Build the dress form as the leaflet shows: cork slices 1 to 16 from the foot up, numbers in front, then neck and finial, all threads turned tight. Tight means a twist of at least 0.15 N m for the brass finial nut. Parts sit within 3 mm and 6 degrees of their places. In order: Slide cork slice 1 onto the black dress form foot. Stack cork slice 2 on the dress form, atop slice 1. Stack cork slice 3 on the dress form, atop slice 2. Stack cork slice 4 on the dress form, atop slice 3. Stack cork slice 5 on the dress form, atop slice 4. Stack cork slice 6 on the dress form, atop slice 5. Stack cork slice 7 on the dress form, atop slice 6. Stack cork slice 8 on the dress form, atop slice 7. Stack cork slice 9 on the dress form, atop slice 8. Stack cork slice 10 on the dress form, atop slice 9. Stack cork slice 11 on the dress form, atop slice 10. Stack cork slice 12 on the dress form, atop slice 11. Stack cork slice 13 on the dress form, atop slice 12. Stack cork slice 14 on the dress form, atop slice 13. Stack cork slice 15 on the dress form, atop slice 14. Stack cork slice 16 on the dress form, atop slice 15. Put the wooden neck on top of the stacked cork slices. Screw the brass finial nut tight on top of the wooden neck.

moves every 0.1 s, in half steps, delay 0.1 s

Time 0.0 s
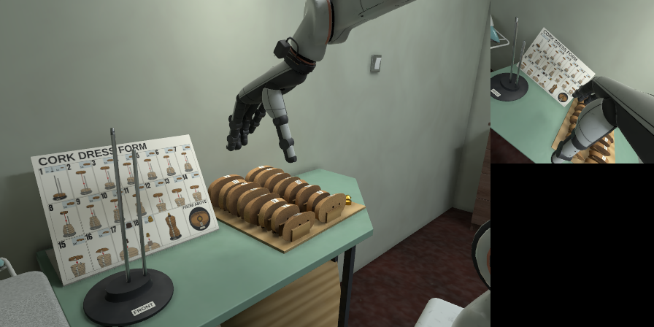C516 R510547436500600500425499566136t521485675i530648677m506649678r482650673l460647646e598468335

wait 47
Ri499500500m500497500
Ri497500500m500473498r500485502l500497502
Ri494500500m501438479r501441491l502469509
Ri493500499m502424446r502417458l509424494
Rm503446440r503431425l510414454
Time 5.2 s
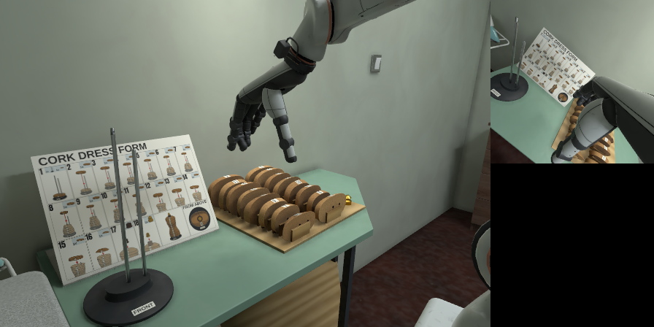C516 R510547436500600500425499566118t521485675i525648677m506599665r483606670l462625654e598468335

Rm502478458r502469435l506447436
R500500500l501487452
Rm500498491r501500492l499502479
Ri500501500m500500493r501500497l501501492
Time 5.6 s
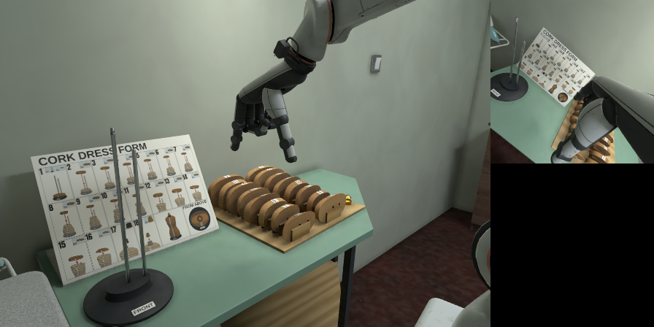C516 R510547436500600500425499566097t521484675i522643678m509562612r485557596l469555591e598468335

R499494513t500506501i500496500m500500495
R497488536t500511501i500490500
R494486561501500503500t500513501i500488500
R491486578t500513500i500489500
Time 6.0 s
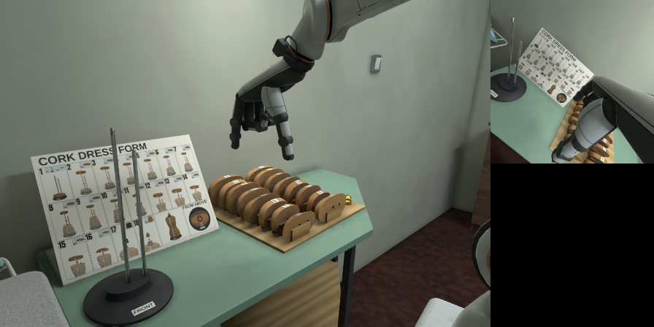C516 R509545439500600500425499566088t522491676i522637678m509562605r486557594l470555585e596468337

R490486594502500504500t499512500i499488500
R494486608504500505500t499512500i499488500
R499490618504500505500t500513500i500489500
R506496622504500505500t500512500i500489500
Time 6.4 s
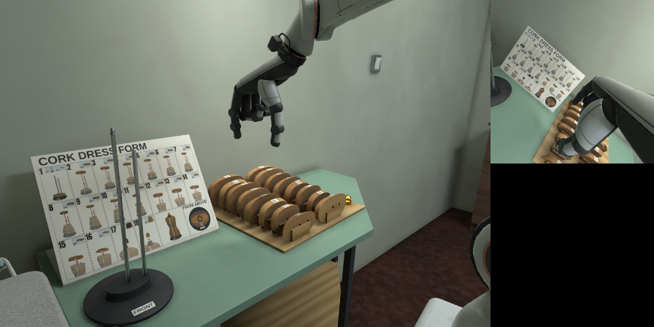C516 R507542462497600501424497565061t521509677i521620678m509562605r486557594l470555585e585469356

R510500613507502504500t500511500i500488500
R513502599507502504500t500510500i500488500
R514504578507500504500t500510500i500487500
R514504562507500504500t500510500i500487500
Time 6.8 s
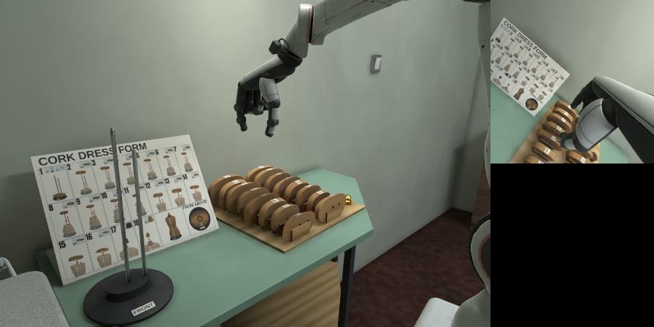C516 R509542486495600503424494565039t521523677i521605678m509562605r486557594l470555585e580474373

R510502538t500510500i500487500
R505498515t500510500i500487500
Rt500511500i500493500
Rt500511500i500495500
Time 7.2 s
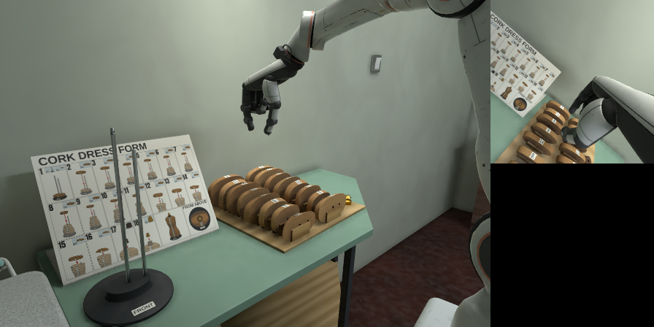C516 R511543493494600505424492565019t521535677i522589679m509562605r486557594l470555585e579475376

Rt500503500i500497499
Rt501507498i502489497m500500498r500501498l500501498
Rt500502500i500500499m500500501r500501500l500500499
R500496496t500503501i499503501m500500501
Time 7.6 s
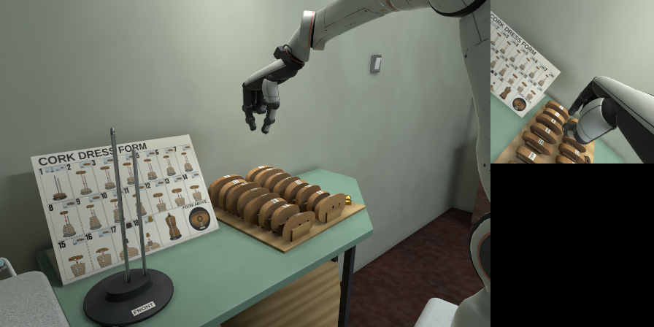C516 R511543493494600506425492565005t521544676i523581677m509562604r486557593l470556584e579475376

Rt500501501
Rt501507498i501493498m500500498r500500499l501500499
Rt500501500i500501500m500500499r500500501l501500500
Ri500502500
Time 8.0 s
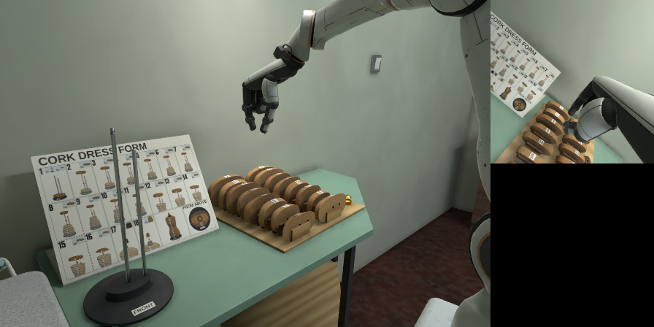C516 R510543493494600506425491565004t522547676i522584678m509562605r486557593l470555584e579475375

Rm500500501l500500501 B500499499
B502490496
B505475491
R505500503499500502500 B507460485
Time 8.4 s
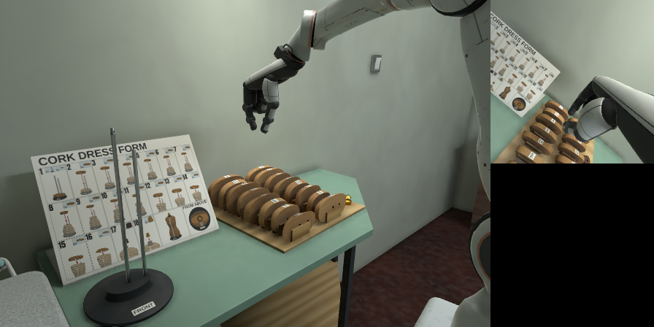C516 R513542495494600506425491566006t521546677i522585678m509562606r486557594l470555585e582475380

B508451481
B509449481
B508455483
B506466487
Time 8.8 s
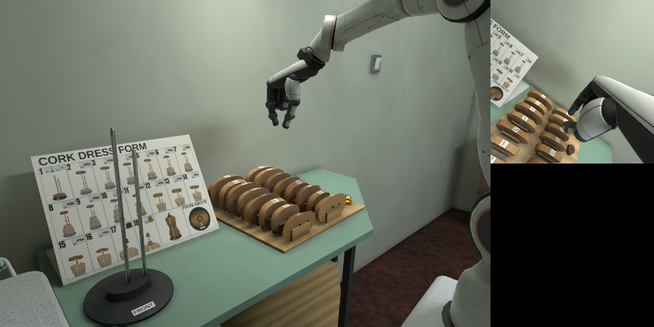C516 R531543516494600506428491569006t521546677i522585678m509562606r486557594l470555585e593475395

B503481492
hold
hold
hold
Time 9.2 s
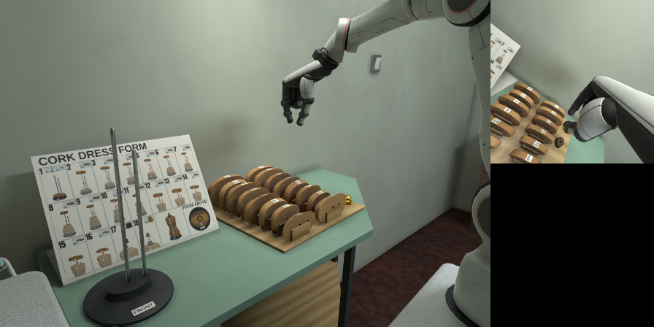C516 R540543526493600506430491571006t521546677i522585678m509562606r486557594l470555585e600475403

hold
hold
hold
hold
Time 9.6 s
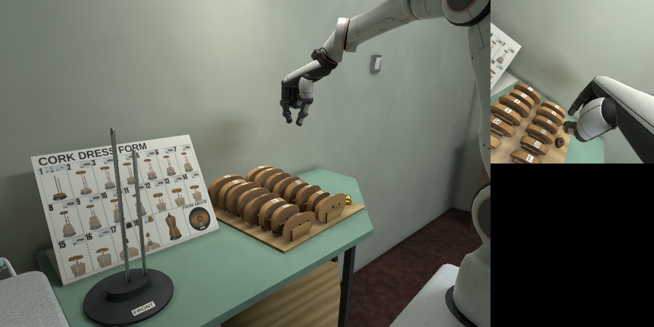C516 R540543526494600506430491571006t521546677i522585678m509562606r486557594l470555585e600475403

R501500498
R501508498e500510500
R501524498e500526500
R501540498e500538500
R501550498e500542500
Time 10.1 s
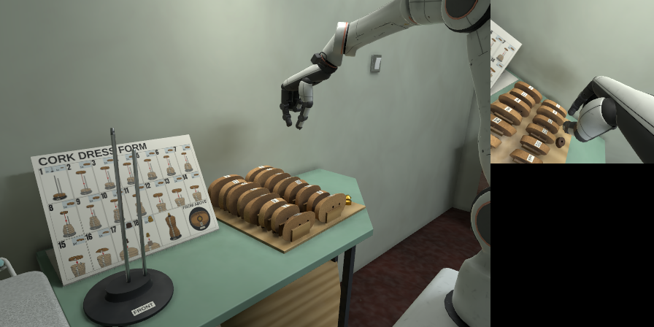C516 R540548526494600506430491571006t521546677i522585678m509562606r486557594l470555585e600480403

R502546496e500542500
R502542496e500542500
R501538498e500542500
R501538498e500542500
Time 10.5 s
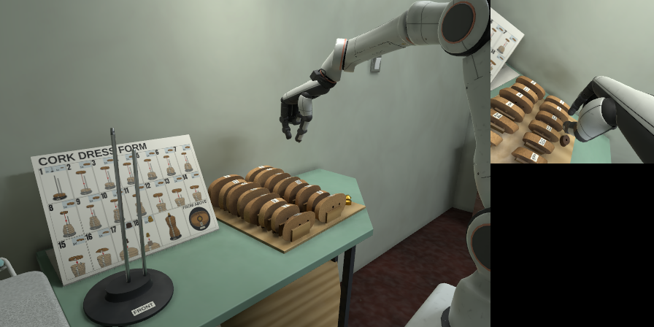C516 R540557526494600506430491571006t521546677i522585678m509562606r486557594l470555585e600486403

R501530498e500542500
R501514498e501530498
hold
hold
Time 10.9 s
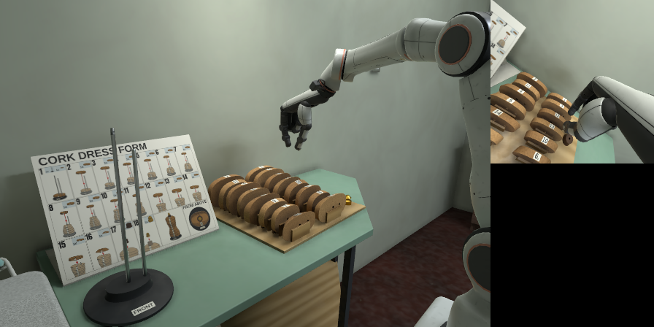C516 R540563526494600506430491571006t521546677i522585678m509562606r486557594l470555585e600495403

hold
hold
hold
E512500
E536499
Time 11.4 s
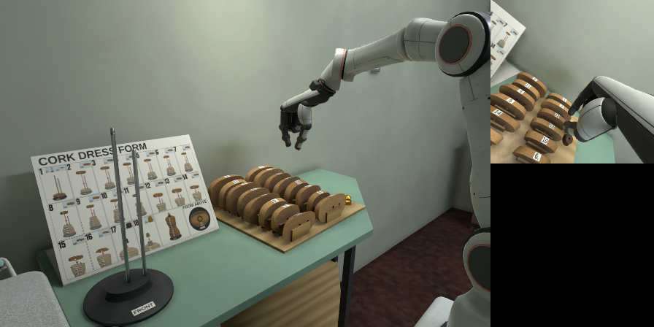C516 R540563526494600506430491571006t521546677i522585678m509562606r486557594l470555585e600495403

E561498
E571497
E557498
hold
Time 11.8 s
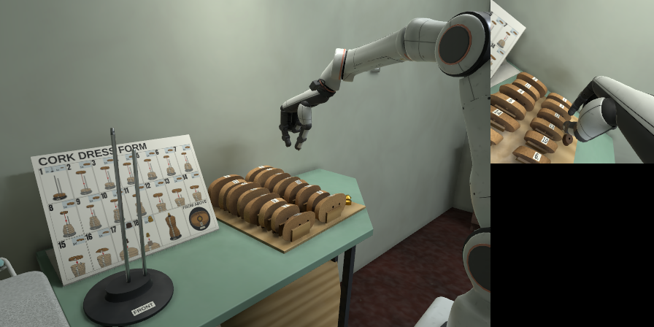C516 R540563526494600506430491571006t521546677i522585678m509562606r486557594l470555585e600495403

hold
hold
hold
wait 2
R499500501
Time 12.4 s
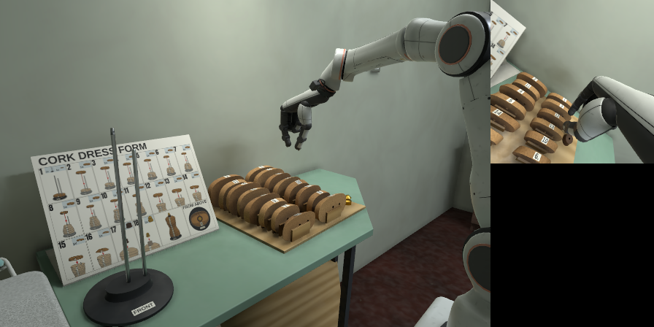C516 R540563526494600506430491571006t521546677i522585678m509562606r486557594l470555585e600495403

R485504519
R465510539
R451522550
R447534554
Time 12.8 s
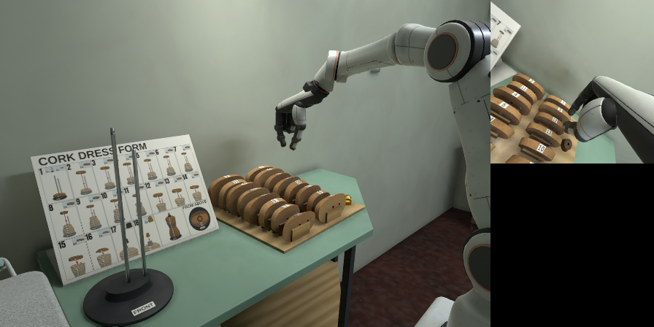C516 R534565533494600505430492571006t521546677i522585678m509562606r486557594l470555585e596499412

R448542553
R450546552
R455542546
R465536539
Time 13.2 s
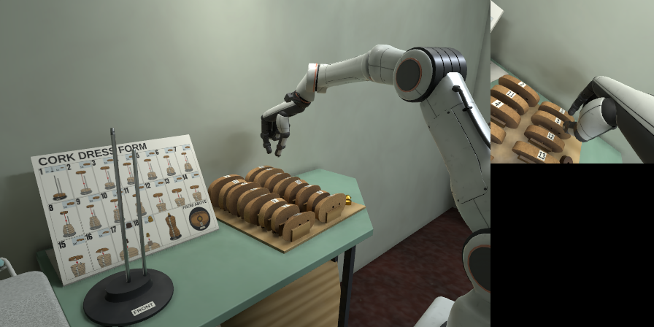C516 R523575545495600505430493571006t521546677i522585678m509562606r486557594l470555585e589510425

R479520521
hold
hold
hold
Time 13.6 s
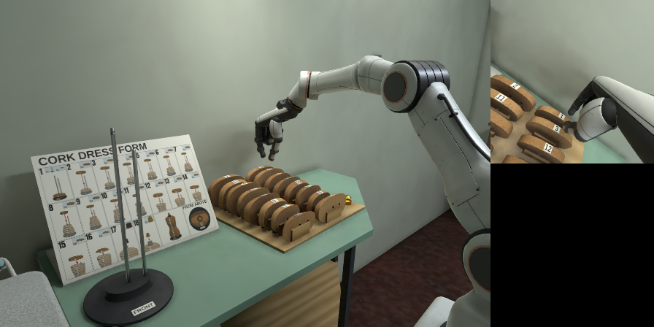C516 R520578548494600505430492571006t521546677i522585678m509562606r486557594l470555585e587513428

R496514507
R489530514
R489540514
R492538509
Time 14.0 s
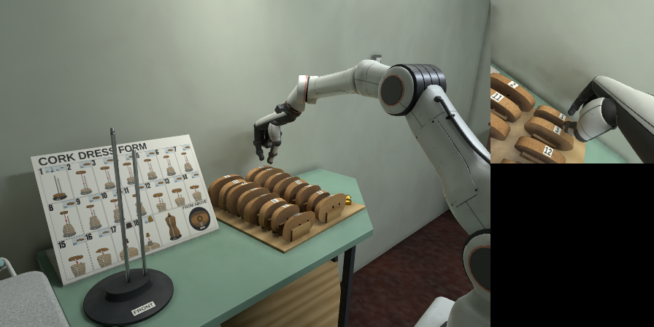C516 R519583550494600506430492571006t521546677i522585678m509562606r486557594l470555585e587515429

R496530504
R499524501
R500516500
R501512499
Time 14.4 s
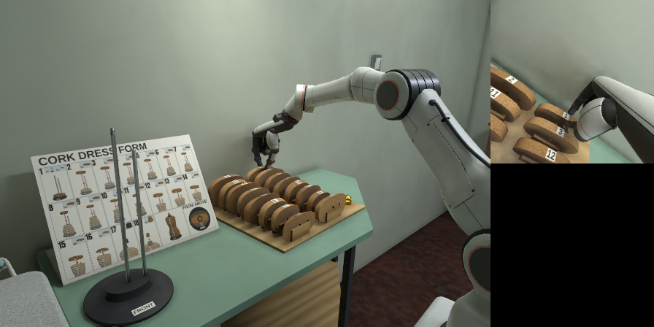C516 R518589551494600506430491571005t522547677i522586678m509562606r486557594l470555585e585517431

hold
R501504496
Ri499500501
Rt500497500
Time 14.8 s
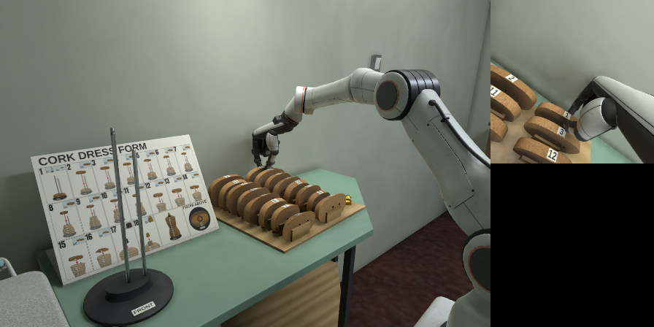C516 R517590551494600506430491571004t521549676i522586678m509562606r486557594l470555585e585517432

Rt500501500i500498500r499500499
Rt500507498i501492497m500500497r499500497l500501498
Rt501512497i502486495m500499495r500500496l501500496
R501498499t501513496i502485495r500500496l501501496
R501494499m500500495r500500496l501501496
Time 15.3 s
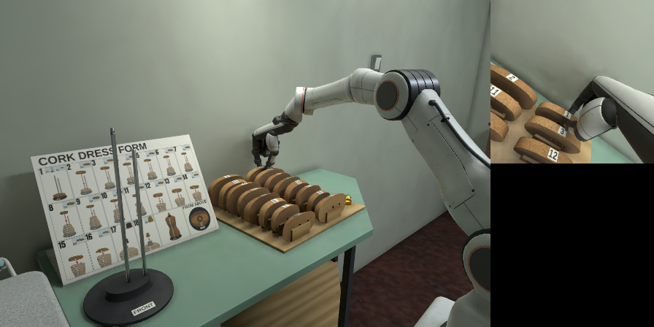C516 R518590551494600506430491571001t521551676i522585678m509562603r486557592l470556583e585517431

R501476499m500500495r500500496l501501496
R501450499r500501496
R501420499m500500496r500501496l500501497
R501408496503502500500m500500496r500501496l500501497
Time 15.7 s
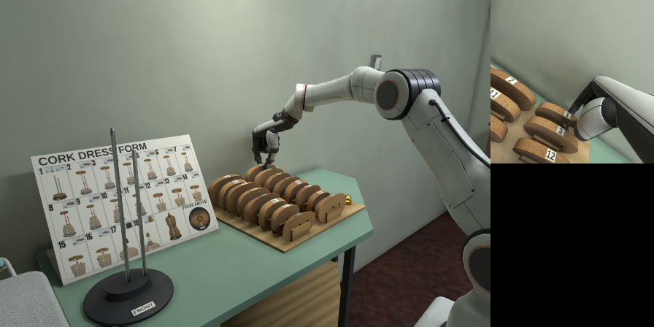C516 R518584551494600506430491571001t521551676i522585678m509562597r486558586l470557577e586517431

R497396483506502503500
R493390468507500507500m500500496r500501496l500501497
R482398446510500510500
R471414427510500510500m500501497r499502498l500501498
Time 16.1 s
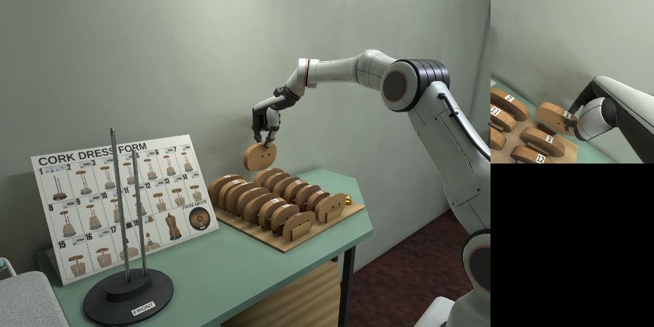C516 R516562547490599511431485571001t521551676i522585678m509562592r486559581l469558574e588508422

R459434407510498510500
R458450394511498511500m500502498r499502499
R458462389513500513500
R457462383517500514500
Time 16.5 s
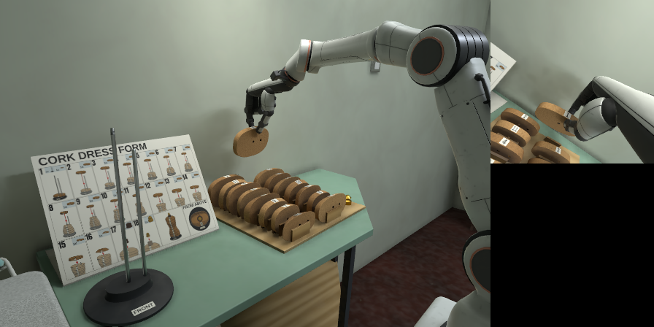C516 R507549527482596520433473569002t521551676i522585678m509564589r486560580l469559572e593495400

R457464383521500518500
R459464382526500522500
R460468386529502525500
R462470390529502525500
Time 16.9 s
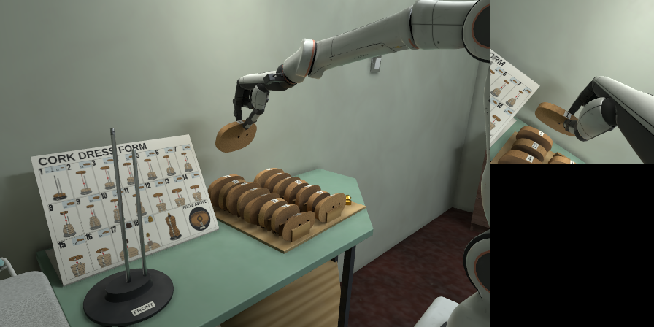C516 R497540503468587538439451562002t521551676i522585678m509564589r485561580l469559572e604488377

R462472393529502528500
R460470392530502529500
R459470393530502529500
R459474396529500531500
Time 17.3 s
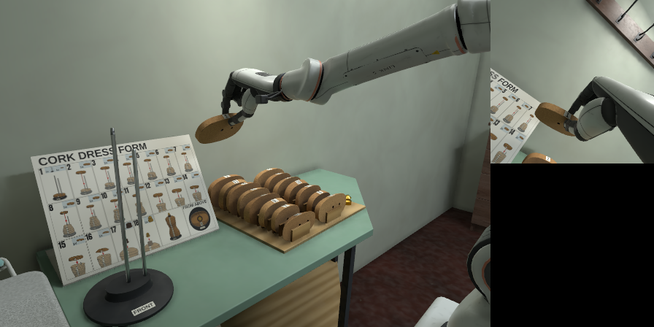C516 R488533480453567557454426549002t521551676i522585678m509564589r485561580l469559572e614488366

R458476397527498529500
R455474395529498528500
R452476392529498528500
R450480390527498527500
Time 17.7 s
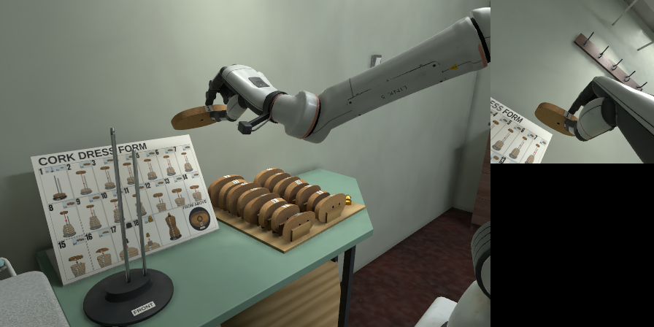C516 R479526458442541570473409531002t521551676i522585678m509564589r485561580l469559572e614488367

R449484389526498522500
R448486388526498519500
R448492388524498518500
R448496385523496517500
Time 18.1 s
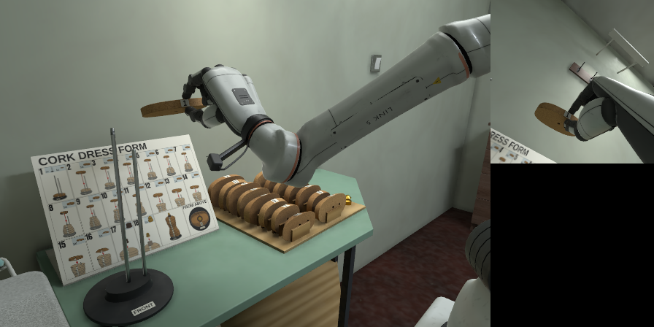C516 R469521433437517575489401513002t521551676i522585678m509564589r485561580l469559572e601488371

R448498388520496514500
R451500393517498514500
R456502404513498510500
R462506418510498507500
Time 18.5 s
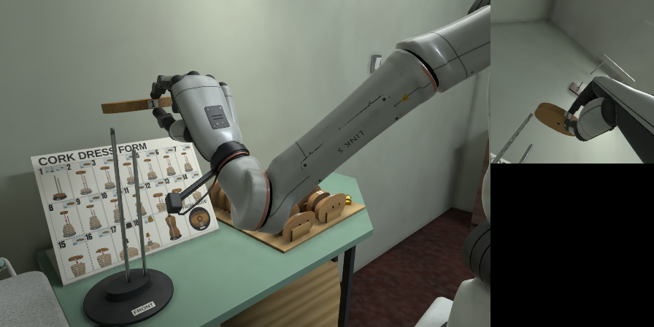C516 R460520412435501576498400500002t521551676i522585678m509564589r485561580l469559572e589490369

R471506438
R477506455
R488500475501500501500
R497500492
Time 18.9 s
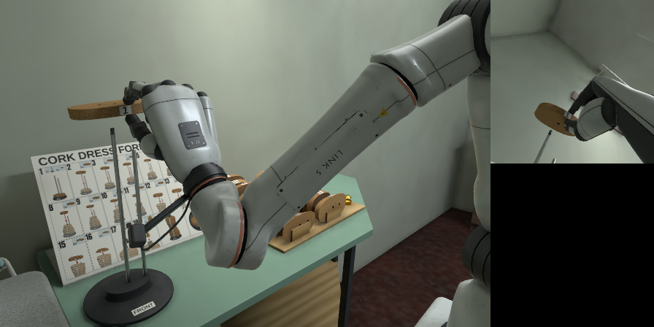C516 R453521396435496576501400496002t521551676i522585678m509564589r485561580l469559572e579493365

hold
hold
hold
hold
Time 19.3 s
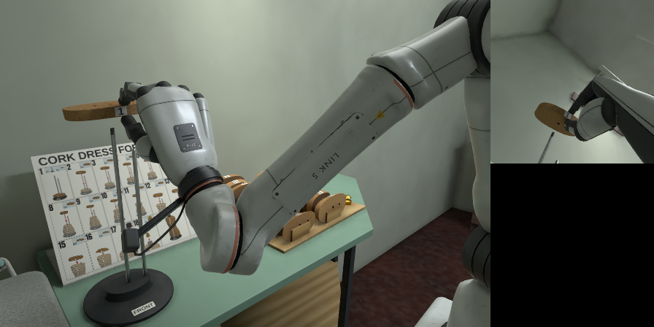C516 R453521396435496576501400495002t521551676i522585678m509564589r485561580l469559572e578493365

R503498503
R503498506
hold
hold
hold
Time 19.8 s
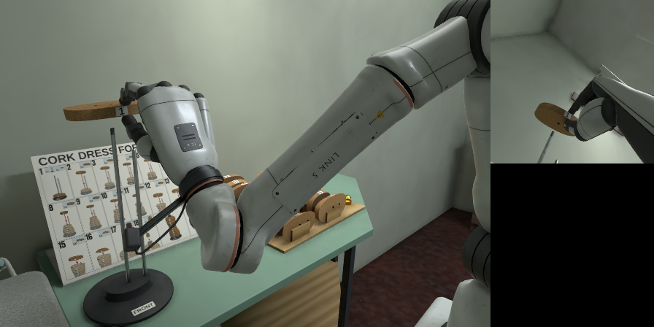C516 R453521397435496576501400495002t521551676i522585678m509564589r485561580l469559572e578493365

R500506497494498503500
R499516496492498506500
R499528499493500504500
R501532501
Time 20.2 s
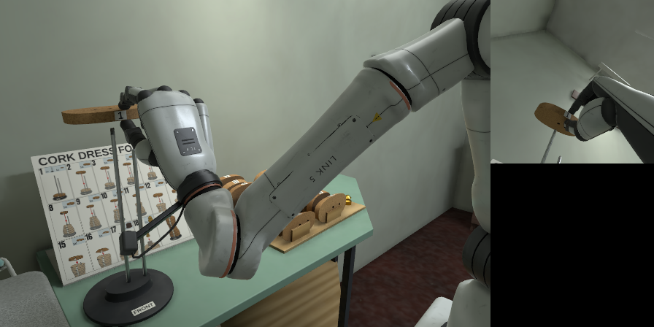C516 R452525396434497575504400500002t521551676i522585678m509564589r485561580l469559572e576494364

R501522501
hold
hold
hold
R504510501
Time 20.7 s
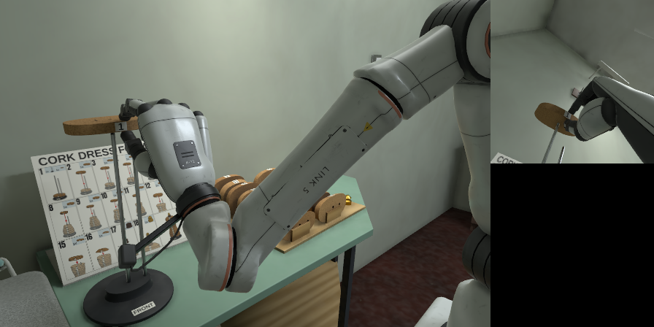C516 R452528396434497575504400500002t521551676i522585678m509564589r485561580l469559572e574495364

R503526503
R501538501
R501540501
R503540500
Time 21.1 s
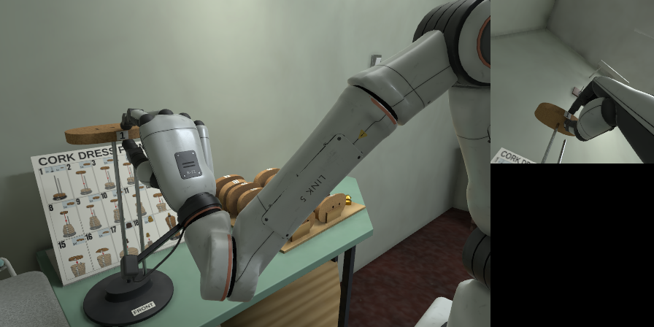C516 R452533396434498575504400500002t521551676i522585678m509564589r485561580l469559572e571497363

R503534503
R501520501t502512497
hold
hold
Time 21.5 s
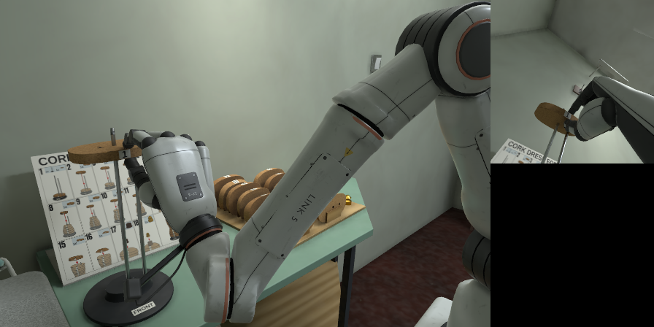C516 R452541396434497575504400500002t521551676i522585678m509564589r485561580l469559572e566499363

hold
R504494504493498493500t501506498i501493498
R506490508487498487500t500500499i500499500
R504488513481496482500t500499500i500501500
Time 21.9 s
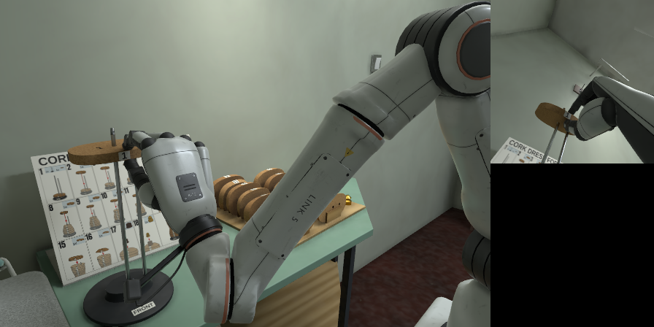C516 R453540397434502575501400503003t521550676i522585678m509564589r485561580l469559572e570497363

R502492513479496479500t500499500i500502500
R502490513478494476500t500498500i500502500
R503490511477494475500t500498500i500503500
R503492514476494473500t500490500i499508500m500497504r500499502l501498504
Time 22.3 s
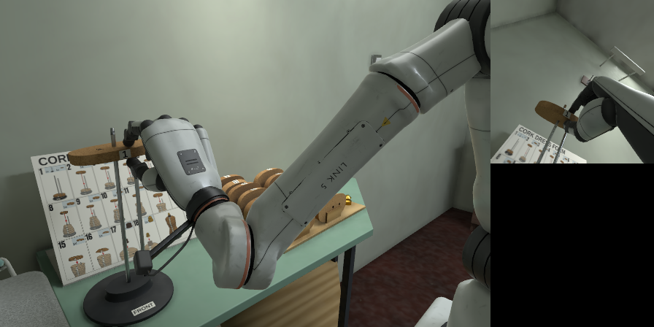C516 R452540399434523571485403518007t521547676i522587678m509564589r485561580l469559572e584491365

R499494513476494473500t500490500i499508500m500499505r500497509l500498504
R496496513474494475500m499499511r500499507l501498508
R497502511474494475500m499501507r500499504l501498506
R500518506484494485500m500500504r500500503l500500504
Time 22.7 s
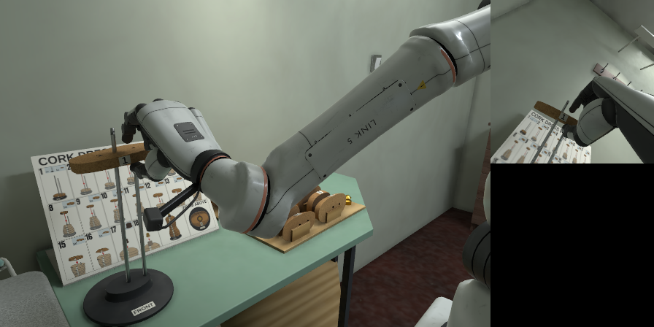C516 R451540401437544564469410532020t521538676i521595678m509562595r486558587l469557577e593489367

R503538500494496494500m500500503r500500503l500500502
R503562500m500500503r500500503l501500503
R501574501m500500503r500500503l501500502
R501586501m500500503l501500502
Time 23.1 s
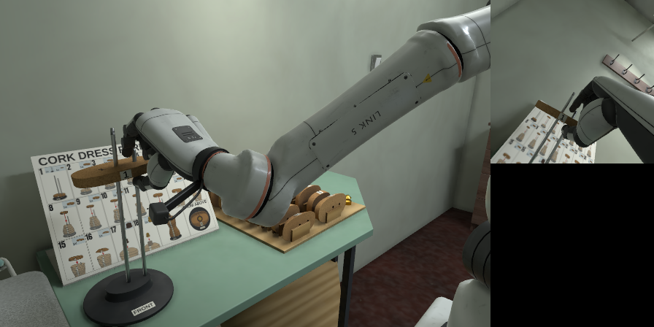C516 R451551402439553559462415537021t521537676i521597678m509562601r486558591l470556583e591490367

R501594501m500500503r500499502
R504598501m500500503l500499501
R504600501r500499501
R501598501
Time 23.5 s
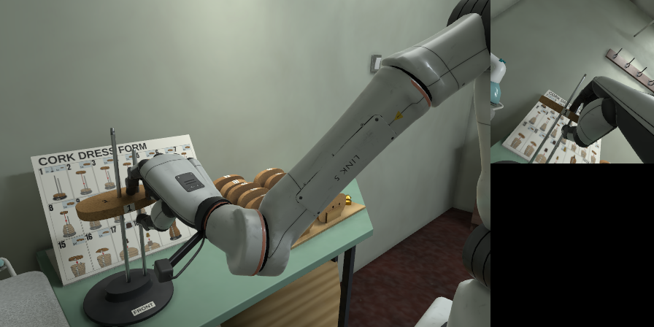C516 R452571402439553559462415537021t521537676i521596678m509562605r486557593l469555585e577494365

R500594500l501500500
R501582501
R503568500
R503554500
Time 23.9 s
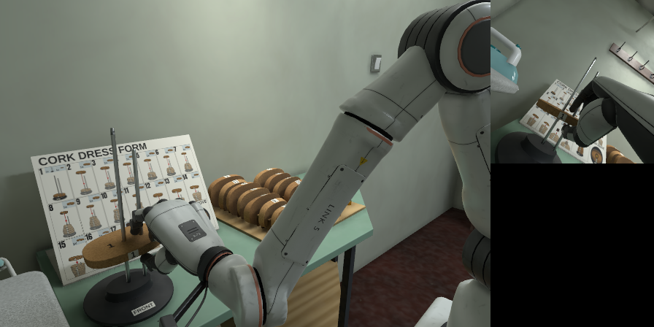C516 R451589402439553559462415537021t521537676i521596678m509562605r486557594l470555585e566499363

R503538500497500497500
R506518500486500486500
R508502497474500472500
R511496494468500466500
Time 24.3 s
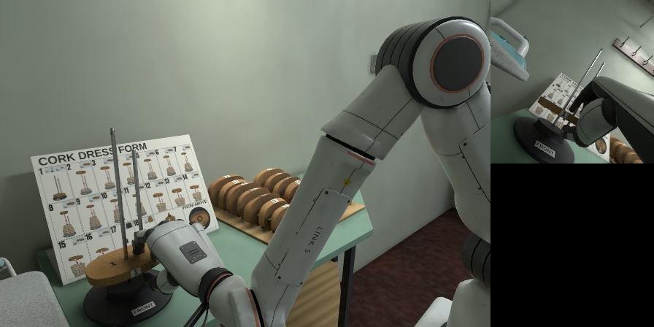C516 R452598402441558557459418540021t521537676i521596678m509562605r486557594l470555585e562502363

R510498493468500466500
R507504493480500480500
R504510496491498492500
R504518499
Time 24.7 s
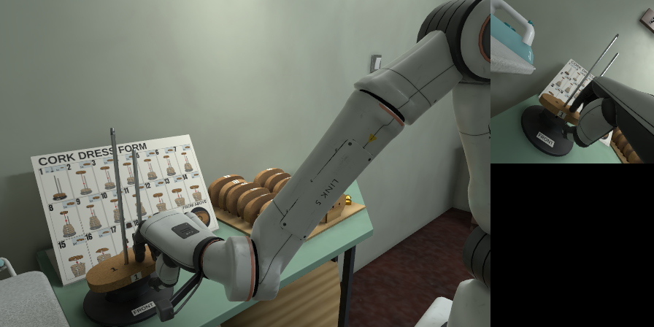C516 R454601399456579543444438555021t521537676i521596678m509562605r486557594l470555585e574495365

R501520501
R501516501
R501510501
hold
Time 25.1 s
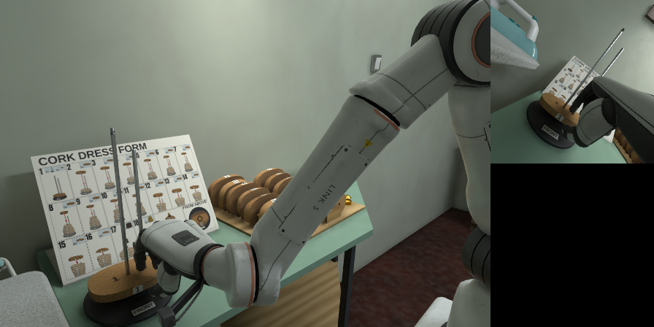C516 R454604399456579543443439555021t521537676i521596678m509562605r486557594l470555585e572496365

R503500500
hold
hold
R510474498t500502501i500497500
R520446497497498500500t500507501i500494500
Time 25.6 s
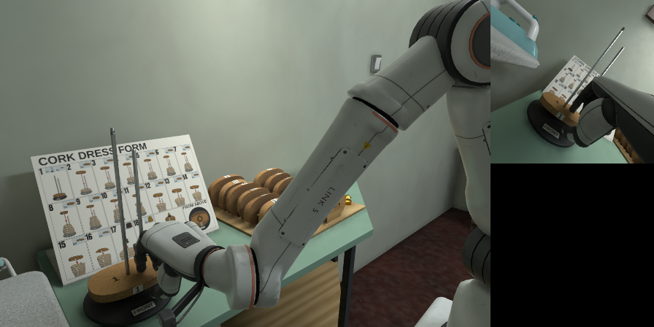C516 R454605399456579543443439555021t521537676i521596678m509562605r486557594l470555585e573496365

R534422502494496500500t500510500
R543414514493494502500t500506500i500494500
R554414536493494502500t500501499i500498499
R563422559493494502500t501505499i501494499m500500499r500500499l500500499
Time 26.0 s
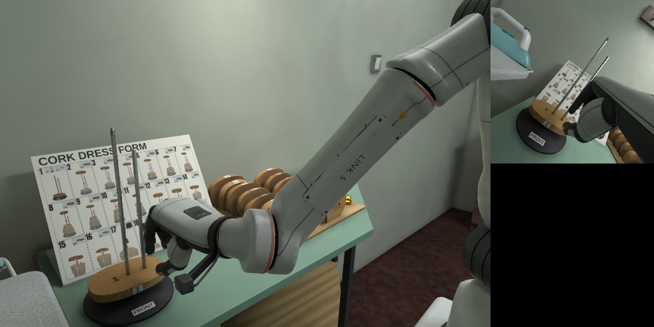C516 R461588401454580538442440555009t521545677i522589678m509562605r486557594l470555585e595489369

R567436577492494503500t500502500i500497500m499500500r500500501l500500499
R570448588490496502500t500503499i500497499r500500499
R566456598493498499500t501508498i501491498m500500496r500501496l501501497
R559462602494500497500t500499500i500501500m500500501r500500501l500500501
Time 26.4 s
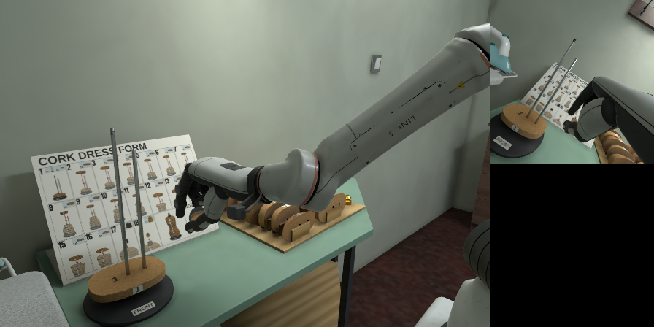C516 R476575418451582531440443556003t521549676i522585677m509562605r486557593l470555584e618488368

R551470608493500493500r500500502
R542474614493500490500
R531480611493500487500
R523486606491502486500
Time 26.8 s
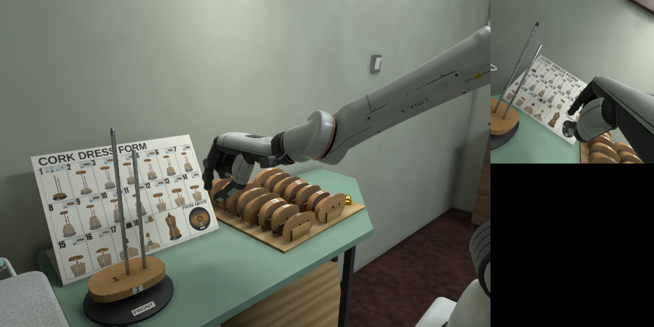C516 R485570438455585526436449558005t521548676i523585677m509562606r486557594l469555585e621489363

R514492609490502485500
R507498619488502480500
R503504626488502478500
R502506639486504475500
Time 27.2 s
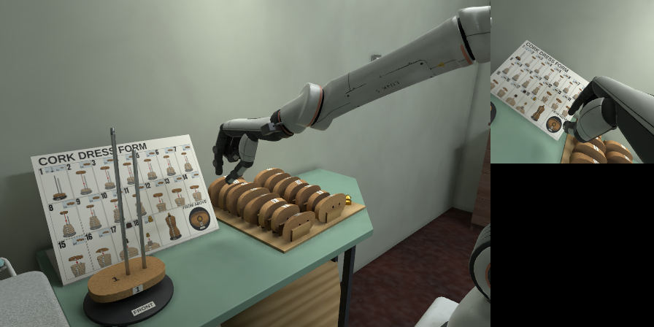C516 R489568460465592518431462561005t521547676i522586678m509562606r486557594l469555585e611488368

R500508640486506478500
R496504630491508480500
R496506630494508483500
R496510627497510486500
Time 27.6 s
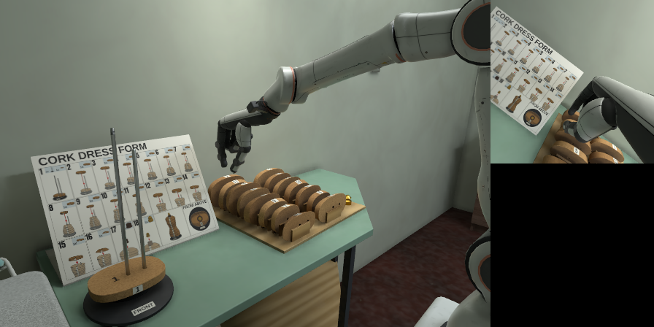C516 R490570492485599507427484567005t521547676i523586678m509562606r486557594l469555585e590493394

R497518620501510490500
R494528603503508494500
R493540576503504497500
R491550550503502497500
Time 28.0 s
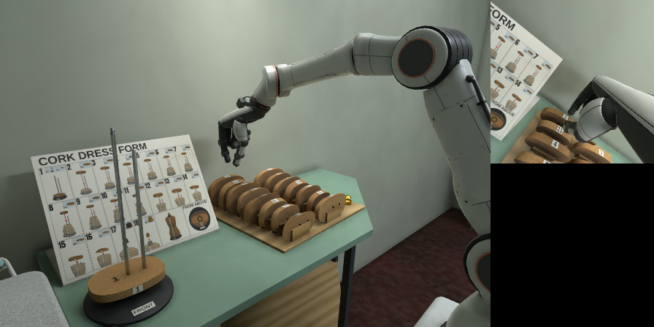C516 R490574515493600505430491571005t521547676i523586678m509562606r486557594l469555585e582501408

R492550526
R493544507
R494534500
R494526497
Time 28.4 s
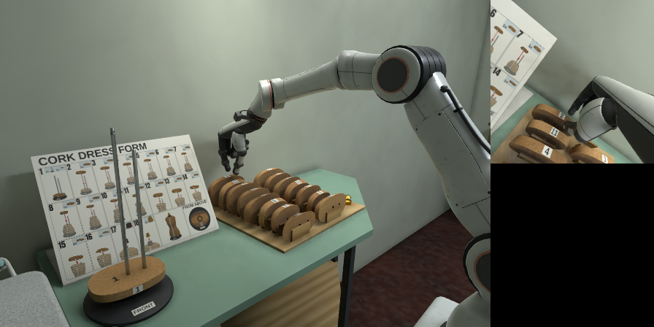C516 R489586523495600506431492572005t521547676i523586678m509562606r486557594l469555585e577507415

R496520499
R499514499
R500510497
Ri499499501
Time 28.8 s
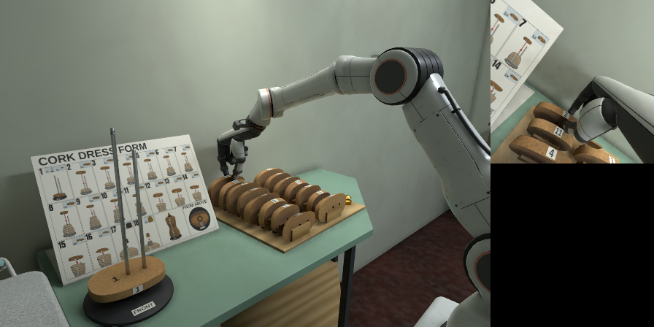C516 R488590523494600506431491572006t521547676i522587678m509562606r486557594l469555585e577508416

hold
hold
Rt500498501
Rt500503501i501497499
hold
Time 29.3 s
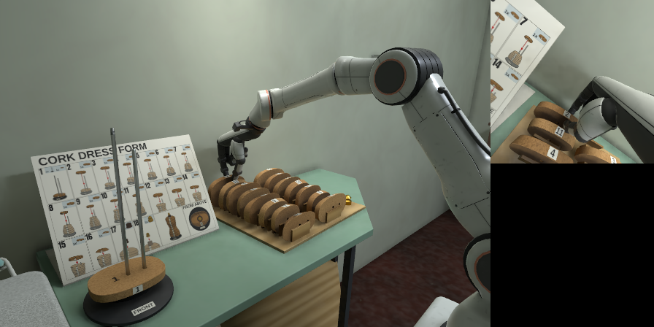C516 R488590523494600506431491572005t521548676i522587679m509562606r486557594l469555585e577508416

Rt500500499i501495499
Rt500505498i501490498m500500498r500500498l501500498
Rt501510496i502485495m500499495r500500496l501501496
Rt501513496i502483494r500500496
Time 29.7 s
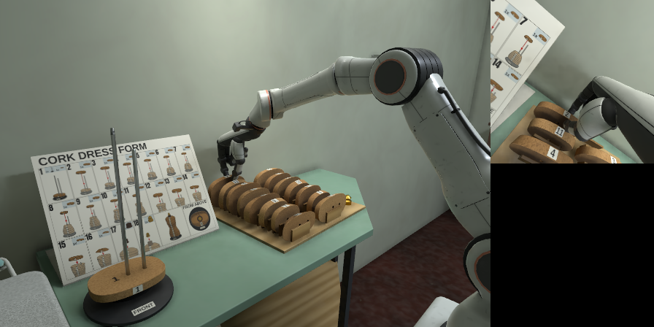C516 R488590523494600507431491572002t521550676i522585679m509562605r486557593l470555584e577508416

R503486497m500500495r500500496l501501496
R501464499m500500495r500500496l501501496
R503434500r500500496
R504412499t501513496m500500496r500501496l500501497
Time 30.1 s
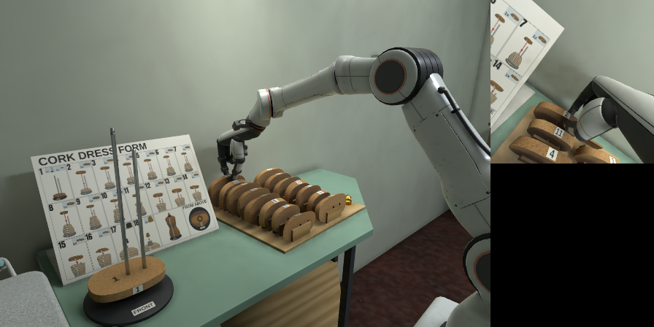C516 R488588523494600506431491572001t521550676i522584678m509562599r486557588l470557579e577508415

R503402491504500504500m500500496r500501496l500501497
R501392479509500508500
R497390458511498511500m500500496r499501496l500501497
R489396436513496515500
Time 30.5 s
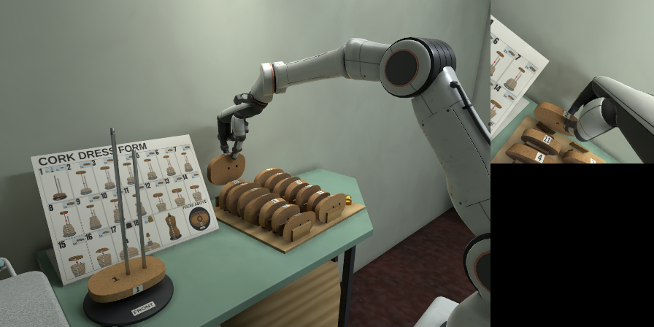C516 R488564520490599511431485571002t521550676i522583678m509562594r486558583l470558575e582501407

R483416417514494517500m500501496r500502497l500501498
R480436403516494518500
R482452398517494520500
R486460400520494522500t502513496m500501499r499502499
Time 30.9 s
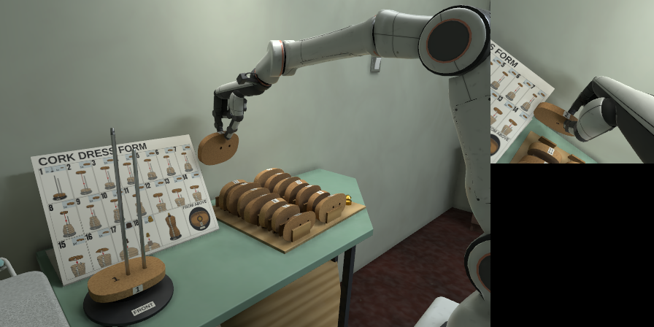C516 R484547502476595522432467565002t521550676i522583678m509563590r486560580l469559573e593491388

R486464403523496528500
R487464404526498531500
R487466407527500532500
R486470411527502532500
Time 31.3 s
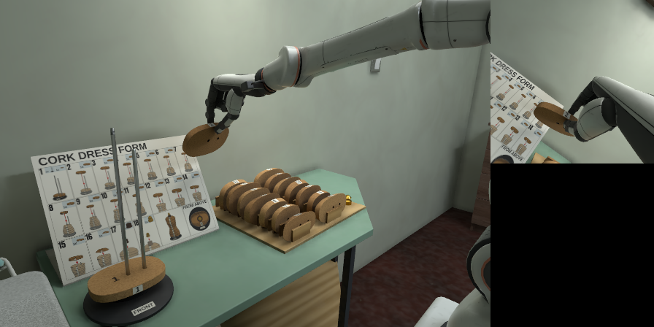C516 R480539482457581539440442555003t521550676i522583678m509564589r486561579l469559573e607488372

R480472411527504532500
R480472414527504532500
R482472413529504531500
R479474413527504529500
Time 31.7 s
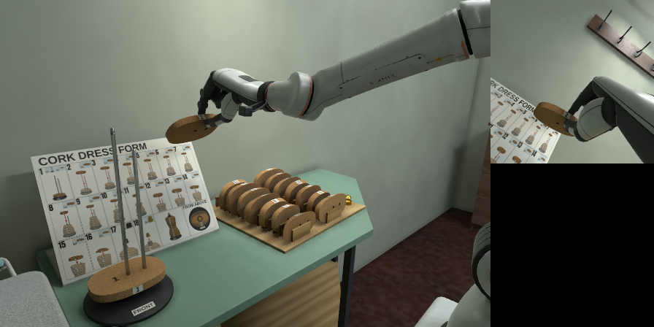C516 R476532466443561555457421543003t521550676i522583678m509564589r486561579l469559573e613488367

R476478410527506529500
R473482410527506527500
R471484407527506524500
R466488406524506521500
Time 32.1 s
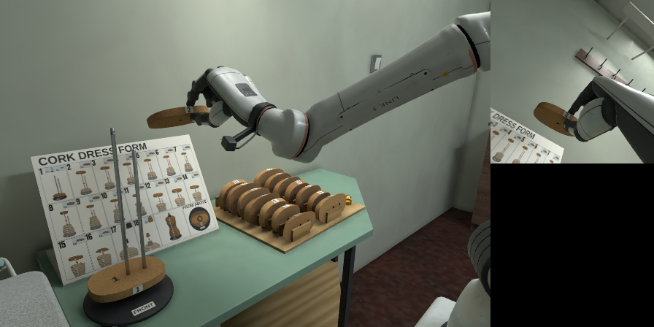C516 R471525445435532569479405524003t521550676i522583678m509564589r485561579l469559573e609488370

R462492401524504518500
R459494396526502517500
R458496392524500515500
R458500394520500514500
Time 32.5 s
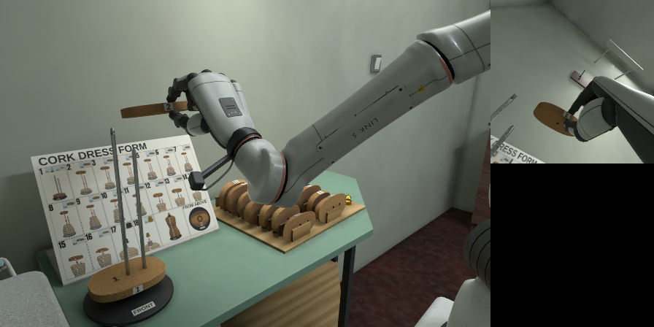C516 R465522426435512575492401509003t521550676i522583678m509564589r485561579l469559573e597489371

R459504402517498511500
R462508413511498508500
R469508431507500507500
R475508448
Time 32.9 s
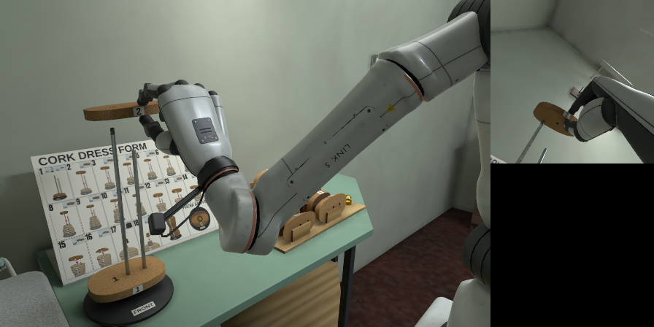C516 R457522404435498576500400497003t521550676i522583678m509564589r485561579l469559573e582492367

R483506469
R493500487
hold
hold
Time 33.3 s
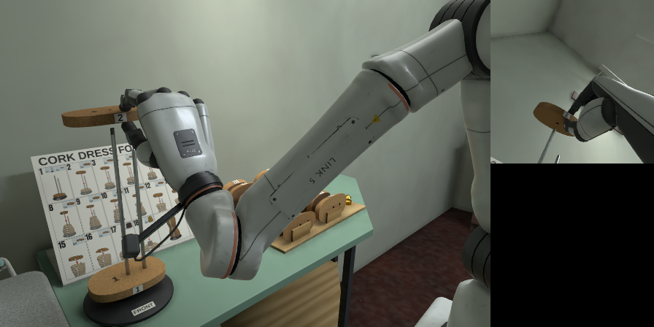C516 R453523396435496576501400496003t521550676i522583678m509564589r485561579l469559573e577494365

R501500501
hold
hold
R503502503494498500500
R503508503490498499500
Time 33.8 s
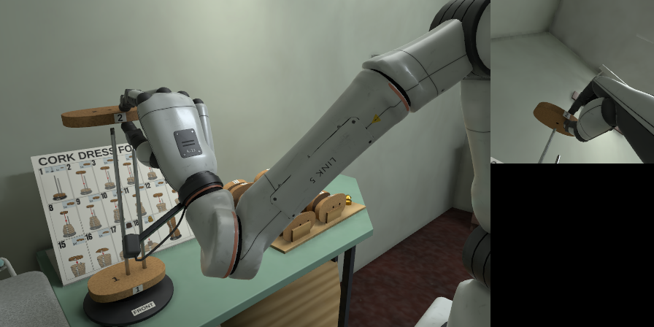C516 R453524397435496576501400496003t521550676i522583678m509564589r485561579l469559573e577494365

R501514501
R501518501
R501512501
hold
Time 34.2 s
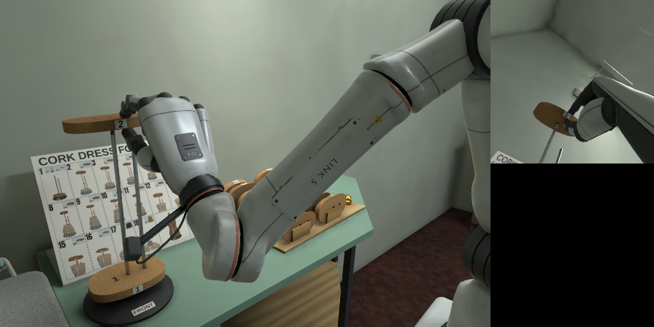C516 R453528397434500575500400500003t521550676i522583678m509564589r485561579l469559573e576494364

hold
R504512501
R506528500
R506538500
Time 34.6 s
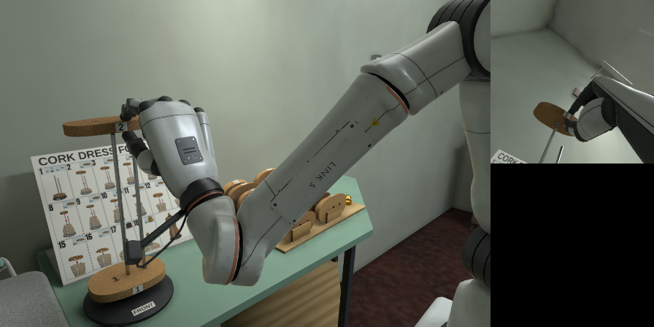C516 R453530397434500575500400500003t521550676i522583678m509564589r485561579l469559573e575495364

R503542500
R501544501
R501538501
R501520501
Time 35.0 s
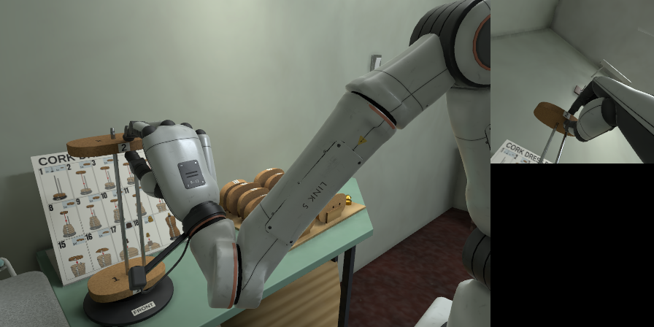C516 R453539397434500575501400500003t522549676i522583678m509564589r485561579l469559573e568498363

hold
hold
R503498500
R503498500497500500500t501510497i502489497
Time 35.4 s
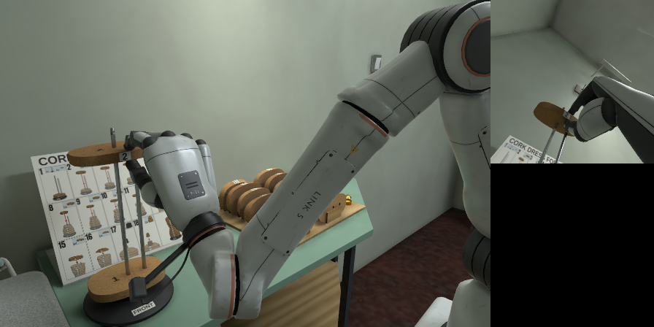C516 R453541397434500575501400500003t522549676i522583678m509564589r485561579l469559573e568498363

R504496504491500494500t500503499i500496499
R506490508487498487500t500499500i500501500
R504488510481496482500t500499500i500501500
R503490511479496479500t500499500i500502500
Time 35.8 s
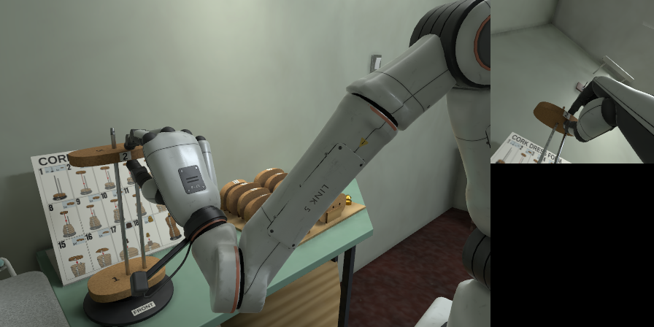C516 R453540398434509574495400507005t522547676i522584678m509564589r485561579l469559573e575495364

R502490510477496478500t500499500i500503500
R500490508476494476500t500495500i499507500m500499502r500499502l500499502
R499490510476494476500t500488500i499511500m500501505l500500504
R499494513474494475500m500500507r500497508l501497507
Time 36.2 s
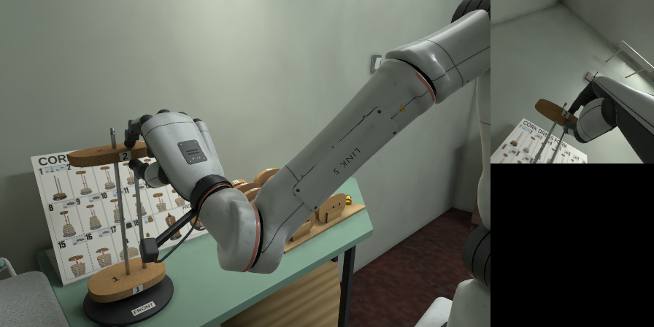C516 R453540400435532569478405523011t522544676i522589678m509563590r486560581l469559574e589490366

R496496513473494473500t499494500m500496508r500498505l501499504
R496500510474494475500m499498509r501496506l501498506
R499516504484494485500t500501500r500498505l501498504
R501534501m500502505r500498504l501498504
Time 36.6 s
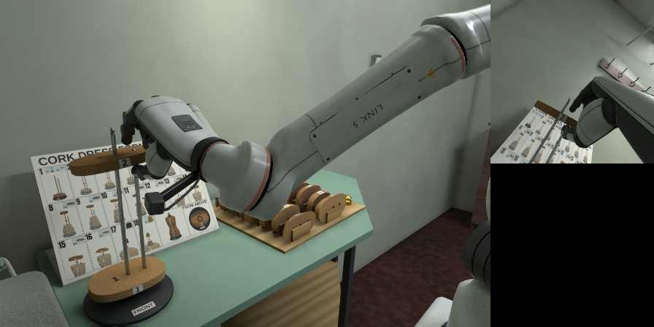C516 R451541402440554559462416538022t521535676i522597678m509561601r486556588l469556581e597488368

R503556500m500500503r500500503l501500502
R503568500r500501502l500500502
R503580500m500500501r500501502
R501588501r500501502
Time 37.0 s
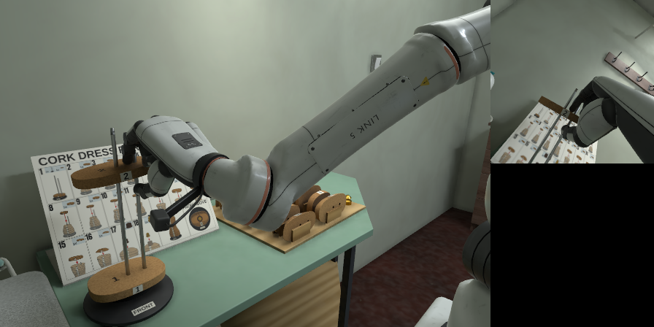C516 R451552401440555558460417538022t521536676i522597678m509562605r486556592l470555584e593489367

R501592501
R501592501
R503590500
R503588500
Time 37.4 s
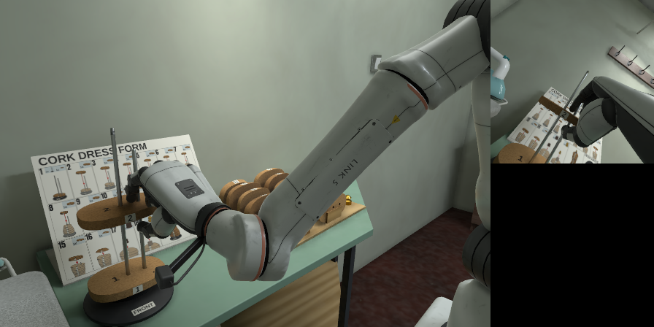C516 R451572401440555558460416538022t521536676i522597678m509562605r486557594l469555585e580493365

R501576501
R501562501
R501548501
R503534500497500497500
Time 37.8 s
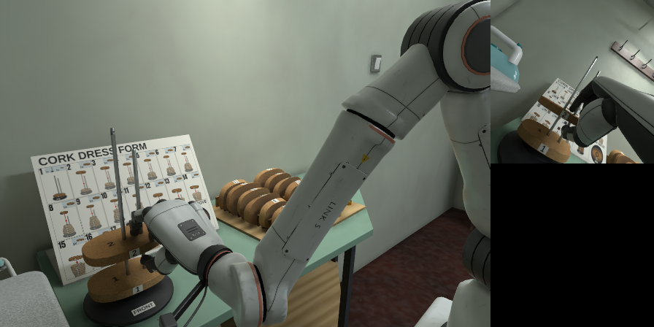C516 R451590401440555558461416538022t521536676i522597678m509562605r486557594l469555585e565500363

R507516498486500486500
R510504496476502473500
R511496494471500469500
R508500494470500471500
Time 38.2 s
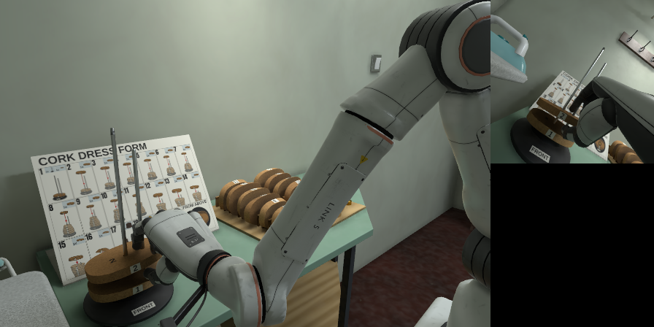C516 R452595401446566553453424546022t521536676i522597678m509562605r486557594l469555585e570497364

R507506496481500482500
R504514496493498493500
R504522499
R501522501
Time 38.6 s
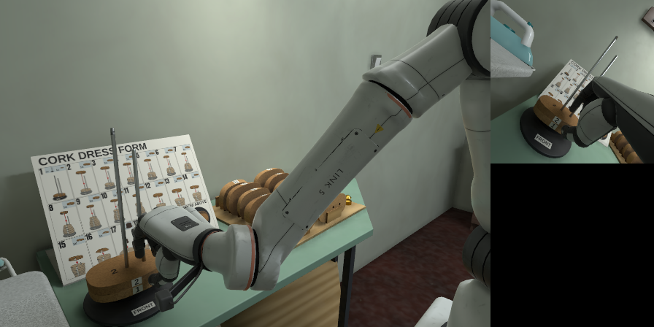C516 R454598399456579543443439555022t521536676i522597678m509562605r486557594l469555585e576494366

R501516501
R501510501
hold
hold
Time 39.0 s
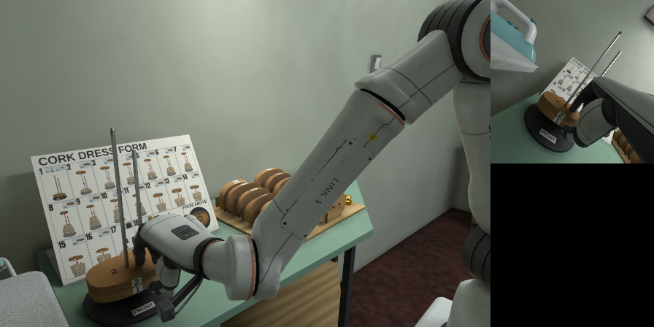C516 R454602399456579542443439555022t521536676i522597678m509562605r486557594l469555585e574495365

hold
R511470497499500499500t500505500i500494500
R523440497t500511500i500489500
R535416507496498499500t500502500i500497499l501500499
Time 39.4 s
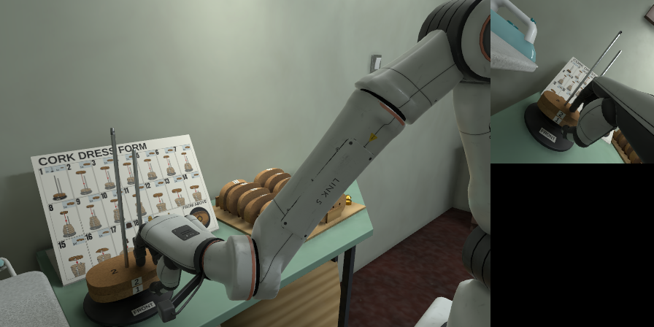C516 R455598399456579542443439555018t522539676i522594678m509562605r486557594l469555585e580493366

R546412522494496500500t501507499i501492498m500500497r500501497l501501497
R560414547494496500500t500502500i500497500m500500501r499500500l501500500
R572426570494498500500i500499501r500500501l500500501
R576442588493498499500t499498501i499503501
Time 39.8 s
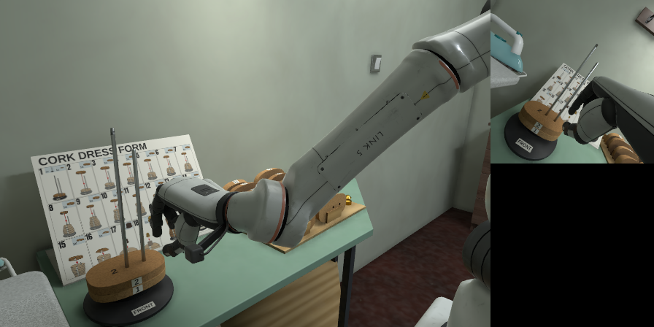C516 R466580405455581538441441556007t522545676i522586678m509562604r486557593l470555584e605488369

R576456599493500499500t500505499i501495499m500500499r500500499l500500499
R574464605493500499500t500502500i500498500m499500500r499500500l501500500
R571470611494500497500t500504499i500496499m500500499
R565474617496502496500t500508498i500493498m500500496r500501497l500501497
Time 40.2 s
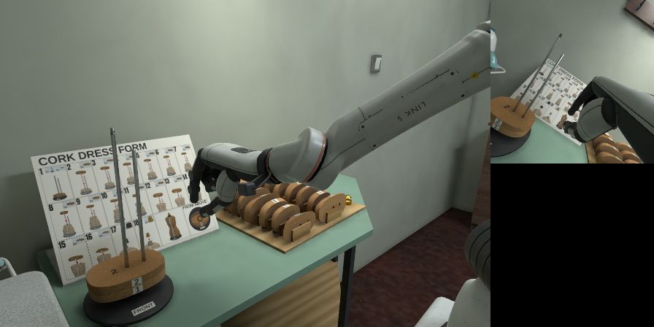C516 R482571427456583533440445558004t522548676i523585678m509562605r486557593l470555584e623489365

R557480617496502493500t499499500i499502500m500500501r501500500l500500501
R552486621493500487500m500500502r500500501l500500501
R550494624490500485500
R541498624488500483500t500498501
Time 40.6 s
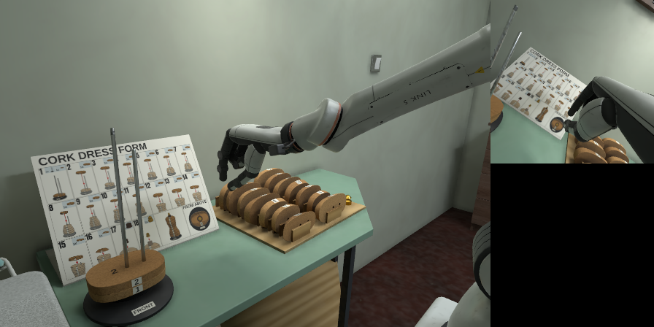C516 R493568448460587529436451560003t521549676i522584677m509562605r486557593l470555584e622489361

R537502620488500483500
R537506620486502480500
R537504620486502480500
R537504620486502480500
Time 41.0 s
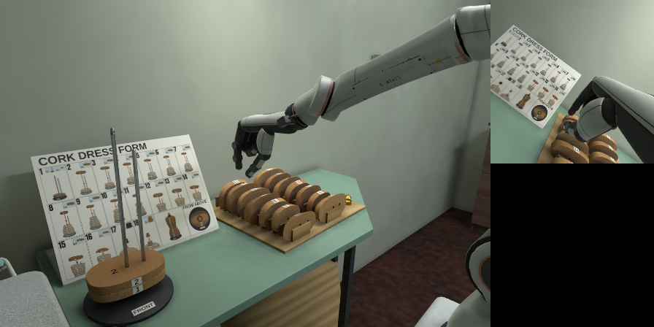C516 R503568477474595517429470564006t521547677i522586678m509562606r486557594l470556585e606488374

R534504617486502480500
R533502618487504482500
R533502616488506483500
R533502616491506486500
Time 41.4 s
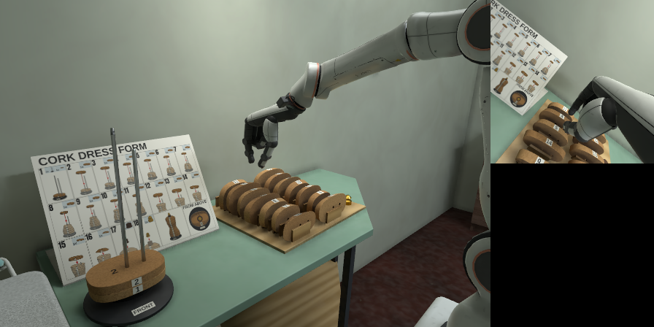C516 R512569503488599505427488567006t521547677i522586678m509562606r486557594l470556585e595493395

R534504617496506487500
R535506613500506492500
R534510608503506494500
R530522596503504494500
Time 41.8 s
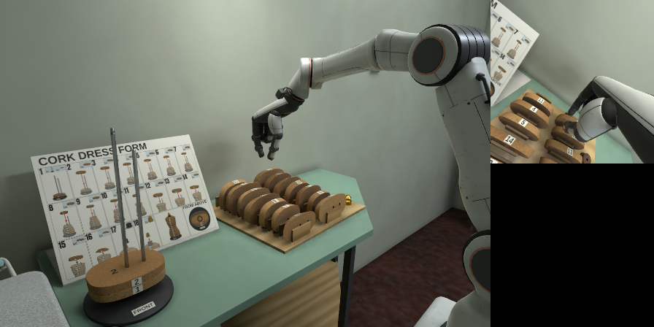C516 R519571525497600500429498570006t521547677i522586678m509562606r486557594l470556585e591500411

R525536580
R515546554501502499500
R509548531
R502544510503500500500
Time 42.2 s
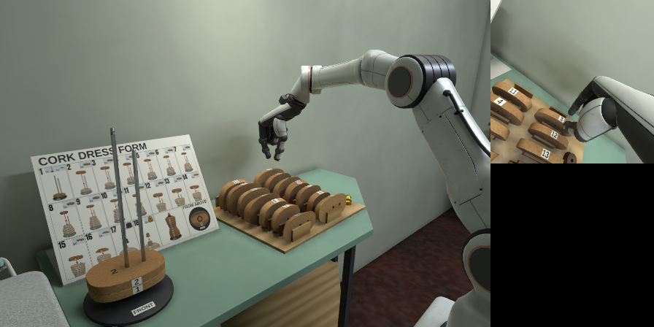C516 R525580543500600499430501572006t521547677i522586678m509562606r486557594l470556585e588513427

R500538500
R499528496
R499524496
R497516497
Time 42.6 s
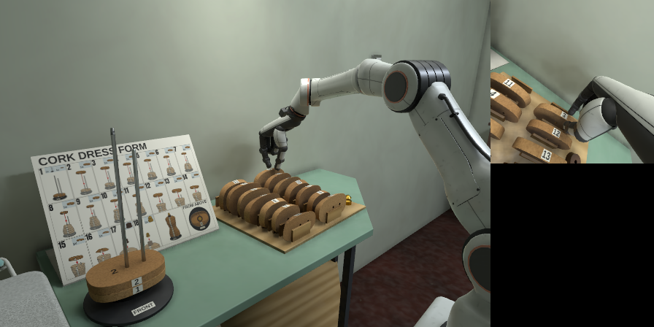C516 R525588544500600500430500572006t521547677i522586678m509562606r486557594l470556585e588513428

R499512499
hold
hold
hold
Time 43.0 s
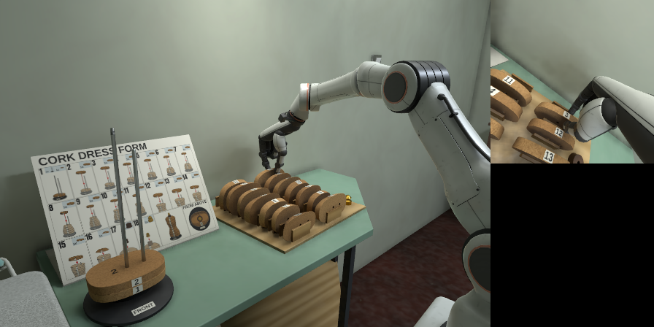C516 R525590544500600500430500572006t521547677i522586678m509562606r486557594l470556585e588513428

hold
R501498496
R500498494
hold
hold
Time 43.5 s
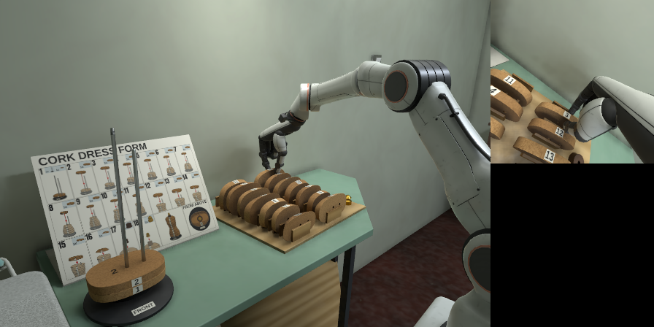C516 R525590544500600500430500572006t521547677i522586678m509562606r486557594l470556585e588513428

hold
Rt500505500i500496501
hold
Ri500495500
R500498497t501505498i501494497m500500498r500500499l501500499
R500486497t502510497i502490496m500499495r500500496l501500496
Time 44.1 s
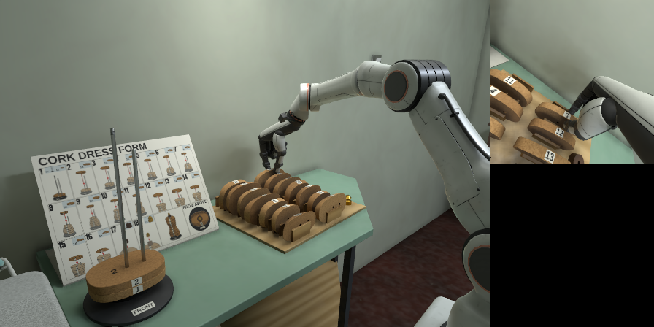C516 R525590544500600500430500572003t521549677i522585679m509562606r486557594l470556585e588513428

R501462499t501509497i501492497
R501432499t501512496i502489496m500500495r500500496l501501496
R501412496501500501500t501514495i502487495m500500495r500500496l501501496
R498398487503500503500t501515495i502486495r500501496
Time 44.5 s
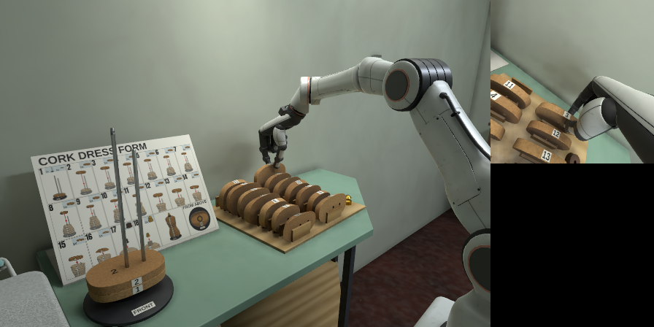C516 R525580544500600501430500572002t521550676i522584678m509562600r486557589l470556580e588511426

R494388475507500507500m500500496r500501496l500501497
R482390452510500510500m500500496r500501496l500501497
R467404431511498511500
R454424410511498511500t502514496m500500496r500501496l500501497
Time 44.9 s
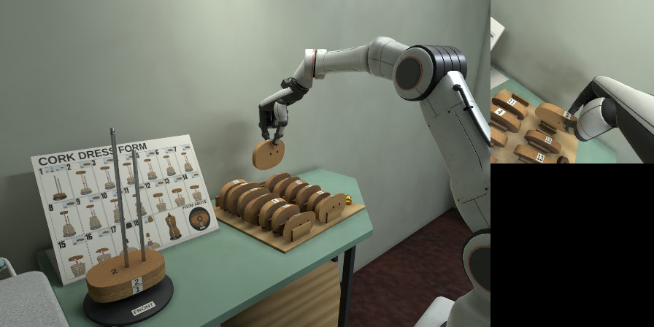C516 R522558537494600507431491571001t521550676i522584678m509562595r486558584l470558576e591502414

R446446395511498514500
R446458386514496517500m500501496r499502498l500501498
R448462385519496518500
R449462383524498521500m500502498r499502499l500501499
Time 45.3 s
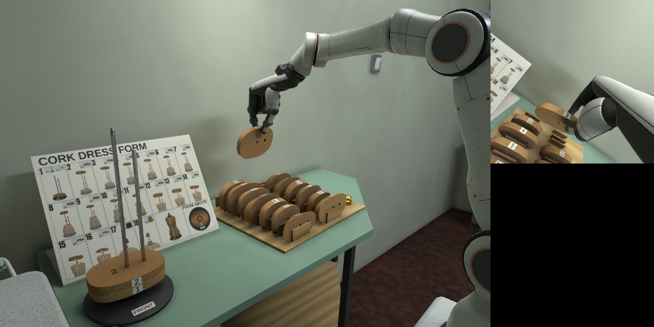C516 R511547518485598516431478569002t521550676i522584678m510562591r486559581l469559573e595493397

R450464385529500525500
R452466386529502528500
R453468390530502529500
R456472399530502529500
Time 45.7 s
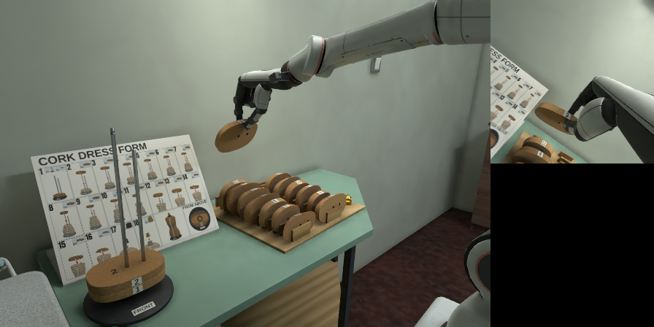C516 R498538491465586539439448560003t521550676i522584678m510564589r485560580l469560572e610488369

R459474407527502529500
R455474409526502528500
R452472406526500528500
R452474406526500528500
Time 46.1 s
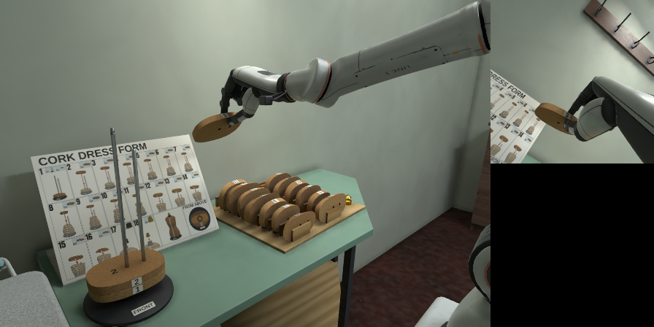C516 R489532474452568555453427549003t521550676i522584678m510564589r485560580l468560572e617488363

R452476403526500528500
R451478402524500527500
R449482400524500524500
R446486397524500521500
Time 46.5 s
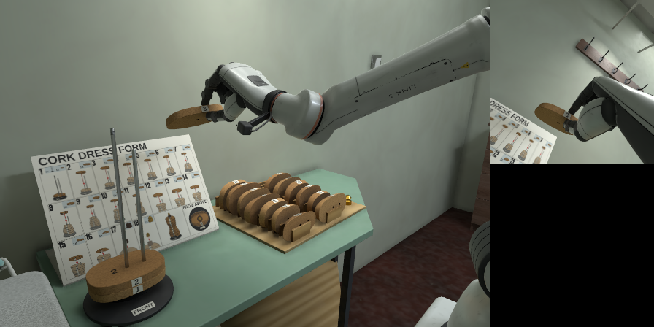C516 R478525451440542568472409532003t521550676i522584678m510564589r485560580l468560572e617488367

R446488395524500521500
R448492396523500517500
R446498395521500515500
R448500393520498514500
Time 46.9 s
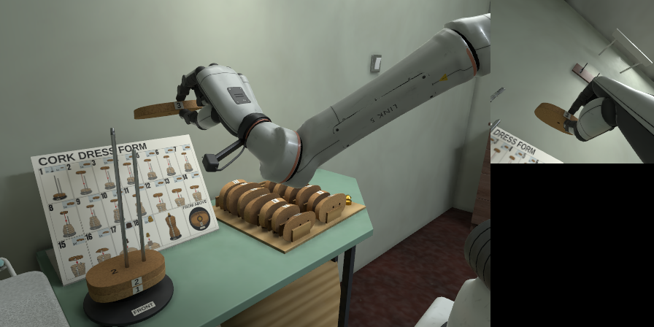C516 R467522428436521574486402516003t521550676i522584678m510564589r485560580l468560572e602488370

R452504397517498511500
R456504404513498510500
R459508416510498507500
R467508434506500506500
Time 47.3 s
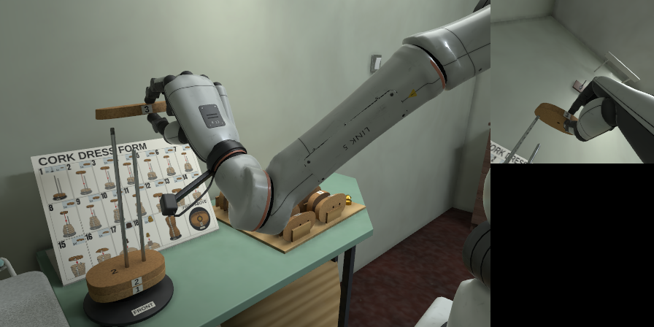C516 R457522406435508575494400504003t521550676i522584678m510564589r485560580l468560572e587491367

R475506451
R485504466
R494500486
hold
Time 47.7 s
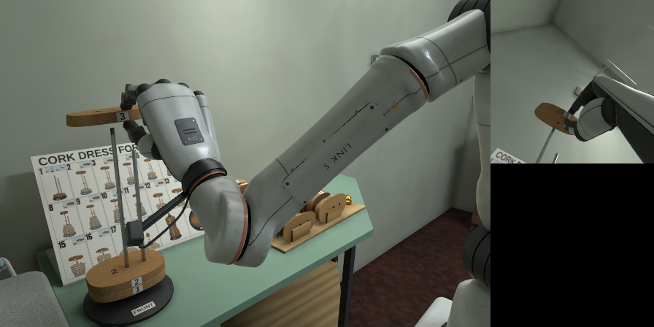C516 R453523396435505576496400503003t521550676i522584678m510564589r485560580l468560572e582492364

hold
hold
R503498500501500501500
hold
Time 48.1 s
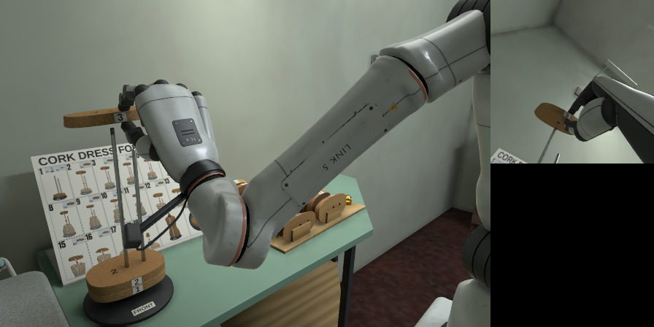C516 R453523396435505576495400503003t521550676i522584678m510564589r485560580l468560572e582492365

R500504503500498503500
R500510508497496506500
R500518508496496504500
R501520504
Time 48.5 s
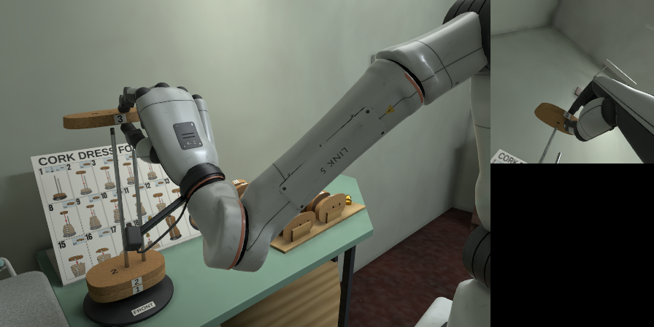C516 R452525396434504575497400503003t521550676i522584678m510564589r485560580l468560572e580493365

R503516500
hold
hold
hold
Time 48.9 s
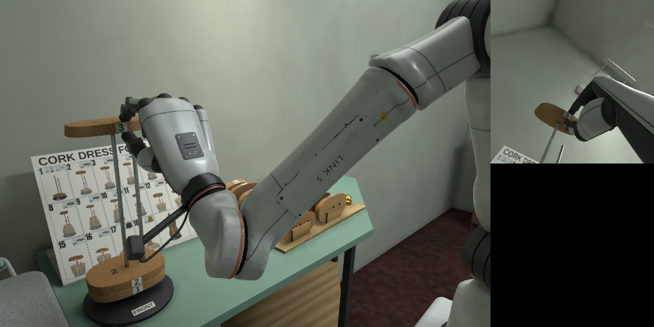C516 R452528397433504574498400504003t521550676i522584678m510564589r485560580l468560572e579493364

hold
hold
R503498503
hold
R503498503
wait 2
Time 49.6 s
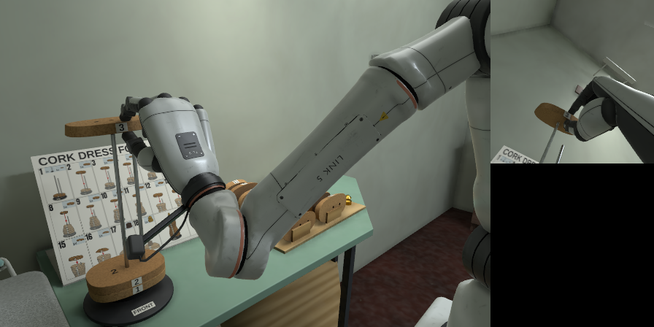C516 R452528397433504574498400504003t521550676i522584678m510564589r485560580l468560572e579493365

R503512500
R503526500
R503540500
R501544501
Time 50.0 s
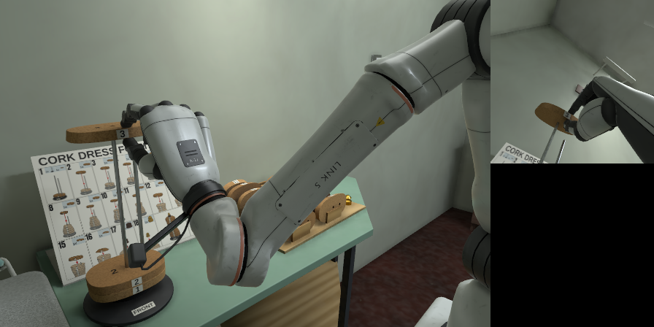C516 R453533397433504574498400504003t521550676i522584678m510564589r485560580l468560572e576494364

R501542501
R501536501
R503520500
hold
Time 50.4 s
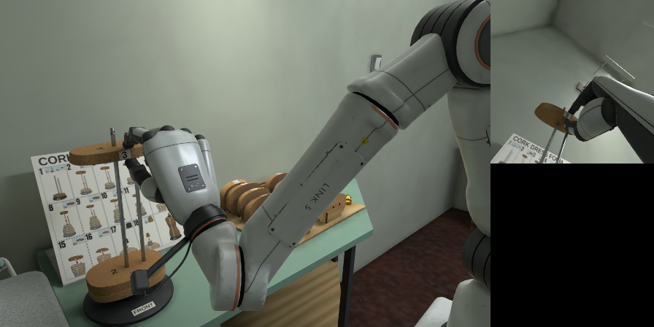C516 R452541397433504574498400504003t521550676i522584678m510564589r485560580l468560572e570497363

hold
R501498501
R503498503499500499500t502511497i501490497r500501499
R503494506493500493500t501504499i501497499r500500499
R504490510484498485500t500499500i500501500r500499500
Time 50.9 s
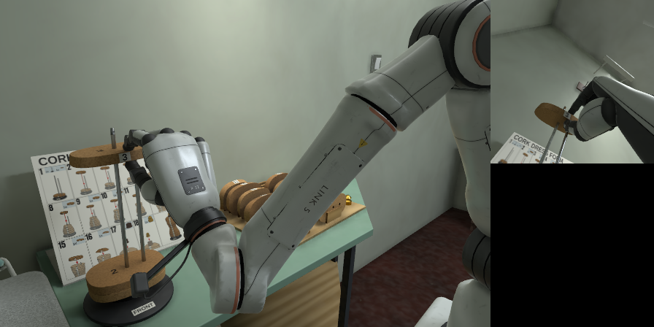C516 R452541397433505574498400504003t521550676i522584678m510564589r485561580l468560572e571497363

R504490513479496479500t500499500i500501500r500500501
R503492514474496475500t499498500i499502500
R502492513471494472500t499498500i499502500
R499492513470494471500t499494500i499506500m500499502r500499502l500499502
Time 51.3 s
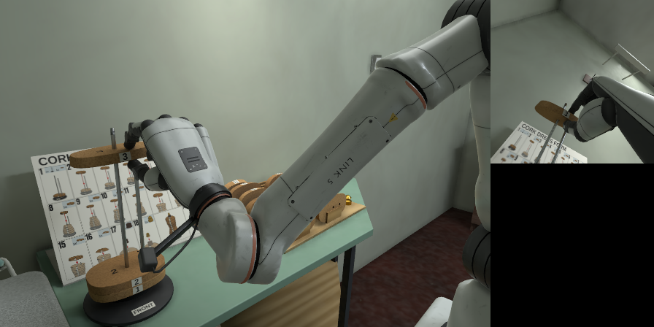C516 R452541399434528570481404521007t521547676i522586678m510564589r486560580l469560572e587491366

R499496513471494469500t500488500i499510500m499501505
R496500510473492471500t500491500m499499507r500497509l501498505
R497516506481494482500m499498511r500498508l502497508
R500534503i500501500r500499505l501499505
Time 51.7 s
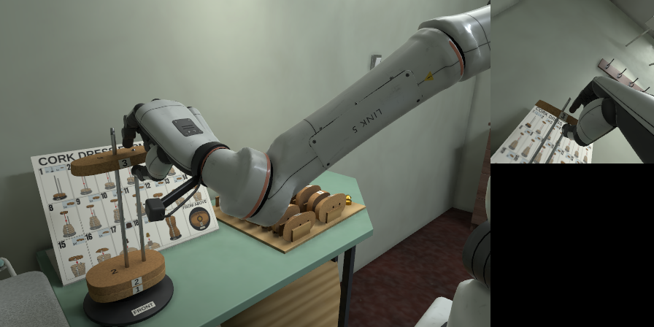C516 R452542401440552561463414536021t521537676i521595678m509564594r486559584l468558575e596489368

R501560501m500501505r500500503l500501504
R501576501m500500503r500500503l500500502
R501590501m500500503l500500502
R501596501r500500503l501499502
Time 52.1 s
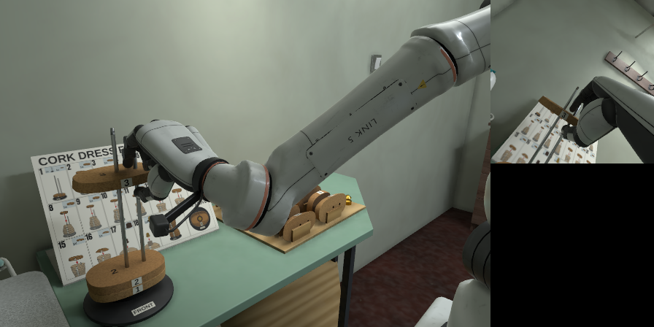C516 R451557401440555558460417539022t521536676i521597678m509562603r486557592l469557582e588490367

R504600501m500500502
R503596500
R501586501l501499501
R501572501
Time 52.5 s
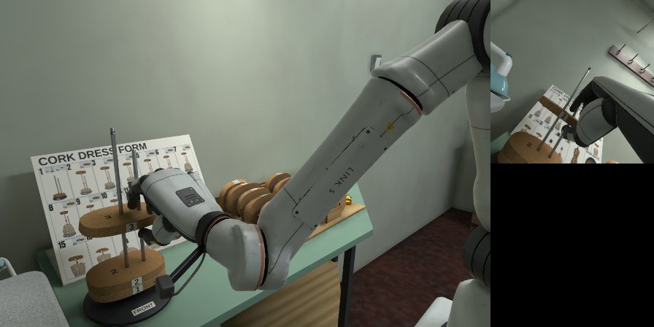C516 R451578401440555558460417538022t521536676i521597678m509561605r486557594l470556584e574495365

R503556500
R503540500497500497500
R506520500486500486500
R508504497474500475500
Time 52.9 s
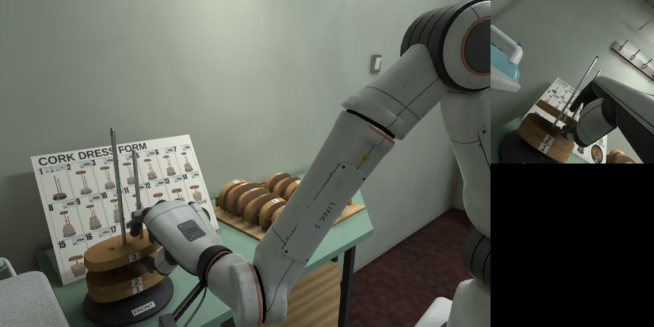C516 R451590401441557557459418540022t521536676i521597678m509561605r486557594l470555585e569497364

R511496494471500469500
R510500493471500469500
R506506494481498482500
R504512496493498493500
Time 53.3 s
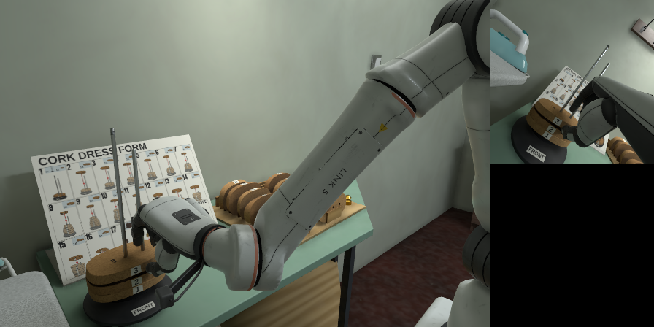C516 R453592399455578544444437555022t521536676i521597678m509561605r486557594l470555585e580493366

R504522499
R503522500
R501518501
R501508501
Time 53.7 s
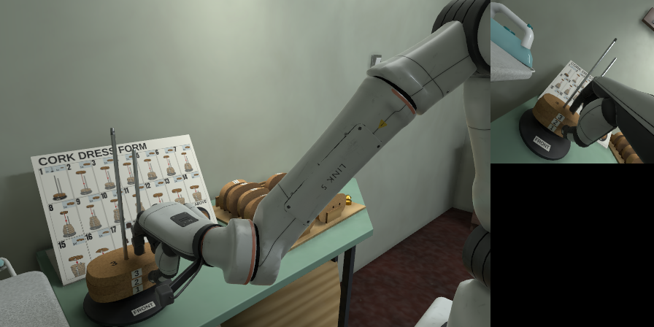C516 R454596399456579543443439555022t521536676i521597678m509561605r486557594l470555585e577494366

R501504501
hold
hold
hold
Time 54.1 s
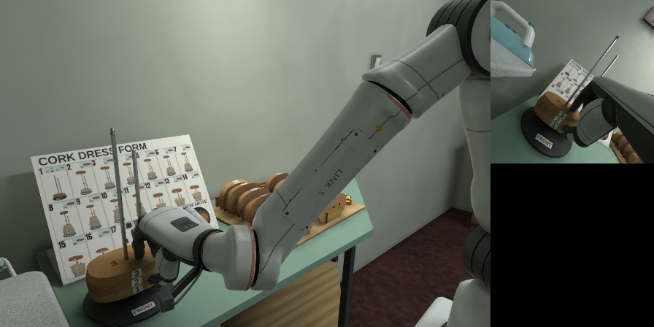C516 R454597399456579543443439555022t521536676i521597678m509561605r486557594l470555585e577494366

R511472500497500500500t501505500i500495500
R521444498496496499500t501511500i501489500
R534420505494492500500t500503500i500497500r500500499
R546416519492490503500t500507498i500493498m500500497r500500497l500500498
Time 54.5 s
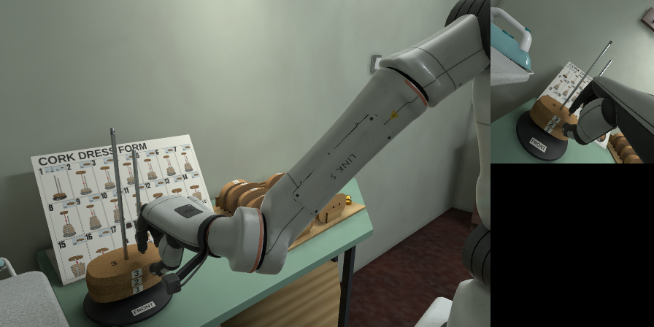C516 R458588399455580539441440555010t522544677i522590678m509561605r486557594l470555585e588490367

R559422543490490504500t500502500i500496500m500500501r500500499l499500500
R569438567489492503500t500502500i500497500m500500501l500500501
R573454585489494500500t501505499i501494499m500500498r500501498l501501498
R575466598490494499500t500501500i500499500m500501500r500500501l501500500
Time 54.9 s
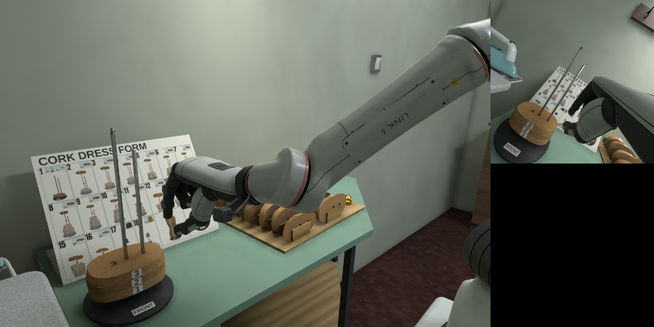C516 R469575409451581531439443555007t522546676i522586678m509561605r486557593l470555584e608488370

R571476605490494496500t500502500i500497500r500500501
R564482607489496492500t499498501i499503501
R552486601490500487500t500501500i500498500
R542488597491500486500t500499501i500502501r500500501
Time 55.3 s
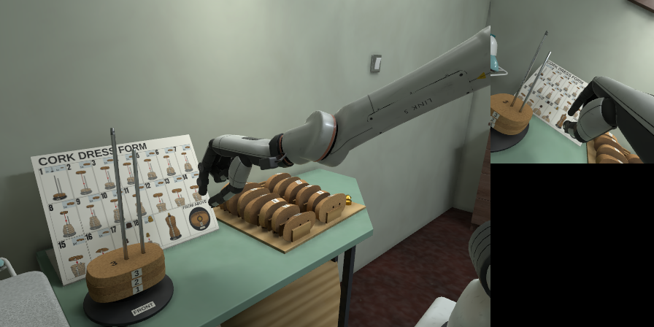C516 R485570433455587521434452557005t522547676i522585678m509562605r486557593l470555584e623489363

R534492594490500485500
R531498600490500482500
R530504601490502479500
R527504613487506473500
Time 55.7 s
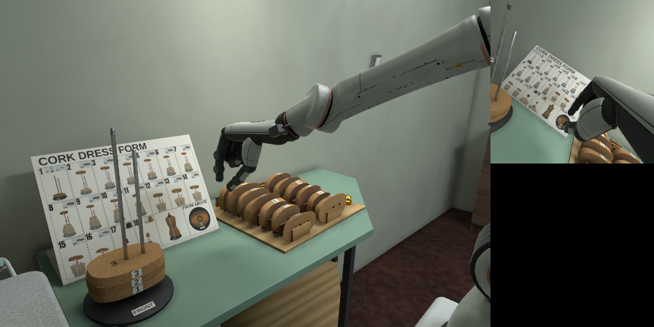C516 R492569454467593513427466560006t522547677i523585679m509562605r486557594l470555584e614488365

R524504621485506472500
R523506628487508473500
R520508628490510473500
R519510624494512477500
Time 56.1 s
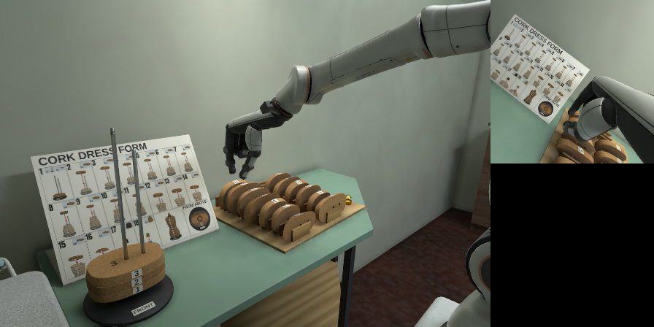C516 R498571480487599503426489566006t522547677i523585679m509562605r486557594l470555584e598489383

R519514619497512483500
R517524606500510486500
R512536588500506489500
R505546558
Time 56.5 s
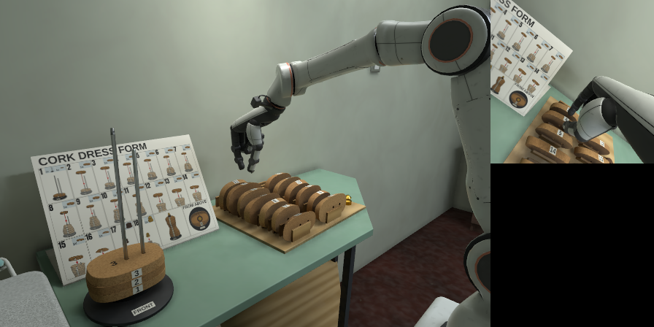C516 R502577503499600499430500571006t522547677i523585679m509562605r486557594l470555584e588496400

R502550533503502497500
R500546511
R500538500
R499530496
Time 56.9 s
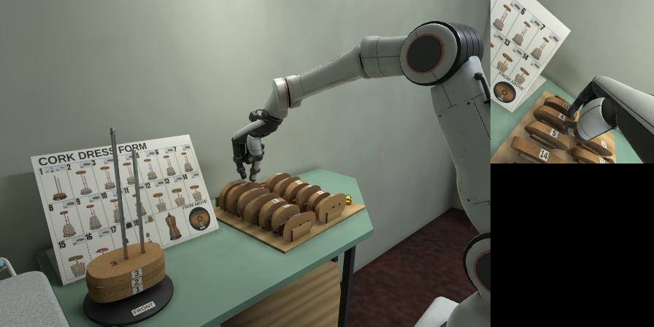C516 R503586508501600499431501572006t522547677i523586679m509562605r486557594l470555584e586498405

R499524496
R499518499
R500510497
R501504499
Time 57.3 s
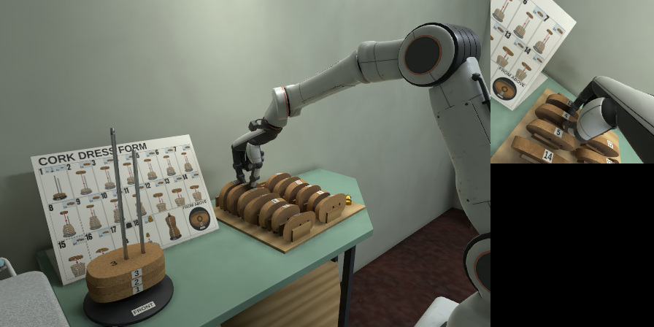C516 R503591508501600500431500572006t522547677i522586679m509562605r486557594l470555584e585499405

hold
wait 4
R500498497
hold
hold
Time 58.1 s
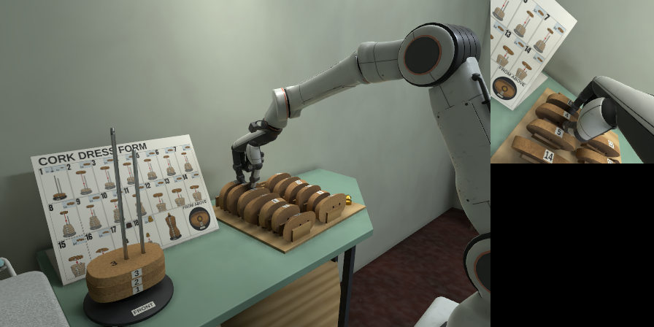C516 R503591508500600500431500572006t522547677i522586679m509562605r486557594l470555584e585499405

hold
Rt500502499i500498499
Rt500508498i500493498m500499499r500500498l500500499
Rt501513496i502488496m500499495r500500496l500500496
Rt501516495i502485495r500500496l501501496
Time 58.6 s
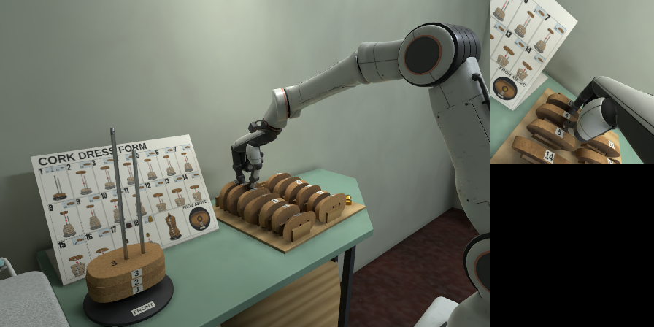C516 R502591508500600500430500572002t522549676i522584678m509562604r486557592l470555583e585499405

R501486499t501515496m500500495r500500496l501501496
R501464499t501514496m500500495r500500496l501501496
R501436499r500500496
R501414499m500500496r500501496l500501497
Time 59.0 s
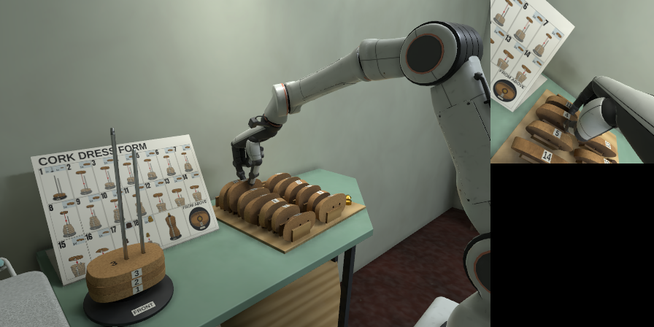C516 R502585508500600500431500572002t522549676i522583678m509562597r486557587l470557578e586498404

R500396492504500504500m500500496r500501496l500501497
R495386479509498511500
R488386458514496517500m500500496r499501496l500501497
R477400435516494518500
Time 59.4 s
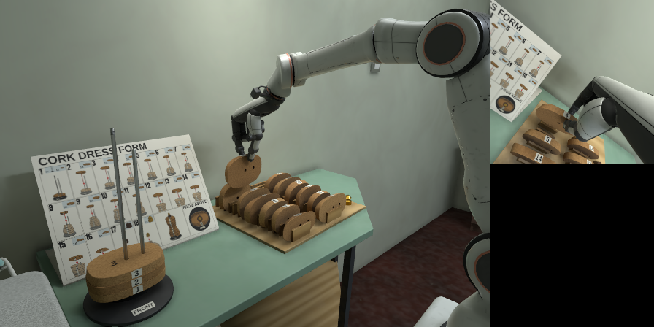C516 R501564505495600505430492571002t521549676i522583678m509562593r486558583l470558575e589495399

R468420418519494521500m500501497r499502498l500501498
R465438413519492524500
R468450410520492525500m500501498r500502499l500501499
R469458414523494528500
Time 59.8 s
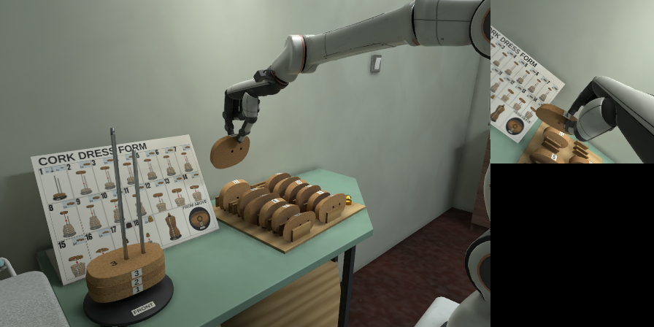C516 R492547486476595521430468564002t521550676i522583678m510563590r486560580l469559572e602488378

R471462418524496532500
R474466424524498532500
R475468428524500532500
R471466424527502532500
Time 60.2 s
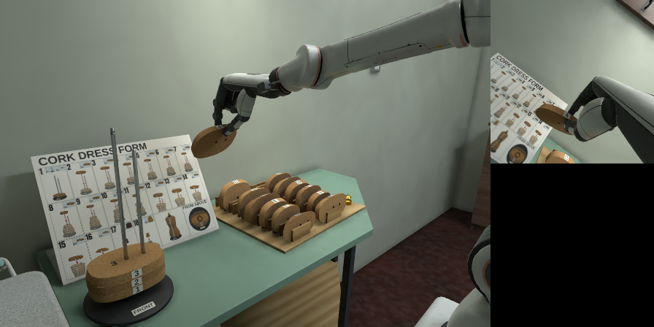C516 R486539472457583536438444555002t521550676i522583678m510564589r486560580l469560572e612488367

R466466420530504535500
R466470420529506534500
R465472418527506532500
R465474421526506531500
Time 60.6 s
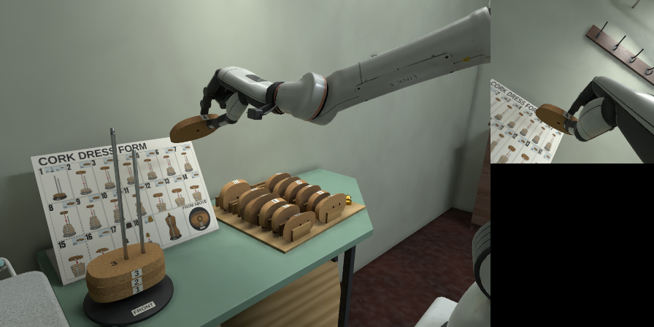C516 R478530454440556557460417540002t521550676i522583678m510564589r486560580l469560572e620489364

R462478418526506528500
R459482413526506525500
R458484409526508522500
R453490402526506519500
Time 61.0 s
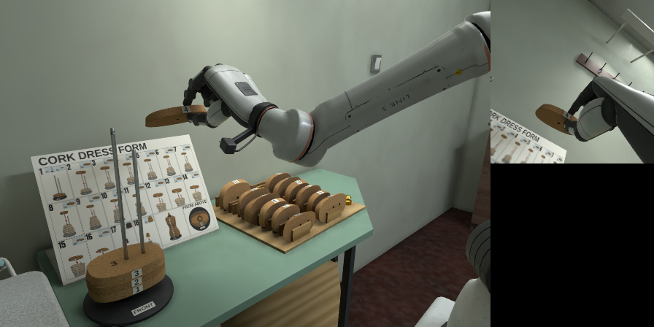C516 R471525438435535568477406527002t521550676i522583678m510564589r486560580l469560572e615488368

R451492396526504517500
R449496392524504515500
R450502390521502512500
R455506397517500511500
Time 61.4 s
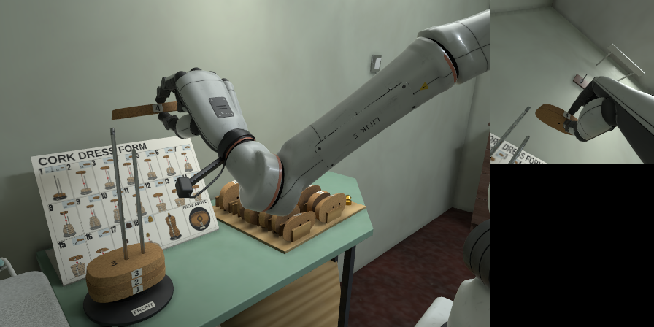C516 R461522416435514575490401510002t521550676i522583678m510564589r486560580l469560572e598488370

R462508413513498510500
R469508434
R477506452503500503500
R487502473
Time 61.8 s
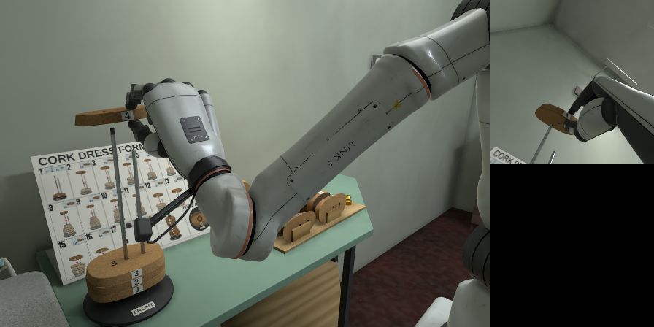C516 R453523397435504576496400502002t521550676i522583678m510564589r486560580l469560572e582492365

R496502493
hold
hold
hold
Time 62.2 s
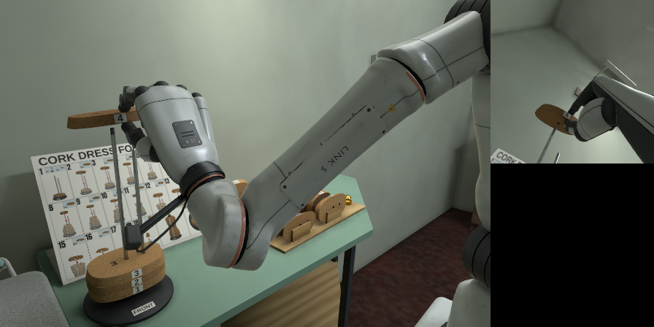C516 R453524396435504576496400502002t521550676i522583678m510564589r486560580l469560572e581492365

hold
R501498501
R503498503
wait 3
R500504503497496506500
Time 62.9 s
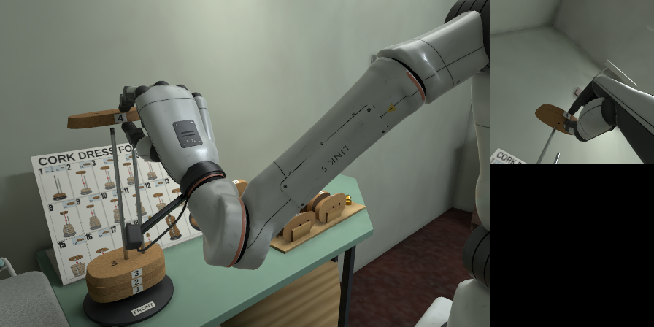C516 R453524396435504576496400502002t521550676i522583678m510564589r486560580l469560572e581492365

R500512506496492510500
R501518504
R503520503
R501514501
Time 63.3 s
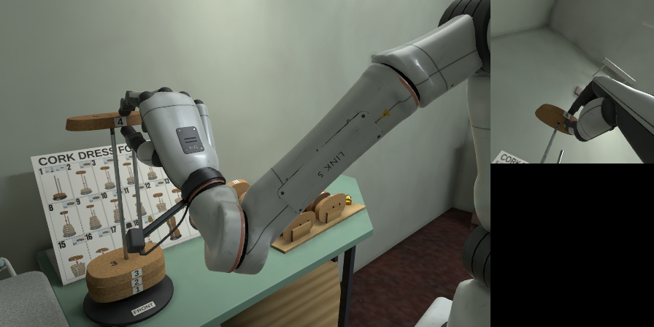C516 R452527397432503573500400504002t521550676i522583678m510564589r486560580l469560572e579493365

hold
hold
hold
R504512501
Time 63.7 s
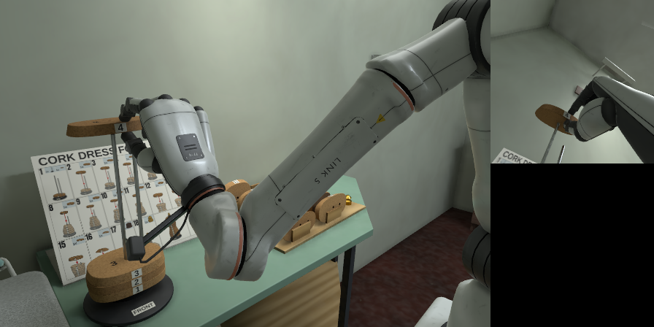C516 R452528397432503573500400504002t521550676i522583678m510564589r486560580l469560572e578494365

R504528501
R504540501
R501542501
R501540501
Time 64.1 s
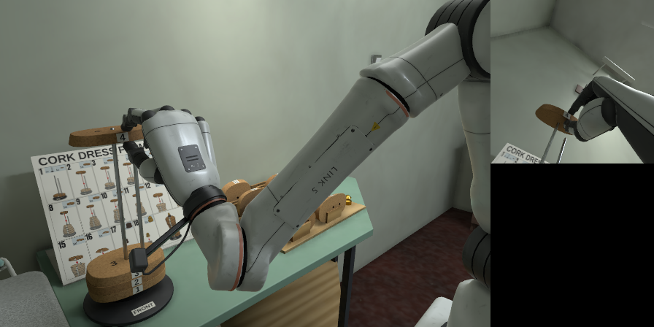C516 R453535397432503573500400504002t521550676i522583678m510564589r486560580l469560572e573496364

R503536500
R503522500
hold
hold
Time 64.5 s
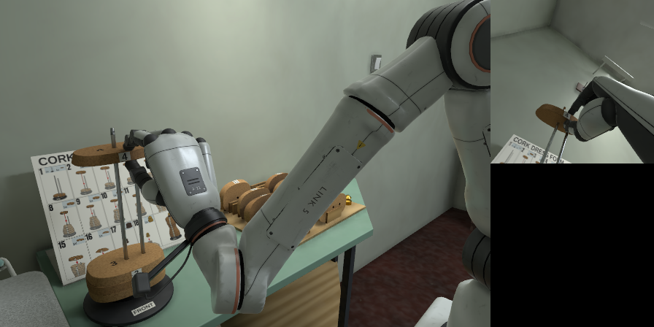C516 R452541397432503573500400503002t521550676i522583678m510564589r486560580l469560572e569497363

hold
R503494506491498492500t501507498i501493498
R504490510483498483500t499500500i500499500
R504488513477498478500t500499500i500501500
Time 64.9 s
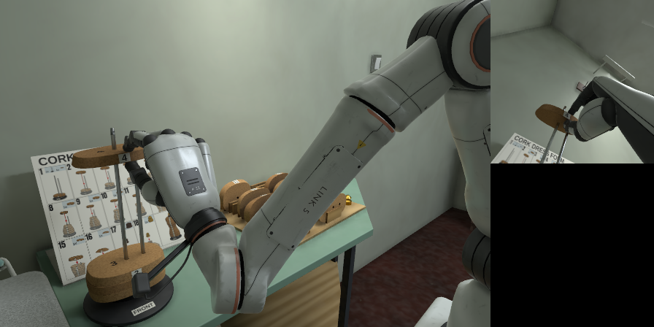C516 R452541397432508573496400507003t521549676i522583678m510564589r486560580l469560572e575495364

R502490516477496475500t500499500i500502500
R500492514474494472500t500499500i500502500
R500492514473494471500t500498500i500503500
R497494514471494469500t500491500i499510500m500499506r500500504l501498504
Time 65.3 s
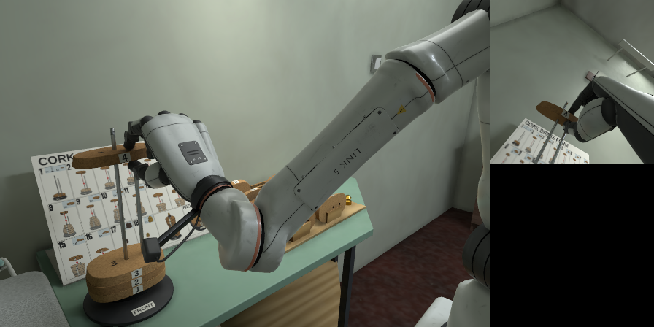C516 R452541400434533568477406524007t521546677i522586678m510564589r486560580l469560572e590490366

R496500513473494471500t500489500i499512500r500498505l500498504
R497514506481496482500t500492500i499508500m499499511r500496506l501497508
R500532500t500497500i500502500r500498508l500499505
R500554500499498499500i500499500m499501505l500500505
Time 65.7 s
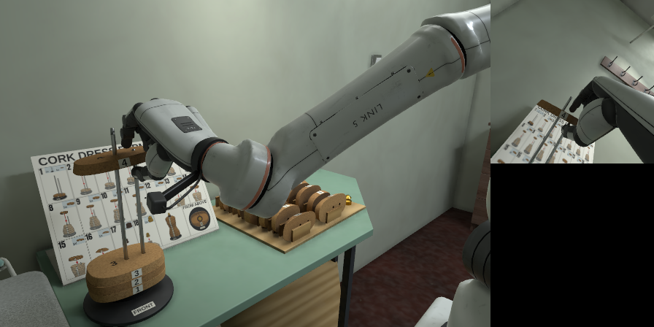C516 R451544402440554559462416538022t521536677i521598678m509562598r486557586l469556579e595489368

R501568501m500500503r500501505l501500502
R503582503m500500503r500500503l501500502
R503588503t500501500m500500503l501500502
R504594501m500500503r500500502l500500502
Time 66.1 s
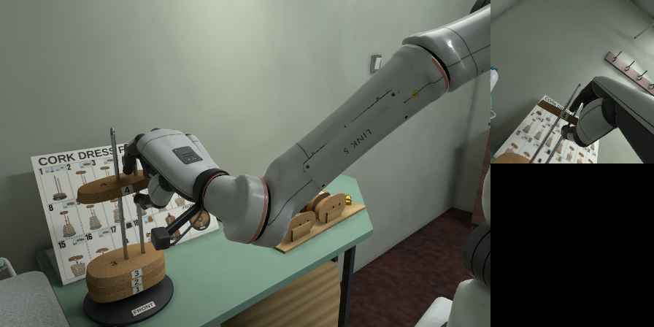C516 R451560402439554559461416537022t521536677i522597678m509562603r486557593l469557582e586491366

R503588500r500500501l500499502
R503580500
R500566500l501499501
R501550501
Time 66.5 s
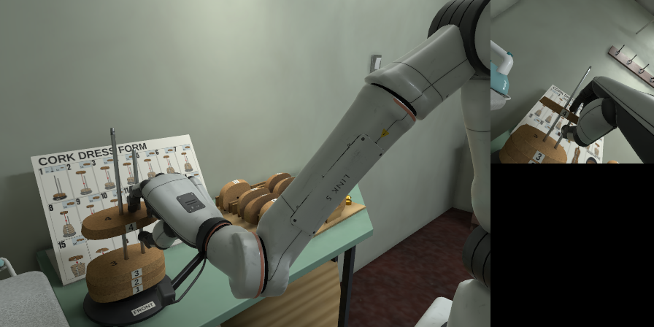C516 R451579402439554559461416537021t521537677i522597678m509562605r486557594l469556584e573496365

R503534500497500497500
R507518498486502486500
R508504497473502473500
R508496494468500466500
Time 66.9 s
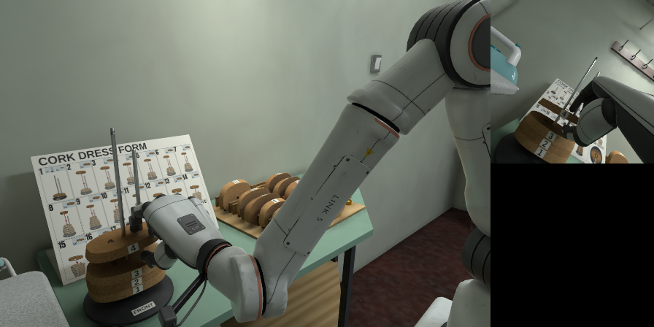C516 R452586401444561555456421543021t521537677i522597678m509562605r486557594l470555585e575495365

R510498493470498468500
R507506493480498480500
R504512496
R503520500
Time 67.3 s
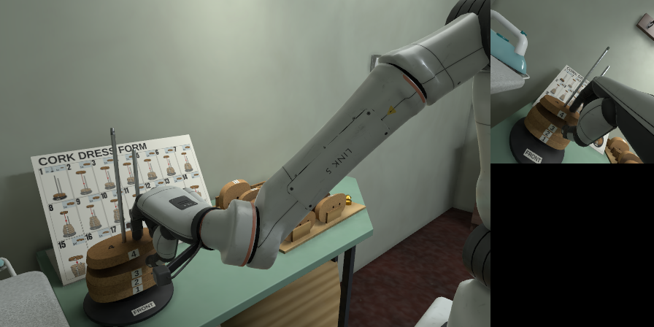C516 R453588400456579543444438555021t521537677i522597678m509562605r486557594l470555585e583492366

R503522500
R501518501
R501510501
hold
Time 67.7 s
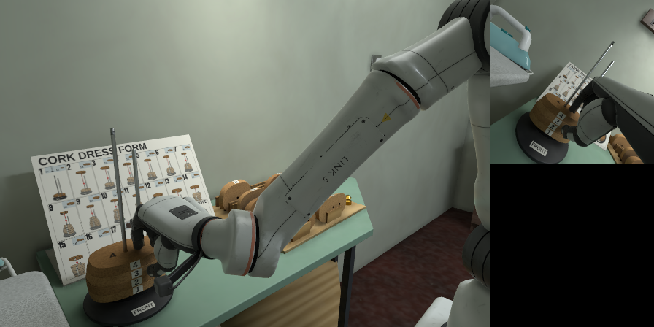C516 R453593399456579543443439555021t521537677i522597678m509562605r486557594l470555585e580493366

R503500500
hold
hold
R510472498499498499500t500503500i499497500
R521446498496496499500t500505500i500492500
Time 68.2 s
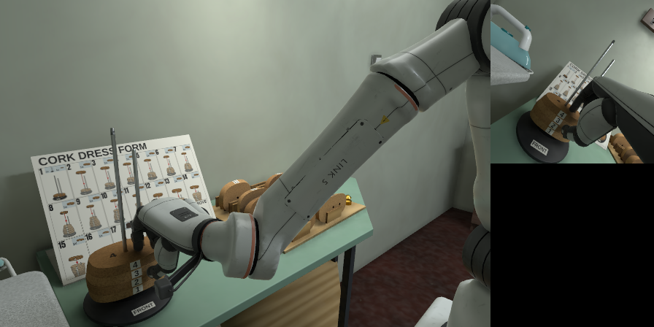C516 R454591399456579542443439555020t521537677i522596678m509562605r486557594l470555585e582492366

R534424505493494502500t500505500i500490500
R544422518492490503500t500505500i500494500
R557430542492490503500t500504500i500496500
R569448567490490502500t500504500
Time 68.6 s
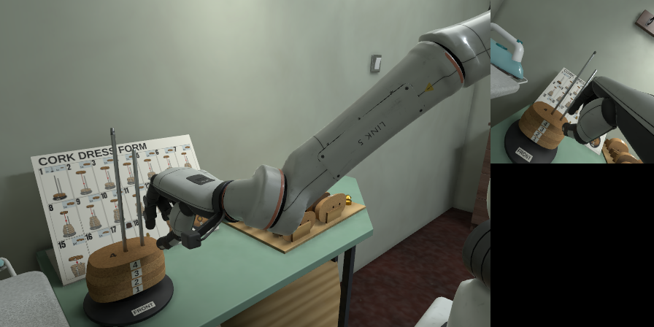C516 R463576403452581535440441554010t522544677i522588678m509562605r486557594l470555585e603488369

R576466585489492500500t500502499i501496499
R576482597489494497500t500506498i501492498m500500497r500500497l500500498
R571490602490496493500t500501500i500501500m500500501r499500500l501500500
R565494602490496490500i499503501m500500501r500500501l500500501
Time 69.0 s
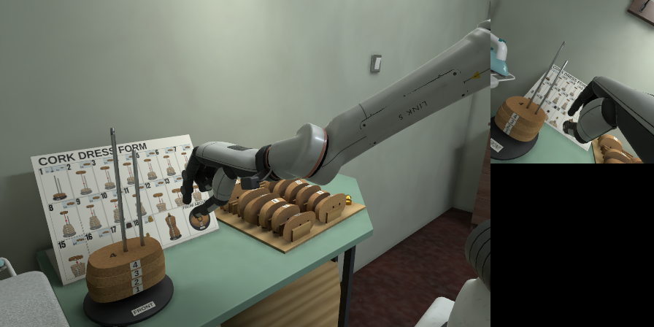C516 R479571422452584525436447555002t522548675i523582677m509562604r486557592l470555584e622489366

R558496601489498489500l500500501
R551498594489500486500
R539498589490500485500
R532502579491502483500
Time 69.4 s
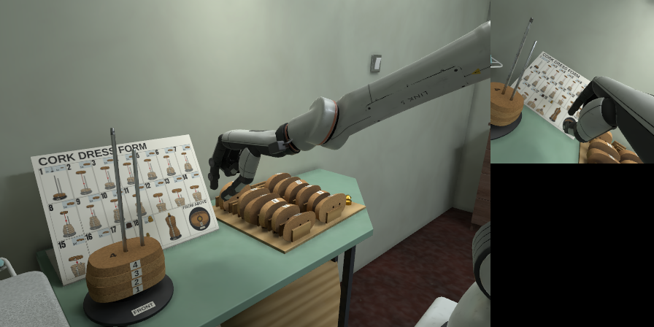C516 R490570441460590516430459558006t522547677i522586678m509562606r486557594l470555585e621489362

R531508577491502483500
R532506584491504480500
R535506601487506476500
R537506614487508473500
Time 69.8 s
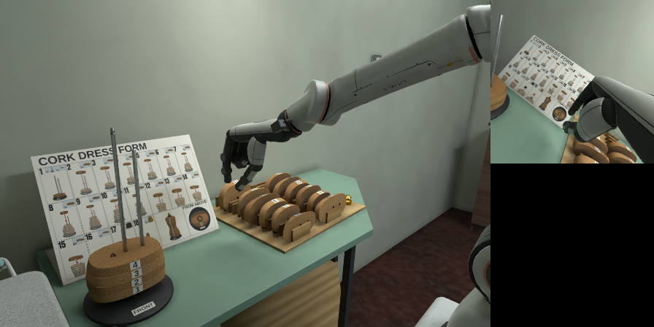C516 R496571457472595510426472561006t522547677i522586678m509562606r486557594l470555585e614488365

R534506617490510473500
R534508617493510476500
R534514614495512479500
R531522603497510483500
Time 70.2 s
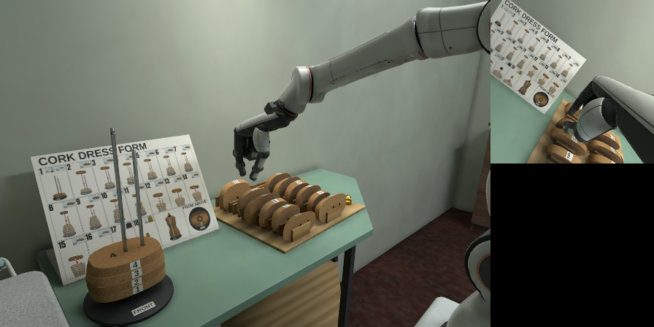C516 R505574482491600502427492568006t522547677i522586678m509562606r486557594l470555585e601489380

R522530586498508487500
R516540563500504492500
R509548539501502496500
R503546517
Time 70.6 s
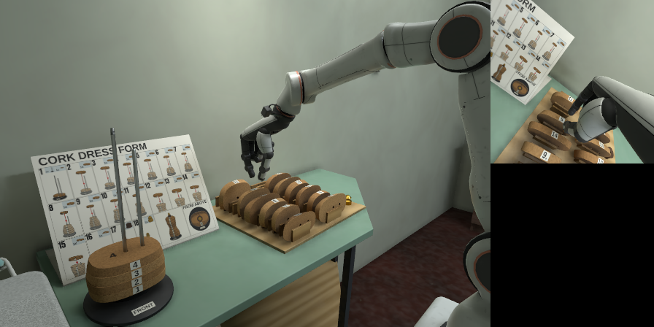C516 R510583500500600499430501572006t522547677i522586678m509562606r486557594l470555585e592494396

R500542503
R500534497503500500500
R499528496
R500518497
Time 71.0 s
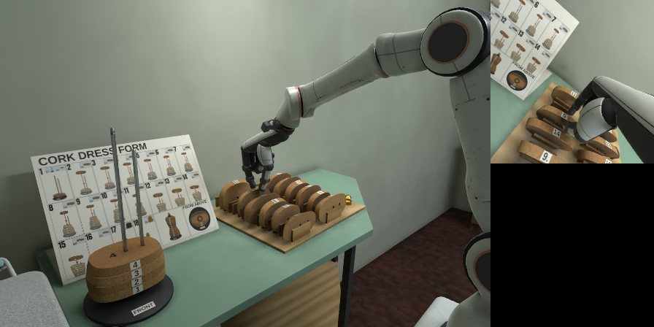C516 R510591500500600500430500572006t522547677i522586678m509562606r486557594l470555585e590495398

R500514497
R501508499
hold
hold
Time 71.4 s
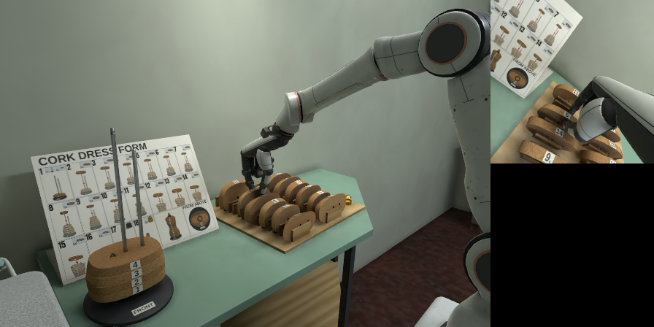C516 R510594500500600500430500572006t522547677i522586678m509562606r486557594l470555585e590495399

hold
hold
hold
R500498497
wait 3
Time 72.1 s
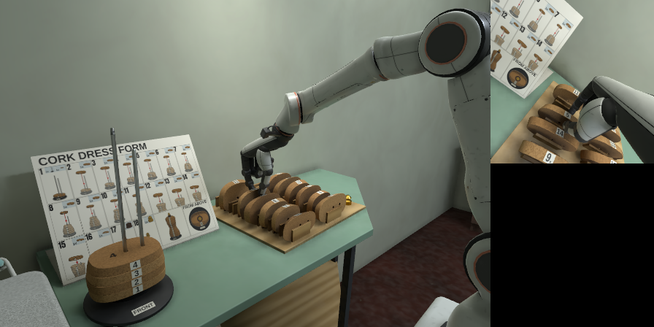C516 R510594500500600500430500572006t522547677i522586678m509562606r486557594l470555585e590495399

Rt500505500i501495500
Rt500504499i501495499m500500499r500500499l500500499
Rt500509498i501490497m500500496r500500496l501501497
Rt501514496i502486495m500499495l501501496
R501486499t501515495m500500495r500500496l501501496
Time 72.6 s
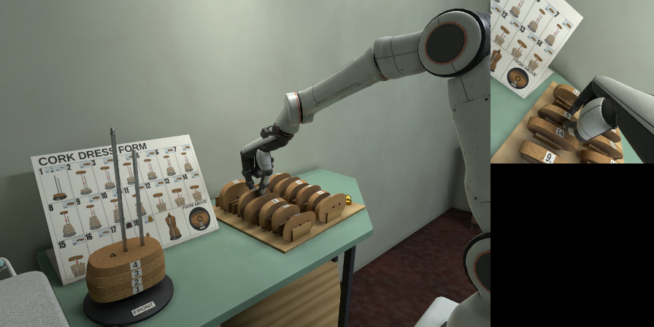C516 R510594500500600500430500572002t522549677i522583678m509562602r486557591l470556582e590495399

R501464499t501516495i502486495m500500495r500500496l501501496
R501438499m500500496r500500496
R501418499m500500496r500501496l500501497
R498406493504500504500m500500496r499501496l500501497
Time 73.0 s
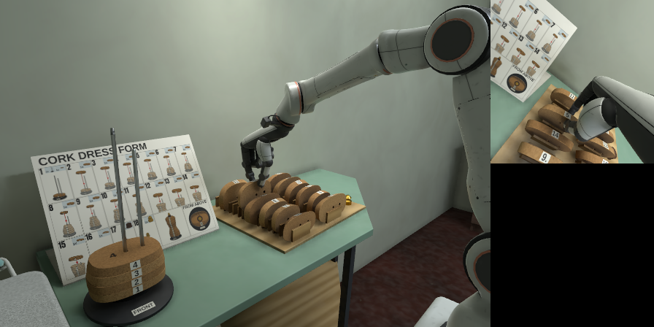C516 R510585500500600500430500572002t521549676i522583678m509562597r486557587l470557578e591494397

R494392483510500510500
R484390465514498514500m500500496r499501496l500501497
R471400444516494518500
R462420430519492521500t502515496m500501496r500501497l500501497
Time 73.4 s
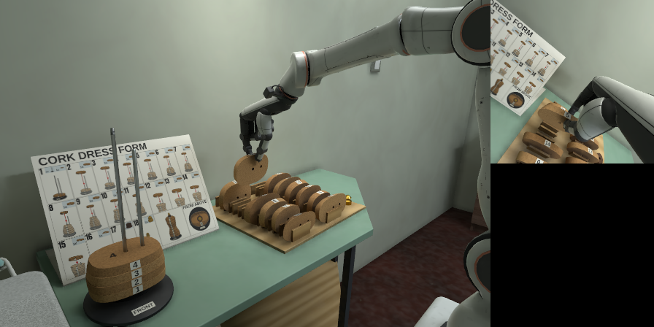C516 R507562495491599508430488571002t521549676i522583678m509562593r486558582l469559574e597490388

R461436423519492524500r500502498
R461448423520494525500
R462452424523496528500
R465458430524496529500
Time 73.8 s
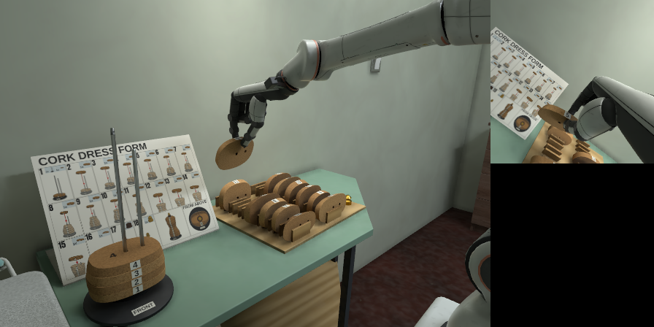C516 R496547477471592526432461562002t522550676i522583678m510563590r486560580l469559572e610488369

R468464435526498531500
R467466437526498531500
R462464433526500534500
R458462426527504535500
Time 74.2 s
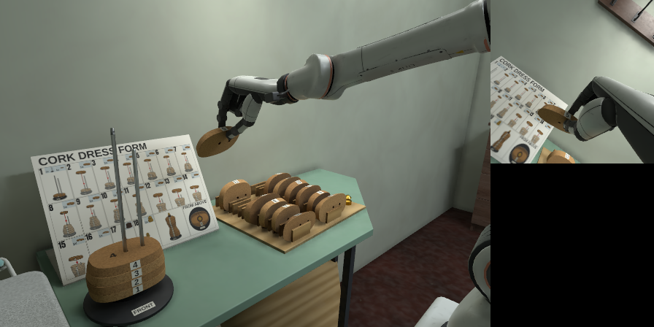C516 R487538465451576543444435551002t522550676i522583678m510563590r486560580l469559572e619489361

R459466424529506534500
R459468427527504532500
R457470424527504532500
R457474424526506528500
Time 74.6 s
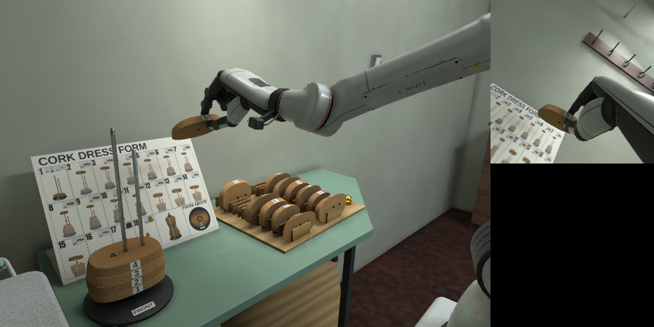C516 R480531451439555557462416539002t522550676i522583678m510563590r486560580l469559572e623489363

R454478419526508525500
R451480413527508524500
R446486406527508521500
R445490399527506518500
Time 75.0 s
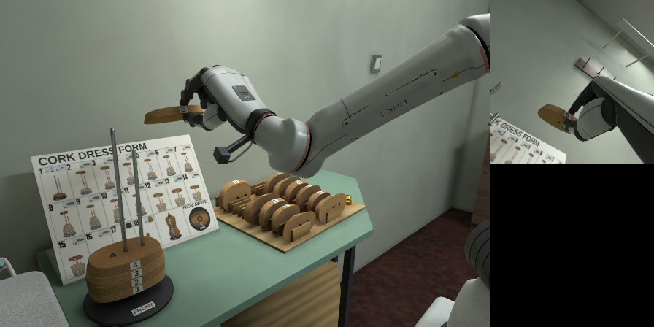C516 R470524434435530570481405523002t521549676i522583678m510563590r486560580l469559572e613488369

R443494392526502517500
R445500390523500514500
R451504399517500511500
R458508411511500508500
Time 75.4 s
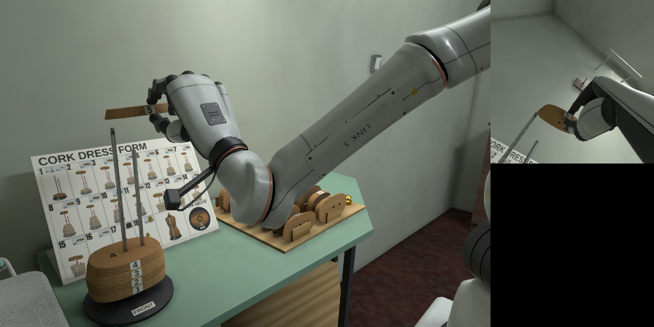C516 R457522408435509575493400505002t521549676i522583678m510563590r486560580l469559572e589490368

R467508431507500507500
R475508451
R487504476
R497500494
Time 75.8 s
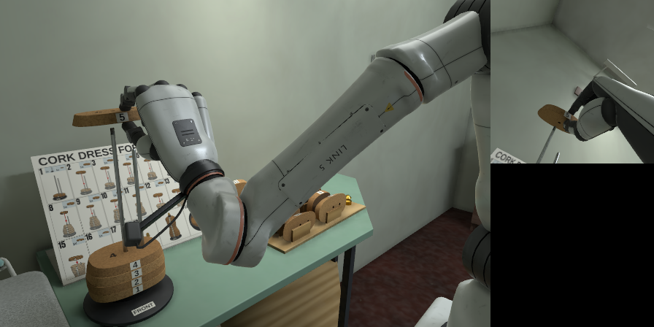C516 R452524397435505576496400502002t522549676i522583678m510563590r486560580l469559572e581493365

hold
hold
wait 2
R503498503
hold
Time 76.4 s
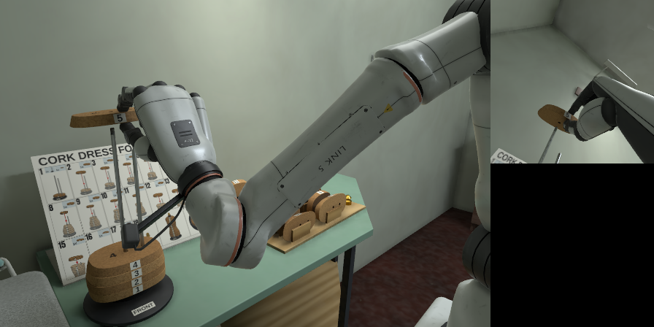C516 R452524397435505576496400502002t521549676i522583678m510563590r486560580l469559572e581493365

R501498501
hold
hold
R501504504499496501500
R500512506497494503500
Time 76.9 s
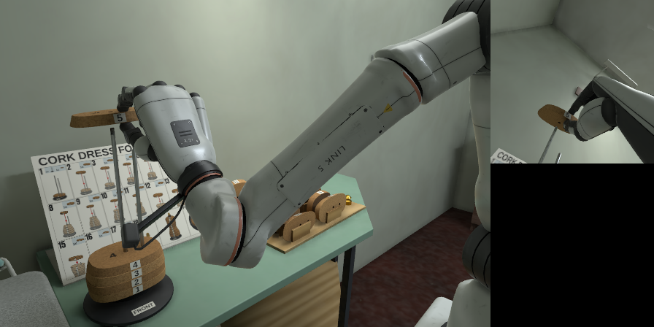C516 R452524397434505575496400503002t522550676i522583678m510563590r486560580l469559572e581493365

R503518506
R503520503500500503500
R503514500
hold
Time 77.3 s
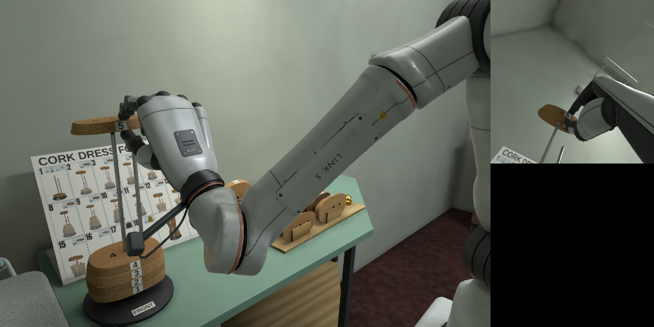C516 R451528398433504574498400503002t521549676i522583678m510563590r486560580l469559572e579493365

hold
hold
R501512501
R503526503
R503540503t503515495i502487496m500501499r500501499
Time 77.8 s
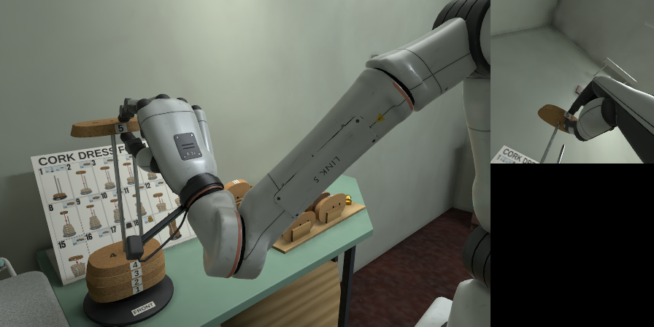C516 R451530398433504574498400503002t521549676i522583678m510563590r486560580l469559572e576494364

R503544503
R501542501
R501536501
R501522501
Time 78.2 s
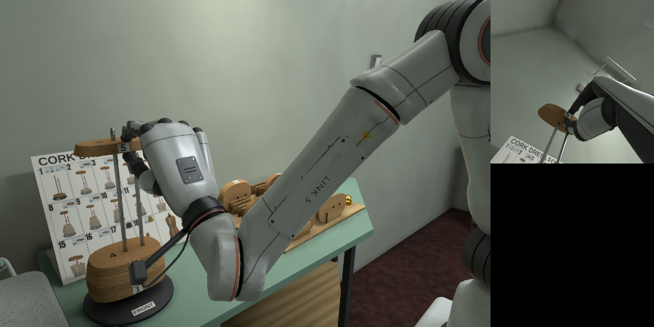C516 R452538398433504574498400503002t522550676i522584678m510564589r486561579l469559572e572496364

hold
hold
R503494506491500492500t501511497i502489497
R503492508483498483500t500504499i500496499
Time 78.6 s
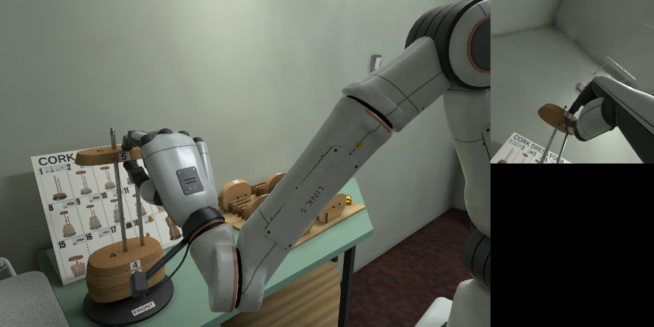C516 R452541398433504574498400503002t522550676i522584678m510564589r486561579l469559572e569497363

R504490513479496479500t500499500i500501500
R503490514477496478500t500499500i500502500
R502492516474496475500t500499500i500502500
R502494513473494473500t500498500i500502500
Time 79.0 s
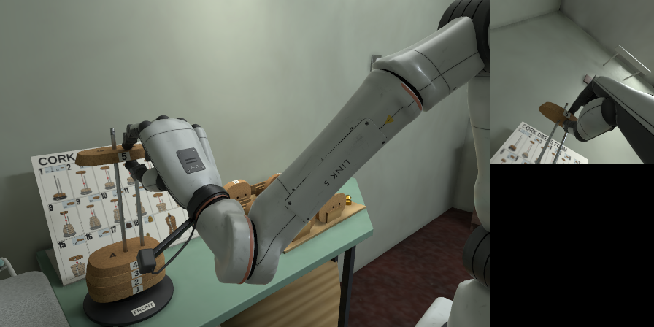C516 R452541400434526570482403519006t523548677i522586678m510564589r486561579l469559572e585491366

R500494511471494472500t499495500i499505500m500499502r500499502l500499502
R499500510473494473500t499488499i499511499m499501505
R500518506483494483500t499490500i499509500m499500507r500497509l501497507
R501540501t499495500i499505500m499498511r500498506l501498504
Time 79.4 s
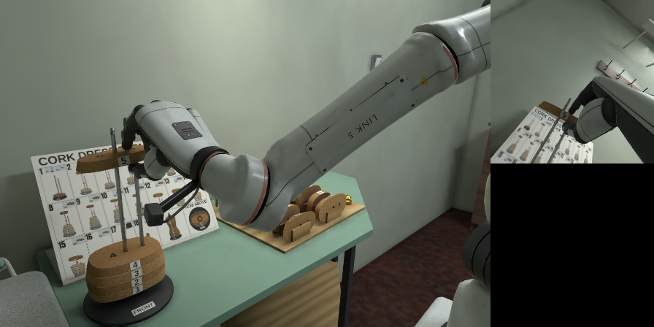C516 R451542402438549562465413534014t522542676i522592678m509564591r486560581l469559573e594489367

R501564501l501498508
R501580501i500498500m500501505r500498504
R501594501m500500503r500498505l501499505
R503600500m500500503
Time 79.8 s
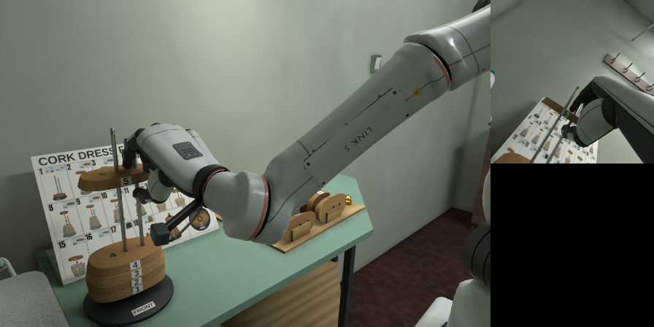C516 R451558402439552559463415536022t521537676i521597678m509563602r486556589l469556582e586491366

R503592500r500500503l501500502
R501578501m500500502r500501502l500500501
R501560501
R504542501497500497500
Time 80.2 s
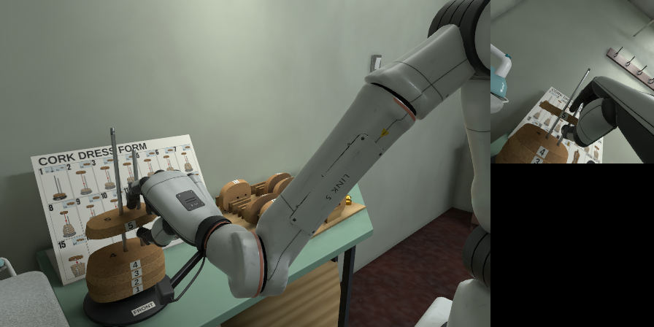C516 R451577402438552559463414536021t521537676i522596678m509562605r486556593l470555585e573495365

R507520498486500486500
R510504496474502472500
R510496493468502466500
R508500491468500466500
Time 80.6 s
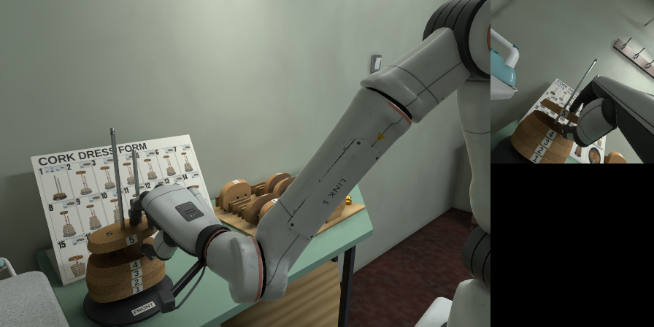C516 R452582401447566553453425546021t521537676i522596678m509562605r486557593l470555585e581492366

R506506494479498479500
R506512497
R506520500
R503522500
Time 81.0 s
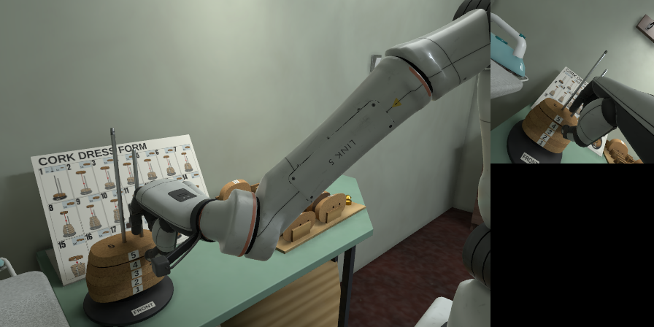C516 R454585399455578543444438554021t521537676i522596678m509562605r486557593l470555585e584491367

R501518501
R501510501
hold
R501500501
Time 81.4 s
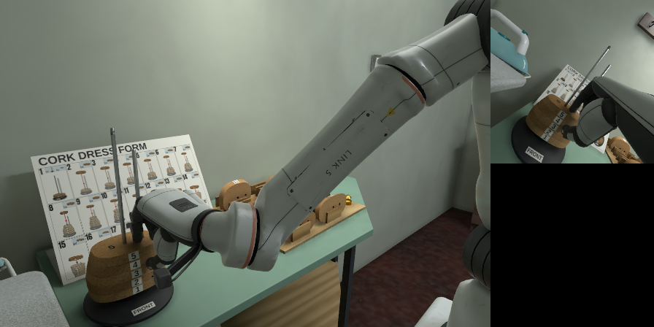C516 R453588399455578544444438554021t521537676i522596678m509562605r486557593l470555585e582492366

hold
hold
R513474498499498499500t500502500i500498499
R527450498t500508500
R543434511496498499500t500501500i500497500
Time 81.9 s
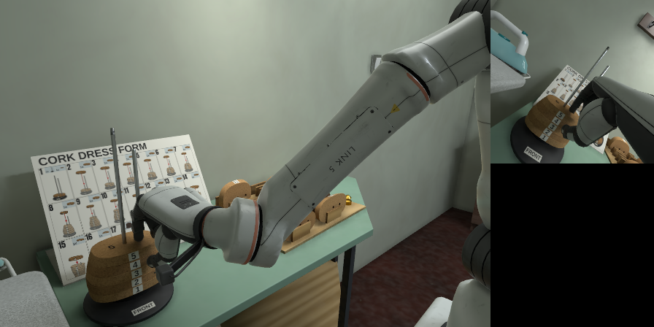C516 R456583399455578543443438554017t521539676i522595678m509562605r486557593l470555585e588490367

R554438530494498497500t500504499i500493499m500500498r499501498l501501498
R567450557494498497500t500502500i500497500m500500501r500500501l501500500
R576468577493500496500i500496500m500500501r500500501
R578484590491500494500t500502501l500500501
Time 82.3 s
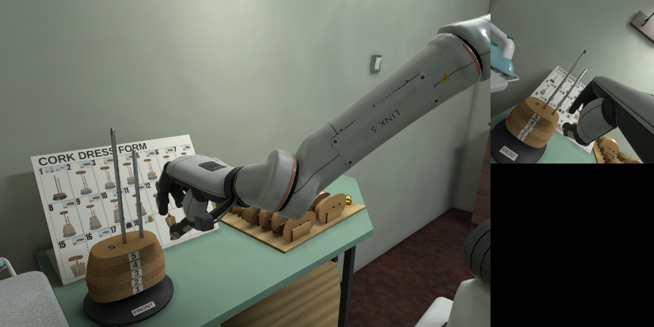C516 R470573410456581539441442556011t522543676i522591678m509561605r486557594l470555585e609488370

R576492594493500496500t500503500i500496500
R578496598493500496500t500502499
R578496598491500494500t500508498i501492498m500500497r500501497l500500497
R576498597491500494500t500501500i500499500m500501500r499500500l501500500
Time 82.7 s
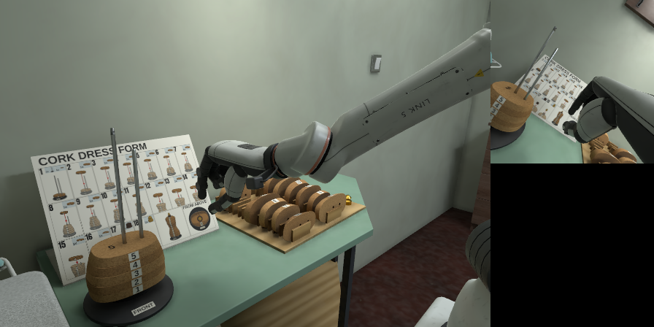C516 R486573430459585532438448559005t522547676i522586677m509562605r486557593l470556584e624489365

R576500597491500492500t500504499i500496499m500500499r500500499l500500499
R576502597491500489500t501508498i501492498m500500496r500500496l500501497
R573500597491502486500t500499500i500501500m500500501r500500501l500500501
R575504598490502485500t500501500i500499500m499500500r500501500l501500500
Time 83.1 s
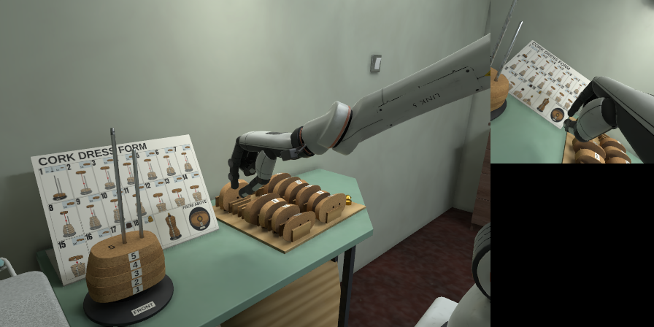C516 R503573450465590525434457561000t522553674i523579676m509562602r486557590l469556582e624490357

R575506598487502482500t499493502i499507502m500500503r500500503l500500502
R578510601486502480500m500500502l500500501
R578510601484502479500
R578506601484504479500r500500501
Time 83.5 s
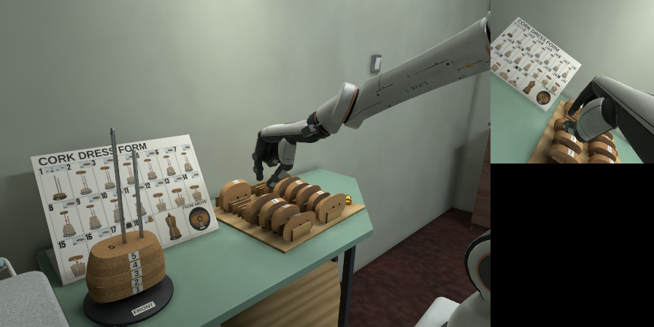C516 R520574471477596515429473565005t521547676i522586678m509562605r486557593l469556584e614488362

R576504599486504480500
R576504599488504480500
R575506598490506482500
R575508595491506483500
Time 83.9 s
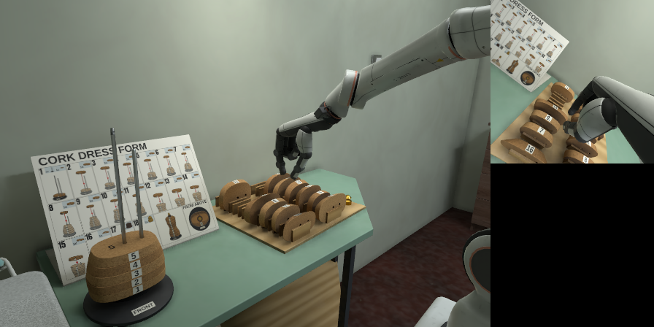C516 R535575489489599506428488568006t521547676i522586678m509562606r486557594l469556584e608488373

R573514594494506486500
R565524583497504489500
R555534570498504493500
R536544546500502494500
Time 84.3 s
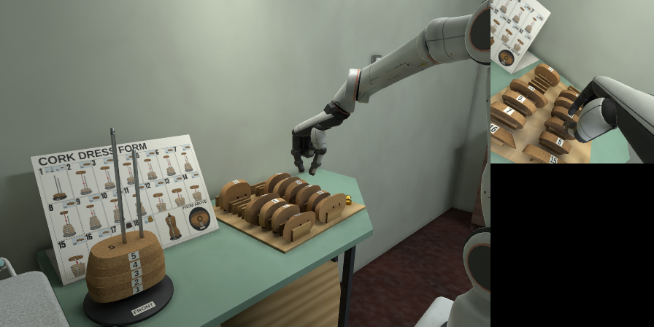C516 R552581510499600499430499571006t521547676i522586678m509562606r486557594l469556584e604491393

R520550525
R507548510
R500540500
R499530496
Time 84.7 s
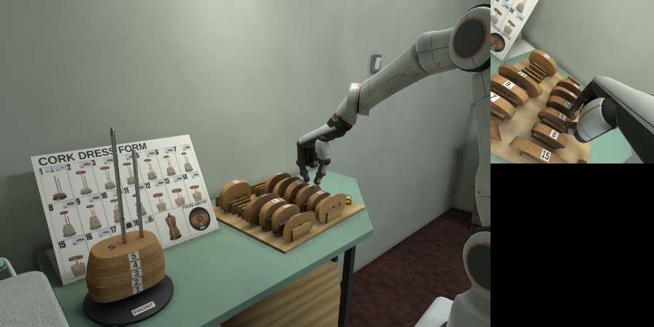C516 R555591514500600499430501572006t521547676i522586678m509562606r486557594l469556584e603493399

R500524497
R501516499
R500510497
R500504497
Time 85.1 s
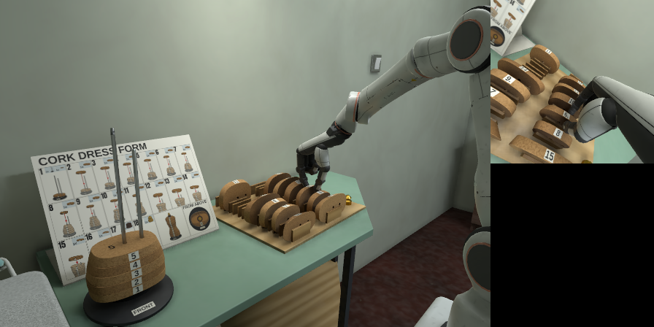C516 R555595513500600500430500572006t521547676i522586678m509562606r486557594l469556584e603493400

hold
hold
Rt500504500i499501500
hold
Rt500504500
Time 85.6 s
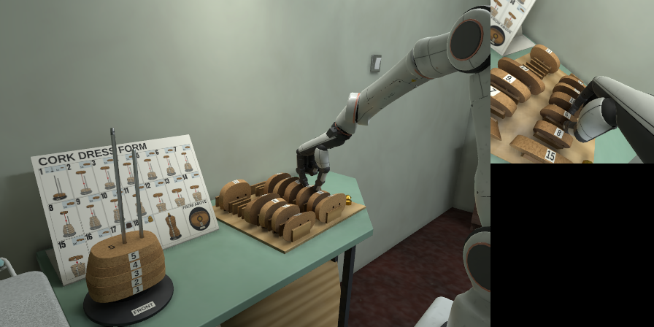C516 R555596513500600500430500572004t521549677i522586678m509562606r486557594l469556584e603493400

Rt500503499i500496499m500500499r500500499
Rt501508497i502490497m500499495r500500496l501500496
Rt501512496i502485496l501501496
R500484500t501513496i502487496m500500495r500500496l501501496
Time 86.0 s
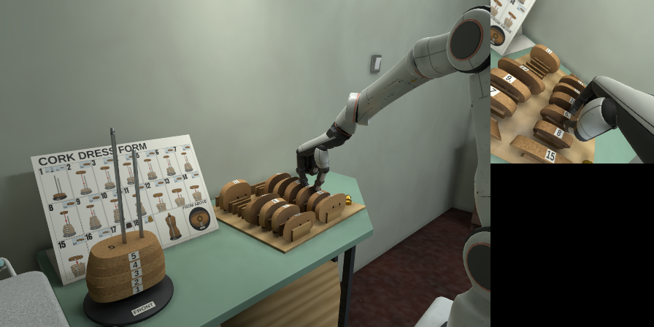C516 R555596513500600500430500572002t522550676i522584677m509561602r486557590l470556581e602493400

R500460500499500501500m500500495r500500496l501501496
R500430497i502488496r500500496
R499408496501500501500m500500496r500501496l500501497
R487392485507502504500m500500496r500501496l500501497
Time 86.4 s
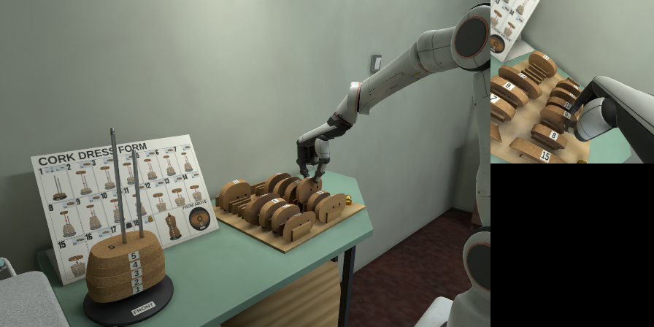C516 R555586513499600500430500572002t521550676i522583677m509562597r486557586l470557578e603492398

R470386468511502508500
R448396447514500511500m500500496r499501496l500501497
R430416429517500514500m500500496l500501497
R417434416520500517500
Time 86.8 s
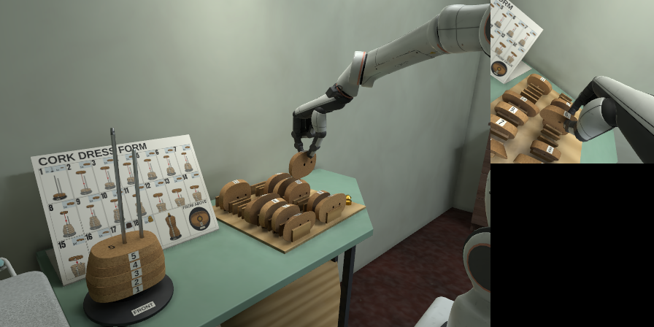C516 R546563506493599510431488572002t521550676i522584677m509562593r486558582l469559574e605489384

R414446411523498520500m500501497r500502498
R414450411526498522500
R414452411529500525500
R418456415530500526500
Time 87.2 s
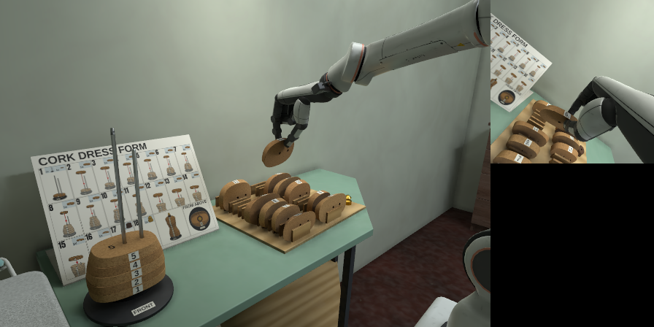C516 R526551488479594528435465567002t521550676i522584677m510563589r486560580l469559572e612488363

R418458415532500531500
R425462425529500531500
R437468436524500527500
R440468441522500524500
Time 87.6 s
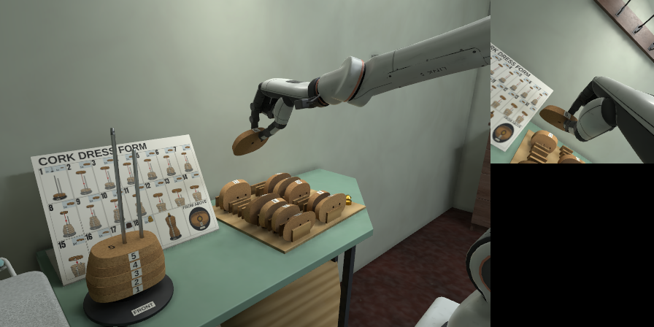C516 R508541471460577550447436555002t521550676i522584677m510563589r486560579l469559572e626491353

R436466437522498527500
R430466432524498529500
R427466426527498529500
R424466423526500528500
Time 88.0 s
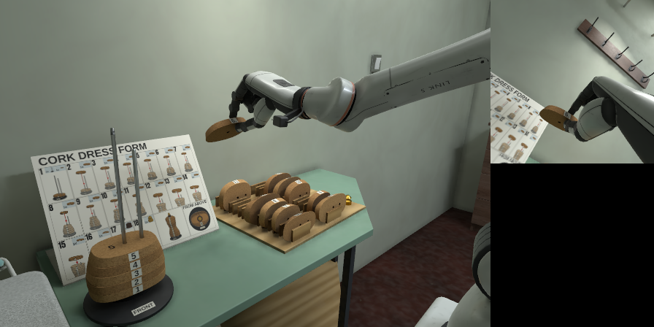C516 R493532457446557563462418542002t521550676i522584677m510563589r486560579l469559572e629491358

R424468420524500527500
R423474419526498525500
R424480415526498522500
R424484409526498519500
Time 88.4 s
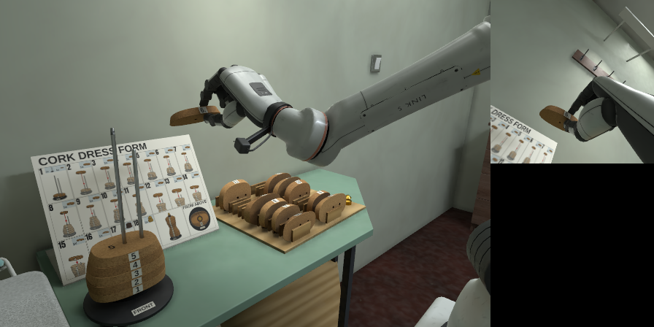C516 R477525440439533572478406525002t521550676i522584677m510563589r486560579l469559572e617488368

R427490403524498518500
R431496402523498517500
R436500402520498514500
R441502403517498511500
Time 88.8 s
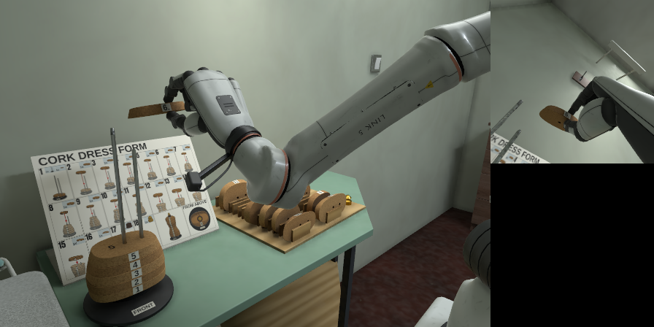C516 R464522421436516575489401511002t521550676i522584677m510563589r486560579l469559572e601488370

R449506412513498510500t503513496m500501500r499501500
R459510424510498507500
R468510441
R478506456503500503500
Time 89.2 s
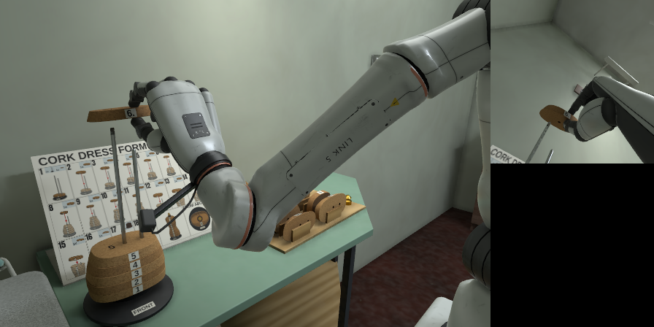C516 R453523401435505575495400503003t522550676i523584677m510564589r485560580l469559572e583492366

R488502478
hold
R501500501
hold
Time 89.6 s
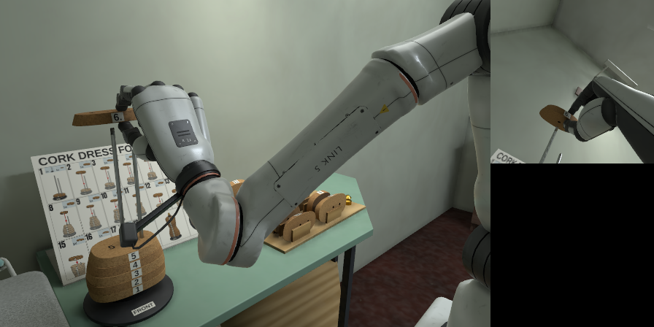C516 R451524398435504576496400502003t522550676i523584677m510564589r485561580l469559572e580493365

hold
hold
R504504504500500503500
R504512507501498504500
R503520506
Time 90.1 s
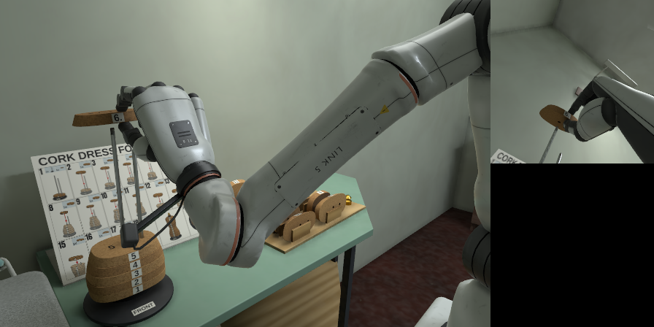C516 R451524398434504575497400502003t522550676i523584677m510564589r485561580l469559572e580493365

R501520501
R503512500
hold
hold
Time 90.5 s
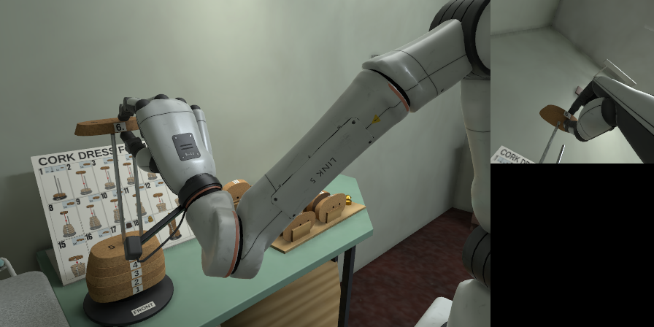C516 R451528399434502575498400501003t522550676i523584677m510564589r485561580l469559572e577494365

hold
R501512499
R501528499
R503540500
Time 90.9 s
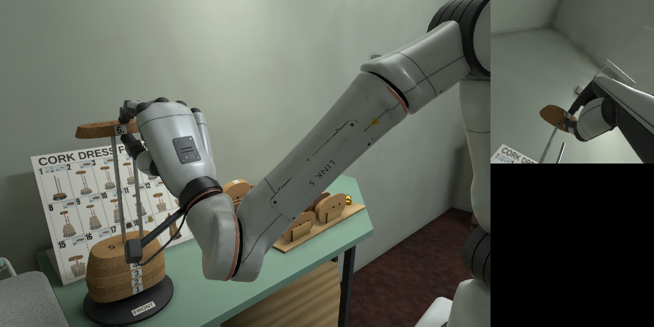C516 R451531398434503575497400501003t522550676i523584677m510564589r485561580l469559572e575495365

R504542501
R503542500
R503536500
R503520500
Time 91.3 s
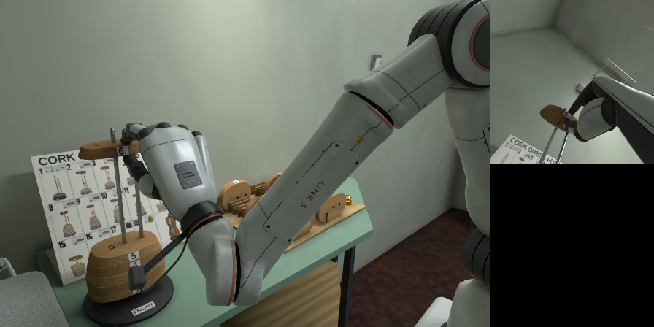C516 R451540398434502575498400501003t522550676i523584677m510564589r485561580l469559572e570497364

R501506501499502501500
hold
hold
R504494504493498493500t500510497i501491497
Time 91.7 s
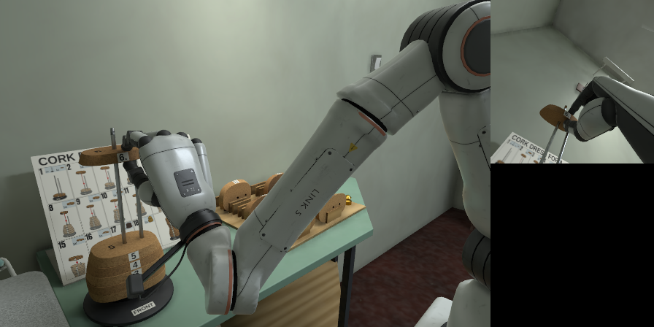C516 R451541398434502575498400502003t522550676i523584677m510564589r485561580l469559572e568498363

R506492508486496486500t500503499i500497499
R506490511480496480500t500499500i500501500
R503490514477496478500t500499500i500502500
R503492514476494476500t500499500i500502500
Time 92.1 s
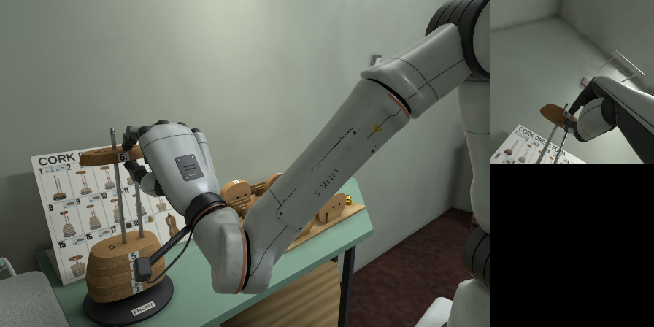C516 R451541400434517573488402512005t523548676i522585678m510564589r485561580l469559572e576494364

R502492513473494476500t500498500i500502500
R499496513473494476500t499494500i499506500m500499502r500499502l500499502
R497500511476492476500t499490500i499510500m499501505r500498506l501497504
R499516507483494483500t499492500i499507500m499500507r500498505l501497507
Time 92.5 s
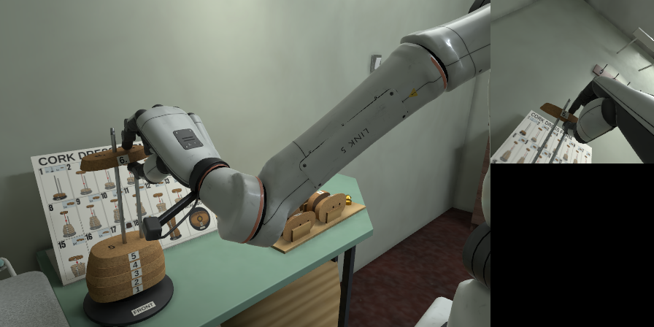C516 R450542402437544564469410531015t522542676i522592678m509564591r486559582l469558574e592489367

R501534501t500496500m500496508r500498509l501499504
R503558500m500498509l500500502
R503572500r500499506l501500502
R501580501m500502505
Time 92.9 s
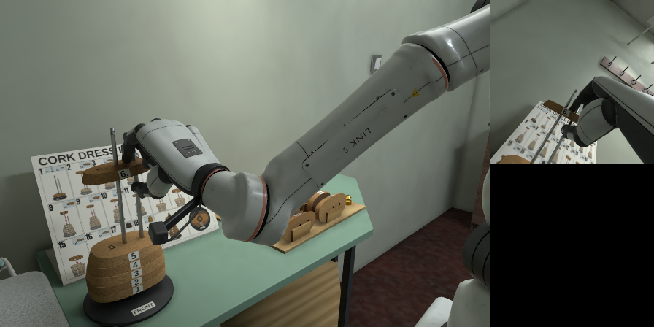C516 R451554402437548561465412533020t521538676i521596678m509562602r486557591l469556579e588490367

R503586503m500500503r500500503l501500502
R503580503m500500503l500500502
R501570501l500500503
R501554501
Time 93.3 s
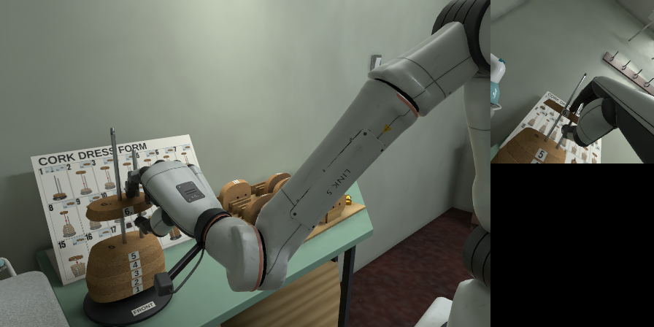C516 R450571402437548561466412533020t521538676i521596678m509562605r486557594l469556582e576494365

R503538500497500497500l501500502
R507516498484500485500
R510500496473500471500
R510494493467500465500
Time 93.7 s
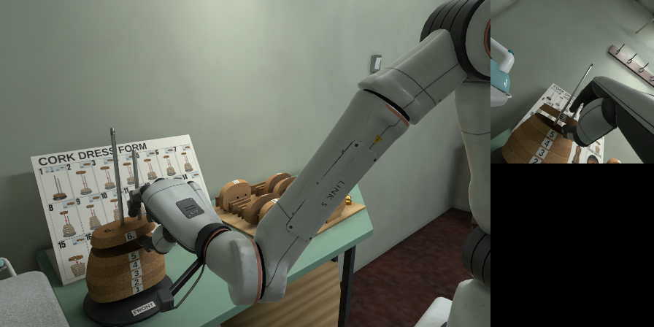C516 R451577402441556558460417539020t521537676i522596678m509562605r486557594l470556584e575495365

R508498491467500465500
R507506493479498479500
R506512494
R504520499499500499500
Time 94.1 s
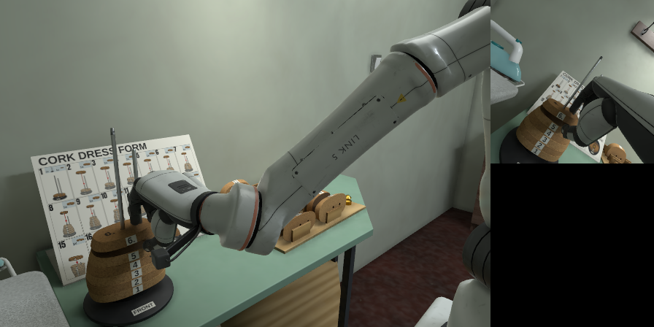C516 R453580400453576545445435553020t522537676i522596678m509562605r486557594l470556584e587491367

R503522500
R501516501
R501510501
hold
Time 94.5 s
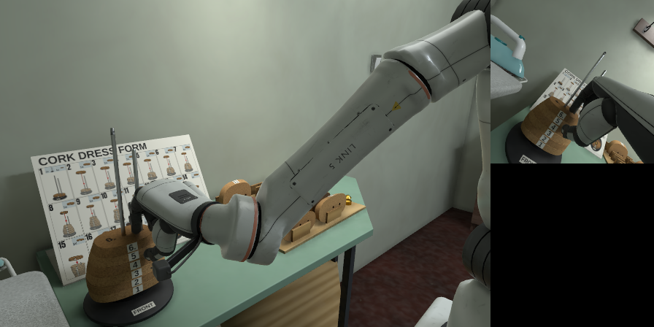C516 R453584400454576545445435553020t522537676i522596678m509562605r486557594l470556584e584491366

hold
hold
R528478511497496500500t500505500i500496500
R554460522493494499500t500509500i501491500
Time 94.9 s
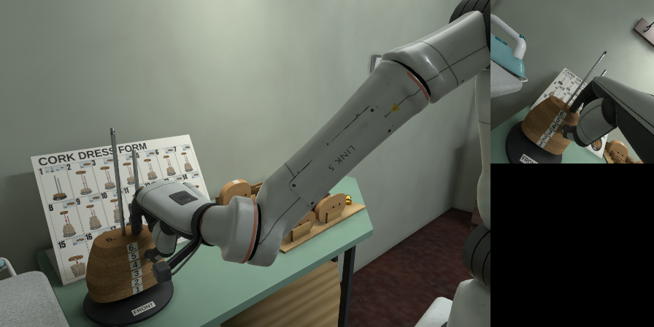C516 R455583400454577544444436553018t522538676i522595678m509562605r486557594l470556584e587491367

R571452536490490499500t500503500i500498500m500500499r500500499
R576464546487488499500i499500500m499500500
R582480568484488496500t500503500i500497500
R586494587483490495500t500503499i500496499
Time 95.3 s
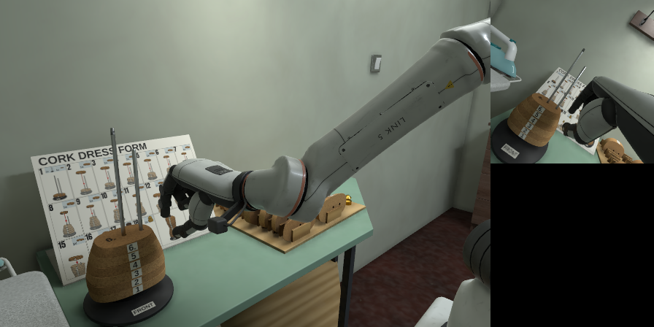C516 R471576410451581533439441553012t522543676i522591678m509562605r486557594l470556584e612488369

R586500595483494492500t500509498i501491498m500500496r500501496l500500497
R583500592484496490500t500502500i500498500m500500501r500500501l500500501
R578500590486498486500t500502500i500498500m501500500r500501500l501500500
R573502585487500482500t500495501i500504501m500500502r500500502l501500502
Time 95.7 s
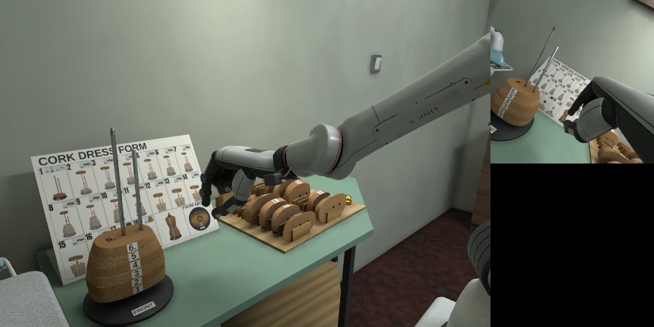C516 R489576429456588521433453557004t522548676i522585677m509562605r486557593l470556584e625489362

R566502581488500480500t500499500i500501500
R563502578488502480500t500505499i501495499m499500498r500500498l500500498
R563506578487504479500t500499501i499502501m500500501r500500501l500500501
R568508583488506475500t500503499i500498499m500500499r500500499l500500499
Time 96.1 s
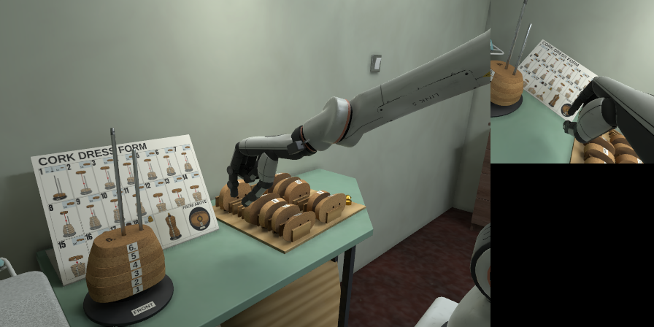C516 R501576442467594513428466560002t522549675i523583677m509562604r486557592l470556583e624490358

R576506594488508472500t500497501i499502501m500500502r500500501l500500501
R580508598488510472500t500503499i500497499m500500499r500500499
R579510597488512472500t501507498i501493498m500500496r500501496l500500497
R573518588491512475500t500499500i500501500m500500501r500500501l501500501
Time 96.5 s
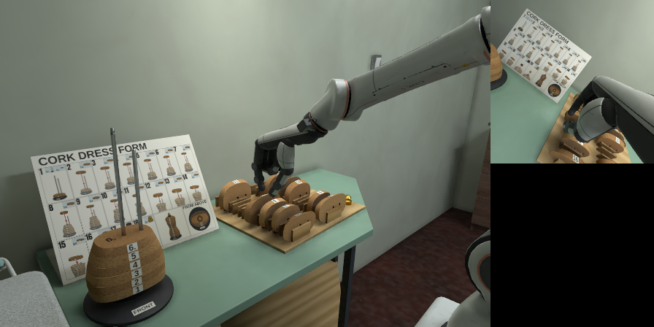C516 R518578461486599504427486567002t522549676i523584677m509562604r486557593l470556584e616488361

R565528577494510477500t499496502i499504502
R546540556498506484500t499494502m500500503
R526550534500502492500
R512550517
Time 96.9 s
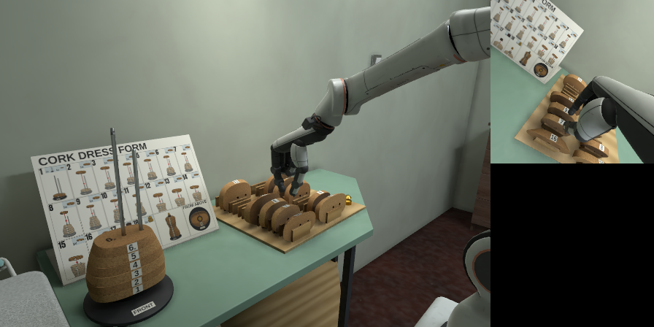C516 R532587476499600499430500572006t521547677i522586679m509562605r486557594l470556585e608488373

R503546506503500497500
R500536500
R500528497
R500520497
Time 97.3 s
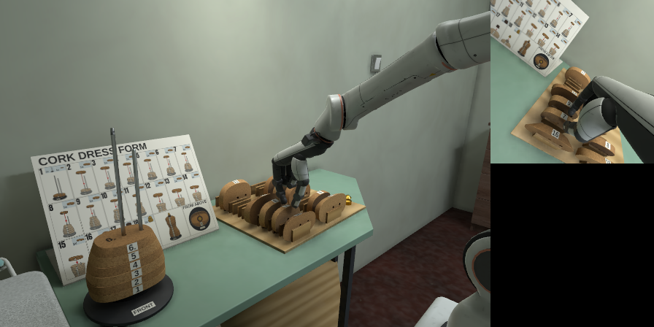C516 R533595477500600499430500572006t521547677i522586679m509562605r486557594l470556585e606488376

R500512500
R500508500
hold
hold
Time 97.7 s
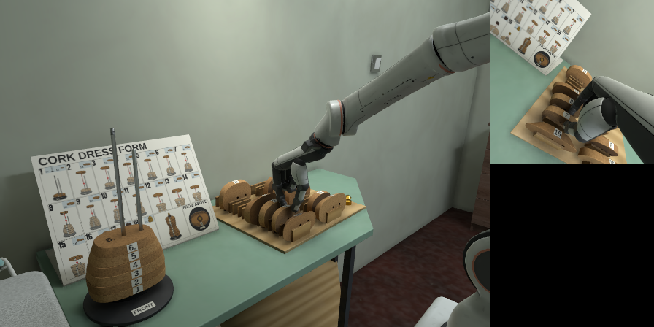C516 R533597477500600500430500572005t521547677i522585678m509562605r486557594l470556585e605488377

hold
hold
Ri499502500
R500500497
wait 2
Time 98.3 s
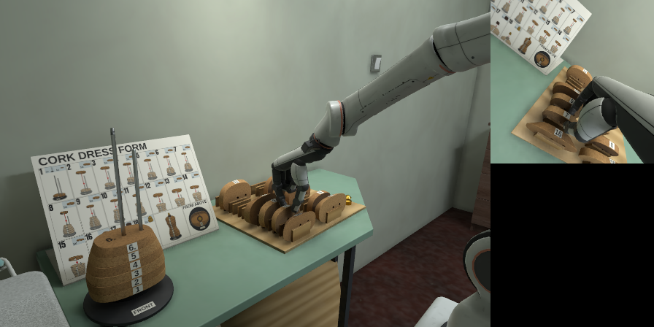C516 R532597477500600500430500572005t521547677i522585678m509562606r486557594l470556585e605488376

R500500500t500501500i500501500
Rt500502500i500498500
Rt501506499i501495499m500500498r500500499l500500499
Rt501511497i502489497m500499495r500500496l500500496
Rt501514495i502486495l501500496
R501484499m500500495r500500496l501501496
R503458500t501514496i502486496m500500495r500500496l501501496
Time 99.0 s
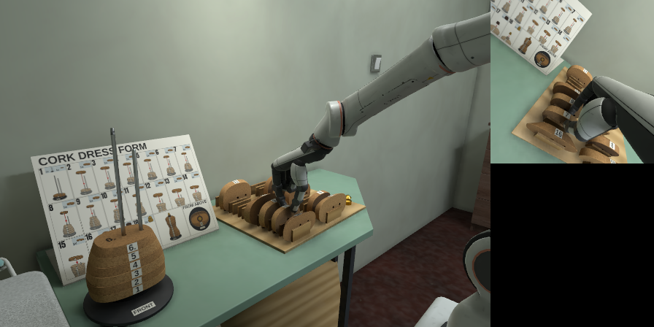C516 R532597477500600500430500572002t521549676i522583678m509561601r486557590l470556581e606488376

R500428500501500501500i502487496r500500496
R497406497504500504500m500500496r500501496l500501497
R486392486509500508500m500500496r500501496l500501497
R469386475516498515500
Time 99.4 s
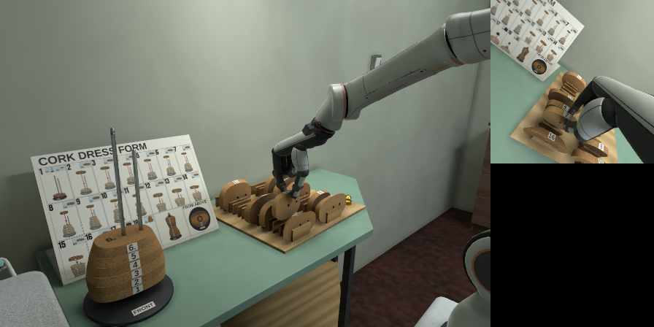C516 R532581477497600503430496572002t521549676i522583678m509562596r486558585l470557577e610488368

R449394461520496522500m500500496r499501496l500501497
R436412449523494525500
R430428443523492528500m500501497r499501497l500501498
R433440446526492531500
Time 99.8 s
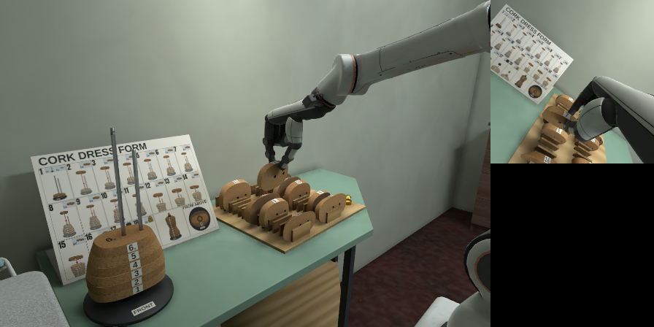C516 R519559468481596518430474567002t521549676i522583678m509562592r486559581l469559574e620489356

R433446449527496535500m500502498r500502499l500501499
R434450450529498536500
R436454451529498536500
R440456453527500535500
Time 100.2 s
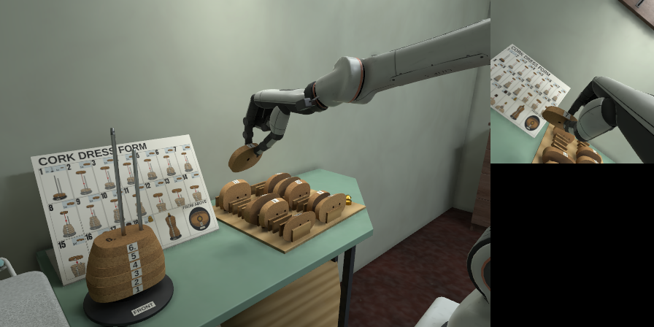C516 R506548460461585535437448558003t521549676i522583678m509564590r486560580l469560573e627491352

R440456450526502534500
R441458451526504531500
R441462451526504531500
R441464448526504531500
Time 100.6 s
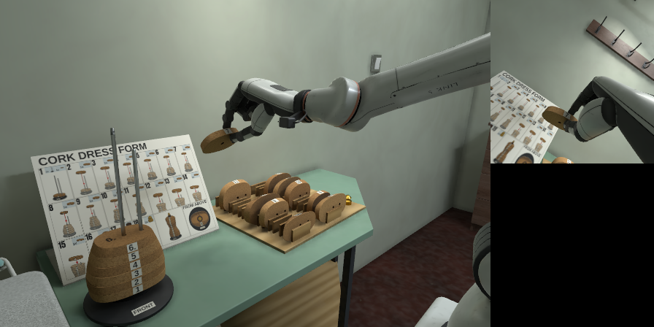C516 R491537450443563553455422544003t521549676i522583678m509564589r486560580l469560573e631491358

R441466446526506528500
R441472446526506525500
R438476440526508522500
R437478433526508519500
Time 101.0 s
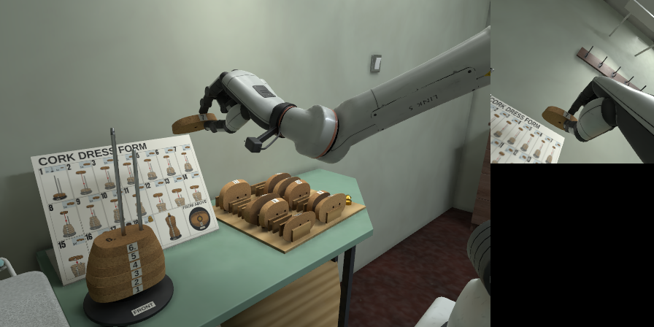C516 R478528439436539566474408529003t521549676i522583678m509564589r486560580l469560573e618488367

R437482424526506517500
R437488416526504517500
R439494410523502517500
R442498407520500514500
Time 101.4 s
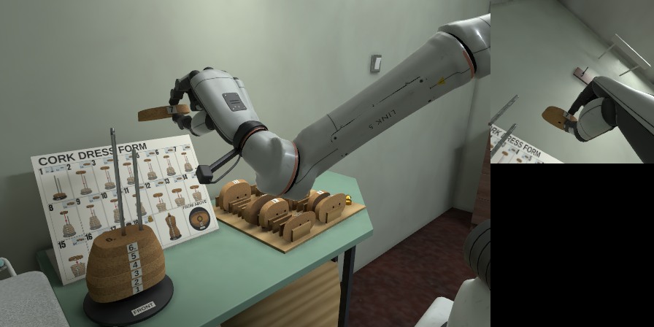C516 R464523422435518574488402513003t521549676i522583678m509564589r486560580l469560573e598488370

R449502414516500510500
R457508421511500508500
R469510437509500506500
R477508452
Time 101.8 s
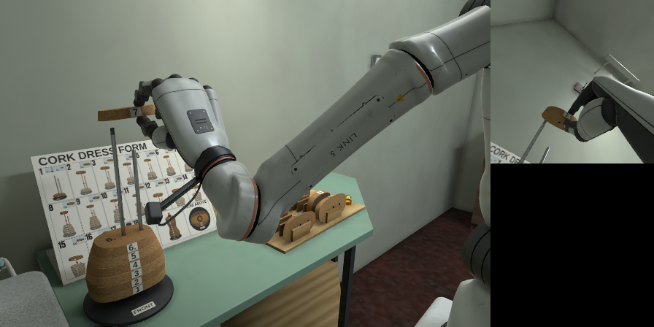C516 R454523403435506576495400504003t521549676i522583678m509564589r486560580l469560573e583492366

R487504470
hold
hold
hold
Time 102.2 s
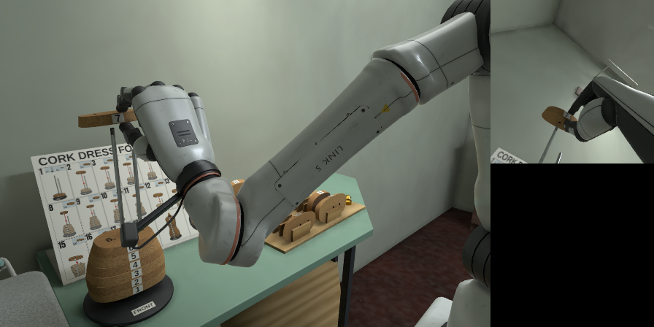C516 R451524398435505576495400502003t521549676i522583678m509564589r486560580l469560573e580493365

hold
hold
R503496503
hold
hold
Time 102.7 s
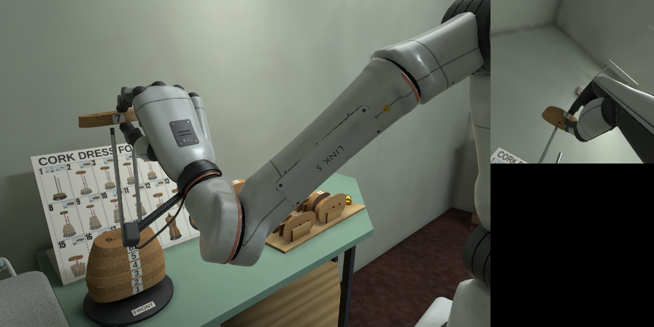C516 R451524398435505576495400502003t521549676i522583678m509564589r486560580l469560573e581493365

R503500500500500503500
R504506501500496508500
R503514503500494511500
R501520504499496507500t503514496r499501499
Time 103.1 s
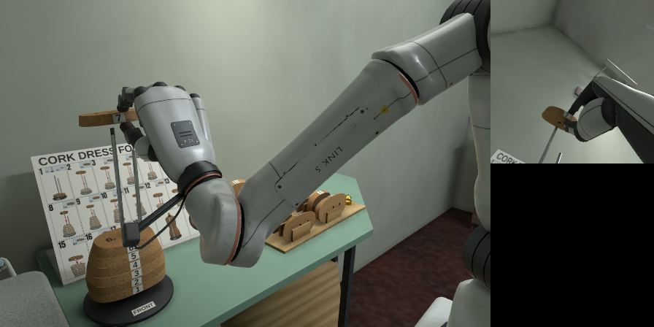C516 R451524398434503575498400502003t521549676i522583678m509564589r486560580l469560573e580493365

R501520501
R503512500
hold
hold
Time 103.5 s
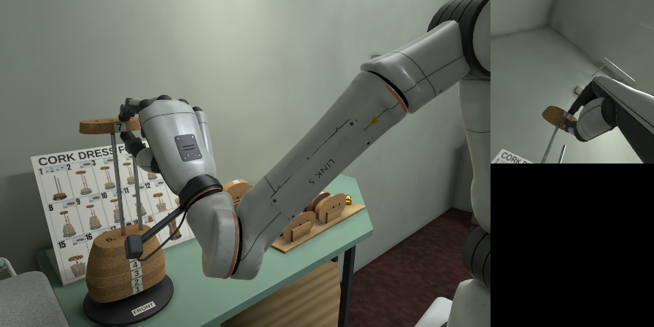C516 R451528399432501573501400503003t522549676i522583678m509564589r485561579l469560572e576494365

hold
R501512501
R501528501
R501540501
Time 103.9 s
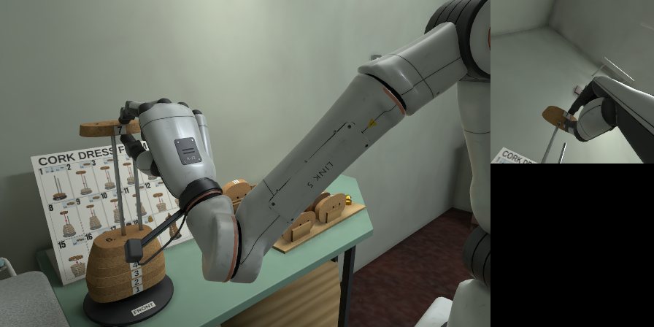C516 R451531399432502573501400503003t522549676i522583678m509564589r485561579l469560572e574495365

R503542500
R503542500
R503536500
R501522501
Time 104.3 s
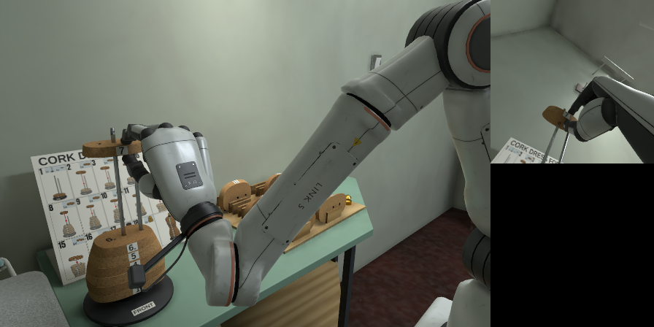C516 R451540399432501573501400503003t522549676i522583678m509564589r485561579l469560572e568498364

hold
hold
hold
R503494503494500494500t501511497i502490497
R504492507487498487500t500504499i500497499
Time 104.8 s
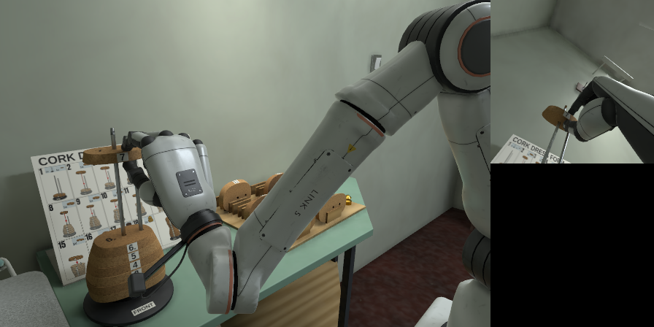C516 R451542399432502574500400503003t522549676i522583678m509564589r485561579l469560572e569498364

R504490510483496480500t500499500i500501500
R503490514481496479500t500499500
R502492516480496478500t500498500i500502500
R502494513478494476500t500498500i500503500
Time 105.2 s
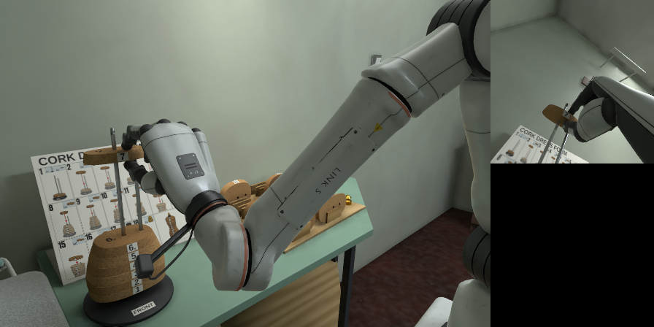C516 R451541400432517571489402513006t522547677i523584678m509564589r485561579l469560572e578494365

R500496514476494473500t500495500i499506500m500499502r500499502l500499502
R500498511477494475500t500492500i499509500m500501505l500500504
R500514506486496486500t499494500i499507500m500500507r500497508l501498505
R501532501m500496508r500498506l502497508
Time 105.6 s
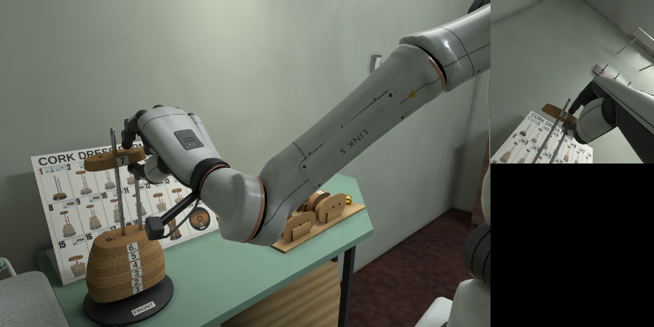C516 R450542403435542564470409529017t522540677i522592678m510564593r485560582l468559575e591490367

R500552500499498499500m499498509
R501562501r500500503l500499503
R504570501m499502505r500500503l500500503
R504574501m500500503r500500503
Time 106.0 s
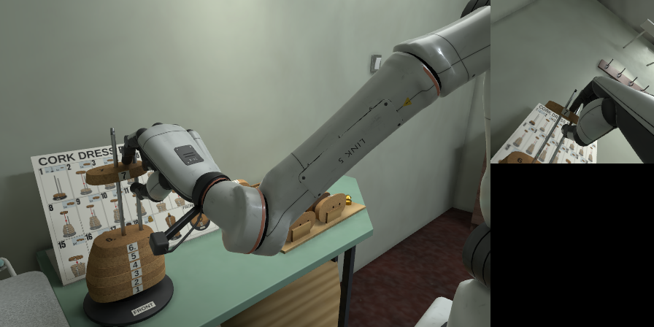C516 R450552403435543563469410530019t521538677i522595678m509562602r486558588l469556582e586491367

R501570501r500500503
R501562501r500500503l501499501
R501546501m500500501
R503532500497500497500r500500502
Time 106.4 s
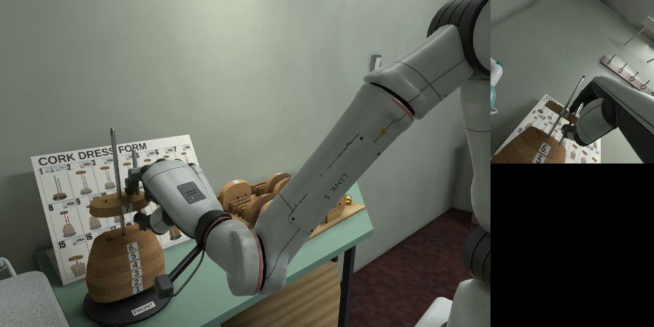C516 R450569403435543563469410530019t521538677i522595678m509562605r486558592l469556585e574495365

R507514498484502485500
R510500496473502471500
R511492491467500465500
R510498490467498468500
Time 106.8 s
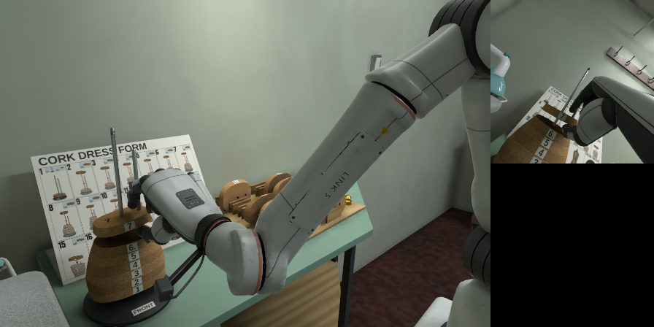C516 R451573402441556558460417539019t521538677i522595678m509561605r486557594l470555585e580493366

R507506493479498479500
R504514496
R504522499
R503524500
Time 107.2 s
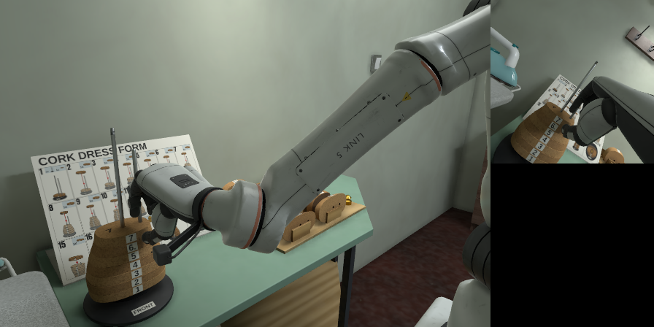C516 R453576400451573548448431550019t521538677i522595678m509561605r486557594l470555585e587491367

R503518503
R501510501
hold
hold
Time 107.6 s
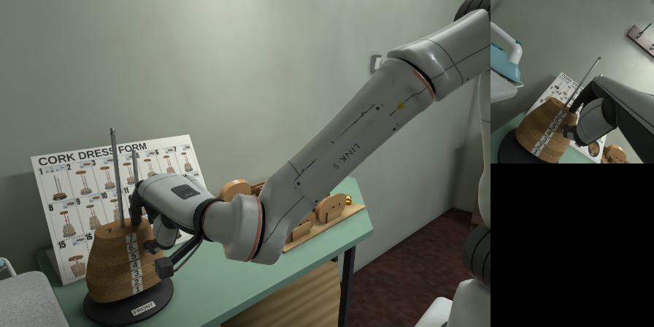C516 R453580400451573548448431550019t521538677i522595678m509561605r486557594l470555585e585491366

hold
R523482500499498499500t500505500i500495500
R542466502497498497500
R561462520494498497500t500505500i500495500
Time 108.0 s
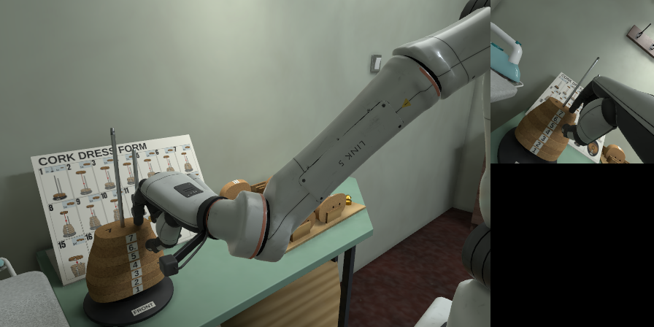C516 R457576400451573547447432550013t521542677i522591678m509562605r486557594l470555585e592489367

R571474544491500494500t500504500i500495500
R580486567490500493500t500499500i500499500
R584492580491500492500t500504499i500495499m500500499r500500499l501500499
R586500587491500492500t500502500i500498500m500501500r500499500l501500500
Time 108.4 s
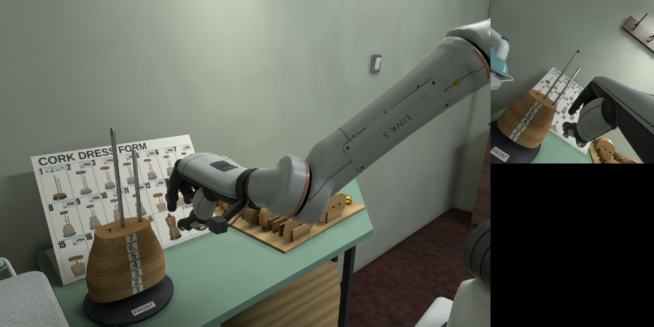C516 R471573410453578542444437554009t521544677i522588678m509562606r486557594l470555585e607488369

R585502588489500492500t500504499i500496499m500500499
R583504589489502492500t500508498i501492498m500500496r500500497l500501497
R582502588489502492500t500500501i500501500m500500501r500501500l500501500
R582502588490502490500t500498501r500500501l500500501
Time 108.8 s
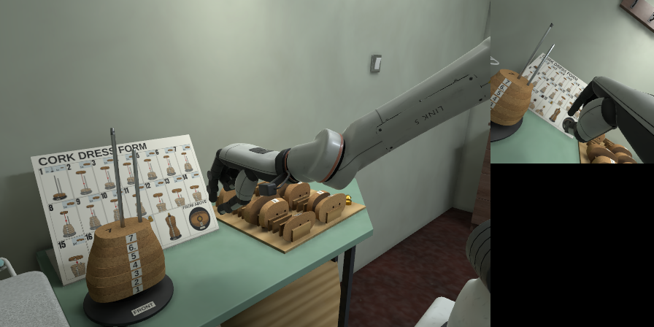C516 R490575429458584535440445558000t522551675i523581677m509562603r486557592l470556583e625489365

R580502589491502489500r500500502
R580502592490502487500
R579504591490502485500
R578506590487502482500
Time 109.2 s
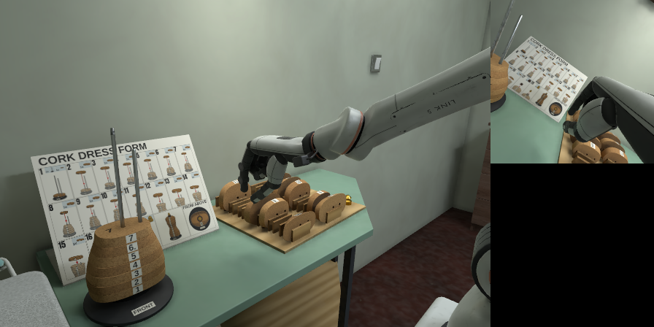C516 R507575447465590528435456562005t522547676i522586678m509562606r486557594l470555585e629491355

R576508588487502482500
R582510597484502479500
R586508601483502478500
R592506606483504478500
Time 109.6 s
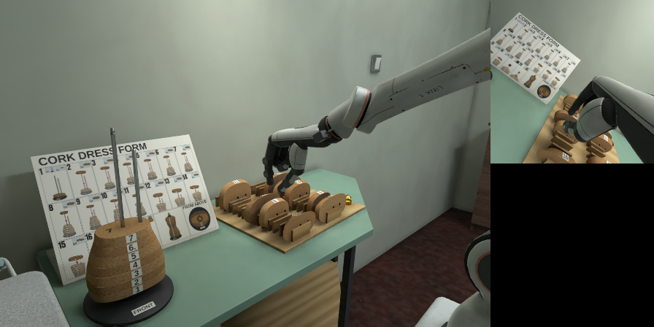C516 R527576469480597515430475567005t522547676i522586678m509562606r486557594l470555585e617489357

R590506602484504479500
R590506605486504480500
R590510605487504482500
R586518598490504485500
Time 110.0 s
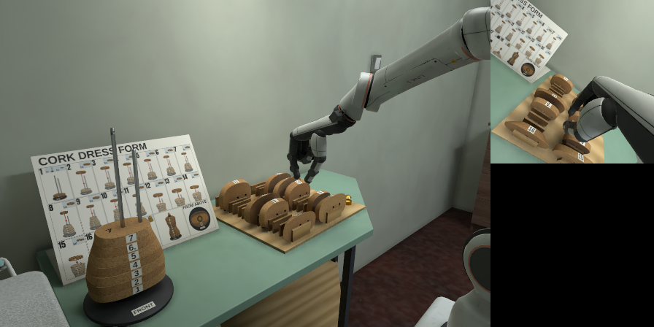C516 R548578491493600504429493570005t522547676i522586678m509562606r486557594l470555585e608488374

R577530587496504487500
R557542564498504490500
R536554541500502494500
R517554520
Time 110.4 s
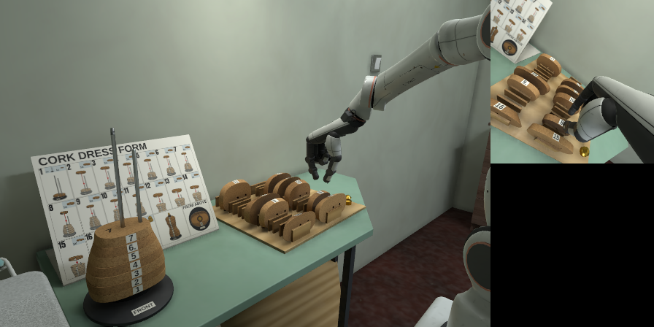C516 R562587505499600499430500571005t522547676i522586678m509562606r486557594l470555585e606490389

R503546506
R496534499
R497528497
R499520499
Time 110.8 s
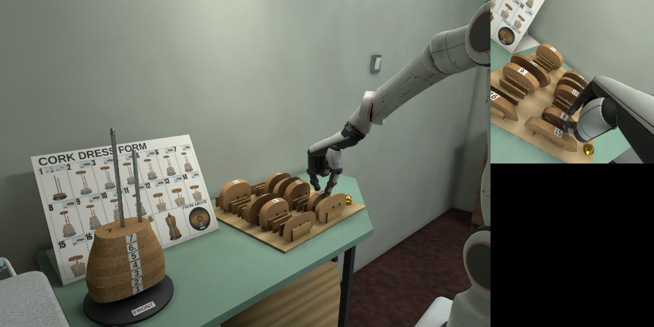C516 R562595506500600500430500572005t522547676i522586678m509562606r486557594l470555585e605491392

R500514497500500500500
R499508499
hold
hold
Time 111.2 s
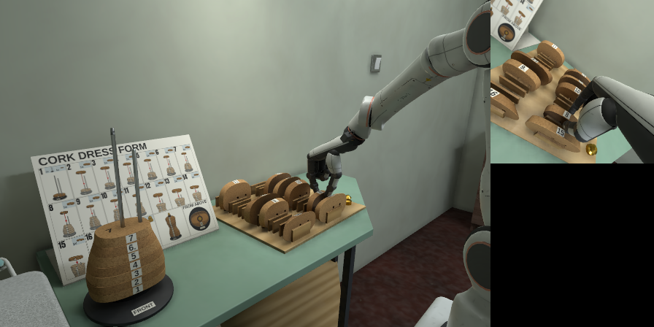C516 R562598506500600500430500572005t522547676i522586678m509562606r486557594l470555585e605491394

R501498499
hold
Rt500505500i500496500
hold
Rt499500500i500499500
Rt501505498i501495498m500500498r500500499l501500499
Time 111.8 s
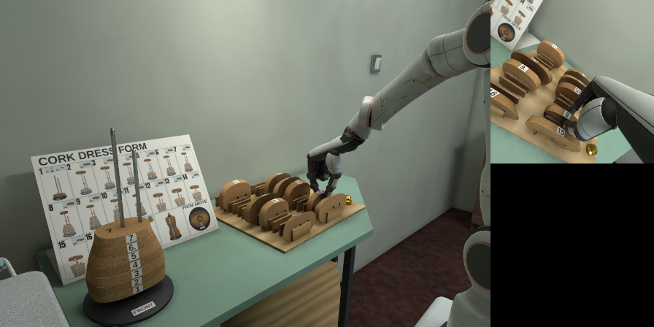C516 R562598506500600500430500572003t521549677i522585678m509562606r486557594l470555585e605491394

Rt501511496i502490496m500499495r500500496l501500496
Rt501516495i502487495
R501482499t501514496i502487496m500500495r500500496l501501496
R501458499m500500495r500500496l501501496
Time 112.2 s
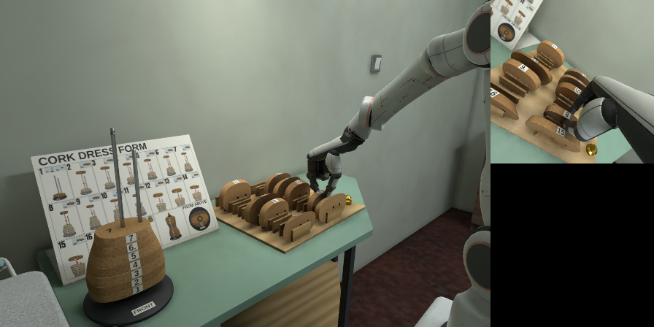C516 R562598506500600500430500572001t522550676i523584677m509561602r486557590l470556581e605491393

R499428499501500501500r500500496
R494406494503500503500m500500496r500501496l500501497
R481394482509502506500m500500496r500501496l500501497
R459390465513502510500
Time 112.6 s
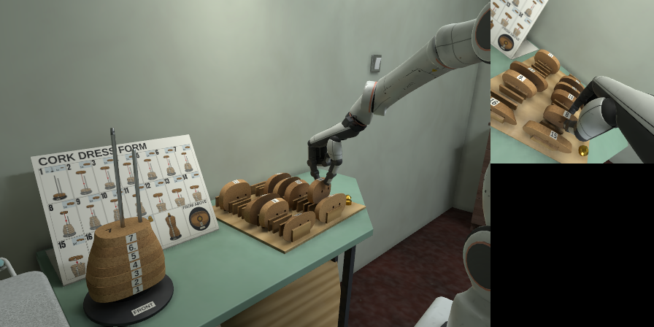C516 R561581505498600502430497572002t521550676i523584678m509562596r486557585l470557577e607489384

R436402446514500511500m500500496r500501496l500501497
R420422433516500513500
R410438423520500517500m500501496r499502498l500501498
R407446421523498520500
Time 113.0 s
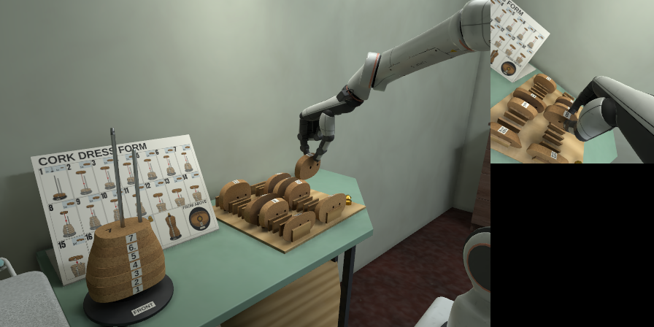C516 R549563496491599513432485571002t521550676i523584678m510562592r486558581l469558574e609488370

R410448421526498522500m500502498r499502499l500501499
R410450423527500527500
R409454425529500528500
R410458429530500529500
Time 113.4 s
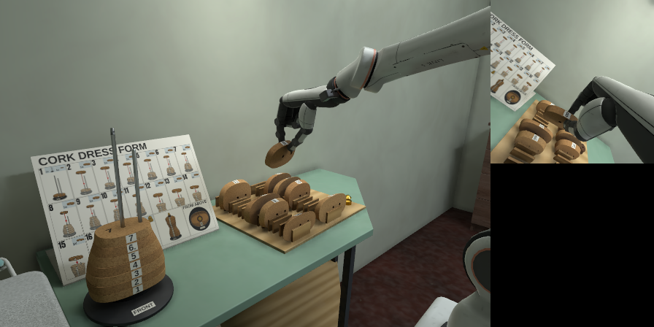C516 R525550478474590534437457565003t521550676i523584678m510564589r485560580l469560572e622490351

R413460432530500532500
R417460433529500531500
R417456430527500532500
R418454429527498532500
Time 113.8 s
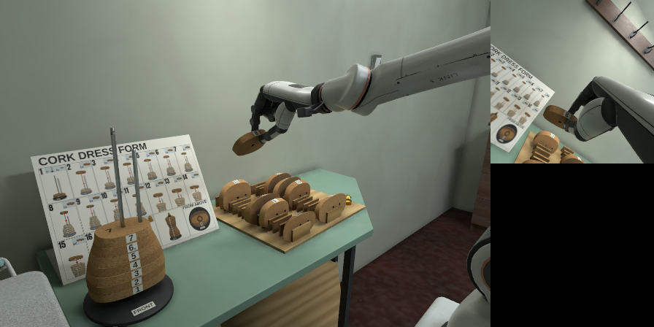C516 R507541466457573553450432553003t521550676i523584678m510564589r485560580l469560572e631492352

R421458429527498529500
R421462429527498529500
R420464427526498528500
R418470423526498525500
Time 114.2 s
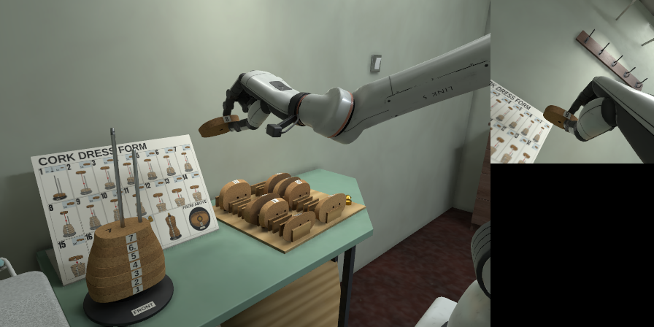C516 R491531453445553565465415539003t521550676i523584678m510564589r485560580l469560572e630491360

R420476419527500524500
R420480413526500522500
R422488410524498518500
R428492408523498517500
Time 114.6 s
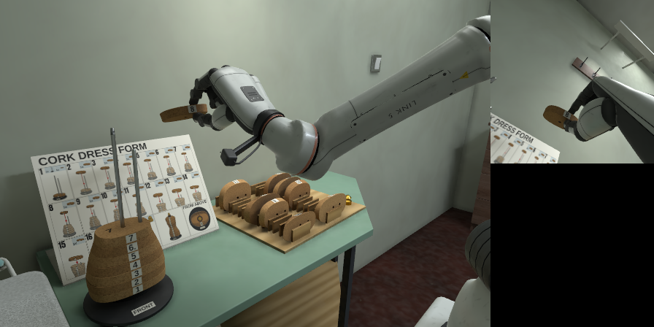C516 R472523432437527573482404520003t521550676i523584678m510564589r485560580l469560572e608488370

R434498405521498515500t503513496r500501499
R439502405520498514500
R447506412516498510500
R457510424510498507500
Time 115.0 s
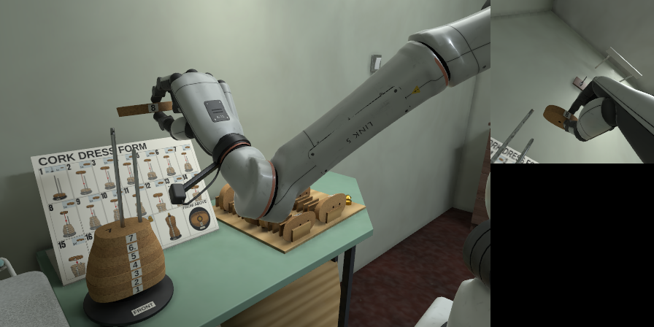C516 R458522412435509575493400506003t522550676i523584678m510564589r486561580l469560572e589490368

R468510438506500506500
R477508452
R487504470
R496502490
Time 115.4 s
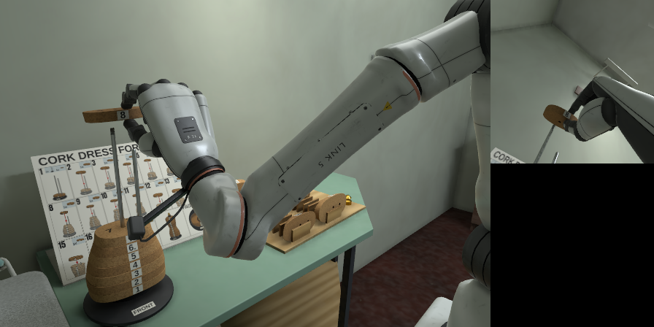C516 R451524399435505576496400502003t522550676i523584678m510564589r486561579l469560572e580493365

hold
hold
R501500501500498500500
R503504503501496501500
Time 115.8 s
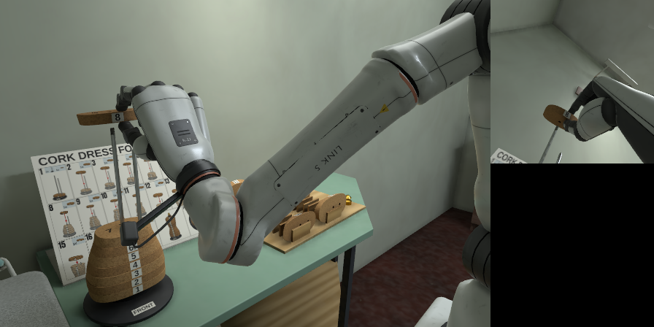C516 R451524398435505575496400502003t522550676i523584678m510564589r486561579l469560572e580493365

R504512507501494504500
R503520506
R503520503
R501512501
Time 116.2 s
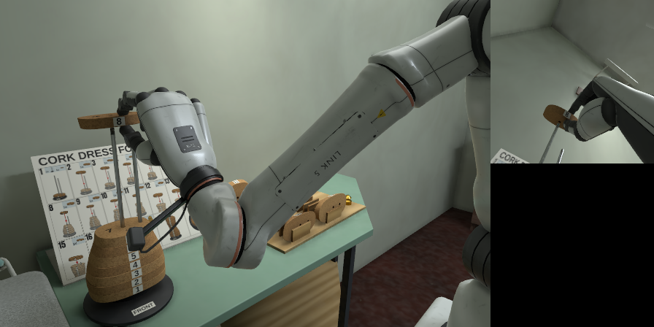C516 R451526399432503573497400502003t522550676i523584678m510564589r486561579l469560572e579493366

hold
hold
hold
R504514499
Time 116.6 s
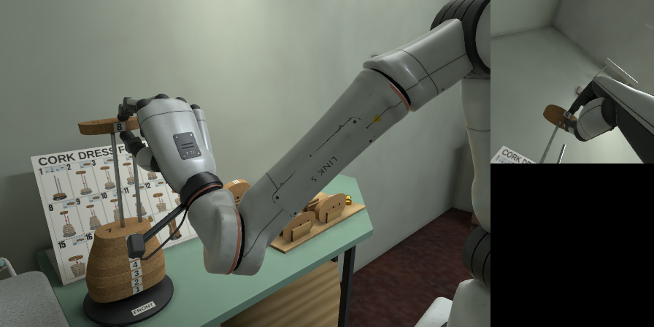C516 R451528399432503574497400501003t522550676i523584678m510564589r486561579l469560572e578494365

R506528500
R503540500
R501542501
R503542500
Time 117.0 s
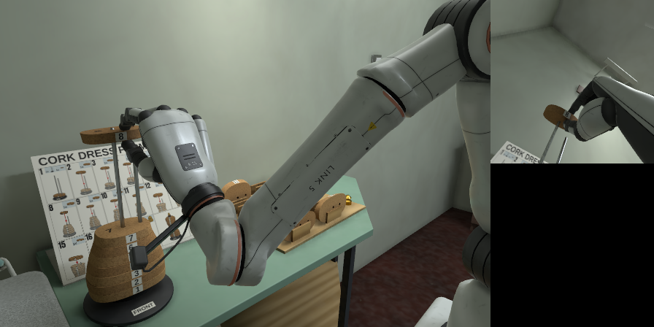C516 R451535399432503573497400502003t522550676i523584678m510564589r486561579l469560572e573496365

R503536500
R501522501
hold
hold
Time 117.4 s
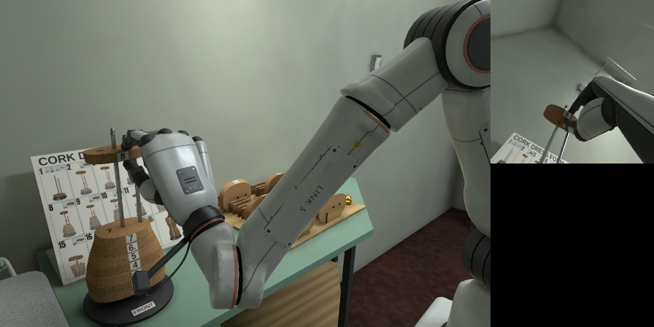C516 R451542399432503573497400501003t522550676i523584678m510564589r486561579l469560572e569498364

hold
R503496503494500494500t501507498i501494498
R504492507489498489500t501500500i500499500
R504490510481496485500t500499500i500501500
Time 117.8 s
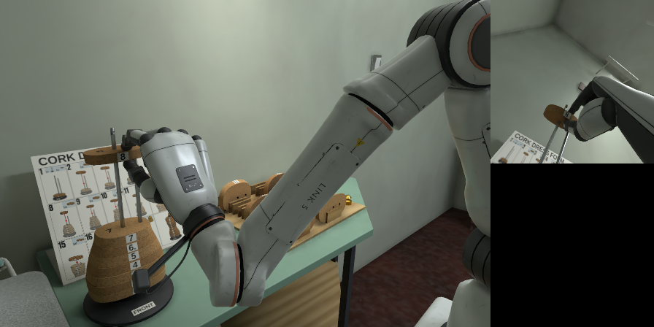C516 R451541399432508573494400505004t523549676i523584678m510564589r486561579l469560572e573496364

R502492513479496482500t500499500i500502500
R502494513480496480500t499498500i500502500
R502494513479496479500t499498500i499503500
R500496511477494478500t499492500i499508500m500497504r500498505l501498504
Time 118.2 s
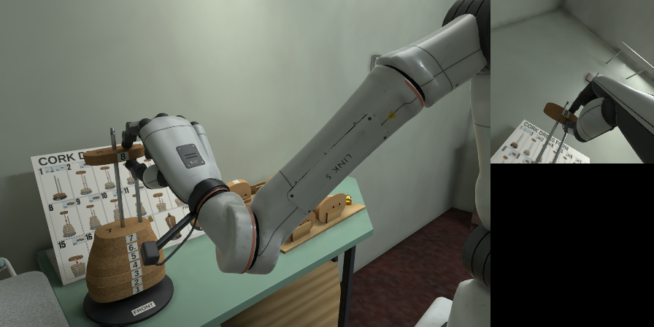C516 R451541402433528569480404520008t523546677i523587678m510564589r486561579l469560572e584491366

R499500510479494479500t499493500i499507500m500499505l500498504
R501518504487496487500m499498510r500496506l501497508
R503540500493498496500m499501507r500498507l500499505
R503562500t500499500m500500504r500499506l500500504
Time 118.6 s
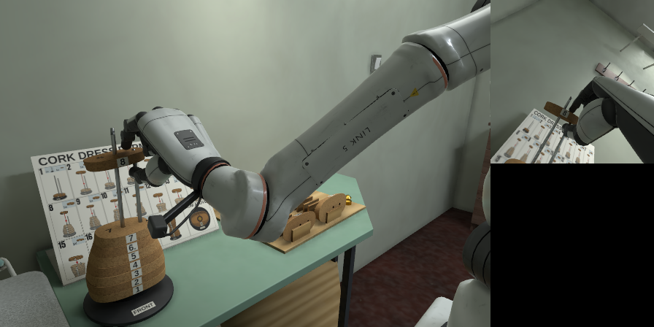C516 R450546403435542563470409529017t522540677i522594678m509562598r486557587l469556580e589490367

R501572501m500500503r500501505l501500502
R503574503m500500503r500500503l501500502
R501570501m500500503r500500503l501500502
R501556501m500500503l500500502
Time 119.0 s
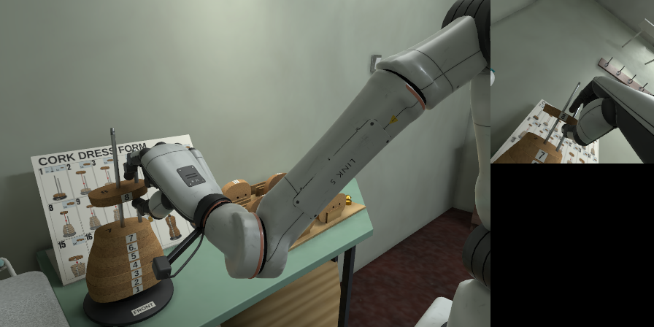C516 R450560403434542563470409529018t522539676i522595678m509562601r486557592l469556582e582492366

R503538500499500499500m500500503l500499502
R507518498489500486500m499500503
R510502496476502473500l501499501
R513492493470502468500m500500501
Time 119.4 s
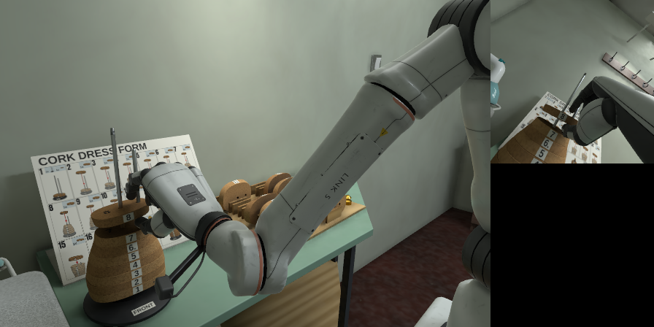C516 R451568402439553559462415537018t522539677i522594678m509562605r486557594l469555585e581492366

R511498491471498469500
R507508493480498480500
R504518496
R503524497
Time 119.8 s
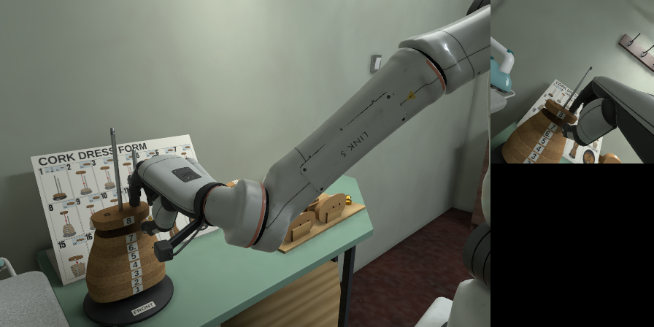C516 R453571400448569551451428548018t522539677i522594678m509562605r486557594l470555585e589490367

R503522500
R501516501
R501512501
hold
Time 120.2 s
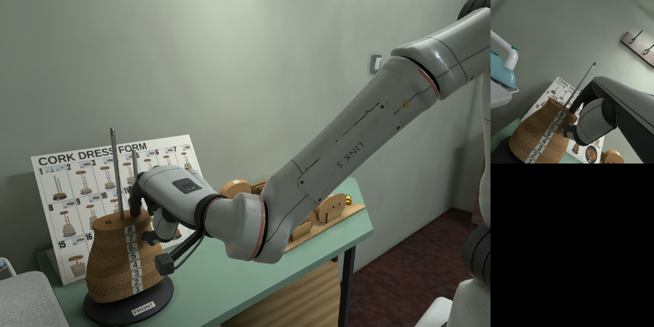C516 R453576400448569551451427548018t522539677i522594678m509562605r486557594l470555585e586491366

hold
hold
R527480510499498499500t500502500i499500500
R554464519494494497500t500505500
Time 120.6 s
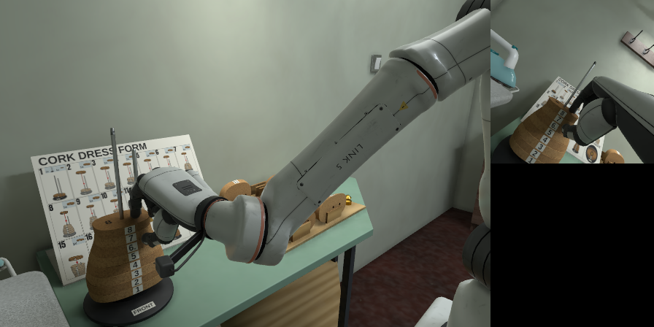C516 R455575401448569550450428548017t522539677i522595678m509562605r486557594l470555585e589490367

R570464534490492496500
R571478547489492494500t500504500
R573492568487494493500t500504500
R579502588486496492500t500502499i501496499r500500499l500500499
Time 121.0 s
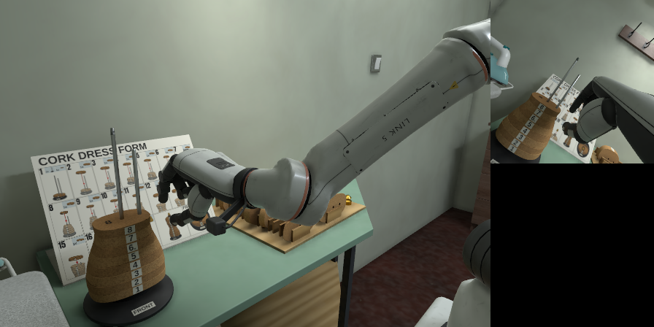C516 R470570411448575541445434550012t522545677i521595678m509562605r486557594l470555585e611488369

R582506599486498489500t499500500i500498500r499500500l500501500
R582508602484498487500t499501500i500496500r500500501l501500500
R581508604486500486500r500500501l500500501
R578510604486502483500i500495500
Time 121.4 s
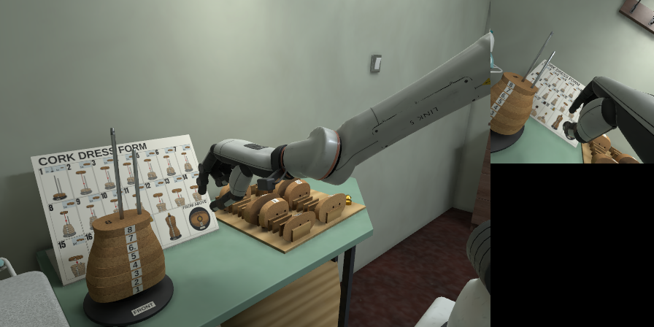C516 R487572432454583531438445555008t521547676i522591678m509562605r486557594l470555585e625489363

R578508604486504480500i500495500
R576508602484504479500i500499500r500500499l501500500
R578508606486506478500t501507498i501494498m500500498r500500497l501500498
R579514611486506478500t501500500i500499500m500500501r500500499l501500500
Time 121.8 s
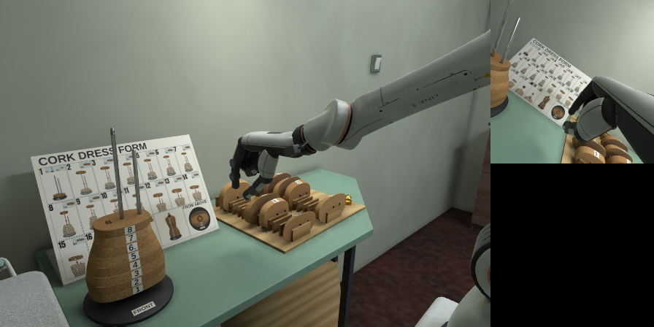C516 R504574453468592521431462562004t521548676i522587678m509562605r486557593l470555585e622489358

R581520612487508476500t500502499i500496499m500500499l500500499
R579524611488510478500t500505498i501493498m500500496r500501497l500501497
R569530598491510480500t501511497i502488496r500500496l501500496
R556540583494508483500t501509498i501492498m500500495r500500496l501501496
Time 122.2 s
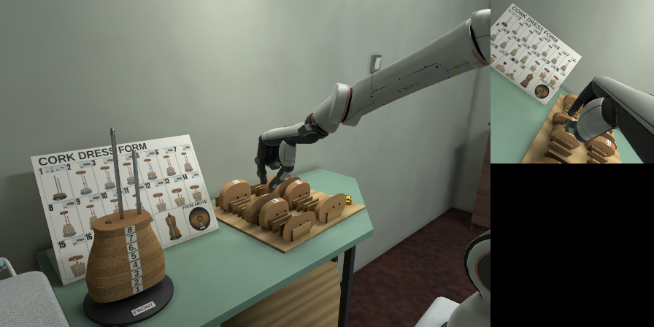C516 R521579475483598512430479569000t522555674i523578675m509562601r486557590l470556581e611488367

R535550556497504489500t500504499m500500495r500500496l501501496
R516554535500504494500t499489503i498510503m499500503r500500503l500500503
R503550520i498510503m499502505r500501505l500500504
R496540507
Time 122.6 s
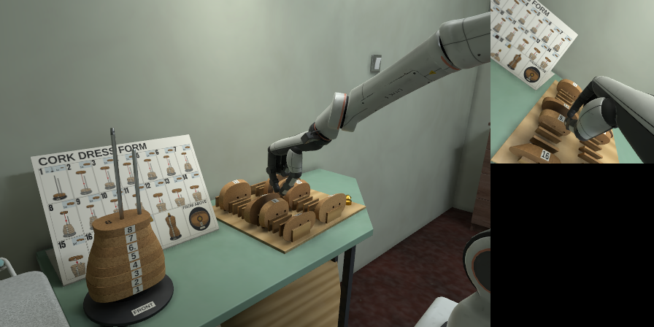C516 R527589484488599510431485571000t522552675i523581676m509562600r486557590l470556581e607488374

R496532501t500497501m500500503r500500502l500500502
R497526500501500499500
R497518500l500499501
R497512500m500499501
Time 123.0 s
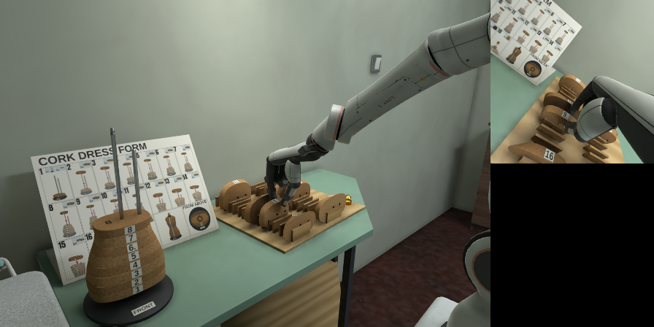C516 R526596484489599511431485571006t521546677i522586678m509562605r486557593l470556584e604488378

hold
hold
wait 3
R500498497
hold
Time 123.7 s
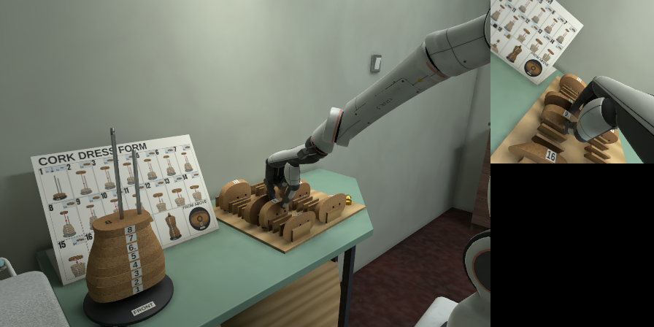C516 R526597484489599511431485571006t521546677i522586678m509562606r486557593l469556584e604488379

hold
hold
Rt500505500i501495500
Rt500504499i500496499m500500499
Rt500510497i501491497m500500496r500501497l501500497
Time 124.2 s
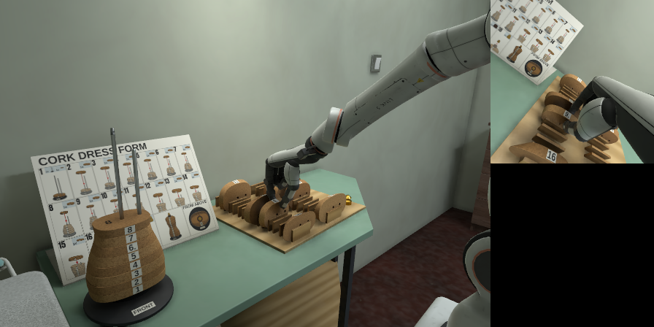C516 R525597484489599511431485571004t521548677i522584678m509562605r486557593l469556584e604488379

Rt501514495i502487495m500499495r500500496l501501496
R500486500t501515496m500500495r500500496
R501460501i502487496m500500495r500500496l501501496
R500428500501500501500m500500495r500500496
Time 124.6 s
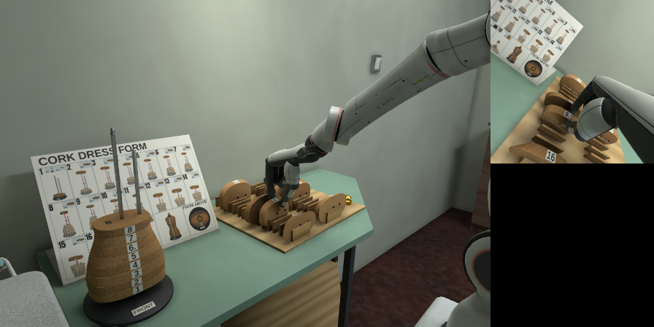C516 R525595484489599511431485571002t521549676i522583677m509562600r486557589l470556580e604488379

R500406497503500503500m500500496r500501496l501501497
R489390486509500508500m500500496r499501496l500501497
R473382471516500513500m500500496r499501496l500501497
R457388455521500518500
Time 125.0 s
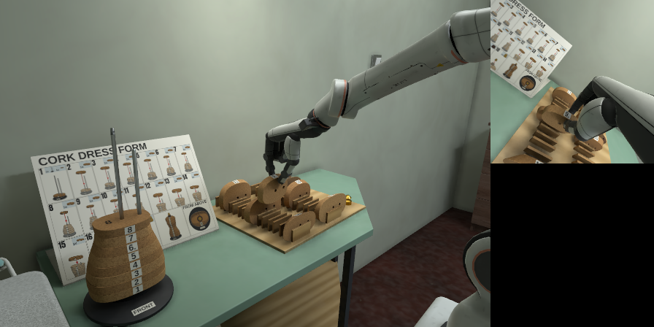C516 R522571482484597518432476570002t521550676i522583678m509562594r486558584l470558576e611488367

R443408441524498521500m500500496r500501497l500501497
R437428436526496525500
R434438433527496529500t502514496m500501497r500502498l500501498
R438448437526498531500
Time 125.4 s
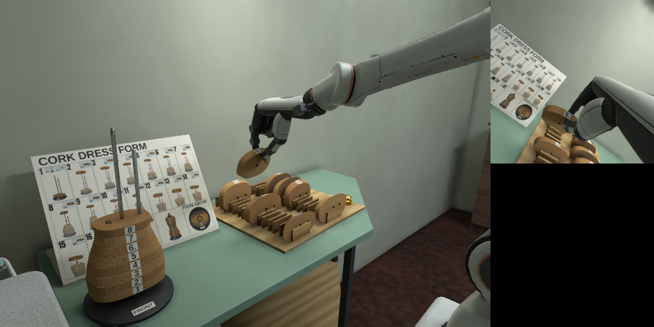C516 R508553470466587536438451561002t521550676i522583678m509562590r486559581l469559573e622490356

R443454441526498531500
R444454443527498532500m500501499r499502499
R444454443529498534500
R444460446526498534500
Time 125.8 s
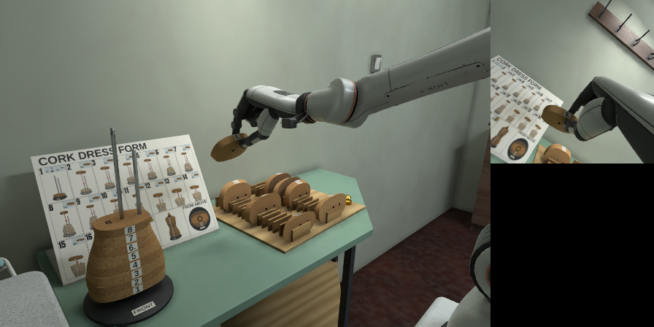C516 R496542459449568552452427548003t521550676i522583678m509564589r485561580l469560572e628491356

R446462447526500534500
R447466448527502532500
R448468447527504529500
R447472446527504527500
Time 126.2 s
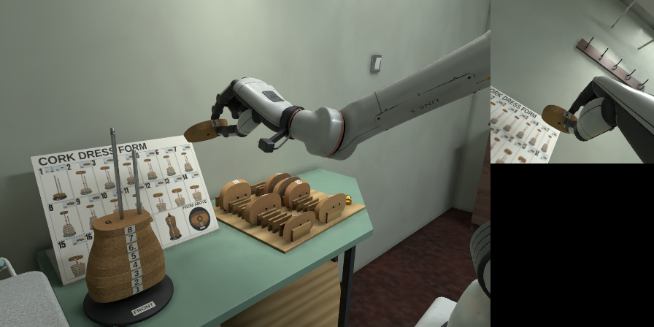C516 R484532448437543564472410532003t521550676i522583678m509564589r485561580l469560572e623489364

R445474441527504524500
R445478436527504524500
R444480431526506522500
R441484423527504521500
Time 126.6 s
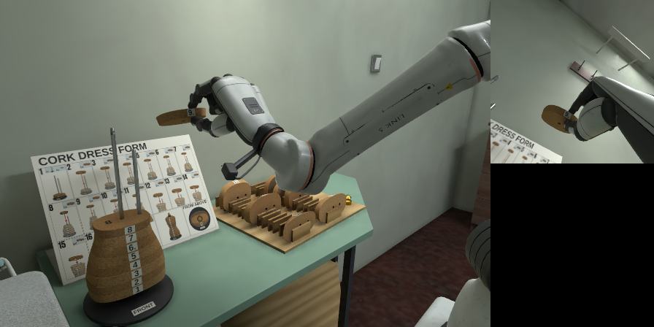C516 R472525434434518573489402515003t521550676i522583678m509564589r485561580l469560572e605488370

R440490416527504518500
R442496410524502515500
R444498406523500514500
R452502412519500512500
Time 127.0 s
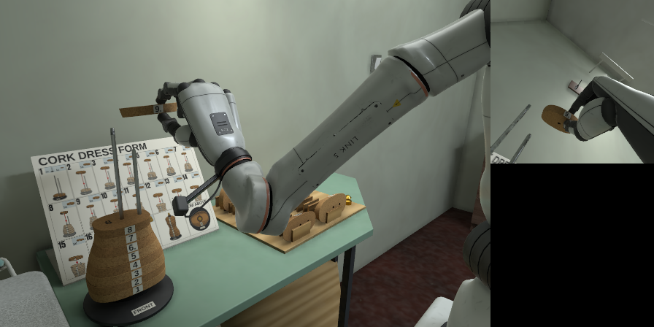C516 R460522415434497575501400497003t521550676i522583678m509564589r485561580l469560572e584491370

R458510420514500508500
R468510435509500506500
R478508451
R487506470501500501500
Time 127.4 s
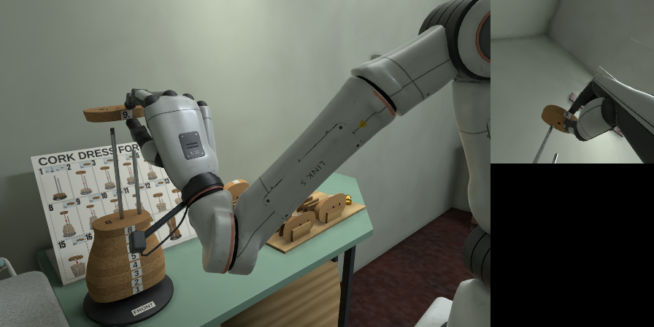C516 R452524399435489575506401491003t521550676i522583678m509564589r485561580l469560572e573495366

R496502490
hold
hold
R503500500
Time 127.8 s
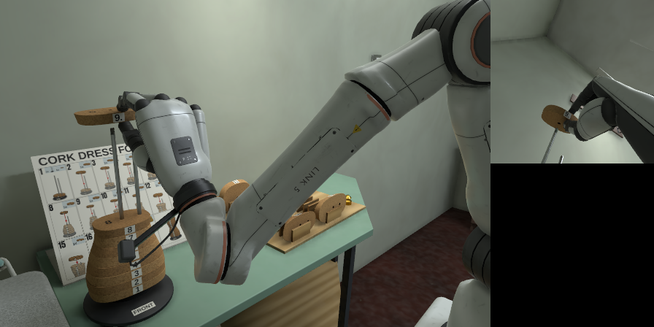C516 R451524398435489575506401490003t521550676i522583678m509564589r485561580l469560572e572496365

R503500500
R504504501496498499500
R503510503490498499500
R504516501
R503520500
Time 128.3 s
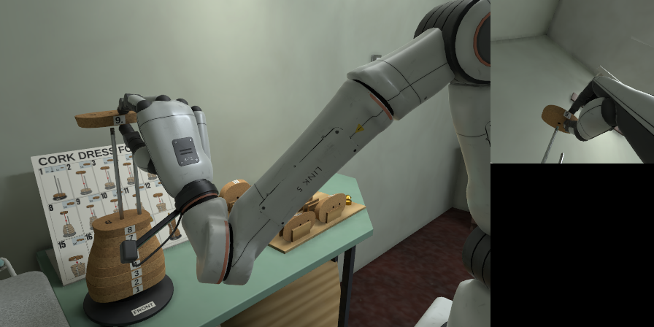C516 R451526398434492575505400495003t521550676i522583678m509564589r485561580l469560572e572496365

hold
R501502501
R503498503
hold
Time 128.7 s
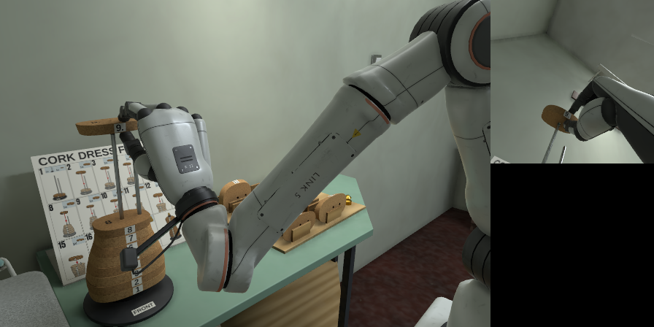C516 R451529398434493575505400495003t521550676i522583678m509564589r485561580l469560572e571497365

hold
R503498500
hold
R504498501
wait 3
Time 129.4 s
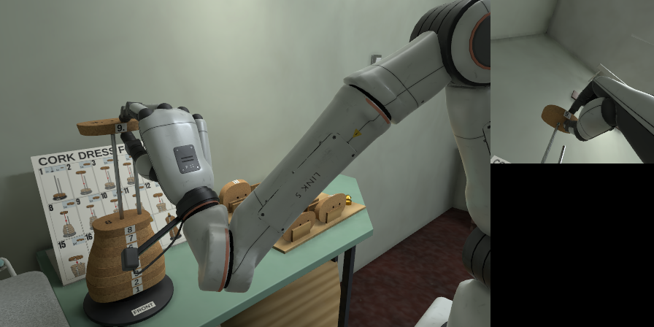C516 R451529398434493575505400495003t521550676i522583678m509564589r485561580l469560572e571496365

R503512500
R503528500
R501540499
R501542501
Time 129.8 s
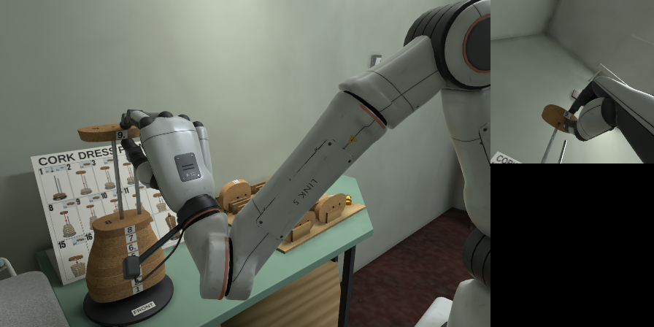C516 R451534398434493575505400495003t522550677i522583678m509564589r485561580l469560572e568498364

R501542501
R501536501
R503520500
hold
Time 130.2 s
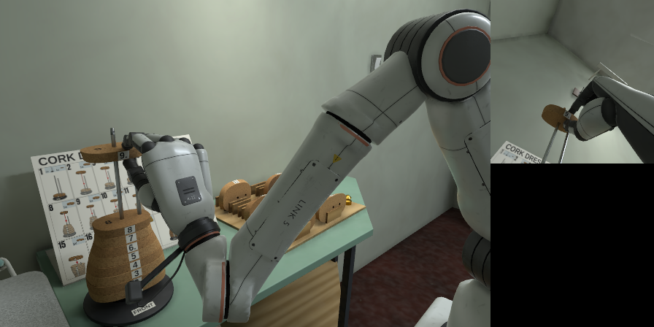C516 R451542398434492574505400494003t522549677i522583678m509564589r485561580l469560572e562501364

hold
hold
R504496504491498492500t501507498i501494498
R504492507483496483500t500501500i500499500
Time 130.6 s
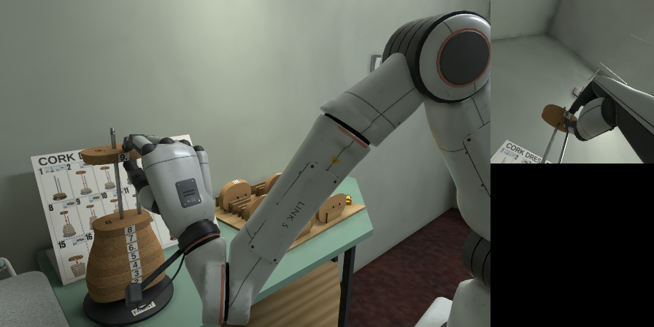C516 R451542398433496574503400497003t522549677i522583678m509564589r485561580l469560572e564500364

R506486511479496479500t500499500i500501500
R503488514476496476500t500499500i500502500
R502490513473494473500t500498500i500502500
R502492510471494472500t500498500i500503500
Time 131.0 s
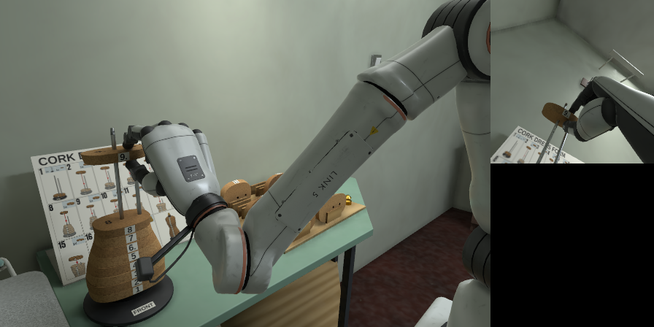C516 R451541401433519571487402514007t522547677i523586678m509564589r485561580l469560572e579493365

R500494511471492472500t500491499i499508500m500498506r500497504l501498504
R497498511473492473500m500499506r500498504l500498504
R500514506481494482500t499494500m500499511r500497509l501497508
R503530500m499500507r500500506l500499505
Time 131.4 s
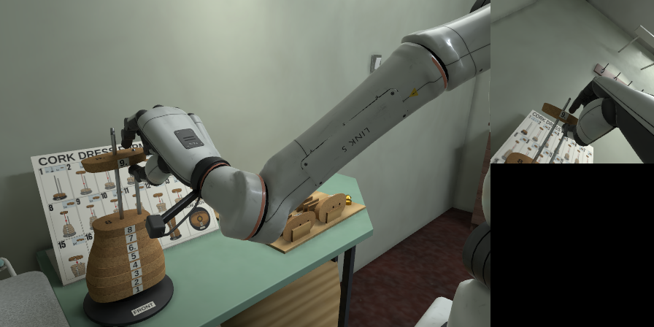C516 R451543403435543563469410530018t522539676i522594678m509562596r486559585l469557577e591490367

R503550500m499501506r500499504l501500504
R501558501t500501500m500500503r500500503l501500502
R501560501m500500503r500500503l501500502
R501554501m500500503r500500503l500500502
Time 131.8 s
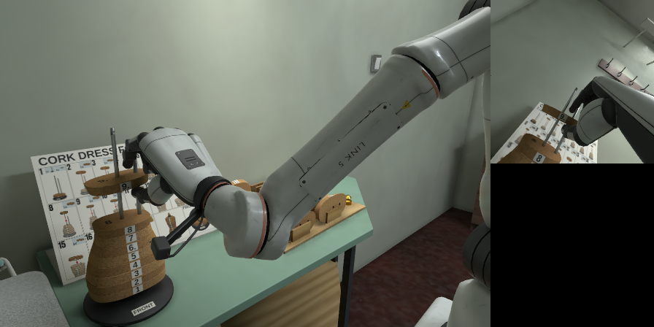C516 R450555402435544562469410530018t521538677i522594678m509562602r486558591l469556582e585491366

R501544501m500500503r500500503l500500502
R504532501497500497500r500499502
R507516498487502485500l501499501
R510500496474502472500l501499501
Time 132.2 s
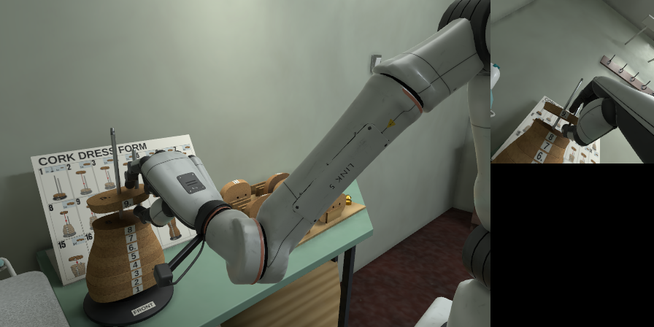C516 R451563402436546562467411532018t521539677i522594678m509562605r486558593l469556584e580493366

R511494491467500465500
R511498491466498467500
R507506493479498479500
R504516496
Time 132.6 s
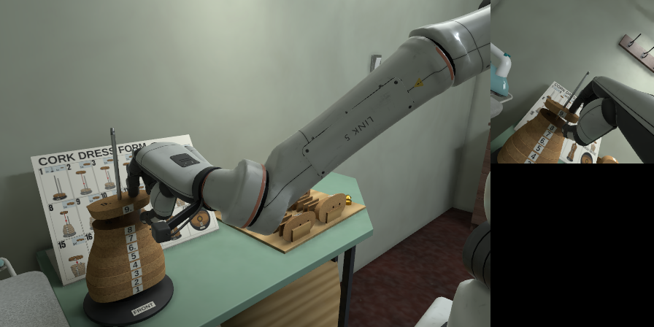C516 R453565400450571549449430550018t521539677i522594678m509562605r486557594l470555585e593489367

R503524497499500499500
R503522500
R501516501
R501510501
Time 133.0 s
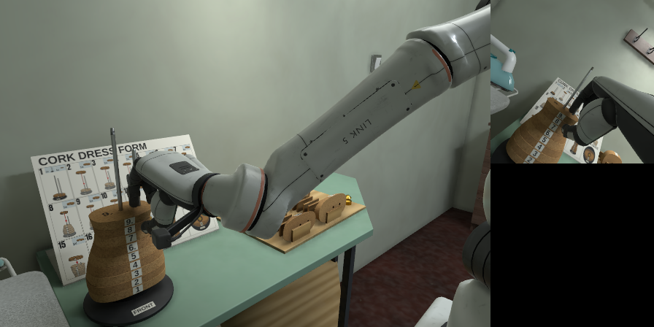C516 R453570400451573548448431551018t521539677i522594678m509562605r486557594l470555585e592489367

hold
hold
hold
R524482501499498499500t500505500i500496500
R547466506497498497500
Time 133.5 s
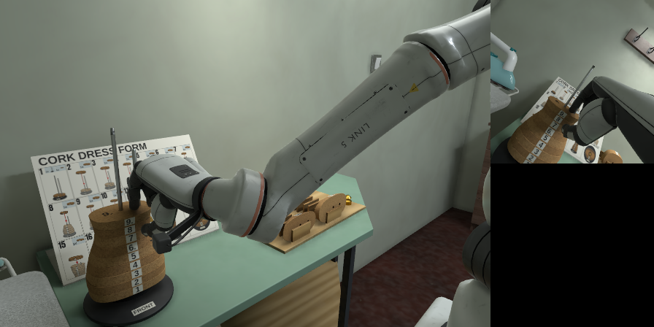C516 R453571400451573548447432550018t521539677i522594678m509562605r486557594l470555585e593489367

R565466530494500497500t500505500i500496500
R573482557494500494500t500504500i500495500
R580498581493502493500t500501500i500499500
R582508594491504492500t500505499i500495499m500500499r500500499l500500499
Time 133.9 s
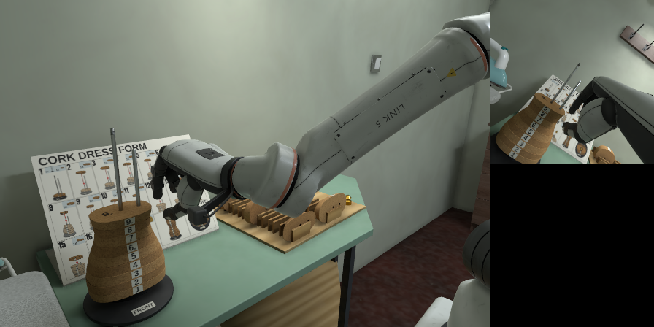C516 R466565406452575545446434552010t522544677i522589678m509562605r486557594l470555585e607488369

R581512601491504492500t500502500i500498500m500500501r500500501l501500500
R578510601491502492500t500504499i500496499m499500500r500500499
R579510602491502492500t500508498i501491498m500500496r500500496l501501497
R579510605490502490500t500499500i500501500m499500500r501500500l500500501
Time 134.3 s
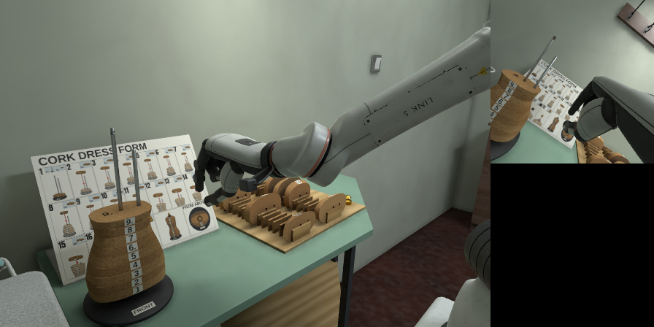C516 R485569429458582539442442557003t522549676i522585677m509562605r486557593l470555584e625489365

R578512606491504489500m500500502r500500501l500500501
R573508605491504489500m500500503
R572506607490502487500
R571506605489502486500
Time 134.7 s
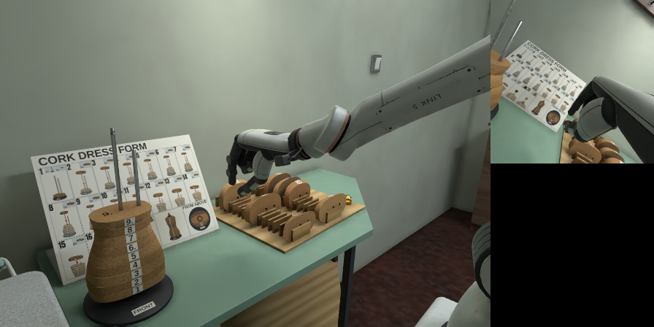C516 R502571451465588533438452562005t522547676i522586678m509562606r486557593l470555584e624490358

R569508607489502486500
R574508611487502485500
R574510611487502485500
R574508611487502485500
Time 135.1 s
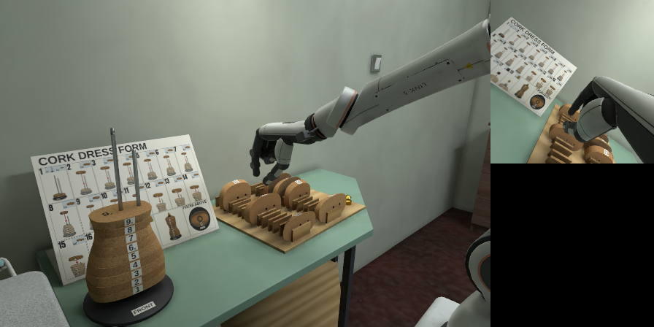C516 R515572470473593525434463565005t522547676i522586678m509562606r486557593l470555585e616488360

R575508612487502485500
R575506609489502486500
R574508608491502489500
R572512607496504490500
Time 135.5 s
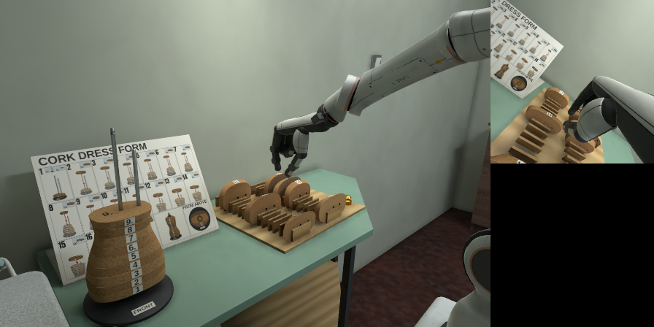C516 R531574494483597514431478568006t522547676i522586678m509562606r486557593l470555585e607488375

R565524600497504492500
R555534584498504493500
R538546562
R517550537501502499500
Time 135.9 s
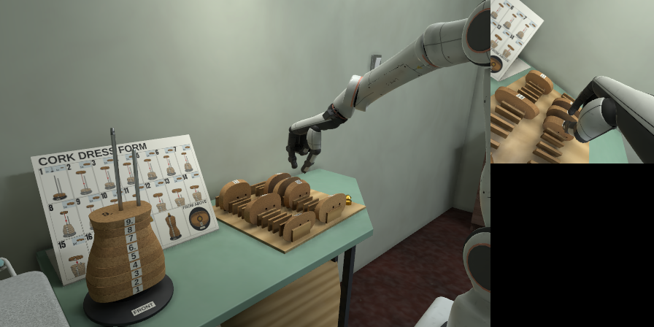C516 R546580515489599510431486571006t522547676i522586678m509562606r486557593l470555585e603491394

R503548517501500499500
R497540506
R494530500
R496522499
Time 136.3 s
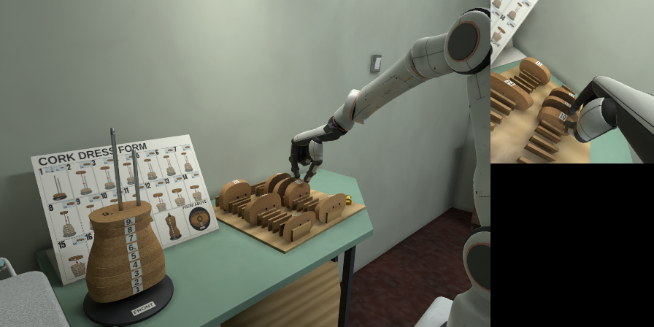C516 R548591521490599509431487571006t522547676i522586678m509562606r486557593l470555585e602494402

R499516499
R499512499
Rt500504499i500498499m500500498r500500499l500500499
Rt501508498i501494498m500499495r500500496l500500496
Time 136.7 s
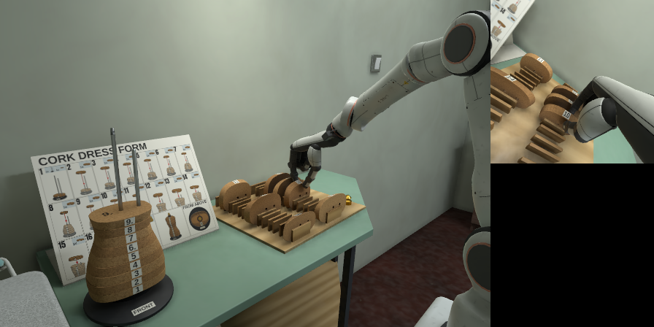C516 R548595521490599510431486571005t522547676i522586678m509562606r486557593l470555584e602495403

Rt501510498i501492498l501501496
Rt500510497i501491497m500500495r500500496l501501496
Rt500510497i501490497m500500495r500500496l501501496
Rt500508498i501493498r500501496
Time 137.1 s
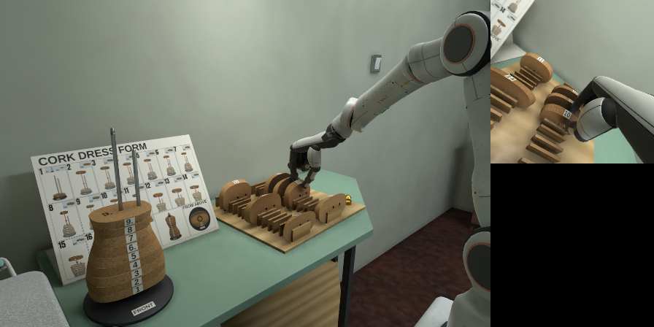C516 R548595521490599510431486571002t522549676i522584677m509562601r486557589l470556580e602495403

Rt501507498m500500496r500501496l500501497
R500498497i501494498m500500496r500501496l500501497
Rt501505499i501495499m500500496r500501496l500501497
Ri500496499m500500496r500501496l500501497
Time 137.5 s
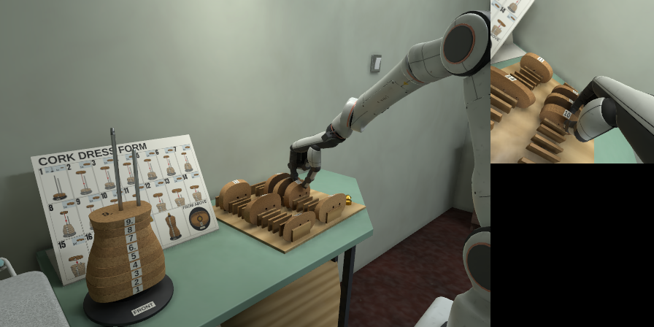C516 R548595521490599510431486571002t522549676i522584677m509562595r486558584l470558576e602495403

Rt500504499m500501496r499501497
Rt500503499i500497499r499502499l500501499
Rt501506498i501495498m500501500l501500501
Rt501511497i502490497
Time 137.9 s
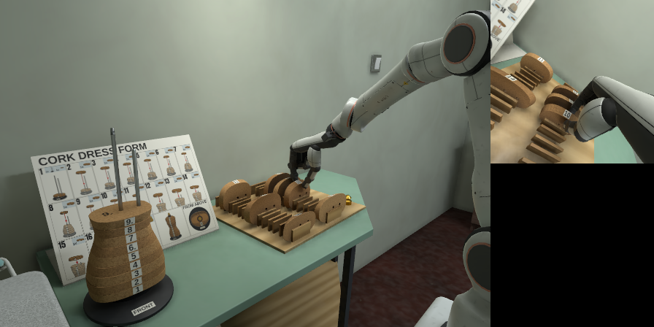C516 R547595521490599510431486571004t522549676i522584677m509563590r486559580l469559573e602494403

R499490499t501513496i502489496m500501500l501500500
R500470500m500500499r500501499l500500499
R500444500i501488497
R501420499m500500499l500500499
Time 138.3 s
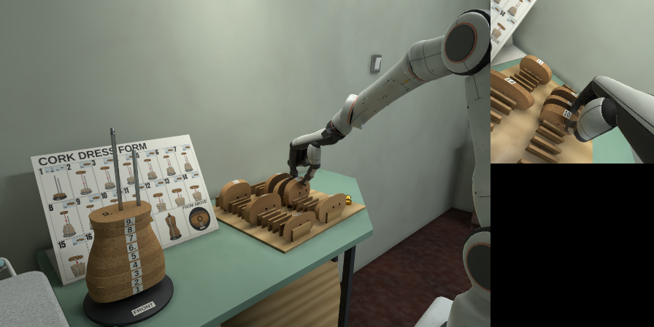C516 R547589521490599510431486571003t522550676i523584677m510564590r486560580l469559573e602494401

R496404493503502503500r500501499
R486392480507502504500
R471392464511502506500
R454408444514502508500
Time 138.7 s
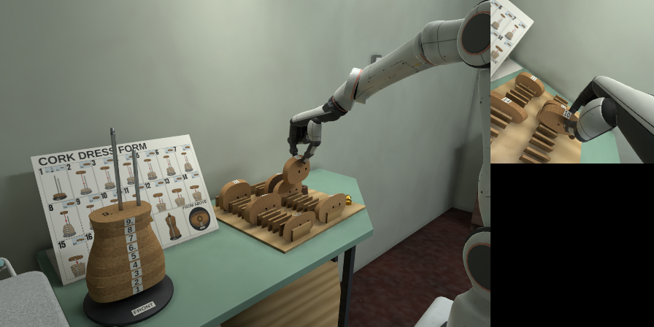C516 R544567517487598515432480571003t521550676i522584678m510564589r486561580l469559572e604490390

R441426429514504511500
R432444417514504511500
R427452412519502512500
R425456410523502514500
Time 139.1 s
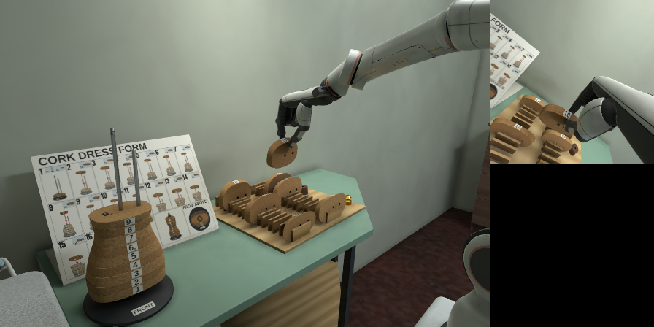C516 R529554501480594528437466569003t521550676i522584678m510564589r486561580l469559572e609488371

R428458410526502519500
R430460412527502524500
R437466422526502522500
R448472438521500518500
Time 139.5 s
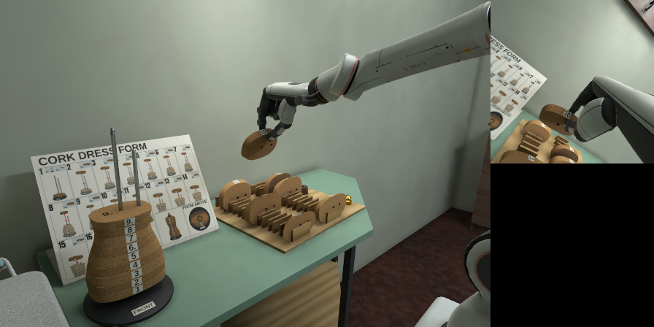C516 R515546486469584545444446562003t521550676i522584678m510564589r486561580l469559572e616489359

R455476448517500517500
R458476451516498518500
R455476445519498521500
R443470433524498527500
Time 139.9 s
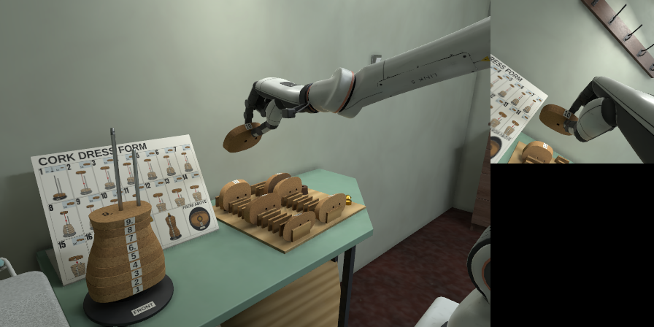C516 R505540475459572557453430554003t521550676i522584678m510564589r486561580l469559572e623490356

R433468423527498529500
R431468419529498531500
R430470417530496529500
R428470416530496529500
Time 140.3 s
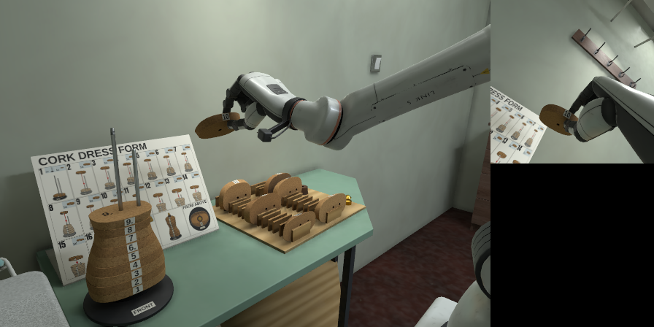C516 R489530457445544570472410534003t521550676i522584678m510564589r486561580l469559572e623489363

R424474409531496528500
R424478403530496526500
R425484399530496524500
R428490396529496519500
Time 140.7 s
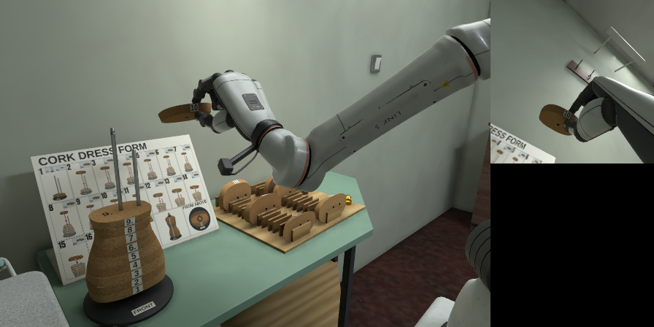C516 R473524436437516576490401513003t521550676i522584678m510564589r486561580l469559572e604488370

R431496391527496518500
R436498391523496517500
R441504395520496514500
R452508409514498508500
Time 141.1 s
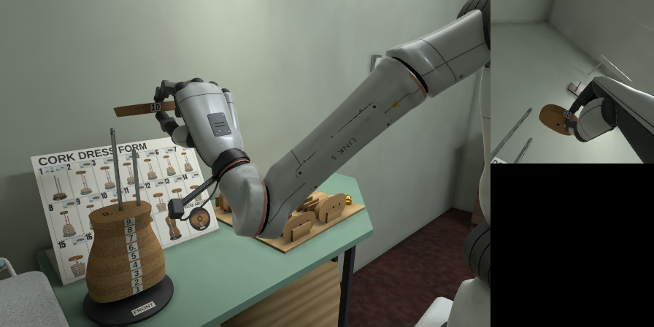C516 R459522412435496576502400496003t521550676i522584678m510564589r486561580l469559572e583492369

R461512423509498506500
R471510441504498504500
R481506462503500503500
R493502485
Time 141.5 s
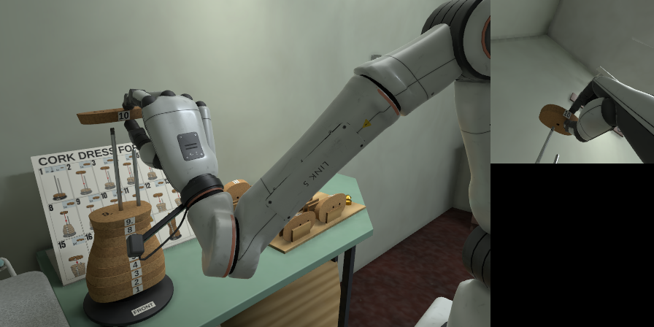C516 R452524398435490575505400491003t521550676i522584678m510564589r486561580l469559572e574495365

hold
hold
hold
hold
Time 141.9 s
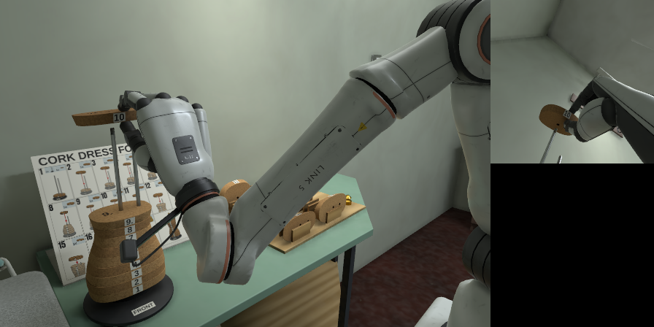C516 R452524397435490575505401491003t521550676i522584678m510564589r486561580l469559572e573495365

R503498503
R504498504
hold
hold
hold
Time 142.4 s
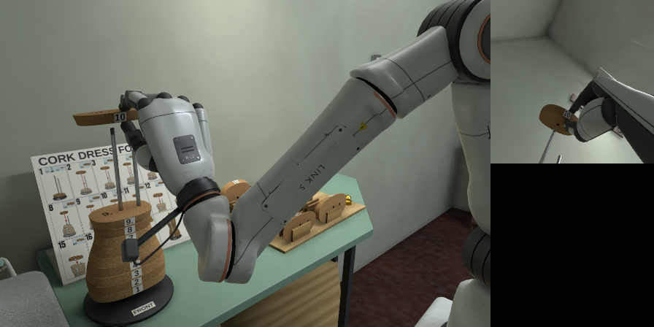C516 R452524398435490575505400491003t521550676i522584678m510564589r486561580l469559572e573495365

R504506501499496504500
R504512501499492507500
R503518500
R503520500t502511497i502487496
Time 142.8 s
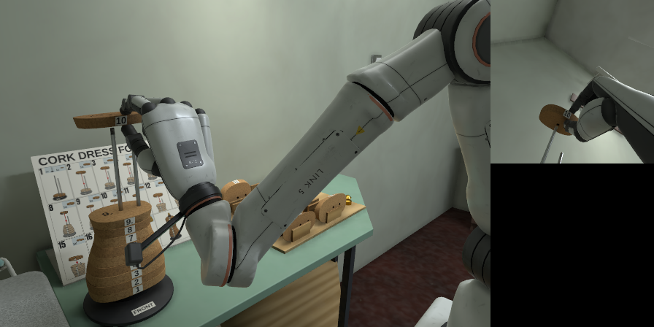C516 R452526398432489573508401492003t521550676i522584678m510564589r486561580l469559572e572496365

R501514501
R501502501
hold
hold
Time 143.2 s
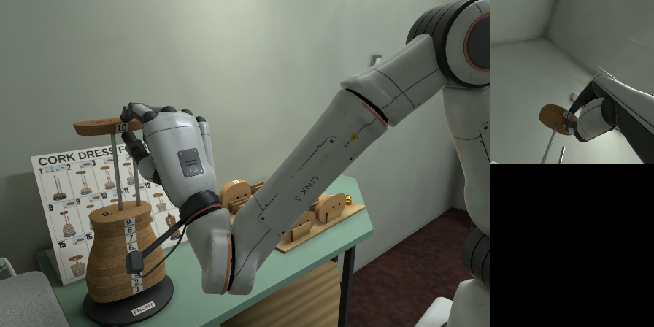C516 R452528398432489573508401492003t522549676i522584678m510564589r486561580l469559572e570497365

R503512500
R503528500
R500540500
R501544501
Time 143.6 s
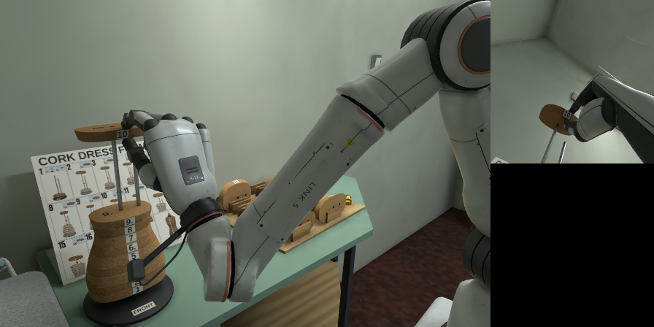C516 R452534398432489573508401492003t522549676i522583677m510564589r486561580l469559572e567499365

R501542501
R501536501
R501522501
hold
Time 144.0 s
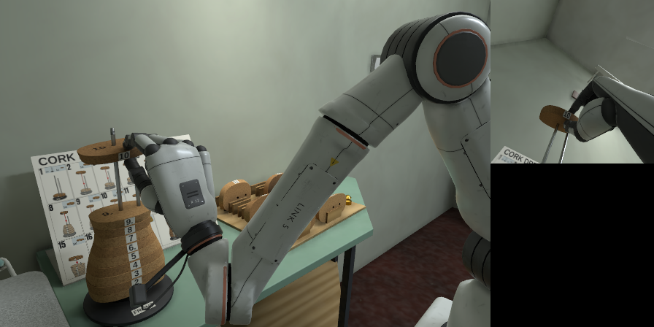C516 R452542397432488573508401492003t521549676i522583677m510564589r486561580l469559572e561502364

hold
hold
R504494504491500494500t501509498i501491497
R506490508484498487500t500503499i500497499
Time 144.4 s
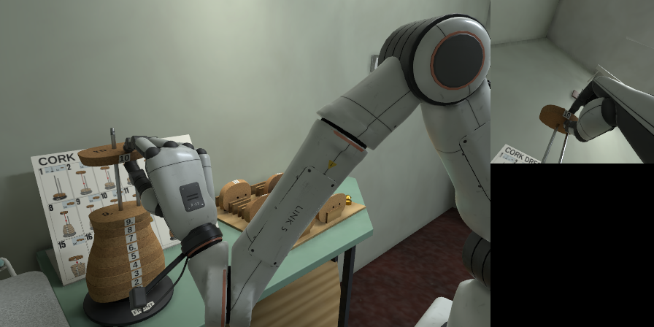C516 R452542398432491573507400494003t521549676i522583677m510564589r486561580l469559572e563501364

R504488510480498480500t500499500i500501500
R502488513478498476500t500499500i500502500
R500488511477496475500t500498500i500502500
R502490510474496475500t500498500i500502500
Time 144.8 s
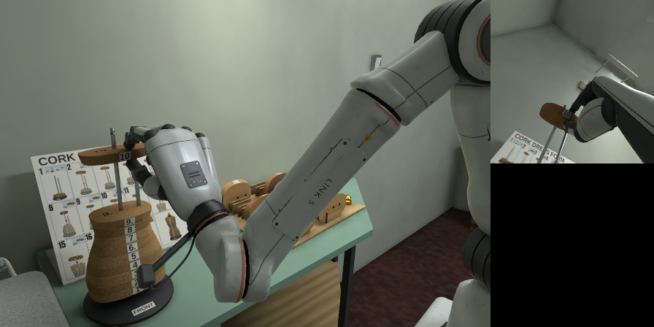C516 R452541400431512572492401509006t522547676i522585677m510564589r486561580l469559572e576494365

R502490510473496473500t500494500i499506500m500499502r500499502l500499502
R499492510473496471500t500492500i499508500m500501505r500500505
R497494511473494471500i499507500m499500507r500499506l501498507
R496502510473494473500m500496508r500499504l501499504
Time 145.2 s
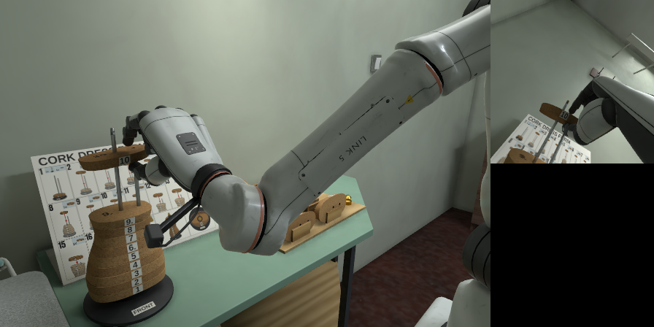C516 R451541402435536566474407526017t522540676i522592677m510564593r486561583l468558574e588490366

R499518504483496483500i500502500m500497507r500496506l502497505
R503538500t500499500m500498506r500497505l501498504
R503556500r500499506l501498504
R501562501m499500503r500500503
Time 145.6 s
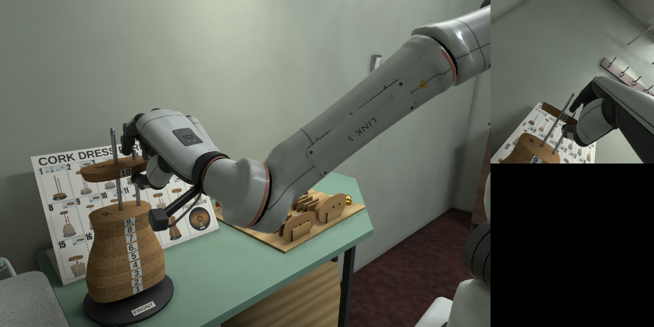C516 R451549402438549561465413534019t521538676i522596678m509560602r486557591l470555582e591490367

R501554501m500501502r500500503l500500502
R504540501497500497500m500501502l500501502
R506520500483502483500
R510504498468502466500m500501502
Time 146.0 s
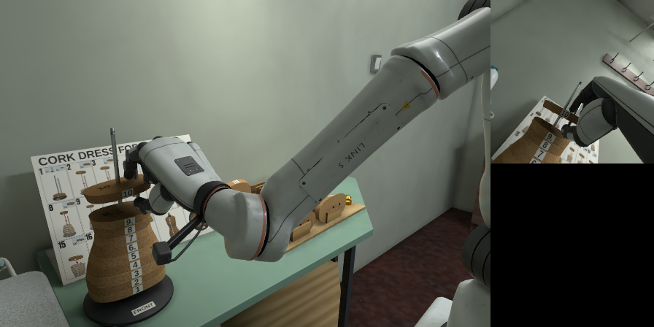C516 R451559402440555559461416538019t521537676i522596678m509561604r486557594l470555584e588490367

R511494494461500459500
R508496491461498462500
R506502491476498476500
R503508494
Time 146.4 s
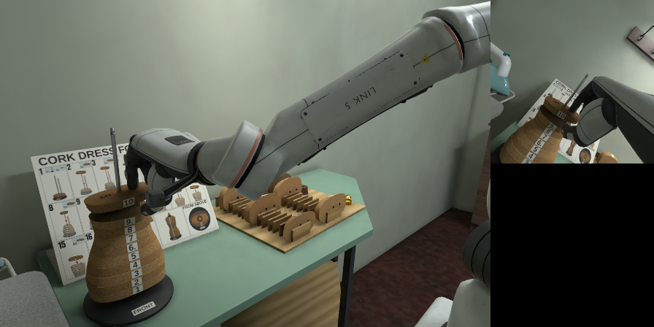C516 R453561400457580542443440556020t521537676i522596678m509561606r486557594l470555585e598488368

R503516497
R503520500
R504516501
R503510503
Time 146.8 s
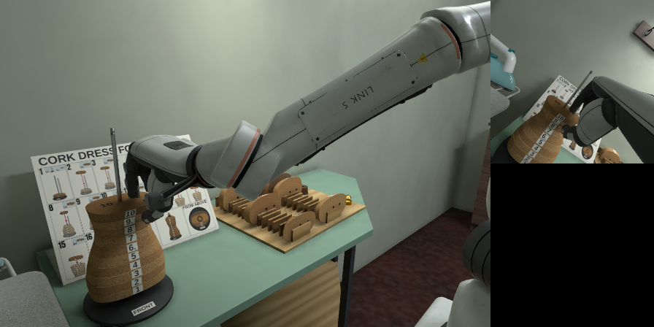C516 R454565400457580542442440556020t521537676i522596678m509561606r486557594l470555585e596489368

R501506501
hold
hold
hold
R523482500499498501500t500505500i500502500
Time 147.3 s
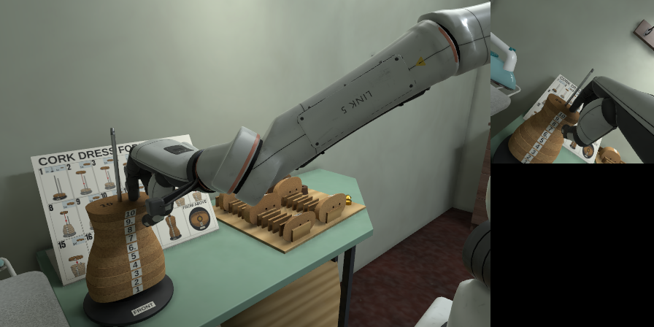C516 R453566400457580542442440556020t521537676i522596678m509561606r486557594l470555585e596489368

R544468504497496500500t500509500
R564468526496496501500t500502500i500497500m499500499r500500499l501500499
R570484551494496500500t500504499i500491499m500500496r500500496l501501497
R575500575494496500500t500502500i500498500m499500500r499500500l501500500
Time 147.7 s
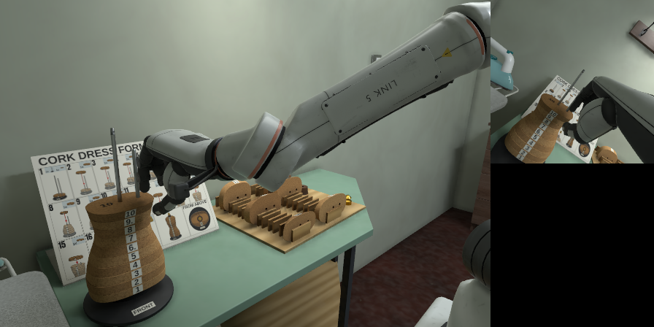C516 R463561403456581539441441555014t521543676i522596678m509561605r486557593l470555584e611488370

R575508590494498500500i500495501m500500502r500500501l500500501
R569516598494498500500i500498501r500500502
R564518604493496499500t500501500l500500501
R557518605490496496500i500497499m500501500
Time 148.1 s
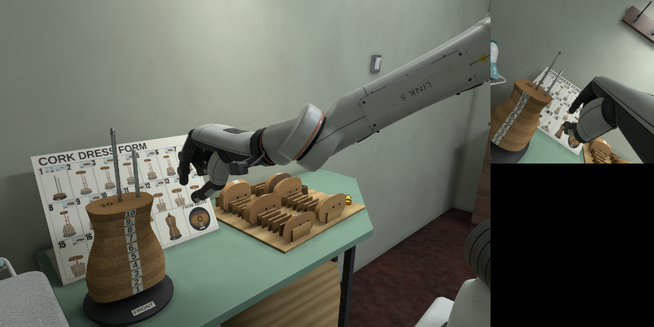C516 R478564422454582534439444556009t522546676i522590678m509561606r486557594l470555584e624489366

R548514605489498494500i500498500
R537510591490500493500t500502499i500496499
R526510576493500490500t500507498i500492498m500500496r500501497l500501497
R516506566494498492500t500499500i500499500m499500500r499500500l501500500
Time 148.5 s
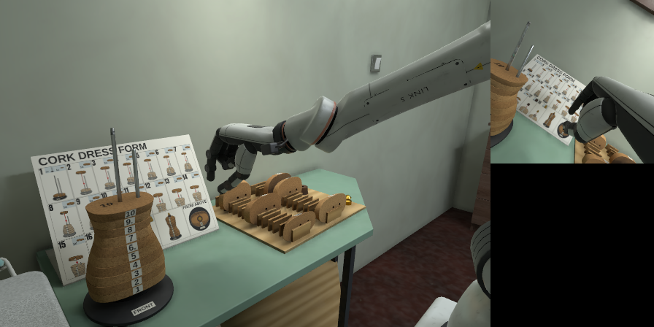C516 R488567442458587525435452559006t522547676i522587678m509562605r486557594l470555585e621489362

R514506575493498490500t500499500i500499500m500500501r500500501
R514508597487498485500t500504499i500496499m500500498r500500498l501500499
R514510617483500478500t501512497i502488496m500500495r500500496l501500496
R515512637478502471500r500500496
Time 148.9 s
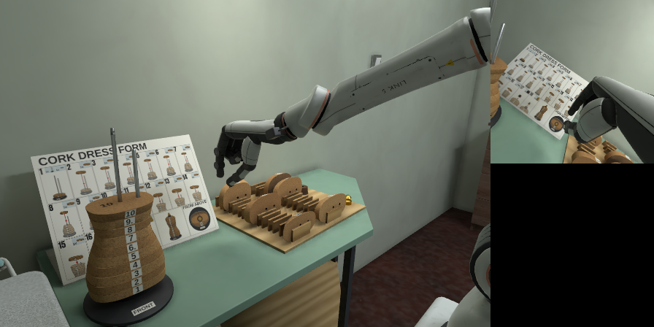C516 R490568458465592517429462560000t522551675i523582676m509562603r486557592l470556583e610488369

R516514650478504468500t499493502i499507502m500500504r500500503l500500503
R512512637484508473500t499490503i498511504m500499505r500500503l500500503
R507508622491510477500m500500503r500500503
R507512622495510479500m500500501r500500501l500500501
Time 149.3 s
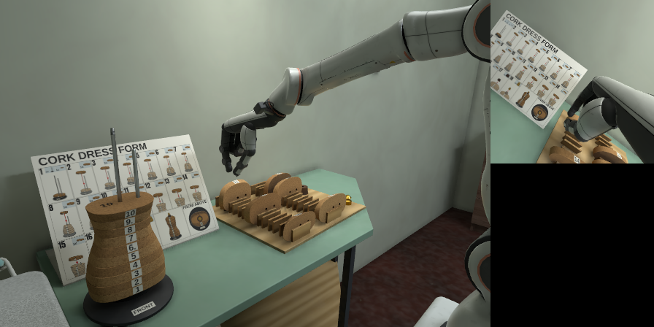C516 R494572487486599503426487566003t522548676i523585678m509561605r486557593l470556584e592492391

R506520614498510482500
R503532598501508487500
R501540576501506493500
R501546548501502496500
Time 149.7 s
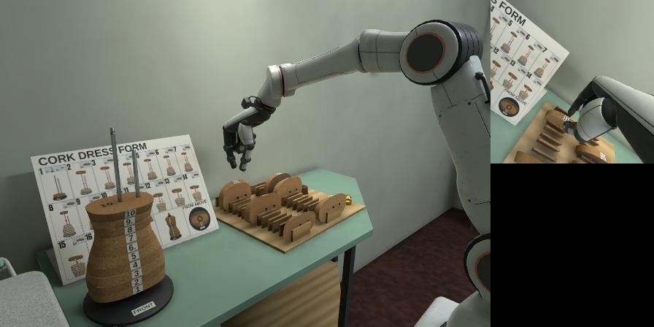C516 R496578510498600499430499571006t522547676i522586678m509562605r486557594l470555585e582502409

R499548524
R497544506
R497536497
R497526494
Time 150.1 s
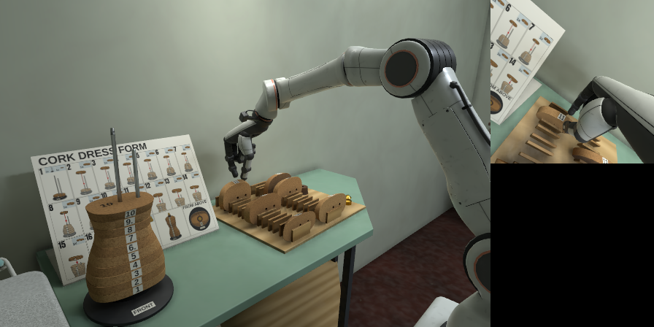C516 R496588516500600499430501572006t522547676i522586678m509562605r486557594l470555585e580504412

R500520497
R500514497
R500510497
hold
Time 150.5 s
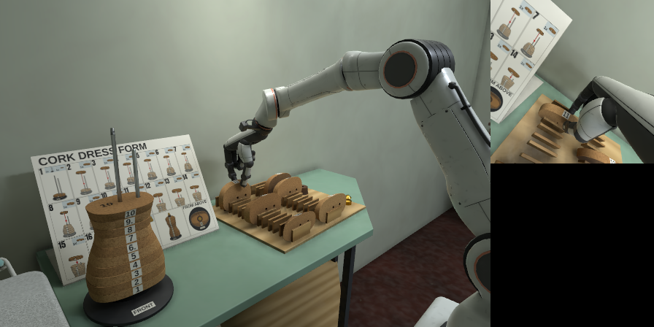C516 R496593515500600500430500571006t522547676i522586678m509562605r486557594l470555585e580505413

hold
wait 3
R503498497
R501498496
hold
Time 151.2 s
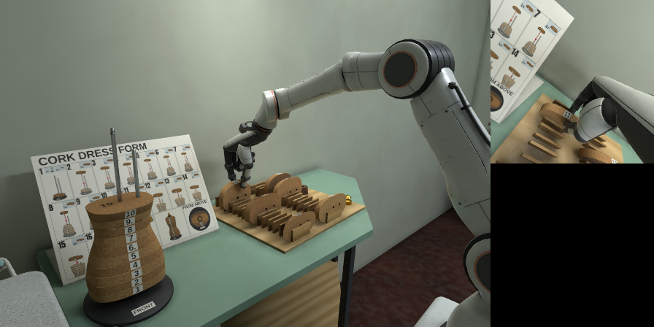C516 R496593515500600500430500571006t522547676i522586678m509562605r486557594l470555585e580504412

hold
hold
Rt500504500i500495500
Rt500503500i500496499
Rt500507498i501492497m500500497r500500497l501500497
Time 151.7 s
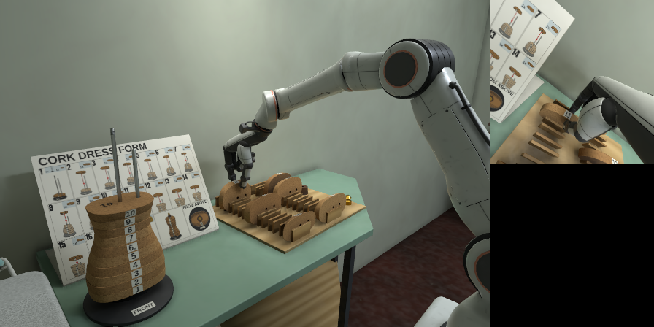C516 R495593515500600500430500571004t522548677i522585679m509562605r486557594l470555585e580504412

Rt501512496i502487495m500499495r500500496l501501496
R501488499t501514495i502486495m500500495r500500496
R501466499t501513496m500500495r500500496l501501496
R501438499500500500500m500500495r500500496
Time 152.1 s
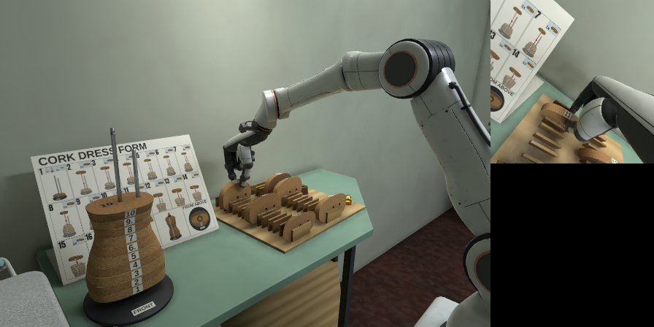C516 R495590515500600500430500571002t522550676i522584678m509562600r486557589l470557580e580504412

R501416499500500500500m500500496r500501496l501501497
R501400493504500504500m500500496r500501496l500501497
R500390480509500508500m500500496r499501496l500501497
R494386458513498513500
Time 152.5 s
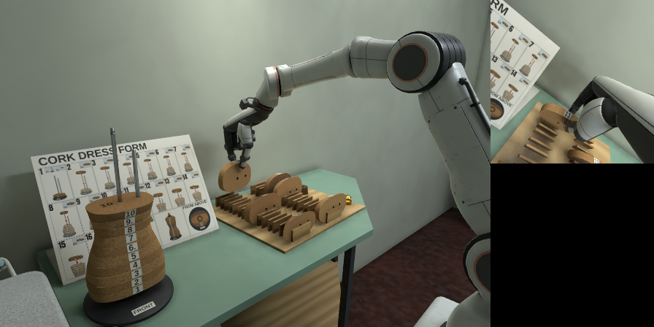C516 R495570513496600504430495572002t522550676i522584678m509562595r486558584l470558576e583500406

R484396434514496517500m500500496r499501497l500501497
R473412415517494520500
R473434407517492522500m500501497r500502498l500501498
R473448401519492524500
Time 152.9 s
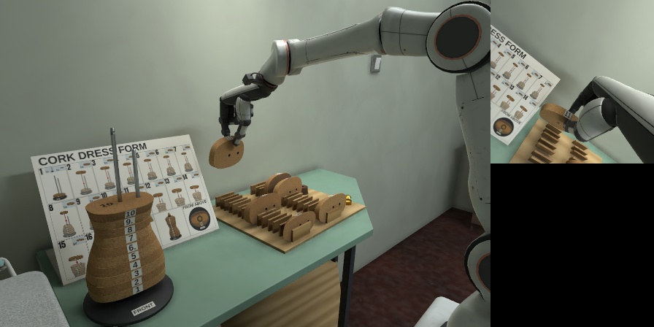C516 R489551497482597516429476567002t521550676i522584678m509563591r486559581l469559573e593491389

R478454403523494528500m500502498r500502499
R479458407526496531500
R479460413526498534500
R479464415529500534500
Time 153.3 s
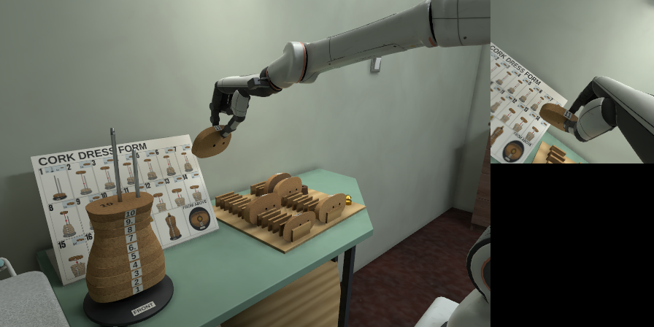C516 R483541478460585534436448557003t521550676i522584678m509565589r486560580l469559572e607488372

R479466418529502534500
R476466418527504532500
R474468421526504531500
R474472421526504531500
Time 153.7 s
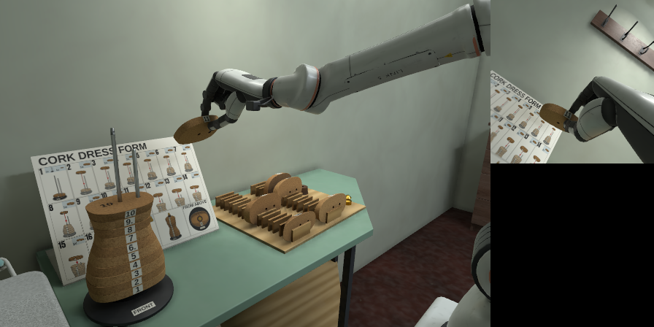C516 R478534464445567550451426546003t521550676i522584678m509565589r486560580l469559572e615488365

R474476421526506528500
R473478418524506527500
R471480418524506524500
R466482414524506521500
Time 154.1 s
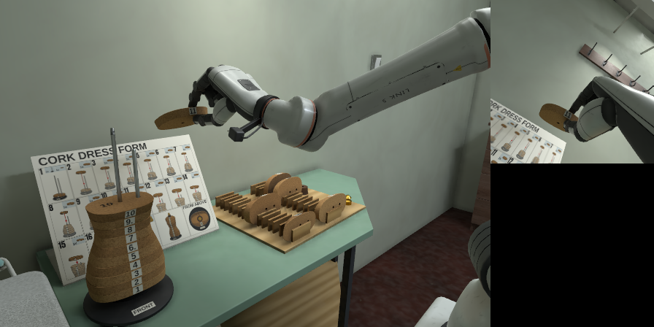C516 R472526445436540565473408530003t521550676i522584678m509565589r486560580l469559572e615488368

R463486411523506520500
R461490406523506517500
R458494400521504515500
R458496397520502514500
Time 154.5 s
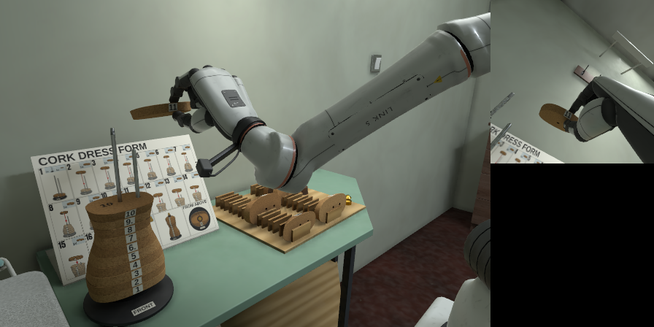C516 R466523427435522573485403517003t521550676i522584678m509565589r486560580l469559572e606488370

R458500397519500512500
R459502404516500510500
R464508417511498508500
R471510432509498506500
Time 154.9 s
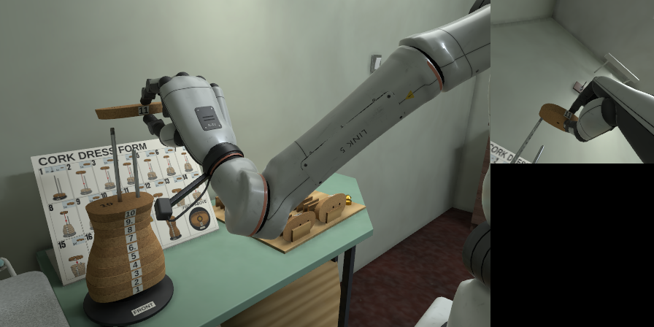C516 R458522406435508575493400505003t521550676i522584678m509565589r486560580l469559572e591490368

R478508451504500504500
R484504468
R493500485
R499500496
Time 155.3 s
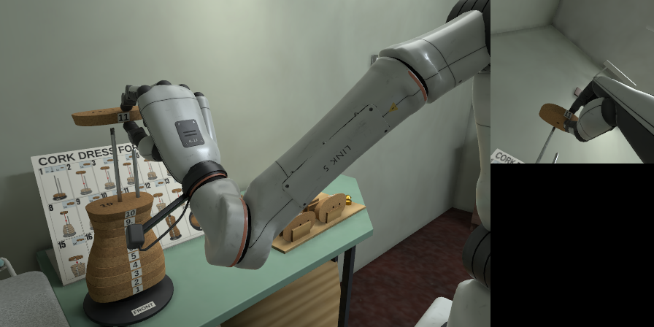C516 R453523396435504576496400502003t521550676i522584678m509565589r486560580l469559572e582492365

hold
hold
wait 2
R503498503
hold
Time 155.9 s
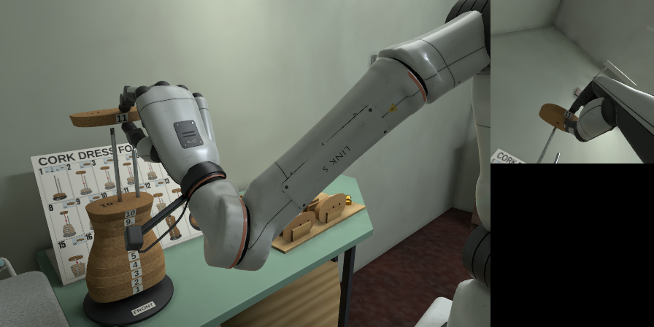C516 R453524396435504576496400502003t521550676i522584678m509565589r486560580l469559572e582492365

R503498503
hold
hold
R501504501497500503500t502513496i502487496r499501499
R501510501494498503500
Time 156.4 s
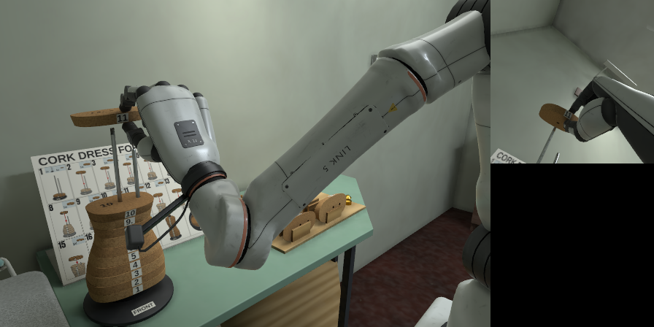C516 R453524396434504575497400503003t521550676i522584678m509565589r486561580l469559572e581492365

R500518500
R501520501499500501500
R501514501
hold
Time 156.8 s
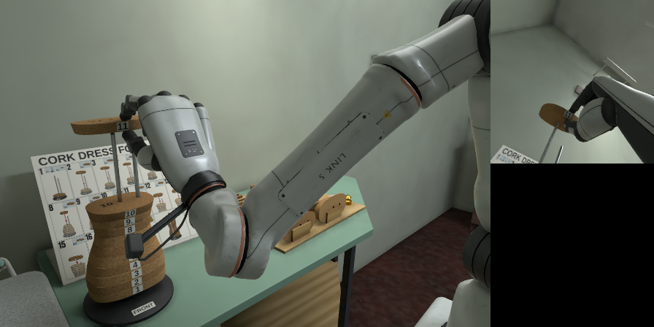C516 R453528396434505575497400505003t521550676i522584678m509565589r485561580l469559572e579493364

hold
R503512500
R503528500
R501540501
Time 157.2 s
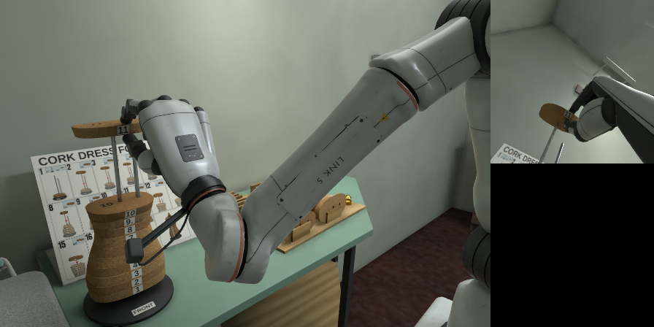C516 R453531396434505575497400505003t522550676i522584678m509565589r485561580l469559572e577494364

R503544503
R503542503
R501536501
R501520501
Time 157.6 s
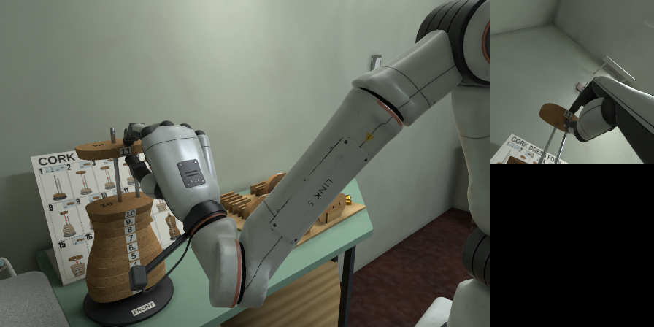C516 R453539396434505575497400504003t522550676i522584678m509565589r485561580l469559572e572496363

hold
hold
R504494504490498493500t502510497i502490497
R504490510483496483500t501503499i501497499
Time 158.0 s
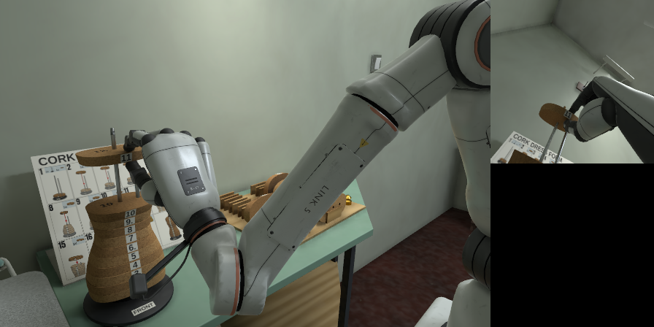C516 R453541396434506575497400505003t522550676i522584678m509565589r485561580l469559572e570497363

R504488516477496478500t500499500i500501500
R502492518473496473500t499499500i499502500
R500492517470494471500t499499500i499502500
R499494516471492469500t499498500i499502500
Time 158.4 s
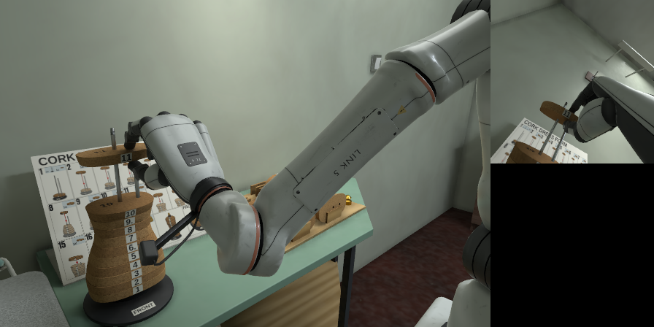C516 R453541399435533569478406525007t522547676i522587678m509565589r485561580l469559572e587490366

R499496516470492468500t499495500i499505500m500499502r500499502l500499502
R495500514470492471500t499488500i499511500m500496506r500500505l500500504
R497510509481494482500t500489500m500496508r500498505l500499505
R500522503t500494500i500505500m499499510r501495506l502497508
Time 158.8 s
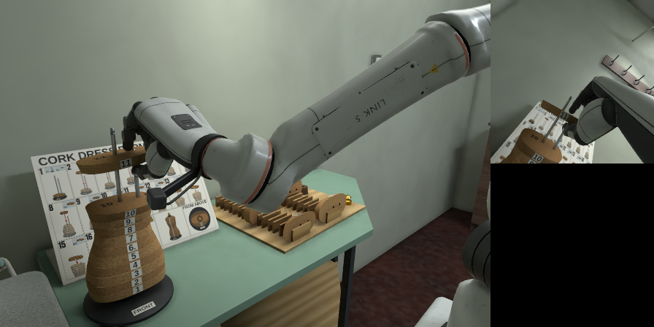C516 R452542402441556558460417539018t521539676i521595678m510562593r485560583l468559575e597489368

R501538501m499500506r501497506
R501542501499500501500m500500505r500498505l501499503
R503538503m500500503r500500503l500500503
R504530501497500497500m500500503r500500503
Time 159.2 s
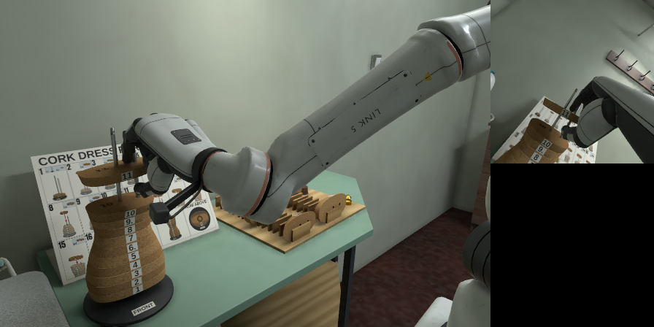C516 R451552402441558557459418540022t521535676i521598678m509560602r486556590l469556582e594489367

R506516500484500482500m500501503
R508504497470502468500r500501502l501499501
R510496496463502464500m500501502
R507500493464500465500
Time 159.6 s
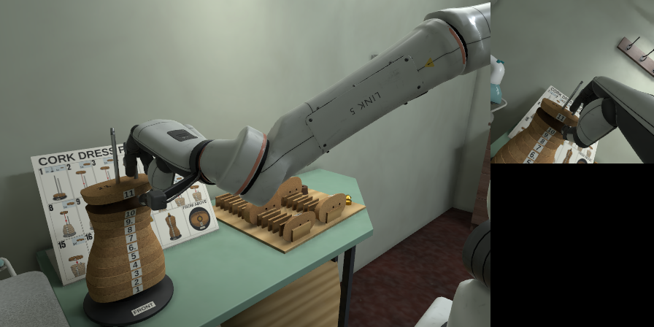C516 R453556401455577545445436554023t521535676i521598678m509561604r486557593l470555585e599488368

R504502493476498476500
R503504497
R504512501
R504518501
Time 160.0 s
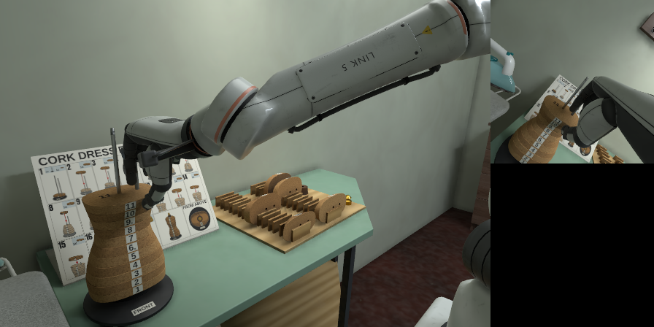C516 R454557399463586536439449560023t521535676i521598678m509561605r486557593l470555585e600488369

R503518500
R501512501
R501504501
hold
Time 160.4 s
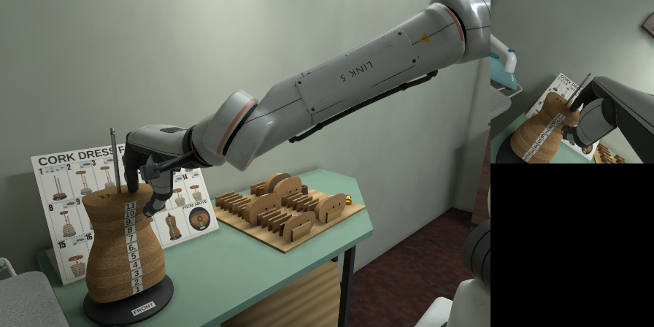C516 R454561399463586536439448560023t521535676i521598678m509561605r486557593l470555585e599488369

hold
R521484498500498500500t500504500i499500500
R544470501t500510500i499500500
R563472522497498500500t500507500i500499500
R570488546t501501499i501494499m500501500l500500499
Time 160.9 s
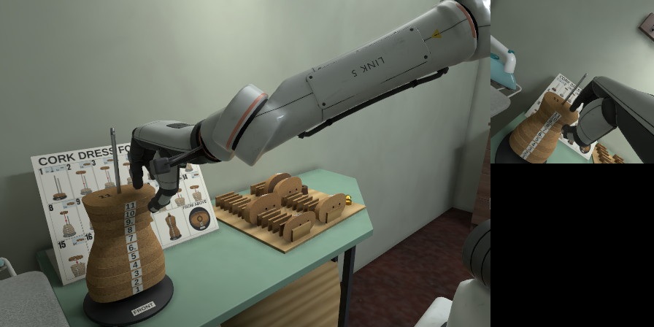C516 R460557399462585536438448559016t521542676i521598678m509561605r486557593l470555585e608488369

R573502571497502500500t500499500i500497500m500501501l500501500
R573512585t500502500i500493500
R572520595t500501501i500492501
R568522597500502503500t500503501i500495500
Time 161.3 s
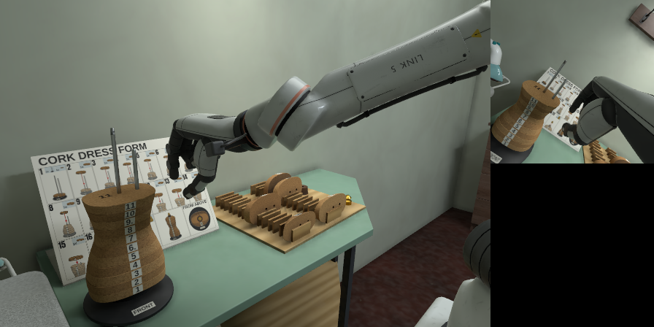C516 R475558415462586534438449560013t521543676i522592678m509562605r486557593l470556585e623489368

R564520601500502503500t500503501i501495500l500499500
R561518601499500501500t500503499i501495499m499500500
R556516600t500508497i501490497m500500496r500500497l500500497
R552514598499500499500t500501500i499500500m499500500r500500501l501500500
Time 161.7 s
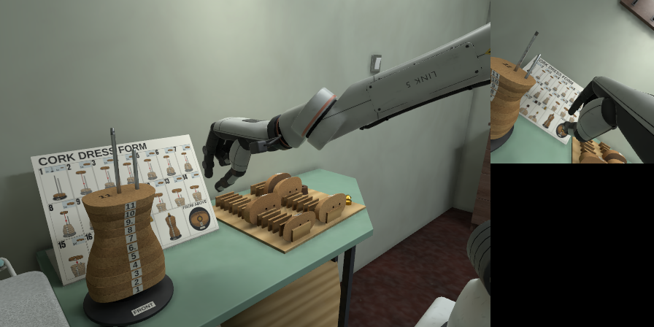C516 R487562434461586533439449560007t522546677i523586678m509562606r486557593l470555585e627490363

R548512600496498496500m500500501r500500501
R549512607493498493500
R548510608490498490500t500499500
R547510613489498486500i500501500
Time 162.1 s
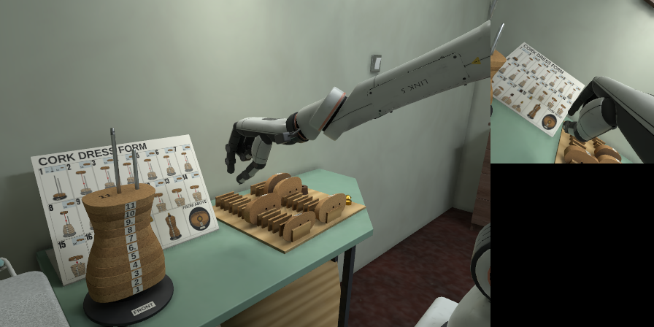C516 R499566458463589527435455561005t522547677i522586678m509562606r486557594l470555585e618489361

R545510617486498483500
R548510622483500480500
R550510624481500479500
R548508622483502478500
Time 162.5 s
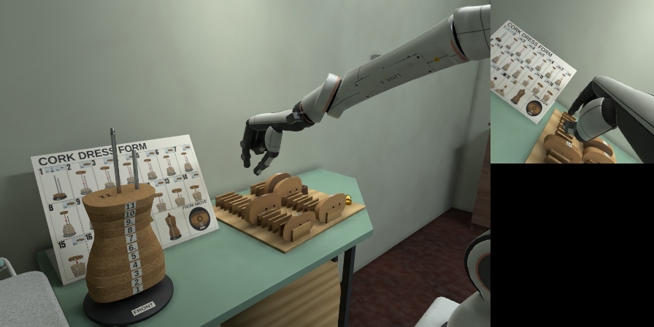C516 R510569483475596515429472564006t521547676i522586678m509562606r486557594l470555585e605488376

R548508625486504478500
R548510625488506480500
R547512621491508483500
R547514618496508484500
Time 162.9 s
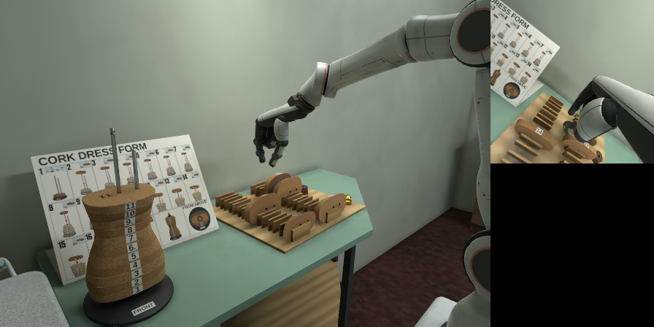C516 R520571506489599504427489568006t521547676i522586678m509562606r486557594l470555585e598492394

R545522611498508487500
R539532597503506491500
R528544572503502494500
R516552544
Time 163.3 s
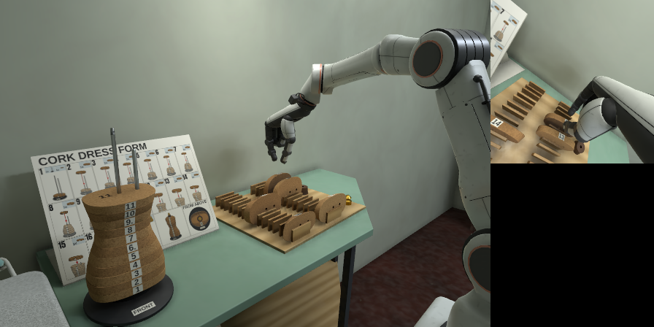C516 R531578532499600499430500572006t521547676i522586678m509562606r486557594l470555585e593504418

R506552520503500500500
R499542504
R497532497
R497524494
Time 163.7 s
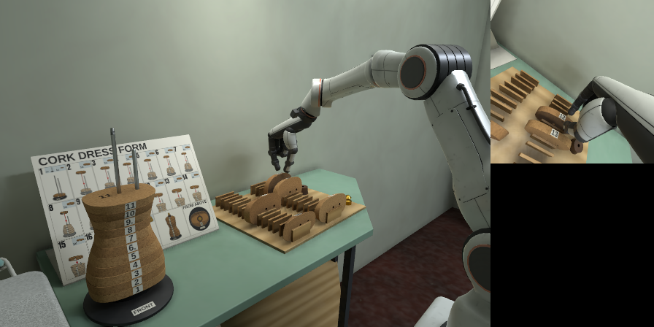C516 R533588537500600499430501572006t521547676i522586678m509562606r486557594l470555585e592506421

R499518496
R499512499
R499508499
hold
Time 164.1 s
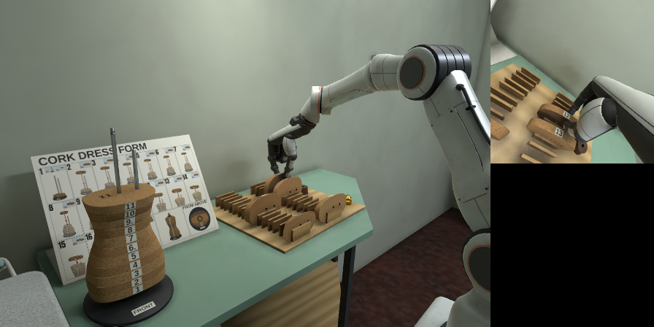C516 R532592537500600500430500572006t521547676i522586678m509562606r486557594l470555585e592506421

hold
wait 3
R500498494
hold
hold
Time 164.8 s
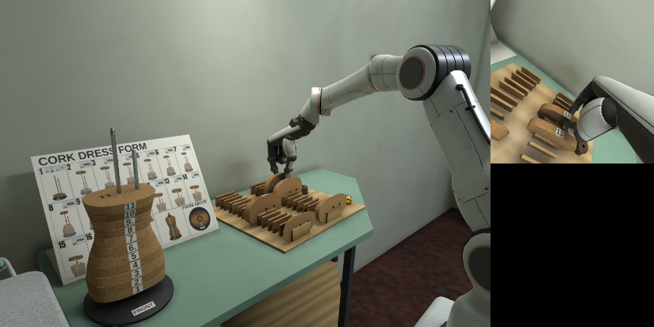C516 R532593537500600500430500572006t521547676i522586678m509562606r486557594l470555585e592506421

hold
Rt500501500i500499500
Rt500505500i500495500
hold
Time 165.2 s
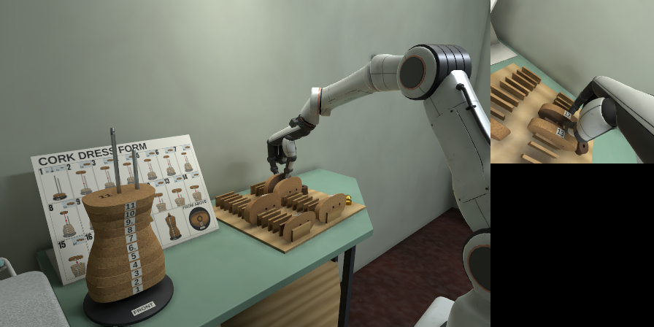C516 R532593536500600500430500572004t522548677i522585678m509562606r486557594l470555585e592506421

Rt500501500i500498500
R501498499t500506498i501493498m500500498r500500498l500500498
Rt501512496i502488495m500499495r500500496l500500496
Rt501514495i502487495r500500496l501500496
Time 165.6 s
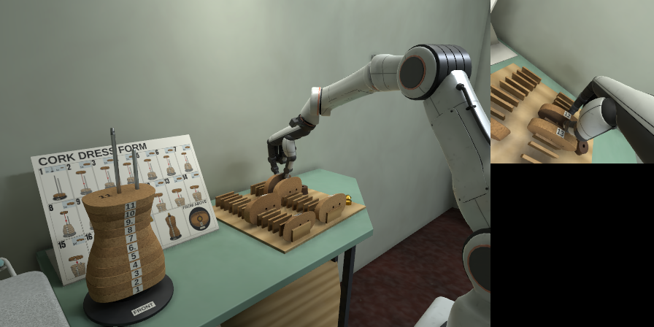C516 R532593536500600500430500572003t521549677i522583678m509562604r486557592l470555583e592506421

R501482499i502487495m500500495r500500496l501501496
R501458499m500500495r500500496l501501496
R501430499r500500496
R500412497t501514496m500500496r499501496l500501497
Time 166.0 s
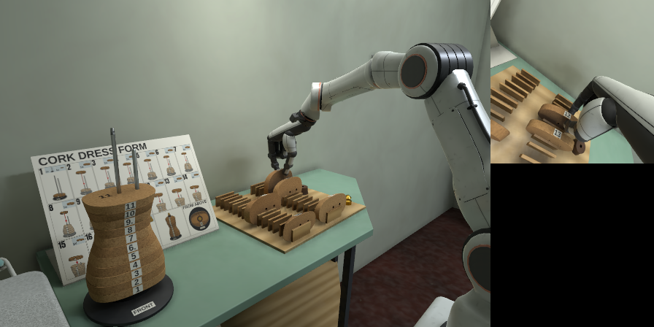C516 R532587536500600500430499572002t521549676i522583678m509562598r486557587l470556578e592506420

R496398487504500504500m500500496r499501496l500501497
R490390473507500507500
R475394451510500510500m500500496r500501497l500501497
R460410433511500511500
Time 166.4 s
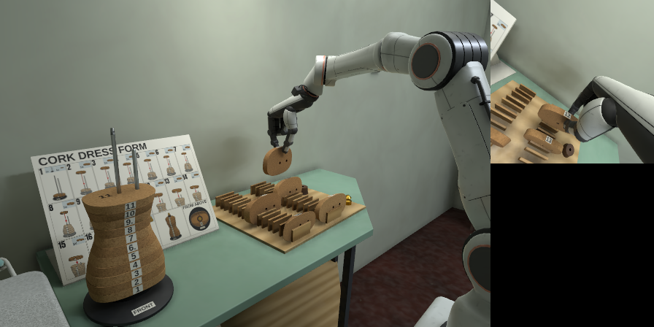C516 R529563531495600506431492572002t521549676i522583678m509562593r486558582l470558574e595499410

R448430416513498513500m500501496r500502498l500501498
R442446402514498514500
R442458396517498517500
R442460393521498518500m500501499r499502499l500501500
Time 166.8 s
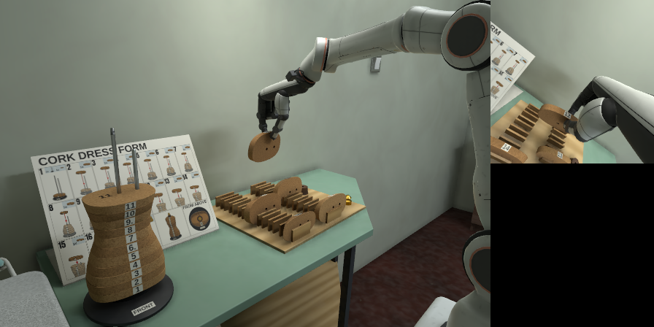C516 R516550512484597517432476569003t521549676i522583678m509563590r486559580l469559573e599490389

R445460396524500521500
R445462396526500525500
R448464399529500528500
R449468403529502528500
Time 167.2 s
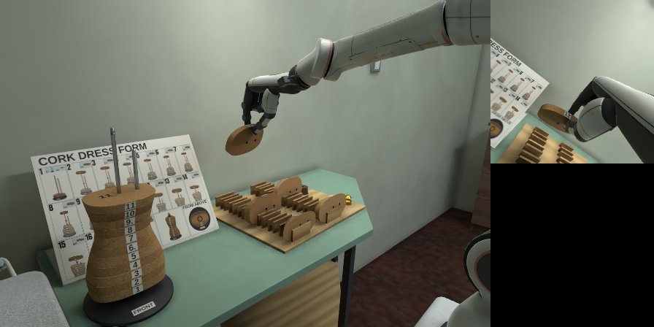C516 R503541490467587537439451561003t521549676i522583678m509564589r485561580l469560573e610488369

R449468406529502528500
R446468406529502531500
R445468407529500531500
R444468406529500531500
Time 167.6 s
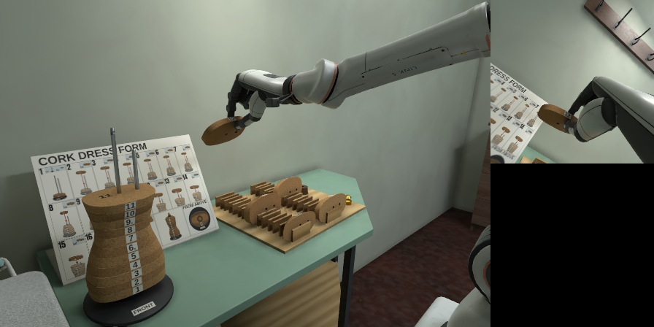C516 R492534471452567556454426549003t521549676i522583678m509564589r485561580l469560573e620489361

R445468407527500529500
R444472406526500528500
R442476405526498525500
R442480402524498524500
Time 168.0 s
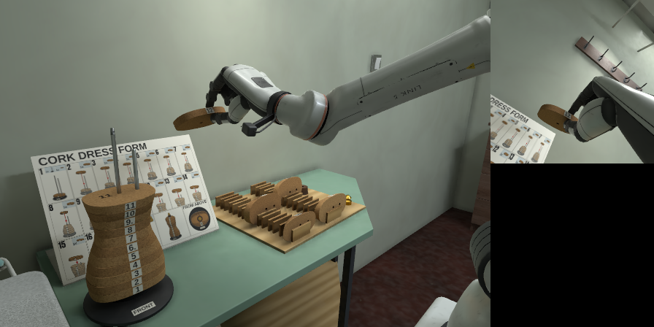C516 R480526451441543568471410532003t521549676i522583678m509564589r485561580l468560573e619488366

R442484399523498522500
R442488396523500520500t503513496
R443492395523500517500
R445496393520498514500
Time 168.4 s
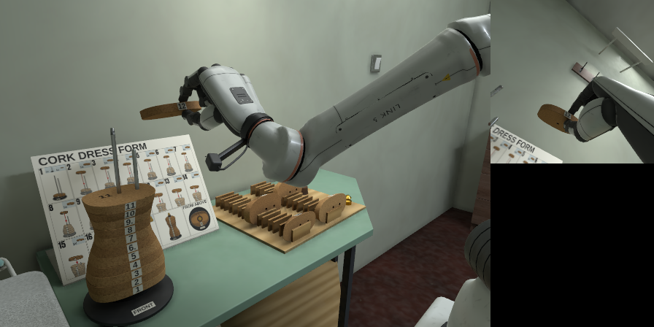C516 R468522428437522574486402516003t522549676i522583678m509564589r485561580l469560573e605488370

R448500396519498512500
R452502397517498511500
R458506406513498510500
R465508421509498508500
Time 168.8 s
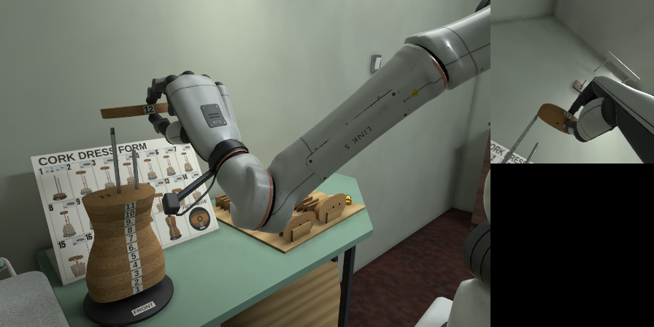C516 R458522406435508576494400505003t522549676i522583678m509564589r485561580l468560573e589490368

R471510438
R478508454501500501500
R487504473
R496500490
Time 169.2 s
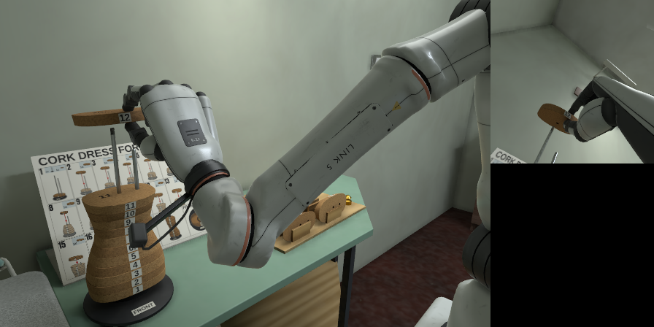C516 R454524395435505576496400502003t522549676i522583678m509564589r485561580l469560573e582492364

hold
hold
hold
hold
R501498504
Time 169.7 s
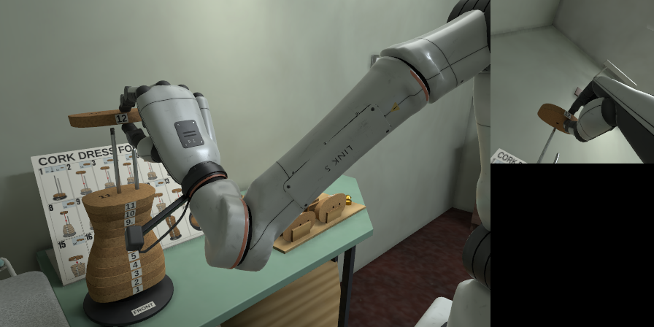C516 R453524395435505575496400502003t522549676i522583678m509564589r485561580l469560573e582492364

R503498506
hold
hold
R501504501501498501500
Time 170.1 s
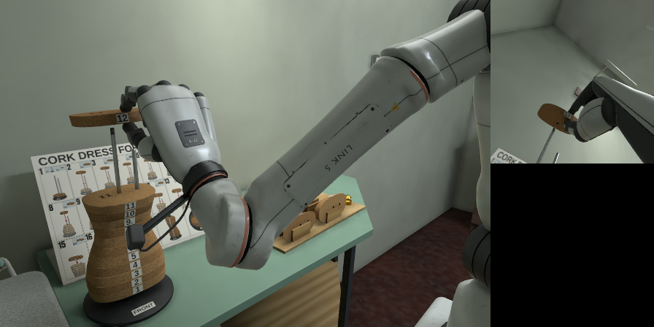C516 R453524396435505575496400502003t522549676i522583678m509564589r485561580l469560573e582492365

R500512503501496504500
R501518504
R501520501
R503512500
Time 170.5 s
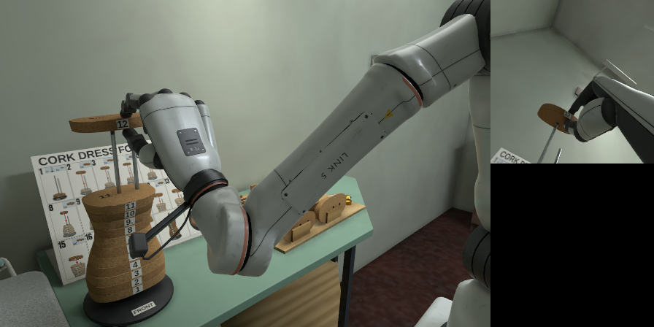C516 R453527396433503574497400502003t522549676i522583678m509564589r485561580l468560573e579493365

hold
hold
R501512501
R503528503
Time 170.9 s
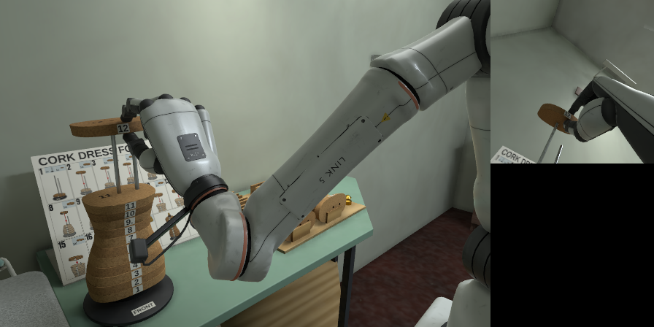C516 R453529396433503574497400502003t522549676i522583678m509564589r485561580l468560573e578493364

R501538501
R501542501
R501542501
R501538501
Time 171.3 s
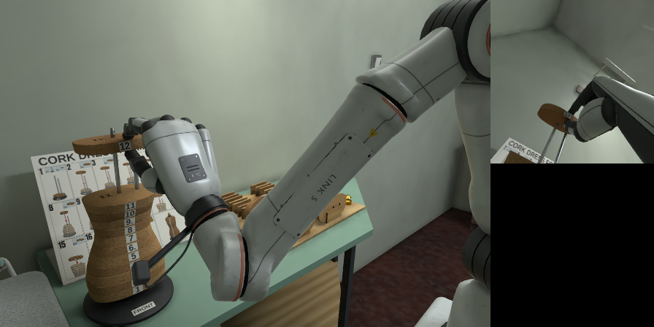C516 R453537396433503574497400502003t522549676i522583678m509564589r485561580l468560573e574495364

R501520501
R501506501
hold
hold
R506494506493500493500t501507498i501494498
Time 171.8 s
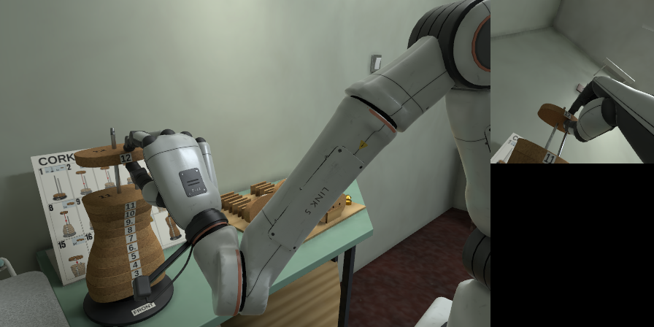C516 R453541396433503574497400502003t522549676i522583678m509564589r485561580l468560573e570497363

R507492510484498485500t499500500i500499500
R506488511477498480500t500499500i500501500
R503488511476498479500t500499500i500502500
R502490510474496475500t500499500i500502500
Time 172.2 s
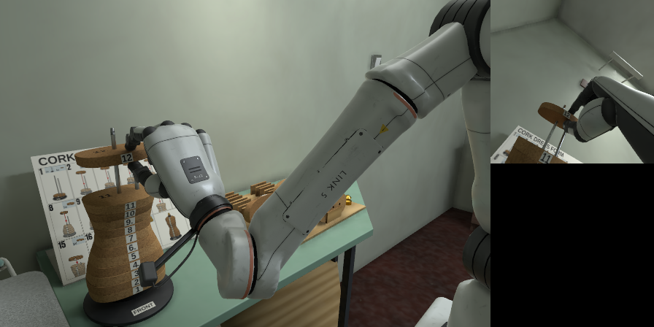C516 R453540398434519573487402513006t522547676i522584678m509564589r485561580l469560573e582492364

R500490511473494473500t500498500i500503500
R500492511473494473500t500491500i499510500m500497504r500499502l501497503
R499494513471494472500t499486500i499513500m500499505r500497509l500498504
R496496513469494472500t499490500m500499511r500499507l501497508
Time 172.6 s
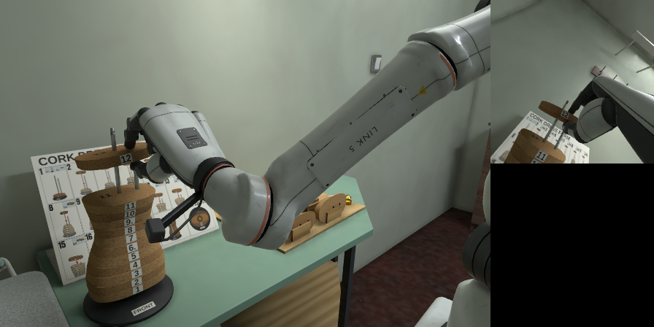C516 R453541400437541566471409529011t522544676i522589678m509563590r485560580l469559573e593489367

R496498510470494474500m499501507r500499504l501499505
R497512506481496485500m500500504r500500503
R500526503m500500503r500500503l501500502
R501534501m500500503r500500503l501500502
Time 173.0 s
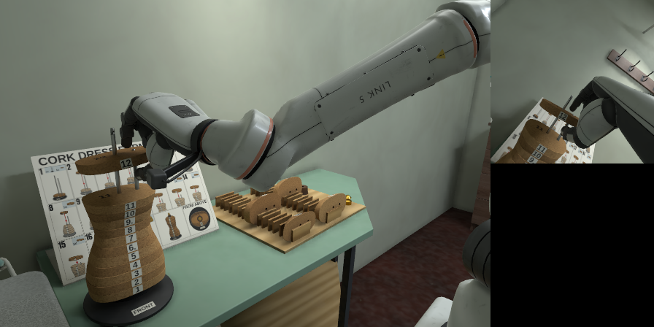C516 R452544401444563554455423544026t521534676i522600678m509563599r486558589l469556580e600488368

R501530501497500497500m500500503r500500503l500500502
R506518500486500486500m500500503l500500502
R508506497476500473500r500499502l500500502
R510500496471500469500m499500503r500499502
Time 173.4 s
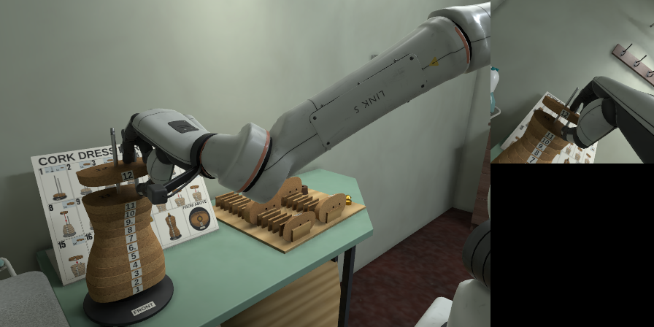C516 R453550401449571549449429549026t521533676i522600678m509562603r486558592l469556583e601488368

R508502494470500471500l501499501
R504506496480500480500m500500501
R503508497
R503518500
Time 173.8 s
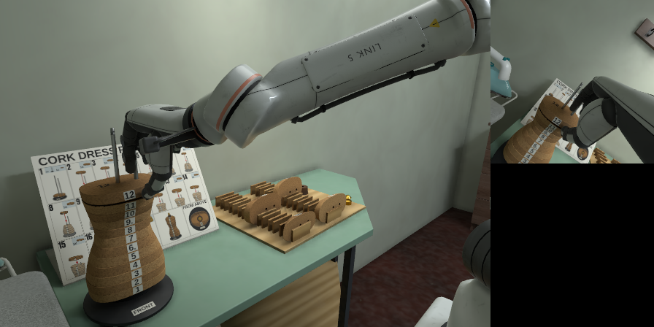C516 R454552399462585536439448559026t521533676i522600678m509562605r486557594l470555584e601488369

R504522501
R504516501
R501508501
R501504501
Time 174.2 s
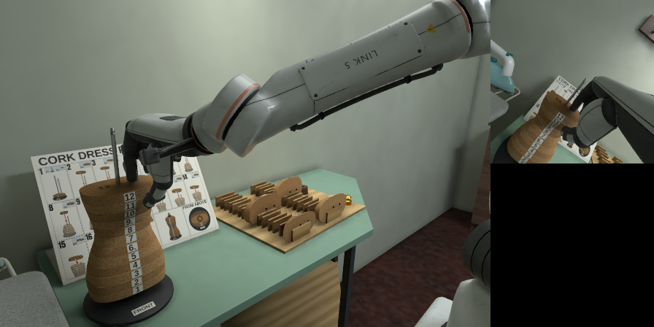C516 R454556399463585536439448560026t521533676i522600678m509562605r486557594l470555585e601488369

hold
hold
R523484500499498501500t500502500i499500500
R544470501t500508500
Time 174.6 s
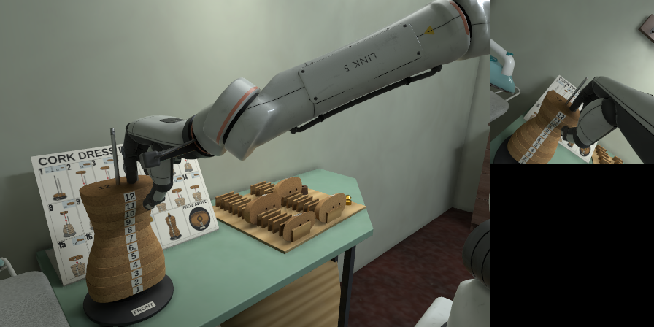C516 R455557399463585536439448559026t521534676i522600678m509562605r486557594l470555585e602488369

R561472520497500500500t500511500
R567492546t500511500
R572510570t500501499i500494499r500500499
R573520585499502499500t500499500i500498500r500500501
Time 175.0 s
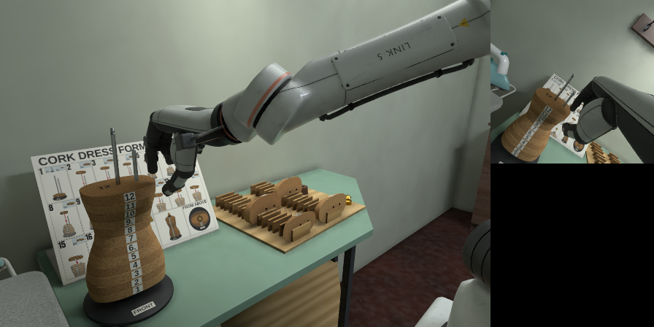C516 R466553403462586535439448560016t521544677i521600678m509562605r486557594l470555585e613488370

R572524592499502501500t500502500i500493500r500500501
R568526597t500502501i501490501r500500501
R566528598500500503500t500503500i501489500
R566526598500500503500t500504499i500496499r500500499
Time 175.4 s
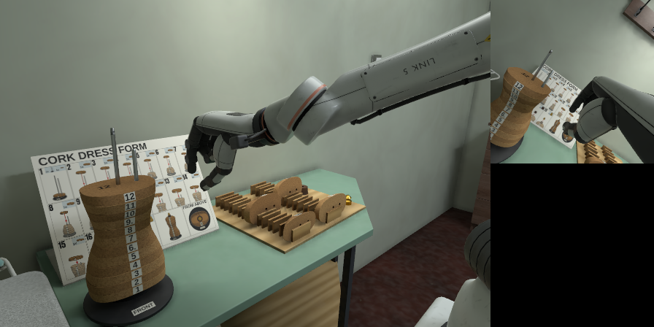C516 R480558423461586534439449560011t521545676i522593678m509562605r486557594l470555585e626489366

R563524598497500500500t501511497i501492497m500500496r500500496l501501497
R558520595497500497500t500500499i500498500m499500500r500500499l500501500
R554516591496498496500t500502499i501494499m500500498r500500498l500501499
R552514590494498494500t500505499i501491498m500500496r500501496l500501497
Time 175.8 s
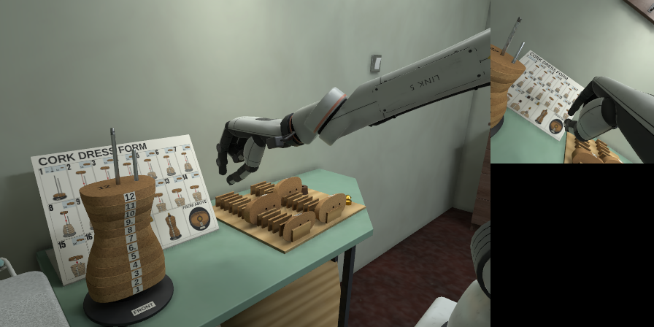C516 R495564446461587531437450560001t522551675i523584677m509562604r486557592l470556583e626490358

R545510583496500493500t501510497i502488496r500500496l501501496
R535508570494500492500t501508498m500500495r500500496l501501496
R532508562493500490500t499491503i498511503m500500503r500500503l500500502
R533508560493500490500m500500503r500501505
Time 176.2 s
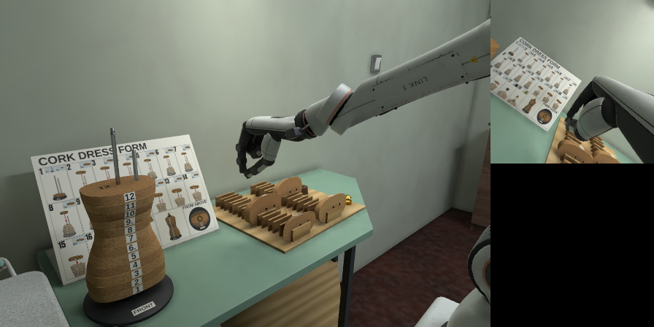C516 R503566460464590526434456561000t522557673i524575674m509562599r486557588l470557579e620489359

R539508577490500487500i498510503
R548510600486500483500m500500503r500500503l500500502
R555512615481500479500l500499502
R558512618481502479500
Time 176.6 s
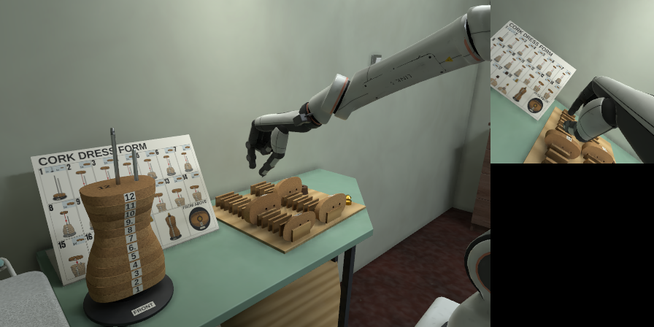C516 R513569480475595516429471564005t521547677i522586678m509562603r486558593l469557583e608488372

R558512618484504479500m500500501l501499501
R557514617487506479500
R557516614491508480500
R558520612494508483500
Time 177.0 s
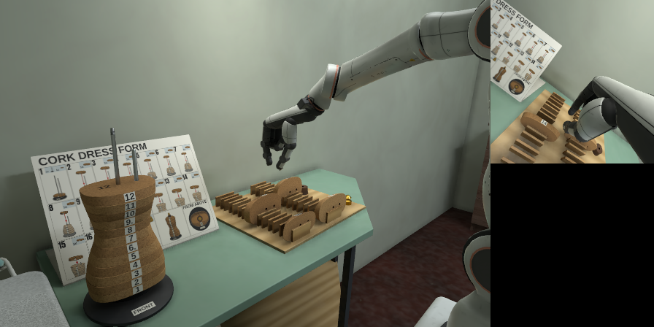C516 R527572505490599503428491569006t521547677i522586678m509562605r486557594l470556584e599492394

R552528601498506487500
R545538589500504492500
R532546565500502494500
R519552538
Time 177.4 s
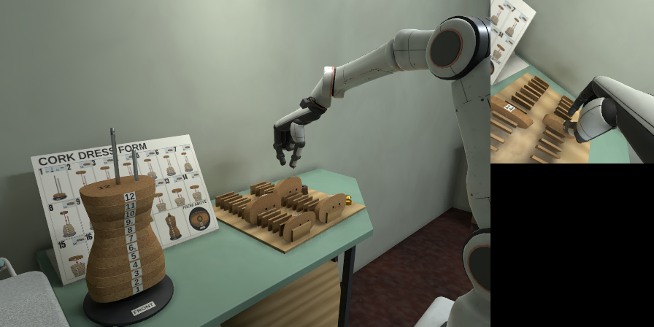C516 R538580526499600499430500571006t521547677i522586678m509562605r486557594l470556584e596499411

R507550515
R500542503
R497532497
R499524496
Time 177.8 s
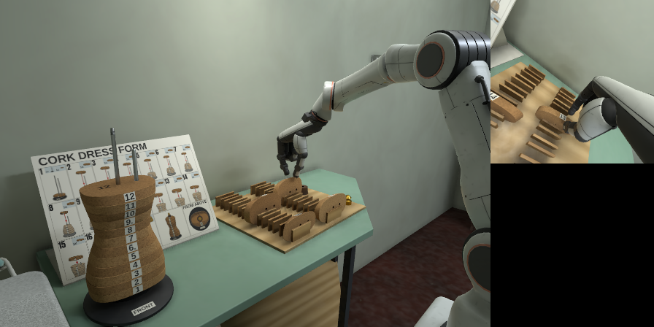C516 R540589529499600499430501572006t521547677i522586678m509562605r486557594l470556584e596501414

R499516496
R500512497
hold
R500502497
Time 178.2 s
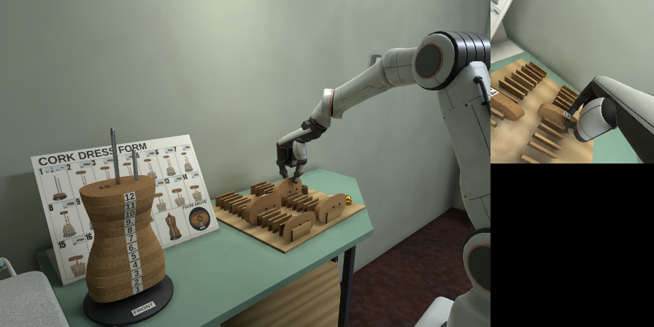C516 R540594529500600500430500572006t521547677i522586678m509562605r486557594l470556584e596501415

hold
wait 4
R500496497
hold
R501498496
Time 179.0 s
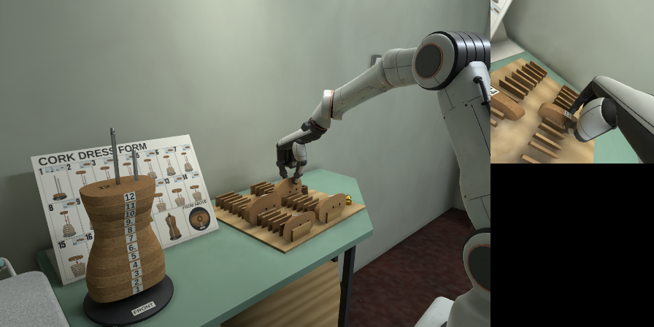C516 R540594529499600500430500572006t521547677i522586678m509562605r486557594l470556584e596501414

hold
hold
Rt500504500i500497500
Rt500505500i500496500
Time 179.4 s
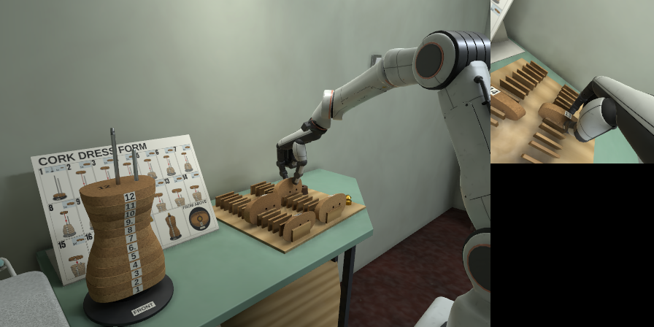C516 R540594529499600500430500572005t521548677i522586678m509562605r486557594l470556584e596501414

Rt500501500i500498500
Rt501505498i501495498m500500499r500500498l500500499
Rt501511496i502489496m500500495r500500496l500500496
Rt501515495i502486495r500500496l501501496
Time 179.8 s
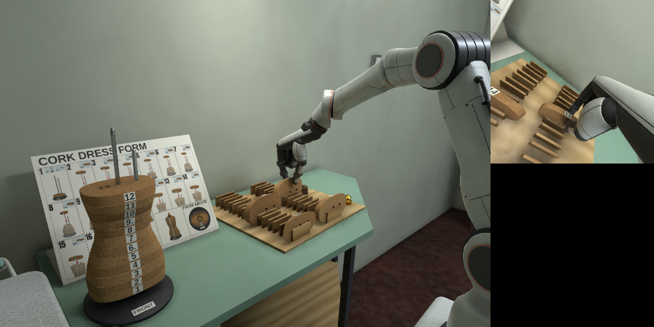C516 R540594529499600500430500572003t521549676i522584678m509562603r486557592l470556583e596501414

R499492499m500500495r500500496l501501496
R500472500t501514496m500500496r500500496l501501496
R501450499m500500496r500500496
R501426499m500500496r500501496l500501497
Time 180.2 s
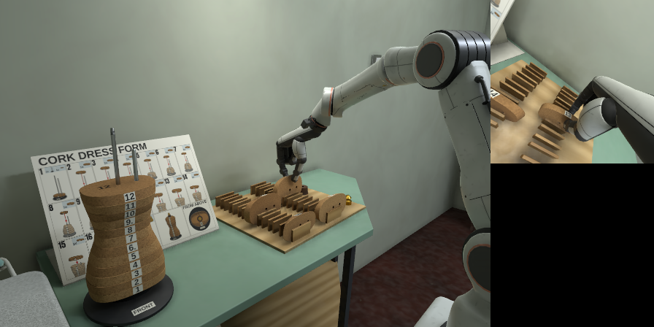C516 R540589529499600500430500572002t521550676i522584678m509563597r486557587l470557578e596500413

R499410496503500500500m500500496r499501496l500501497
R493396485506502503500m500500496r499501496l500501497
R483392469510502507500m500500496r500501496l500501497
R467404448511500511500m500500496r500501497
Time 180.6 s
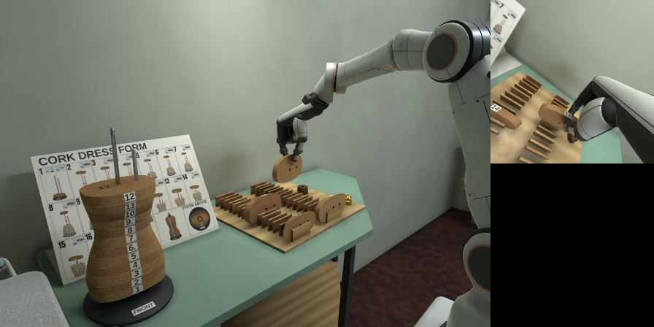C516 R538571527497600503431496572002t521550676i522584678m510563593r486558583l469558574e597497408

R452420431513498513500
R441438417514498514500t502514496m499501498r499502499l500501499
R437448407516498515500
R437456405519500515500
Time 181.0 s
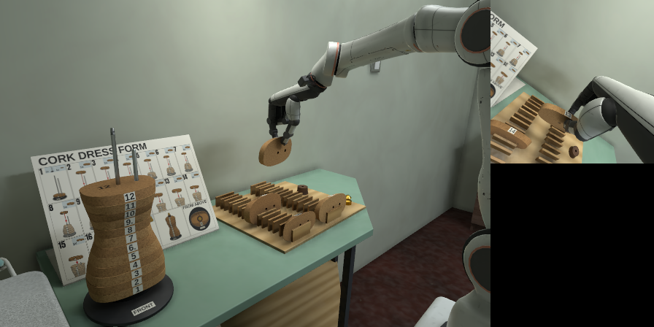C516 R525554510486598516432479570002t521550676i522584678m509564589r486560580l469560572e602490386

R439460405521500518500
R439462405526500522500
R442462407529500525500
R441464409529500528500
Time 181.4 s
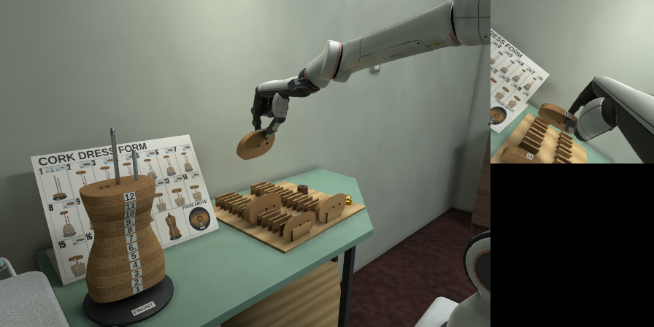C516 R511545490472589535437455564002t521550676i522584678m509564589r485560580l469560572e611488367

R442466410529500528500
R439466410529502531500
R437462407530502532500
R434462405530500532500
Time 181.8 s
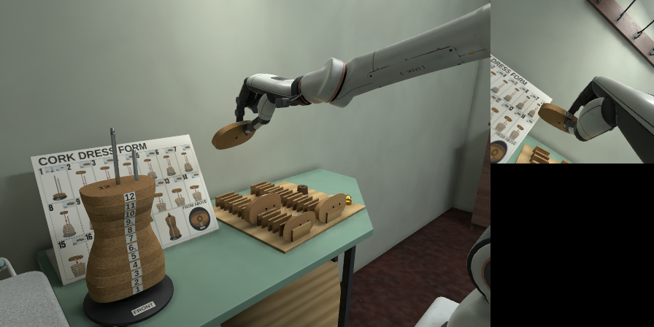C516 R497537472455571554451429552002t521550676i522584678m509564589r485560580l469560572e622489359

R435464409529498531500
R432468409527498529500
R431468405527498529500
R431474399527498527500
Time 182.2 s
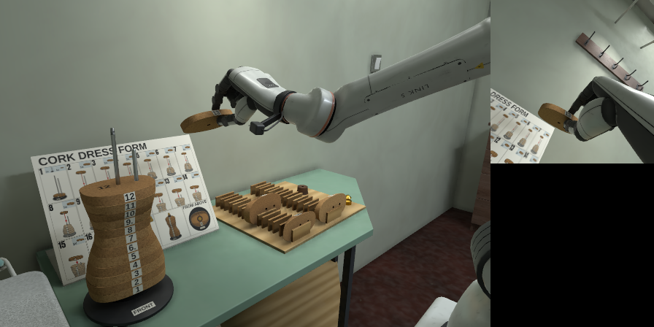C516 R483528453442546568470411535002t521550676i522584678m509564589r485560580l469560572e622489364

R426478392527498527500
R426484386526498522500
R429490384526498519500
R435496383524498518500
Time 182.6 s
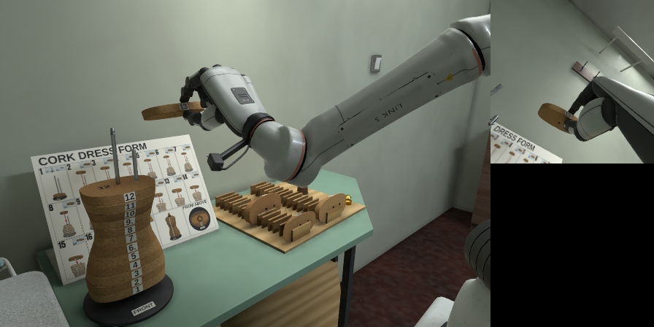C516 R470523431437525574484403519002t521550676i522584678m509564589r485560580l469560572e610488369

R436502382521498515500
R445504393517498511500
R452508406511498508500
R464510426509498506500
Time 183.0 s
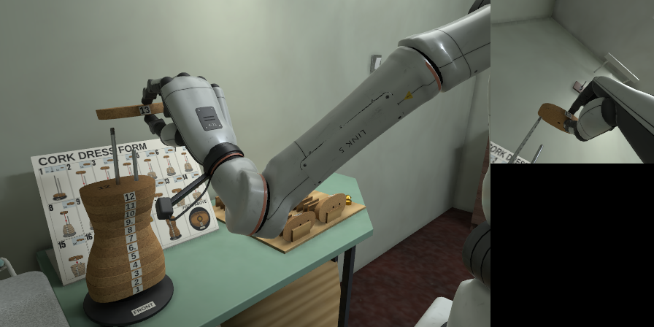C516 R456522405435507576494400504002t521550676i522584678m509564589r485560580l469560572e587491367

R472510445
R484504471
R494500489499500501500
hold
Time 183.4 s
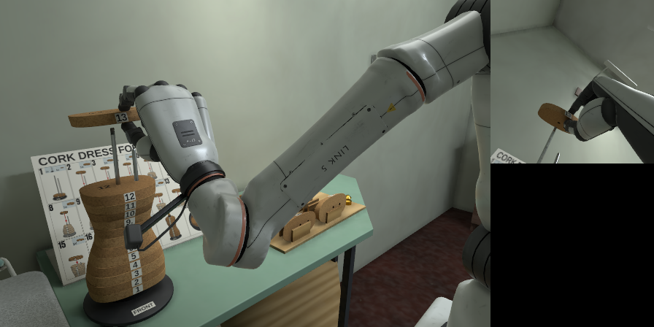C516 R452524396435504576496400502002t521550676i522584678m509564589r485560580l469560572e581492365

R501500501500498500500
hold
R501498501
R500502503500498503500
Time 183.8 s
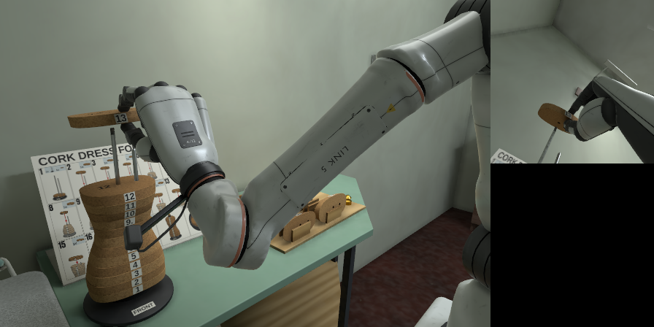C516 R452524396434504575496400502002t521550676i522584678m509564589r485560580l469560572e581492365

R500508508499496507500
R500518508
R501522504500498503500
R501516501
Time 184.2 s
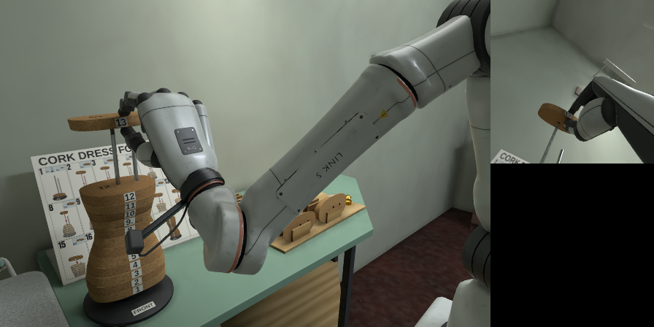C516 R452527397432503574499400502002t521550676i522584678m509564589r485560580l469560572e578493365

hold
hold
hold
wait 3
R504498504
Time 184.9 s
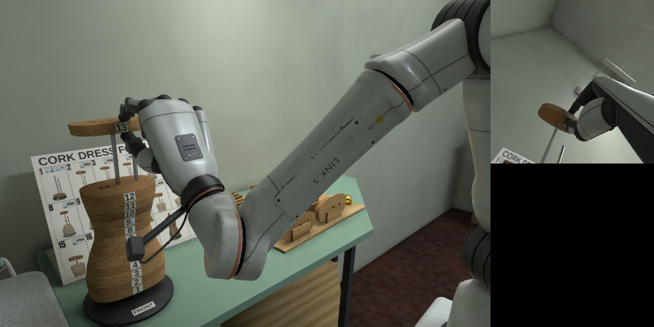C516 R452528397432502574499400502002t521550676i522584678m509564589r485560580l469560572e578494365

hold
hold
hold
R501514499
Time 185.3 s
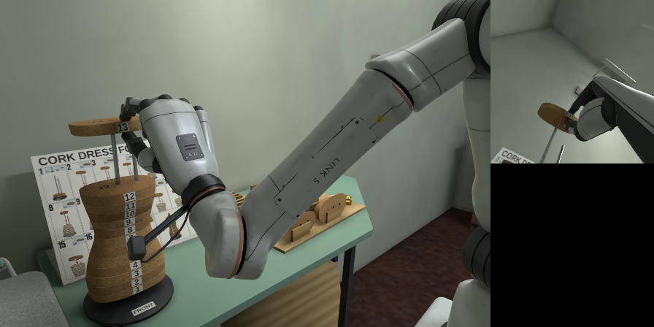C516 R452528398432502574499400502002t521550676i522584678m509564589r485560580l469560572e578494365

R503528497
R501540499
R501542501
R501542501
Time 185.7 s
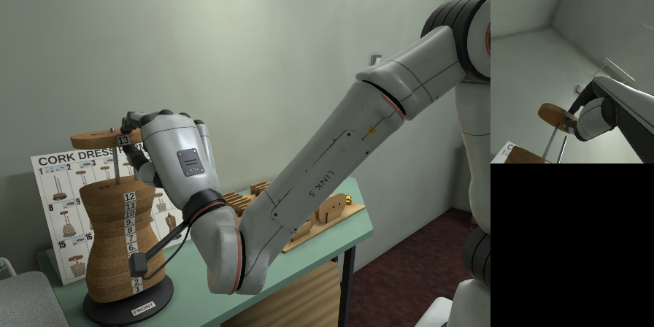C516 R452535397432502573499400502002t521550676i522584678m509564589r485560580l469560572e574495364

R503536500
R503520500
R501506501
hold
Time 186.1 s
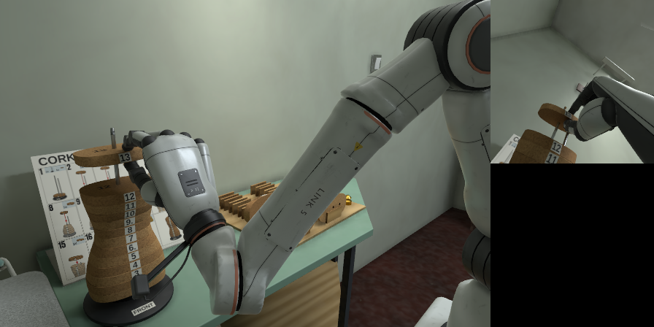C516 R452541397432502574499400502002t521550676i522584678m509564589r485560580l469560572e569498363

hold
R503494503493500493500t502510497i502490497r500501499
R503490503483502486500t501503499i501497499
R503488506479502482500t500499500i500501500r500499500
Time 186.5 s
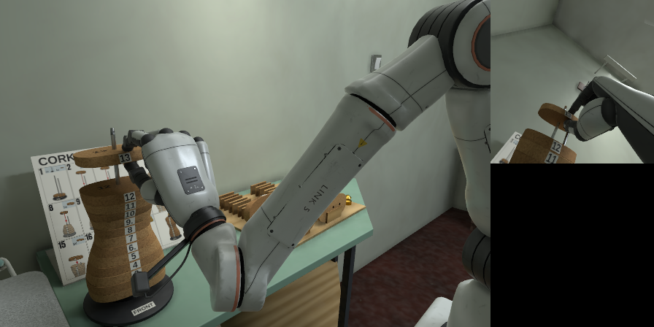C516 R452541397433507574496400506003t521550676i523584678m509564589r486561580l469560572e570497363

R502490507479500479500i499502500r500499500
R502490510477500478500t499499500i499502500
R502490510476500476500t500498500i500502500
R502492510473500476500t500494500i499506500m500499502r500500502l500499502
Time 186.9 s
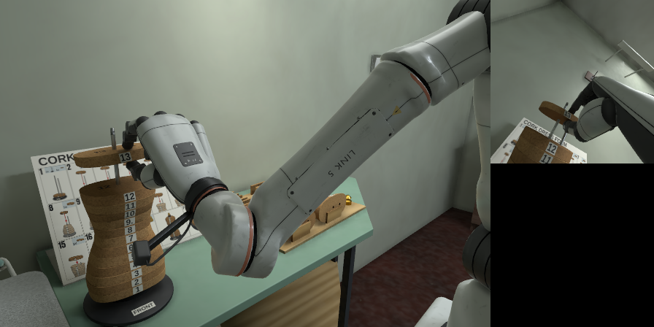C516 R452541399437532571479405525007t521547677i522587678m509564589r486560580l469560572e585491365

R500494511471500475500t500487500i499513500m500501505r500499505
R497496511471502475500t500489500i499510500m500499506l501497507
R497496511474500475500t500494500m500499511r500498509l501498504
R500504506483500483500l501498507
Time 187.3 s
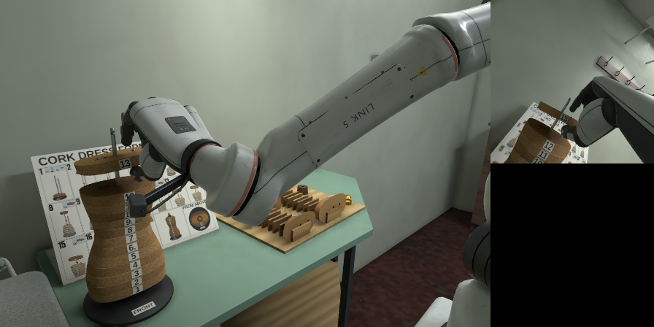C516 R451542401446557563463418543024t521535677i521598678m509562597r486558586l469557578e594489367

R503510503m500502505r500499506l501499506
R503514500m500500503r500500503
R501510501496500499500m500500503r500500503
R506506500483500486500l500500501
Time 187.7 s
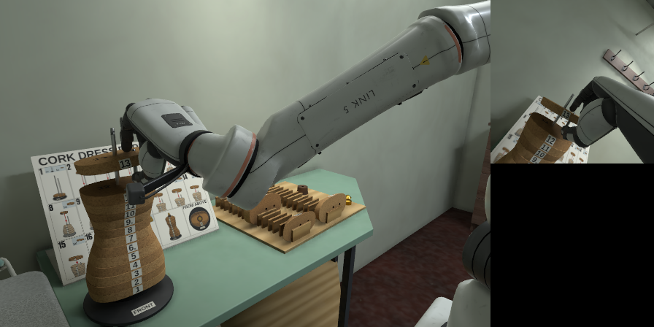C516 R451544401448560561461420545024t521535677i521599678m509563603r486557592l470556584e594489367

R508502497469500472500m500500502r500500501
R510498496460500467500
R506502494460500467500
R504504496476498479500
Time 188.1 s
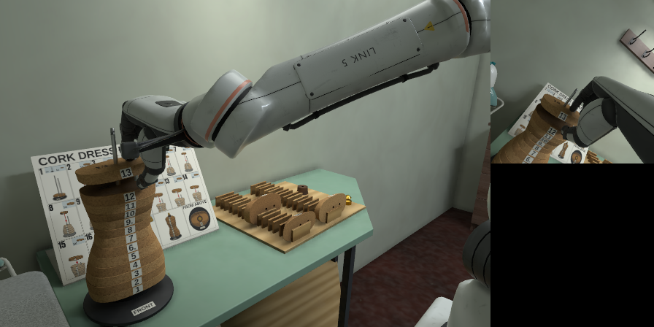C516 R453547399465584541446446564024t521535677i521599678m509562605r486557594l469556584e598488368

R503506497
R504512499
R503518500
R501518501
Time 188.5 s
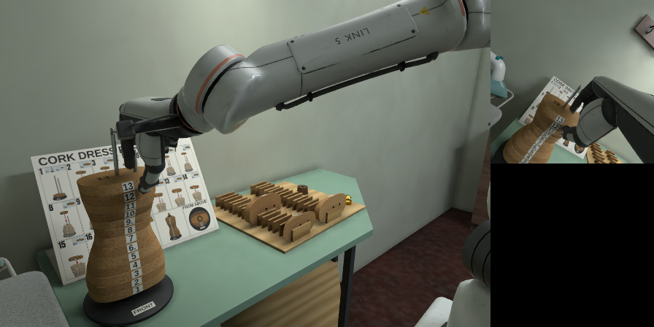C516 R454550398467587538443450565024t521535677i521599678m509562605r486557594l469556584e597488368

R503512503
hold
hold
Ri500499500
hold
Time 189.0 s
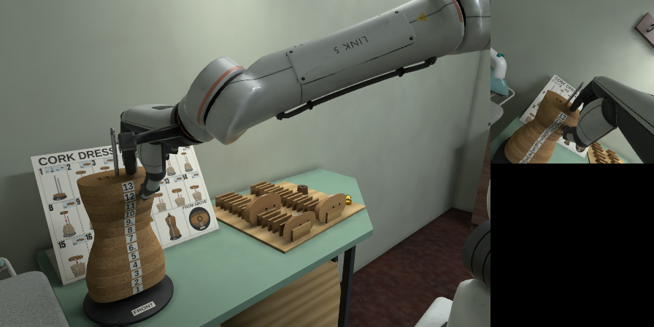C516 R454552398467586538443450565024t521535677i521599678m509562605r486557594l469556584e597489368

R507498501t500503500i500501500
R528490505499498501500t500508500
R552484512t500501500i500499500l501500500
R565482527497494506500t500503499i500494499m500500499r500500499l501500499
R566490542497492509500t501505498i501490498m500500495r500500496l501501496
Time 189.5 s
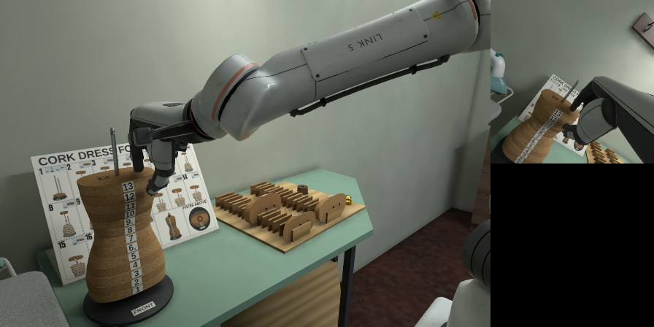C516 R459550400466586537443449565019t521540677i522599678m509562605r486557594l469556584e604488369

R567506563499492510500t500503500i500497500m500500501r500500501l500500501
R570522580500492511500i500495501r500500502
R569534592499492510500i500494501r500500502
R566536592499492507500t500502500i500496500
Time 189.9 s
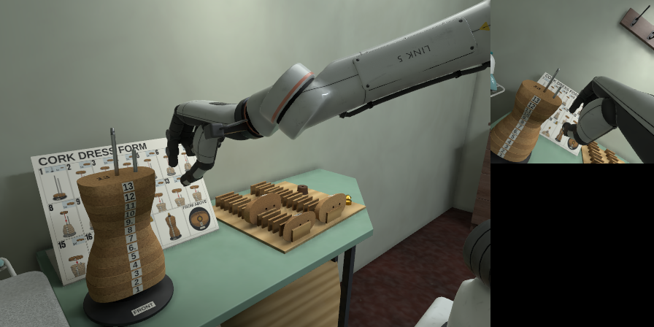C516 R475552414456583534443445561013t521542676i522592678m509562605r486557594l470556585e626489368

R559534586497492503500t500504500i500496500
R551528577496492499500
R542522569496494496500t500499500i499500500
R538520562494498494500t500505499i500494498m500500498r500500498l501500498
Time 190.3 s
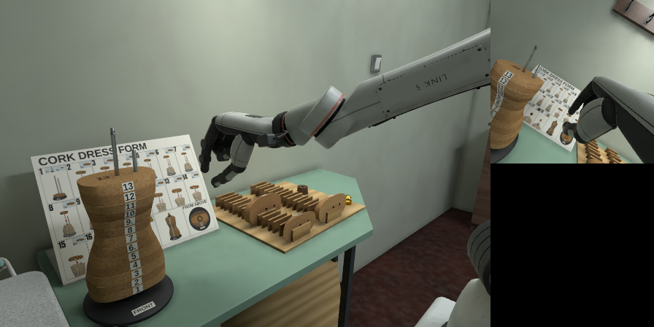C516 R486559432453584528439446558007t522545676i522587678m509562606r486557594l470556585e629490360

R533518558494498494500t500502500i500499500m499500500r499500500l501500500
R528514555496498493500t500504499i500496499m500500499r500500499l500500499
R526516553494498492500t500507498i501492498m500500496r500501496l500501497
R526514551493498490500t500499501i500502501m500500501r500500501l500500501
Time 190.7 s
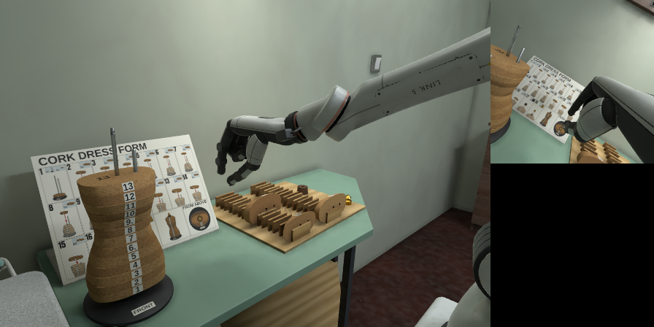C516 R493563444457587523435452559003t522549676i522583677m509562605r486557593l470556584e625490358

R526514548491500489500t500499500i500501500m500500501r500500501l500500501
R525512546491502486500t500495502i499506502m500500503r500500503
R523514548491502486500
R528514560491500483500
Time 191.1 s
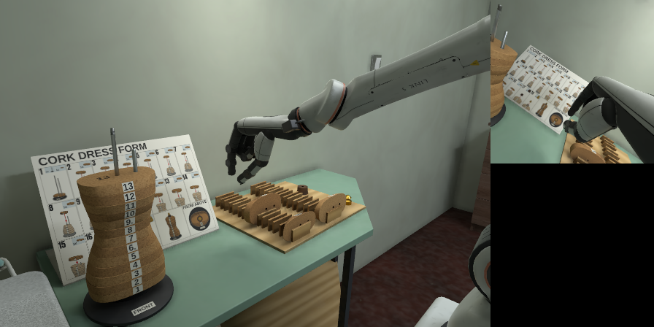C516 R498566453464592516430462561004t522547676i522584678m509562605r486557593l469556584e619489361

R538520582487502476500
R547526601484506471500
R551534611485510469500
R550540613487512470500
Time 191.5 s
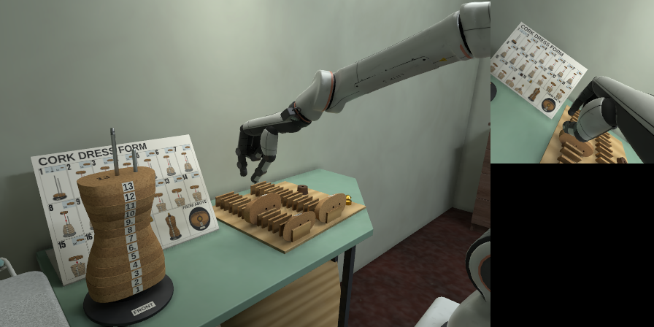C516 R506571468479597508427479565006t522546677i522586678m509562606r486557594l469556584e610488369

R542546600491512475500
R532552579496508482500
R520556551500504489500
R510556527
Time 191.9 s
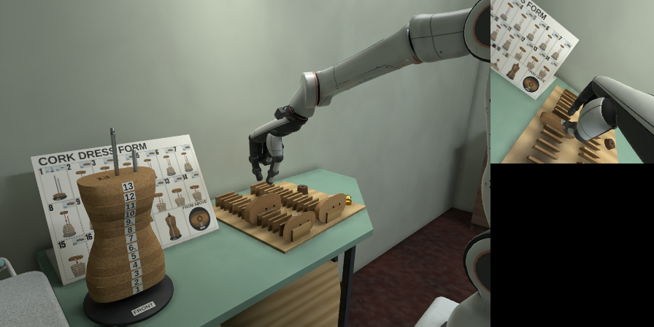C516 R516581489497600499430499571006t522546677i522586678m509562606r486557594l469556584e599490386

R503546508504500499500
R501536499
R500528497
R500522497
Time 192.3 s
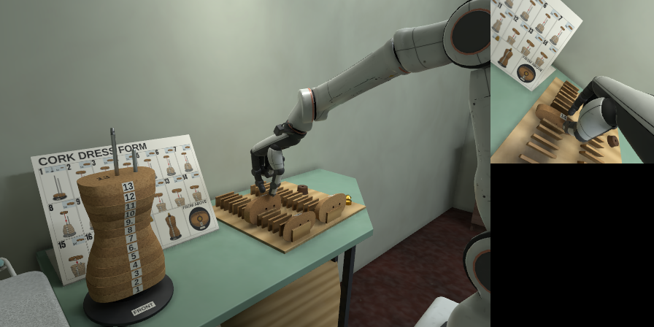C516 R518593493500600499430500571006t522546677i522586678m509562606r486557594l469556584e595492392

R500516497
R501510499
hold
R501500499
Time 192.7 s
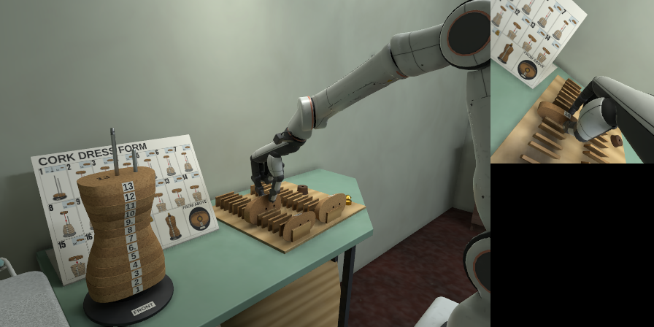C516 R518596493500600500430500571006t522546677i522586678m509562606r486557594l469556584e595492392

hold
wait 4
R500496497
hold
R501498499
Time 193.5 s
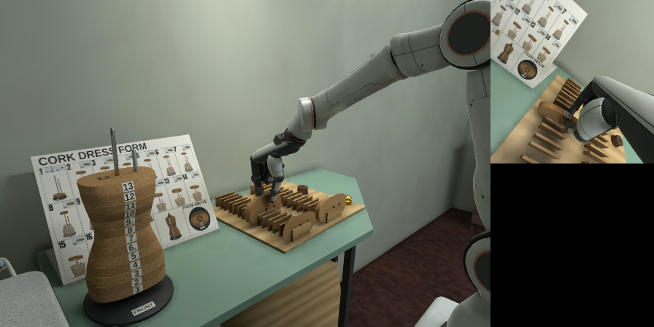C516 R517596493500600500430500571006t522546677i522586678m509562606r486557594l469556584e595492392

hold
Rt500503500i500498500
Rt500503499i500498499
Rt500508498i501493498m500500498r500500498l501500499
Rt501512496i502488496m500499495r500500496l501501496
Rt501516495i502485495r500500496
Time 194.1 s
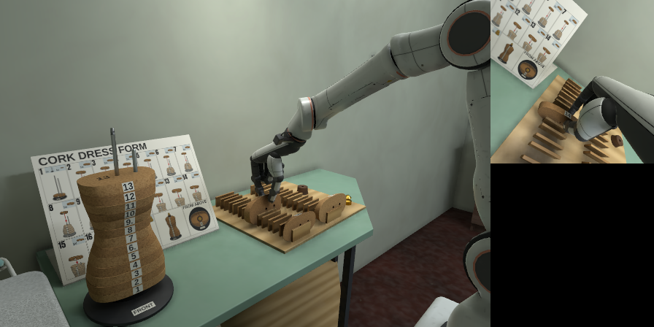C516 R517596493500600500430500571003t522549676i522583678m509562604r486557592l470556583e595492392

R501482499m500500495r500500496l501501496
R501460499499500499500m500500495r500500496l501501497
R501436499r500500496l501501497
R501420499501500501500m500500496r500501496l500501497
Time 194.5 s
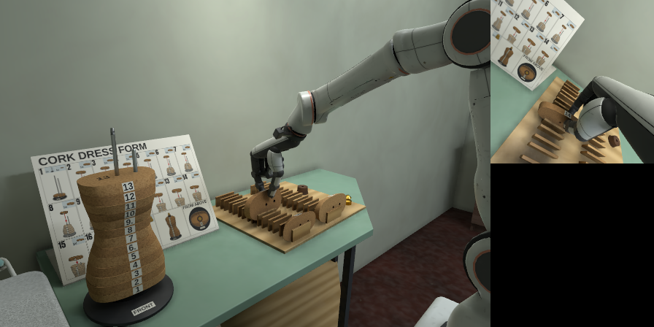C516 R517591493500600500430500572002t522549676i522583678m509562598r486557587l470557578e596491391

R497406492506500506500m500500496r500501496l500500497
R490394482510500510500m500500496r500501496l500501497
R477394466514498514500m500500496r499501496l500501497
R465406450517496520500m500501496r499501497
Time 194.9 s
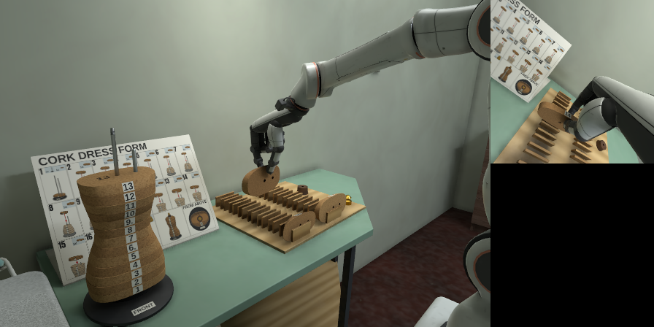C516 R514567489493599507430490571002t521550676i522583678m510562593r486558582l470559574e602489380

R455422437519494521500
R454436433520494522500m500502498r500502499l500500499
R454446433522494527500
R458454437523494528500
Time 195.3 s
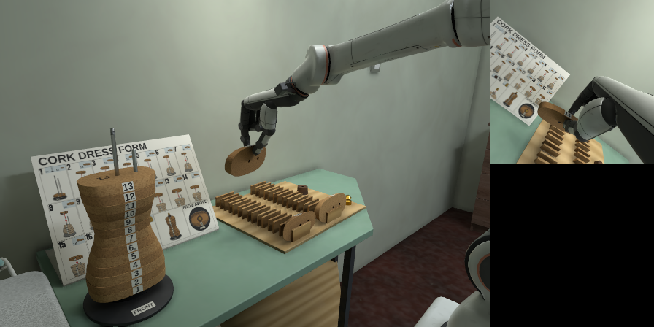C516 R503552476476594522431467565003t521550676i522583678m510564590r486560580l469559573e612488367

R460458438526496531500
R458460440527498532500
R455458437527500535500
R452456434529502536500
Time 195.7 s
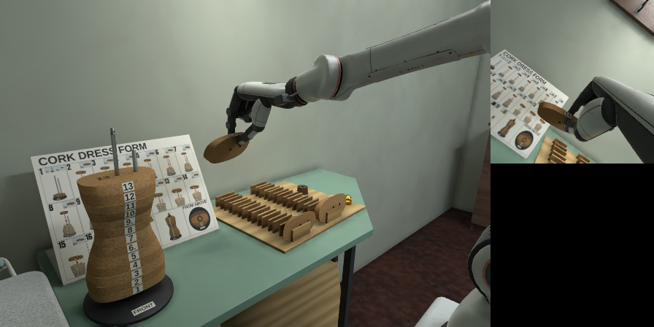C516 R493542464455579540441439553003t521550676i522583678m510564589r486560580l469559572e622489359

R451458433530504535500
R451462433529504534500
R448464430527504532500
R447466429527504532500
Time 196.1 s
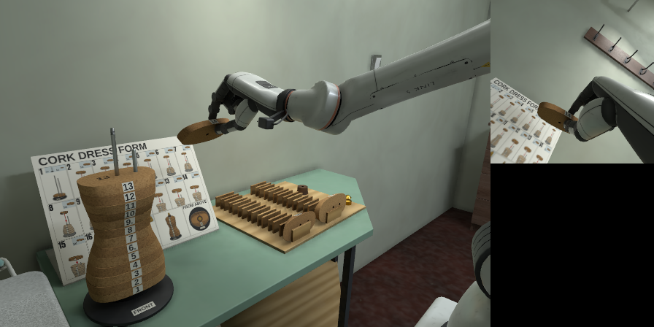C516 R482532450440555557461417540003t521550676i522583678m510564589r486560580l469559572e625489362

R445470424529506528500
R445476419529508525500
R442480413529508522500
R439486405527506521500
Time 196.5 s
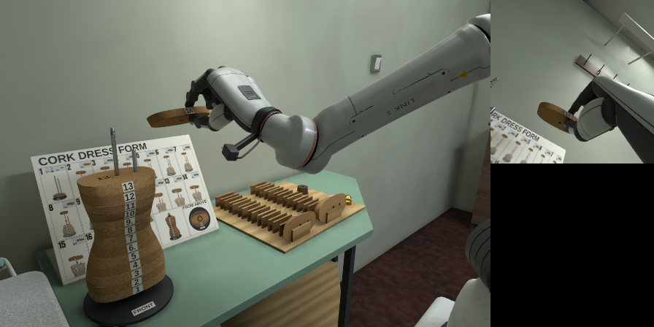C516 R471525434435530570480405523003t521550676i522583678m510564589r486560580l469559572e611488369

R438490398526504517500
R439496393524502515500
R445502396520500514500t502514496r499501499
R451508404516500510500
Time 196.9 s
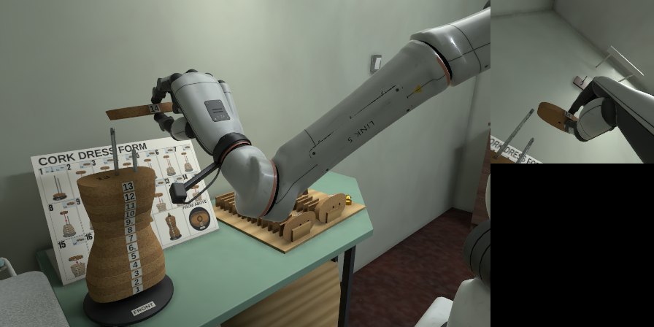C516 R458522411435510575492401507003t521550676i522583678m510564589r486561580l469559572e591490369

R461508423510500507500
R471508444
R484506468
R494502486
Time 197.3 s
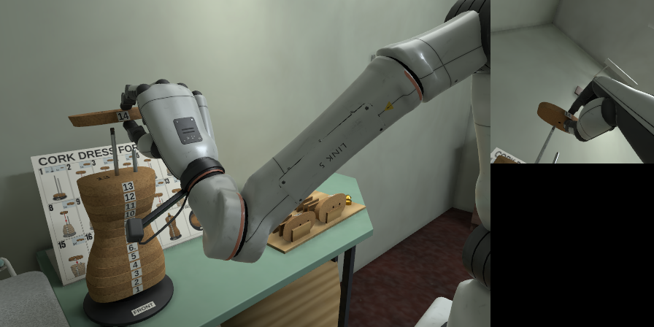C516 R452524398435505576495400502003t521550676i522583678m510564589r485561579l469559572e581492365

hold
hold
hold
hold
hold
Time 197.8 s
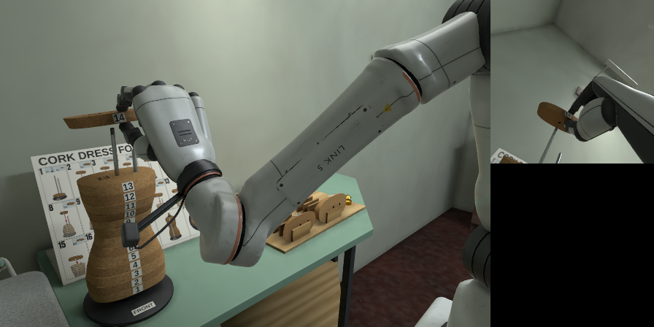C516 R451524398434505575495400502003t521550676i522583678m510564589r485561579l469559572e581493365

R504498504501500501500
hold
hold
R501500501499500501500
R499506504499498507500t503514496
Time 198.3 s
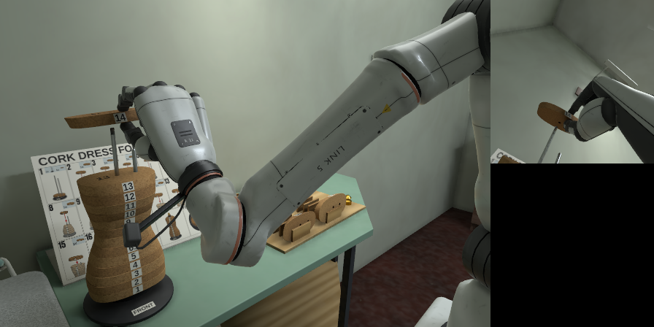C516 R451524398434504575496400502003t521550676i522583678m510564589r485561579l469559572e581493365

R497512506500496511500
R499518504
R501520501
R503512500
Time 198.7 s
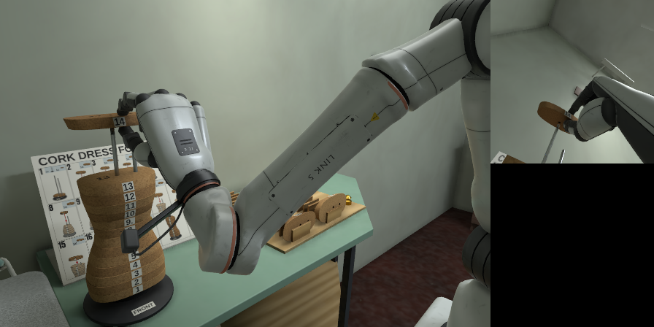C516 R451526399433501574501400502003t522549676i522583678m510564589r485561579l469559572e577494365

R503504500
hold
hold
R503512500
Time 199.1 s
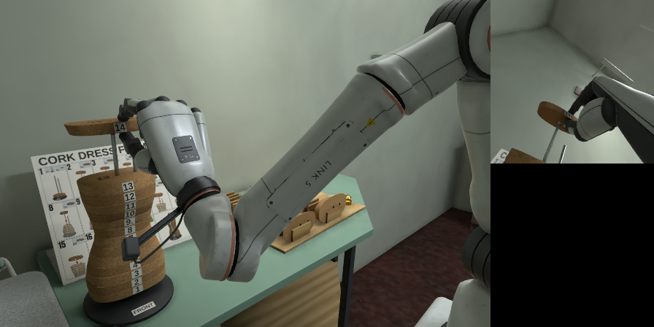C516 R451528399433501574501400502003t522549676i522583678m510564589r485561579l469559572e575495365

R503526500
R503538500
R501544501
R501544501
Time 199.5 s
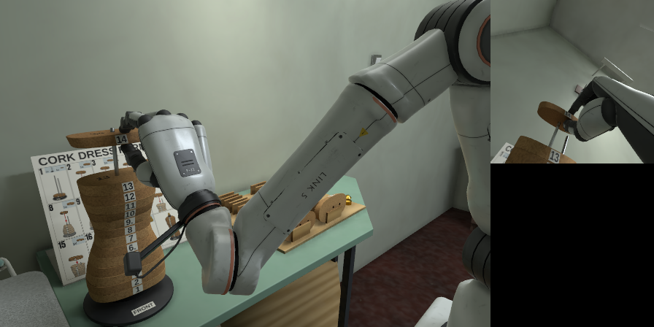C516 R451535398433501574501400502003t522550676i522583678m510564589r485561579l469559572e572496364

R501536501
R503520500
hold
hold
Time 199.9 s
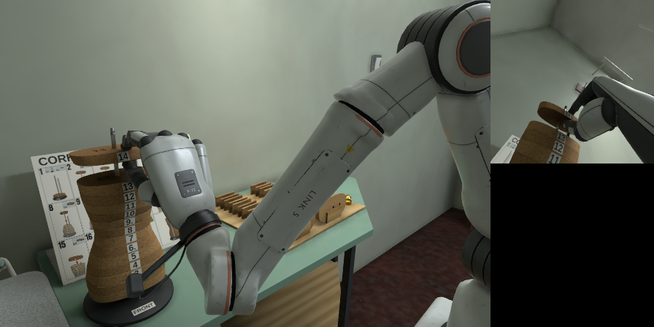C516 R451541398433501574501400502003t522550676i522583678m510564589r485561579l469559572e567499364

R501498501
R501498501497500500500t502511497i502490497
R503496503490500493500t501504499i501496499
R503492503484500485500t500499500i500501500
R504488507479500479500t500499500
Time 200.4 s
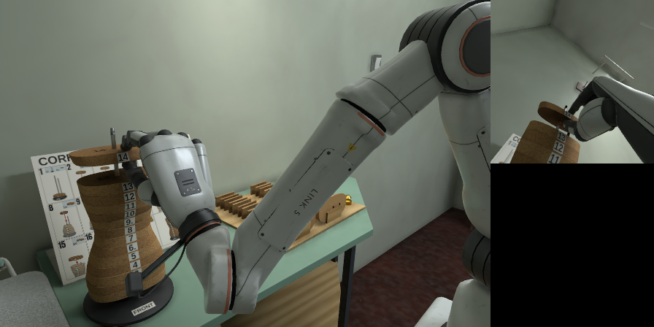C516 R451541399433506574498400506004t522549676i523584678m510564589r485561579l469559572e572496363

R503490508474502475500t500498500i499502500
R504490510471500472500t500498500i499502500
R503492508471500472500t500494500i499506500m500499502r500499502l500499502
R502490510470500471500t499490500i499510500m499501505
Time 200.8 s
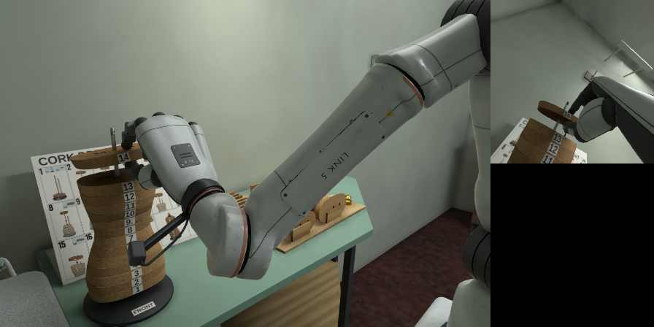C516 R451541400438532571480405525008t522546677i522586678m510564589r485561579l469559572e585491365

R499490510467500468500t500492500m499499507r500497508l501497507
R503488506461500465500m499498511r500498506l501499504
R507490498457500464500t500499500l501498508
R510494493456498462500m500500503r500500503l501499506
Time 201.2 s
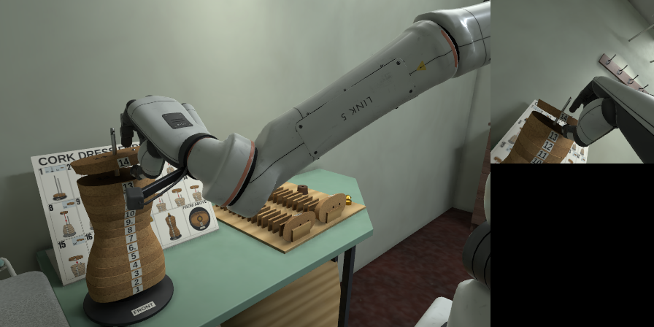C516 R451542401450563560459422548021t521537677i521596678m509562600r485558587l469557578e596489367

R507498493457498464500m500500503r500500503
R504500496471498478500i500499500m500500503r500500503l501500502
R503506497m500500503r500500503l501500501
R504514499m500500502r500500503
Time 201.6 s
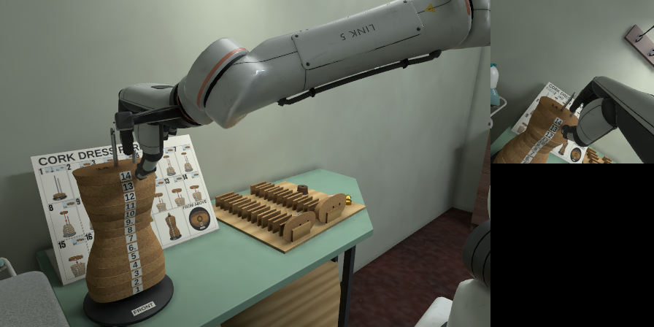C516 R453543399464584541445446563021t521537677i521597678m509561603r486558590l469555584e599488368

R504520501
R503518503r500499502
R501512501
hold
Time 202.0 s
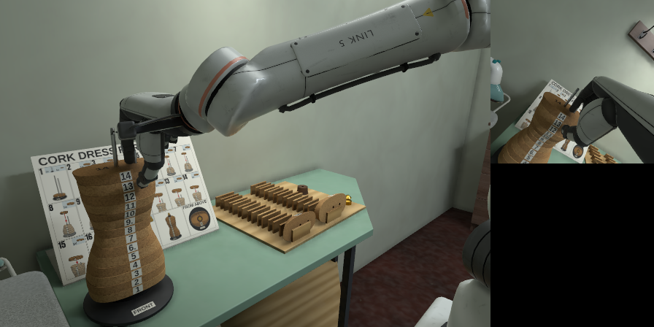C516 R453547399464584541445446563021t521537677i521597678m509561605r486557593l470555585e598488368

hold
hold
R525482500t500506500
R551470505497496500500
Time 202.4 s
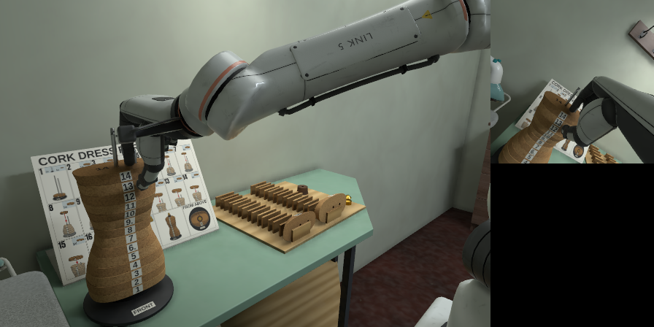C516 R453547399465584541445446563021t521537677i521597678m509561605r486557594l470555584e600488368

R575474526496494501500t500504499i500495499m500501500r500500499l500500499
R586494550496492501500t500506498i501490498m500500497r500501496l501501497
R590512568494490506500t500503500i500495500m500501501r500501500l501500500
R590522582494486509500t500501501i500498501r500500502
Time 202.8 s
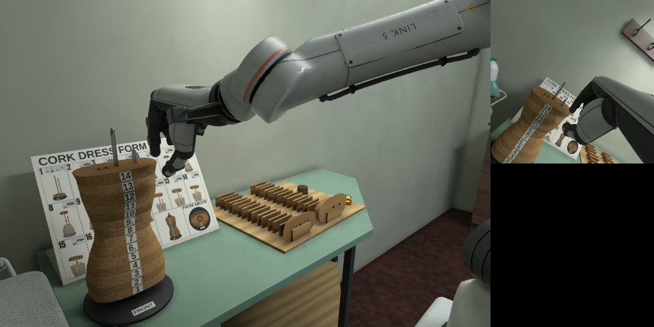C516 R469544405461584537442446562010t522545675i522590677m509561603r486557591l470556583e622489370

R577530584494484509500t500500501i500499501
R566532581494486509500t500502500i500496500r500500501l500500501
R559532577492488506500t500504499i500495499m500500499r500500499l500500499
R553530571492488503500t501510497i501490497m500499495r500500496l500501497
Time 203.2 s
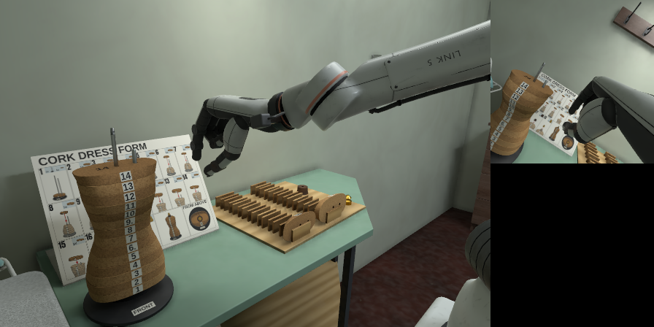C516 R485551423452583528439445557008t522546676i522588678m509562605r486557594l470555585e636492360

R548528569492490500500t500501500i500499500m500499500r500500499l501500500
R547526563491492497500t500503499i500496499m500500499r500500499l500500499
R546518550491494497500t500506498i501493498m500500496r500501496l500501497
R550514543491496494500t500498501i500501501m500500501r500500501l500500501
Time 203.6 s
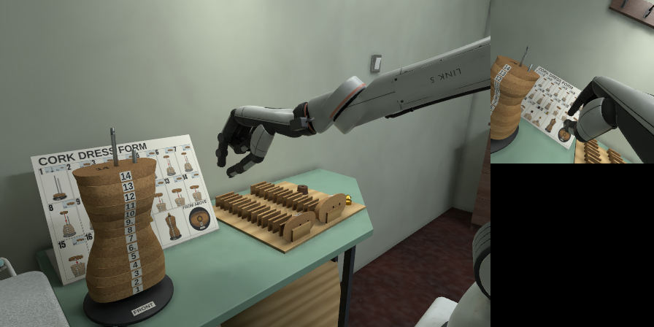C516 R494556435450584520435448555001t522550675i522583677m509561604r486557592l470555583e633493354

R551514542490496493500t499493502i499507502m499500504r500500503
R564516551490498490500t499493502i498508502m499500503r500500503
R586518564487498485500i499503501m500501502r500500502
R600518569487500479500r500500501
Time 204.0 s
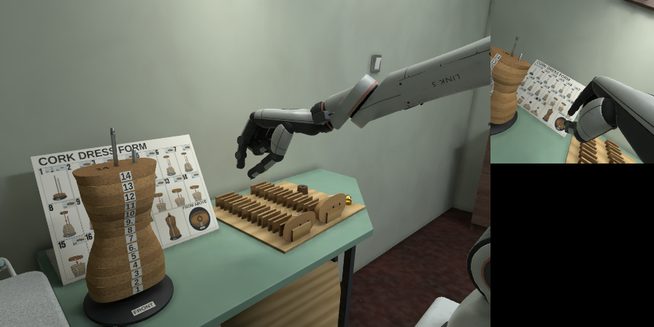C516 R508560446454588511430456556005t521547676i522586678m509562605r486557593l470555584e626492347

R599522571488504475500
R591524575488508472500t500500501
R586526578490508470500
R583528581494508472500
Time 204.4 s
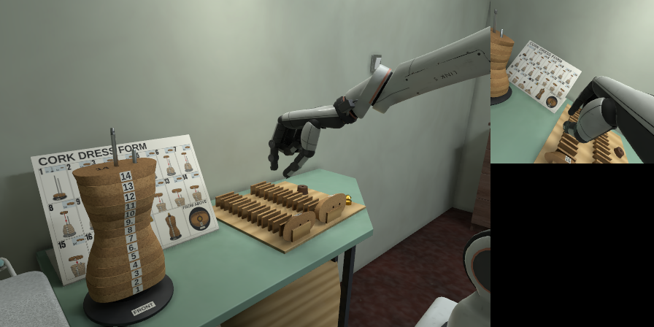C516 R530565460470595503426474562006t521547677i522586679m509562606r486557594l470555584e617490352

R579528582495510473500
R579528582497510475500
R580530584500510477500
R579534582501510479500
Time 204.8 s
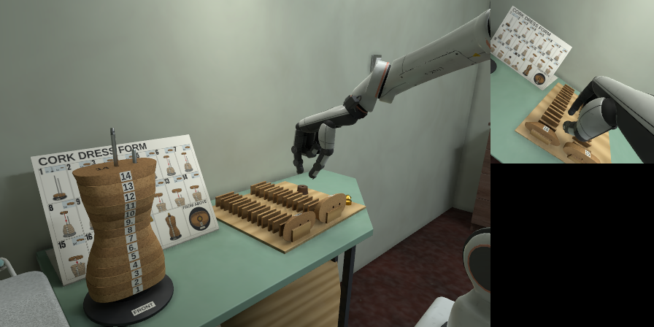C516 R548571478487599500427490567006t521547677i522586679m509562606r486557594l470555584e611488364

R576536580503508483500
R569544570503506486500
R559552557501504490500
R539556541501502493500
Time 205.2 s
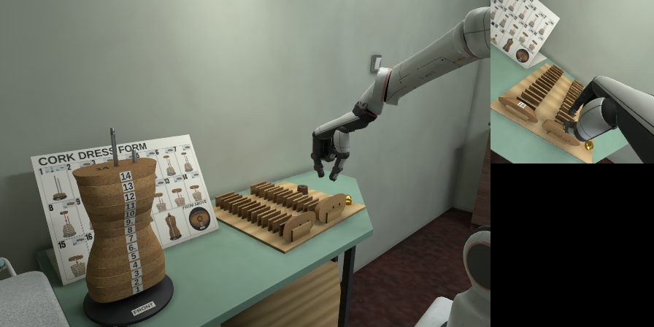C516 R565581493498600500430499571006t521547677i522586679m509562606r486557594l470555584e608488378

R523556525
R509550511
R503542503
R499532499
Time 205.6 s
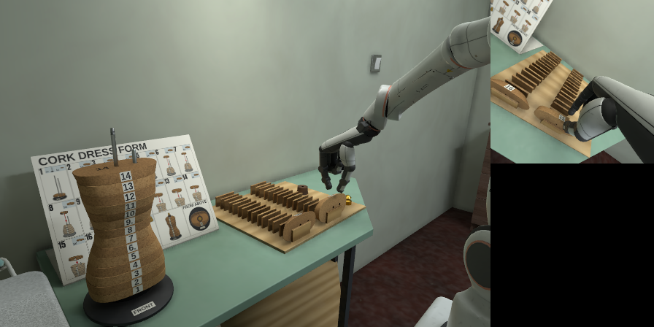C516 R570592498500600499430500572006t521547677i522586679m509562606r486557594l470555584e608489385

R499526499
R499520499500500500500
R500514500
hold
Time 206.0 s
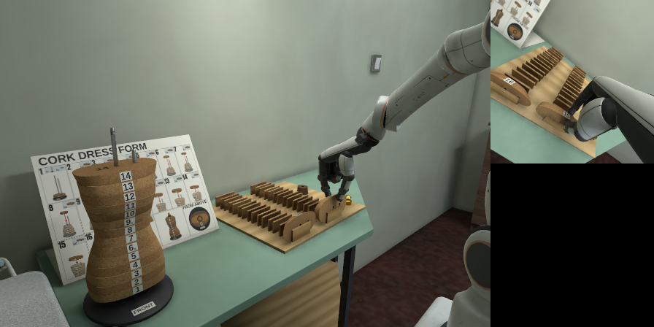C516 R570597498500600500430500572006t521547677i522586679m509562606r486557594l470555584e607489386

hold
hold
R500500497
Rt500502500i500497500
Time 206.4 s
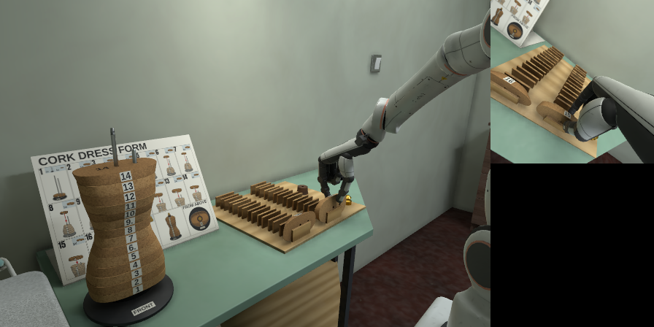C516 R570598498500600500430500572006t521547677i522586679m509562606r486557594l470555584e607489387

Rt500503499i500497499
R500498500t501507498i501493498m500500498r500500498l501500499
Rt501513496i502488496m500499495r500500496l501500496
Rt501516495i502485495r500500496
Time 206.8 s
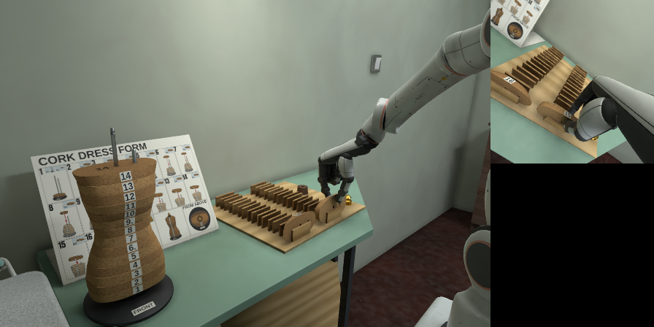C516 R570598498500600500430500572003t521549676i522584678m509562604r486557592l470556583e607489387

R500482500m500500495r500500496l501501496
R500456500m500500495r500500496l501501496
R499428499501500501500r500500496
R499410496503500503500m500500496r500501496l500501497
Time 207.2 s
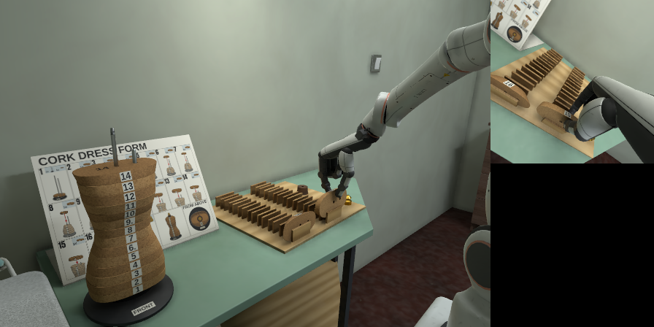C516 R569590498499600500430499572002t521550676i522584678m509562598r486557587l470557578e608489383

R483398486507500504500m500500496r500501496l500501497
R461390474510502507500
R437402458511500511500t502514496m500500496r499501496l500501497
R422422446511498514500
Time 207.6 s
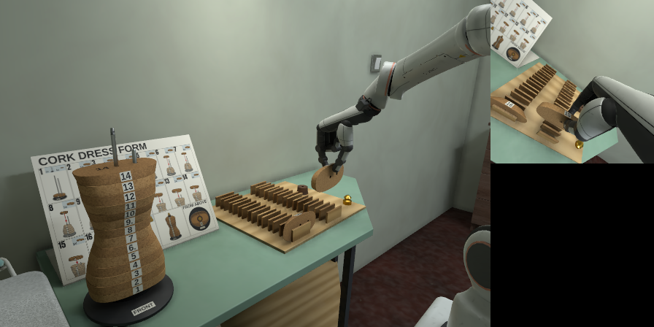C516 R563570495495600507431492572002t521550676i522584678m509562594r486558583l470558575e609488373

R410438438513496515500m500501496r499502498l500501498
R404446432514496517500
R403450431517496520500
R403450433519496521500m500501499r500502499
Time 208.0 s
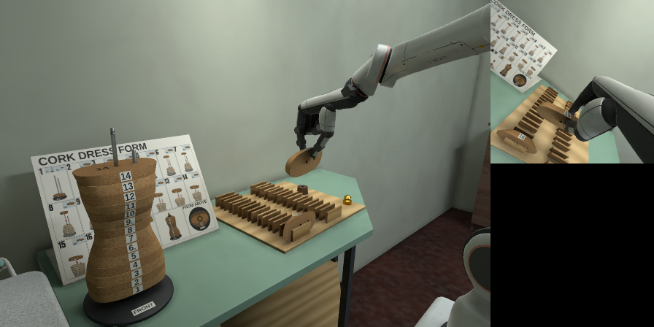C516 R543557482484597517431477569002t521550676i522583678m510563590r486559580l469559573e613489358

R404454438522498524500
R406458445524500527500
R402462446526500528500
R397464448527500529500
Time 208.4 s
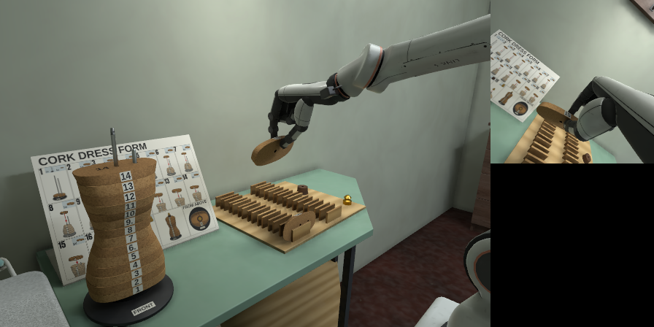C516 R519546469466587536438451561003t521550676i522583678m510564589r486561580l469559572e625492348

R405464446529502531500
R413460440530502532500
R418454429530502532500
R424452426530502532500
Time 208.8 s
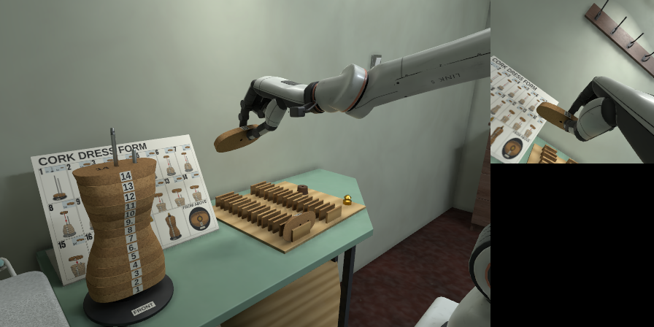C516 R501538460452571552450430550003t521550676i522583678m510564589r486561580l469559572e631492351

R427458429530502532500
R424466429529500531500
R421472426529500528500
R417476422529500525500
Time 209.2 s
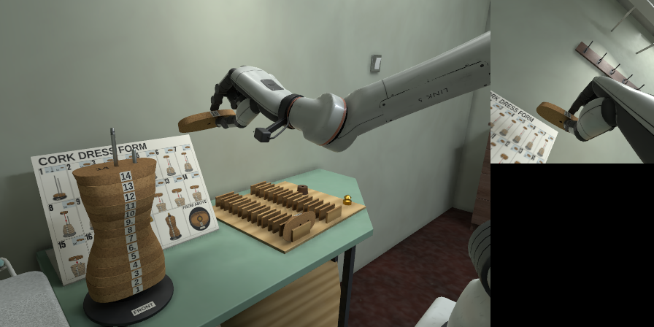C516 R483527443440543567471410532003t521550676i522583678m510564589r486561580l469559572e625489365

R415482415529500522500
R418490409527500521500
R421494406527500521500
R427498403524500518500
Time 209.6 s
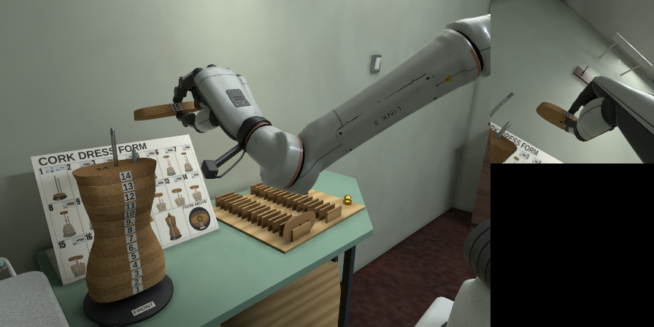C516 R465522423435519574487402513003t521550676i522583678m510564589r486561580l469559572e602488370

R435504406519500515500
R447510414514500511500
R457514427510500507500
R471510447
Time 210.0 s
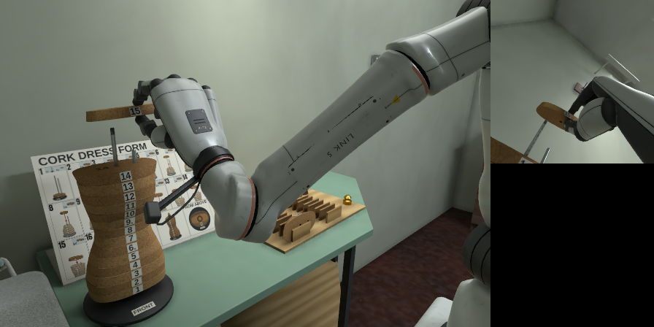C516 R453523404435505576495400503003t521550676i522583678m510564589r486561580l469559572e583492367

R483506463
R493502482
hold
R501500501
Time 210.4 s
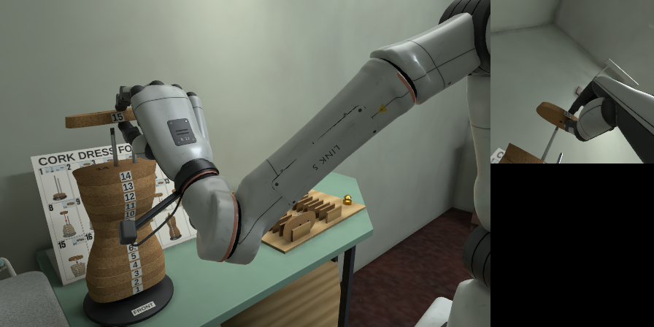C516 R450524399435505576495400502003t521550676i522583678m510564589r486561580l469559572e580493365

hold
hold
R503504506500494506500
R503512508500490511500
R502520507
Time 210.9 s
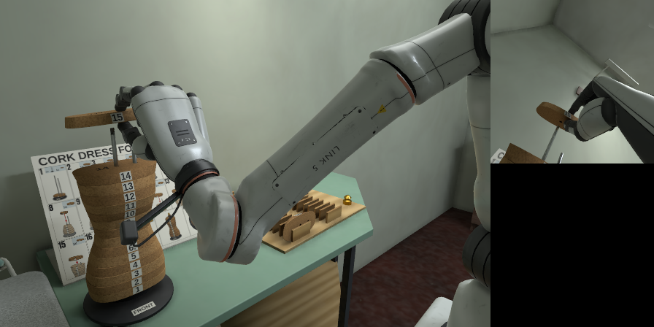C516 R450524399433504574497400502003t521550676i522583678m510564589r486561580l469559572e579493366

R501520504
R503510500
R503504500
hold
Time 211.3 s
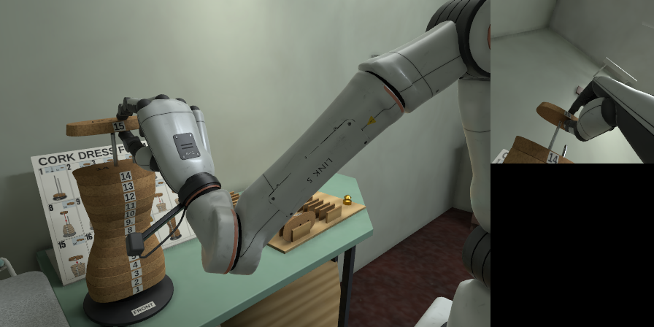C516 R450528400431501572500400502003t521550676i522583678m510564589r486561580l469559572e576494366

hold
R503506500
R503518500499500501500
R503528500
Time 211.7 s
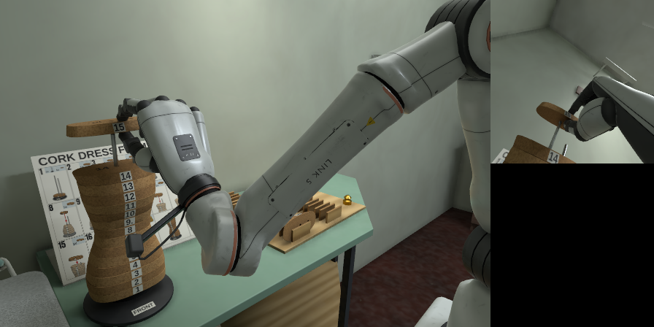C516 R450530400431502573500400502003t521550676i522583678m510564589r486561580l469559572e575495365

R501532501
R501532501
R501526501
R504516501
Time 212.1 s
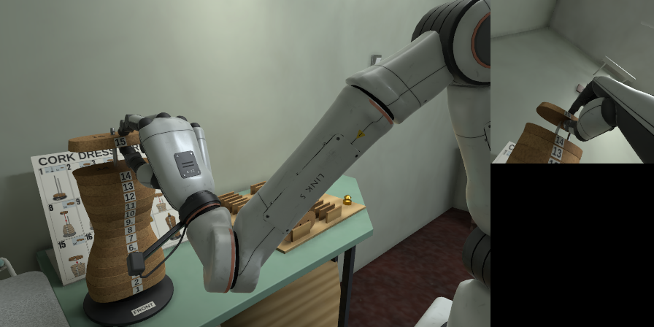C516 R450536400431501572501400502003t521550676i522583678m510564589r486561580l469559572e571496365

hold
hold
hold
R503494500496502496500t501507498i501493498
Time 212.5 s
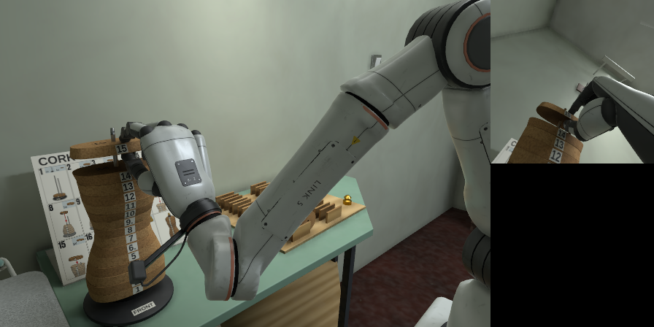C516 R450538400431501572500400502003t521550676i522583678m510564589r486561580l469559572e570497365

R503492500490502490500t501500500i500499500
R501490499487502487500t500499500i500501500
R501492499486502483500t500499500i500502500
R503490500484502485500t500499500i500502500
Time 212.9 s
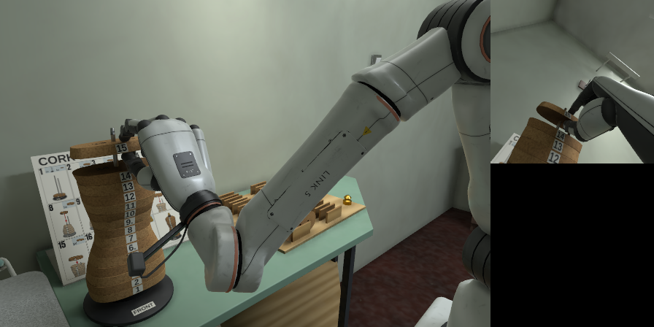C516 R450537400433512573493401510006t521547677i522585678m510564589r486561580l469559572e576494365

R501488501483502483500t500498500i499503500
R500488503483502483500t500493500i499507500m500497504r500499502l500500503
R501488501480502480500t500492500m500499505r500497509l500498505
R504490499467502471500m499499511r500499507l501497509
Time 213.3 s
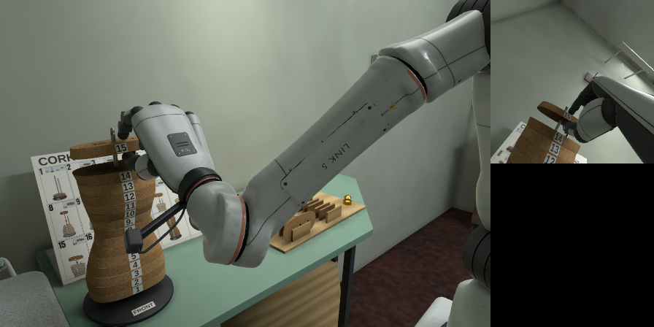C516 R450537400437529572481404522012t521543677i522590678m510562591r486560581l469559574e585491365

R508490497456502460500t501499500m499501507r500499504
R508490497450500457500m499500504r500500503l500500504
R506494497449498458500m500500503l500500503
R504498496459496465500m500500503r500500503
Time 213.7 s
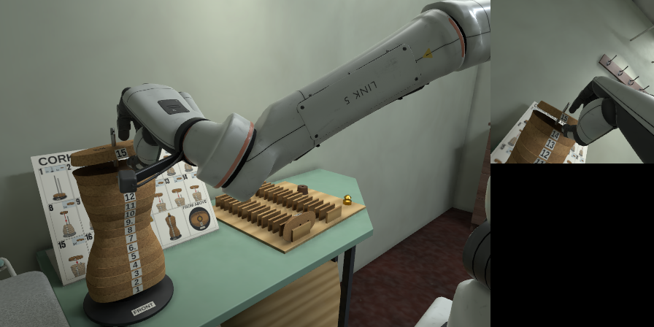C516 R451537399450561561460421547017t521539677i522593678m509562599r486558588l469556581e596489367

R506502497479498482500m500500503r500500503
R506510500m500500503r500500503l501500501
R504518501499500501500m500500503r500499502
R504520501m500500503r500499502
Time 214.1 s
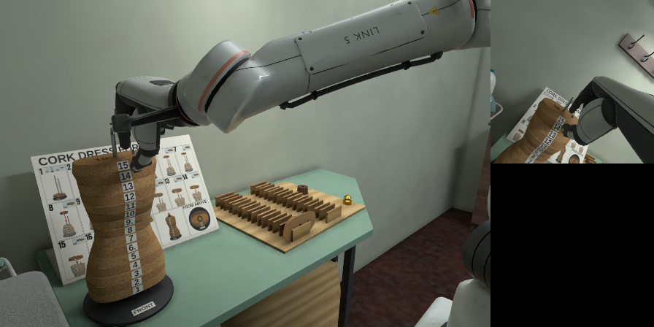C516 R452540398460579547448439560016t522540677i522593678m509562602r486558592l469556584e598488368

R501514501
R501508501
hold
hold
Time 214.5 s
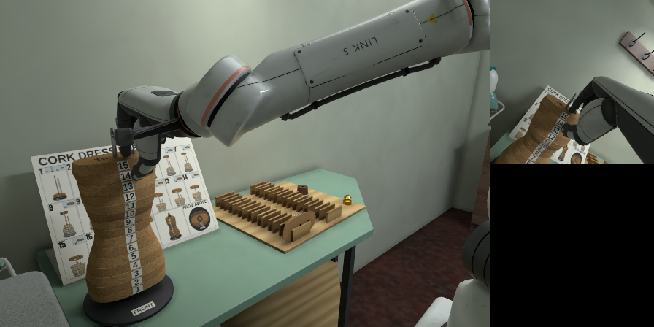C516 R452543398460579546449438560016t522540677i522593678m509562605r486557594l470556584e598488368

hold
R531490511500496500500t500503500i500497500
R563482522497494500500t500505500i500495500
R580482536494490506500t500505500i500499500
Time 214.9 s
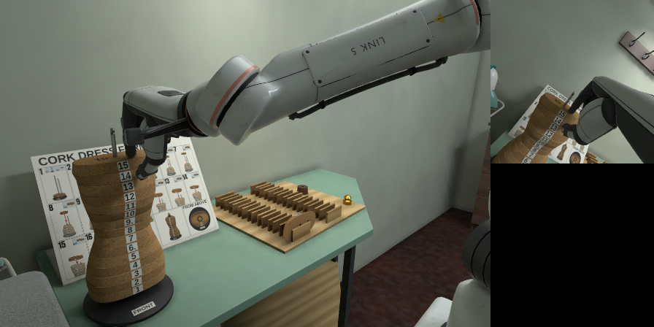C516 R458542400458579545447439559013t522542677i522591678m509562605r486557594l470556584e606488369

R580500544493484507500t500504500
R581524563492482506500t500503499i501495499m500500499r500500499
R582540574492482506500t499501500i500497500m499500500r499500500
R575544575492484503500t500502499i500497499
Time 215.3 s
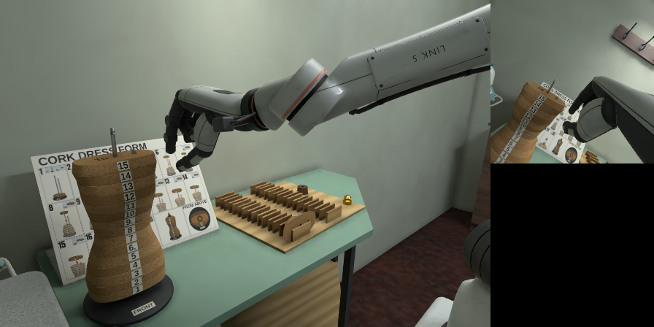C516 R475546412449579535443439555006t522547676i522587678m509562605r486557593l470556584e629490368

R565542571492488500500t500508498i500494498m500500497r500500497l500500498
R556542566489490497500t500501500i500499500m501500500r501500500l500499500
R547538555489492494500t500504499i500495499m500500498r500500498l501500499
R543532550489494492500t500507498i501491498m500500496r500500496l501501496
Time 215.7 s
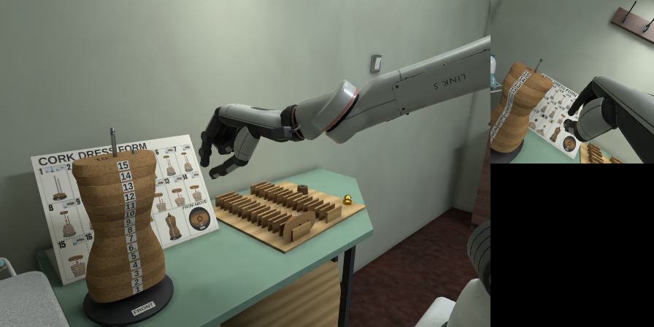C516 R487555425447582524437444553001t522550676i522584677m509562604r486557592l470555584e636492359

R542530549490496490500t500497501i500502501m500500502r500500501l500500501
R546530550490496487500t500494502i499506502m500500503r500500503
R554532553488498483500r500500503l500500503
R563532556487500482500t500497501r500500501l501500501
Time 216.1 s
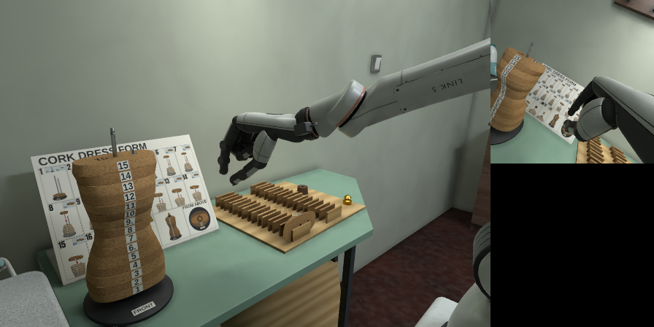C516 R497561434454587515431454555005t522548676i522586678m509562605r486557593l469555584e632492353

R577534561486504475500
R583534564485506472500
R583538567488510469500
R584544574488512466500
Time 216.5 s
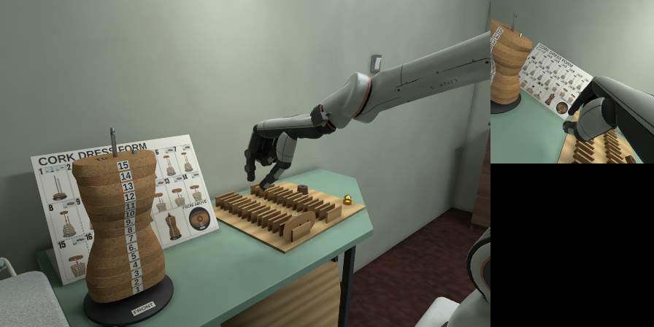C516 R515569447471596507426473562006t522547677i522586678m509562605r486557594l470555585e625491351

R580548575488514466500
R577554578493514468500
R567558568497512472500
R552560553497508477500
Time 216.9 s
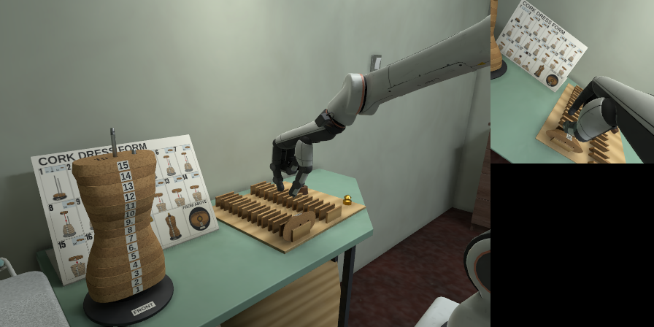C516 R532581462493600501429494570006t522547677i522586678m509562605r486557594l470555585e616489359

R536560538498506484500
R522558524
R510554510
R501546504
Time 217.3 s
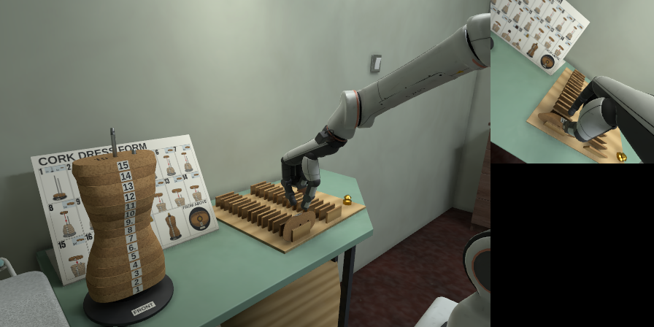C516 R538594468499600499430500572006t522547677i522586678m509562605r486557594l470555585e611488366

R500536500
R500526500
R499518499
R499514499
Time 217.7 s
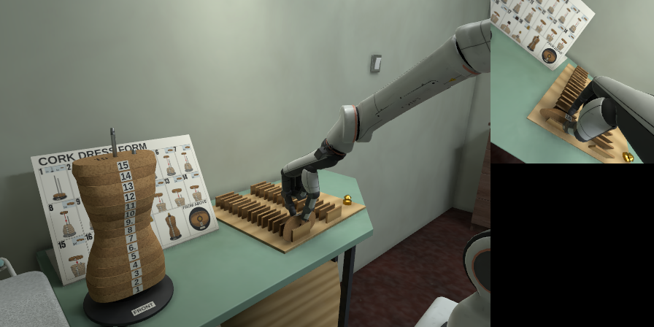C516 R538600468500600500430500572006t522546677i522586678m509562605r486557594l470555585e610488368

R500508500
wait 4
Rt499501499
R500500497
hold
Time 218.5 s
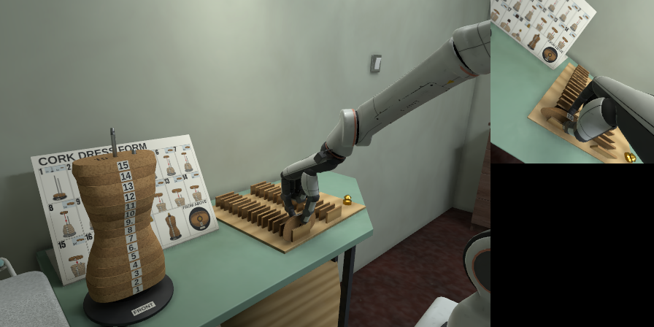C516 R538601468500600500430500572006t521546677i522586678m509562605r486557594l470555585e609488369

hold
Rt500499500i500499500
R500500500i500498500
Rt501504499i501496499m500500499r500500499l500500499
Rt501510498i501491497m500500496r500501496l500501497
Rt502515496i502487495m500500495r500500496l501500496
R500484500m500500495r500500496l501501496
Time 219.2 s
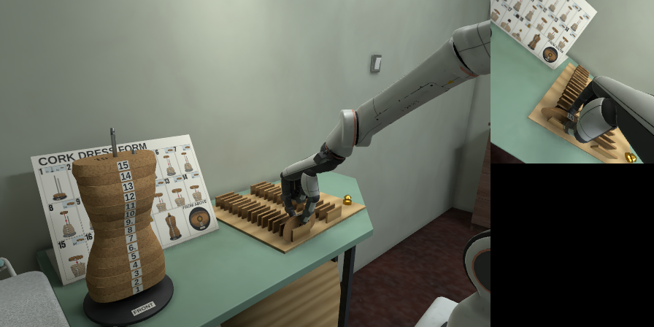C516 R538601468500600500430500572003t521548676i523583677m509562603r486557591l470556582e609488369

R500464500m500500496r500500496l501501496
R500440500501500501500m500500496r500500496
R499422499503500503500m500500496r500501496l500501497
R489406492507500507500m500500496r499501496l500501497
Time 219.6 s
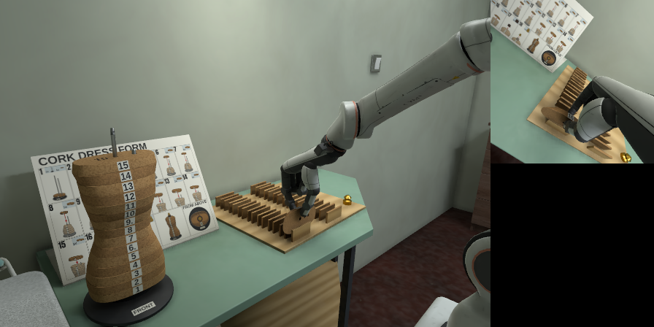C516 R538592468499600501430498572003t521549676i523582677m509563597r486557586l470557578e613488364

R473398485511498511500m500500496r499501496l500501497
R454402475514496517500m500500496r499501496l500501497
R442410468514494520500m500500496l500501497
R433424463514492522500
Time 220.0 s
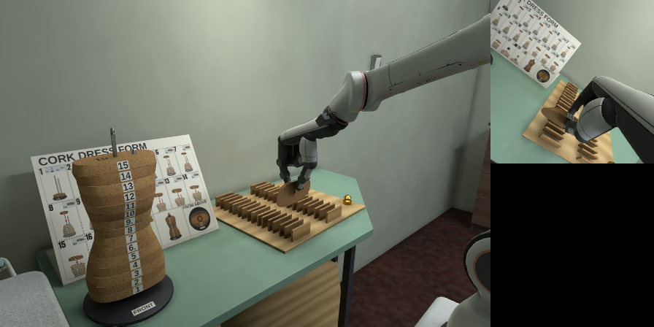C516 R532574465491599509430487570003t521549676i523582677m509563593r486558582l469558574e618489356

R432434461516492524500m500501497r500502499
R432442464517494525500
R432448470520496528500
R430454471522496529500r500502499
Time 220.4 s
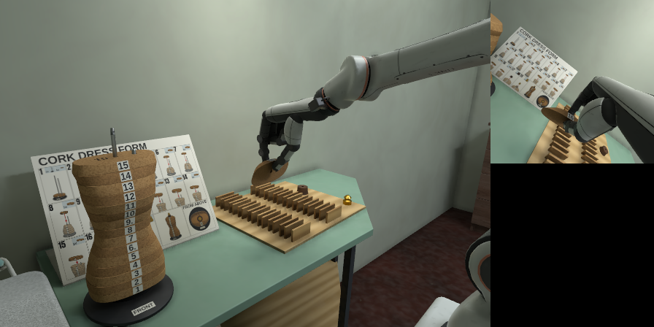C516 R514557457472593522431464563003t521549676i523583677m510564589r486560580l469559572e627492350

R430456471524498532500
R433454468526500534500
R440454464527502532500
R440452458527504532500
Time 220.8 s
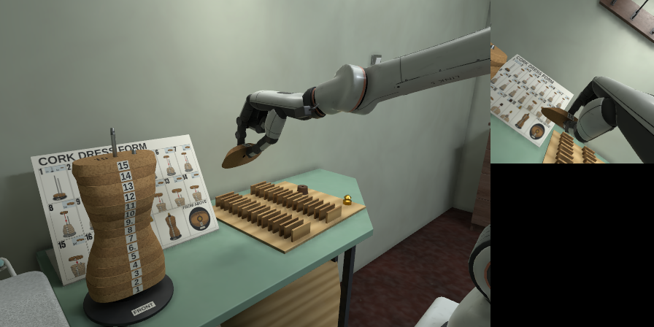C516 R499546453452579538441439553003t521549676i523583677m510564589r486561579l469559572e632492353

R441452454529506534500
R443452453530506532500
R441456448530506532500
R436460446530508529500
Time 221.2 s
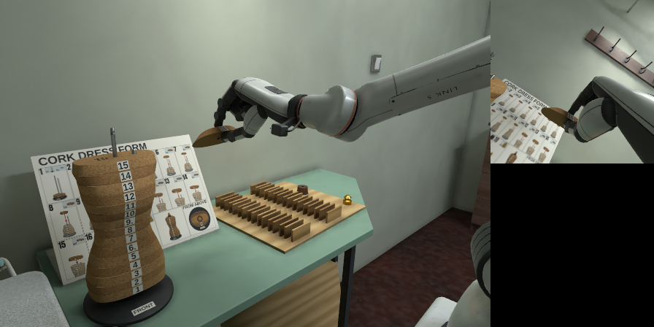C516 R488536445440560554458420542003t521549676i523583677m510564589r486561579l469559572e632491359

R430468440530508526500
R426472436530508524500
R421478423529508522500
R421484415527506521500
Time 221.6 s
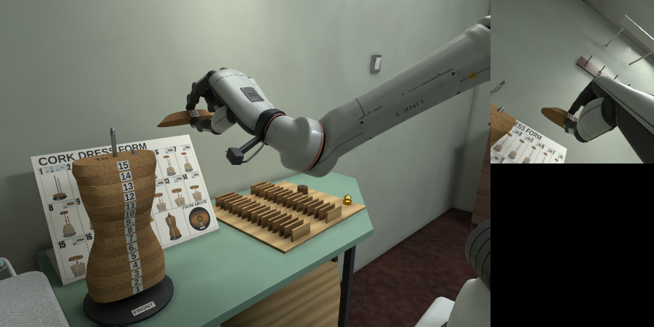C516 R471525431435531569479405523003t521549676i523583677m510564589r486561579l469559572e609488370

R424492406527504518500
R428498405524502515500
R437506410519500512500
R449512423513500510500
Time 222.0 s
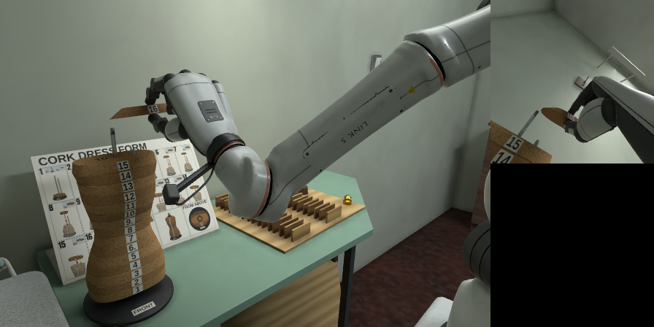C516 R455522411434510575492401506003t521549676i523583677m510564589r486561579l469559572e586491368

R465512441
R477506458503500503500
R490502479
hold
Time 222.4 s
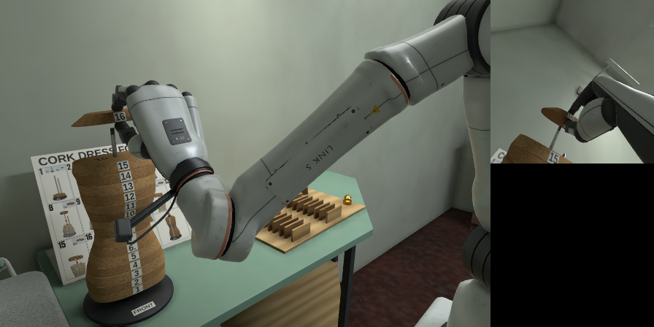C516 R448524400435504576496400502003t521549676i523583677m510564589r486561579l469559572e578494365

hold
hold
hold
hold
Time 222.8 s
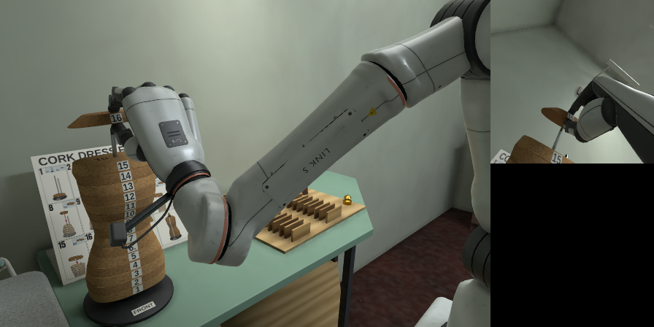C516 R447524399435504575496400502003t521549676i523583677m510564589r486561579l469559572e577494365

R503498503
hold
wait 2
R501502501497500503500
R503508503496500504500
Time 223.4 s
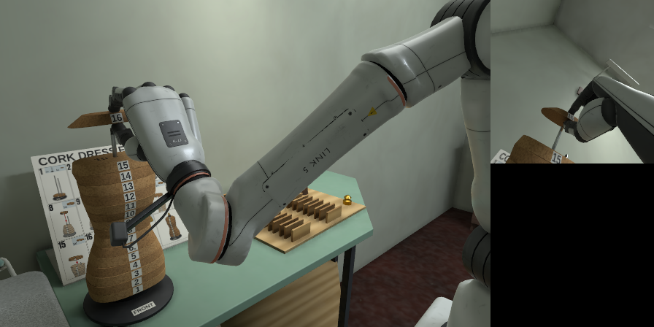C516 R447524399434504575496400503003t521549676i523583677m510564589r486561579l469559572e577494365

R501514501
R501518501
R501512501
hold
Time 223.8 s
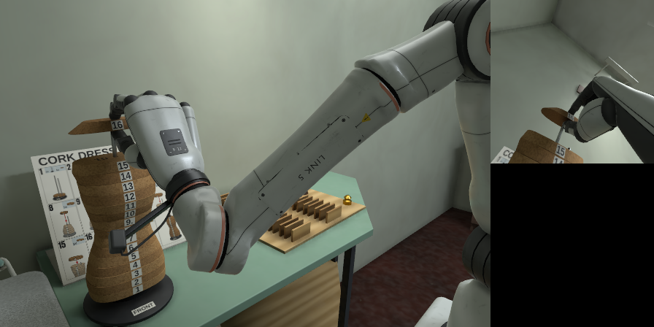C516 R447528399434504575497400504003t521549676i523583677m510564589r486561579l469559572e574495365

hold
R503508500
R503518500
R503522500
R504522501
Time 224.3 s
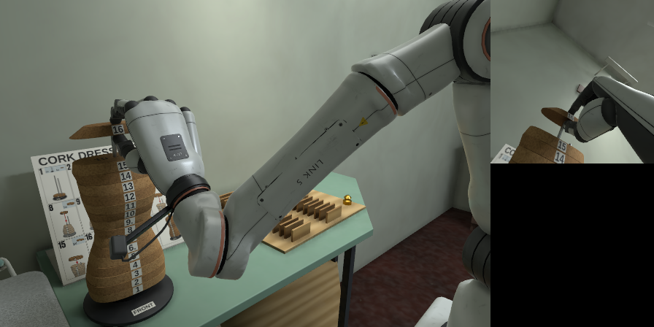C516 R447530399434504575497400504003t521549676i523583677m510564589r486561579l469559572e573495364

R504514501
hold
hold
hold
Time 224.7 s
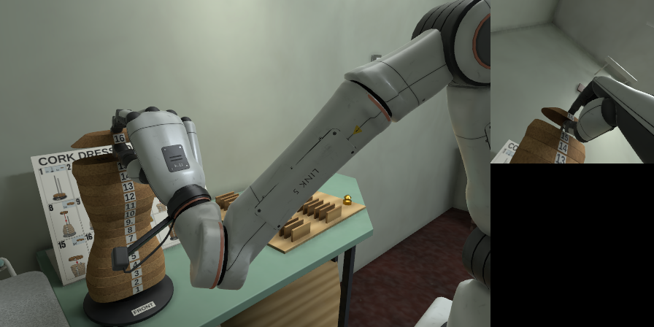C516 R447533399434504575498400504003t521549676i523583677m510564589r486561579l469559572e571496364

R503494500t500507498i501494498
Rt500501500i500499500
R506494497t500499500i500501500
R508498494t500498500i500502500
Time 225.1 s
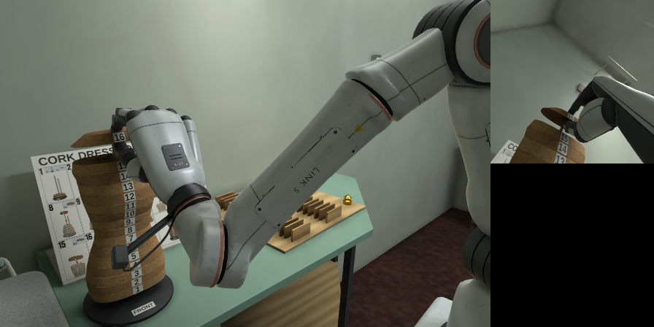C516 R447533399434504575497400504005t521547676i523584677m510564589r486561579l469559572e572496364

R510500490t500498500
R513500487i499502500
R518496484
R522494480i500501500
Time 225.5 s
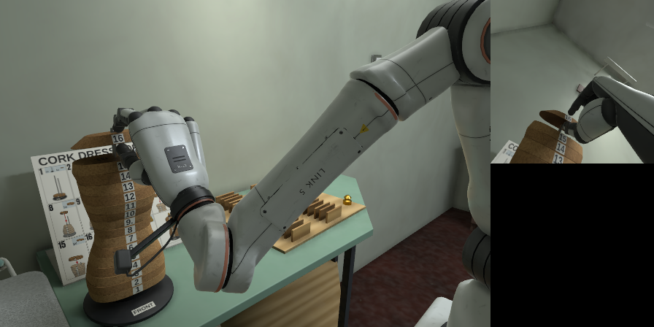C516 R450533396434504575497400504008t521545676i522586677m510564589r486561579l469559572e573495363

R524488476
R522484477t500499500m500499502r500499502l500499502
R514488489i499502500m500499507r500498506l501498505
R506496497t501498500i499503500m500499506r500498504l500498504
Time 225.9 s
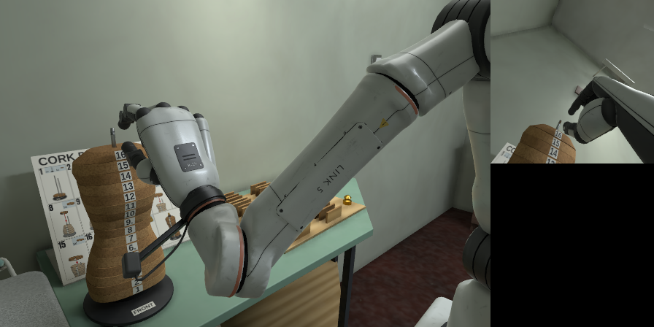C516 R454531392434504575498400504008t521545676i523586677m510563590r486560581l469558573e577494363

Rm499499510r500498508l501498508
Ri500501501m499500506r499500505
R501494501t500496501i500504501m499501506r499500505l501499505
R503474503t500490500i500509500m500500503r500500503l500500503
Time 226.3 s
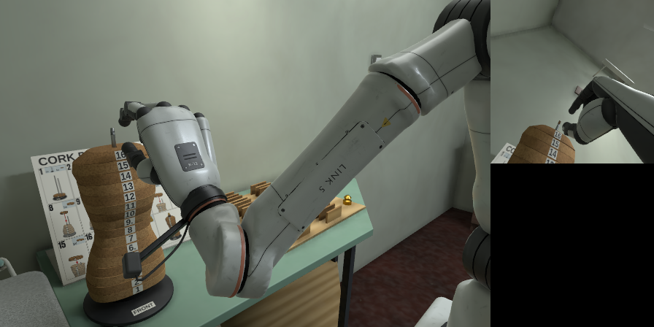C516 R454531392434504575497400504011t521543676i522590678m509562600r486559589l469556582e577494362

R504454507t500486500i499513500m500500503r500500503
R517444528499500499500m500500503r500499502l501500502
R528448555494500497500m500500503r500499502l501500501
R542470586490500493500
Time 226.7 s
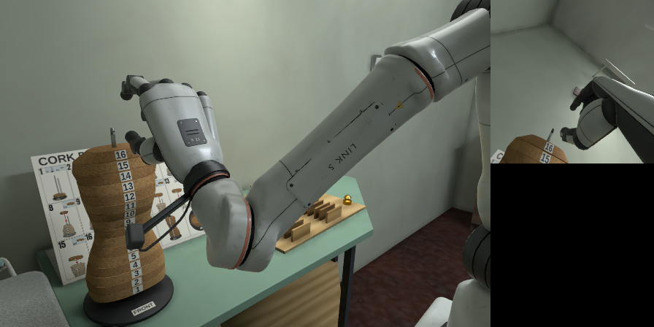C516 R456520398435506576496400505032t521529676i521604678m509562605r486558593l470555585e587491366

R552494604487502487500
R559510614483502483500
R562516614480502483500
R567522612480502483500
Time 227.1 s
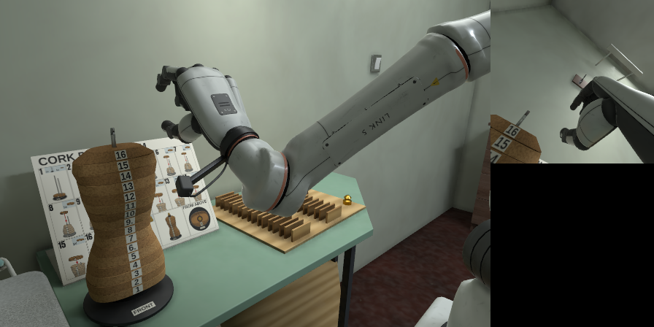C516 R468522421437522575486402517033t521529676i521604678m509562605r486557593l470556585e605488370

R566528609479502482500
R568534608476504479500
R568536605476504479500
R566540601474504478500
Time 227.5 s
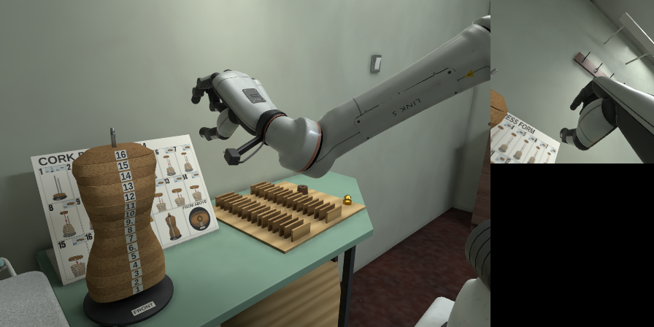C516 R481530444443543570472410533033t521529676i521604678m509562605r486557593l470556585e621488366

R566546601473504476500
R568548600474504475500
R569548601474504475500
R566548601473504473500
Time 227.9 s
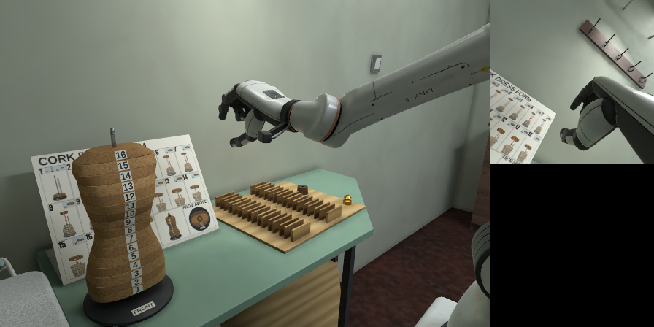C516 R496542465454565560457424549033t521529676i521604678m509562605r486557593l470556585e624489360

R565548600473504473500
R565548600473504473500
R565548600473502476500
R563550598474500478500
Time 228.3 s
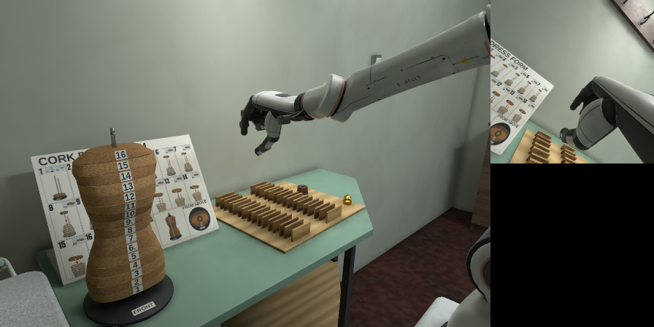C516 R509553485469584545445446563033t521529676i521604678m509562605r486557593l470556585e615488363

R563552598474498478500
R563550598474498481500
R562548594476498482500
R561548593479498485500
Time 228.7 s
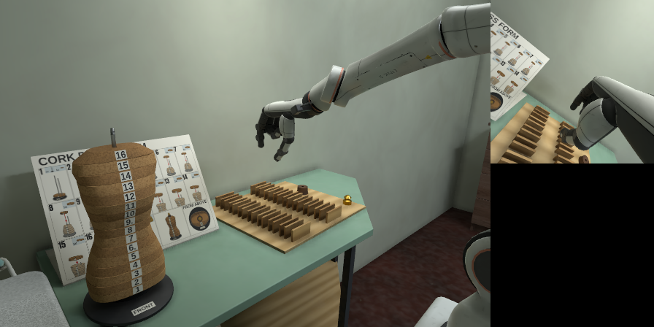C516 R523565505481595526436468570033t521529676i521604678m509562605r486557593l470556585e604488379

R558546593480496486500
R558546593481496488500
R556546591483498489500
R559548591487498490500
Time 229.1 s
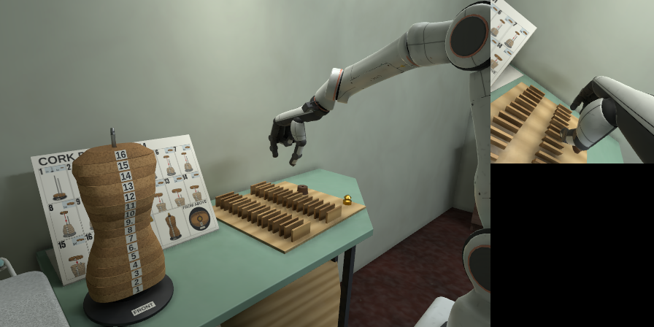C516 R534574522489599512432484572033t521529676i521604678m509562605r486557593l470556585e600492396

R558546590490498490500
R559546586493500490500
R556550580494500492500
R549552567497500494500
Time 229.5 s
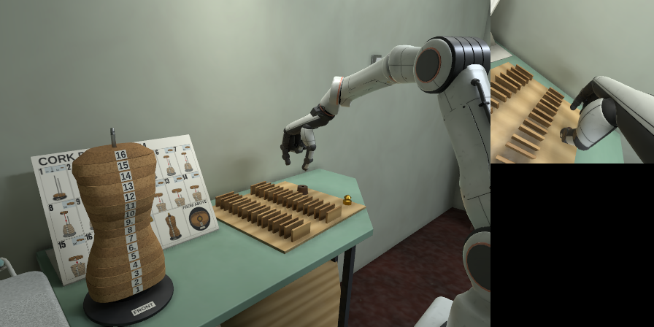C516 R549586543497600501430497571033t521529676i521604678m509562605r486557593l470556585e598506422

R539552555499502496500
R523548534500502497500
R512544517
R503526506
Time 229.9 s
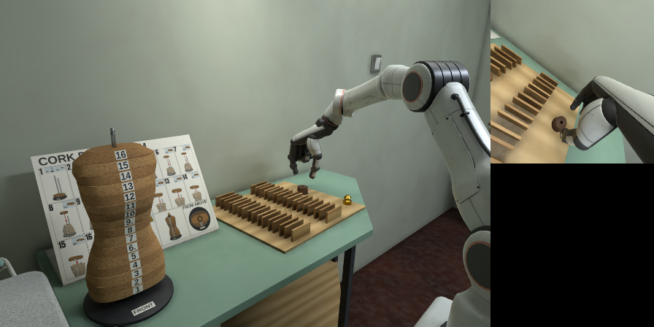C516 R555597551500600499430500572033t521529676i521604678m509562605r486557593l470556585e599513431

hold
hold
hold
hold
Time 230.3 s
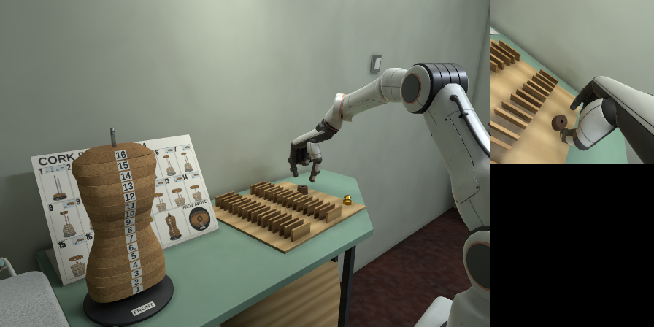C516 R555599552500600500430500572033t521529676i521604678m509562605r486557593l470556585e599514432

hold
R499498496
R498498493
hold
hold
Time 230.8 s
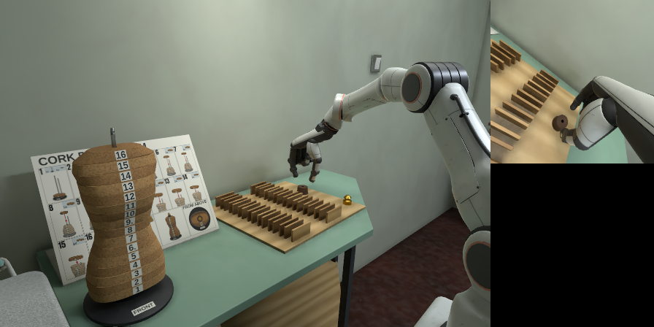C516 R555599551500600500430500572033t521529676i521604678m509562605r486557593l470556585e599514432

hold
R499514499
R500532500
R501542499
R501536499
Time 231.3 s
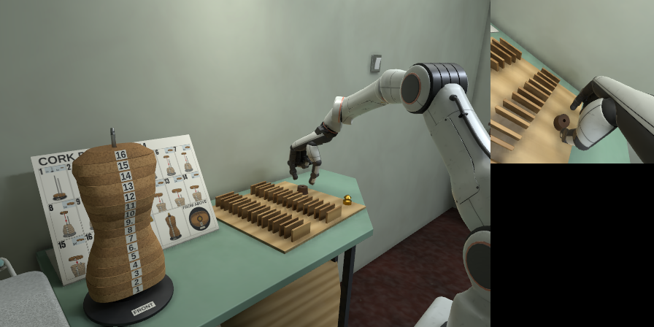C516 R554603551500600500430500572033t521529676i521604678m509562605r486557593l470556585e598515432

R500530497500500500500
R500524497
R500516497
R501508499
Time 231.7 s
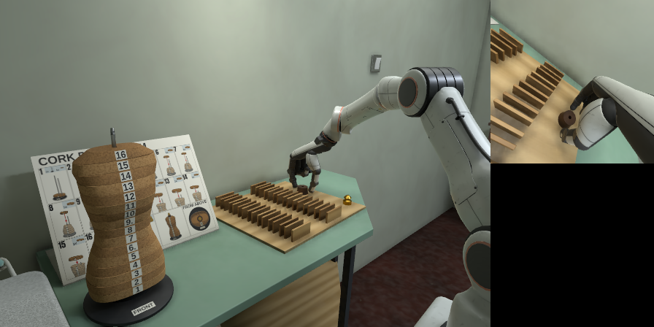C516 R554610551500600499430500572033t521529676i521604678m509562605r486557593l470556585e598517434

hold
hold
R500498497t500504500i500496500
Rt500509500i500491500
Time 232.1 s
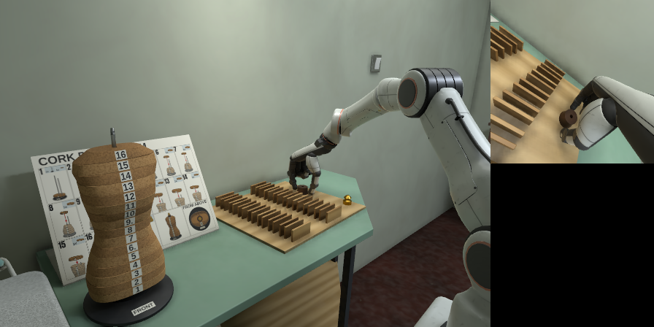C516 R555611552500600500430500572033t521529676i521604678m509562605r486557593l470556585e598517434

Rt500512500i500487500
Rt500511500i501487500
Rt500509500i500497499
Rt501506498i501490497m500500498r500500499l500500498
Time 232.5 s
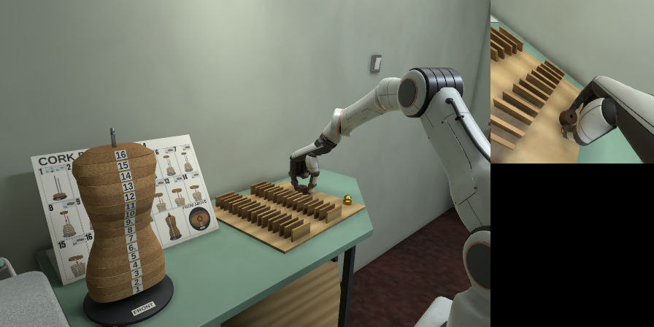C516 R554611552500600500430500572019t521538677i521595679m509562605r486557593l470556585e598516434

Rt502515495i503481494m500499495r500500496l501500496
Rt502522493i504473492
R500494497i503476492m500500495r500500496l501501496
R501476499t503525493i503476493m500500495r500500496l501501496
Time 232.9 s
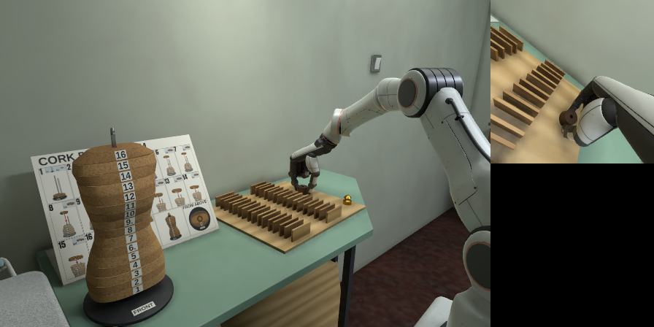C516 R554611551500600500430500572017t521538676i522592678m509561600r486557589l470556581e598516434

R500452500r500501496
R499426499m500500496r500501496l500501497
R496412493500498500500m500500496r500501496l500501497
R488398480
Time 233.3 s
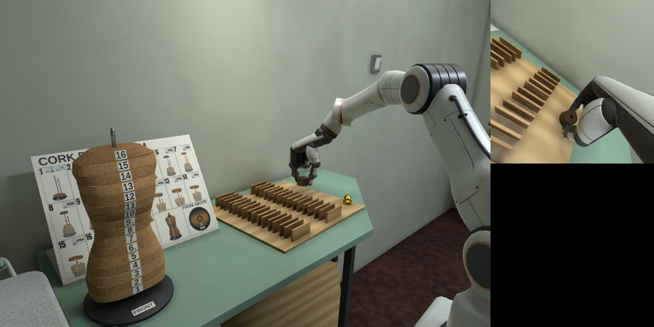C516 R554600551500600500430500572017t521539676i522593678m509562595r486558585l470557577e598514432

R478392465500496500500m500501496r500501496l500501497
R464396448500494500500
R452410434497494497500
R442428422494494497500m500502498r499502499l500501499
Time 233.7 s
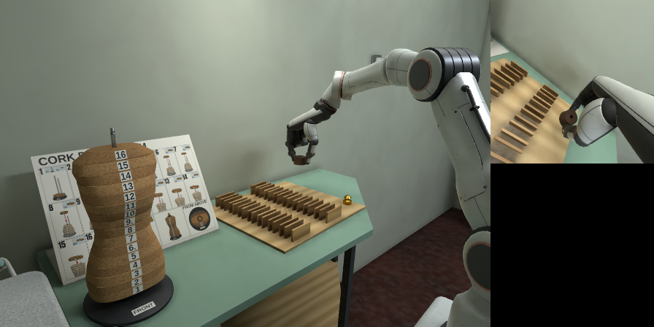C516 R547576541500600500428500569017t521539676i522593678m509563591r486559581l469558573e598505421

R438438415491492497500
R437444407491490497500
R435446406494492497500
R434448408494492497500
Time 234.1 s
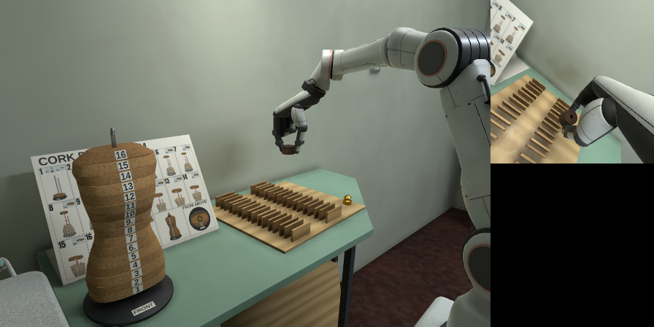C516 R533564522502600497424503565018t521539676i522593678m509564589r486560580l469559573e595498409

R434446408494492497500
R434446408497492497500
R435446406497492497500
R435446406499492499500
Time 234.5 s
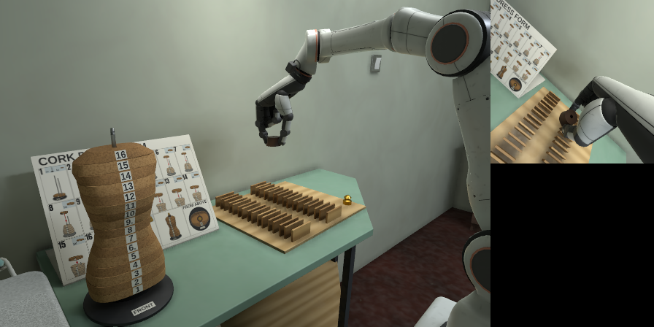C516 R519553502504600495421506561018t521539676i522593678m509564589r486560580l469559573e594494398

R435446406499492499500
R435446406500492500500
R437446407500492500500t505525493r500501499
R437446407500492500500
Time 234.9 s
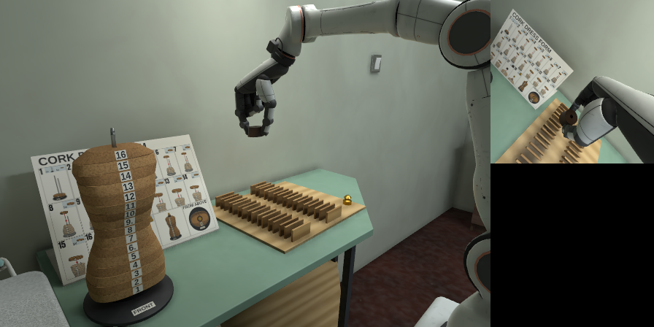C516 R507543485505600497418506557018t521539676i522593678m509564589r486560580l469559573e594492391

R437446407500492500500
R438446409500492503500
R438446409500492503500
R438446409500492503500
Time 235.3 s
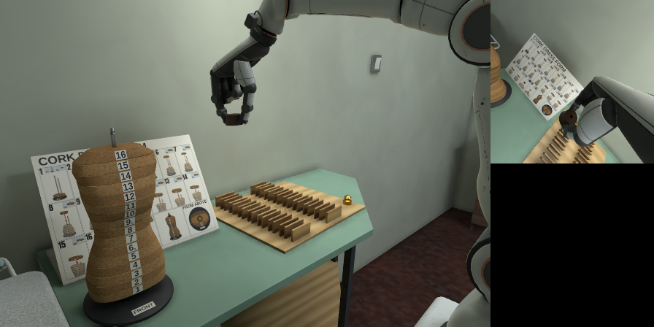C516 R493531465505600498415505552018t522539676i522593678m509564589r486561579l469559572e594490385

R438450409500494503500
R435452409500494503500
R432456409500492503500
R429462406500492503500
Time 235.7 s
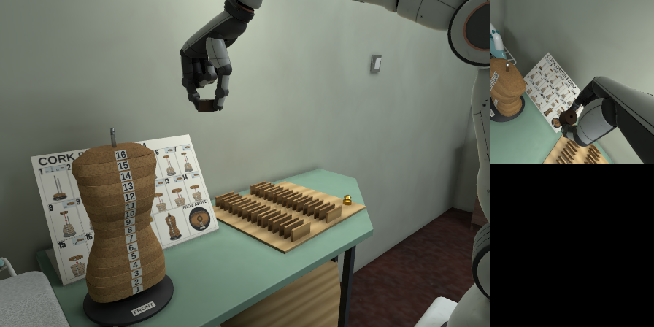C516 R476520443503600500412503547018t522539676i522593678m509564589r486561579l469559572e588491382

R428466408500494506500
R425472408499494504500
R424478409499494504500
R427488415499494504500
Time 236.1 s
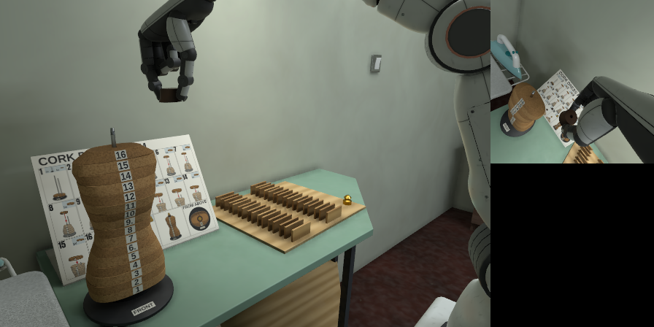C516 R460514423501600500410501544018t522539676i522593678m509564589r486561579l469559572e578494381

R431492419499494504500
R441496431
R451498444
R466500464
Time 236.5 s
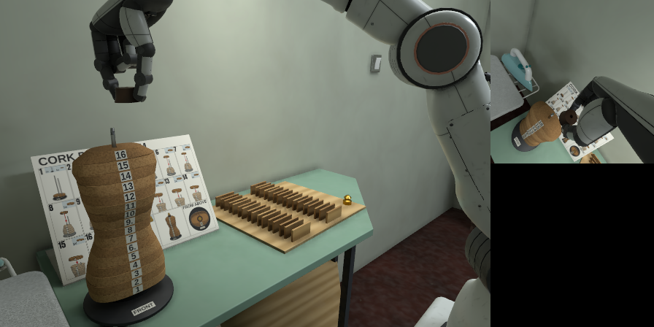C516 R446513407500600500409500541018t522539676i522593678m509564589r486561579l469559572e566499379

R477500475
R490498487
hold
R504498501
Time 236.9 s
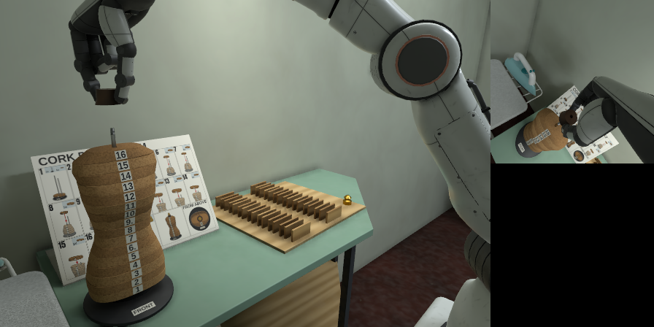C516 R442513404500600500409500541018t522539676i522593678m509564589r486561579l469559572e562502379

hold
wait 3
R504496501
R506496503
hold
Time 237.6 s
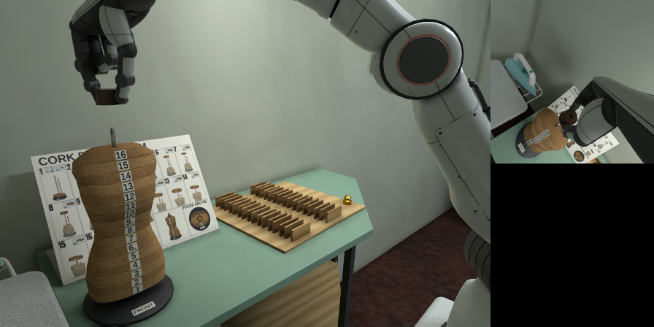C516 R442513404500600500409500541018t522539676i522593678m509564589r486561579l469559572e563501379

R504498501
hold
hold
R503518500
R501536499
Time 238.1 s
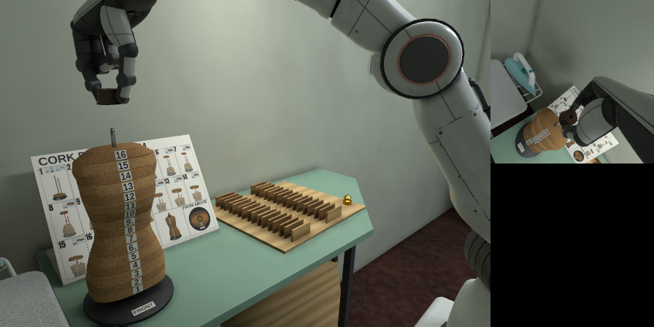C516 R443514404500600500409500541018t522539676i522593678m509564589r486561579l469559572e563501379

R501538499
R503530500
R504522501
R504516501
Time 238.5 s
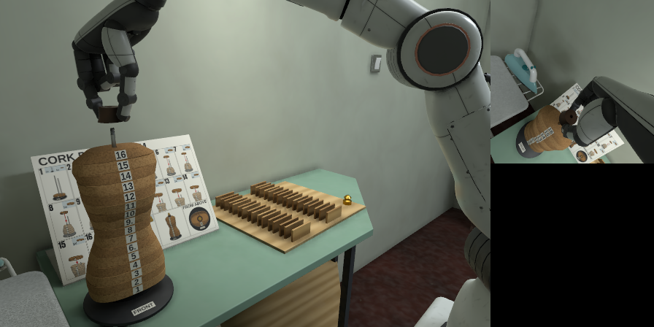C516 R442523404500600500409500541018t522539676i522593678m509564589r486561579l469559572e568498378

R503512500
R503512500
R504508499
hold
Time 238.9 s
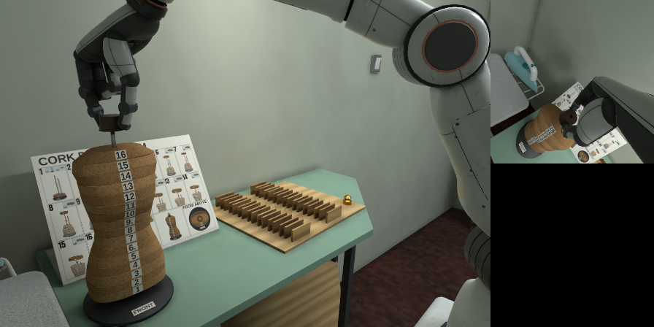C516 R442525404500600499409500541018t522539676i522593678m509564589r486561579l469559572e570497377

hold
hold
R503508500
R503520500
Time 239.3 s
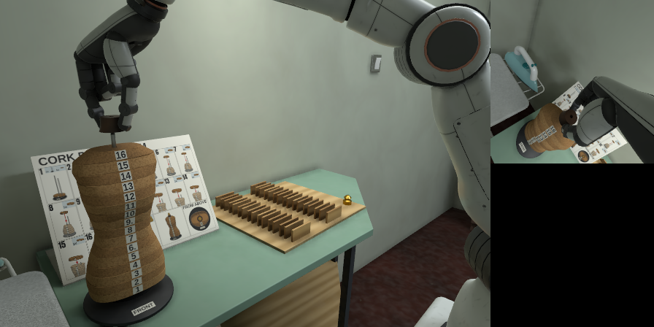C516 R442526404500600500409500541018t522539676i522593678m509564589r486561579l469559572e570497377

R504526501
R504524501
R503518500
R503512500
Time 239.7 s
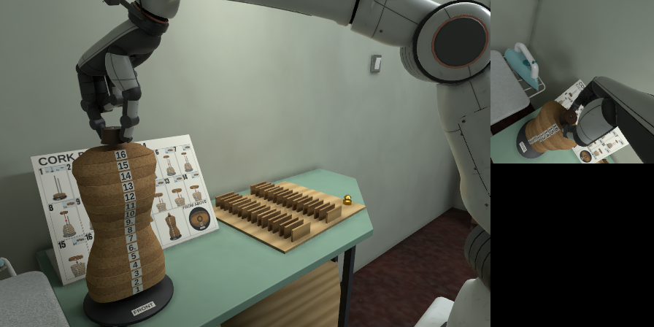C516 R442532404500600499409500541018t522539676i522593678m509564589r486561579l469559572e572496377

R503504500
hold
hold
Rt502519495i502482495
Rt501506499i501494499
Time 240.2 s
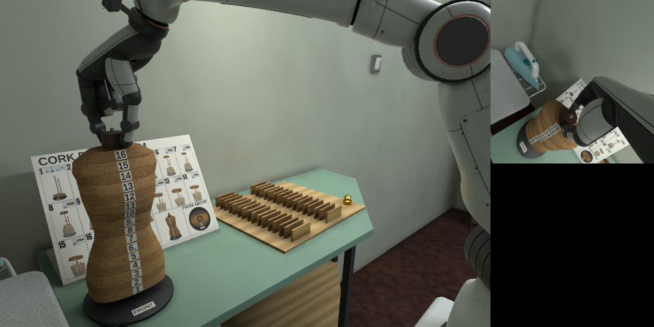C516 R442533404500600500409500541018t522539676i522593678m509564589r486561579l469559572e573496377

Rt500499500i500501500
Rt500499500
Rt500498500i500501500
Rt500498500i500502500
Rt500497500i500503500
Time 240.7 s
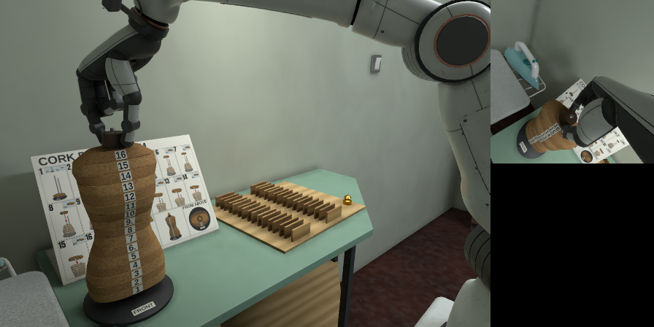C516 R442533404500600500409500541022t522536677i522595678m509564589r486561579l469559572e573496377

Ri500503500m500500501r500500501l500500501
Rt500499500i500503500m500499507r500499502l500500504
Rm500499508r500497509l501497507
R503494500m499500508r500498506l501498504
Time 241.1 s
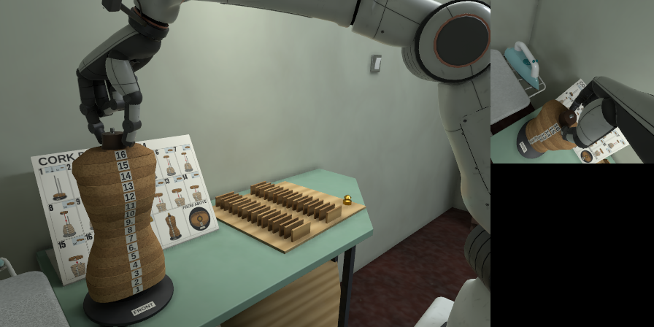C516 R442533404500600500409500541026t522534676i521599678m509563593r486560581l468559575e573496377

R503476500m499501505r500496506l501497506
R506454503m500500503r500498505l501499505
R517436511501500501500m500500503l501499505
R533430524m500500503r500500503
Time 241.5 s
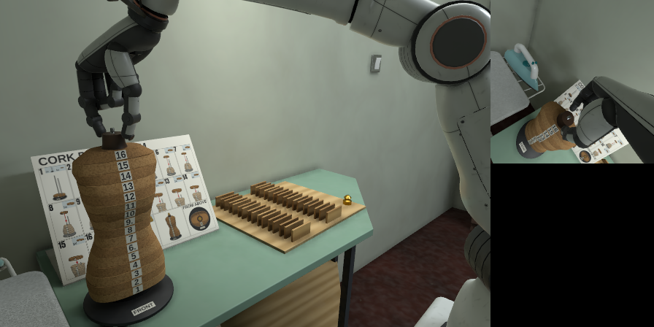C516 R443526405500600500409500541026t522534676i522600678m509563600r486556590l470556582e571497377

R559452549500502497500m500500503r500501502
R577482573498506493500m500500503r500501502l500500501
R590508582496506490500
R596518582496506487500m500499502
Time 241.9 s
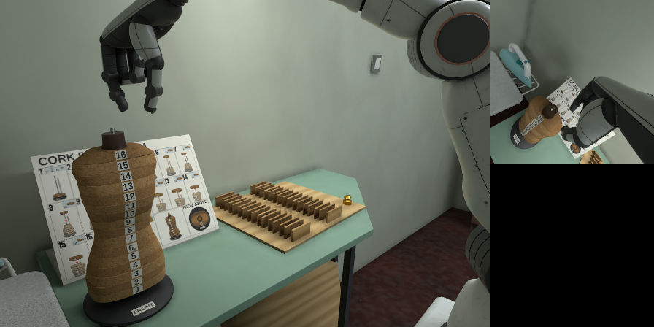C516 R456519417502600499410502544026t522534676i522600678m509563603r486557593l470556584e579494380

R600528581497506489500
R597532578497504492500m500499501
R597536578496504493500
R596540577497504494500m500500501
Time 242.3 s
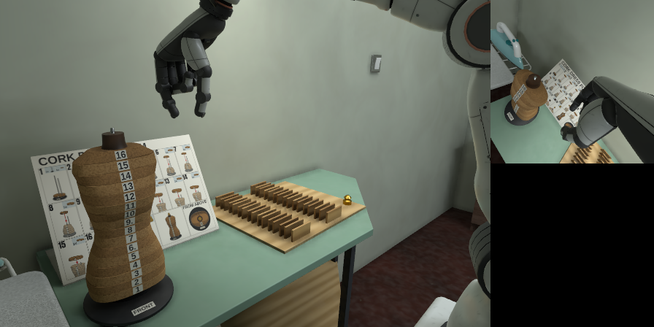C516 R477525434508600496412509546026t522534676i522600678m509562605r486557594l469556585e591490380

R594544575499504496500
R593546574499506499500
R593550574497506500500
R591550572500506500500
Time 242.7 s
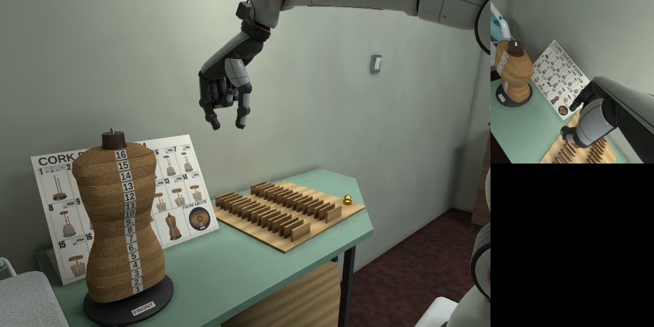C516 R496536450509599493414511549026t522534676i522600678m509562605r486557594l469556585e600488377

R591550572501508501500
R593550571503508503500
R593552571503508503500
R590552571503510503500
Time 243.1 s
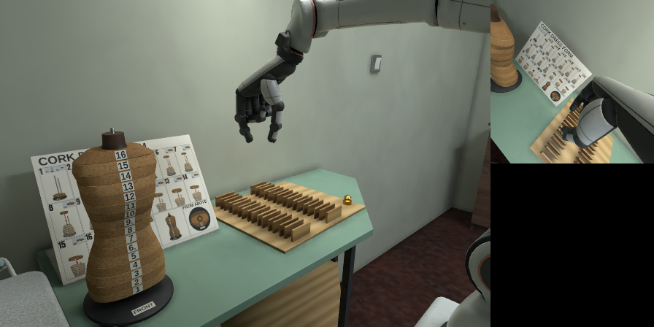C516 R513545464506600493416509553026t522534676i522600678m509562605r486557594l469556585e605488375

R589550570503510503500
R590550571503508503500
R590552571503510503500
R590552571504510501500
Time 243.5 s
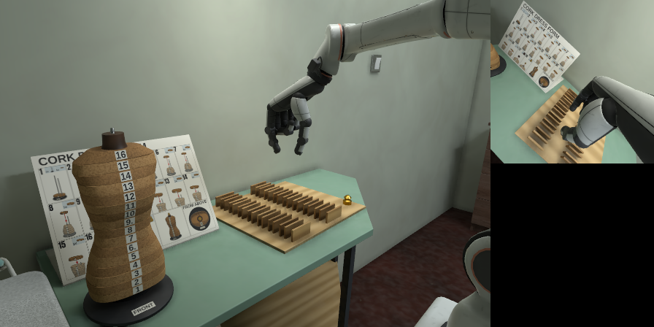C516 R532557479503600493419506558026t522534676i522600678m509562605r486557594l469556585e606488376

R589552570504510501500
R589550570504510501500
R590552571504508499500
R590552571504508499500
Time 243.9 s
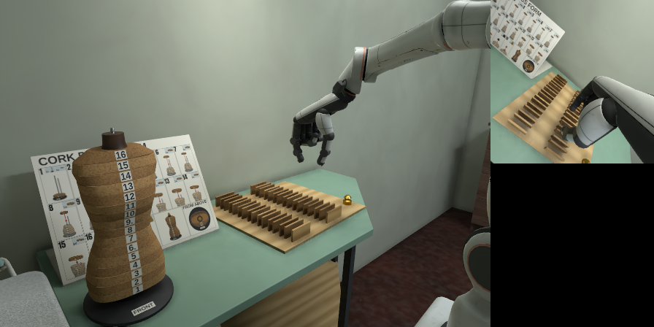C516 R554570497500600495424503565026t522534676i522600678m509562605r486557594l469556585e606489385

R589552572506508500500
R590550574506508500500
R589550570504508499500
R583552567504508499500
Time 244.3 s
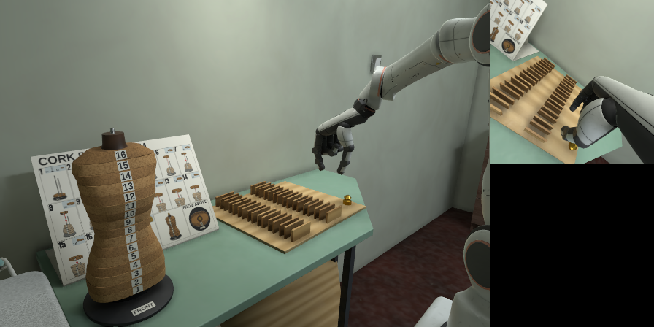C516 R571580511499600497427501568026t522534676i522600678m509562605r486557594l469556585e607491394

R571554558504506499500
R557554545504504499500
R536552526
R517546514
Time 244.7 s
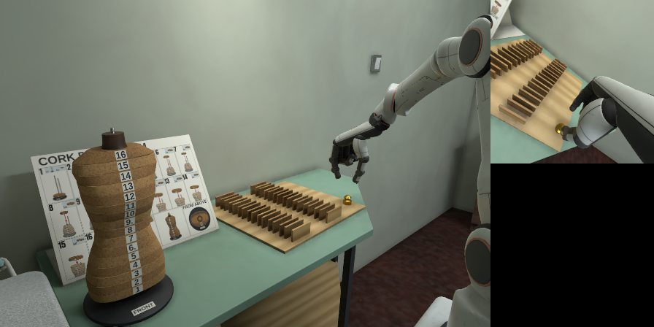C516 R589593525499600499430500572026t522534676i522600678m509562605r486557594l469556585e611497409

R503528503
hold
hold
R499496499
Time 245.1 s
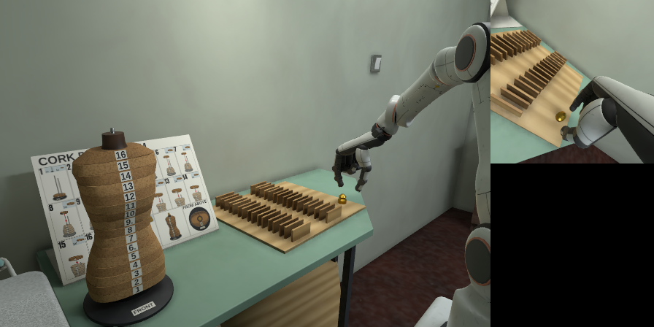C516 R590598526500600500430500572026t522534676i522600678m509562605r486557594l469556585e612497410

hold
R497498500
R486498509
R471496519
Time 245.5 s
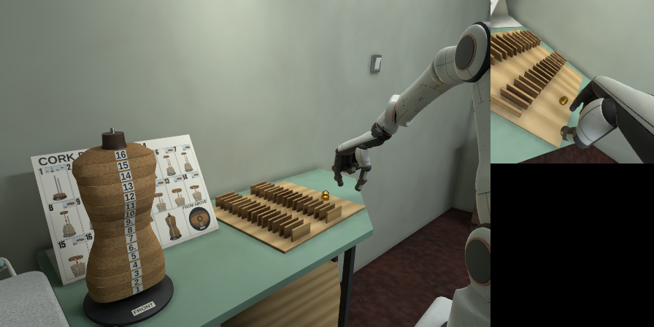C516 R590598526500600500430500572026t522534676i522600678m509562605r486557594l469556585e611497410

R459496525500498500500
R455496526
R459500525
R465500522
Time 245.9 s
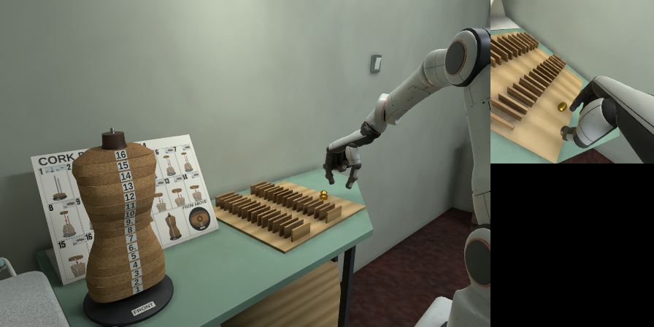C516 R581598532500600499430500571026t522534676i522600678m509562605r486557594l469556585e608501416

R480500512
R494498503
hold
hold
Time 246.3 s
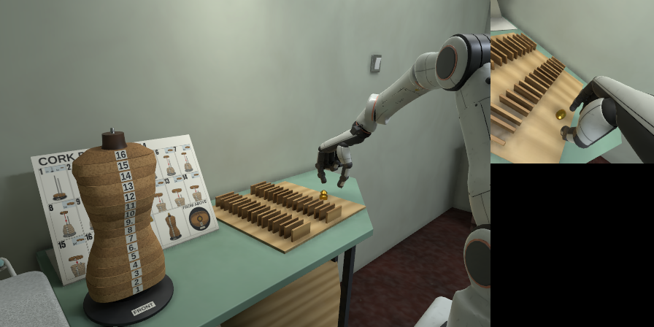C516 R577598535500600499430500571026t522534676i522600678m509562605r486557594l469556585e608502417

hold
hold
R499498496
hold
R499498496
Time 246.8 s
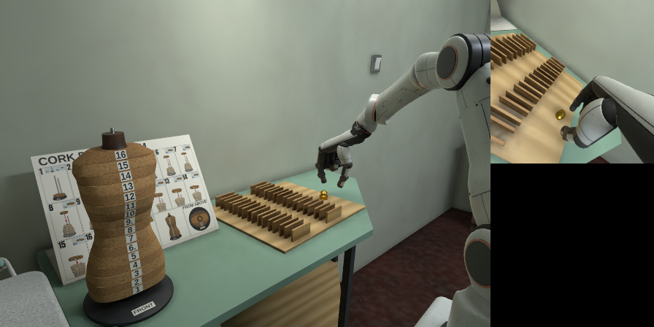C516 R577598535500600500430500571026t522534676i522600678m509562605r486557594l469556585e608502417

hold
hold
hold
R483516509
R469532517
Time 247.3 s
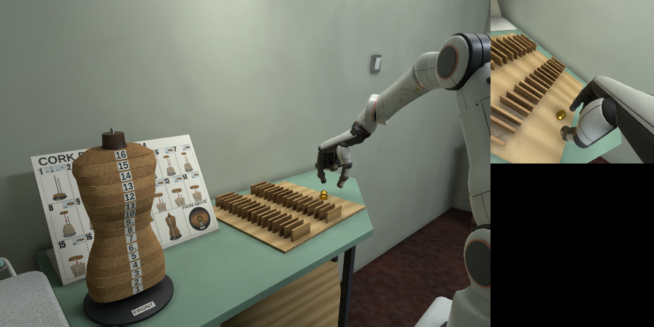C516 R577599535500600500430500571026t522534676i522600678m509562605r486557594l469556585e608501417

R472542515
R486538509
R497530500
R500524497
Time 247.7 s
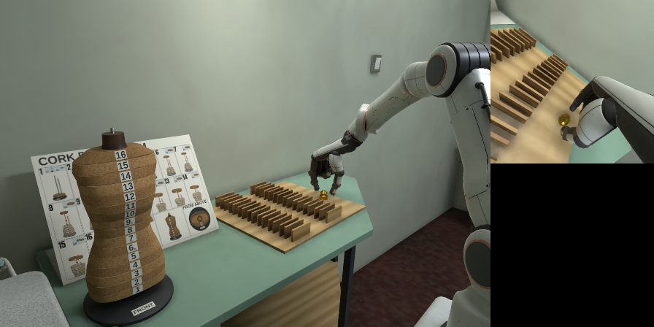C516 R572608538500600499430500571026t522534676i522600678m509562605r486557594l469556585e606506423

R500514497
R500508497
R500502497
hold
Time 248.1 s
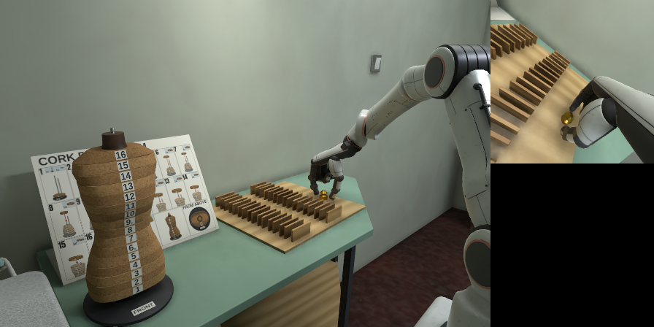C516 R572611538500600500430500571026t522534676i522600678m509562605r486557594l469556585e605506423

hold
Rt500505500i500493500
Rt500511500i500488500
Rt500511500i501487500
Rt500510500i500493499
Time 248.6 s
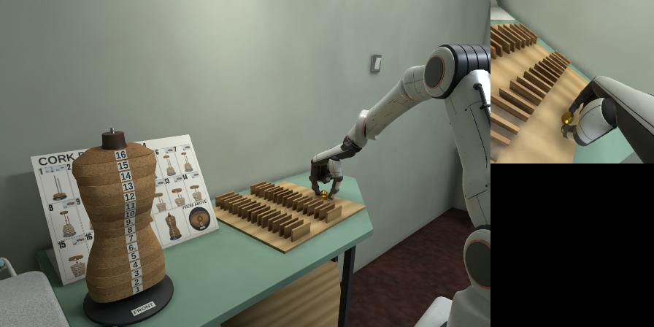C516 R572611538500600500430500571014t522541677i522591679m509562606r486557594l469556585e605506423

Rt500500499i500495498
Rt500507497i501488496m500500497r500500497l501500497
Rt501515495i503482494m500499495r500500496l501501496
Rt502520494i503482494r500500496
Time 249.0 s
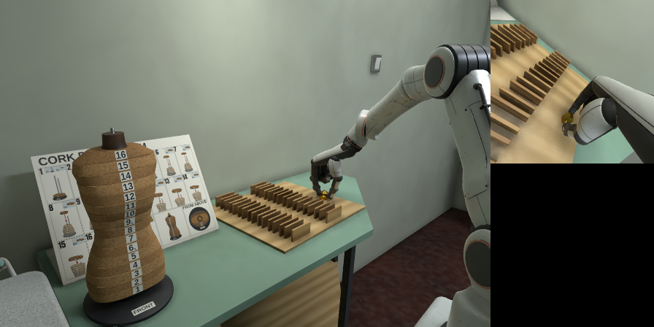C516 R572611538500600500430500571010t521543676i522587677m509562603r486557591l470556582e605506423

R501486499m500500495r500500496l501501496
R501468499t502517495i502484495m500500495r500500496
R499442499t502515496i502487496r500501496l501501497
R497416497t502516496m500500496r500501496l500501497
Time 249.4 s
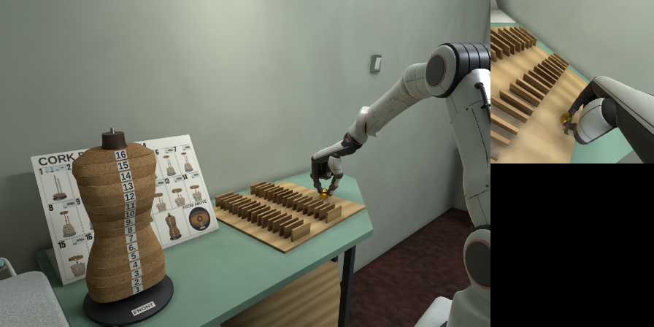C516 R572605538500600500430500571006t521546675i522583677m509562597r486557586l470557578e606504421

R491402489t502516495m500500496r500501496l500501497
R480394478501498499500
R464392462501496499500i502486495m500500496r499501497l500501497
R450402445497494500500
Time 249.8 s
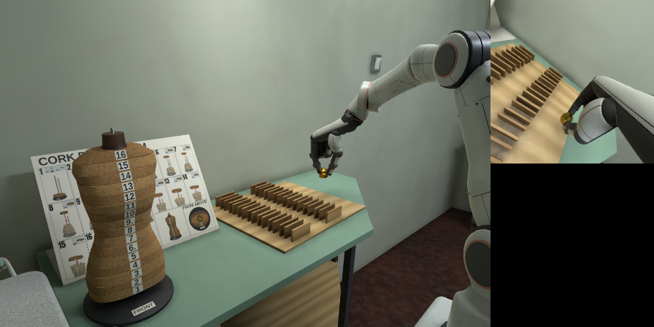C516 R568586535500600501429499571005t521546675i522584677m510562594r486558583l470558575e605500415

R438418434494492500500m500501497r499502498l500501498
R428434427493492499500
R423442419493492499500m500502498r500502499l500500499
R421444418494492497500
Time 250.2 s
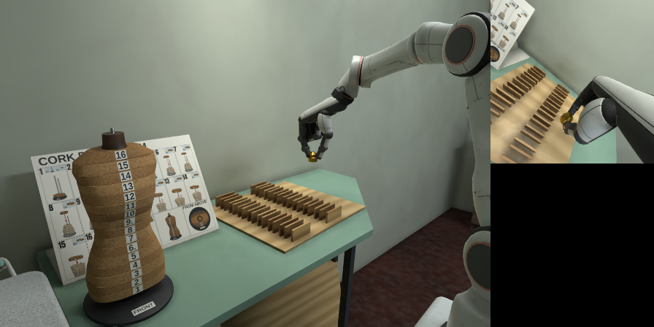C516 R553568518500600498425502567006t521546675i522584677m510563590r486560580l469559573e602494401

R421444418494492497500
R421446418494492497500
R423448416496490499500
R423446416499490499500
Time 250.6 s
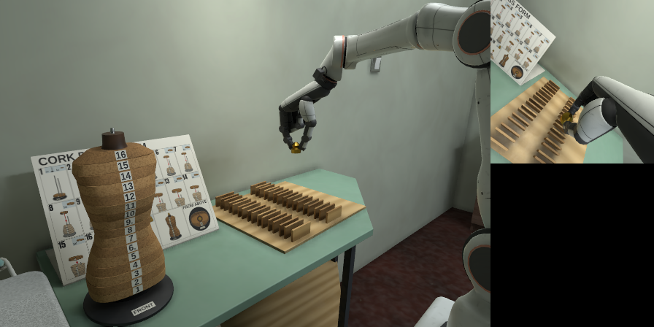C516 R538558503503600496422505563007t521546675i522584677m510564589r486560580l469559572e601491393

R423446419499492499500
R423446419499492499500
R421446418499492499500
R424446418499492501500
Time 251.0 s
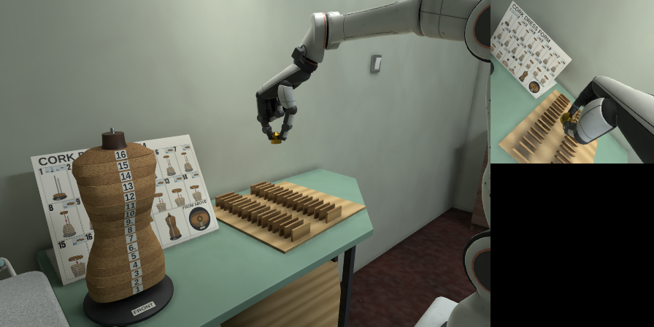C516 R519545483505600496418506557007t521546675i522584677m510564589r486560580l469559572e600489384

R425446419500492503500
R425446419501492501500
R424444418500492500500t503516495r499501499
R424446418499492501500
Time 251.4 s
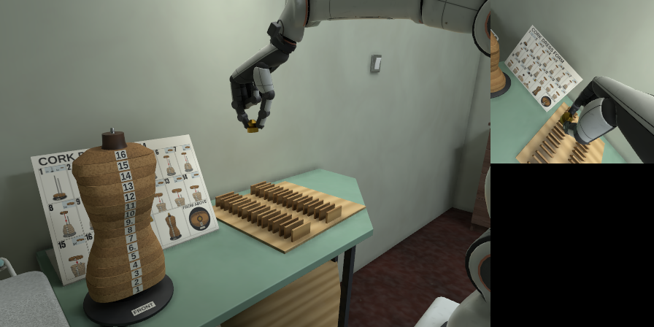C516 R502534465505600498415506553007t522546675i522584677m510564589r486561580l469559572e599489380

R424448418500494503500
R425448419501494504500
R425448419501492504500
R424454420500494503500
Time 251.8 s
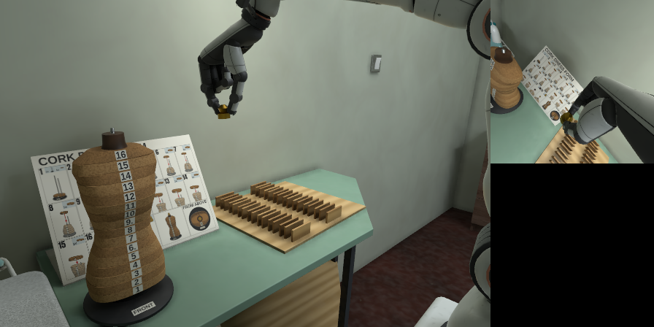C516 R485523448504600499413504549007t522546675i522584677m510564589r485561579l469559572e594490380

R420458416500494503500
R418464415500494506500
R420468413500494506500
R420474413499492504500
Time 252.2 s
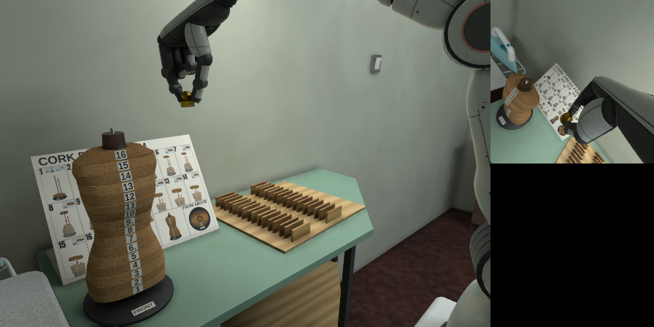C516 R469516432502600500411502546007t522546675i522584677m510564589r485561579l469559572e587491381

R420482416499494504500
R424490420499494504500
R434494427
R445498438
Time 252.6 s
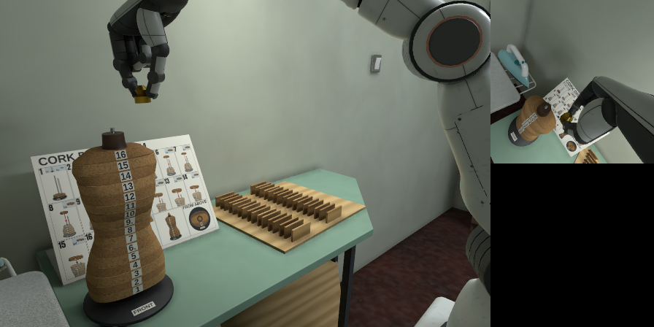C516 R450513412501600500409501541007t522546675i522584677m510564589r485561579l469559572e570497380

R460500455
R470498468
R483498480
hold
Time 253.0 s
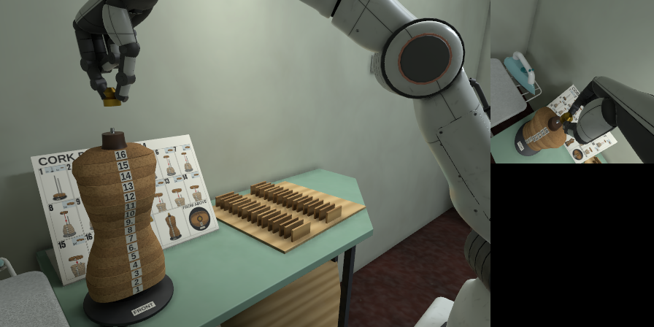C516 R443513404500600500409500541007t522546675i522584677m510564589r485561579l469559572e563501379

hold
hold
hold
hold
R504496504
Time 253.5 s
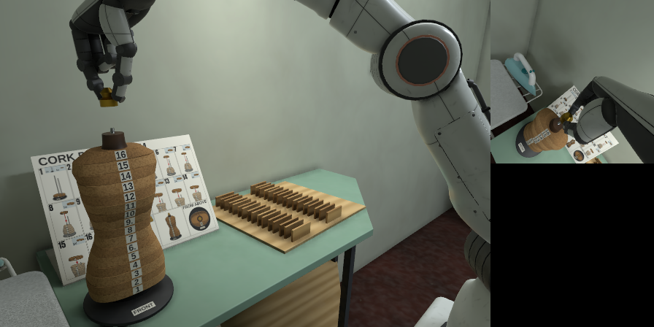C516 R443513404500600500409500541007t522546675i522584677m510564589r485561579l469559572e562502379

hold
hold
hold
R501516501
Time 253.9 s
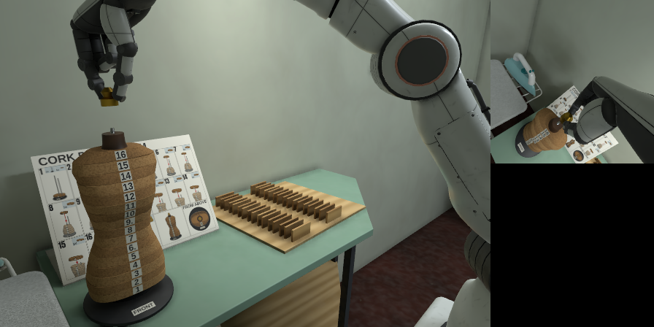C516 R443513404500600500409500541007t522546675i522584677m510564589r485561579l469559572e562502379

R500532503
R501534504
R503526503
R503520500
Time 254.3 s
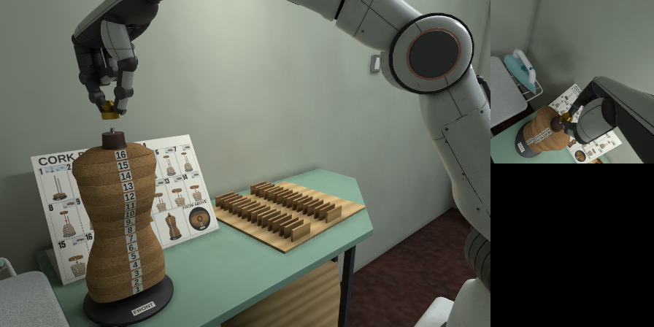C516 R442519405500600500409500541007t522546675i522584677m510564589r485561579l469559572e565500378

R504516499
R504512499
R503510500
R503506500
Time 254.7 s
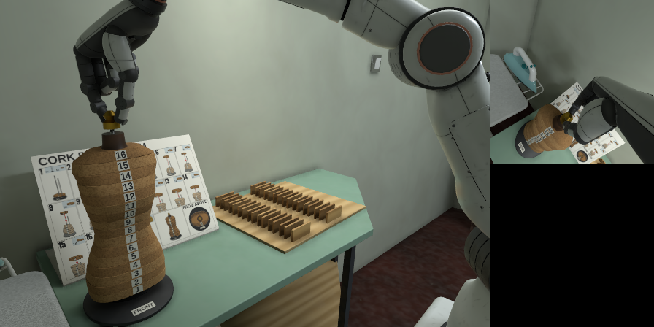C516 R442524405500600499409500541007t522546675i522584677m510564589r485561579l469559572e569498378

Rt502517495i502487496
hold
hold
Rt501505498i501495498m500500502r500499501l500500501
Rt500496500i500504500m500500503r500499503l500499502
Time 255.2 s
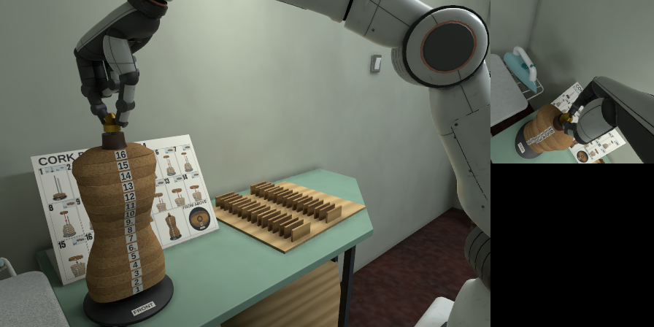C516 R442524405500600500409500541007t522545676i523583677m510564589r485561579l469559572e569498378

Rt498496500i502505500m500499504r500499504l501499503
Rt493498500i507503500m500499504l501499503
Rt487503500i512498500r500500503
Rt485507500i514493500m500500503l501500502
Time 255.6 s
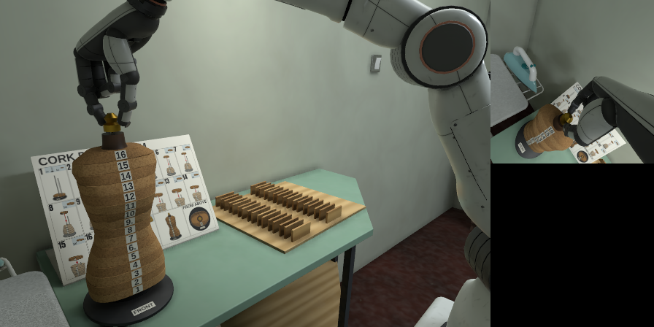C516 R442524405500600500409500541012t517542676i528587677m510563594r485560583l469558576e569498378

Rt489508500i509492500r500500502
Rt498509500i502491499l501500502
Rt506510499i496489498m500500501r500499501
Rt509511498i493488496m500500501r500499501
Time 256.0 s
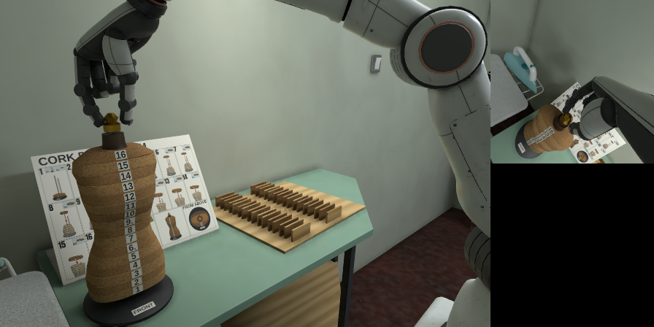C516 R442524405500600500409500541000t507553676i539579677m510563596r486560586l469558578e569498378

Rt509506500i494490497
Rt509505499m500500501r500500501
Rt510505499i495491496l500500501
Rt511506498i494491496m500500501
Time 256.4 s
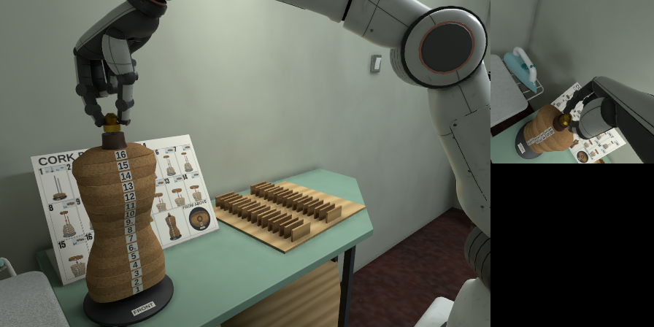C516 R442524405499600499409500541000t510551676i536580678m510563597r486559587l469558579e569498378

Rt511506497i493491495
Rt511507497i493491495
Rt511509497i494490496
Rt510510497i495490496
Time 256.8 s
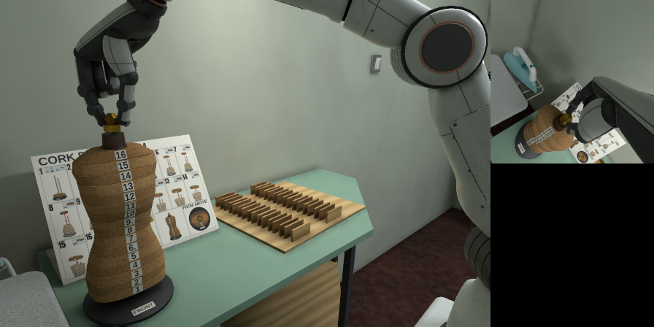C516 R442524405500600500409500541005t516546676i527583677m510563598r486559587l469558579e569498378

Rt509511497
Rt504499500i498501500m500500501
Rt502496500i499504500r500500501
Rt501496500i500505500
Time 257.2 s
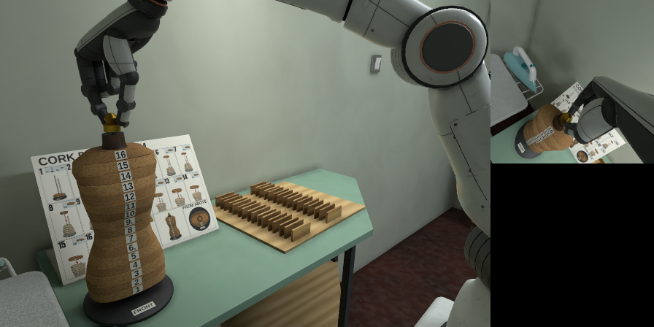C516 R442524405500600500409500541009t521544676i523585677m510563599r486559587l469558579e569498378

Rt497498500i505503500
Rt490501499i511499500
Rt485506500i514494500
Rt487508500i512492500
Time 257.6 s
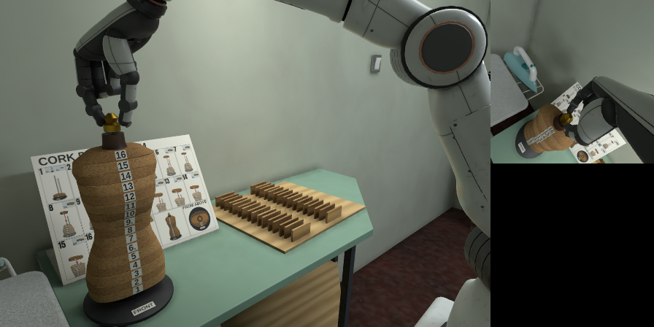C516 R442524405500600500409500541010t512543676i534585677m510563599r486559588l469558579e569498378

Rt494509500i505492499
Rt503510499i498491498
Rt508511499i493488497
Rt510506499i494490497
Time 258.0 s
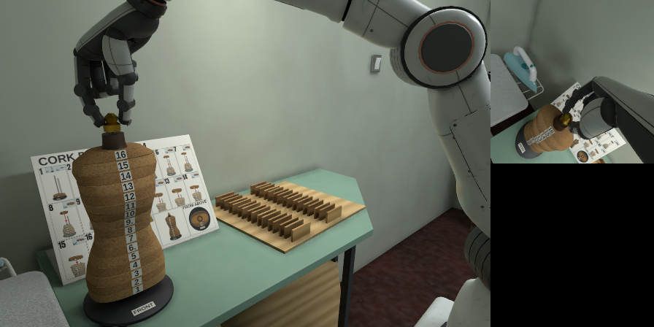C516 R442524405500600500409500541000t507553676i539579677m510563599r486559588l469558579e569498378

Ri495491497
Rt510505498i495491496
Rt510506498i494491496
Rt510506498i493492496
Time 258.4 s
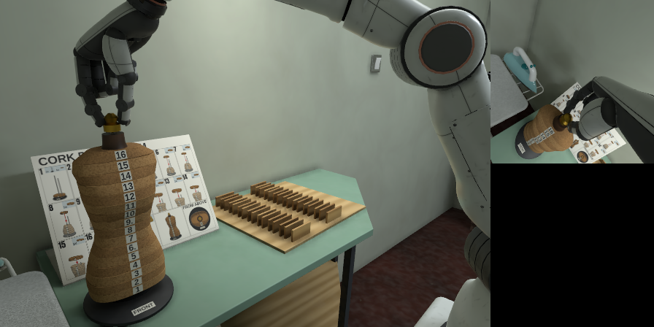C516 R442524405499600499409500541001t511550676i535580677m510563599r486559588l469558579e569498378

Rt511507498i493491496
Rt512509497i494491496
Rt511510497i495490496
Rt510511496i497490496
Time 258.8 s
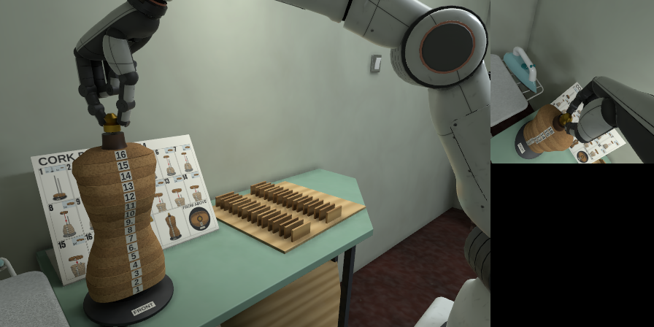C516 R442524405500600500409500541006t518546676i526583677m510563599r486559588l469558579e569498378

Rt504500499i497500499
Rt503497500i499503500
Rt501496500i499505500
Rt499497500i502504500
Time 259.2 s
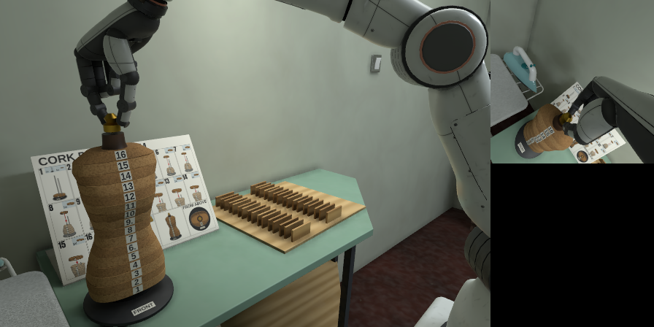C516 R442524405500600500409500541011t522542676i523586677m510563599r486559588l469558579e569498378

Rt492500500i508501500
Rt486504500i513496500
Rt485508500i514493500
Rt491509499i508492499
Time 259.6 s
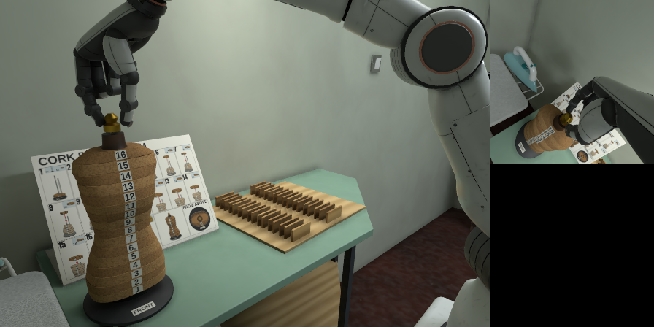C516 R442524405500600500409500541007t508545676i536584677m510563599r486559588l469558579e569498378

Rt500509499i501491498
Rt507510499i495489498
Rt509510499i493488497
Rt509506499i494491497
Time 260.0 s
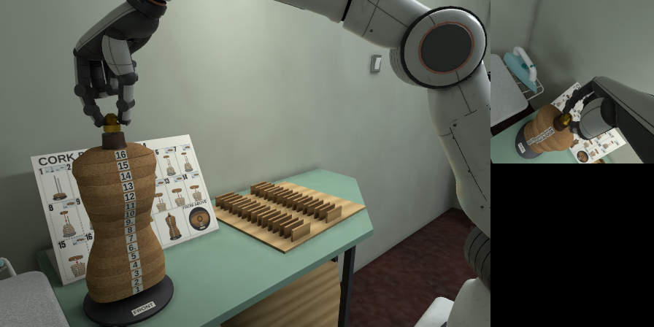C516 R442524405500600499409500541000t508553676i538579677m510563599r486559588l469558579e569498378

R506500500t509505499
Rt510505499i495491496
Rt511506498i494491496
Rt512506498i493491496
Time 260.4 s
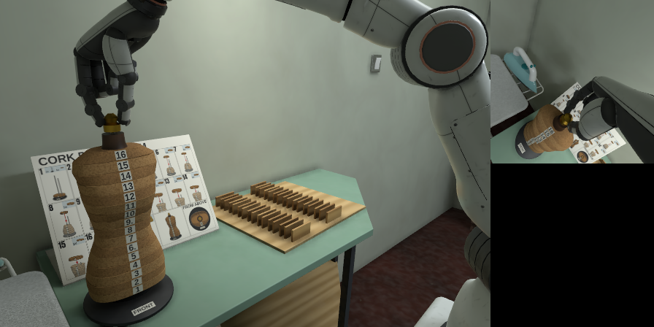C516 R442524405499600499409500541001t511550676i534581678m510563599r486559588l469558579e569498378

Rt512507497i493491495
Rt511509497i494490496
Rt510510497i495489496
hold
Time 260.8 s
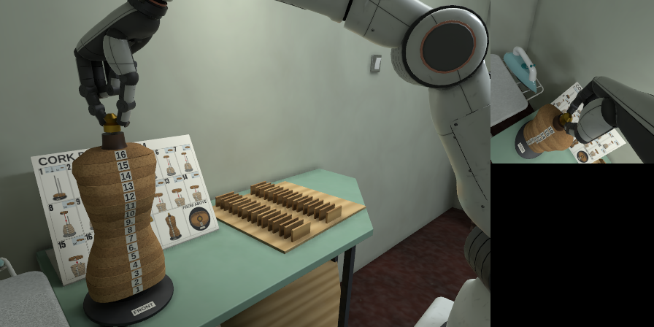C516 R442524405500600500409500541006t518546676i525583677m510563599r486559588l469558579e569498378

Rt503498500i498501500
Rt502495500i500505500
Rt500496500i501505500
Rt495498500i506502500
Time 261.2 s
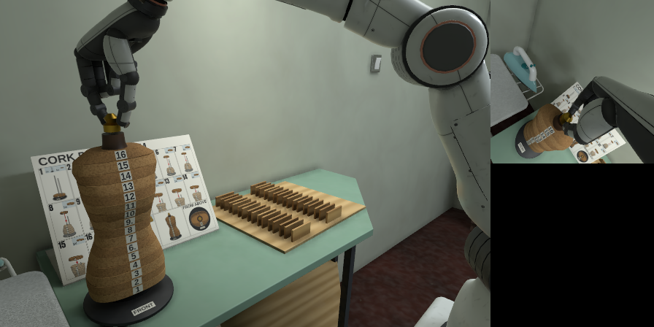C516 R442524405500600500409500541012t522542676i523587677m510563599r486559588l469558579e569498378

Rt488502500i511498500
Rt485507500i514493500
Rt489509499i511492499
Rt497509499i504491499
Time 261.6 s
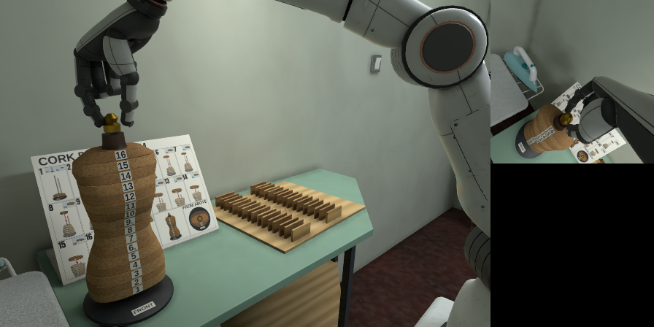C516 R442524405500600500409500541007t508545676i537584677m510563599r486559588l469558579e569498378

Rt505510499i497490498
Rt508510499i493488497
Rt509506500i494490497
Rt509505499i495491496
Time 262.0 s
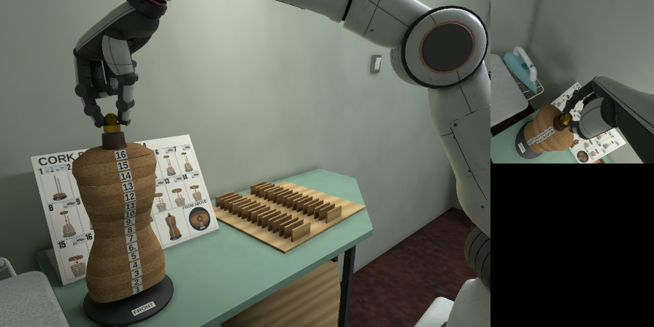C516 R442524405500600499409500541000t508553676i537580678m510563599r486559588l469558579e569498378

R504500501t510505499i495491496
Rt510505498i494491496
Rt511506498i493491496
Rt512507497i493491495
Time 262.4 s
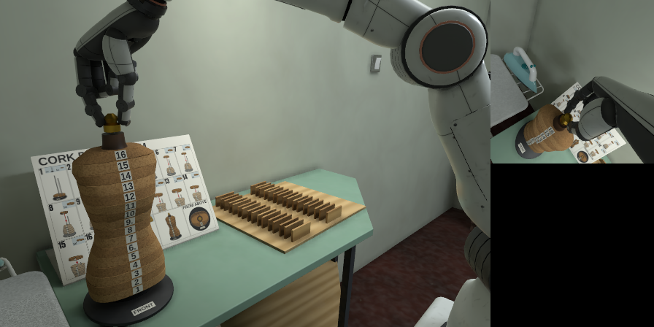C516 R442524405500600499409500541002t512549676i532582677m510563599r486559588l469558579e569498378

Rt512508497i494490496
Rt511510497i495490496
Rt509511497
Rt504499500i497500500
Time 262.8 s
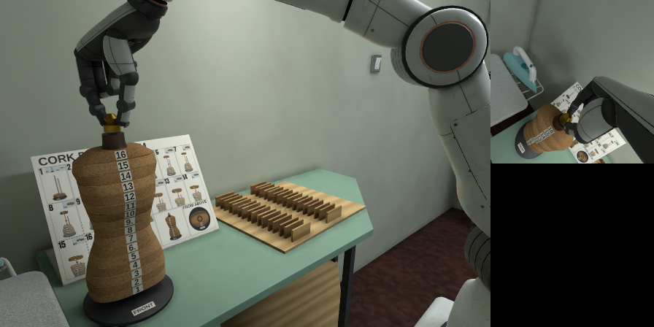C516 R442524405500600500409500541006t520546676i524583677m510563599r486559588l469558579e569498378

Rt502497500i498503500
Rt501496500i499505500
Rt497497499i503503499
Rt491500500i510500500
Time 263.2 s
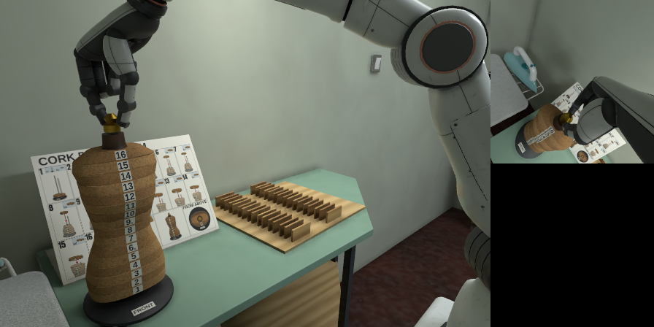C516 R442524405500600500409500541012t521542676i523587677m510563599r486559588l469558579e569498378

Rt486505500i514495500
Rt486508500i513493500
Rt493509499i506492499
Rt502510499i499491498
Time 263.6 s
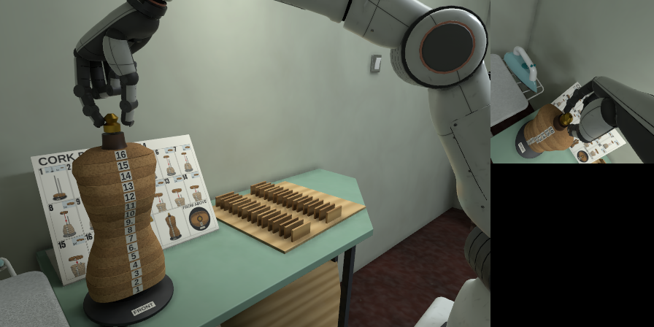C516 R442524405500600500409500541004t505547676i539582677m510563599r486559588l469558579e569498378

Rt508511499i495488497
Rt509510499i494488497
Rt509505499i494490497
Rt509505499i494491497
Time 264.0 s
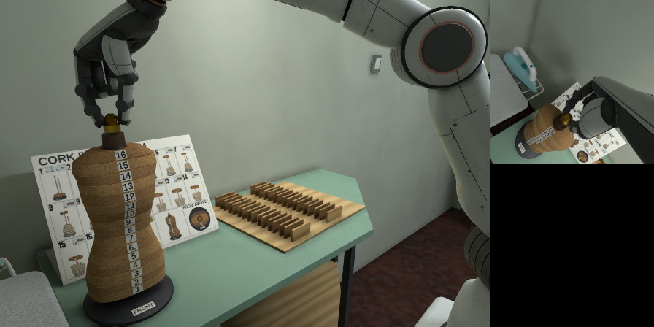C516 R442524405500600500409500541000t508553676i538579677m510563599r486559588l469558579e569498378

Rt510505498i494491496
Rt511506498i494491496
Rt512507498i494491496
Rt512508497i494491495
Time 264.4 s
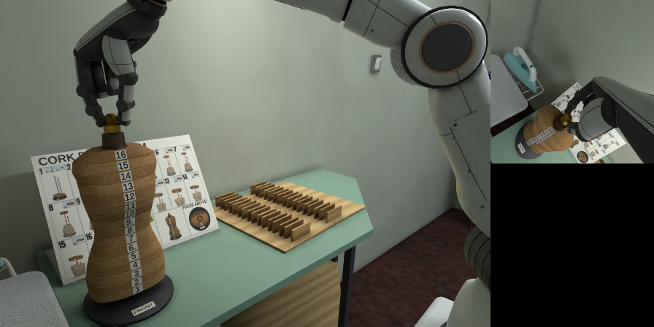C516 R442524405499600500409500541003t513548676i531582678m510563599r486559588l469558579e569498378

Rt511509497i494490496
Rt510510497i495490496
hold
Rt503498500i498502500
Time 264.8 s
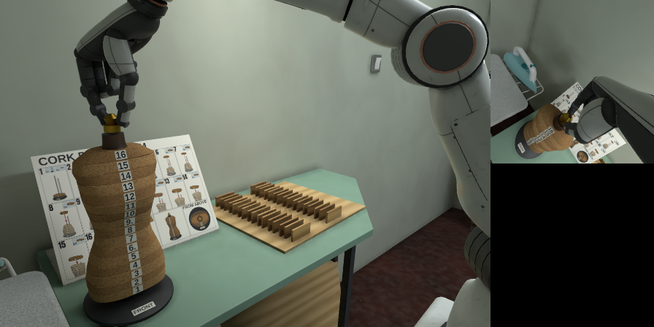C516 R442524405500600500409500541006t520545676i523583677m510563599r486559588l469558579e569498378

Rt502495500i500505500
Rt500496500i502505500
Rt493499500i507502500
Rt487504500i512497500
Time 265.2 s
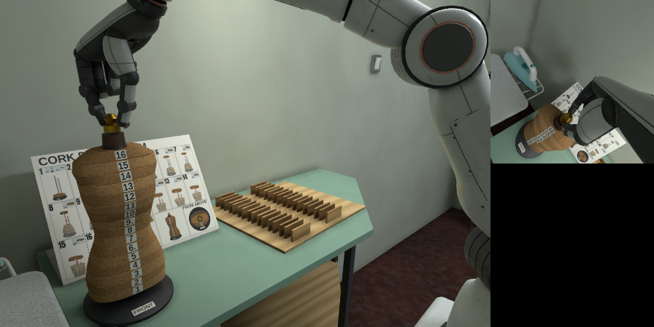C516 R442524405500600500409500541013t520541676i526588677m510563599r486559588l469558579e569498378

Rt485507500i514493500
Rt490508499i509492499
Rt498509499i502491499
Rt506510499i496489498
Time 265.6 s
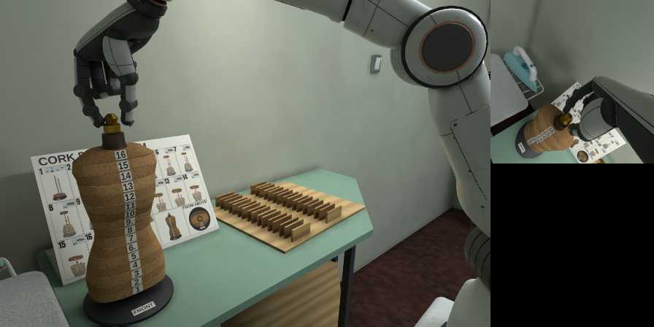C516 R442524405500600500409500541001t505550676i539580677m510563599r486559588l469558579e569498378

Rt509511499i494488497
Rt509506500i494490497
Rt509505499i494491496
Rt510505499i494491496
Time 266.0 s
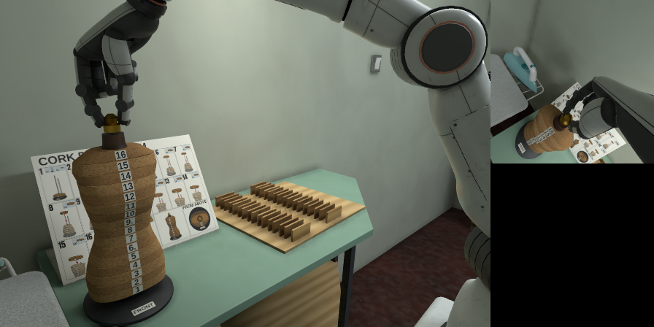C516 R442524405500600500409500541000t509552676i536580678m510563599r486559588l469558579e569498378

Rt510506498i494491496
Rt511507497i494491495
Rt511507497i493491496
Rt512508497i494490496
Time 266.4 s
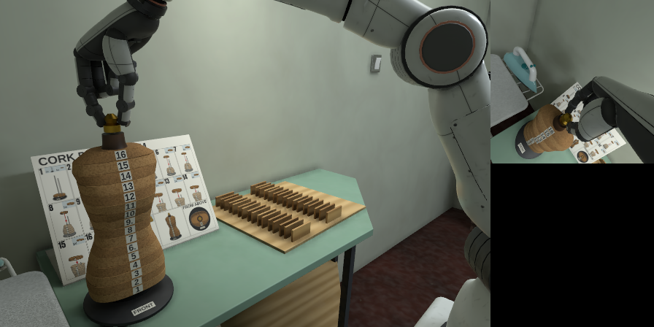C516 R442524405500600500409500541004t514547676i529583677m510563599r486559588l469558579e569498378

Rt511510497i495490496
hold
Rt504499500i498501500
Rt502496500i499504500
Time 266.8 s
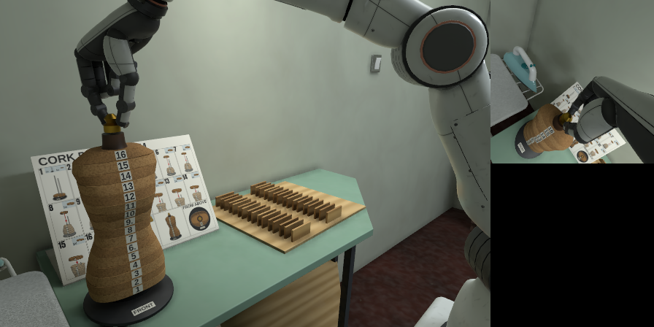C516 R442524405500600500409500541007t521545676i523583677m510563599r486559588l469558579e569498378

Ri500505500
Rt496498499i504503499
Rt489501499i511499500
R504498501t484506500i514494500
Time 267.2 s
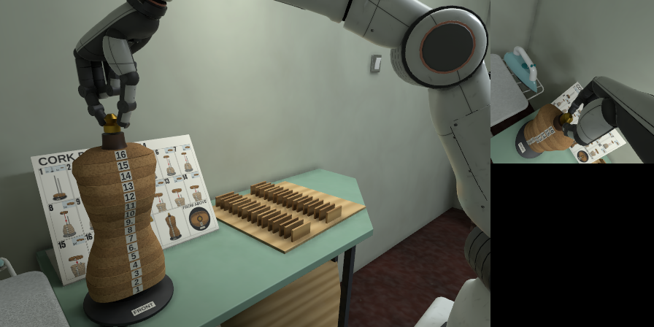C516 R442524405500600500409500541012t517542675i528587676m510563599r486559588l469558579e569498378

Rt486508500i512492500
Rt495509500i505492499
Rt504510499i498490498
Rt509511499i494488497
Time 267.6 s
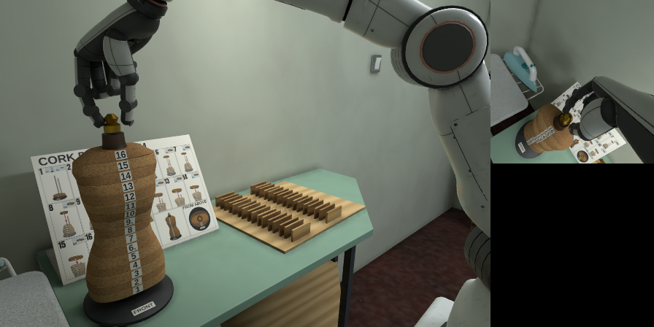C516 R442524405500600500409500541000t506552676i539580677m510563599r486559588l469558579e569498378

Rt510506499i494490497
Ri494491497
Rt509505499
Rt509506498i494491496
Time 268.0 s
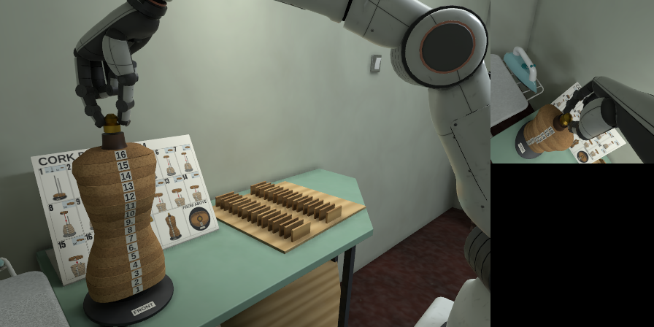C516 R442524405500600499409500541000t510551676i536580678m510563599r486559588l469558579e569498378

Rt510506498i493491496
Rt512507497i493491495
Rt512508497i494490496
Rt511509497i495490496
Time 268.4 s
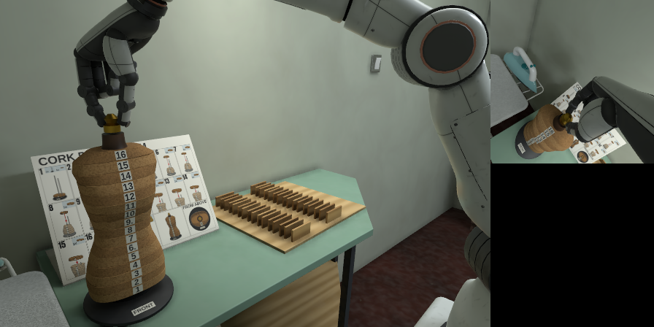C516 R442524405499600500409500541005t516547676i528583677m510563599r486559588l469558579e569498378

Rt509511497i496490496
Rt504500500i496500500
Rt503497500i499503500
Rt502495500i500505500
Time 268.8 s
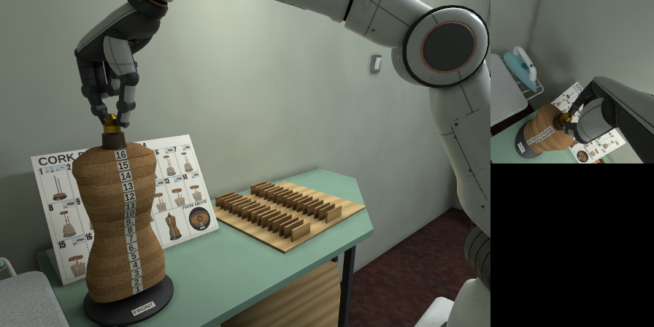C516 R442524405500600500409500541008t521544676i522585677m510563599r486559588l469558579e569498378

Rt499497499i503503499
Rt492500500i508500500
R503498500t486504500i513496500
Rt485508500i514493500
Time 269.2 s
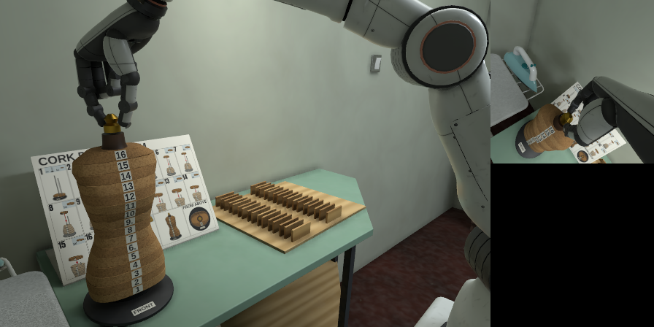C516 R442525405500600500409500541012t517542676i529587677m510563599r486559588l469558579e569498378

Rt491508499i508492499
Rt499509499i500491498
Rt507510499i495489498
Rt509511499i493488497
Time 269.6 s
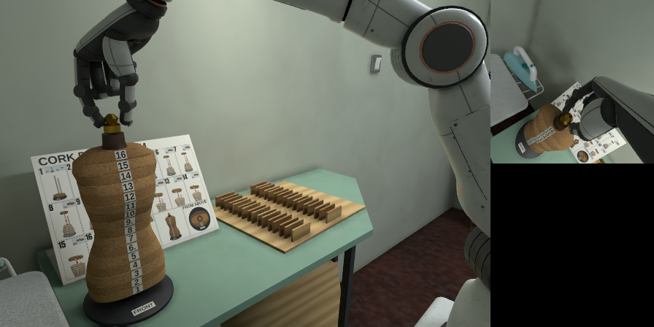C516 R442524405500600500409500541000t507553675i539579677m510563599r486559588l469558579e569498378

Rt509506500i494491498
Rt509505499i494491496
Rt510505499i495491496
Rt511506498i495491496
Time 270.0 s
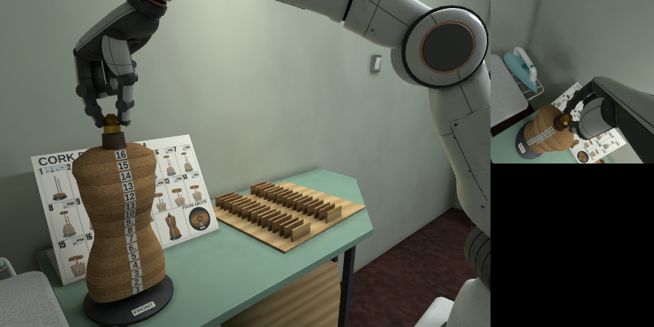C516 R442524405499600499409500541000t510550676i535580678m510563599r486559588l469558579e569498378

Rt512507498i494491496
Rt512508497i493491496
Rt512509497i494490496
Ri495490496
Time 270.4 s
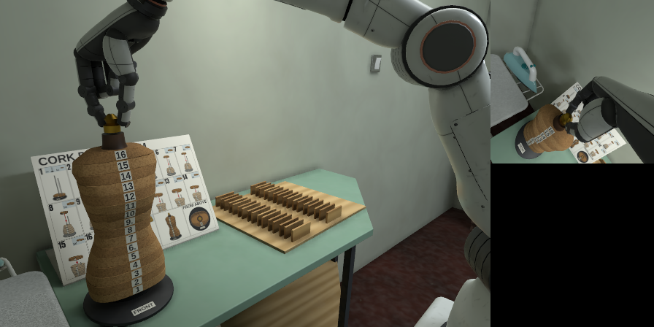C516 R442524405499600500409500541006t517546676i527583677m510563599r486559588l469558579e569498378

Rt509511496
Rt503499499i498502499
Rt502496499i500505499
Rt500496500i501505500
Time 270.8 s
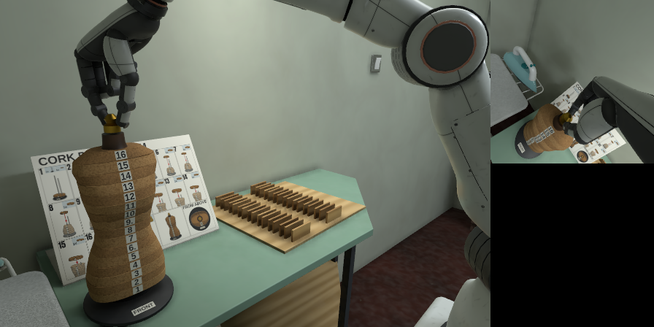C516 R442525405500600500409500541009t521543676i523585676m510563599r486559588l469558579e569498378

Rt495498500i506502500
Rt488502500i511498500
Rt485507500i514494500
Rt489509500i511492500
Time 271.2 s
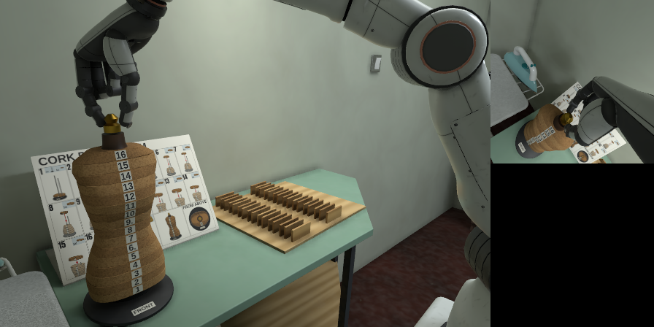C516 R442525405500600500409500541009t510544676i534585676m510563599r486559588l469558579e569498378

Rt497509500i504492500
Rt505510499i497490498
Rt508511499i493488497
Rt509506500i494490497
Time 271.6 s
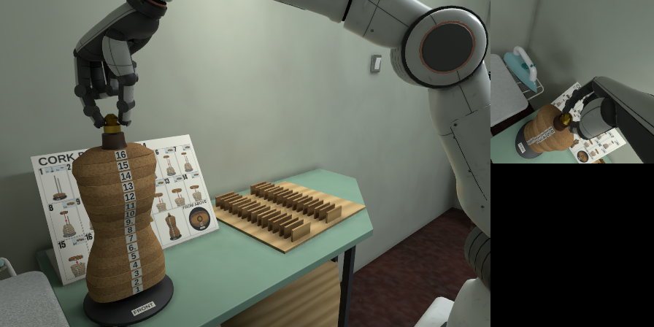C516 R442524405500600500409500541000t508553676i539579677m510563599r486559588l469558579e569498378

Rt509505499i495491497
Rt510505498i495491496
Rt510506498i493491496
Rt511506498i493492496
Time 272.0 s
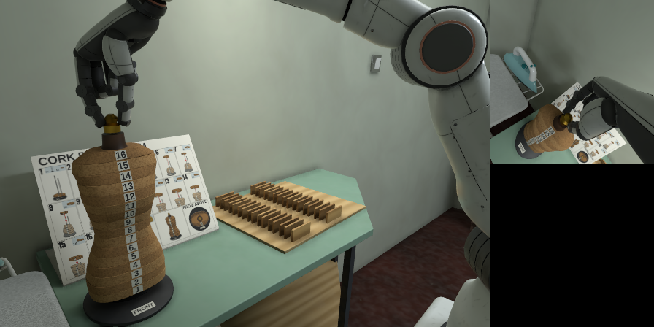C516 R442524405500600499409500541001t510550676i534581678m510563599r486559588l469558579e569498378

Rt512507498i493491496
Rt512509497i494490496
Rt511510497i495490496
Rt509511496
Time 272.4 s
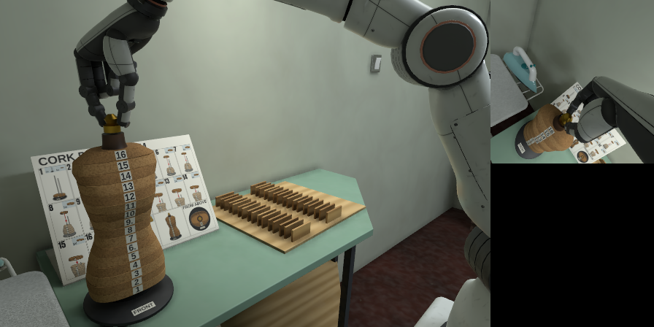C516 R442524405500600500409500541006t518546676i525583677m510563599r486559588l469558579e569498378

Rt504500499i498501499
Rt503497499i499504499
Rt502496500i500505500
Rt497497500i503503500
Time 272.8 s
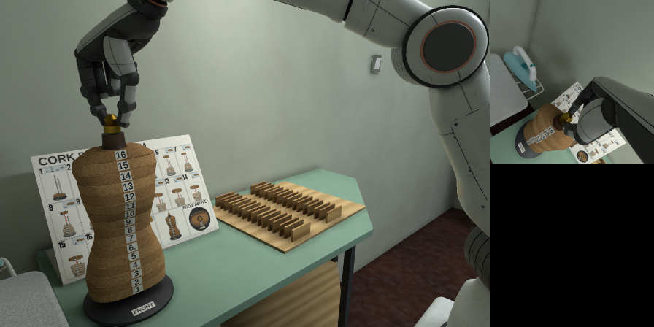C516 R442525405500600500409500541011t522542676i523586676m510563599r486559588l469558579e569498378

Rt490501500i509500500
Rt485505500i513495500
R504498501t486508500i513492500
Rt493508500i507492500
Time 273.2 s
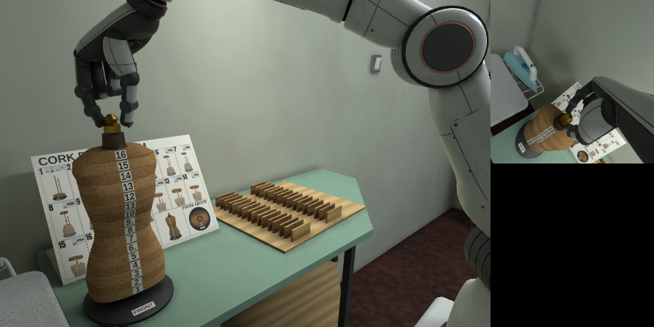C516 R442525405500600500409500541008t509544676i535585677m510563599r486559588l469558579e569498378

Rt502509499i499491498
Rt508511499i494488497
Rt509510498i493487496
Rt509505500i495490497
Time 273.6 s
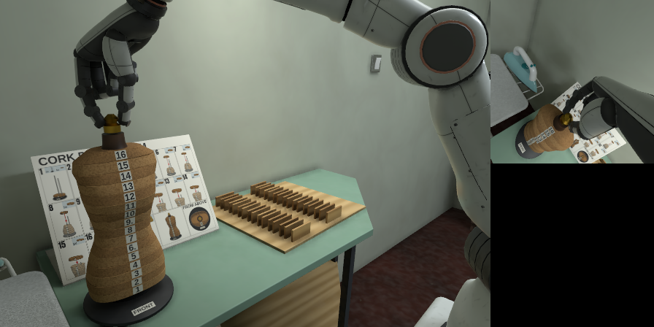C516 R442524405500600499409500541000t508553676i537579677m510563599r486559588l469558579e569498378

Rt509505499i494491496
Rt510505499i494491496
Rt511506498i494491496
Rt512507497i494491495
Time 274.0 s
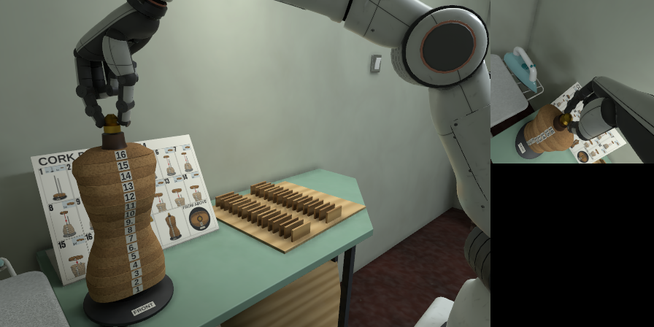C516 R442524405499600499409500541001t510550676i534581678m510563599r486559588l469558579e569498378

Rt512508497i493490496
Rt511509497i494490496
Rt510510497i496489496
Ri498489496
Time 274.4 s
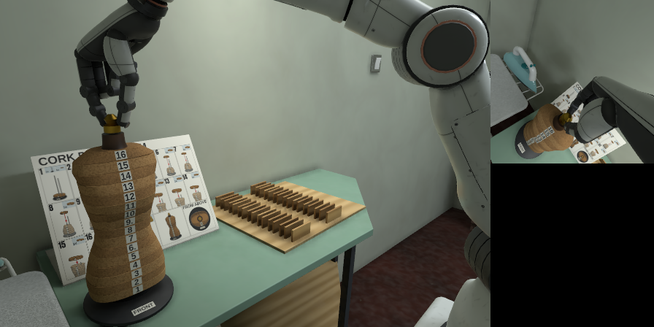C516 R442525405500600500409500541006t518546676i525583677m510563599r486559588l469558579e569498378

Rt503497500i498502500
Rt502495500i500505500
Rt500496500i502505500
Rt493499500i507502500
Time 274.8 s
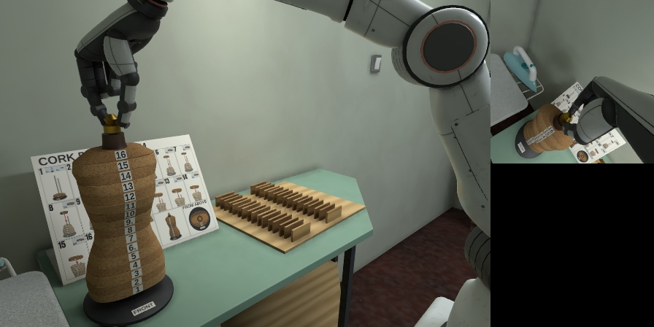C516 R442525405500600500409500541011t522542676i523586677m510563599r486559588l469558579e569498378

Rt487503500i512497500
Rt485507500i514493500
Rt490508499i509492499
Rt498509499i502491499
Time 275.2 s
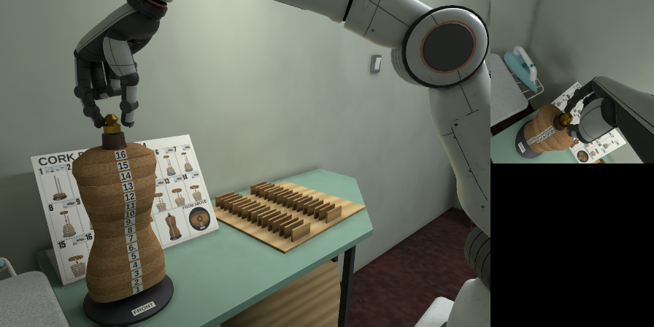C516 R442525405500600500409500541006t507546676i538583677m510563599r486559588l469558579e569498378

Rt506510499i496489498
Rt509511499i493487497
Rt509506500i494490497
Rt509505499
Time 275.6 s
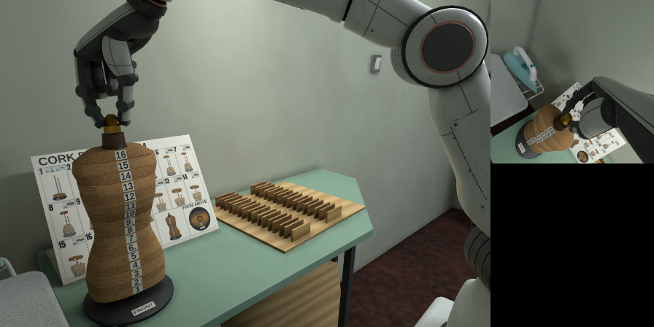C516 R442524405500600499409500541000t508553676i537579678m510563599r486559588l469558579e569498378

Rt510505499i495491496
Rt510506498i493491496
Rt511506497i493491495
Rt512507497i493491495
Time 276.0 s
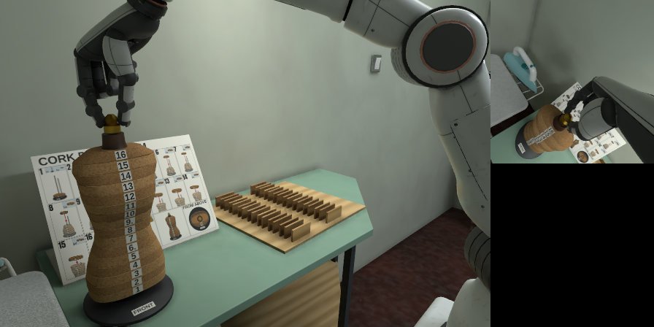C516 R442524405499600499409500541003t512549676i531582678m510563599r486559588l469558579e569498378

Rt511508497i494490495
Rt510510497i495490496
Rt509511497
Rt504499500i498501500
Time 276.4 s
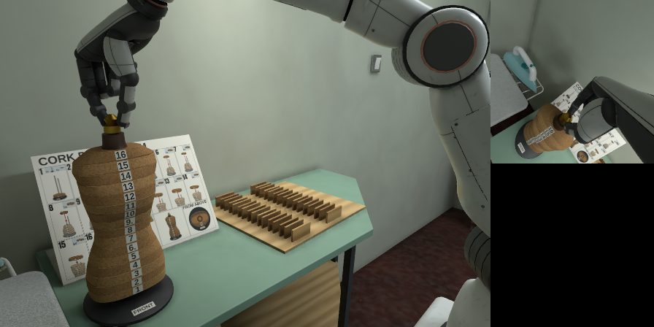C516 R442525405500600500409500541006t519546676i524583677m510563599r486559588l469558579e569498378

Rt502496500i499504500
Rt501495500i500505500
Rt496497500i505503500
Rt490501500i511499500
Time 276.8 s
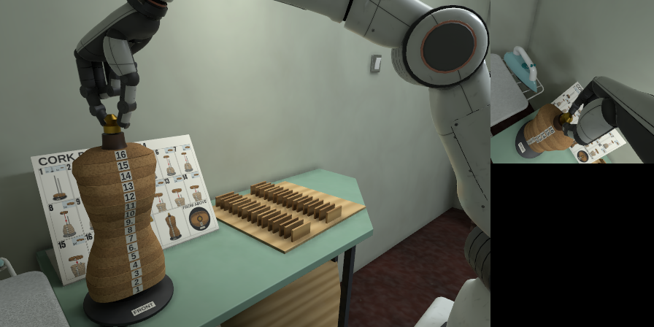C516 R442525405500600500409500541013t521541676i524588677m510563599r486559588l469558579e569498378

Rt485506500i514494500
Rt487508500i512492500
R503498500t495509499i505492499
Rt503510499i498490498
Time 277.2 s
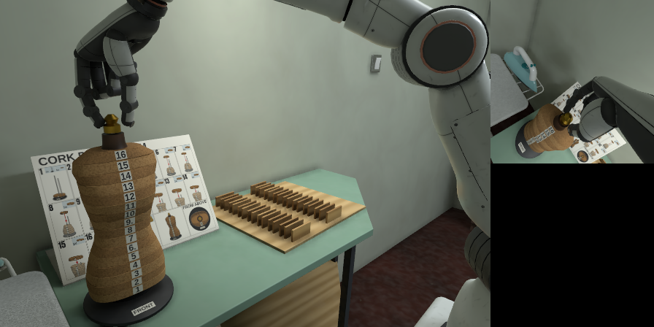C516 R442525405500600500409500541002t505549676i540581677m510563599r486559588l469558579e569498378

Rt508511499i493488497
Rt510507499i494490497
Ri495491497
Rt510505499i495491497
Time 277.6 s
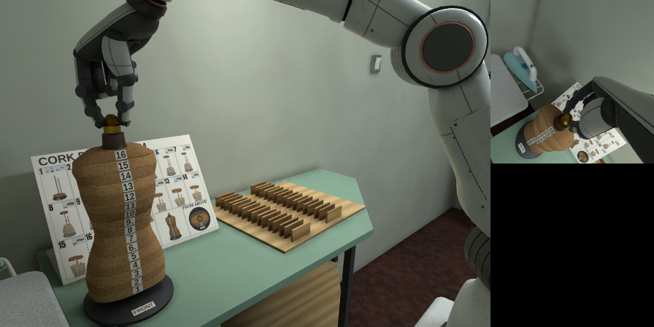C516 R442525405500600499409500541000t509552676i537579677m510563599r486559588l469558579e569498378

Rt510506498i494491496
Rt511506498i493491496
Rt511507497i493491495
Rt512508497i494491496
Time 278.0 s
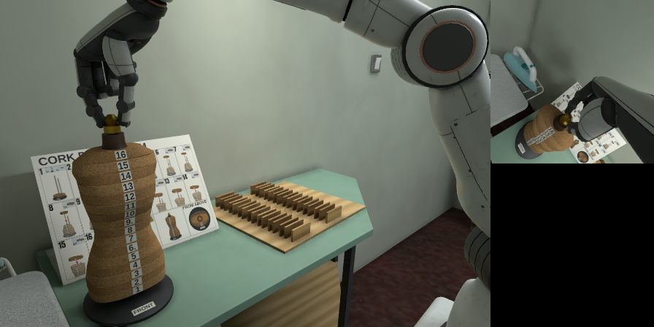C516 R442525405499600499409500541004t514547676i530582677m510563599r486559588l469558579e569498378

Rt511510497i495490496
Rt510511497i497490496
Rt505500500i497500500
Rt503497500i499503500
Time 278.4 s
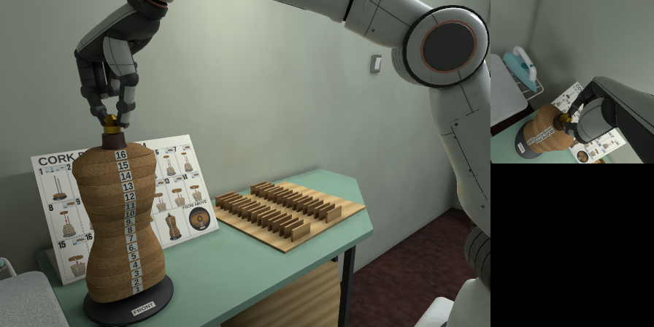C516 R442525405500600500409500541007t520545676i523583677m510563599r486559588l469558579e569498378

Rt502496500i499505500
Rt498497499i502503499
Rt492500500i508501500
R504498501t486504500i513496500
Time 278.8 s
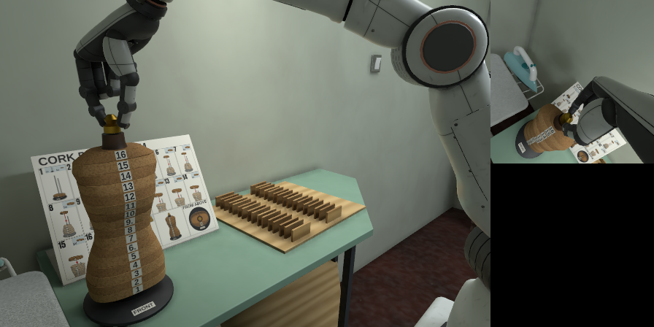C516 R442525405500600500409500541013t519541676i526587676m510563599r486559588l469558579e569498377

Rt486508500i514493500
Rt491509499i508492499
Rt500509499i501491498
Rt507510499i495489498
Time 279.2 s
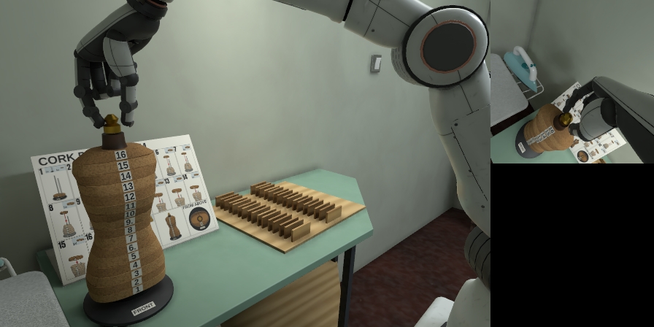C516 R442525405500600500409500541001t505550675i540581677m510563599r486559588l469558579e569498378

Rt509510499i493487497
Rt509505500i494490497
Rt509505499
Rt510505499i494491496
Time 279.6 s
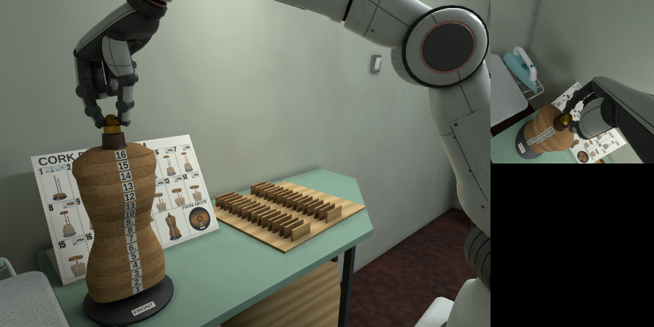C516 R442524405499600499409500541000t509552676i536580678m510563599r486559588l469558579e569498378

Rt510506498i493491496
Rt512506497i493491495
Rt512507497i494490495
Rt511509497i494490496
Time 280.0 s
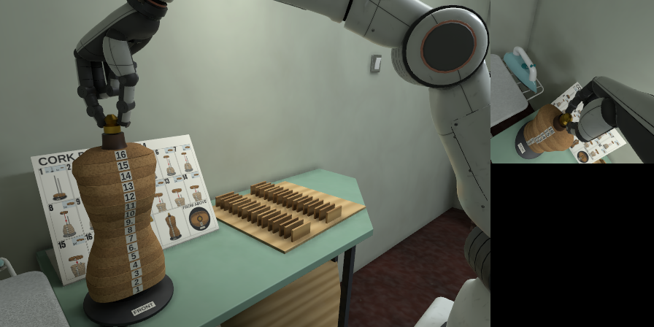C516 R442525405499600500409500541004t515547676i529583677m510563599r486559588l469558579e569498378

Rt510510497
hold
Rt503498500i498501500
Rt502496500i499505500
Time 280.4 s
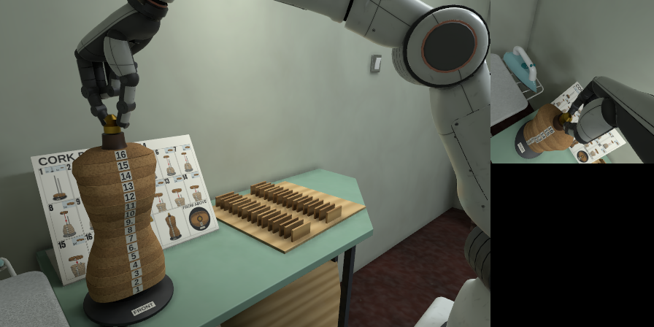C516 R442525405500600500409500541007t521545676i523583677m510563599r486559588l469558579e569497378

Rt500496500i500505500
Rt495498500i506502500
Rt488502500i512498500
Rt485507500i514494500
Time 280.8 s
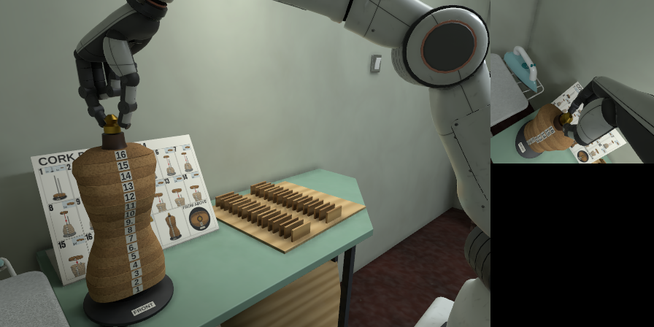C516 R442525405500600500409500541013t518541676i527588677m510563599r486559588l469558579e569498377

Rt489509499i511492499
Rt496509499i503491499
Rt505510499i497490498
Rt508510499i493488497
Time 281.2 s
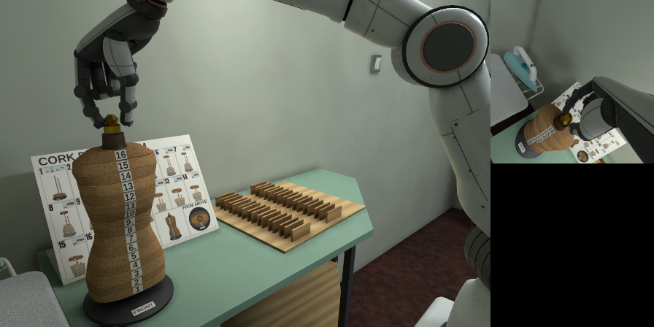C516 R442525405500600500409500541000t507553675i539580677m510563599r486559588l469558579e569498378

Rt509506500i494490497
Rt509505499
Rt510505499i495491496
Rt510505498i494491496
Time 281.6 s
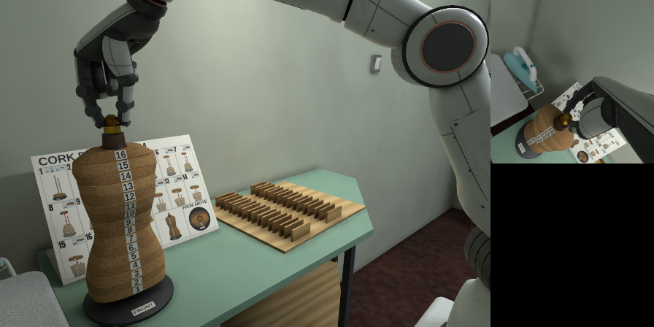C516 R442525405500600499409500541000t509552676i536580678m510563599r486559588l469558579e569498378

Rt511506498i493491496
Rt511507497i493491495
Rt511508497i494490495
Rt511510497i495490496
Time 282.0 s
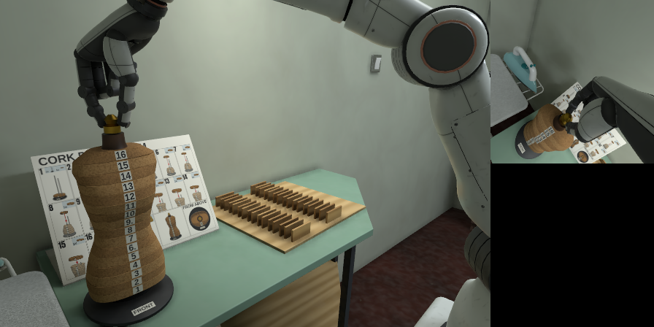C516 R442525405500600500409500541005t516547676i528583677m510563599r486559588l469558579e569498378

hold
Rt504499500i497500500
Rt502496500i498503500
Rt501495500i499505500
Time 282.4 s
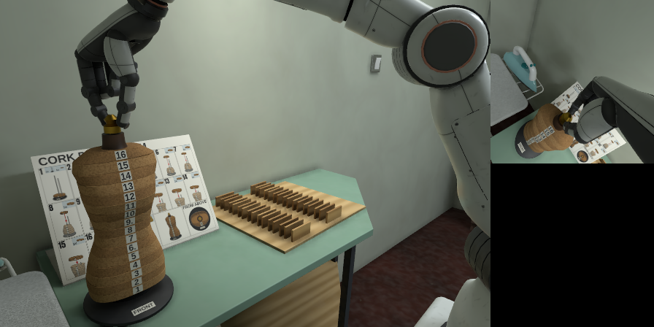C516 R442525405500600500409500541008t521545676i523584677m510563599r486559588l469558579e569497378

Rt498497499i504503499
Rt491501500i510500500
Rt486505500i514495500
Rt486508500i513493500
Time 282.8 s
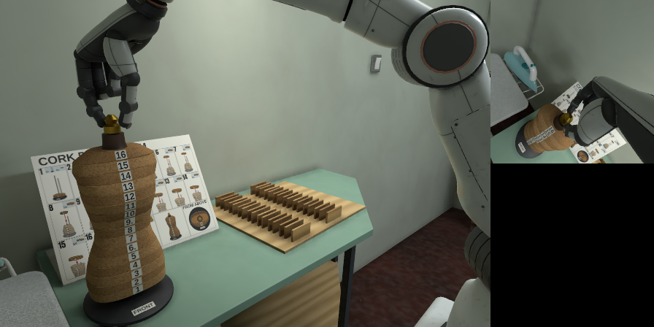C516 R442525405500600500409500541010t513543676i533586677m510563599r486559588l469558579e569498378

R503498500t492509499i506492499
Rt501510499i499491498
Rt508511499i494488497
Rt509510499i494488497
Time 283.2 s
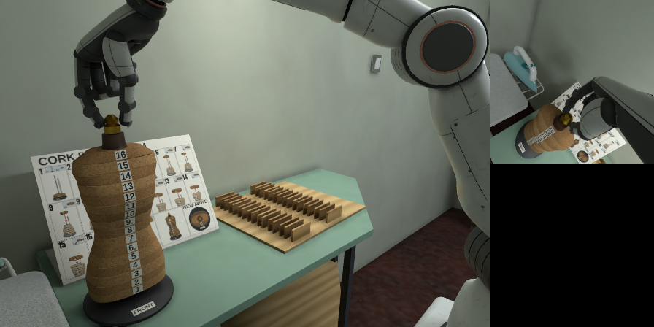C516 R442525405500600500409500541000t507553675i538579677m510563599r486559588l469558579e569498378

Rt509505499i494491497
Rt510505499
Rt510505498i494492496
Rt511506498i494491496
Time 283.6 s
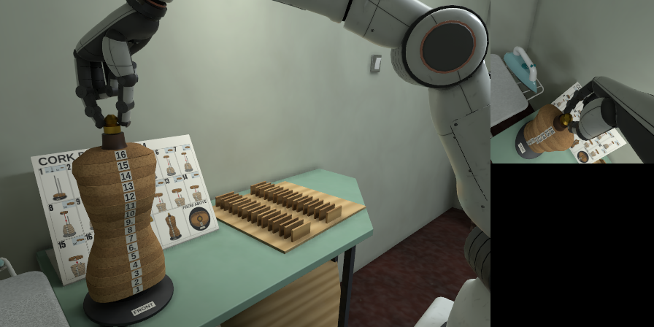C516 R442525405500600499409500541000t510551676i535580677m510563599r486559588l469558579e569498378

Rt511507498i493491496
Rt512508497i494491496
Rt511509497i494490496
Rt510511496
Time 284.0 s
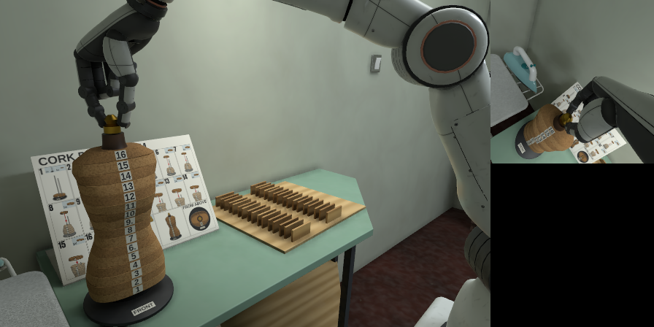C516 R442525405500600500409500541006t517546676i526583677m510563599r486559588l469558579e569498378

hold
Rt503498500i499503500
Rt502496500i499505500
Rt500496500i501505500
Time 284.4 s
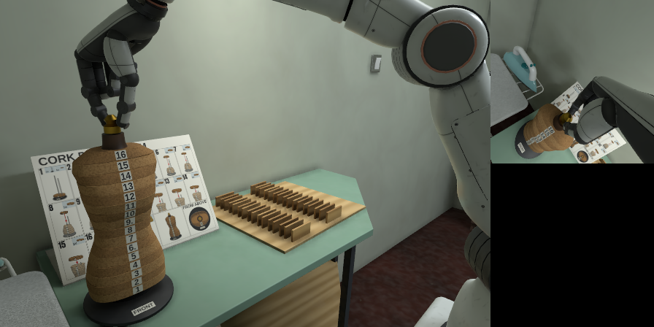C516 R442525405500600500409500541010t521543676i523585677m510563599r486559588l469558579e569498378

Rt494499500i507502500
Rt487503500i513497500
R504498501t485507500i514493500
Rt489508500i509492500
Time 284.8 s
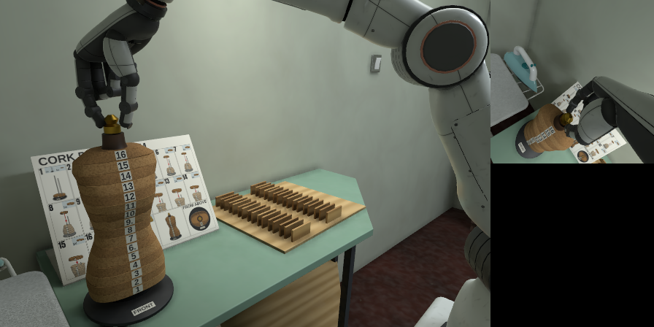C516 R442525405500600500409500541008t509544676i536584677m510563599r486559588l469558579e569498377

Rt498509499i502491499
Rt506511498i496489497
Rt509511498i493487496
Rt509505500i494490497
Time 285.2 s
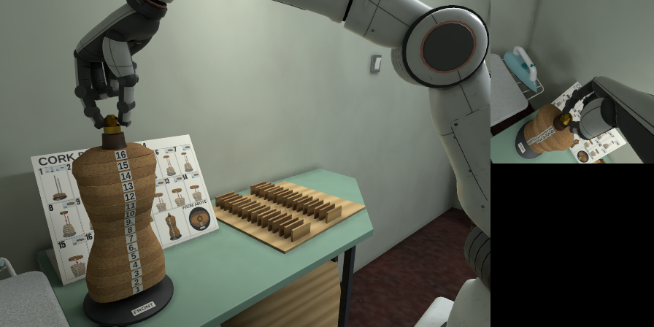C516 R442525405500600499409500541000t508553675i538579677m510563599r486559588l469558579e569498378

Ri494491497
Rt509505499i494491496
Rt510506498i494491496
Rt511506497i493491495
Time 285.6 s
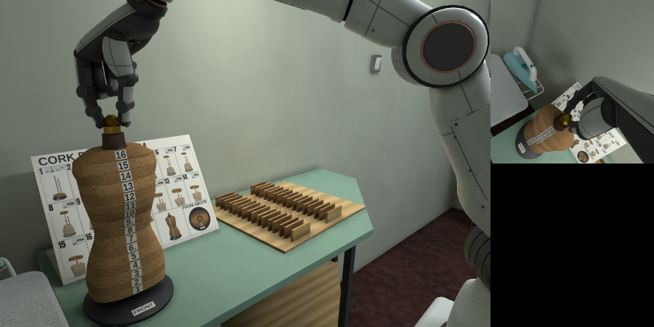C516 R442525405499600499409500541001t510550676i534581678m510563599r486559588l469558579e569498378

Rt512507497i493491495
Rt512508497i494490496
Rt511510497i496490496
hold
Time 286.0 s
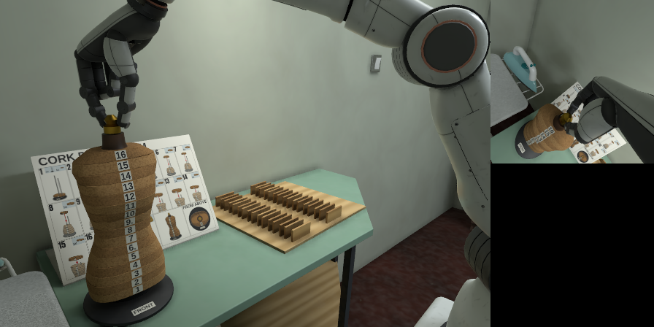C516 R442525405500600500409500541006t518546676i525583677m510563599r486559588l469558579e570497378

Rt503499500i498501500
Rt502496500i499504500
Rt501495500i500505500
Rt496497500i504503500
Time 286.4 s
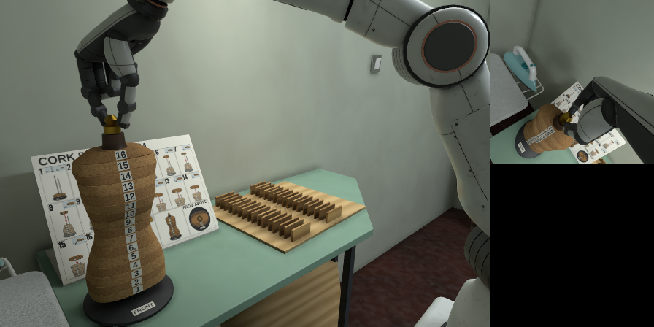C516 R442525405500600500409500541011t522542676i523586677m510563599r486559588l469558579e569498378

Rt489501500i510499500
Rt485506500i514494500
Rt487508500i512492500
Rt495509499i505492499
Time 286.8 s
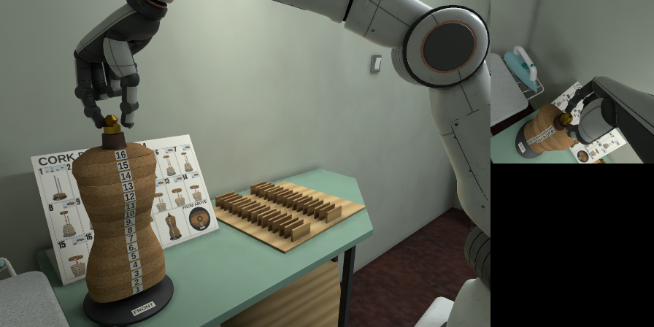C516 R442525405500600500409500541008t508545676i536584677m510563599r486559588l469558579e569498377

Rt503510499i498490498
Rt509511499i494488497
Rt510507500
Ri495490497
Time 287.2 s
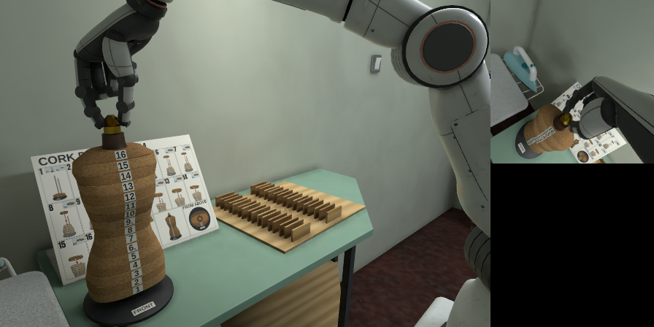C516 R442525405500600500409500541000t508553676i538579677m510563599r486559588l469558579e569498378

Rt509505499i494491496
Rt510505498i494491496
Rt511505497i493491495
Rt511507497i493491495
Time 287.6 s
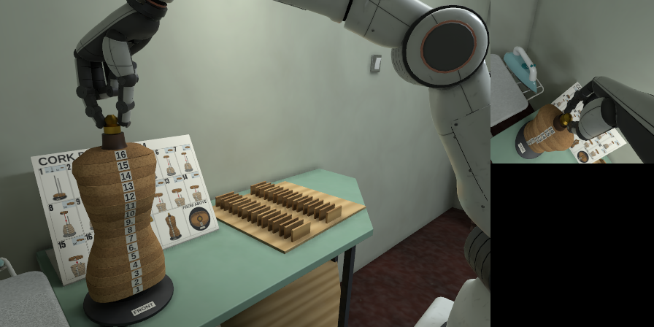C516 R442525405500600500409500541002t512549676i533582677m510563599r486559588l469558579e569498378

Rt512508497i494490496
Rt511509497i495490496
Rt510510497i497490497
Rt504499500i496500500
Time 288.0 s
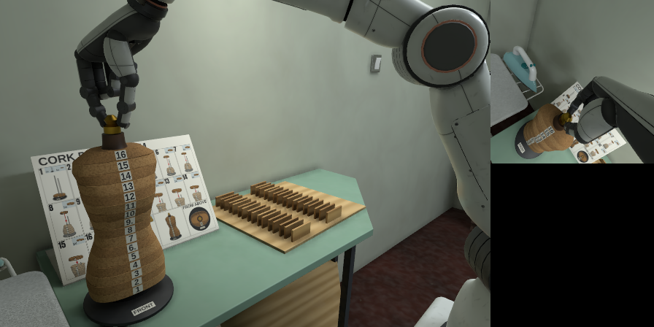C516 R442525405500600500409500541006t519546676i525583677m510563599r486559588l469558579e570497378

Rt503497500i499503500
Rt502495500i500505500
Rt499497500i503504500
Rt492500500i508500500
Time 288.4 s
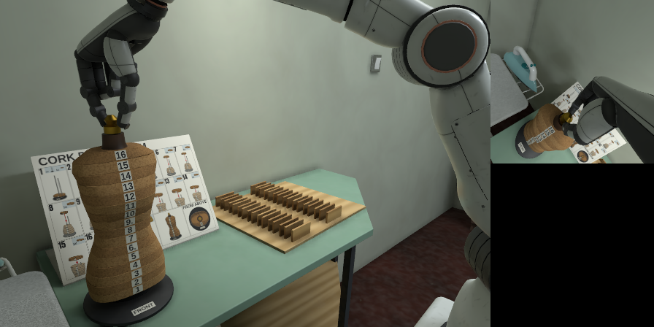C516 R442525405500600500409500541013t522541676i524588677m510563599r486559588l469558579e569498377

Rt486505500i513496500
Rt485508500i513492500
Rt491508499i508492499
Rt500509499i500491498
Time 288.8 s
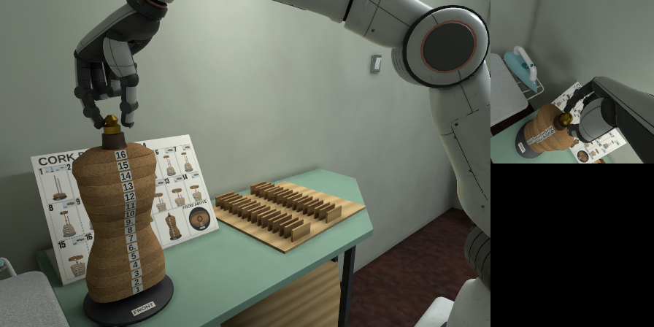C516 R442525405500600500409500541003t505548676i539581677m510563599r486559588l469558579e569498377

Rt507510499i495489497
Rt509511499i493487497
Rt508505500i494490497
Rt509505499
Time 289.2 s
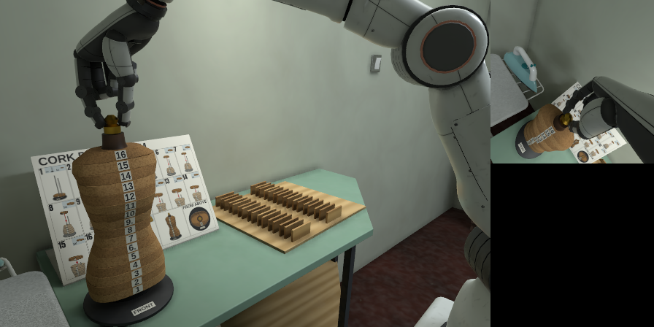C516 R442525405500600499409500541000t508553676i537579678m510563599r486559588l469558579e569498378

Rt510505499i494491496
Rt511506498i494491496
Rt511506497i493491495
Rt512508497i494491495
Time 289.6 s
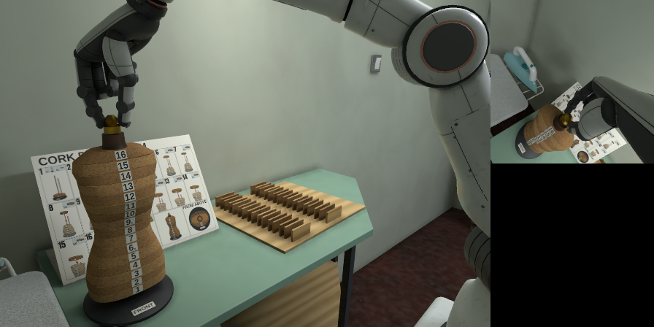C516 R442525405499600499409500541003t513548676i531582678m510563599r486559588l469558579e569498378

Rt511509497i494490496
Rt510510497i495490496
Rt509511497
Rt503498500i498501500
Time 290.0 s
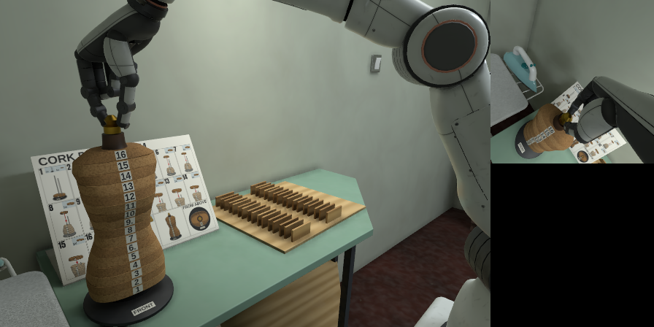C516 R442525405500600500409500541006t520546676i523583677m510563599r486559588l469558579e570497378

Rt502495499i500505500
Rt501495500i501505500
Rt495498500i506502500
Rt488503500i511498500
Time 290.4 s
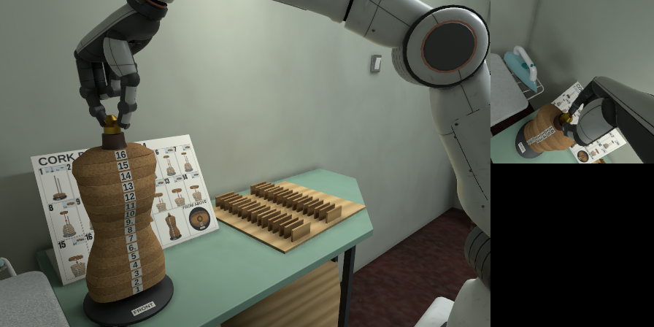C516 R442525405500600500409500541013t521541676i523587677m510563599r486559588l469558579e569498377

Rt484507500i514494500
Rt489509500i511492500
Rt497509499i504492499
Rt505510499i497490498
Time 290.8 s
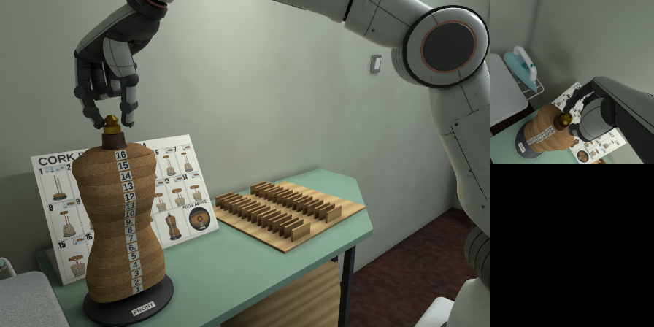C516 R442525405500600500409500541002t505549676i540581677m510563599r486559588l469558579e569498377

Rt508510498i493488496
Rt509506500i494490497
hold
R504500501t510505499i495491496
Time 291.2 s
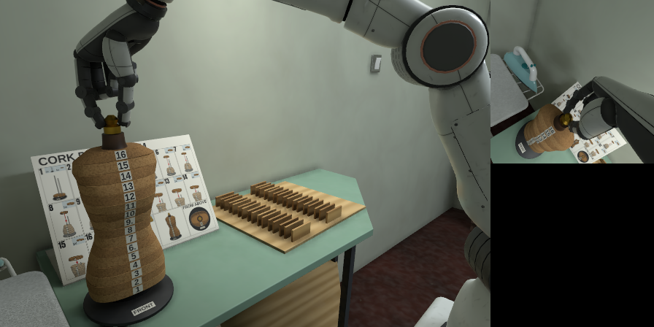C516 R442525405500600499409500541000t508552676i537580677m510563599r486559588l469558579e569498378

Rt510505498i494491496
Rt511506498i493491496
Rt512507497i493491496
Rt512508497i494490496
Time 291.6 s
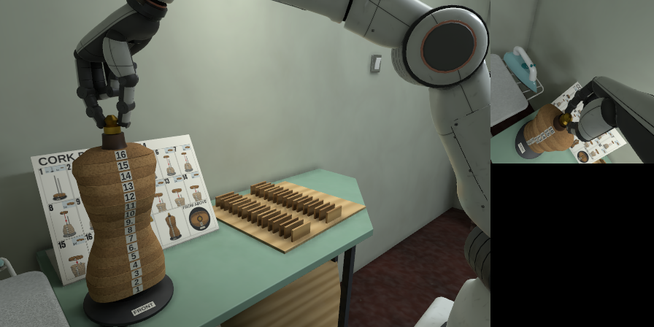C516 R442525405500600500409500541004t514548676i530582677m510563599r486559588l469558579e569498378

Rt511509497i495490496
Rt509511497i496490496
Rt504500500i497501500
Rt503497500i499504500
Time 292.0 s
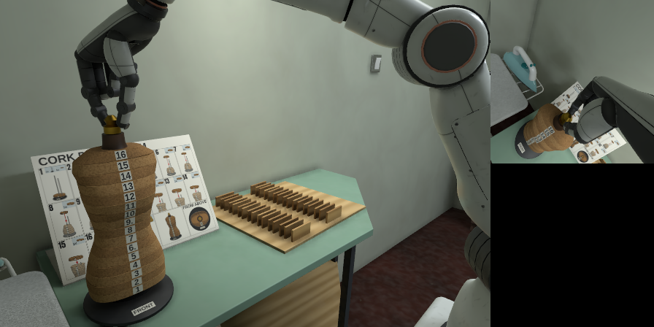C516 R442525405500600500409500541007t520545676i523583677m510563599r486559588l469558579e569497378

Rt502496500i500505500
Rt498497499i504503499
Rt490500500i509500500
Rt485505500i514495500
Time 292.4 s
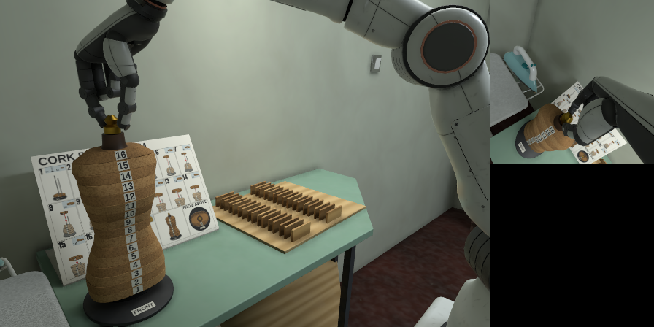C516 R442525405500600500409500541013t520541676i525587676m510563599r486559588l469558579e569498378

Rt486508500i513493500
Rt493509499i506492499
Rt502510499i499491498
Rt507511499i494488498
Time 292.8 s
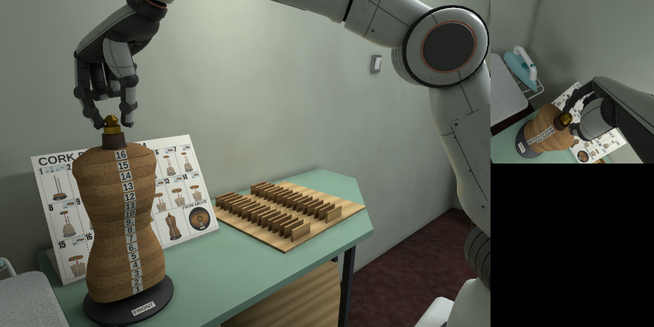C516 R442525405500600500409500541000t506551675i539580676m510563599r486559588l469558579e569498378

Rt508510499i493488497
Rt509505499i495490497
Rt510505499i495491496
Rt511505499i495491496
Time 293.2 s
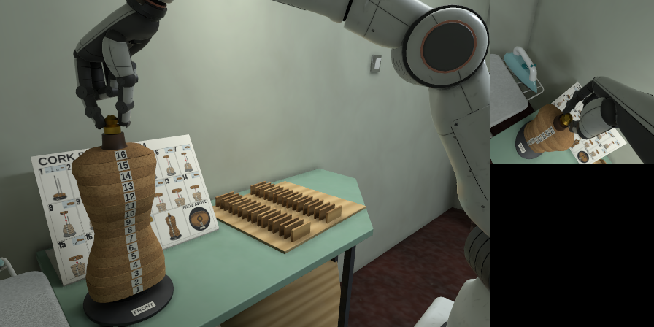C516 R442525405499600499409500541000t509551676i536580678m510563599r486559588l469558579e569498378

Rt511506498i493492496
Rt512507497i493491495
Rt512508497i493491496
Rt511509497i495490496
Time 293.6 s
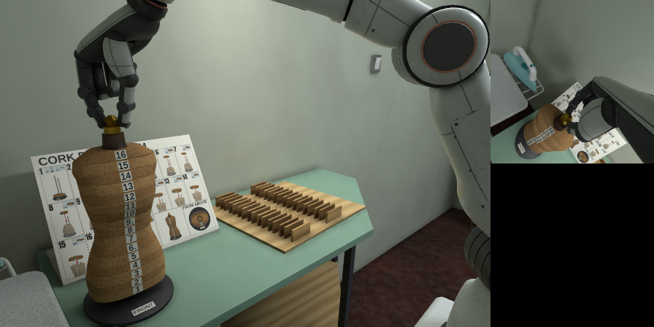C516 R442525405500600500409500541004t515547676i528583677m510563599r486559588l469558579e569498378

Rt510510497i496490497
hold
Rt503498500i498503500
Rt502495500i499505500
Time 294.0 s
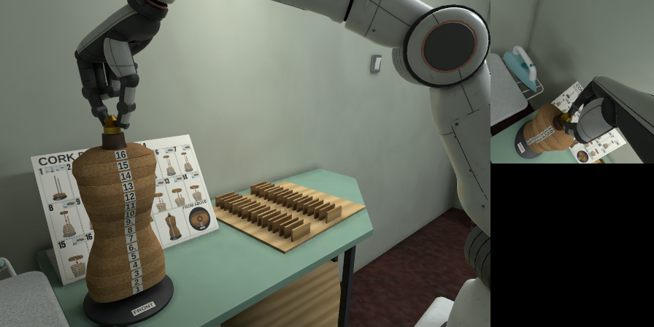C516 R442525405500600500409500541006t520545676i523583677m510563599r486559588l469558579e570497378

Rt500496500i501505500
Rt494499500i507502500
Rt487503500i513497500
Rt485507500i514493500
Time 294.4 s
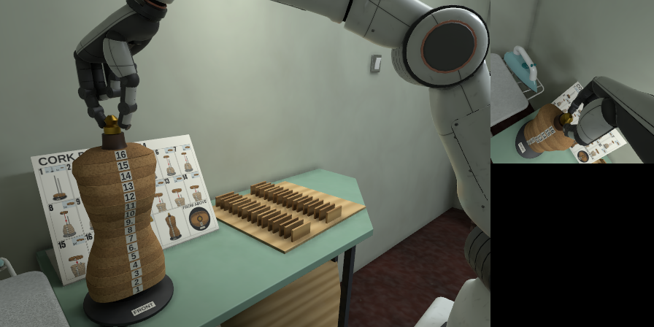C516 R442525405500600500409500541012t517542676i527587677m510563599r486559588l469558579e569498377

Rt490508499i509492499
Rt499509499i502491499
Rt506510499i496490498
Rt509511499i494488497
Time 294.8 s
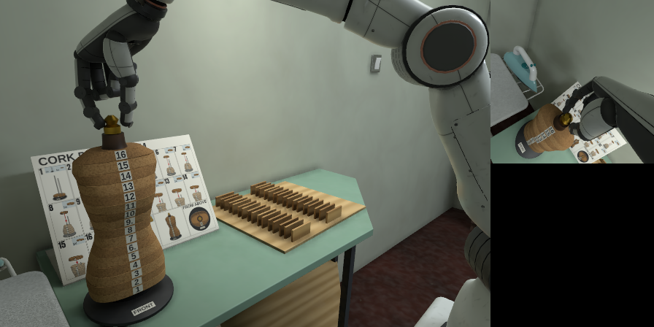C516 R442525405500600500409500541000t506551675i539580677m510563599r486559588l469558579e569498378

Rt509506500i494490497
Rt509505499i495491496
Rt509505499i494491496
Rt510506498i494491496
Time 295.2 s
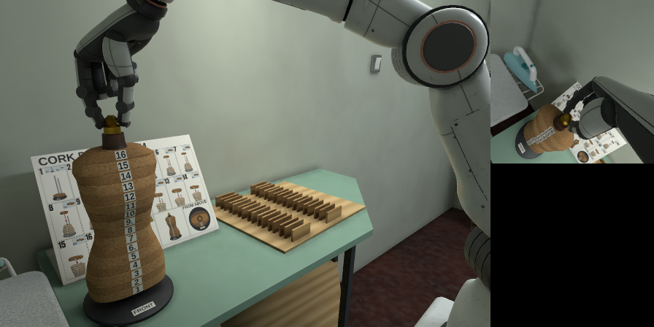C516 R442525405500600499409500541000t509551676i536580678m510563599r486559588l469558579e569498378

Rt511506498i493491496
Rt512507497i494491495
Rt512508497i494490496
Rt511510497i496490496
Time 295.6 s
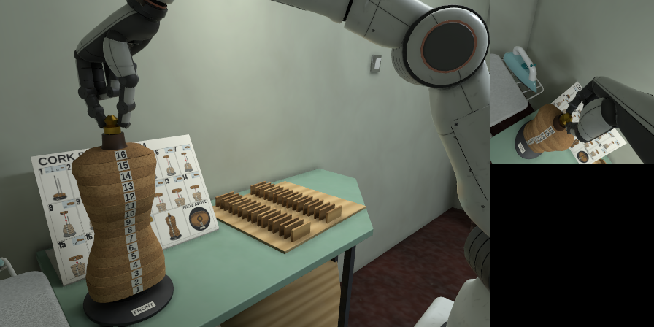C516 R442525405500600500409500541004t515547676i528583677m510563599r486559588l469558579e569498378

Ri497490497
Rt504499500i498501500
Rt503496500i499504500
Rt502495500i500505500
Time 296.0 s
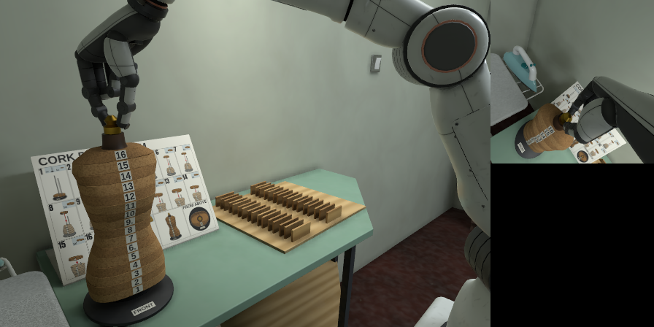C516 R442525405500600500409500541009t521544676i523584677m510563599r486559588l469558579e569498378

Rt496498499i504503499
Rt489502500i510499500
Rt485506500i514495500
Rt487508500i512493500
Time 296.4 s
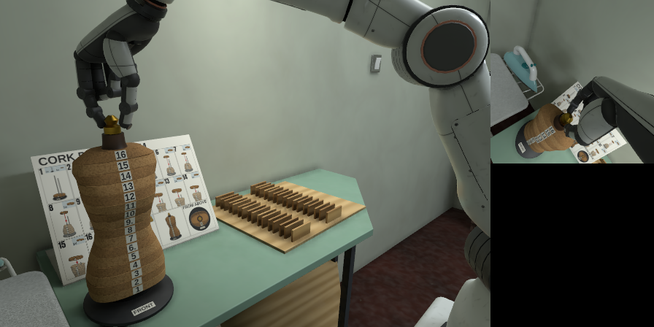C516 R442525405500600500409500541011t514543676i531586677m510563599r486559588l469558579e569498377

Rt495508499i505492499
Rt503510499i498490498
Rt508511499i494488497
Rt510507499i494490497
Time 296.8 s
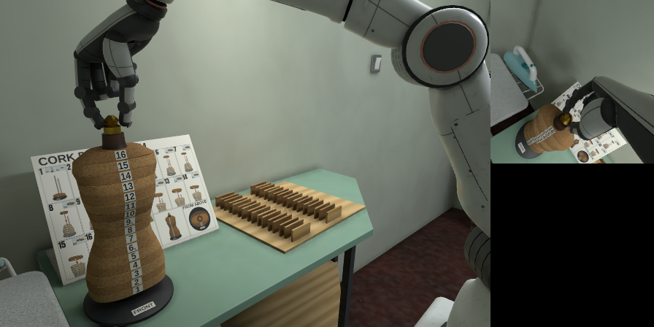C516 R442525405500600500409500541000t507553676i538579677m510563599r486559588l469558579e569498378

Rt509505499
Rt510505499i495491497
Rt510505498i494491496
Rt511506498i493491496
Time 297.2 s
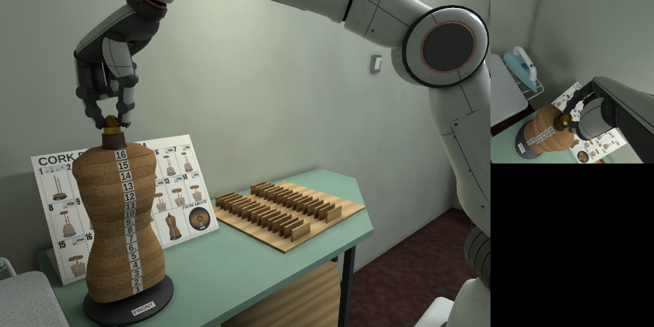C516 R442525405500600499409500541001t510550676i535581678m510563599r486559588l469558579e569498378

Rt511507497i493491495
Rt511508497i494491496
Rt511510497i495490496
hold
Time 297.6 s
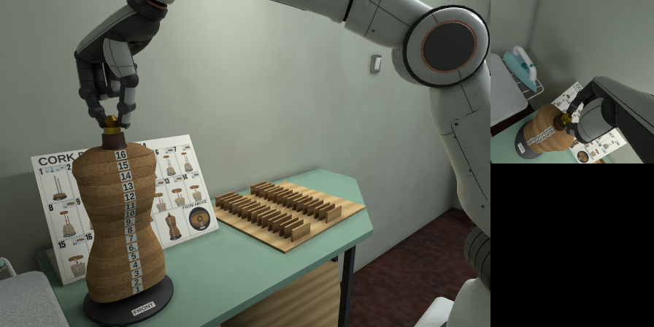C516 R442525405500600500409500541005t516546676i527582677m510563599r486559588l469558579e569497378

Rt505499500i497501500
Rt503497500i498503500
R503498497t502495500i499505500
Rt499497500i503504500
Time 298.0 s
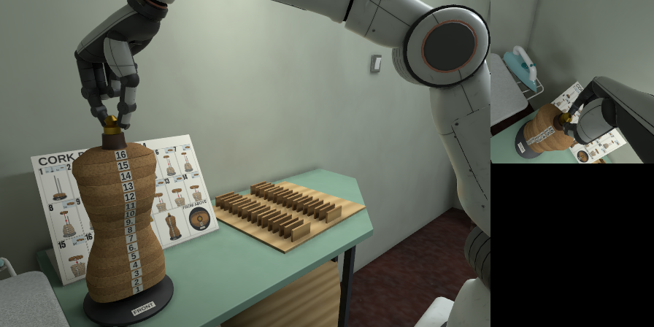C516 R442525405500600500409500541011t521542676i522586677m510563599r486559588l469558579e569497377

Rt492500500i508501500
Rt486505500i513496500
Rt485508500i513493500
Rt491508499i508492499
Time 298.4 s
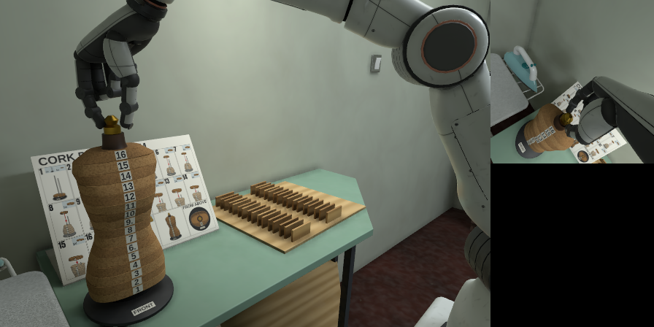C516 R442525405500600500409500541007t508545676i536584677m510563599r486559588l469558579e569498377

Rt500509499i501491498
Rt507510499i495489498
Rt509511499i493488497
Rt509505499i494490497
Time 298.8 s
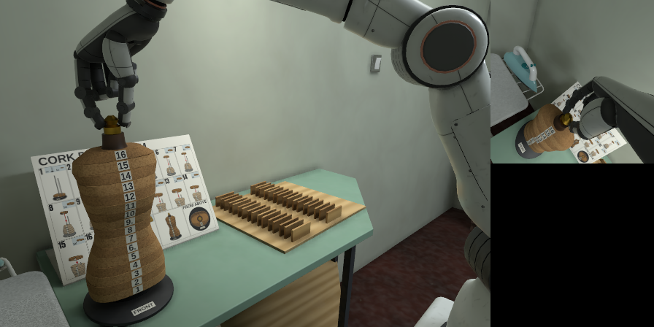C516 R442525405500600499409500541000t507553676i537579678m510563599r486559588l469558579e569498377

Rt509505499i495491496
Rt510505499i495491496
Rt510506498i494491496
Rt512506498i494491496
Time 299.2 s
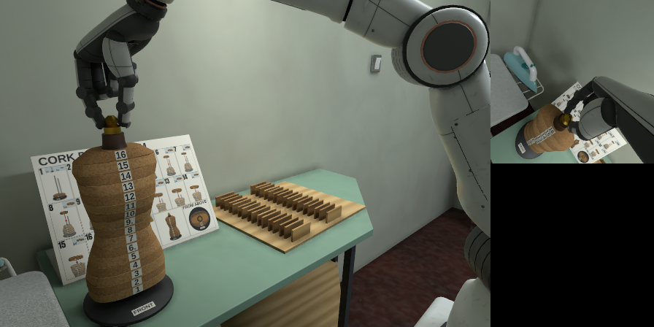C516 R442525405500600499409500541001t510550676i534581678m510563599r486559588l469558579e569498378

Rt512507497i494491496
Rt512509497i495490496
Rt510510497i495490496
Rt509511497
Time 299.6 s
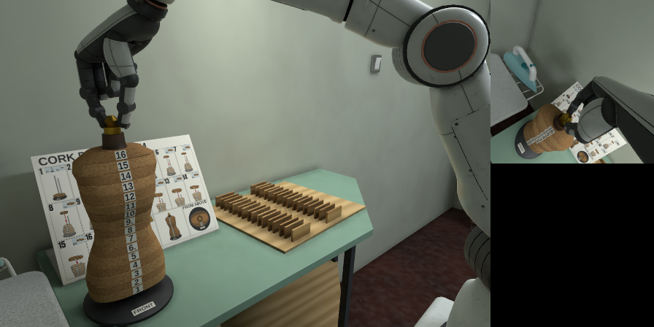C516 R442525405500600500409500541006t518546676i525583677m510563599r486559588l469558579e570497378

Rt504498499i498502499
Rt502496500i499505500
Rt501496500i501505500
Rt495498500i506502500
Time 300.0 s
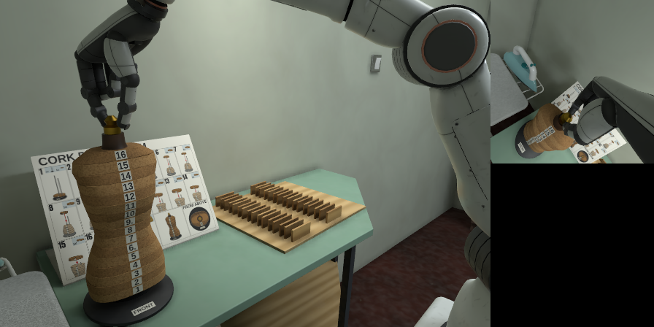C516 R442525405500600500409500541011t521543676i523586677m510563599r486559588l469558579e570497378

Rt488502500i512498500
Rt485507500i514494500
Rt488509500i510492500
Rt496509499i503492499
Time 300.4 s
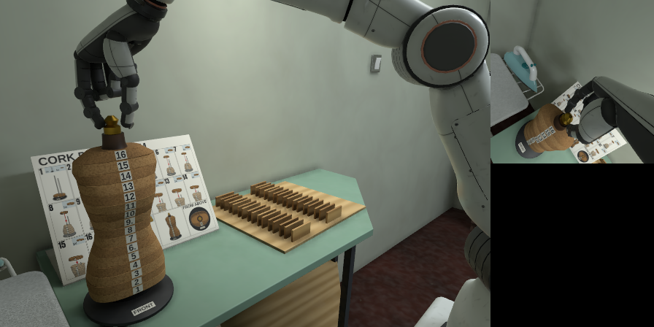C516 R442525405500600500409500541004t506547676i538582677m510563599r486559588l469558579e569498377

Rt505510499i497490498
Rt509510499i494488497
Rt509506500i494490497
Rt509505499
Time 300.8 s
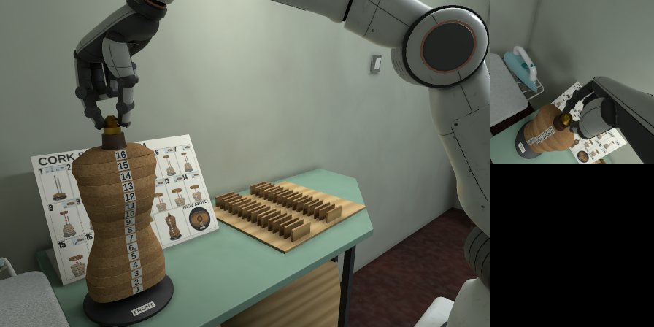C516 R442525405500600500409500541000t508553676i537579678m510563599r486559588l469558579e569498377

Rt510505499i495491496
Rt510505498i494491496
Rt511506498i493491496
Rt512507497i493491495
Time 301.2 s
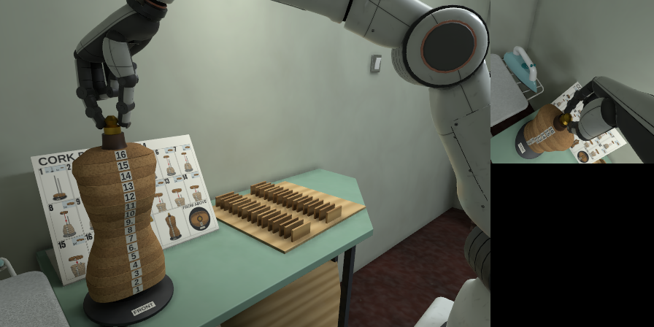C516 R442525405500600500409500541002t512549676i532582678m510563599r486559588l469558579e569498378

Rt512508497i494490496
Rt511510497i495490496
R504498499
Rt504499500i497501500
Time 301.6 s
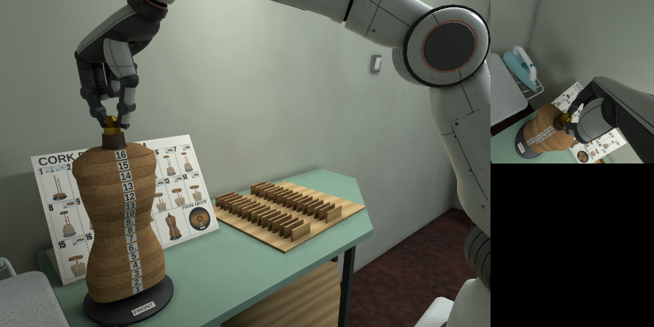C516 R442525405500600500409500541006t519546676i524583677m510563599r486559588l469558579e570497378

Rt503496500i499504500
Rt502495500i499505500
Rt497497499i503503499
Rt490501500i509500500
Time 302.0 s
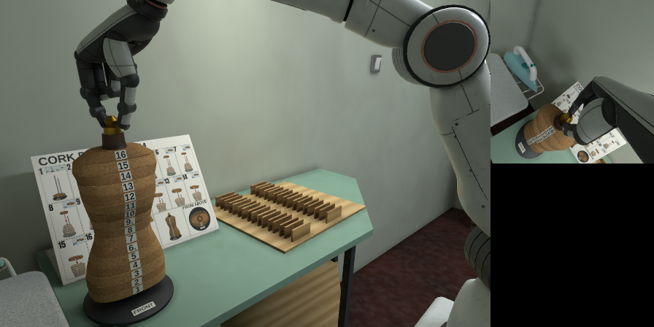C516 R442525405500600500409500541013t521541676i523587677m510563599r486559588l469558579e569498377

Rt485506500i514495500
Rt486508500i513492500
Rt494509499i507492499
Rt502509499i499491498
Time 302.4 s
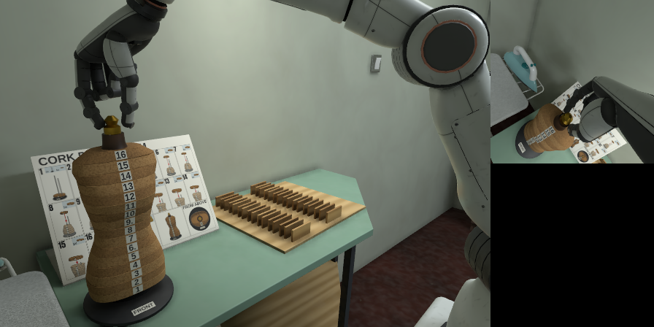C516 R442525405500600500409500541004t505547676i539582677m510563599r486559588l469558579e569498377

Rt508511499i494489497
Rt508510499i493488497
Rt509505499i495490497
Ri495491497
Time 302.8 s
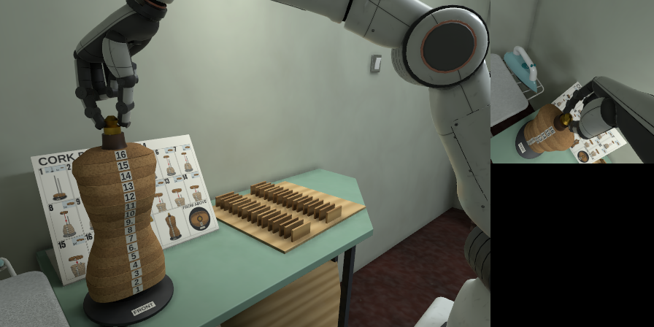C516 R442525405500600499409500541000t508553676i537579677m510563599r486559588l469558579e569498377

Rt510505498i494491496
Rt511506498i493492496
R506500500t512507498i494491496
Rt512508497i494491495
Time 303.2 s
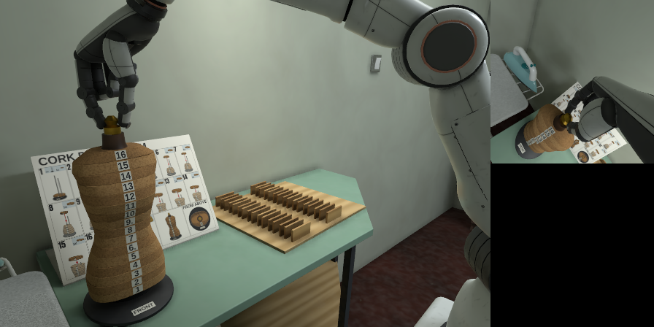C516 R442525405499600500409500541003t513548676i531582677m510563599r486559588l469558579e570497378

Rt511509497i495490496
Rt510510497i495490496
hold
Rt503497500i498502500
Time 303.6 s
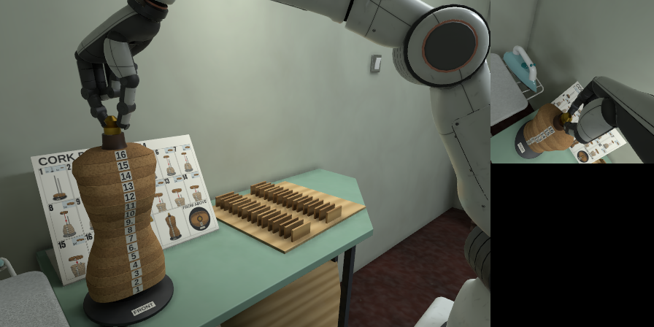C516 R442525405500600500409500541006t520546676i523583677m510563599r486559588l469558579e570497378

Rt502495500i500505500
Rt500495500i502505500
Rt494499500i507502500
Rt487503499i512497500
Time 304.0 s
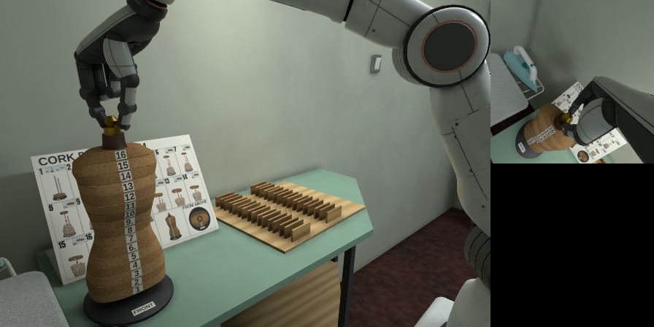C516 R442525405500600500409500541013t520541676i525588677m510563599r486559588l469558579e570497377

Rt485508500i514493500
Rt490508500i510492500
Rt498509500i502491499
Rt506510499i496489498
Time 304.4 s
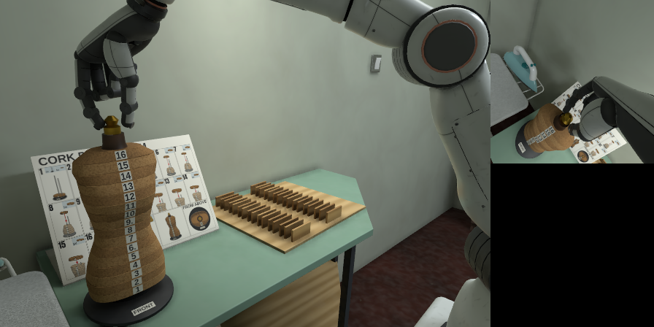C516 R442525405500600500409500541001t505550676i540580677m510563599r486559588l469558579e569497377

Rt509511498i493487496
Rt509506499i494490496
Rt509505499i494491496
Rt510505499i494491496
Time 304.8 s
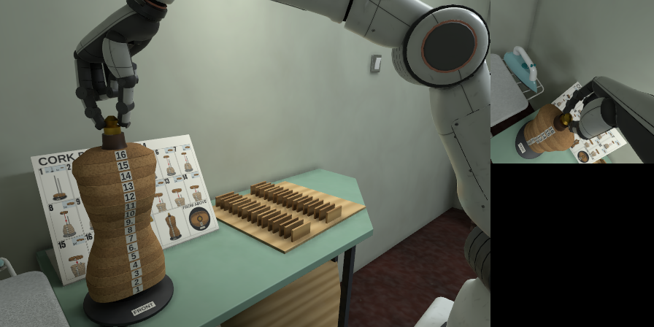C516 R442525405500600499409500541000t509552676i536580677m510563599r486559588l469558579e570497377

Rt510505498i493491496
Rt511506498i493491496
Rt512507497i494491495
Rt512509497i495490496
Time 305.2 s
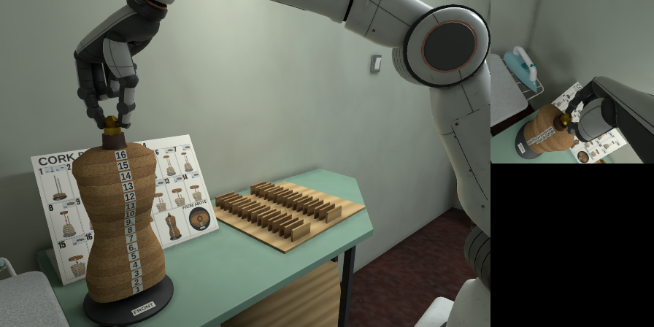C516 R442525405499600500409500541004t514548676i529582677m510563599r486559588l469558579e570497378

Rt511510497i496490496
Ri497490497
Rt504498500i497501500
R503498497t504495500i499505500
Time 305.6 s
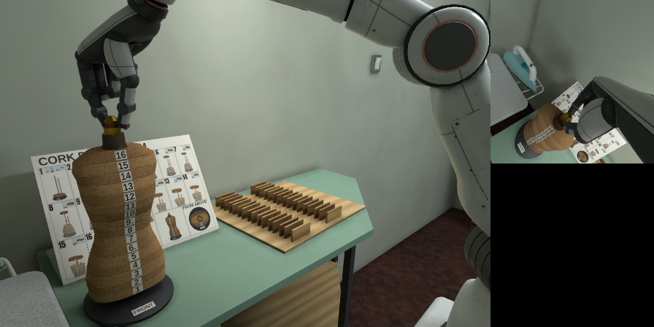C516 R442525405500600500409500541006t519546676i523583677m510563599r486559588l469558579e570497378

Rt502495500i500505500
Rt497498500i505503500
Rt489502500i510499500
Rt485506500i514494500
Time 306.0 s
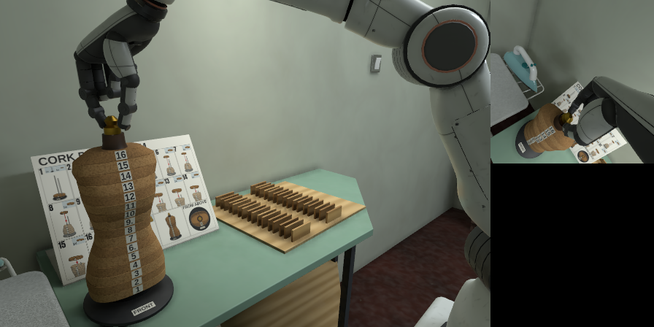C516 R442525405500600500409500541012t517542676i528587677m510563599r486559588l469558579e570497377

Rt487508500i512492500
Rt495508499i505492499
Rt503510499i498490498
Rt509511499i494488497
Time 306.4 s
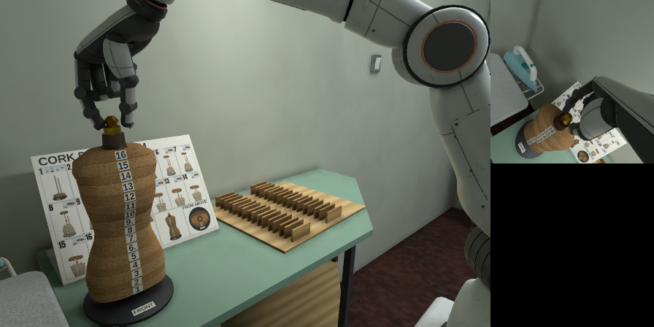C516 R442525405500600500409500541000t506552675i539580677m510563599r486559588l469558579e569498377

Rt510507500i494490497
hold
Rt509505499i495491496
Ri495491496
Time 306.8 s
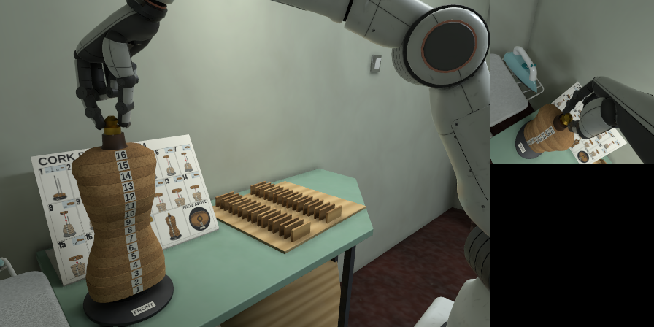C516 R442525405500600499409500541000t509552676i536580677m510563599r486559588l469558579e569497378

Rt509505498
Rt510506498i495491496
Ri495491496
Rt510507498i495491496
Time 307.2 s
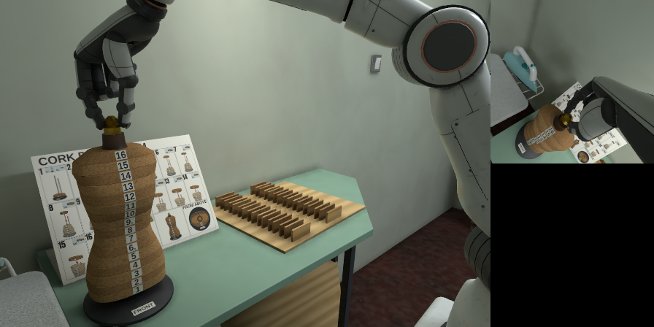C516 R442525405500600499409500541002t511549676i533581677m510563599r486559588l469558579e570497378

hold
Rt503498500i499500500
Rt501497500i501502500
Rt500495500i502504499
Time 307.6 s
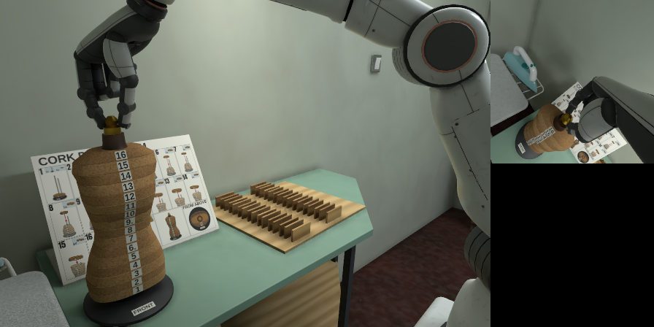C516 R442525405499600499409500541006t513546676i531584677m510563599r486559588l469558579e570497377

Rt498497500i502502499
Rt495500500i504499500
Rt493504500i506496500
Rt493506500i507494500
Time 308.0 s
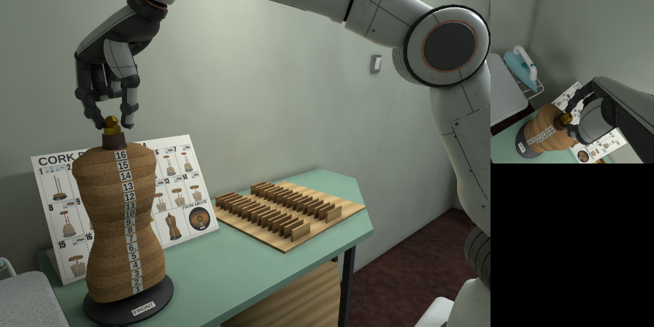C516 R442525405500600500409500541007t508545676i536584677m510563599r486559588l469558579e570497378

Rt496506500i503494500
Rt502507500i498492499
Rt508510499i494490497
Rt509510498i493488496
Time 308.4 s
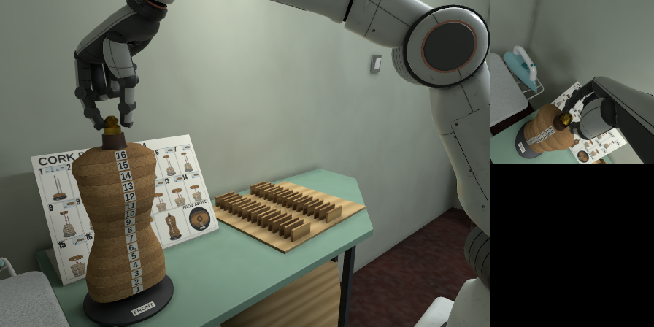C516 R442525405500600500409500541000t507553676i538579677m510563599r486559588l469558579e569498377

Rt509505499i495490497
Ri496491497
hold
Ri496491496
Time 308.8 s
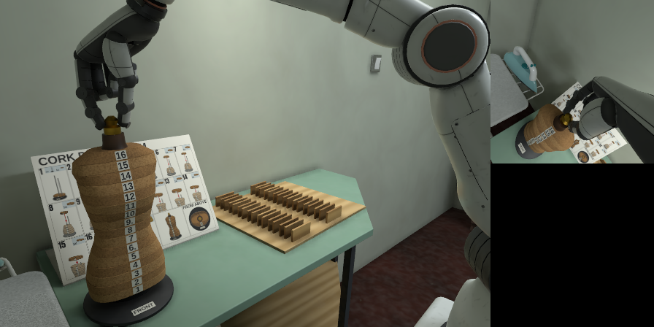C516 R442525405499600499409500541000t508552676i537579678m510563599r486559588l469558579e570497377

Rt508506499
Ri496491496
hold
Ri496491497
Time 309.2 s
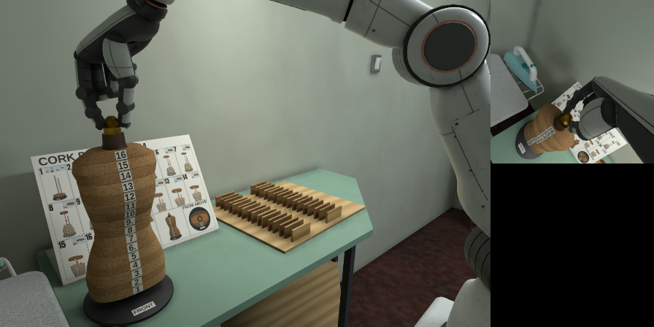C516 R442525405499600499409500541000t509551676i536580677m510563599r486559588l469558579e570497377

Rt508506499
Rt505507499i497491497
Rt500501499i500497498
Rt497497500i503501499
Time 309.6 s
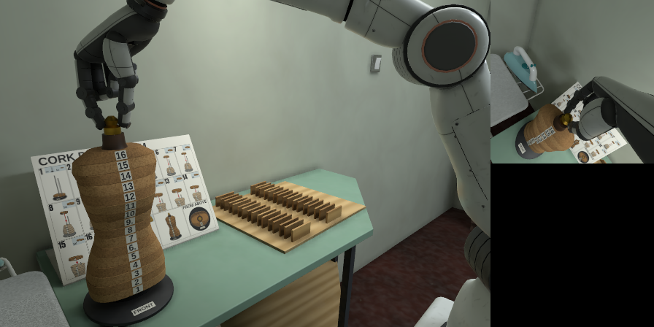C516 R442525405499600499409500541000t509551676i535581678m510563599r486559588l469558579e570497377

Rt498495500i502502499
Rt503493500i497504500
Rt510493500i491505500
Rt513494500i487505500
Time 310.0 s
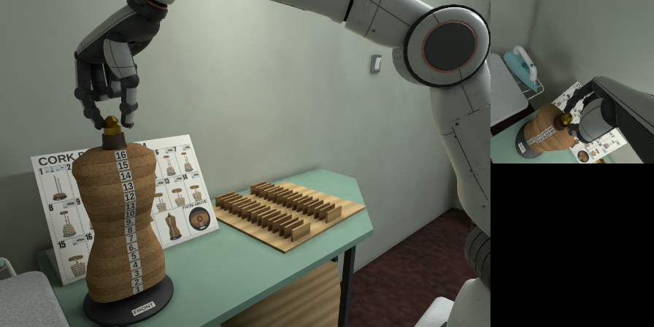C516 R442525405500600500409500541009t512544676i533586677m510563599r486559588l469558579e570497377

Rt499500500i501500500
Rt500501501i499501501m500499503r500499502l500500501
R503498500t504501501i496503501m499498506r500498505l501498504
Rm499499506l501498504
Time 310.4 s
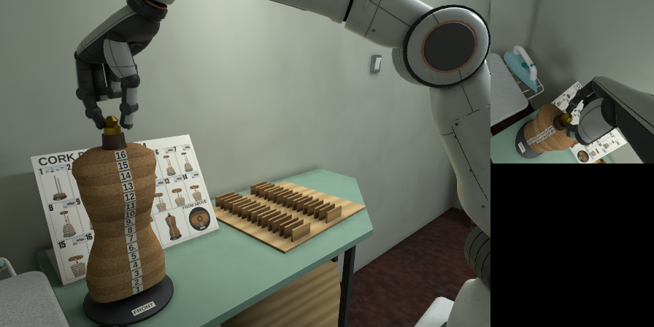C516 R442525405500600500409500541011t515543676i529588678m510563601r486558589l469558580e570497377

Ri496503501
Rt501490502i500511502m499500512
Rt501476504i502531504m498508538
Rt500457501i506545501m498543564r500500501l501500501
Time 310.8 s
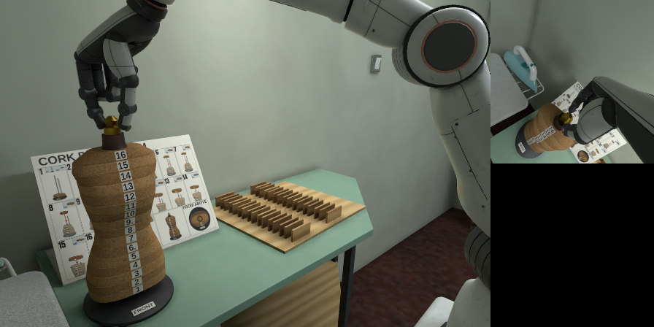C516 R442526405500600500409500541030t521532679i524604681m509561621r486557593l469556583e569498377

Rt501455497i507538498m499574556
Rt501470496i508525495m501566530
Rt500483496i505512496m503538506
Rt500494498m502521500
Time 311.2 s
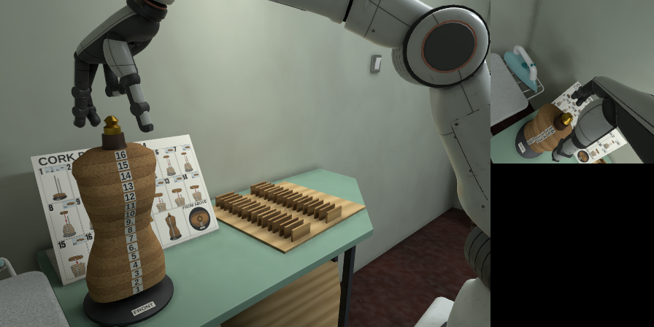C516 R442526405500600500409500541131t522487676i533643679m508637678r486557594l470556584e569498377

hold
hold
Rt500510501i500499499m500490500
Rt500515501i500494499m500488500
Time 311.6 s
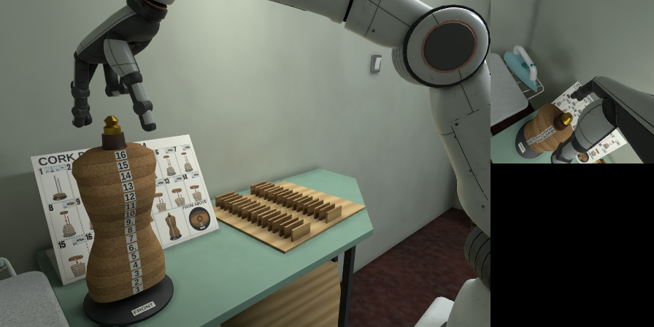C516 R442526405500600500409500541135t522487676i533641679m509647678r486557594l470556584e569497377

Rt500516501i501494499m500488500
Rt499513500m500489500
Rt499514500i500494499m500488500
Rt500514500i500490499m500488500
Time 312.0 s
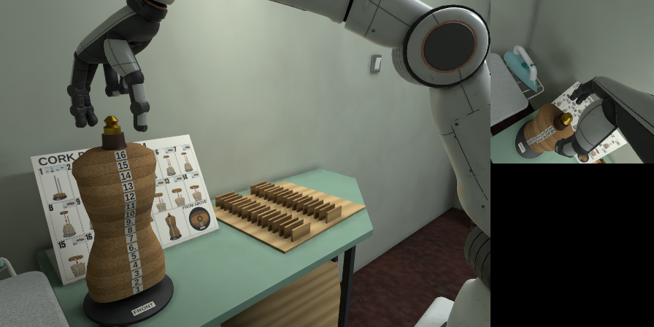C516 R442526405500600500409500541103t521507676i534633678m509629678r486557594l470556584e569497377

Rt500513500i500490499m500488500
Rt500510500i500489500m500488500
Rt500510500i500487500m500488500
Rt500509500i500487500m500488500
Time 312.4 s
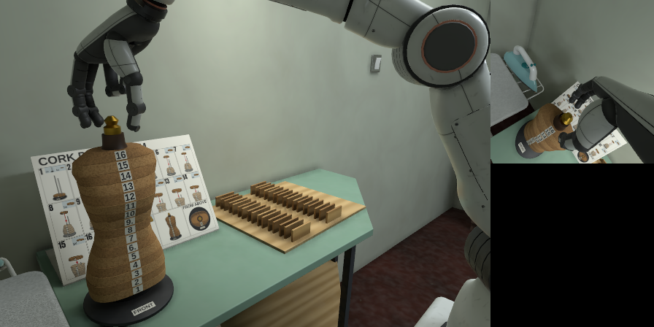C516 R442526405500600500409500541076t521520676i534620678m509616678r486557594l470556584e569497377

Rt500508500i500488500m500488500
Rt500508500i500488500m500488500
Rt500508500i500488500m500488500
Rt500509500i500488500m500495500
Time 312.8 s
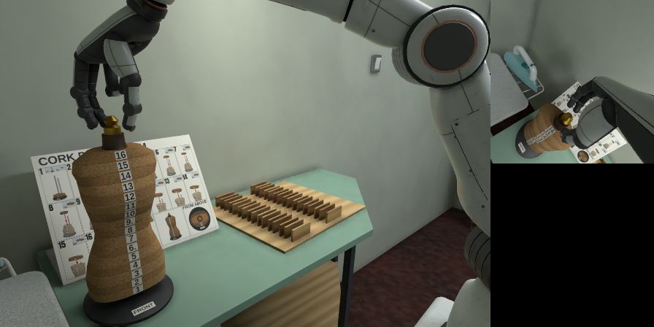C516 R442526405500600500409500541046t521532677i534601678m509598678r486557594l470556584e569497377

Rt500502500i500496500m500496500
Rt500503500i500496500
Rt500501500i500499500
Rt501510498i499494499m500496498r500500497l500500498
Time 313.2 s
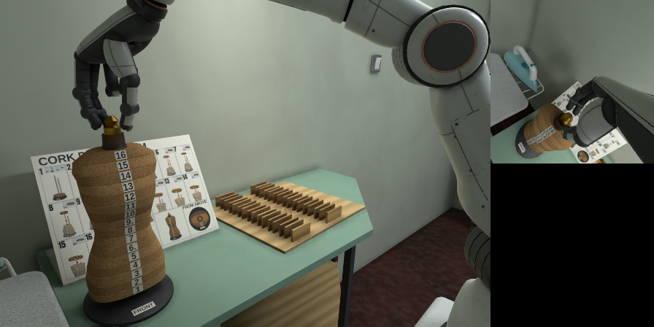C516 R442526405500600500409500541036t521537677i534594678m509594678r486557594l470556584e569498377

Rt500501500i499500500m500499500r500500499l500500501
Rt501507498i500497499m500496499r500500498l500500499
R503498500500494500500t500497501i501502501m500502501r500500502l500500501
R504498499500486500500
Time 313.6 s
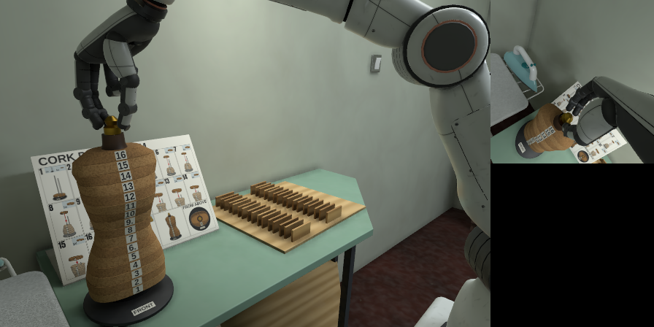C516 R442526405500600500408500540028t522542675i533592677m509591677r486557592l469556584e569498378

R504498499500482500500
R504498499501480501500
R506498500500480500500
R506496500499480501500
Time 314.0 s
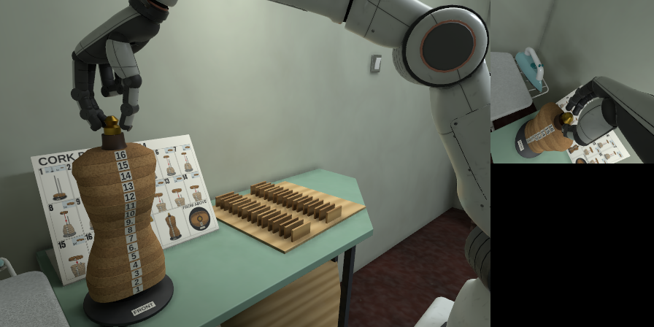C516 R442526405500600501403500526033t522539677i534594678m509594678r486557594l469556584e570497379

R503496500499480501500
R504498499500480500500
R504498499500480500500
R504496499499480501500
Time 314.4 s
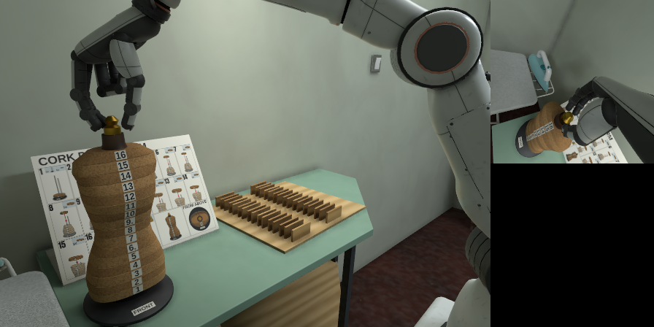C516 R442526405500600501401500511033t522539677i534594678m509594678r486557594l469556584e569498380

R506496500499480501500
R506498500499480501500
R503498500500480500500
R503498500499480499500
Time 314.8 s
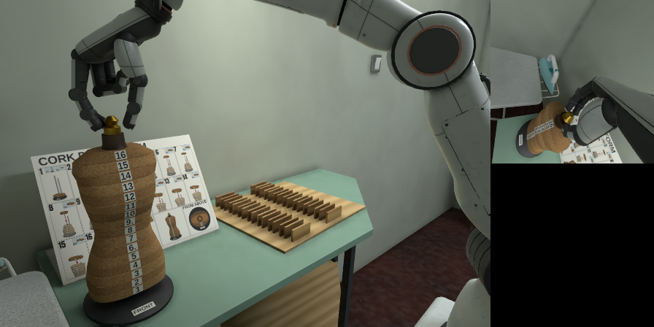C516 R443525404499600501400500495033t522539677i534594678m509594678r486557594l469556584e568499382

R504498499499480499500
R504498499499480501500
R504498499499480501500
R504498499500480500500
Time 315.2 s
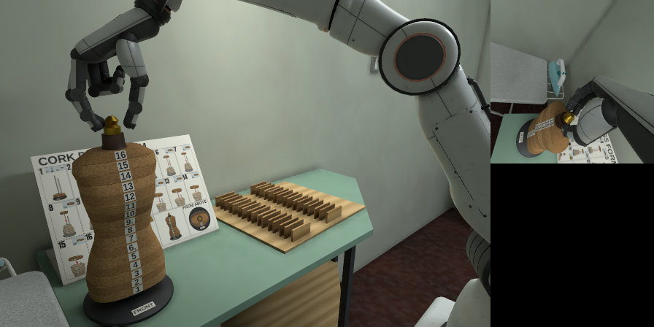C516 R443525404499600500402499481033t522539677i534594678m509594678r486557594l469556584e566501384

R503496500500484500500
R503498500
hold
hold
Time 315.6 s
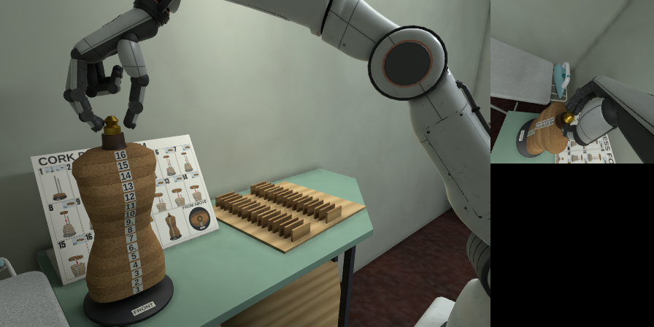C516 R443525404499600500404500473033t522539677i534594678m509594678r486557594l469556584e563503386

hold
Rt500505500i500494500m500495500
R501498499
Rt500505500i500493500m500495500
Rt499504500i500498499m500495500
Rt499504500m500495500
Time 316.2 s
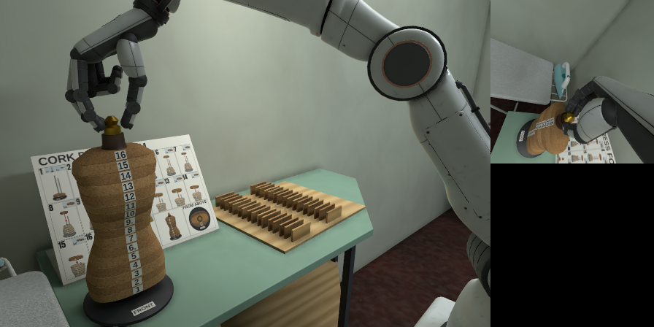C516 R443525404499600500404500473022t522544677i534588679m509589678r486557594l469556584e563503386

Rt500504500m500499500
Rt500499500m500499499
Rt501505498i499497499m500496498r500500498l501500499
Rr500500497l501500498
Rt500506499i499497500r500501496l501500497
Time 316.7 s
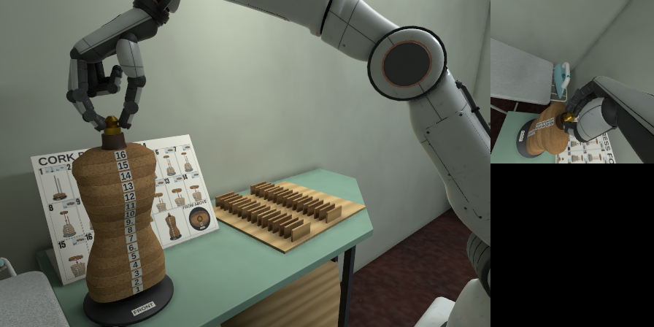C516 R443525404499600500404500473018t521548676i534587677m509586678r486557593l470556584e563503386

hold
Rr500501497l500501498
Rt500506498i500497499m500496499l500501498
Rt501507498r500500498
Rt501508498
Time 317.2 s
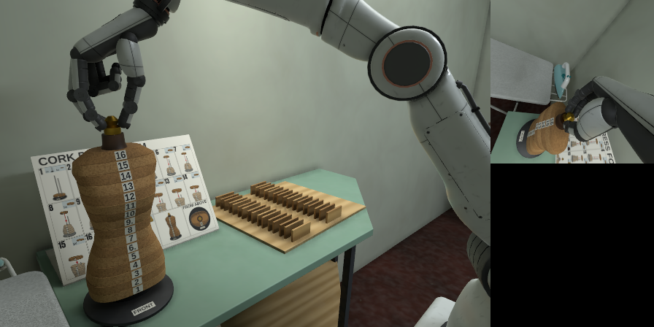C516 R443525404499600500404499473016t521548676i534586678m509585678r486558588l470557580e563503386

Rt501510497i499496499m500495498r500500499l501500499
Rt501511497m500494498r500501499
Ri499495499r500501498
Rt501512497m500493498l500500499
Rt501513496i499494498
Rt501515496m500492497r499500499l500500499
Rt501516495i499493498m499491497
hold
Rt501518494i499493498m499490496r500501498l501501499
hold
Rt501520493i498492497l501501498
hold
R503500500499504499500t501521493i498491497m500489496r500501499l500500499
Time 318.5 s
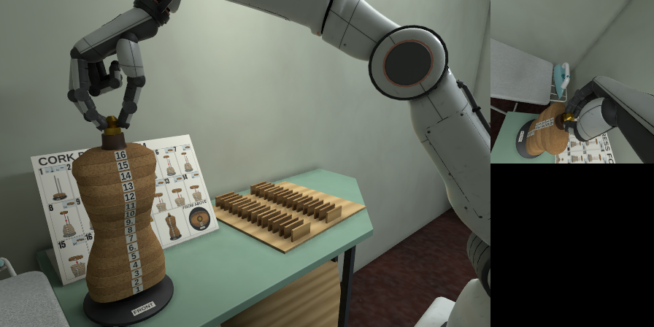C516 R443525404499600500404499473014t521549676i534584677m508584678r486559584l470558576e563502386

R503500500500510497500t501522492r500501498l500500499
R503500500501518499500t502523492m500489495
R504500499501524499500t502524491i498490497m500488495l500500499
R504498499500528500500t502526491r500501499
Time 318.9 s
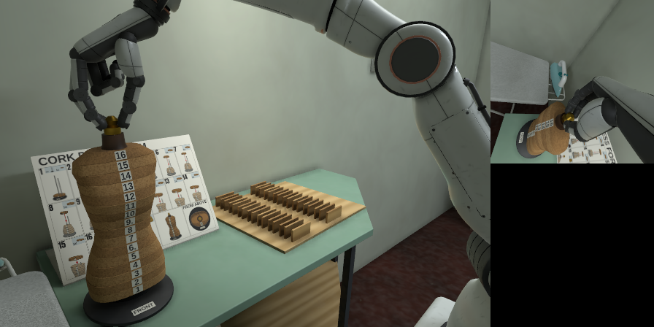C516 R442525404499600500402499482014t521549676i534584677m508584677r486560582l469558575e565501385

R504498499500530500500m500487495r499501498l501501498
R504498499501534499500t503527490i498490496m500486494
R501498499501536499500i498489496
R503498500500536500500t503525492i498491497m500487495r500501499l500500499
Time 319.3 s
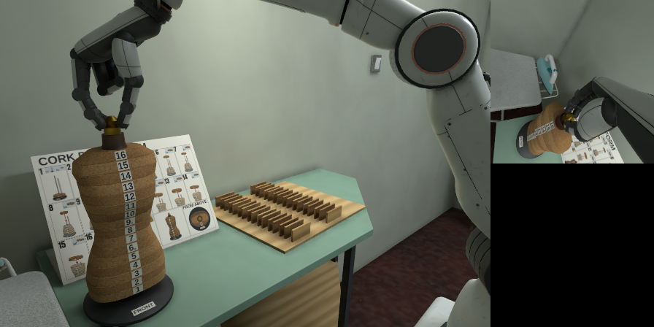C516 R442525404499600500400499509014t520549676i534583677m509585678r485561581l469559573e570498380

R504498499500538500500t504527490i498490497m499486494
R503498497500538497500t505531488i498489496m499484493r500501499
R501498499500536497500t504527490i498490496m499486494r500500499
R501498499500536500500t505524492i498492497m500487495
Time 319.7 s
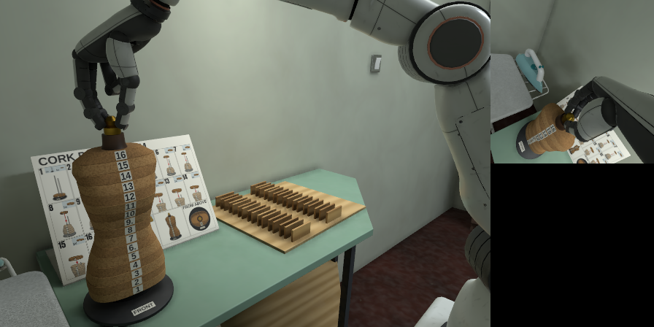C516 R442525403499600500406499533013t519549676i534583677m508585678r486561580l469559572e572497378

R501498499500536500500t506528490i498491497m500486494
R501498499501538499500t507531488i498491497m499484493
R501498499500538497500m499484493
R503498500499536499500
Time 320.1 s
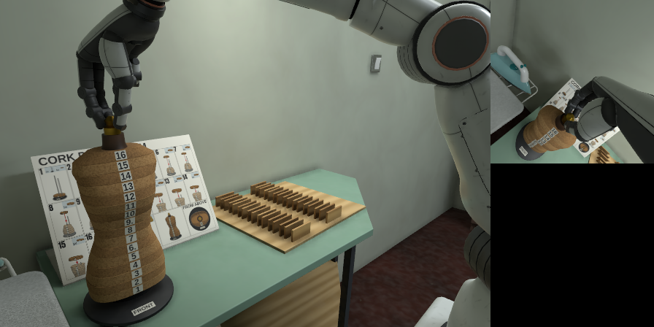C516 R442525403498600501419498558013t518549676i534581677m508585678r486561580l469559572e571497375

R503498500499536499500t508531488
R503498500500538497500
R501498499500538497500
R503498500499526499500
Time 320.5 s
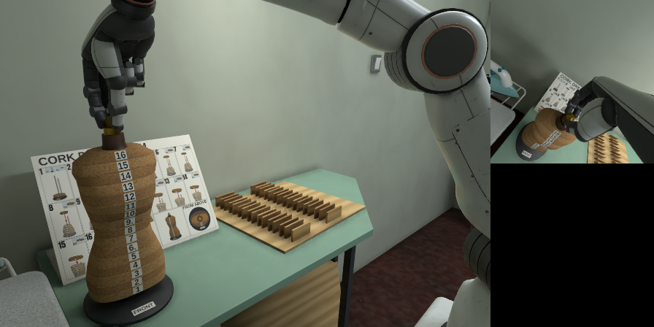C516 R442525403498600502440497580012t518549676i534581677m508585678r486561580l469559572e564500372

R503498500499512499500
hold
Rt510531488
Rt509530489
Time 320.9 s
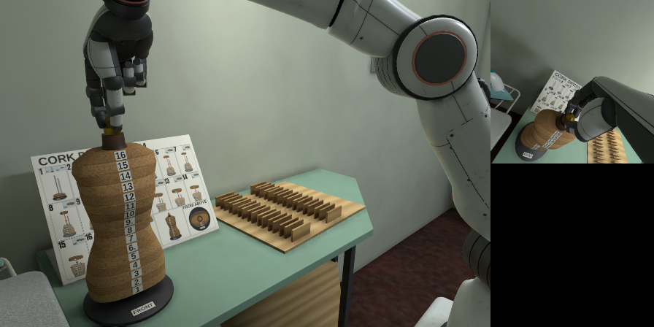C516 R442525403498600502444497583012t518549676i534581677m508585678r486561580l469559572e562501372

Rt504514496i499496499m500492497
Rt499500500i500501500m500500501
Rt500499500m500501500
Rt500499500i500502500m500502500
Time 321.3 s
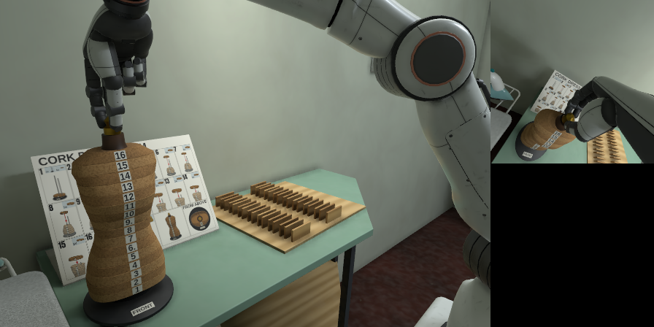C516 R442525403498600502444497583016t518547676i534583677m508585678r486561580l469559572e562502372

Rt500499500i500501500m500503500
Rt500497500i500502500m500504500
Rt502492500i500509500m500509500r500500504l500499502
Rt503492500i499511500m500506500r500499506l501497508
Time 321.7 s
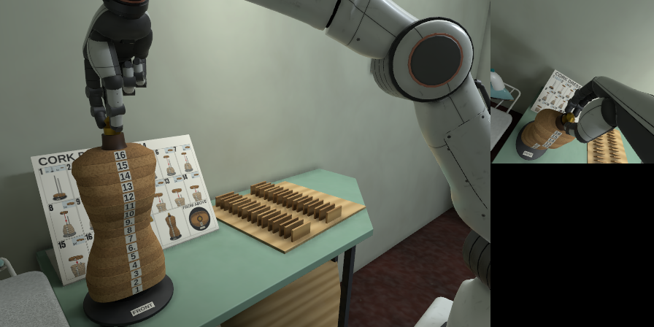C516 R442525403498600501444498583024t518544676i534587677m508591678r486561580l468559573e561502372

Rt503495500i499507501r500495507l501498505
Rt502499500i500501501r500497508l502497505
R503496500500482500500r500501505l501498504
R504498501499456499500r500501505
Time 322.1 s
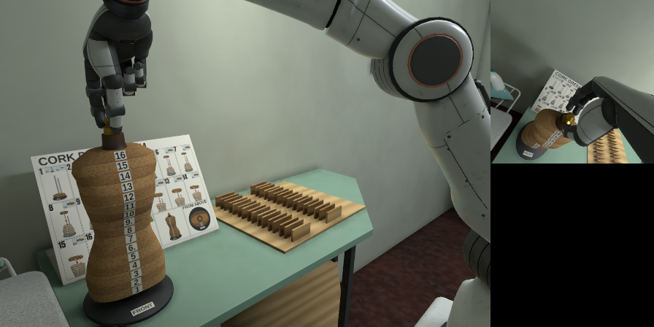C516 R442525403499600501440498580034t521539676i534594678m508594678r486558590l470555580e563501373

R506498503499438499500r500500503l501500503
R504496501499434501500
R504496501499434501500r500499502l500501502
R503496503499434501500r500499501
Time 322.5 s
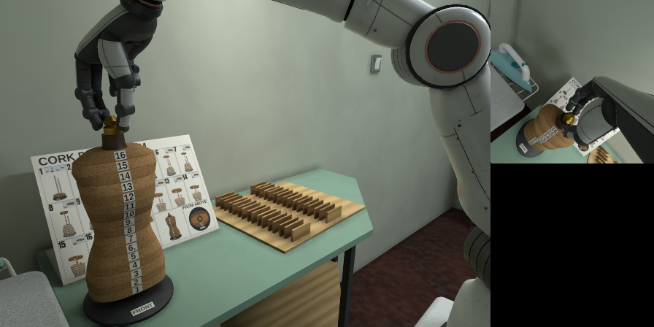C516 R443525403501600501410500544033t521539676i534593678m508594678r486558593l470555584e570497376

R503498503497434500500
R503496503497434500500
R503498503497432500500
R504498501496434501500
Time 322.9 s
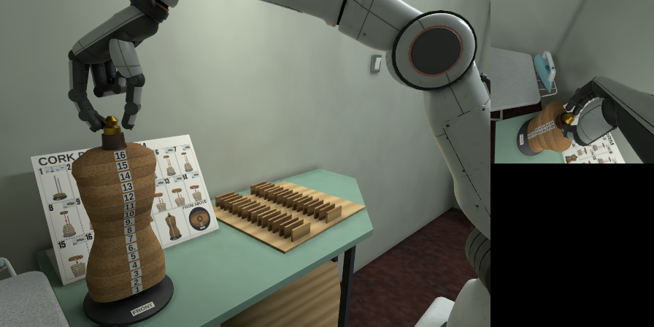C516 R443525404501600502400501501033t521539676i534593678m508594678r486557594l469555584e568499381

R503498500496452501500
R503496500497478500500
hold
hold
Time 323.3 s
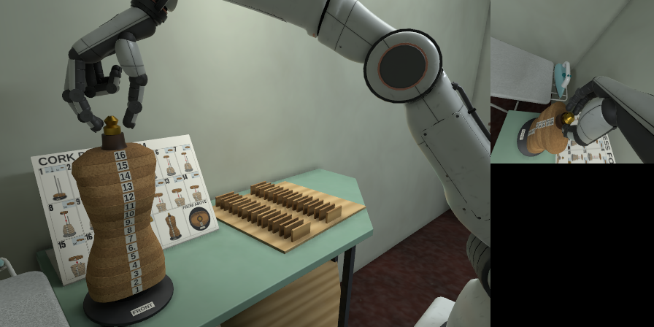C516 R443525404501600501404501473033t521539676i534593678m508594678r486557594l470555584e561504386

Ri500499500
Rt500504500i500494500m501495500
hold
Rt500504500i500494500m500495500
Rt500504500i500494500m500495500
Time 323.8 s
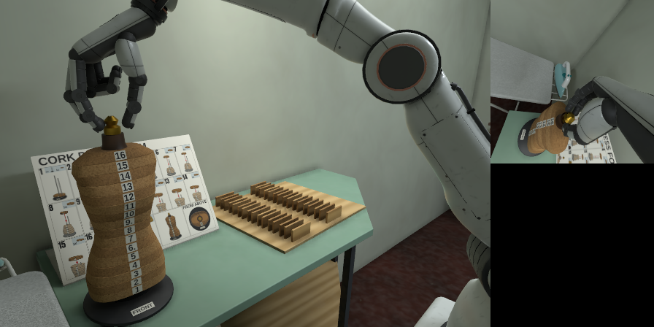C516 R443525404501600500404501473025t521542676i534588678m509590678r486557594l470555584e561504386

Ri500499500m500495500
Rt500504500m500499499
Rt500504500m500500499
Rt500504500
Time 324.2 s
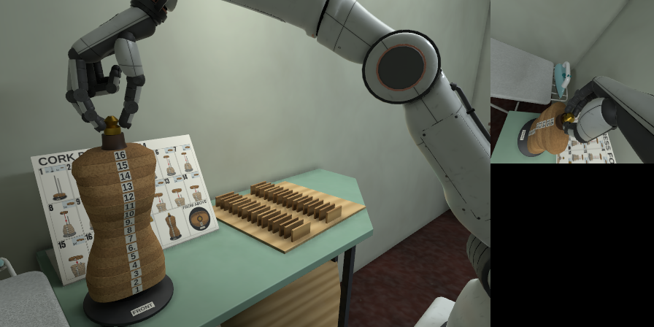C516 R442525404501600500404501473020t521546677i534587679m509588678r486557594l470555584e561504386

Rt500506498i499494498m500495499r500500499
Rt502517494i498488496m499489496r500500496l501501497
Rt503528489i497483494m499484493l501501496
Rt503530489m499484493r500500496
Rr500500496l501501496
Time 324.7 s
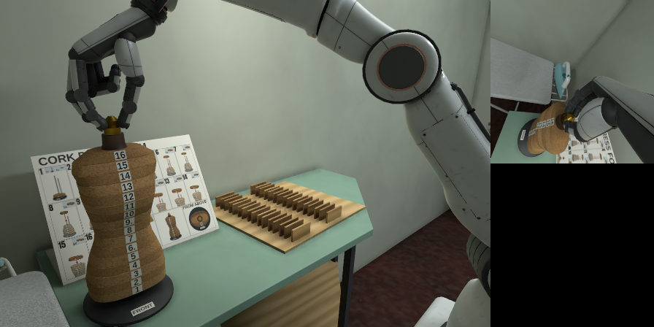C516 R442525404501600500404501473015t521549676i534583677m509586678r486557591l470556582e561504386

Ri498488496m499484493r500500496
Rr500501496l501501497
Rr500501496l500501497
hold
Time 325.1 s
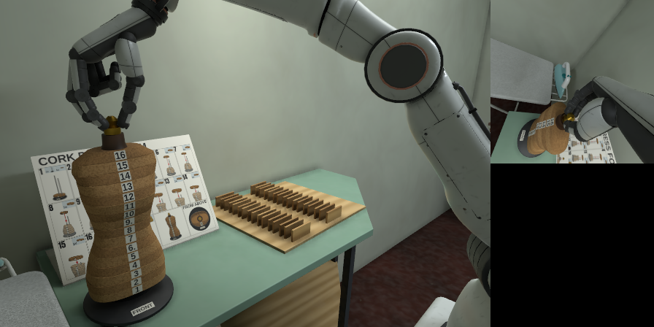C516 R442525404500600500404500473013t521549676i534581677m509586678r486557586l470557577e562503386

Rr499501496l500501497
hold
Rr499501497l500501497
hold
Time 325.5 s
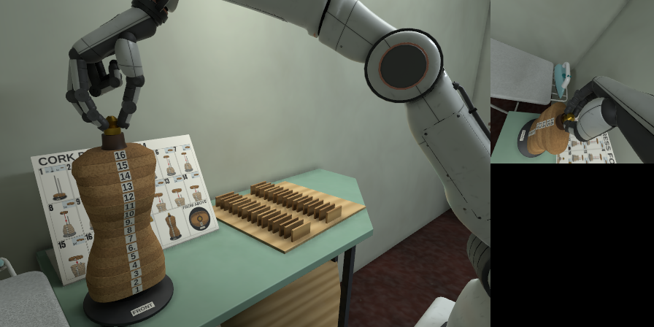C516 R442525404500600500404500473014t521549676i534582677m509586678r486558581l469559574e562503386

Rr500502499l500501499
hold
R504498501501504499500
R504498501501510499500t503529488i497489496r499502499
R504498501500516500500
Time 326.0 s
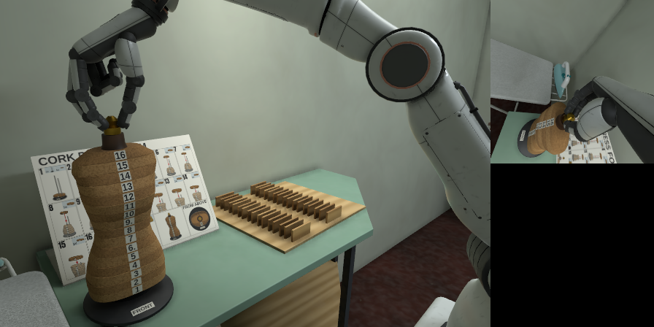C516 R443525403500600500403500475013t521549676i534581677m509587678r486560580l469560572e562503386

R503498500500522500500
R503498500501528499500
R504498501501532499500t506530489i498491497m499483492
R504498501501528499500
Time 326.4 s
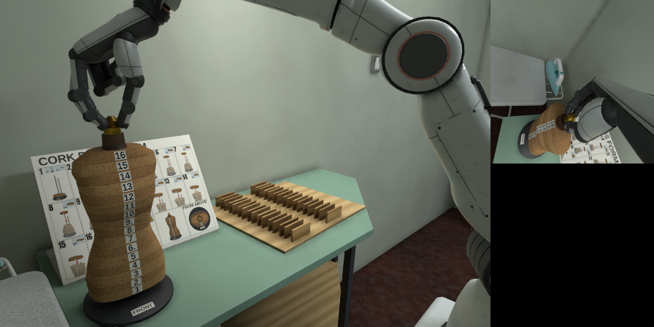C516 R442525403500600499400500495013t518549676i533580677m509587678r485561579l469560572e567499382

R504498501501520499500
R504498501501516499500
R504498501500514500500
R504498501500514500500t508530489i498492497m499482492
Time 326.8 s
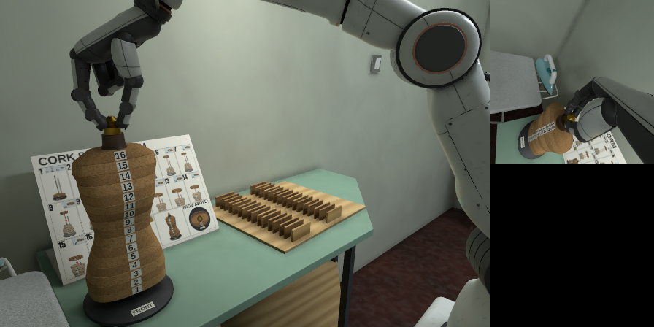C516 R442525403499600499400499507013t518549676i533580677m509587678r485561579l469560572e570498381

R503498500500514500500
R503498500501514499500
R503498500500498500500
hold
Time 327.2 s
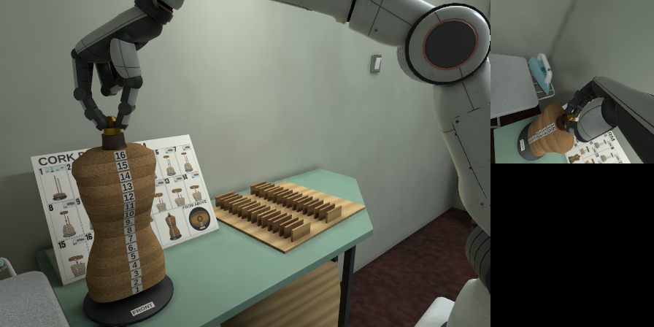C516 R443525403497600498401498513013t519550676i533580677m508587678r485561579l469560572e572497380

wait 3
Rt506522492i499494498m500486494
Rt502508498i500498499m500495498
Rt500499500i500501500m500501500
Rt500499500i500501500
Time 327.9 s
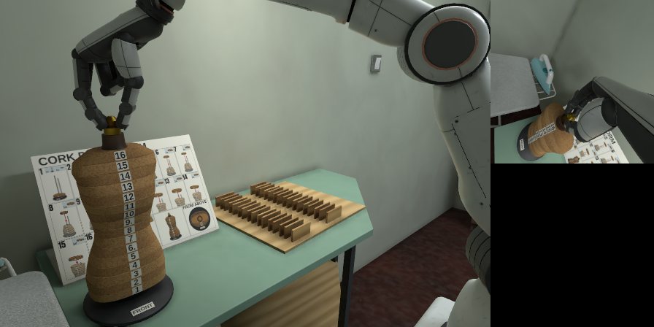C516 R443525403497600498401498511014t519548676i534581677m508587678r485561579l469560572e572497380

Rt500499500i499502500m500503500
Rt500499500i500503500m500503500
Rt501494500i500508500m500507500r500499502l500499502
Rt502487500i500515500m500510500r500500505l500500504
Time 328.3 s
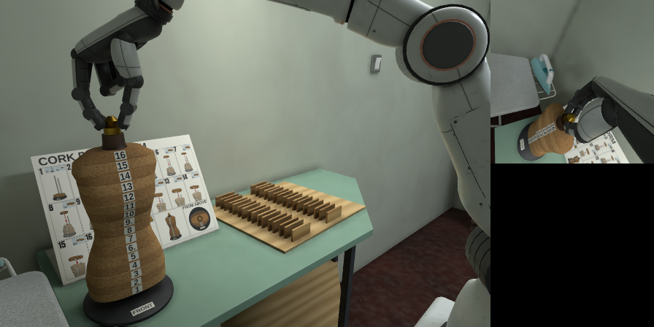C516 R442525403498600498401498512019t519546676i533584677m508590678r485561579l469560572e571497380

Rt502486500i500516501m500509500r500499506l500498505
Rt501492500i500509501m500505500r501495506l502497508
Rr501496506l501497506
Rr500501505l501500503
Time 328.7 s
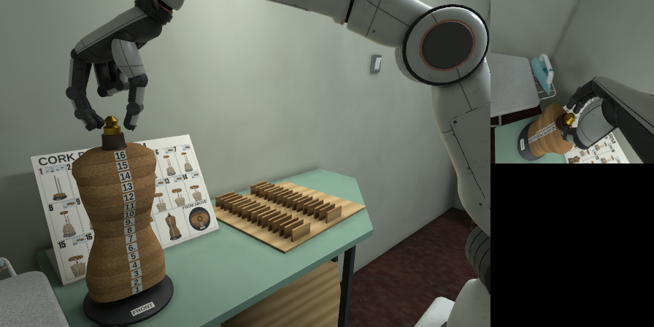C516 R442525403498600498401498512046t521533676i534600678m508600678r486556588l469556581e571497380

R503494500r500501505l500500502
R503480500500508500500r500500503l501500502
R503462500501516499500r500499502
R504442499501520499500r500500501l501499501
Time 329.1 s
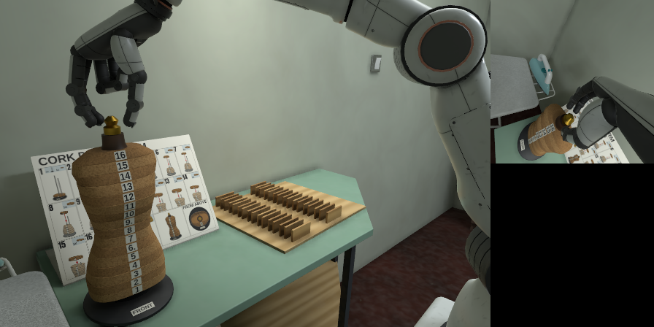C516 R442523403498600498401498516045t521533676i533599678m508600678r486557593l470556583e571497380

R510430501501524499500l500499501
R534428508503526497500
R561438512501524496500
R586454517501520496500
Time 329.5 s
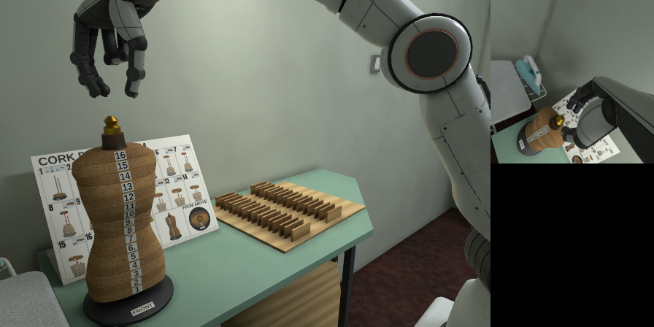C516 R449508404499600499406500535045t521533676i533599678m508600678r486557594l469555584e568499379

R598476520501514499500
R604488523501508499500
R602492521
R602496521
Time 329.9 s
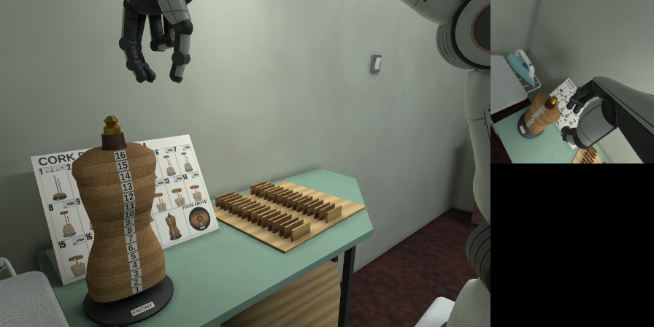C516 R467505408499600500409500542045t521533676i533599678m508600678r486557594l469555584e584492376

R601496520
R592494520
R582496519
R569496515
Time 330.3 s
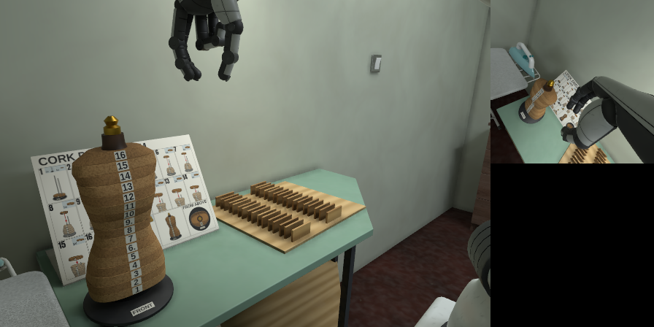C516 R489504413499600500409499542045t521533676i533599678m508600678r486557594l469555584e607488370

R552496512
R528498505
hold
hold
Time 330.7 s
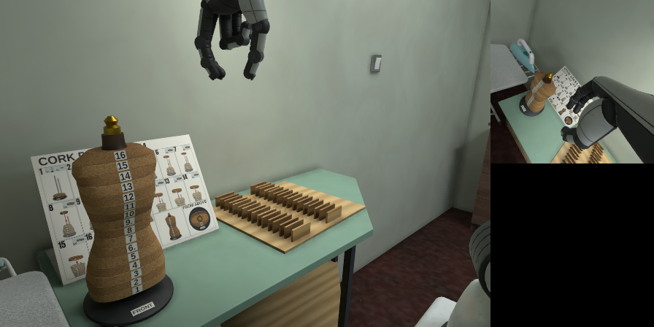C516 R497504414500600500409500542045t521533676i533599678m508600678r486557594l469555584e612488368

hold
hold
hold
hold
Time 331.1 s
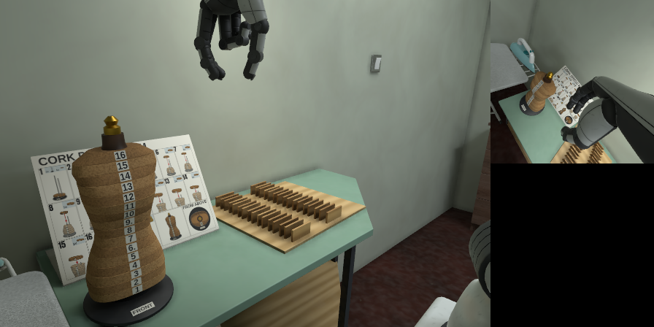C516 R496504414500600500409500542045t521533676i533599678m508600678r486557594l469555584e612488368

hold
hold
hold
hold
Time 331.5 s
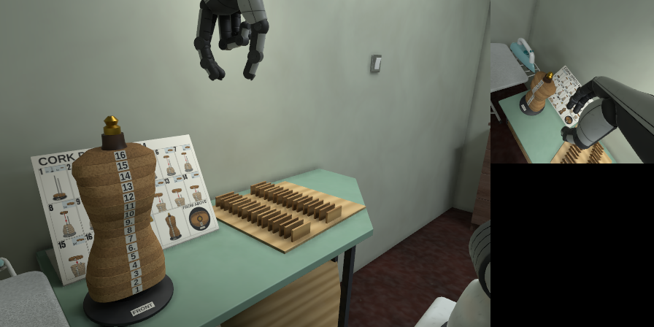C516 R496504414501600500409500542045t521533676i533599678m508600678r486557594l469555584e612488368

hold
hold
hold
hold
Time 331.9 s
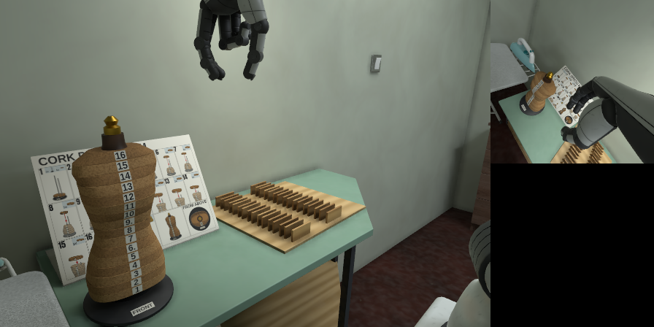C516 R496504414501600500409500542045t521533676i533599678m508600678r486557594l469555584e612488368

done
